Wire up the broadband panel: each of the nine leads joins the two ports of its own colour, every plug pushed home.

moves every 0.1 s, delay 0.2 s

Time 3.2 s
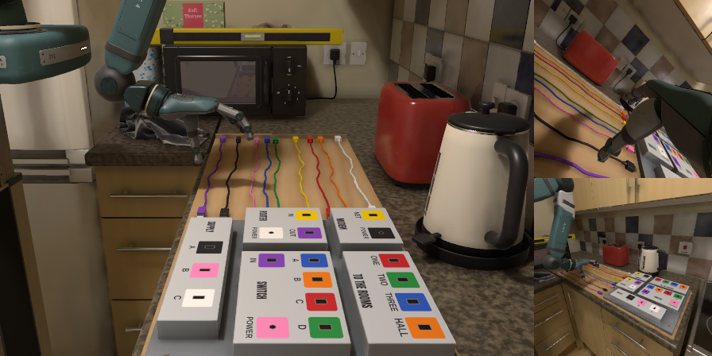C520 R475573497548588501588452493096t515488623i521606624m504606625e455457494

hold
B500500498
B500500494
B500500487
B500500481
B500500475
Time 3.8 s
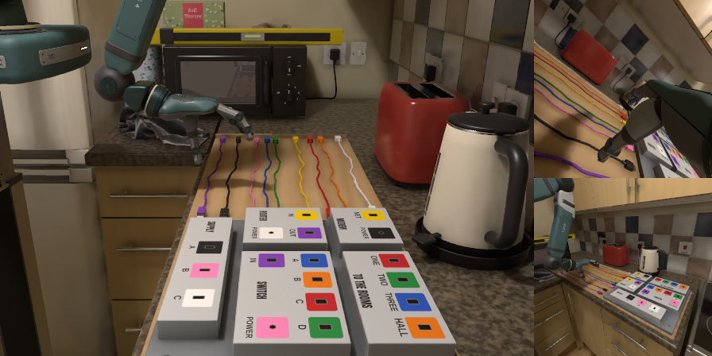C520 R475573496548588500588452492096t515488623i521606624m504606625e455457493

R500500499 B500500469
B500500462
B500500457
B500500451
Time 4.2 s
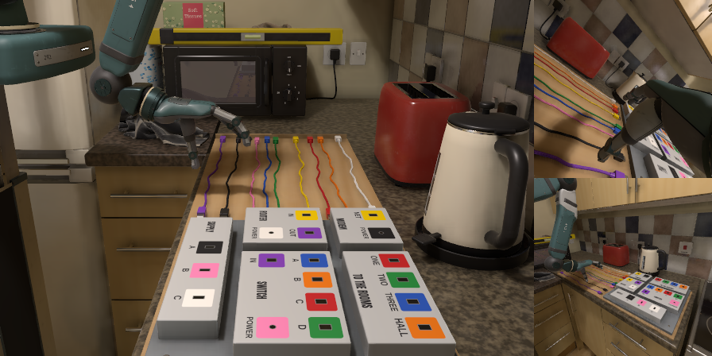C520 R475573487548588496587452485096t515488623i521606624m504606625e455457487

B500500447
B500500442
B500500438
B500500433
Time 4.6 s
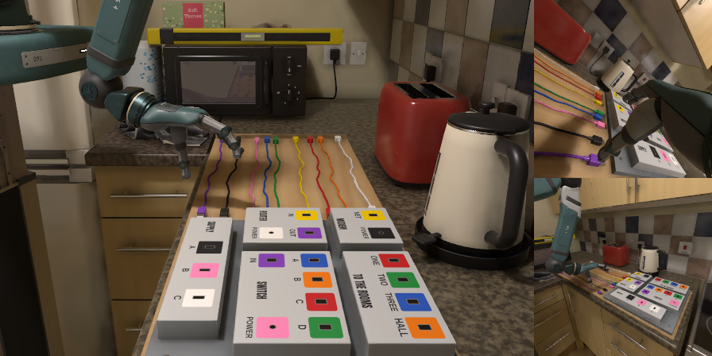C520 R472573470547588489583452472096t515488623i521606624m504606625e452457474

B500500429
B500500425
R499500499 B500500423
B500500421
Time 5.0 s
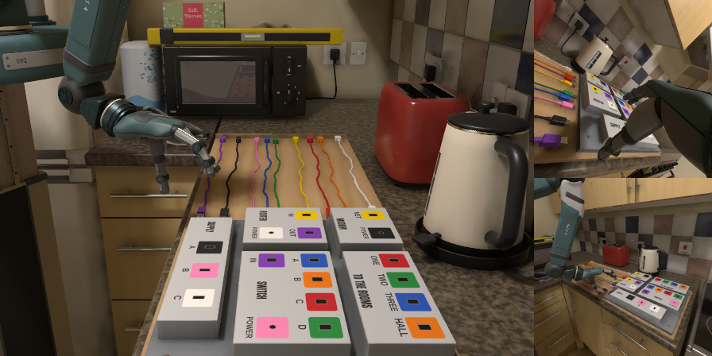C520 R464573448543588480576452456096t515488623i521606624m504606625e445457456

B500500418
R500500500500500500500 B500500416
B500500415
B500500414
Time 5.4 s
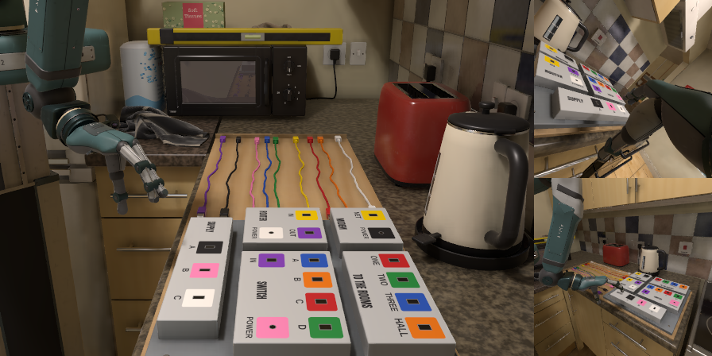C520 R449573425537588470563452439096t515488623i521606624m504606625e433457438

B500500414
B500500414
B500500414
B500500416
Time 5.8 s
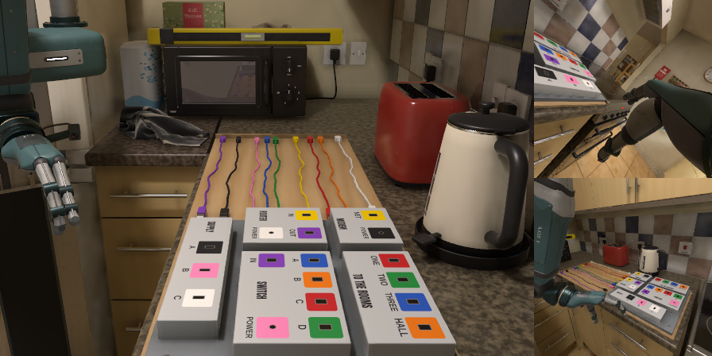C520 R427573406528588462545452425096t515488623i521606624m504606625e415457422

B500500417
B500500420
B500500422
B500500425
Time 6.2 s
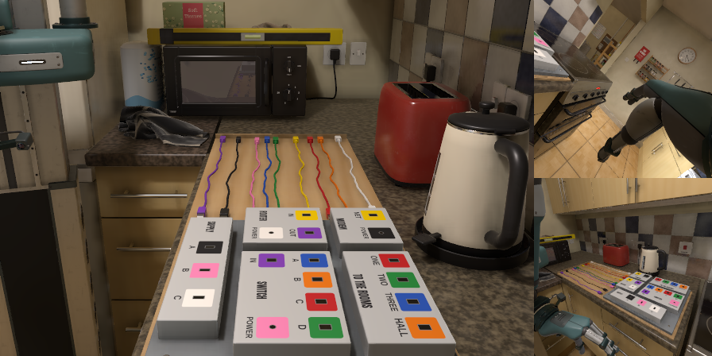C520 R402573392518588456525452416096t515488623i521606624m504606625e394457411

B500500428
B500500432
B500500436
B500500440
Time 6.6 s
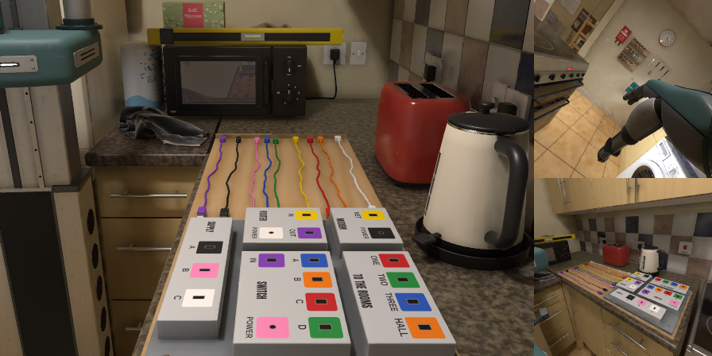C520 R378573386508588453506452412096t515488623i521606624m504606625e374457406

B500500445
B500500450
B500500456
B500500461
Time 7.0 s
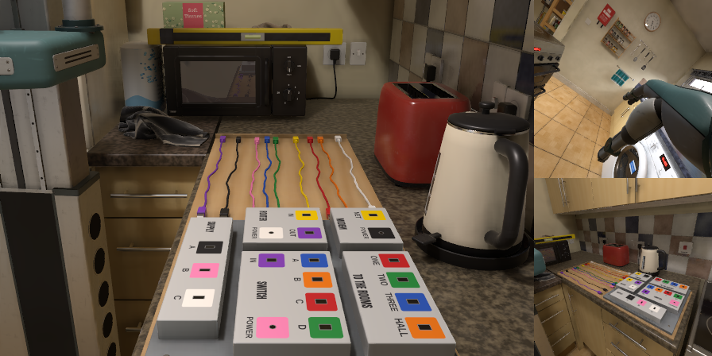C520 R358573385499588452490452413096t515488623i521606624m504606625e357457406

B500500467
B500500473
R501500500 B500500479
B500500485
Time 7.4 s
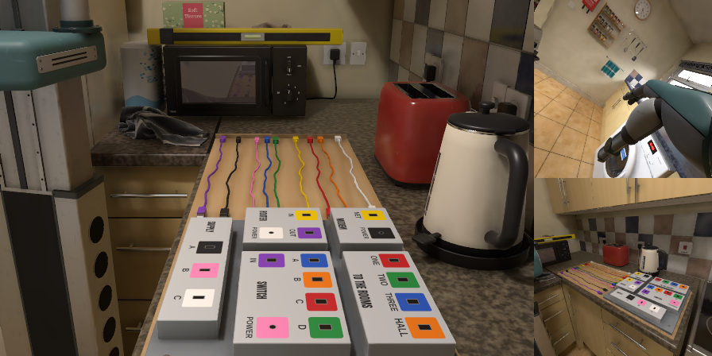C520 R345573386494588453480452414096t515488623i521606624m504606625e346457407

B500500492
R500499500500500500500 B503500497
B513500499
R500500499 B529500498
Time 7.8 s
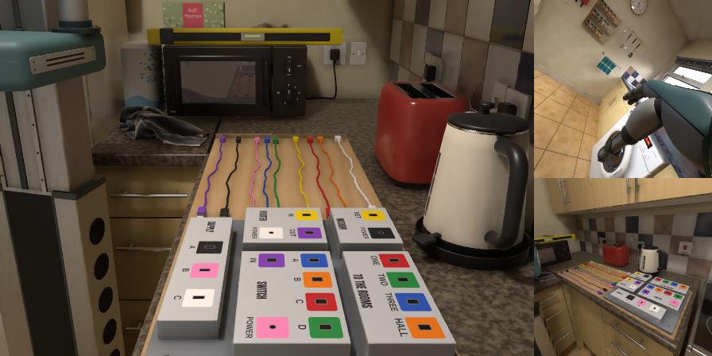C520 R341573387492588453477452415096t515488623i521606624m504606625e342457408

B543500496
B550500495
B548500495
B539500496
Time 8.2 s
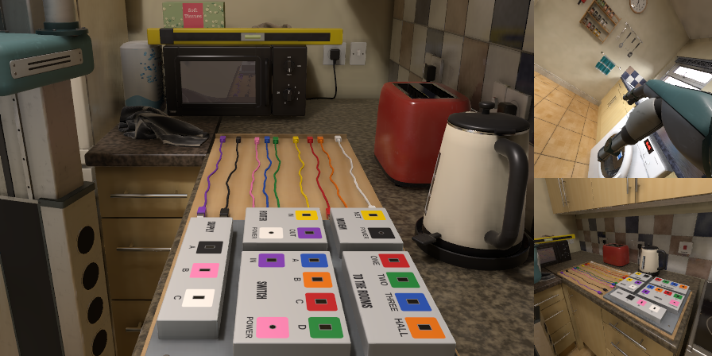C520 R337573374492588453477452415096t515488623i521606624m504606625e338457397

B525500497
B509500500
B500500507
B498500518
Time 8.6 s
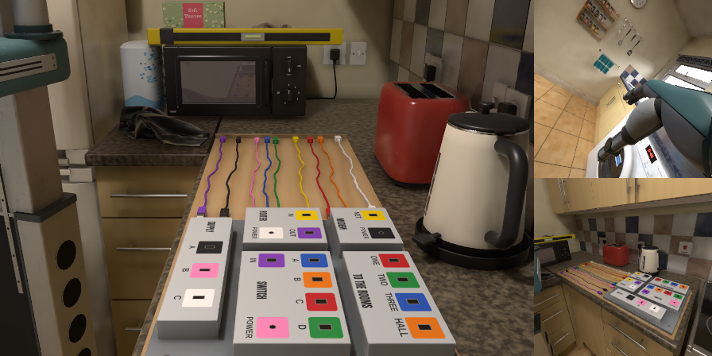C520 R332573360491588453476453415096t515488623i521606624m504606625e333457381

B500500529
R500501498 B500500539
B500500547
R501500501 B500500555
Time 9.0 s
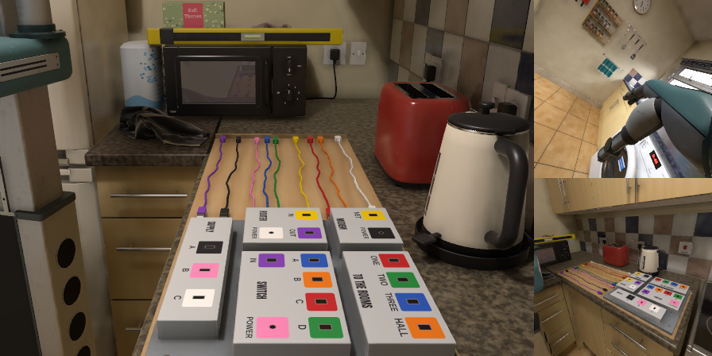C520 R339573359494588453481452414096t515488623i521606624m504606625e337457380

B500500563
B500500569
R501500500500500500500 B500500574
B500500577
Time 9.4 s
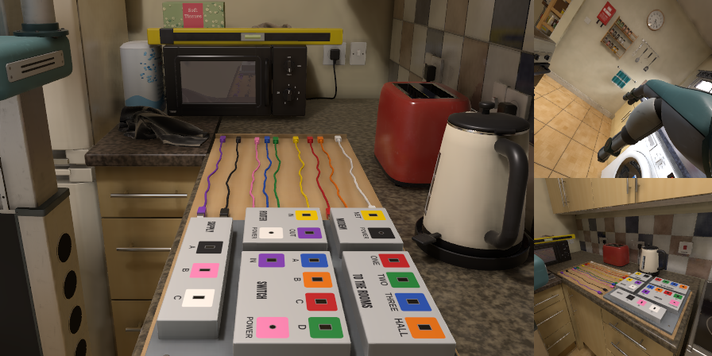C520 R359573358503588452496452412096t515488623i521606624m504606625e352457379

B500500580
B500500581
B500500581
B500500579
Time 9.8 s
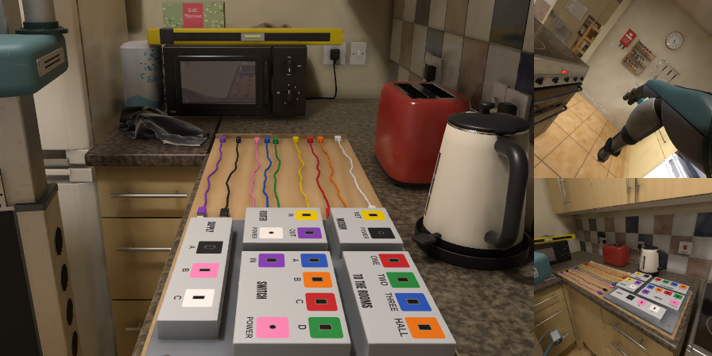C520 R385573362514588454517452414096t515488623i521606624m504606625e373457380

B500500576
B500500572
B500500567
B500500560
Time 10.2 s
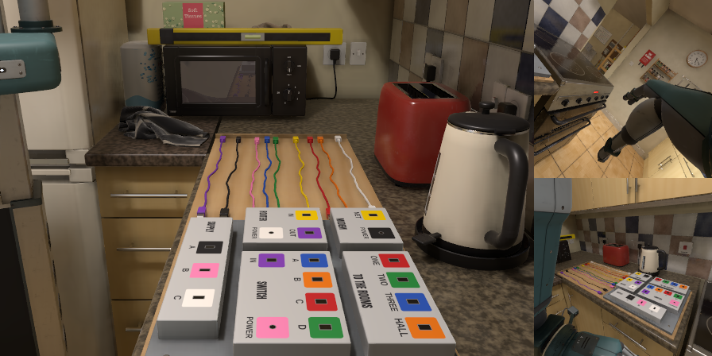C520 R409573372524588459536452420096t515488623i521606624m504606625e394457387

B500500552
B500500544
R499500499 B500500535
B500500525
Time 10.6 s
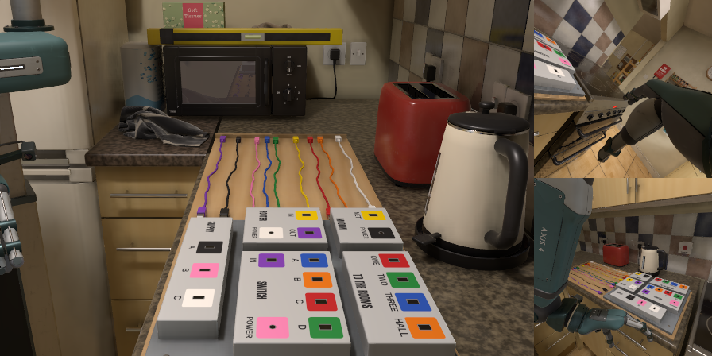C520 R426573383531588464550452427096t515488623i521606624m504606625e409457396

B500500515
hold
hold
hold
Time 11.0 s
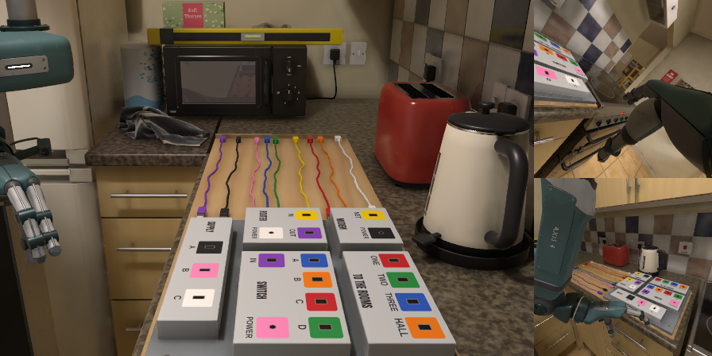C520 R431573388533588466554452431096t515488623i521606624m504606625e415457400

B500500500
Ri499500500m500490500
Ri497500500m500466493
Ri495500500m501445471
Ri495500500m502450457
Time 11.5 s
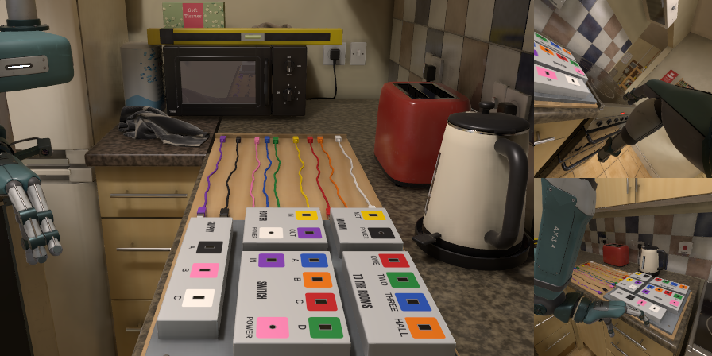C520 R431573388533588466554452431096t515488623i521606624m504604625e415457400

Rm502472461
hold
Rm500498492
Rm500499494
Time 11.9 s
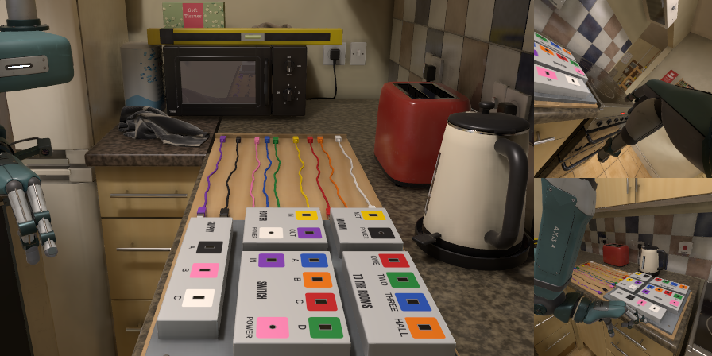C520 R431573388533588466554452431072t515488623i516605624m506545586e415457400

hold
R501500500t500504501i500492501
R507498504500497501500t500512502i500483502
R516497509501493503500t500511501i500484501
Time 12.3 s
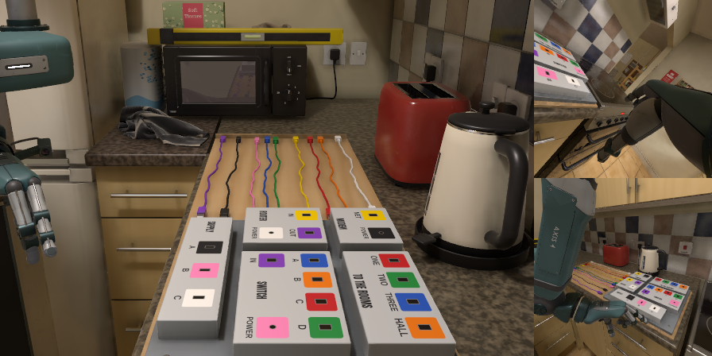C520 R431573388533588466554452431072t515488623i515605624m506543575e415457400

R527495516501489506500t500513500i500487500
R535493521501486507500t500510500i500488500
R539490525501485507500t500511500i500488500
R541489527501484507500t500512500i500488500
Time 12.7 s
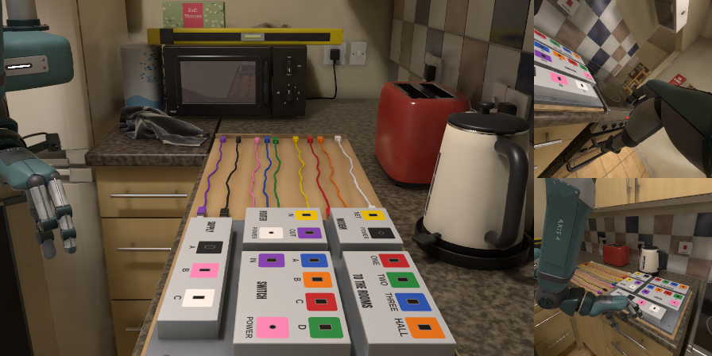C520 R438572392532590469563456436050t515500625i515588625m506543574e418452406

R542488529501484507500t500511500i500488500
R541487532501484508500t500510500i500490500
R540486534500484508500t500509500i500495500
R539485534499484507500t500510500i500496500
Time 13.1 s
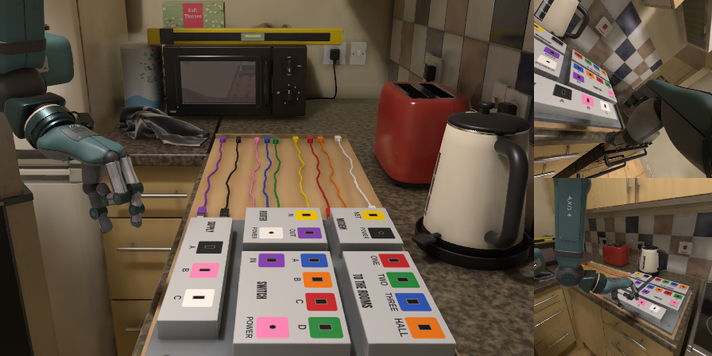C520 R455568403528593477580464452029t515514625i515573625m506543574e421441421

R537484535499485506500t500503499i500495499
R536484537499485506500t502518495i503479493m500500498
R535483539499485506500t500505499i500496499m500501500
R533482540499486507500t501517496i502487496m500500498
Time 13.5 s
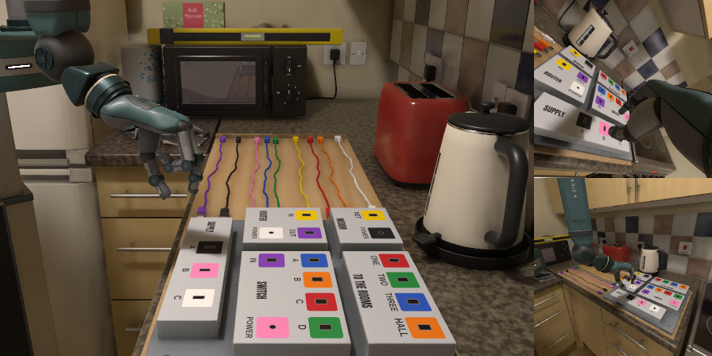C520 R471561417522596481592473473016t515524625i516566625m506543574e420431436

R531481540499486506500t499496502i498508503m500500501
R529480541499486506500t499494502i498510503m500500501
R528480542498486506500
R526479543498487506500
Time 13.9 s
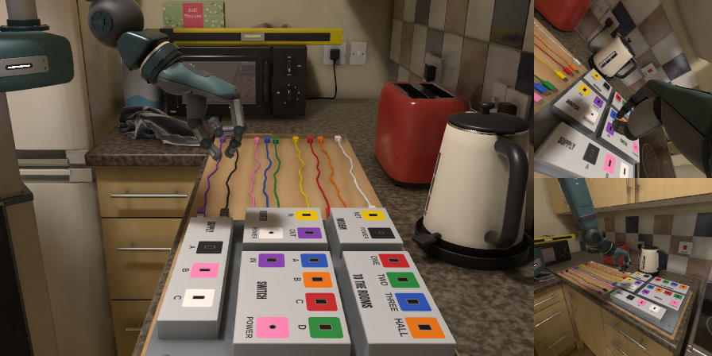C520 R484554433517597483598482494000t516536622i517554622m506543573e416425447

R524478543498487505500i500502500
R522478544498487505500
R519478543498488505500
R517479540498489505500
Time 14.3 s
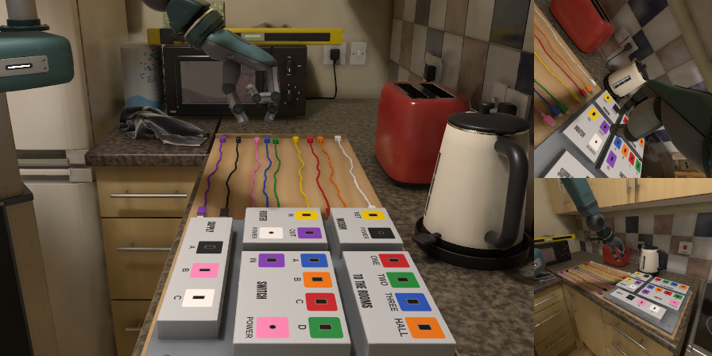C520 R495545451511598483599491514012t515527624i515566626m506544574e413422456

R513483532498491504500
R509488523499494502500
R504494513500497501500
R501498505
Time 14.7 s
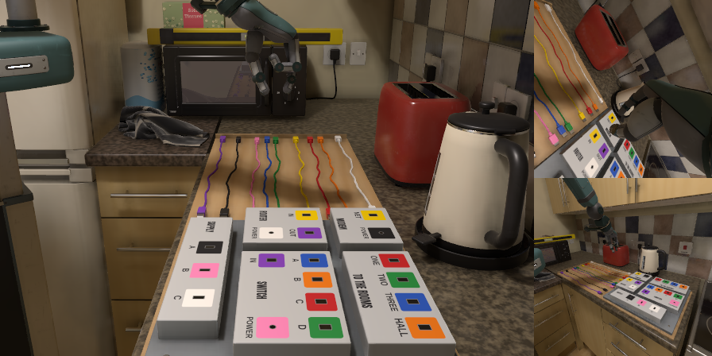C520 R502536466507598480595499531013t515527624i515566625m506544574e411421462

hold
hold
hold
R500504500e500504500
R500511500e500511500
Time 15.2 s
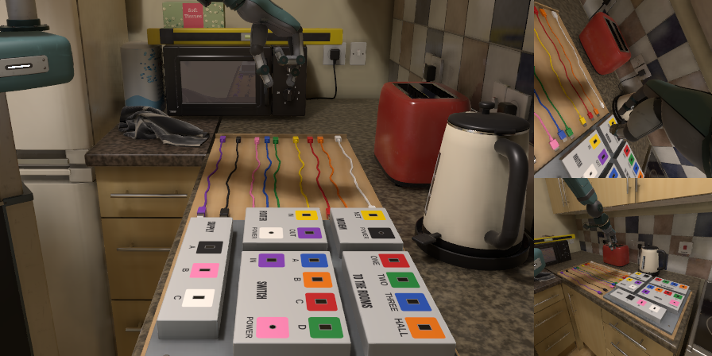C520 R503535470507598480594500533013t515527624i515566625m506544574e411421463

R500518500e500518500
R500524500e502522500
R499526500e503523500
R499524500e502522500
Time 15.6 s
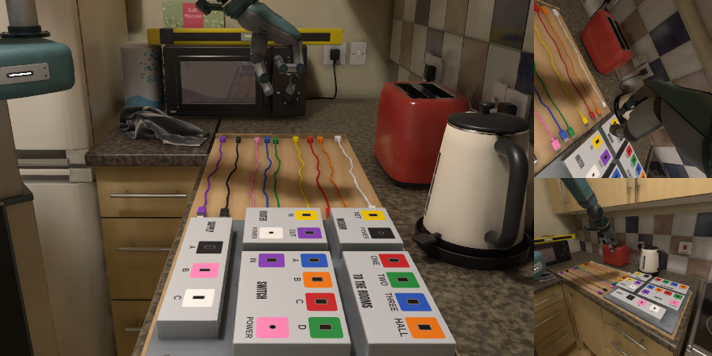C520 R503540470507598481594500533013t515527624i515566625m506544574e412425463

R500521500e500521500
R500520500e500521500
R500520500e499520500
R500517499e498519500
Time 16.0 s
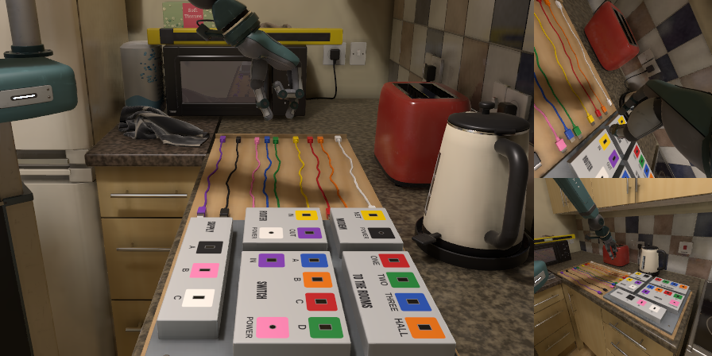C520 R503550470507598481594500533013t515527624i515566625m506544574e412435463

R500511499e495516500
hold
hold
hold
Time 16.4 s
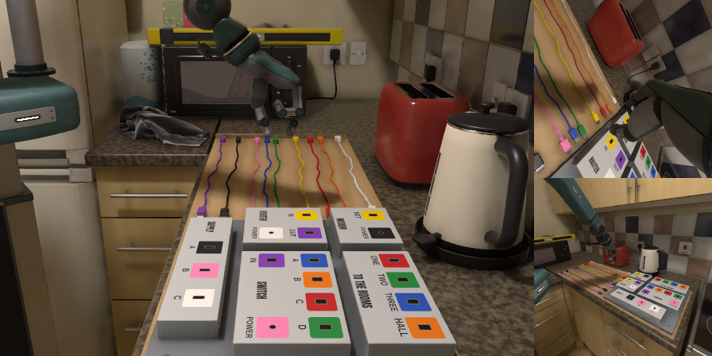C520 R503557470507598481594500533013t515527624i515566625m506544574e411443463

hold
hold
R501509498502503500500
R503519494504507501500
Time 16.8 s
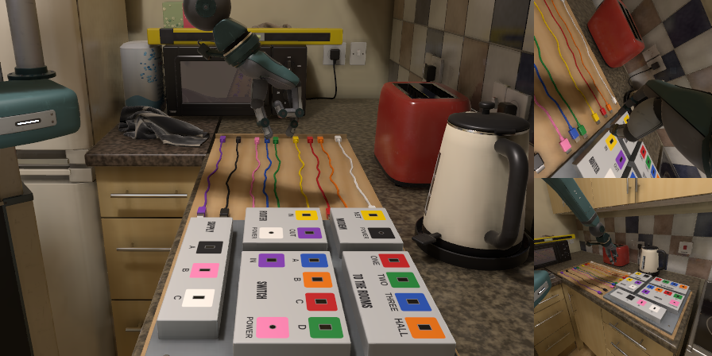C520 R503557470507598481594500533013t515527624i515566625m506544574e411443463

R506529491507511502500
R508534489509514502500
R507535489509514501500
R506534489508514501500
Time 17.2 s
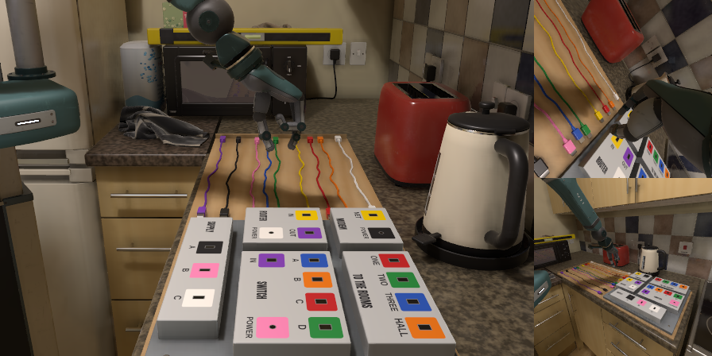C520 R505565468503599486597500524013t515527624i515566625m506544574e416447462

R505527491507511500500
R503519493505508500500
R501510496
hold
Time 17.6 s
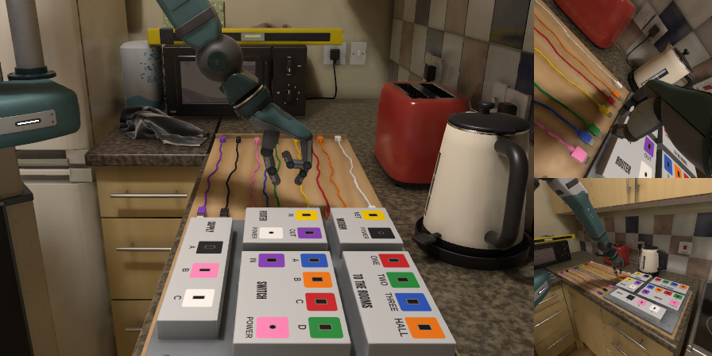C520 R507579464500600498600500504013t515527624i515566625m506544574e426455460

R500500499500500499500
hold
hold
R498506509500498500500
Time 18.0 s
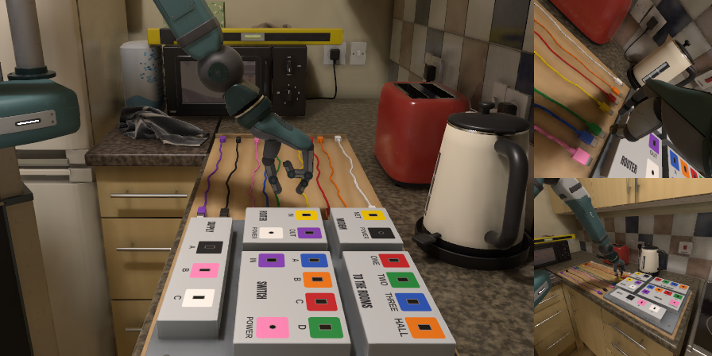C520 R508581463500600500600500501013t515527624i515566625m506544574e428457460

R496513519500496500500
R495518526500495500500
R494521527500494500500
R496519521500495500500
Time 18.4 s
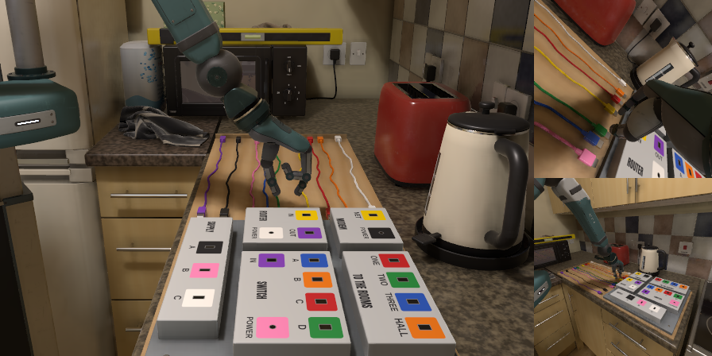C520 R507584467500600500600500503013t515527624i515566625m506544574e429458461

R497518513500497500500
R499515506
R499512502
R499507500
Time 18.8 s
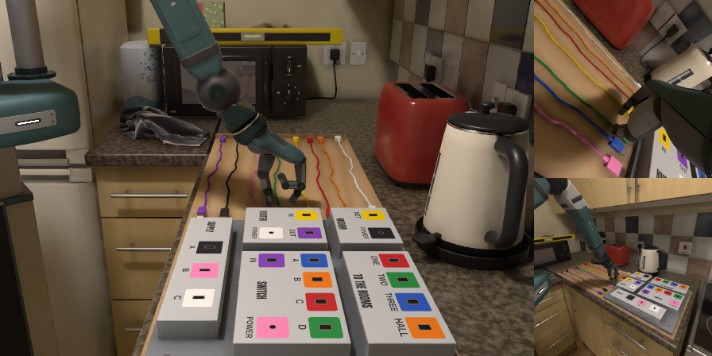C520 R505592476500600499599500510013t515527624i515566625m506544574e433463466

hold
hold
R495502498
R490500497
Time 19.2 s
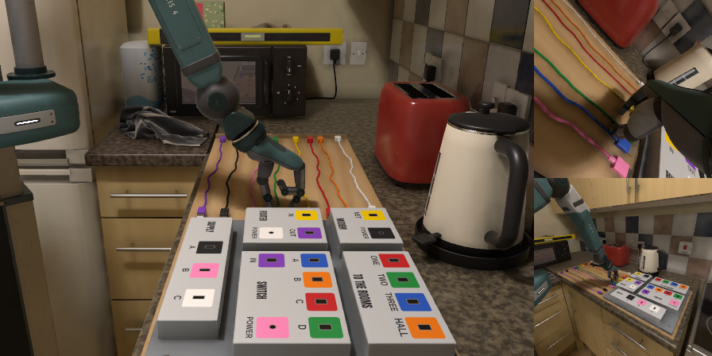C520 R505595476501600499599499510013t515527624i515566625m506544574e434465466

R487500496
R487500496500501501500
R492500497
R498500498
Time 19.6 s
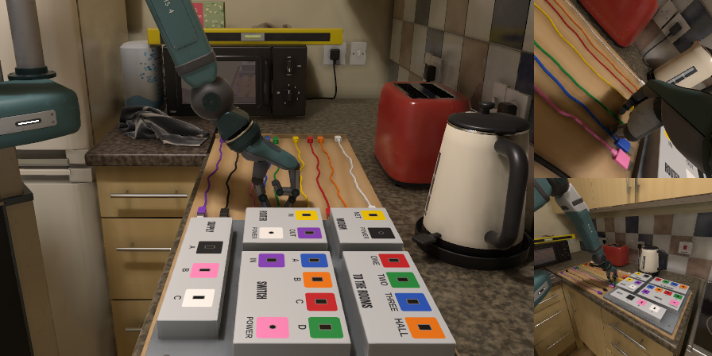C520 R502595475501600499599499510013t515528624i515567626m506544574e433464466

R505500499i499499500
R509500498
R508500495500501500500
R505500491500502500500
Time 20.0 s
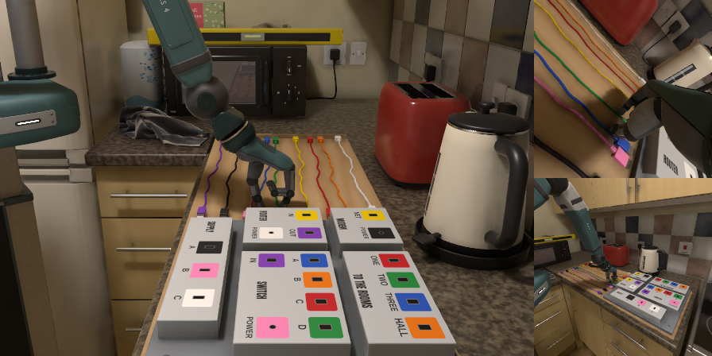C520 R501595475500600499600500509012t515528624i515566625m506544574e433463465

R502500487500503500500i500501500
R500500485500503500500
R500500489
hold
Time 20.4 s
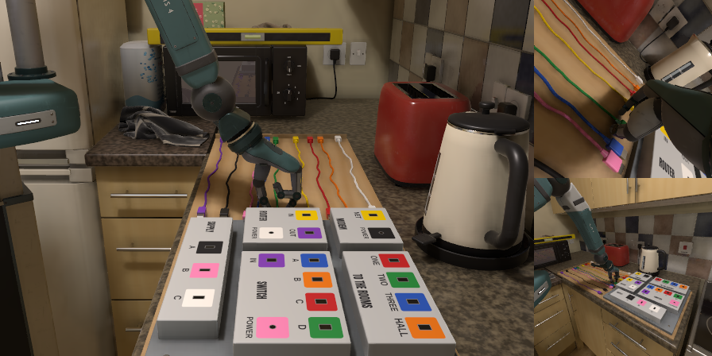C520 R503594471500600499600500507013t515527624i515566626m506544574e433464463

hold
hold
Rt500505500i500495500
hold
Rt500505500i501494500
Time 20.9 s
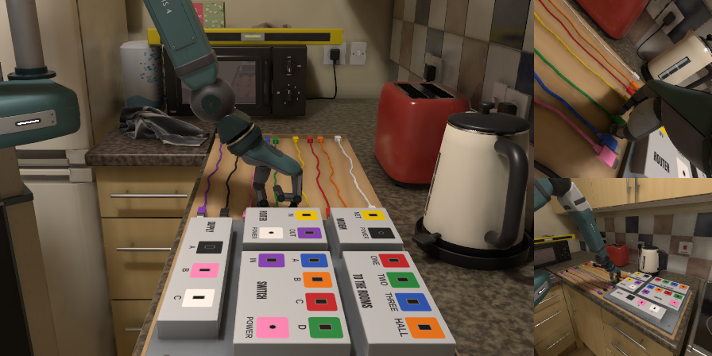C520 R503594469500600499600500505013t515527624i515566625m506544574e433464462

Rt500504500i501494500
Rt500504500i501494500
Rt500499500i501494500
Rt500503499i500495498
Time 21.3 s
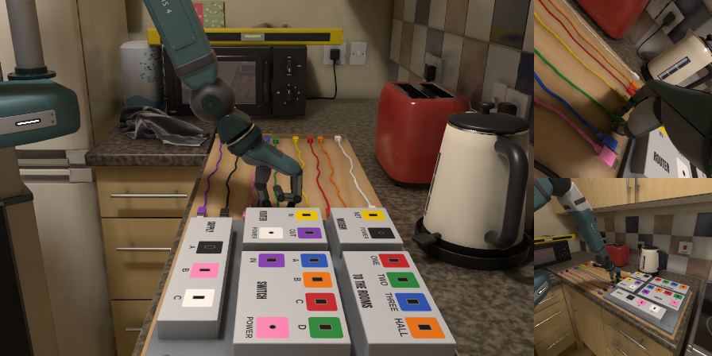C520 R503594468500600499600500505005t515532624i516561626m506544574e433464462

Rt501506498i501493497m500500497
R499501500498497500500t501508498i501495498
R499500501495492499500t501509498i501494498m500500497
R499500502492488499500m500500497
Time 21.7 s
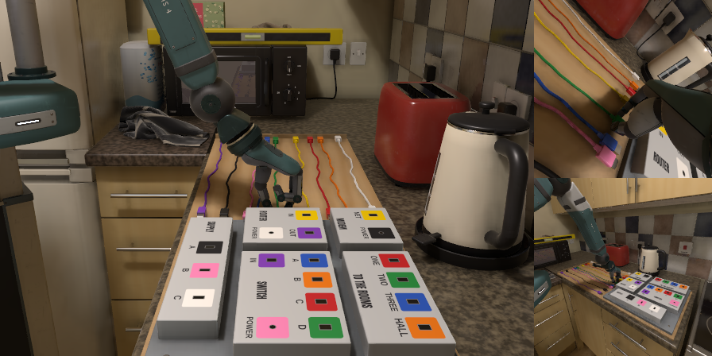C520 R503594468500600499600500505004t515532625i516558626m506544574e433464462

R500501502491487499500t500507498i501493498m500500497
R500501502490486498500m500500497
R499501502490486497500
R499502503490486497500m500500497
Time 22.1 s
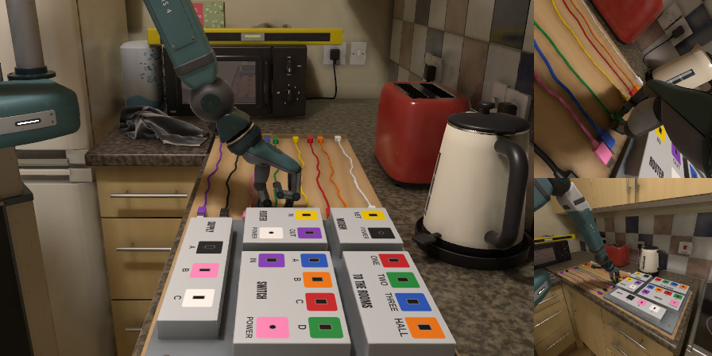C520 R503594469502599489598500520003t515533624i516559626m506544570e433464463

R498502503490486496500
R498502502490486496500
R498503502490486495500
R498503502490487495500
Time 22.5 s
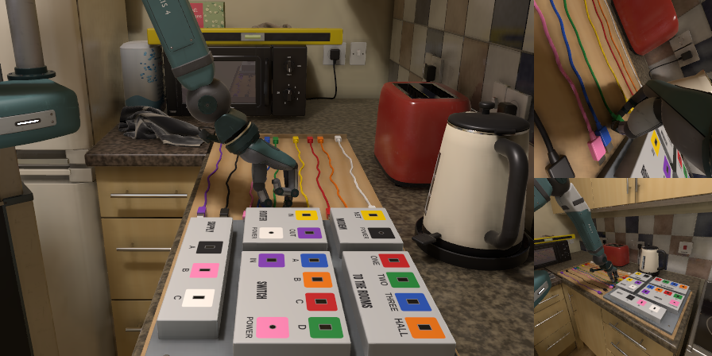C520 R503594469511596475592499540003t516533624i516559626m506544567e433464464

R497503502490487494500
R497504502489487493500
R497504501489488492500
R497504501490489492500
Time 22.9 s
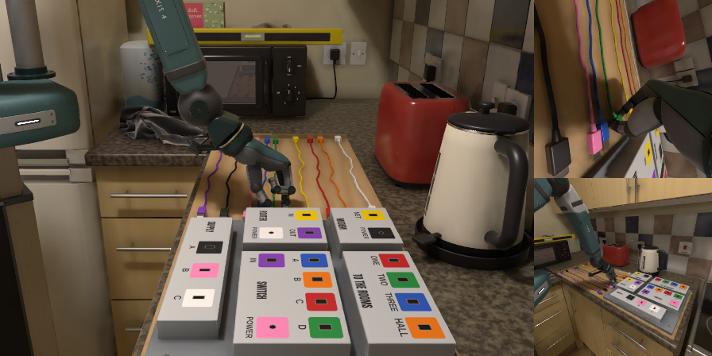C520 R503595469525590464582500557003t516534624i516559626m506544566e433465465

R497504501490489491500
R497504501490490491500
R498505501491492491500
R498504501494494493500
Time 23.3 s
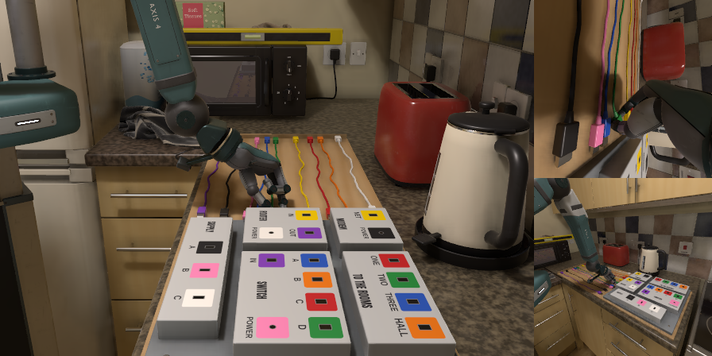C520 R503595469543580457571500570003t516534624i516560626m506544566e435467467

R499503501497497497500
hold
hold
Rt500509498i502488496m500500499
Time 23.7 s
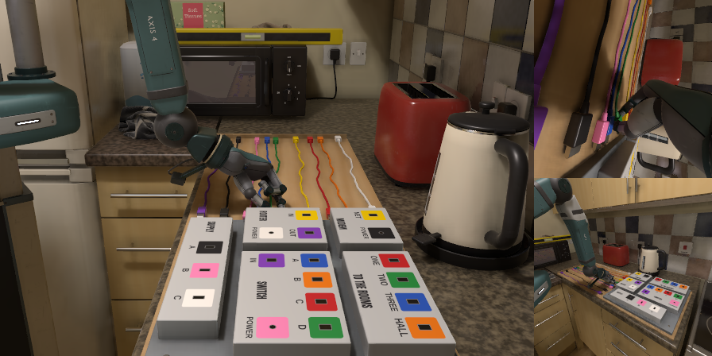C520 R502595470554571454565500576003t516534624i516560626m506544566e436469467

R500501500501501501500t500511497i503486495m500501498
R501496499504503504500
R501490499507506508500m500501498
R502486499510509510500
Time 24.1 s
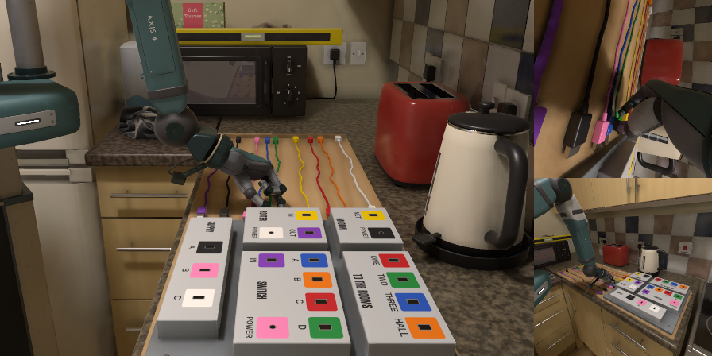C520 R503595470553572454565500576003t516534624i516559626m506545565e436469467

R503486499511511510500
R503489498511511509500
R504492497511512508500
R504494497511513508500
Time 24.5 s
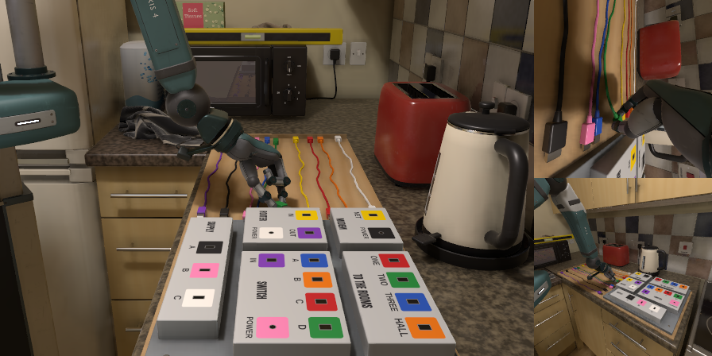C520 R503590469536584459575500566003t514534624i517559626m506545563e432463466

R503495497511513507500
R503496496510513506500
R503496496510514506500t503512497i501487496m500500499
R503496497511514505500
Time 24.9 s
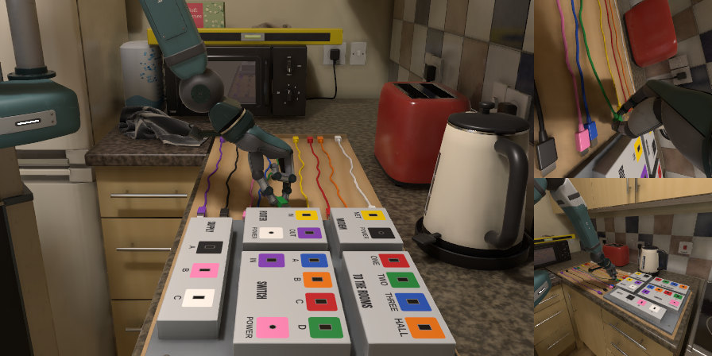C520 R503588468519593468586500550003t514534624i517559626m506545563e430460465

R502496497510514504500
R502496496510514503500
R502497496510515503500
R502497496510515502500
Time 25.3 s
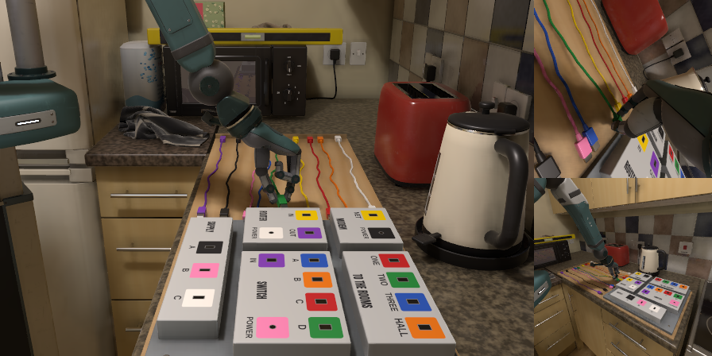C520 R504587468506598481595500531004t515533625i516558626m506545562e429459463

R502497496510515501500
R501497496510515501500
R500497496510515501500
R500497496510515500500
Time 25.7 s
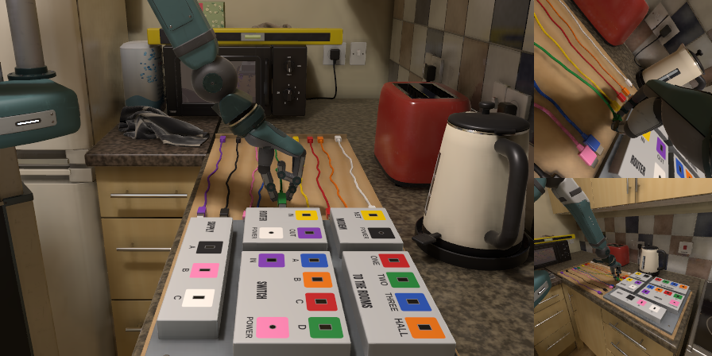C520 R505586467501600495600500509004t515533625i516558626m506545562e429459461

R500498495510515499500
R500499492508512499500
R500499490505508499500
R499498490500502500500
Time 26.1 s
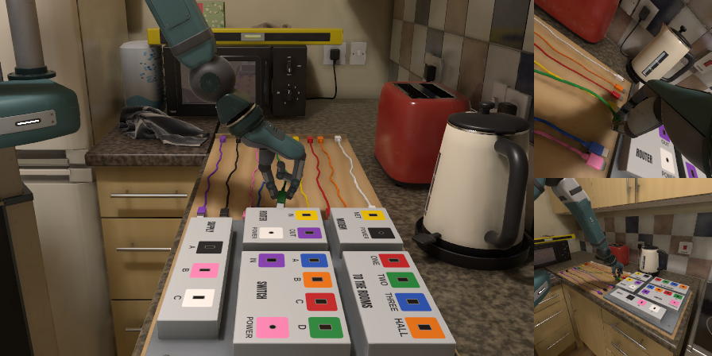C520 R505585465501599510599500487004t515533625i516558626m506545562e428458460

R498496491496497500500
R497494492492491501500
R497492493490488501500t503513496i501489496
R497492493489487501500
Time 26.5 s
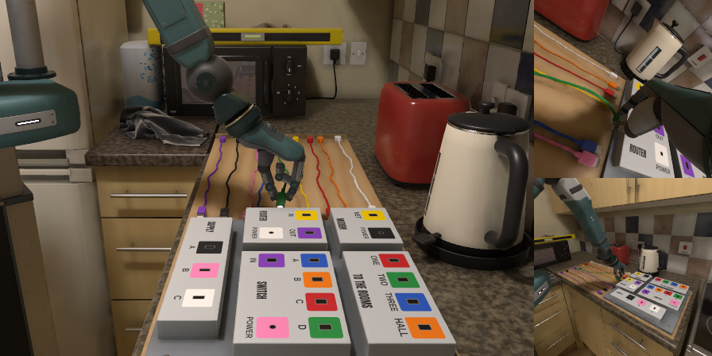C520 R505583461502600509599500486004t515533625i517558626m506545562e428457458

R497493493489487501500
R498492494492490500500
R499490496496495500500
R500484498498498500500
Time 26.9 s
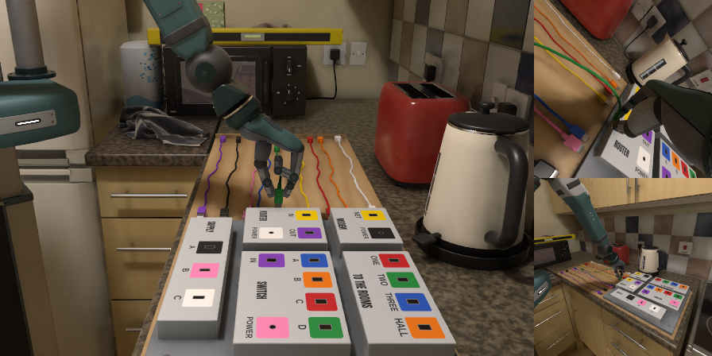C520 R503580458500600494600500505003t517534625i516558626m506545562e425455458

R500478497
R501472487499502500500t499512496i502488496
R502470474499504500500
R502479461498505500500
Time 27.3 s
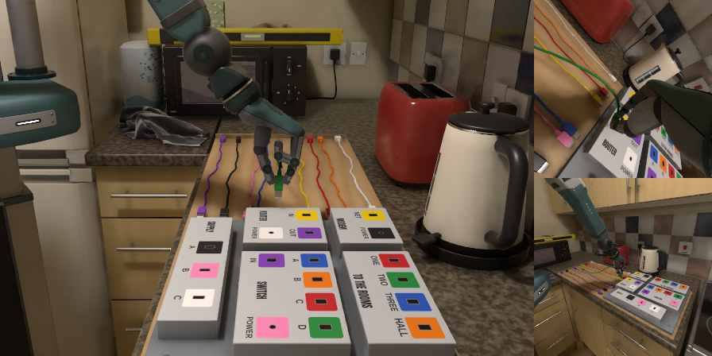C520 R504573456501600491600500508003t517534625i516558626m506545562e421451457

R503490451497506500500
R504498447497507500500
R505500445497507500500
R508499446497506500500
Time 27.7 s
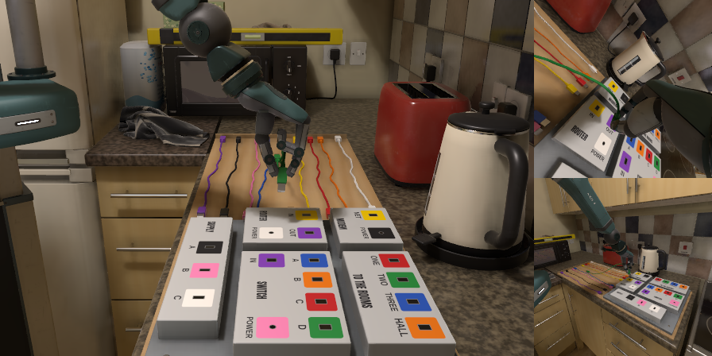C520 R505565439500599488600500500003t516534624i516558626m506545562e417448452

R513499448496504500500
R522499452496502500500
R531499458496500501500
R540498469496497500500
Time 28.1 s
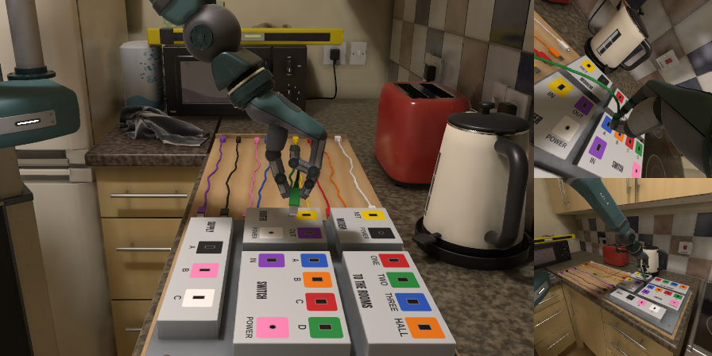C520 R510565417499599483600500492003t516534624i516558626m506545562e419451444

R547497479495495500500
R550498487496494499500
R549502492496495499500
R538513495497496499500
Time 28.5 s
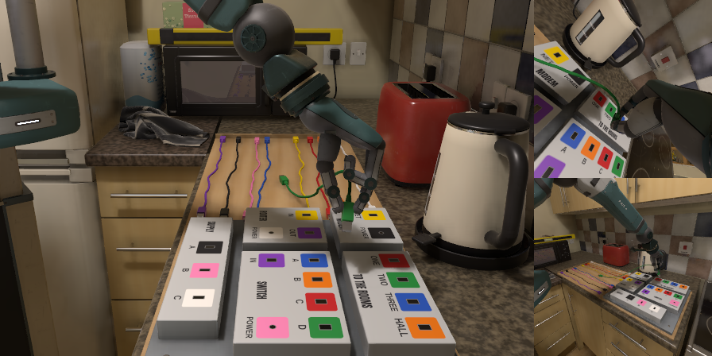C520 R528564405498597477600501497003t516534624i516558626m506545562e428462438

R526524497498497499500
R514527499
R505524501499499499500
R500514501
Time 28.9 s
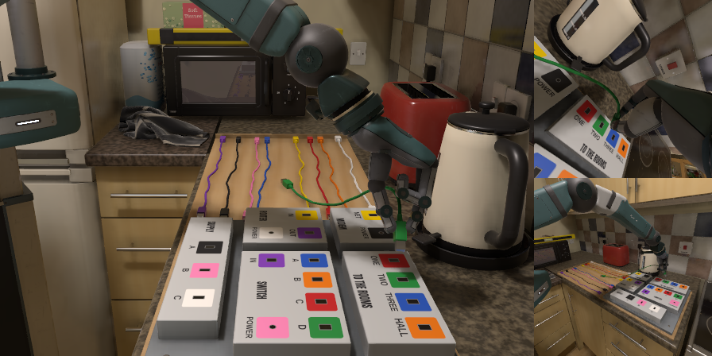C520 R543571402500597474600501502003t516534624i516558626m506545562e438478436

hold
hold
hold
R501503500502500504500
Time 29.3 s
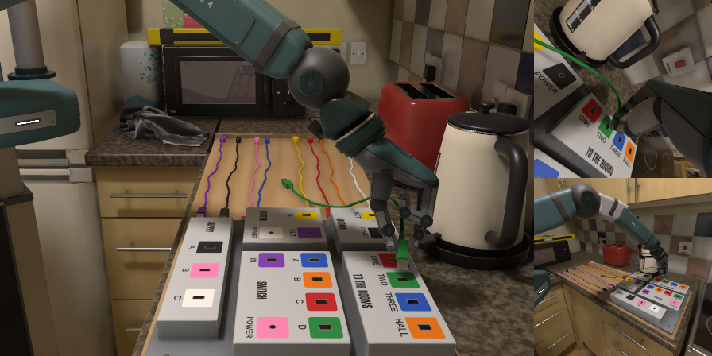C520 R543576402501596473600500503003t516534624i516558626m506545562e440483435

R502505500503500508500
R502507499502500507500
R501507499501500504500
R500505500501500502500t499512496
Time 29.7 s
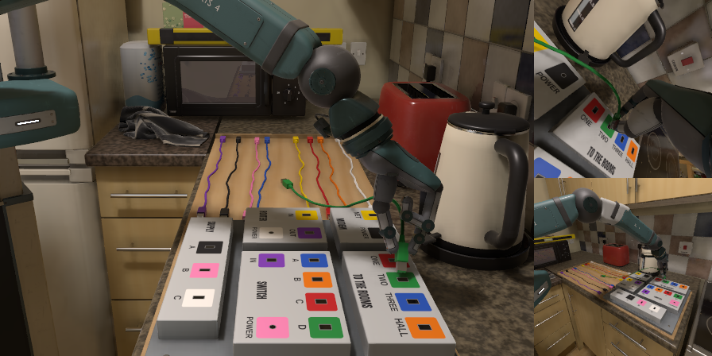C520 R544577402494597476600507503003t516534624i516558626m506545562e441486435

R500503500
R500502500
R500503500
R501502500
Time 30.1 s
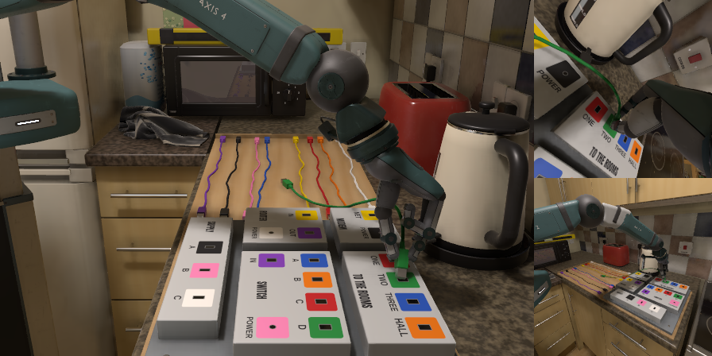C520 R544579402491597477599510503003t515534624i516558626m506545562e442490435

R502501500
R503502500
R503502500
R502502499
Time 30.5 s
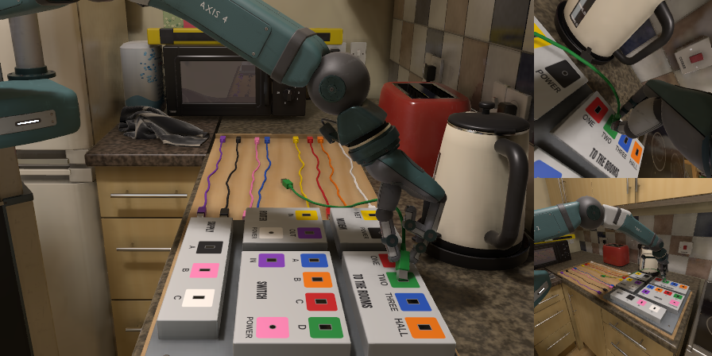C520 R544580402491597477599510503003t515534624i516558626m506545562e443491435

R502501498
R501502497
R500502497
R498501495499501498500
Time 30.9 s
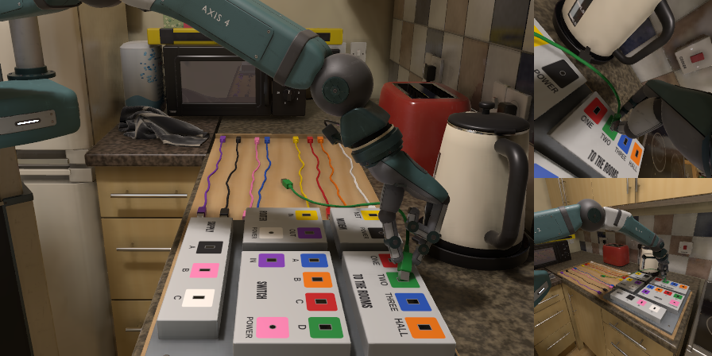C520 R545580402491597477599510503003t515534624i516558626m506545562e443493434

R497501493499501496500
R496501492498501496500
R495501491498501496500
R495501491498501496500
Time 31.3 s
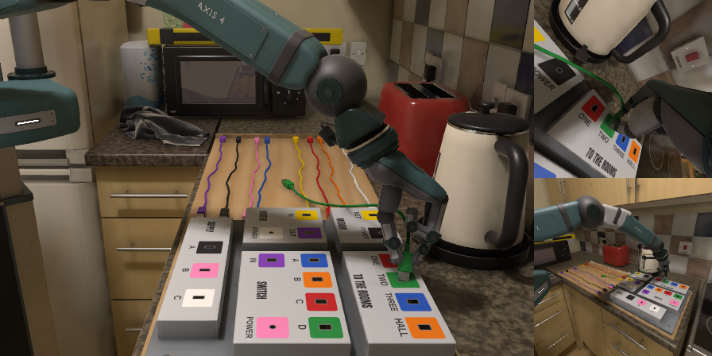C520 R545580400495597475600506502003t515534624i516558626m506545562e442491434

R496502492498501496500
R497501494
R498501496
R500502497
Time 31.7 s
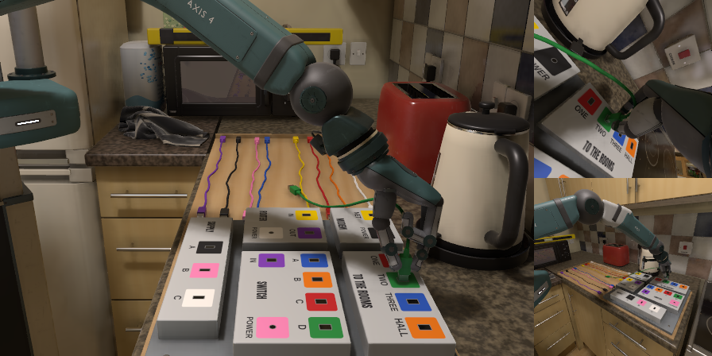C520 R543580397500596473600500501003t515534624i516559626m506545562e441487433

R500502499
R500503500
R500503501500499500500
R499504502
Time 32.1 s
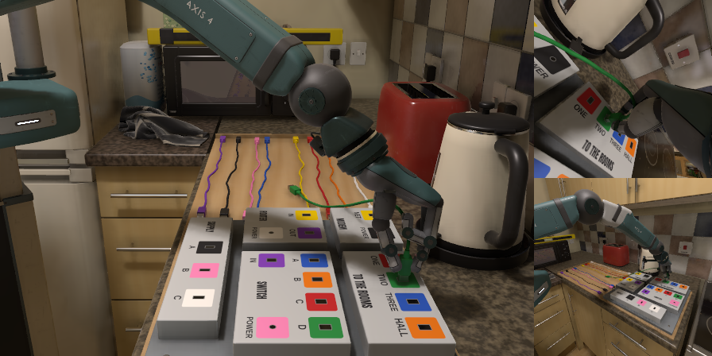C520 R543580397500596473600500500003t515534624i516559626m506545562e441487433

R499504501
R499504500
R499504500
hold
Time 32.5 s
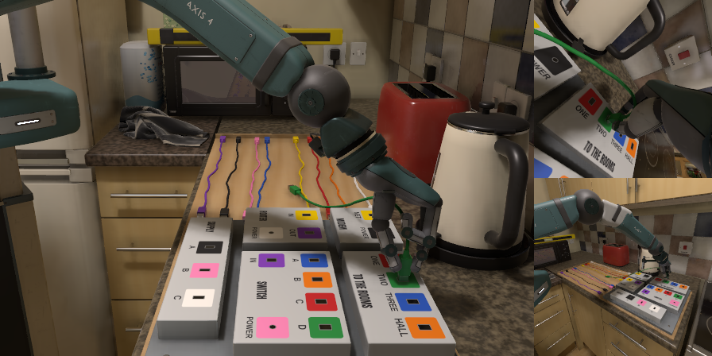C520 R543580397501596473600500501003t514534624i516559626m506545562e441487433

hold
R498504500t503521493i504478491m500499502
Rt505532485i507467483
R498506500t506537482i508463479m500500501
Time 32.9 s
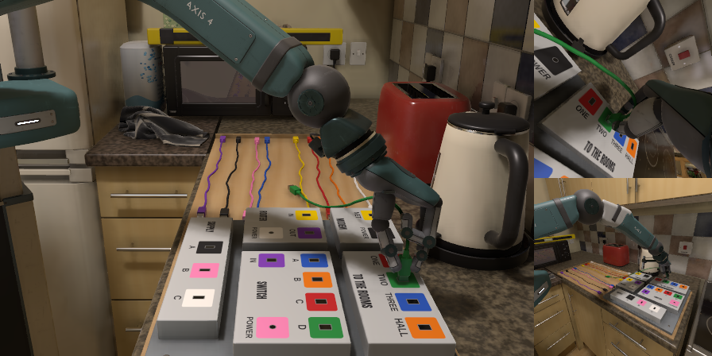C520 R543581397501596473600500501003t514534624i516559626m506545562e441487433

R498508500
R497509500
R497508499t506536481m500500499
R497510499500500501500
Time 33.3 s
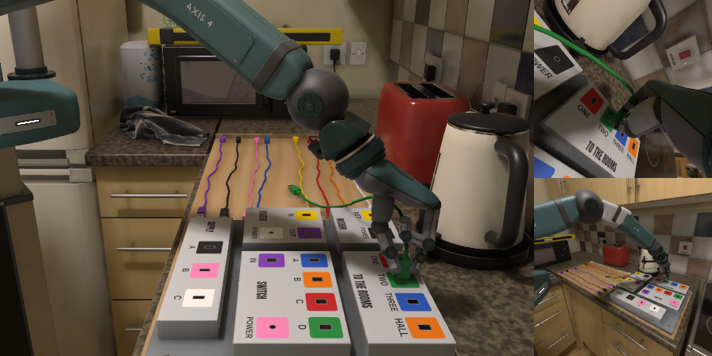C520 R543581397501596473600499501001t514536624i516558626m506545563e441487433

R498511499
R498512500
R498513501
R497513501
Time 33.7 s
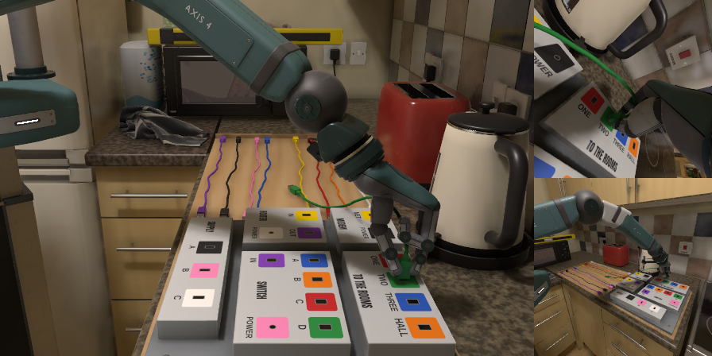C520 R543582397502596472600499501001t514536624i516559626m506545563e441488433

hold
hold
R497513501
R497513502
R496514502
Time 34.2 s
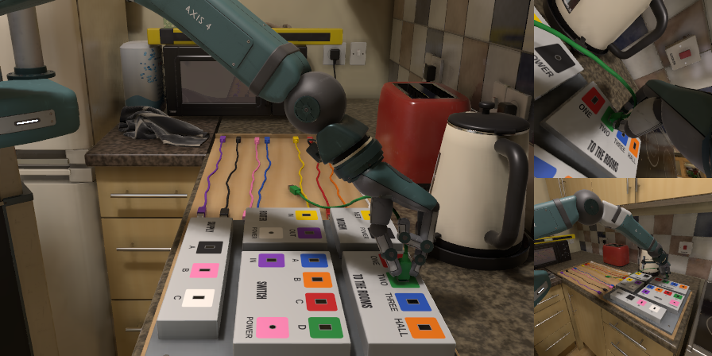C520 R543582397502596472600498501001t514536624i516559626m506545563e441488433

R495514500i508461478
R496512498
R497513497
R498513498
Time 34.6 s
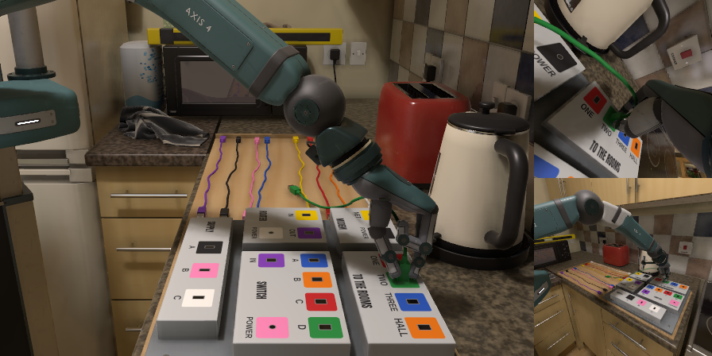C520 R543583398502596472600498501000t514537623i516560626m506545563e441488433

R499514499
R498515500
R497515501
hold
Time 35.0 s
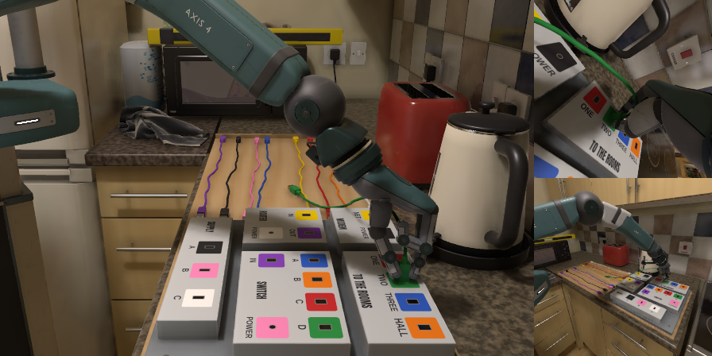C520 R543583397502596472600498501001t514536623i516559626m506545562e441489433

R497516499
hold
hold
R497512499t505532485i507464481m500500501
R497507499t504516493i504480491m500500504
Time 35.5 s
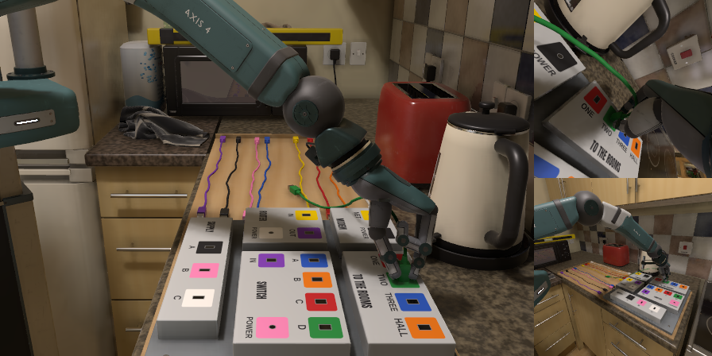C520 R543583397502596472600498501000t514537623i516559626m506545562e441488433

R497501499t502497500i501499498m500499509
R497494500t501491501i499506499m500499507
R498483501t500489501i497506499m500500508
R498472502m500499506
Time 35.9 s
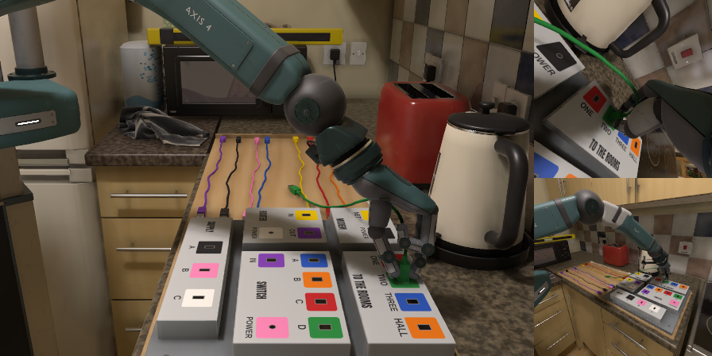C520 R542583397501596473600499501002t515536623i517562626m507544568e441487433

R496465508500499500500t500496501m500500504
R495463518501498500500t500499500i500500501
R491474533501497500500t500501500i500499500
R487489544502496501500m500500499
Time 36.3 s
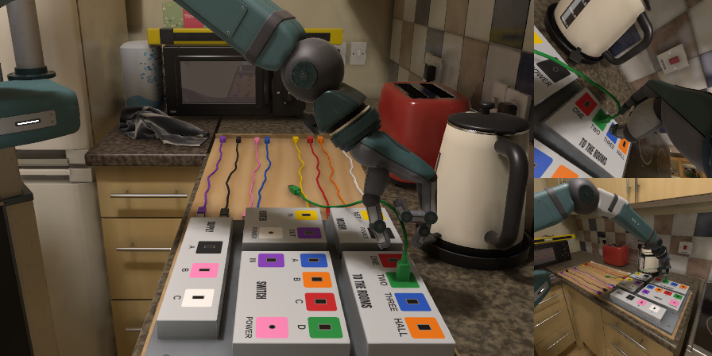C520 R541571400501596473600499502014t515526624i515567625m507543575e438480434

R486498550502495501500
R486502551502495500500
R486503551502495500500
R485503552502494501500
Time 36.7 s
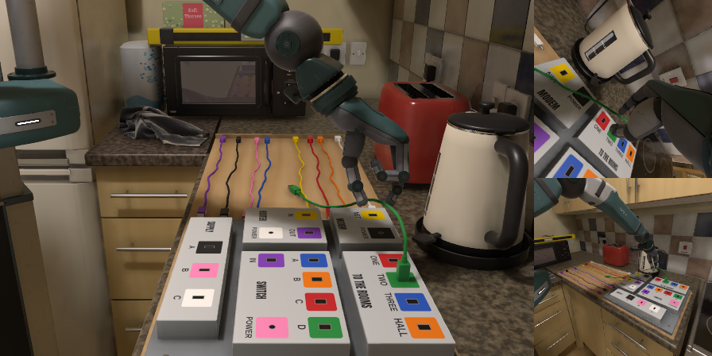C520 R536566418502597475600500508013t515527624i515566625m507544574e434468442

R485503552502494501500
R486503553502494501500
R486503553502494501500
R486504552502494501500
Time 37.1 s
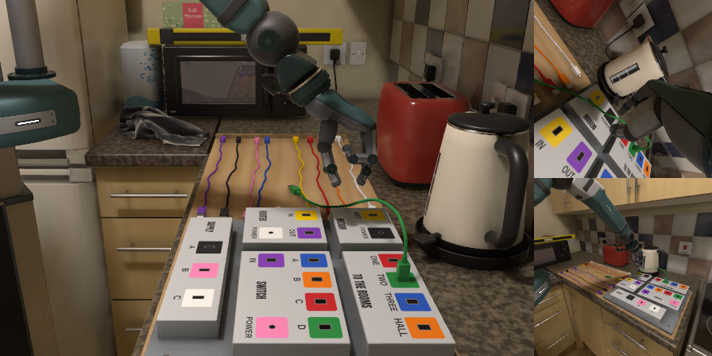C520 R529567440504597478599500517013t515527624i515566625m507544574e431461450

R486506552502494501500
R485508552503494501500
R486511551503495501500
R486515550503495501500
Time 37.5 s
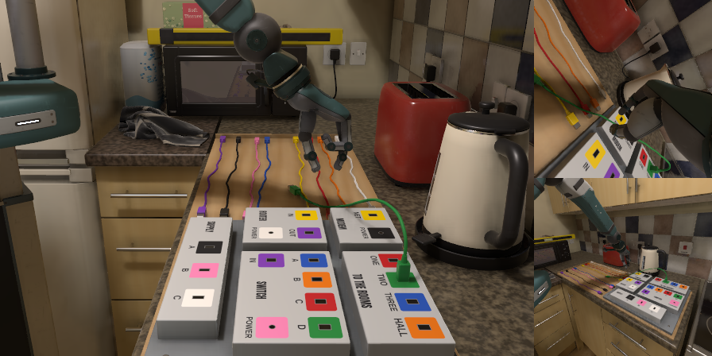C520 R523569462505598481597500526013t515527624i515566625m507544574e428458459

R487519548503495501500
R488521544503496501500
R490517534503497501500
R493512524502498500500
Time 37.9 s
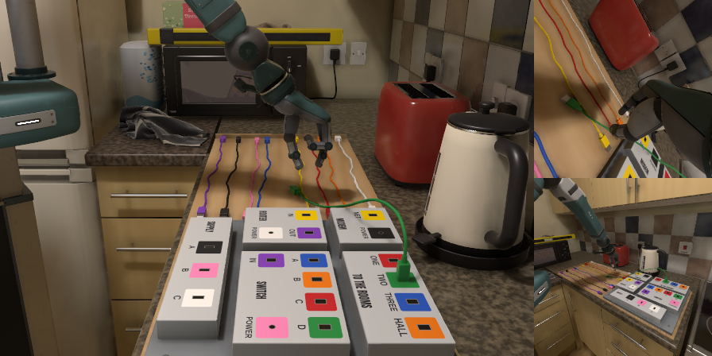C520 R517576482505599486594500533013t515527624i515566625m507544574e428459468

R496507513
R499502505
hold
hold
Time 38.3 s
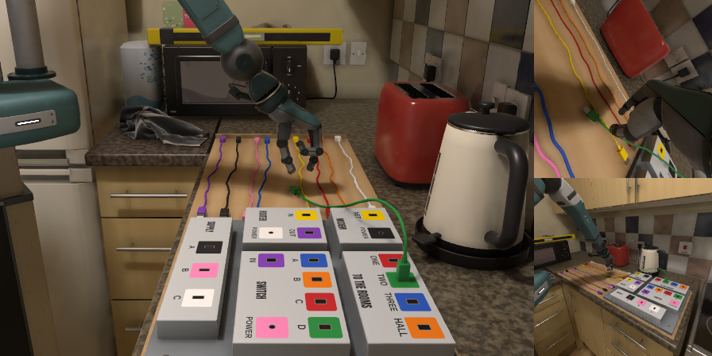C520 R514581491505599488593500536013t515527624i515566625m507544574e430461472

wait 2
R498510506500499500500
R496521511500498500500
R496526512500498500500
R497525510500498500500
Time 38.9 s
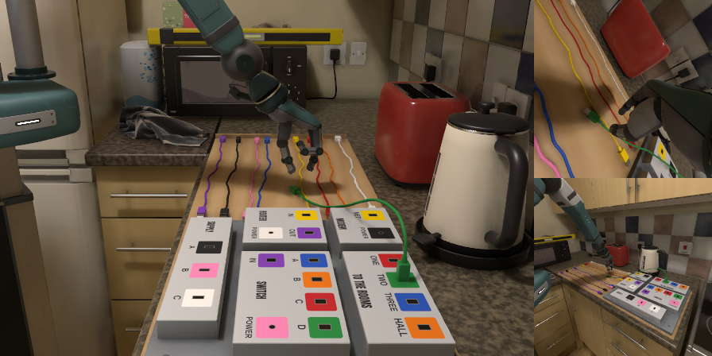C520 R514582492505599488593500536013t515527624i515566625m507544574e430462473

R497521506
R498515502
R499507501
R500502500
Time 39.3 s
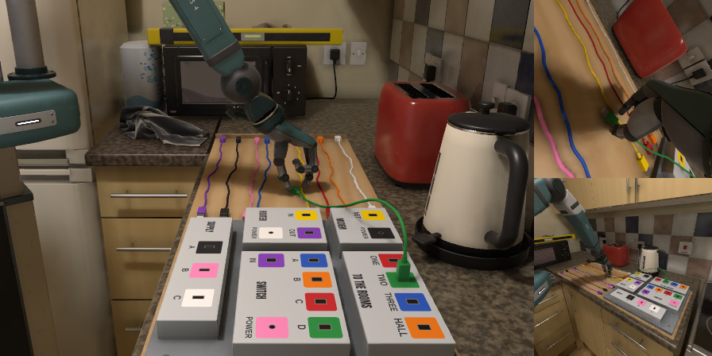C520 R513593496505599488592500539013t515527624i515566625m507544574e435469476

hold
hold
Rt500504500i500496500
R501500500501501500500
R502500500504506501500t500504500i500496500
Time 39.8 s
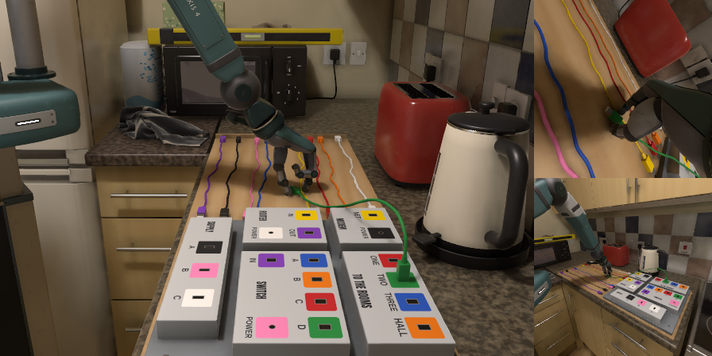C520 R513595496505599488592500539012t515527624i515566625m507544574e435470476

R502500499507511503500t500504500i501495500
R501500498509514503500t500504500
R500500497510515502500t500504500i501495500
R500500497511515502500t500499500i500494500
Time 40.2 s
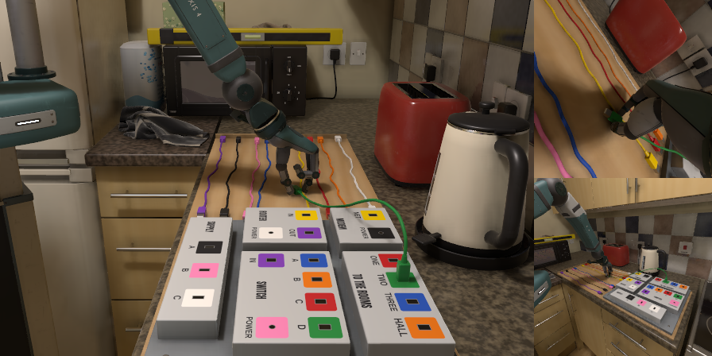C520 R513594496501600495596500528006t515532624i516562626m507543574e436470476

R500500497511516502500t500498500i500493500
R500501497511515501500t500505499i500494498
R500501497511515500500t501510498i502492497m500500497
R499501497512515499500i501492497
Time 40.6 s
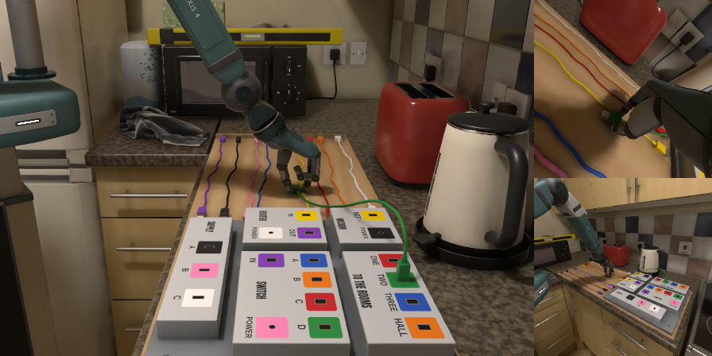C520 R513594496499599512600500505006t515531625i515559627m507543574e436470475

R499501497512515499500m500500497
R499501497512514498500m500500497
R499501497512514497500m500500497
R499501497512514496500m500500497
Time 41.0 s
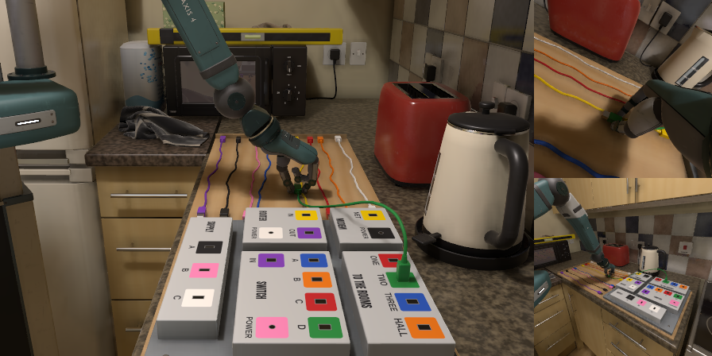C520 R513594496505596528599500483003t515533625i516559626m507544571e436470474

R499502497513513496500
R499502497513513495500m500500497
R499503498513512494500
R499503498514511493500
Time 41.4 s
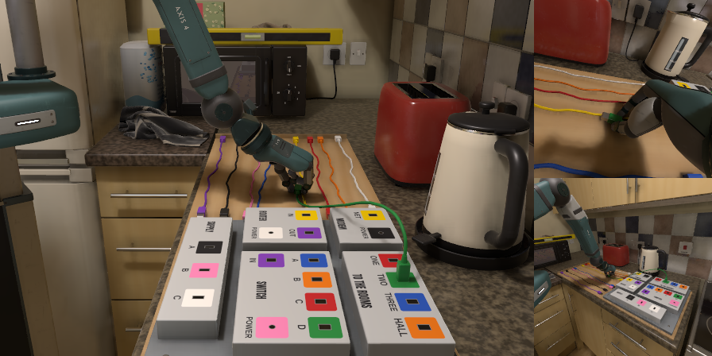C520 R513594496517588544593500463003t514533625i516559626m507544568e437471473

R498503498514511493500
R499503499513509492500
R499503499511507493500
R499503499506504496500
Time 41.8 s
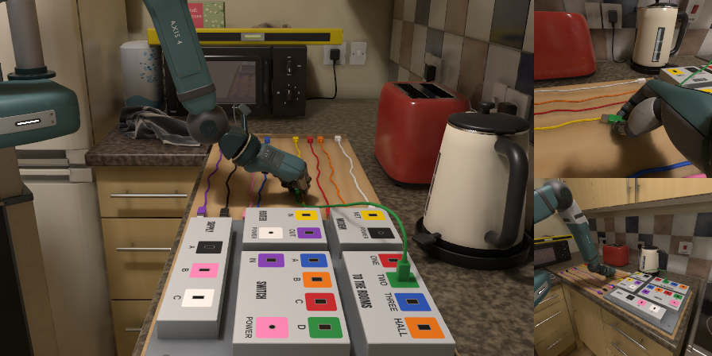C520 R513594495534575556586500449003t514533625i516559626m507544566e438474473

R500502499502501498500
hold
R500501500500500500500
hold
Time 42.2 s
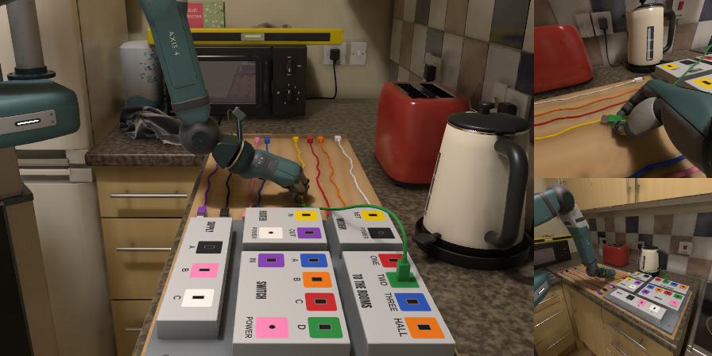C520 R513595495541569560583500444003t514533625i516559626m507544566e440477473

Rt502510498i502491497
Rt502513497i502488496m500501499
R501500500499499500500t502514496i502487495m500501498
R502495500495497503500
R502489500490494506500m500500498
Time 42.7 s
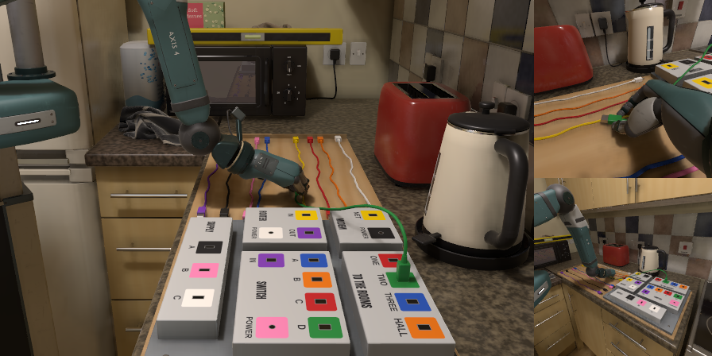C520 R513595495540569560583500444003t514534625i516559626m507544565e440477473

R502483497488492507500
R502478492487492507500
R502472480489495507500
R501467469491498505500
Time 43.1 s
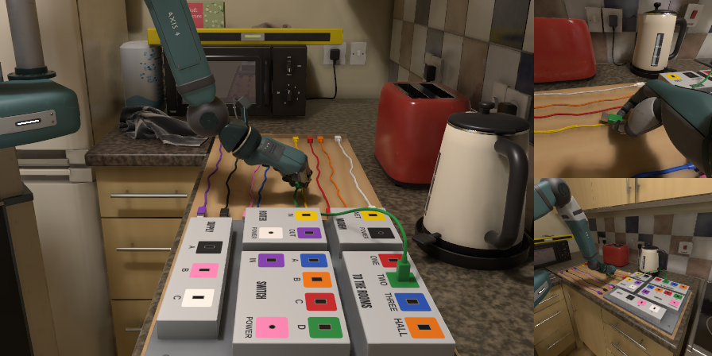C520 R514590494530580553588500452003t514534625i516559626m507545563e437471472

R500465462492500504500
R501465461492500505500
R502468459491499505500
R502472456491499505500
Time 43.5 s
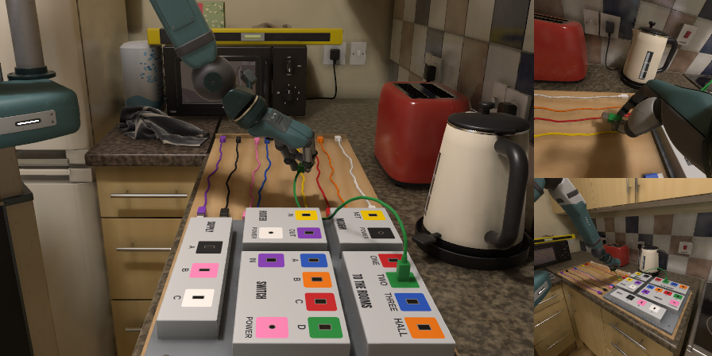C520 R514576481522588542589500454003t514534625i516559626m507545563e429459466

R501479452490498505500
R501486449489497505500
R502493447489496505500
R502497445489496505500
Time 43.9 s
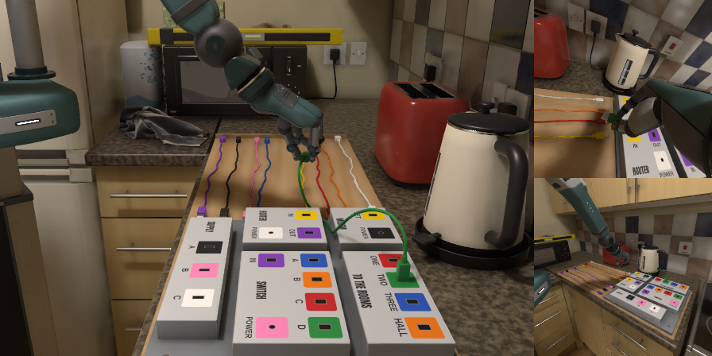C520 R514566461514594530590500457003t514534625i516559626m507545563e422451458

R501499445489495505500
R501498445488494505500
R501498445488493504500
R501499445488492504500
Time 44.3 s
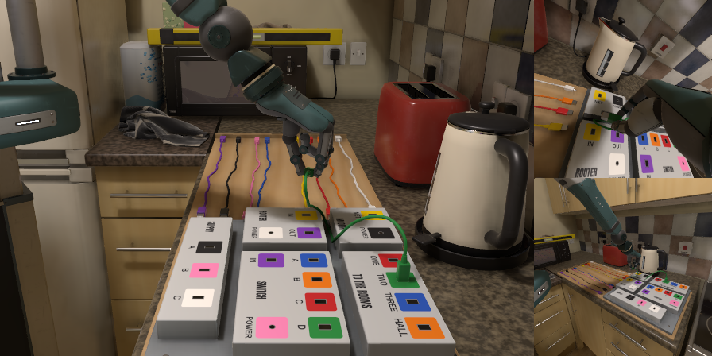C520 R515565438506599514593500463003t514534625i516559626m507545563e421452450

R500499445488492504500
R500498445488492503500
R500499446488492503500
R500499446488492503500
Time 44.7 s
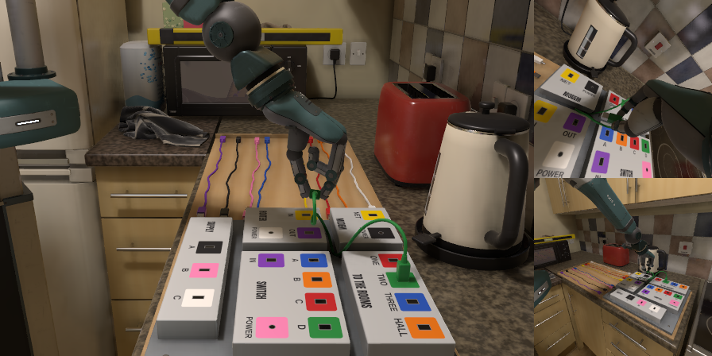C520 R516564415499600497597500474003t514534625i516559626m507545563e422454442

R500499446487492502500
R500499446487492501500
R499500447488493501500
R499503449488494501500
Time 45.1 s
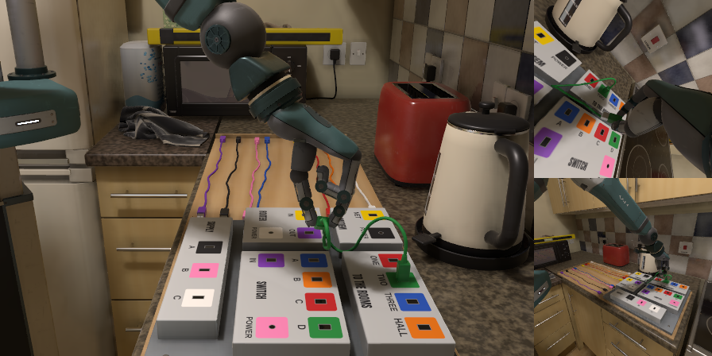C520 R516564391497598478599500486003t514534625i516559626m507545563e424459434

R499514458490495501500
R499524470493497501500
R499527485
R499524495
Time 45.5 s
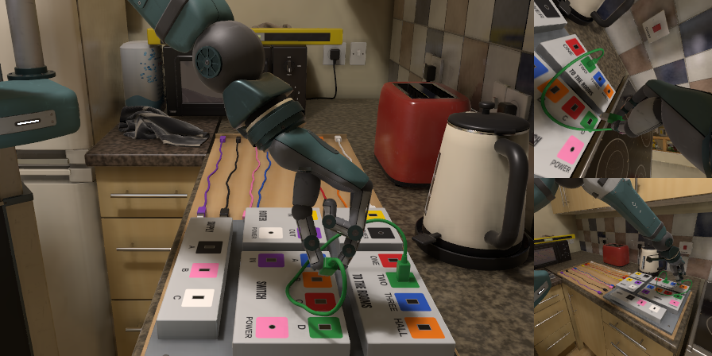C520 R516567372497593463600501494003t514534625i516559626m507545563e425465426

R499514499
R500504500
hold
hold
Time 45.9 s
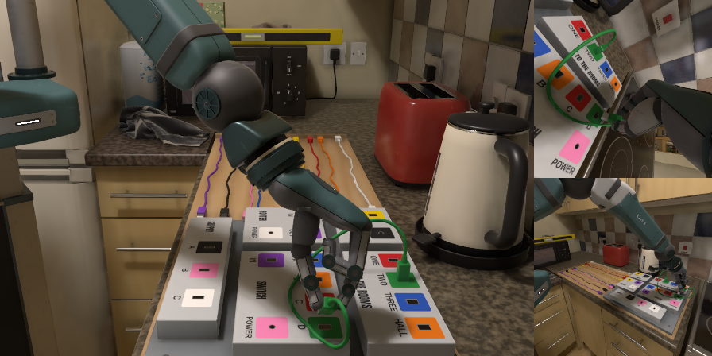C520 R516575369497592462600501495003t514534625i516559626m507545563e428471422

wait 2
R500504500500499501500
R500508500500499502500
R501509500501499502500
R500507500
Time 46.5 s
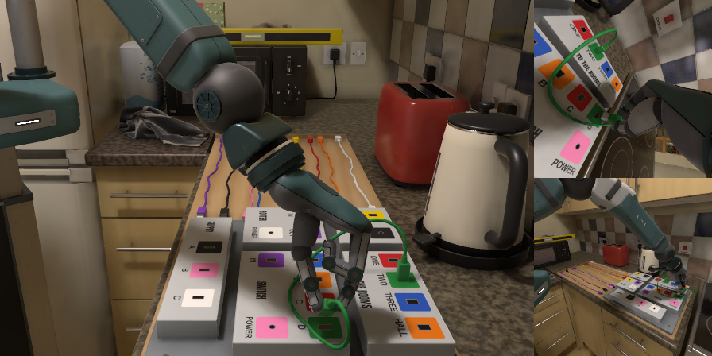C520 R516576369497592462600501495003t514534625i516559626m507545563e428472422

R500505500500500501500t500514496i502487496
R500503500
R500503500
R500502500
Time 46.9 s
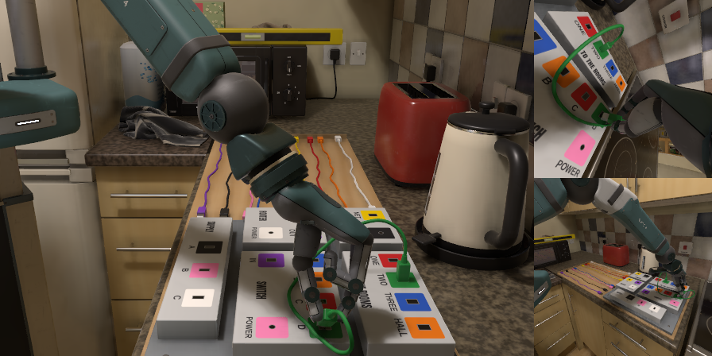C520 R517579369495592462600503496003t514534625i516559626m507545563e430474422

R501501499500500500500
R502501499
R503502500
R503502501
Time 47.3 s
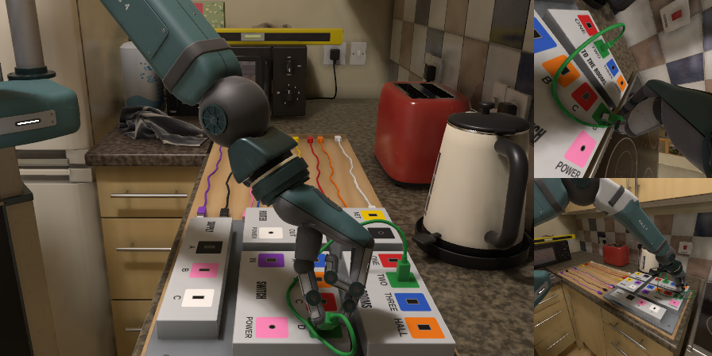C520 R517580369495592462600503496003t513534625i516559626m507545563e430475421

R502501501
R502501502500499500500
R501501503
R499501503
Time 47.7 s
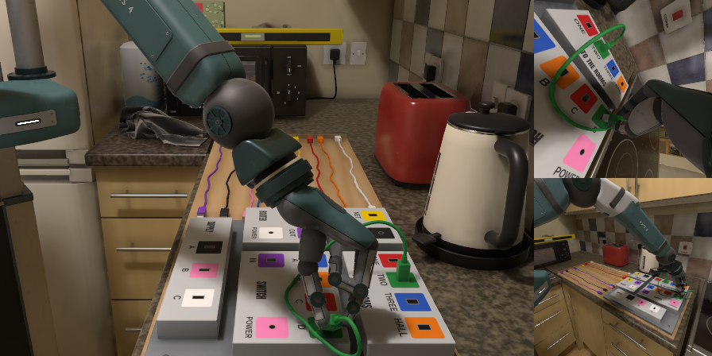C520 R518581369495592462600503496003t512534625i516559626m507545563e431476421

R498500504500500499500t504513496
R497500506
R496500507
R497499506501501499500
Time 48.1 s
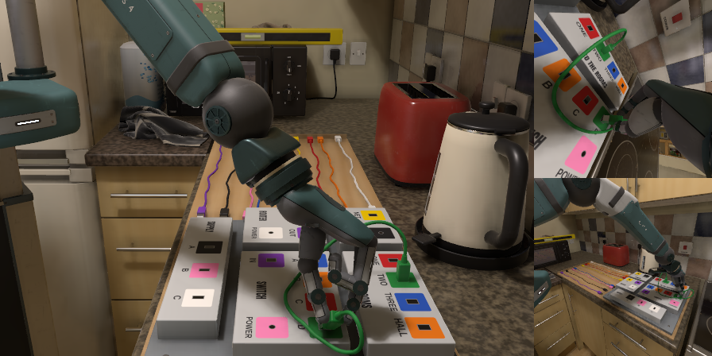C520 R518580370496592462600503497002t511535625i516559626m507545563e430475422

R497500506
R497501507500500499500t506513496
R497502507500500499500
R498502506
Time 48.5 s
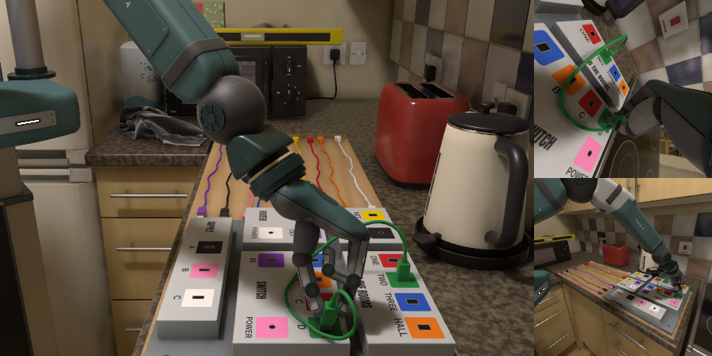C520 R517580373497593463600501496002t512535624i516559626m507545563e430473423

R499501505501500499500
R499501503
R500501501500500500500
hold
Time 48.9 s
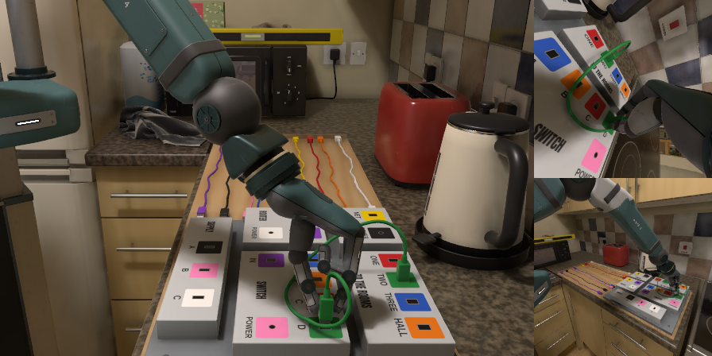C520 R516580375499593463600500496002t514535625i516559626m507545563e429472424

R501502499
R500502498
R499502498
R499503498
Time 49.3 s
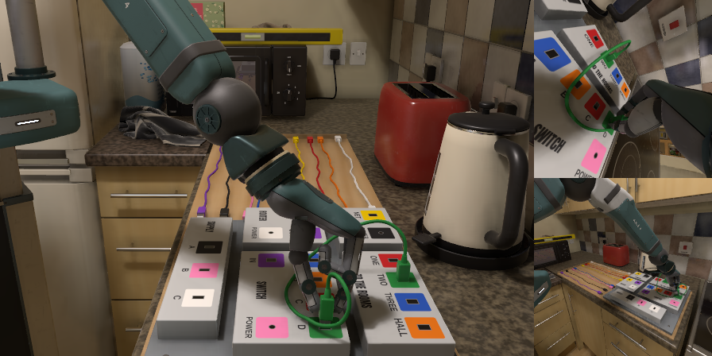C520 R516581375499593463600500496002t514535625i516559626m507545563e430472424

hold
hold
Rt502516495i503483494
R499503499t504528489i506472487m500500501
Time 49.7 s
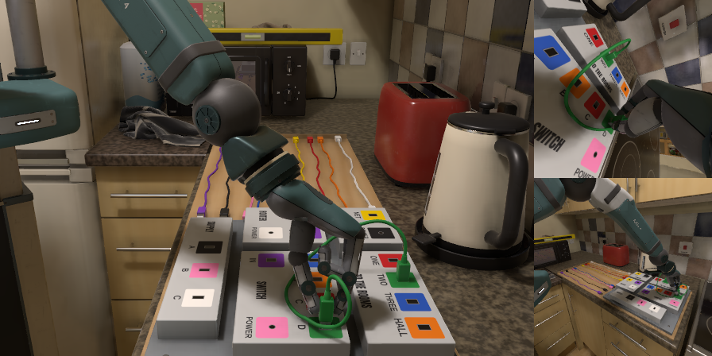C520 R516581375499593462600500496002t514535624i516559626m507545563e430472424

R499505499t506538481i508462479
R498506498500501500500i508462478
R498508499
R497509500t507537481m500500499
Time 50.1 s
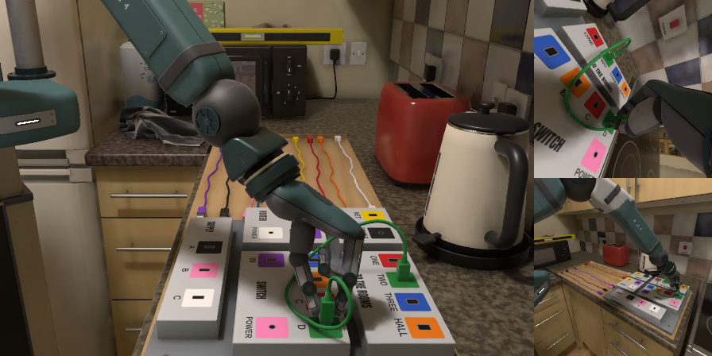C520 R516581375499593462600500496001t513536624i516559626m507545564e430473424

R498508500
R498510500
R498511500
R498512499
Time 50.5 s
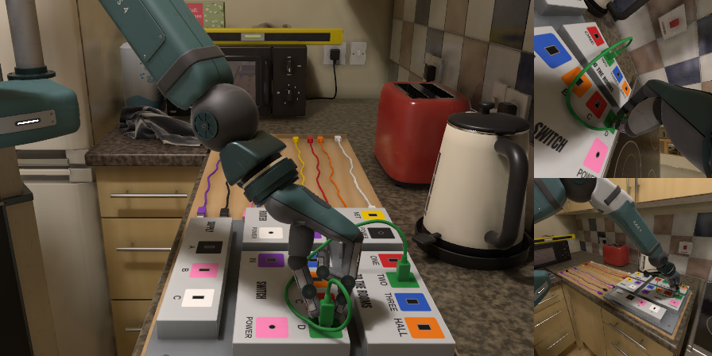C520 R516582375500593462600499495000t513536624i516559626m507545563e430473424

R498512498
hold
R498511499
hold
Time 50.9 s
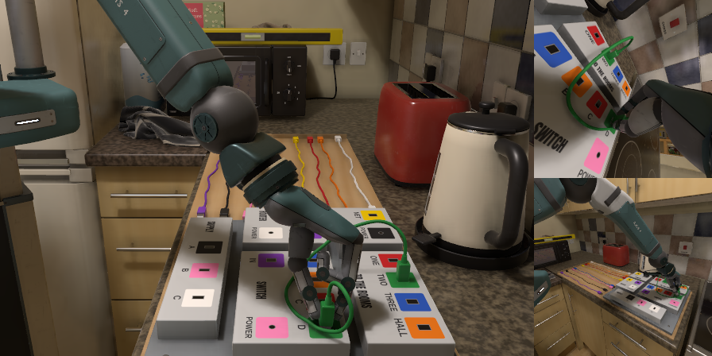C520 R516582374500593462600498495000t513537624i516559626m507545563e430474423

hold
R497511498
R496512498
R495513498
R495513499
R496513500
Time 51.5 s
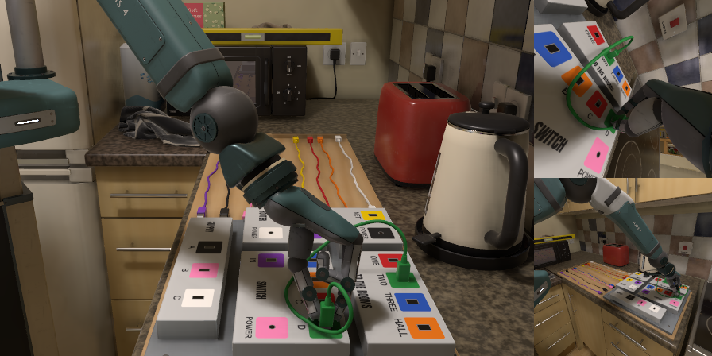C520 R516582374500592462600498495000t513537624i516559626m507545563e430474423

R497511502
R498512501501500502500
R499512500
R498512498
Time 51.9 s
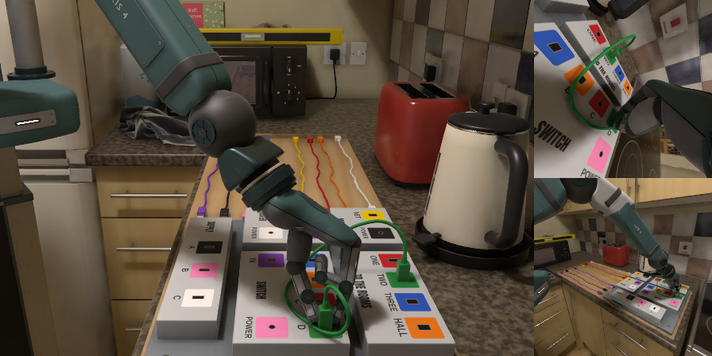C520 R515583375500593462600498495000t512537624i516559626m507545563e430474423

R497513497
R497513498
R497514500
hold
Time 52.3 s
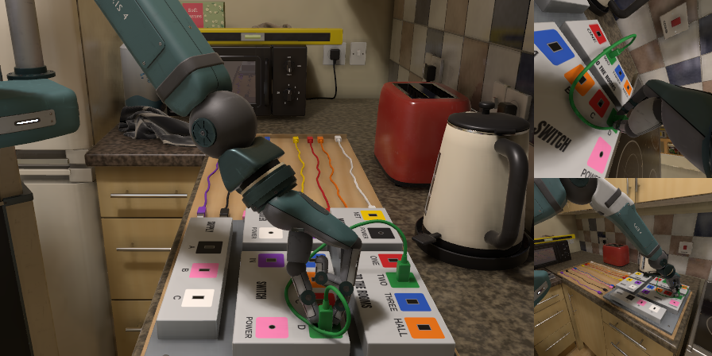C520 R515584374500592462600498495000t512537624i516559626m507545563e430474423

hold
hold
R497509499t508533484i508464481m500500501
R497504499t506517493i504480491m500498503
R497497499t504498499i501499498m499499506
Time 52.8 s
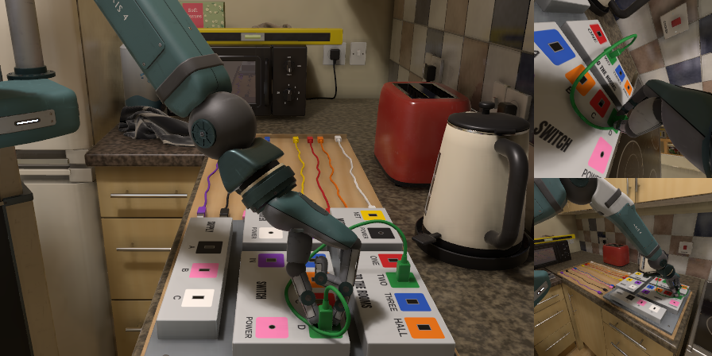C520 R515584375500593462600498495000t511537624i516559626m507545563e430474423

R497489500t503491500i499506499m499499510
R498476500t502489501i498506499
R499463500t501490501i498505499
R499457500t500496501i499502500
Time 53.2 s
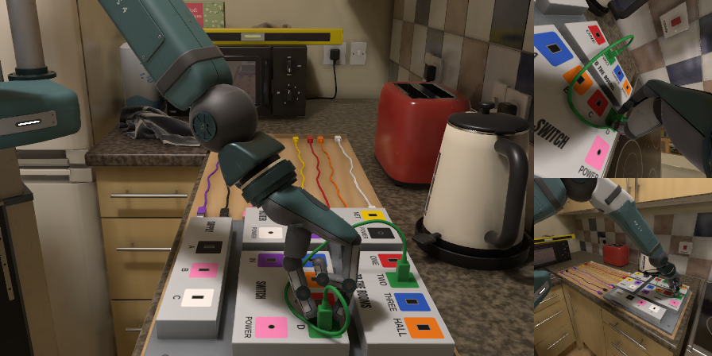C520 R515581374498593463600500495006t515532623i516564625m506543571e429472424

R500453500t500500501
R500450501t500501500i500499501
R501451504501500500500
R505459517503500500500
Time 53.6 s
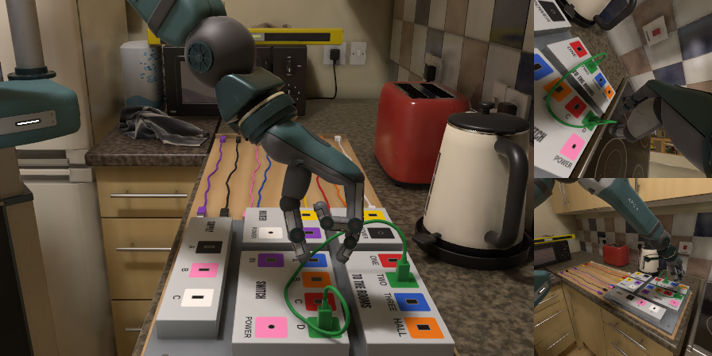C520 R515562375498593463600500495014t515526625i515567625m506543574e424463427

R510470532504499500500
R513485544505498500500
R514496550506498500500
R515502552507499500500
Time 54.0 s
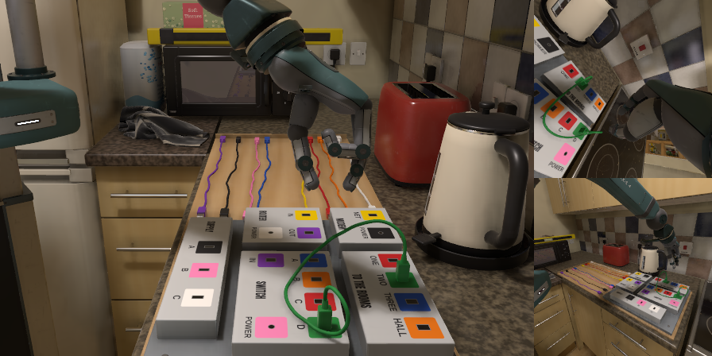C520 R517546384499594467600500496013t515527624i515566626m506543574e419454432

R515502553507499500500
R515503553507499500500
R515502554507499500500
R516502554507499500500
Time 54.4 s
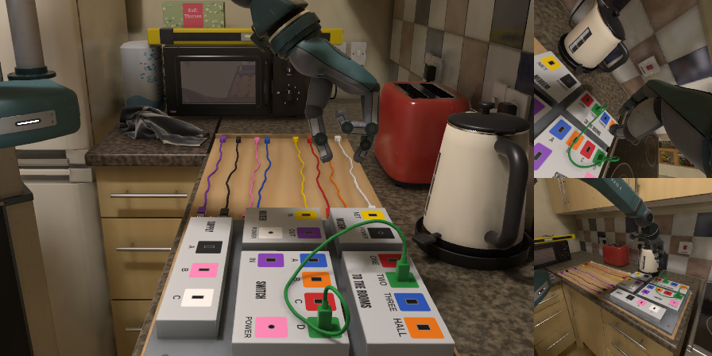C520 R523546407500597476600500499013t515527624i515566626m506543574e420453440

R516502554506499500500
R515502554506499499500
R515502554507500499500
R515503553507500500500
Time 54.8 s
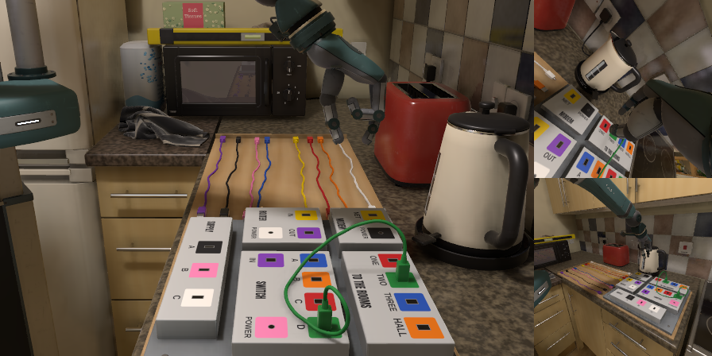C520 R530547430500599486600500500013t515527624i515566626m506543574e423454447

R515505553506500500500
R514512552506500500500
R513520547506500500500
R510533536504500499500
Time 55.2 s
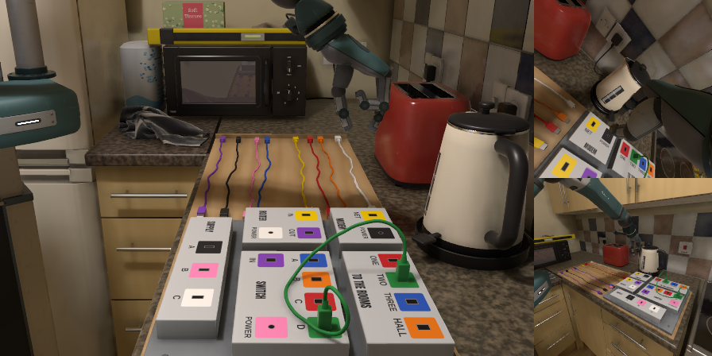C520 R536549452500600495600500500013t515527624i515566626m506543574e427457455

R507545524503500499500
R503551512
R501549504
R499541501
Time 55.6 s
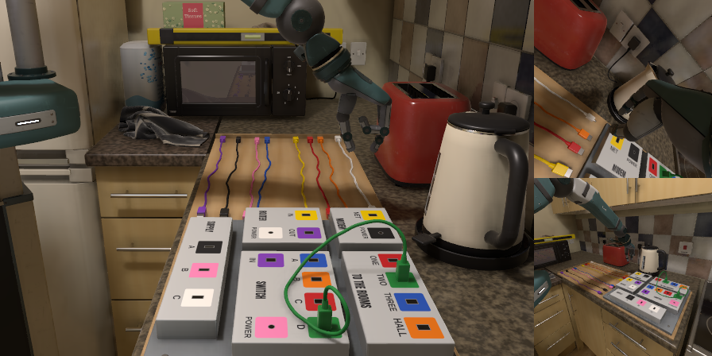C520 R540565466500600501600500500013t515527624i515566626m506543574e434465460

R499528500
R500514500
hold
hold
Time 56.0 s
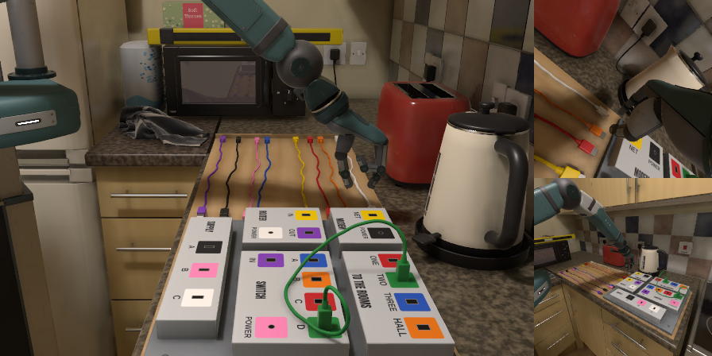C520 R539580466500600501600500500013t515527624i515566626m506543574e440474461

hold
hold
R497507504500499500500
R495515508500498500500
R494520511500498500500
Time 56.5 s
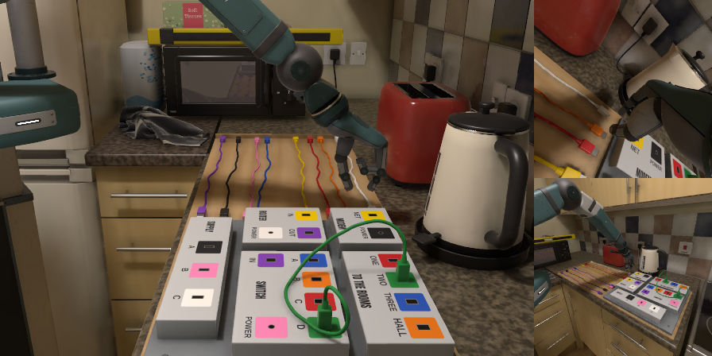C520 R540581467500600501600500500013t515527624i515566626m506543574e440475461

R493522511499497500500
R495519508
R497515505500499500500
R499512502
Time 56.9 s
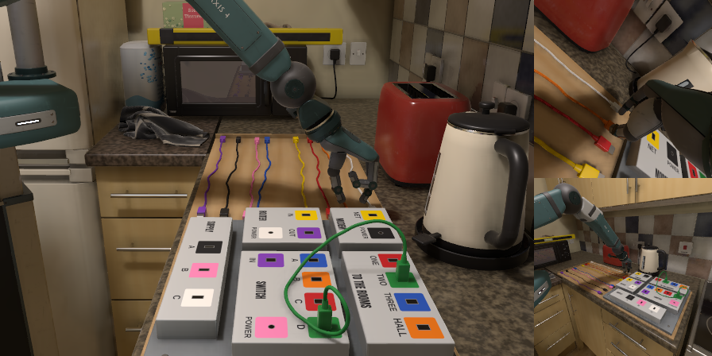C520 R537589471500600500600500504013t515527624i515566626m506543574e442478463

R500510500
hold
R499501500
R499500500
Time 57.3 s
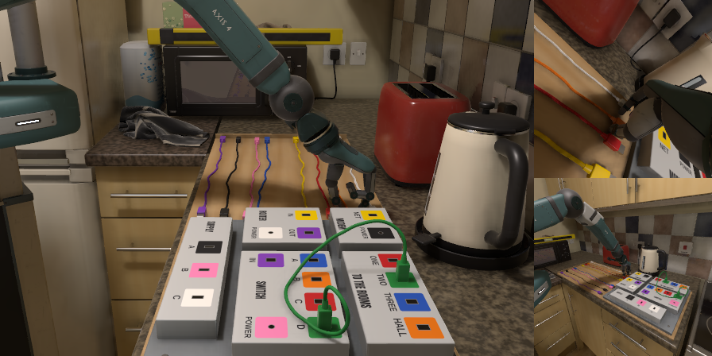C520 R537595472500600500600500504013t515527624i515566626m506543574e443482463

hold
hold
Rt500505500i501493500
R500500500
Rt500505500i501492499
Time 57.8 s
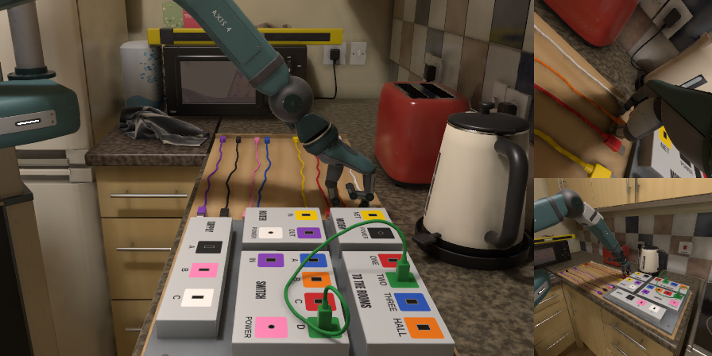C520 R536595472500600500600500504013t515527624i515566626m506543574e443482463

Rt500505500i501492499
Rt500504500
Rt500503499i500496499
Rt501506498i501494498m500500497
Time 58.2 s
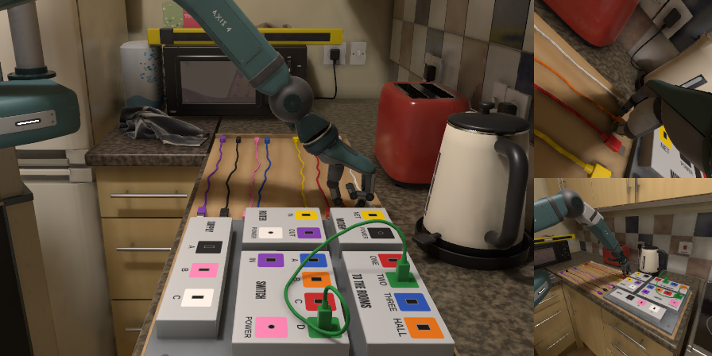C520 R536595472500600500600500504005t515532625i516559626m506543574e443482463

hold
R500500500499499500500t500508498i501492498m500500497
R500500501496495500500m500500497
R500500502493490499500
R499501502491487499500m500500497
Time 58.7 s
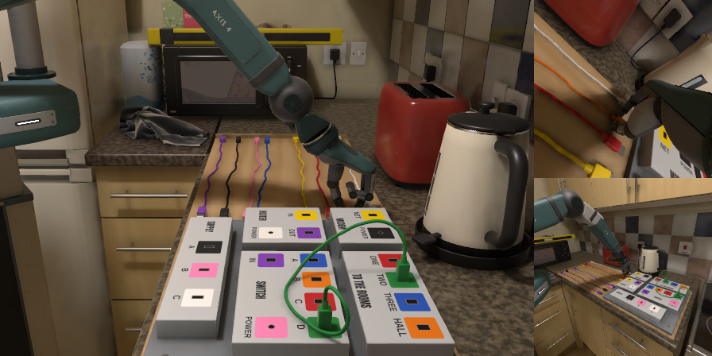C520 R536594472500600500600500505003t516532624i516558626m506543571e443482463

R499501502490486499500
R499501502490486498500m500500497
R498502502490486497500
R498502503490486497500
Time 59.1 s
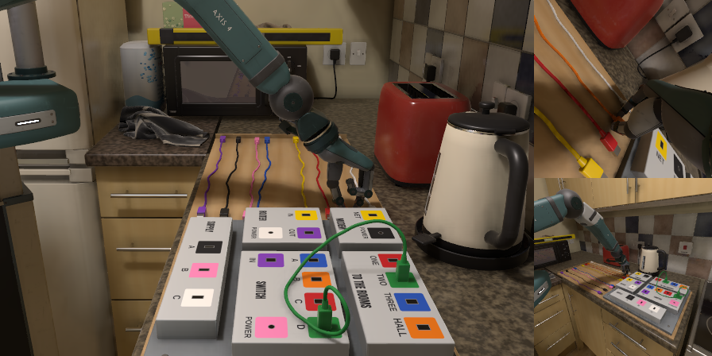C520 R537594472503599488597500522003t515532624i516558626m506543568e443482464

R498502503490486496500
R498503503490486495500
R497503502489487495500
R497503502489487495500
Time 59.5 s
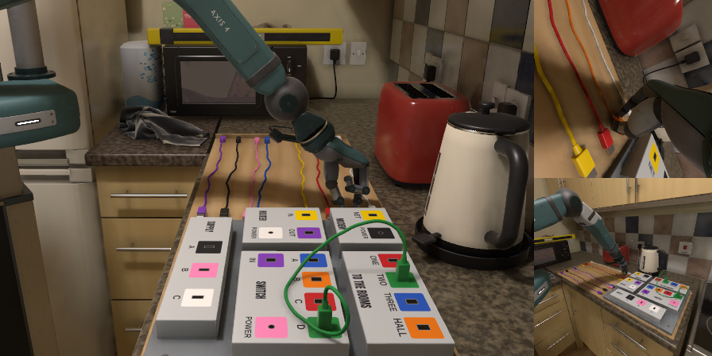C520 R536594472512596474591500542003t515532624i516558626m506544566e443481465

R497503502489487494500
R497504502490488493500
R497504502490489492500
R497504502489489491500
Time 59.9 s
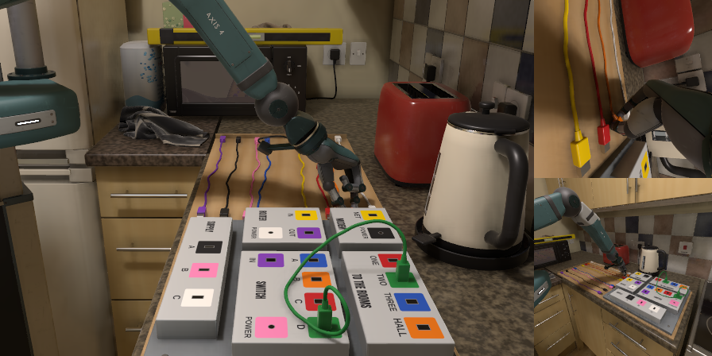C520 R536594472527589463581500559003t516533624i516558626m506544566e442480466

R497504501489489490500
R497504501490491491500
R497504501492493492500
R498504501495496495500
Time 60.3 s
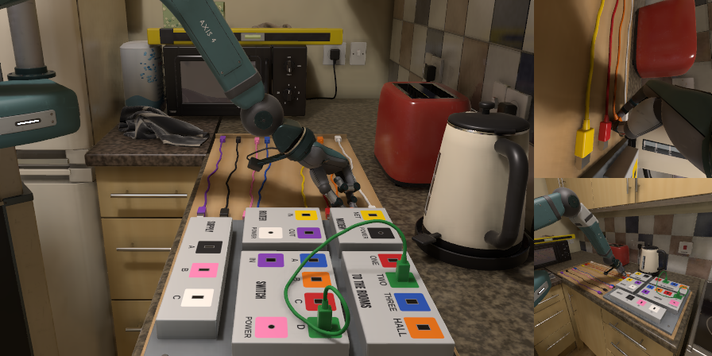C520 R536595473545578456570500571003t516533624i516559626m506544566e442480467

hold
hold
R500500500500500500500
hold
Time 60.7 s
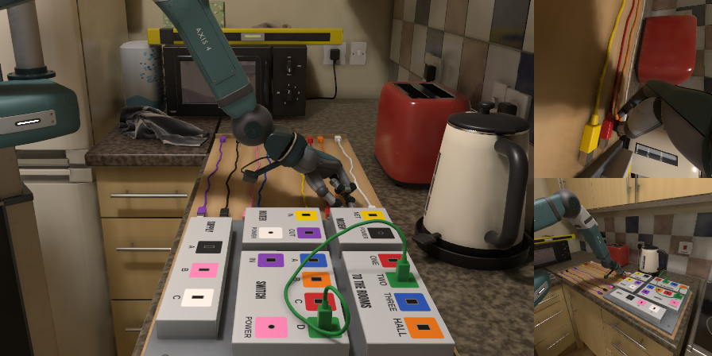C520 R536595473554570454565500576003t516533624i516559626m506544566e443481468

hold
hold
Rt499505499m500501499
Rt500502499i501497499
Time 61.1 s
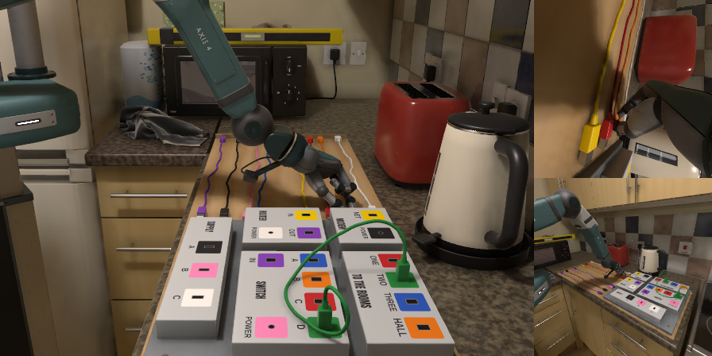C520 R536595473554570454565500576003t516533624i516559626m506544566e443481468

Rt500499500i500501500m500499500
Rt500497500i500503500m500499501
Rt500495500i499505500
Rt500493500i499508499m500500502
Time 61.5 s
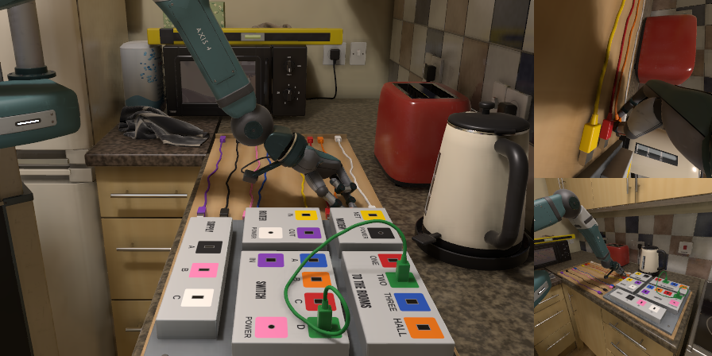C520 R536595473554570454565500576005t516532624i516560626m506544566e443481468

Ri499508499m500500505
Rt500496500i500504499
Ri500499500m500500505
Rm500500502
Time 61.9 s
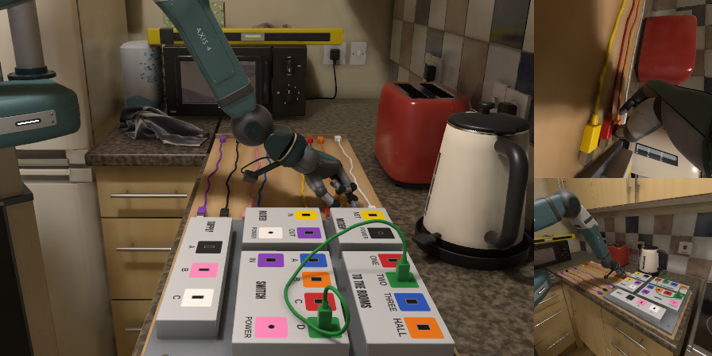C520 R536595473554570454565500576015t515526624i515567625m506543569e443481468

Rm500500502
R501500499503502503500m500500502
R502500498506505506500
R502499498508508508500t500501500i500498500
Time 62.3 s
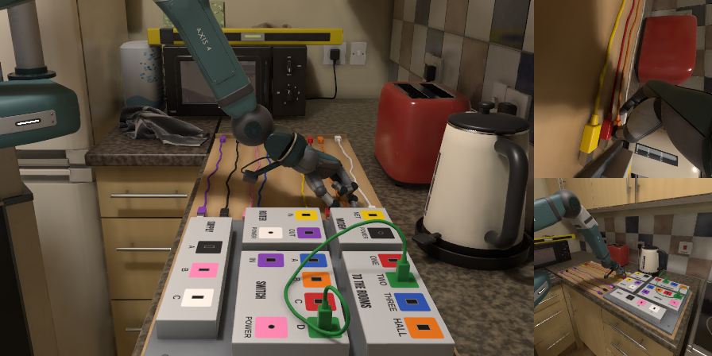C520 R536595473553571454565500576015t515525624i515566626m506543573e443481468

R502499498509509509500t501504500i501495499m500501499
R503499497509510509500m500500497
R503499497509510508500t501504500
R503499497509510507500m500500497
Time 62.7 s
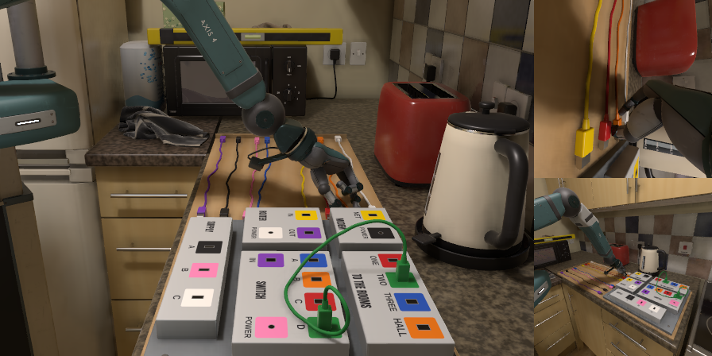C520 R536595472539582458573500568013t515526624i515564625m506543573e442480467

R503499497509511507500t501503499m500500497
R502499497509510506500
R502499498507509504500i500501500m500500499
R501499498504506502500t500498500
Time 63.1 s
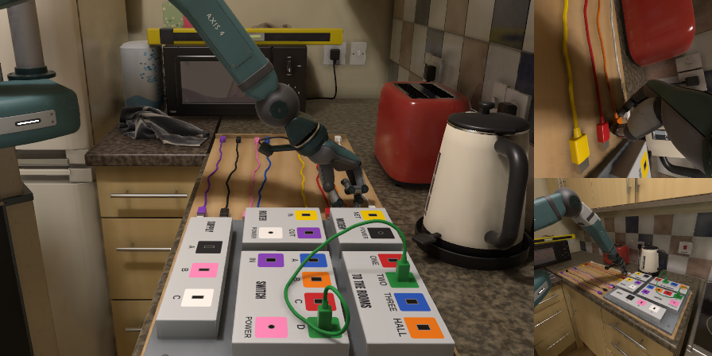C520 R537595471523591465583500556008t515530624i516561625m507543569e443481466

R501499499502502501500m500500502
Rt500499500i499502500
Rt500499501i499503501m500500505
Rt500500501m500499503
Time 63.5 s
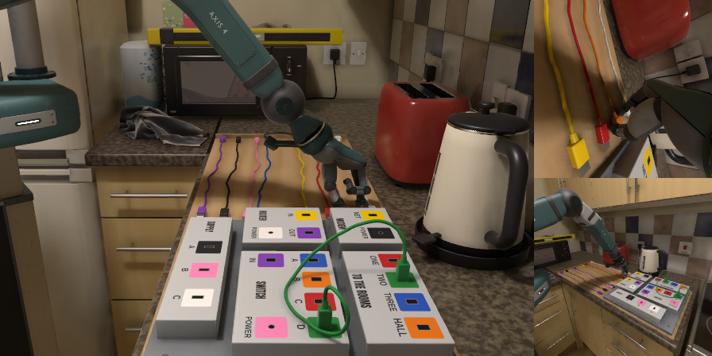C520 R537594471518593469587500550009t515529624i516562625m507543570e443481465

R500500499503504501500m500500502
R500500498507508503500m500501501
R500499498509511504500
R500499498510513504500
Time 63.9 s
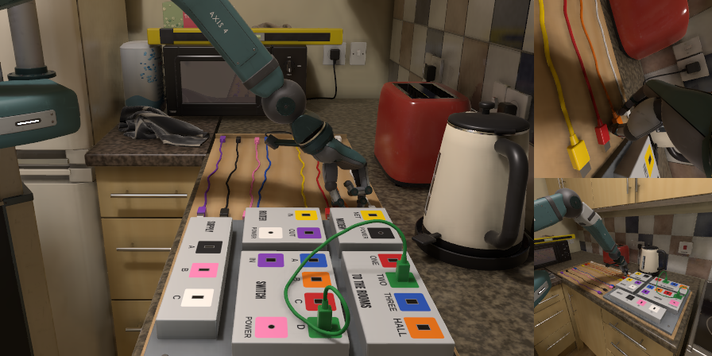C520 R537595471515594471589500546011t515528624i515565626m507543573e443481465

R500500497509512503500
R500500497508510503500
R500500498505507502500
hold
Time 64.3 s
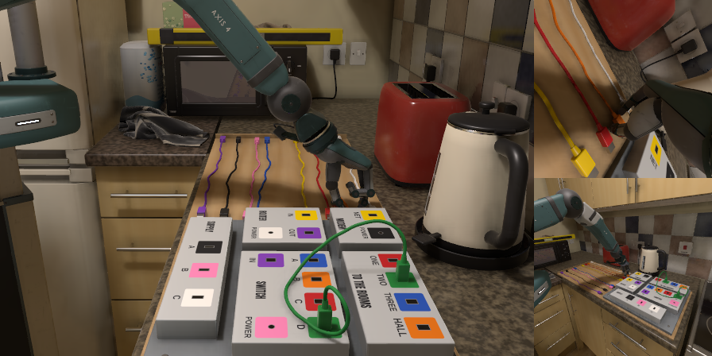C520 R537594470506598482595500530011t515529625i515565626m507544574e443482464

hold
Rt500504500i500495500
Rt500506500i500494500
R500500500i501493500
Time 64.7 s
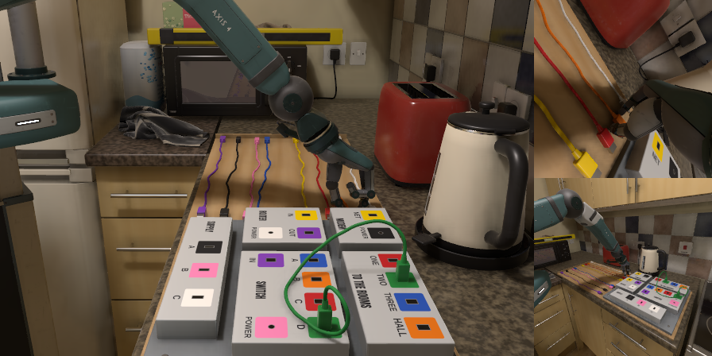C520 R537594470504599485597500526011t515529625i515565626m507544574e443482464

Rt500505500i501492500
Rt500501499i501495499
Rt500505498i501493497m500500499
Rt500507498i501492497m500500497
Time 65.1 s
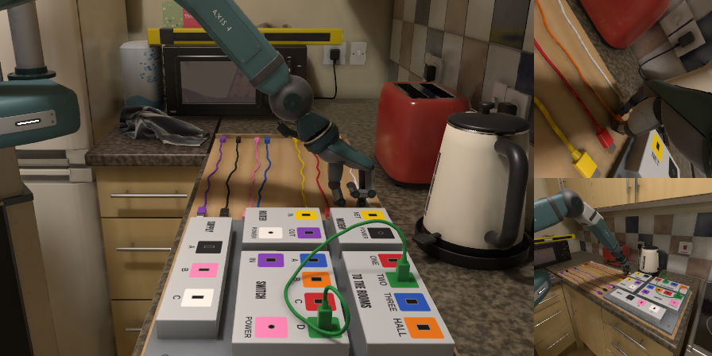C520 R537594470504599485597500526004t515533625i515561627m507544574e443482464

R499501500497496499500t501508498
R499500501493491498500m500500497
R499501501491488497500m500500497
R499501502490487496500m500500497
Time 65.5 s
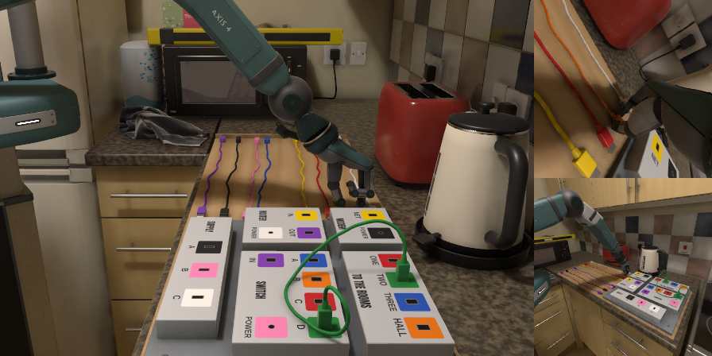C520 R537594470506598482595500530003t515534624i516559626m507544571e443482464

R498502502490487496500
R498502502490487495500m500500497
R498502502489487494500
R497503502489487494500
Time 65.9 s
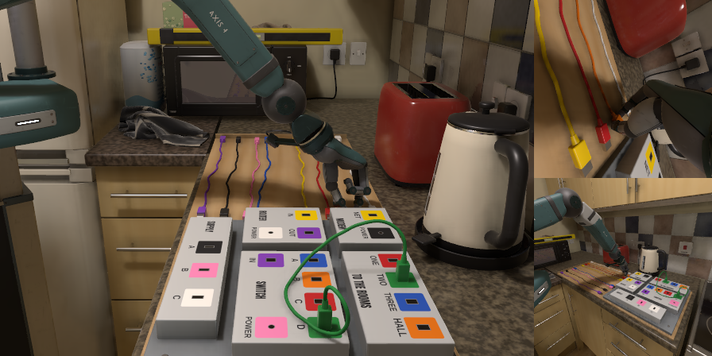C520 R537594470516594470588500547003t516534624i516559626m507544568e443481465

R497503502489488493500
R497503501490489492500
R497504501490489492500
R497504501489490491500
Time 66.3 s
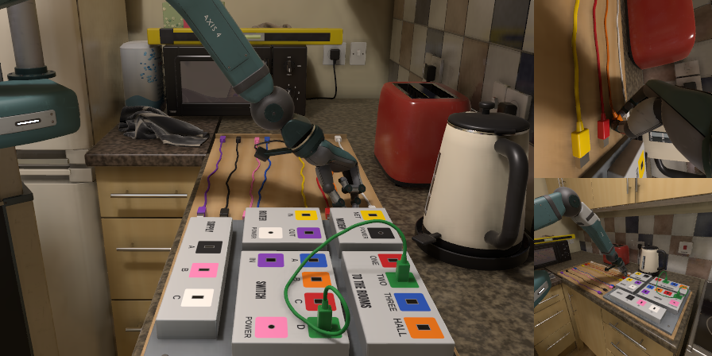C520 R536595471532586460578500563003t516534624i515560626m507544566e442480466

R498504501490491491500
R498504500491492491500
R498503500494495494500
hold
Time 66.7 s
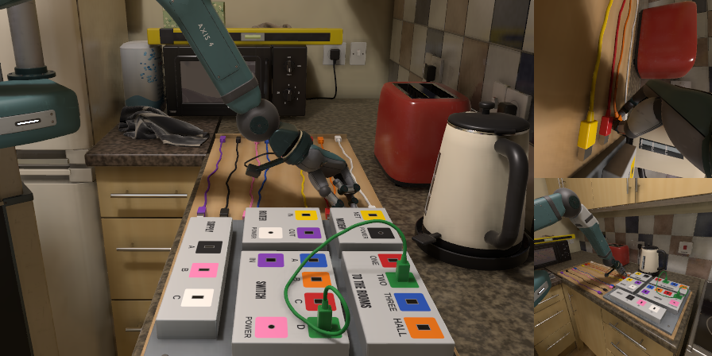C520 R536595471549574454568500573003t516534624i515560626m507544566e443481467

hold
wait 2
R500501500501501501500t500509497i502488496m500500498
R501495500504504504500t500511497i502486496
R502489499508507508500i502486495m500501497
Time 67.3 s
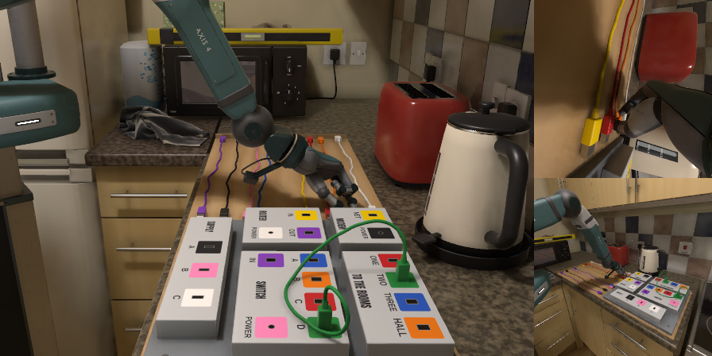C520 R536595471553571453566500575003t516534624i515560626m507544566e443481467

R502486499510509510500
R502486499511511510500
R503489498512512510500
R503492497511513509500i502489496
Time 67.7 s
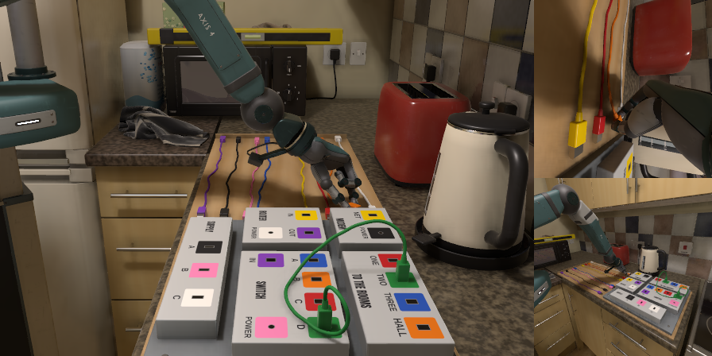C520 R536591471540581457573500568003t515533625i516558626m507545563e441478466

R502494496511513508500
R502495496511513507500
R502495496511514506500
R502496496511514505500
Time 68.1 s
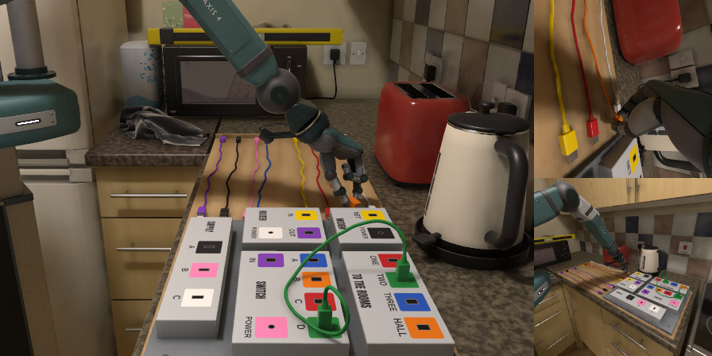C520 R536588470521592466585500553003t515533625i516558625m507545563e441476465

R501496496511515504500
R501496496511515504500
R501496496511515503500t503512496
R501497496511515503500
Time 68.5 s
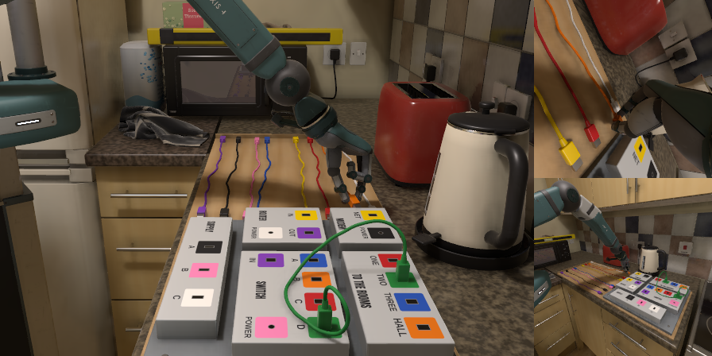C520 R537587469507598479595500533003t514533625i516558625m507545563e441476463

R500497496511515502500
R500497496511515501500
R500496495511515500500
R499497495511515500500
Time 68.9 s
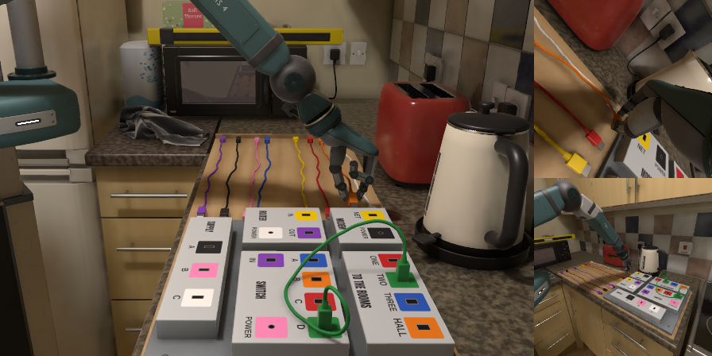C520 R537586468501600495599500510003t515533624i516558625m507545563e441476462

R499498494510515499500
R500498492509514499500
R499499490506509499500
R499499489501503500500
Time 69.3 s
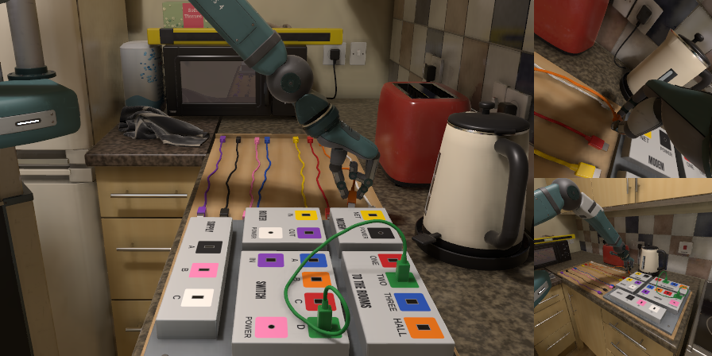C520 R537585466502599510599500487003t515533624i516558625m507545563e440475460

R498496490496496501500
R497492492491490501500
R496491493489486501500
R497492493489486501500
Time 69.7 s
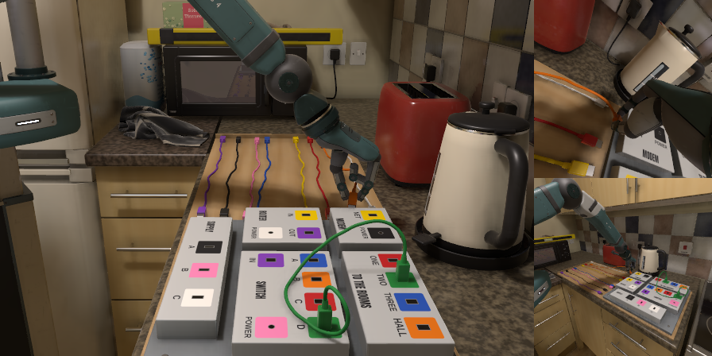C520 R536583462501600509599500486003t516533624i516558625m507545563e440474458

R498493493490488500500
R499492494492490500500
R499489496495494500500
R499484498
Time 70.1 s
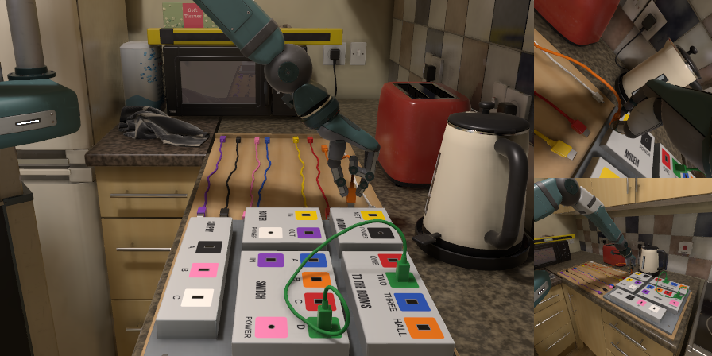C520 R535580459501600494600500506003t517533624i516558625m507545563e438471458

R500473499
R500463497
R499459485499502500500
R498464470498503500500
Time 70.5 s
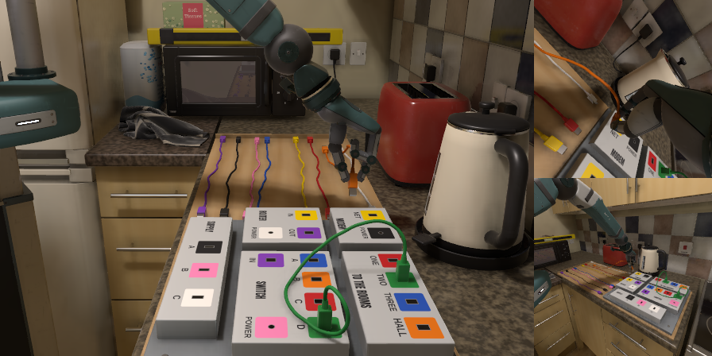C520 R535571458501600491600500509003t517534624i516558625m507545563e435467458

R499477456497504500500
R499491449497504500500
R498498445496504501500
R497500444496504500500t499512497
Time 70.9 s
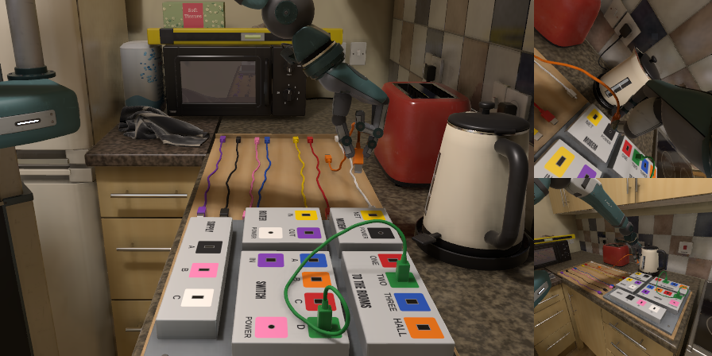C520 R535558443501599488600500505003t517534624i516558625m507545563e430461453

R494499444496504500500
R489499446495503500500
R479498451493500500500
R470499458492498500500t502513496
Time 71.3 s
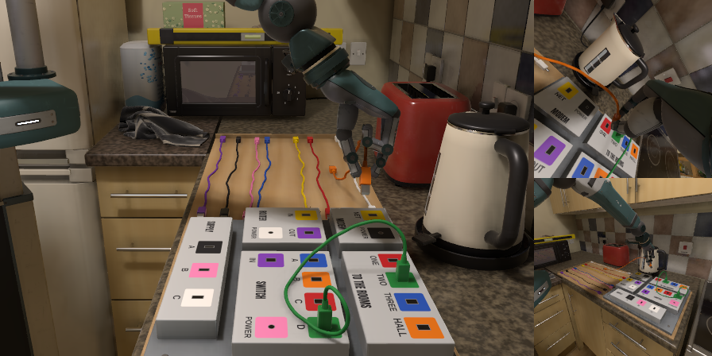C520 R533558420500598482600500499003t515533625i516558625m507545563e430462445

R464506470492498500500
R464517482494497500500
R476529491496498500500
R490535496498499500500
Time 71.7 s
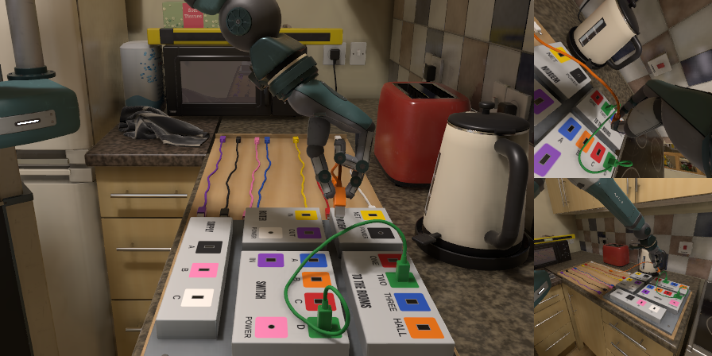C520 R520560404501596472600500502003t515534625i516558625m507545563e424457439

R498534498
R500527499
R499514500
R499504500
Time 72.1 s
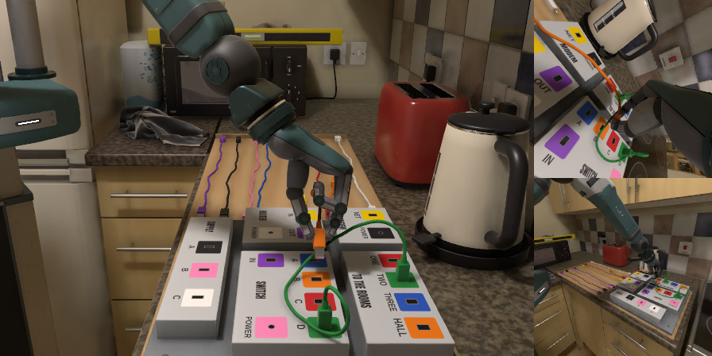C520 R516574403501595469600500503003t516534625i516558625m507545563e426461437

hold
hold
R501502499502500504500
R502505499503500508500i501490497
R501507499503500507500
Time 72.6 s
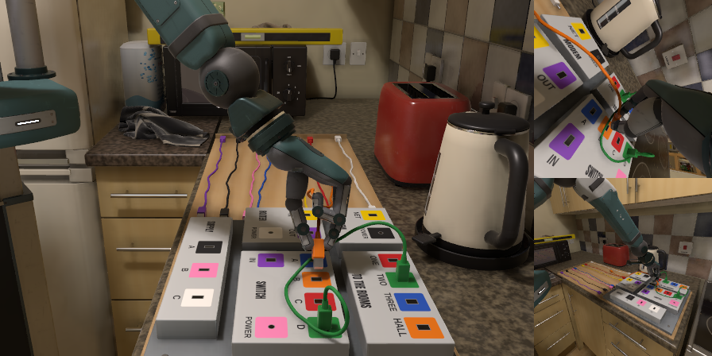C520 R516576402501595469600500503003t516534625i516558625m507545563e428463436

R501507499502500504500
R500505499501500502500
R500503500
R500503500
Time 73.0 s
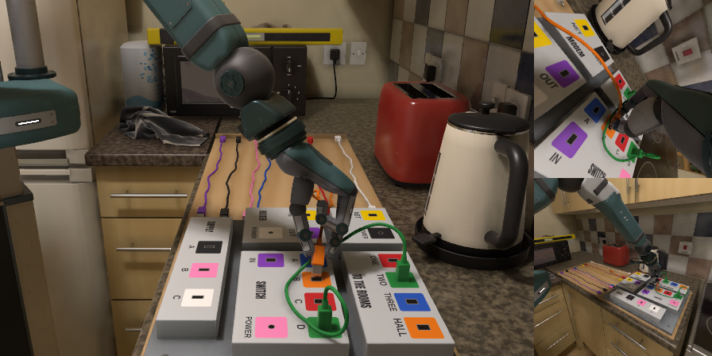C520 R516579402492596473600509503003t516534624i516559626m507545563e430466435

R500503501
R501502500
R502501500
R503501500
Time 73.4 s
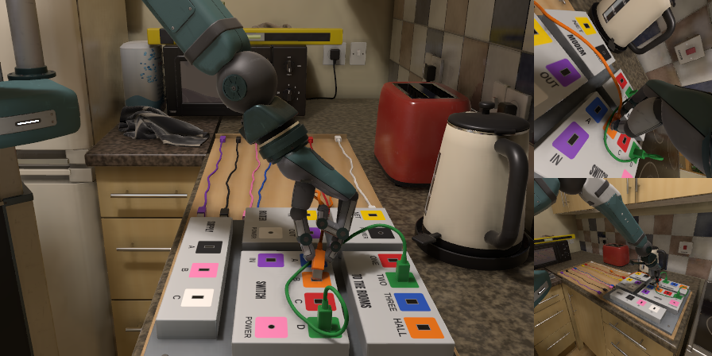C520 R516580402492596473600509503003t516534624i516559626m507545563e431467435

R503501500
R503502499
R503502498
R502502497t500511497i502487496
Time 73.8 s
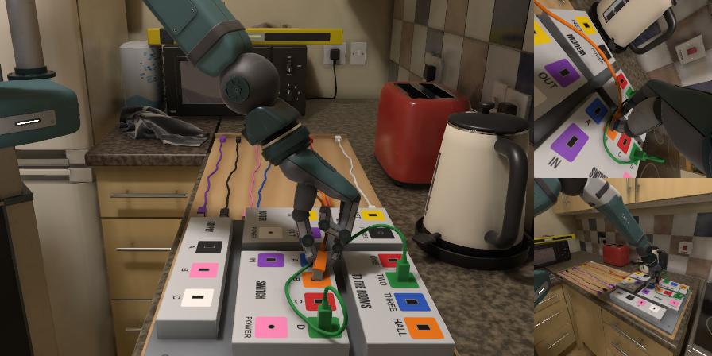C520 R517580402492596473599510503003t516534624i516559626m507545563e431468435

R500502497
R498501495499501498500
R497501493498501496500
R496501492498501496500
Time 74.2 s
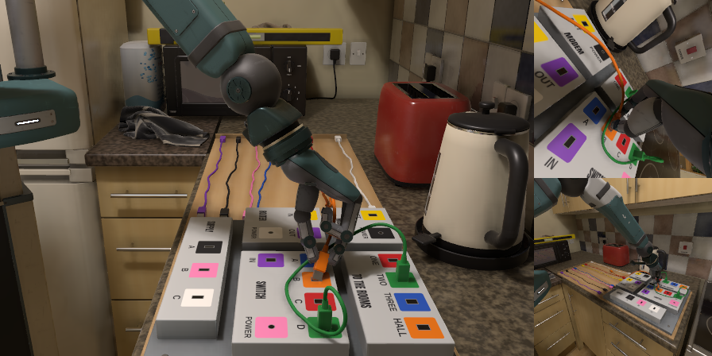C520 R518580401491596473599510503003t516534624i516559626m507545563e432468434

R496500493498501496500
R496502493498501496500
R496502493498500496500
R497501494498500497500
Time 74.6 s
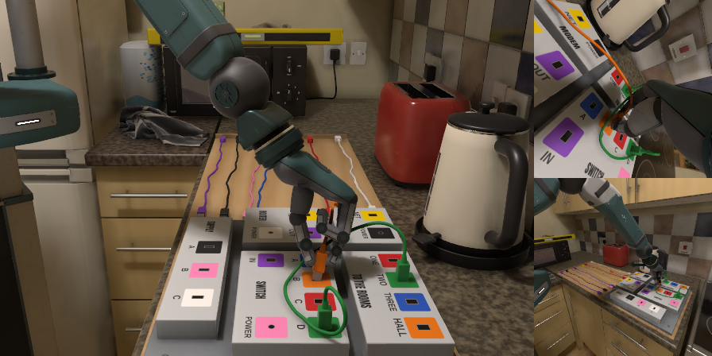C520 R516580399497595471600504501003t516534625i516559626m507545563e430467433

R498501495
R500502497
hold
R500502500
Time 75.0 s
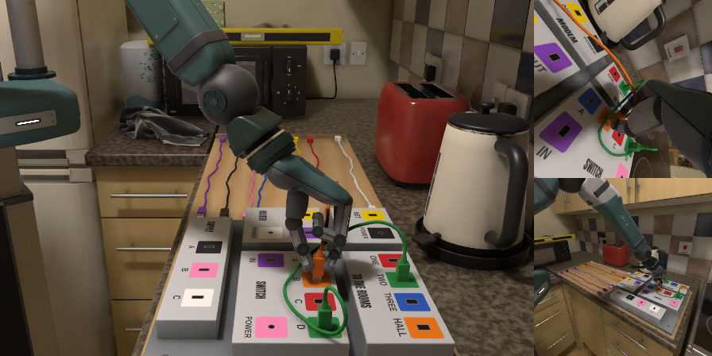C520 R516580397500595468600500501003t516534625i516559626m507545563e430466433

R499503501
R499504501
R499504501
hold
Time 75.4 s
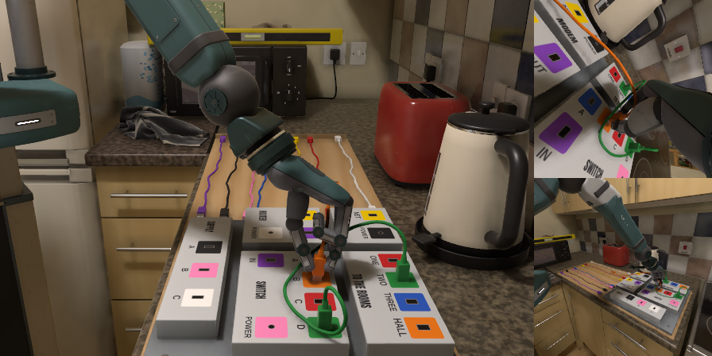C520 R516581397501595468600500501003t516534625i516559626m507545563e430466433

hold
hold
Rt502521492i504478491m500500501
R498502499t504533485i507467483
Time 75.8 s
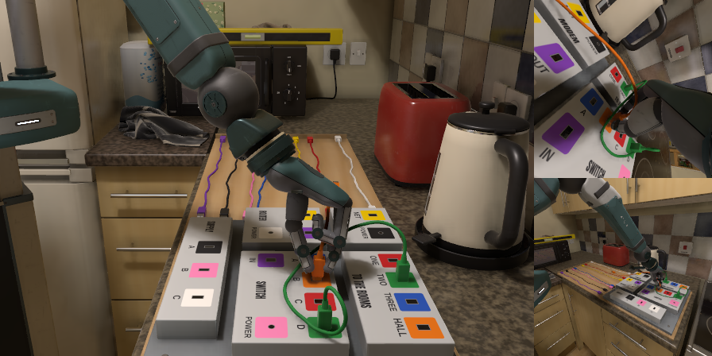C520 R516581397501595468600500501003t516534625i516559626m507545563e430467433

R498504500t505537481i508463479
R498506500
R498507500t504536481i508462478m500500499
R497508499
R498509499t505536481
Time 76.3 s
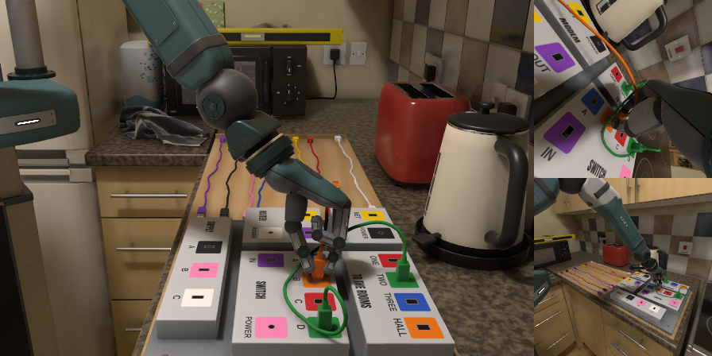C520 R515582397501595468600499501001t515536624i516559626m507545564e430467433

R498510499
R498511500
R498511500
R498510500
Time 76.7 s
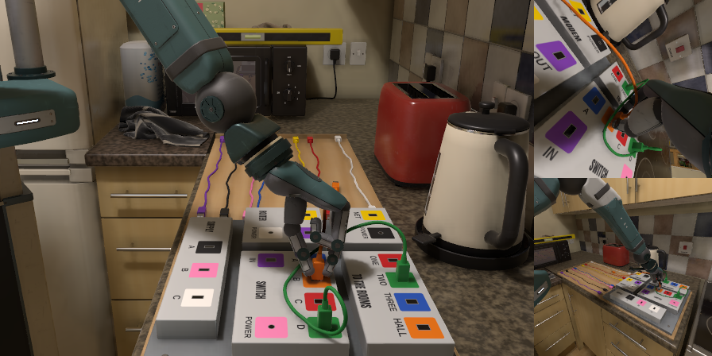C520 R515583397501595468600499501001t515536624i516559626m507545563e430467433

hold
R499509500
hold
R499508500
R499505500t504527488i506471486m499500502
R499499500t502507497i502491496m499499504
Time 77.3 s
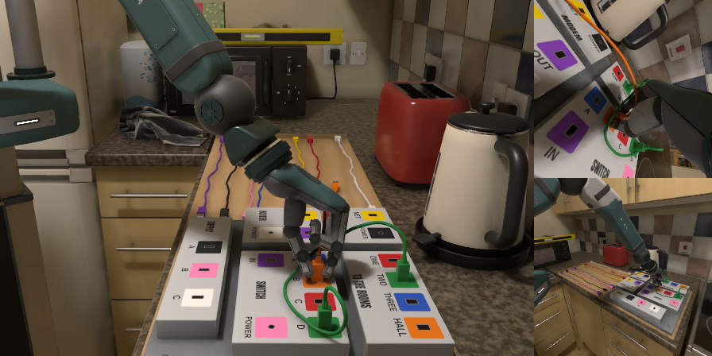C520 R515583397502595468600498501001t515536624i516559626m507545563e431468433

R499491500t501493500i500505499m499498509
R499481500t500491500i500507499m500499506
R499466500t499491501i499508500m500500505
R499458502t499495500m500500503
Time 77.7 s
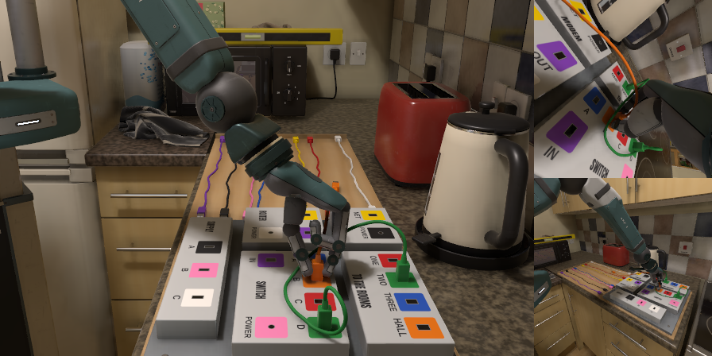C520 R515582397501595468600500501003t516534624i516560625m506544567e430467433

R502457510502500501500t500499500i499501500
R505460521503499501500i500499500m500500502
R508474536504499500500m500500502
R510491547506499500500
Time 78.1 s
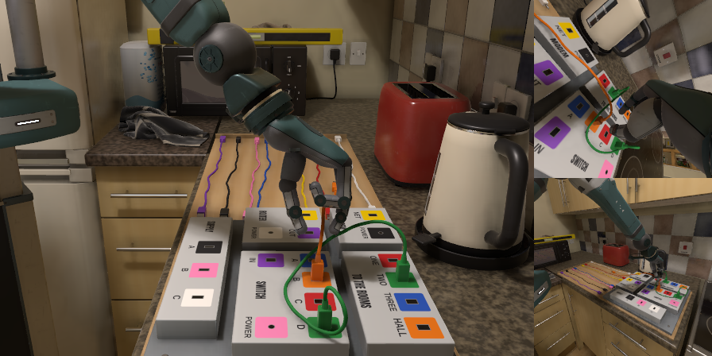C520 R515566399500595469600500501014t515527624i515568625m506543573e424458436

R512500553507499500500
R512502554507499500500
R511503555507499500500
R512503555507499500500
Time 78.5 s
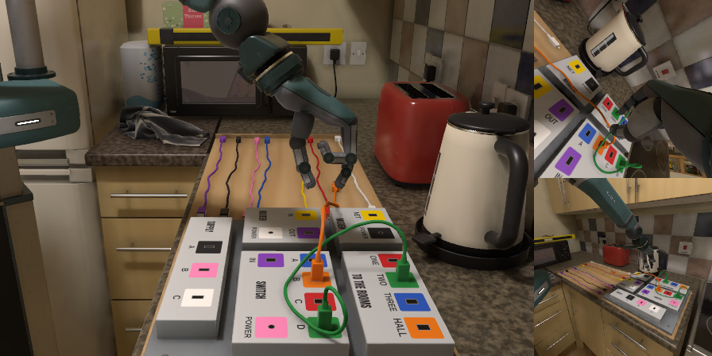C520 R519559418501597477600500503013t515527624i515567625m506543574e422454444

R512503555507499500500
R512503555507500500500
R512504555508500500500
R512506555508501500500
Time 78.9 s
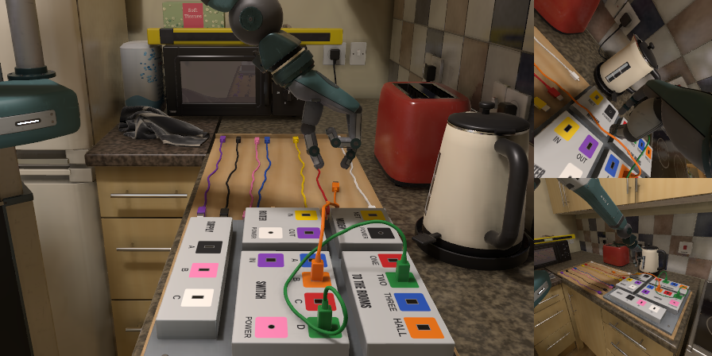C520 R524560441501599487600500504013t515527624i515567625m506543574e425455452

R512511554509503500500
R511515552510505500500
R510521550511507500500
R509525548512508499500
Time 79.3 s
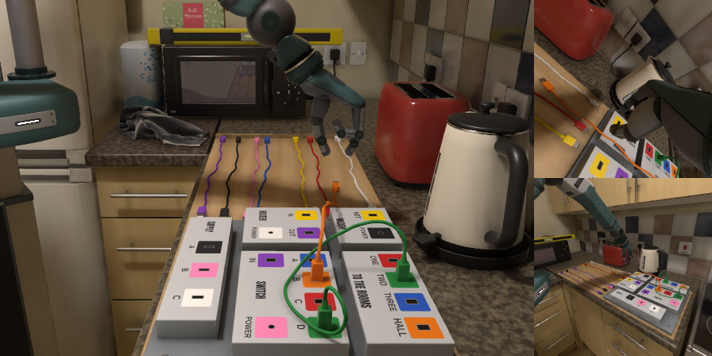C520 R529563464500600499600500502013t515527624i515567625m506543574e429459460

R509527544512509498500
R508527539512509498500
R506522531510507498500
R503516522507505499500
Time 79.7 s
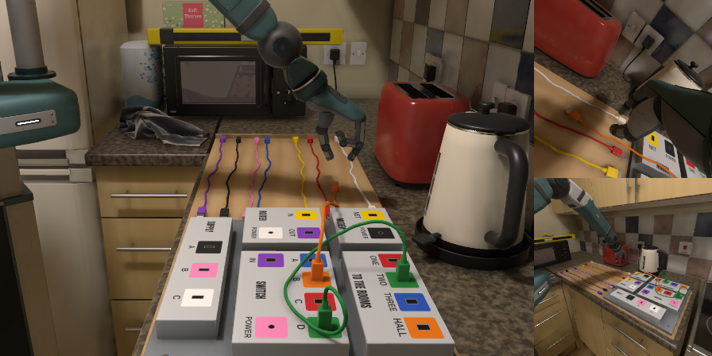C520 R533574485501599516600500491013t515527624i515567625m506543574e435467468

R501508511
hold
hold
hold
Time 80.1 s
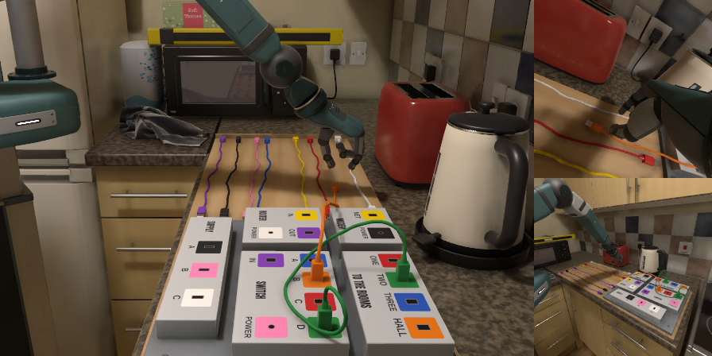C520 R535581495504596526599500483013t515527624i515567625m506543574e438473472

R499510506500499500500
R497521511500497500500
R497526512499497500500
R498524510
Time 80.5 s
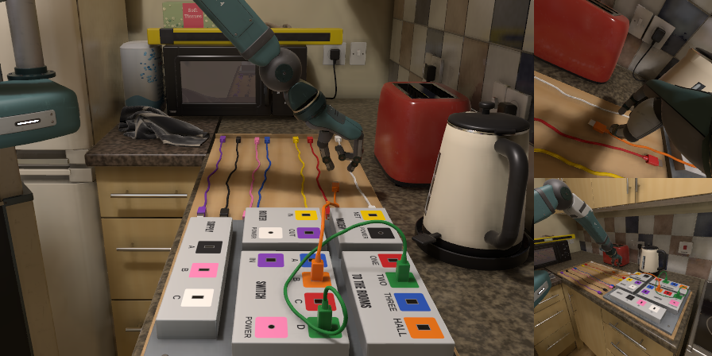C520 R534584497504596526599500484013t515527624i515567625m506543574e438474472

R498520506500499500500
R498515502
R499507500
R500502500
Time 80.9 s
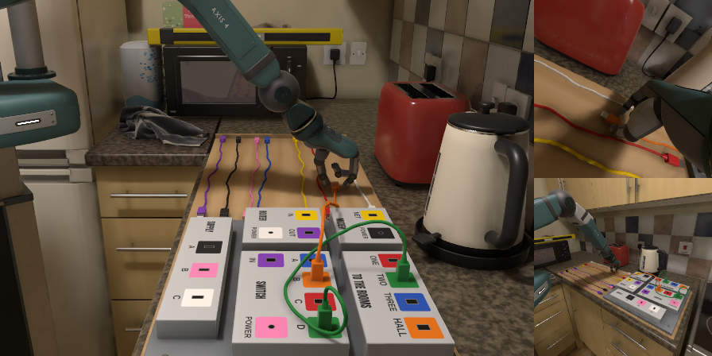C520 R533593500503597526599501487013t515527624i515567625m506543574e441481475

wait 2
Rt500504500i500495500
R501500499
R501500499504504499500i500495500
R501500498508509498500t500504500i500495500
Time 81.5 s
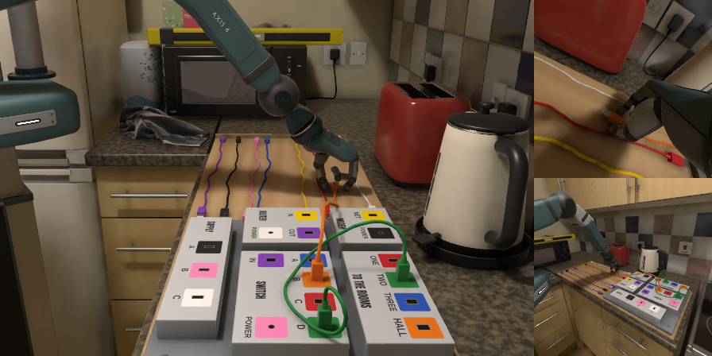C520 R533595500503597526599501487012t515527624i515566625m506543574e442482475

R500501498510511497500i500495500
R500501498511512497500t500504500i500495500
R499501498511512497500t500501500i500498499
R499502497511511496500t501504499i501495498m500500498
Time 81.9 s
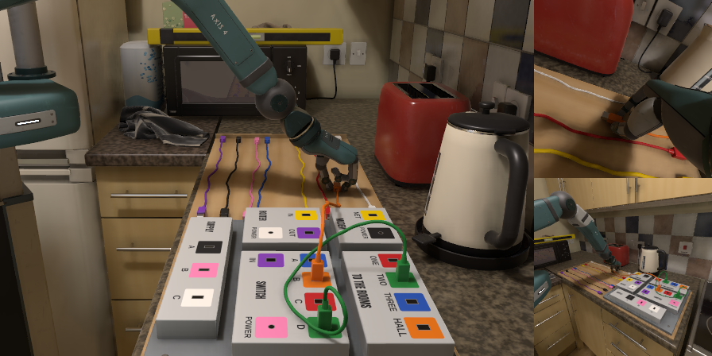C520 R534595500509594534597500476005t515532624i515560626m506543574e442482474

R499502497511511495500m500500497
R499502498512511494500t501505499
R500502498512510494500t501505499m500500497
R499502498512509493500m500500497
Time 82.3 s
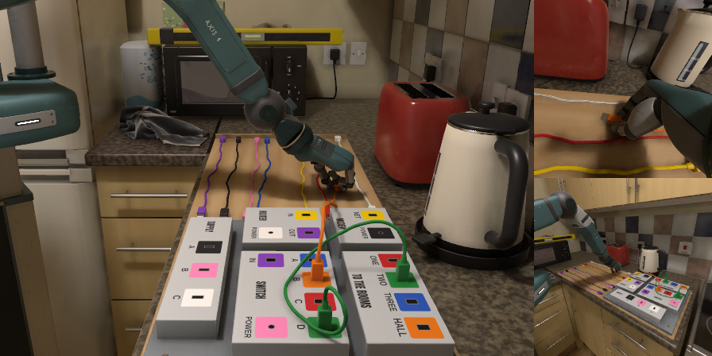C520 R534595500520586547592500460004t515532624i516558625m506543573e442482474

R499503498512508493500
R499503498512508492500
R499503499511507492500
R500502499510505493500
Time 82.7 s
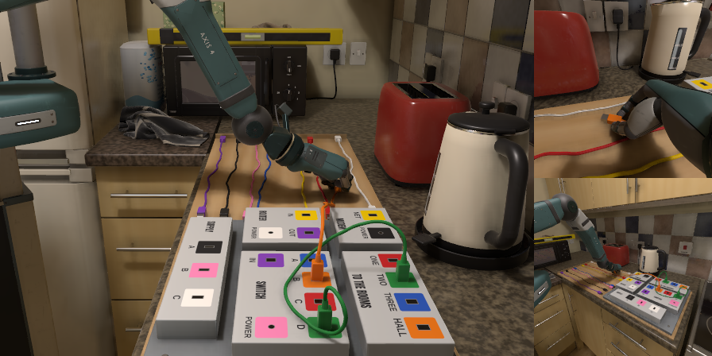C520 R534595499535574557585500448004t515532624i516559625m506544570e443484474

R500501499506503496500t501505499i501495499m500500498
Rt501506498
Rt500505499i500496499
hold
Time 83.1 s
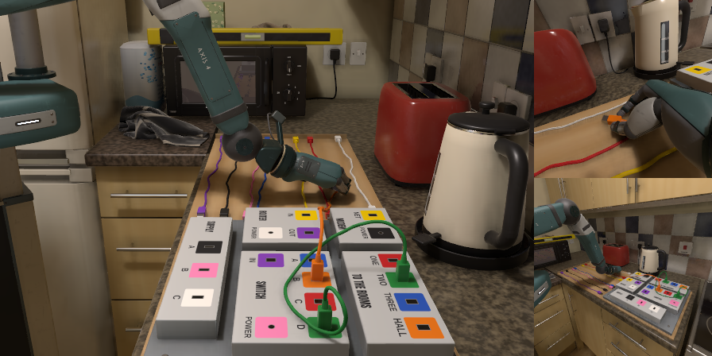C520 R535595499546562564581500441004t515532624i516559625m506544569e444488474

hold
Ri501495499
R500499500499499501500t501506498
R500494500495497504500
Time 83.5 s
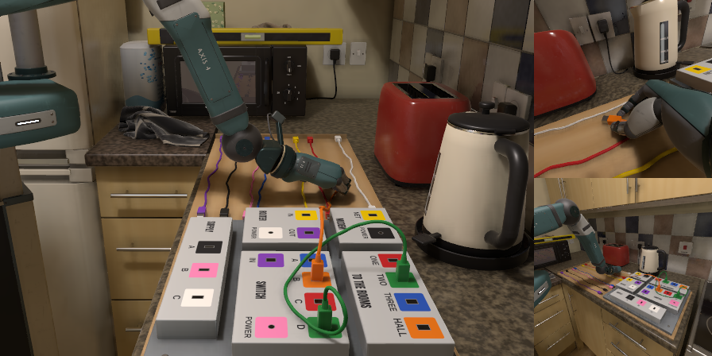C520 R535595499547562564581500441004t515532625i516559626m506544567e444488474

R501488501491495506500
R502483500488493508500i501494498
R502479497487493508500
R502470486489495507500m500501499
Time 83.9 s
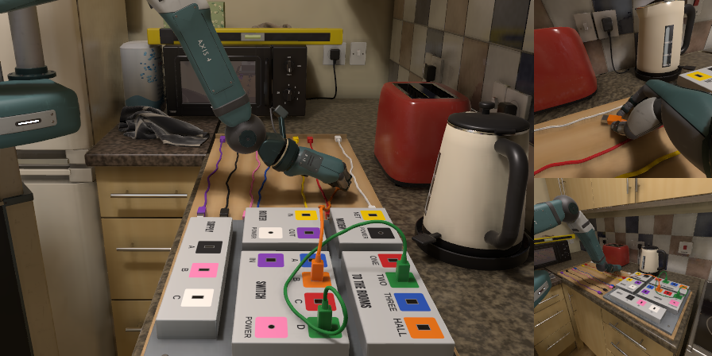C520 R535593499541568561583500444004t515533624i516559626m506544567e443484474

R502462477492498505500
R502458472494500504500
R502457471494500503500
R502457471494500503500
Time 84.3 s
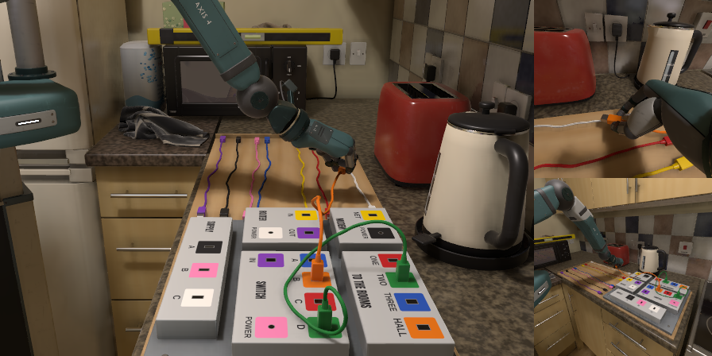C520 R535581494530581551587500450004t516532624i516558626m506544567e438473470

R502458470494500504500
R502458470494500504500
R503458469494500504500
R503463464493499504500
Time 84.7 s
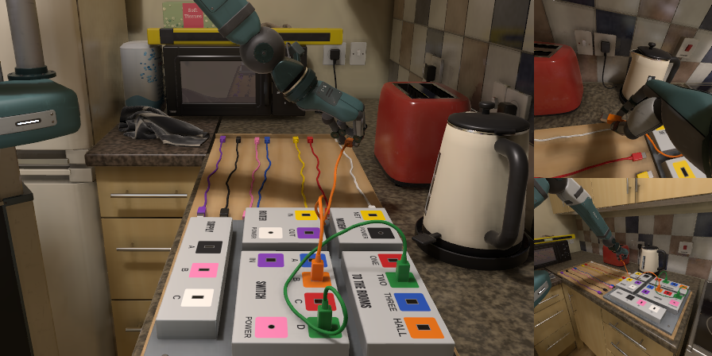C520 R536563481526586544587500450004t516532624i516558626m506545567e431461464

R503470459492498505500
R504480453491497505500
R504489449490497505500
R504495447490496505500
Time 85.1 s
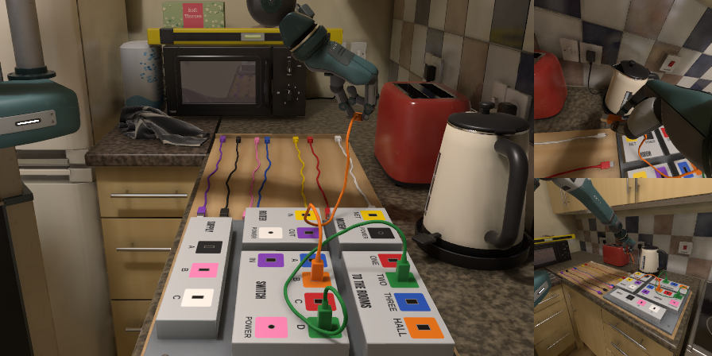C520 R537548466519591535588500452004t516532624i516558626m506545567e425454459

R504497447489495505500t500507498i500493498m500500499
R504498447489494505500t500509498i501492498m500500498
R504499446489493505500i501491497m500500497
R504499446489493505500t501511497i502490496
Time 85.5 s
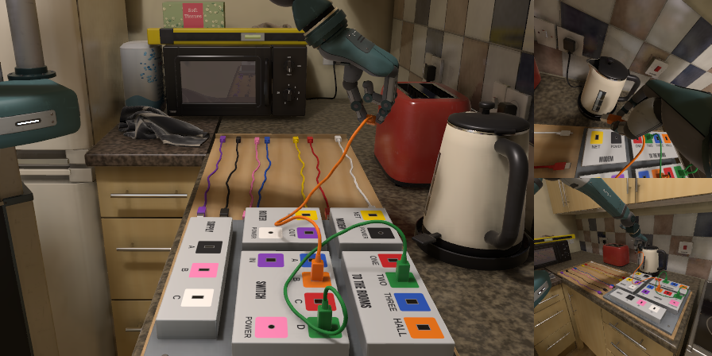C520 R539544443511597522590500457004t516532624i516558626m506545566e426456451

R503499446489492504500t501512497i502489496
R503499446488491504500m500500499
R503498447488491503500
R503498447489492503500
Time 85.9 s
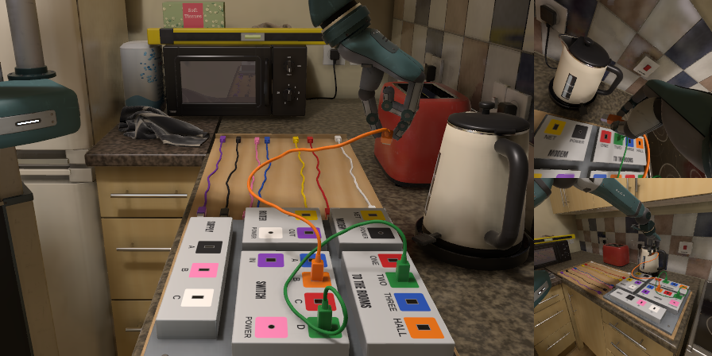C520 R541544420502600506594500467004t516533624i516558625m506545564e430462443

R503499447489492502500
R503499447488491502500
R503500447488491502500
R502504449488492501500
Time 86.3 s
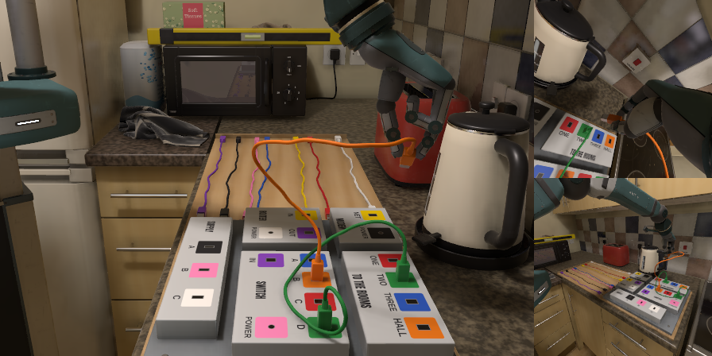C520 R542544397497599489598500480003t516533625i516558625m507545563e433471434

R501510453489493501500
R501521466492496500500
R501532479495498500500
R500538490
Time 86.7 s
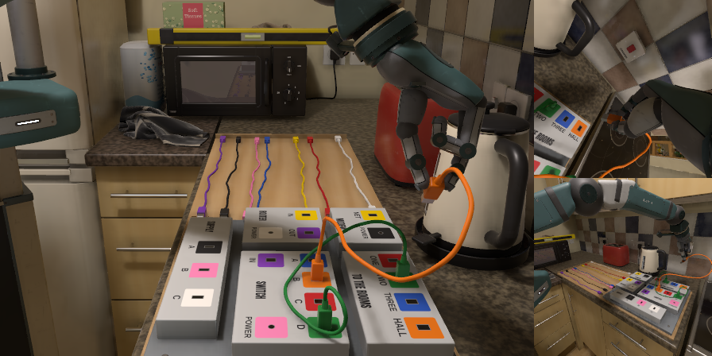C520 R544545375497596472600500492003t516533625i516558625m507545563e436483426

R500538497t500508498i501492498
R500538500t500505499i501495499
R500537500t500505498m500500502
R500532500
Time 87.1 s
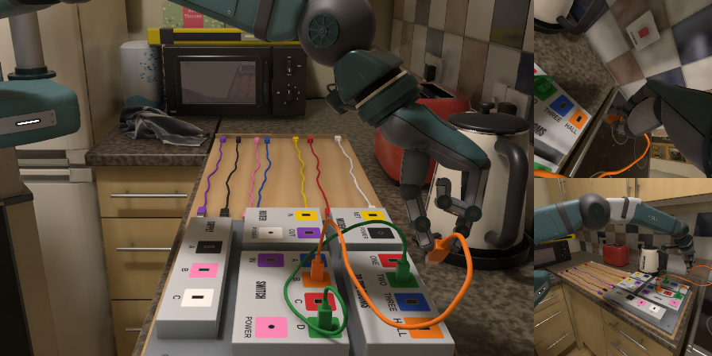C520 R544560369498595468600500494003t516533625i516558626m507545563e438492423

R500525500i500494498m500500502
R500513500
hold
R500500500
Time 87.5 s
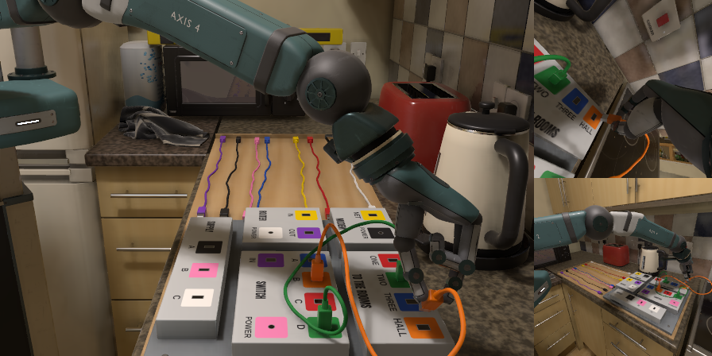C520 R544574369498595468600500494004t516533624i516559626m507545565e440499422

hold
hold
hold
hold
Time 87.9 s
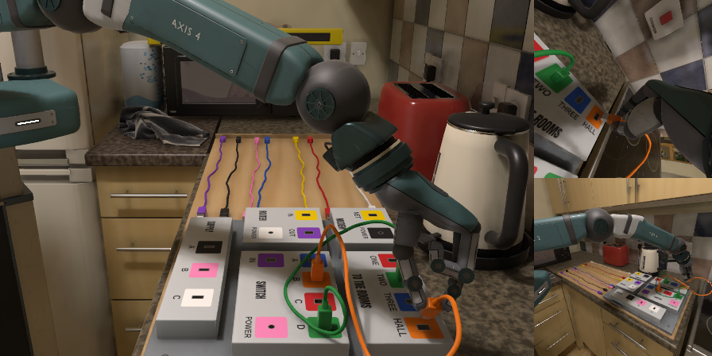C520 R544575369498595468600500494004t516532624i516558626m507545565e440500422

hold
R499506501
R499511502500499501500
R500510502
R500505501
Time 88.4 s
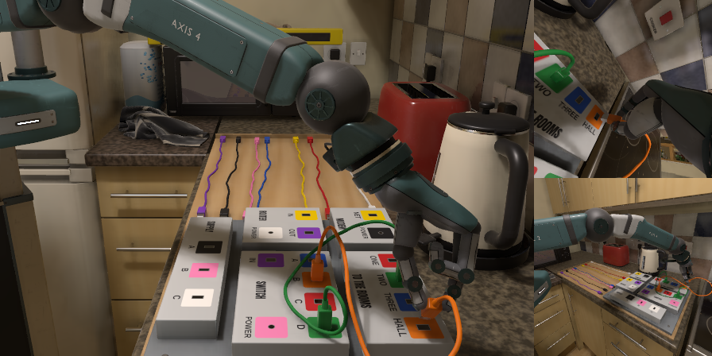C520 R544576369498595468600500494004t516532624i516558626m507545565e440500422

R500502500
R500501499
R501502499
R502501500
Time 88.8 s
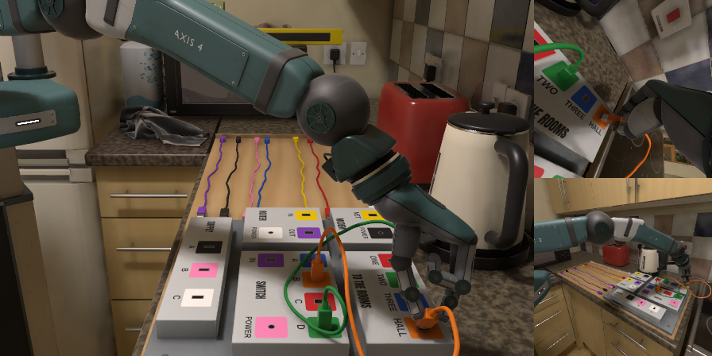C520 R544579370497595468600501495004t516532624i516558626m507545565e440502422

R503501500
R503502500
R502502501
R502501502
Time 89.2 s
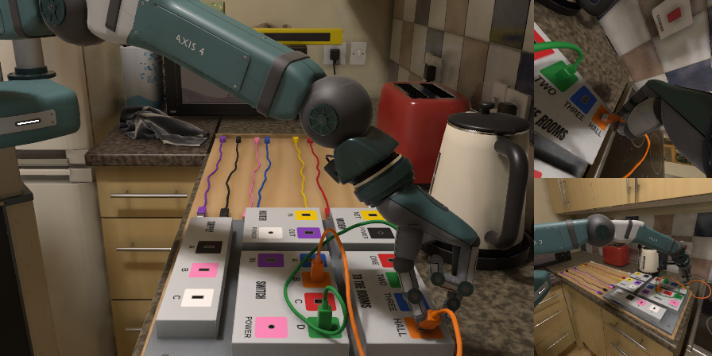C520 R545580370497595468600501495004t515532624i516558626m507545565e441505422

R501501503
R499501503
R498501505500500500500m500499501
R498501507500499500500t502507499i501493498
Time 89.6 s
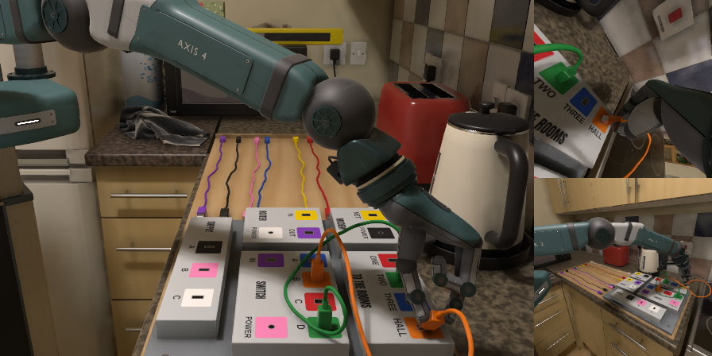C520 R545580370498595468600501495004t514532624i516558626m507545565e441506422

R497501508t503508498i502492497m500500499
R497500507i501493498
R497501508500499499500t503508498i501492498m500501498
R498501507t502507498i501493498
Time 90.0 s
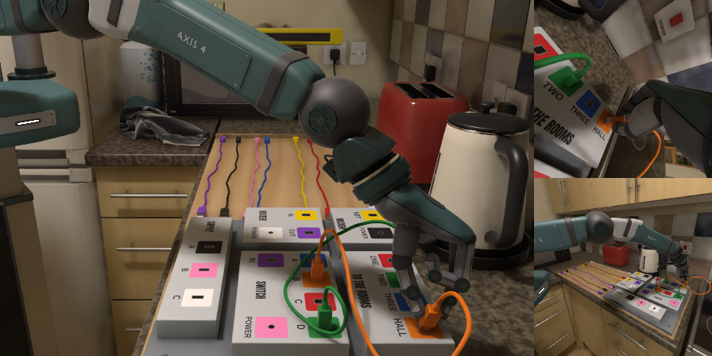C520 R545580373498595468600501496003t514533624i516558626m507544566e441501423

R498502506t502505499i501494498
Rt501505499m500500501
R500501502i501493498
R501501500t500507498i501491497
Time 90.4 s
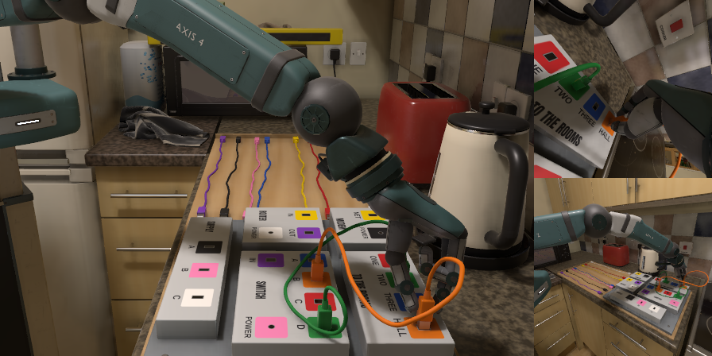C520 R544581376499595468600500497004t515533624i516559626m507545564e440497424

R501501499t501508498i501490497
R500502498t501509498m500500499
R499502497t502510497i502489496
R499502498t501511497i502488496
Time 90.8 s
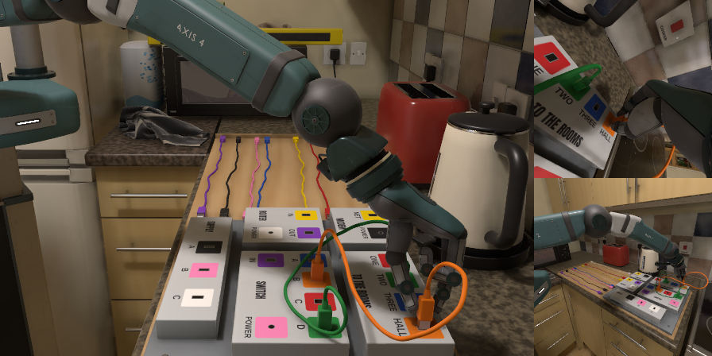C520 R544581376499595468600500497004t515533624i516558626m507545565e440498424

Rm500500499
R500502499t501511497
hold
hold
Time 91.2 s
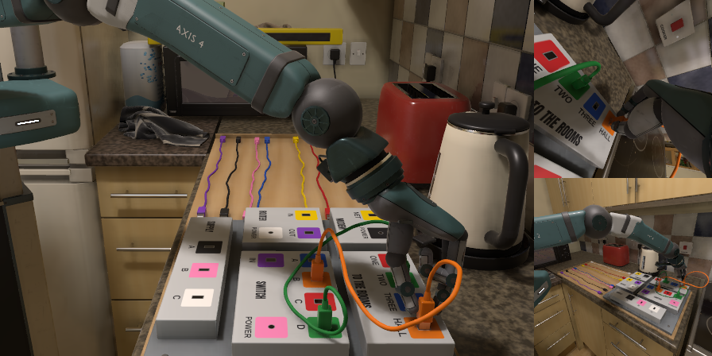C520 R544581375499595468600500497003t515533624i516558626m507545564e440498424

hold
hold
R499502499t503520493i504479492m500500501
R499504499t504532486i506468484
R499506499t505536482i506464479
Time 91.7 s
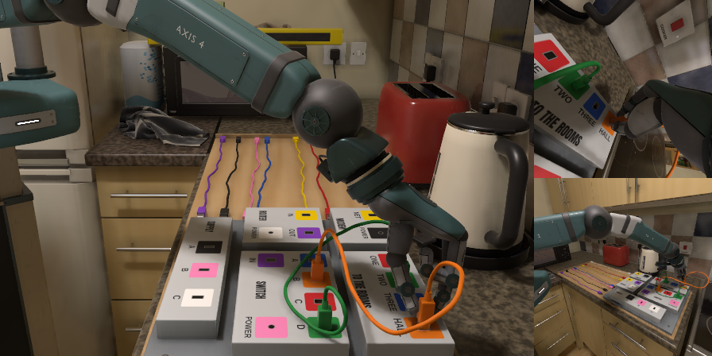C520 R544581375499595468600500497003t515533624i516558626m507545563e440498424

R498508500t504536482i503463478m500500499
R497509500
R498508500
R498509500
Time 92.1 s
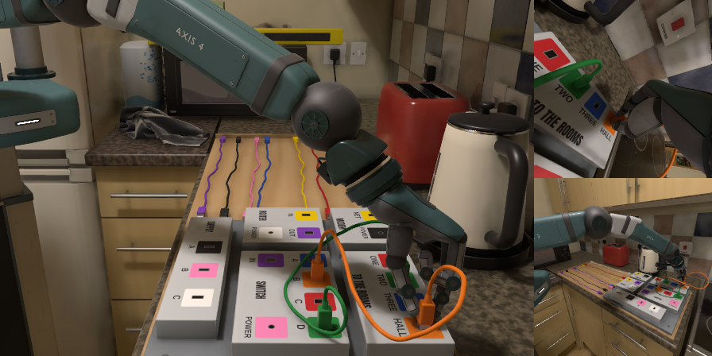C520 R544582375499595468600499497001t514535624i517558626m507545564e441499424

R498510499
R498512498
hold
hold
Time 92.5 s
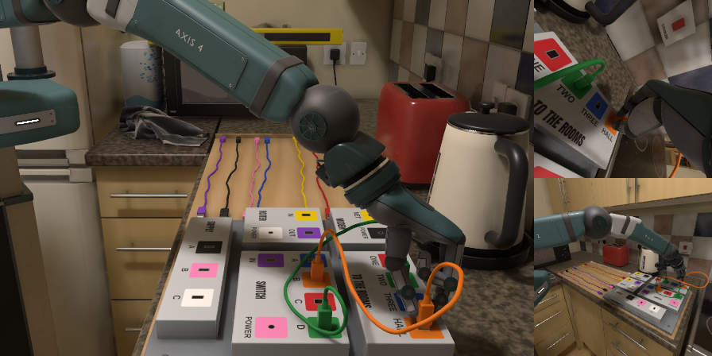C520 R544582375500595467600499497001t514535624i516558626m507545563e441499424

hold
hold
hold
hold
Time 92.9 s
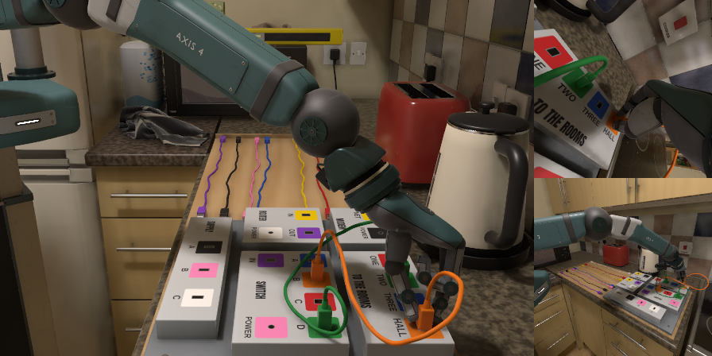C520 R544583375500595467600499496001t513535624i516558626m507545563e441499424

hold
R499507498
R498508498
R498509498
R498510498
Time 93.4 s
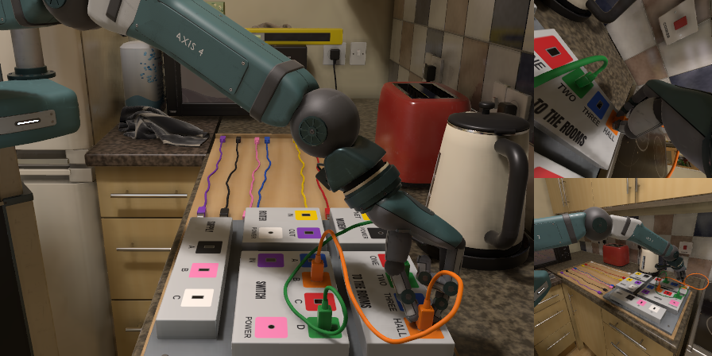C520 R544583375500595468600499496001t514535624i516558626m507545563e441500424

R497510499
hold
hold
R497505499t505528488i505471486
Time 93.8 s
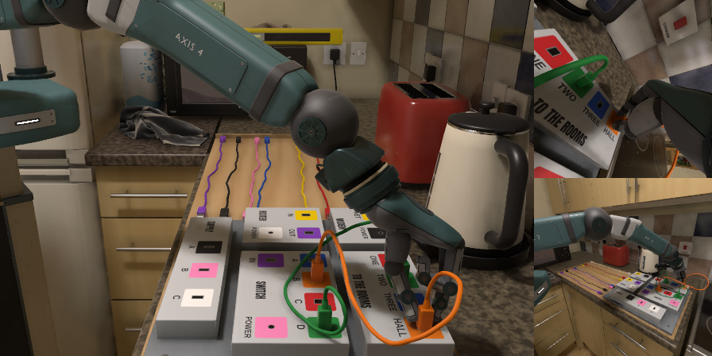C520 R543583375500595467600499496001t513535624i516558626m507545563e441500424

R498500499t502510497i502490496
R498491499t500499500i500501500
R498480499t499497500i499503500
R499465499500500500500t499495500i499503500
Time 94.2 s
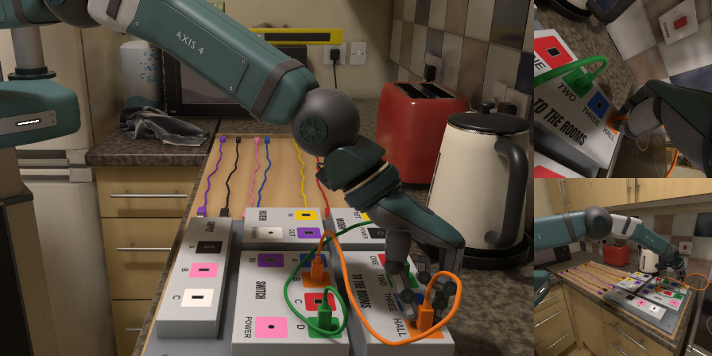C520 R543583375499595468600500496002t514535624i517559626m507545563e440499424

R499456499t500492500i499507499m500499505
R499452499t501495500i499506499m500499504
R499450500t502497500i500503499m500499508
R497451506501500500500
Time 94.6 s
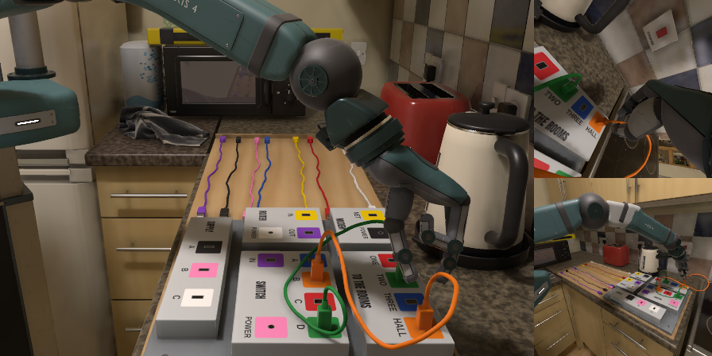C520 R543568375499595468600500496011t513528624i515565626m507544565e439491425

R493455514502501500500m499501504
R486469527503501500500m499500502
R480483539504501500500m500500502
R476494546505501500500m500500502
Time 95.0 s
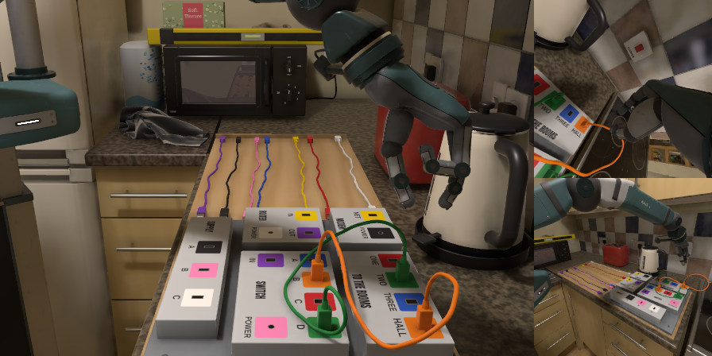C520 R541548379499595470600499496013t515527624i516566625m506544571e435478427

R476500549506501500500m500500502
R476503549506501501500
R476502549506501501500
R476502549506500500500
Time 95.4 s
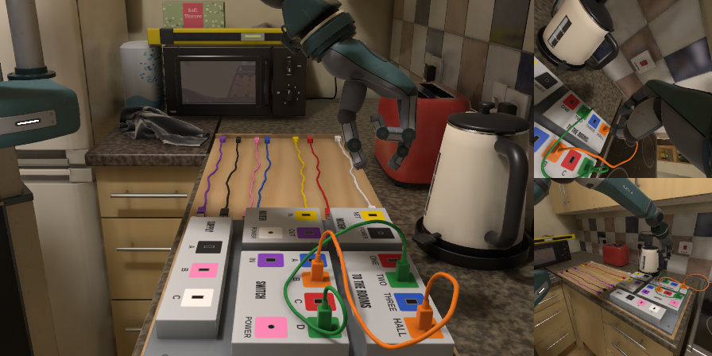C520 R530546399500597477600499494013t515527624i516566625m506543574e426461436

R476502549506500500500
R476502550506500500500
R476502550506500500500
R476502550506499500500
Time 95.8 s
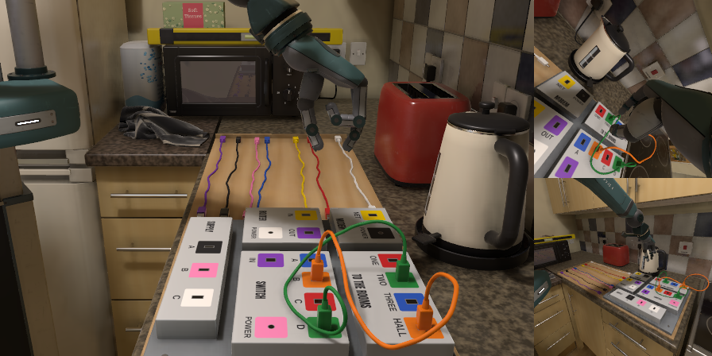C520 R519547420500599485600499494013t515527624i516566625m506543574e418450444

R476502549506499500500
R476503549506499501500
R476505550506498501500
R477511549505498500500
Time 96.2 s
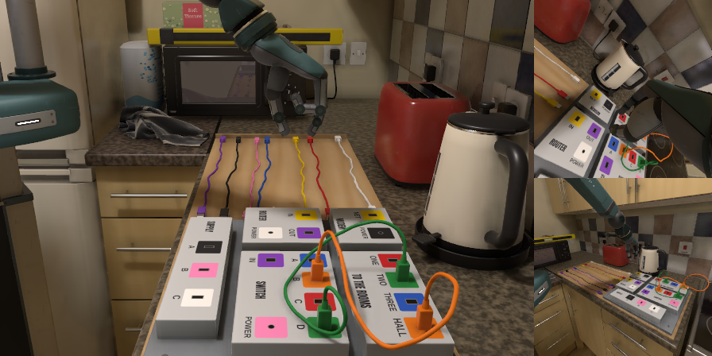C520 R509548441500600493600499495013t515527624i516566625m506543574e411443452

R479520545505498500500
R484533534504499500500
R490545523503499500500
R495551513
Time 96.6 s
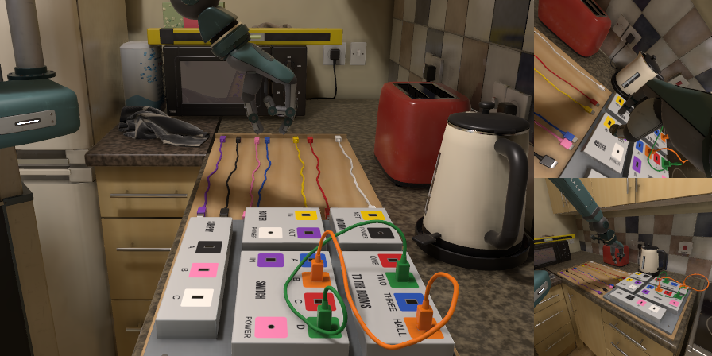C520 R499554460500600500600500498013t515527624i516566625m506543574e406440458

R499550505
R500541501
R499529500
R499514500500500500500
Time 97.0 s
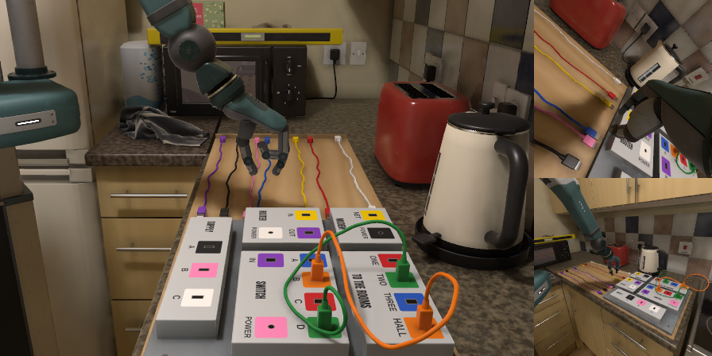C520 R497575464500600502600500498013t515527624i516566625m506543574e418448460

R500504500
R500500500
hold
R500501501
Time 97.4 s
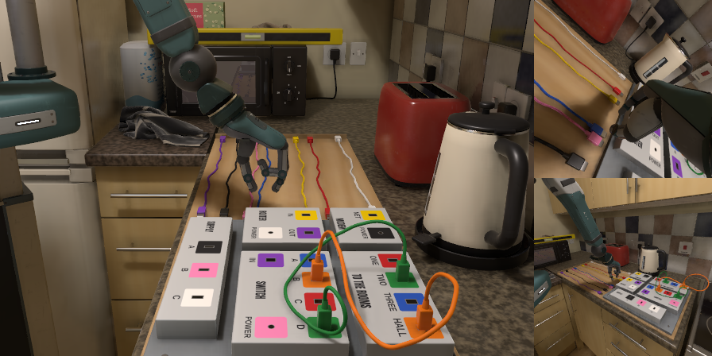C520 R497581464500600502600500498013t515527624i516566625m506543574e423453460

R500507508499497500500
R500515516499495500500
R500521521499493500500
R499523522498493500500
R499520516499495500500
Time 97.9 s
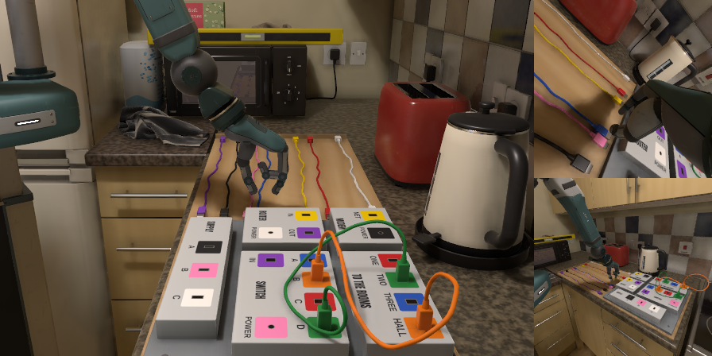C520 R497584468500600501600500502013t515527624i516566625m506543574e425455461

R500515508
R503511502
R506507500
R509503500
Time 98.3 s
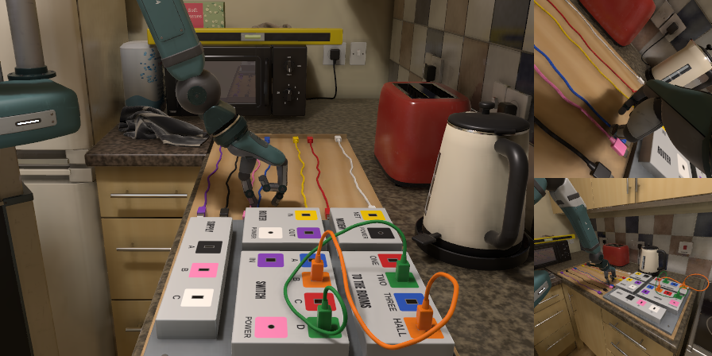C520 R497593474500600499600500509013t515527624i516566625m506543574e430460465

R511502500
R508502500t499505500
Rt499508500
R500502498t499511499
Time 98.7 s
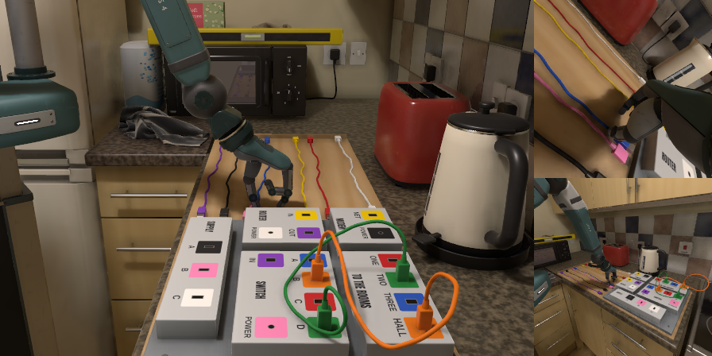C520 R500594474499600499600501509019t516521625i516566625m506543574e432463465

R496502497t499512499
R497502494500501499500t498513498
R499502491500502499500t497511498
R500502489t496510498
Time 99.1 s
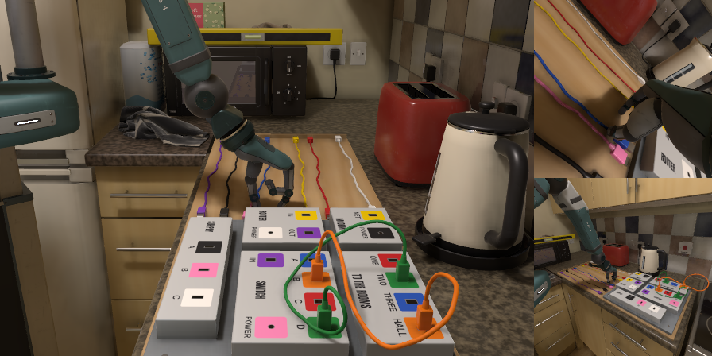C520 R499594474499600499600501509017t517523625i516566625m506543574e432462465

R500503489500502500500t495508498
Rt494505498
R500502496t494502499
Rt494500499
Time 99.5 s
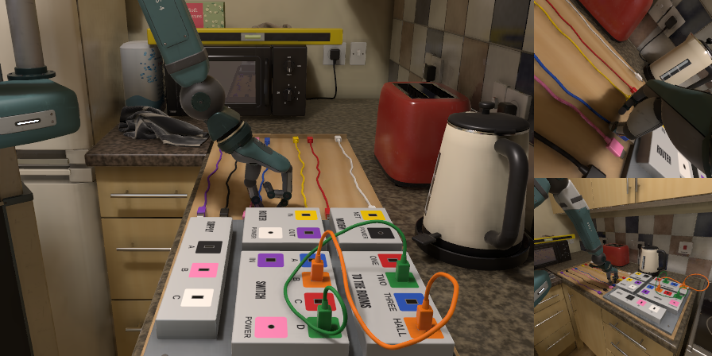C520 R499594470500600499600500506008t518532624i516566625m506543574e432462463

Rt493499500
R501500499t493498500
R500496501500499500500t493497500
R500491503t494497500
R500485501t495497500
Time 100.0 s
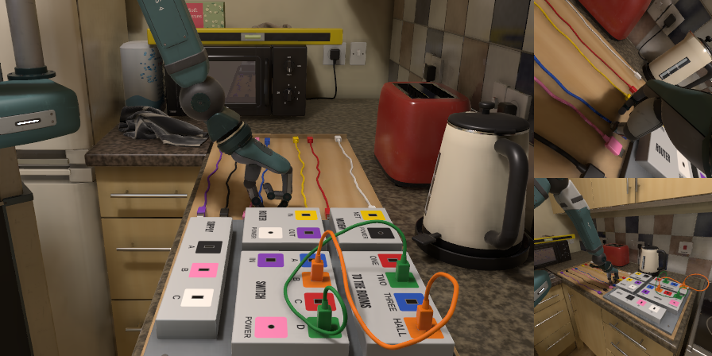C520 R499594470500600499600500506008t516532623i516566625m506543574e432462463

R499481496t497497501
R498480488500502500500t499497501
R497481482500503500500t499498501
R498484481499503500500t499499500
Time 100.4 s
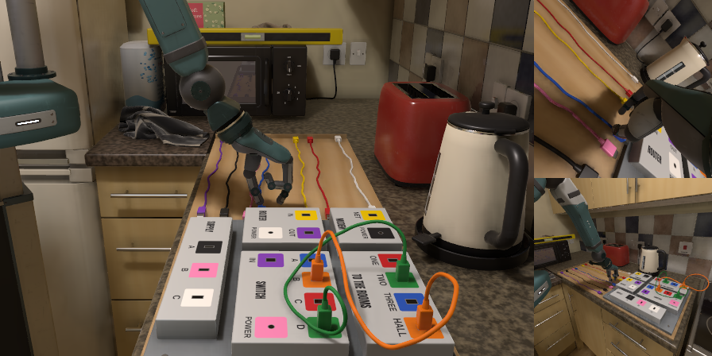C520 R499588470500600499600500506011t512529624i516566625m506543574e428458463

R498488484499502500500t500499500
R499493491t503500500
R499497497500501500500
Rt502501500
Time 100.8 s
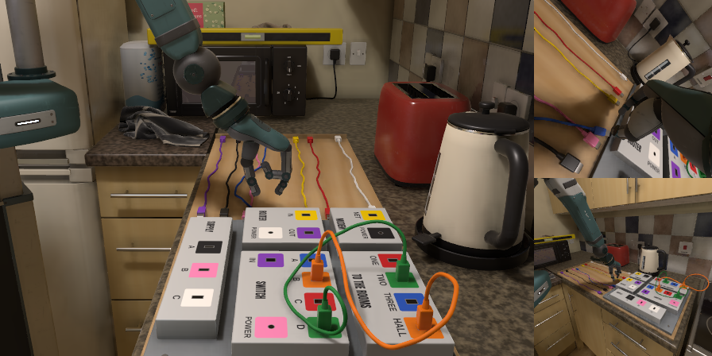C520 R498581463500600499600500502013t512527624i516566625m506543574e424453460

hold
R500501500499499500500
R500508503497496500500
R500515506495492500500
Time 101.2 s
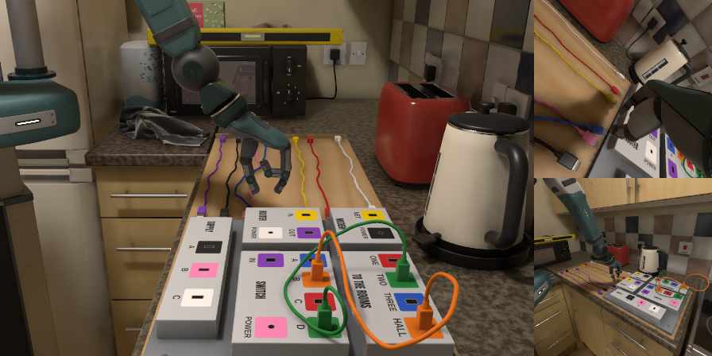C520 R498581462500600499600500501013t514527625i516566625m506543574e423453459

R500518508494490499500
R499518508495491499500
R499515505497495499500
R500511502499498500500
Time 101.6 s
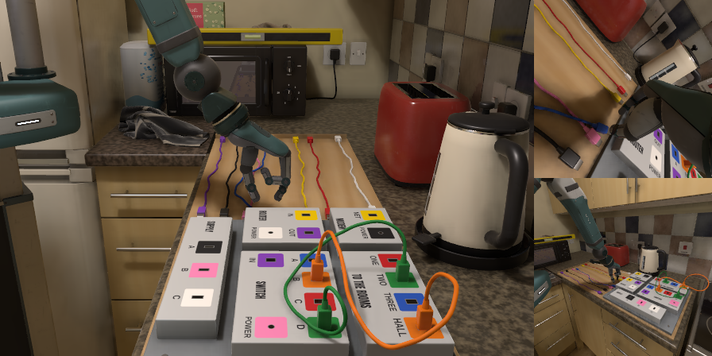C520 R498586464501600493599500511013t514527625i516566625m506543574e427456460

R502508501
R504505501
R507502503500499500500
R510502504
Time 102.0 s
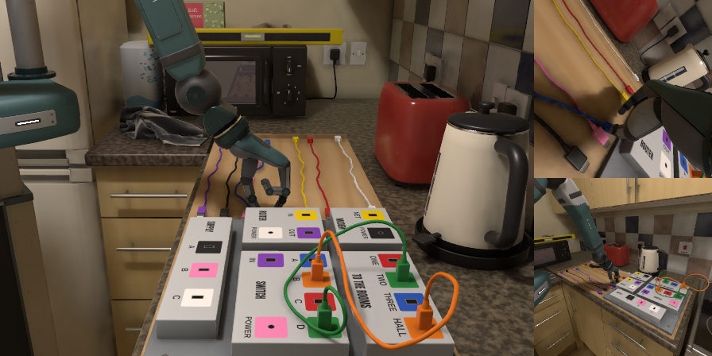C520 R498591465501599490599500516013t515527625i516566625m506543574e430460461

R511502504t501501500
R511502504
R511502504500499499500t502502500
R510500504
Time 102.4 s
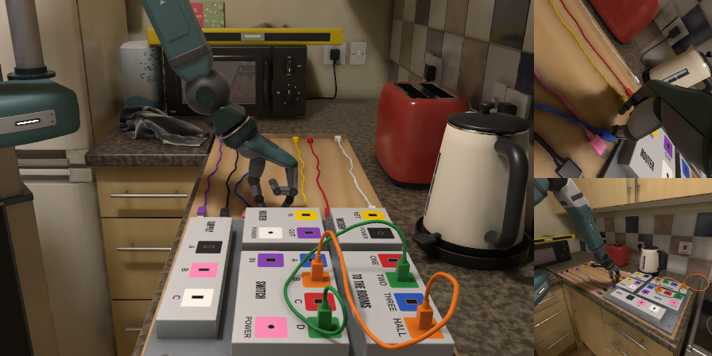C520 R502591467501599490599501517014t514526625i516566625m506543574e431461462

R506499503
R502500501500500500500t500499500
R500500500
hold
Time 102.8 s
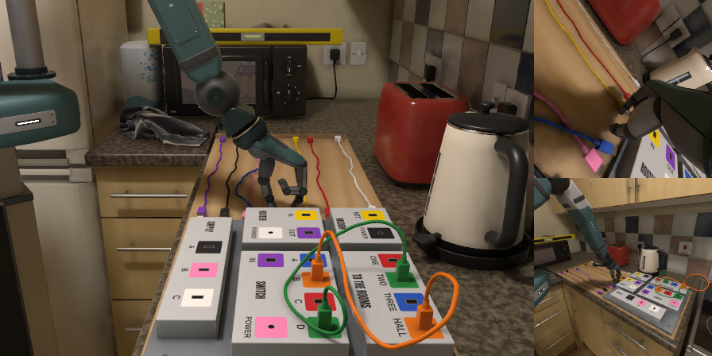C520 R506592468502599490598500518012t516528625i516566625m506543574e433463463

R499499500
R493496498
R487494496
R484495493500501500500
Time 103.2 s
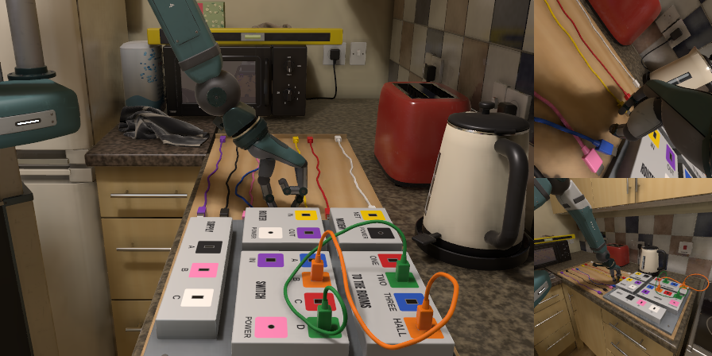C520 R506592468502599490598500518013t516527625i516566625m506543574e433463463

R484498490500502500500
R486503491500502500500
R490505493
R495506496500501500500
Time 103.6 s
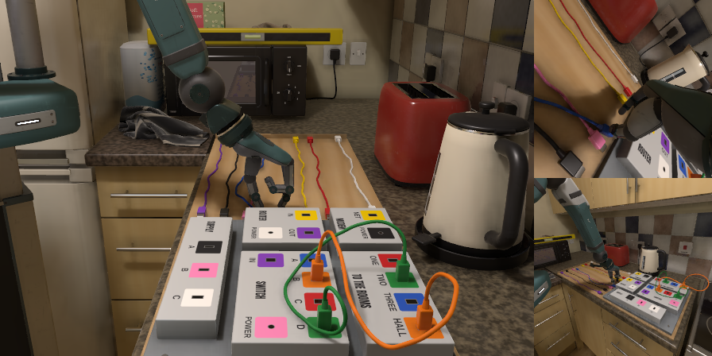C520 R499590465502599490599500516013t516527625i516566625m506543574e430460461

R499506498
R500505500
R500502500
R502502501
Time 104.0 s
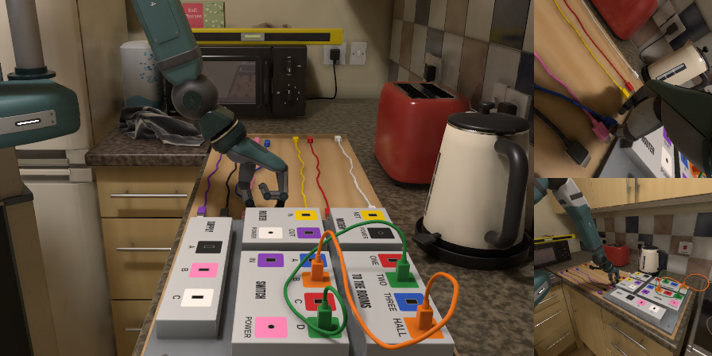C520 R497592464502599490599499515013t516527624i516566625m506543574e430460460

R505502501
R507501502t500501500
R509501503500499500500
R511502504t500505499
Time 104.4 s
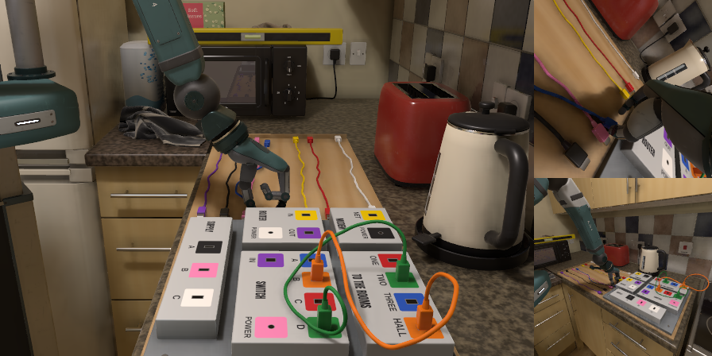C520 R498592464502599490599500515016t515524625i516566625m506543574e431461461

R512502505500499500500t501507499
R512502505
R512502504t502508499
R507501503t502507499
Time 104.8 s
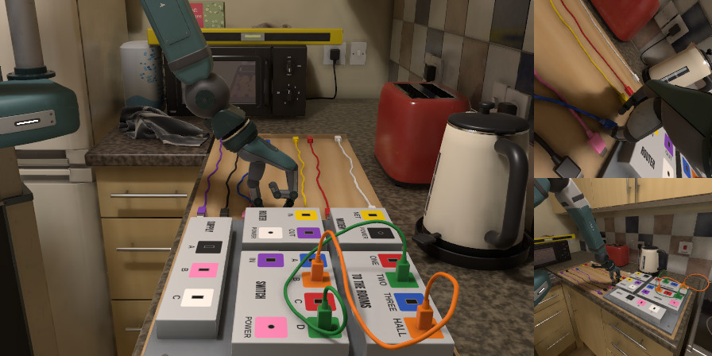C520 R502592466501599490599500517015t514525625i516566625m506543574e432462461

Rt502508499
Rt502506499
Rt503506499
hold
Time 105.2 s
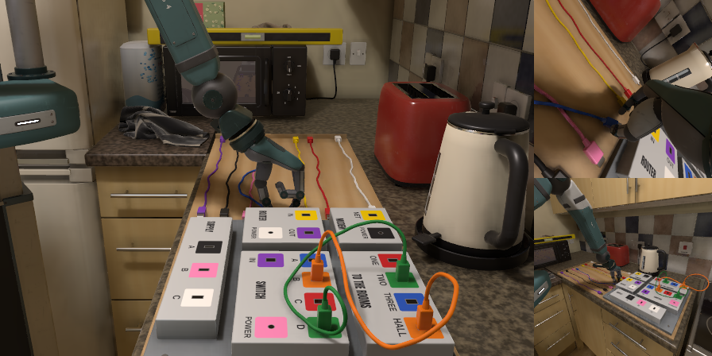C520 R504593466501599490599500517012t514528624i516566625m506543574e433463462

R501499501t503504499
R501493500499499500500t503503500
R500486500498497499500t502501500
R497484499494492498500t499497501
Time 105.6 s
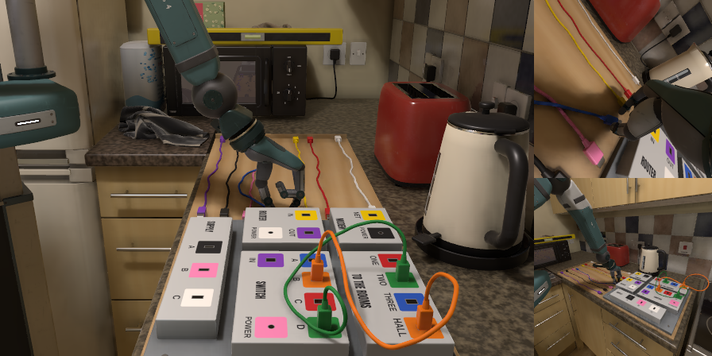C520 R505592467501599490599500517008t516531624i516566625m506543574e433463462

R495485499491488498500t498496501
R496486499490487497500
R496486499490487497500t499497500
R496488499491488497500
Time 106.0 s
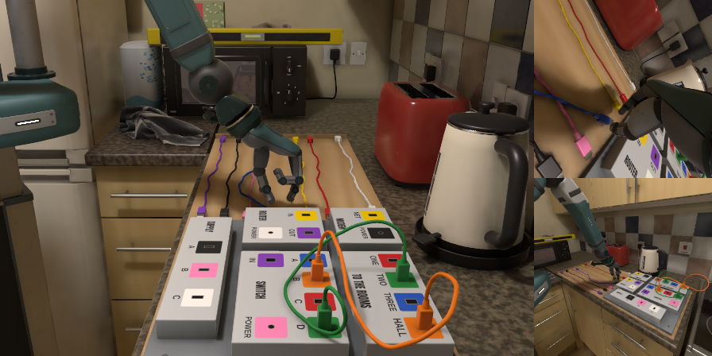C520 R504586466506598481595500530011t516529624i516566625m506543574e429459462

R496490499492490497500t500499500
R498494499
hold
R499501499500500500500
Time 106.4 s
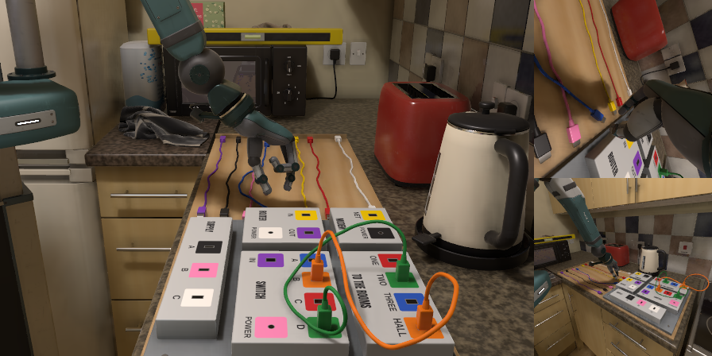C520 R502581465515594470589500545013t515527624i516566625m506543574e425455462

hold
R500500500
R500501501500499500500
R499506504498497499500
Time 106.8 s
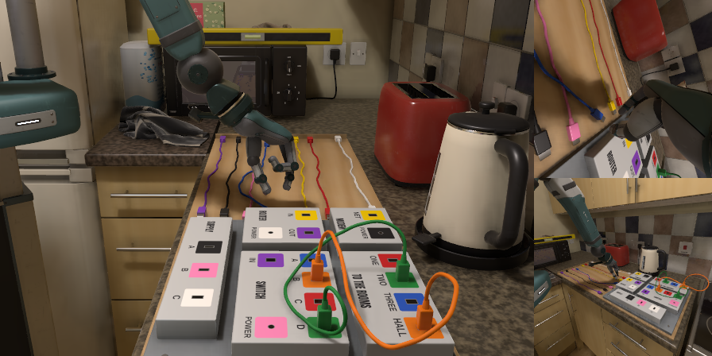C520 R502581465515594470589500545013t515527625i516566625m506543574e425454462

R499513507496494498500
R499518510495491497500
R498521511494490496500
R498520509495493497500
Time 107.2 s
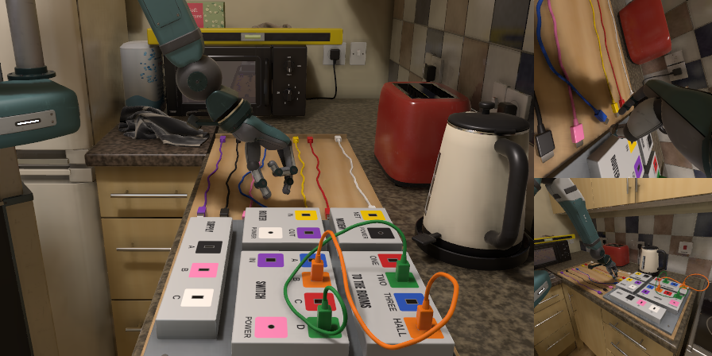C520 R502585467519593467586500551013t515527625i516566625m506543574e427456463

R499517506498496498500
R500513503499498499500
R499510501
R499506500
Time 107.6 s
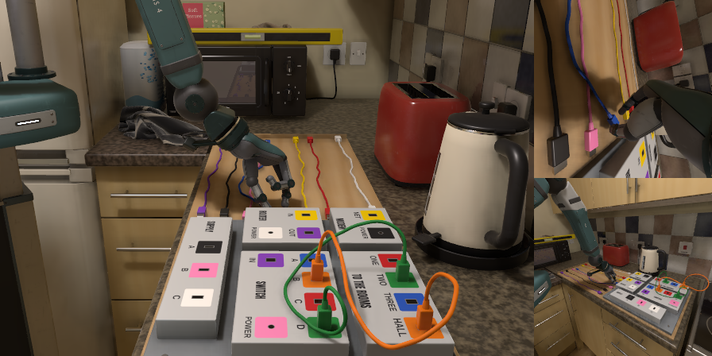C520 R502592470526590464581500558013t515527625i516566625m506543574e432462466

hold
hold
R500500501t500506500i500497501
R501500501
R500500501497496498500i500496500
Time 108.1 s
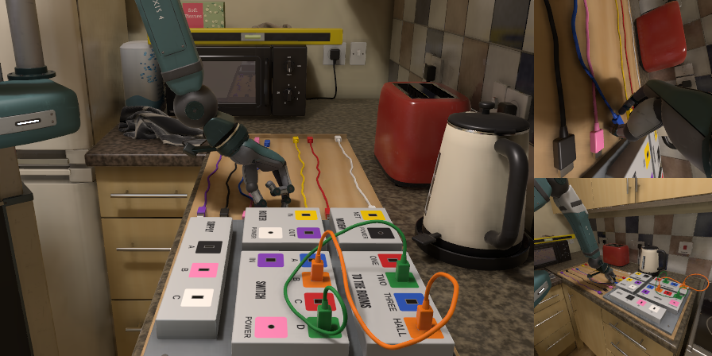C520 R502595470526590464581500559013t515527625i516566625m506543574e433464466

R499502501494493495500t500505500i500494500
R498502501492491493500t500505500i500493500
R497503501491491492500t500505500
R498503501491491492500t500502499i500496499
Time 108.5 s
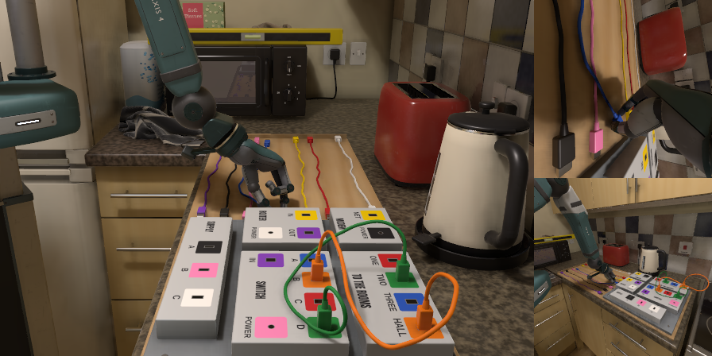C520 R502595470531587462578500563005t515533625i516563626m506543574e433465466

R498504500491491492500t500506498i501493497m500500498
R498504500492493492500t501507498i502492497m500500497
R498503500493494493500t501508498i502491498
R498503500m500500497
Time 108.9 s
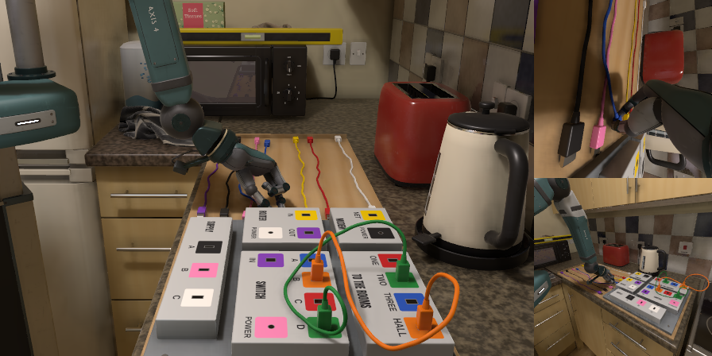C520 R502595471547577456569500573003t515534625i515561626m506543574e435467468

R499502500499499499500i501491498m500500497
hold
Rm500500497
Rt501509498i501490497m500500497
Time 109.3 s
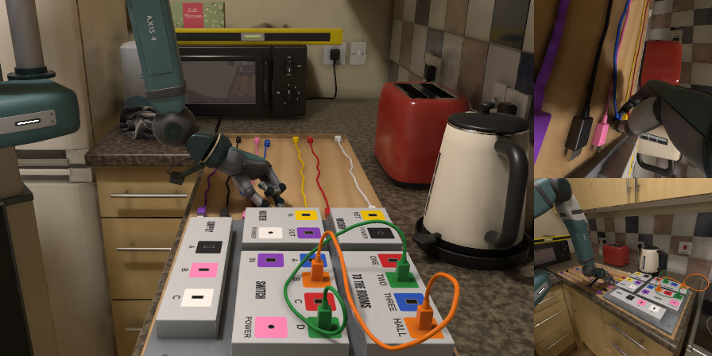C520 R502595471554571455564500576002t515535625i516560626m506544570e436469468

Rt501513496i502487495m500500497
Rt502513496m500500497
R500496499504503505500i502486495m500500497
R501490499507507509500
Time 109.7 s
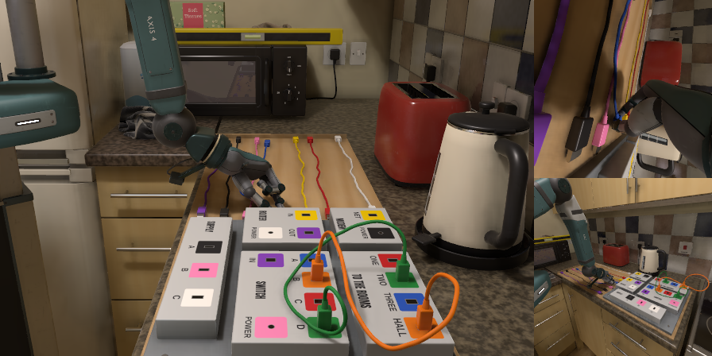C520 R502595471554571455564500577002t514535625i515560626m506544566e436469468

R503485499510509510500t502511497i502488497m500501498
R503485498511511510500t501507498i501492498
R504489497511512509500t501506498i501493498m500500501
R504492497510512509500
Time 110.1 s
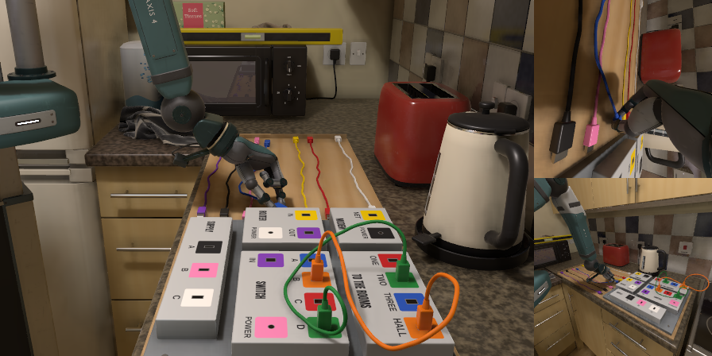C520 R502591470541581458572500569002t515535625i515560626m506544563e433464467

R505494497510512508500t501507498m500500502
R504495497511513507500m500500502
R504496496511514506500
R504496496511514506500
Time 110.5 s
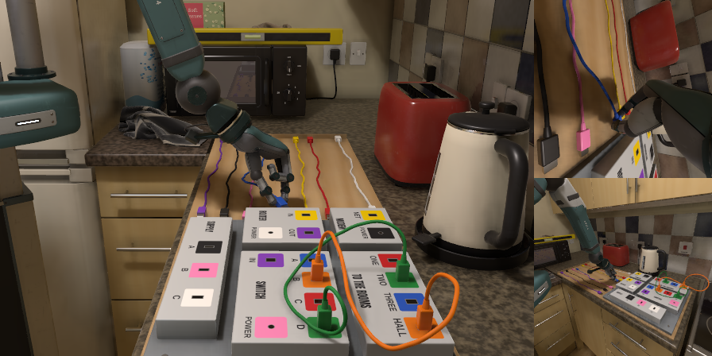C520 R503588470523591466583500555003t515534625i515560626m506544565e430460465

R504496496510514505500
R503496496510514504500
R503496496510515503500
R503496496510515503500
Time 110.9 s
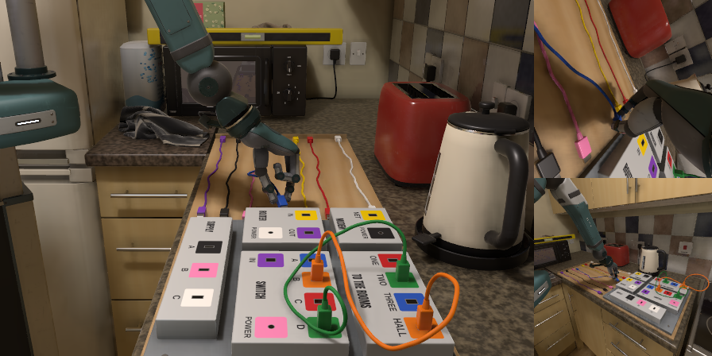C520 R504587468509597478593500536003t515534625i515560626m507544566e429459464

R503497496510515502500
R503497496510515501500
R502497496510515501500
R501497495510515500500
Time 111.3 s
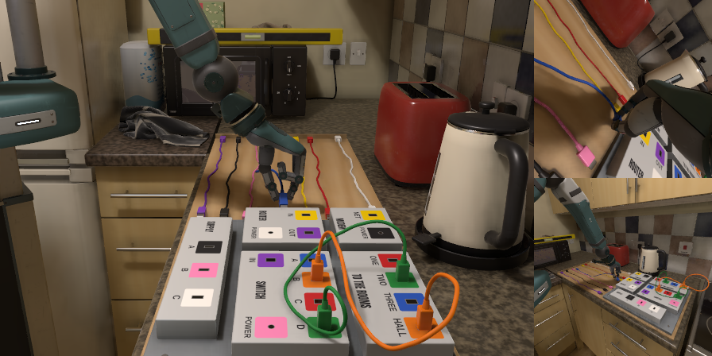C520 R505586467501600492599500514003t515534625i515560626m507544566e429459462

R501497495510515499500
R501497495510515499500
R501499492508512499500
R500500489504508500500
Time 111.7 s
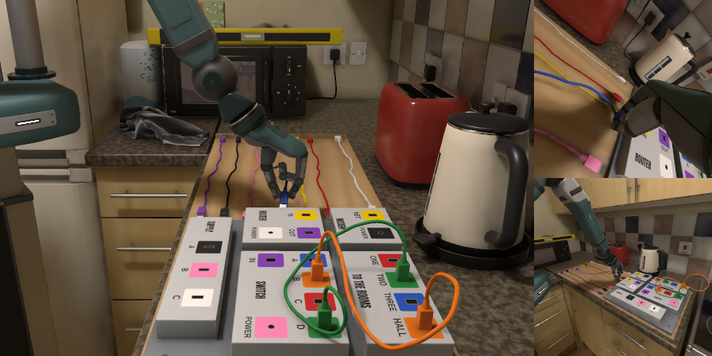C520 R506584466501600507600500492003t515534625i515560626m507544566e429458461

R499498489500502500500
R498495491496496501500
R497494493492490501500
R497492494489487501500
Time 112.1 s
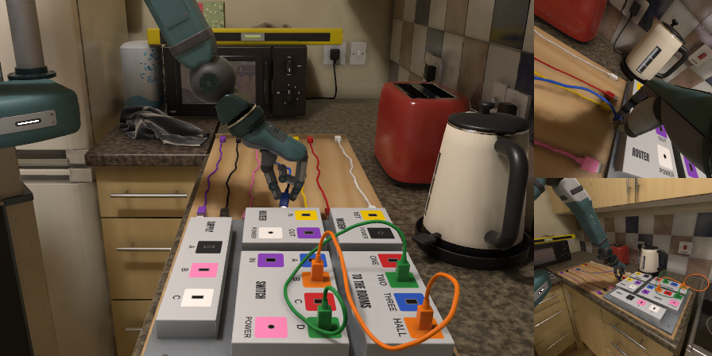C520 R506584462502599511599500483003t515534625i515560626m507544566e428458459

R497492493489486501500
R497493493490487500500
R498492495493491500500
R499489497496495500500
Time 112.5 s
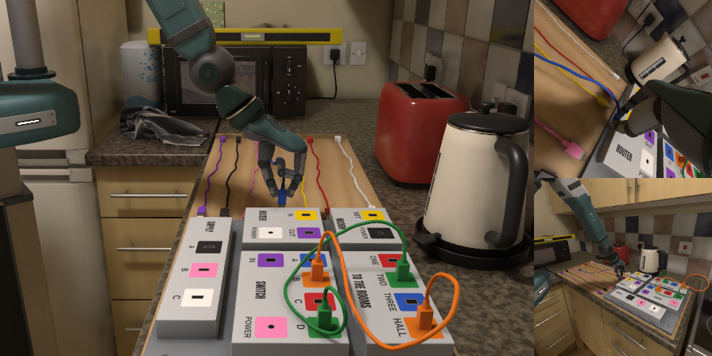C520 R505581459500600497600500502003t516534625i516560626m507544566e426456458

R500483498
R500475498
R501464495
R502458489499501500500
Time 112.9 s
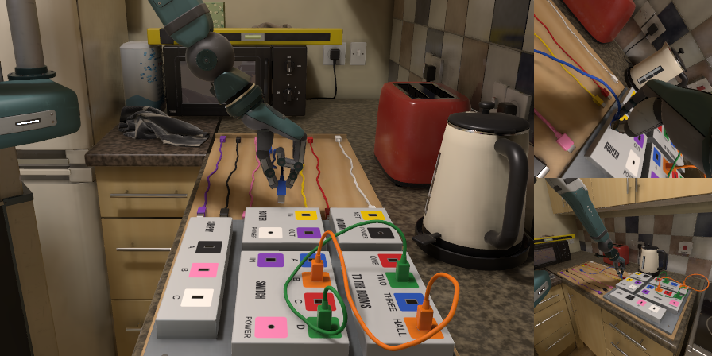C520 R504575458501600491600500509003t516534625i515560626m507544566e423453458

R506464474497501500500
R510476460496502500500
R513488452495502500500
R513495449494502500500t500509498i501492498
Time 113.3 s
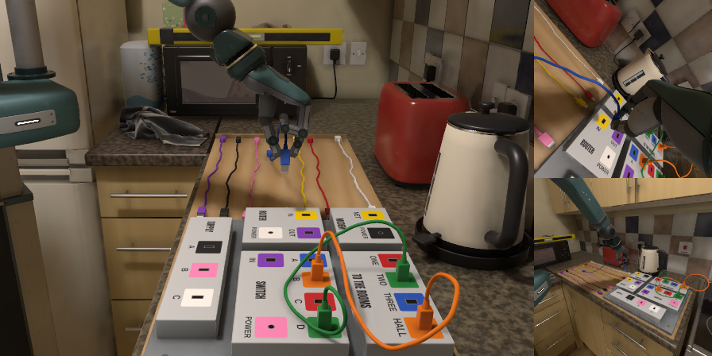C520 R506559450501599488600500507003t516534625i516560626m507544566e415446456

R512498448494502500500t500510497i502491497m500500499
R512500448494502500500t500511497i502490497m500500498
R510510454495502500500t501512496i502488496m500501498
R508520462496501499500t501513496i502487496m500501498
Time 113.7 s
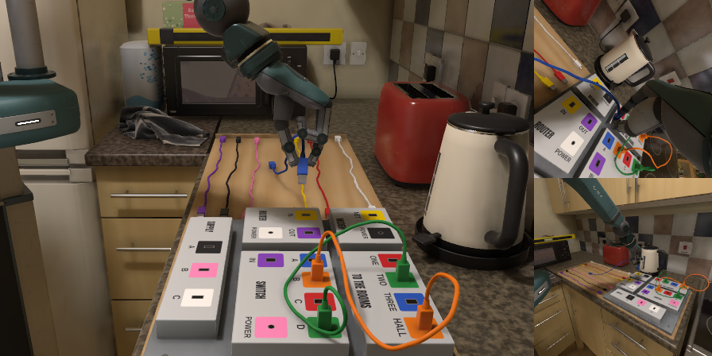C520 R512557428500598480600501504002t515535625i516560626m507544566e416448449

R505530477497501499500
R502535490
R500532497t501511497i501488496m500500499
R499525500t501507498i500492498
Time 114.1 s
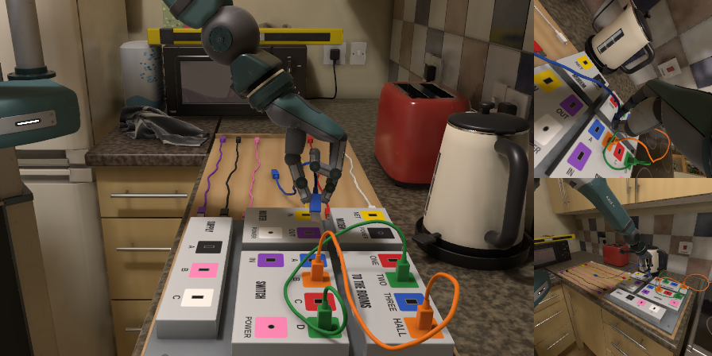C520 R515567415500597476600500503003t515535625i516560626m507545563e423455442

R499514500t501506498i500493498m500499501
Rt501507498m500499502
Rm500499503
hold
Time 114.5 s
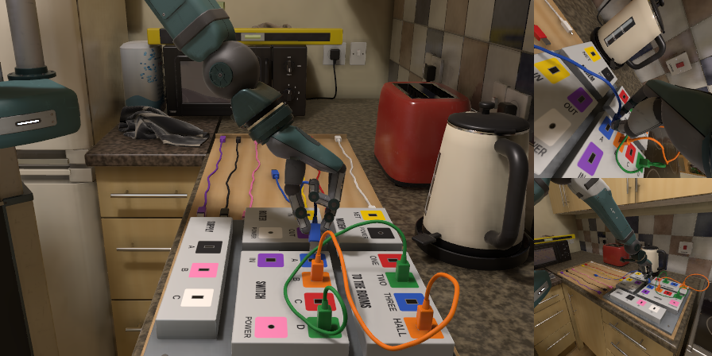C520 R515576415501597475600500503003t515534625i515560626m507545563e428460441

R500501500500500501500
R500503500501500504500
R501505499502500507500
R501506499502500507500
R500506499501500505500
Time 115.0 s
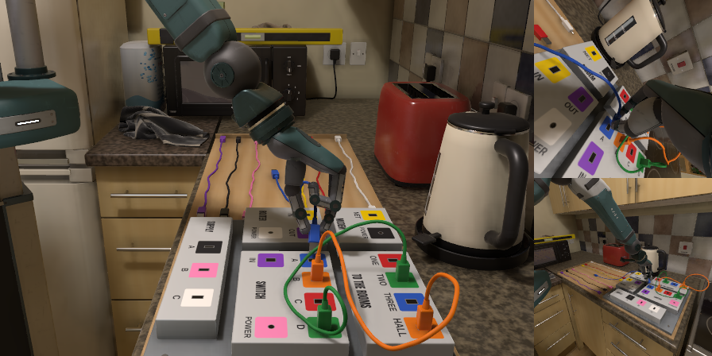C520 R515576415498597476600502503003t515534625i515560626m507544566e428461441

R499505500
R500503500
R500503500
R501503500500500500500
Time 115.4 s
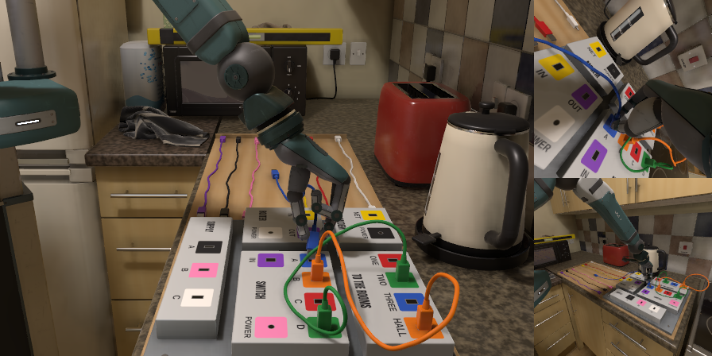C520 R515579415491597478599510503003t515534625i515560626m507544566e430463440

Rt501508498i501492498
R502502500t501509497i501491497
R503503500t501510497i502490497m500500499
R503503500t501508498i502491497m500501498
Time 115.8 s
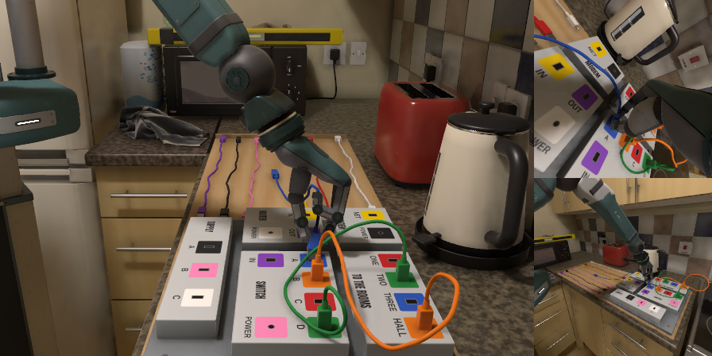C520 R516579415491597478599510503003t515535625i515560626m507544566e430464440

R502502499t500507498m500500499
R501502498t500508498
R501502497t500509498i501490497
R500502496500501500500t500511497i501489496m500501499
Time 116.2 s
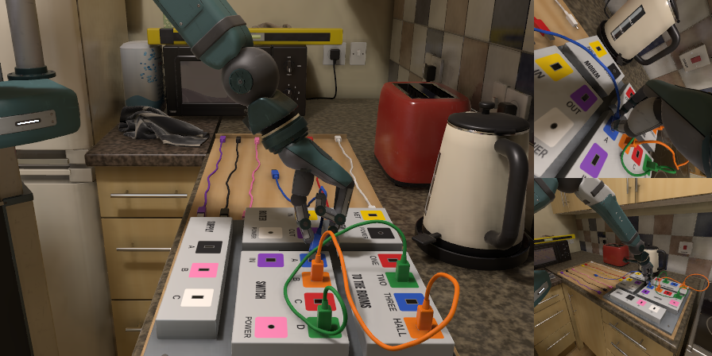C520 R517580415491597478599510503003t516535624i516560626m507545564e431465440

R498502494500501498500t500512496i501488496
R496500493499501496500t501513496i502487496m500501498
R495500492498501495500
R495500493498501496500
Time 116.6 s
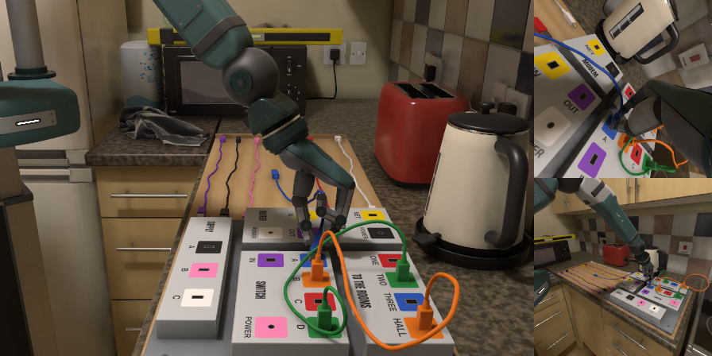C520 R517580413492597478600509502003t515535625i516559626m507545564e431465439

R496501493498501496500
R497501493498501496500
R497501494
R498501495t500509498i501490497
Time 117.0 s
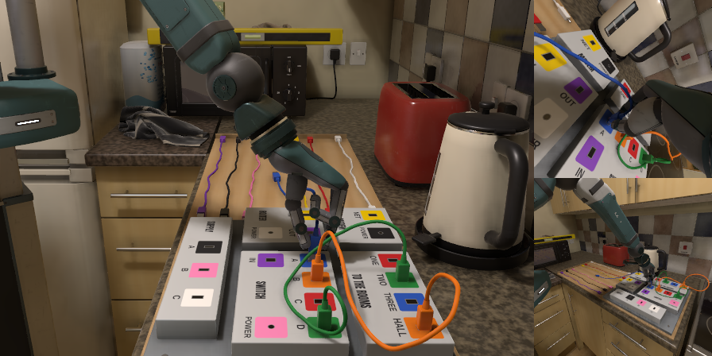C520 R515580410498597476600502501003t516535625i516560626m507545563e430464438

Rt500508498i501491497m500500501
R500502498t500509497i501489497
R500502500t500511497
R500503501t500512496i502487496
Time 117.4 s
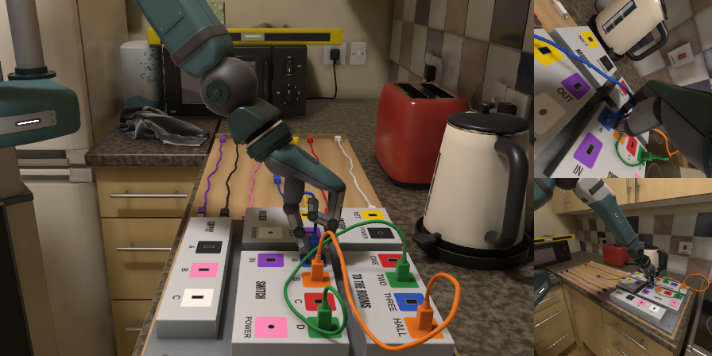C520 R515580409500597475600500500003t516535625i516560626m507545563e429464438

R499504502t500513496i502486495m500500499
R499504501t501513496
hold
R499502500500500500500
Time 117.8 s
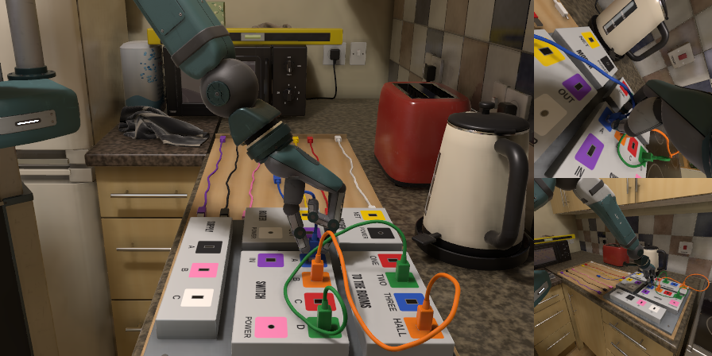C520 R515581409500597475600500500003t515535625i516560626m507545563e430464438

hold
hold
Rt501517494i503483494m500500501
R500502499t503528488i506472487m500499502
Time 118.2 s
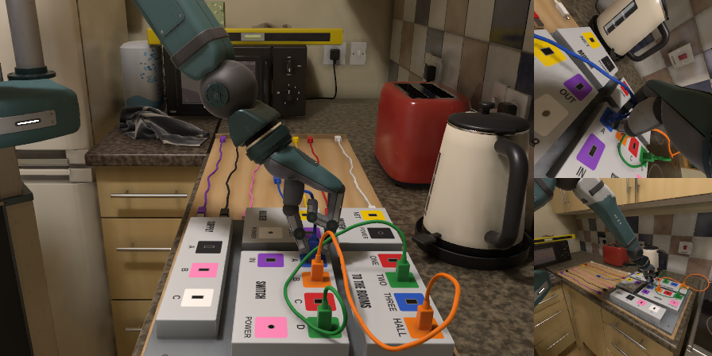C520 R515581410500597475600500500002t515535625i516560626m507545562e430464438

R500504500t505538481i508462479
R499505500t505538480m500500501
R498507500m500501499
R498508499
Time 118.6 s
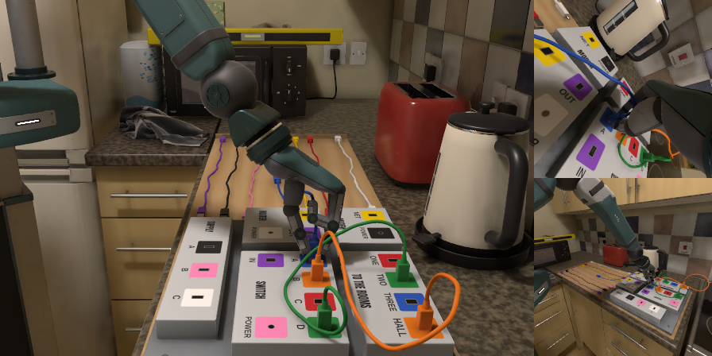C520 R515581410500597475600500500001t515536624i516559626m507544564e430464438

R498509499
R499509499
R499509500
R499509500
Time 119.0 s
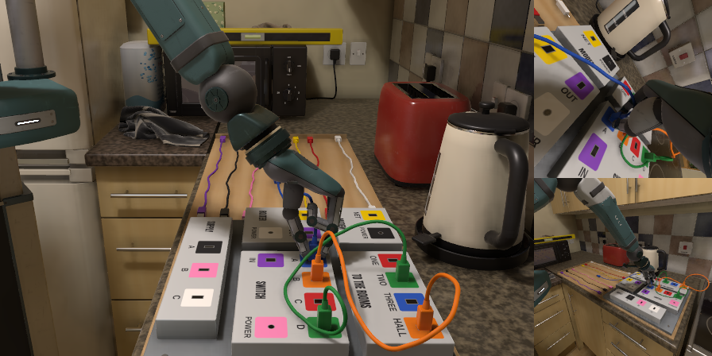C520 R515583410501597475600499500001t515537624i516560626m507545563e430465438

R499509500
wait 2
R499505500t504533483i507465481m500499501
R499500500t503517492i504480491m500499504
R499492500t501498499i501499498m499499508
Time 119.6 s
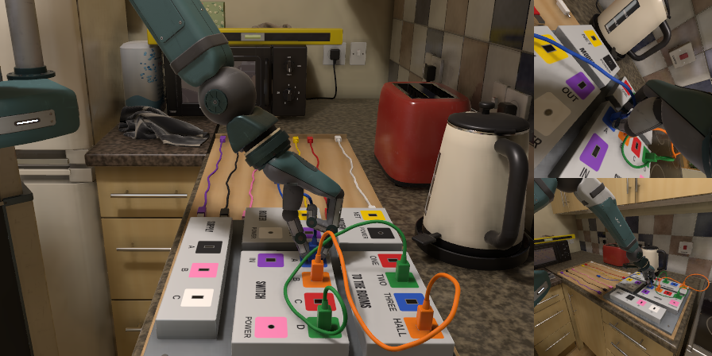C520 R515583410501597474600499500001t515537624i516559626m507545563e431465437

R498483500t500491500i499506499m499499509
R499468500t499490501i498507500
R499459502t499491501i498507500m500499504
R499458509500499500500t500497500i499503500m500500502
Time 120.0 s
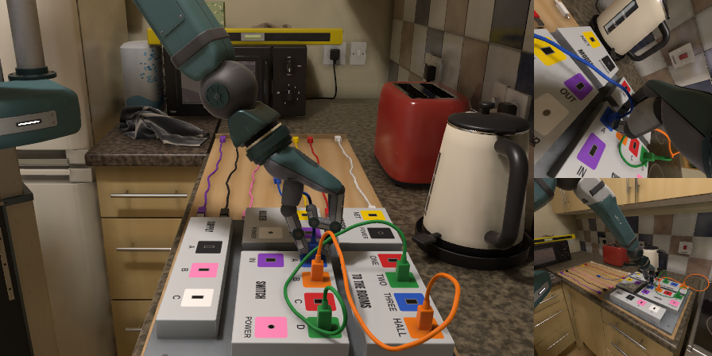C520 R515580410500597475600500500004t516533624i516562625m506544570e429463438

R498460518501498500500
R497473533503497501500i500499500
R496488547504497501500t500501500
R496499553504496500500
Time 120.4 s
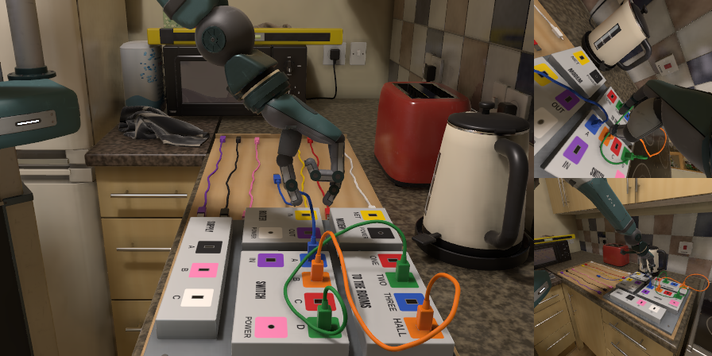C520 R514562413501597475600499502014t515526624i515567625m506543574e421453442

R495503554504496500500
R495503554505496501500
R495504554505496501500
R496505555505496500500
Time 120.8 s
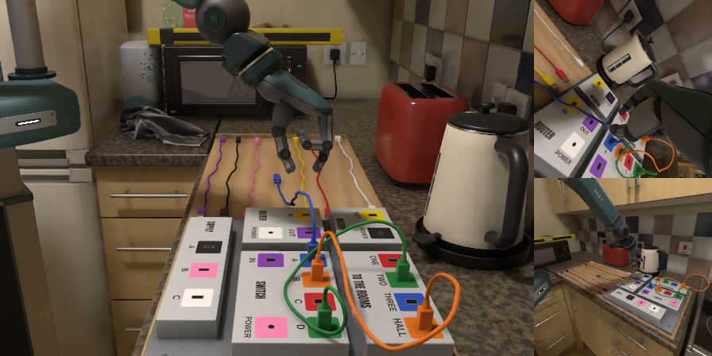C520 R512560435502598481600500507013t515527624i515567625m506543574e418449450

R496506556505496500500
R496508554506497501500
R495512554507499501500
R495515553508501501500
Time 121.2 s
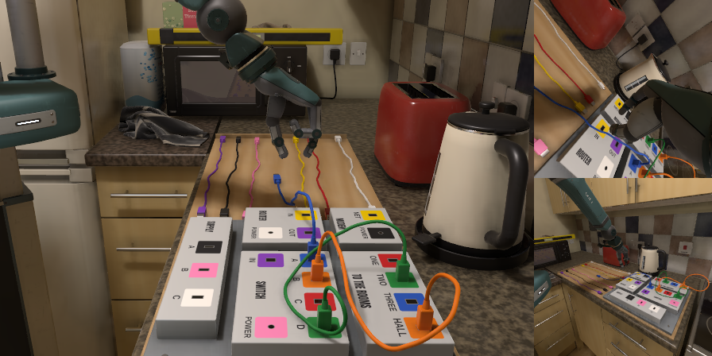C520 R510562457502599488599500513013t515527624i515567625m506543574e417448458

R496518552509502501500
R496521551510503501500
R496522549510504501500
R495522547510504501500
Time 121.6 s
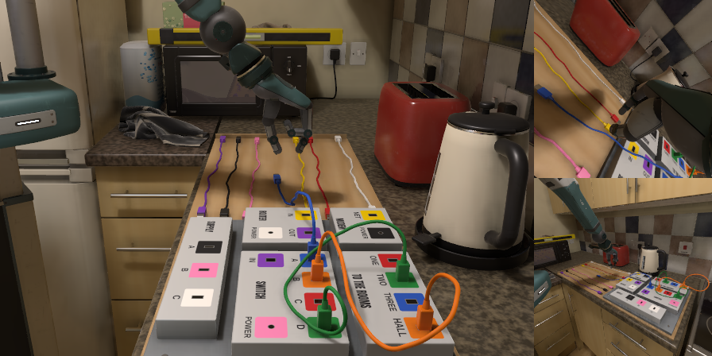C520 R507568480500600499599500513013t515527624i515567625m506543574e420450466

R495521544510504500500
R496517535508503500500
R497512525505502500500
R498506513503501500500
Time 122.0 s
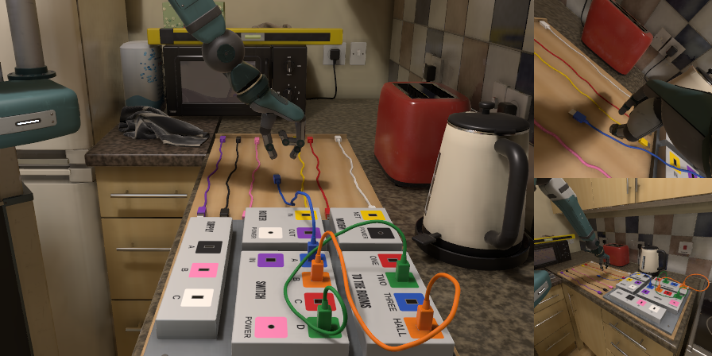C520 R505578500499599513600500507013t515527624i515567625m506543574e425456474

R499502504
hold
hold
R498510506
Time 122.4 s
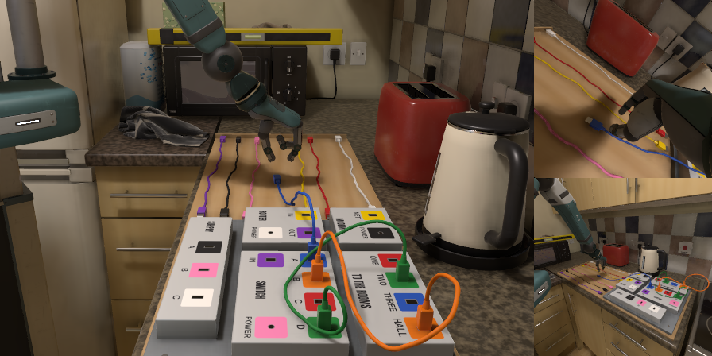C520 R505581507499598518600500505013t515527624i515567625m506543574e426459477

R496521511501499500500
R496526511
R497525509500499500500
R498520505500499500500
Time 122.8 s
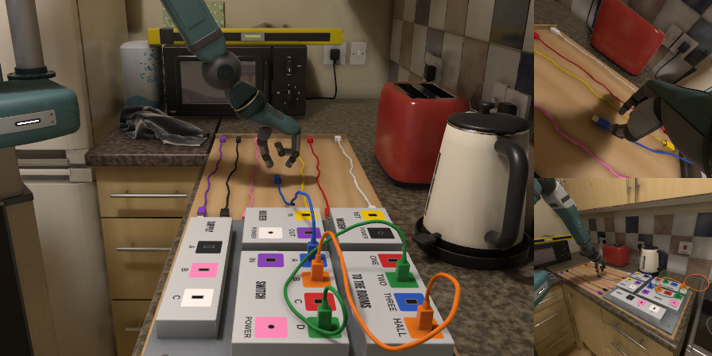C520 R504587510499598519600500506013t515527624i515567625m506543574e428462479

R499514502
hold
R500502500
hold
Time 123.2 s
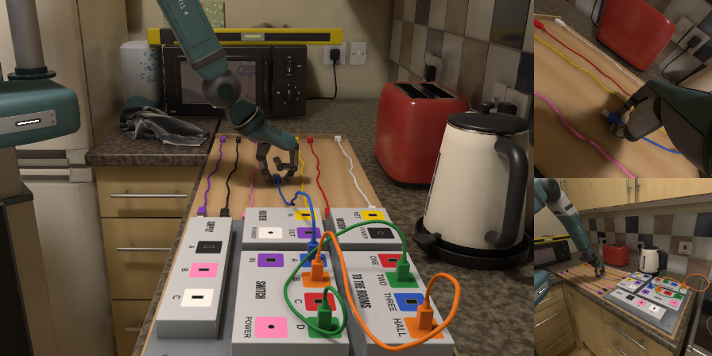C520 R503594512498598519600500507013t515527624i515567625m506543574e432467482

hold
Rt500504500i500496500
R501500500501501500500
R501500499504505500500t500504500i500496500
R501500498507509500500t500504500i501495500
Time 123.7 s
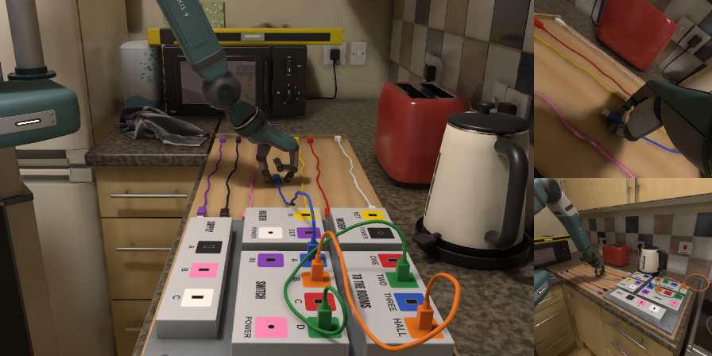C520 R503595512499598519600500506010t515529624i515565625m506543574e432468482

R501500498510512499500t500504500
R500501498511513499500t500504500i501495500
R500501497511513499500t500500499i500499500
R500501497512512498500t500504498i500495498m500500499
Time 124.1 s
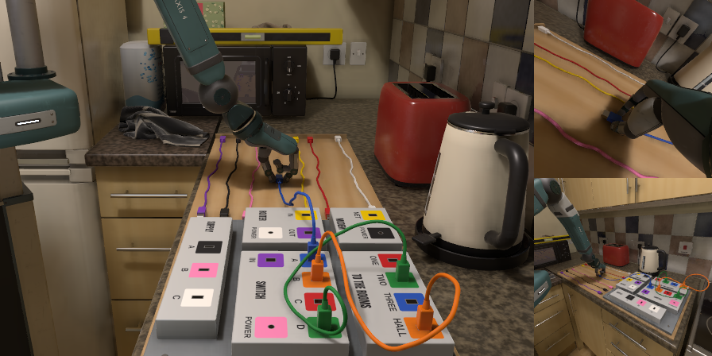C520 R504594512503595531600500492004t515533624i516561626m506543574e433468481

R500501497512512497500t500505498i500495498m500500497
R499501498512512497500t501506499
R499501498513511496500m500500497
R499501498513510495500i501495499m500500497
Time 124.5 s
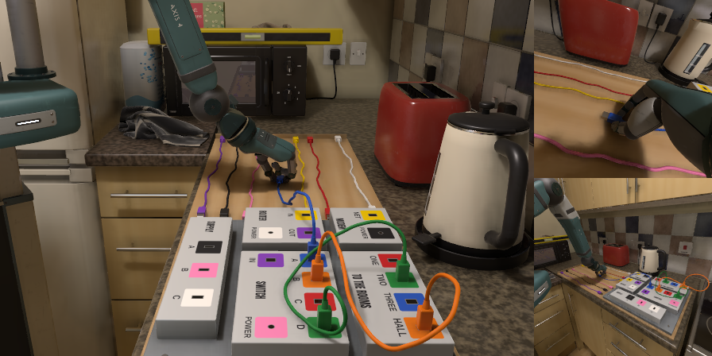C520 R504595511512588546597500474004t515533624i516559625m506544572e434470481

R499502498513510495500m500500497
R499502498513509494500m500500497
R499502498514508493500
R499503499514508493500m500500497
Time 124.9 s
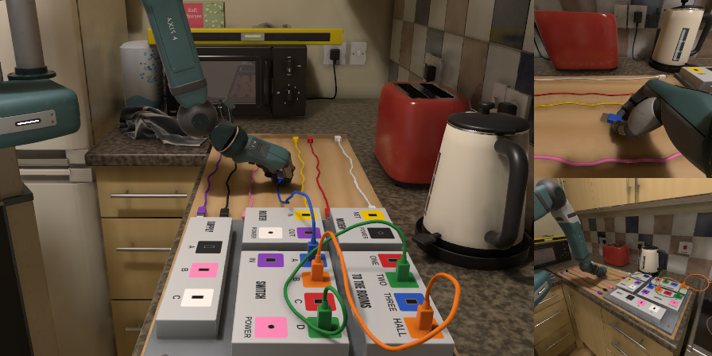C520 R505595511526577559591500460003t515534624i516560625m506544569e436473481

R499502499513506493500
R499502499510505494500
R500502499506503496500
hold
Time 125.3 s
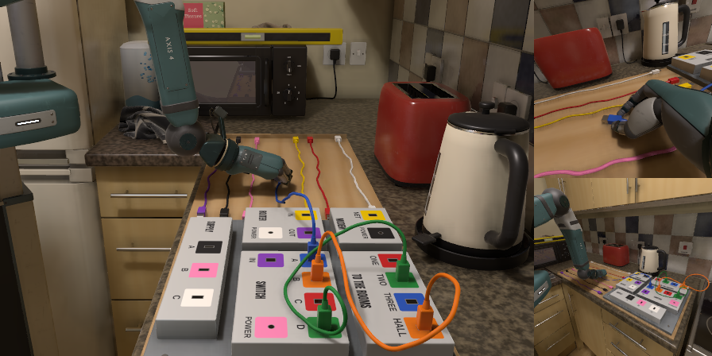C520 R505595511540561569587500450003t515533624i516560626m506544566e439479482

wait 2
Rt501509497i501491497m500501499
R500499500499500501500t501510497i501490496m500501498
R501494500495498503500t501511497i501489496
R501488501490495506500m500500498
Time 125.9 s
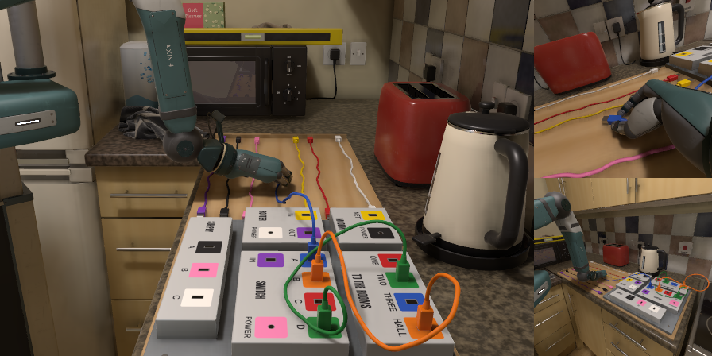C520 R505595511542557570586500449003t515534624i516559625m506544566e440481482

R501484500487494507500
R502481497486493508500
R506473485488496507500
R508466474491499505500
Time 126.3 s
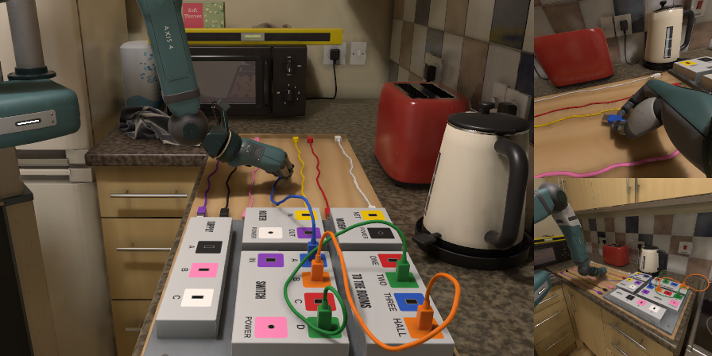C520 R505591511534569564589500454003t515534624i516559625m506545563e436474481

R509463467492501503500
R510462466493502503500
R511462465493502504500
R511462465493501504500
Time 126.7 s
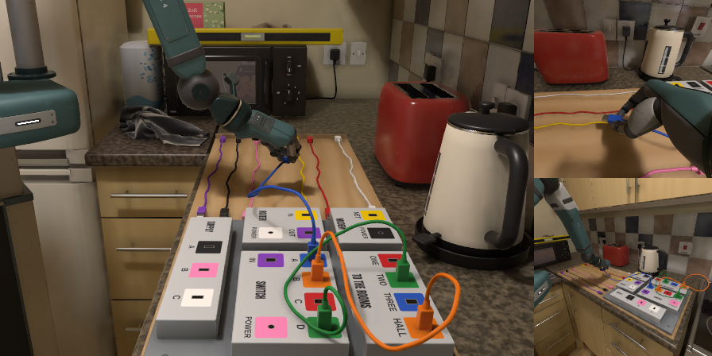C520 R508579501526580554590500457003t515534624i516559625m506545563e428460474

R510462465493501503500
R510462464493501503500
R511463464493500504500
R512465462492500504500
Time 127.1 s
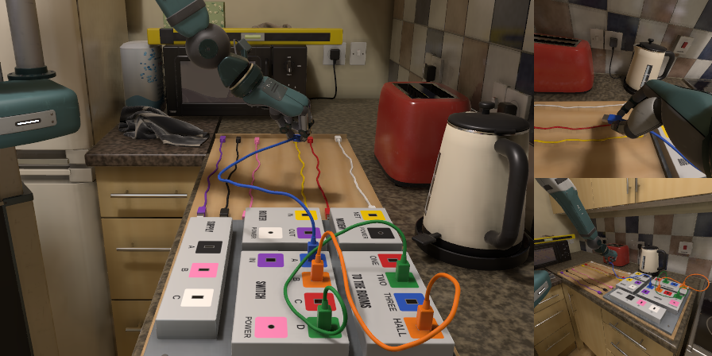C520 R512563486523586545589500455003t515534624i516559625m506545563e419450466

R513471458492499504500
R513478454491498505500
R515487451490497505500
R516494449490497505500
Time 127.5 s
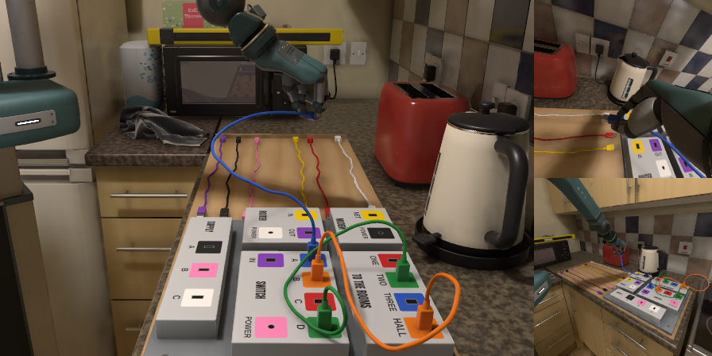C520 R517548470518592535589500455003t515534624i516559625m506545563e413445460

R516497447490496505500
R515498447489495504500
R515498447489494504500
R515498448489493504500
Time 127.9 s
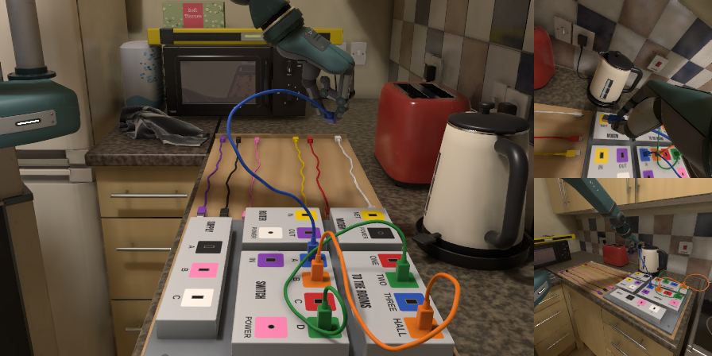C520 R524544448509597522591501460003t515534624i516559625m506545563e417447454

R515499448489492503500
R515499447489492503500
R514498448489492503500
R514498448489492502500
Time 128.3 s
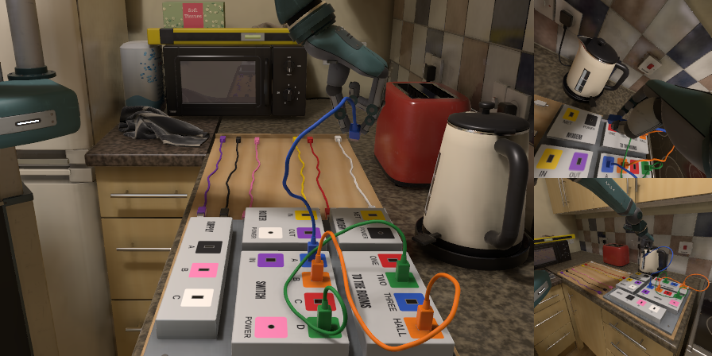C520 R531544426502600506595500469003t515534624i516559625m506545563e423454446

R514499449489491502500
R514500449488491502500
R514503450489492501500
R513509454490493501500
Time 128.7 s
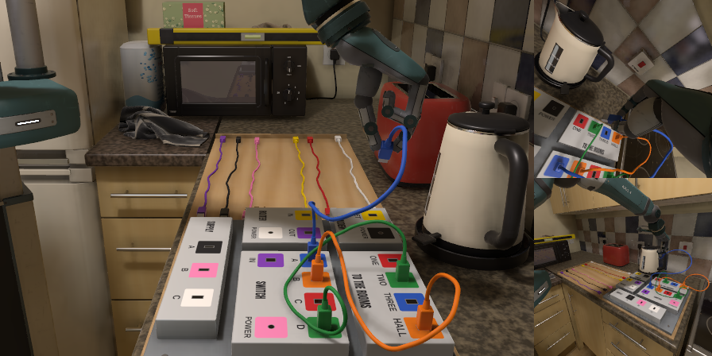C520 R537543403498599490598500482003t515534624i516559625m506545563e430464437

R509521465492495500500
R505532478495497499500
R502537490
R500538497499499500500
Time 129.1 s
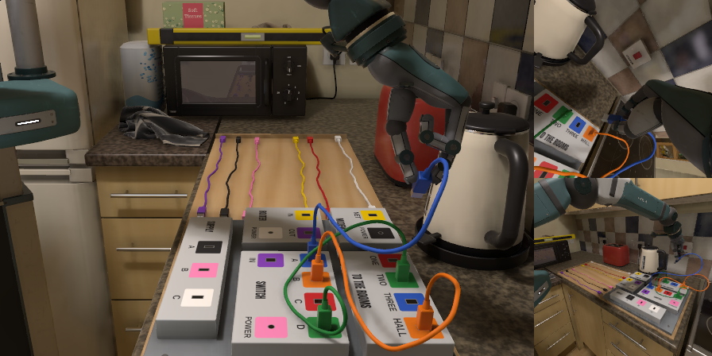C520 R543548384497597475600501492003t515534624i516559625m506545563e435477430

R500539500
R500538500
R500532500
R499525500
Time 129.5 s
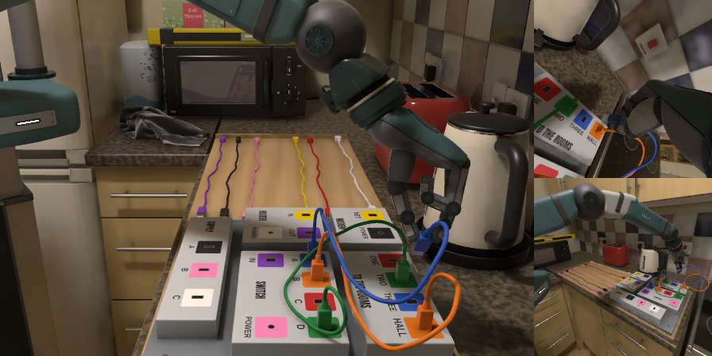C520 R543564382498596473600501494003t515534624i516559625m506545563e438486427

R499514500
hold
hold
hold
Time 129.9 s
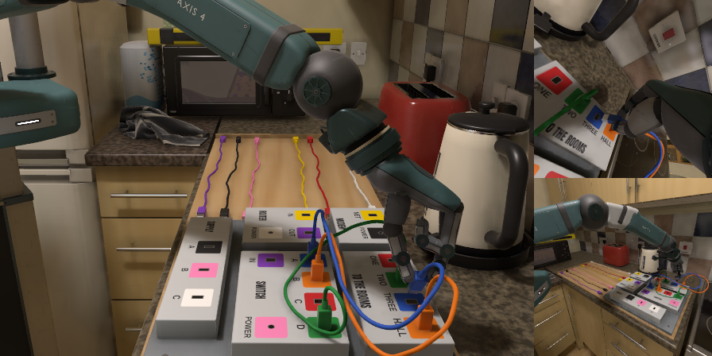C520 R543575382498596473600500494003t515534624i516559625m506545563e440491427

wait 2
R501503501502501502500
R501506501504502504500
R501507501503502504500
R500507500502501502500
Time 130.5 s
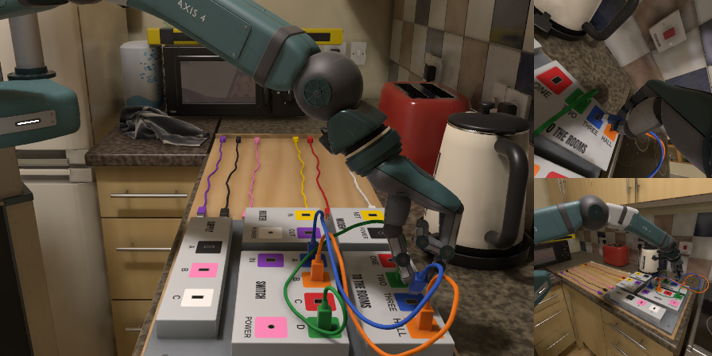C520 R543576382497597474600501493003t515534624i516559625m506545563e440493427

R500505500501501501500
R500503500
R500502500
R500502500
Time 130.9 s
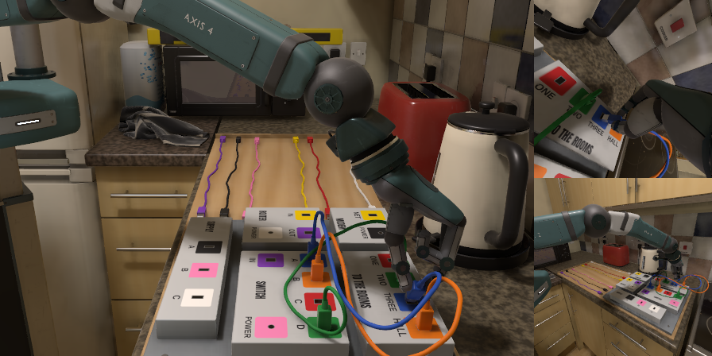C520 R544579382492597478599506491003t515534624i516559625m506545563e441498426

R501502500
R502502500
R503501500
R503501500
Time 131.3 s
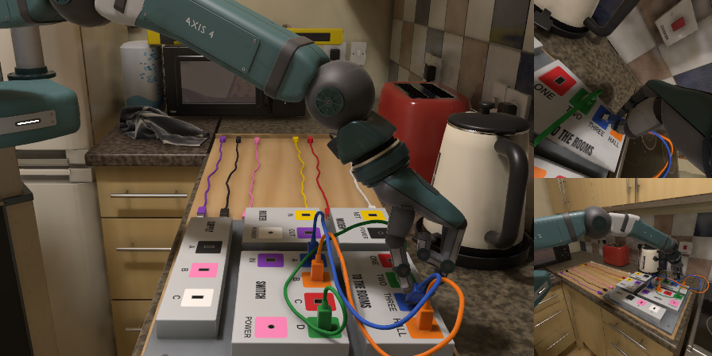C520 R544579382492597478599506491003t515534624i516559625m506545563e441499426

R503501500
R502501501500499500500
R501502503
R500501504
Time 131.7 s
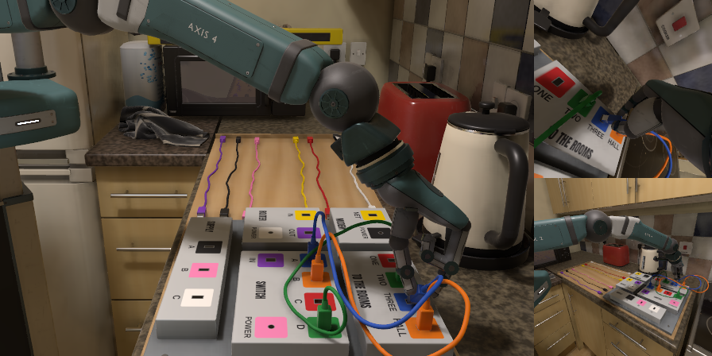C520 R545580382492597478599506491003t515534624i516559625m506545563e442502426

R499500505499499499500
R497501507498498498500
R496501508498498497500
R496502509498498497500t505511497i502490497
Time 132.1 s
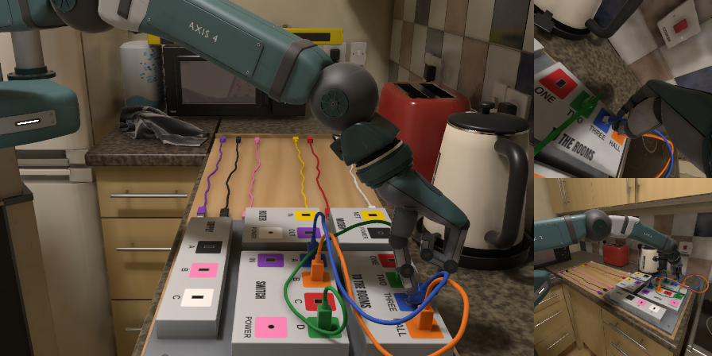C520 R545580383493597477600505492003t514534624i516559625m506545563e442500427

R496503508498498498500
R497502507498498498500
R497502506t501510497
R498502504
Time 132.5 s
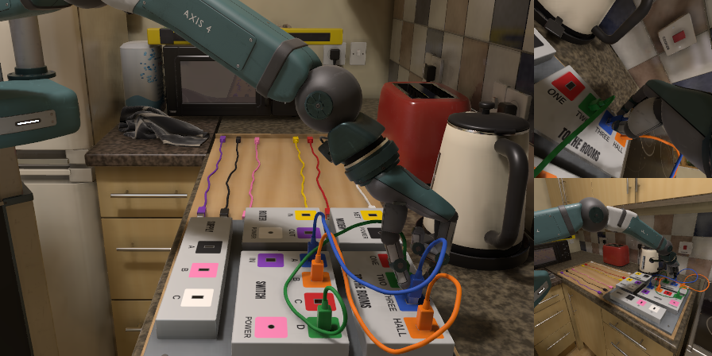C520 R544580387498596474600501495003t515534624i516559625m506545563e441492428

R500502502
R501502501
R500503499
R499503498
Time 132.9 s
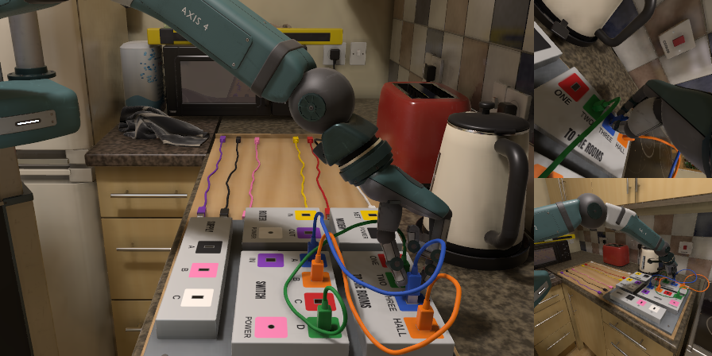C520 R543580388500596473600499497003t514535624i516560625m506545563e441490429

R499503498
R499504498
hold
hold
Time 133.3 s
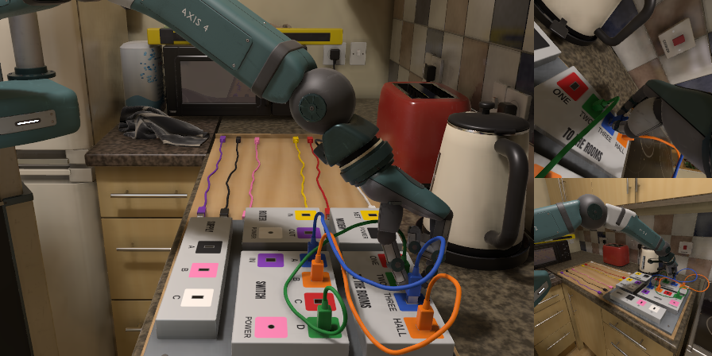C520 R543580387499596473600500496003t514535624i516560625m506545563e441491429

Rt502514496i502485495
Rt504525490i504474489m500500501
R499505499t506535482i507465480
R499507499t506535482i507464480
R498509499
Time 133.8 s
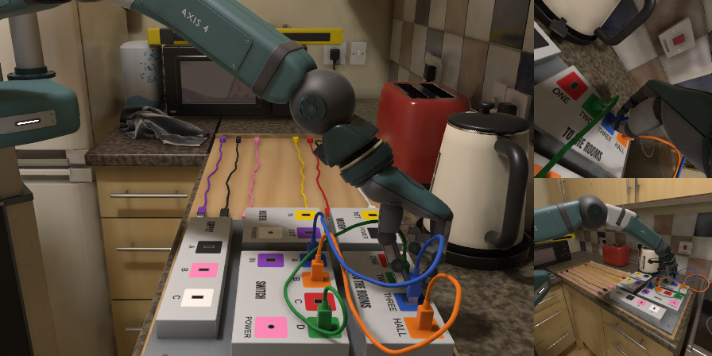C520 R543580387499596473600499496002t514535624i516559625m506545563e441491429

R497509500t506535482m500500499
R497509500
R498511500
R498512499
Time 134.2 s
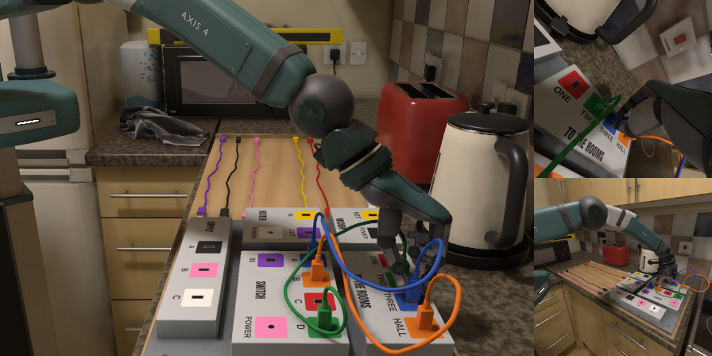C520 R543581387500596472600499496001t514536623i516559625m506545563e441491429

R498513498
hold
hold
R498512498501501501500
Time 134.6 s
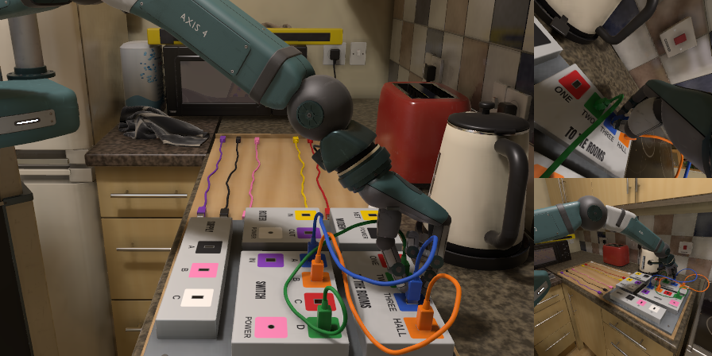C520 R543582387500596472600499496000t514536623i516559625m506545562e441492429

R497513497
R496514497
R496513499
R496511501
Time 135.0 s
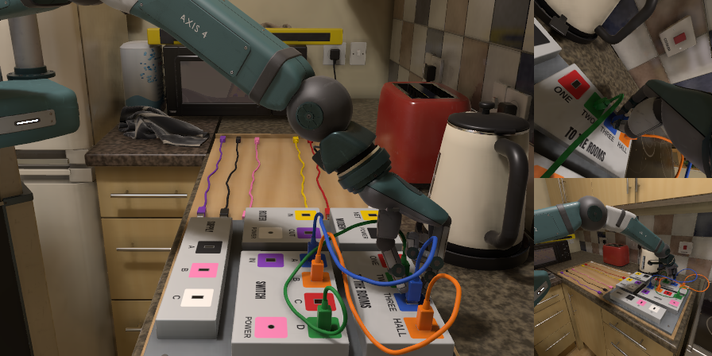C520 R543582387500596473600498496000t514537623i516559625m506545563e441492428

R498512502
R499513501
R499513500
R499514498
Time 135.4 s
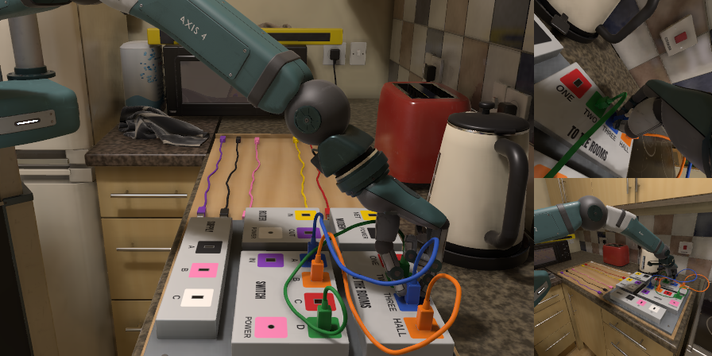C520 R543583387501596473600498495001t513536623i516559625m506545562e441492429

R498514497
R498515498
R497515499
R497515500
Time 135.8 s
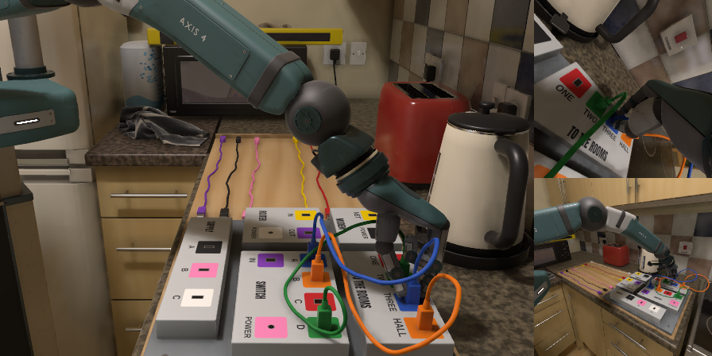C520 R543583387501596472600498495001t513536623i516559625m506545562e441493428

hold
hold
R498510499t504519493i504480492
R498506499t501500500i500499500
R498500500t500498500i499502500
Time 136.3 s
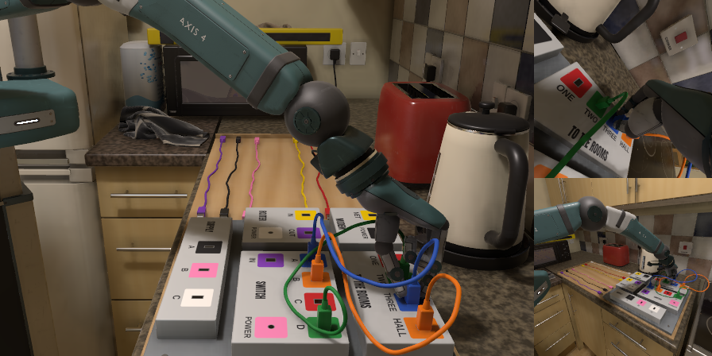C520 R543583387501596472600498495000t512537623i516559625m506545562e441492428

R498491500t499496500i498503500
R499478499t500492500i499505499m500500502
R499467499t501492501i499505499m500497504
R499459500t502495501m500499507
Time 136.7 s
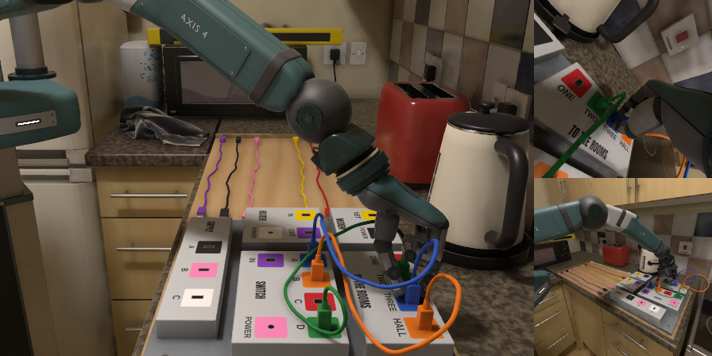C520 R542582387499596473600499496005t513535623i515563626m506545562e440491429

R500454500i500501500m500500504
R500451500i500499500m500500503
R498452503t501500500m500501504
R491458513502500501500
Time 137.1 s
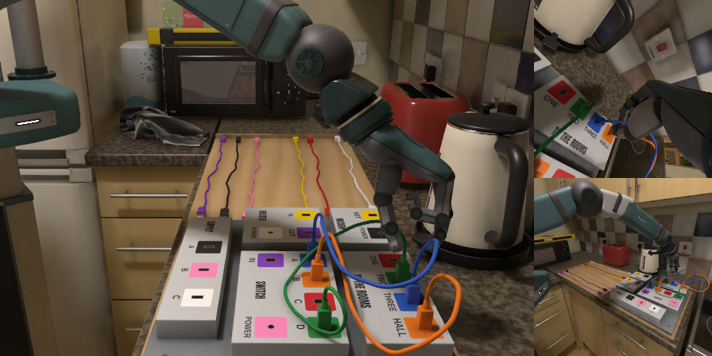C520 R542565387499596473600499495013t514527624i515568625m506543568e437481430

R484466524503501501500i500499500m500501504
R478480534505502500500
R474494541506502500500
R472501544506502500500m500500501
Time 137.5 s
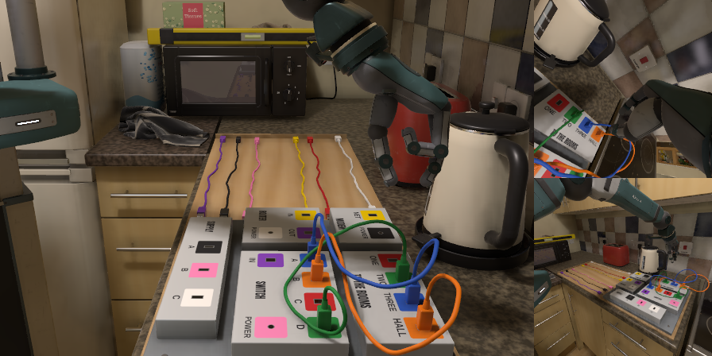C520 R539547392499597475600500495013t515528624i515567625m507544572e431468434

R472503545506502500500
R472503545506502500500
R472502546506501500500
R472502545506501500500
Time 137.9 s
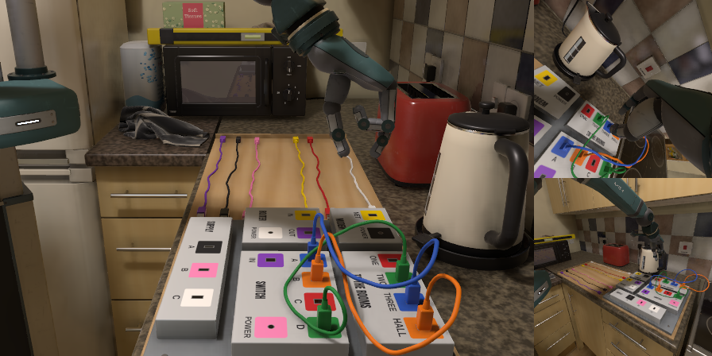C520 R527546411499599483600500492013t515528624i515567625m507544573e422455442

R471502545506501500500
R472502546506501500500
R472503546506501500500
R472504546506500500500
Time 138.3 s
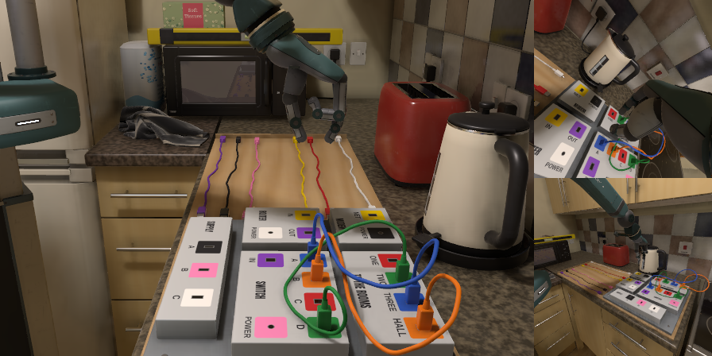C520 R514547430500600491599499490013t515528624i515567625m507544574e413445449

R472506545506500500500
R474513543506499500500
R477522539505499500500
R483535530504499500500
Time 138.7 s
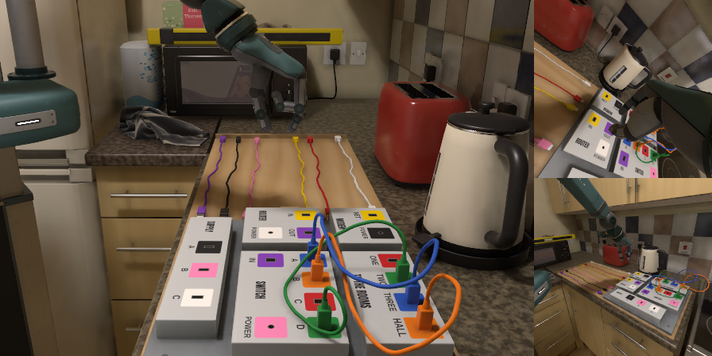C520 R502549449501600500599499490013t515528624i515567625m507544574e405440455

R489545520
R495550510
R499549504501500500500
R500539501
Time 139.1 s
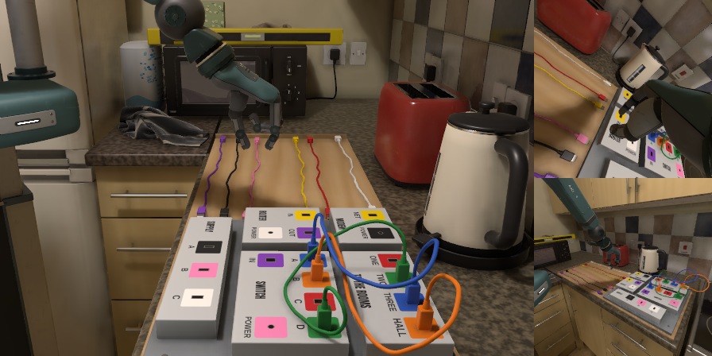C520 R494563462501600506600500491013t515528624i515567625m507544574e409442459

R500527500
R500513500
R500504500
hold
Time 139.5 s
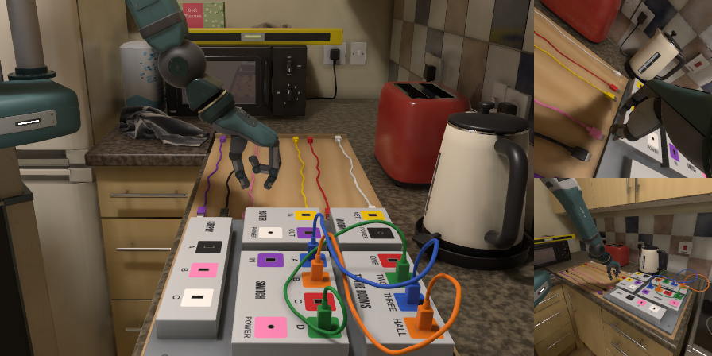C520 R493580463500600506600500491013t515528624i515567625m507544574e421451459

hold
R497506503500499500500
R494514507500498500500
R492520509500497500500
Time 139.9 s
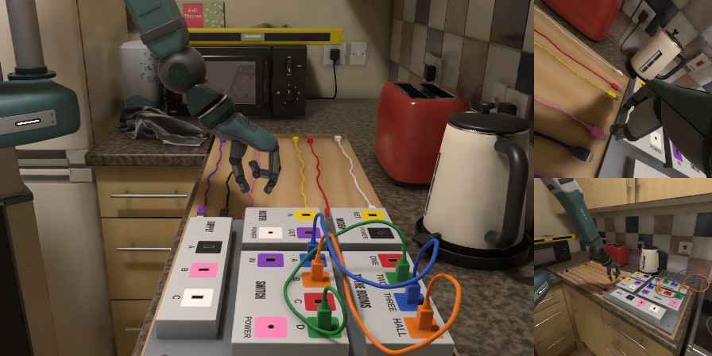C520 R493581463501600506600500491013t515528624i515567625m507544574e422451459

R491522510500497500500
R494519508500498500500
R496515504
R498512501
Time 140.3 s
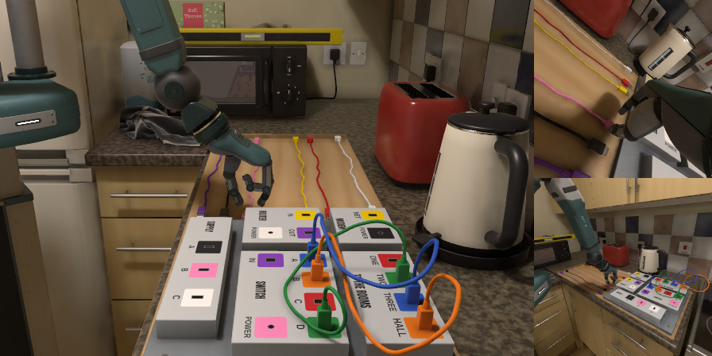C520 R490589467500600506600500495013t515528624i515567625m507544574e426455461

R500510500
R500506500
hold
hold
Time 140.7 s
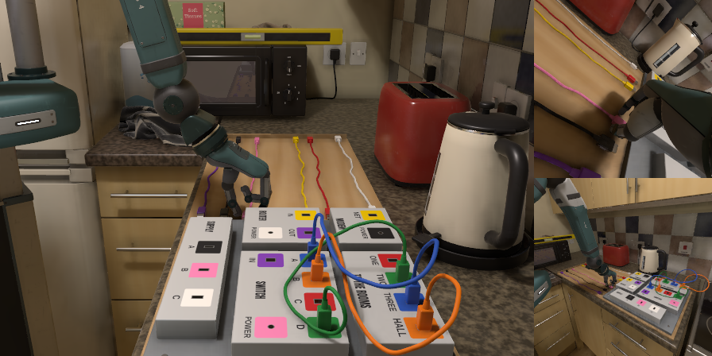C520 R489595467500600506600500495013t515528624i515567625m507544574e429459461

Rt500505500i500495500
R501500500499499500500
R502500501496494500500
R501500502493490500500t500504500i501495500
R500500502491487500500t500504500i501495500
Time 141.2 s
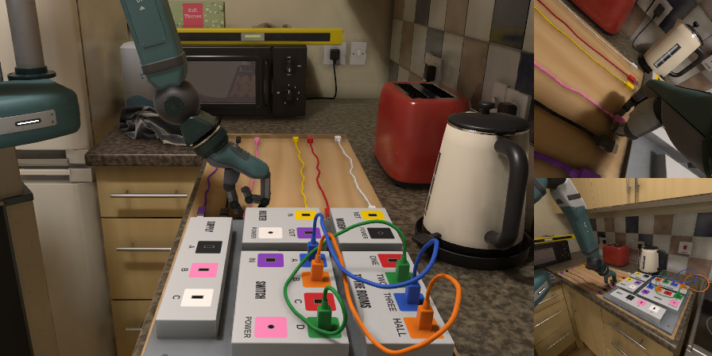C520 R490595467500600505600500497007t515531624i515563625m507544574e430460461

R499500502491486499500t500502500i500497500
R499501503490486499500t500503499i500496499
R499501503490486499500t501505498i501494498m500500497
R499502502490486498500t500505498
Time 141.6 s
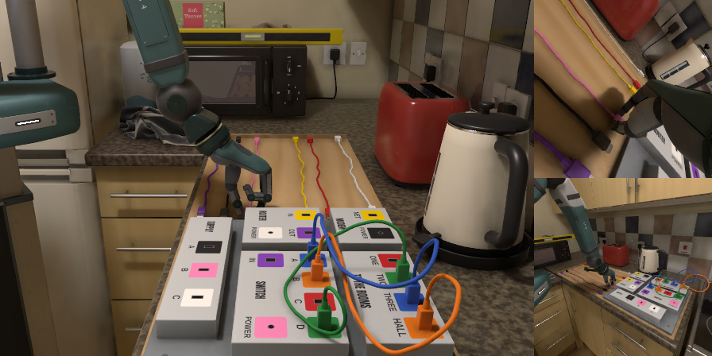C520 R490594468502600492599500516005t515533625i515561626m507544574e430459462

R498502502490486497500t500507498i501492498m500500497
R497502503490486497500m500500497
R498502503490487496500m500500497
R497503503490487495500m500500497
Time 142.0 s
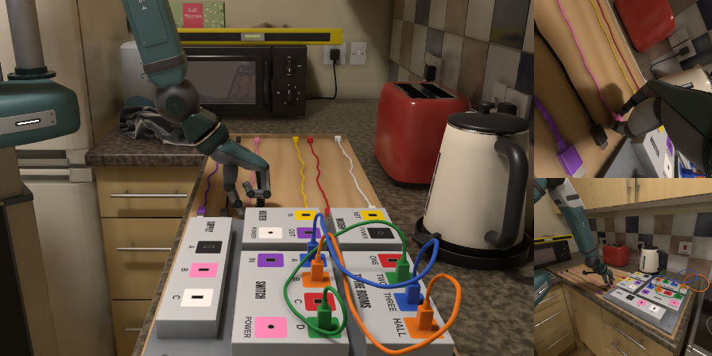C520 R490594468509597478593500536004t516534624i515560626m507544571e430460463

R497503502490487495500
R497503502490487495500m500500497
R497503502490488494500
R497504502490488493500
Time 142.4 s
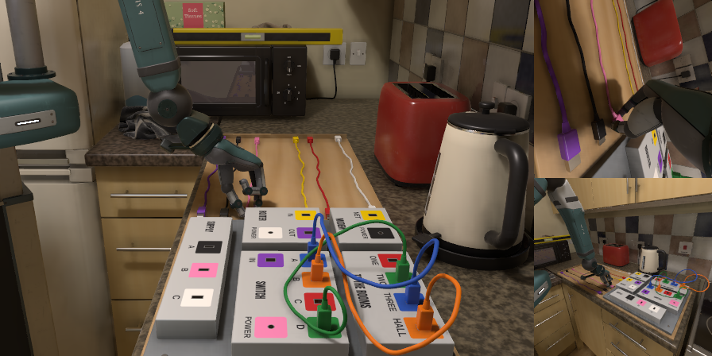C520 R490594468522592467584499554004t516534624i515560626m507544568e430460465

R497504502489488492500
R497504501489489491500
R497504501490490491500
R497504501491491491500
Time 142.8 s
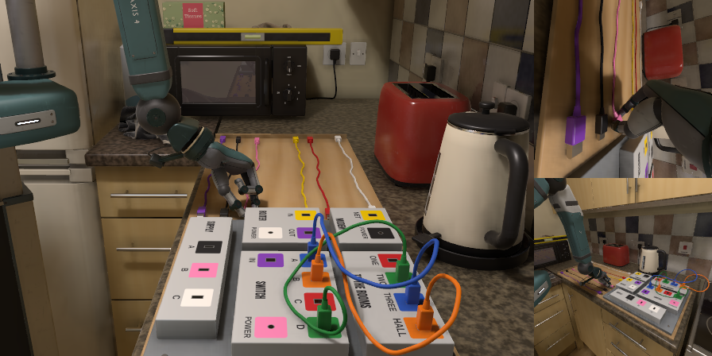C520 R489595468539582458573500568004t516534624i515561626m507544566e432462466

R497504501492493492500
R498503501495496495500
hold
R499502500500500500500
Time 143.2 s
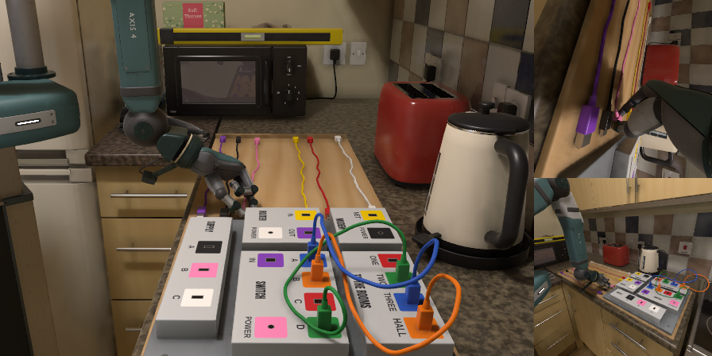C520 R489595469554571454565500576004t515534624i515561626m507544566e435467467

hold
Rt500507499i502490497
Rt500510497i502487495m500500499
R500501500501501501500t500511497i502486495m500501498
R501496500504504505500
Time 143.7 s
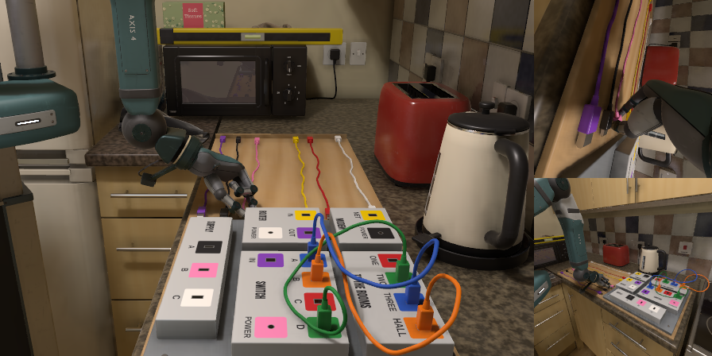C520 R489595469554570454564500576004t515534624i515561626m507544565e435467468

R501490499508507508500
R502486499510509510500
R503486499511511510500
R505489498511512510500
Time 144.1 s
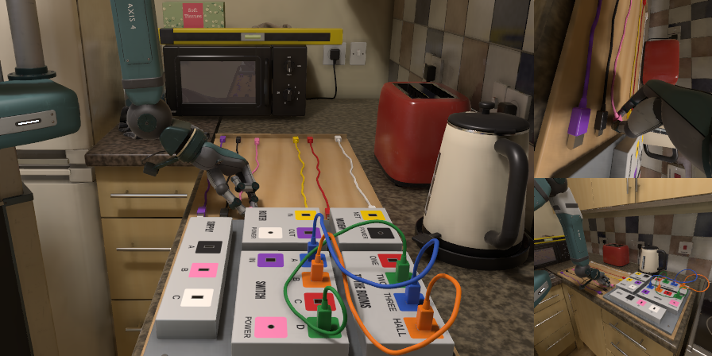C520 R489593468545578456570500572004t515534624i516560626m507545564e433464467

R506492497511513509500
R505494497511513508500
R505495497511513507500
R505496496511514506500
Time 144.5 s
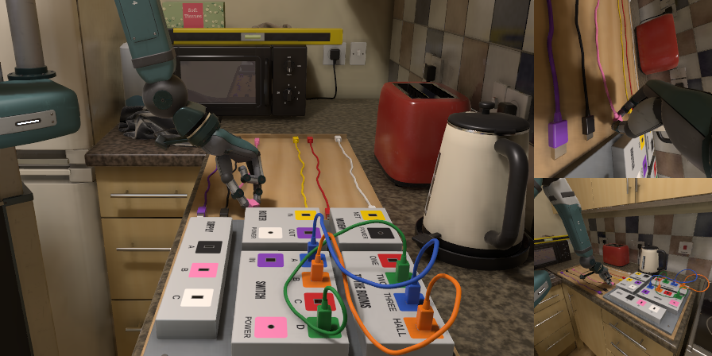C520 R490589468526590464582500558004t514534624i516560626m507545564e427457465

R505496496511515505500
R505496496511515505500
R505496496510515504500
R504496496510515503500
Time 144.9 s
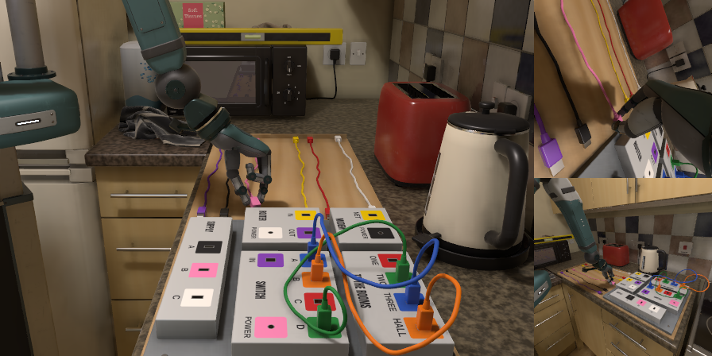C520 R492587467511596475592500539004t514534624i516560625m507545564e426455463

R504497496510515502500t502512497m500500499
R503497496511515502500
R503497496511516502500
R503497496510515501500
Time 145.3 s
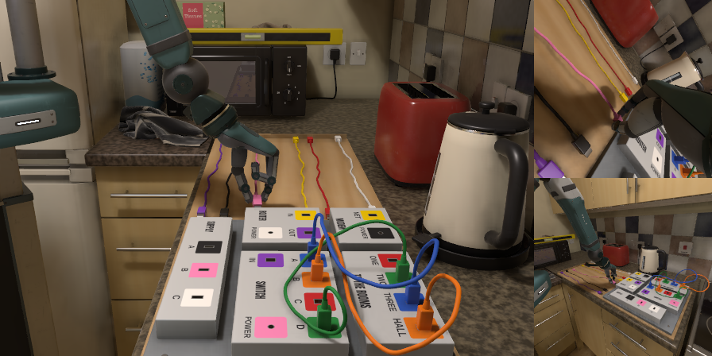C520 R493586466502599489598500518004t514534625i516560625m507545563e425455462

R503497496510515500500
R502497495510516499500
R502498494510515499500
R501500491507511499500
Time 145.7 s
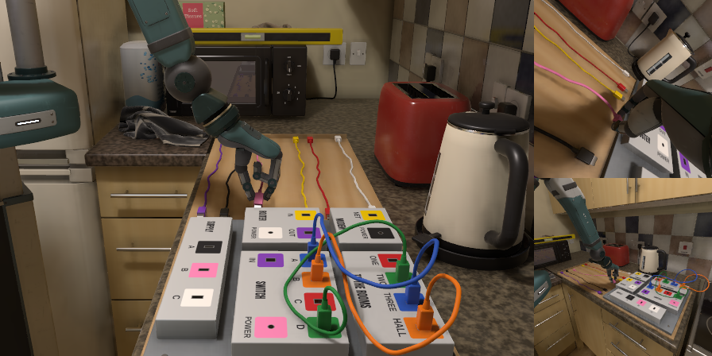C520 R495585465500600505600500494004t514534625i516559625m507545563e425454460

R500500489503506499500
R499498490497499500500t503512496i502488496
R498495492493492501500
R497493494490488501500
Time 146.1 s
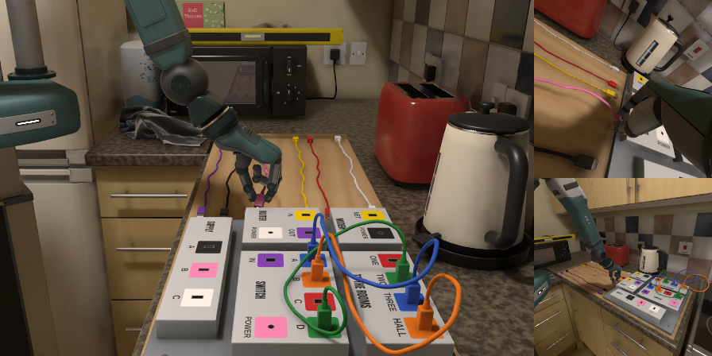C520 R495585462503599513598500481004t514534625i516559625m507545563e425454458

R497493494489486501500
R498494493489486501500
R498494494490488500500
R499490496494493500500
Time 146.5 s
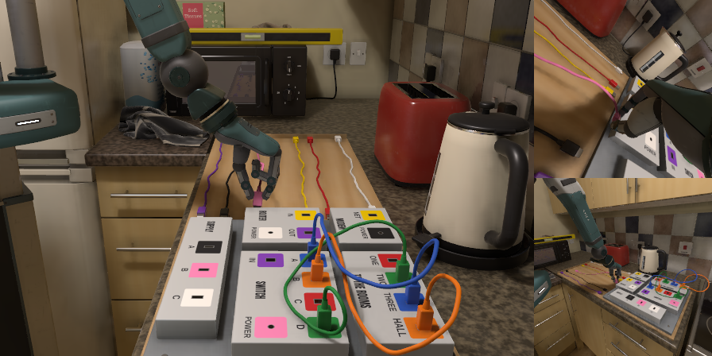C520 R494582459500600498600500499004t517534625i516560625m507545563e423452457

R499485499
R499475500
R500465500
R500455500
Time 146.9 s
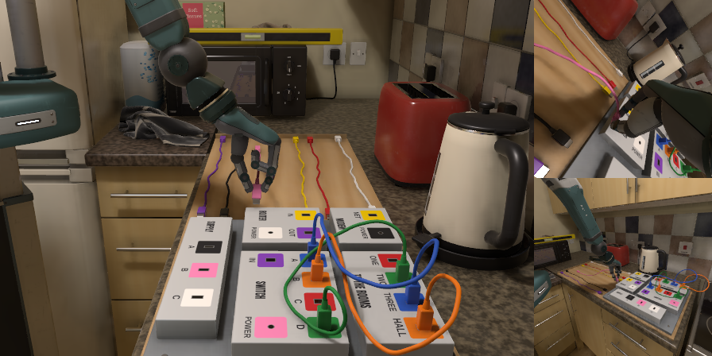C520 R494577457501600491600500508004t517534625i516560625m507545563e420450457

R499450499
R497449493499501500500
R495453484499502500500
R491466469498504500500
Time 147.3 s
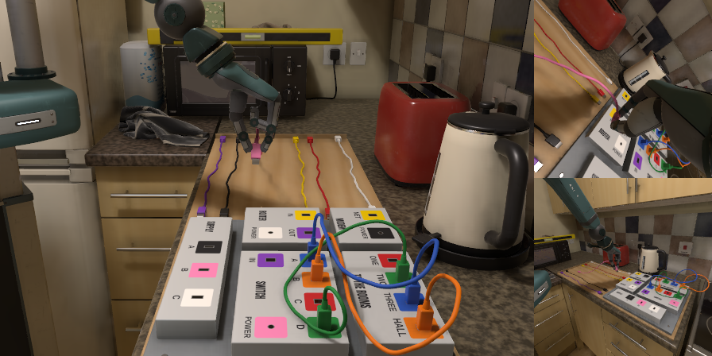C520 R494557457501600491600500508004t517534625i516560625m507545563e407441458

R487480456496505500500t499512496
R485491449496506500500
R485497447495506501500
R484499446495506501500
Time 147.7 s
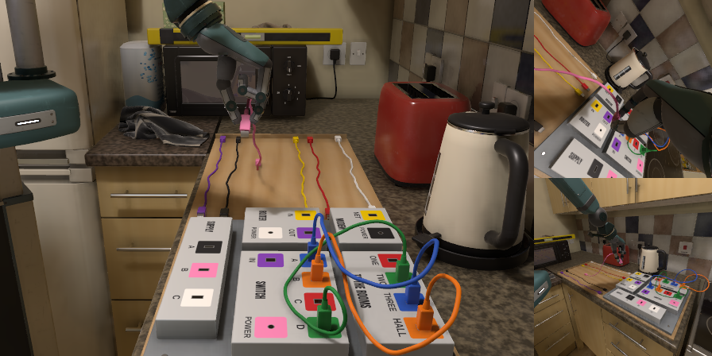C520 R489544442501599487600499502004t516534624i516560625m507545563e395435455

R484499445495507501500
R484503447495507500500
R485510451496506500500
R489523464497504501500
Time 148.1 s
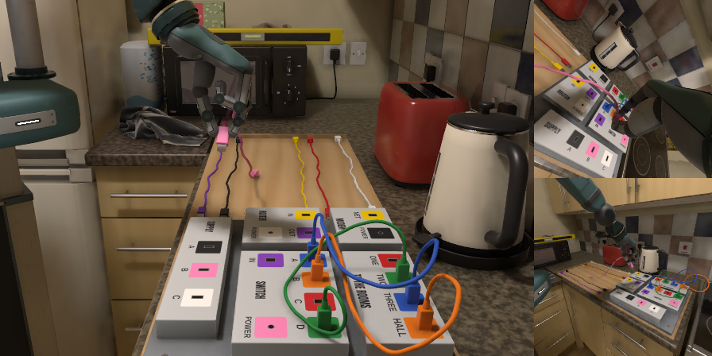C520 R483544420499598481600500492004t515534624i516560625m507545563e391434451

R494534478498502501500
R497539490499501500500
R498540496
R499539499
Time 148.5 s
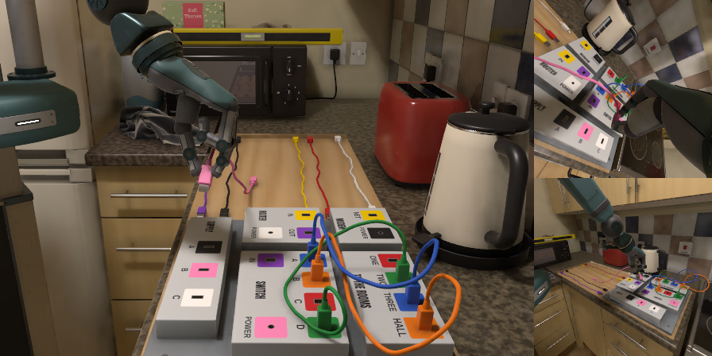C520 R480555407497597477599500487004t515534624i516560625m507545563e397437445

R499538500
R500533500
R500526500
R500514500
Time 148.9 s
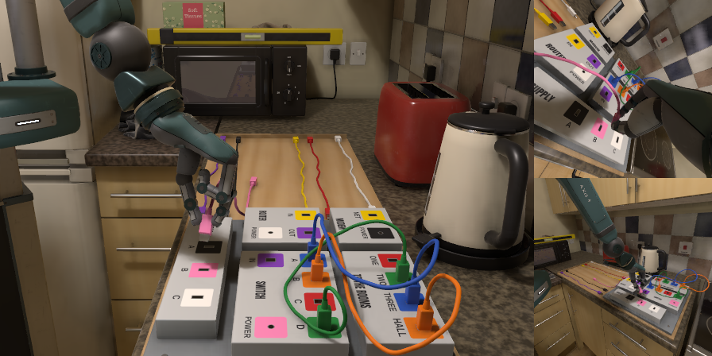C520 R479571407497597477599500486004t515534624i516560625m507545563e408444439

hold
hold
hold
R501503501502500505500
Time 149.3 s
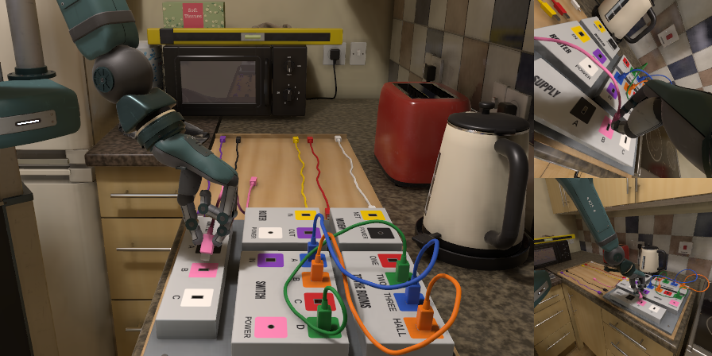C520 R479577407497597477599500486004t515534624i516560625m507545563e413448437

R502506502505500509500
R502507503505499509500
R501507502503499507500t502512496
R500505501
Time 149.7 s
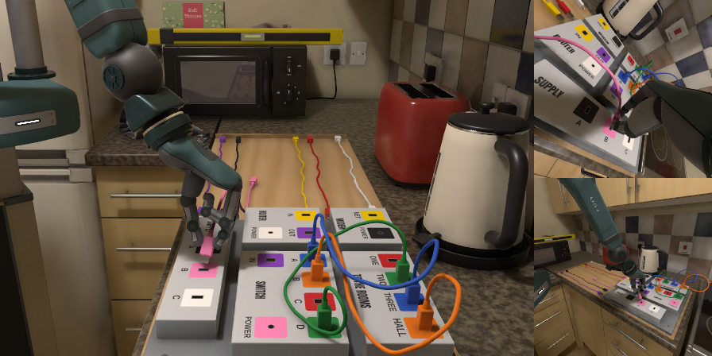C520 R479578407489598481599509487004t515534624i516560625m507545563e414449437

R501503500
R500502500
R500503499
R500503498
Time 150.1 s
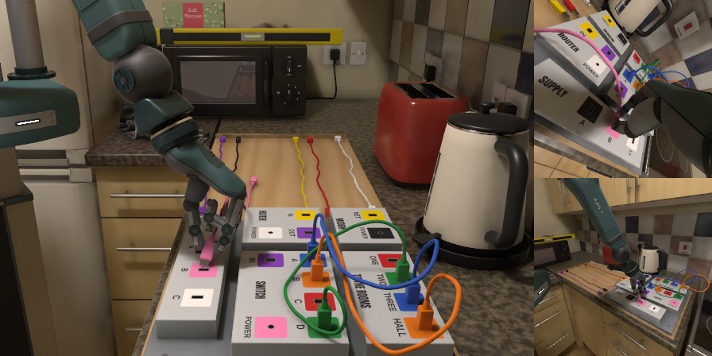C520 R480580408484597483598514488004t516534624i516559625m507545563e415450436

R500503497500501500500
R501503496
R502504496
R502504496
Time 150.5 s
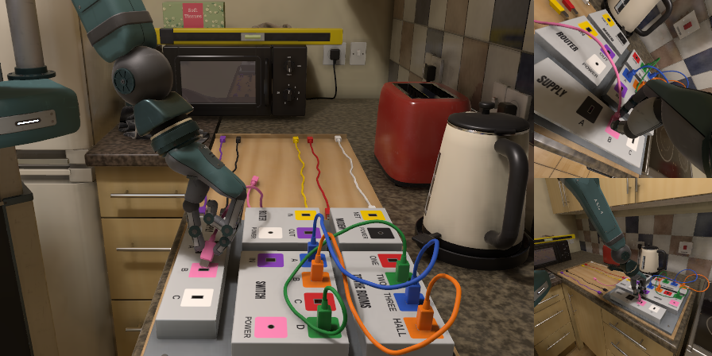C520 R480580407485597483598513487004t517534624i516559625m507545563e416450436

R503502497
R502501498
R502501497500501500500t499512497
hold
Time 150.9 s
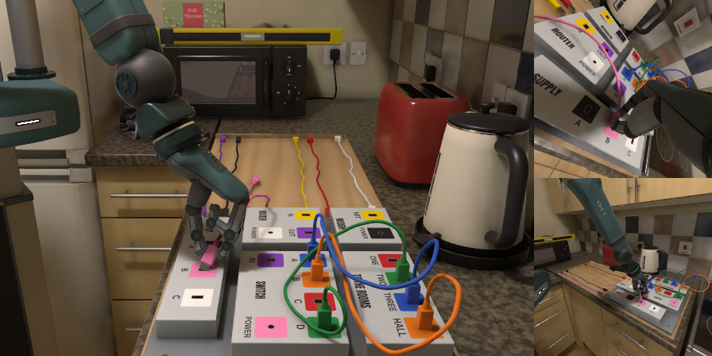C520 R481581406484597483598514487004t517533624i516559625m507545563e416451435

R500501498499500499500
R497500498495497495500
R494499498491494491500
R493500497488493489500
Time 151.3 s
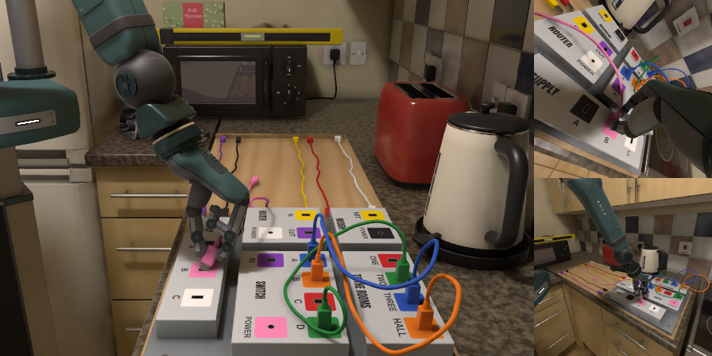C520 R481581405485597482598512487005t517533625i516559625m507545563e417452435

R493501496487493489500
R494501496489494492500
R496501495491495496500
R497501495
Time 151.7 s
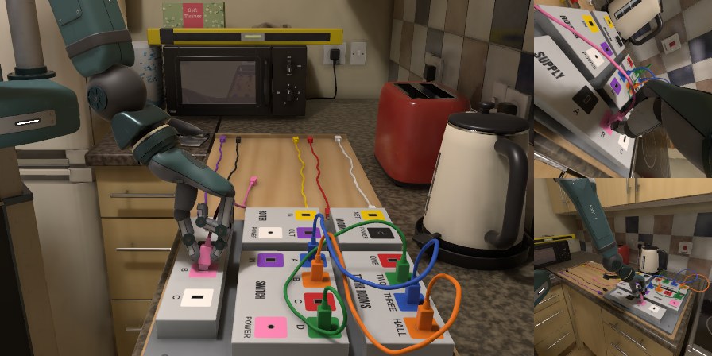C520 R478581404502594466600496496004t516533625i516559625m507545563e415451435

R498501496
R500502497
R501502498
R501503500500499501500
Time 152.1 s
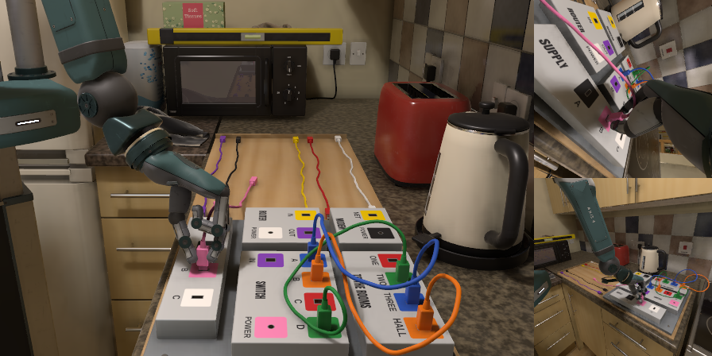C520 R478581402506592460600494500004t517534625i516559625m507545563e416451434

R500503501501499502500
R500503500501500503500
R500504500501500503500
R500504500501500502500
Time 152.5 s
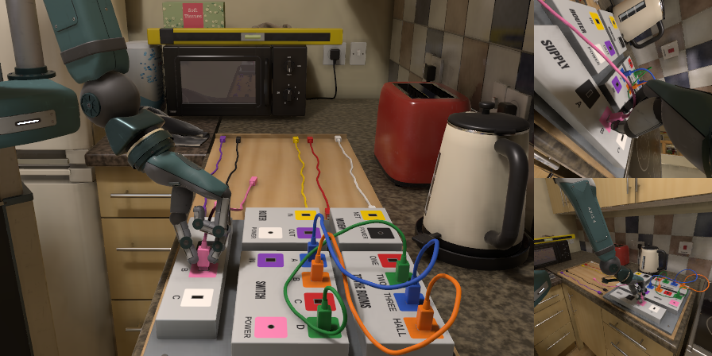C520 R478581403504592461600496500004t516534625i516559625m507545563e416451434

hold
hold
R499503499501500502500t501514496i502487496
R498503499t501515495i502486495
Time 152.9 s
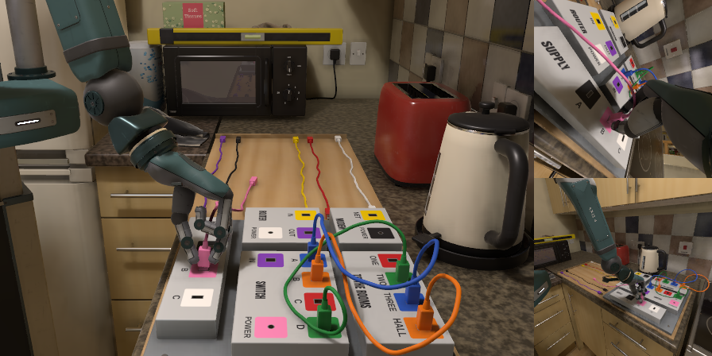C520 R478581403503592462600497500004t515534625i516559625m507545563e416451434

R498504500501500502500
R497505500
R497505499
R498505498
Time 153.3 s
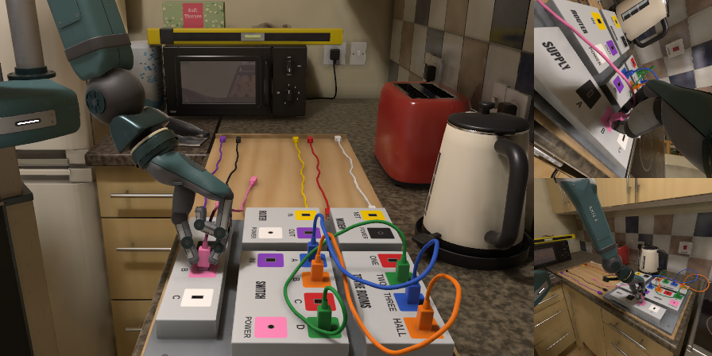C520 R478582403501593463600499500003t515535624i516560625m507545562e416451435

R499505498
R500505499
R499505500
hold
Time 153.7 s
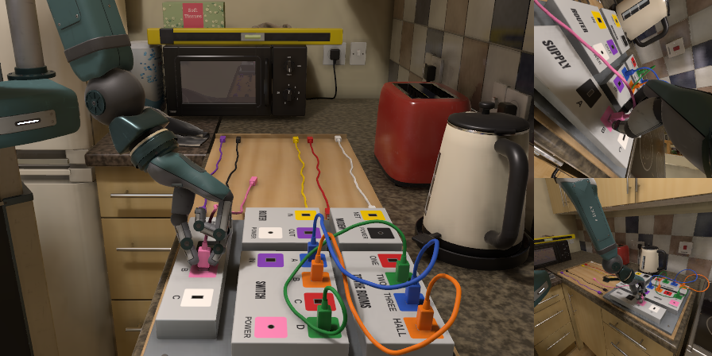C520 R478582403500593463600500500003t514535624i515560626m507545562e416451434

R498505500
hold
hold
R497505500
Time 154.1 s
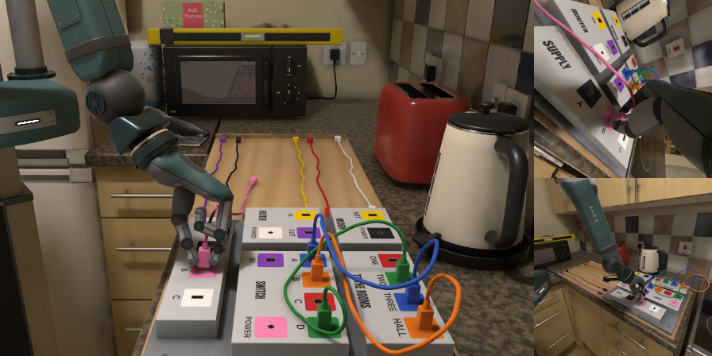C520 R478582403501593463600500500003t514535624i515560626m507545562e416452434

R496505500
R495506500
hold
R496507500
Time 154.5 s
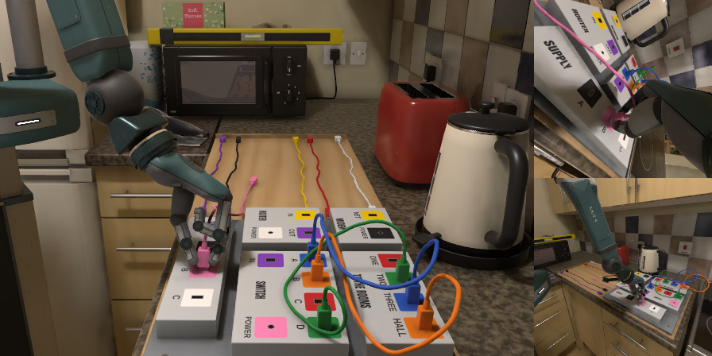C520 R478582403501593463600499500003t514536624i515561626m507545562e416451434

R496507499
R497507499
R499507499
R498507500
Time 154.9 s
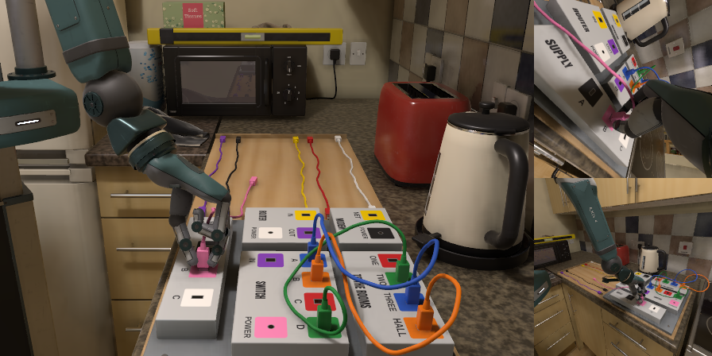C520 R477582403501593462600499500002t514536623i515562626m507545562e416452434

hold
hold
R499504500t503511497i503485496
R500503499t502509497i502487496
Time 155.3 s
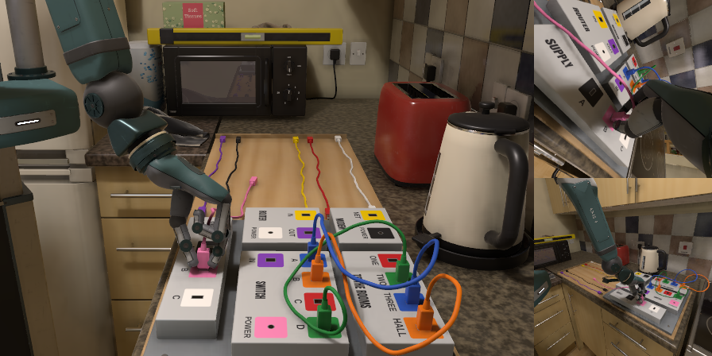C520 R477583403501593463600499500002t513536623i515562626m507545562e417452434

R502501498t503508498i502488497
R502499498t502507498i501490497
Rt502507498
R501500499t501507498i501492497
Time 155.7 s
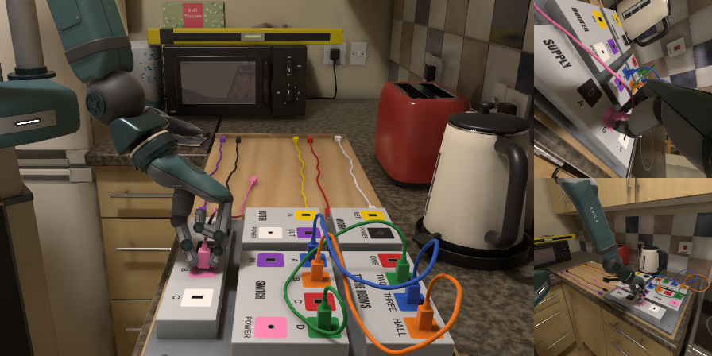C520 R478582402500593463600500500003t514535624i516561626m507545562e416452434

Rt501507499i501492498m500499501
Rt501507498m500499502
Rt501507498i501493498
Rm500500502
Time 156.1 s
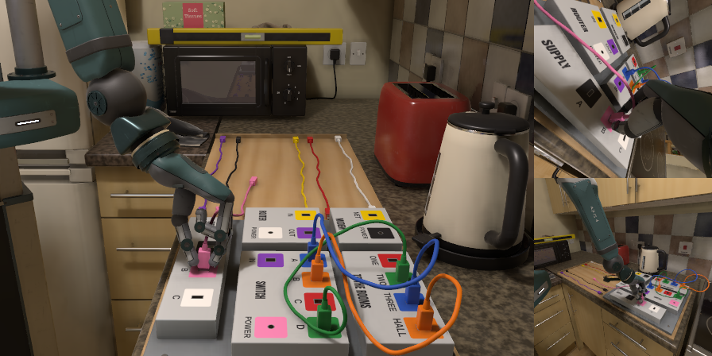C520 R478582402500593463600500500004t515534624i516560626m507545563e416452434

hold
hold
Rt501505499i501494499m499500502
Rt501501499i500498499m499500504
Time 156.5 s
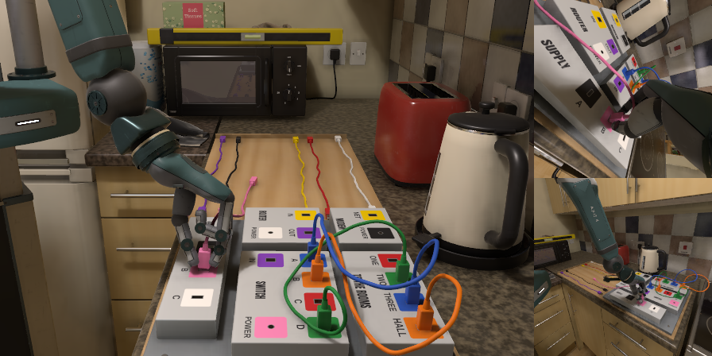C520 R478582402500593463600500500004t515534624i516560626m507544564e416452434

Rt501497500i500502499m500498506
Rt500496500i499503499m500499508
Rm500500507
Ri499502500m500501507
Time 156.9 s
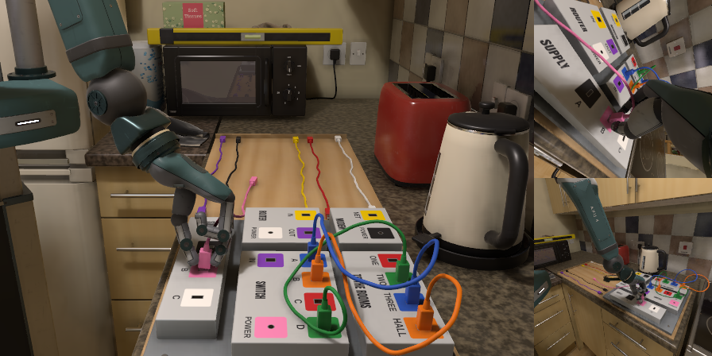C520 R478582402500593463600500500006t515532624i516562625m506543568e416452434

hold
Rm500501504
R500500502i500499500
R500498505500499500500m499500502
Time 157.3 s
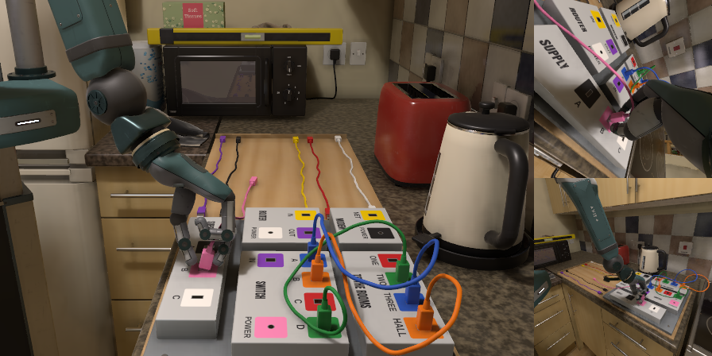C520 R478582402500593463600500500010t515530624i515565625m507544575e416452434

R500498506i500498500
hold
Ri500497500m500500499
hold
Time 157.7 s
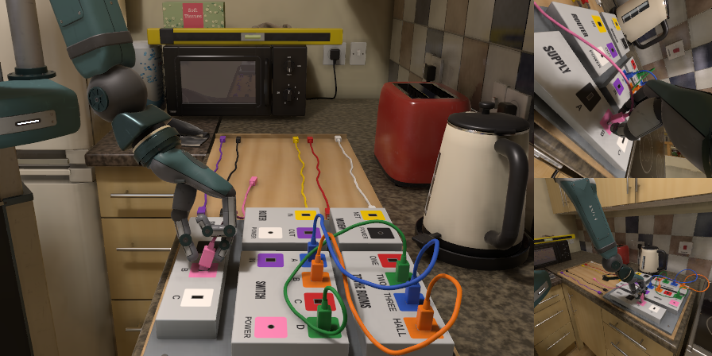C520 R479581404501593463600500501010t515530624i515565626m506544577e416451435

Rt500501500
Rt500505500m500500499
Ri500499499
Rt500505500
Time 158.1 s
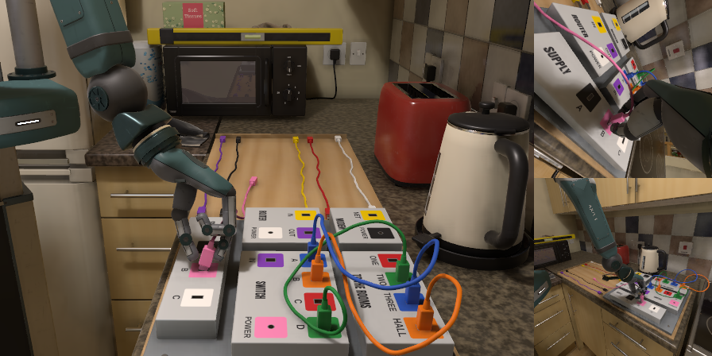C520 R479581404501593463600500501009t515530624i515564626m506544575e416451435

Rt500504500
Rt500502499i500496499
Rt501505498i501492498m500500498
Rt501509497i502488497m500500497
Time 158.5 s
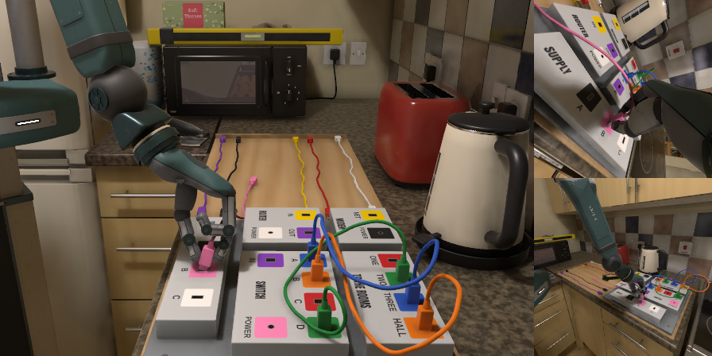C520 R479581404501593463600500501005t515534625i515564625m506544575e416451435

Rm500500497
Rm500500497
Rm500500497
Rt501510497m500500497
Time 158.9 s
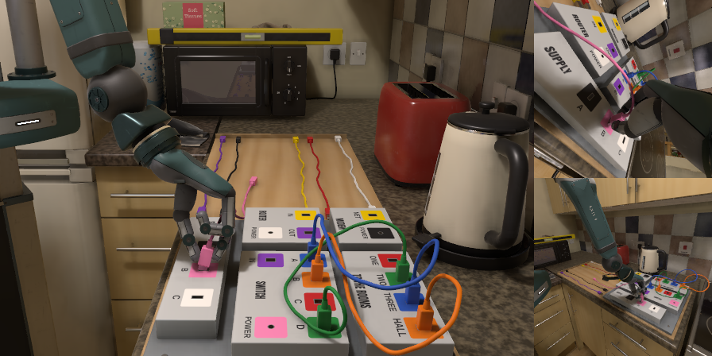C520 R479581404501593463600500501004t515534624i516561625m506544572e416451435

Rm500500497
hold
Rm500500497
hold
Rm500500497
hold
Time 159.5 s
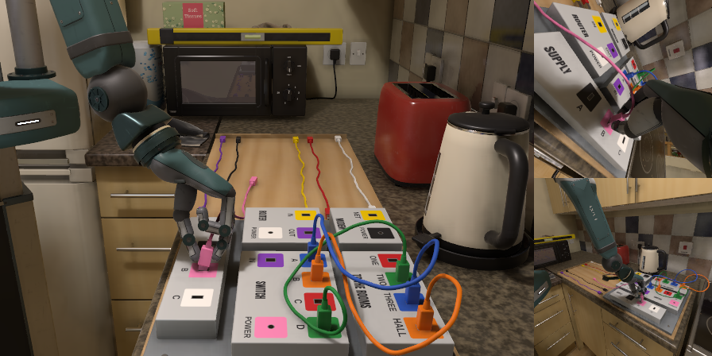C520 R479581404501593463600500501004t515534624i516561625m506544567e416451435

R500500500499500498500t501512496i501489496m500501497
R499501500497500495500i502488496
R498501500496500492500
R497501500496500491500t502513496
R497502500497500493500
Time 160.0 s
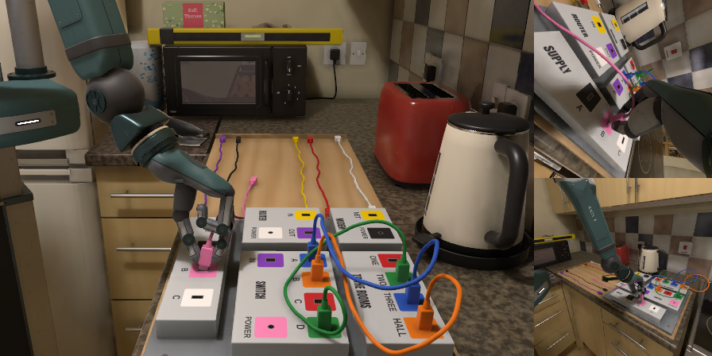C520 R479581404504592461600496502004t515534624i516561625m506545563e416451435

R498502499498500496500
R499503499
R500503500501500502500
R500503499502500505500
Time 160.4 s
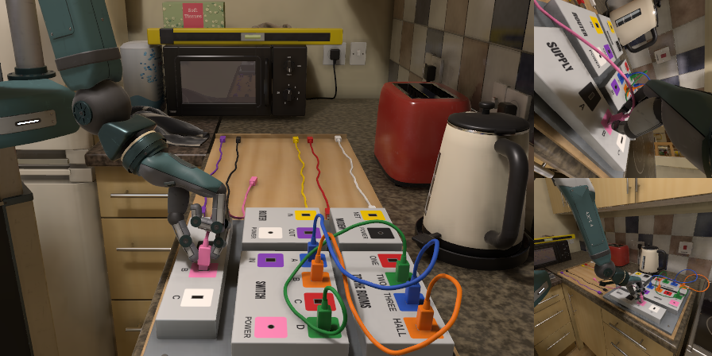C520 R478581404513589457599487502004t515534624i516561625m506545563e417452434

R500504498503500506500
R500504498502500505500
hold
hold
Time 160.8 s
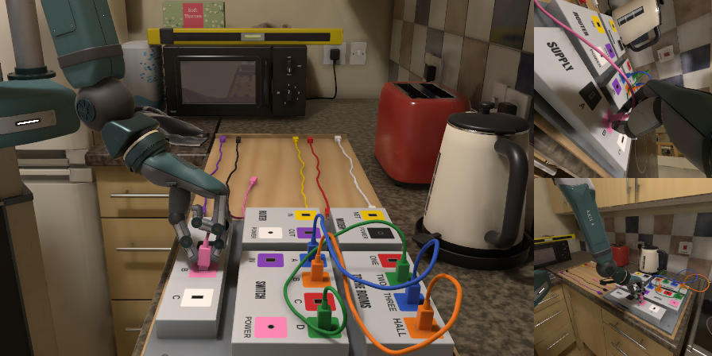C520 R478581404508591459600491501003t515535624i516561625m506545562e417452435

hold
R498503499500501500500t502513496i502487496
R496503500500501499500i502486496
R496503500t502514496
R496504500
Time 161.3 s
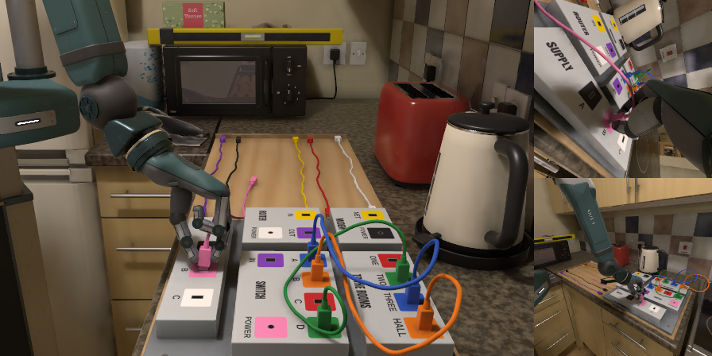C520 R478582404507591460600493501003t515535624i516561625m506545562e417452435

R497505499
R497505498501500502500
R499505498502500504500
R500505498502500505500t502513496i502483495
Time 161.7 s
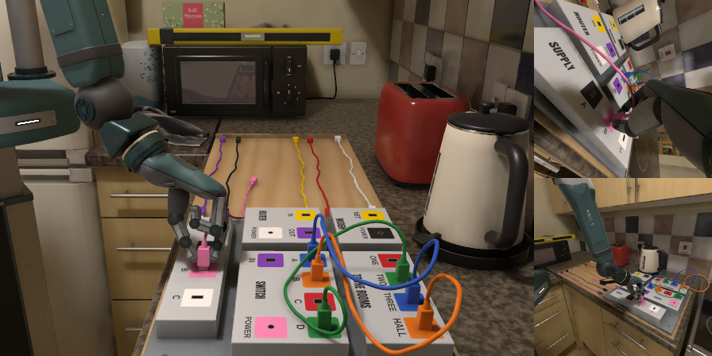C520 R477582404508591459600492501002t515537624i516562626m506545562e417452434

R499505499502500505500
R498505500502500505500
hold
R498505499501500502500
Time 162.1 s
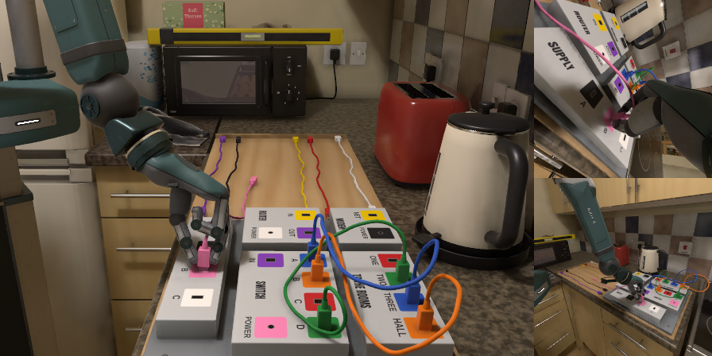C520 R477582404503592461600497501002t515537624i515563626m506545562e416452435

hold
hold
R496505499499500499500t502515495i503480493
R495505500498500496500t503516494i504479492
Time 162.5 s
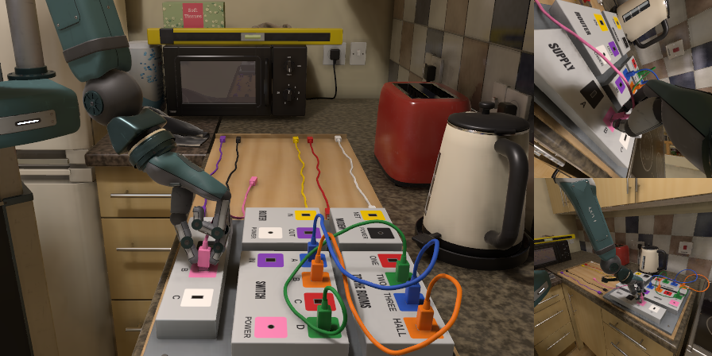C520 R477582404501593462600499501002t514538624i515563626m506545562e416451435

R495505500t503516494i504478492
R495506500
R495506499
R495507499501501501500
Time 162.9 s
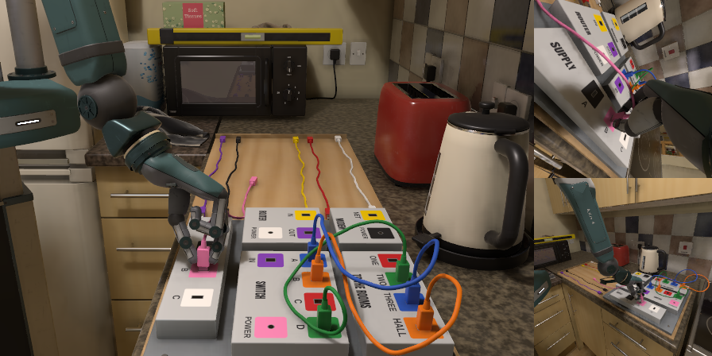C520 R477582404505592460600495501001t514538624i516563626m506545562e416452434

R497507498501501502500
R497508498501500503500
R497508499501500504500
R496508500502500504500
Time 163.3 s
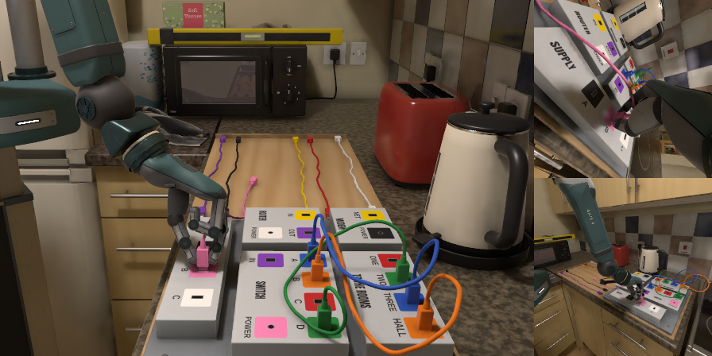C520 R477582404505592461600494500001t514539623i516563626m506545562e417452434

R496509500502500504500
hold
R496508499501500503500
hold
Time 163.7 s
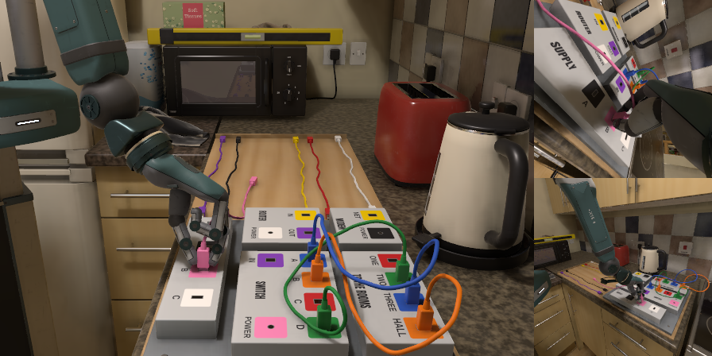C520 R477583404503592462600497501001t514539623i516563626m506545562e417452434

hold
R497507500t503519492i504474490
Rt505529485i506464482m500500501
R498508499t505531484i507463481
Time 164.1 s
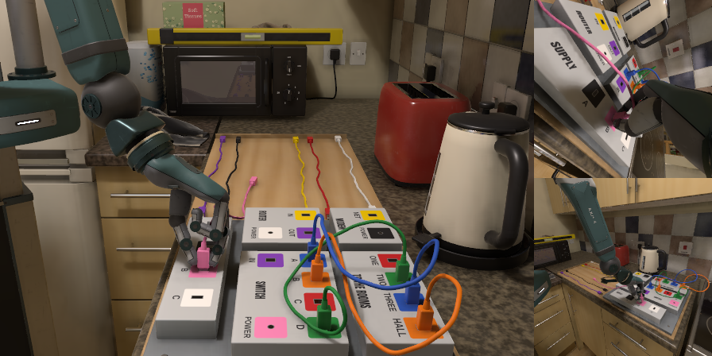C520 R477583404502593462600498501001t514539623i516564626m506545562e416452434

R498509499
R497510500t506530484i507463481
R496511499
R496512499
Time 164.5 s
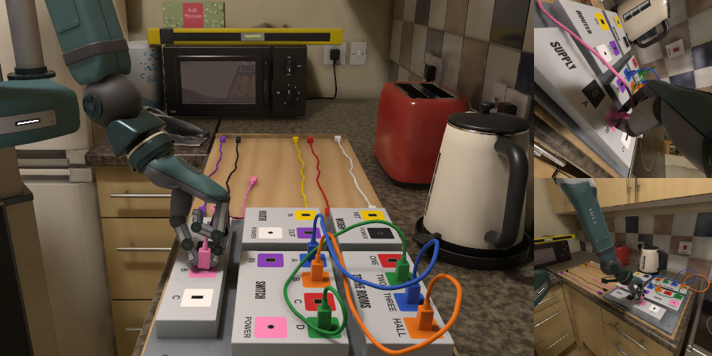C520 R477583404502593462600498501000t513540623i516563626m506545562e417452434

R497512500
R497512500
hold
hold
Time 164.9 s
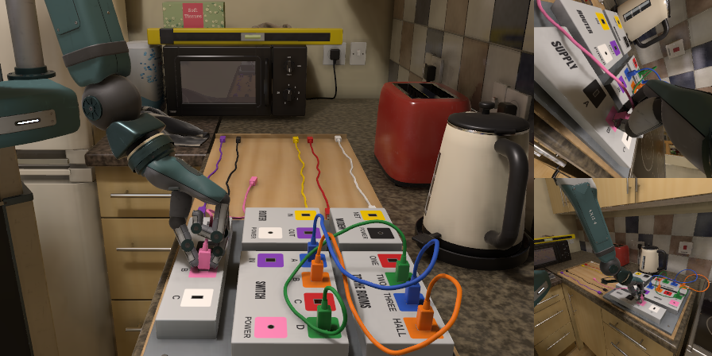C520 R477583404502593462600498501000t512540622i515563626m506545562e417452434

hold
R496512499t508531484i508461480
R495512499t508532483
R494513500
R494514500i508461479
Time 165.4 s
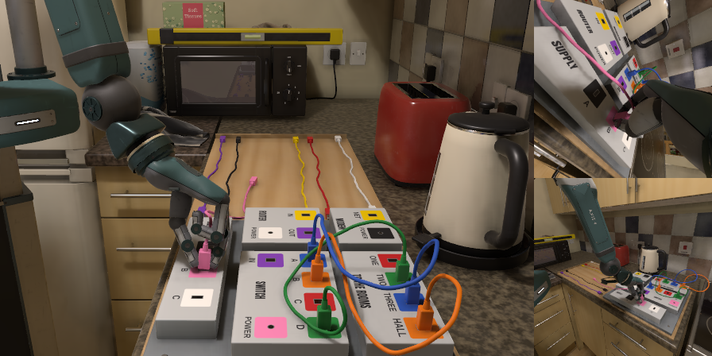C520 R477584404502592462600498501000t512540622i515563626m506546562e417453434

hold
R495514499
hold
R495515499
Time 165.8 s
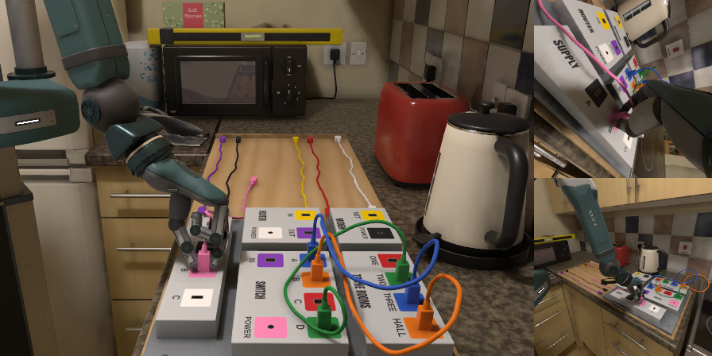C520 R477584404503592462600497501000t513540622i515564626m506545562e418453434

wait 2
R494511499t506528486i507464482m500499501
R494506499t505513495i504478492m500501504
R495501499t503494501i501496498m500499509
R495495499t502488502i500502499m500499507
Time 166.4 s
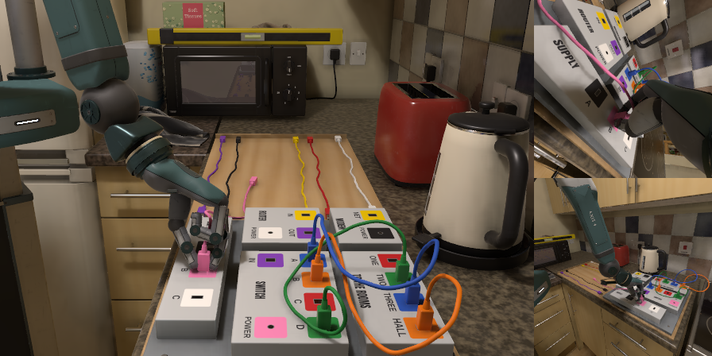C520 R477584404503592462600497500000t512540622i515564626m506545562e418453434

R495486500t502486502m500499507
R497477499i500499499
R499466499t500496500m500500504
R499457499i500497500
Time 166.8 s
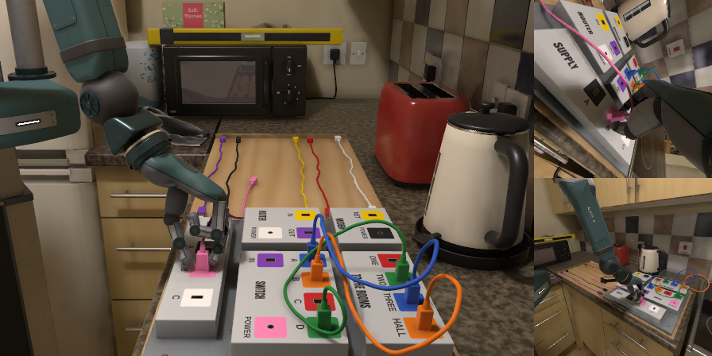C520 R476581404501593463600499501011t515531624i515569626m506544570e415450435

R499452500t500501500i500499500
R500451501m500500501
R502452507502500500500
R503457516503499500500
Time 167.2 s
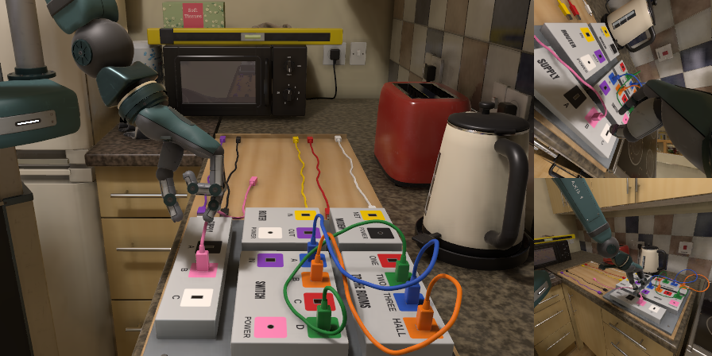C520 R475564404500593463600500501013t515527624i515566625m507544573e402440441

R506472531505498500500
R509488544507497500500
R511498551508497500500
R511502553508497501500
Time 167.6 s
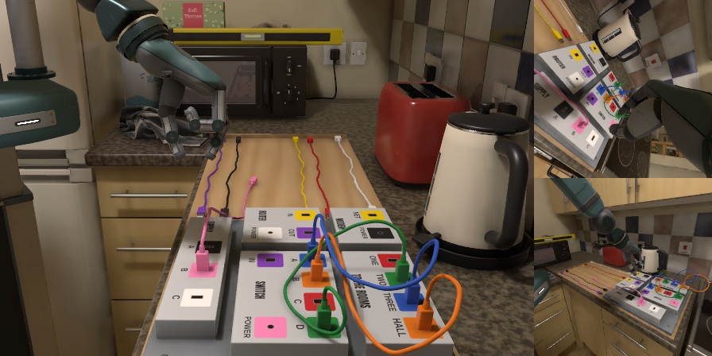C520 R476547411501594466600500502013t515527624i515566625m507544574e390434449

R511504555508497501500
R512504555509497500500
R512504555509498500500
R511504556509498500500
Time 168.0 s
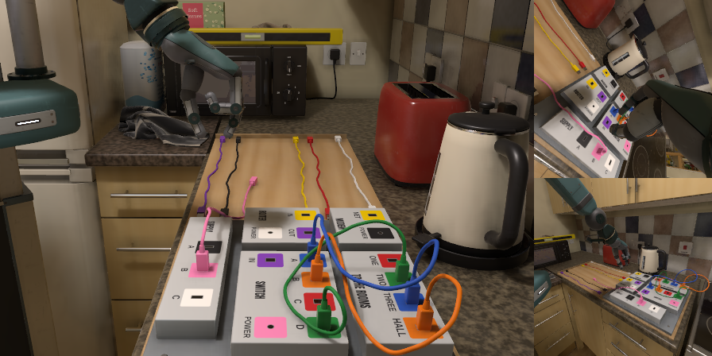C520 R480547433501597477600500507013t515527624i515566625m507544574e389433454

R510507555509499501500
R510512554510501501500
R511517553512504500500
R511522550513507500500
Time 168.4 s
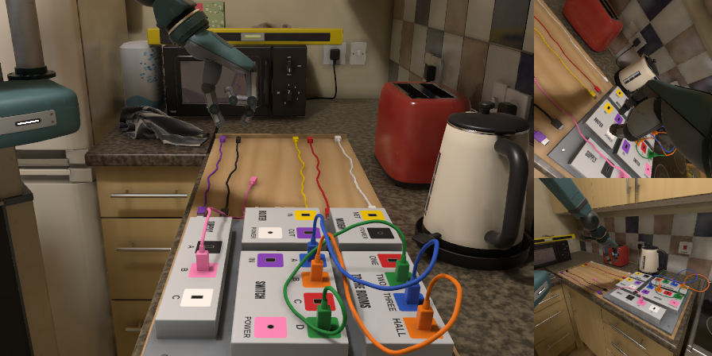C520 R485548456501599490600500509013t515527624i515566625m507544574e393434458

R509528547514509500500
R508533543515510499500
R507536541515511499500
R506537540515511498500
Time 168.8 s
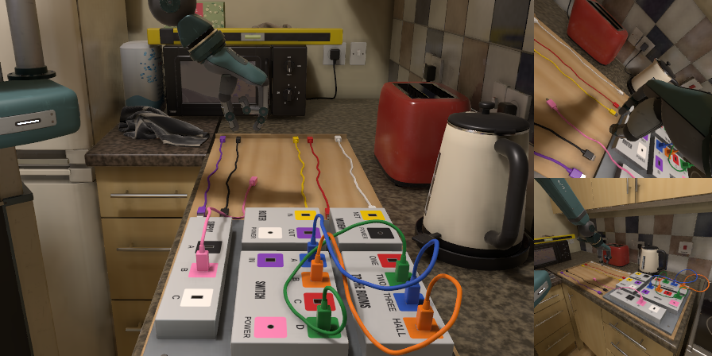C520 R489557477500600508600500500013t515527624i515567625m507544574e403438463

R506536538515510497500
R505534534513508497500
R504527526510506498500
R503518519508504498500
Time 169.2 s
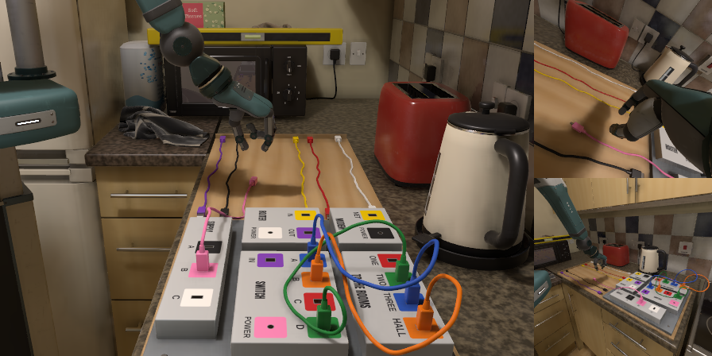C520 R492573495504596529599500484013t515527624i515567625m507544574e416448471

R501509510
hold
hold
hold
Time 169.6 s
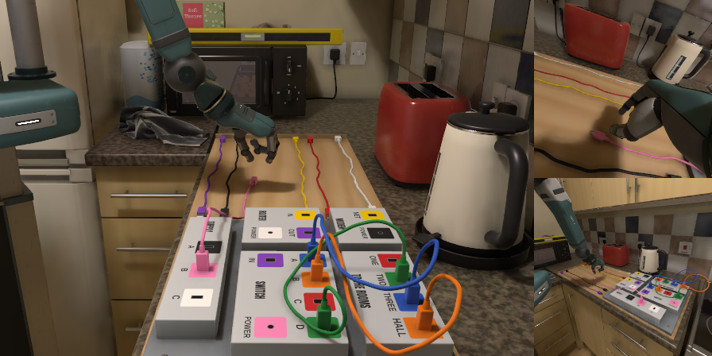C520 R493581503509592539598500478013t515527624i515567625m507544574e423455476

R497507503501500500500
R495515507502500500500
R494520510503500499500
R493521511503500499500
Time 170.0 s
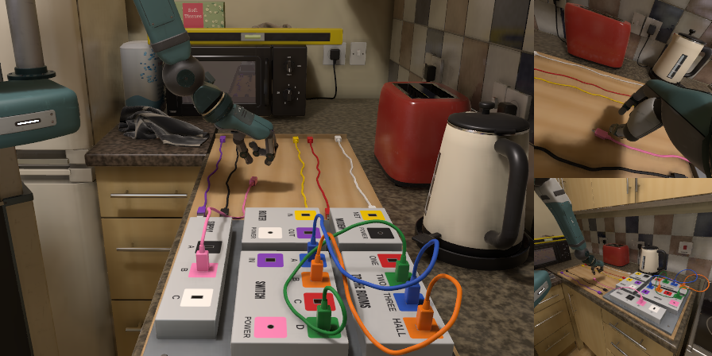C520 R492583504509591540598500478013t515527624i515567625m507544574e424455476

R494519508
R497516504501500500500
R499512501
R499510500
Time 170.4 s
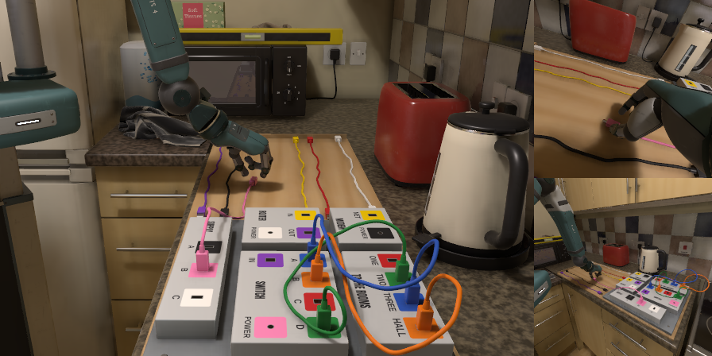C520 R490591508510590543598500478013t515527624i515567625m507544574e428462480

R500505500
hold
hold
hold
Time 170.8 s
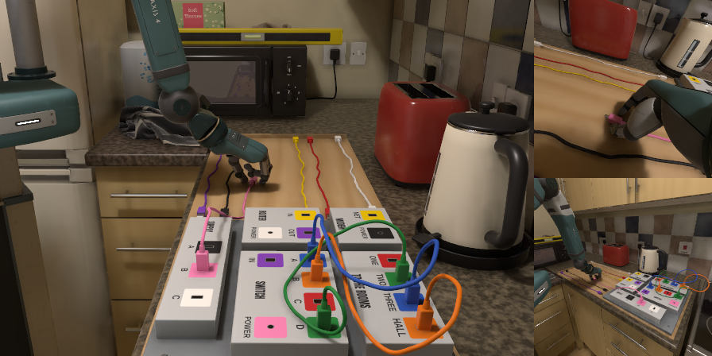C520 R490595508509590543598500478013t515527624i515567625m507544574e431465481

R501500500
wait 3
Rt500505500i500496500
hold
Rt500505500i500496500
Rt499505500i500495500
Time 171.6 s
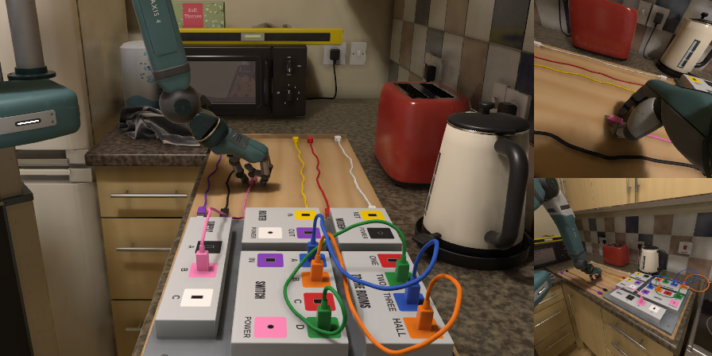C520 R490594508510590543598500478012t515527625i515566625m507544574e431465481

Rt499505500
Rt499505500i500495500
Rt500506499i501495500
Rt500503499i500499500
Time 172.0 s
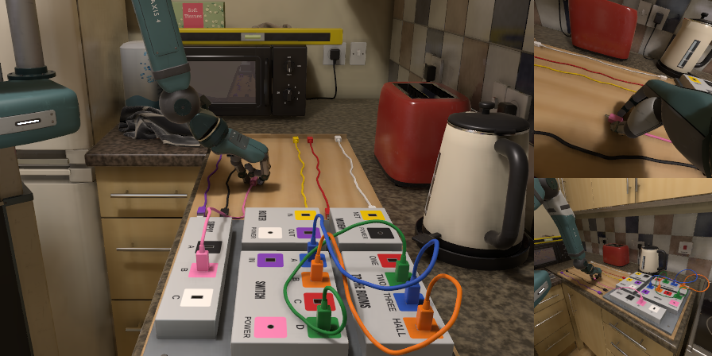C520 R490594508510590543598500478004t516533625i516560625m507544574e431465481

Rt500507498i501495498m500500499
Rm500500497
R500500499502502499500t500505498i501496498
R500501498507506498500m500500497
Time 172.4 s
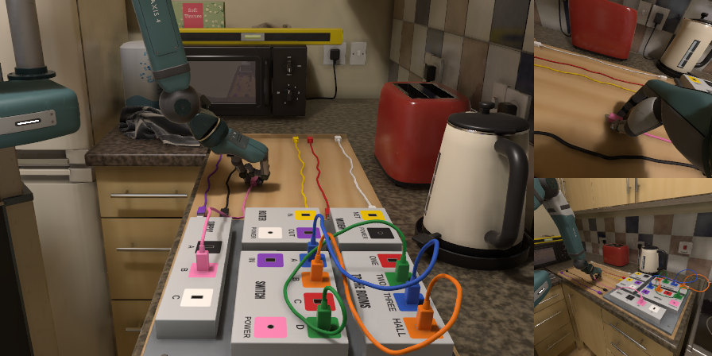C520 R490594508510590543598500478002t516534625i516559626m507544574e431465481

R500501498511509497500m500500497
R499501498512510496500i500496499
R499502497513510495500
R499502497514510494500
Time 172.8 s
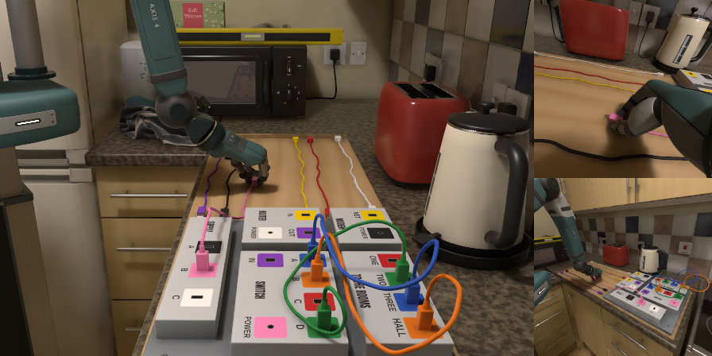C520 R491594508515585550596500470002t515535624i516559625m507544570e432466481

R499502498514509494500
R499502498514508493500
R499502498513507493500
R499502498512506493500
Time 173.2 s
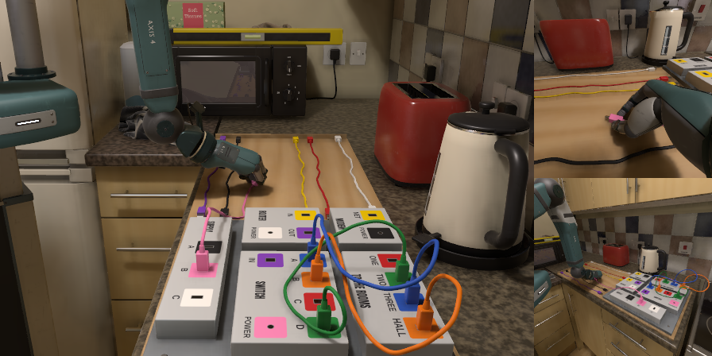C520 R491595508530572562590500457002t515535624i516559625m507544569e435472481

R500502499509504495500
hold
R500500500501500499500
hold
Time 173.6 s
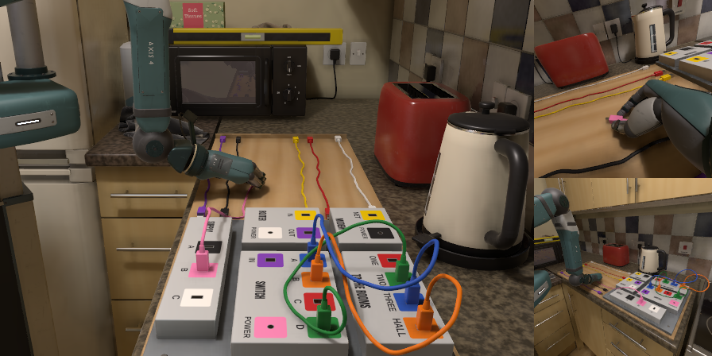C520 R491595508541558570586500449002t515535624i516559625m507544569e439479482

hold
hold
R500499500499500501500i501495498m500500499
R500494500495498503500t501505499
R501489500490496506500m500500498
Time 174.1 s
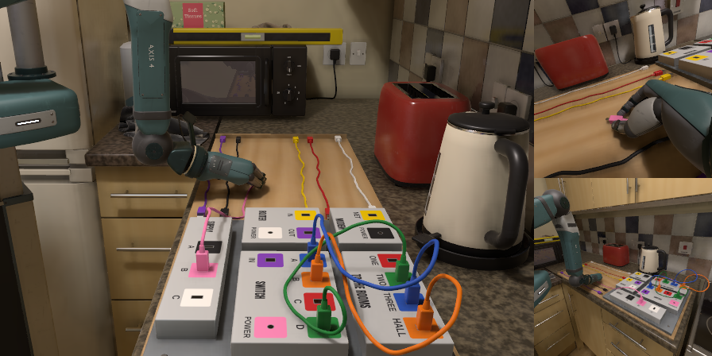C520 R491595508542557571586500449002t515535624i516559625m507544569e439480482

R502485500487494507500
R502481498486493507500t501506499i500495499
R501474487488496506500t501505499
R501467475491500505500t501506499
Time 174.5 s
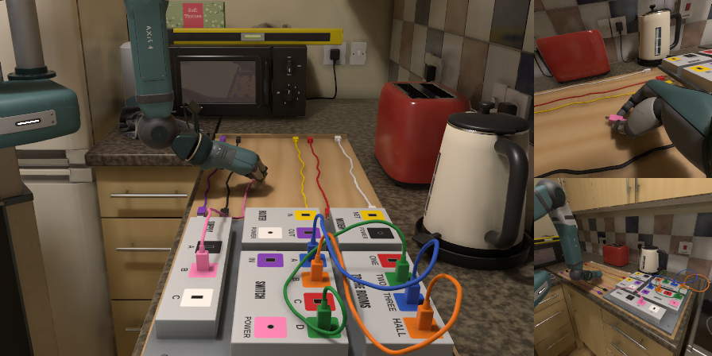C520 R491591507534568565589500454002t515535624i516559625m507544567e435471481

R501463468493502504500t501505499
R502462467494503503500
R502462466494503503500
R502462466494503503500t500505498
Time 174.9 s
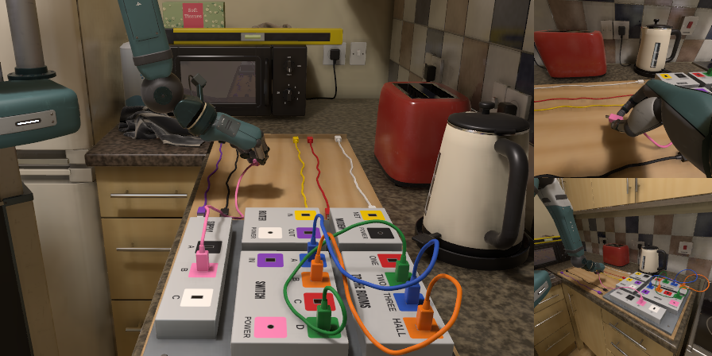C520 R492579498527579555590500456002t516535625i516559625m507544567e424455473

R502461465494503503500
R502461465494503503500
R502463465494502504500
R502466463494502504500t499505499i501494498
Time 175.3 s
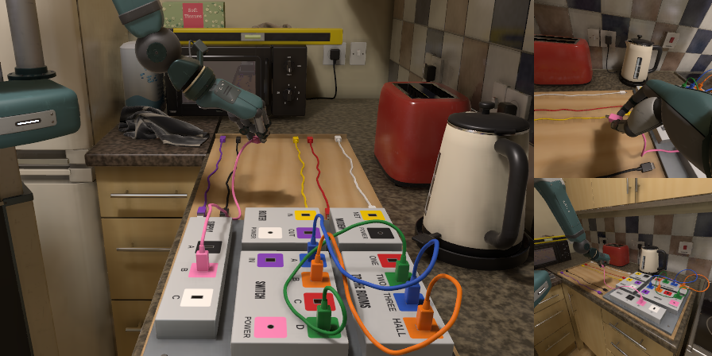C520 R493562484526584547588500452002t516535624i516559625m507544567e410443465

R503471458493502504500
R503478453492502505500
R504487449492502505500i501495499
R504494447491501505500t501507498i501494498m500500499
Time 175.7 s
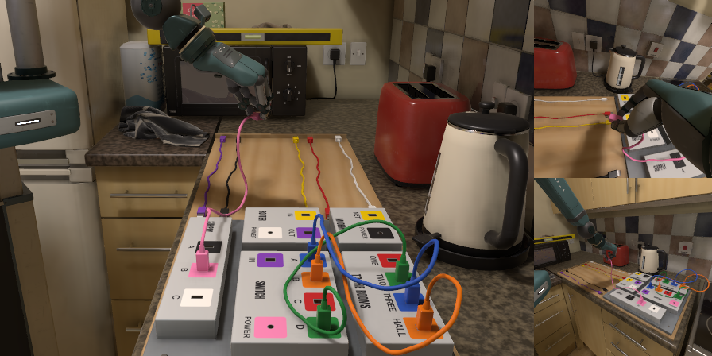C520 R494548468523590538586500449002t516535625i516559625m507544567e398436459

R503498446491500505500t501508498i501493498
R503499445491500505500t501509497i501492497m500501498
R503499445491499505500t500510497i501491497m500501498
R503498445491498505500t501511497i502490497m500501498
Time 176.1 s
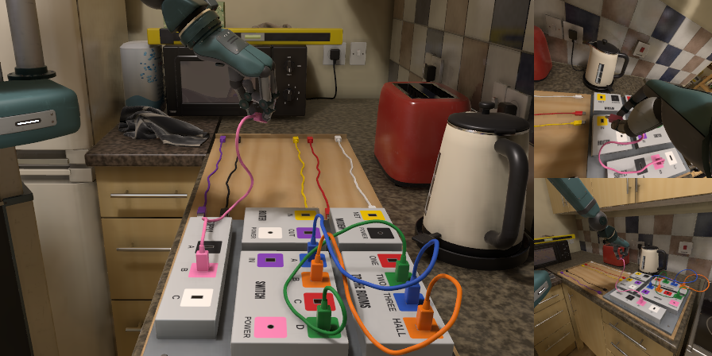C520 R495544446516595526585500448002t516535625i516558625m507544566e396436454

R503498446491498505500i502489497m500500498
R503498446491497505500
R502499445491496505500
R502499445491496505500
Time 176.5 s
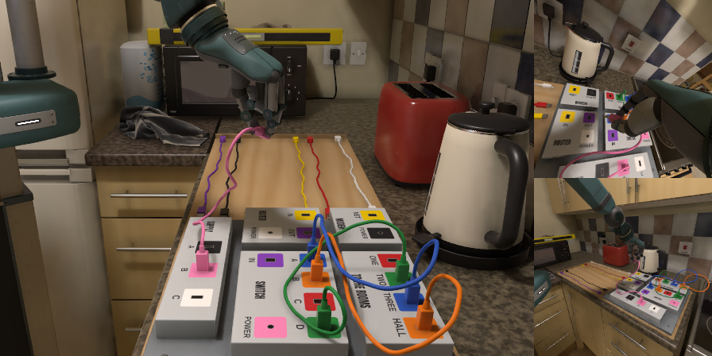C520 R497544423508599514586500450001t516535625i516558625m507545564e400438448

R503499446491495505500
R503499447491495504500
R502499447490495504500
R501500448490494504500
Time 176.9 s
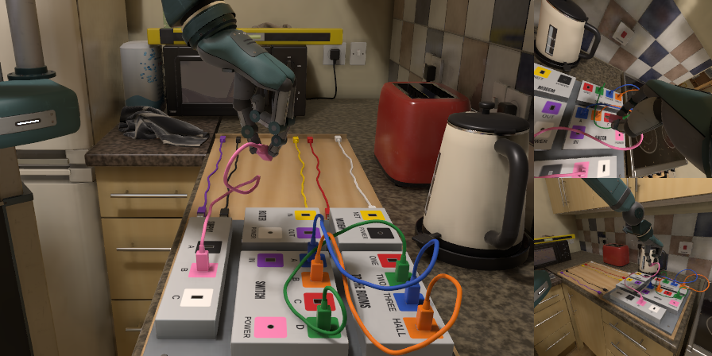C520 R498544400500600501590501456001t516535625i516558625m507545563e405442440

R502506451491495503500
R502515457492496503500
R501526470494497502500
R500535484497498501500
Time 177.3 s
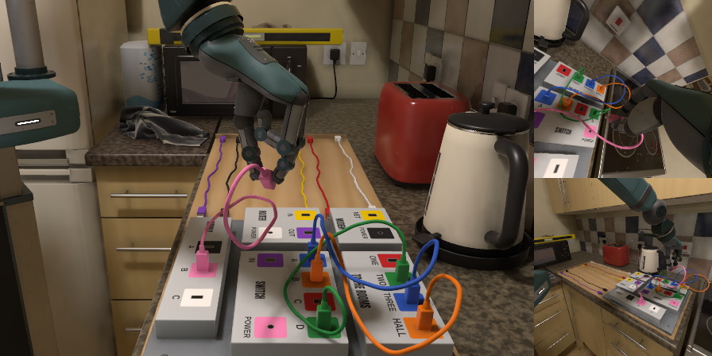C520 R500544378495599488593500463001t516535625i516558625m507545563e409448432

R499537495t501509497i501491497
R499537499t500506498i500495498
R499538500t500505498i500496498m500500501
R500537500m500500502
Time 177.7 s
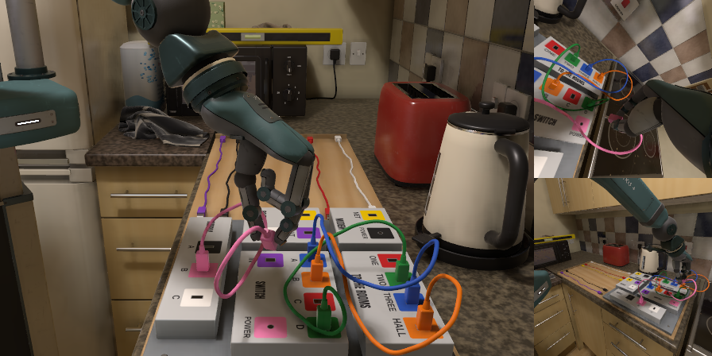C520 R500558369493598482594501466001t516535625i516558625m507545563e415455425

R500532500m500500503
R500524500
R500513500
R500504500
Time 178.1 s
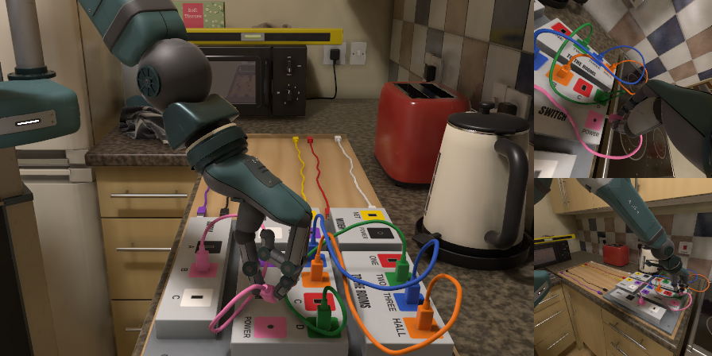C520 R500573369493598482594500466002t516535624i516559625m507545565e420462422

hold
hold
R497503500501502499500
R494506499502503499500
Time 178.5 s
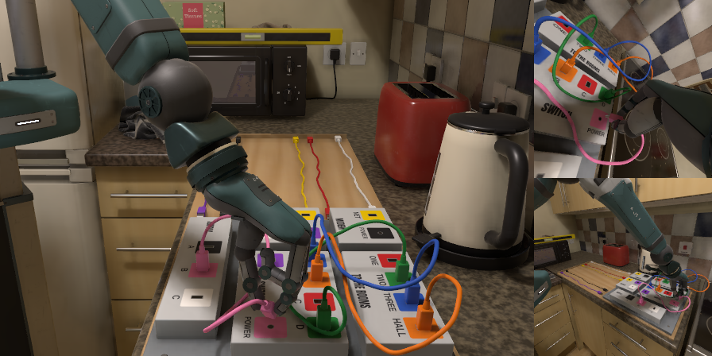C520 R500577369493598482594500466002t516535624i516559625m507545566e422464421

R494507499502503499500
R497507499
R499505500
R500503500500500500500
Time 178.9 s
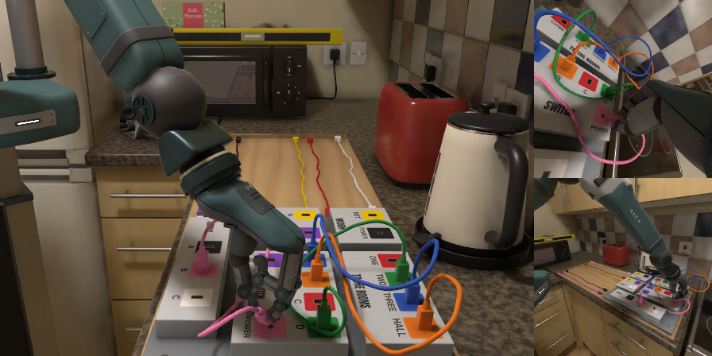C520 R498579369494599485593500462002t516535624i516559625m507545566e422465420

R501501499
R502500499
R503500499
R503501500
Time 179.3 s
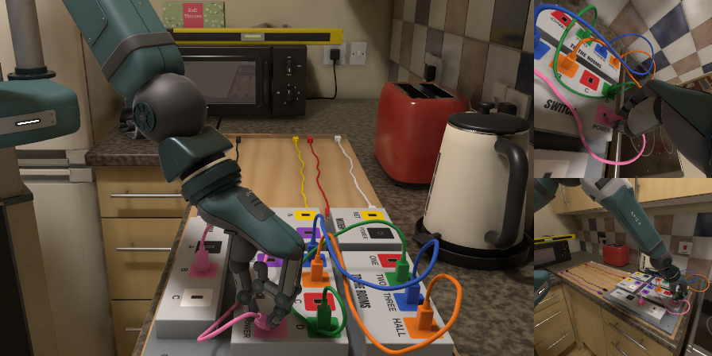C520 R499580369494599485593500462002t516535624i516559625m507545566e422466420

R501501501
R498500502
R497500502
R497500502
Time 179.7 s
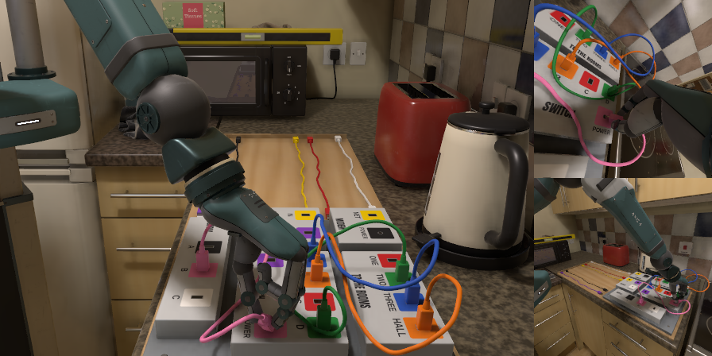C520 R499581369494599485593500462002t516535624i516559625m507545566e423466420

R500501501
R502501500
R504501500
R504500500500499500500
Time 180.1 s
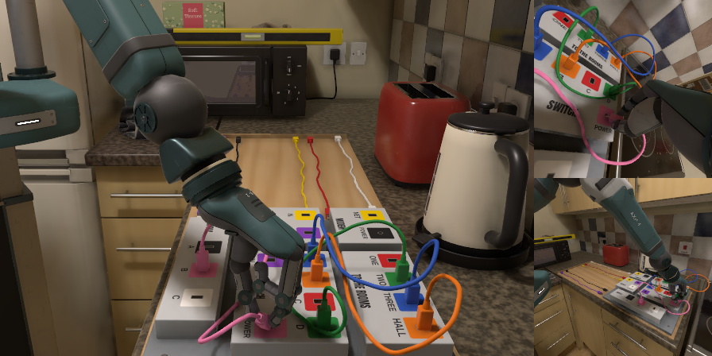C520 R499581369494599485593500462002t516535624i516559625m507545566e422466420

R501500501
R498501503
R498501503
R500501503500499500500
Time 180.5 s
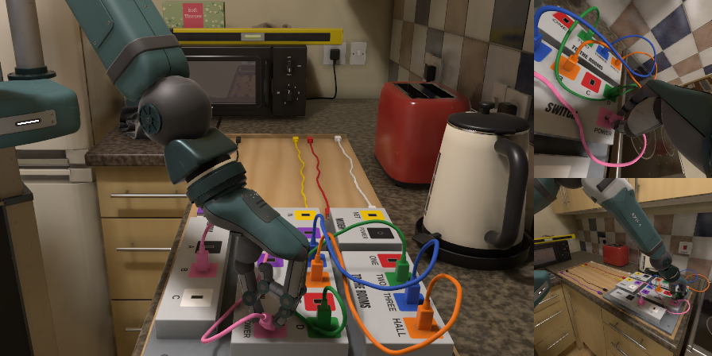C520 R500581370494599485593500463002t515535624i516559625m507545566e423467420

R501501503498496501500
R502500504496493502500i501493498
R502500504495492502500i501492498
R501500504494491502500t502507499i501491498m500500499
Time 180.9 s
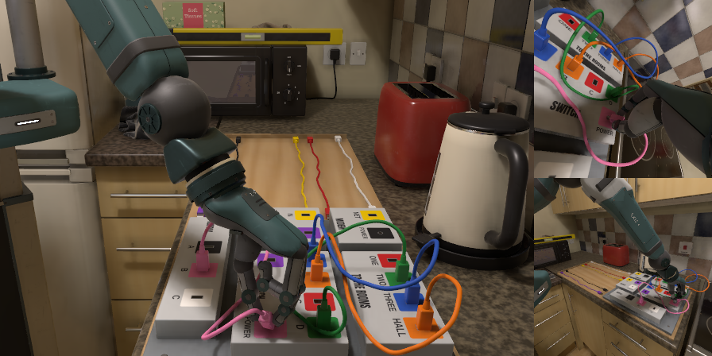C520 R500581371494598482594500466002t515535624i516559625m507545566e423466420

R501501506492489502500t502508498i501490497m500500498
R501501507490487502500t503510498i502490497
R500501508488486502500t502511497i502489496m500500498
R500501508488486502500
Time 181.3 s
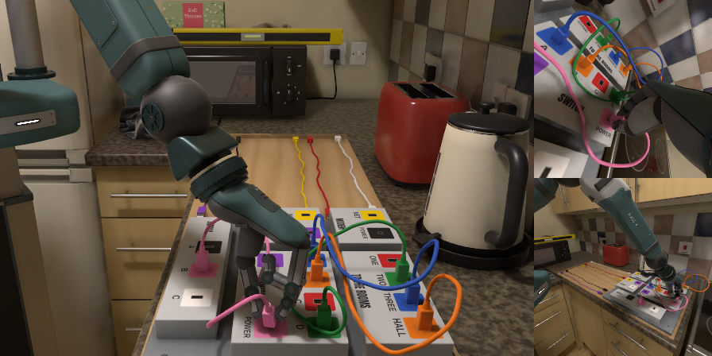C520 R501581372495595471598500481002t515535624i516558625m507545565e423466422

R499501508488487501500
R499502508489489500500
R498502506493493500500
R499501504t502510497i502490497
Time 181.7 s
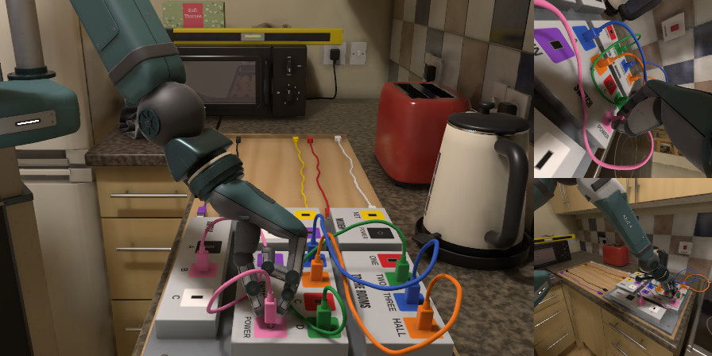C520 R501581375501589454600499501001t515535625i516558625m507545563e423464424

R500501501t502506498i501494498
R501501500t500506498i500496499m499500501
R501502499m499500502
R500502498
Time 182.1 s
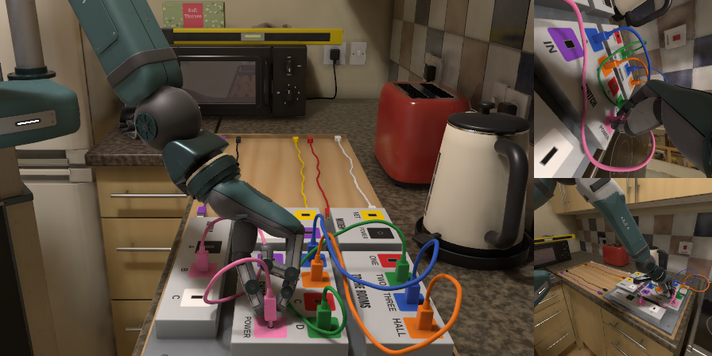C520 R500581376503587450600500505002t516535625i516558625m507545563e424464425

R500503497t500507498i501494498
R500503497t501507498i501493498
Rt501508498i501491498
Rt501509497i501490497m500500499
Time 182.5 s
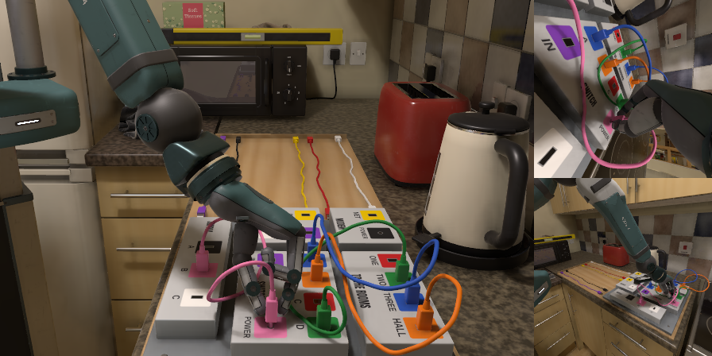C520 R501581375503587450600500505001t515536624i516559625m506545565e424465424

Rt501510497i502489496m500500498
Rt501511497i502488496
hold
Rt502514496i502487496
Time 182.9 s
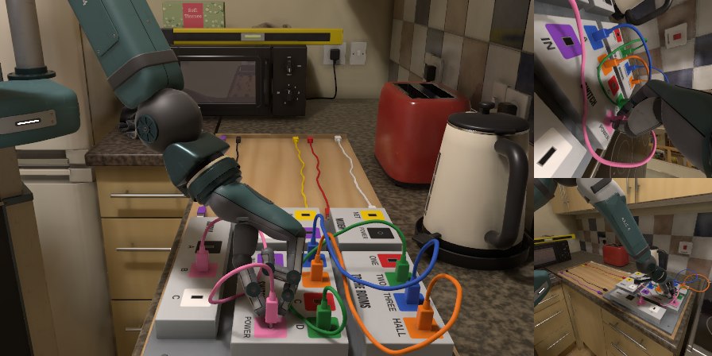C520 R501582375503587450600500505001t515536624i516559625m506545564e424465424

R499503499t502516495i503484494
Rt502516494
R498504498i503483493
R497505498
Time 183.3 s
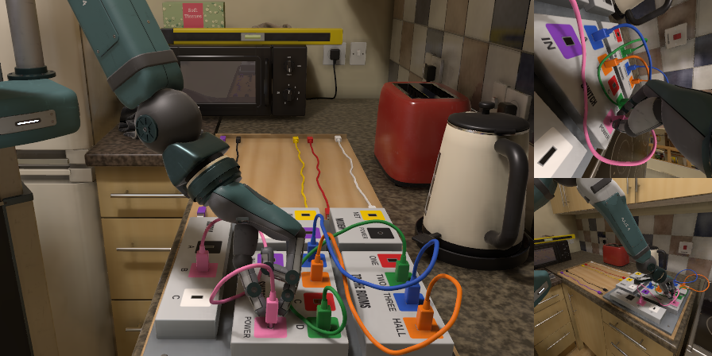C520 R500582375503587450600500505000t515537624i516559626m506545563e424465424

hold
R498506499
R500506499
R500506498
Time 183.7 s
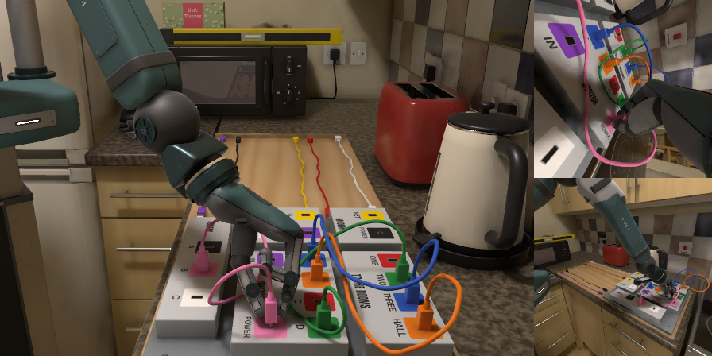C520 R500582375503586450600499505000t514537624i516559625m506545563e424465424

hold
R499506498
hold
hold
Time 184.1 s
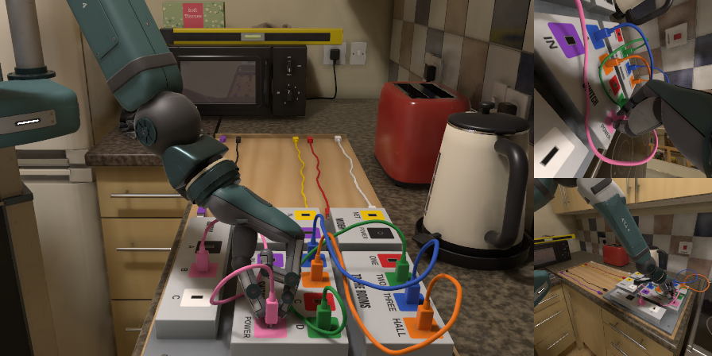C520 R500582375503586450600499505000t514537624i516559625m506545563e424465424

R498506498t504517494i503482493
hold
R498507497
hold
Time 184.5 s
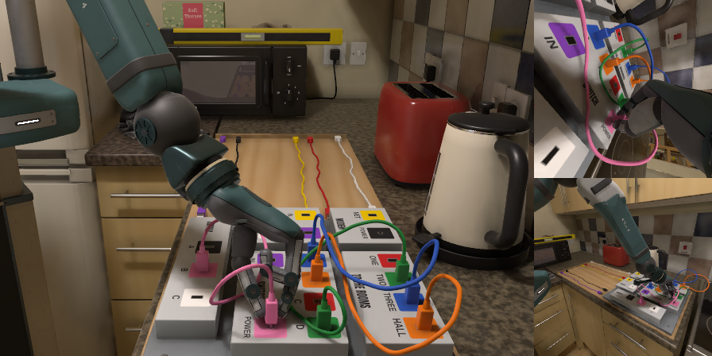C520 R500582375503586450600499505000t514537624i516559625m506545563e424465424

R498508498
hold
R499508498
R500508498
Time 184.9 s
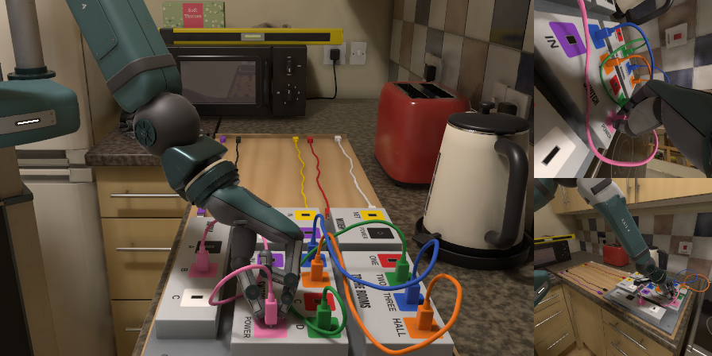C520 R500583375503586450600499505000t514537624i516559625m506545563e424465424

R499508498
hold
hold
R498507497501501501500
R498506496
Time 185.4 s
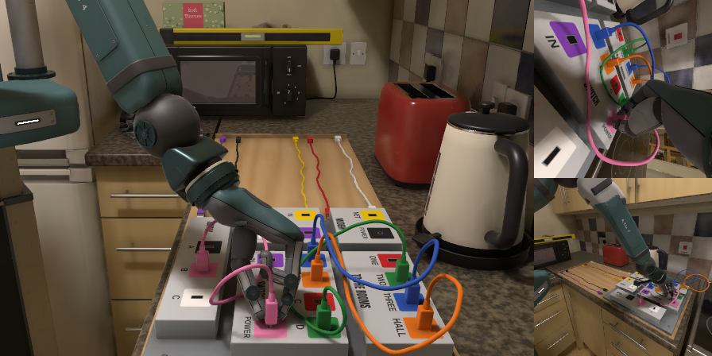C520 R500583375503586450600499505000t514537624i516559625m506545563e424466424

R499506495
R499506494
R498506495
R497507496
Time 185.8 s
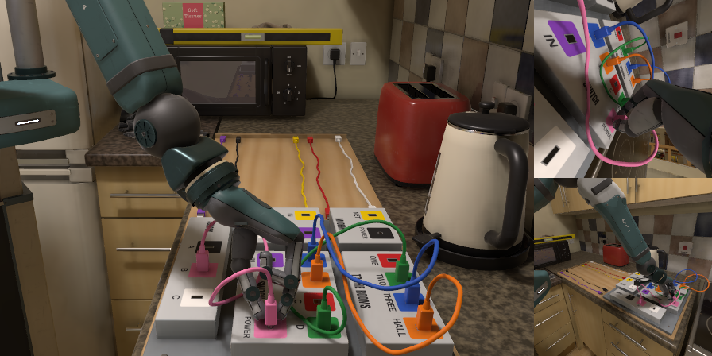C520 R500583374503587450600499504000t514537624i516559625m506545563e424466423

R498507496
R499508497
hold
R498508498
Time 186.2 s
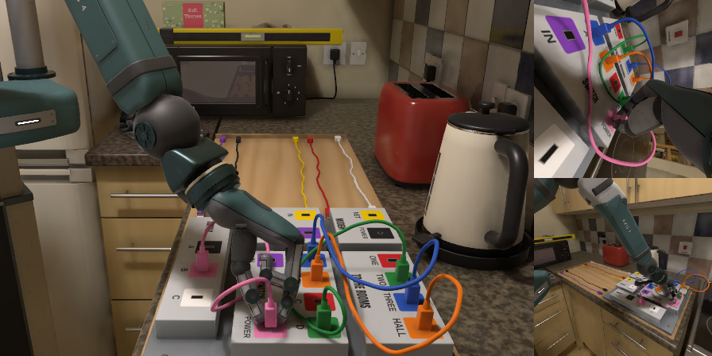C520 R500583374502586450600499504000t514537624i516559625m506545563e424466423

Rt505517494
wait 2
R498505498t504514496i502485495
R499503498t504511497i502488496
R500502499t504509497i502490497
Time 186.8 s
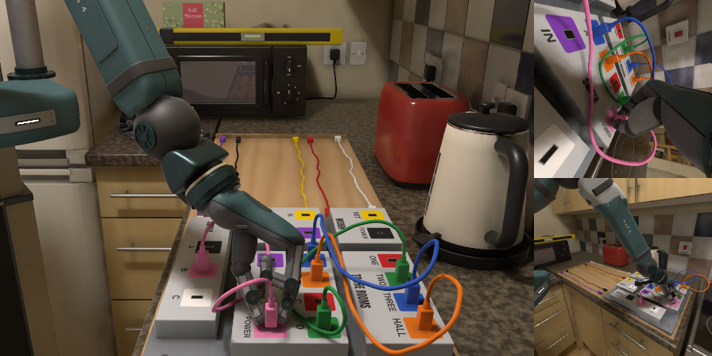C520 R500583374503586450600499504000t514537624i516559625m506545563e425466423

R500500499t503508498i501491498
Rt503508498i501492498
Rt503507498
Rt502507498i501493498
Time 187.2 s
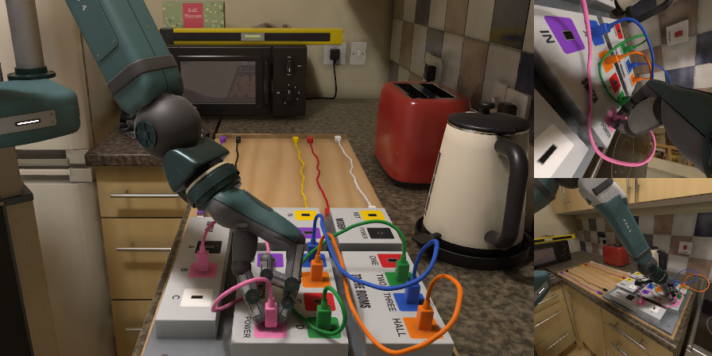C520 R500583374502587450600500504001t515536624i516559625m506545563e424466423

Rm500500501
Rt501505499i500495499
Rt500502500i500498500
Rt500499500i500501500m500500499
Rt500497500i500503500m500500499
Rt500495499i499505499
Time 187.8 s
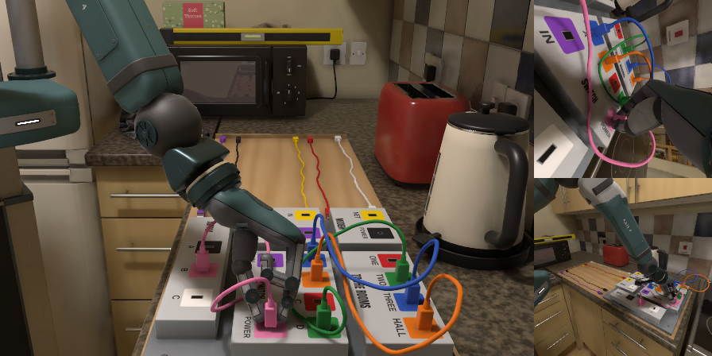C520 R500583374502587450600500504002t515536625i515560626m506545564e424466423

Rt500493499i499505499m500500502
Rt500495500i500503500m500499507
Rt500498500i500501500m500499506
Ri500499500
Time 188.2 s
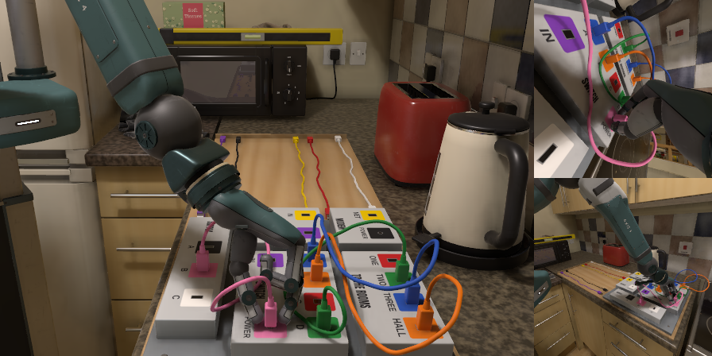C520 R500583373502587450600500504008t515531624i515564625m506544563e424466423

Rm500499504
R500498500
R501493500m500499503
R501488501m500500502
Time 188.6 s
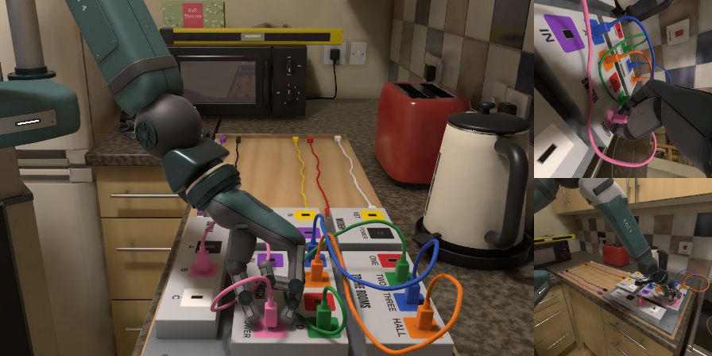C520 R500583373502587450600500504010t515529624i515565626m506543570e424466423

R501486501
R501487501
R501492500m500501501
Rm500501501
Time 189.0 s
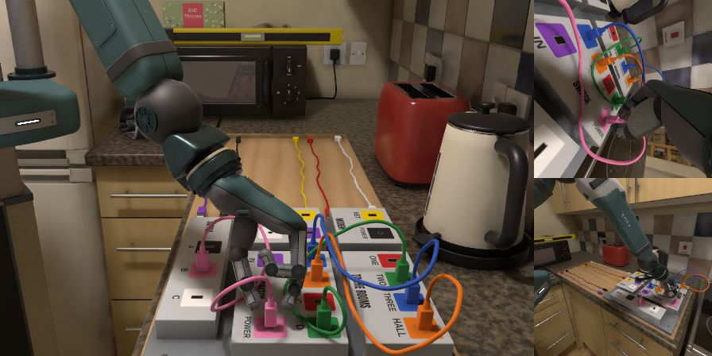C520 R501578374502587450600500504010t515529624i515565625m506542573e423463424

Rm500501501
Rm500501501
Rt500504500i501495500
R500499500
Ri501495500
Rt500503500i500495500
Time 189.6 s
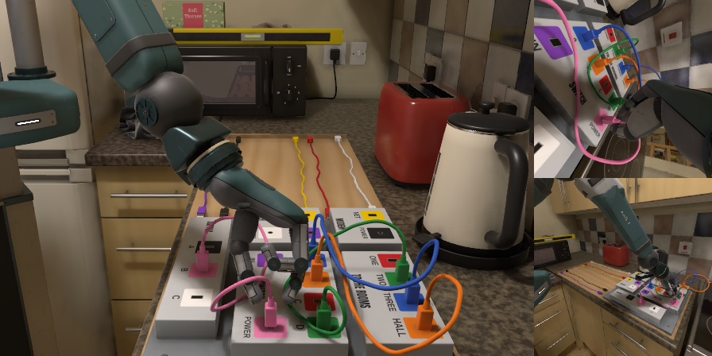C520 R501577374502587450600500504009t515530624i515564626m507543574e422462425

Rt500503500i500495500
Rt499503500i500495500
Rt500503500i501494500
Rt500503501i501494500
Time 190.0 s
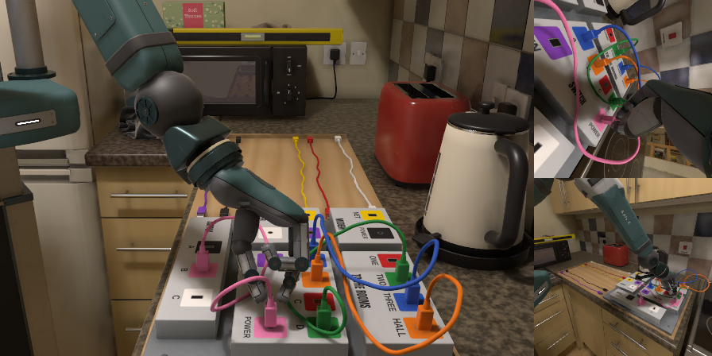C520 R501577374502587450600500504002t516534624i516558626m506544574e422462425

Rt500504500
Rt500501500
Rt501505498i501494498m500500499
Ri501494498m500500497
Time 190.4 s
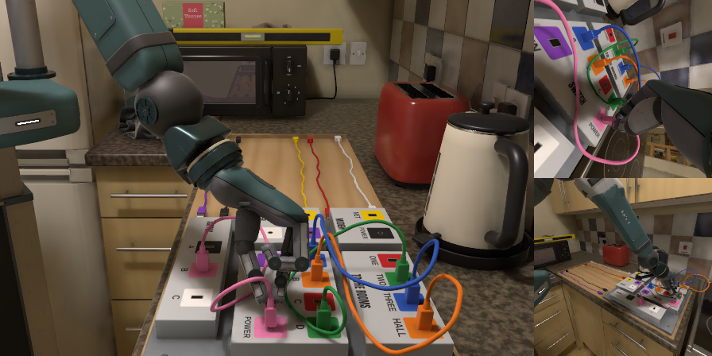C520 R501577374502587450600500504000t515536625i517552626m506544574e422462425

Rt501506498
Rt500506499i500497499m500500497
Rm500500497
Rt500506499
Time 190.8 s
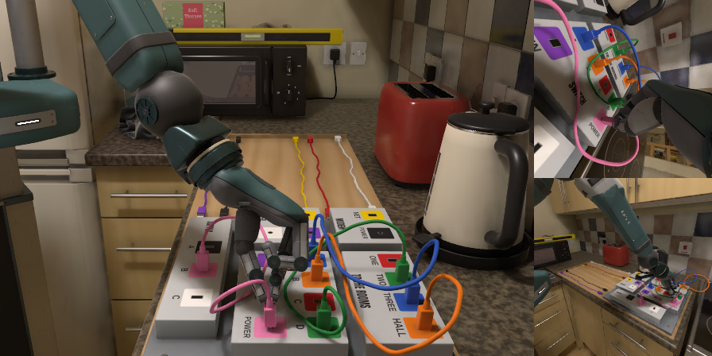C520 R501577374502587450600500504000t516537624i518547624m507544572e422462425

Rm500500498
hold
Ri501496498
hold
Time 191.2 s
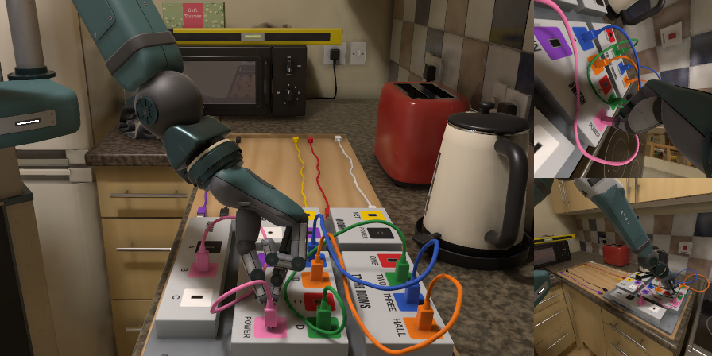C520 R501577374502587450600500504000t515538625i517548625m507544569e422462425

Rt500502499i500500499m500500501
Rt500496500i499508501m500500504
Rt500492500i498513501m500500506
Rt500491500i498513501
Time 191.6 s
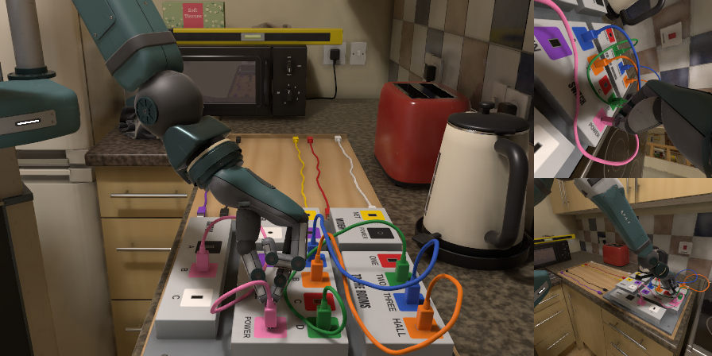C520 R501576374502587450600500504000t515539624i517550625m507544569e422462425

Rt500494500
hold
Ri500501500
hold
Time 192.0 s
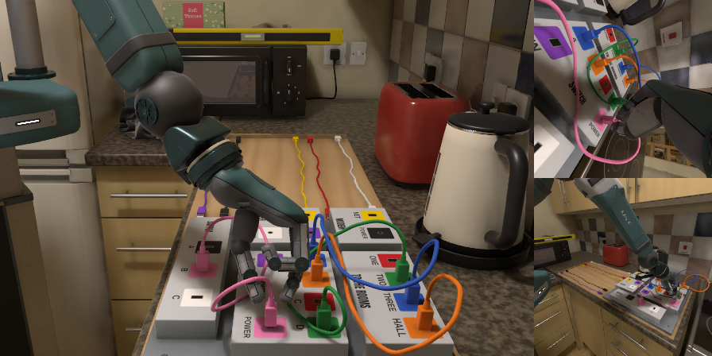C520 R501577374502587450600500504008t515531624i515563625m507544574e422462425

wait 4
R500501498
R500501497
hold
hold
hold
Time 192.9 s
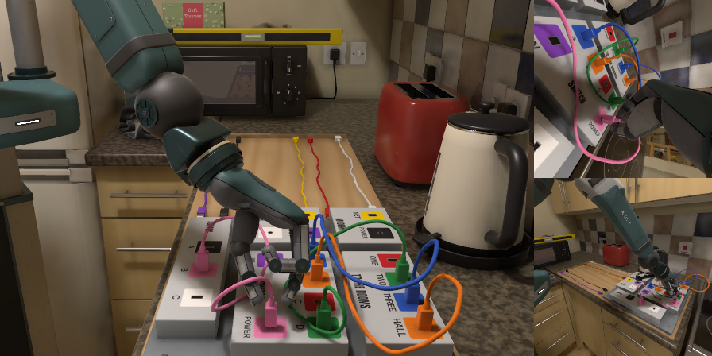C520 R501577373502587450600500504008t515530624i515563625m507544574e422462424

Rt500505500i501495500
hold
Rt500505500i501495500
Rt500505500i500495500
Rt500504500i500495500
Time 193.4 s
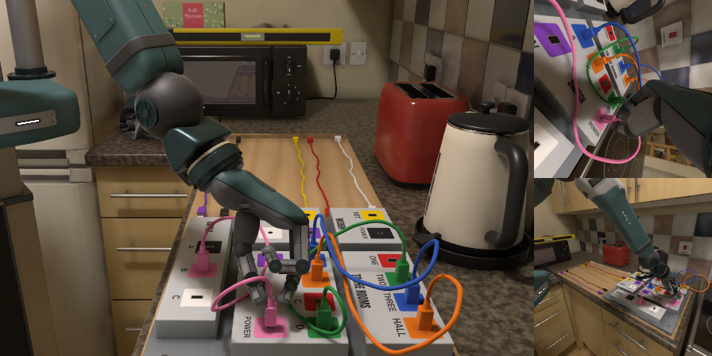C520 R501577373502587450600500504003t515534624i516559626m507544574e422462424

Rt499505500i500495500
Rt500501499i501497499
Rt500504498i501495498m500500498
Rt500506498i501493498m500500497
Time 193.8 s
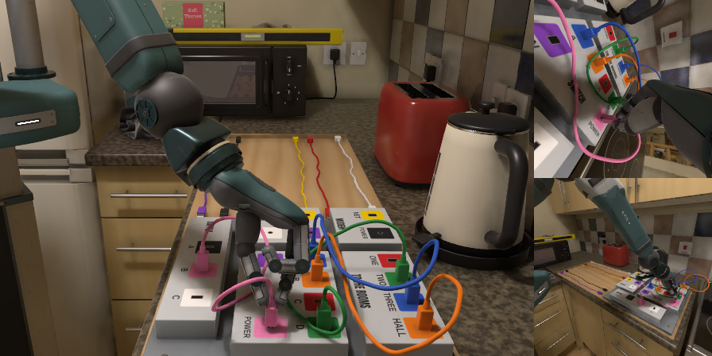C520 R501577373502587450600500504000t515537625i516555626m507544574e422462424

Rm500500497
Rm500500497
hold
Rm500500497
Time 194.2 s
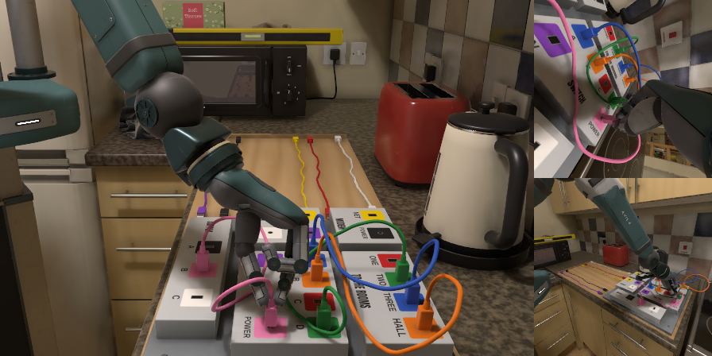C520 R501577373502587450600500504000t515537625i516554626m507544571e422462424

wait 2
R499502499
R499504499
R499506500
R499507501t501507498
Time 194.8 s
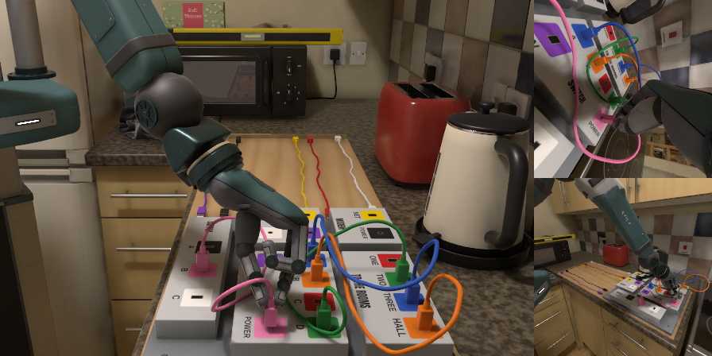C520 R501577373502587450600500504000t515537625i516554626m507544568e422463424

R499509500i501493497m500500499
R498511500t502508498i502492497m500500498
R497512500t502508498i502491497m500500497
R497513499t503509498i502490497
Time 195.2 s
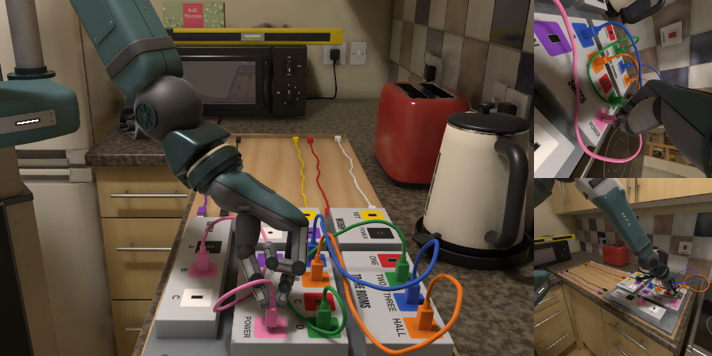C520 R501577373503586450600499504000t514538624i516555626m507544568e423463424

R496515500m500500497
R495516501m500501498
Rt503507498m500501498
hold
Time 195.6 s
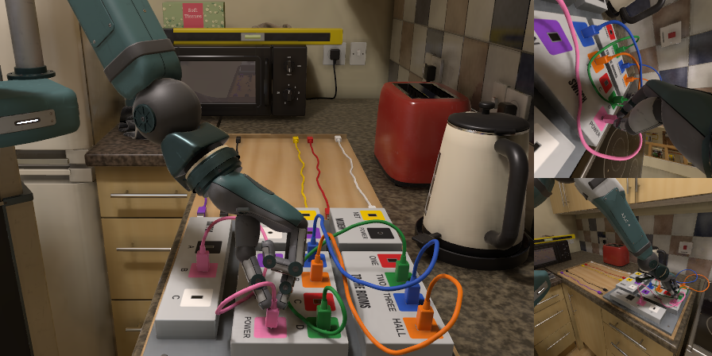C520 R501578373503586449600498504000t513540624i516556626m507544565e423463424

hold
R495516501
R493516502
hold
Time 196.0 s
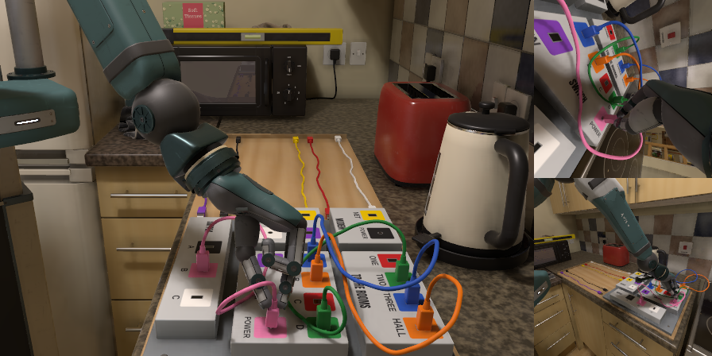C520 R501578373504586449600498504000t513540624i516557627m507545563e423463424

R495516501
R497514499
R497515498
hold
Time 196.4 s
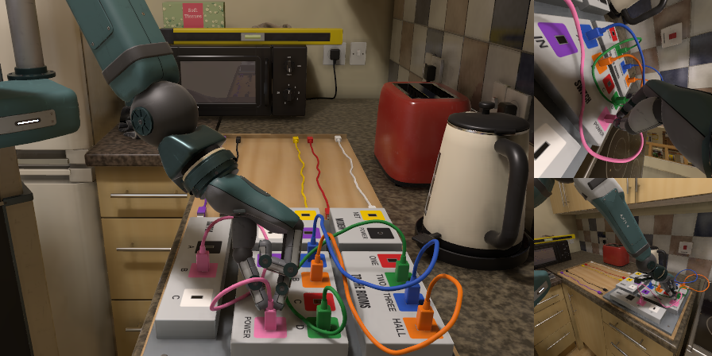C520 R500579374504586449600498504000t514540624i516557627m507545563e423463424

R496516497
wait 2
R496511497
R496507497t501503499i501493498m500500502
R496501497t501494500i500502499m500497504
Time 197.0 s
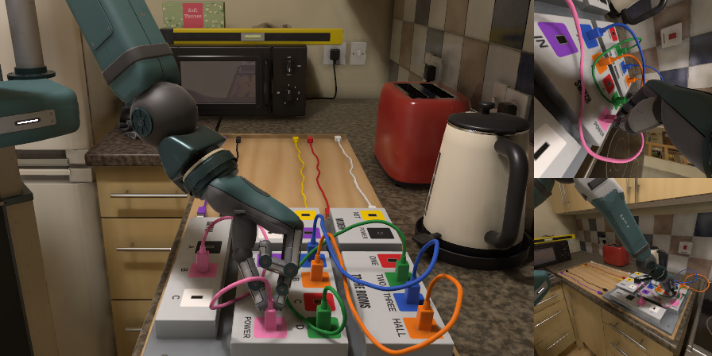C520 R500579374504586449600498504000t514540624i516557627m507545563e423464424

R496494497t500488500i499509499m500499509
R497483497t500487500i499509498
R499471499500500500500t500491500i499509498m500500505
R500460500t500497500i500504500m499500502
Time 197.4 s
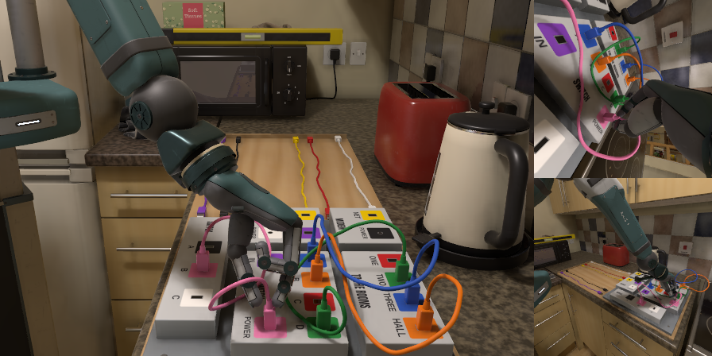C520 R499577373502587450600500503004t515533624i515561626m507543570e422462424

R500453501m499500502
R501450503501500500500i500499501
R503452509502500500500
R508464523504499500500m500500501
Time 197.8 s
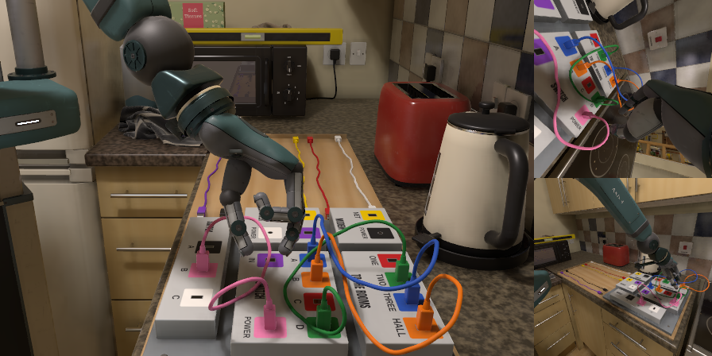C520 R499559373502587450600500503013t515527624i515568625m506543573e415453428

R514478537507499501500
R518491546508499501500
R519499550508499500500
R519502552509499500500
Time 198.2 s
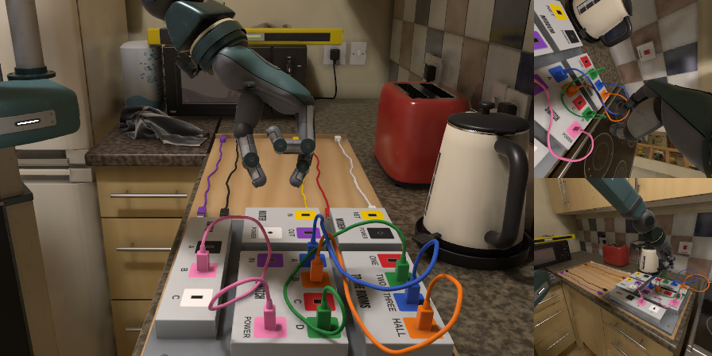C520 R503545385502590457600500505013t515528624i515567626m506543574e409446435

R519502553509499501500
R519502553509499501500
R520502553509500500500
R520502553509501500500
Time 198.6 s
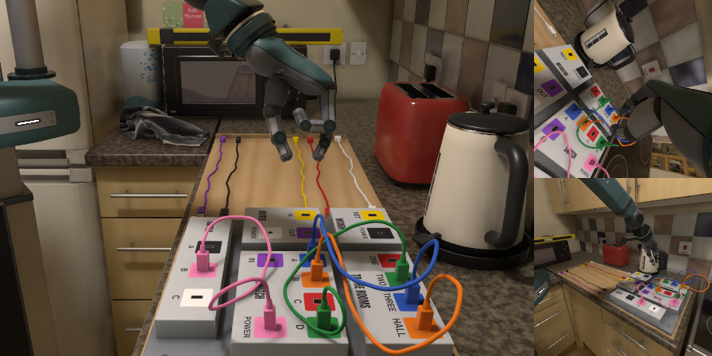C520 R511546408502595468600500506013t515528624i515567626m506543574e412446442

R519502553509501500500
R520502553509501500500
R519503553509502500500
R519502552509502500500
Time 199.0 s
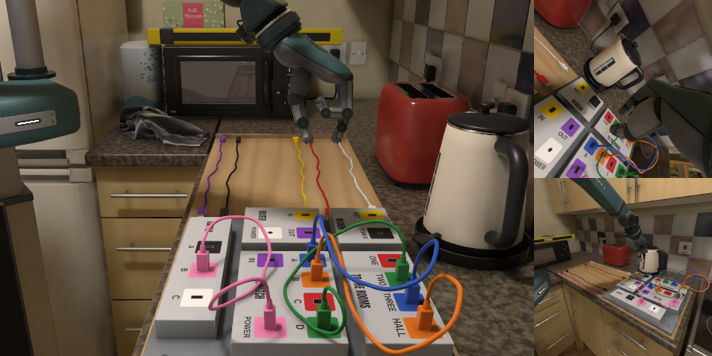C520 R519547430501598481600500505013t515528624i515567626m506543574e416447448

R519504552509502500500
R518510551508502500500
R516520547508502500500
R513534536506502499500
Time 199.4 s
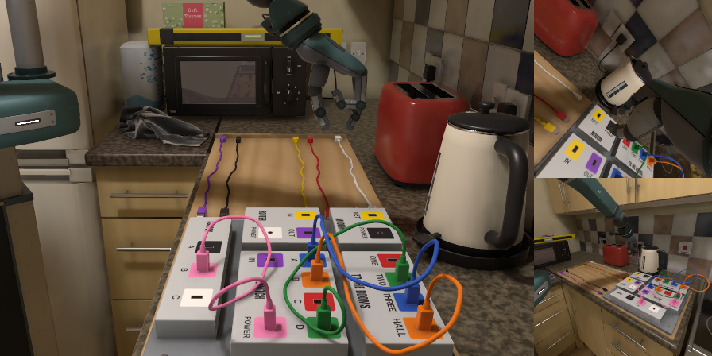C520 R527549452500600494600500502013t515528624i515567626m506543574e421451455

R508545524504502499500
R504550512
R501550504
R500541501500500500500
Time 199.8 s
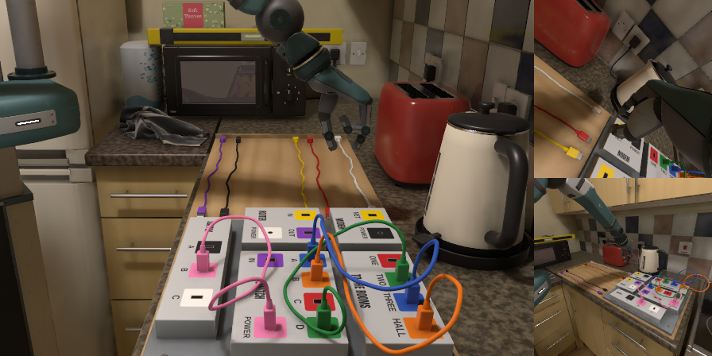C520 R532565466500600502600500499013t515528624i515567626m506543574e430459460

R499529500
R499515500
hold
hold
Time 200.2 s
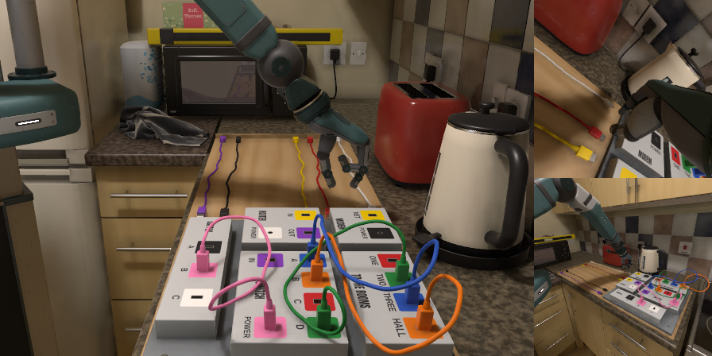C520 R532580467500600502600500499013t515528624i515567626m506543574e436469461

hold
hold
R496507503
R493514507501500500500
R491519509
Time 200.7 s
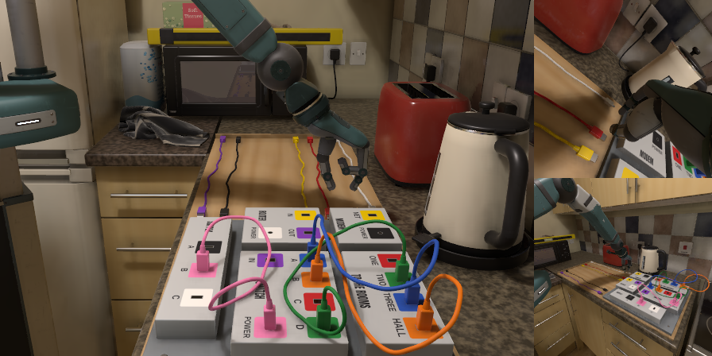C520 R532581467500600502600500499013t515528624i515567626m506543574e437469461

R490521509501499500500
R492519507
R496516504
R499512502
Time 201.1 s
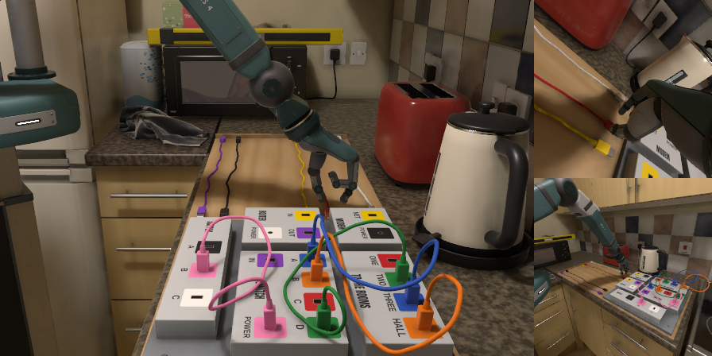C520 R528589470500600503600500500013t515528624i515567626m506543574e438472462

R500510501
R500505500
hold
hold
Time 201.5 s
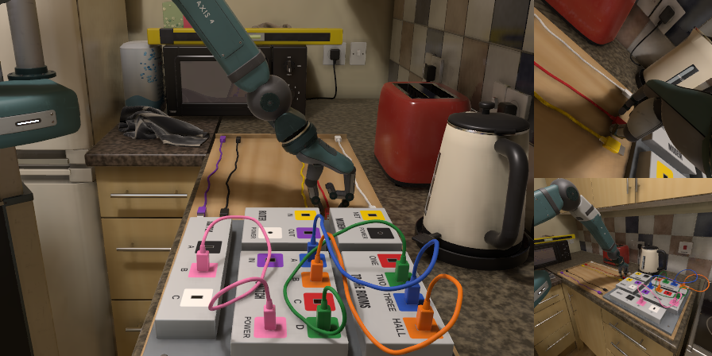C520 R527594471500600503600500500013t515528624i515567626m506543574e440475463

Rt500504500i500494500
R501500500499499500500
R501500501496495499500t500504500i500494500
R500500502493490499500t500504500i501494500
R499500502490486499500t500504500i501494500
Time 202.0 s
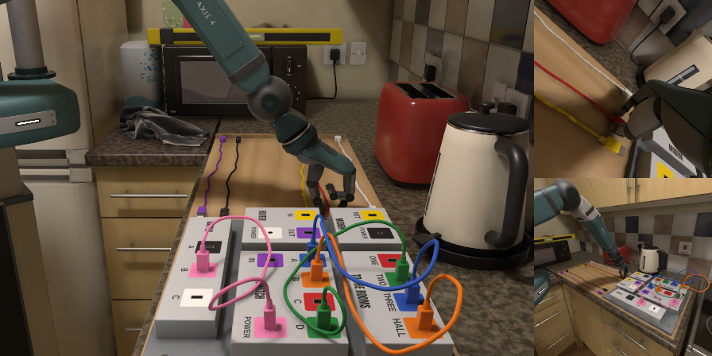C520 R527594471500600502600500502007t515531624i515562626m506543574e440476463

R499501502489485499500t500499500i500497500
R499501502489485498500t500503499i500495498m500500499
R499501502490485498500t500505498i501493497m500500497
R499501502490486497500t500508498i501492497
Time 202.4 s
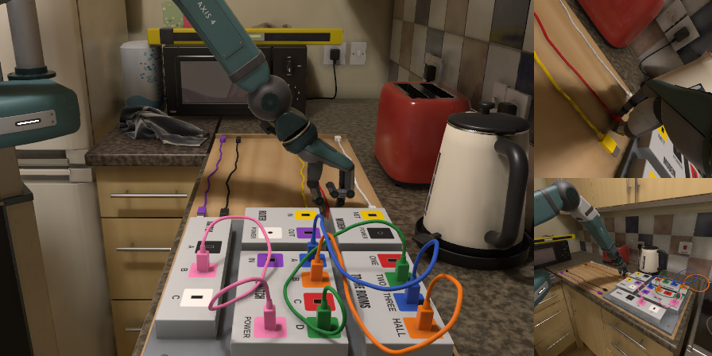C520 R527594471503599488598500522005t515531625i516559626m506543574e440476464

R498501502490486496500i501494498m500500497
R498501502489486495500m500500497
R498501502489486495500m500500497
R498502502489486494500
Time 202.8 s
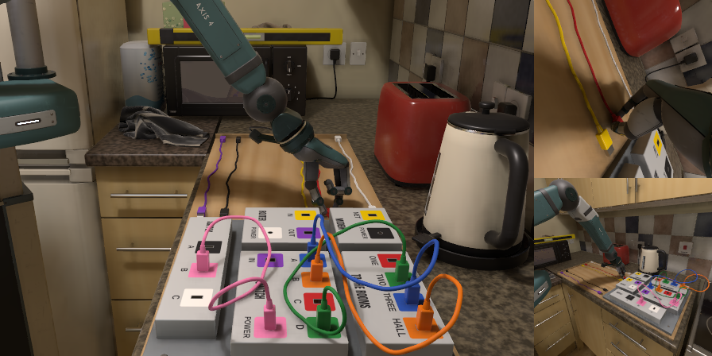C520 R527594472512596474591500542004t515532624i516558625m506544571e440475465

R498502502489487493500i501493498m500500497
R497502501489488492500
R497503501489488492500
R497503501489489491500m500500498
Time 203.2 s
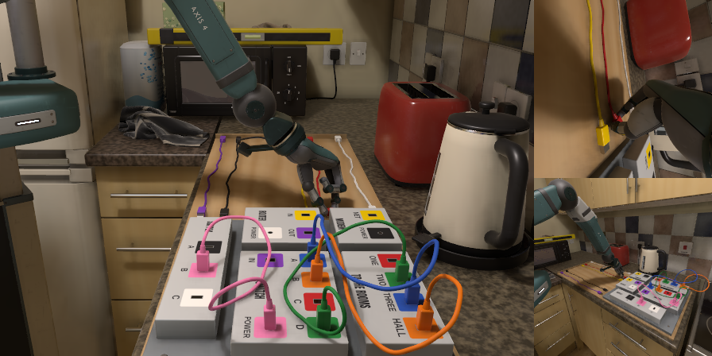C520 R527595472528589463580500560004t515532624i516558626m506544568e440475466

R497503501489489490500
R498503501490491490500
R498503501492493492500
R498502500495496495500
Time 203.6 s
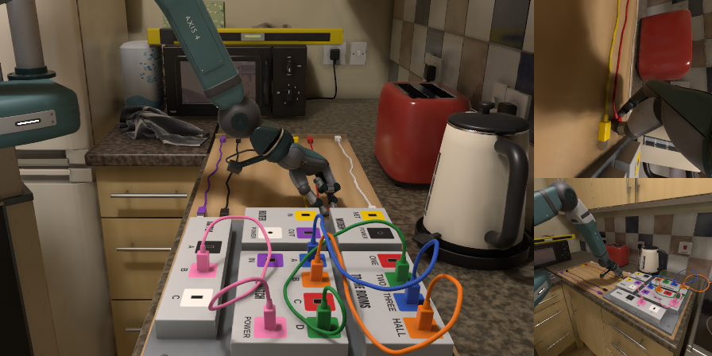C520 R527595472547577456569500573004t515533624i516559626m506544566e440476467

R499502500
hold
hold
R500501500t501510498i502489497m500500499
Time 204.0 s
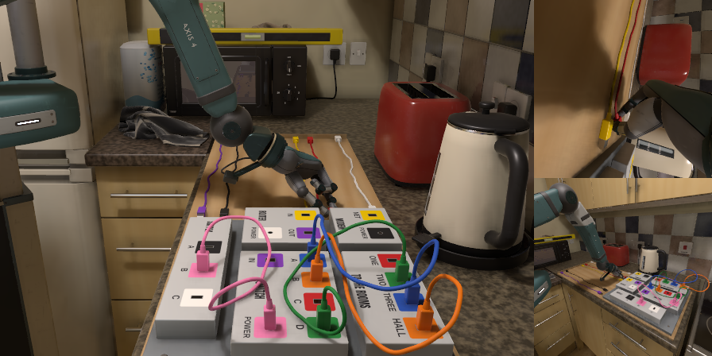C520 R526595472554570454565500576004t515533624i516559626m506544566e441477468

R500500500501501501500t501511497i502487496m500501498
R501495500504503504500
R502489499507506508500m500501498
R503485498510509510500
R503486498511511510500
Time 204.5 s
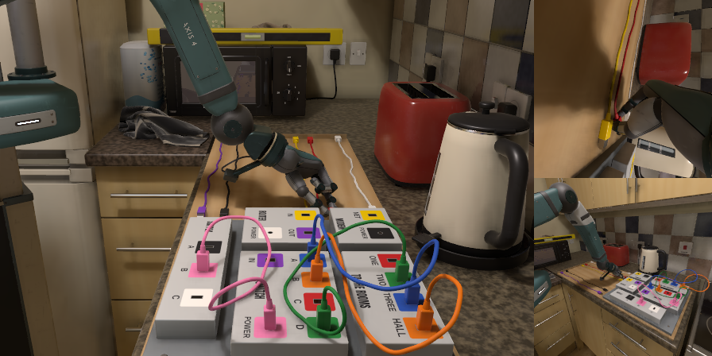C520 R526595472551573455566500575004t515533624i516558626m506545564e440476468

R503489498511512510500
R505492497511512509500
R505494496511513508500
R504496495511513507500
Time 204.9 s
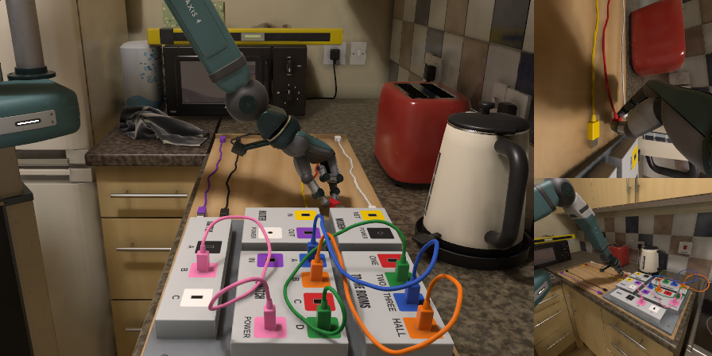C520 R527590472533586460577500564004t515533624i516558626m506545563e438471466

R504496495511513506500
R504496496511514505500
R504496496511514505500
R504496495510514504500
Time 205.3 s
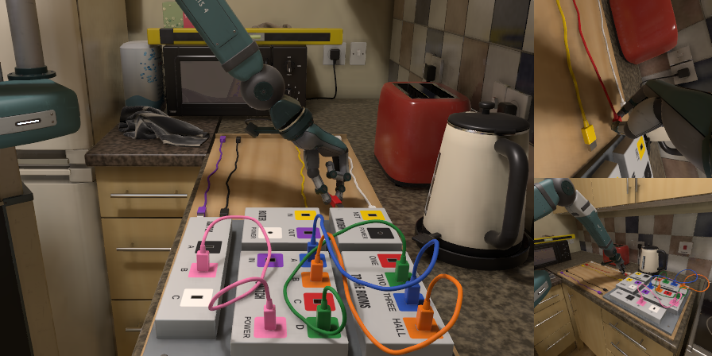C520 R528588470516594470588500548004t515533624i516558626m506545563e438471465

R503496495510515503500
R503497495511515503500
R503497495510515502500
R502497495510515501500
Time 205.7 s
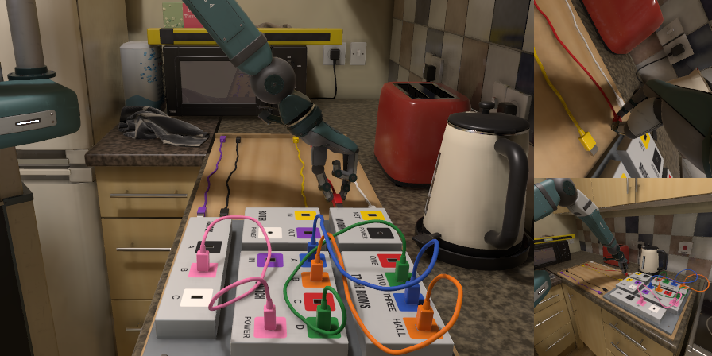C520 R530586469505598483596500528004t515533624i516558626m506545563e438472463

R502497495510515500500
R502497495510515500500
R502497495510515500500
R501497494510515499500
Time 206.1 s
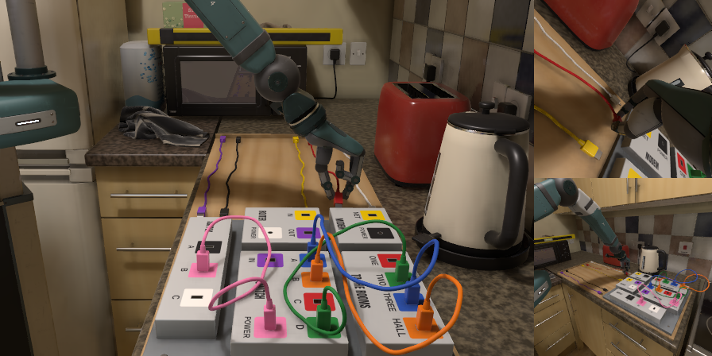C520 R531585468501600498600500505004t515533624i516558626m506545563e438472461

R500499491508512499500
R500500489504507499500
R499498490499500500500
R498495492494494501500
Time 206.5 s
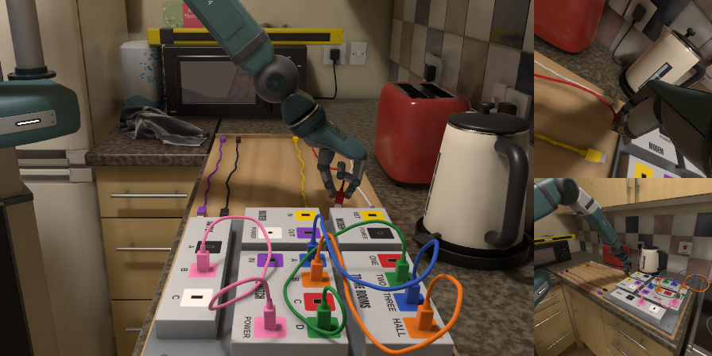C520 R531584465502599512599500484004t515533624i516558626m506545563e438471460

R497493493491489501500
R497492494489487501500
R497492493489486501500
R497493493490487500500
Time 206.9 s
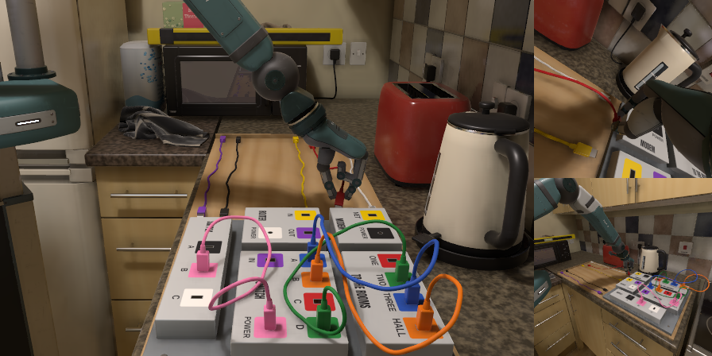C520 R531583462501600506600499491004t515533624i516558626m506545563e437470458

R498492496493492500500
R499488498497496500500
R500480499
R500473499
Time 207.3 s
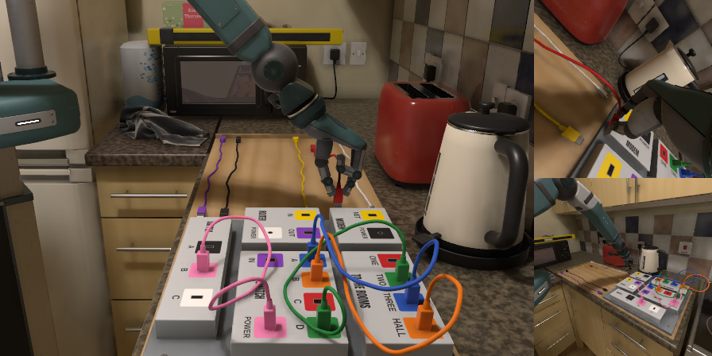C520 R530580459501600492600500508004t515533624i516557626m506545563e436467458

R502463494
R504458486499501500500
R508465472498502500500
R512478459497502500500
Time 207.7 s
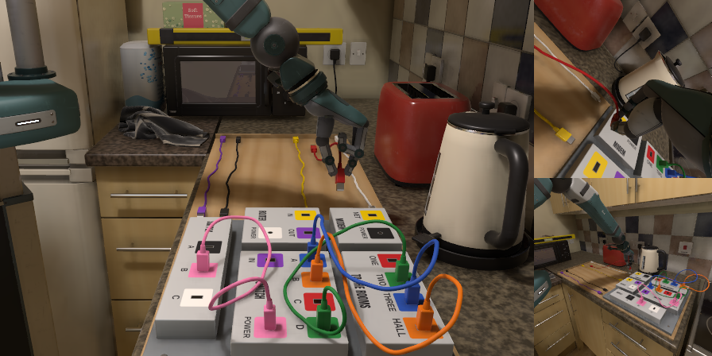C520 R530568458501600491600500509004t515533624i516558626m506545563e431461458

R515489451496502500500
R515496449496502500500
R515498448496502500500
R515500449496502500500
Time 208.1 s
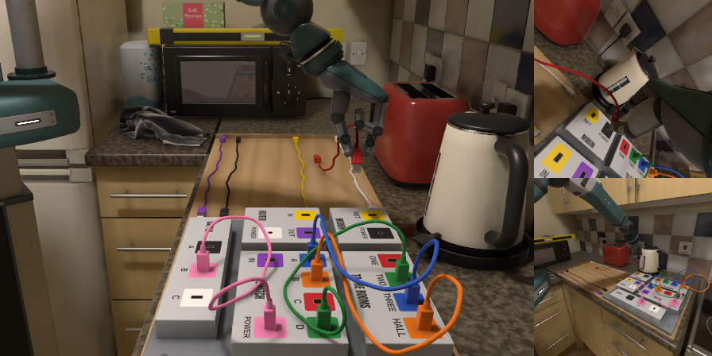C520 R535557442501599487600500506004t515533624i516558626m506545563e430460452

R513510455496502500500
R510521463497501499500t502512496i502489496
R506530478498501499500
R502535490
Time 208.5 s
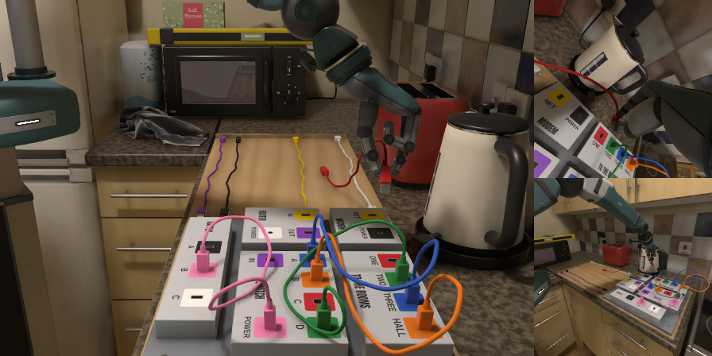C520 R541558421500598481600501503004t515533624i516558626m506545563e435469444

R500532498
R500525500
R500513500
R499505500
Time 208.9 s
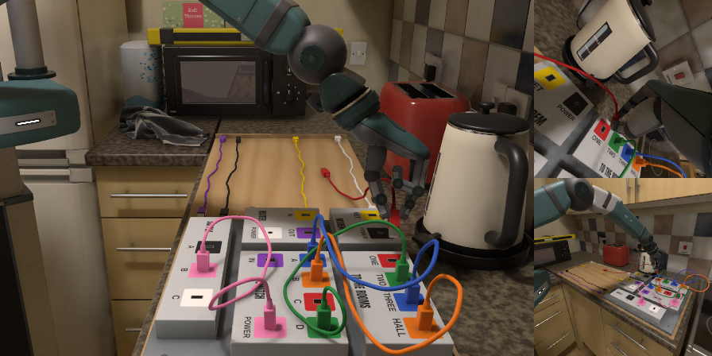C520 R543572415500598479600500502004t516533624i516558626m506545563e439478441

hold
hold
hold
hold
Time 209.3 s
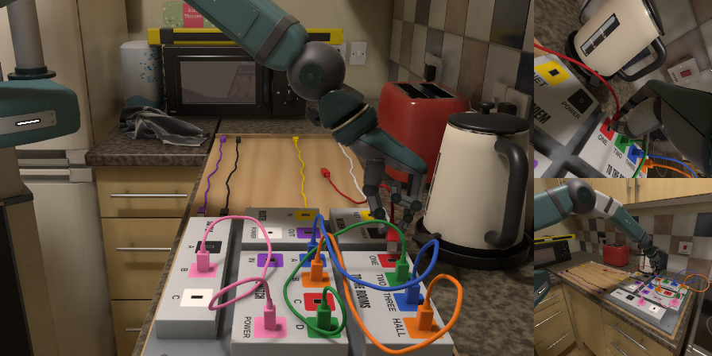C520 R543576415500598479600500502004t516533624i516558626m506545563e440479440

R501502499501500504500
R502505499502500507500
R502508499502500507500
R501507499501500505500
R500505500
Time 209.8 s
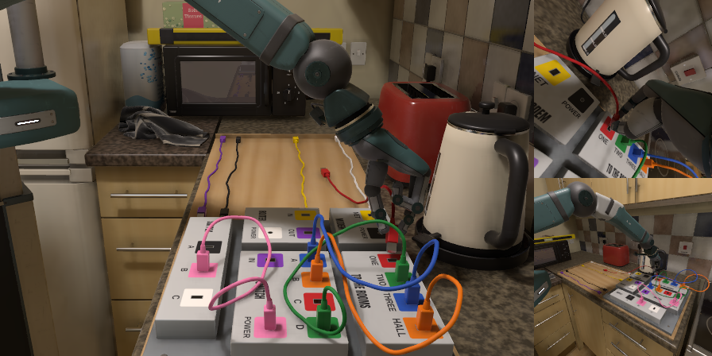C520 R543577415495598480600505502004t516533624i516558626m506545563e441482440

R500503500
R500503500
R500503500
R501504500
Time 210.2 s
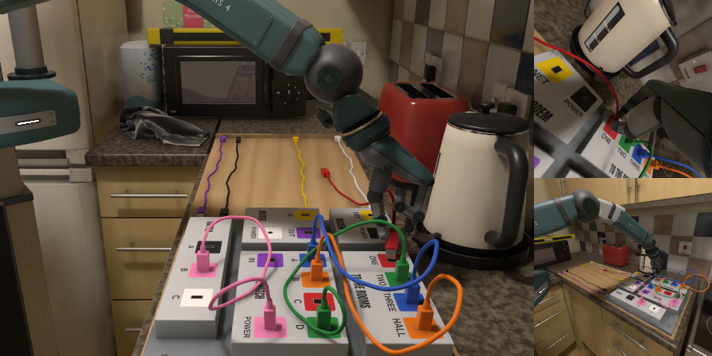C520 R544579415491598481600510502004t516533624i516558626m506545563e442486440

R503502501
R503502500
R503502500500500500500
R502502499
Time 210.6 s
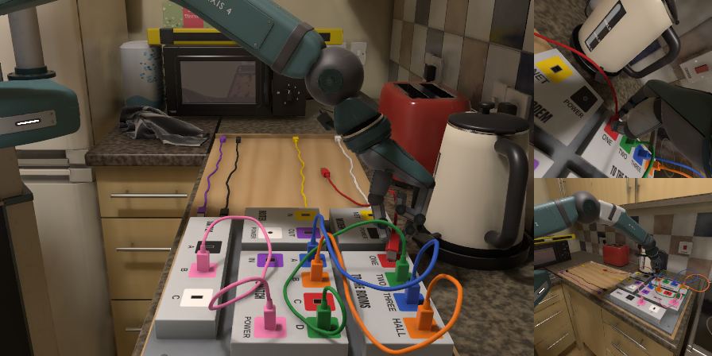C520 R544580415491598481600510503004t516533624i516558626m506545563e443487440

R502502499
R501502497
R500502496
R498501495499501498500
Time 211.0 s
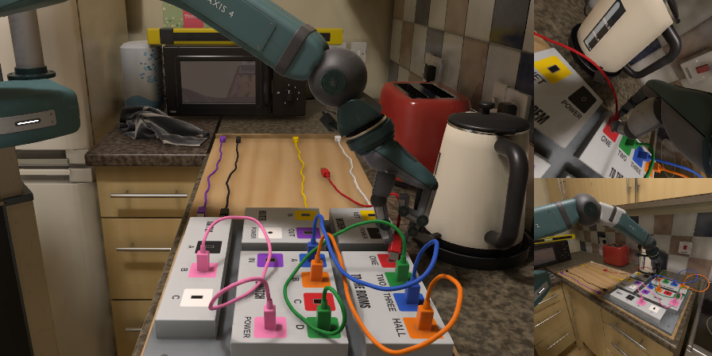C520 R545580415491598481599510502004t516533624i516558626m506545563e443489440

R496501493499501496500
R495501492499501496500
R495501492498501496500
R496502491498501495500
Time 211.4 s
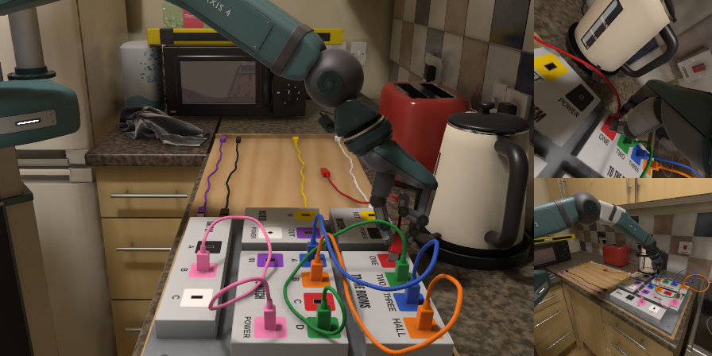C520 R545580413494598481600507502003t517533624i516558626m506545563e443487439

R496503491498501496500t499511497
R497502493
R498501496
R500501498
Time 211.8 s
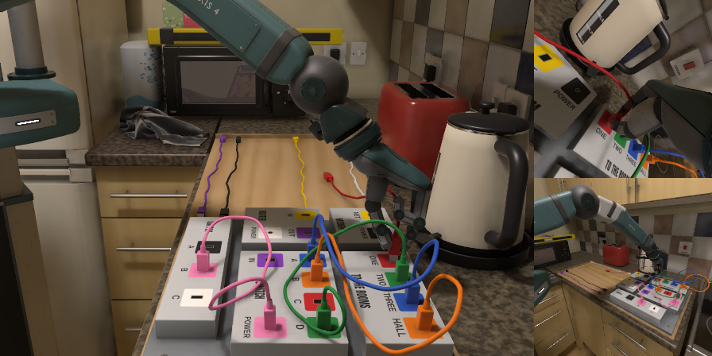C520 R543580410500598478600501501003t516533624i516558626m506545563e441483438

R501501499
R501501501
R500502502
R499503502
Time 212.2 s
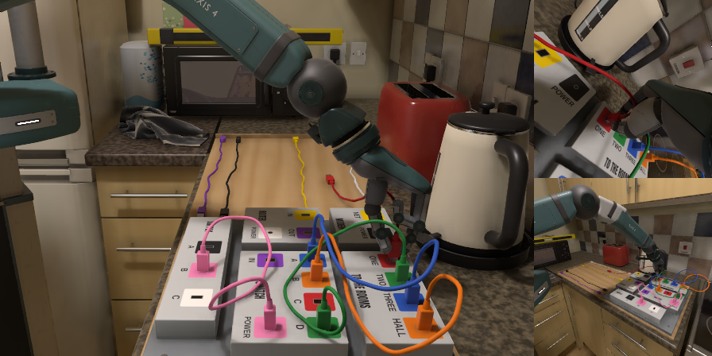C520 R543580409500598478600500500004t515533624i516558626m506545563e441484437

R499503502500500500500
hold
R500502501
hold
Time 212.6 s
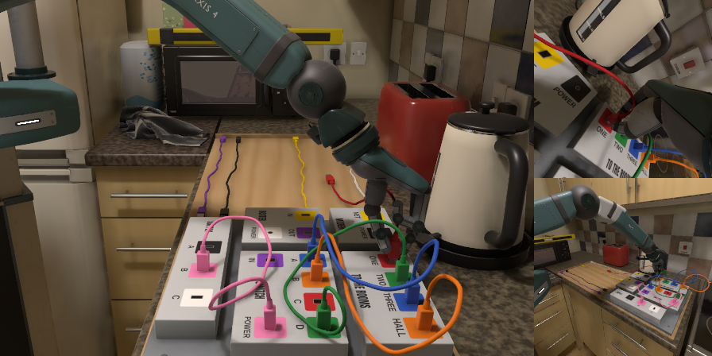C520 R543581410500598478600500500004t515533624i516558626m506545563e441484438

hold
R499502500
Rt502514496i503484494
Rt503526490i505473488m500499501
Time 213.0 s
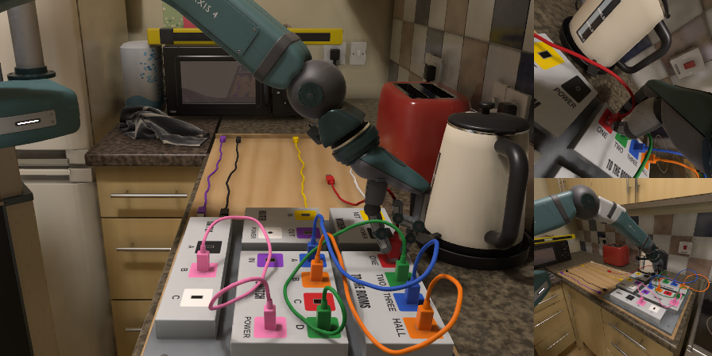C520 R543581410500598478600500500004t515533624i516558626m506545563e441484438

R498502501t505536482i507464479
R498504501i507464479
R498506501t505536482i508464479m500500499
R497507500m500501499
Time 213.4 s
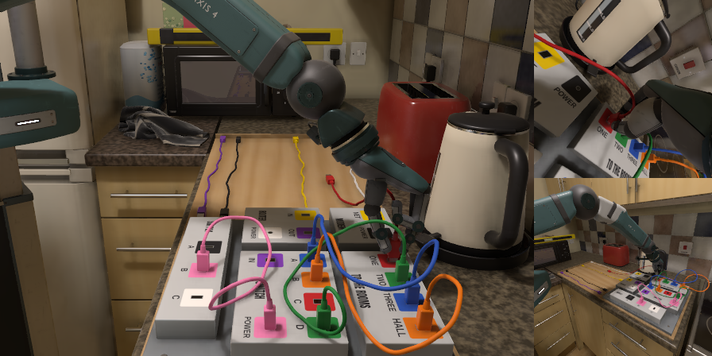C520 R543581410500598478600500500002t515534624i516557626m506544564e441483438

R497509500
R498510500
R498510500
R498510501
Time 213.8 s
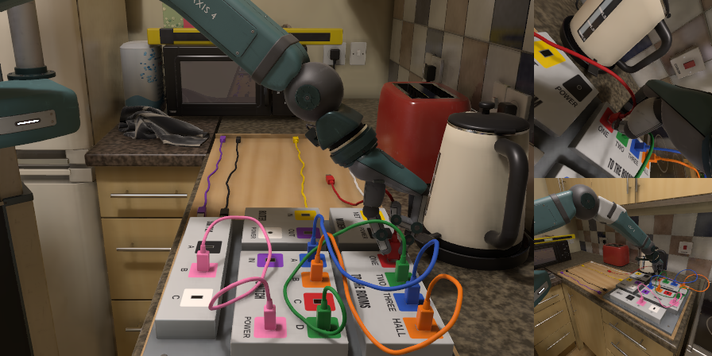C520 R543582410501598478600499500002t515535624i516558626m506545563e441484438

R498510502
hold
Rt505536482i508462478
hold
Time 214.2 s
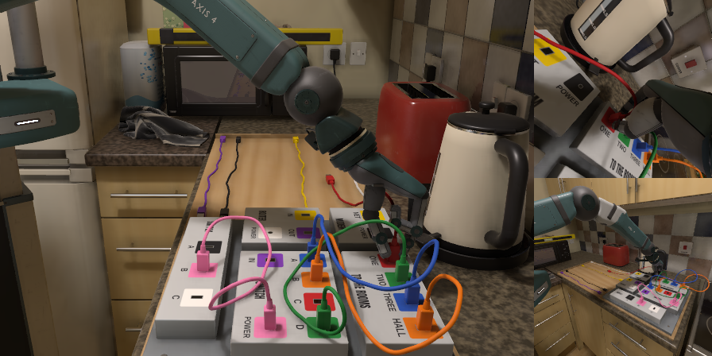C520 R543583410501598478600499500002t514535624i516558626m506545563e441485438

hold
R498505501t505533484i507466481
R498500501t503518493i504482491m500500503
R498493501t501499499i500501498m500497507
R498483502t501493501i499508500m500498510
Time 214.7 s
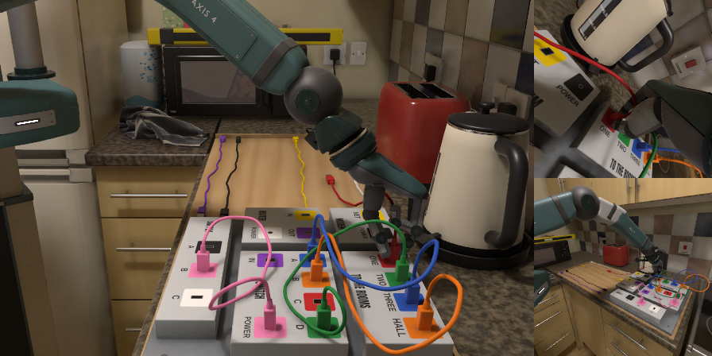C520 R543583410501598478600499500002t514535624i516558626m506545563e441484438

R499468502t500491501i497508500
R499459502t500491501i498507500
R499458508500499500500t500497500i499502500m500501502
R498460517501499500500
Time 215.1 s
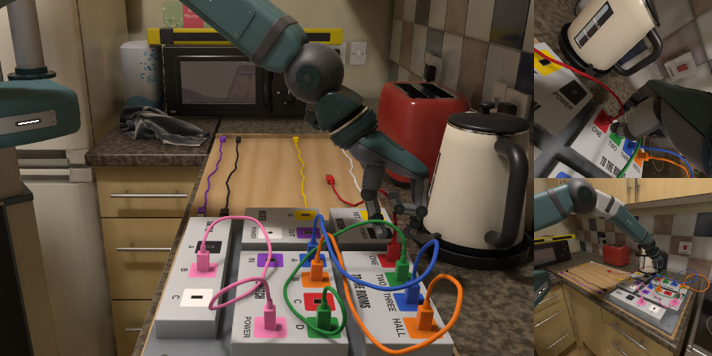C520 R542573410500598478600500501011t515528624i516566625m506543573e439480438

R497472532502498500500
R496487545503497501500i500499500
R496498552504497501500
R496503553504497500500
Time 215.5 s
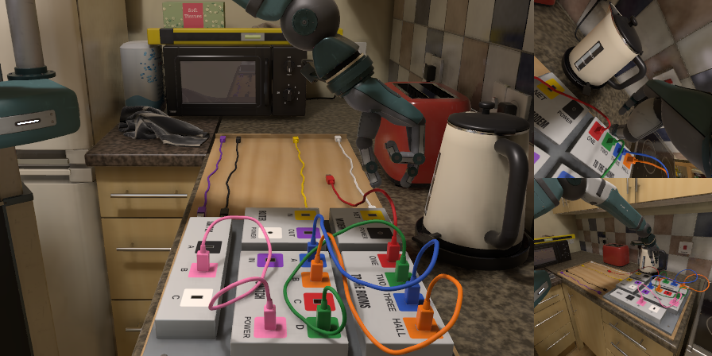C520 R541559421501598480600499503014t515527624i515567625m506544574e435469443

R496504554504497500500
R496503554504496500500
R496504554504497501500
R496506554505497501500
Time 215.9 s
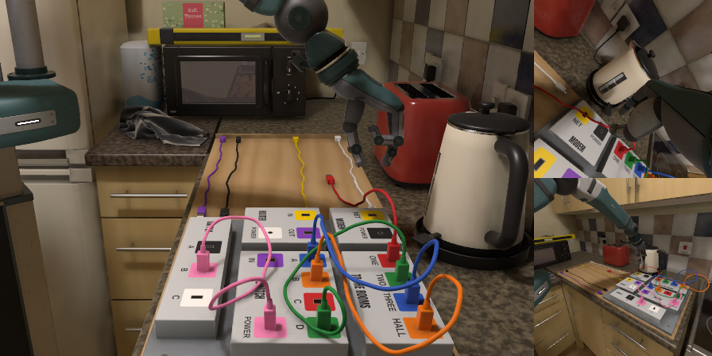C520 R539560443502599486600500508014t515527624i515567625m506544574e433465451

R496509554505498501500
R495512553506499500500
R496515552507501500500
R496517551508502501500
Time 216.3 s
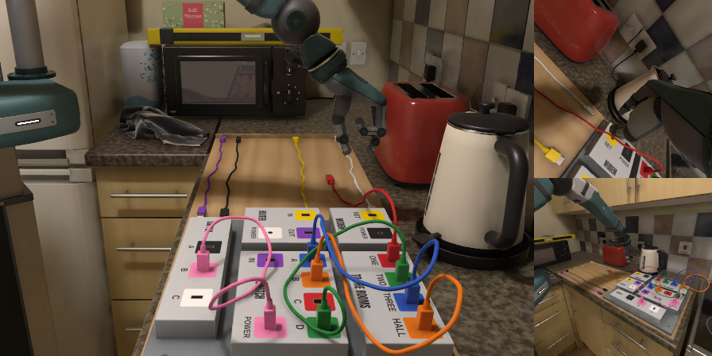C520 R537563466501600493599500512014t515527624i515567625m506544574e433464460

R496520549508503501500
R496522548509504501500
R496523547509504500500
R497521543508503500500
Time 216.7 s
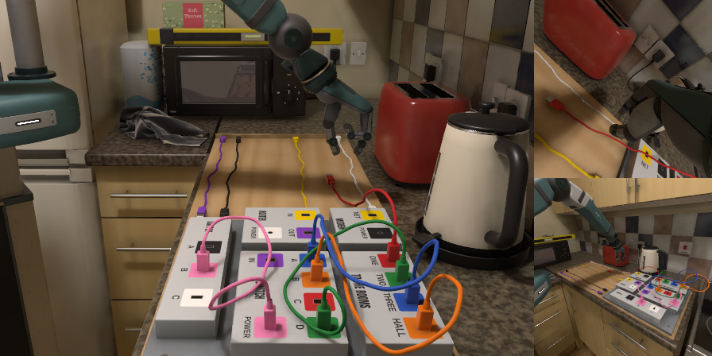C520 R535571487499600504600500508014t515527624i515567625m506544574e435467468

R497517535506503500500
R497512524505502500500
R498506513
hold
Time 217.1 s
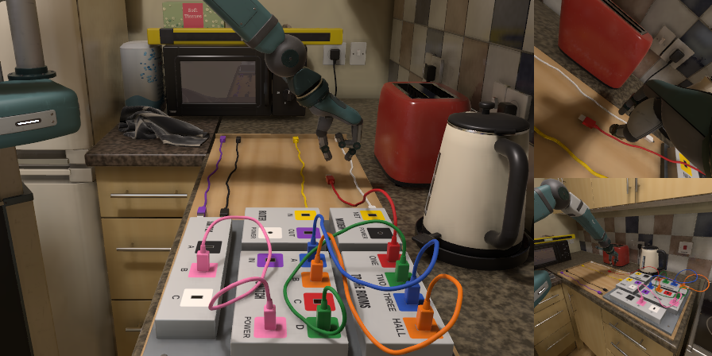C520 R534580504499599515600500503014t515527624i515567625m506544574e437473476

hold
hold
R498510505500499500500
R497521511500498500500
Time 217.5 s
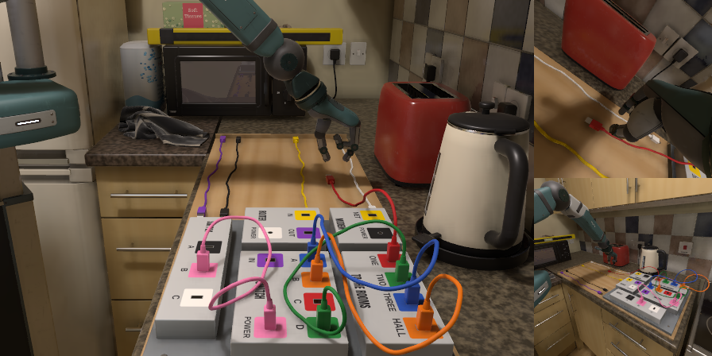C520 R533581506500599516600500503014t515527624i515567625m506544574e438474477

R497526512500498500500
R498525510
R498520506500499500500
R499514502
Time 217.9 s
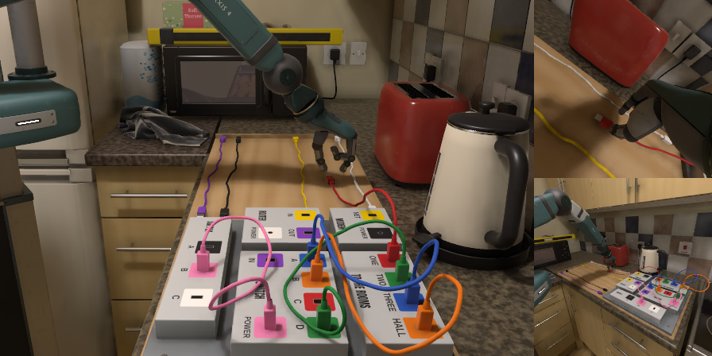C520 R532589510499599516600500505014t515527624i515567625m506544574e440479479

R500507500
hold
hold
R499500500
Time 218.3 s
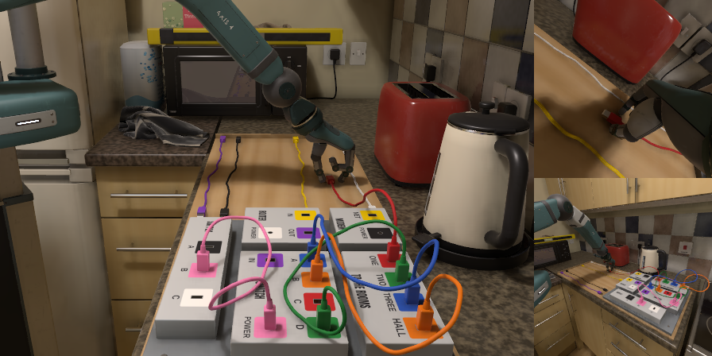C520 R532594511499599516600500506014t515527624i515567625m506544574e441483480

Rt499504500i500495500
R500500500
R501500500501501500500t500504500i501495500
R501500499504505500500t500504500i501494500
R501500498507509500500
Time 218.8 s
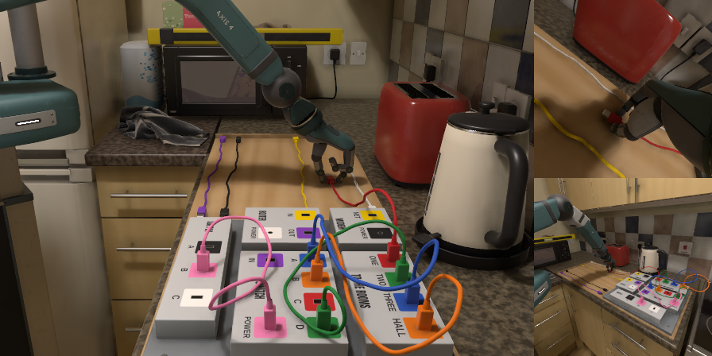C520 R532594511499599516600500506009t515530624i515563626m506544574e441484480

R500500497510512499500t500504500i500495500
R500500498511513499500t500501499i500498499
R500500498511513499500t501505499i501494498m500500498
R500501498511513498500t501505498m500500497
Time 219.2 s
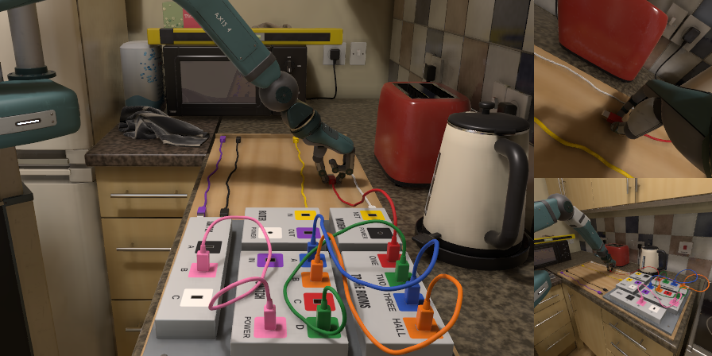C520 R533594511503596527600500491005t515532625i516559626m506544574e441483480

R499501497512512497500t501507498i501494498
R499501497512512496500m500500497
R499501498512511496500t501506499m500500497
R499501498512511496500m500500497
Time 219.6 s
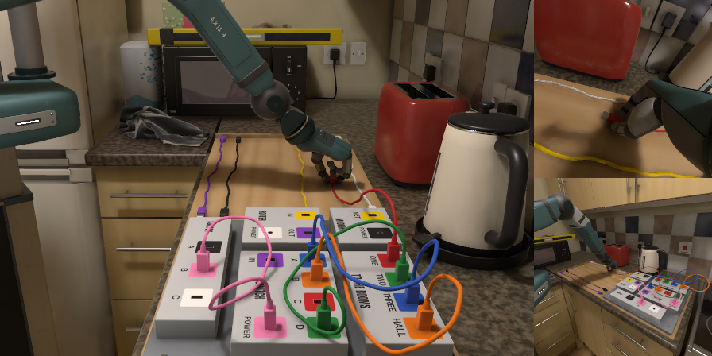C520 R533594511512590542596500473004t515532624i516558625m506544571e441483479

R499501498513510495500
R499502498513510494500m500500497
R499502498513509493500
R499502498513508493500
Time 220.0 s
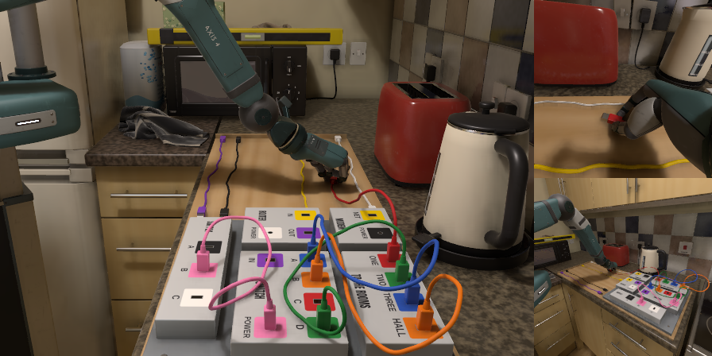C520 R533594511526579555591500458004t515532624i516558625m507544568e442483479

R499502499512507493500
R499502499510505494500
R500501499506503496500
hold
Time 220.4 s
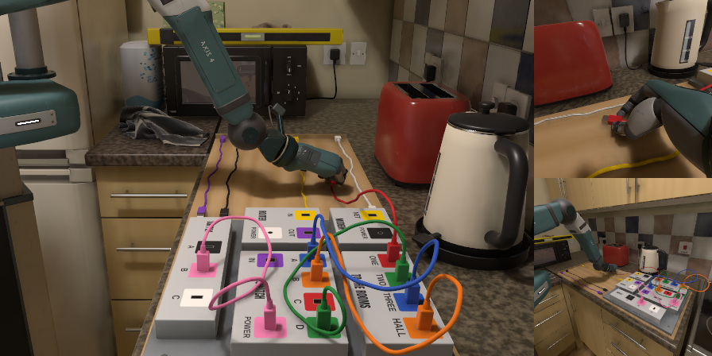C520 R533595511540565565585500448004t515532624i516558625m507544566e443487479

hold
R499500500
Rt502507498i501493498m500500499
Rt502511497i501490497m500500498
R500499500499500500500i501489497
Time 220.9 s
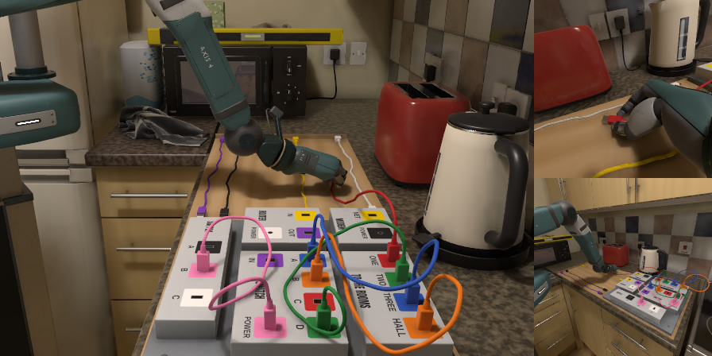C520 R534595510542562566584500446004t515532624i516558625m507544566e443488479

R501494500495498503500t502511497i502489496m500501498
R501489500490495506500m500501498
R501484500487493507500
R501480496487493507500
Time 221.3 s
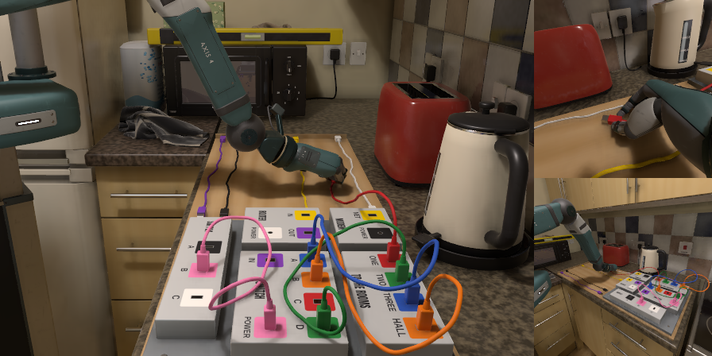C520 R534594510539566564586500449004t515533624i516558625m507545564e443487479

R499473485489495506500
R497466474491498505500
R495463468492499504500
R495462466493500504500
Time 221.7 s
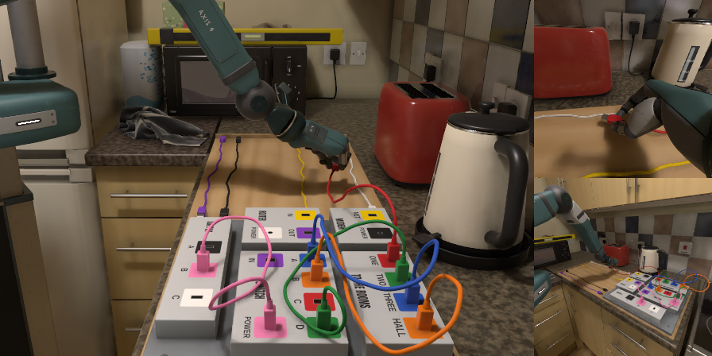C520 R533584506527580554590499456004t515533624i516558625m507545563e439477477

R495463466493500504500
R495463465493499504500
R495463465493499504500
R495462466493499504500
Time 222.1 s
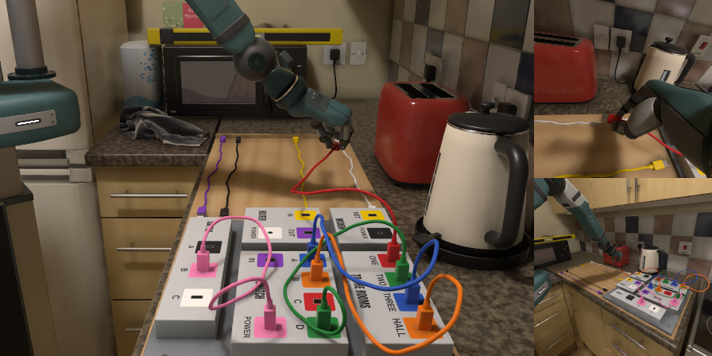C520 R531569491522586545590500456004t516533624i516558625m507545563e432463469

R495464465493499504500
R495466463492498504500
R494471459491497504500
R492477455491497504500
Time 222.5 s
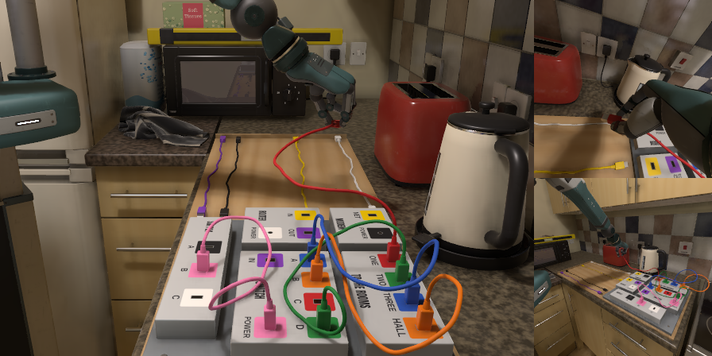C520 R529553476517592536591500458004t516533624i516558625m507545563e424453463

R491486452490497504500
R490493450489495505500
R490497449489495505500
R489498448489495504500
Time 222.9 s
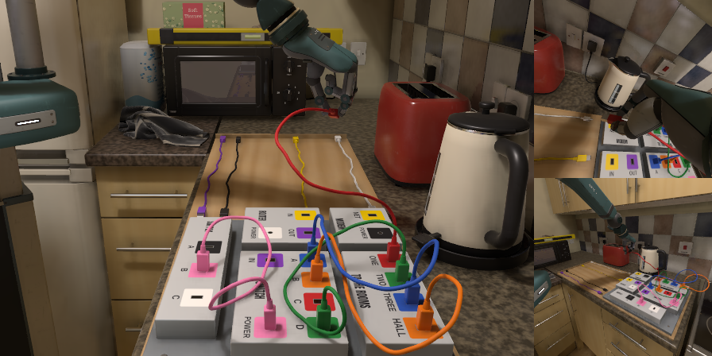C520 R525545456510597523593500463004t516533624i516558625m507545563e418448457

R488499448489494504500
R488499448489494504500
R489499448489494503500
R489499448488493503500
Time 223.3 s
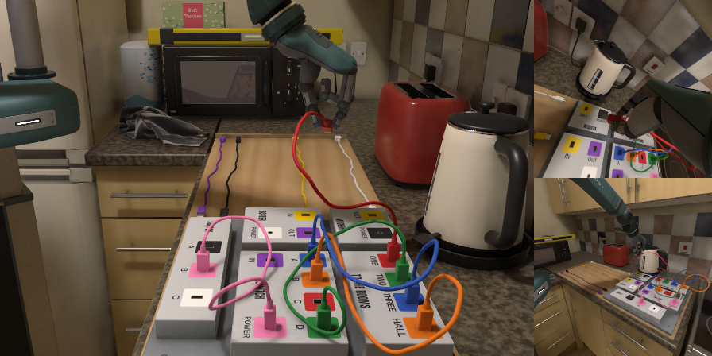C520 R520544434502600507596500471004t516533624i516558625m507545563e416447450

R488498448488493503500
R488498448489494503500
R488499448489494502500
R488500448488494502500
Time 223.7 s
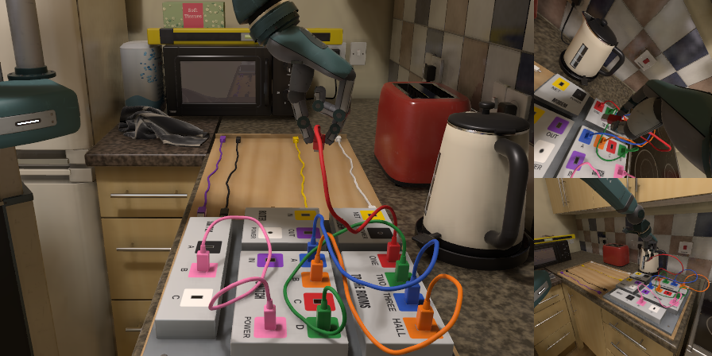C520 R516543412498600491598500480004t516533624i516558625m507545563e415447444

R487503449488494501500
R488508453489495501500
R491520465492497501500
R494531478495498501500
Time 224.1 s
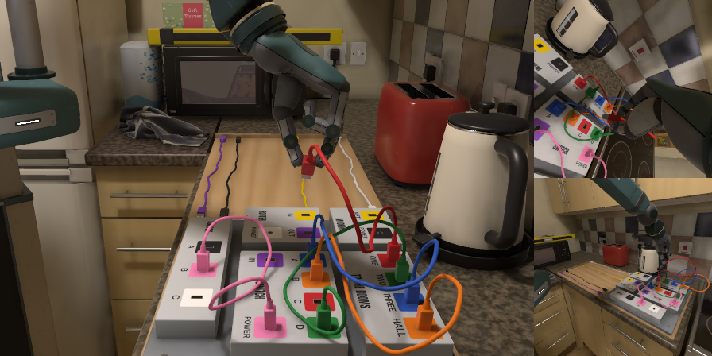C520 R511544390498596474599500489004t516533624i516558625m507545563e414449437

R497537489
R498538495
R499538499
R501536500
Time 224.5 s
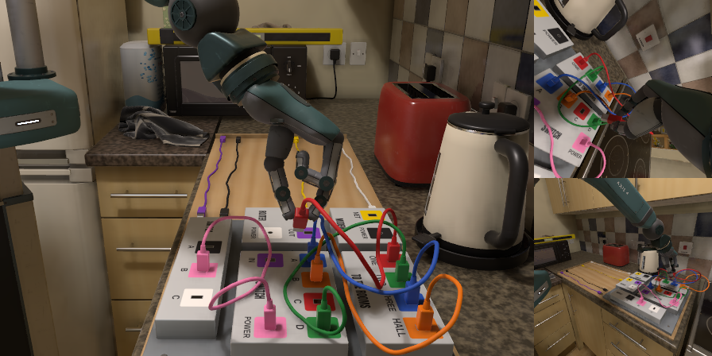C520 R509557381497595468600500492004t516533624i516558625m507545563e418454431

R506531501
R510525501
R514515500500499500500
R515507500
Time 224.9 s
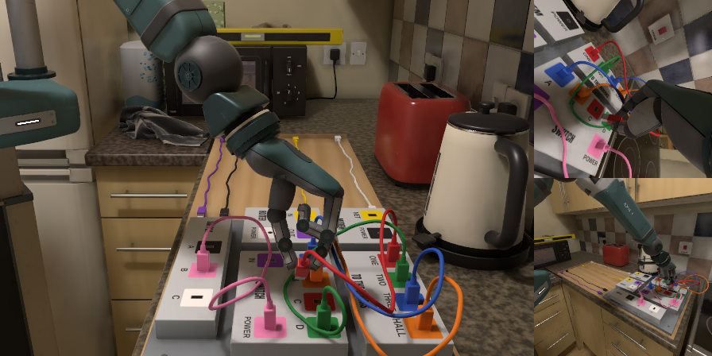C520 R511572381497595468600500492004t516533624i516558625m507545563e424462428

R510502500500499499500
hold
hold
hold
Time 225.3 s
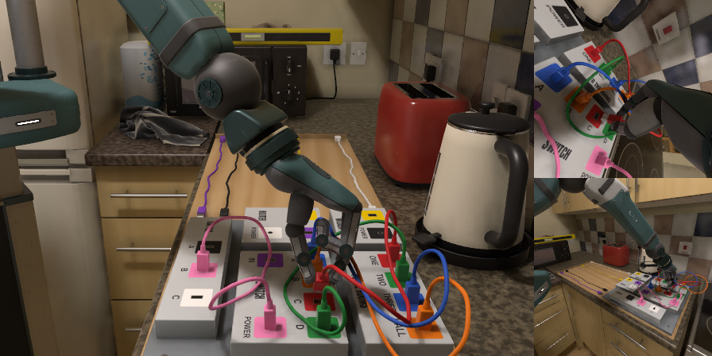C520 R516575381498595468600500493004t516533624i516557625m507545563e428467427

hold
R501504501501499503500
R502507501503499505500
R502508501503500505500
R501508501502500503500
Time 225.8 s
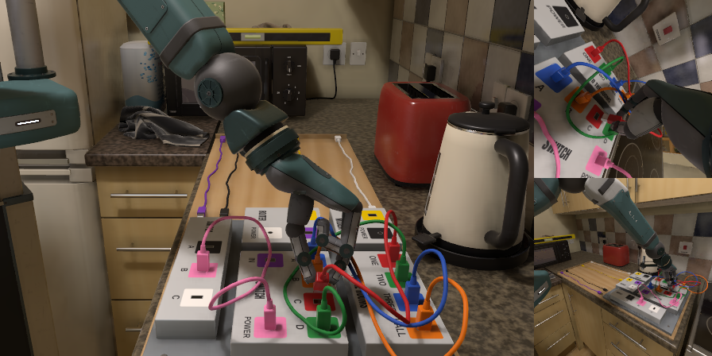C520 R516576381497595468600501494004t516533624i516557625m507545563e428468427

R500506500
R500503500
R500502500
R501502500
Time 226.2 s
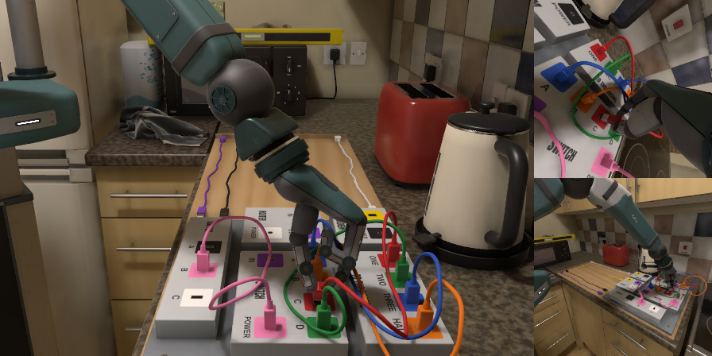C520 R516579382492595471600507494004t516533624i516557625m507545563e430471426

R502502499
R502501499
R502501500
R502501500
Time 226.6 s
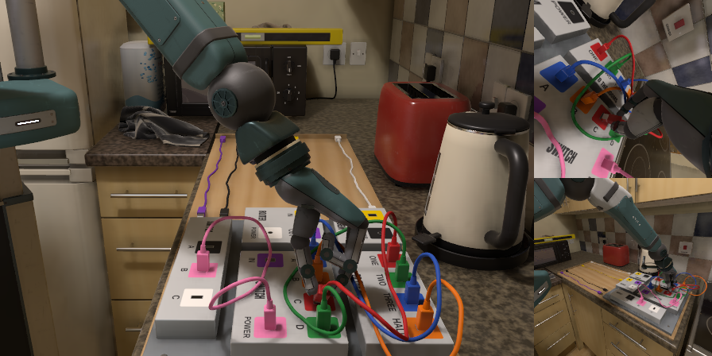C520 R517580382492595471600506494004t516533624i516557625m507545563e430472426

R502501501500499500500
R502501502
R502502503
R500502503
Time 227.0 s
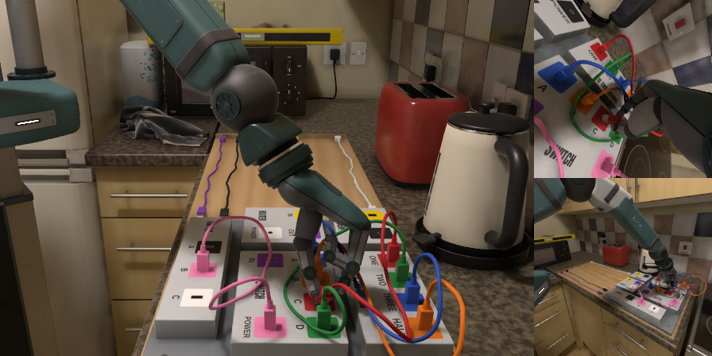C520 R517580382492595471600507494004t515533624i517557625m507545563e431472426

R498501505499499499500
R497501508499499498500
R496501509498499497500
R496501508498499497500
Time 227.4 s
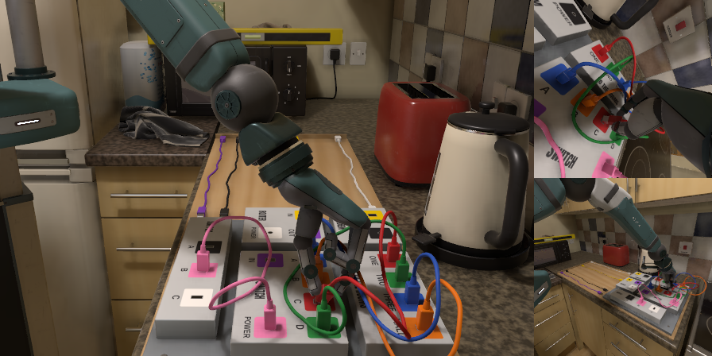C520 R517580383493595470600506495004t514533624i516557625m507545563e431472427

R496503508498499497500
R497503508499499498500
R497502506499499499500
R498501504
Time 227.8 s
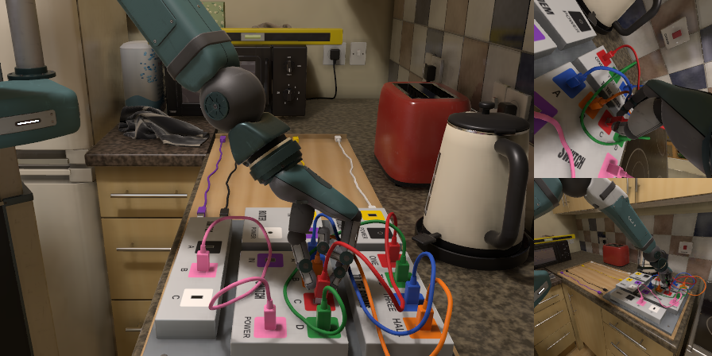C520 R516580386498595468600501497004t514533624i516557625m507545563e430469428

R500501502
R501501501
R501502499
R500502498
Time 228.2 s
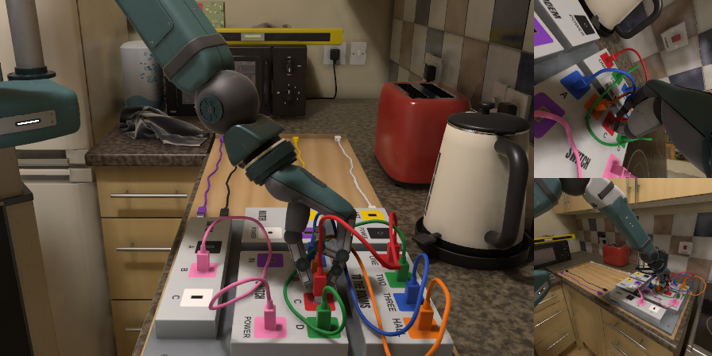C520 R516581388500594467600500498004t515533624i516558625m507545563e430468429

R499502498
R499503498
hold
hold
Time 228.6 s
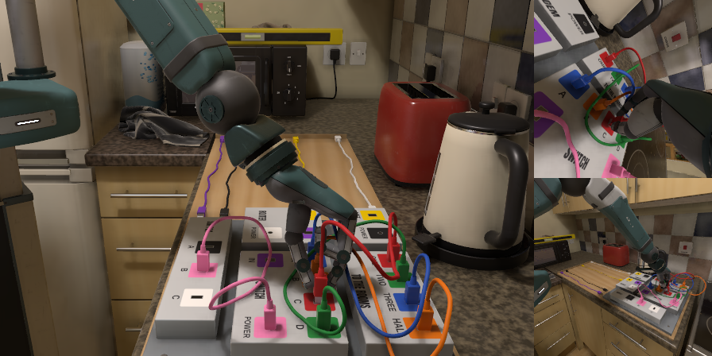C520 R516581387499594467600500498004t515533624i516557625m507545563e430469429

hold
hold
hold
hold
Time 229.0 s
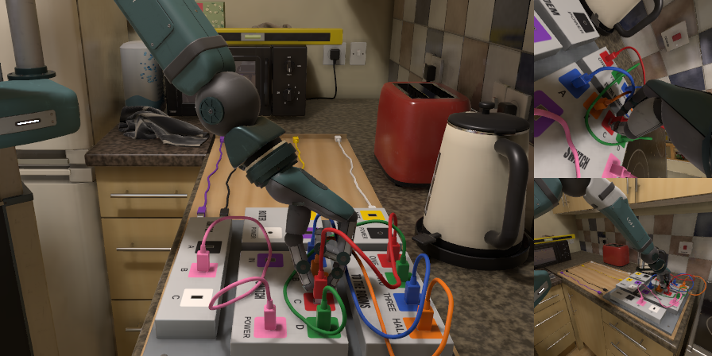C520 R516581387499594467600500497004t515533624i516557625m507545563e430469429

hold
Rt502515496i502485495
Rt503526490i504475489m500499501
R499504499t505536482i507465480
R499506499500501500500t505537482i507464480
R498507500i507464479m500501500
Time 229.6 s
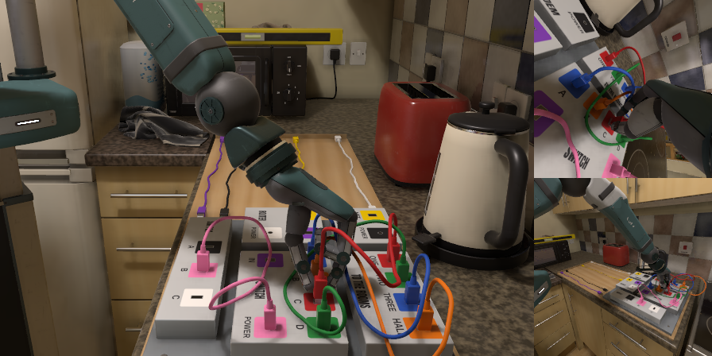C520 R516581387499594467600500497003t515533624i516557625m507545563e430469429

R497508500t506536482m500501499
R498509500
R498510500
R498511500
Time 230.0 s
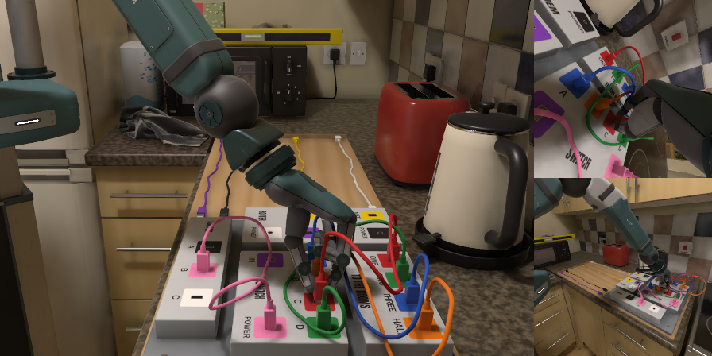C520 R516582387500594467600499497002t513534624i516557625m507545563e430469428

R498510499
R498509499
hold
hold
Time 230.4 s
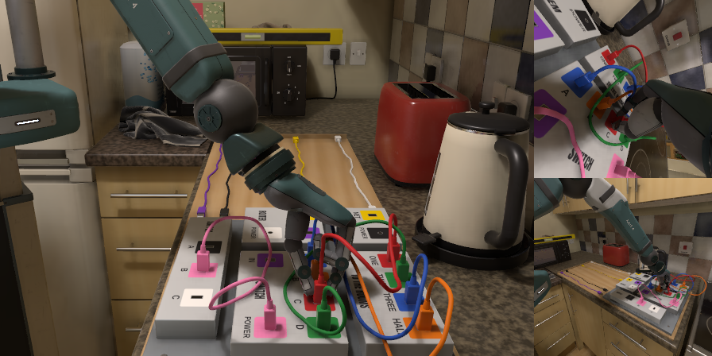C520 R515583387500594467600499497002t514535624i516557625m507545563e430470428

hold
R499505499t506533484i507467482m500500501
R499500499t503518493i503482492m500501503
R499493499t502500499i500502499m500497507
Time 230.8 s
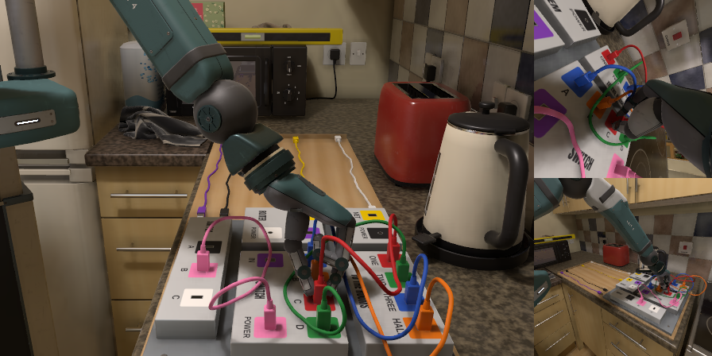C520 R515583387500594466600499497002t513534624i516557625m507545563e430470428

R498485499t501493501i499509500m499498510
R499471499500500500500t501493501i499509500
R499463500t500493500i499509500
R500458500t500497500i500504500
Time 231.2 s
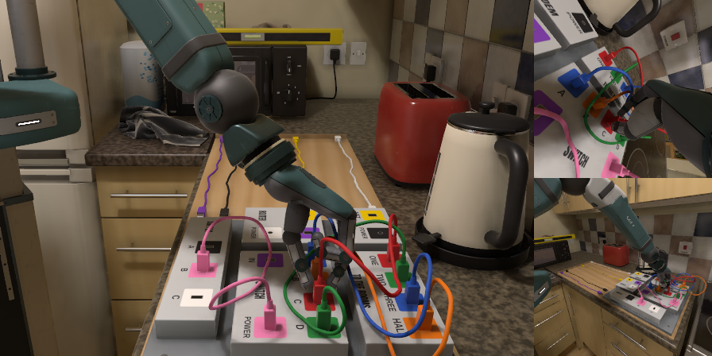C520 R515579387499594467600500497007t515531624i515562625m506543571e429468429

R500455500t500499500i500501500m500500501
R500452502t500501500i500498500
R502454506501500500500
R508463518502499500500i500499500
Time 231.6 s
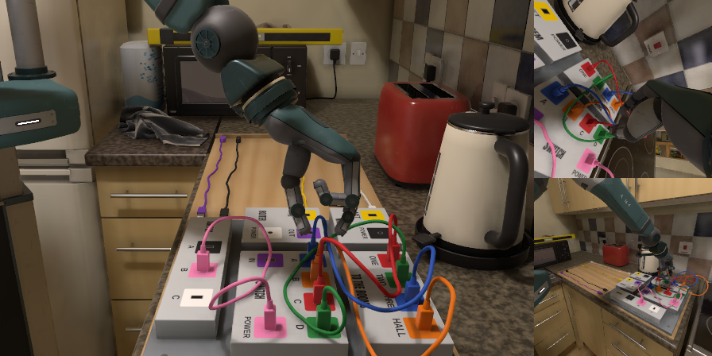C520 R515560387499594467600500497014t515526624i515568625m506543574e423459432

R515474531504499500500
R519487540505498500500
R521497545506498500500
R522502547506498500500
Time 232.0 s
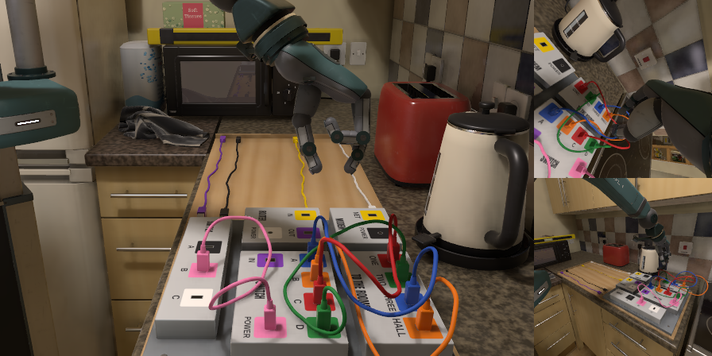C520 R519546397500596471600499498013t515527624i515567625m506543574e418452437

R522503548506499500500
R522502548506499500500
R522502549506499500500
R522502549506499500500
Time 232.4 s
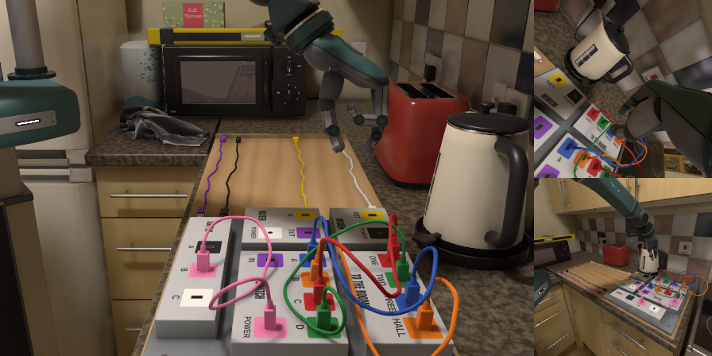C520 R528546417500598479600500501013t515527624i515567625m506543574e422454443

R522502548506500500500
R522502548506500499500
R522502548506500499500
R521503548506500500500
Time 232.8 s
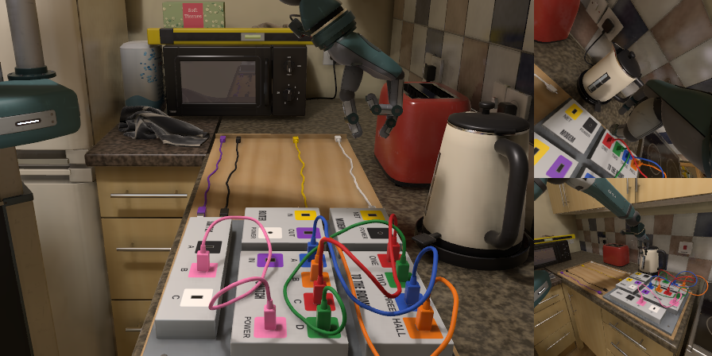C520 R538547437500599488600500502013t515527624i515567625m506543574e428458450

R521506548506500500500
R520514545506500500500
R518524540505501499500
R513536529504501499500
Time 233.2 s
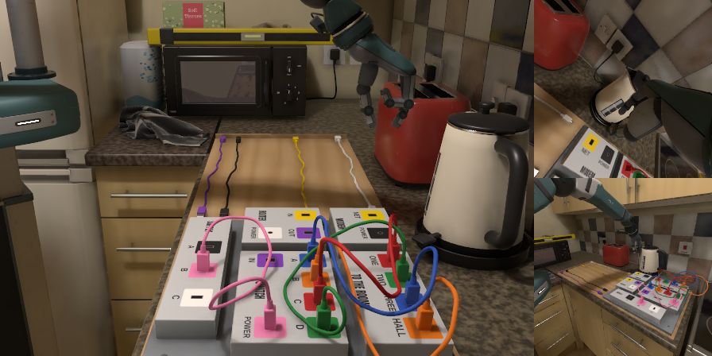C520 R547549458500600497600500502013t515527624i515567625m506543574e434465457

R508545518
R503548509501500500500
R501547503
R500538501
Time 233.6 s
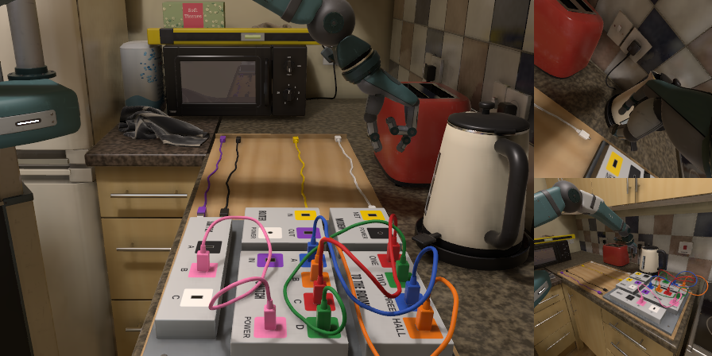C520 R552566469500600501600500501013t515527624i515567625m506543574e441477461

R500526500500500499500
R499513500
hold
hold
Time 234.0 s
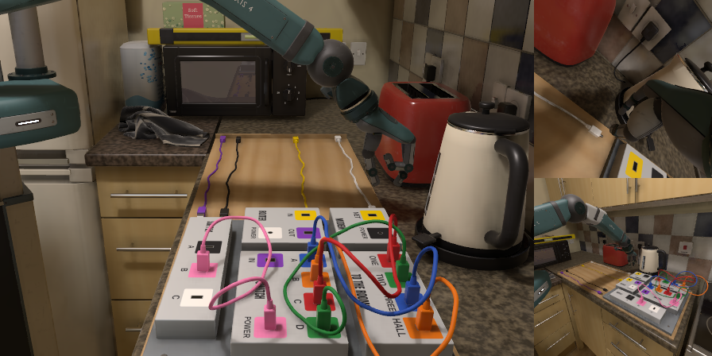C520 R552580469500600502600500501013t515527624i515567625m506543574e445486462

hold
hold
R497507503
R494514506
R492520509500499500500
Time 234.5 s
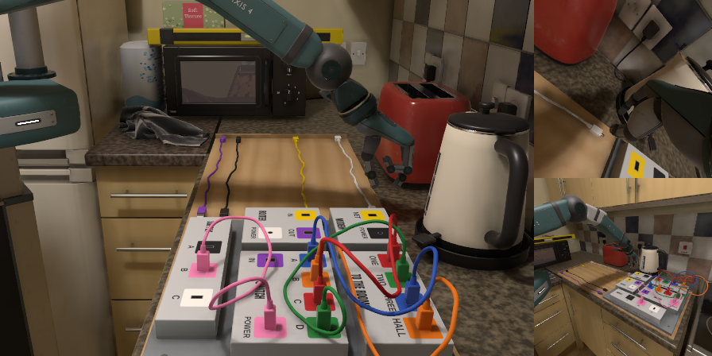C520 R552581469500600502600500501013t515527624i515567625m506543574e445486462

R491521509
R493519506501500500500
R496515503
R499512501500500500500
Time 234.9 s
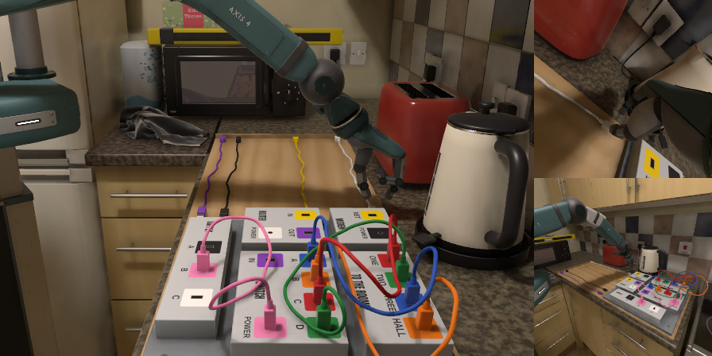C520 R549588472500600502600500502013t515527624i515567625m506543574e446488463

R500509501
R500505500
hold
hold
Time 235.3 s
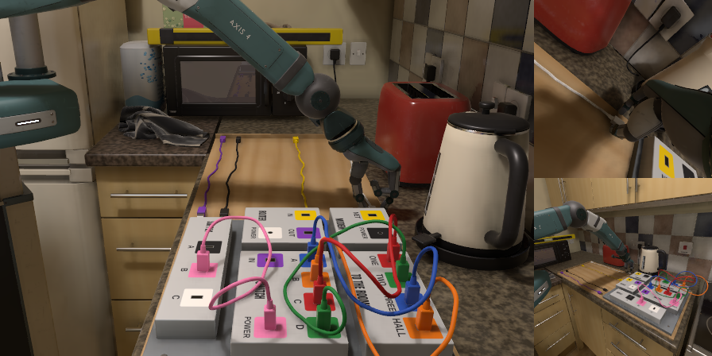C520 R548594473500600503600500502013t515527624i515567625m506543574e446491464

hold
R500500500t500504500i500496500
R501500500499499500500
R501500501496495500500t500504500i500496500
R500500502493490499500t500504500i500495500
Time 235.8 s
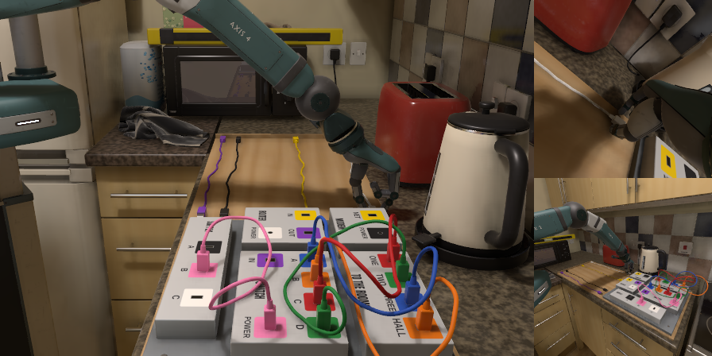C520 R548594473500600503600500502012t515528624i515566625m506543574e447491464

R500500502490487499500t500504500
R500500502490485499500t500504500i500495500
R499500502489485498500t500504500i501495500
R499500502490485497500t500501500i500499500
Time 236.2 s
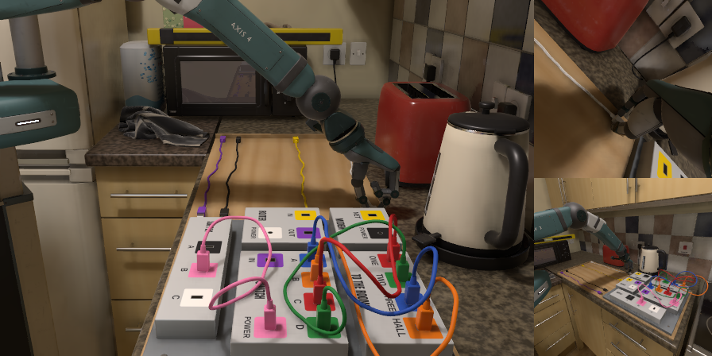C520 R548594474501600493599500515004t515533624i516560625m506543574e447492464

R498501503490486496500t500504498i501495498m500500498
R498502503490486496500t501506498i501494498m500500497
R498501502489486495500t500507498i501493498
R498501502489486495500m500500497
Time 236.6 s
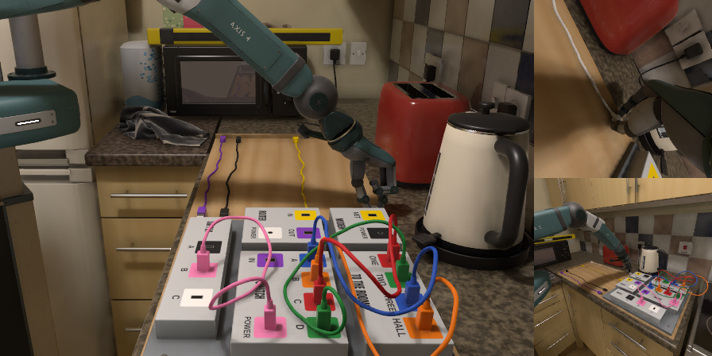C520 R548594474509597479593500536003t515534625i516559626m506543574e446491466

R497502502489487494500m500500497
R497502501489487493500m500500497
R497502501489488493500i501493498m500500497
R497503501489489492500
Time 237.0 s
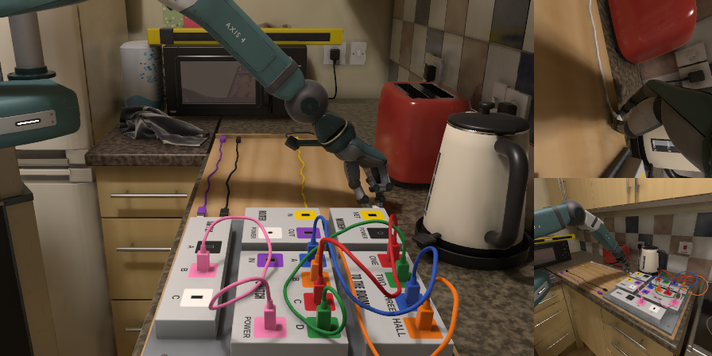C520 R548595474522592467584500555002t515535624i516559626m506544570e446489467

R497503501489489491500m500500497
R497503501489490490500
R497503501490491490500
R497503501492493492500
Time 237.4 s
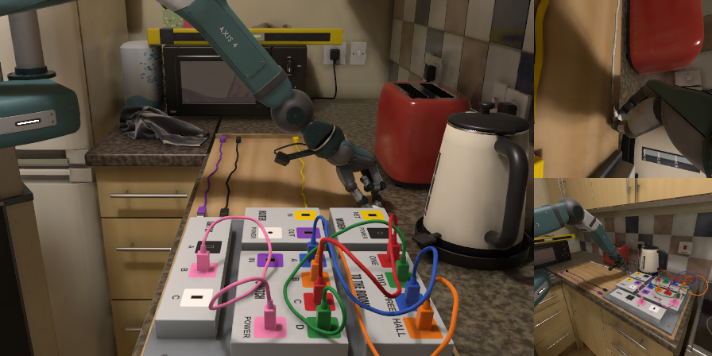C520 R547595474540581458573500569002t515535624i516559626m506544567e445488468

R498502500495496495500
R499502500
hold
hold
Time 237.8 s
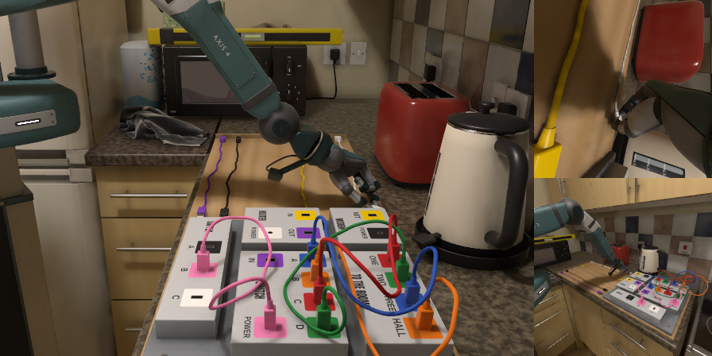C520 R547595475554571454565500576002t515535624i516559626m506544566e445488468

Rt501507498i502491497
R500500500501501501500t501510497i502488496m500501498
R501495499504503505500t501511497i502487496
R501489499508507508500m500501498
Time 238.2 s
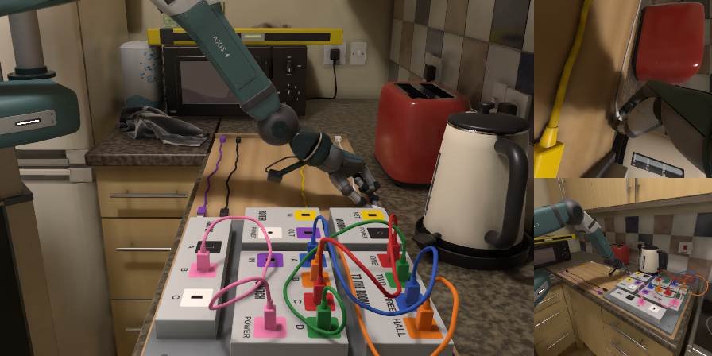C520 R547595475554570454565500576002t515535624i516559626m506544566e445488468

R502485499510509510500m500500498
R502485498511510510500
R500489496511512510500
R500492494511513509500
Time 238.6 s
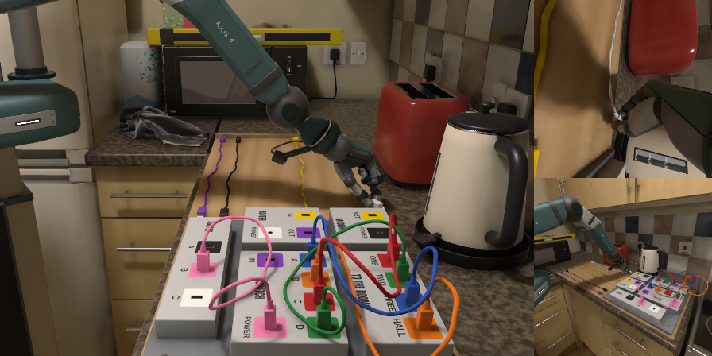C520 R547591474540581458572500569002t515535624i516558626m506545563e444485468

R499494494511513508500
R498496493511513507500
R499496493511514506500
R499496493511514505500
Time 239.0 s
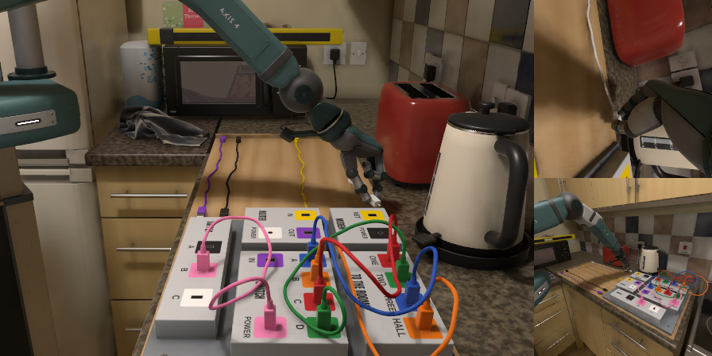C520 R546588472522592466584500554002t515534624i516558626m506545563e444484466

R498496494511514505500
R498497494511515504500
R498497493511515503500
R498497493510515503500
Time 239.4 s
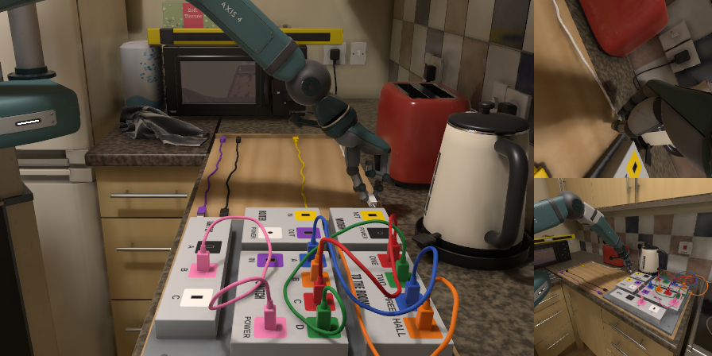C520 R545587470508597478594500534002t515534624i516558626m506545563e444483464

R498497493510515502500
R497497493510515501500
R497497493510515501500
R497497493510515500500
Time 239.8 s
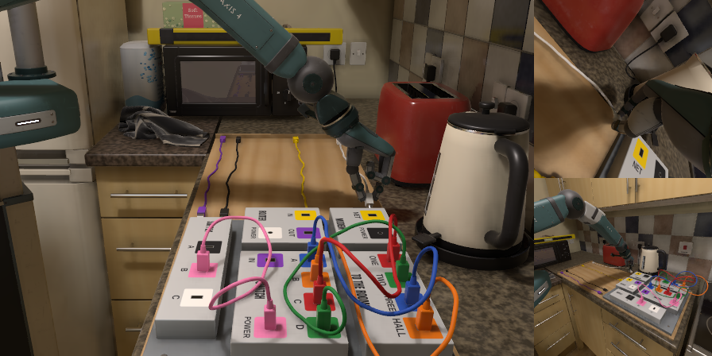C520 R544586468501600493599500512002t515534624i516557626m506545563e444482462

R497497493511516499500
R496498492510515499500
R497499490507511499500
R498500488503506500500
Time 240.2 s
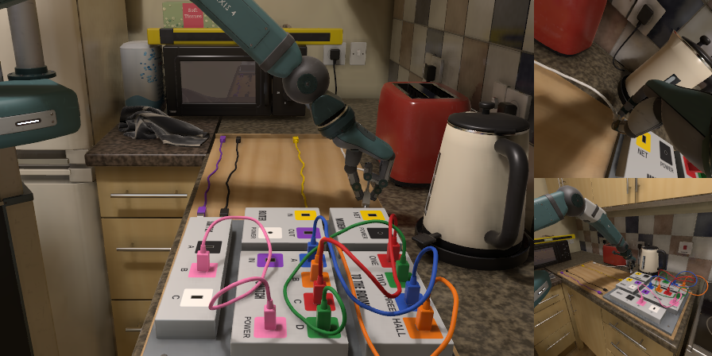C520 R543585466501600509599500489002t515534624i516557626m506545563e443480460

R499498489498499501500
R498495492493492501500
R497493494490488501500
R497493495489486501500
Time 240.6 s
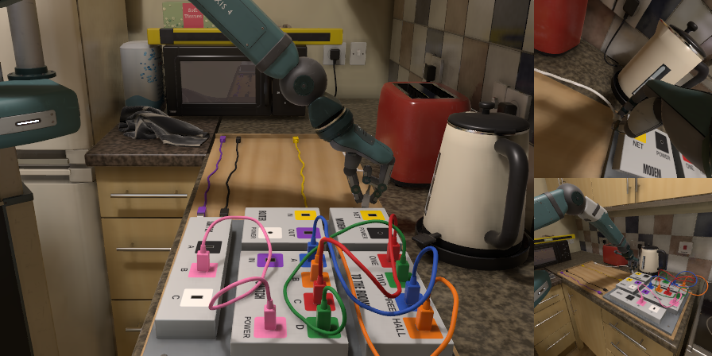C520 R542584461502599510599500484002t515534624i516557626m506545563e442479458

R498494494489486500500
R499494494490487500500
R499490496494492500500
R499485499
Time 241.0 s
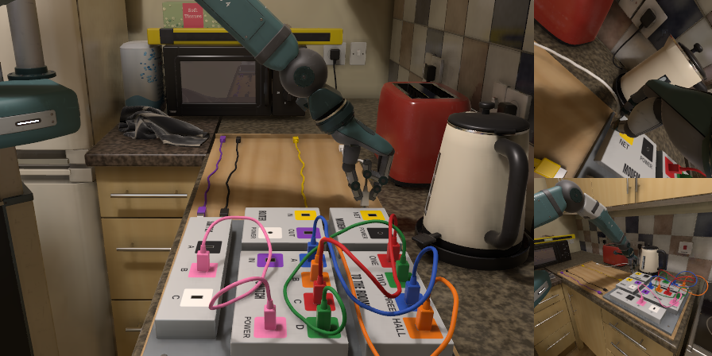C520 R541582458501600495600500504002t516534624i516557626m506545563e441477458

R499477500
R499467499
R492459496499500500500
R483457492498499500500
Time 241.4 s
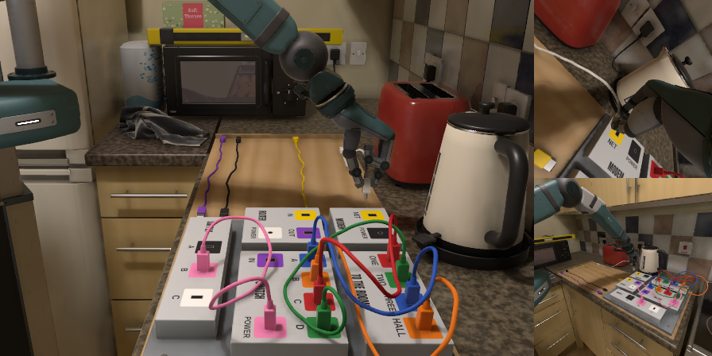C520 R541574458501600491600500509002t515534624i516557626m506545563e439473458

R470467485497498500500
R459481478495498500500
R454492475495498500500
R452497475495498500500
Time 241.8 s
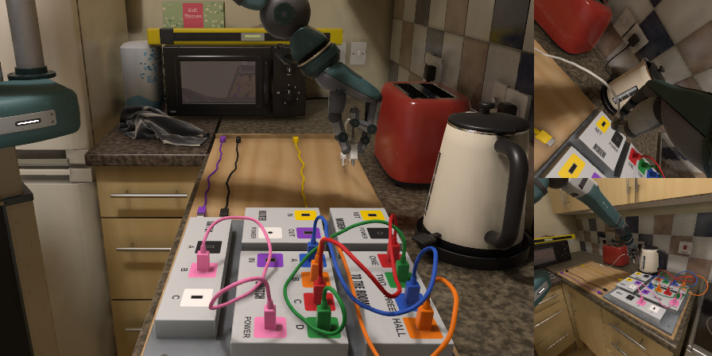C520 R531558453502599488599499511002t515534624i516557626m506545563e430460456

R452499474494498500500
R453501475494499500500
R460512478496500500500
R469524482496500501500
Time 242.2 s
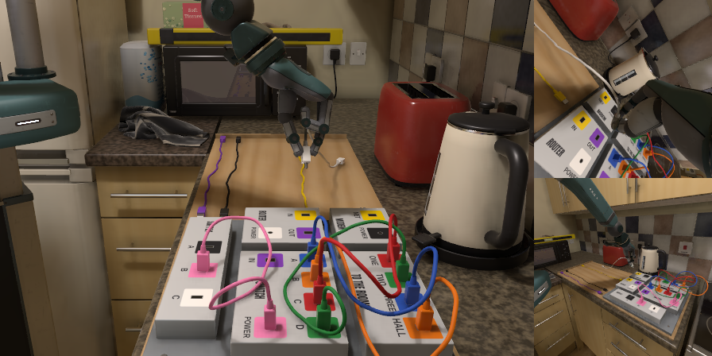C520 R511557442504598479599499514002t515534624i516557626m506545563e417448453

R483533489
R494537495
R498534498
R499526499
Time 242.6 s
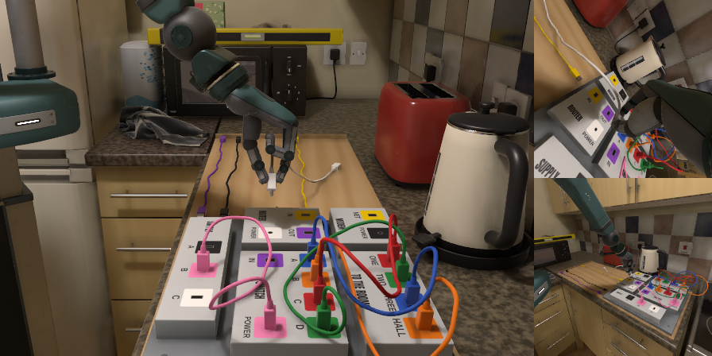C520 R500568436503597475599500514002t515534624i516557626m506545563e415446451

R500514500
hold
hold
Rt502512496i502489496
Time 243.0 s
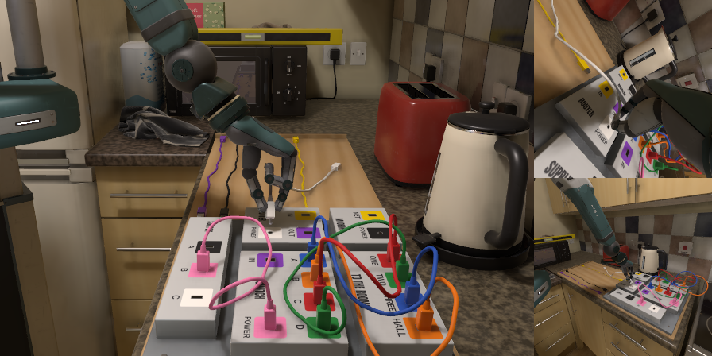C520 R500577435503597475599500514002t515534624i516557626m506545563e422452449

hold
hold
hold
hold
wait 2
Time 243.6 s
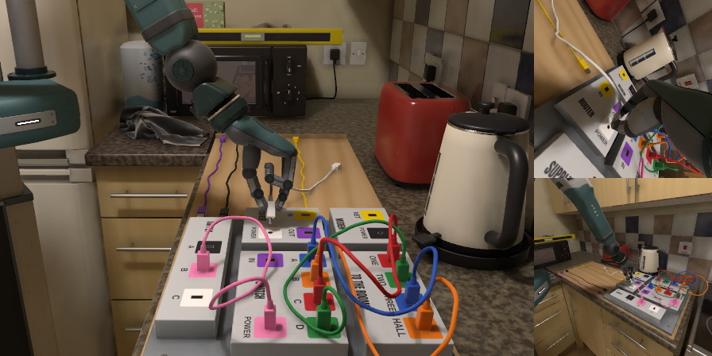C520 R500577435503597475599500514002t516535624i516557626m506545563e422452449

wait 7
R498504502499498499500
R496507503497496499500
R496508503
R498507502499498500500
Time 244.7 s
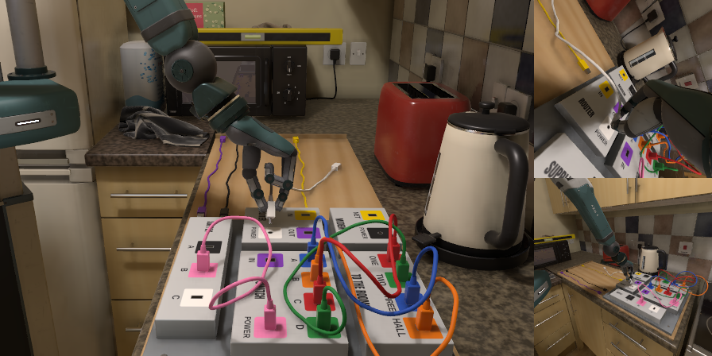C520 R500577436504597475599500515002t516535624i516557626m506545563e422452449

R500505501
R500503500
R501501500
R503501500
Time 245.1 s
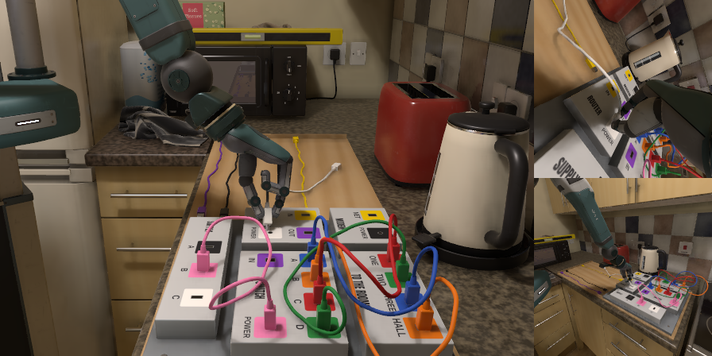C520 R499580436505596472598500519002t516535624i516557626m506545563e423454449

R504501500
R503501499
R500501499
R498501499
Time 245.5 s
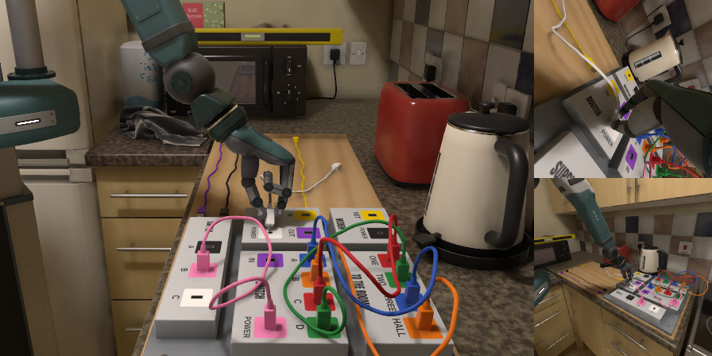C520 R500581436505596473598500519002t516535624i516557626m506545563e424454449

R497501499
R496502498
R499501499
R502501499500500500500
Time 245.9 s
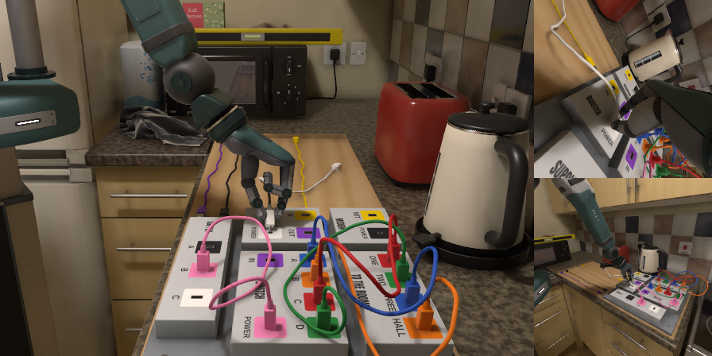C520 R500581436505596472598500518002t516535624i516557626m506545563e424454449

R504501499
R503501499
R501502498
R499502497500501500500
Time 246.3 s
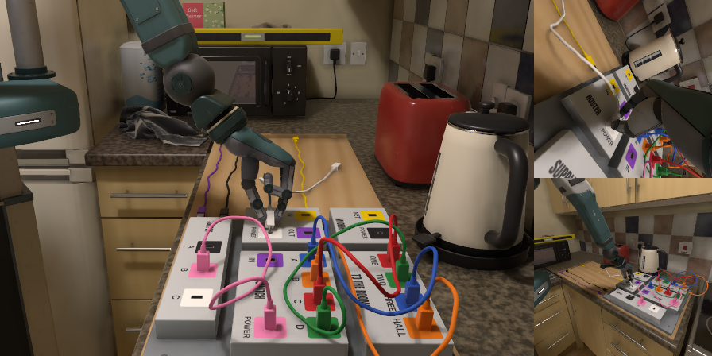C520 R500581436505596472598500518002t516535624i516557626m506545563e424455449

R499502497
R499503496501501500500
R500502495503504500500
R501502494505507501500
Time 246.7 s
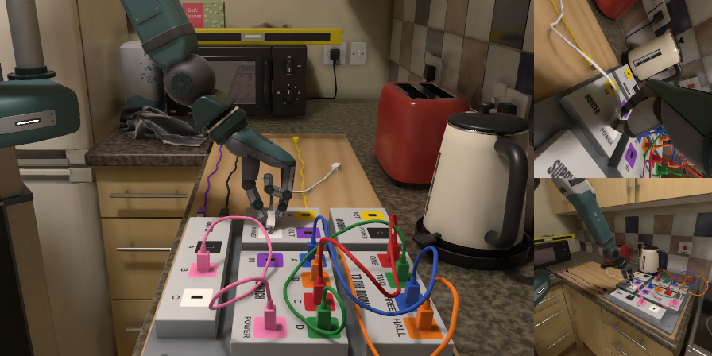C520 R500581435505596472598500518001t517535624i516558626m506545563e424455449

R501502494506508501500
R500502494506509501500t500510497
R500502494507509500500
R500502493507510500500
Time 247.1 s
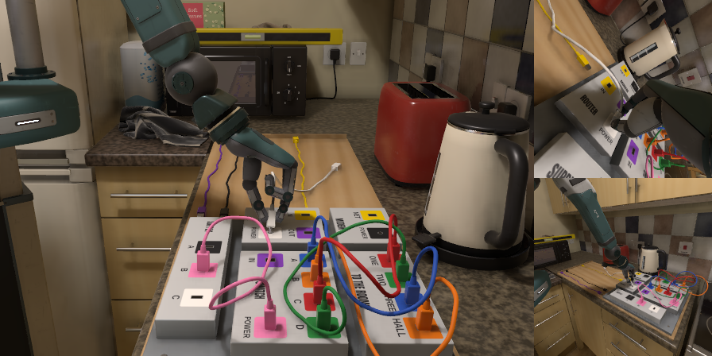C520 R500581434502598478600500509001t517536624i516558626m506545563e424455448

R499502493507510500500
R498502494506509500500
R498502494506509500500
R498502494506510499500
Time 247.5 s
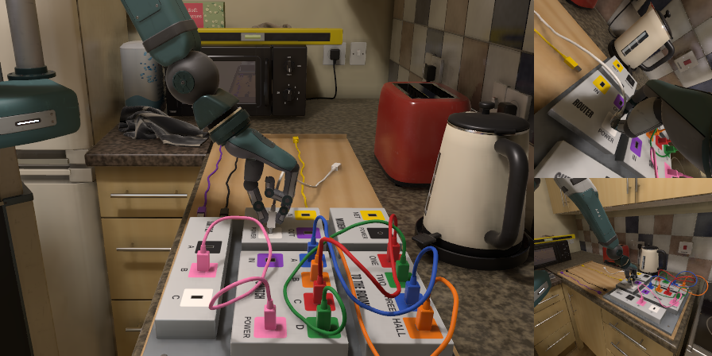C520 R500581432500599488600500495001t517536624i516558626m506545563e424455447

R498502494507510499500
R498502494506510499500t499510497
R497502495504506499500
R497502496
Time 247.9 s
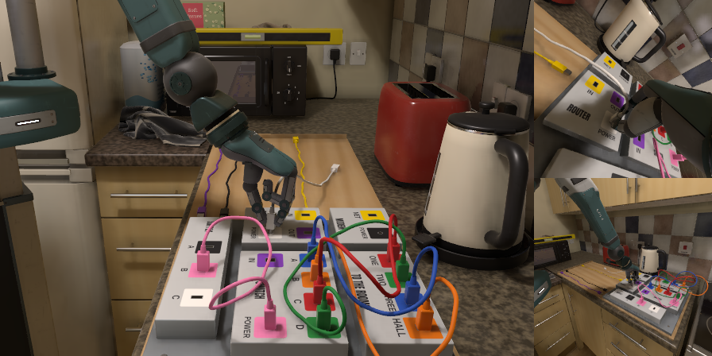C520 R500581431500600497598500481001t517535624i516558626m506545563e424455445

R499503497
R500503499
R500503501
R500503502
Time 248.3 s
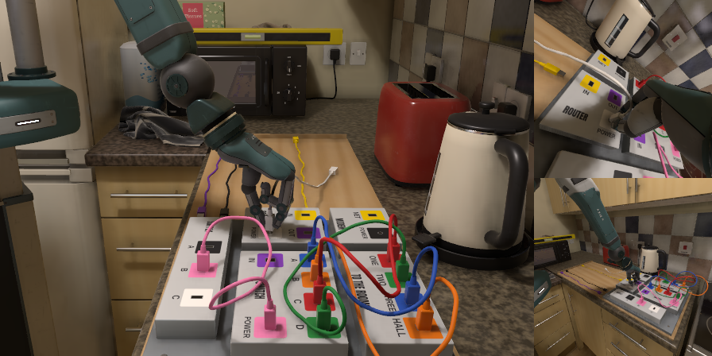C520 R500581429501600500597499475001t517535624i516558626m506545563e424455445

R500504502
R500505502
R500504502500499501500
hold
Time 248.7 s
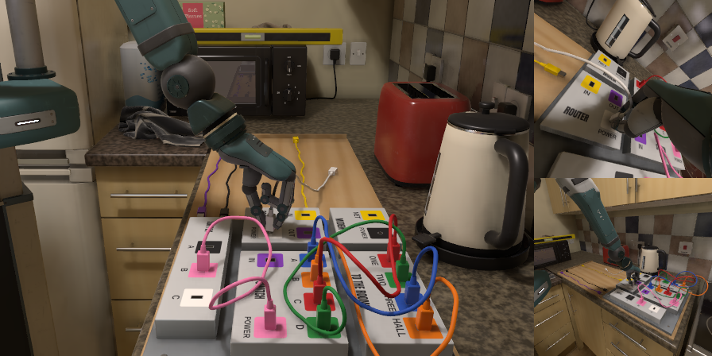C520 R500582430501600500597499475001t516535624i516558626m506545563e424455445

hold
R499504500500500500500
hold
hold
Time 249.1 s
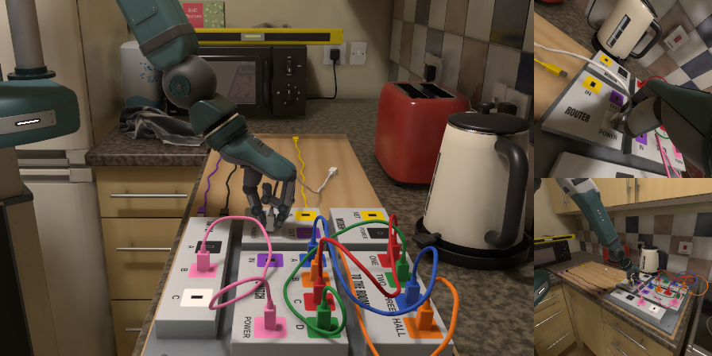C520 R500582430500600500597500476001t516535624i516558626m506545563e424455445

R499503501t500512496i502485494
R499503502t501517494i503481492
R499503503
Rt502518494i504481492
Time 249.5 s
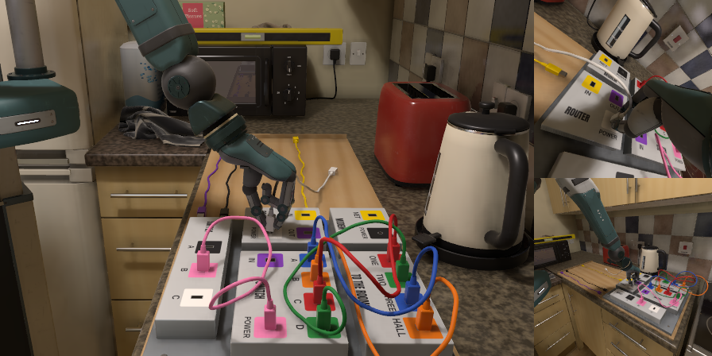C520 R500582430501600500597500476001t515535624i516558626m506545563e424455445

R499504501
R499505501
hold
R500505502
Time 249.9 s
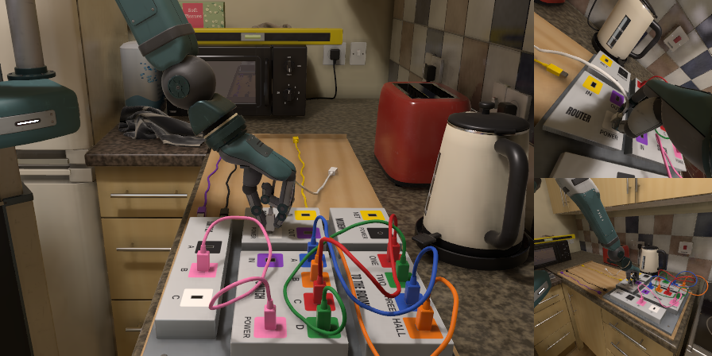C520 R500582431501600500597499476000t515536624i520557626m506545563e424455445

R499505502t506516494i498480491
hold
R499505501t508516494
hold
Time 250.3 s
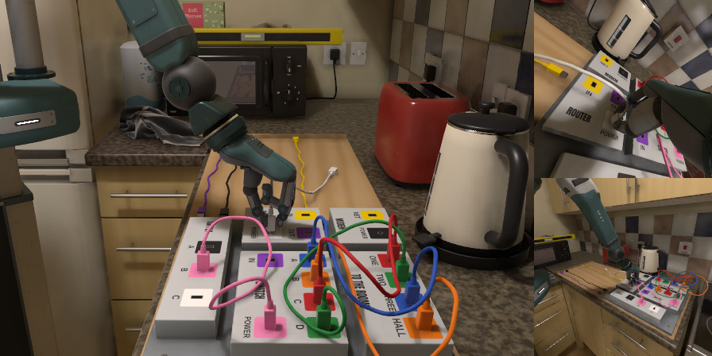C520 R500582431501600500597499476000t512537623i522557625m506545563e425456445

Rt509517495
hold
Rt511515495i499482492
R499503501t510512496i498486494
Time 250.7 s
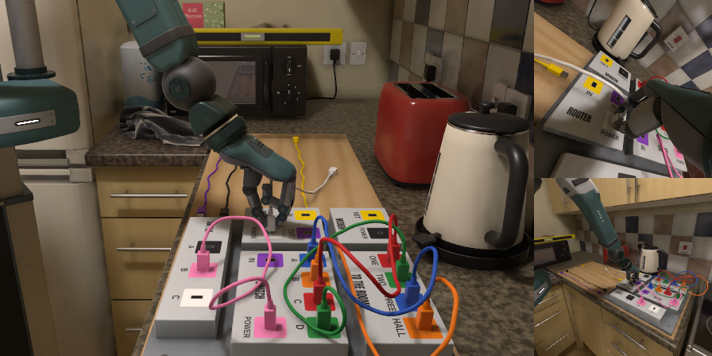C520 R500582431501600500597499476000t512537623i520557625m506545563e425456445

R499502501500499501500t508510497i498488496
R500500502t506509498i499491497
R500499502t505509498i501493498
R500499501t504508498i501493498
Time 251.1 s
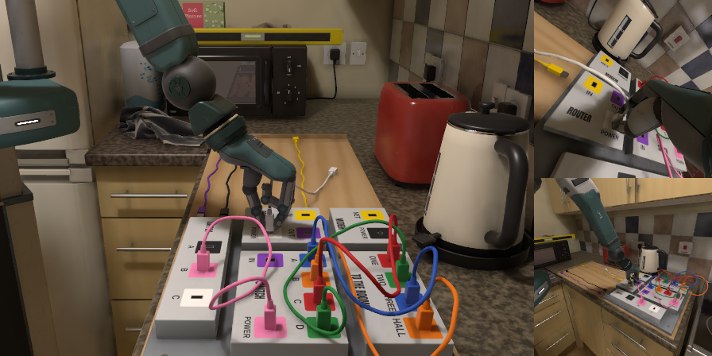C520 R500582431500600500597500476001t515534624i516557625m506545563e424456445

Ri501494498
Rt503507498m500500501
hold
Rt502505499i501495499
Rt500502500i500498500
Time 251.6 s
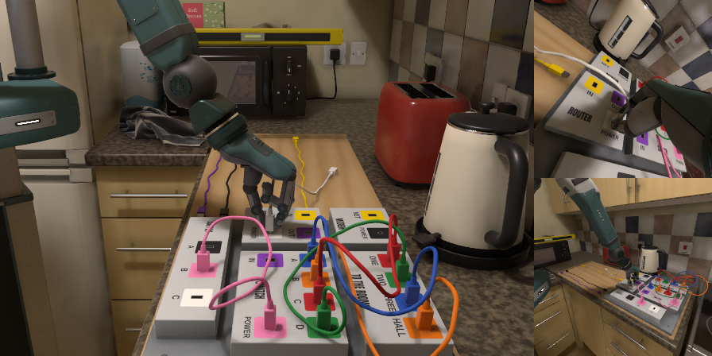C520 R500582431500600500597500477002t516534624i516558626m506545563e424455445

Rt500499500i500501500m500500499
Rt500497500i499503500
Rt501495499i500505499
Rt500495499i499505499m500500502
Rt500497500m500499508
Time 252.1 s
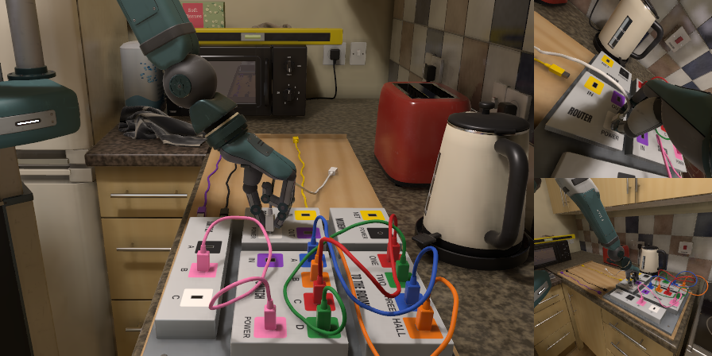C520 R500582431500600500597500477005t515533625i516560626m506545563e424455445

Ri500501500m500499506
Rm500498506
Rt500501500m500499504
R500499500
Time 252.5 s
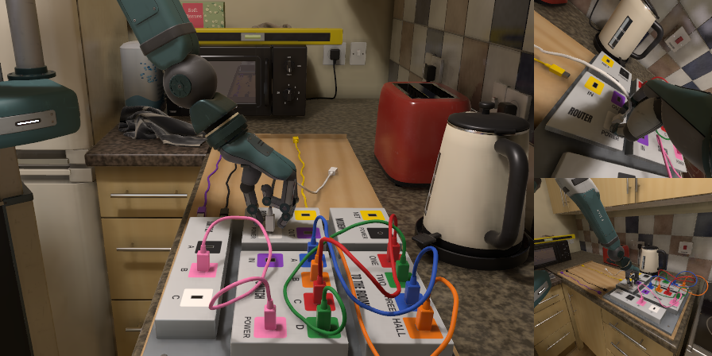C520 R500582432500600500597500477011t515529624i515565625m506543568e424455445

R500495500m500500502
R500490501m500501502
R500488501
R500489501
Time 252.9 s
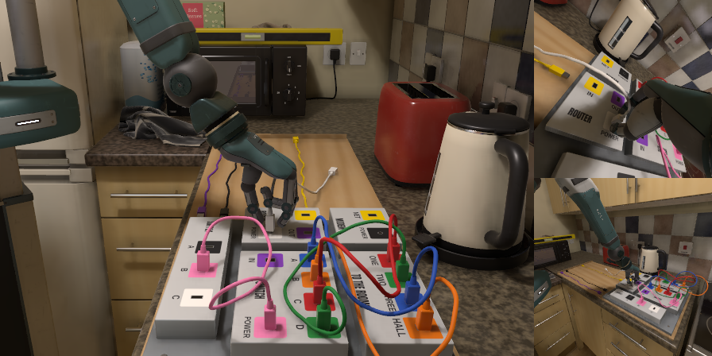C520 R500581431500600500597500477009t515529624i516564625m506542572e424455446

R500493500m500501501
hold
hold
hold
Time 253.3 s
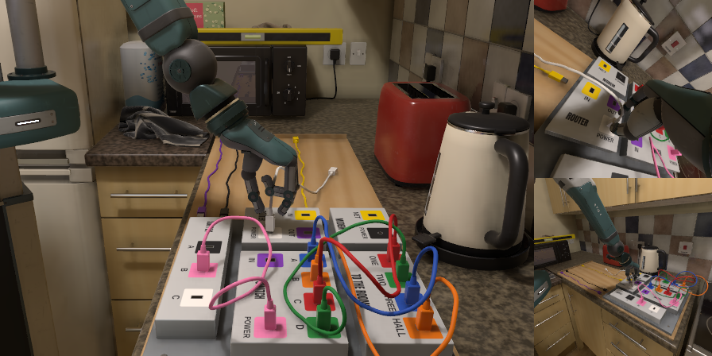C520 R500577432500600500597500477010t515529624i516564625m506543573e421452446

Rt500505500i500496500
R500500501
Rt500505500i500496500
Rt499505500i500495500
hold
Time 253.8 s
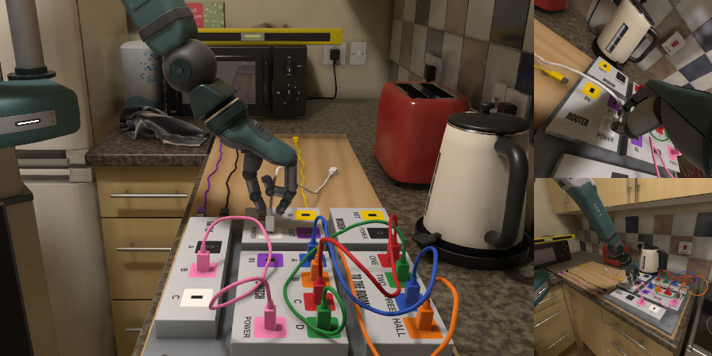C520 R500577432500600500597500477004t516533624i516561625m507544574e421452446

Rt500504500i501495500
Rt500505500i500495500
Rt500501500i500495500
Rt501504499i501496499
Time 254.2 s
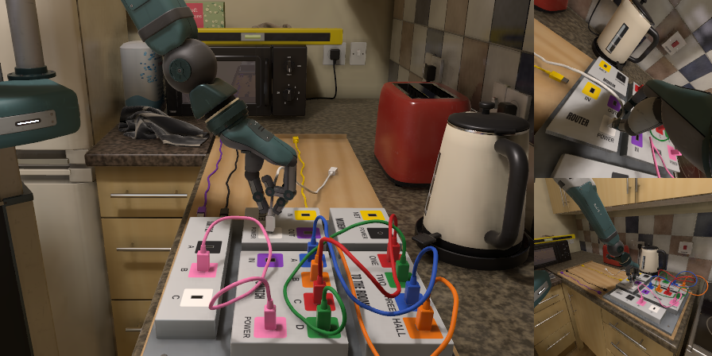C520 R500577432500600500597500477000t515537625i516557626m507544574e421452446

Rt501507498i501493498m500500497
hold
Rt500509498i501492498m500500497
R500503500t501510497i502490497m500500497
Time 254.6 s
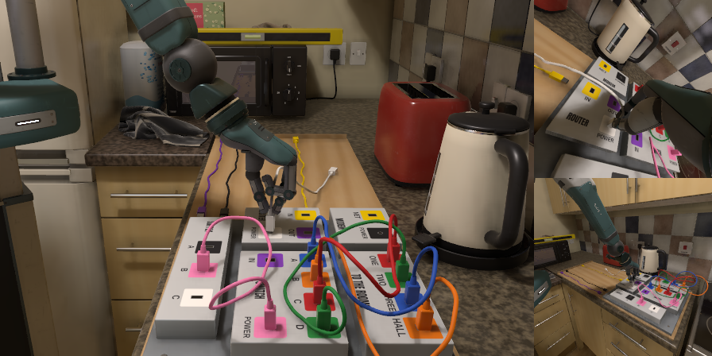C520 R500577432500600500597500477000t515538625i516555626m507544573e421452446

R499505500t501511497m500500497
R499506500i502490496m500500497
R499508500m500500497
R499509500m500500497
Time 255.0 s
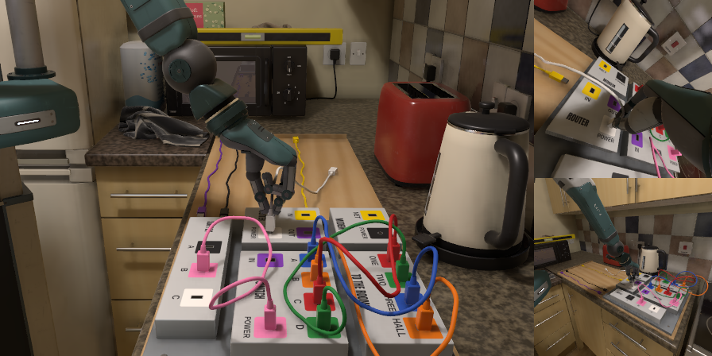C520 R500577432500600500597500477000t515539625i517555626m507544569e421452446

R499510500
R499510499i501490497m500500497
R497509499
R497511500
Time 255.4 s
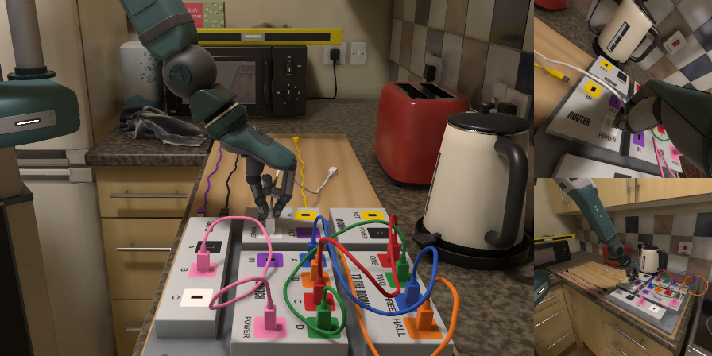C520 R500578432500600500597500477000t515539625i517554626m507544566e422453446

R497512501m500501498
hold
hold
R497508500t502508497i502492497m500500501
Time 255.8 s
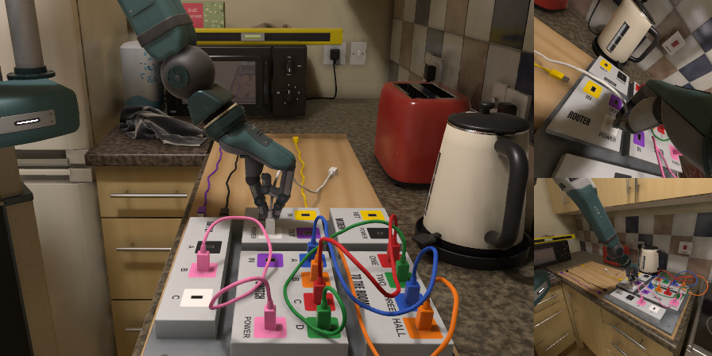C520 R500578432501600500597499477000t514539625i516554626m507545563e423453446

R497503500t501500499i500500499m500500504
R497497500t501491499i499508499m500499509
R498490501t501488500i499511499m500499506
R499480500i499510499m500500504
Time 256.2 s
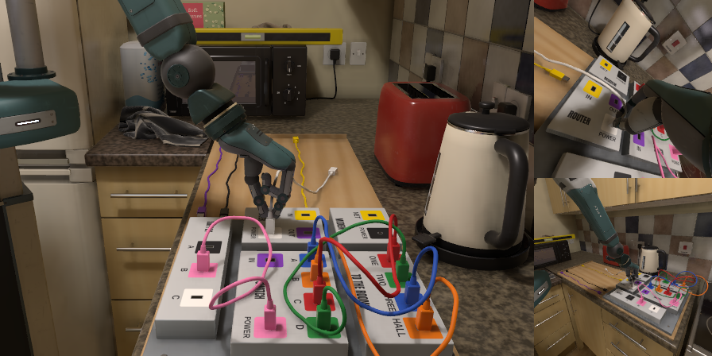C520 R499578432500600500597500477000t515539624i516556626m507545565e422453446

R500472501m500500502
R503465507500499500500t500498500i500502500
R507462516501498500500m500500502
R513473529503498499500m499500502
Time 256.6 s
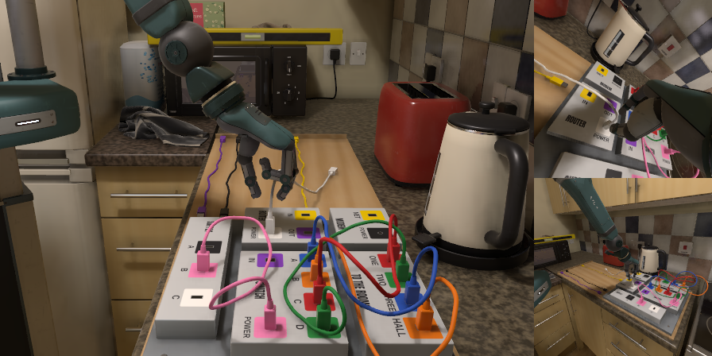C520 R499569433500600500597500477013t515528624i515567625m507544571e417449447

R519489541504497499500
R522500547505497499500m500500502
R522504549505497499500
R521506550506498499500
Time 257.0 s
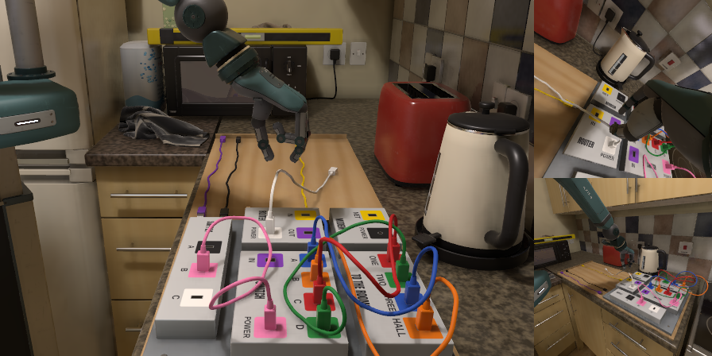C520 R505560446501600505598500481013t515528624i516567625m506544573e413445452

R521507549507499498500
R521509548508502498500
R521511548510504498500
R520513548511505497500
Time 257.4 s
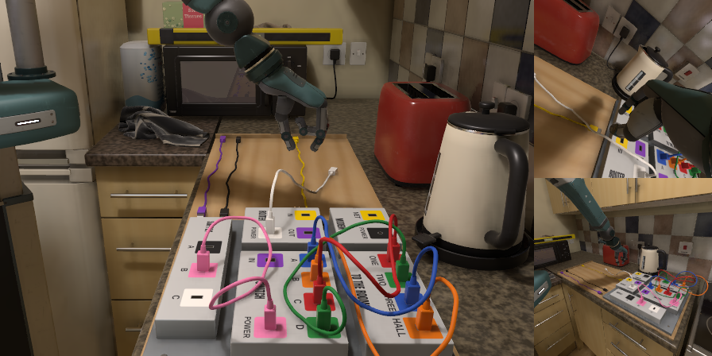C520 R514562467502599514599500483013t515528624i516567625m507544574e419449459

R520515546512506497500
R519517545513508496500
R519519545514508495500
R518520545514507495500
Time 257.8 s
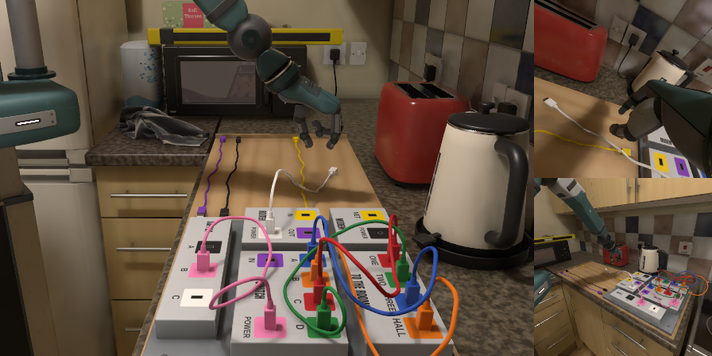C520 R523568488507595529597500475013t515528624i516567625m507544574e427457467

R518519545514507495500
R518518542514506494500
R517517538512505494500
R513514530510503495500
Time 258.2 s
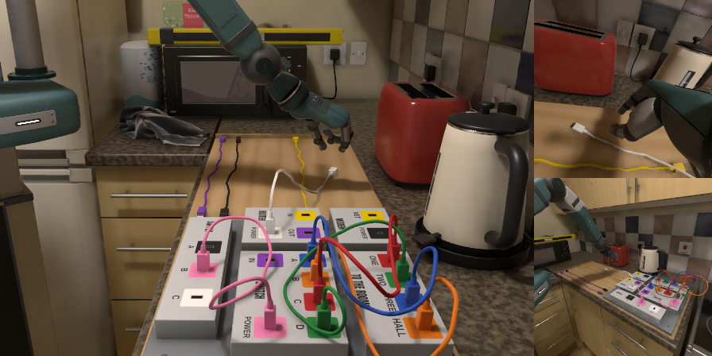C520 R532576507517587547594501465013t515528624i516567625m507544574e434467475

R508509521507502497500
R504504510504501498500
R501501503
hold
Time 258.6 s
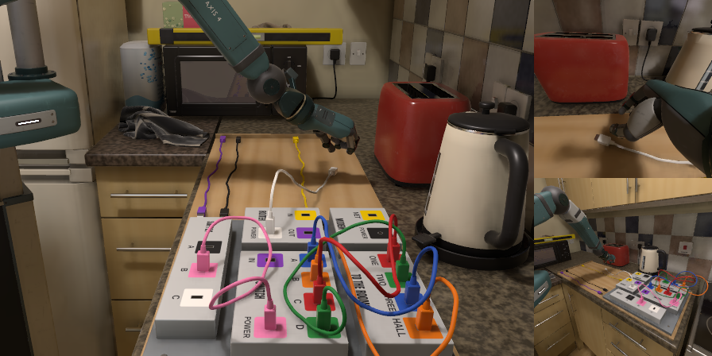C520 R537581520524579557592500461013t515528624i516567625m507544574e438477481

hold
R497507503499499500500
R495514508499498500500
R493520511499497500500
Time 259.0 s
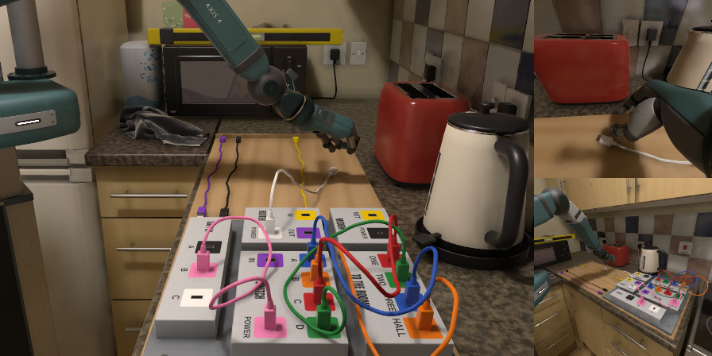C520 R537581520524578557592500461013t515528624i516567625m507544574e439478481

R493521511499497500500
R494519507499498501500
R497515504
R499512502
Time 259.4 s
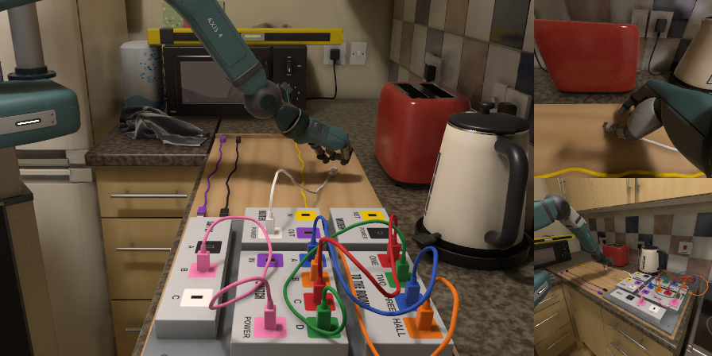C520 R534590524522579557594500465013t515528624i516567625m507544574e440483484

R500509501
R499506500
hold
Ri499499500
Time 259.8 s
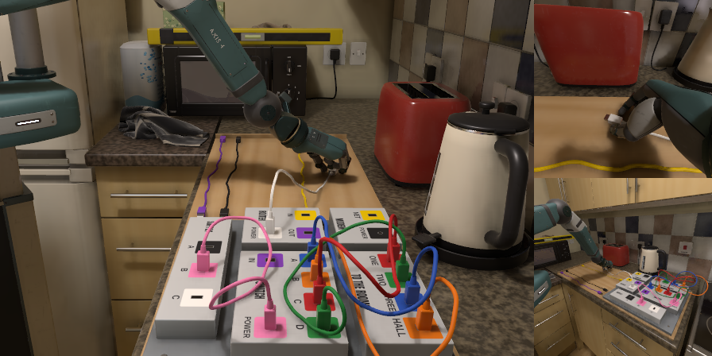C520 R534595525521580557594500465013t515528624i516567625m507544574e441487485

hold
Rt499504500i499497500
R501500499i500496500
R502500499
R501501499504503498500t500504500i501496500
R500501498508505496500t500505500i501496500
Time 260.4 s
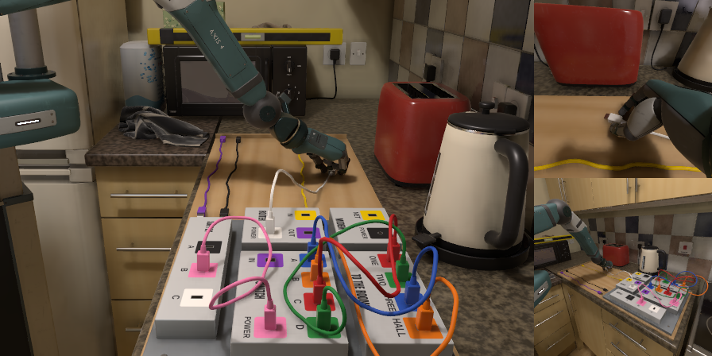C520 R534595525521580557594500465010t516529624i515565625m507544574e441487485

R500501498509506496500
R500501499508505496500t500501500i499500500
R500501499t500504499i500496499m500500499
R500500499502501499500t500505498i500494498m500500497
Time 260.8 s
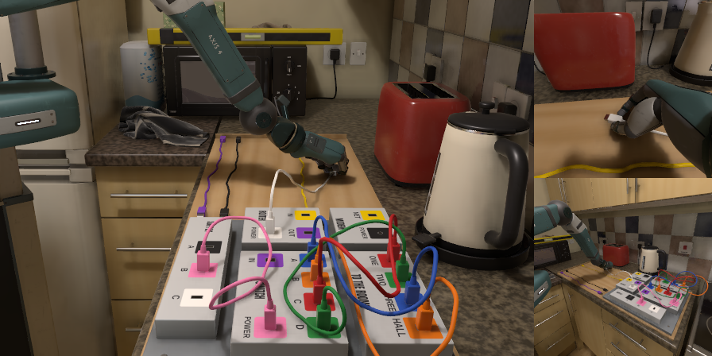C520 R534595525528573562591500459005t515533625i516561626m507544574e442488485

hold
R500500500500500500500m500500497
Rt500507498i501493498m500500497
Rt500510497i501491497m500500497
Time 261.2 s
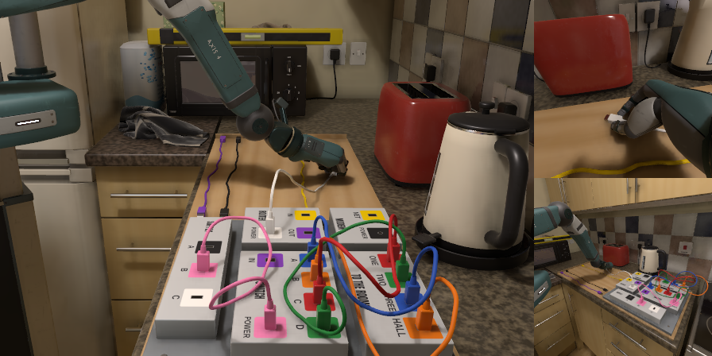C520 R534595525531570565590500457004t515533624i516560625m507544572e442489485

R500499500499499500500t501511497i502490497m500500497
R500493500495497502500m500500497
R501487500490494505500m500500497
R500482498487492506500i501489497m500500497
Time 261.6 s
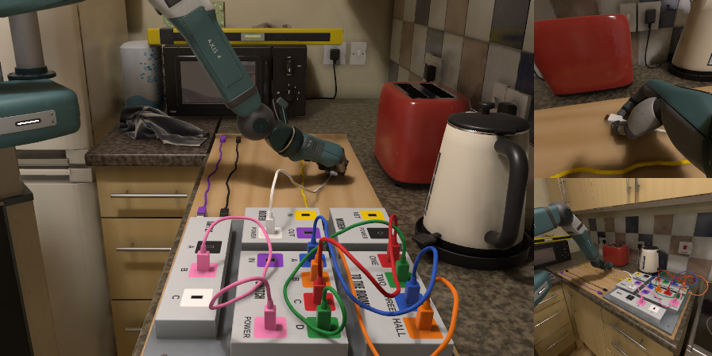C520 R534595525530571564591500458003t515534624i516560625m507544568e442489485

R497478492487492505500m500500497
R492473480489495504500
R487469469491497503500m500501498
R485467463492499503500
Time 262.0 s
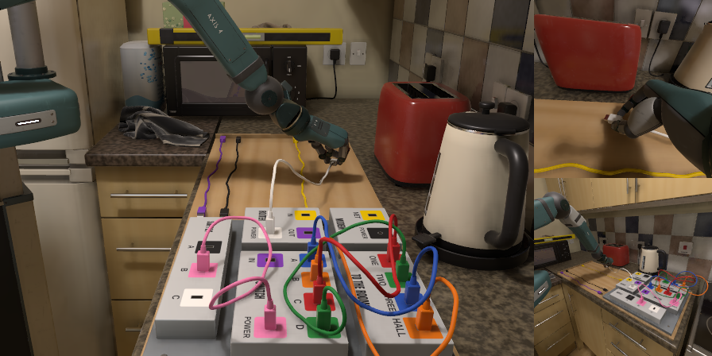C520 R533587522518583552595500468003t515534624i516560625m507544564e439482483

R484467462492499503500
R485467463492499503500
R485467463492499503500
R485467462492498503500
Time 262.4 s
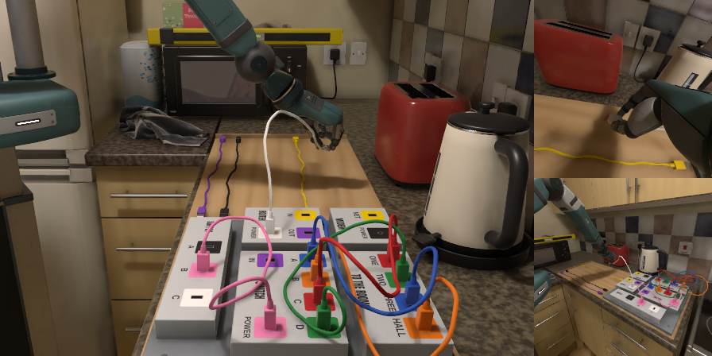C520 R527573506514589543595499470004t515534624i516560625m507545563e433466476

R485467462492498503500
R485467462493498502500
R485468462493498502500
R484470460492498503500
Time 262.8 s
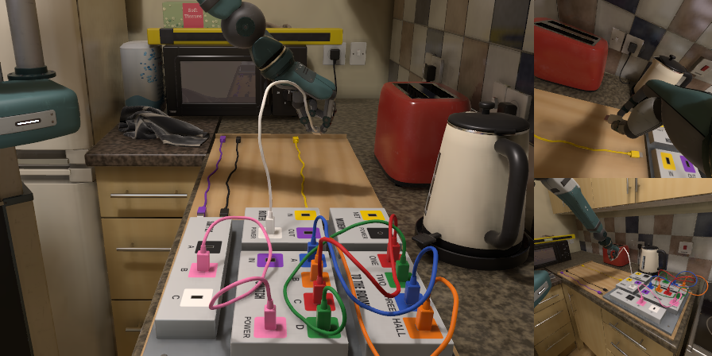C520 R520559490510594532596500473004t515534624i516560625m507545563e423453469

R483473458491497503500
R482480456491497503500
R482487453490497503500
R481493451490496502500
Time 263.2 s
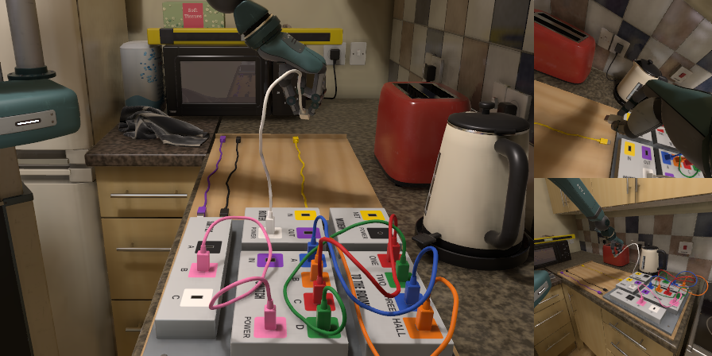C520 R513547472506598521597499476004t515534624i516560625m507545563e412444462

R480497450490496502500
R479498449490496503500
R479499449490496503500
R480499449489496502500
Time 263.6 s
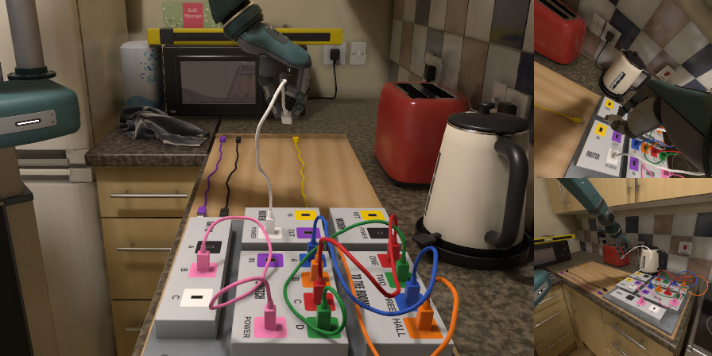C520 R505545451502600507598499482004t515534624i516560625m507545563e405440456

R480499449489496501500
R479498448490497502500
R479498449490498502500
R478499449490498501500
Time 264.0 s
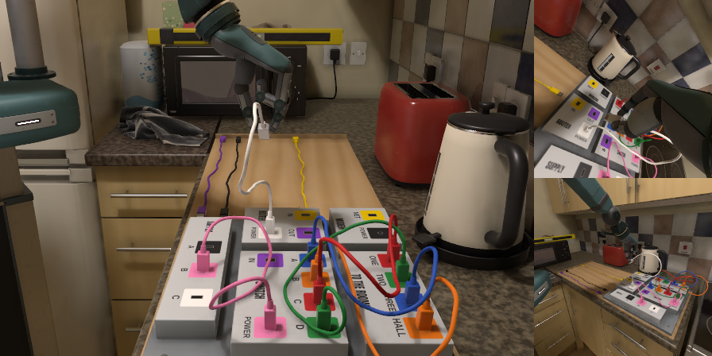C520 R496544429499600491599499487004t515534624i516560625m507545563e400438451

R478500448489498501500
R478499448489498501500
R479500449489499502500
R479504451490499502500
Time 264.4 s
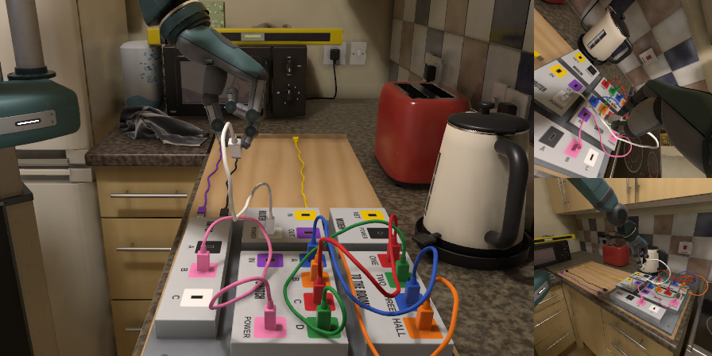C520 R488544408498597476600499490004t515534624i516560625m507545563e397437447

R481511454491500501500
R485523466493500500500
R491533480496500500500
R496538490498500500500
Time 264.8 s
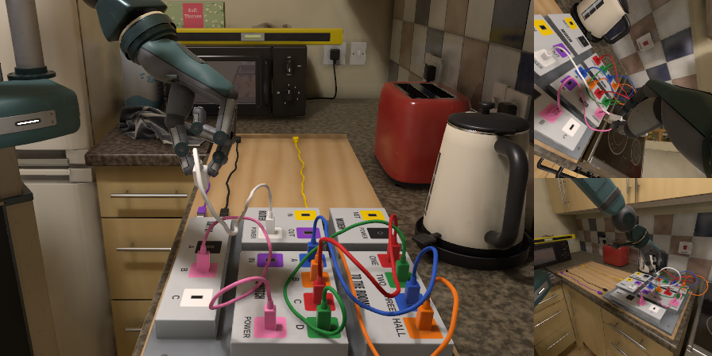C520 R480547388497593463600500491004t515534624i516560625m507545563e396437441

R498539497
R499539499
R499537500
R500533500
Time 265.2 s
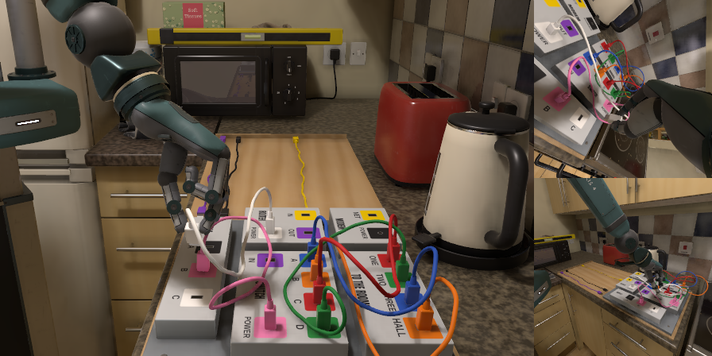C520 R478563384497592461600500491004t515534624i516560625m507545563e404443434

R500526500
R500514500
hold
hold
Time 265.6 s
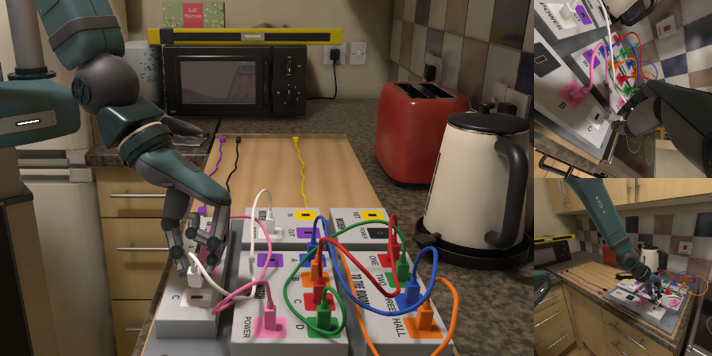C520 R478576384497592461600500491004t515534624i516560625m507545563e412450429

hold
R501502498504501505500
R501505496508503509500
R501507496508503509500
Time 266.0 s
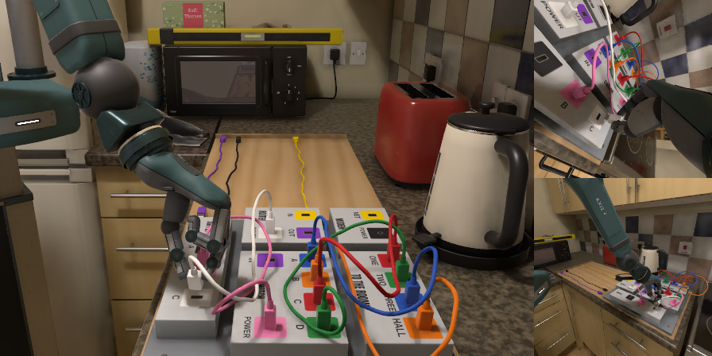C520 R478576384496592461600501491004t515534624i516560625m507545563e412451429

R501507497507503507500
R500505499
R500503500
hold
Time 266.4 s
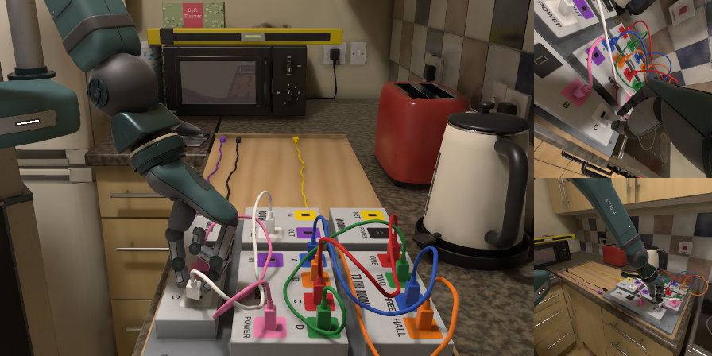C520 R478579383483594472598514488004t515534624i516560625m507545563e414453427

R500502501
R500503502
R501503503
R501503503500499501500
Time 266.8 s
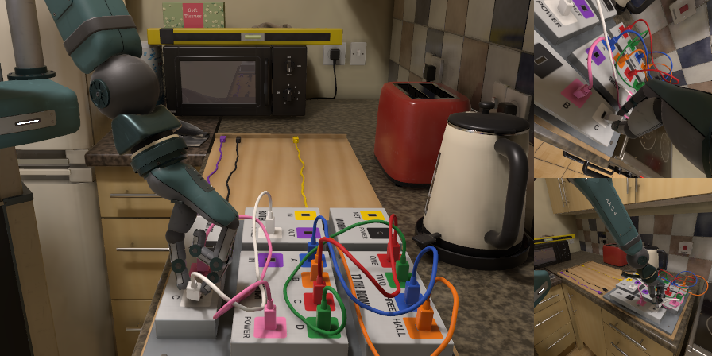C520 R478580383483594472598514488004t515534624i516560625m507545563e415454427

R502504503
R503504503500499500500
R503504503
R503504503
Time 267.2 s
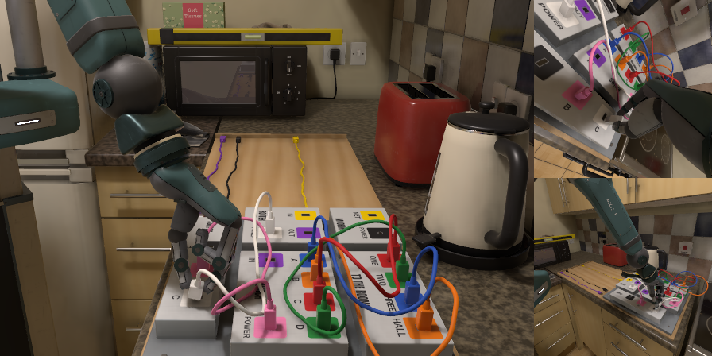C520 R479580384483594472598514489004t513534624i516560625m507545563e415454427

R502504503
R501503503t507510498i502489496
R500503504500499500500
R498503506496497496500
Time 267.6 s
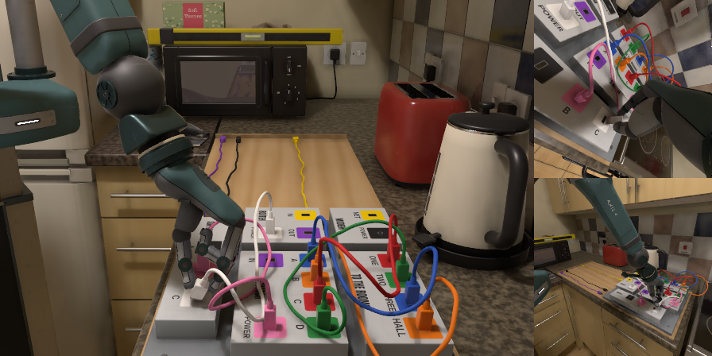C520 R480580385484594471598514489003t511534624i516560625m507545563e416454427

R496502509491495492500
R494502511489494490500
R495502510489494490500
R496502509491495493500t503513496i501491497
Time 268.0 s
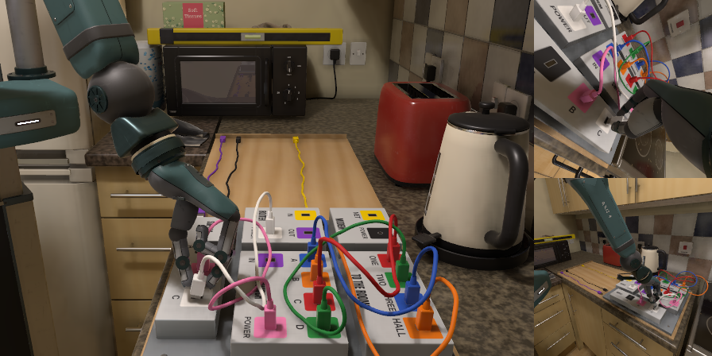C520 R479580387493593463600505494005t515532625i516558625m507545563e415453428

R496501507494496496500
R497501506497497499500
R498501504
R500501502t500512496
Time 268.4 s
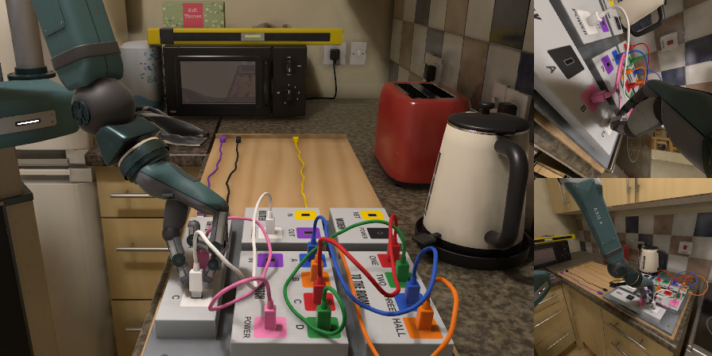C520 R478580390504588453600496500004t516533625i516559625m507545563e415453429

R501501500
R501502498
R500502497501500501500
R500502497501501502500
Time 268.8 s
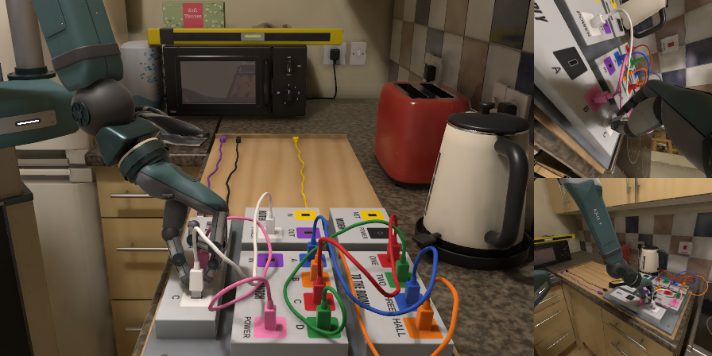C520 R478581390504588453600496501004t516534624i516559625m507545563e416453430

R500503497
R500503498501500501500
hold
hold
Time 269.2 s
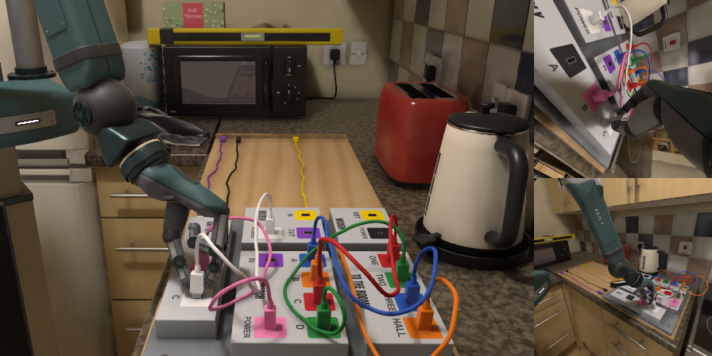C520 R478581389502588453600498501004t515534624i516560625m507545563e416454429

hold
R499503499501500501500t501512496i502488496
R498503499t501513496i502487496
R497503499
R497504498t501513496
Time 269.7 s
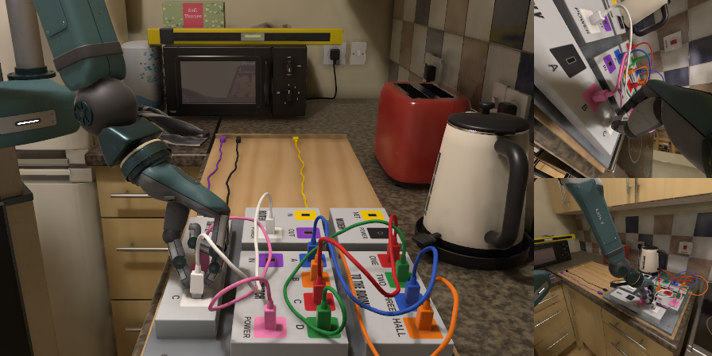C520 R478581389501589454600499501003t515534624i516560625m507545563e416454429

R497504499501500501500
R498504501
R499505501
R500505499
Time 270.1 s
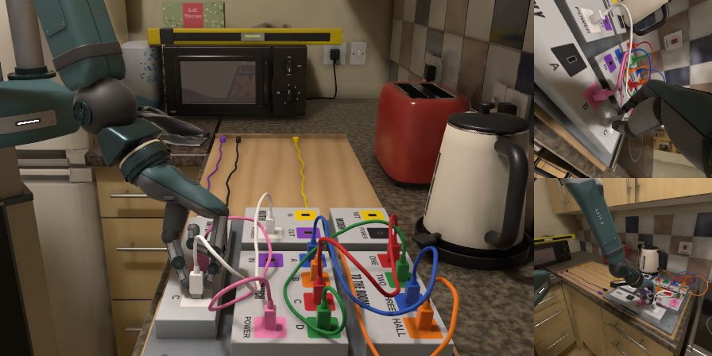C520 R477581389501589454600499500003t515535624i515561625m507545563e416454429

hold
R499505498
hold
hold
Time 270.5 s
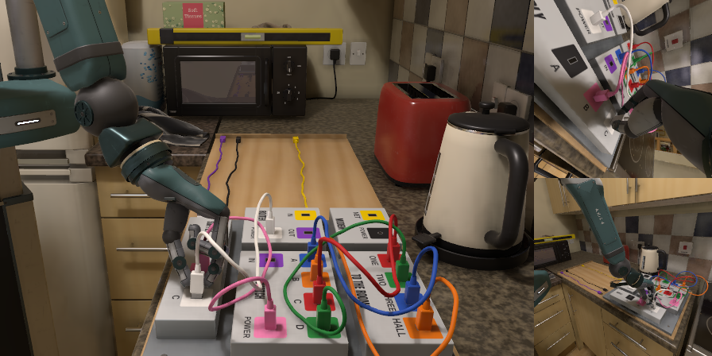C520 R478582389501589454600500500003t515535624i515561625m507545563e416454429

R498504498499500499500t503514496i503483494
R497504497498501497500t503516495i503481493
R497504497t503517494
R497505497
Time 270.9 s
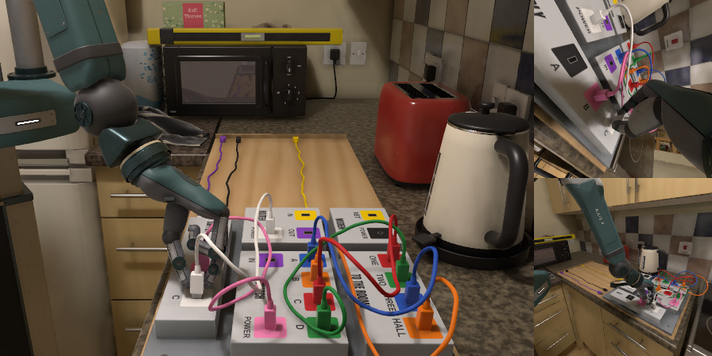C520 R478582389501589454600499501003t515535624i515561625m507545563e416454429

R497506498
hold
R498506498501500501500
R499507497501500502500
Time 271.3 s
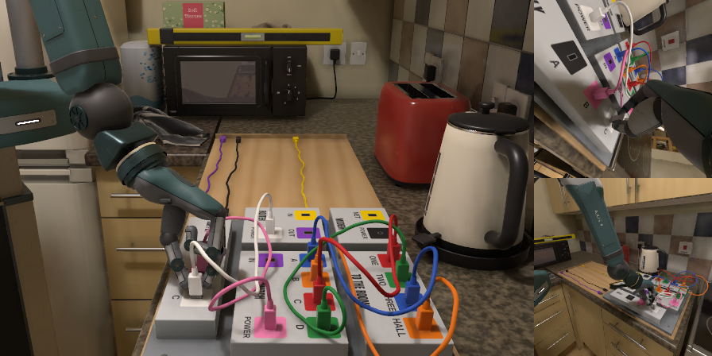C520 R477582389503588453600496500002t515536624i515561625m507545563e416454428

R498507497502500503500
R498507498502501503500
hold
R498508499
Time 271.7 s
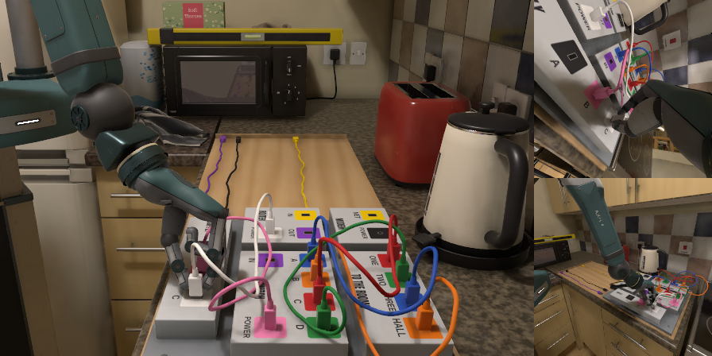C520 R477582388502588453600498500002t515536624i515561625m507545563e416454428

hold
hold
R498504499500500501500
hold
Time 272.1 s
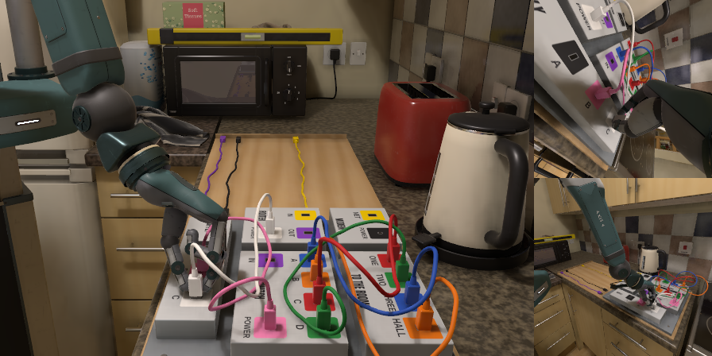C520 R477583388501589454600499499002t515536624i515561625m507545563e417455428

R498503499
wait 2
Rt504526489i506470486
Rt505532485i507465481
R498504499t506532484i508464480
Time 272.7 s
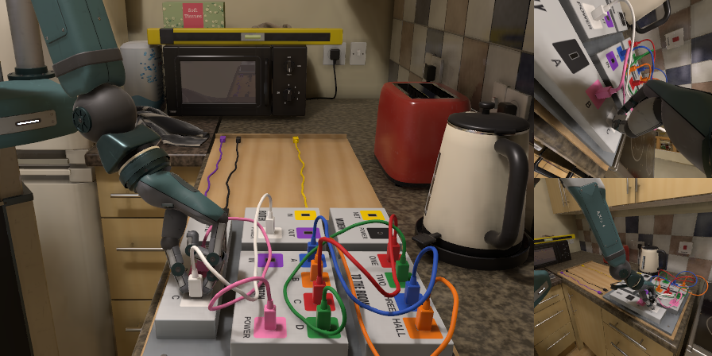C520 R477583388500589454600499500002t515536624i515561625m507545563e417455428

R499506499
R498507498t505532484i507465481
R498508498
R498509498
R497510499
R497510499t505533483
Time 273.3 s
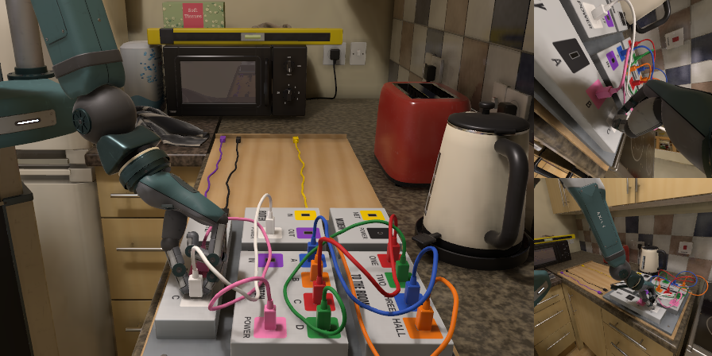C520 R477584388501589454600499500001t515537623i516561625m507545563e417455428

R497510499
R497510498
hold
hold
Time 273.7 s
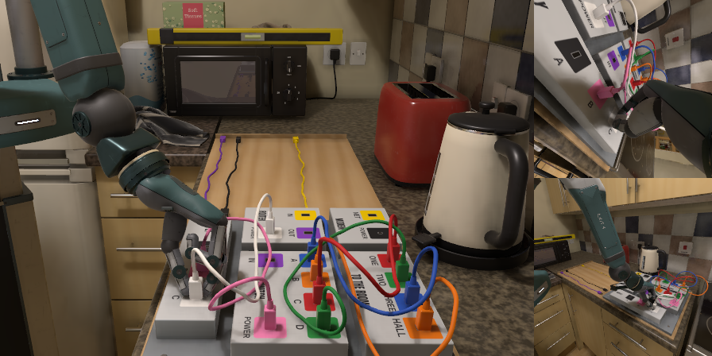C520 R477584388501589454600498500001t515537623i515561625m507545563e417456427

R497506498t503524490i505474489
R497501498t501507498i501492498
R497494498t500499500i500501500
R498486498t500496500i500503500
R498473498t500493500i500504499m500500501
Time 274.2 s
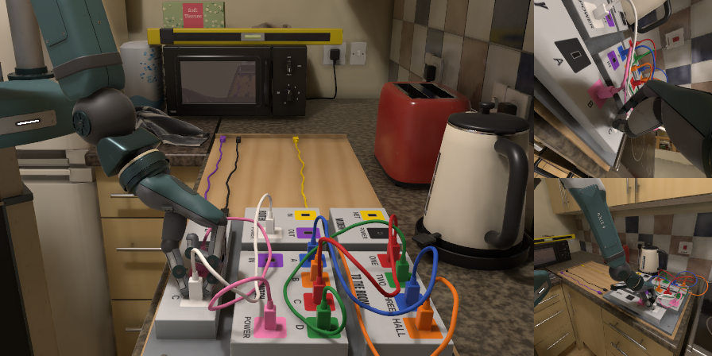C520 R477584388501589454600499500002t515537624i515562626m507545563e417455428

R498464500t500491500i500504499m500501503
R499458500t500494501m500498506
R500454500i500500501m499498508
R500452500i500499500m499498507
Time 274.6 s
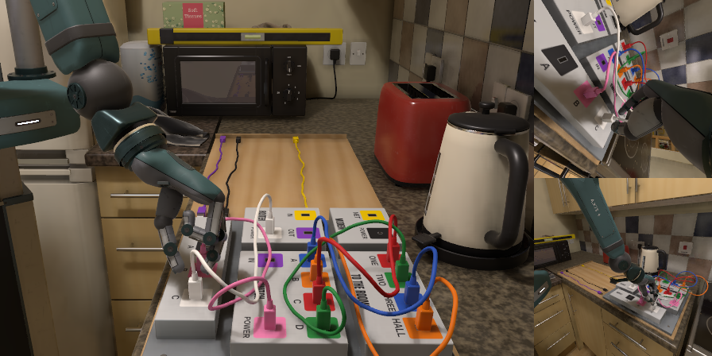C520 R476574388500589454600500499011t515531624i515566625m507546564e411449431

R500453504501500500500i500498500m500500505
R501460517504500500500m500500502
R503469531506500500500m500500502
R504484543508499500500
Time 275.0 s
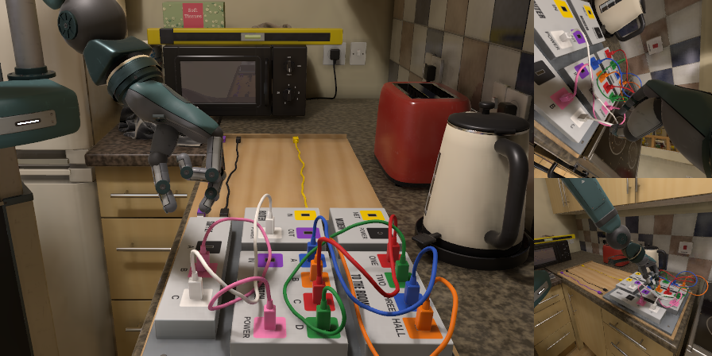C520 R476554389500589455600500499013t515527625i515567625m506543572e398439439

R505496549509499500500
R506502551510499500500
R506503553510500500500
R506502554510500500500
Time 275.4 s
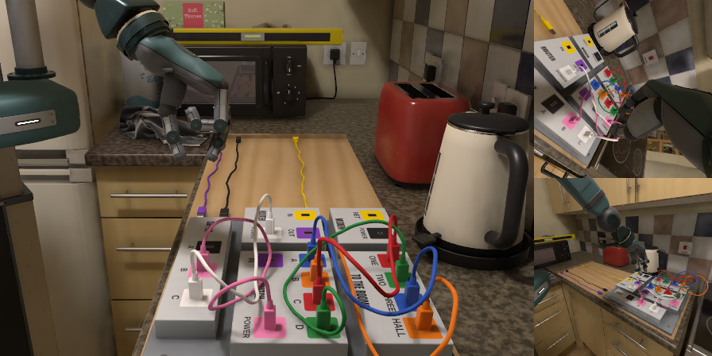C520 R478546406501593464600499500013t515527625i515566625m506543574e391434447

R505502554510500500500
R505503554510500500500
R506503554510500500500
R506504554510501500500
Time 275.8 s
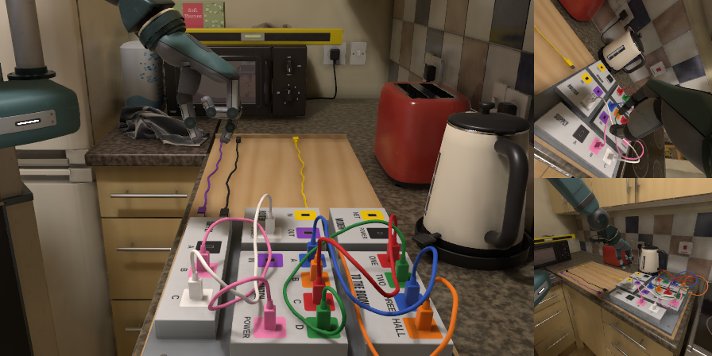C520 R479547428500598478600500501013t515527625i515566625m506543574e389433453

R505506554510501500500
R505514552510501500500
R505523547509501500500
R504536535506500500500
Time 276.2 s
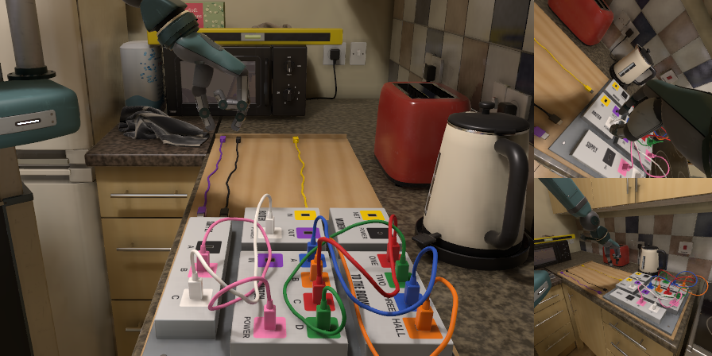C520 R481549451500600493600500500013t515527625i515566625m506543574e390433457

R502546523504500500500
R501550511
R500548504
R500538501
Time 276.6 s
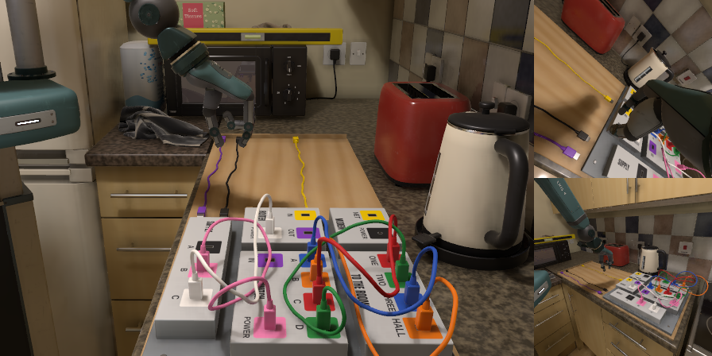C520 R483563465499600502600501499013t515527625i515566625m506543574e403438460

R499527501
R499514500
hold
hold
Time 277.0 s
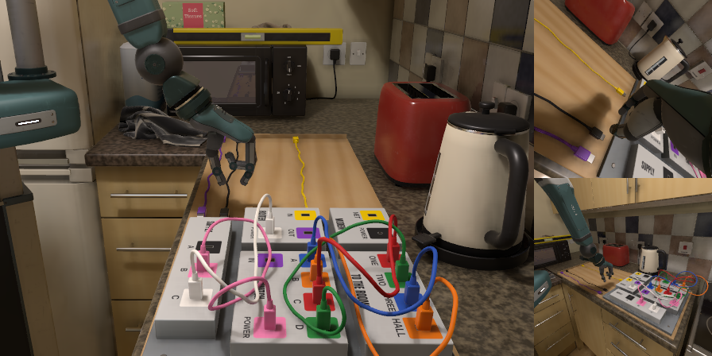C520 R483580467499600503600501499013t515527625i515566625m506543574e417447461

R500499500
hold
hold
R495510504500499500500
R491521508499497500500
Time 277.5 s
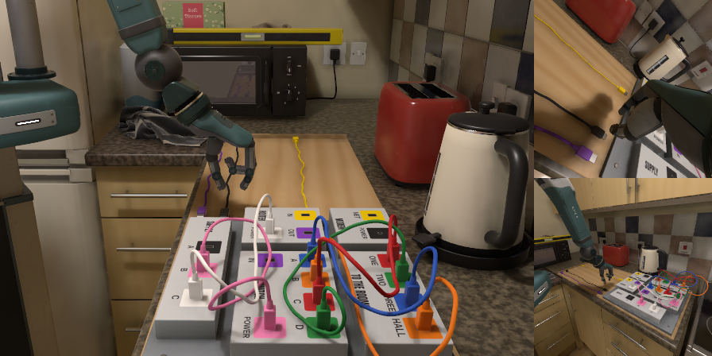C520 R483581467500600503600500499013t515527625i515566625m506543574e418448461

R491526508499496500500
R492525507
R494520504500499499500
R498514502
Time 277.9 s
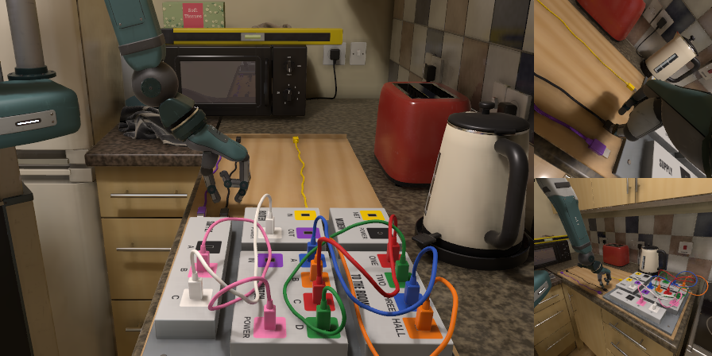C520 R480589469500600502600500503013t515527625i515566625m506543574e422452462

R500507501
R500502500
hold
hold
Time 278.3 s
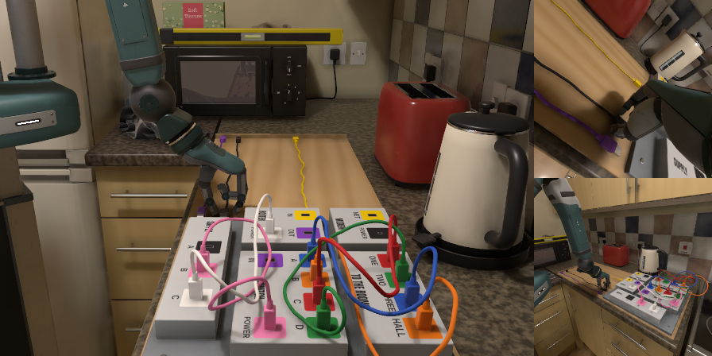C520 R479594470500600502600500503013t515527625i515566625m506543574e427457463

R501500500t500506500i500496500
R501500500499499500500
R501500501496494500500t500506500i500495500
R500500502493489500500t500506500i500495500
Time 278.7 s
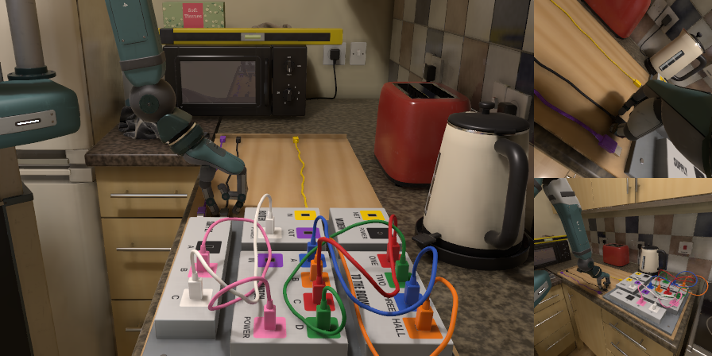C520 R479594470500600502600500504009t515530625i515565625m506543574e427457463

R500500502491487499500t500505500i500495500
R499501502490485498500t500503499i500497499
R499501502490485498500t501506498i501494498m500500498
R499502502490485497500m500500497
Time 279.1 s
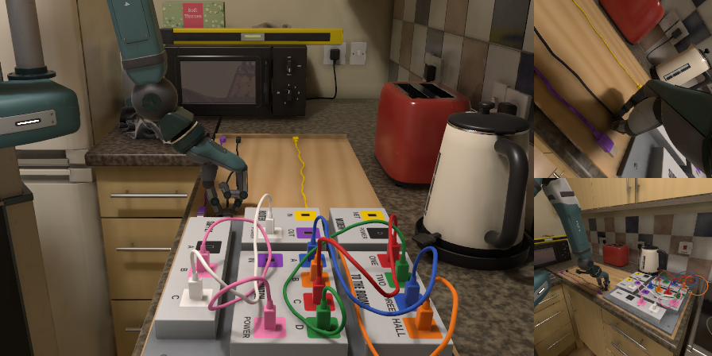C520 R479594470502600491598500519004t515534625i515562626m506543574e427457464

R499502502490485496500t500508498i501492498
R498502502490485496500m500500497
R498502502490486495500
R498503502490486494500t498506498m500500497
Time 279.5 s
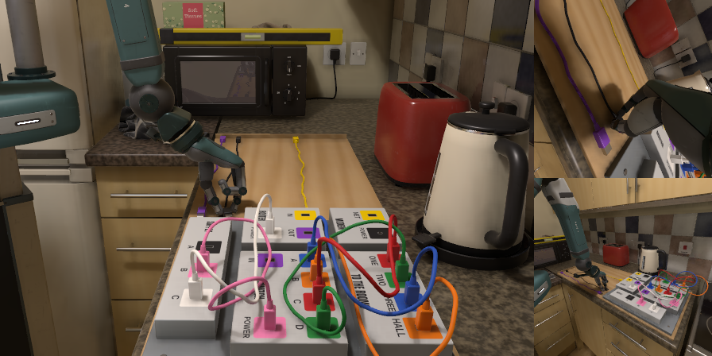C520 R479594471511597477591500541003t517535625i515561626m506543572e427457465

R498503501489486493500
R498503501489486493500m500500497
R498504501490487492500
R497504501490488491500
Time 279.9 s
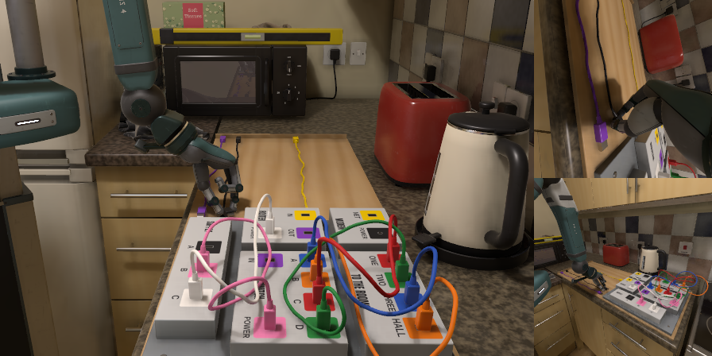C520 R478594471525591466581500559003t516535624i515562626m506544569e428458467

R497504501490488490500t498506499m500501498
R497504501490489490500
R497504501490490490500
R497504501492492491500
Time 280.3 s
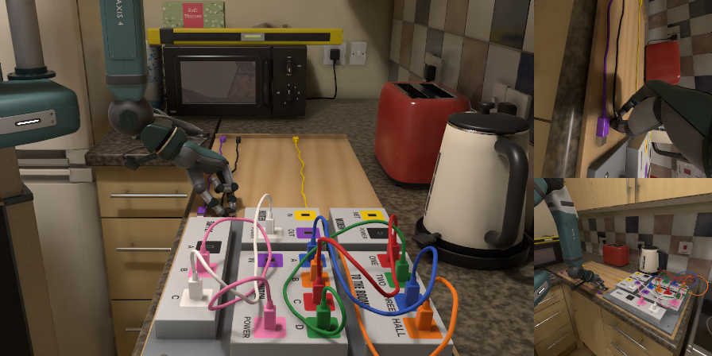C520 R478595471544580459569500572003t515535625i515562626m506544566e431462469

R498503500495496495500
hold
R499502500500500500500
hold
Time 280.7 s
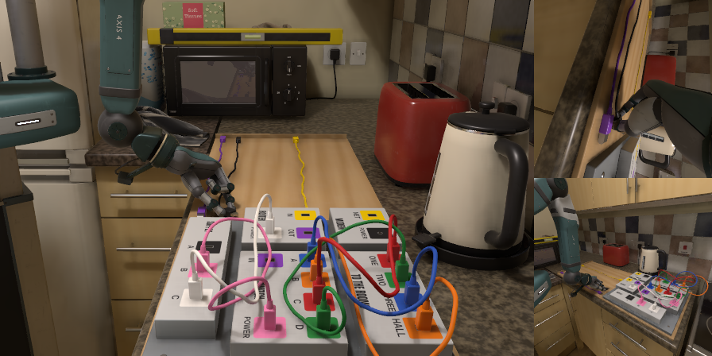C520 R478595471556571456562500578003t514535625i515562626m506545566e434467470

hold
Rt500508497i502490497
R500501500t500511496i502487496m500500499
R501496500504503504500i502486495m500500498
R501490499507507508500i502486496
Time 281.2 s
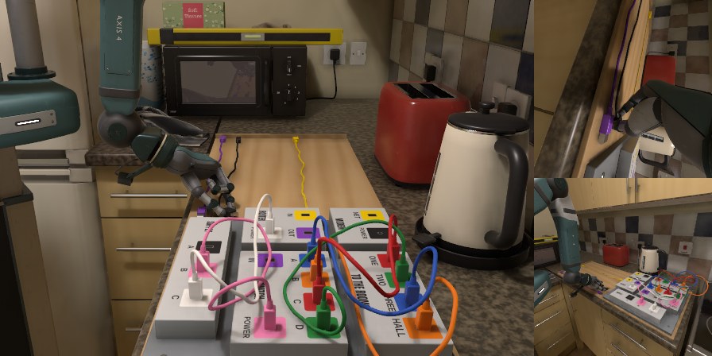C520 R478595471556571456562500578003t514535625i515562626m506545566e434467470

R502486498509510510500m500500498
R502486497510511511500
R503489494510512510500t502512497
R504492492510513508500
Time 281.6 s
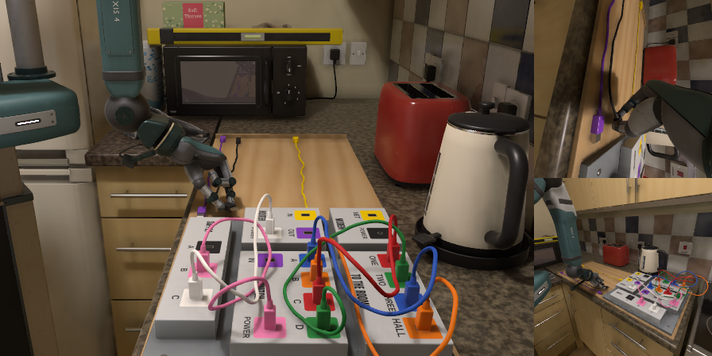C520 R478591471542581459570500571003t513535624i515560626m507545563e430460468

R504494490510514508500
R503495489510514507500
R503496490510514506500
R503497490510515505500
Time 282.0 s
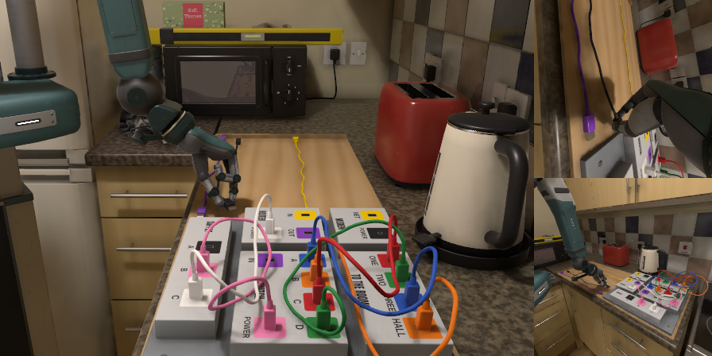C520 R479588468524591465583500556003t514534625i515560626m507545563e424454465

R503497490510515505500
R502497489509515504500
R502496489509515503500
R502496490509515502500
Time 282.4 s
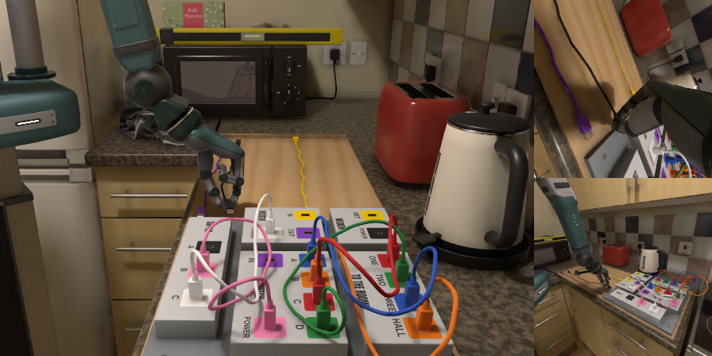C520 R480587464510597476593500536003t514534625i515560626m507545563e422452462

R502497490510516502500
R501498490510516502500t503513496i502488496
R501497490509515501500
R501497490509515500500
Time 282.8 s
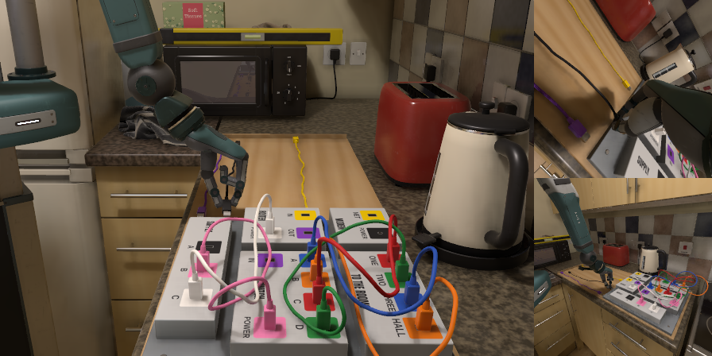C520 R480586460502599489599500514003t513534625i515560626m507545563e421451459

R501498490509516499500
R500498489509516499500
R500498489509516499500
R500498489508515498500
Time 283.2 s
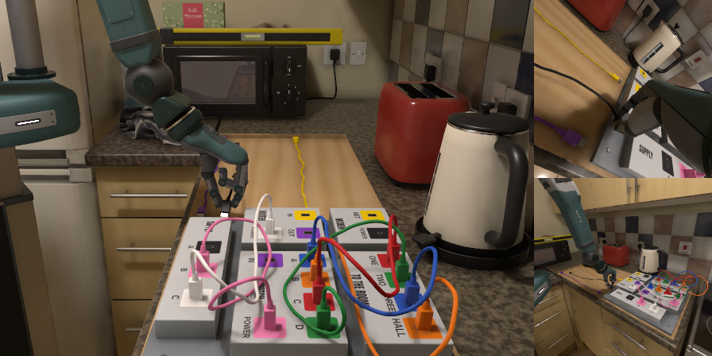C520 R481585457501600503600500490003t514534625i516560626m507545563e421450457

R500499487506511498500
R499500487502506499500
R498498490497499501500
R497495493493492502500
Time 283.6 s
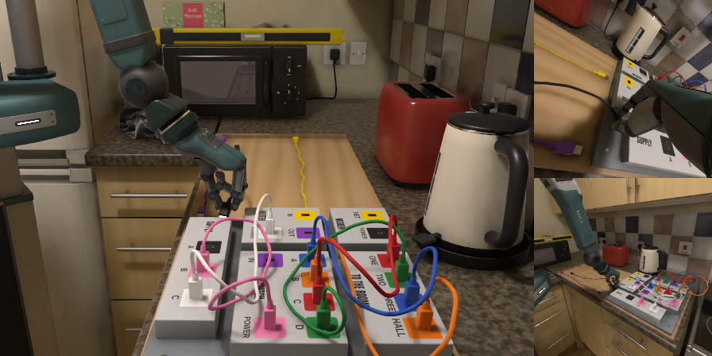C520 R481585452504599513596500472003t514534625i516560626m507545563e420450454

R497494495490488502500
R497494495489486502500
R497495495489486502500
R498494496490488501500
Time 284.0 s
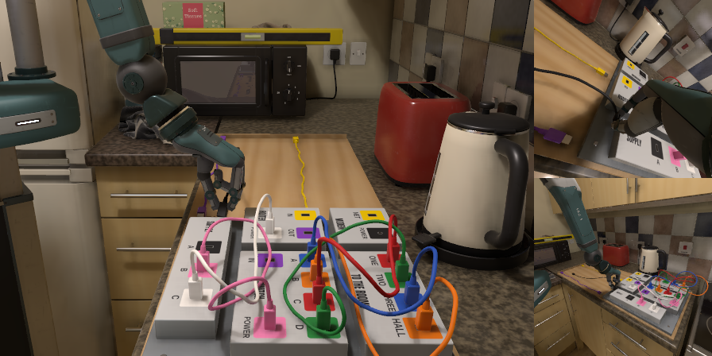C520 R480583449501600503599499484003t515534625i516560626m507545563e418449453

R499491497494493501500
R499487499
R499478499
R500468500500500500500
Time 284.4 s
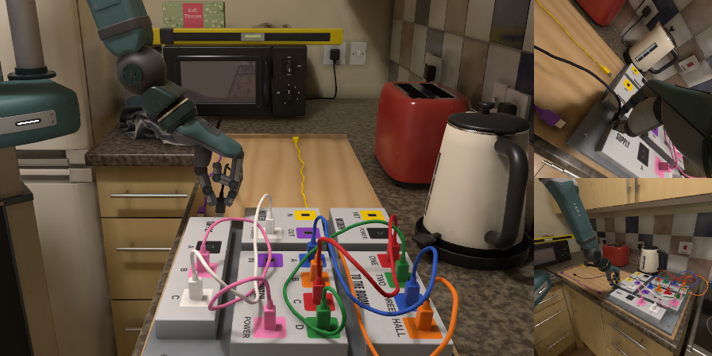C520 R479580447500600491600500499003t516534625i516560626m507545563e416447453

R500458500
R500452499
R500449495500501500500
R499451489499502500500
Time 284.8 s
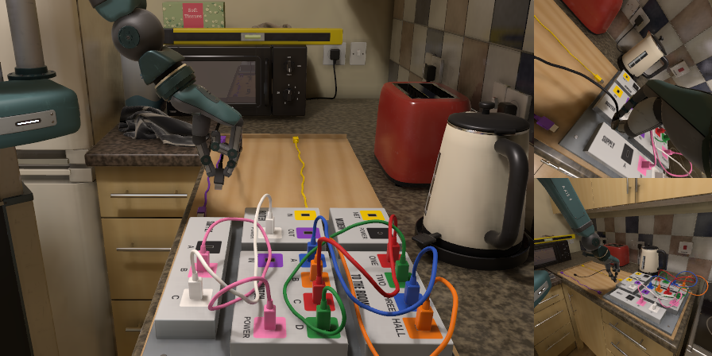C520 R479565447500600491600500499003t515534625i516560626m507545563e404439454

R499462475499504500500
R499475461498507500500
R500492453498508501500
R499507454498508501500
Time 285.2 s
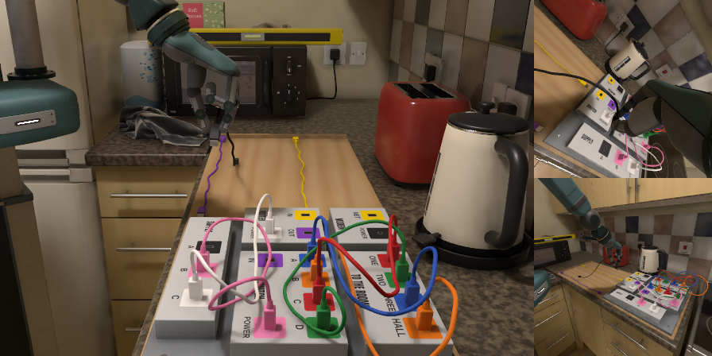C520 R479546440500599490600499494003t515534625i516560626m507545563e388433455

R499523467498505500500
R499534481498503500500
R499538491
R500538496
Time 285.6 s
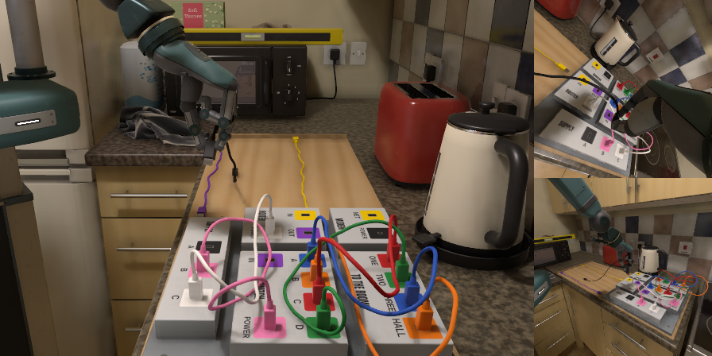C520 R479551424498599488599500485003t515534625i516560626m507545563e391434451

R499538499
R499537500
R500532500
R500525500
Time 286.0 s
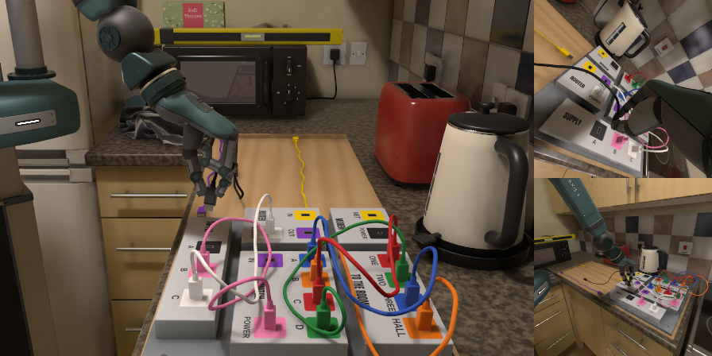C520 R479568423498599487599500484003t515534625i516560626m507545563e404440446

R500514500
hold
R499500501500500500500
hold
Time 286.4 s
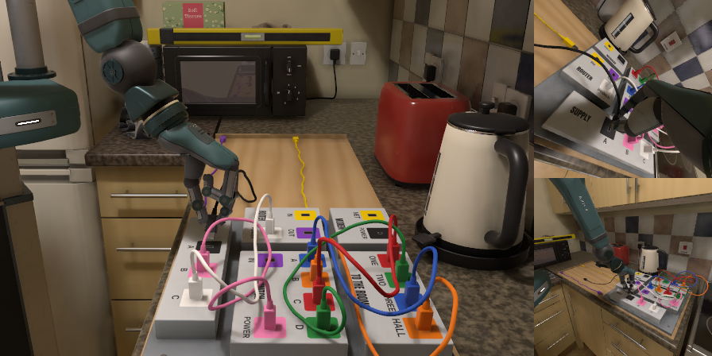C520 R479577423498599487599500484003t515534625i516560626m507545563e412446443

R500500500
hold
hold
hold
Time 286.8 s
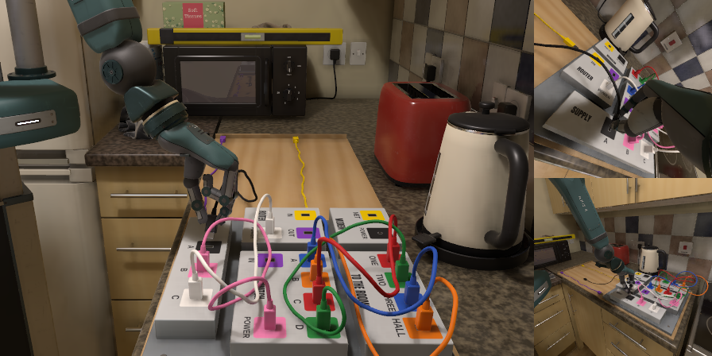C520 R479577423498599487599500484003t515534625i516560626m507545563e412446443

R501502502501499505500
R502505503502497510500
R503507503502497510500
R502507502502498507500
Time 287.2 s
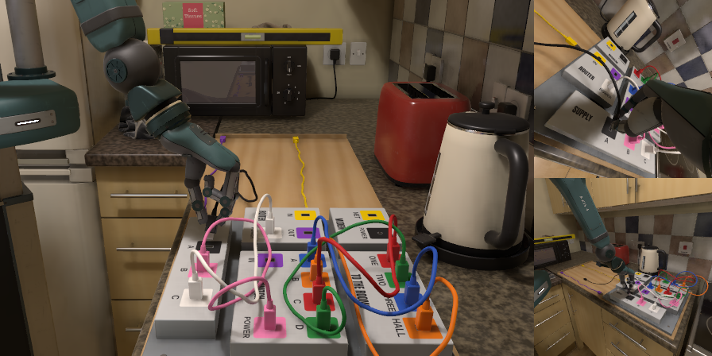C520 R479577423493599488599505485003t515534625i516560626m507545563e412446443

R500506502501499504500
R500503501
R500503500
R500503499
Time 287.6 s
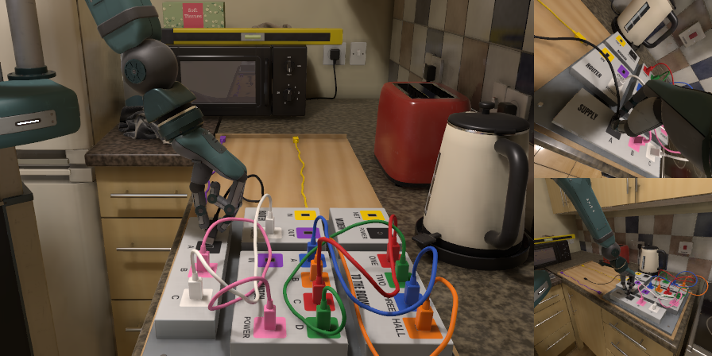C520 R479580424485598490598514488003t515534625i516560626m507545563e415448443

R500503498t500512496
R500504497500501500500
R500504496
R501504496
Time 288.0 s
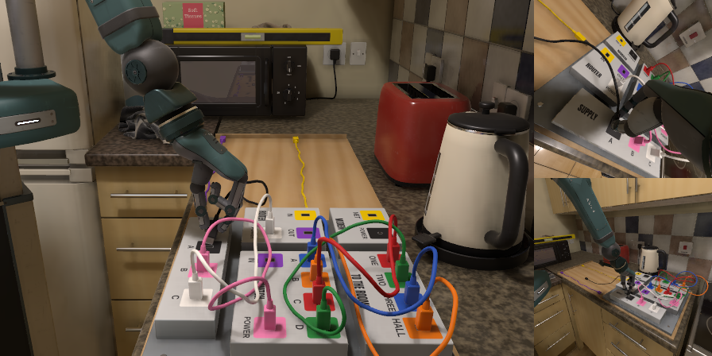C520 R479580424485598490598514488003t516534625i516559625m507545563e415448443

R503502497
R502501497
R502502497
R502502497500501500500
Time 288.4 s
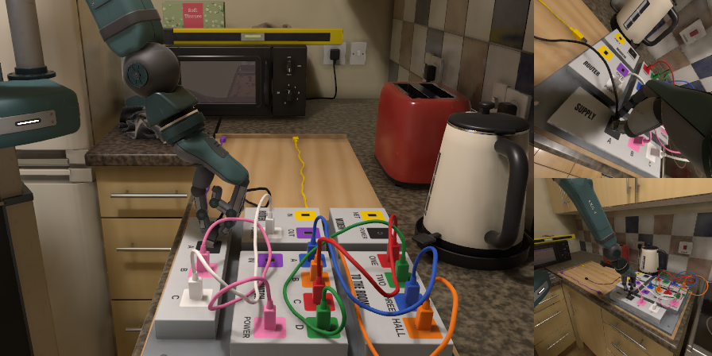C520 R480581423484598490598514487003t516534625i516560625m507545563e416449442

hold
R500502498499500499500
R497501497496497494500
R495500496492495490500t498513496
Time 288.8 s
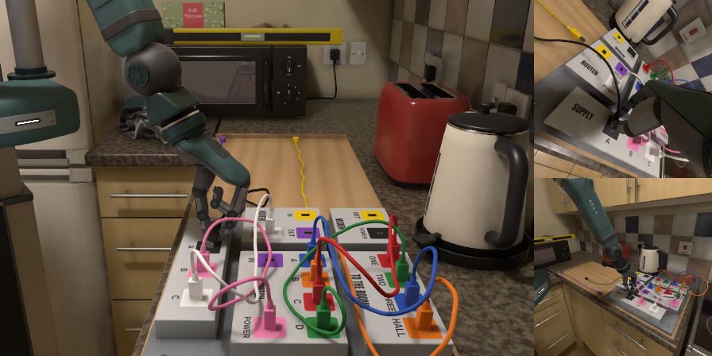C520 R480581422484598490598515487004t516534625i516560625m507545563e416449442

R493500496490494488500
R493500496490494488500
R494501496491494491500
R496501495492495496500
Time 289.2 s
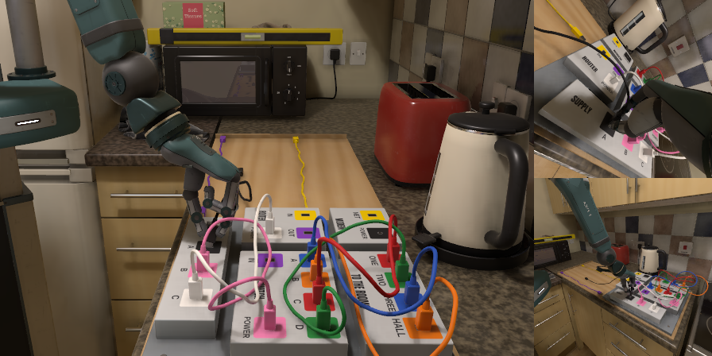C520 R478580420499598479600500493003t515534624i516560626m507545563e415448442

R497501495
R498501496t503513496
R499502498
R501502499
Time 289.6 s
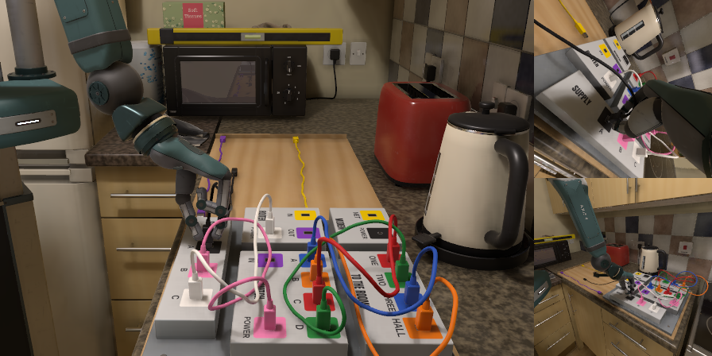C520 R477580418506595471600494499003t514534624i516560626m507545563e415449441

R501502500500499501500
R500503501500499502500
R500503501501500503500
R501504501501500503500
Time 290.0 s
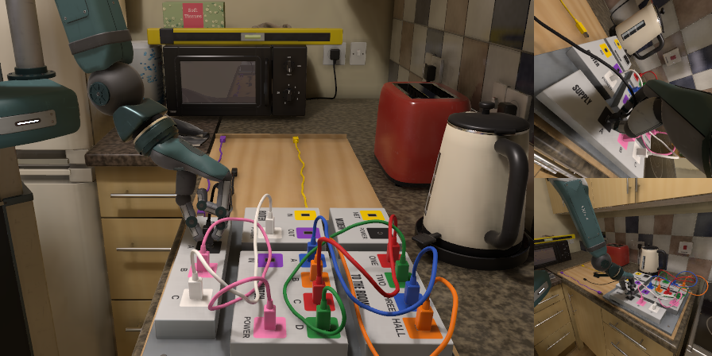C520 R477581418505595471600494500003t515534624i516560626m507545563e416449441

R501504501501500502500
hold
R499503500
hold
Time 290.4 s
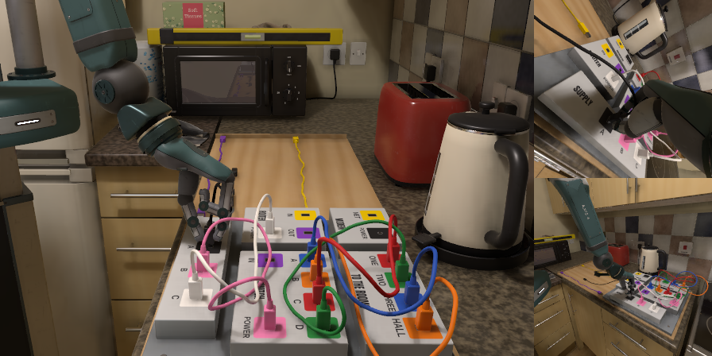C520 R478581419502596472600497500003t514535624i516560626m507545563e416449441

hold
R498503500500500502500t502514496i502487496
R498503500501500502500t502515495i502486495
R497504501501500502500t503515495
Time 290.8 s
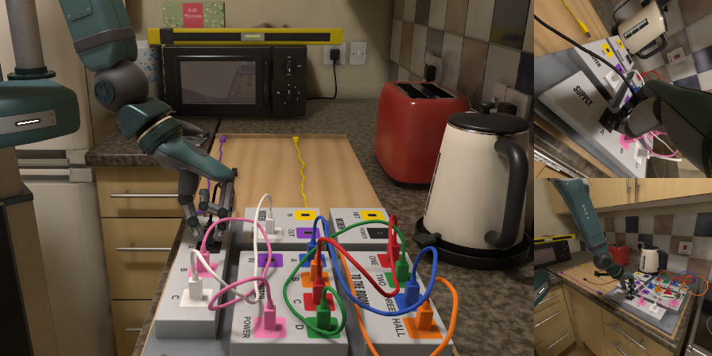C520 R478581419502596472600498500003t514535624i516560626m507545563e416449441

hold
R497505500
R497505499
R498505499
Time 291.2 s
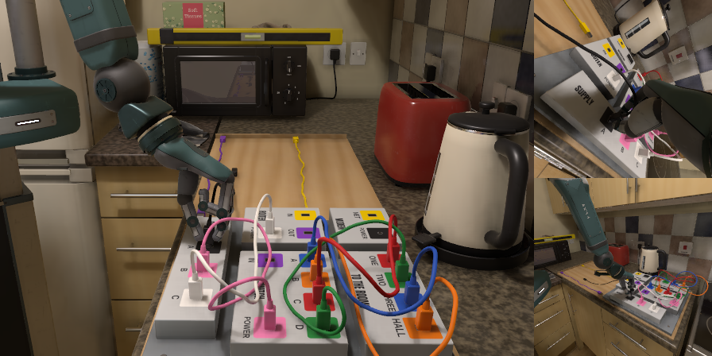C520 R477581419501596473600499500002t514536624i515561626m507545563e416449441

R500506499
R499506500
hold
R498505501
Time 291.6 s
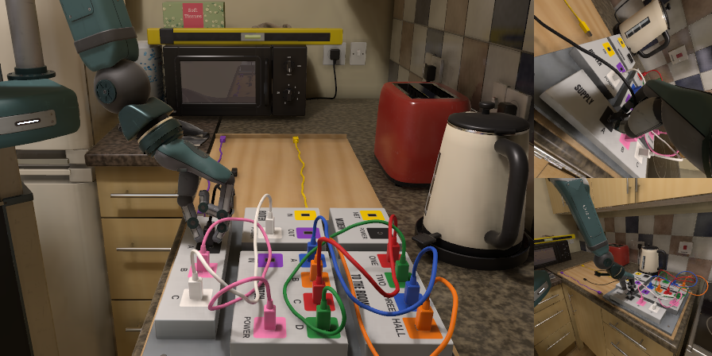C520 R477582418501596472600499500002t513536624i515561626m507545563e416449441

hold
hold
R497505502500500499500t503516495i503482494
R497504503499500497500t504518494i504480493
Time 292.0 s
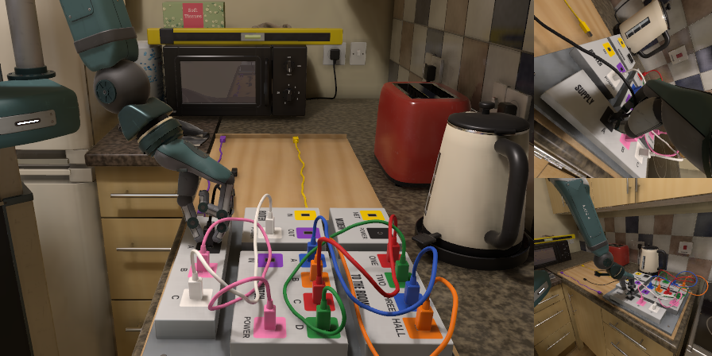C520 R477582418501596472600499500002t513536624i515561626m507545563e416449441

R496505503t504519494
hold
R497506502i502479492
hold
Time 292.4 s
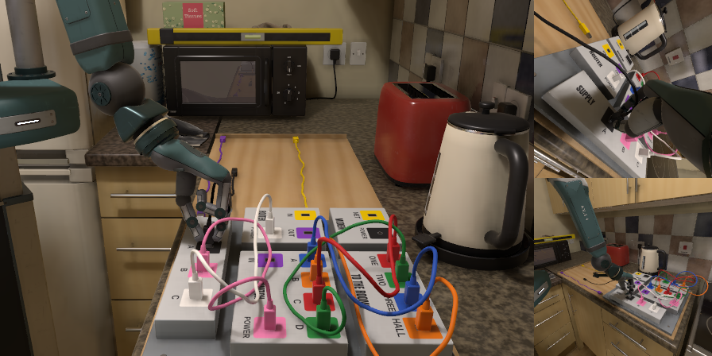C520 R477582419504596471600496500001t513538624i517562626m507545563e416449441

R498507502501499502500
R499507502501499503500
R499508501501500503500
R498508501501500503500
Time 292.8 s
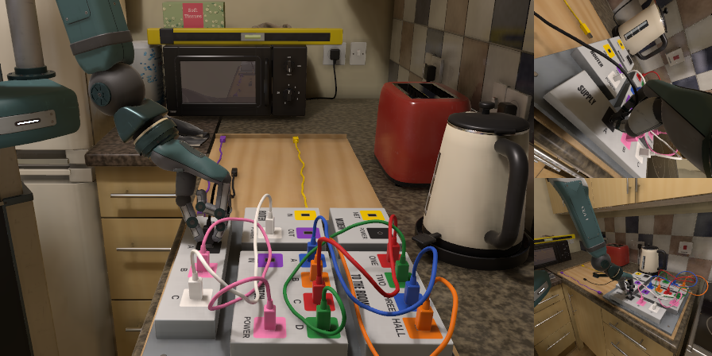C520 R477582419503596472600497500001t512538624i515562626m507545563e416449441

hold
R498507501501500502500
hold
hold
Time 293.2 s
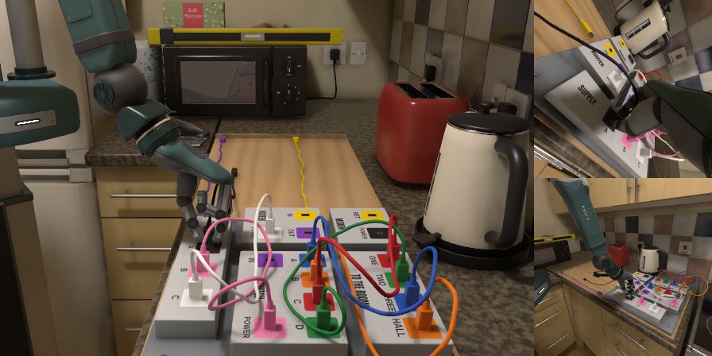C520 R477582419502596472600498501001t512538624i515563626m507545563e416449441

Rt506526489i506470487
R497508501t507530485i507466483
R496509501i507465483
R496509501t507530485
R496510501
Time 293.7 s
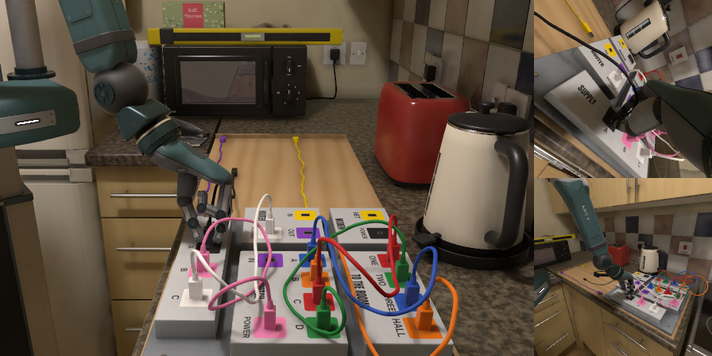C520 R477582419501596472600499500000t512538623i515562626m507545563e416449441

R496511501
R496512501
R496512501
hold
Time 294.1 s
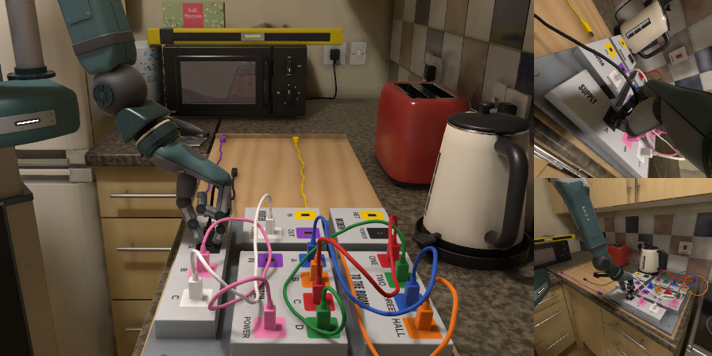C520 R477583419502596472600498500000t512539623i515563626m507545563e417450441

hold
R496512501
R495513501
R495513501501500502500
R495511501
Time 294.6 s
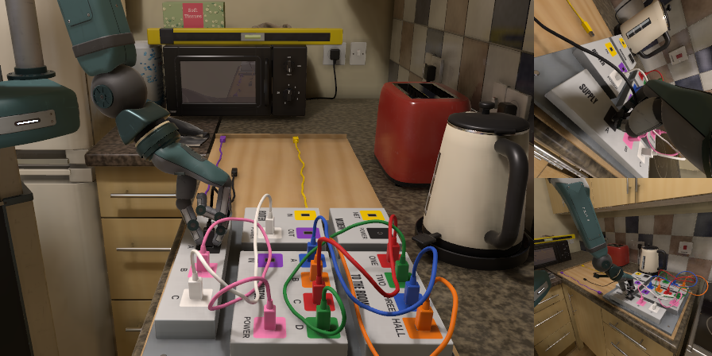C520 R476583419502596472600498500000t511540623i515563626m507545562e417450441

R495511501
R496512501
hold
hold
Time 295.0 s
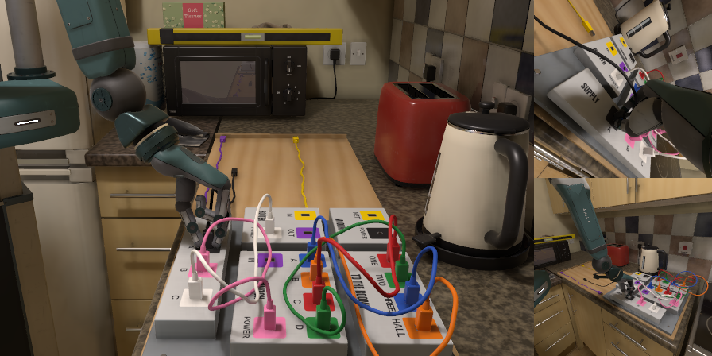C520 R476584419502596472600498500000t511540623i515563626m507545562e418451440

R496508501t507526488i506467485m500500501
R496503501t505511495i503480492m500500504
R496497501t504494500i501497498m500500506
R496490501t503488501i500503499m500499510
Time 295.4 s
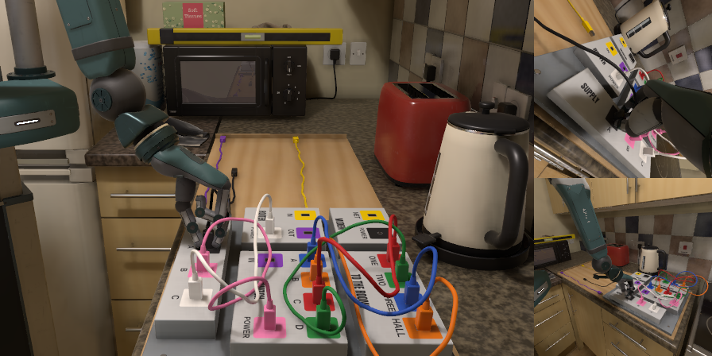C520 R476584419502596472600498500000t511540623i515563626m507545562e417450440

R497479501t502487502m499499510
R497469500t501491502
R498460500t500497501m500500503
R500454500
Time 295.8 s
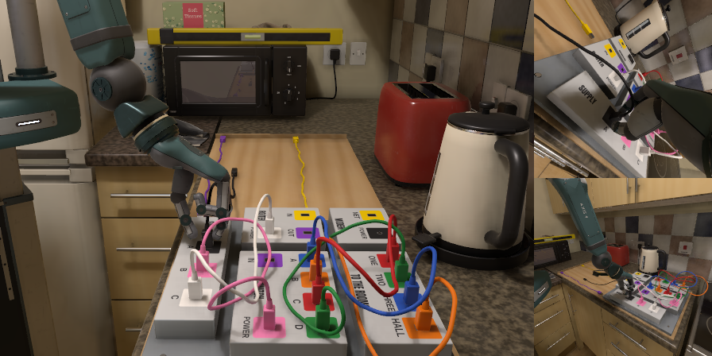C520 R475579420500596473600500500011t515530624i515568626m506543572e413447442

R500450500i500499500
R500450503
R501457515502498500500
R503467530503496500500
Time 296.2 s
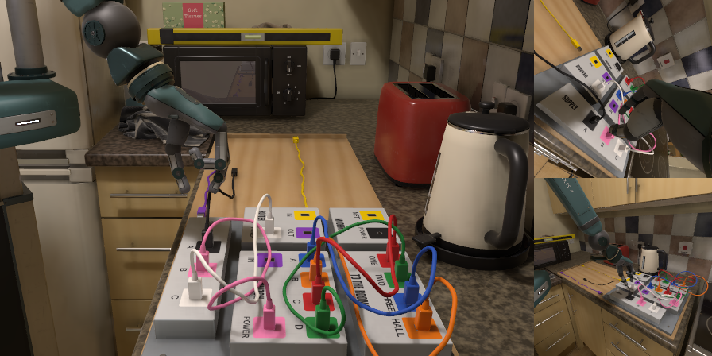C520 R475560420500596473600500500013t515527625i515567625m506543575e398437448

R504483543504494501500
R505497551505494501500
R506503554506493500500
R506505556506493500500
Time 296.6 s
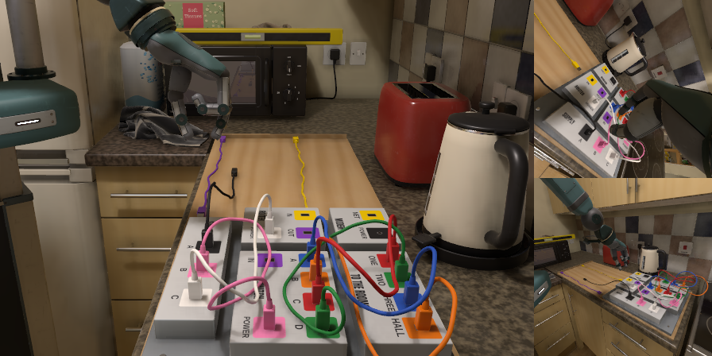C520 R476546431501597476600500506013t515527625i515566625m507543575e386432454

R505507557506494501500
R505510557507495501500
R506514555509498501500
R506518555510500501500
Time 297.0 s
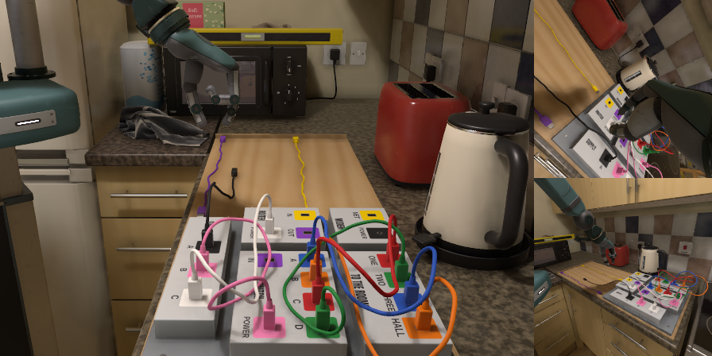C520 R478548454502599484599500515013t515527625i515566625m507543575e387432458

R505523553511503501500
R505526551512505501500
R504529549513506501500
R504530548514507501500
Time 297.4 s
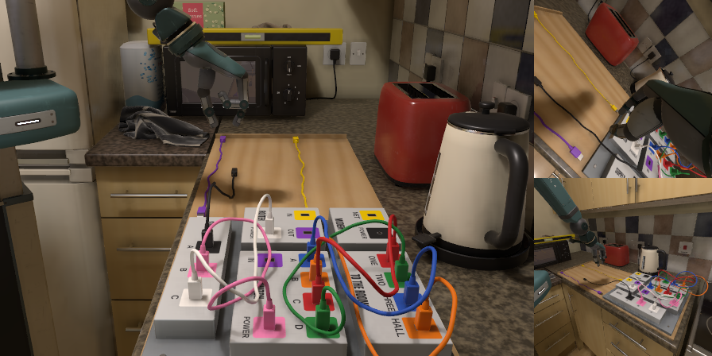C520 R480555476500600497599500515013t515527625i515566625m507543575e395435463

R504531547514508501500
R504531547514508500500
R503531545513507499500
R502529542512506499500
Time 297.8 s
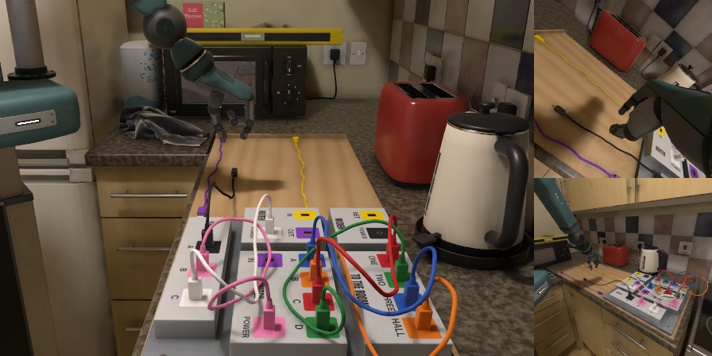C520 R481567497499599516600500505013t515527625i515566625m507543575e407442471

R502523533510504499500
R501516523507503499500
R500508512
hold
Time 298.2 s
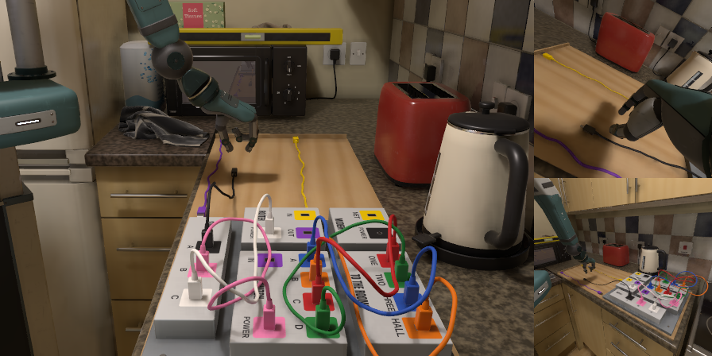C520 R483579514501595532600500497013t515527625i515566625m507543575e417451480

hold
hold
R497507504500499500500
R494515507
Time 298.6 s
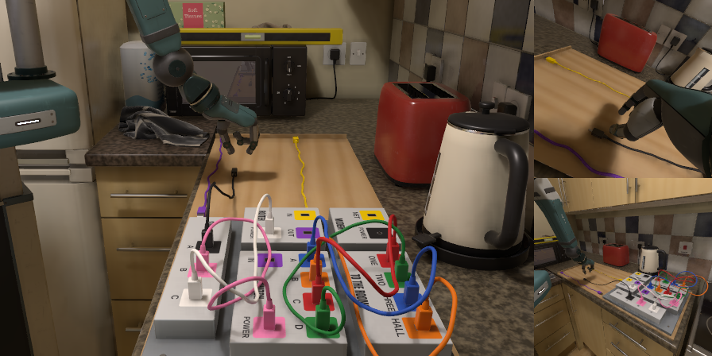C520 R483581517502593535600500496013t515527625i515566625m507543575e419453482

R493520509500498500500
R493521510500497500500
R494519507
R496516504
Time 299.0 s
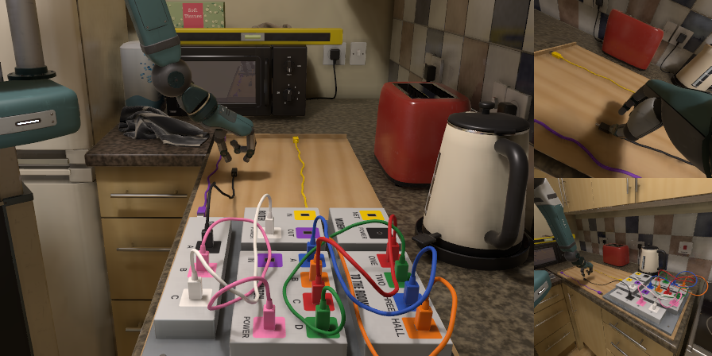C520 R481587520501593536600500498013t515527625i515566625m507543575e421456485

R498512502
R499509500
R500505500
hold
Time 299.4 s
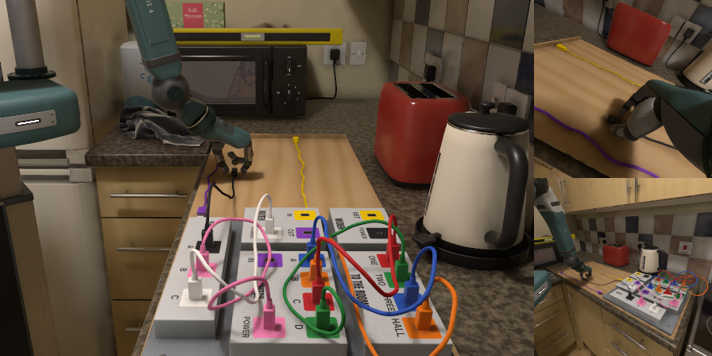C520 R479593522500593536600500500013t515527625i515566625m507543575e425462488

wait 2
R501500500t500506500i500495500
hold
R501500499504504500500t500506500i500495500
R500501498509509499500t500506499i501495500
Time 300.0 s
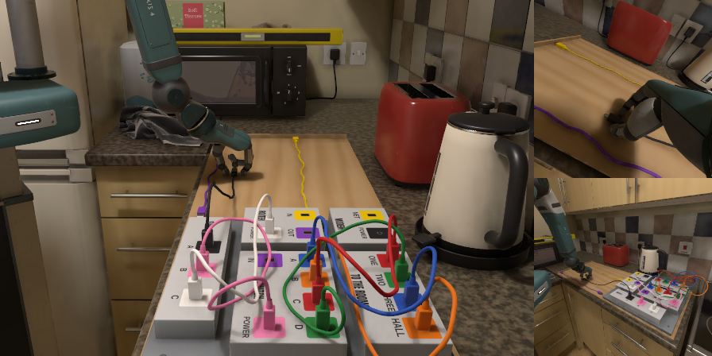C520 R479594522500593536600500500012t515528625i515566625m507543575e426463488

R500501497512511499500t500506500i501495500
R500501497513511498500i501495500
R500502497513511498500t500502499i500497499m500500499
R500502497514511497500t501505497i501493497m500500497
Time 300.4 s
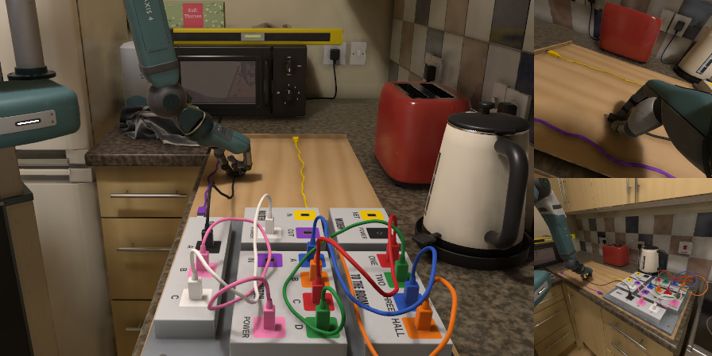C520 R480594522505589545599500489003t515534625i516560626m507543575e427464488

R500502498514510496500t501506497
R499502498514509496500t501508498i501493498m500500497
R499502498514508495500m500500497
R499502498515508495500
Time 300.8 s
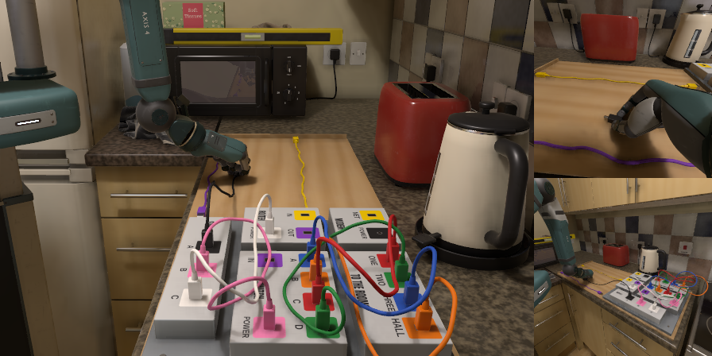C520 R480595521517578561596500473002t515534624i516558625m507543573e430469489

R499503498514507495500m500500497
R499503499512505495500
R500502499507503497500m500500497
hold
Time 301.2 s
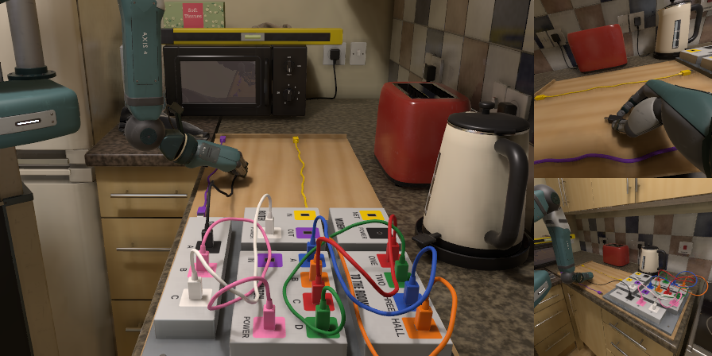C520 R480595521530562573593500462001t515535624i516559626m507544570e434477491

R500500500
Rm500501498
Rt501509498i501491498
Rt502512496i502488496m500501498
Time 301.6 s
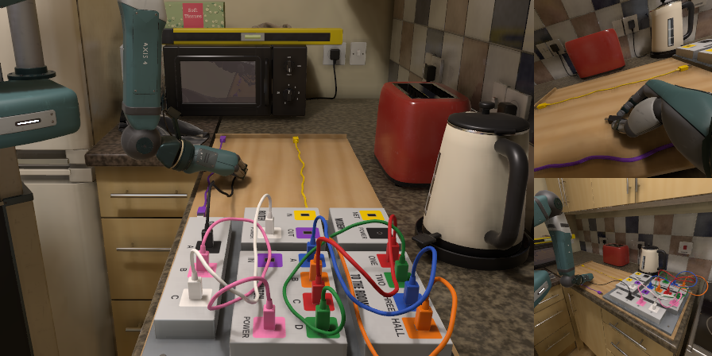C520 R480595521533556576592500460001t515535624i516559626m507544567e436480491

R500499500499500500500m500500498
R501494501494498502500t502512496i502487496m500500498
R502489501489495504500i502488496
R502485500486494505500
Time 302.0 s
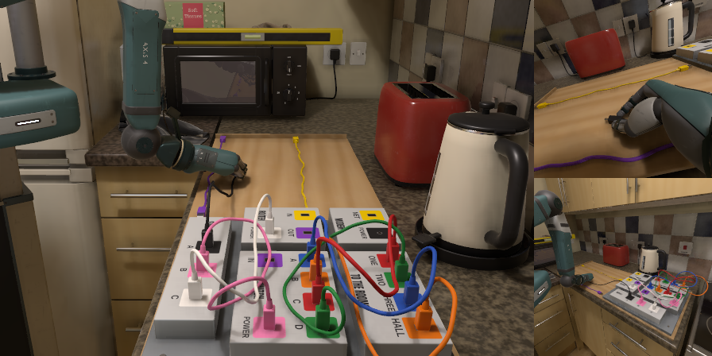C520 R480595521533557575592500460001t515535624i516558626m507545565e436479491

R504482497485494506500
R511479486486496505500
R518476473488500504500
R523474465489502504500
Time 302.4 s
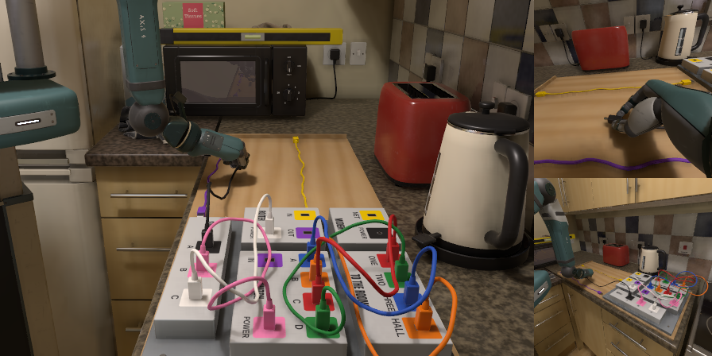C520 R481590521523572565595500468001t515535624i516558626m507545563e429467488

R525472463490502504500
R525473463490501504500
R525473462490501504500
R525473462490500503500
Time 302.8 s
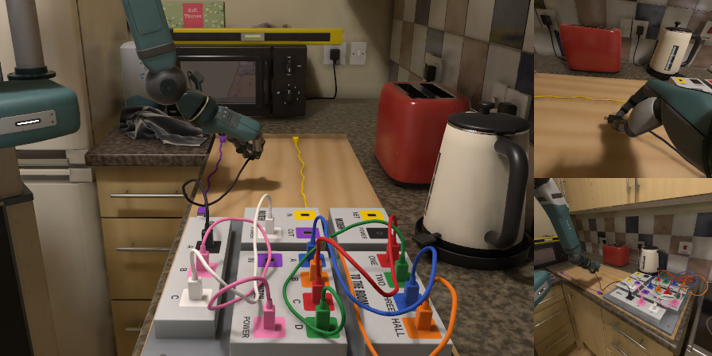C520 R490579507519583552594500467001t515535624i516558626m507545563e423455477

R525473461490499503500
R525474461490498503500
R526475461489497504500
R527479460489496504500
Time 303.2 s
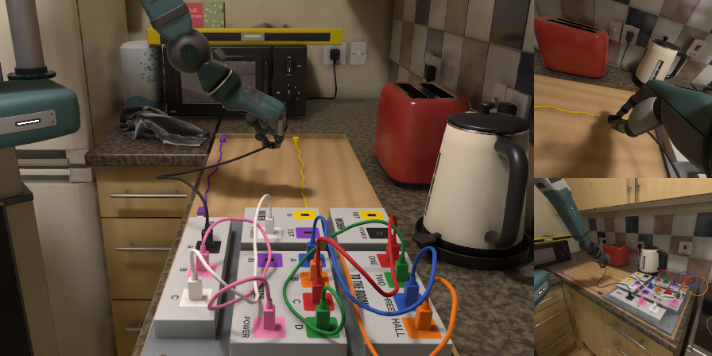C520 R501568491514591540594500467001t515535624i516558626m507545563e417448469

R528484458489495503500
R529489456488494503500
R530493455488493503500
R530496455488492502500
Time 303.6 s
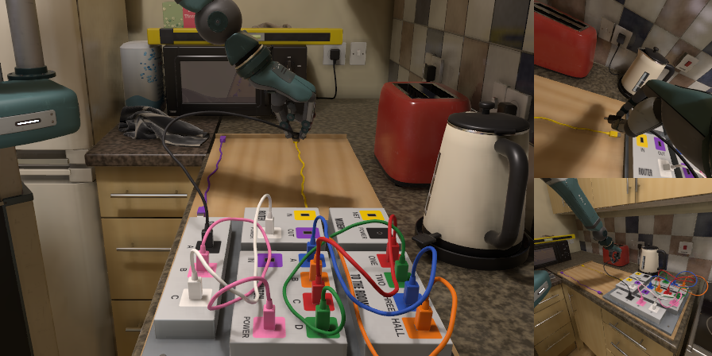C520 R512559474507597525596500473001t515535624i516558626m507545563e417448462

R530498455488491502500
R529498455487490502500
R529498455487489501500
R529498455487490500500
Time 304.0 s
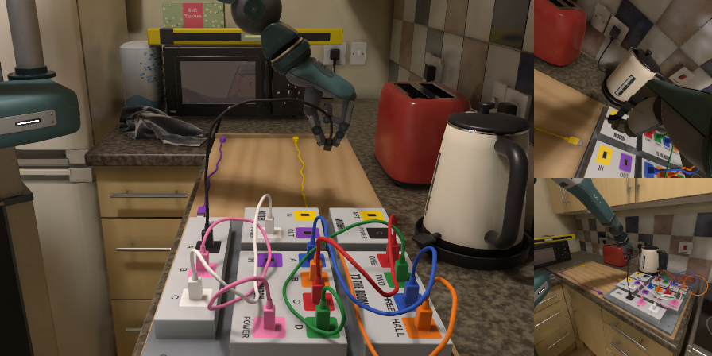C520 R525557455501600507599500484001t515535624i516558626m507545563e424454456

R528501457488490500500
R523512464490491499500
R518524472492493499500
R510533484495496499500
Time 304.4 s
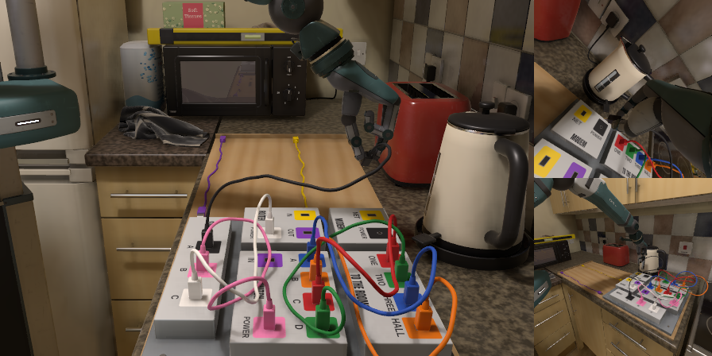C520 R538557436499599489600501500001t515535624i516558626m507545563e432463449

R503536493
R500532498
R500525500
R500514501
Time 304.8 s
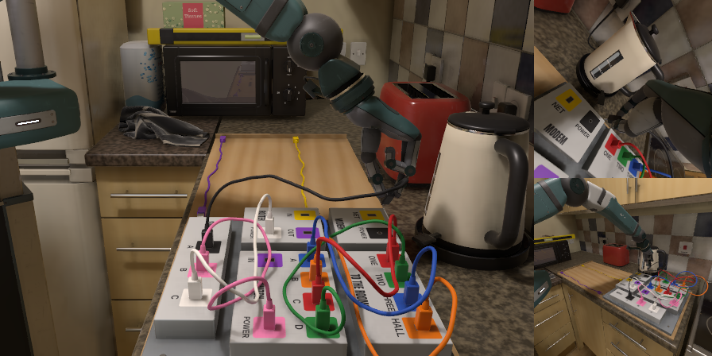C520 R543570428501598481600500507001t515535624i516558626m507545563e438474446

hold
R499500500
hold
hold
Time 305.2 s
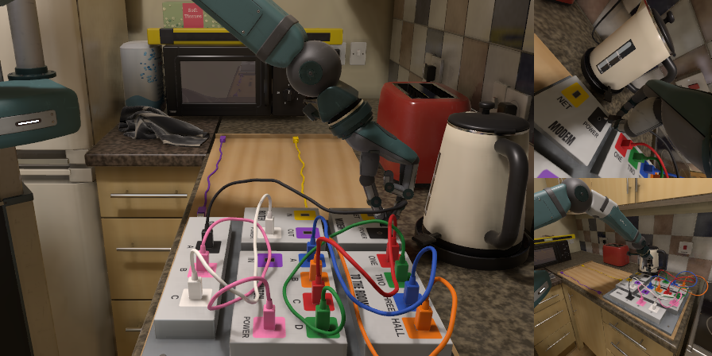C520 R543577428501598481600500507001t515535624i516558626m507545563e440478446

hold
hold
R499505498
R498510497
R498509498
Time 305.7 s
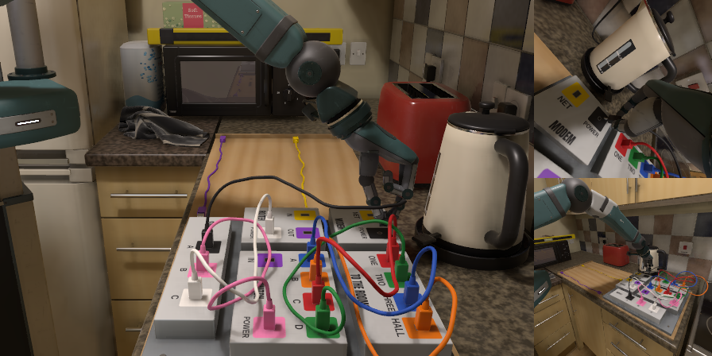C520 R543577428502598481600500507001t515535624i516558626m507545563e440478446

R499504499500500500500
R501501500
R502501501
R503501501
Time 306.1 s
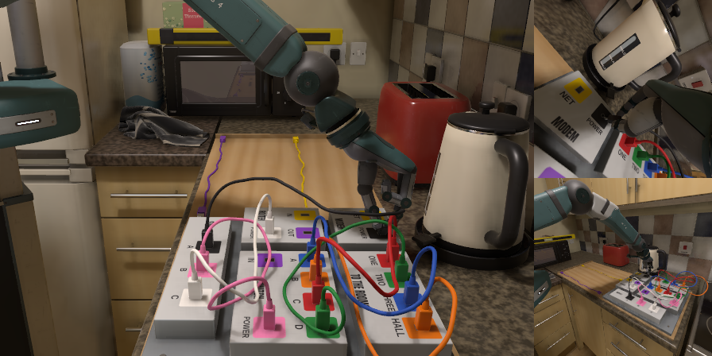C520 R543580427501598481600500506001t515535624i516558626m507545563e441479445

R503501501
R501501501
R498501501
R496501501
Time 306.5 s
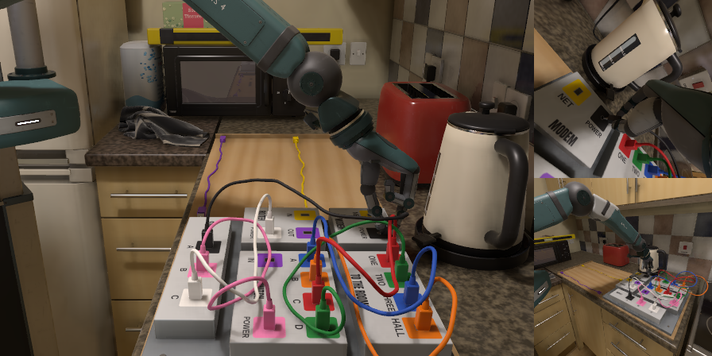C520 R544580427501598481600500506001t515535624i516558626m507545563e441480445

R496501501t503512497m500500499
R499501501
R501501501
R503502501500499500500
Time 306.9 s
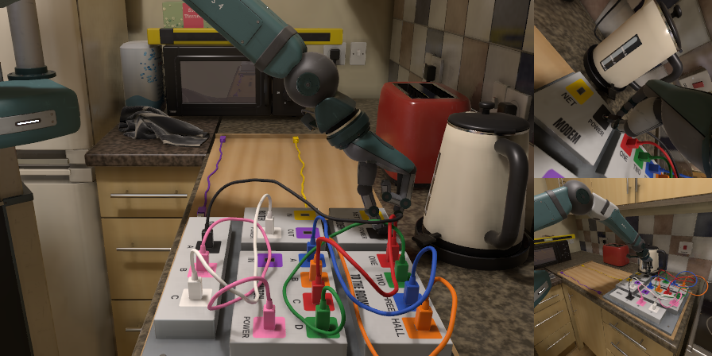C520 R543580428502598481600500507001t516535625i516558626m507545563e441479445

R503502502
R501502502
R498502502
R497503502
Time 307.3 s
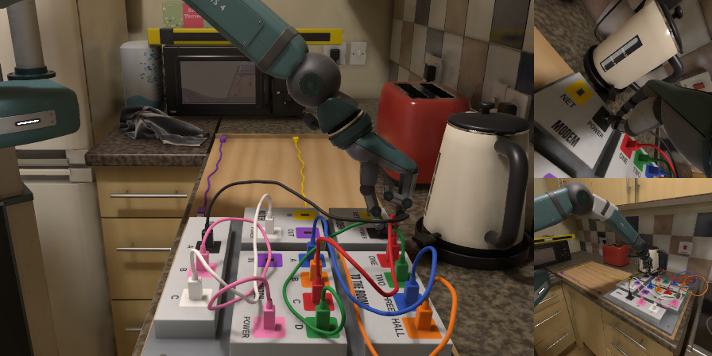C520 R544580428502598481600500507001t515535625i516558626m507545563e441480446

R498503503499498500500
R499502506495493500500
R498502508492489499500
R497502509490487499500
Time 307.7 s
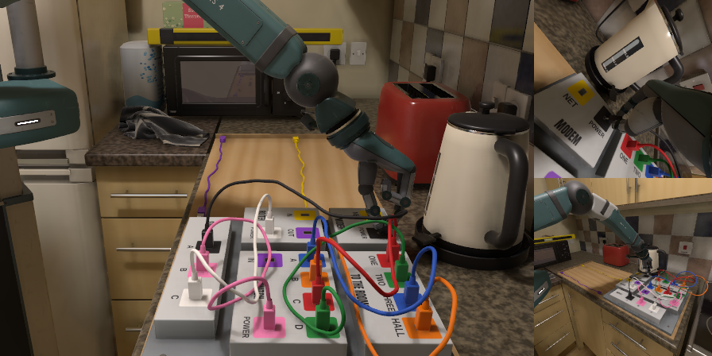C520 R543580429503598479600499510001t514536625i516558626m507545563e441480446

R497502508489486498500t505511496
R496501507489487497500
R495501507489488497500
R495502507490488497500
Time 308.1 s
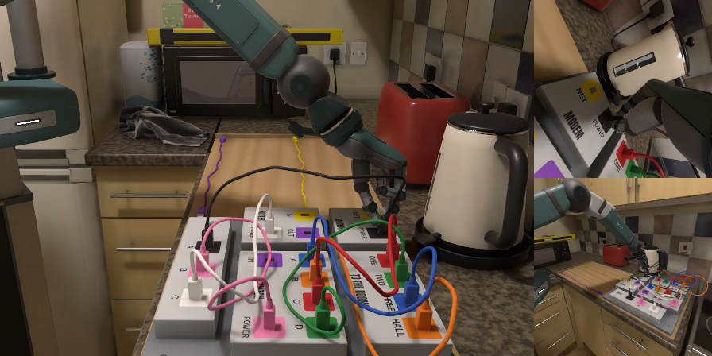C520 R543580432511593466596499529001t516536625i516558626m507545563e441478448

R495502506490490497500
R496501504494494498500
R497501503498498499500t500511497
R499502502
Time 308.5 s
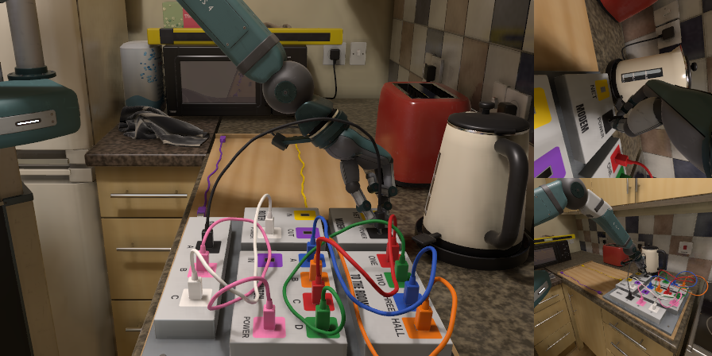C520 R541580434521587456590500544001t518536624i516558626m507545563e439475450

R501501500500500500500t498512496
R502501498
R501502497
R500503497
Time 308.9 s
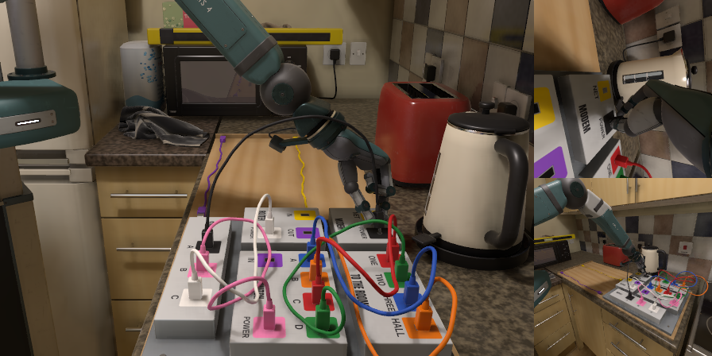C520 R541581434522587455590500544001t517536625i516558626m507545562e439475450

R500504498
hold
hold
R500504498t501514496i502485495
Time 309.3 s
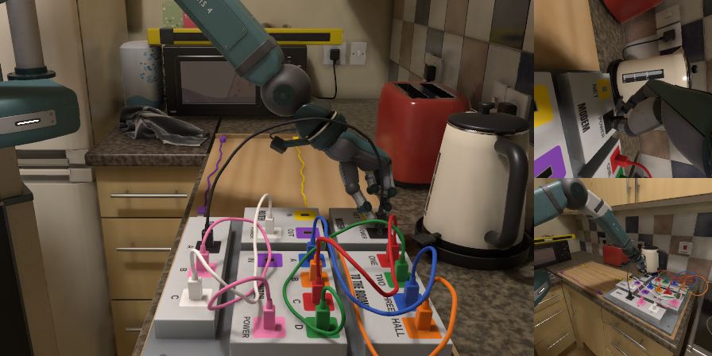C520 R541581434523586455590500544001t516536624i516559626m507545562e440475450

R499504497t501516494i502483493
R499505497t502517494i503482493
R498506497
hold
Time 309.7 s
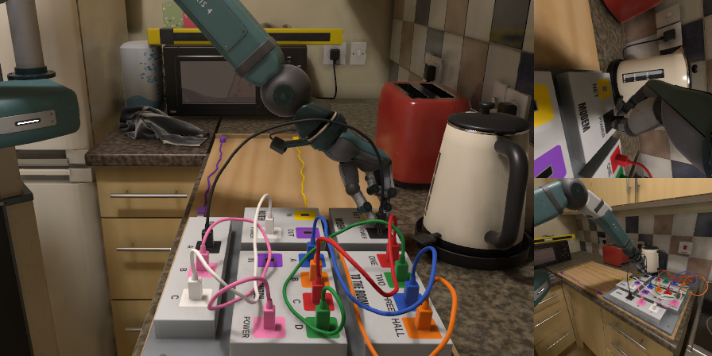C520 R541581434523586455590500544000t515536624i516558626m507545562e440475450

R498506498
R500507499
R501507498
R500507497
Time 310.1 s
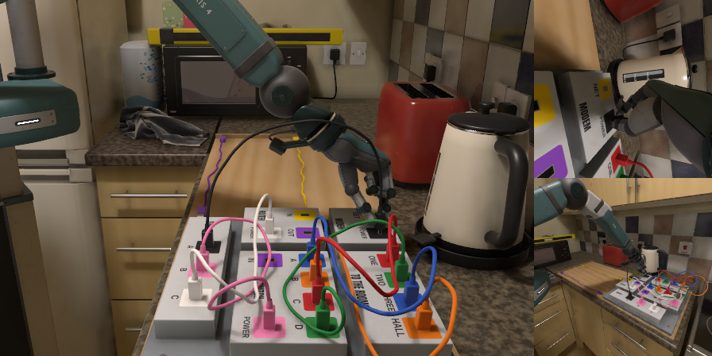C520 R541581434523586455590499544000t515537624i517559626m507545562e440475450

R499508497
hold
hold
R499507496500501501500t503517494i502481492
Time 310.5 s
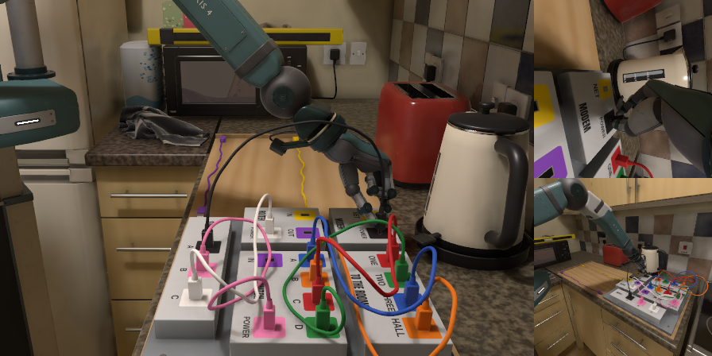C520 R541582434523586455590499544000t515537624i517559626m507545562e440476450

Ri502480492
R500508496t504518494
R499508496
R499508495
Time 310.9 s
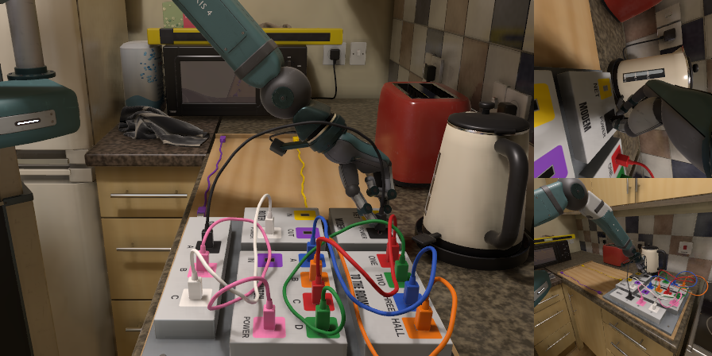C520 R541582433523586455590499544000t515537624i518559626m507545562e440476450

hold
R499508495
hold
hold
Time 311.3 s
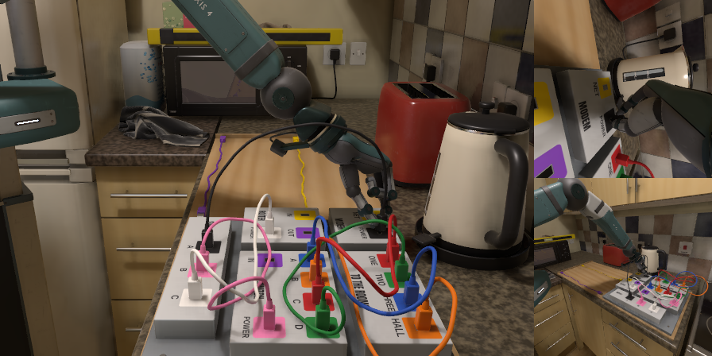C520 R541582433523586455590499544000t515537624i518559626m507545562e440476449

hold
R499507497t504514495i501484494
R500505497t504512496i500486495
R501504497t504510497i500488496
R501502497t504509498i501490497
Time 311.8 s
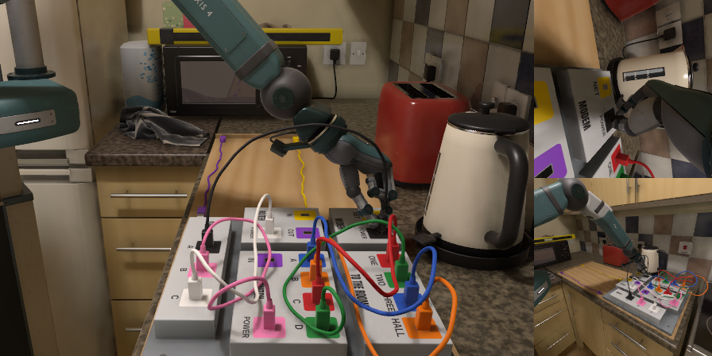C520 R541582433523586455590499544000t515537624i518559626m507545562e440476449

Rt503509498i501491498
Rt502508498i501492498
Rm500500501
Rt501507498
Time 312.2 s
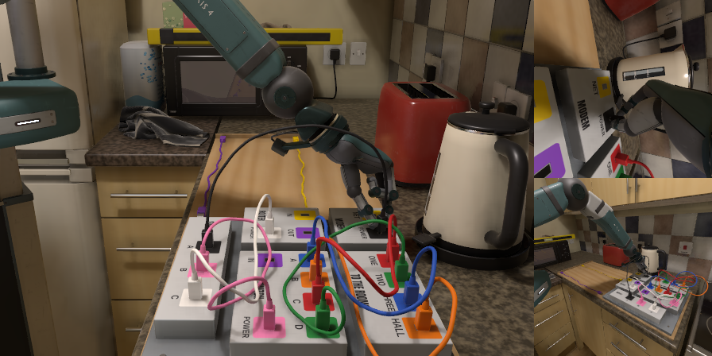C520 R542582432522586455590500544001t517536625i516559626m507545562e440476449

R500500500500500500500i501492498m500500502
hold
hold
hold
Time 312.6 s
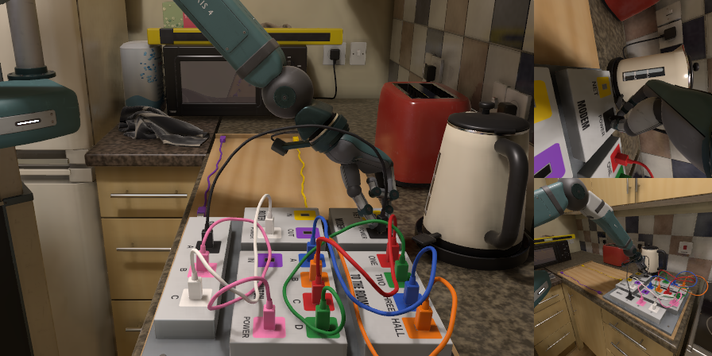C520 R542581433522586455590500544001t517535625i516559626m507545564e440476449

Rt501506498i501493498
Rt500503499i500497499
R500501499t500499500i500501500
Rt500497500i500503500
Rt500495500i499505500
Rt499493500i499507499m500500502
Rt499496500i499504499m500501504
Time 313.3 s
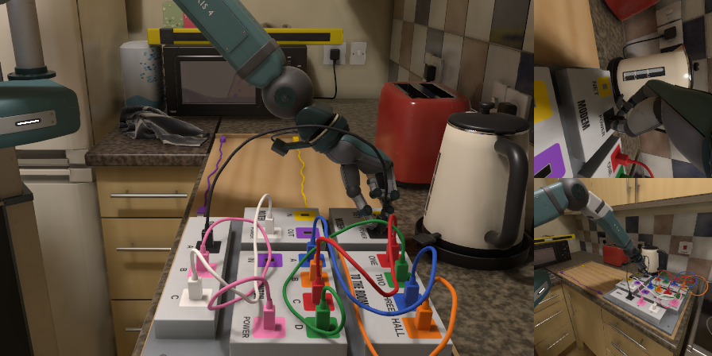C520 R542582433522586455590500544005t516533625i516561626m507545564e440476449

Ri500501499m499499506
Rt499501500m499500504
hold
Ri500499500m500500502
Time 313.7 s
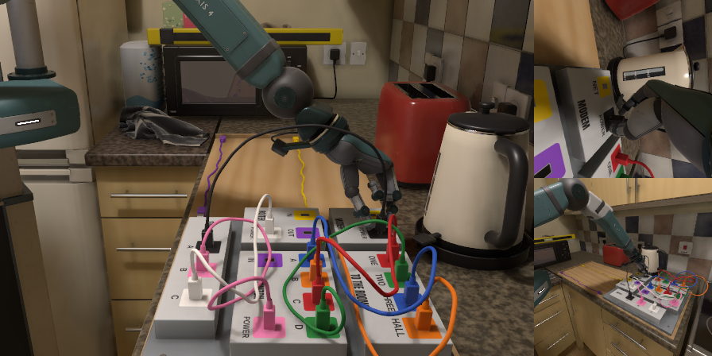C520 R542582432522586455590500544012t516528625i515565625m506544569e440476449

R501496500m500500502
R501492500m500500502
R501489500m500500502
R501488500m500500502
R501491500
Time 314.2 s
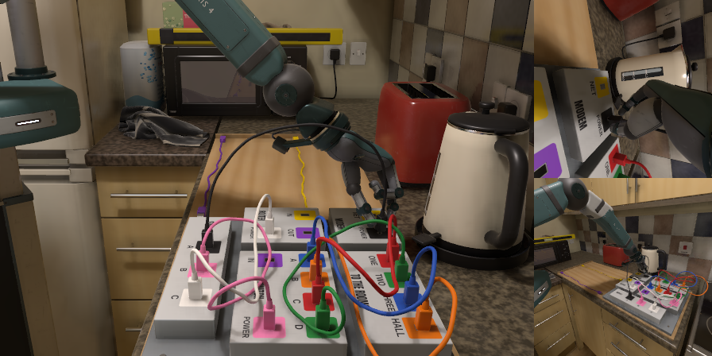C520 R542580432522586455590500544010t515529625i515565625m506544572e440475449

hold
Rm500500501
hold
Rt500505499i500497500
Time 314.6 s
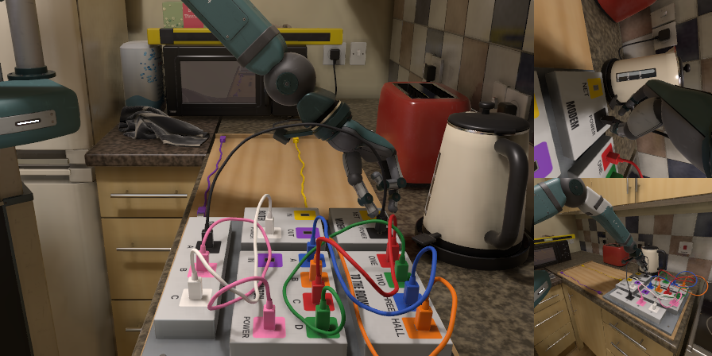C520 R542577433522586455590500544010t515529625i515565625m506544573e439473450

Rt500507499i500495500
R500500499
Rt500504500i501495500
Rt500503500i501495500
Rt500503500i501495500
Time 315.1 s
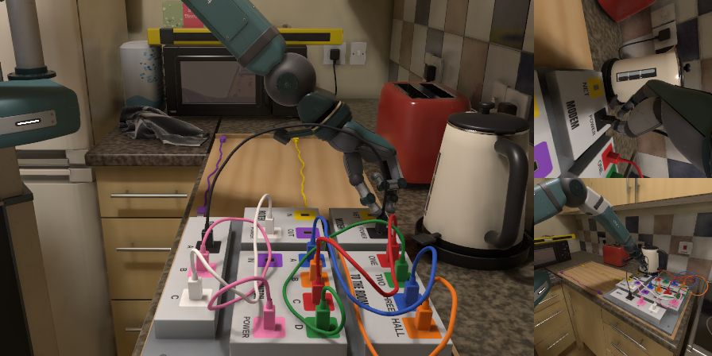C520 R542577432522586455590500544002t515535624i516560625m506544574e439474449

Rt500504500i500495500
Rt500500499i500498500
Rt500503499i500496498m500500498
Rt500505499i501494498m500500497
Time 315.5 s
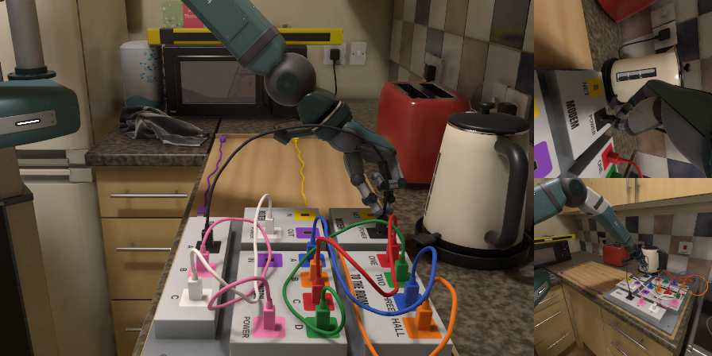C520 R542577432522586455590500544000t515537625i516556626m506544574e439474449

hold
Rt501506499i501494499m500500497
R499502499t501508497i502491497m500500497
R498504499t501509497m500500497
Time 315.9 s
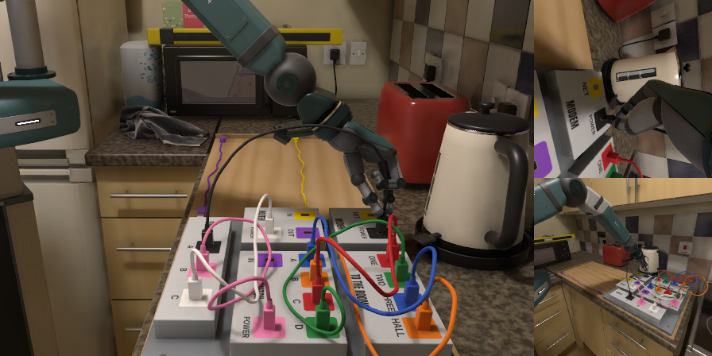C520 R542577432522586455590500544000t515538625i516555626m506544571e439474449

R497505499i501491497m500500497
R498507500i501491497m500500497
R499509500m500500497
R499510499
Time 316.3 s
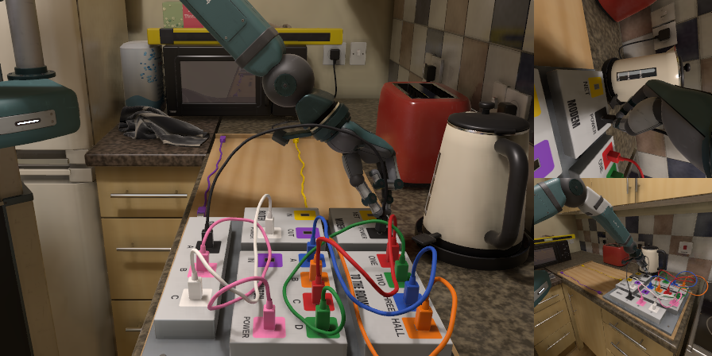C520 R542577432523586455590499544000t514538624i516555626m506544568e439473449

R498511498m500500497
R497513498
R497514498501501502500
R496516499
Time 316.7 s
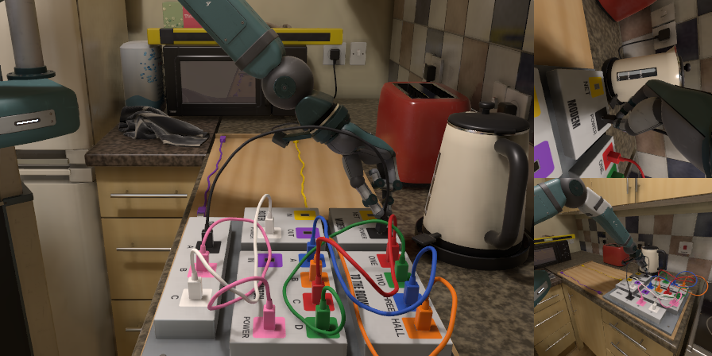C520 R542577432523586455590499544000t513539624i516555626m506544564e439474449

hold
hold
hold
hold
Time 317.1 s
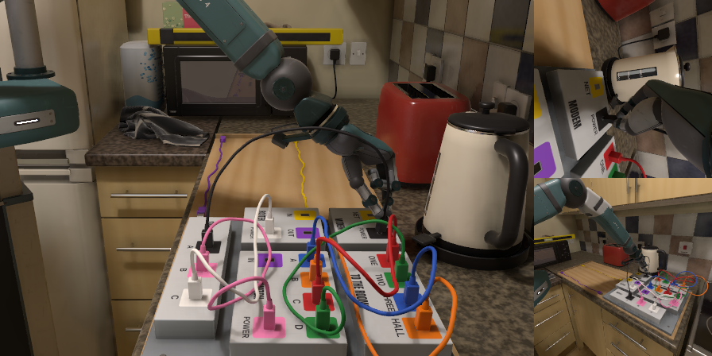C520 R542578432524586455590498543000t513539624i516556626m506544563e439474449

hold
R495515499
hold
R495516500
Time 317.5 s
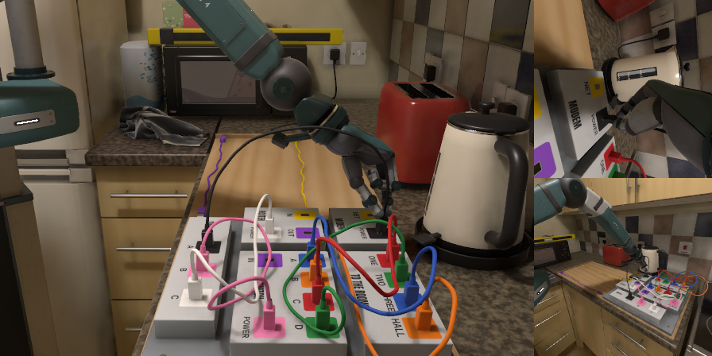C520 R542578432524586455590498543000t513539624i516556626m506544563e439474449

R497513499
R498513498500500502500
R498514497
R498515497
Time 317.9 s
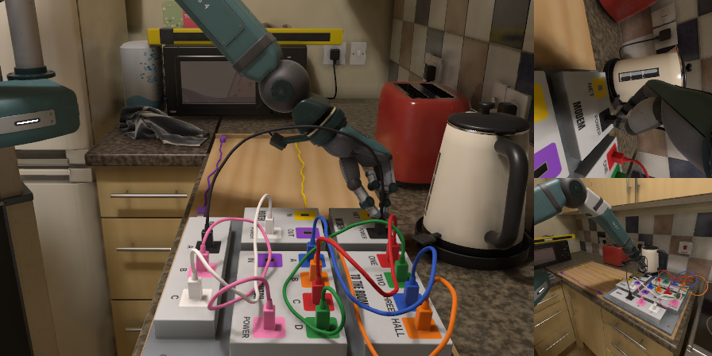C520 R541579433523586455590498543000t514539624i516556626m506544563e439474449

R498515496
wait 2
R498511496t502506498i501492497
R498506496t501499500i500499499m500500504
R498500497t501491500i499507499m500499509
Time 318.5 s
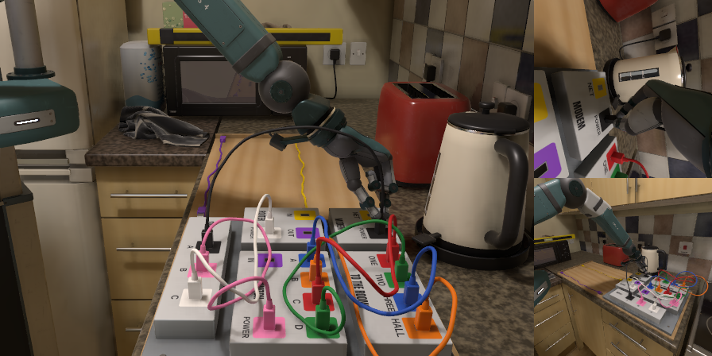C520 R541579433524586455590498543000t514539624i516556626m506544563e439474449

R498491497t501488501i499510500m500500507
R498478497i499509499m500500503
R498466499m500500502
R491461504502501501500t500498500i500502500m500500502
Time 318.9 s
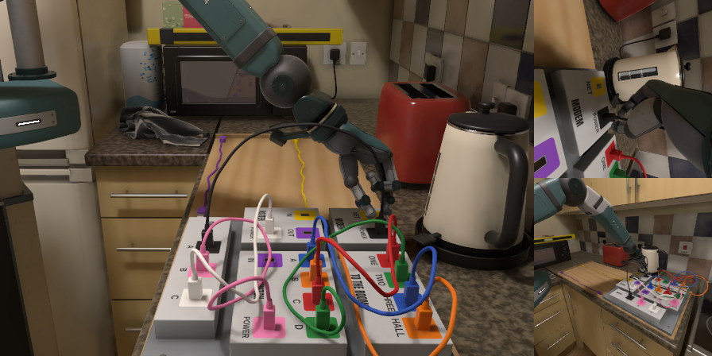C520 R541576432522587455590500543008t515531624i515563625m506544571e438473449

R482461509504503502500
R470473515507505503500m500500502
R459488521509507504500i500499500
R454498523510508504500
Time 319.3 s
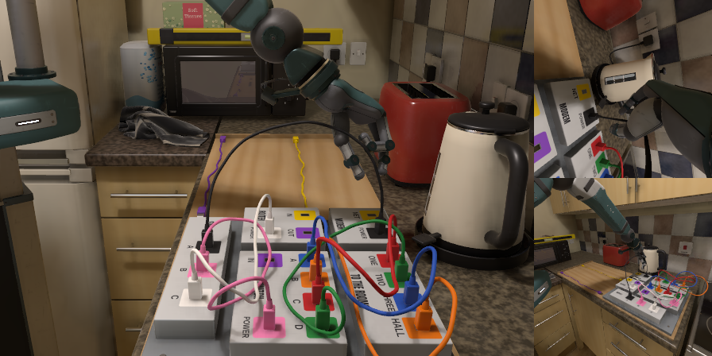C520 R535560434519589458591499540013t515528625i515567625m507544573e431462451

R453502524511509504500
R452503524511509504500
R453503524511510504500
R453503524512510504500
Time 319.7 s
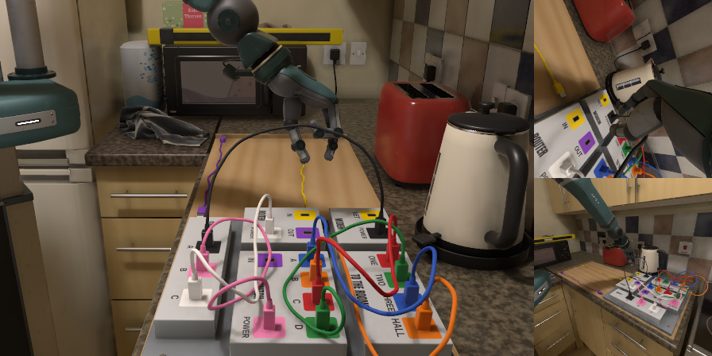C520 R515560445510595470596499529013t515528624i515567625m507544574e420450454

R453503524512511503500
R452503524511511502500
R452505524511510502500
R454510523511510502500
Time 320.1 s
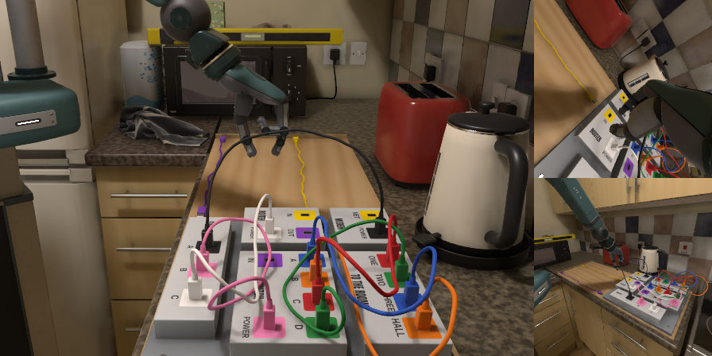C520 R494561455503599486599499514013t515528624i515567625m507544574e409442457

R457517522511509501500
R469530516508507500500
R483540509504504501500
R493538504502501501500
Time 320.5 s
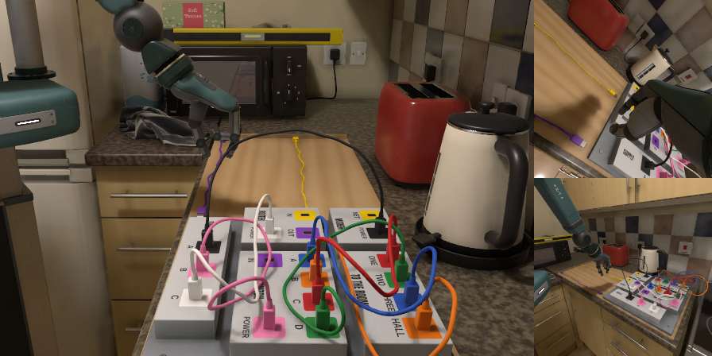C520 R475566465501600501600499500013t515528624i515567625m507544574e401438460

R498528502
R499514501
R500504500
hold
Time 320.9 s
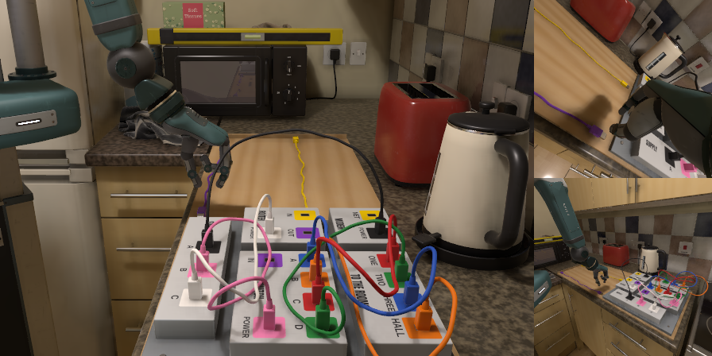C520 R472580466500600504600500497013t515528624i515567625m507544574e413444461

hold
R497507503
R494515507500499500500
R492520510500498500500
R492521510500497500500
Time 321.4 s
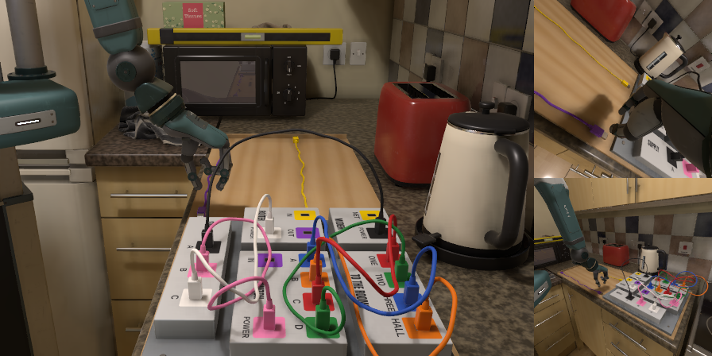C520 R471582467500600504600500498013t515528624i515567625m507544574e415446461

R494519507
R496515504
R498512502
R500510501
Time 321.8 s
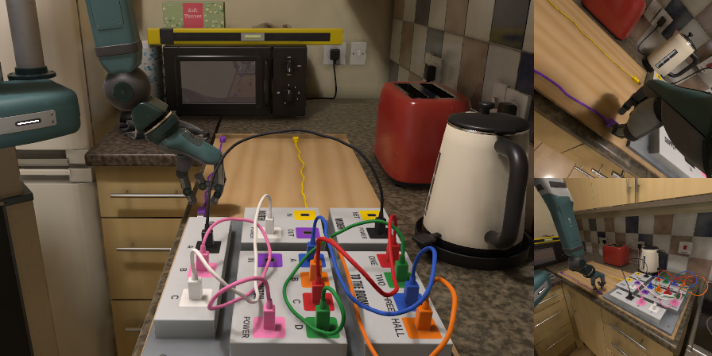C520 R468590470500600504600500501013t515528624i515567625m507544574e422452463

hold
hold
R499500500
hold
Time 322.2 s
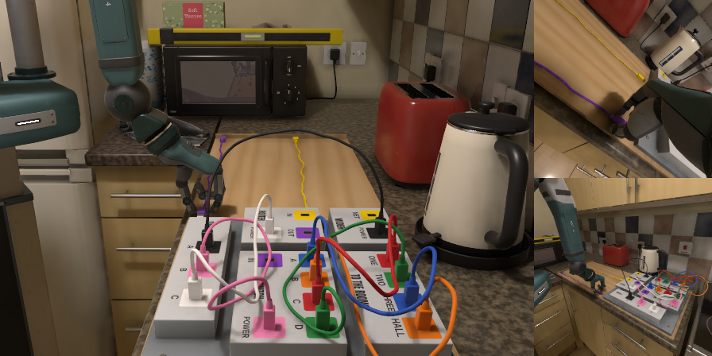C520 R468595471500600504600500501013t515528624i515567625m507544574e425455464

R500500500t500505500i500495500
R501500500
R502500500499499500500t500505500i500495500
R501500501496495500500t500505500i501495500
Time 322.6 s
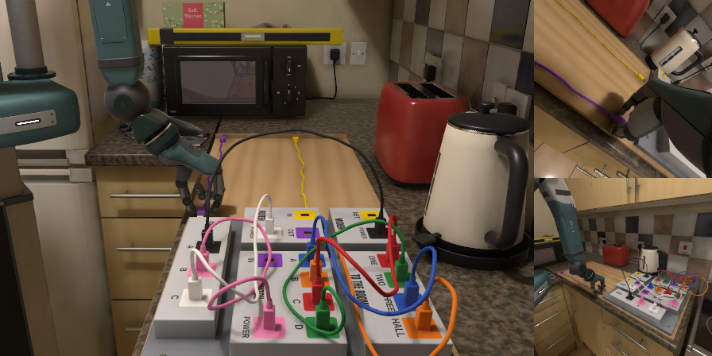C520 R468595471500600504600500501012t515528625i515566625m507544574e425455464

R500500502493490499500t500505500i501494500
R499501502492487499500t500505500i501494500
R499501502491486499500t500503499i500496499
R499502502490486499500t500506497i501493497m500500497
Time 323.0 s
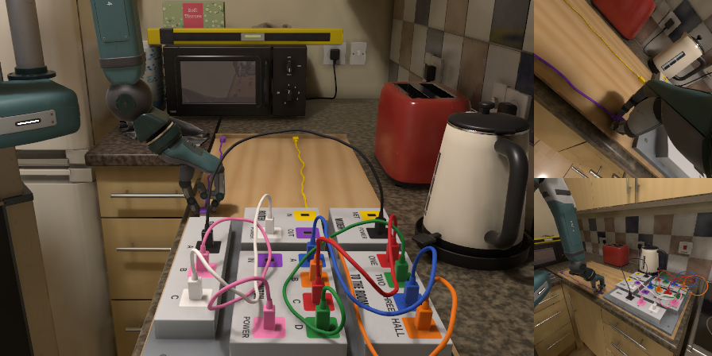C520 R469594471501600499600500509004t515534625i516561626m507544574e425455464

R499502503491486498500
R498502503491486497500t500509498i502490498m500500497
R498502503490486497500m500500497
R497502502490486496500
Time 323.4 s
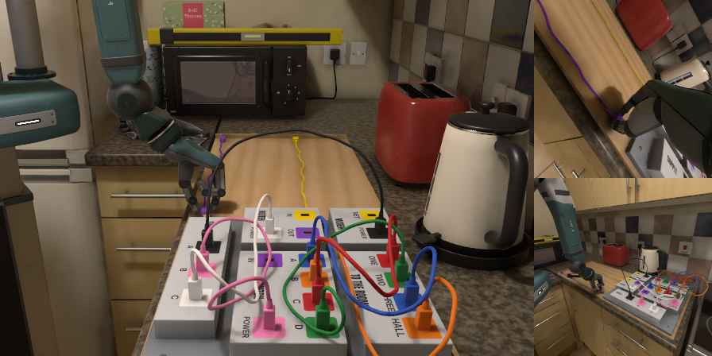C520 R469594471505599486596500529003t516534624i516560626m507544572e425455465

R497503502490486496500t500508498m500500497
R497503502490486495500
R497504502490487495500i501491497m500500497
R497504502490487494500
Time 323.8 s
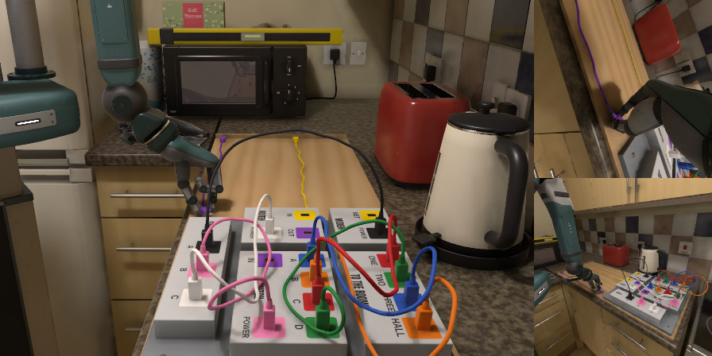C520 R468594471515595474588499548002t516535625i516560627m507544569e426456467

R497504502490488493500
R497504502491489493500
R498504501494492495500
R499504500497496497500
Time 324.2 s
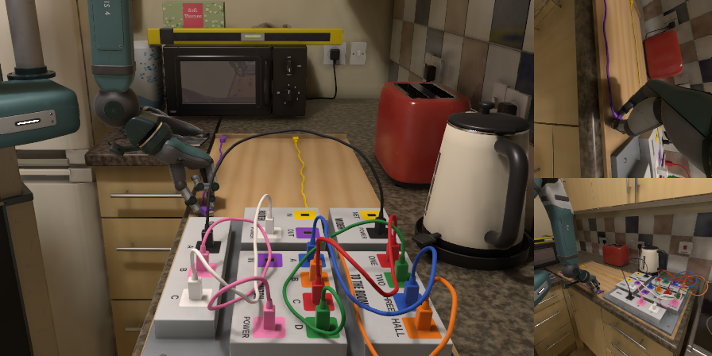C520 R468594472530588465577499564002t516535625i515561626m507544566e428458469

hold
R500503500
hold
hold
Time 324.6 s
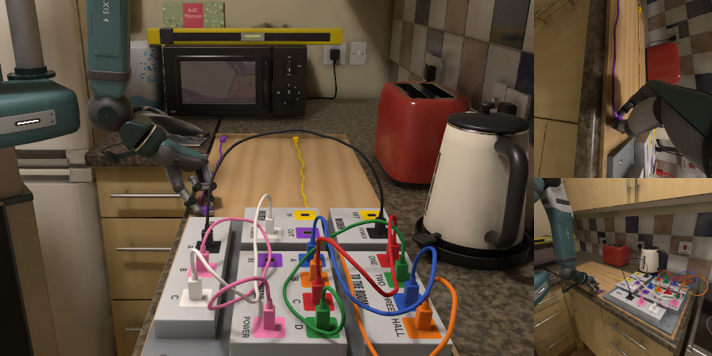C520 R468594472537585462572499569002t516536624i515561627m507544566e429460469

Rt499509497i503485495m500501499
R501502500501501501500t499511497i503484495m500501498
R502497500503504505500
R503492499506508508500m500500498
R503490498506508508500t499512496
R502493499504505505500
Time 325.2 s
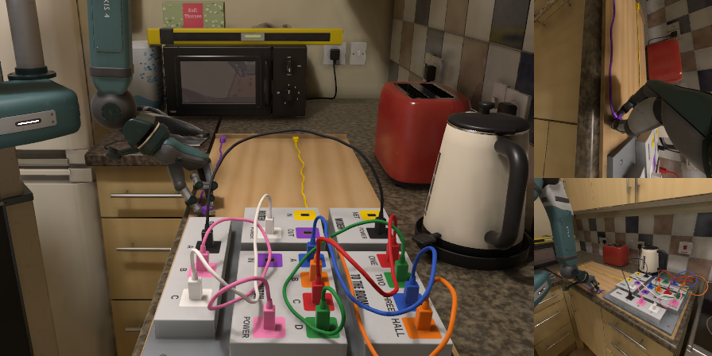C520 R468594472532587463575501566003t515535625i516560626m507545564e428458469

hold
R500500500500500500500t502513496m500500499
hold
hold
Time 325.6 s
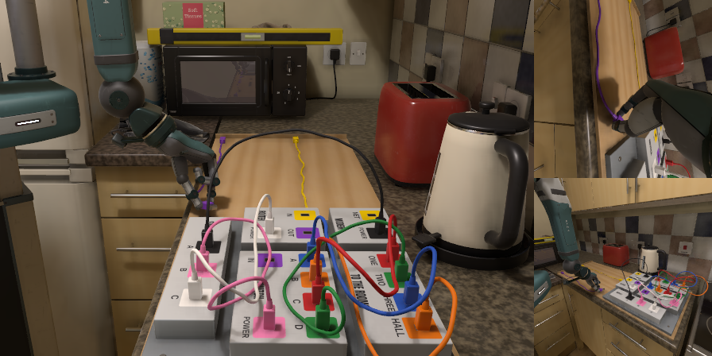C520 R469592472524591465579503561003t514534625i516559626m507545563e424454468

hold
hold
R503498496503505502500
R505496492507511504500
R505495490508514505500
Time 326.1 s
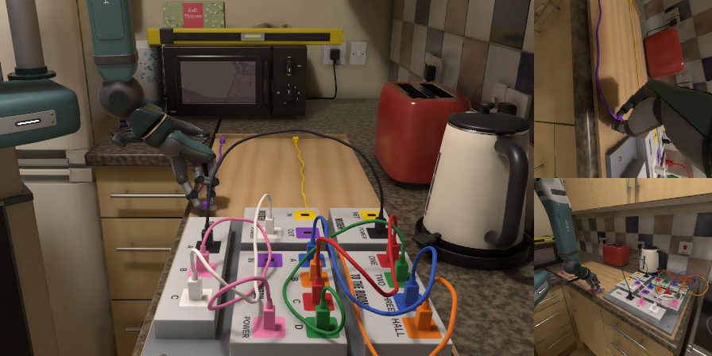C520 R469592472524591465579503562003t514534625i516559626m507545563e424454468

R505495489509515505500t503513496
R506496489509515504500
R506496488509516503500
R505495488509516502500
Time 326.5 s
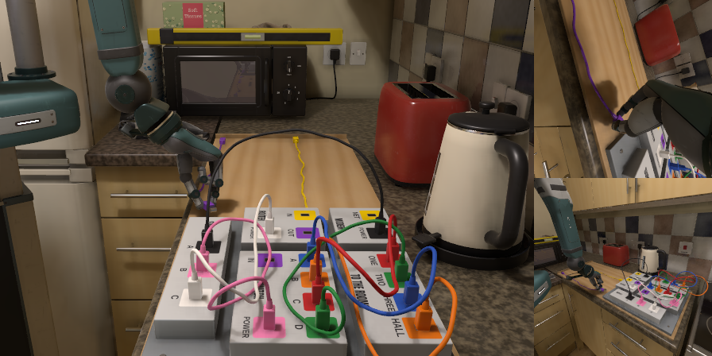C520 R470590468512595472589502546003t514534625i516559626m507545563e422452465

R505495489509516502500
R505496489509516502500
R504497489509516501500
R504497488509516500500
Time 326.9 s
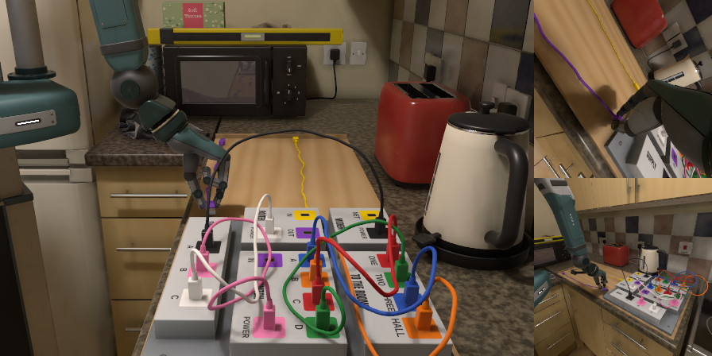C520 R472588464503599484597501524003t515534625i516559626m507545563e421450461

R504496489509516500500
R503496489509516499500
R503496489509516499500
R503496488508515498500
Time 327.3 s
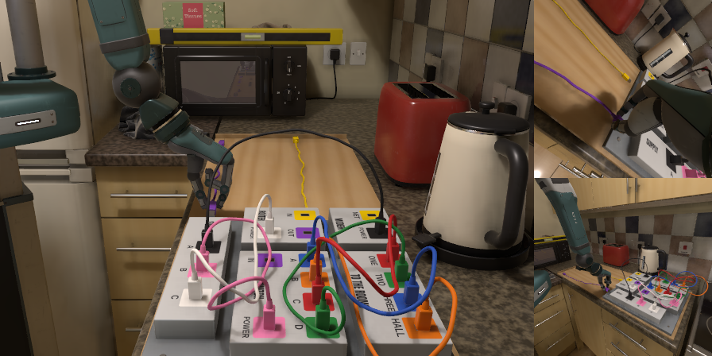C520 R474587460499600498600501500003t515534625i516559626m507545563e420450458

R503497487508515498500t503514496i501487495
R501499486505511498500
R500500486502506499500
R499497490498500501500
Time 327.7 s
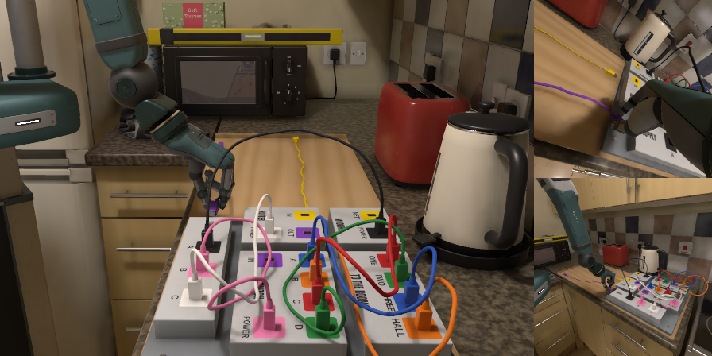C520 R476585456503599511597500477003t515534625i516559626m507545563e419449455

R497493493494494502500
R496491494491490502500
R495491493490489502500
R496492493491489501500
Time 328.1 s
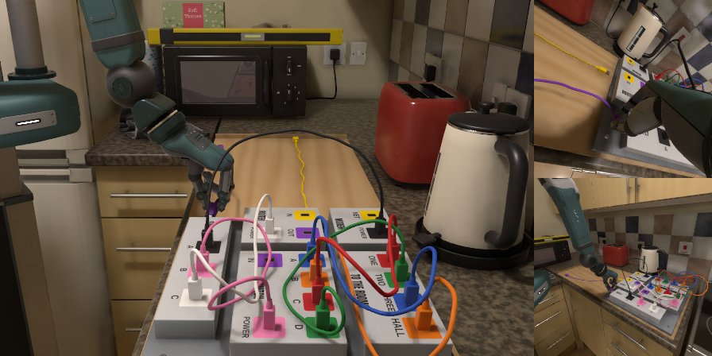C520 R475584452503600509597500476003t517534625i516559626m507545563e418448453

R497493493491489501500
R498493494493492501500
R499491496495494501500
R501488500496495500500t499514496
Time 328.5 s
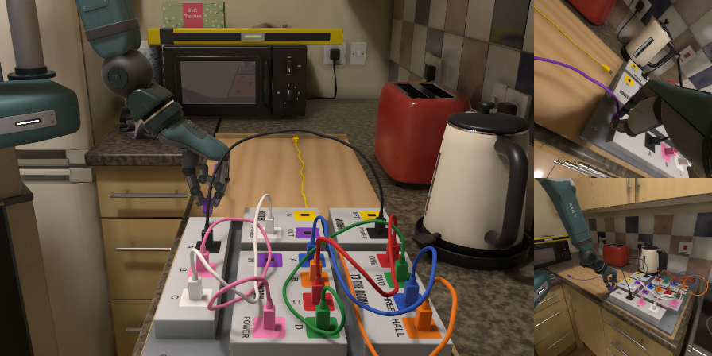C520 R474581449500600496600499493003t518534625i516559626m507545563e414445453

R503485505497495500500
R507481512495491500500
R514479516493487500500
R525480509493488499500
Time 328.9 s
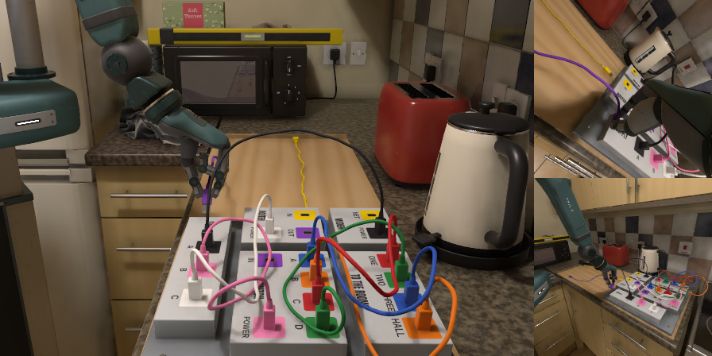C520 R474576448501599490600500501003t517534625i516559626m507545563e410442454

R536484498493491499500
R542489487495495499500
R542493481496498499500
R538497476496499499500
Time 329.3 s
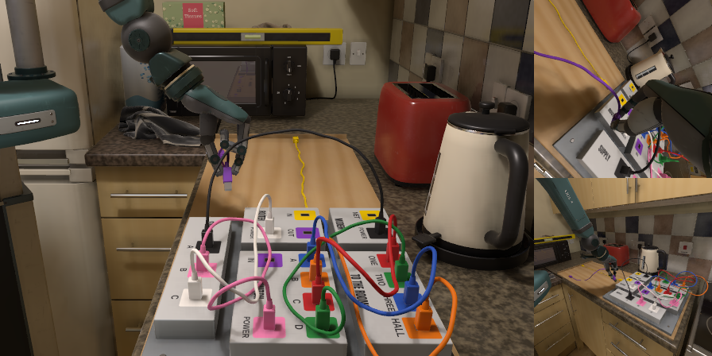C520 R484567451504598480598500518003t516534625i516559626m507545563e407441456

R532501472497501499500
R523506469498503499500
R514509467498504499500
R507512467499505499500
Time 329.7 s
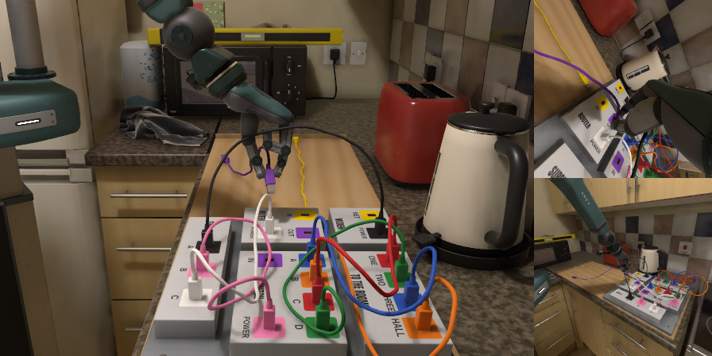C520 R501566441505597475598500519003t516534625i516559626m507545563e415446453

R503513468500506500500
R499512471500506500500
R496510474500505500500
R492508478500504499500
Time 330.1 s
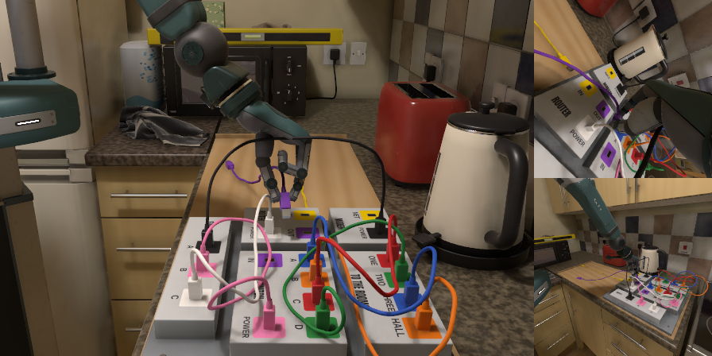C520 R505571428503596473599500512003t516534625i516559626m507545563e420451447

R490506482500504499500
R490505485500503500500
R491504487500502500500
R494502492500502500500
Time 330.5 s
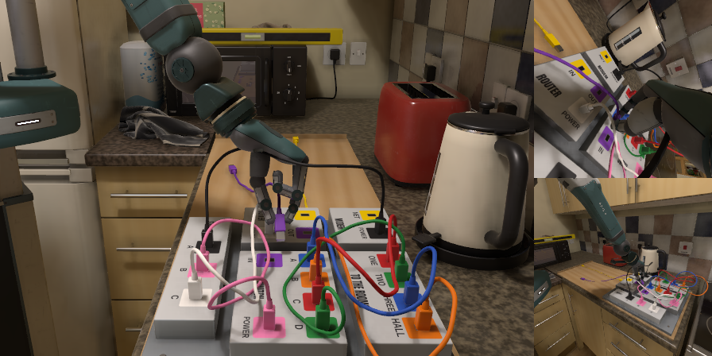C520 R503575418502596473600499505003t516534625i516559626m507545563e421453443

hold
hold
hold
R500500499
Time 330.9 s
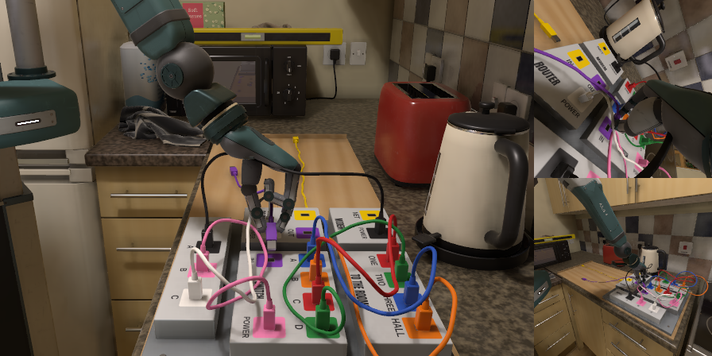C520 R500576415501596473600500502003t516534625i516559626m507545563e421453441

hold
hold
hold
hold
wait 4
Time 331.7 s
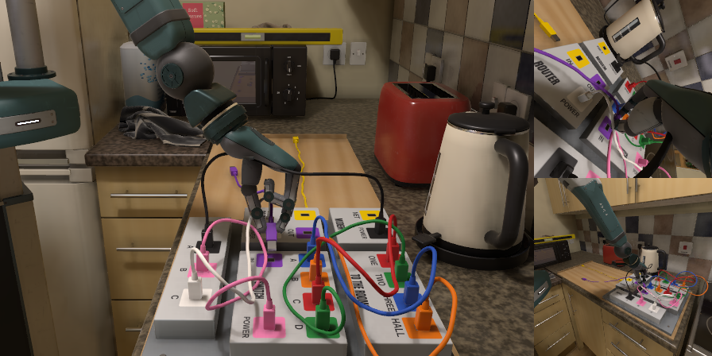C520 R500576415501596473600500502003t516534625i516559626m507545563e421453441

hold
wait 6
R500502499502500505500
R500505498503500511500
R501507498503500511500
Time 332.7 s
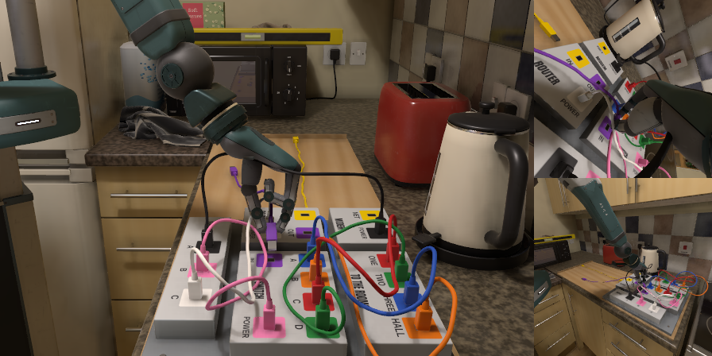C520 R500576415500596473600501502003t516534625i516559626m507545563e421453441

R500507499503500508500
R500505500
R500503500
R500503500
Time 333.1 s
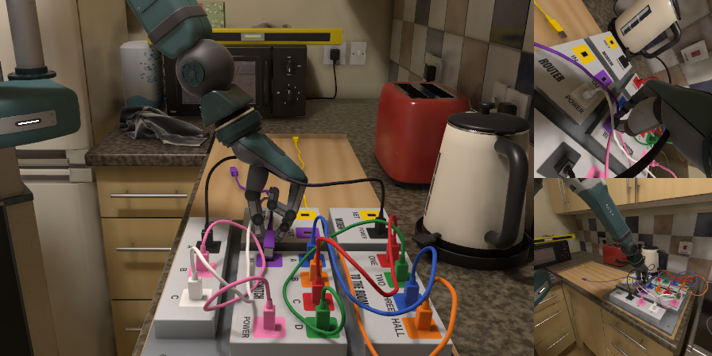C520 R500579414487597477599514503003t516534625i516559626m507545563e423456440

hold
R501502500
R502501500
R503501500
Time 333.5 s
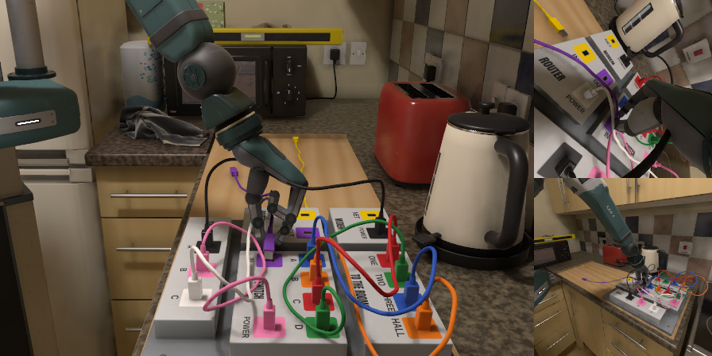C520 R500580414487597478599514503003t516534625i516559626m507545563e424457440

R503502500
R503502499
R502502498
R501502497
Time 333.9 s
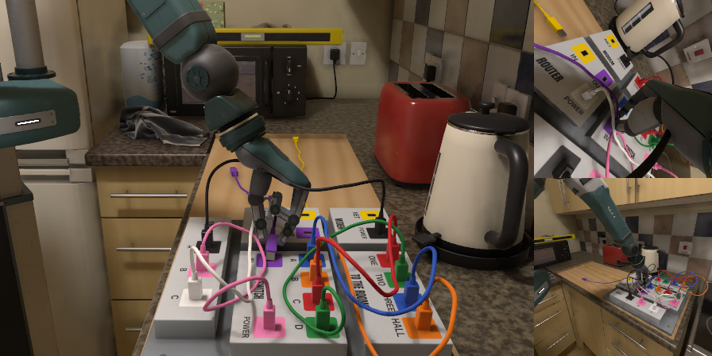C520 R501580414487597478599514503003t516534625i516559626m507545563e425458439

R500502496
R498501495499501497500
R497500494498501494500
R496500493497501493500
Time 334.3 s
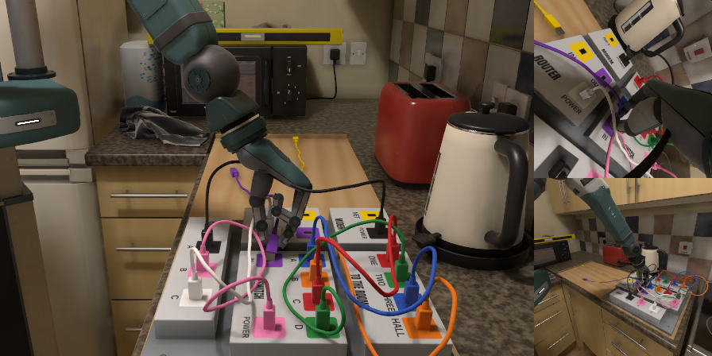C520 R501580413487596477599514502003t517534625i516558626m507545563e425458439

R496500493497501493500
R496502493497501494500
R497502493497501494500
R497501494
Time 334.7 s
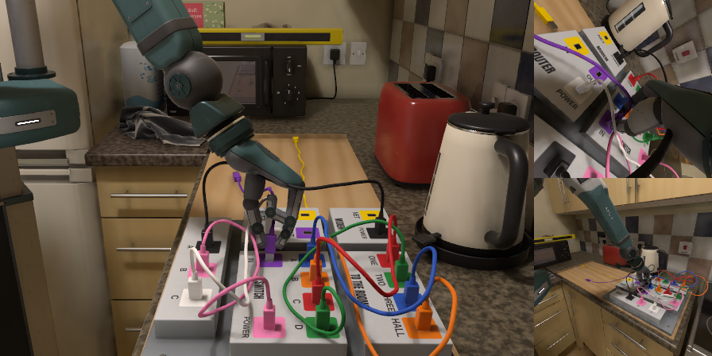C520 R500580410496596474600504501003t517534625i516558626m507545563e424457438

R498501496
hold
R500502499
R500503500
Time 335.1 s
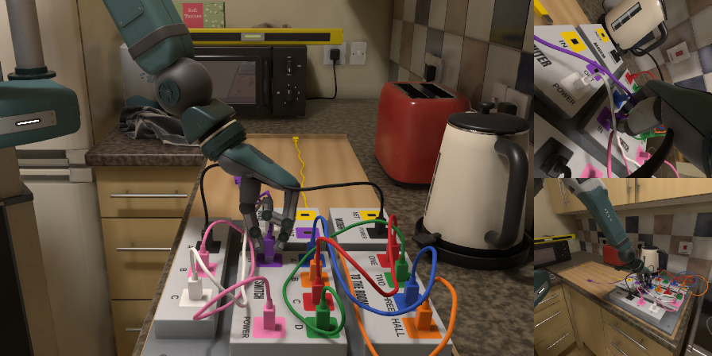C520 R500580409500596472600500500003t517534625i516559626m507545563e423457437

R500503501
R499504501
R499505501500499500500
hold
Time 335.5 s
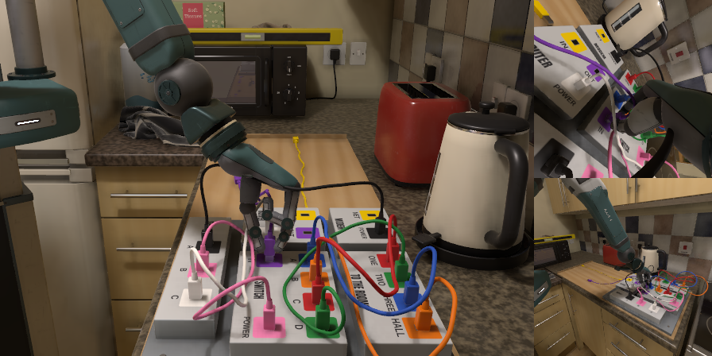C520 R500580409500596472600500500003t516534625i516559626m507545562e423457438

R499503500500500500500
hold
hold
Rt501520493i503481493m500500501
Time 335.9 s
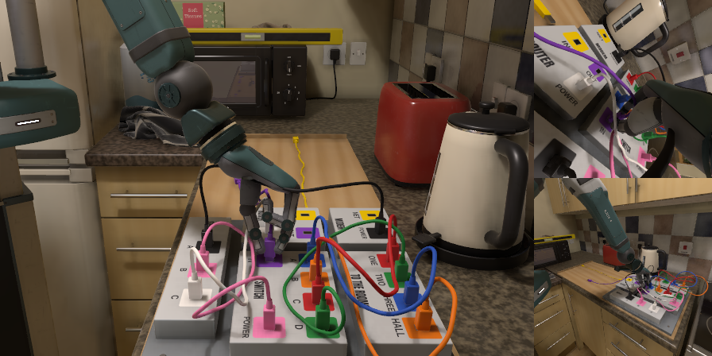C520 R500581409500596472600500500003t516534625i516559626m507545562e424457438

Rt501524490i504477490
R498503500t501525490
hold
R497504500i501476490m500500499
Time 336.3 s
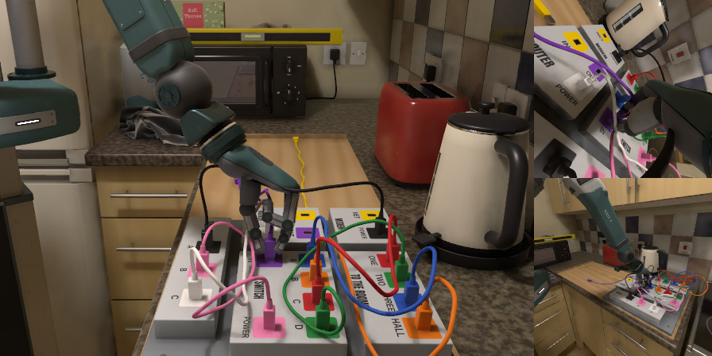C520 R500581409501596472600500500002t516535625i517559626m507545563e424457438

R498505500
R499505500
R500505500
R499506501
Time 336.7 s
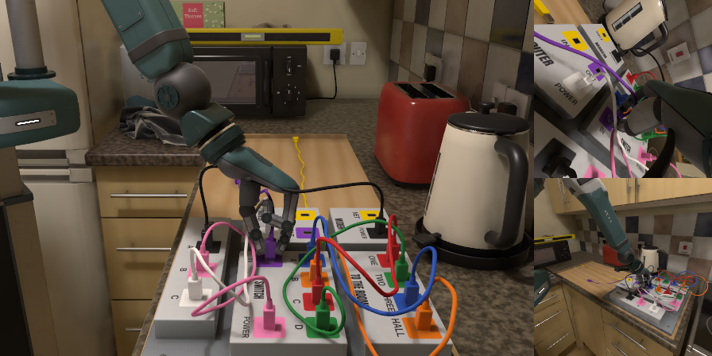C520 R500581409501596472600499500001t517536625i520560626m507545563e424457437

hold
hold
R498506501t502527488i501472487
R497506501t503536481i503463479m500500501
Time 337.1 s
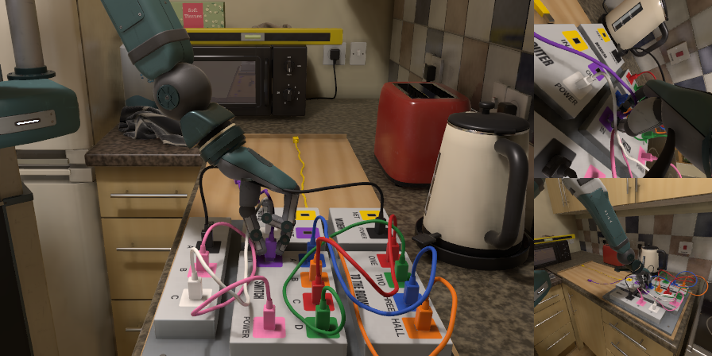C520 R500581409501596472600499500001t516536625i520559626m507545562e424458437

R497507502t504537480i504462478
R497508501
R496510500i507462478
R496511499
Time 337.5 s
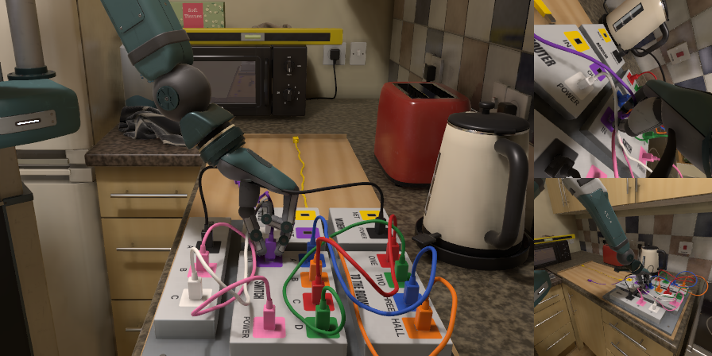C520 R500582409501596472600499500000t515537624i516560626m507545563e424458438

R496512499
R497513499
R497513500
R497513500
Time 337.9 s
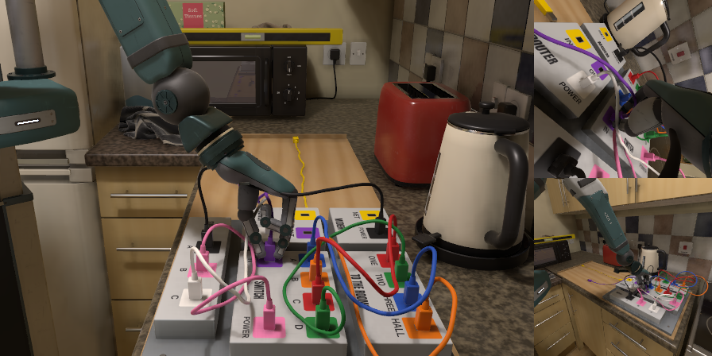C520 R499583409501596471600499500000t515537624i516560626m507545563e425458437

hold
hold
hold
R497508500t506536481i508462479
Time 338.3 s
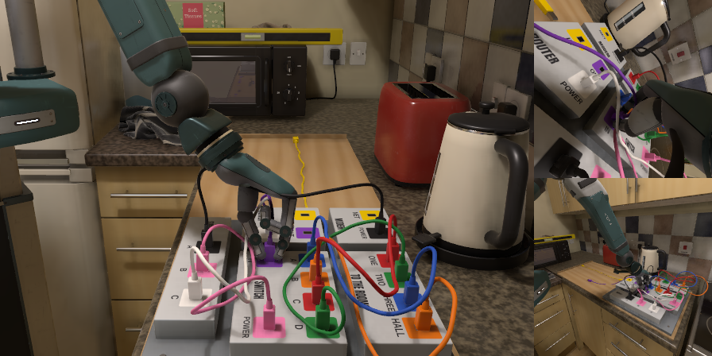C520 R499584410502596471600498500000t514537624i516560626m507545563e425459437

R497503500t504526488i505471486m500500502
R498497500t502506497i502490496m499500504
R498489500t501492500i500504499m499499509
R499476501t500490500i499506499m500499506
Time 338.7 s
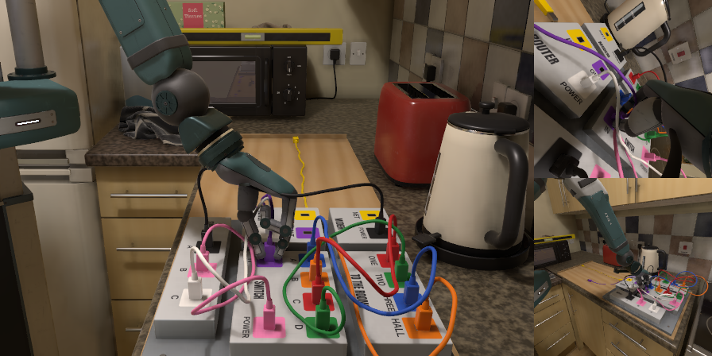C520 R499583410501596472600499500000t515537624i516561626m507545564e425458437

R500464503500499500500t500489501m500500504
R501458510500498500500i499504500m500500502
R502456518500496500500i499501500m500500502
R499466533500494501500t499500500m500500502
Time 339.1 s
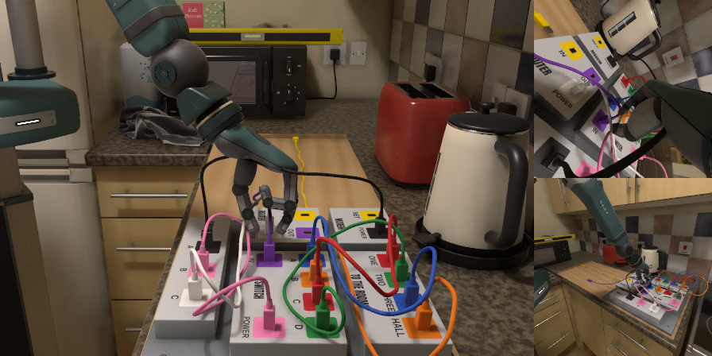C520 R499572411501596472600499501013t515527624i516566625m506544571e420453439

R496479546500492501500t500502500m500500502
R495489553501490500500
R494493555501491500500
R492496555503492501500m500500501
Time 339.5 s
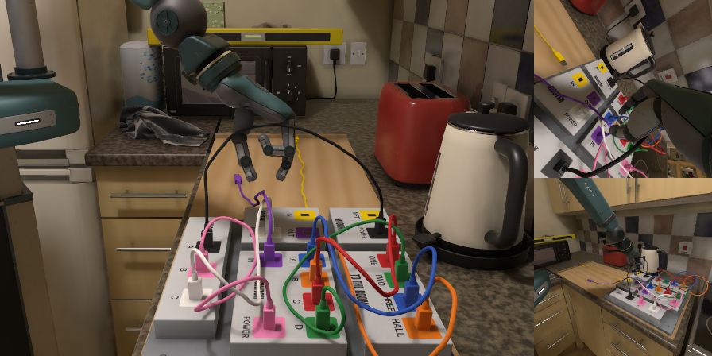C520 R498559426503596472599500511014t515526624i515567625m506544573e411444447

R491499555505494501500
R489503555507497501500
R488505554508499502500
R488508554509500502500
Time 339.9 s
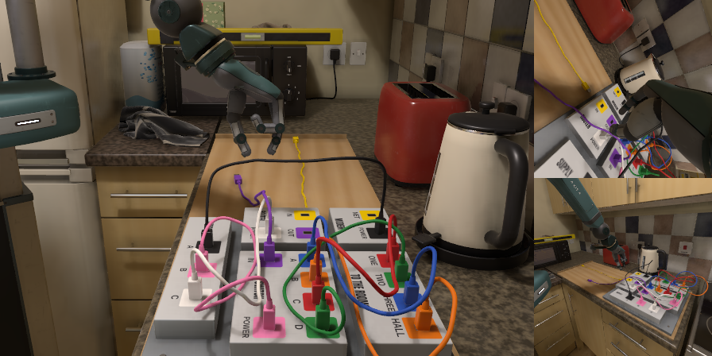C520 R494558449506597477598500522013t515527624i515567625m506543574e406440455

R488512553510502502500
R489516552510502502500
R490519552510502502500
R492523551510503502500
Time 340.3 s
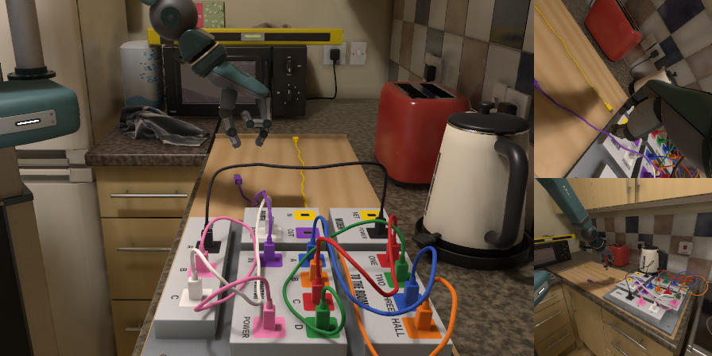C520 R489562471502599490598500521013t515527624i515567625m506543574e406440462

R493526549510503502500
R494527546509502501500
R495526543509502501500
R496521534507502501500
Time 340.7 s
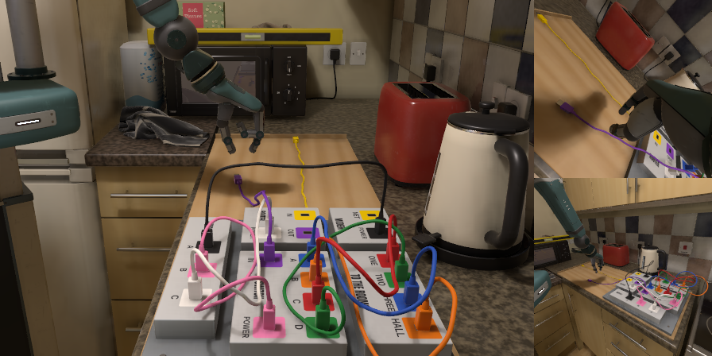C520 R485572492499600504599500517013t515527624i515567625m506543574e412444470

R496515524505501500500
R497508513503501500500
hold
hold
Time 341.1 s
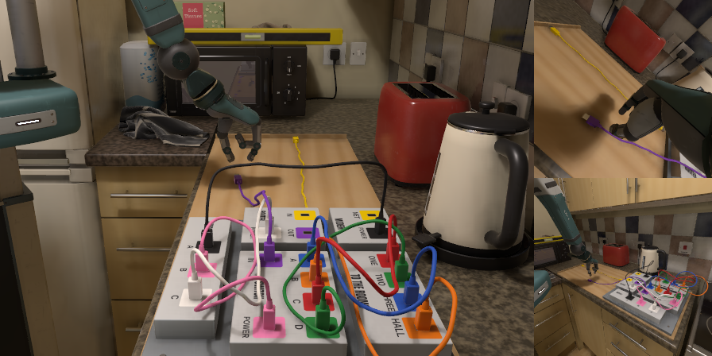C520 R484580505498599513599500515013t515527624i515567625m506543574e418450477

R500500501
R500502502
R498510506501499500500
R496520510
R496525511501499500500
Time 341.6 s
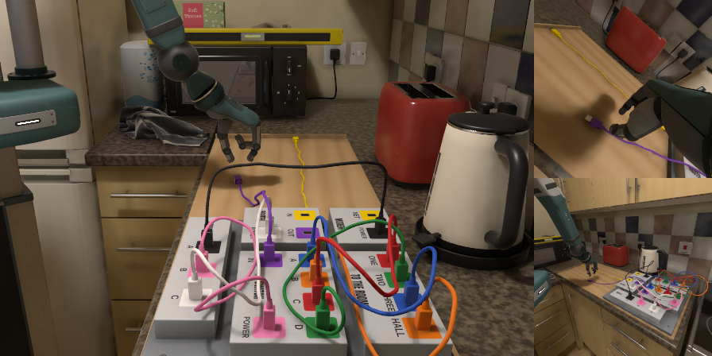C520 R484581506498599514599500514013t515527624i515567625m506543574e419451478

R497525510501499500500
R498520506
R499514502
R500507500
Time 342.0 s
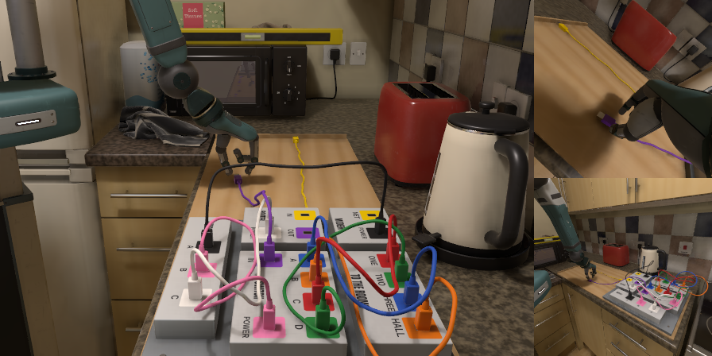C520 R482591510498599515599500516013t515527624i515567625m506543574e424458482

hold
hold
hold
Rt500505500i500496500
R501500500501501500500
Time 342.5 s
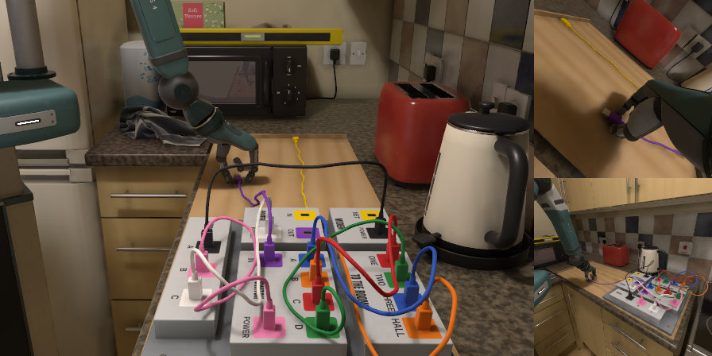C520 R482594511498599515599500516013t515527624i515567625m506543574e426461483

R502500499504505500500t500505500i501495500
R501500498507510501500t500505500i501495500
R500500498510513501500t500505500
R501500498511513500500t500505500i500496500
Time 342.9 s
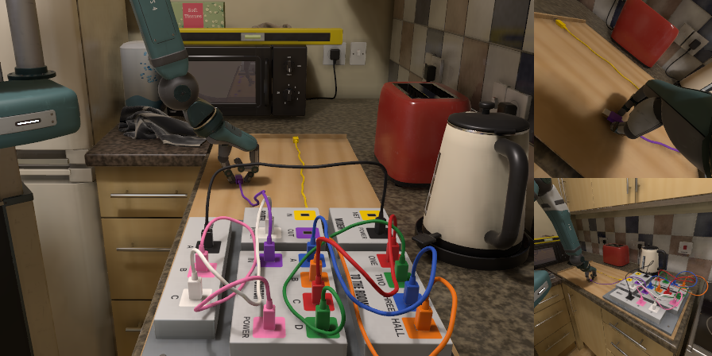C520 R483594511498598519599499511006t515532625i515563625m506544574e427461483

R501501498511513499500t500502499i500497499
R500501498512513499500t501505498i501494498m500500497
R499502497512513499500
R500502497513513498500t501508498i501493498m500500497
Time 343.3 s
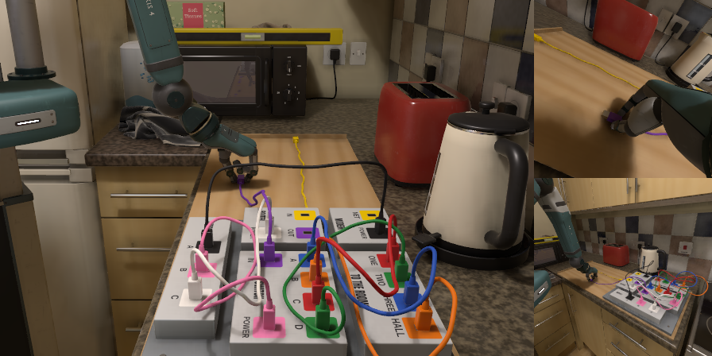C520 R483594510503594535600499491004t515534625i516561626m506544574e428462482

R500501498513512497500m500500497
R499502498513511496500m500500497
R499502498513510495500
R499502498514510495500m500500497
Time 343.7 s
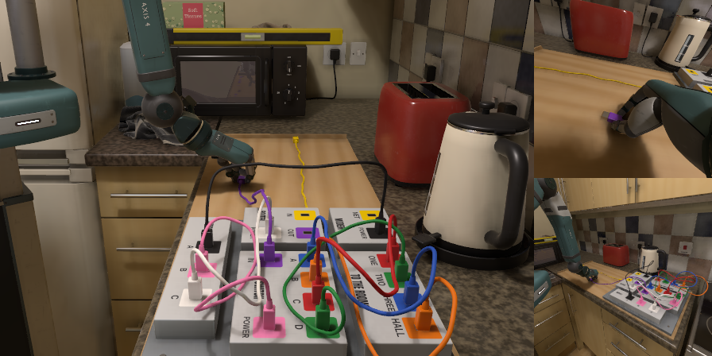C520 R483594510514585551596500473003t515535624i516560625m507544570e430465482

R499503498514510494500
R500503498514509494500
R500503498514508493500m500500498
R500503499514507492500
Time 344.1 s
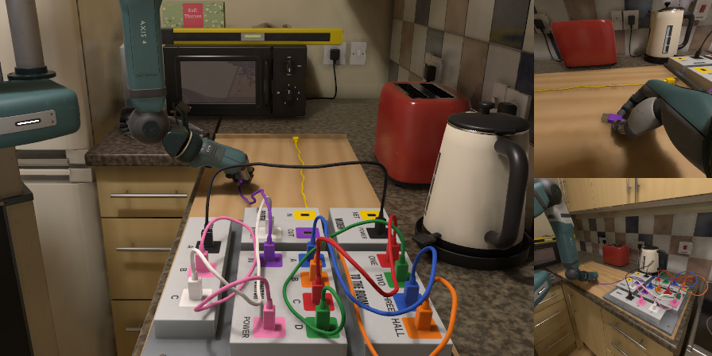C520 R483595510528571564591500459003t515535624i516560625m507544567e434471483

R499503499513506492500
R499503499512504493500
R500502499507503496500
hold
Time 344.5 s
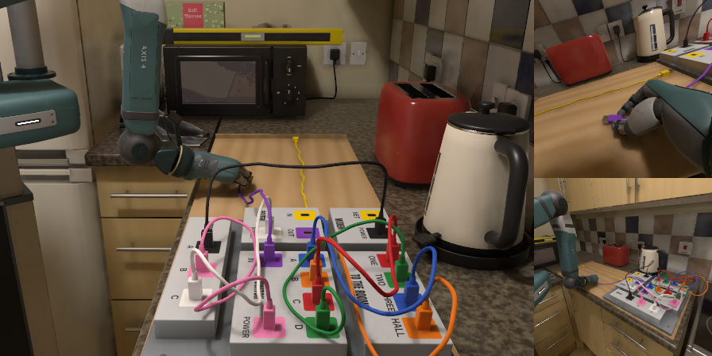C520 R484595510541554573587500451003t515535624i516560625m507544566e438480485

R500500500
Rt502505499i501495499
R500500500500500500500t502504499m500500501
Rt502505499i501494499
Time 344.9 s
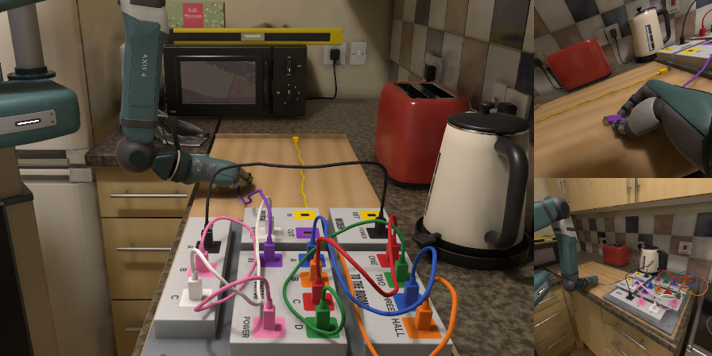C520 R484595510544550575586500450003t515535624i516561625m507544566e440484485

R500499500499500500500i500493498
R501494500494498503500
R501489501489496506500
R501485501486494508500
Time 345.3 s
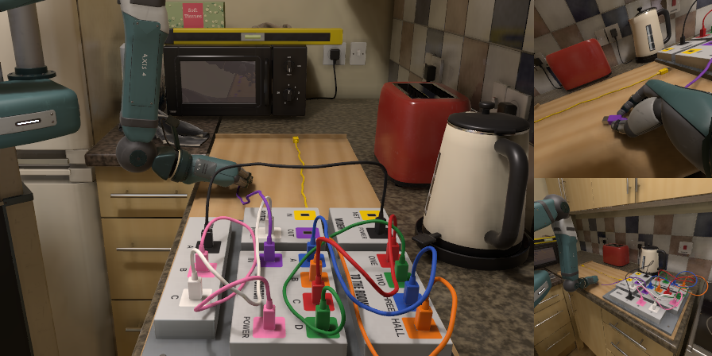C520 R484595510543551574587500450003t515534625i516561626m507544566e440483485

R502483498485494508500
R507477485486496507500t500507498
R511472473487499506500
R513469465488501506500t500508498
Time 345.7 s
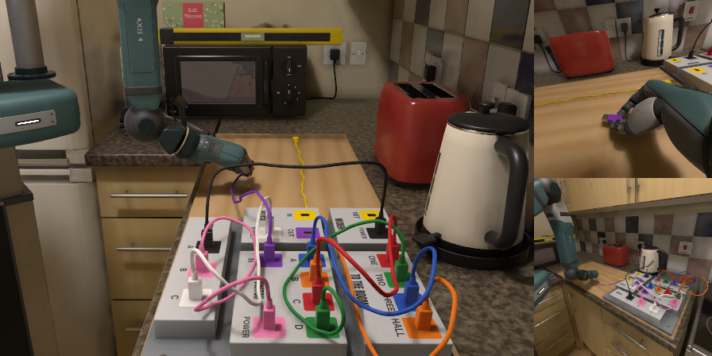C520 R484589509531570565590500457003t516534625i516560626m507544566e433469482

R514468461488501506500t500507498
R515468460488501506500t500508498i501493498m500500499
R515468460489500506500t500509497i501491497m500501498
R515468459488499506500t500508498i501493498
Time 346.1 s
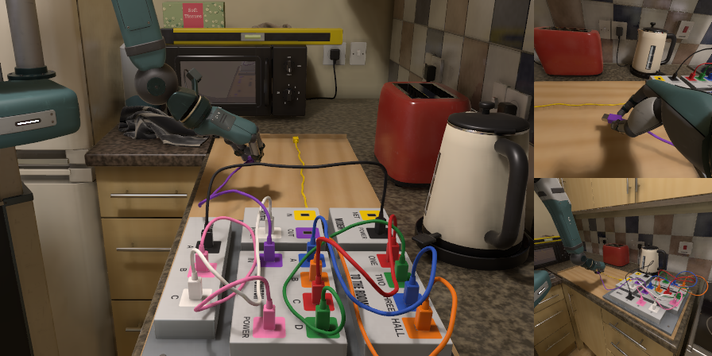C520 R490576493525582551590500457003t516534625i515560626m507544566e423453472

R516468458488497505500t500506498i501494498
R517472457487496505500t500508498i501493498
R517478454487495506500t500507498i501494498m500499501
R518485452486493506500t500508498i501493498
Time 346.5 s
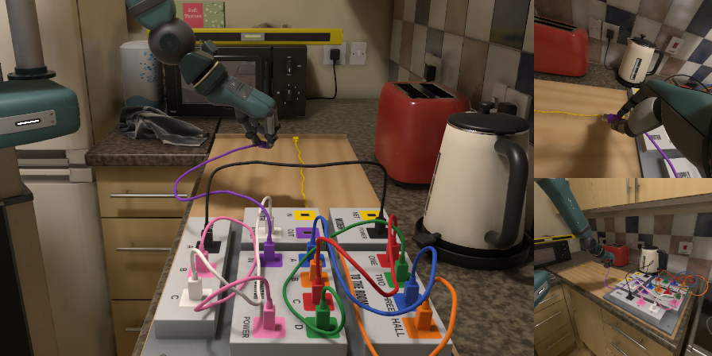C520 R497563476517592536591499459003t516534625i516560625m507545565e412444463

R519491450485491506500t500509497i501492497m500500499
R519495450485490505500t501510497i502491497
R518497451485489504500t501511497i502490497
R517497453485488503500t501512496i502488496m500500499
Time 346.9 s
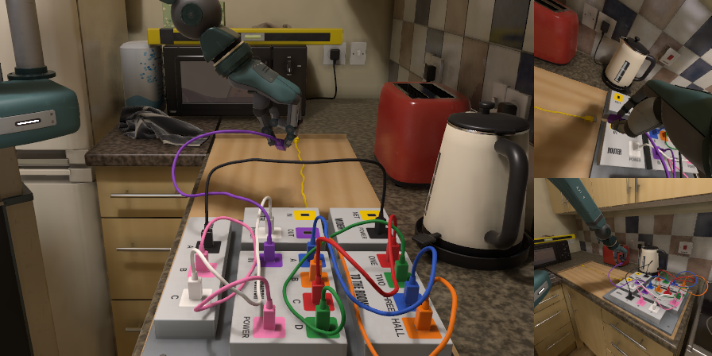C520 R504558455505598517595500470003t516534625i516560625m507544565e411443457

R516499455486488503500
R514509458487489502500m500500499
R512519464489491501500
R508529477493494500500
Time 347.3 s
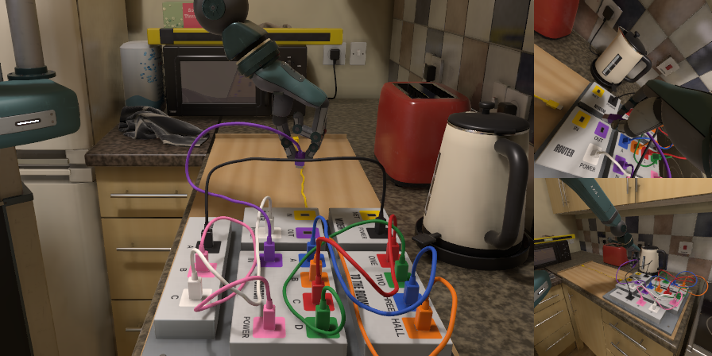C520 R512557435499600496599500487002t516535624i516560625m507545563e416447451

R503535490496497499500
R500533497
R499526499t500508498i501492498
R499515499t500505499i501495499m500500501
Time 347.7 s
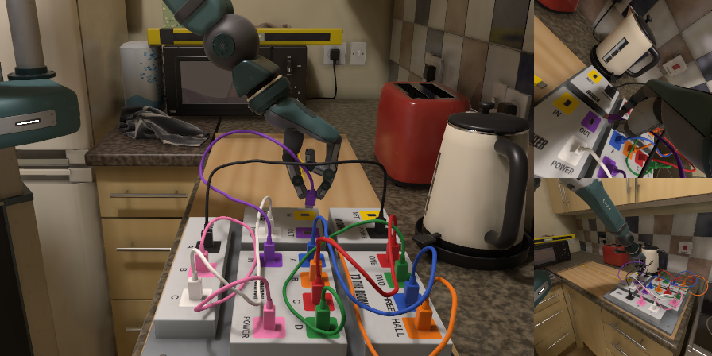C520 R515570427499599487600500495002t516535624i516560625m507545563e424455446

Ri501494499m500500502
hold
R500499501m500500502
hold
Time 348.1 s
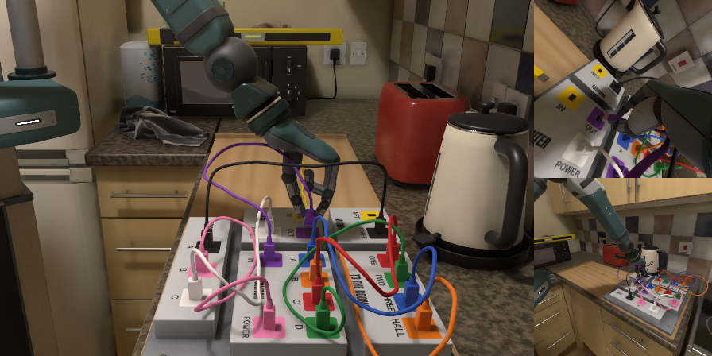C520 R515576427500599487600499495003t516534625i516560626m507545564e427458445

hold
R500503501501501503500
R501506502502501505500
R501507501502501504500
R500506501501501502500
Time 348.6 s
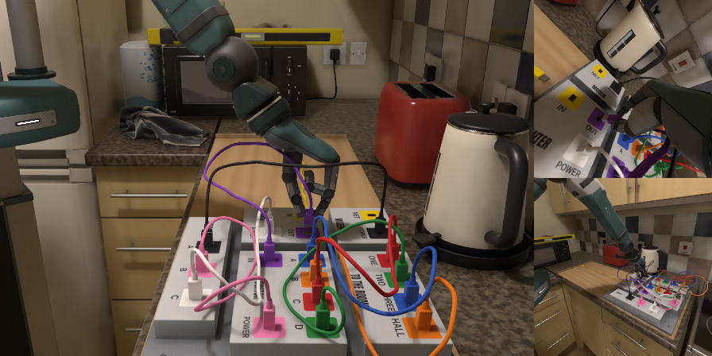C520 R515576427498599487600501494003t516534625i516560626m507545565e427459445

R500504501
R500503500
R500503500
R500502500
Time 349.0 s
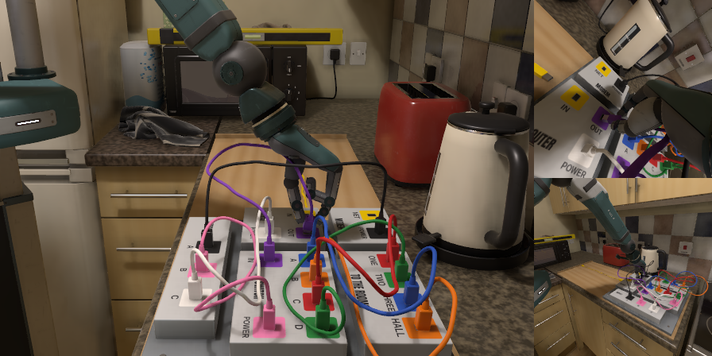C520 R515579428494599489600505493003t516534625i516560626m507545565e429461445

R501501500
R502502500
R503502500
R503502500
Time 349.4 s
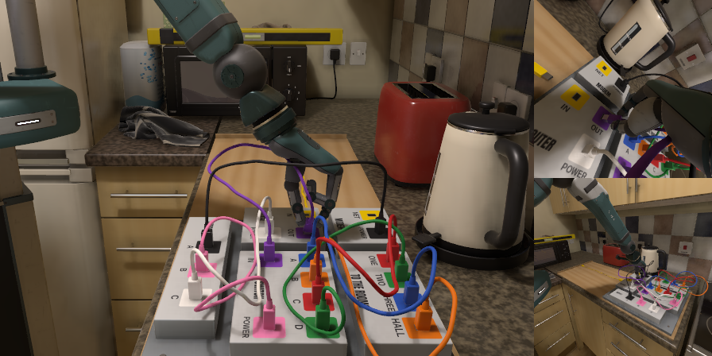C520 R515579427494599489600505493003t515534625i516560626m507545565e430462445

R502501501
R502501502500499500500
R501501503
R500502504t501507498m500499501
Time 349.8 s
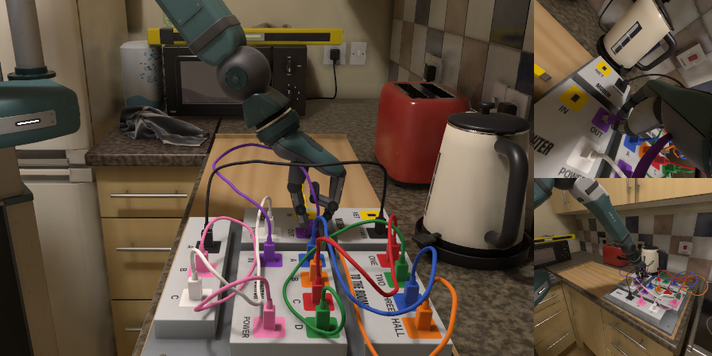C520 R516580428494599489600505493003t515534625i516560626m507545565e430462445

R498501506t502508498i501493498
R496500507500500498500t502509497i501491497m500500499
R496500508500500497500t503510497i501490497m500501498
R496500509500500497500t503511497i502489496
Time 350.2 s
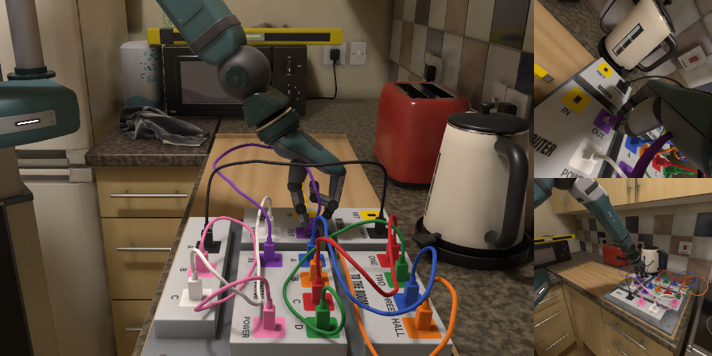C520 R516580429494599489600505494003t514534625i516560626m507544566e430462445

R497501509500500498500t504512497i502488496m500501498
R497502508500500498500t502512496
R497502506
R498502505500500500500t503512496
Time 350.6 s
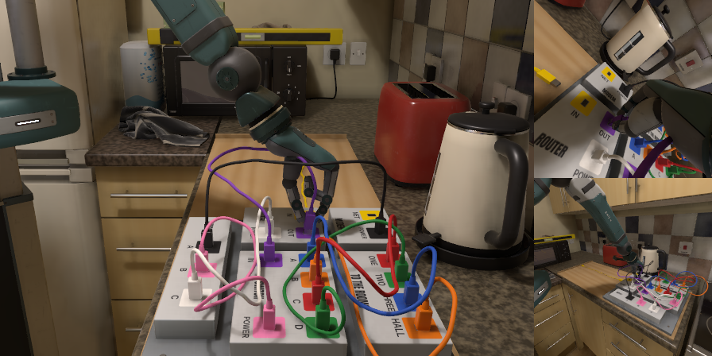C520 R515580432499599490600501495002t514535624i516560626m507545564e429461447

hold
R501502502
R500502500
R499502499
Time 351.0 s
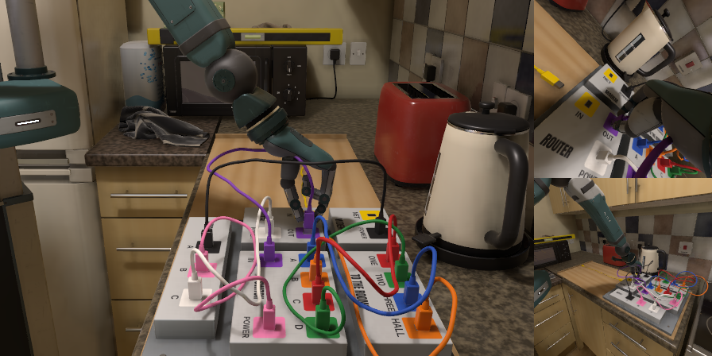C520 R514580433500599490600499495002t513536624i515560626m507545563e429460447

R499502499
R499503500
hold
hold
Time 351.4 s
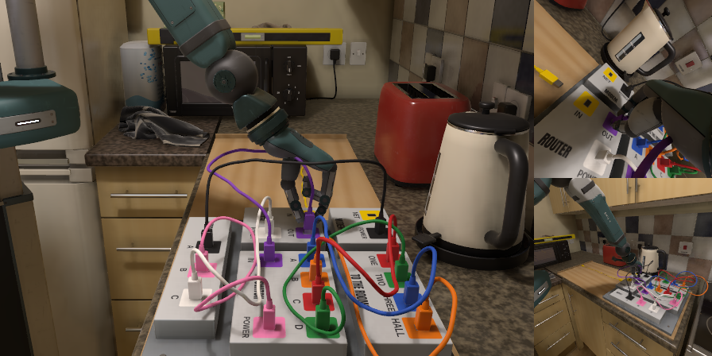C520 R514581433500599489600500495002t513536624i515560626m507545563e429461447

hold
Rt504521493i504479492m499499501
Rt506532485i507468484
R498503500t506536481i507463479
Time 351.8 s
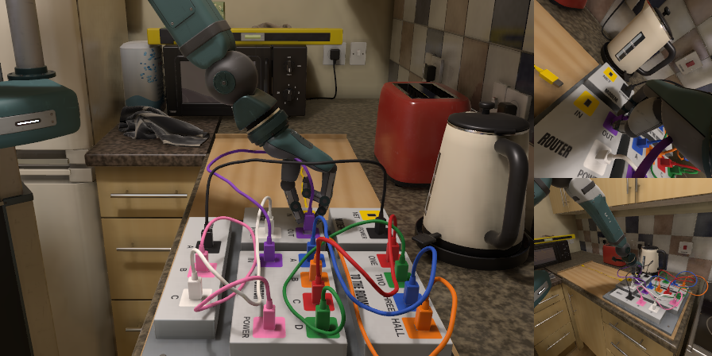C520 R514581433500599489600500495002t513536624i516560626m507545563e430461447

R498505500t507536481
R498507501m500500499
R497508501
R498509501
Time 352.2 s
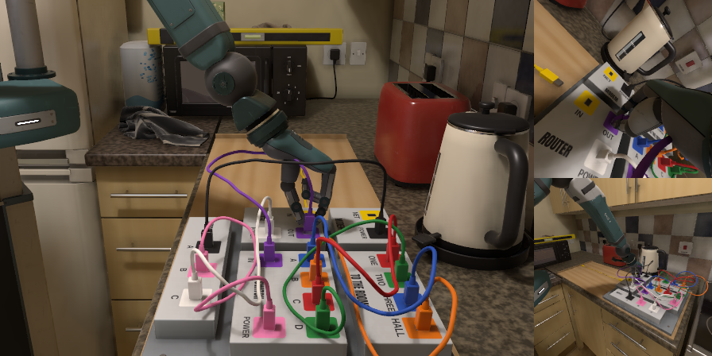C520 R514581433500599489600499495000t513538624i516560626m506545564e430461447

R499509501
R498509500
R498510500
hold
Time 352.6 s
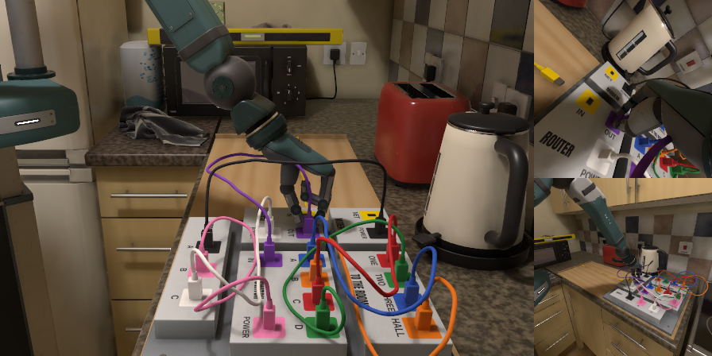C520 R514582433501599489600499495000t513537624i516560626m506545562e430462447

hold
R498505500t506532484i506466482m500500501
R498500500t504517493i503481492m500498503
R499494500t502497499i500499498m500499507
R499486500t502490501i499506500m500499510
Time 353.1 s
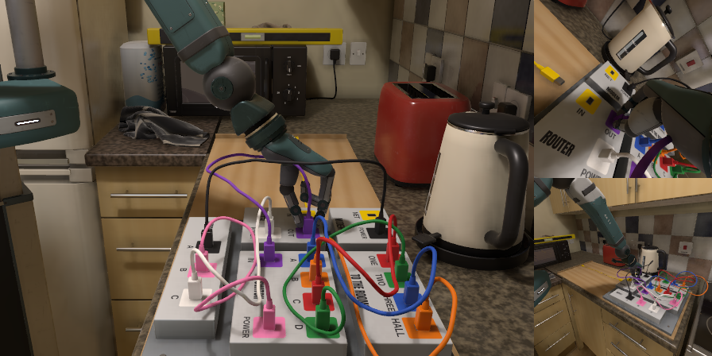C520 R514582433500599489600499495000t513537624i516560626m506544563e430462447

R499473500t502489501i499506500m500501510
R499465501t501490501i499505500m500501507
R501460504501500500500t500497500i500502500m500501505
R502460511m500500501
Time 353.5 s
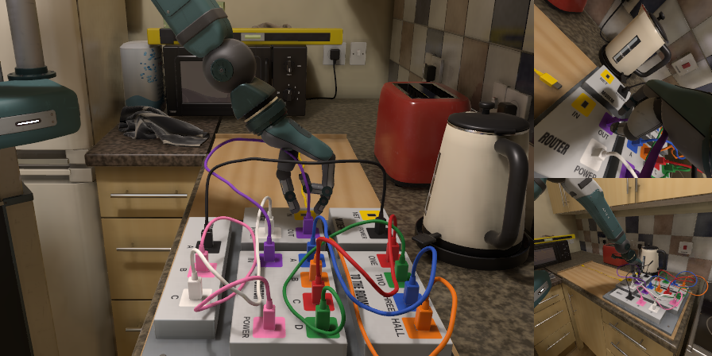C520 R514575433500599489600500495012t515528624i515566625m506543574e427458447

R505470525502498500500i500499500m500500499
R509484539503497500500
R512497546504497500500t500501500
R512506548505497500500
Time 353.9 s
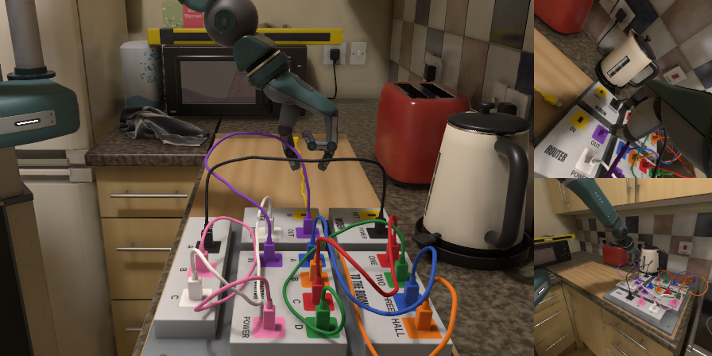C520 R515560440500600492600499496014t515527624i515567625m506544575e420450451

R510514546504497500500
R509521542504497500500
R507532530
R504539516
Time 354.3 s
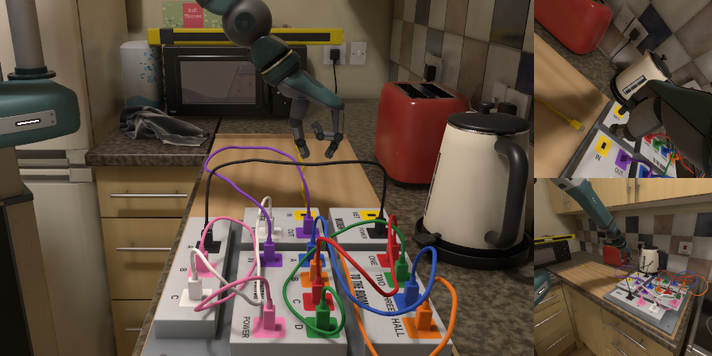C520 R520564460500600498600500501013t515527624i515567625m506544575e423453457

R501535507501500499500
R499525502
R499513501500500500500
hold
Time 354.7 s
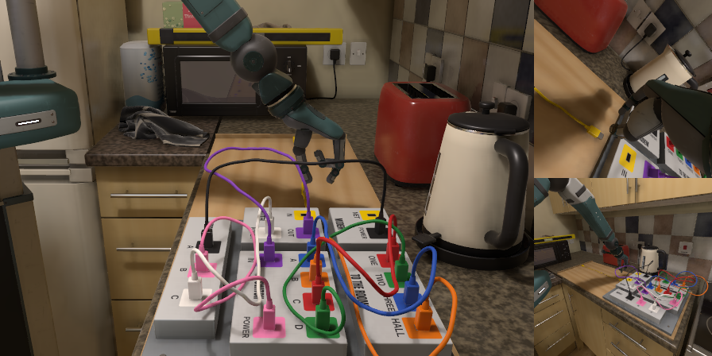C520 R521579466500600500600500502013t515528624i515566625m506544575e431461461

hold
hold
hold
R497507503500499500500
R494515506499498500500
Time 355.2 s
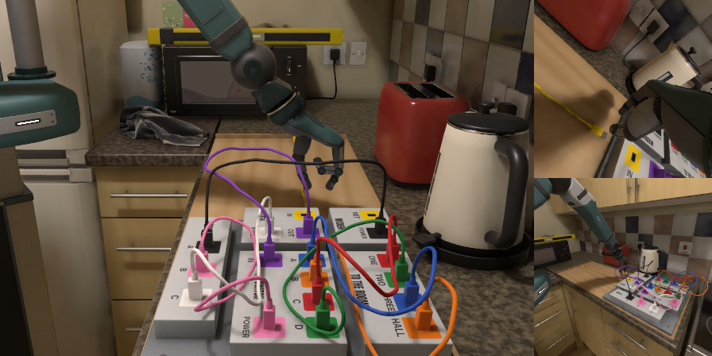C520 R521581466500600500600500502013t515528624i515566625m506544575e433463461

R492520509499497500500
R491521510499497500500
R494519507
R497515504500499500500
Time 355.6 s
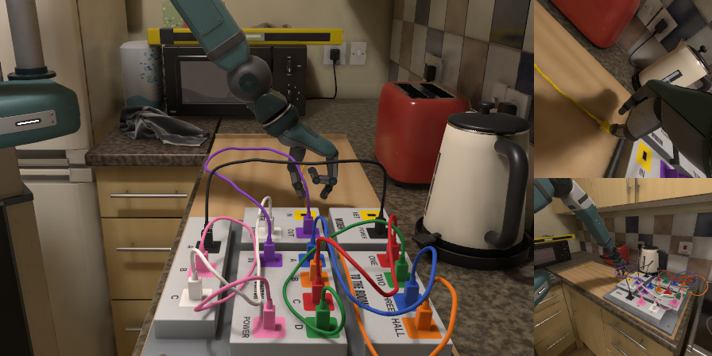C520 R518587469500600499600500505013t515528624i515566625m506544575e434465462

R499512501
R500509500
R499506500
hold
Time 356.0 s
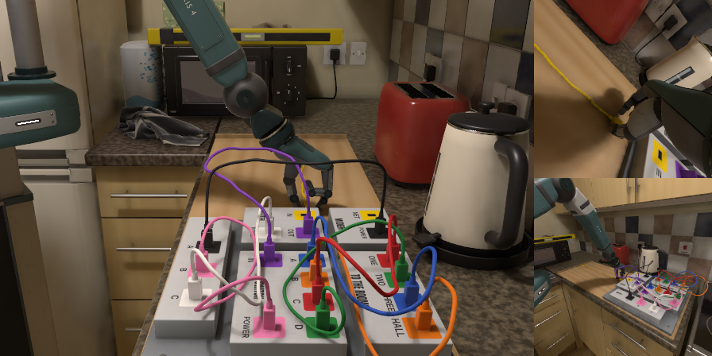C520 R517593471500600499600500507013t515528624i515566625m506544575e437469463

hold
hold
R501499500t500504500i500496500
R501500500499499500500
R501500501496495499500t500504500i500495500
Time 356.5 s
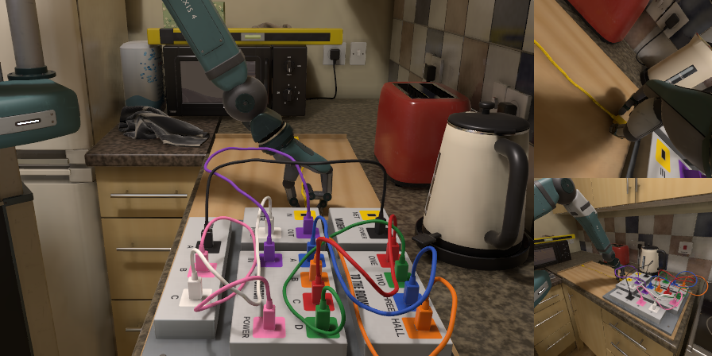C520 R517594471500600499600500507013t516528624i515566625m506544575e437470463

R500500501493490499500t499504500i500495500
R499500502491487499500t499504500i500495500
R499500502490487498500t500504500i501495500
R499501502490486497500t500502499i500497499m500500499
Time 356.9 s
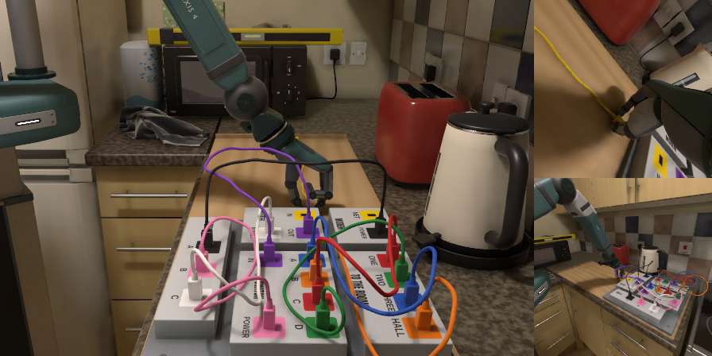C520 R517594471502600492599500517005t515532624i515561626m506544575e437470463

R499501502490486497500t501505498i501494498m500500497
R498501502490487497500
R498501502490487496500t500507498i501493498m500500497
R498501502490487495500m500500497
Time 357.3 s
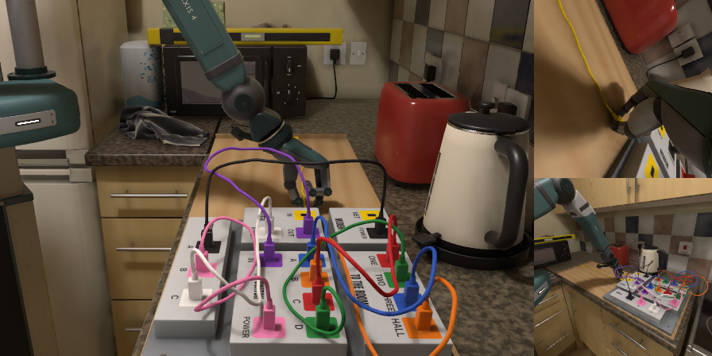C520 R517594471509597478593500537004t515533624i516560626m506544573e437470465

R498502502490487495500t500506499m500500497
R498502502490488494500m500500497
R497502502490488493500
R497503501490488492500m500500497
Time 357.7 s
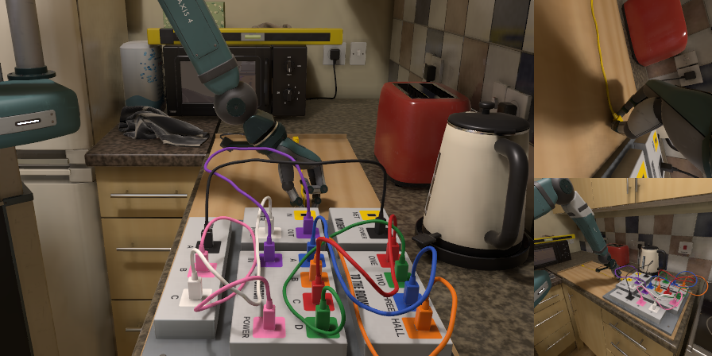C520 R517595471522592467584500554003t516533624i516559625m507544569e437470466

R497503501490489492500
R497503501490490492500
R497503501490490491500
R498504501491491491500
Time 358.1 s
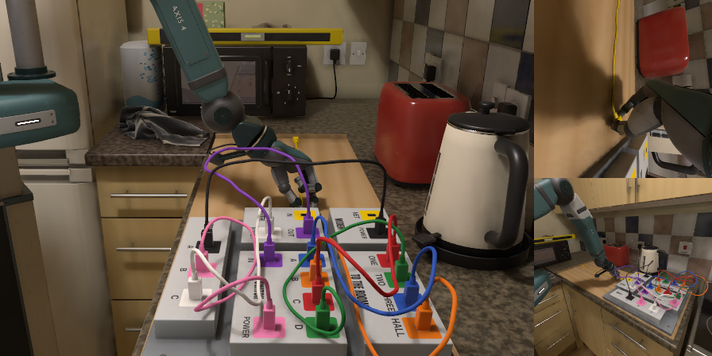C520 R517595472539583459574500568003t516534624i516560626m507544567e437471467

R498503500492493492500
R498503500495496495500
R499502500
hold
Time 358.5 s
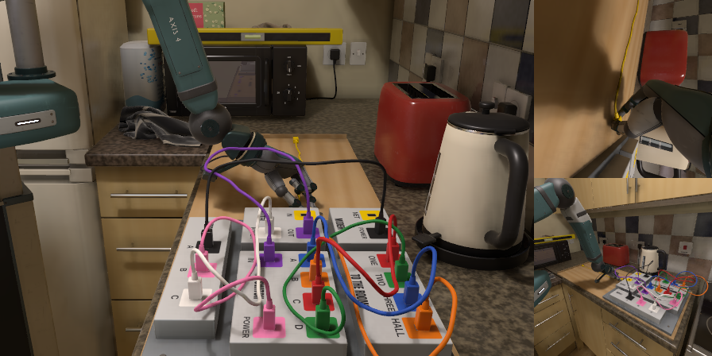C520 R517595472553571454565500576003t516534624i516560626m507544566e439473468

hold
Rt501509497i502489496m500501499
R500500499501501501500t501511497i502488496m500501498
R501495499504504504500m500501497
R502489499508507507500i502488496
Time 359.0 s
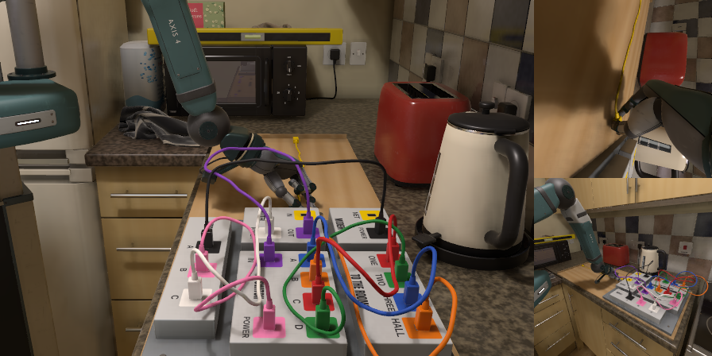C520 R516595472554571454564500576003t515534624i516560626m507544566e439473468

R502485499510509509500
R502486499510510510500
R503489498511511510500
R504492497511512509500
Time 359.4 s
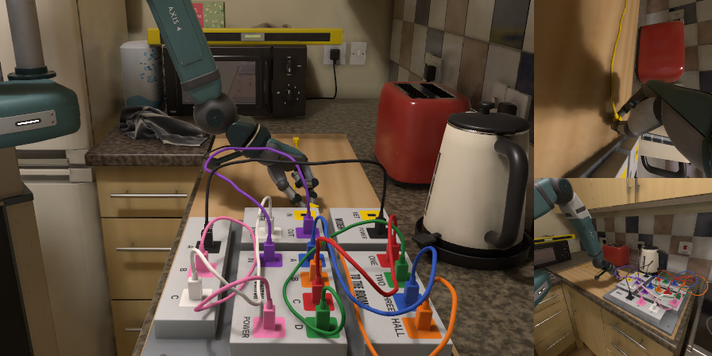C520 R517592471543579457571499570003t516534624i516559625m507545563e436469467

R503495496511513508500
R503495495511513507500
R503495495511514506500
R503496496511514506500
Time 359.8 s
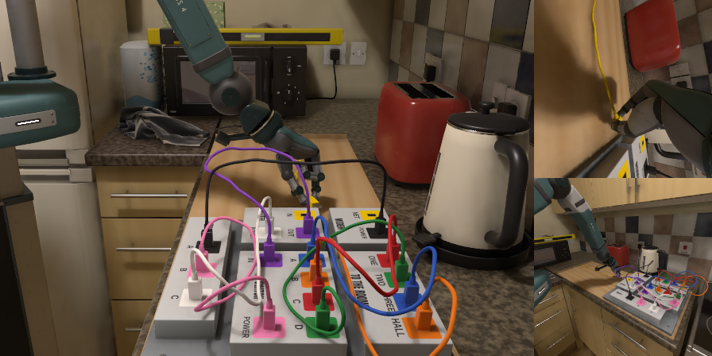C520 R517589471525590465582500557004t516534624i516559625m507545563e434466466

R503496496511514505500
R502496496510514504500
R502496495510515503500
R502497495511515503500
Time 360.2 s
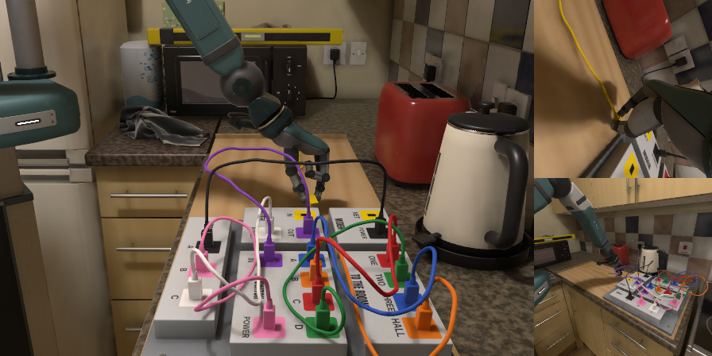C520 R518587469510597476593500538004t515534624i516559625m507545563e434465464

R501497495510515502500
R501497495510515501500
R501497496510515501500
R500497496510515501500
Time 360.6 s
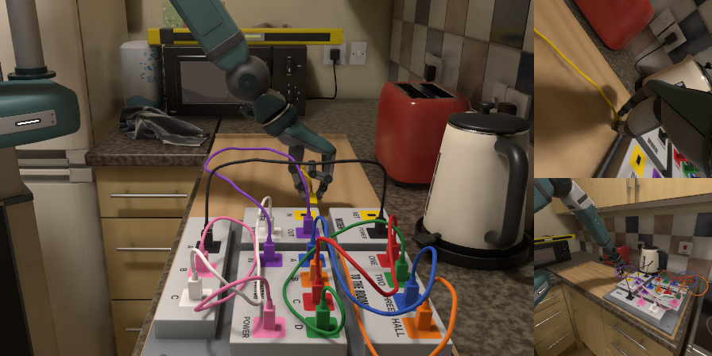C520 R519586468502600491599500516004t515534624i516559625m507545563e434465462

R500497495510515500500
R500498494510515499500
R500499491507512499500
R500500489504507499500
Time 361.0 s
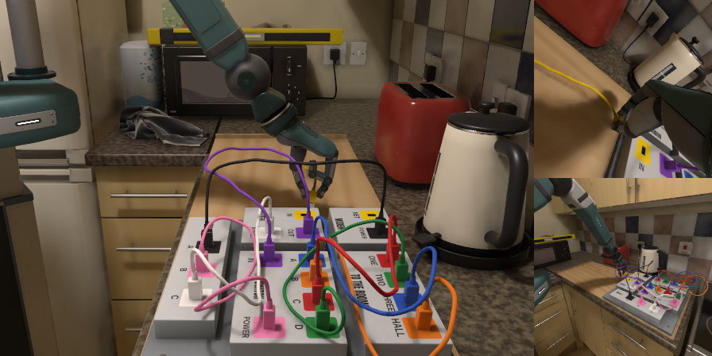C520 R519585467500600506600500494004t515534624i516559625m507545563e433464461

R499498490499500500500
R497496492495494501500
R497494494491489501500
R497493496489487501500
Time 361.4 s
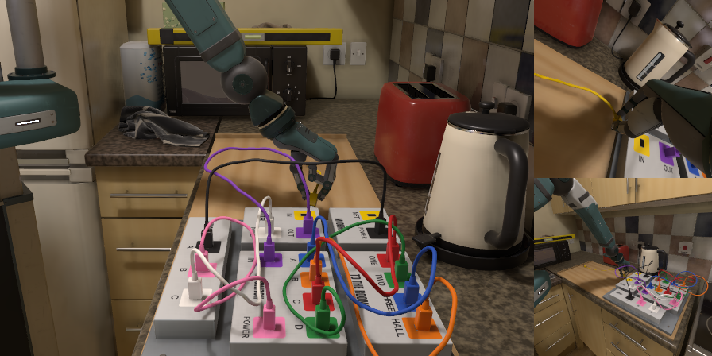C520 R519584463502599512599500483004t515534624i516559625m507545563e433464459

R497493496489486500500t502512496
R497493496490487500500
R498491497493491500500
R501489498
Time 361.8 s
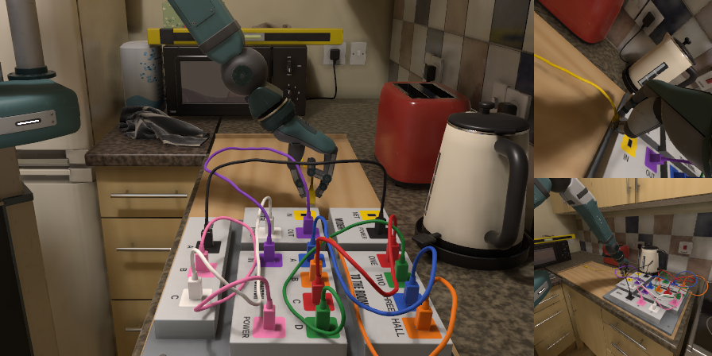C520 R517582461501600498600499501003t516534624i516559625m507545563e431462458

R509487496
R519486494501502500500
R529486492502504500500
R534488491502504500500
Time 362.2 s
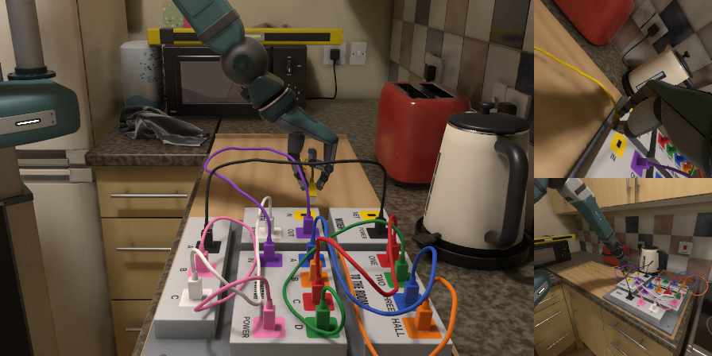C520 R519577459501600492600500509003t517534624i516559625m507545563e430460458

R532493491501503500500
R527499492
R522504493500501500500
R518506494500501499500
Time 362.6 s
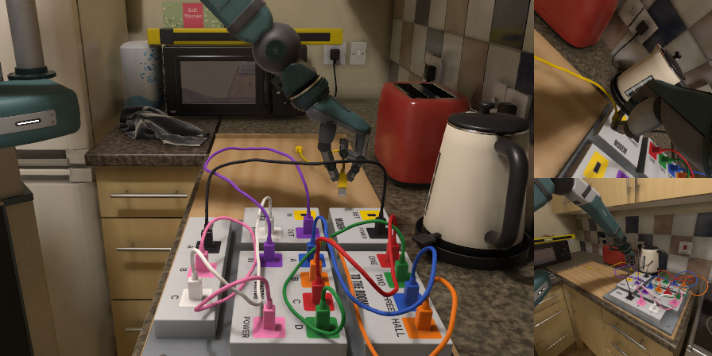C520 R532572456500600494600500504003t517534624i516559625m507545563e434465457

R515507495500501499500
R513506496t500511497
R508504498
R503501499
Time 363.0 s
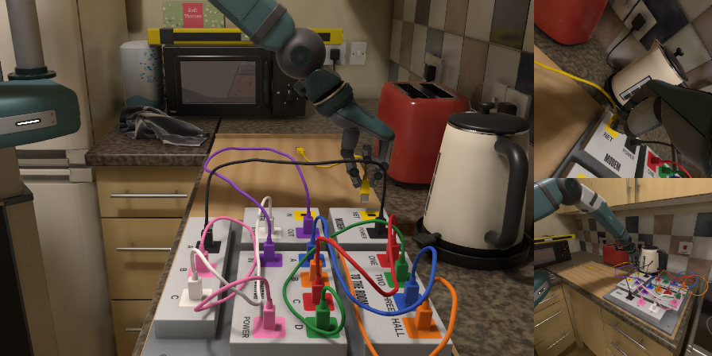C520 R540575453500600494600500503003t517534624i516559625m507545563e438472456

hold
hold
R500503500501501505500
R501506499501501509500
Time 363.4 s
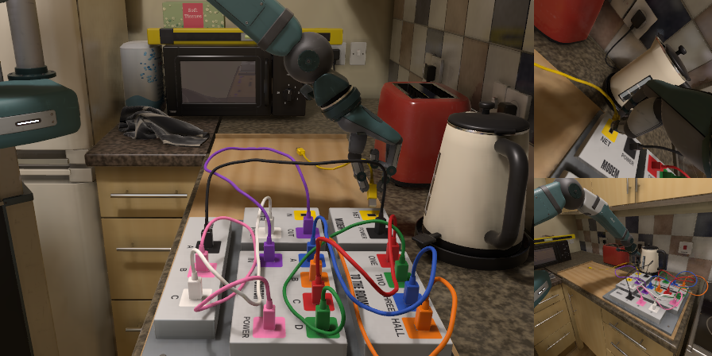C520 R542576453500600494600500503003t516534624i516559625m507545563e440475455

R502507499500500508500
R501507499500500506500
R500506500
R500504500500500501500
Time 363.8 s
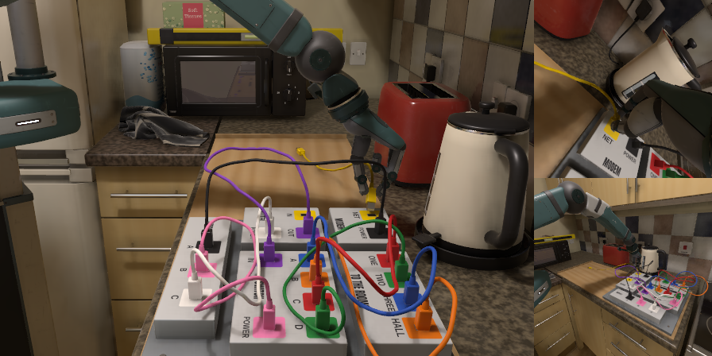C520 R543578453491599495600509502003t516534624i516559625m507545563e442479455

R500503500
R500502500
R501502500
R502502500
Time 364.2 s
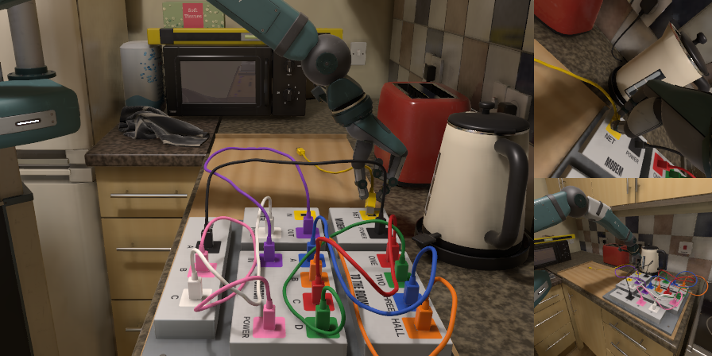C520 R543580453488599495599512502003t516534624i516559625m507545563e443481455

R503502500
R503502499
R502502499
R502502498
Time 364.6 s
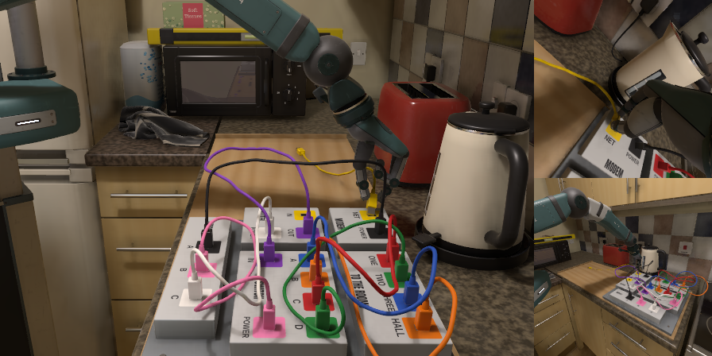C520 R543580453488599495599512502003t516534624i516559625m507545563e443482455

R501502497
R500503496500501499500
R498502494500501497500
R496501492499501496500t499512496i502490497
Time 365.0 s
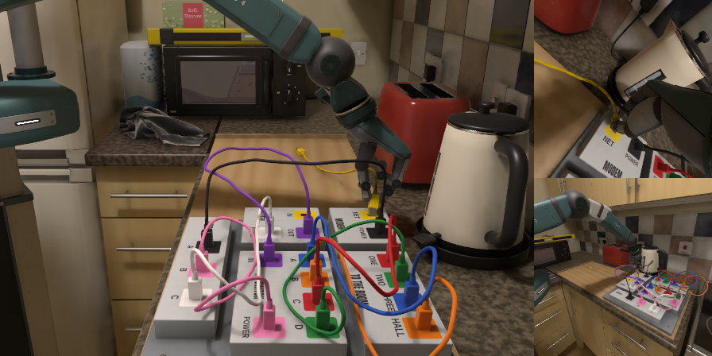C520 R544580452488599495599512502003t517533624i516558625m507545563e444483455

R495501491499501495500
R496500491499501495500
R496501491499501495500
R496502492499501495500
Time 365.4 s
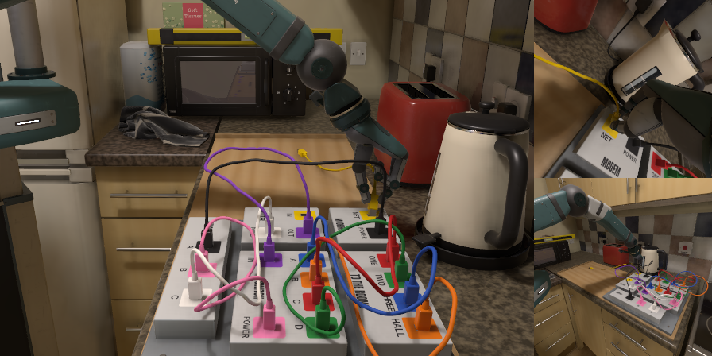C520 R543580450493600494600507501003t517534624i516559625m507545563e442480454

R496502493
R498501496
R500501498500500499500
R501502499
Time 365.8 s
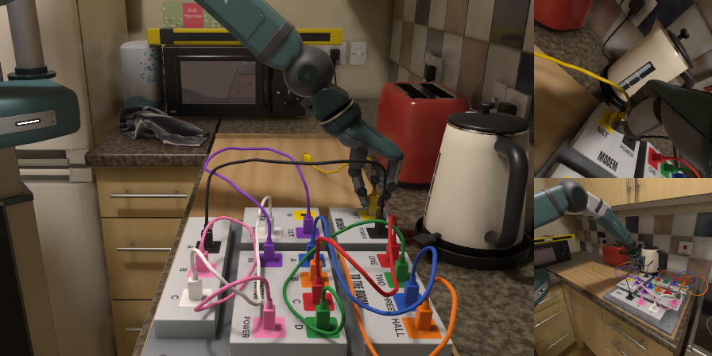C520 R542580447500600493600500500003t515535624i517559626m507545563e441477453

R500502501
R500502502
R500503503
R499504502500499501500
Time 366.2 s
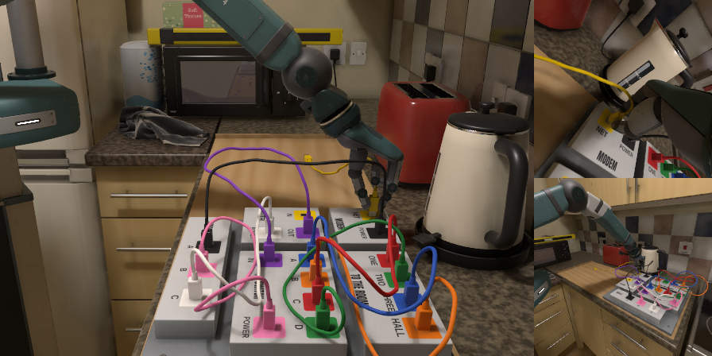C520 R542580446501600493600499500003t515535624i517559626m507545563e441477453

hold
hold
R500503501500500500500
Rt502510497i501488496
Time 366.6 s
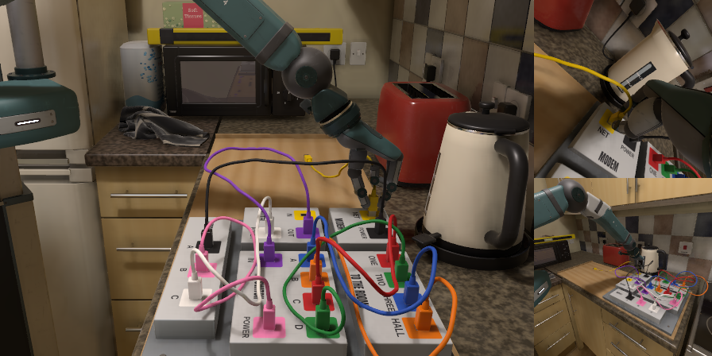C520 R542581447500600493600500500003t515535624i516560626m507545563e441477453

hold
R499503500
hold
Rt504521492i504478491m500500501
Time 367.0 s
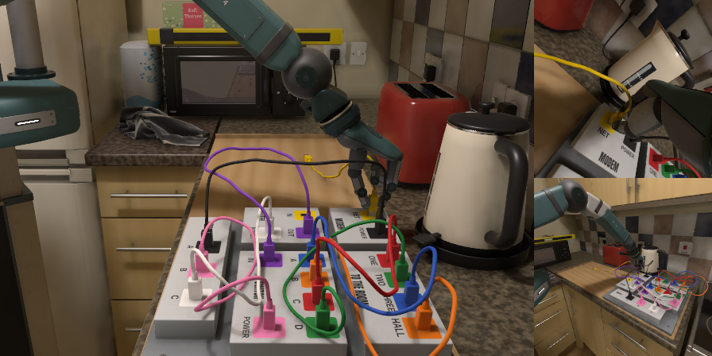C520 R542581447501600493600499500003t515535624i516559626m507545563e441477453

R499503500t506532485i507467483
R498504501t506535482i508464480
R498506501t506535482m500500499
R498508501
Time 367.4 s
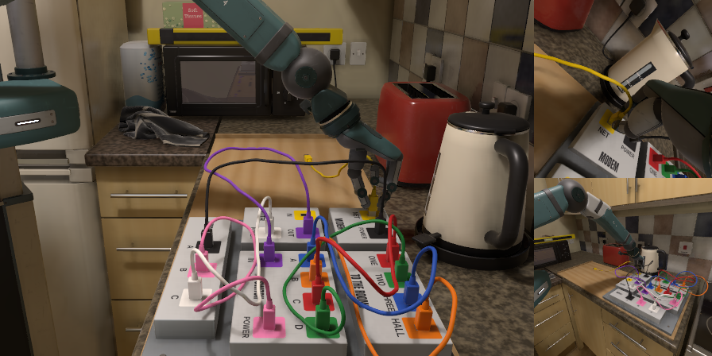C520 R542581447501600493600499500002t515535624i516559625m507545564e441477453

R497509500
R497509499
R498510499
R498511500
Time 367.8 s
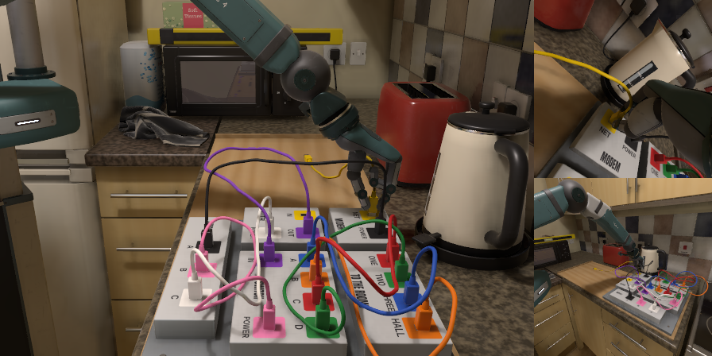C520 R542582447501600493600499500001t515536623i516559625m507545563e441478453

R498512502
R498512502
R497512502
hold
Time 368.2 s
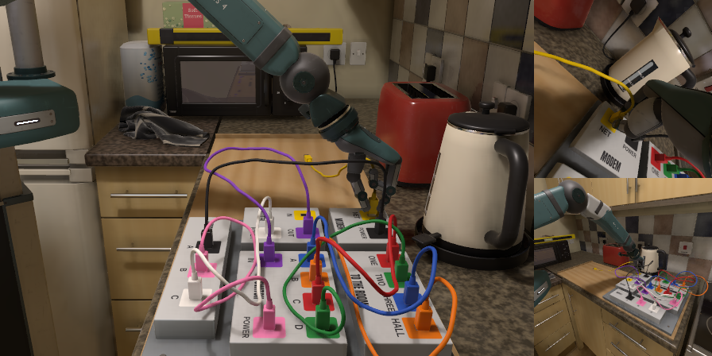C520 R542582447502600493600498500001t515536623i516559625m507545563e441478453

hold
R497512502
R497513503
R496514502
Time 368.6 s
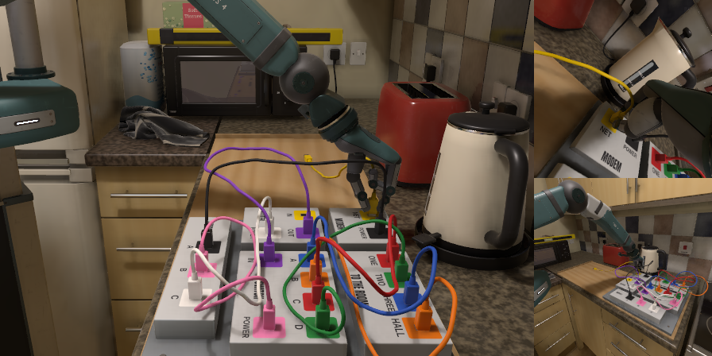C520 R542582447502600493600498500001t515537623i516559625m507545563e441478453

R495514501
R496515500
R497515499
R498515499
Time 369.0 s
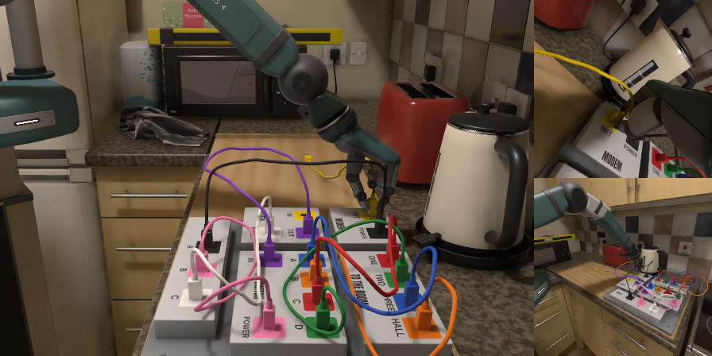C520 R541582447502600493600498500000t515537623i516560626m507545563e441478453

R499512500
R499513502
R498514503
R497514502
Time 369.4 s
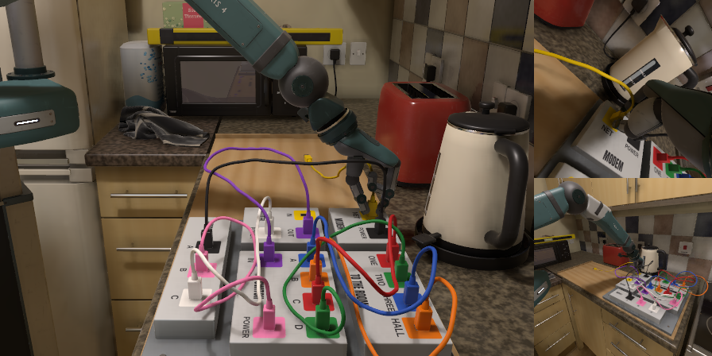C520 R541584447502600493600498500001t515537623i516559626m507545563e442479453

R497515501
hold
hold
R497510501t504526488i506471486
R497505501t501509497i502490497
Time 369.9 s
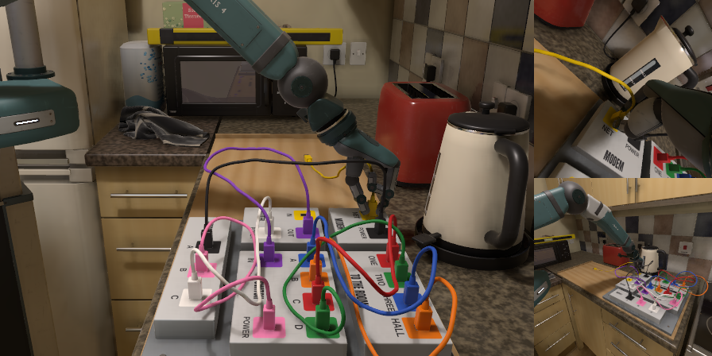C520 R541584447502600493600498500000t514537623i516560626m507545563e442479453

R497499501t500499500i500501500
R497491501t500497500i500503500
R498479501t500494500i499503499
R499467501t501491501i500503499m500498503
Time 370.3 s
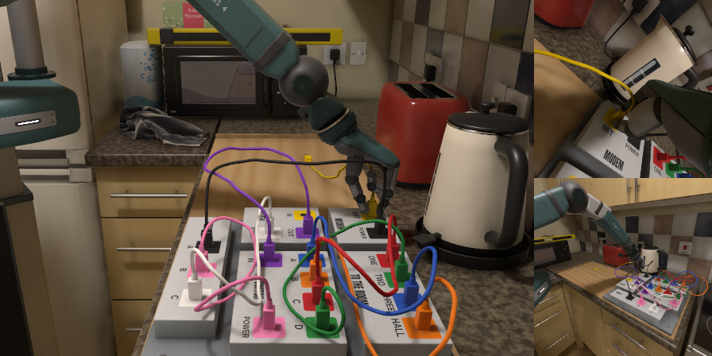C520 R541583447501600493600499500002t514537623i515562626m507545563e441478453

R499458502t501493501i500503499m500499504
R499455507500499500500i500502500m500499508
R496463522501497500500
R493476538502496501500i500499500m500500503
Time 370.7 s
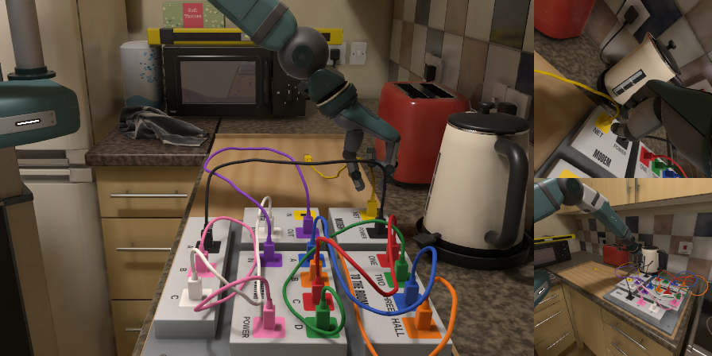C520 R540571448501600493600499501011t515529624i515566625m507544565e437470453

R492491548502495501500m499500502
R492501553502495500500m499500502
R491507554503495500500
R491508554504496500500m500500502
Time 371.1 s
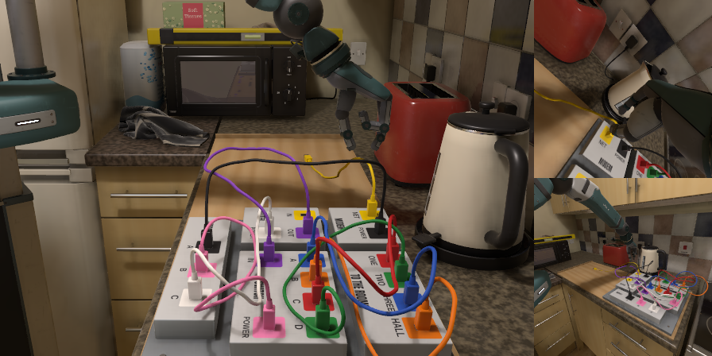C520 R538560462500600495600500506013t515528624i515567625m507543571e433463459

R491510554504497501500m500500502
R491512554505498501500
R491514554506499501500
R491515553507500501500
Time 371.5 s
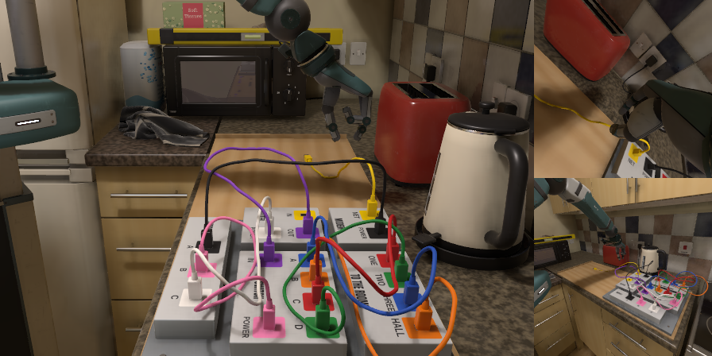C520 R534563485500600500599500512013t515527624i515567625m506543573e432463468

R491516552507501501500
R491517552508502500500
R491517552508502500500
R491517551508501501500
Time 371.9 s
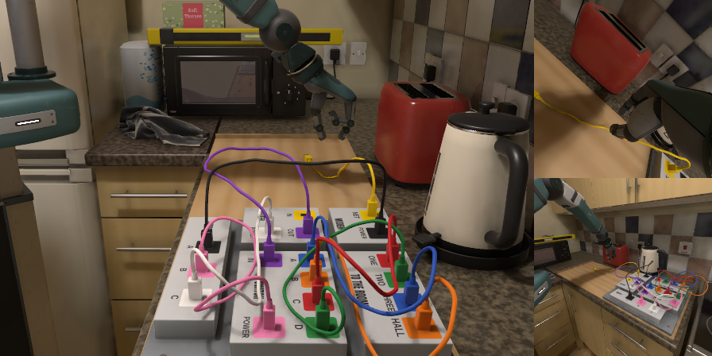C520 R530569507498600509599500512013t515527624i515567625m506543574e433466477

R491517550507501501500
R492516547507501500500
R493512538506501500500
R494508527504500500500
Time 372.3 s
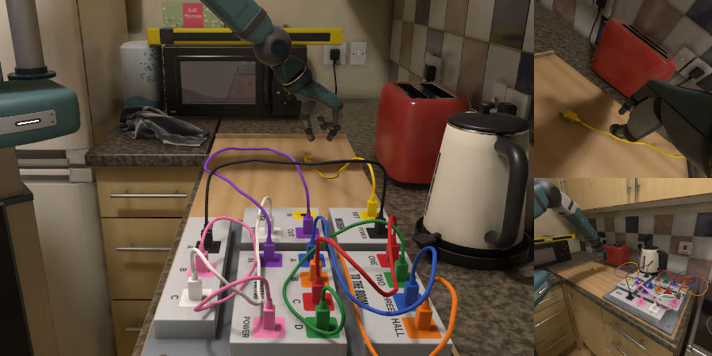C520 R526577529498598521599500510013t515527624i515567625m506543574e434472486

R496504514502500500500
hold
hold
hold
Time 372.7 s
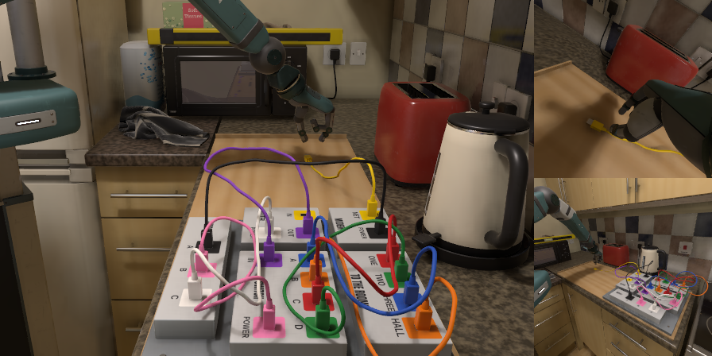C520 R524581542497596526600500510013t515527624i515567625m506543574e434477492

R498510506500499500500
R496521511500498500500
R496526512500498500500
R496525510500498500500
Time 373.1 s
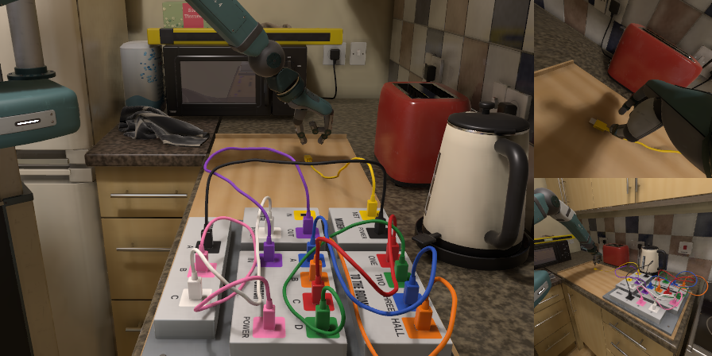C520 R523584543497596527599500511013t515527624i515567625m506543574e434478492

R498520505
R499514501
R500507500
hold
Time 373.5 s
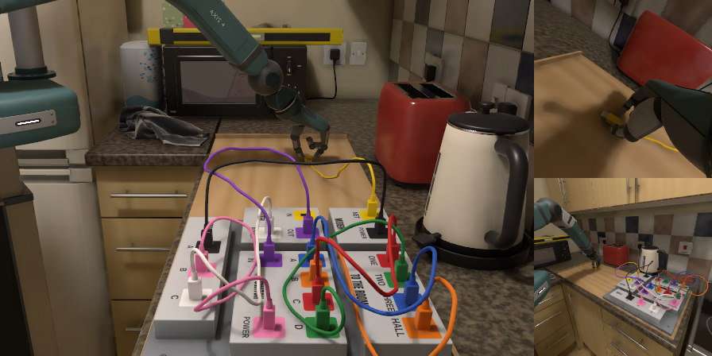C520 R522593547496596526599500513013t515527624i515567625m506543574e436485496

hold
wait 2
R501500500t500504500i500495500
R502500500
R501500499504504500500i500495500
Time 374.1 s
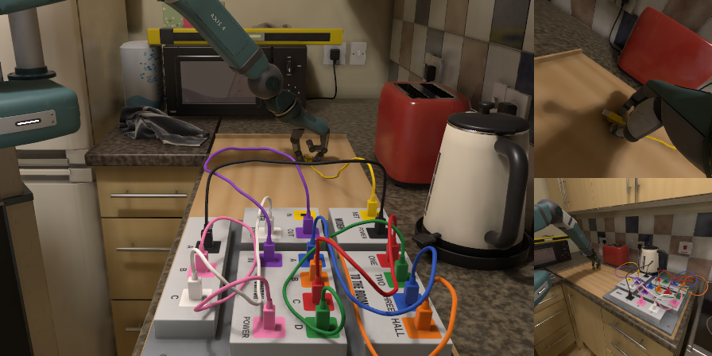C520 R522594547497596526599500513013t515528624i515567625m506543574e436486496

R500500498508509500500t500503500i500495500
R501500498510511500500t500503500i501495500
R501501498511512500500t500503500i501495500
R500501498512512500500t500501500i500498499
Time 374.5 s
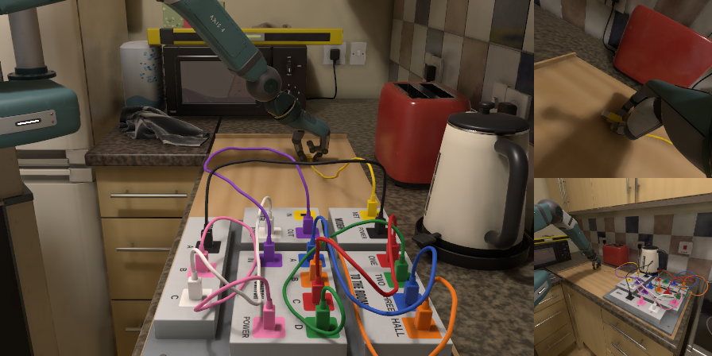C520 R523594547499594534600499504005t515532624i515561626m506543574e437486495

R500501497513512499500t500505498i500495498m500500499
R500501497513511498500m500500497
R499502498513510498500t501507498i501494498
R499502498513509497500t501506499i501495499m500500497
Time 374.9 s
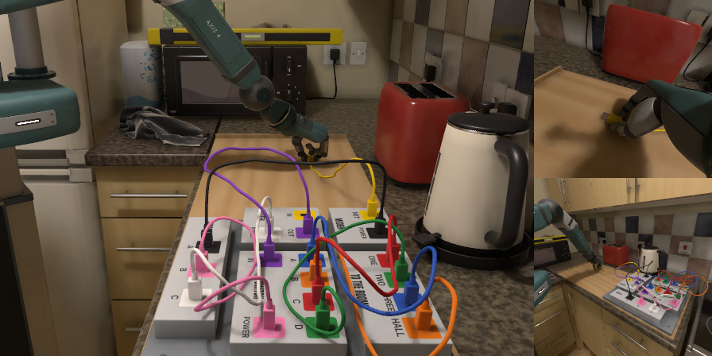C520 R523594546507586550599500486004t515532624i516559625m506543574e437486495

R499502498514509496500m500500497
R499502498514508496500m500500497
R499502498514508496500
R500502499514507495500i501494498m500500497
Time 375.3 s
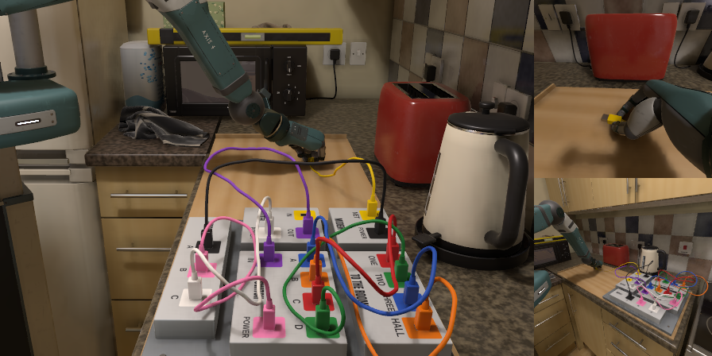C520 R523595546519574565596500473004t515533624i516559626m506544570e437487495

R500503499514506495500
R499503499513505495500
R499502499512504495500
R500501499507502497500
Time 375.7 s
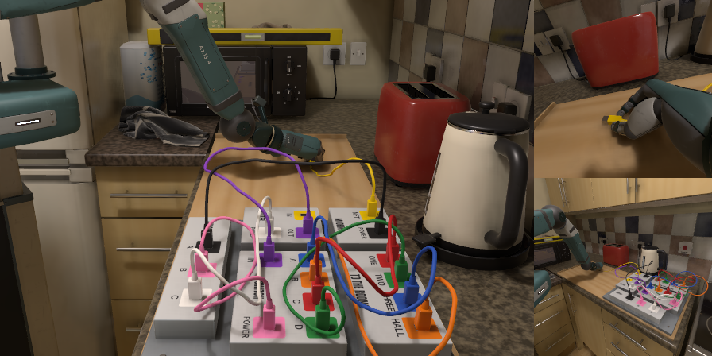C520 R524595546530558576593500463004t515533624i516559625m506544567e439492495

R500501499503501499500
R500500500
hold
Rt501507498i500493498m500501499
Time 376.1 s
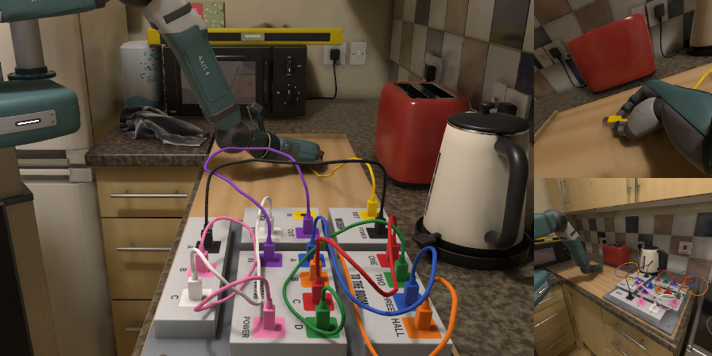C520 R524595546535550580592500460004t515533624i516559625m506544566e439495495

Rt502510497i501490497m500501498
R500499500499500500500t502511497
R501494500494498502500i502489496m500500498
R501488500488496505500m500500498
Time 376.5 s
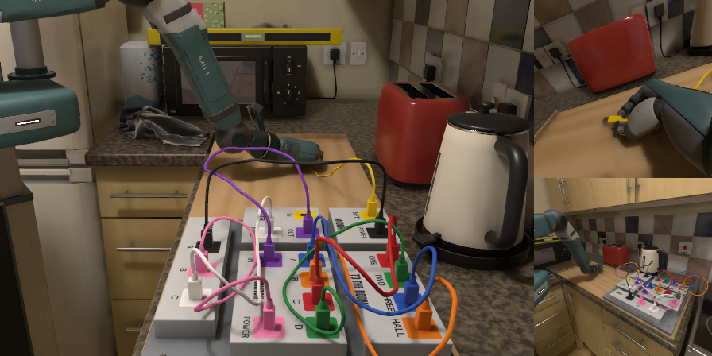C520 R524595546534550580592500460004t515533624i516558625m506545565e439495495

R501485500485494506500
R501483497484494506500
R499481484486495505500
R497478469487498504500
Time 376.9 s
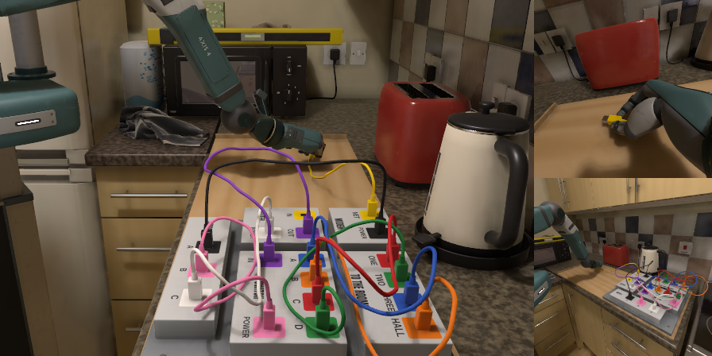C520 R524591546526565572594500466004t516533624i516558625m506545563e438488494

R496476459489499504500
R496475456489500504500
R496475454489499504500
R496476454489499504500
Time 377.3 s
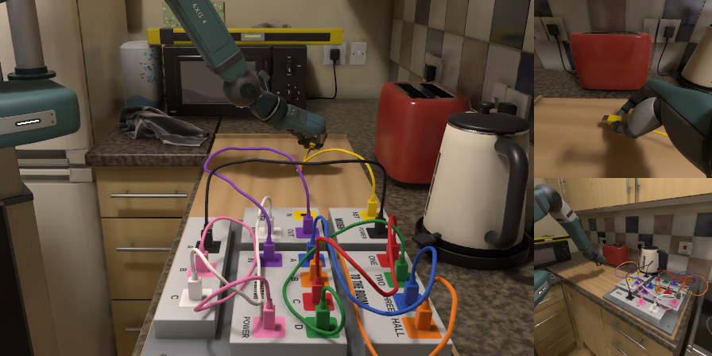C520 R523582532519578559595499469004t516533624i516558625m506545563e435475488

R496476454489499504500
R496476453489498504500
R496475453489498503500
R496476454489497503500
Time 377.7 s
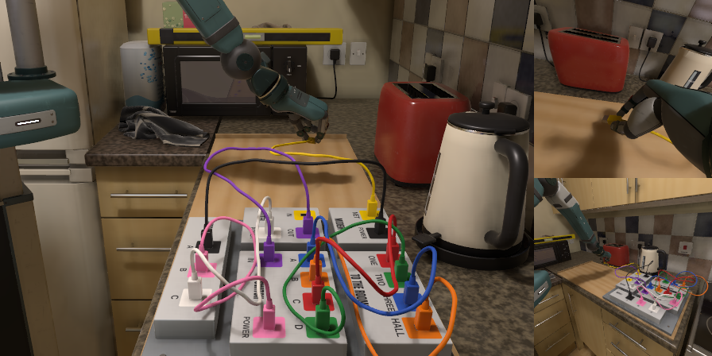C520 R521572512514588546596500471004t516533624i516558625m506545563e430463478

R496478453489496504500
R496479452488496504500
R496483450488495503500
R496487449488494503500
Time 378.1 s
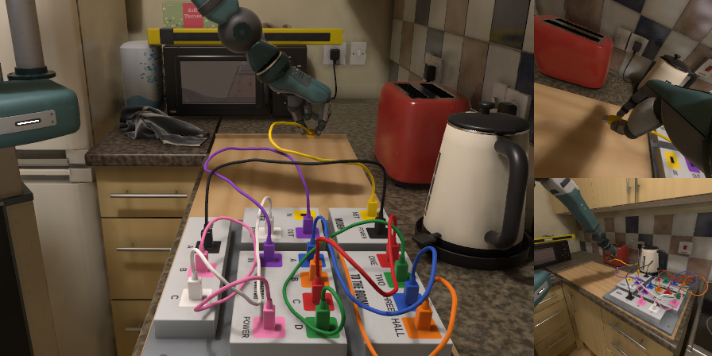C520 R519562491508595531597500476004t516533624i516558625m506545563e423454470

R495492447487494503500
R495495446487493502500
R495497446487492502500
R495500447487492502500
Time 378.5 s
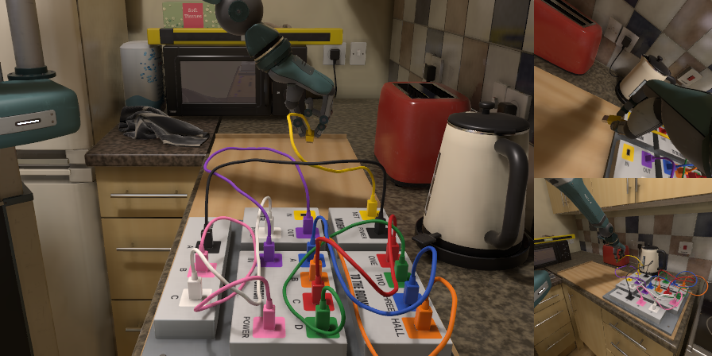C520 R517558469502599514599500484004t516533624i516558625m506545563e419449462

R495509452489493501500
R496520460491495501500
R498530475494497501500
R499535489497498500500
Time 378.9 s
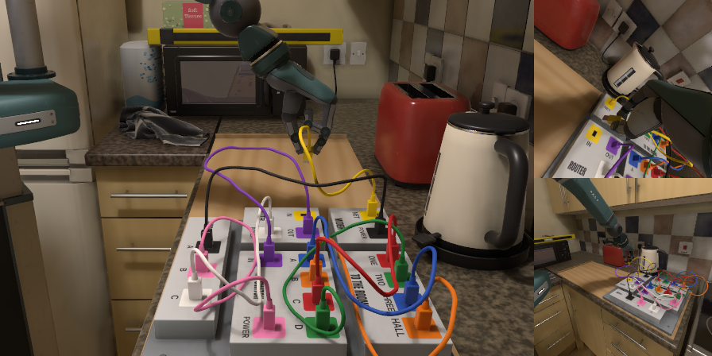C520 R515560448500600496600500495004t516533624i516558625m506545563e419449455

R499533497
R499525499
R500514499
hold
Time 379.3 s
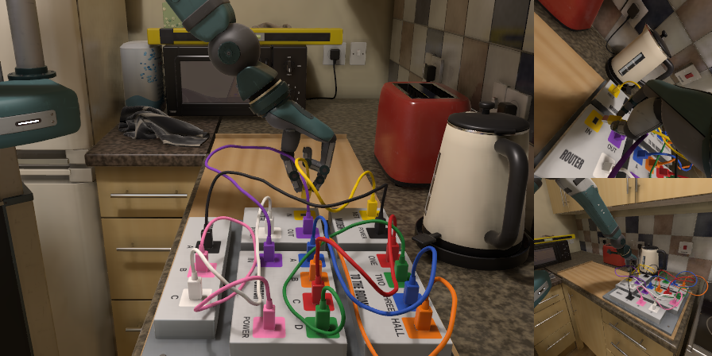C520 R515574443500600492600500498004t516533624i516558625m506545563e426455452

hold
hold
hold
R501503501500500503500
R502506502500499506500
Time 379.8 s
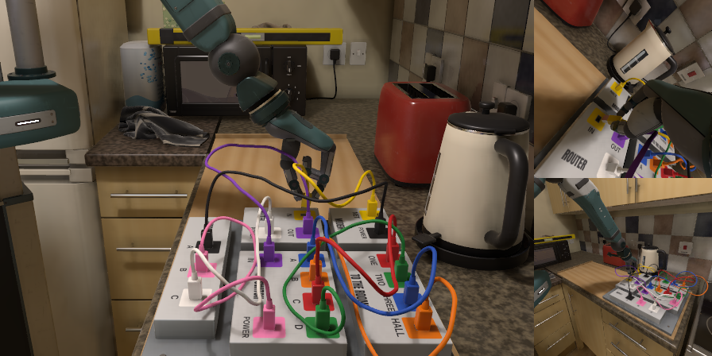C520 R515576443500600492600500498004t516533624i516558625m506545563e427457451

R502508502500499506500
R501507501500499504500
R500505501
R500503500
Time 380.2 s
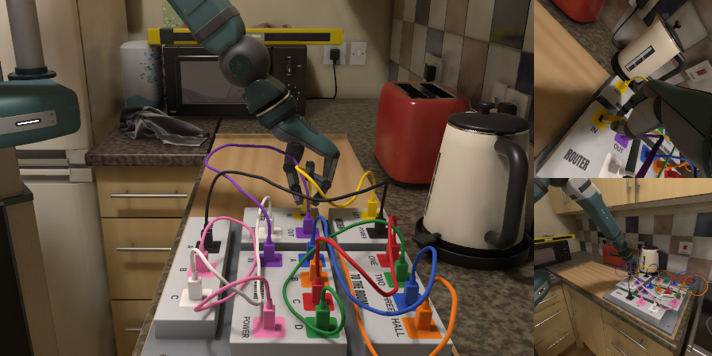C520 R515578443493599492600507499004t516533624i516558625m506545563e429460451

R500503500
R501502500
R502502500
R502502500
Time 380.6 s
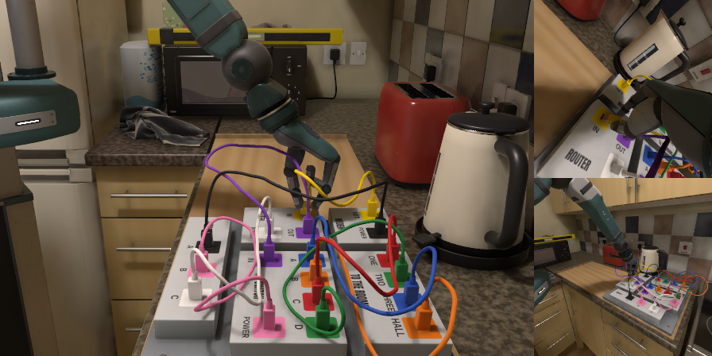C520 R515580443492599492600508499003t516533624i516558625m506545563e430461451

R502502500
R503502500
R503501501
R502502502
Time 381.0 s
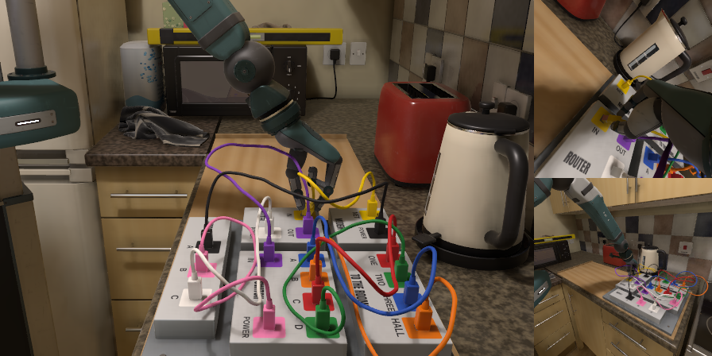C520 R516580444492599492600508499004t516533624i516558625m506545563e431462451

R501502503
R500502503
R498501504500500499500
R497500506501501498500
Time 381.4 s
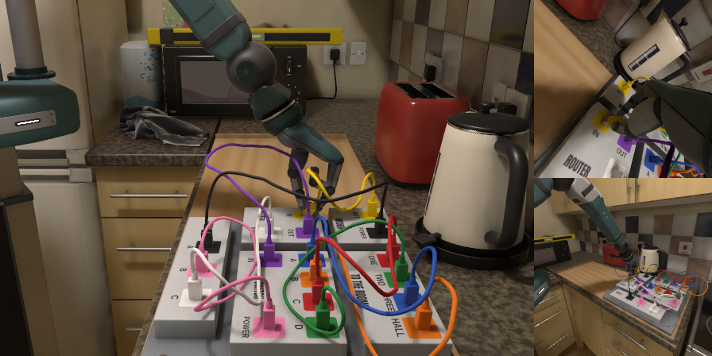C520 R517581444492599492600508500004t514533624i516558625m506545563e431462452

R496501507501502497500
R496501507501502497500
R496501506501501498500
R497502506502501498500
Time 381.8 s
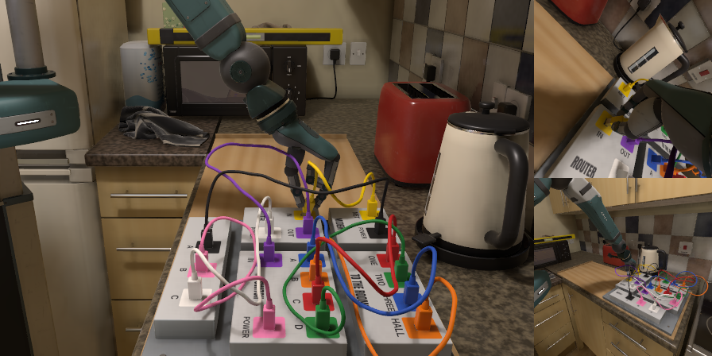C520 R516580446496600494600504498003t514533624i516558625m506545563e431461452

R497501506502502497500
R497502507
R498502506501501499500
R498502505
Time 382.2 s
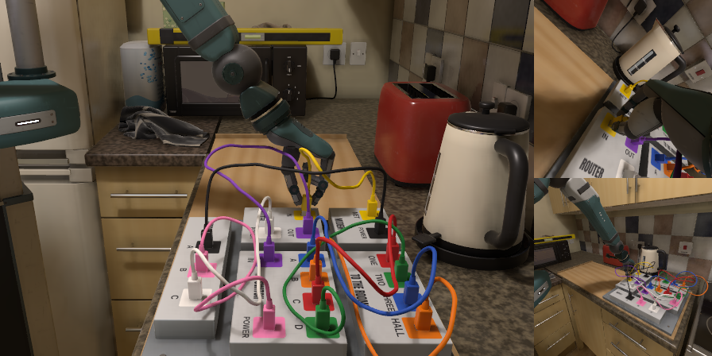C520 R515580449499600496600501496003t514533624i516558625m506545563e430460453

R499502504500500500500
R500503502
R500503500
R499503499
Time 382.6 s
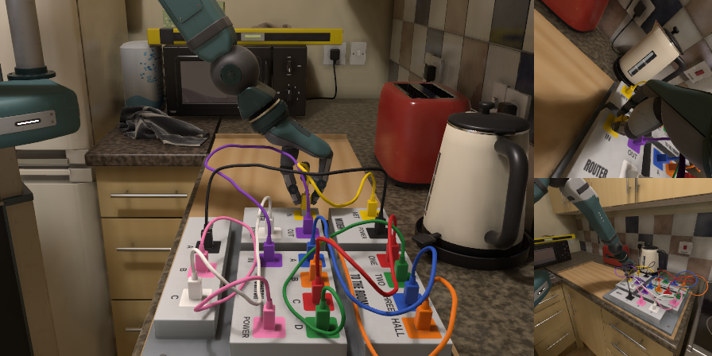C520 R515580450500600496600500496003t513533624i516558625m506545563e430460454

hold
R499504500
hold
hold
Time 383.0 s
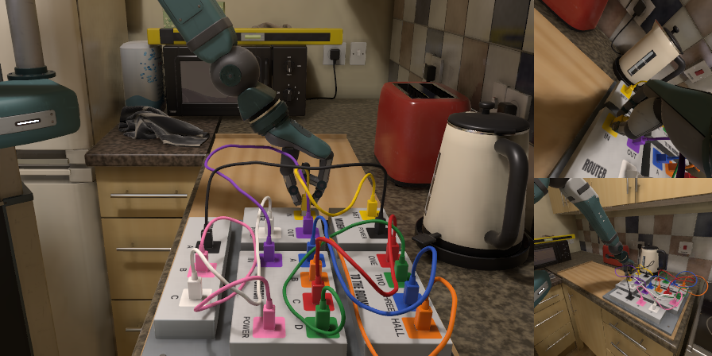C520 R515580449500600496600500496003t514533624i516558625m506545563e430460454

hold
hold
hold
hold
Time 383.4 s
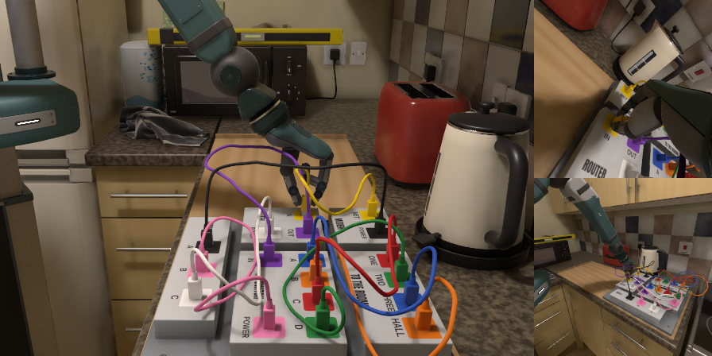C520 R515581449500600496600500496003t514533624i516558625m506545562e430460453

R498503501t502514496i502486495
Rt504525490i505475489m500500502
R498505500t506535483i507465481m500500501
R497507500t506536482i507465480
R497508500
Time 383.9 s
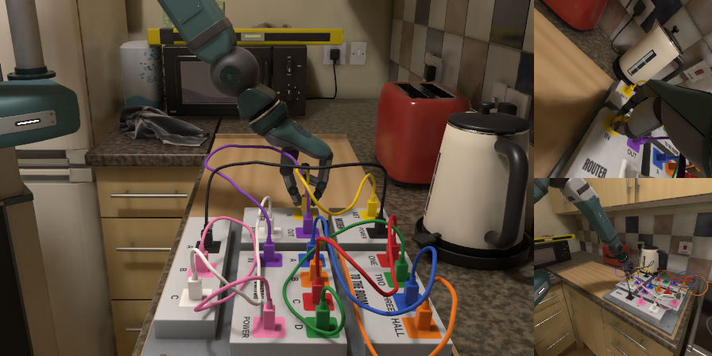C520 R515581449500600496600500496003t514534624i516558625m506545563e430460453

R497510501i507464480
R497510502i507464479
R497510501
R498511500
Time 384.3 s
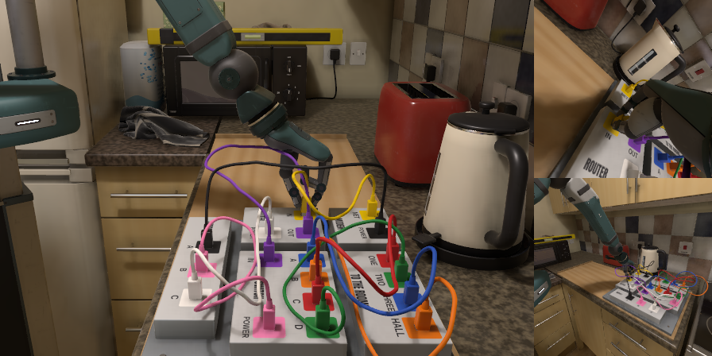C520 R514582449501600496600499496001t514535623i516558625m506545563e430461453

R497512499
R497512500501501501500
R497512500
hold
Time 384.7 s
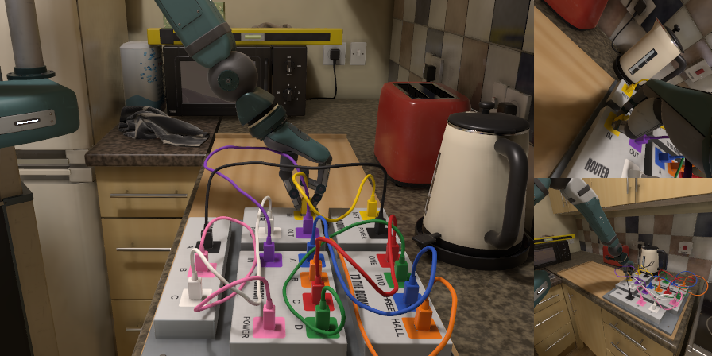C520 R514582449501600496600499496001t514535623i516558625m506545563e431461453

hold
R497512499
R496512498500500502500
R496513499
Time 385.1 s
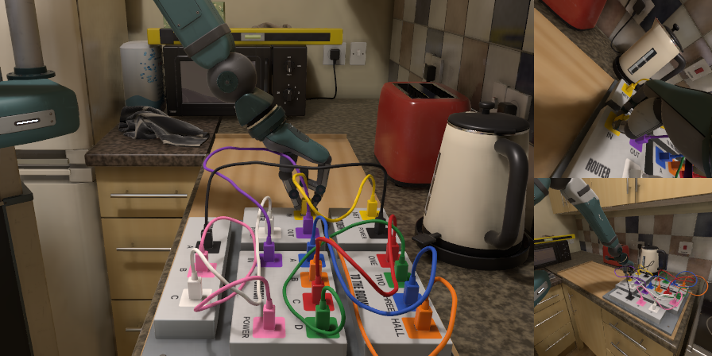C520 R514582449502600497600498495001t514535623i516558625m506545563e431461453

R495514500
R495514502
R497511503500499502500
R498512502
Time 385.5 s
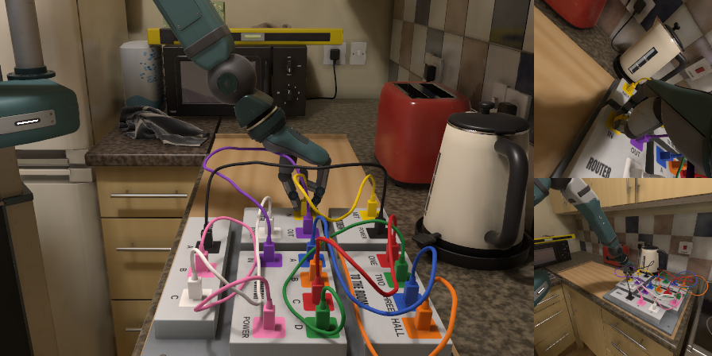C520 R514583449501600497600498495001t514536623i516558625m506545563e431461453

R499512500
R498513499
R498513498500501501500
R497514499
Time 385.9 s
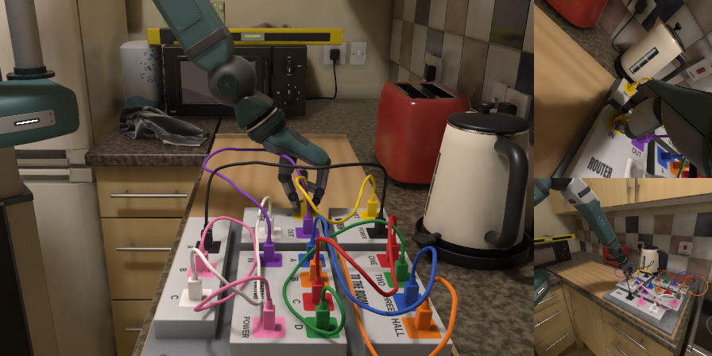C520 R514583449501600496600499495001t514535623i516558625m506545563e431462453

R497514500500500502500
hold
hold
R497510500t505532485i506467482
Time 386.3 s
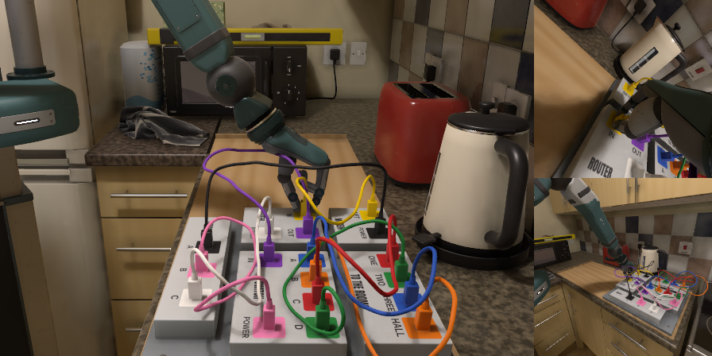C520 R514584449502600496600498495001t514535623i516558625m506545563e431462453

R497505500t503517494i503482492m500499505
R497500500t502499500i500501499m500499510
R497493500t501492501i499508500m500500507
R498483500t501490501i499507500m500500506
R499474500i499506500m500500504
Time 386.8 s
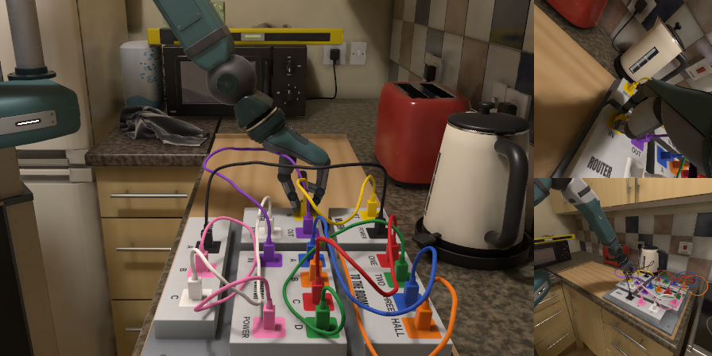C520 R514583449501600496600499495001t514535623i516560626m507543566e431461453

R500464501t500497501i499502500m500500504
R499456504
R496455515500498500500t500501500i500499500
R493461527501496500500
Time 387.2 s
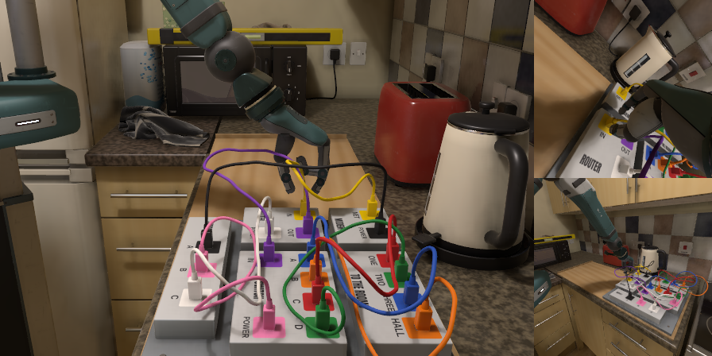C520 R513573449500600497600500495014t515526624i515568626m507543573e425455454

R491473539501494500500i500499500
R490483548501492501500
R489488552501491501500
R488489553501491500500
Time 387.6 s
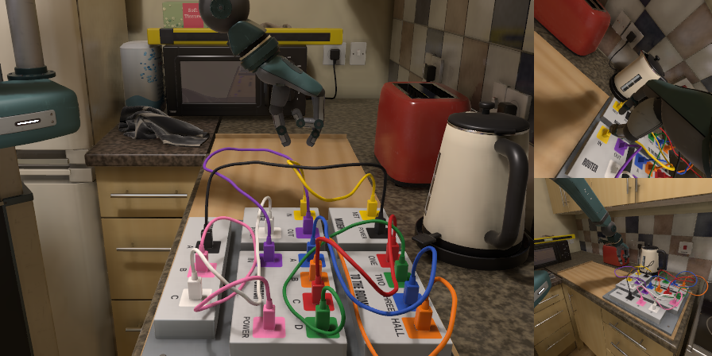C520 R510556459501600497600499501013t515527624i515567626m507544574e415446458

R488489552502491500500
R489490549502492500500
R491493539501494501500
R493495528501496501500
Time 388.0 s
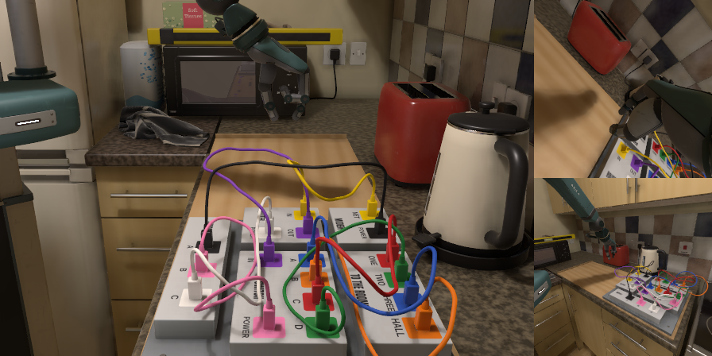C520 R505551481501600499599499514013t515527624i515567626m507544574e410442465

R496497516501498500500
hold
hold
hold
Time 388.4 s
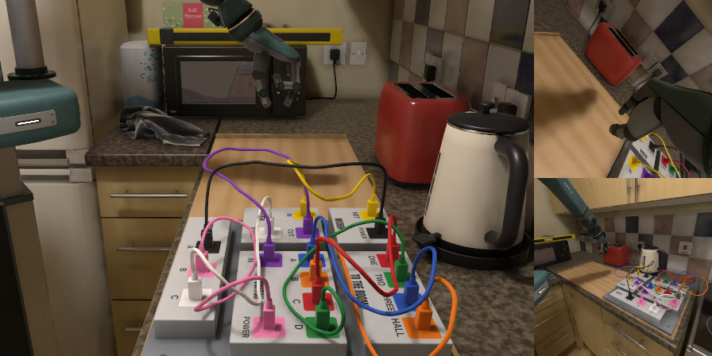C520 R502549493500600500598500521013t515527624i515567626m507544574e407441469

hold
R500500500
hold
hold
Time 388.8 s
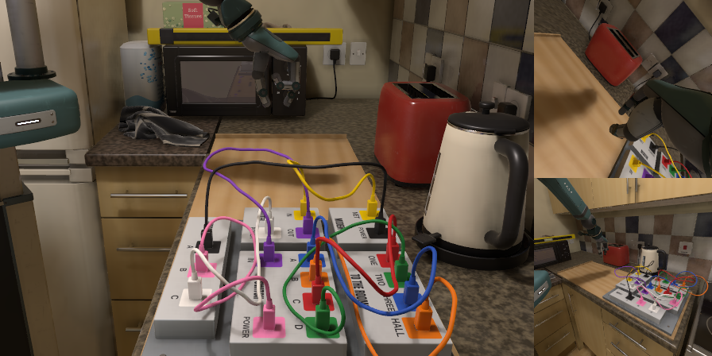C520 R502549493500600500598500521013t515527624i515567626m507544574e407441469

hold
hold
hold
hold
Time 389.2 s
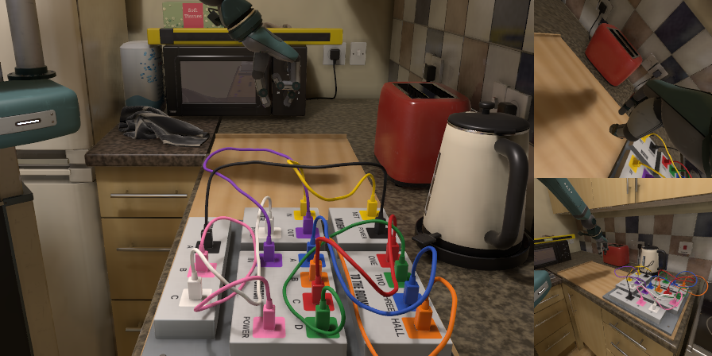C520 R502549493500600500598500521013t515527624i515567626m507544574e407441469

done
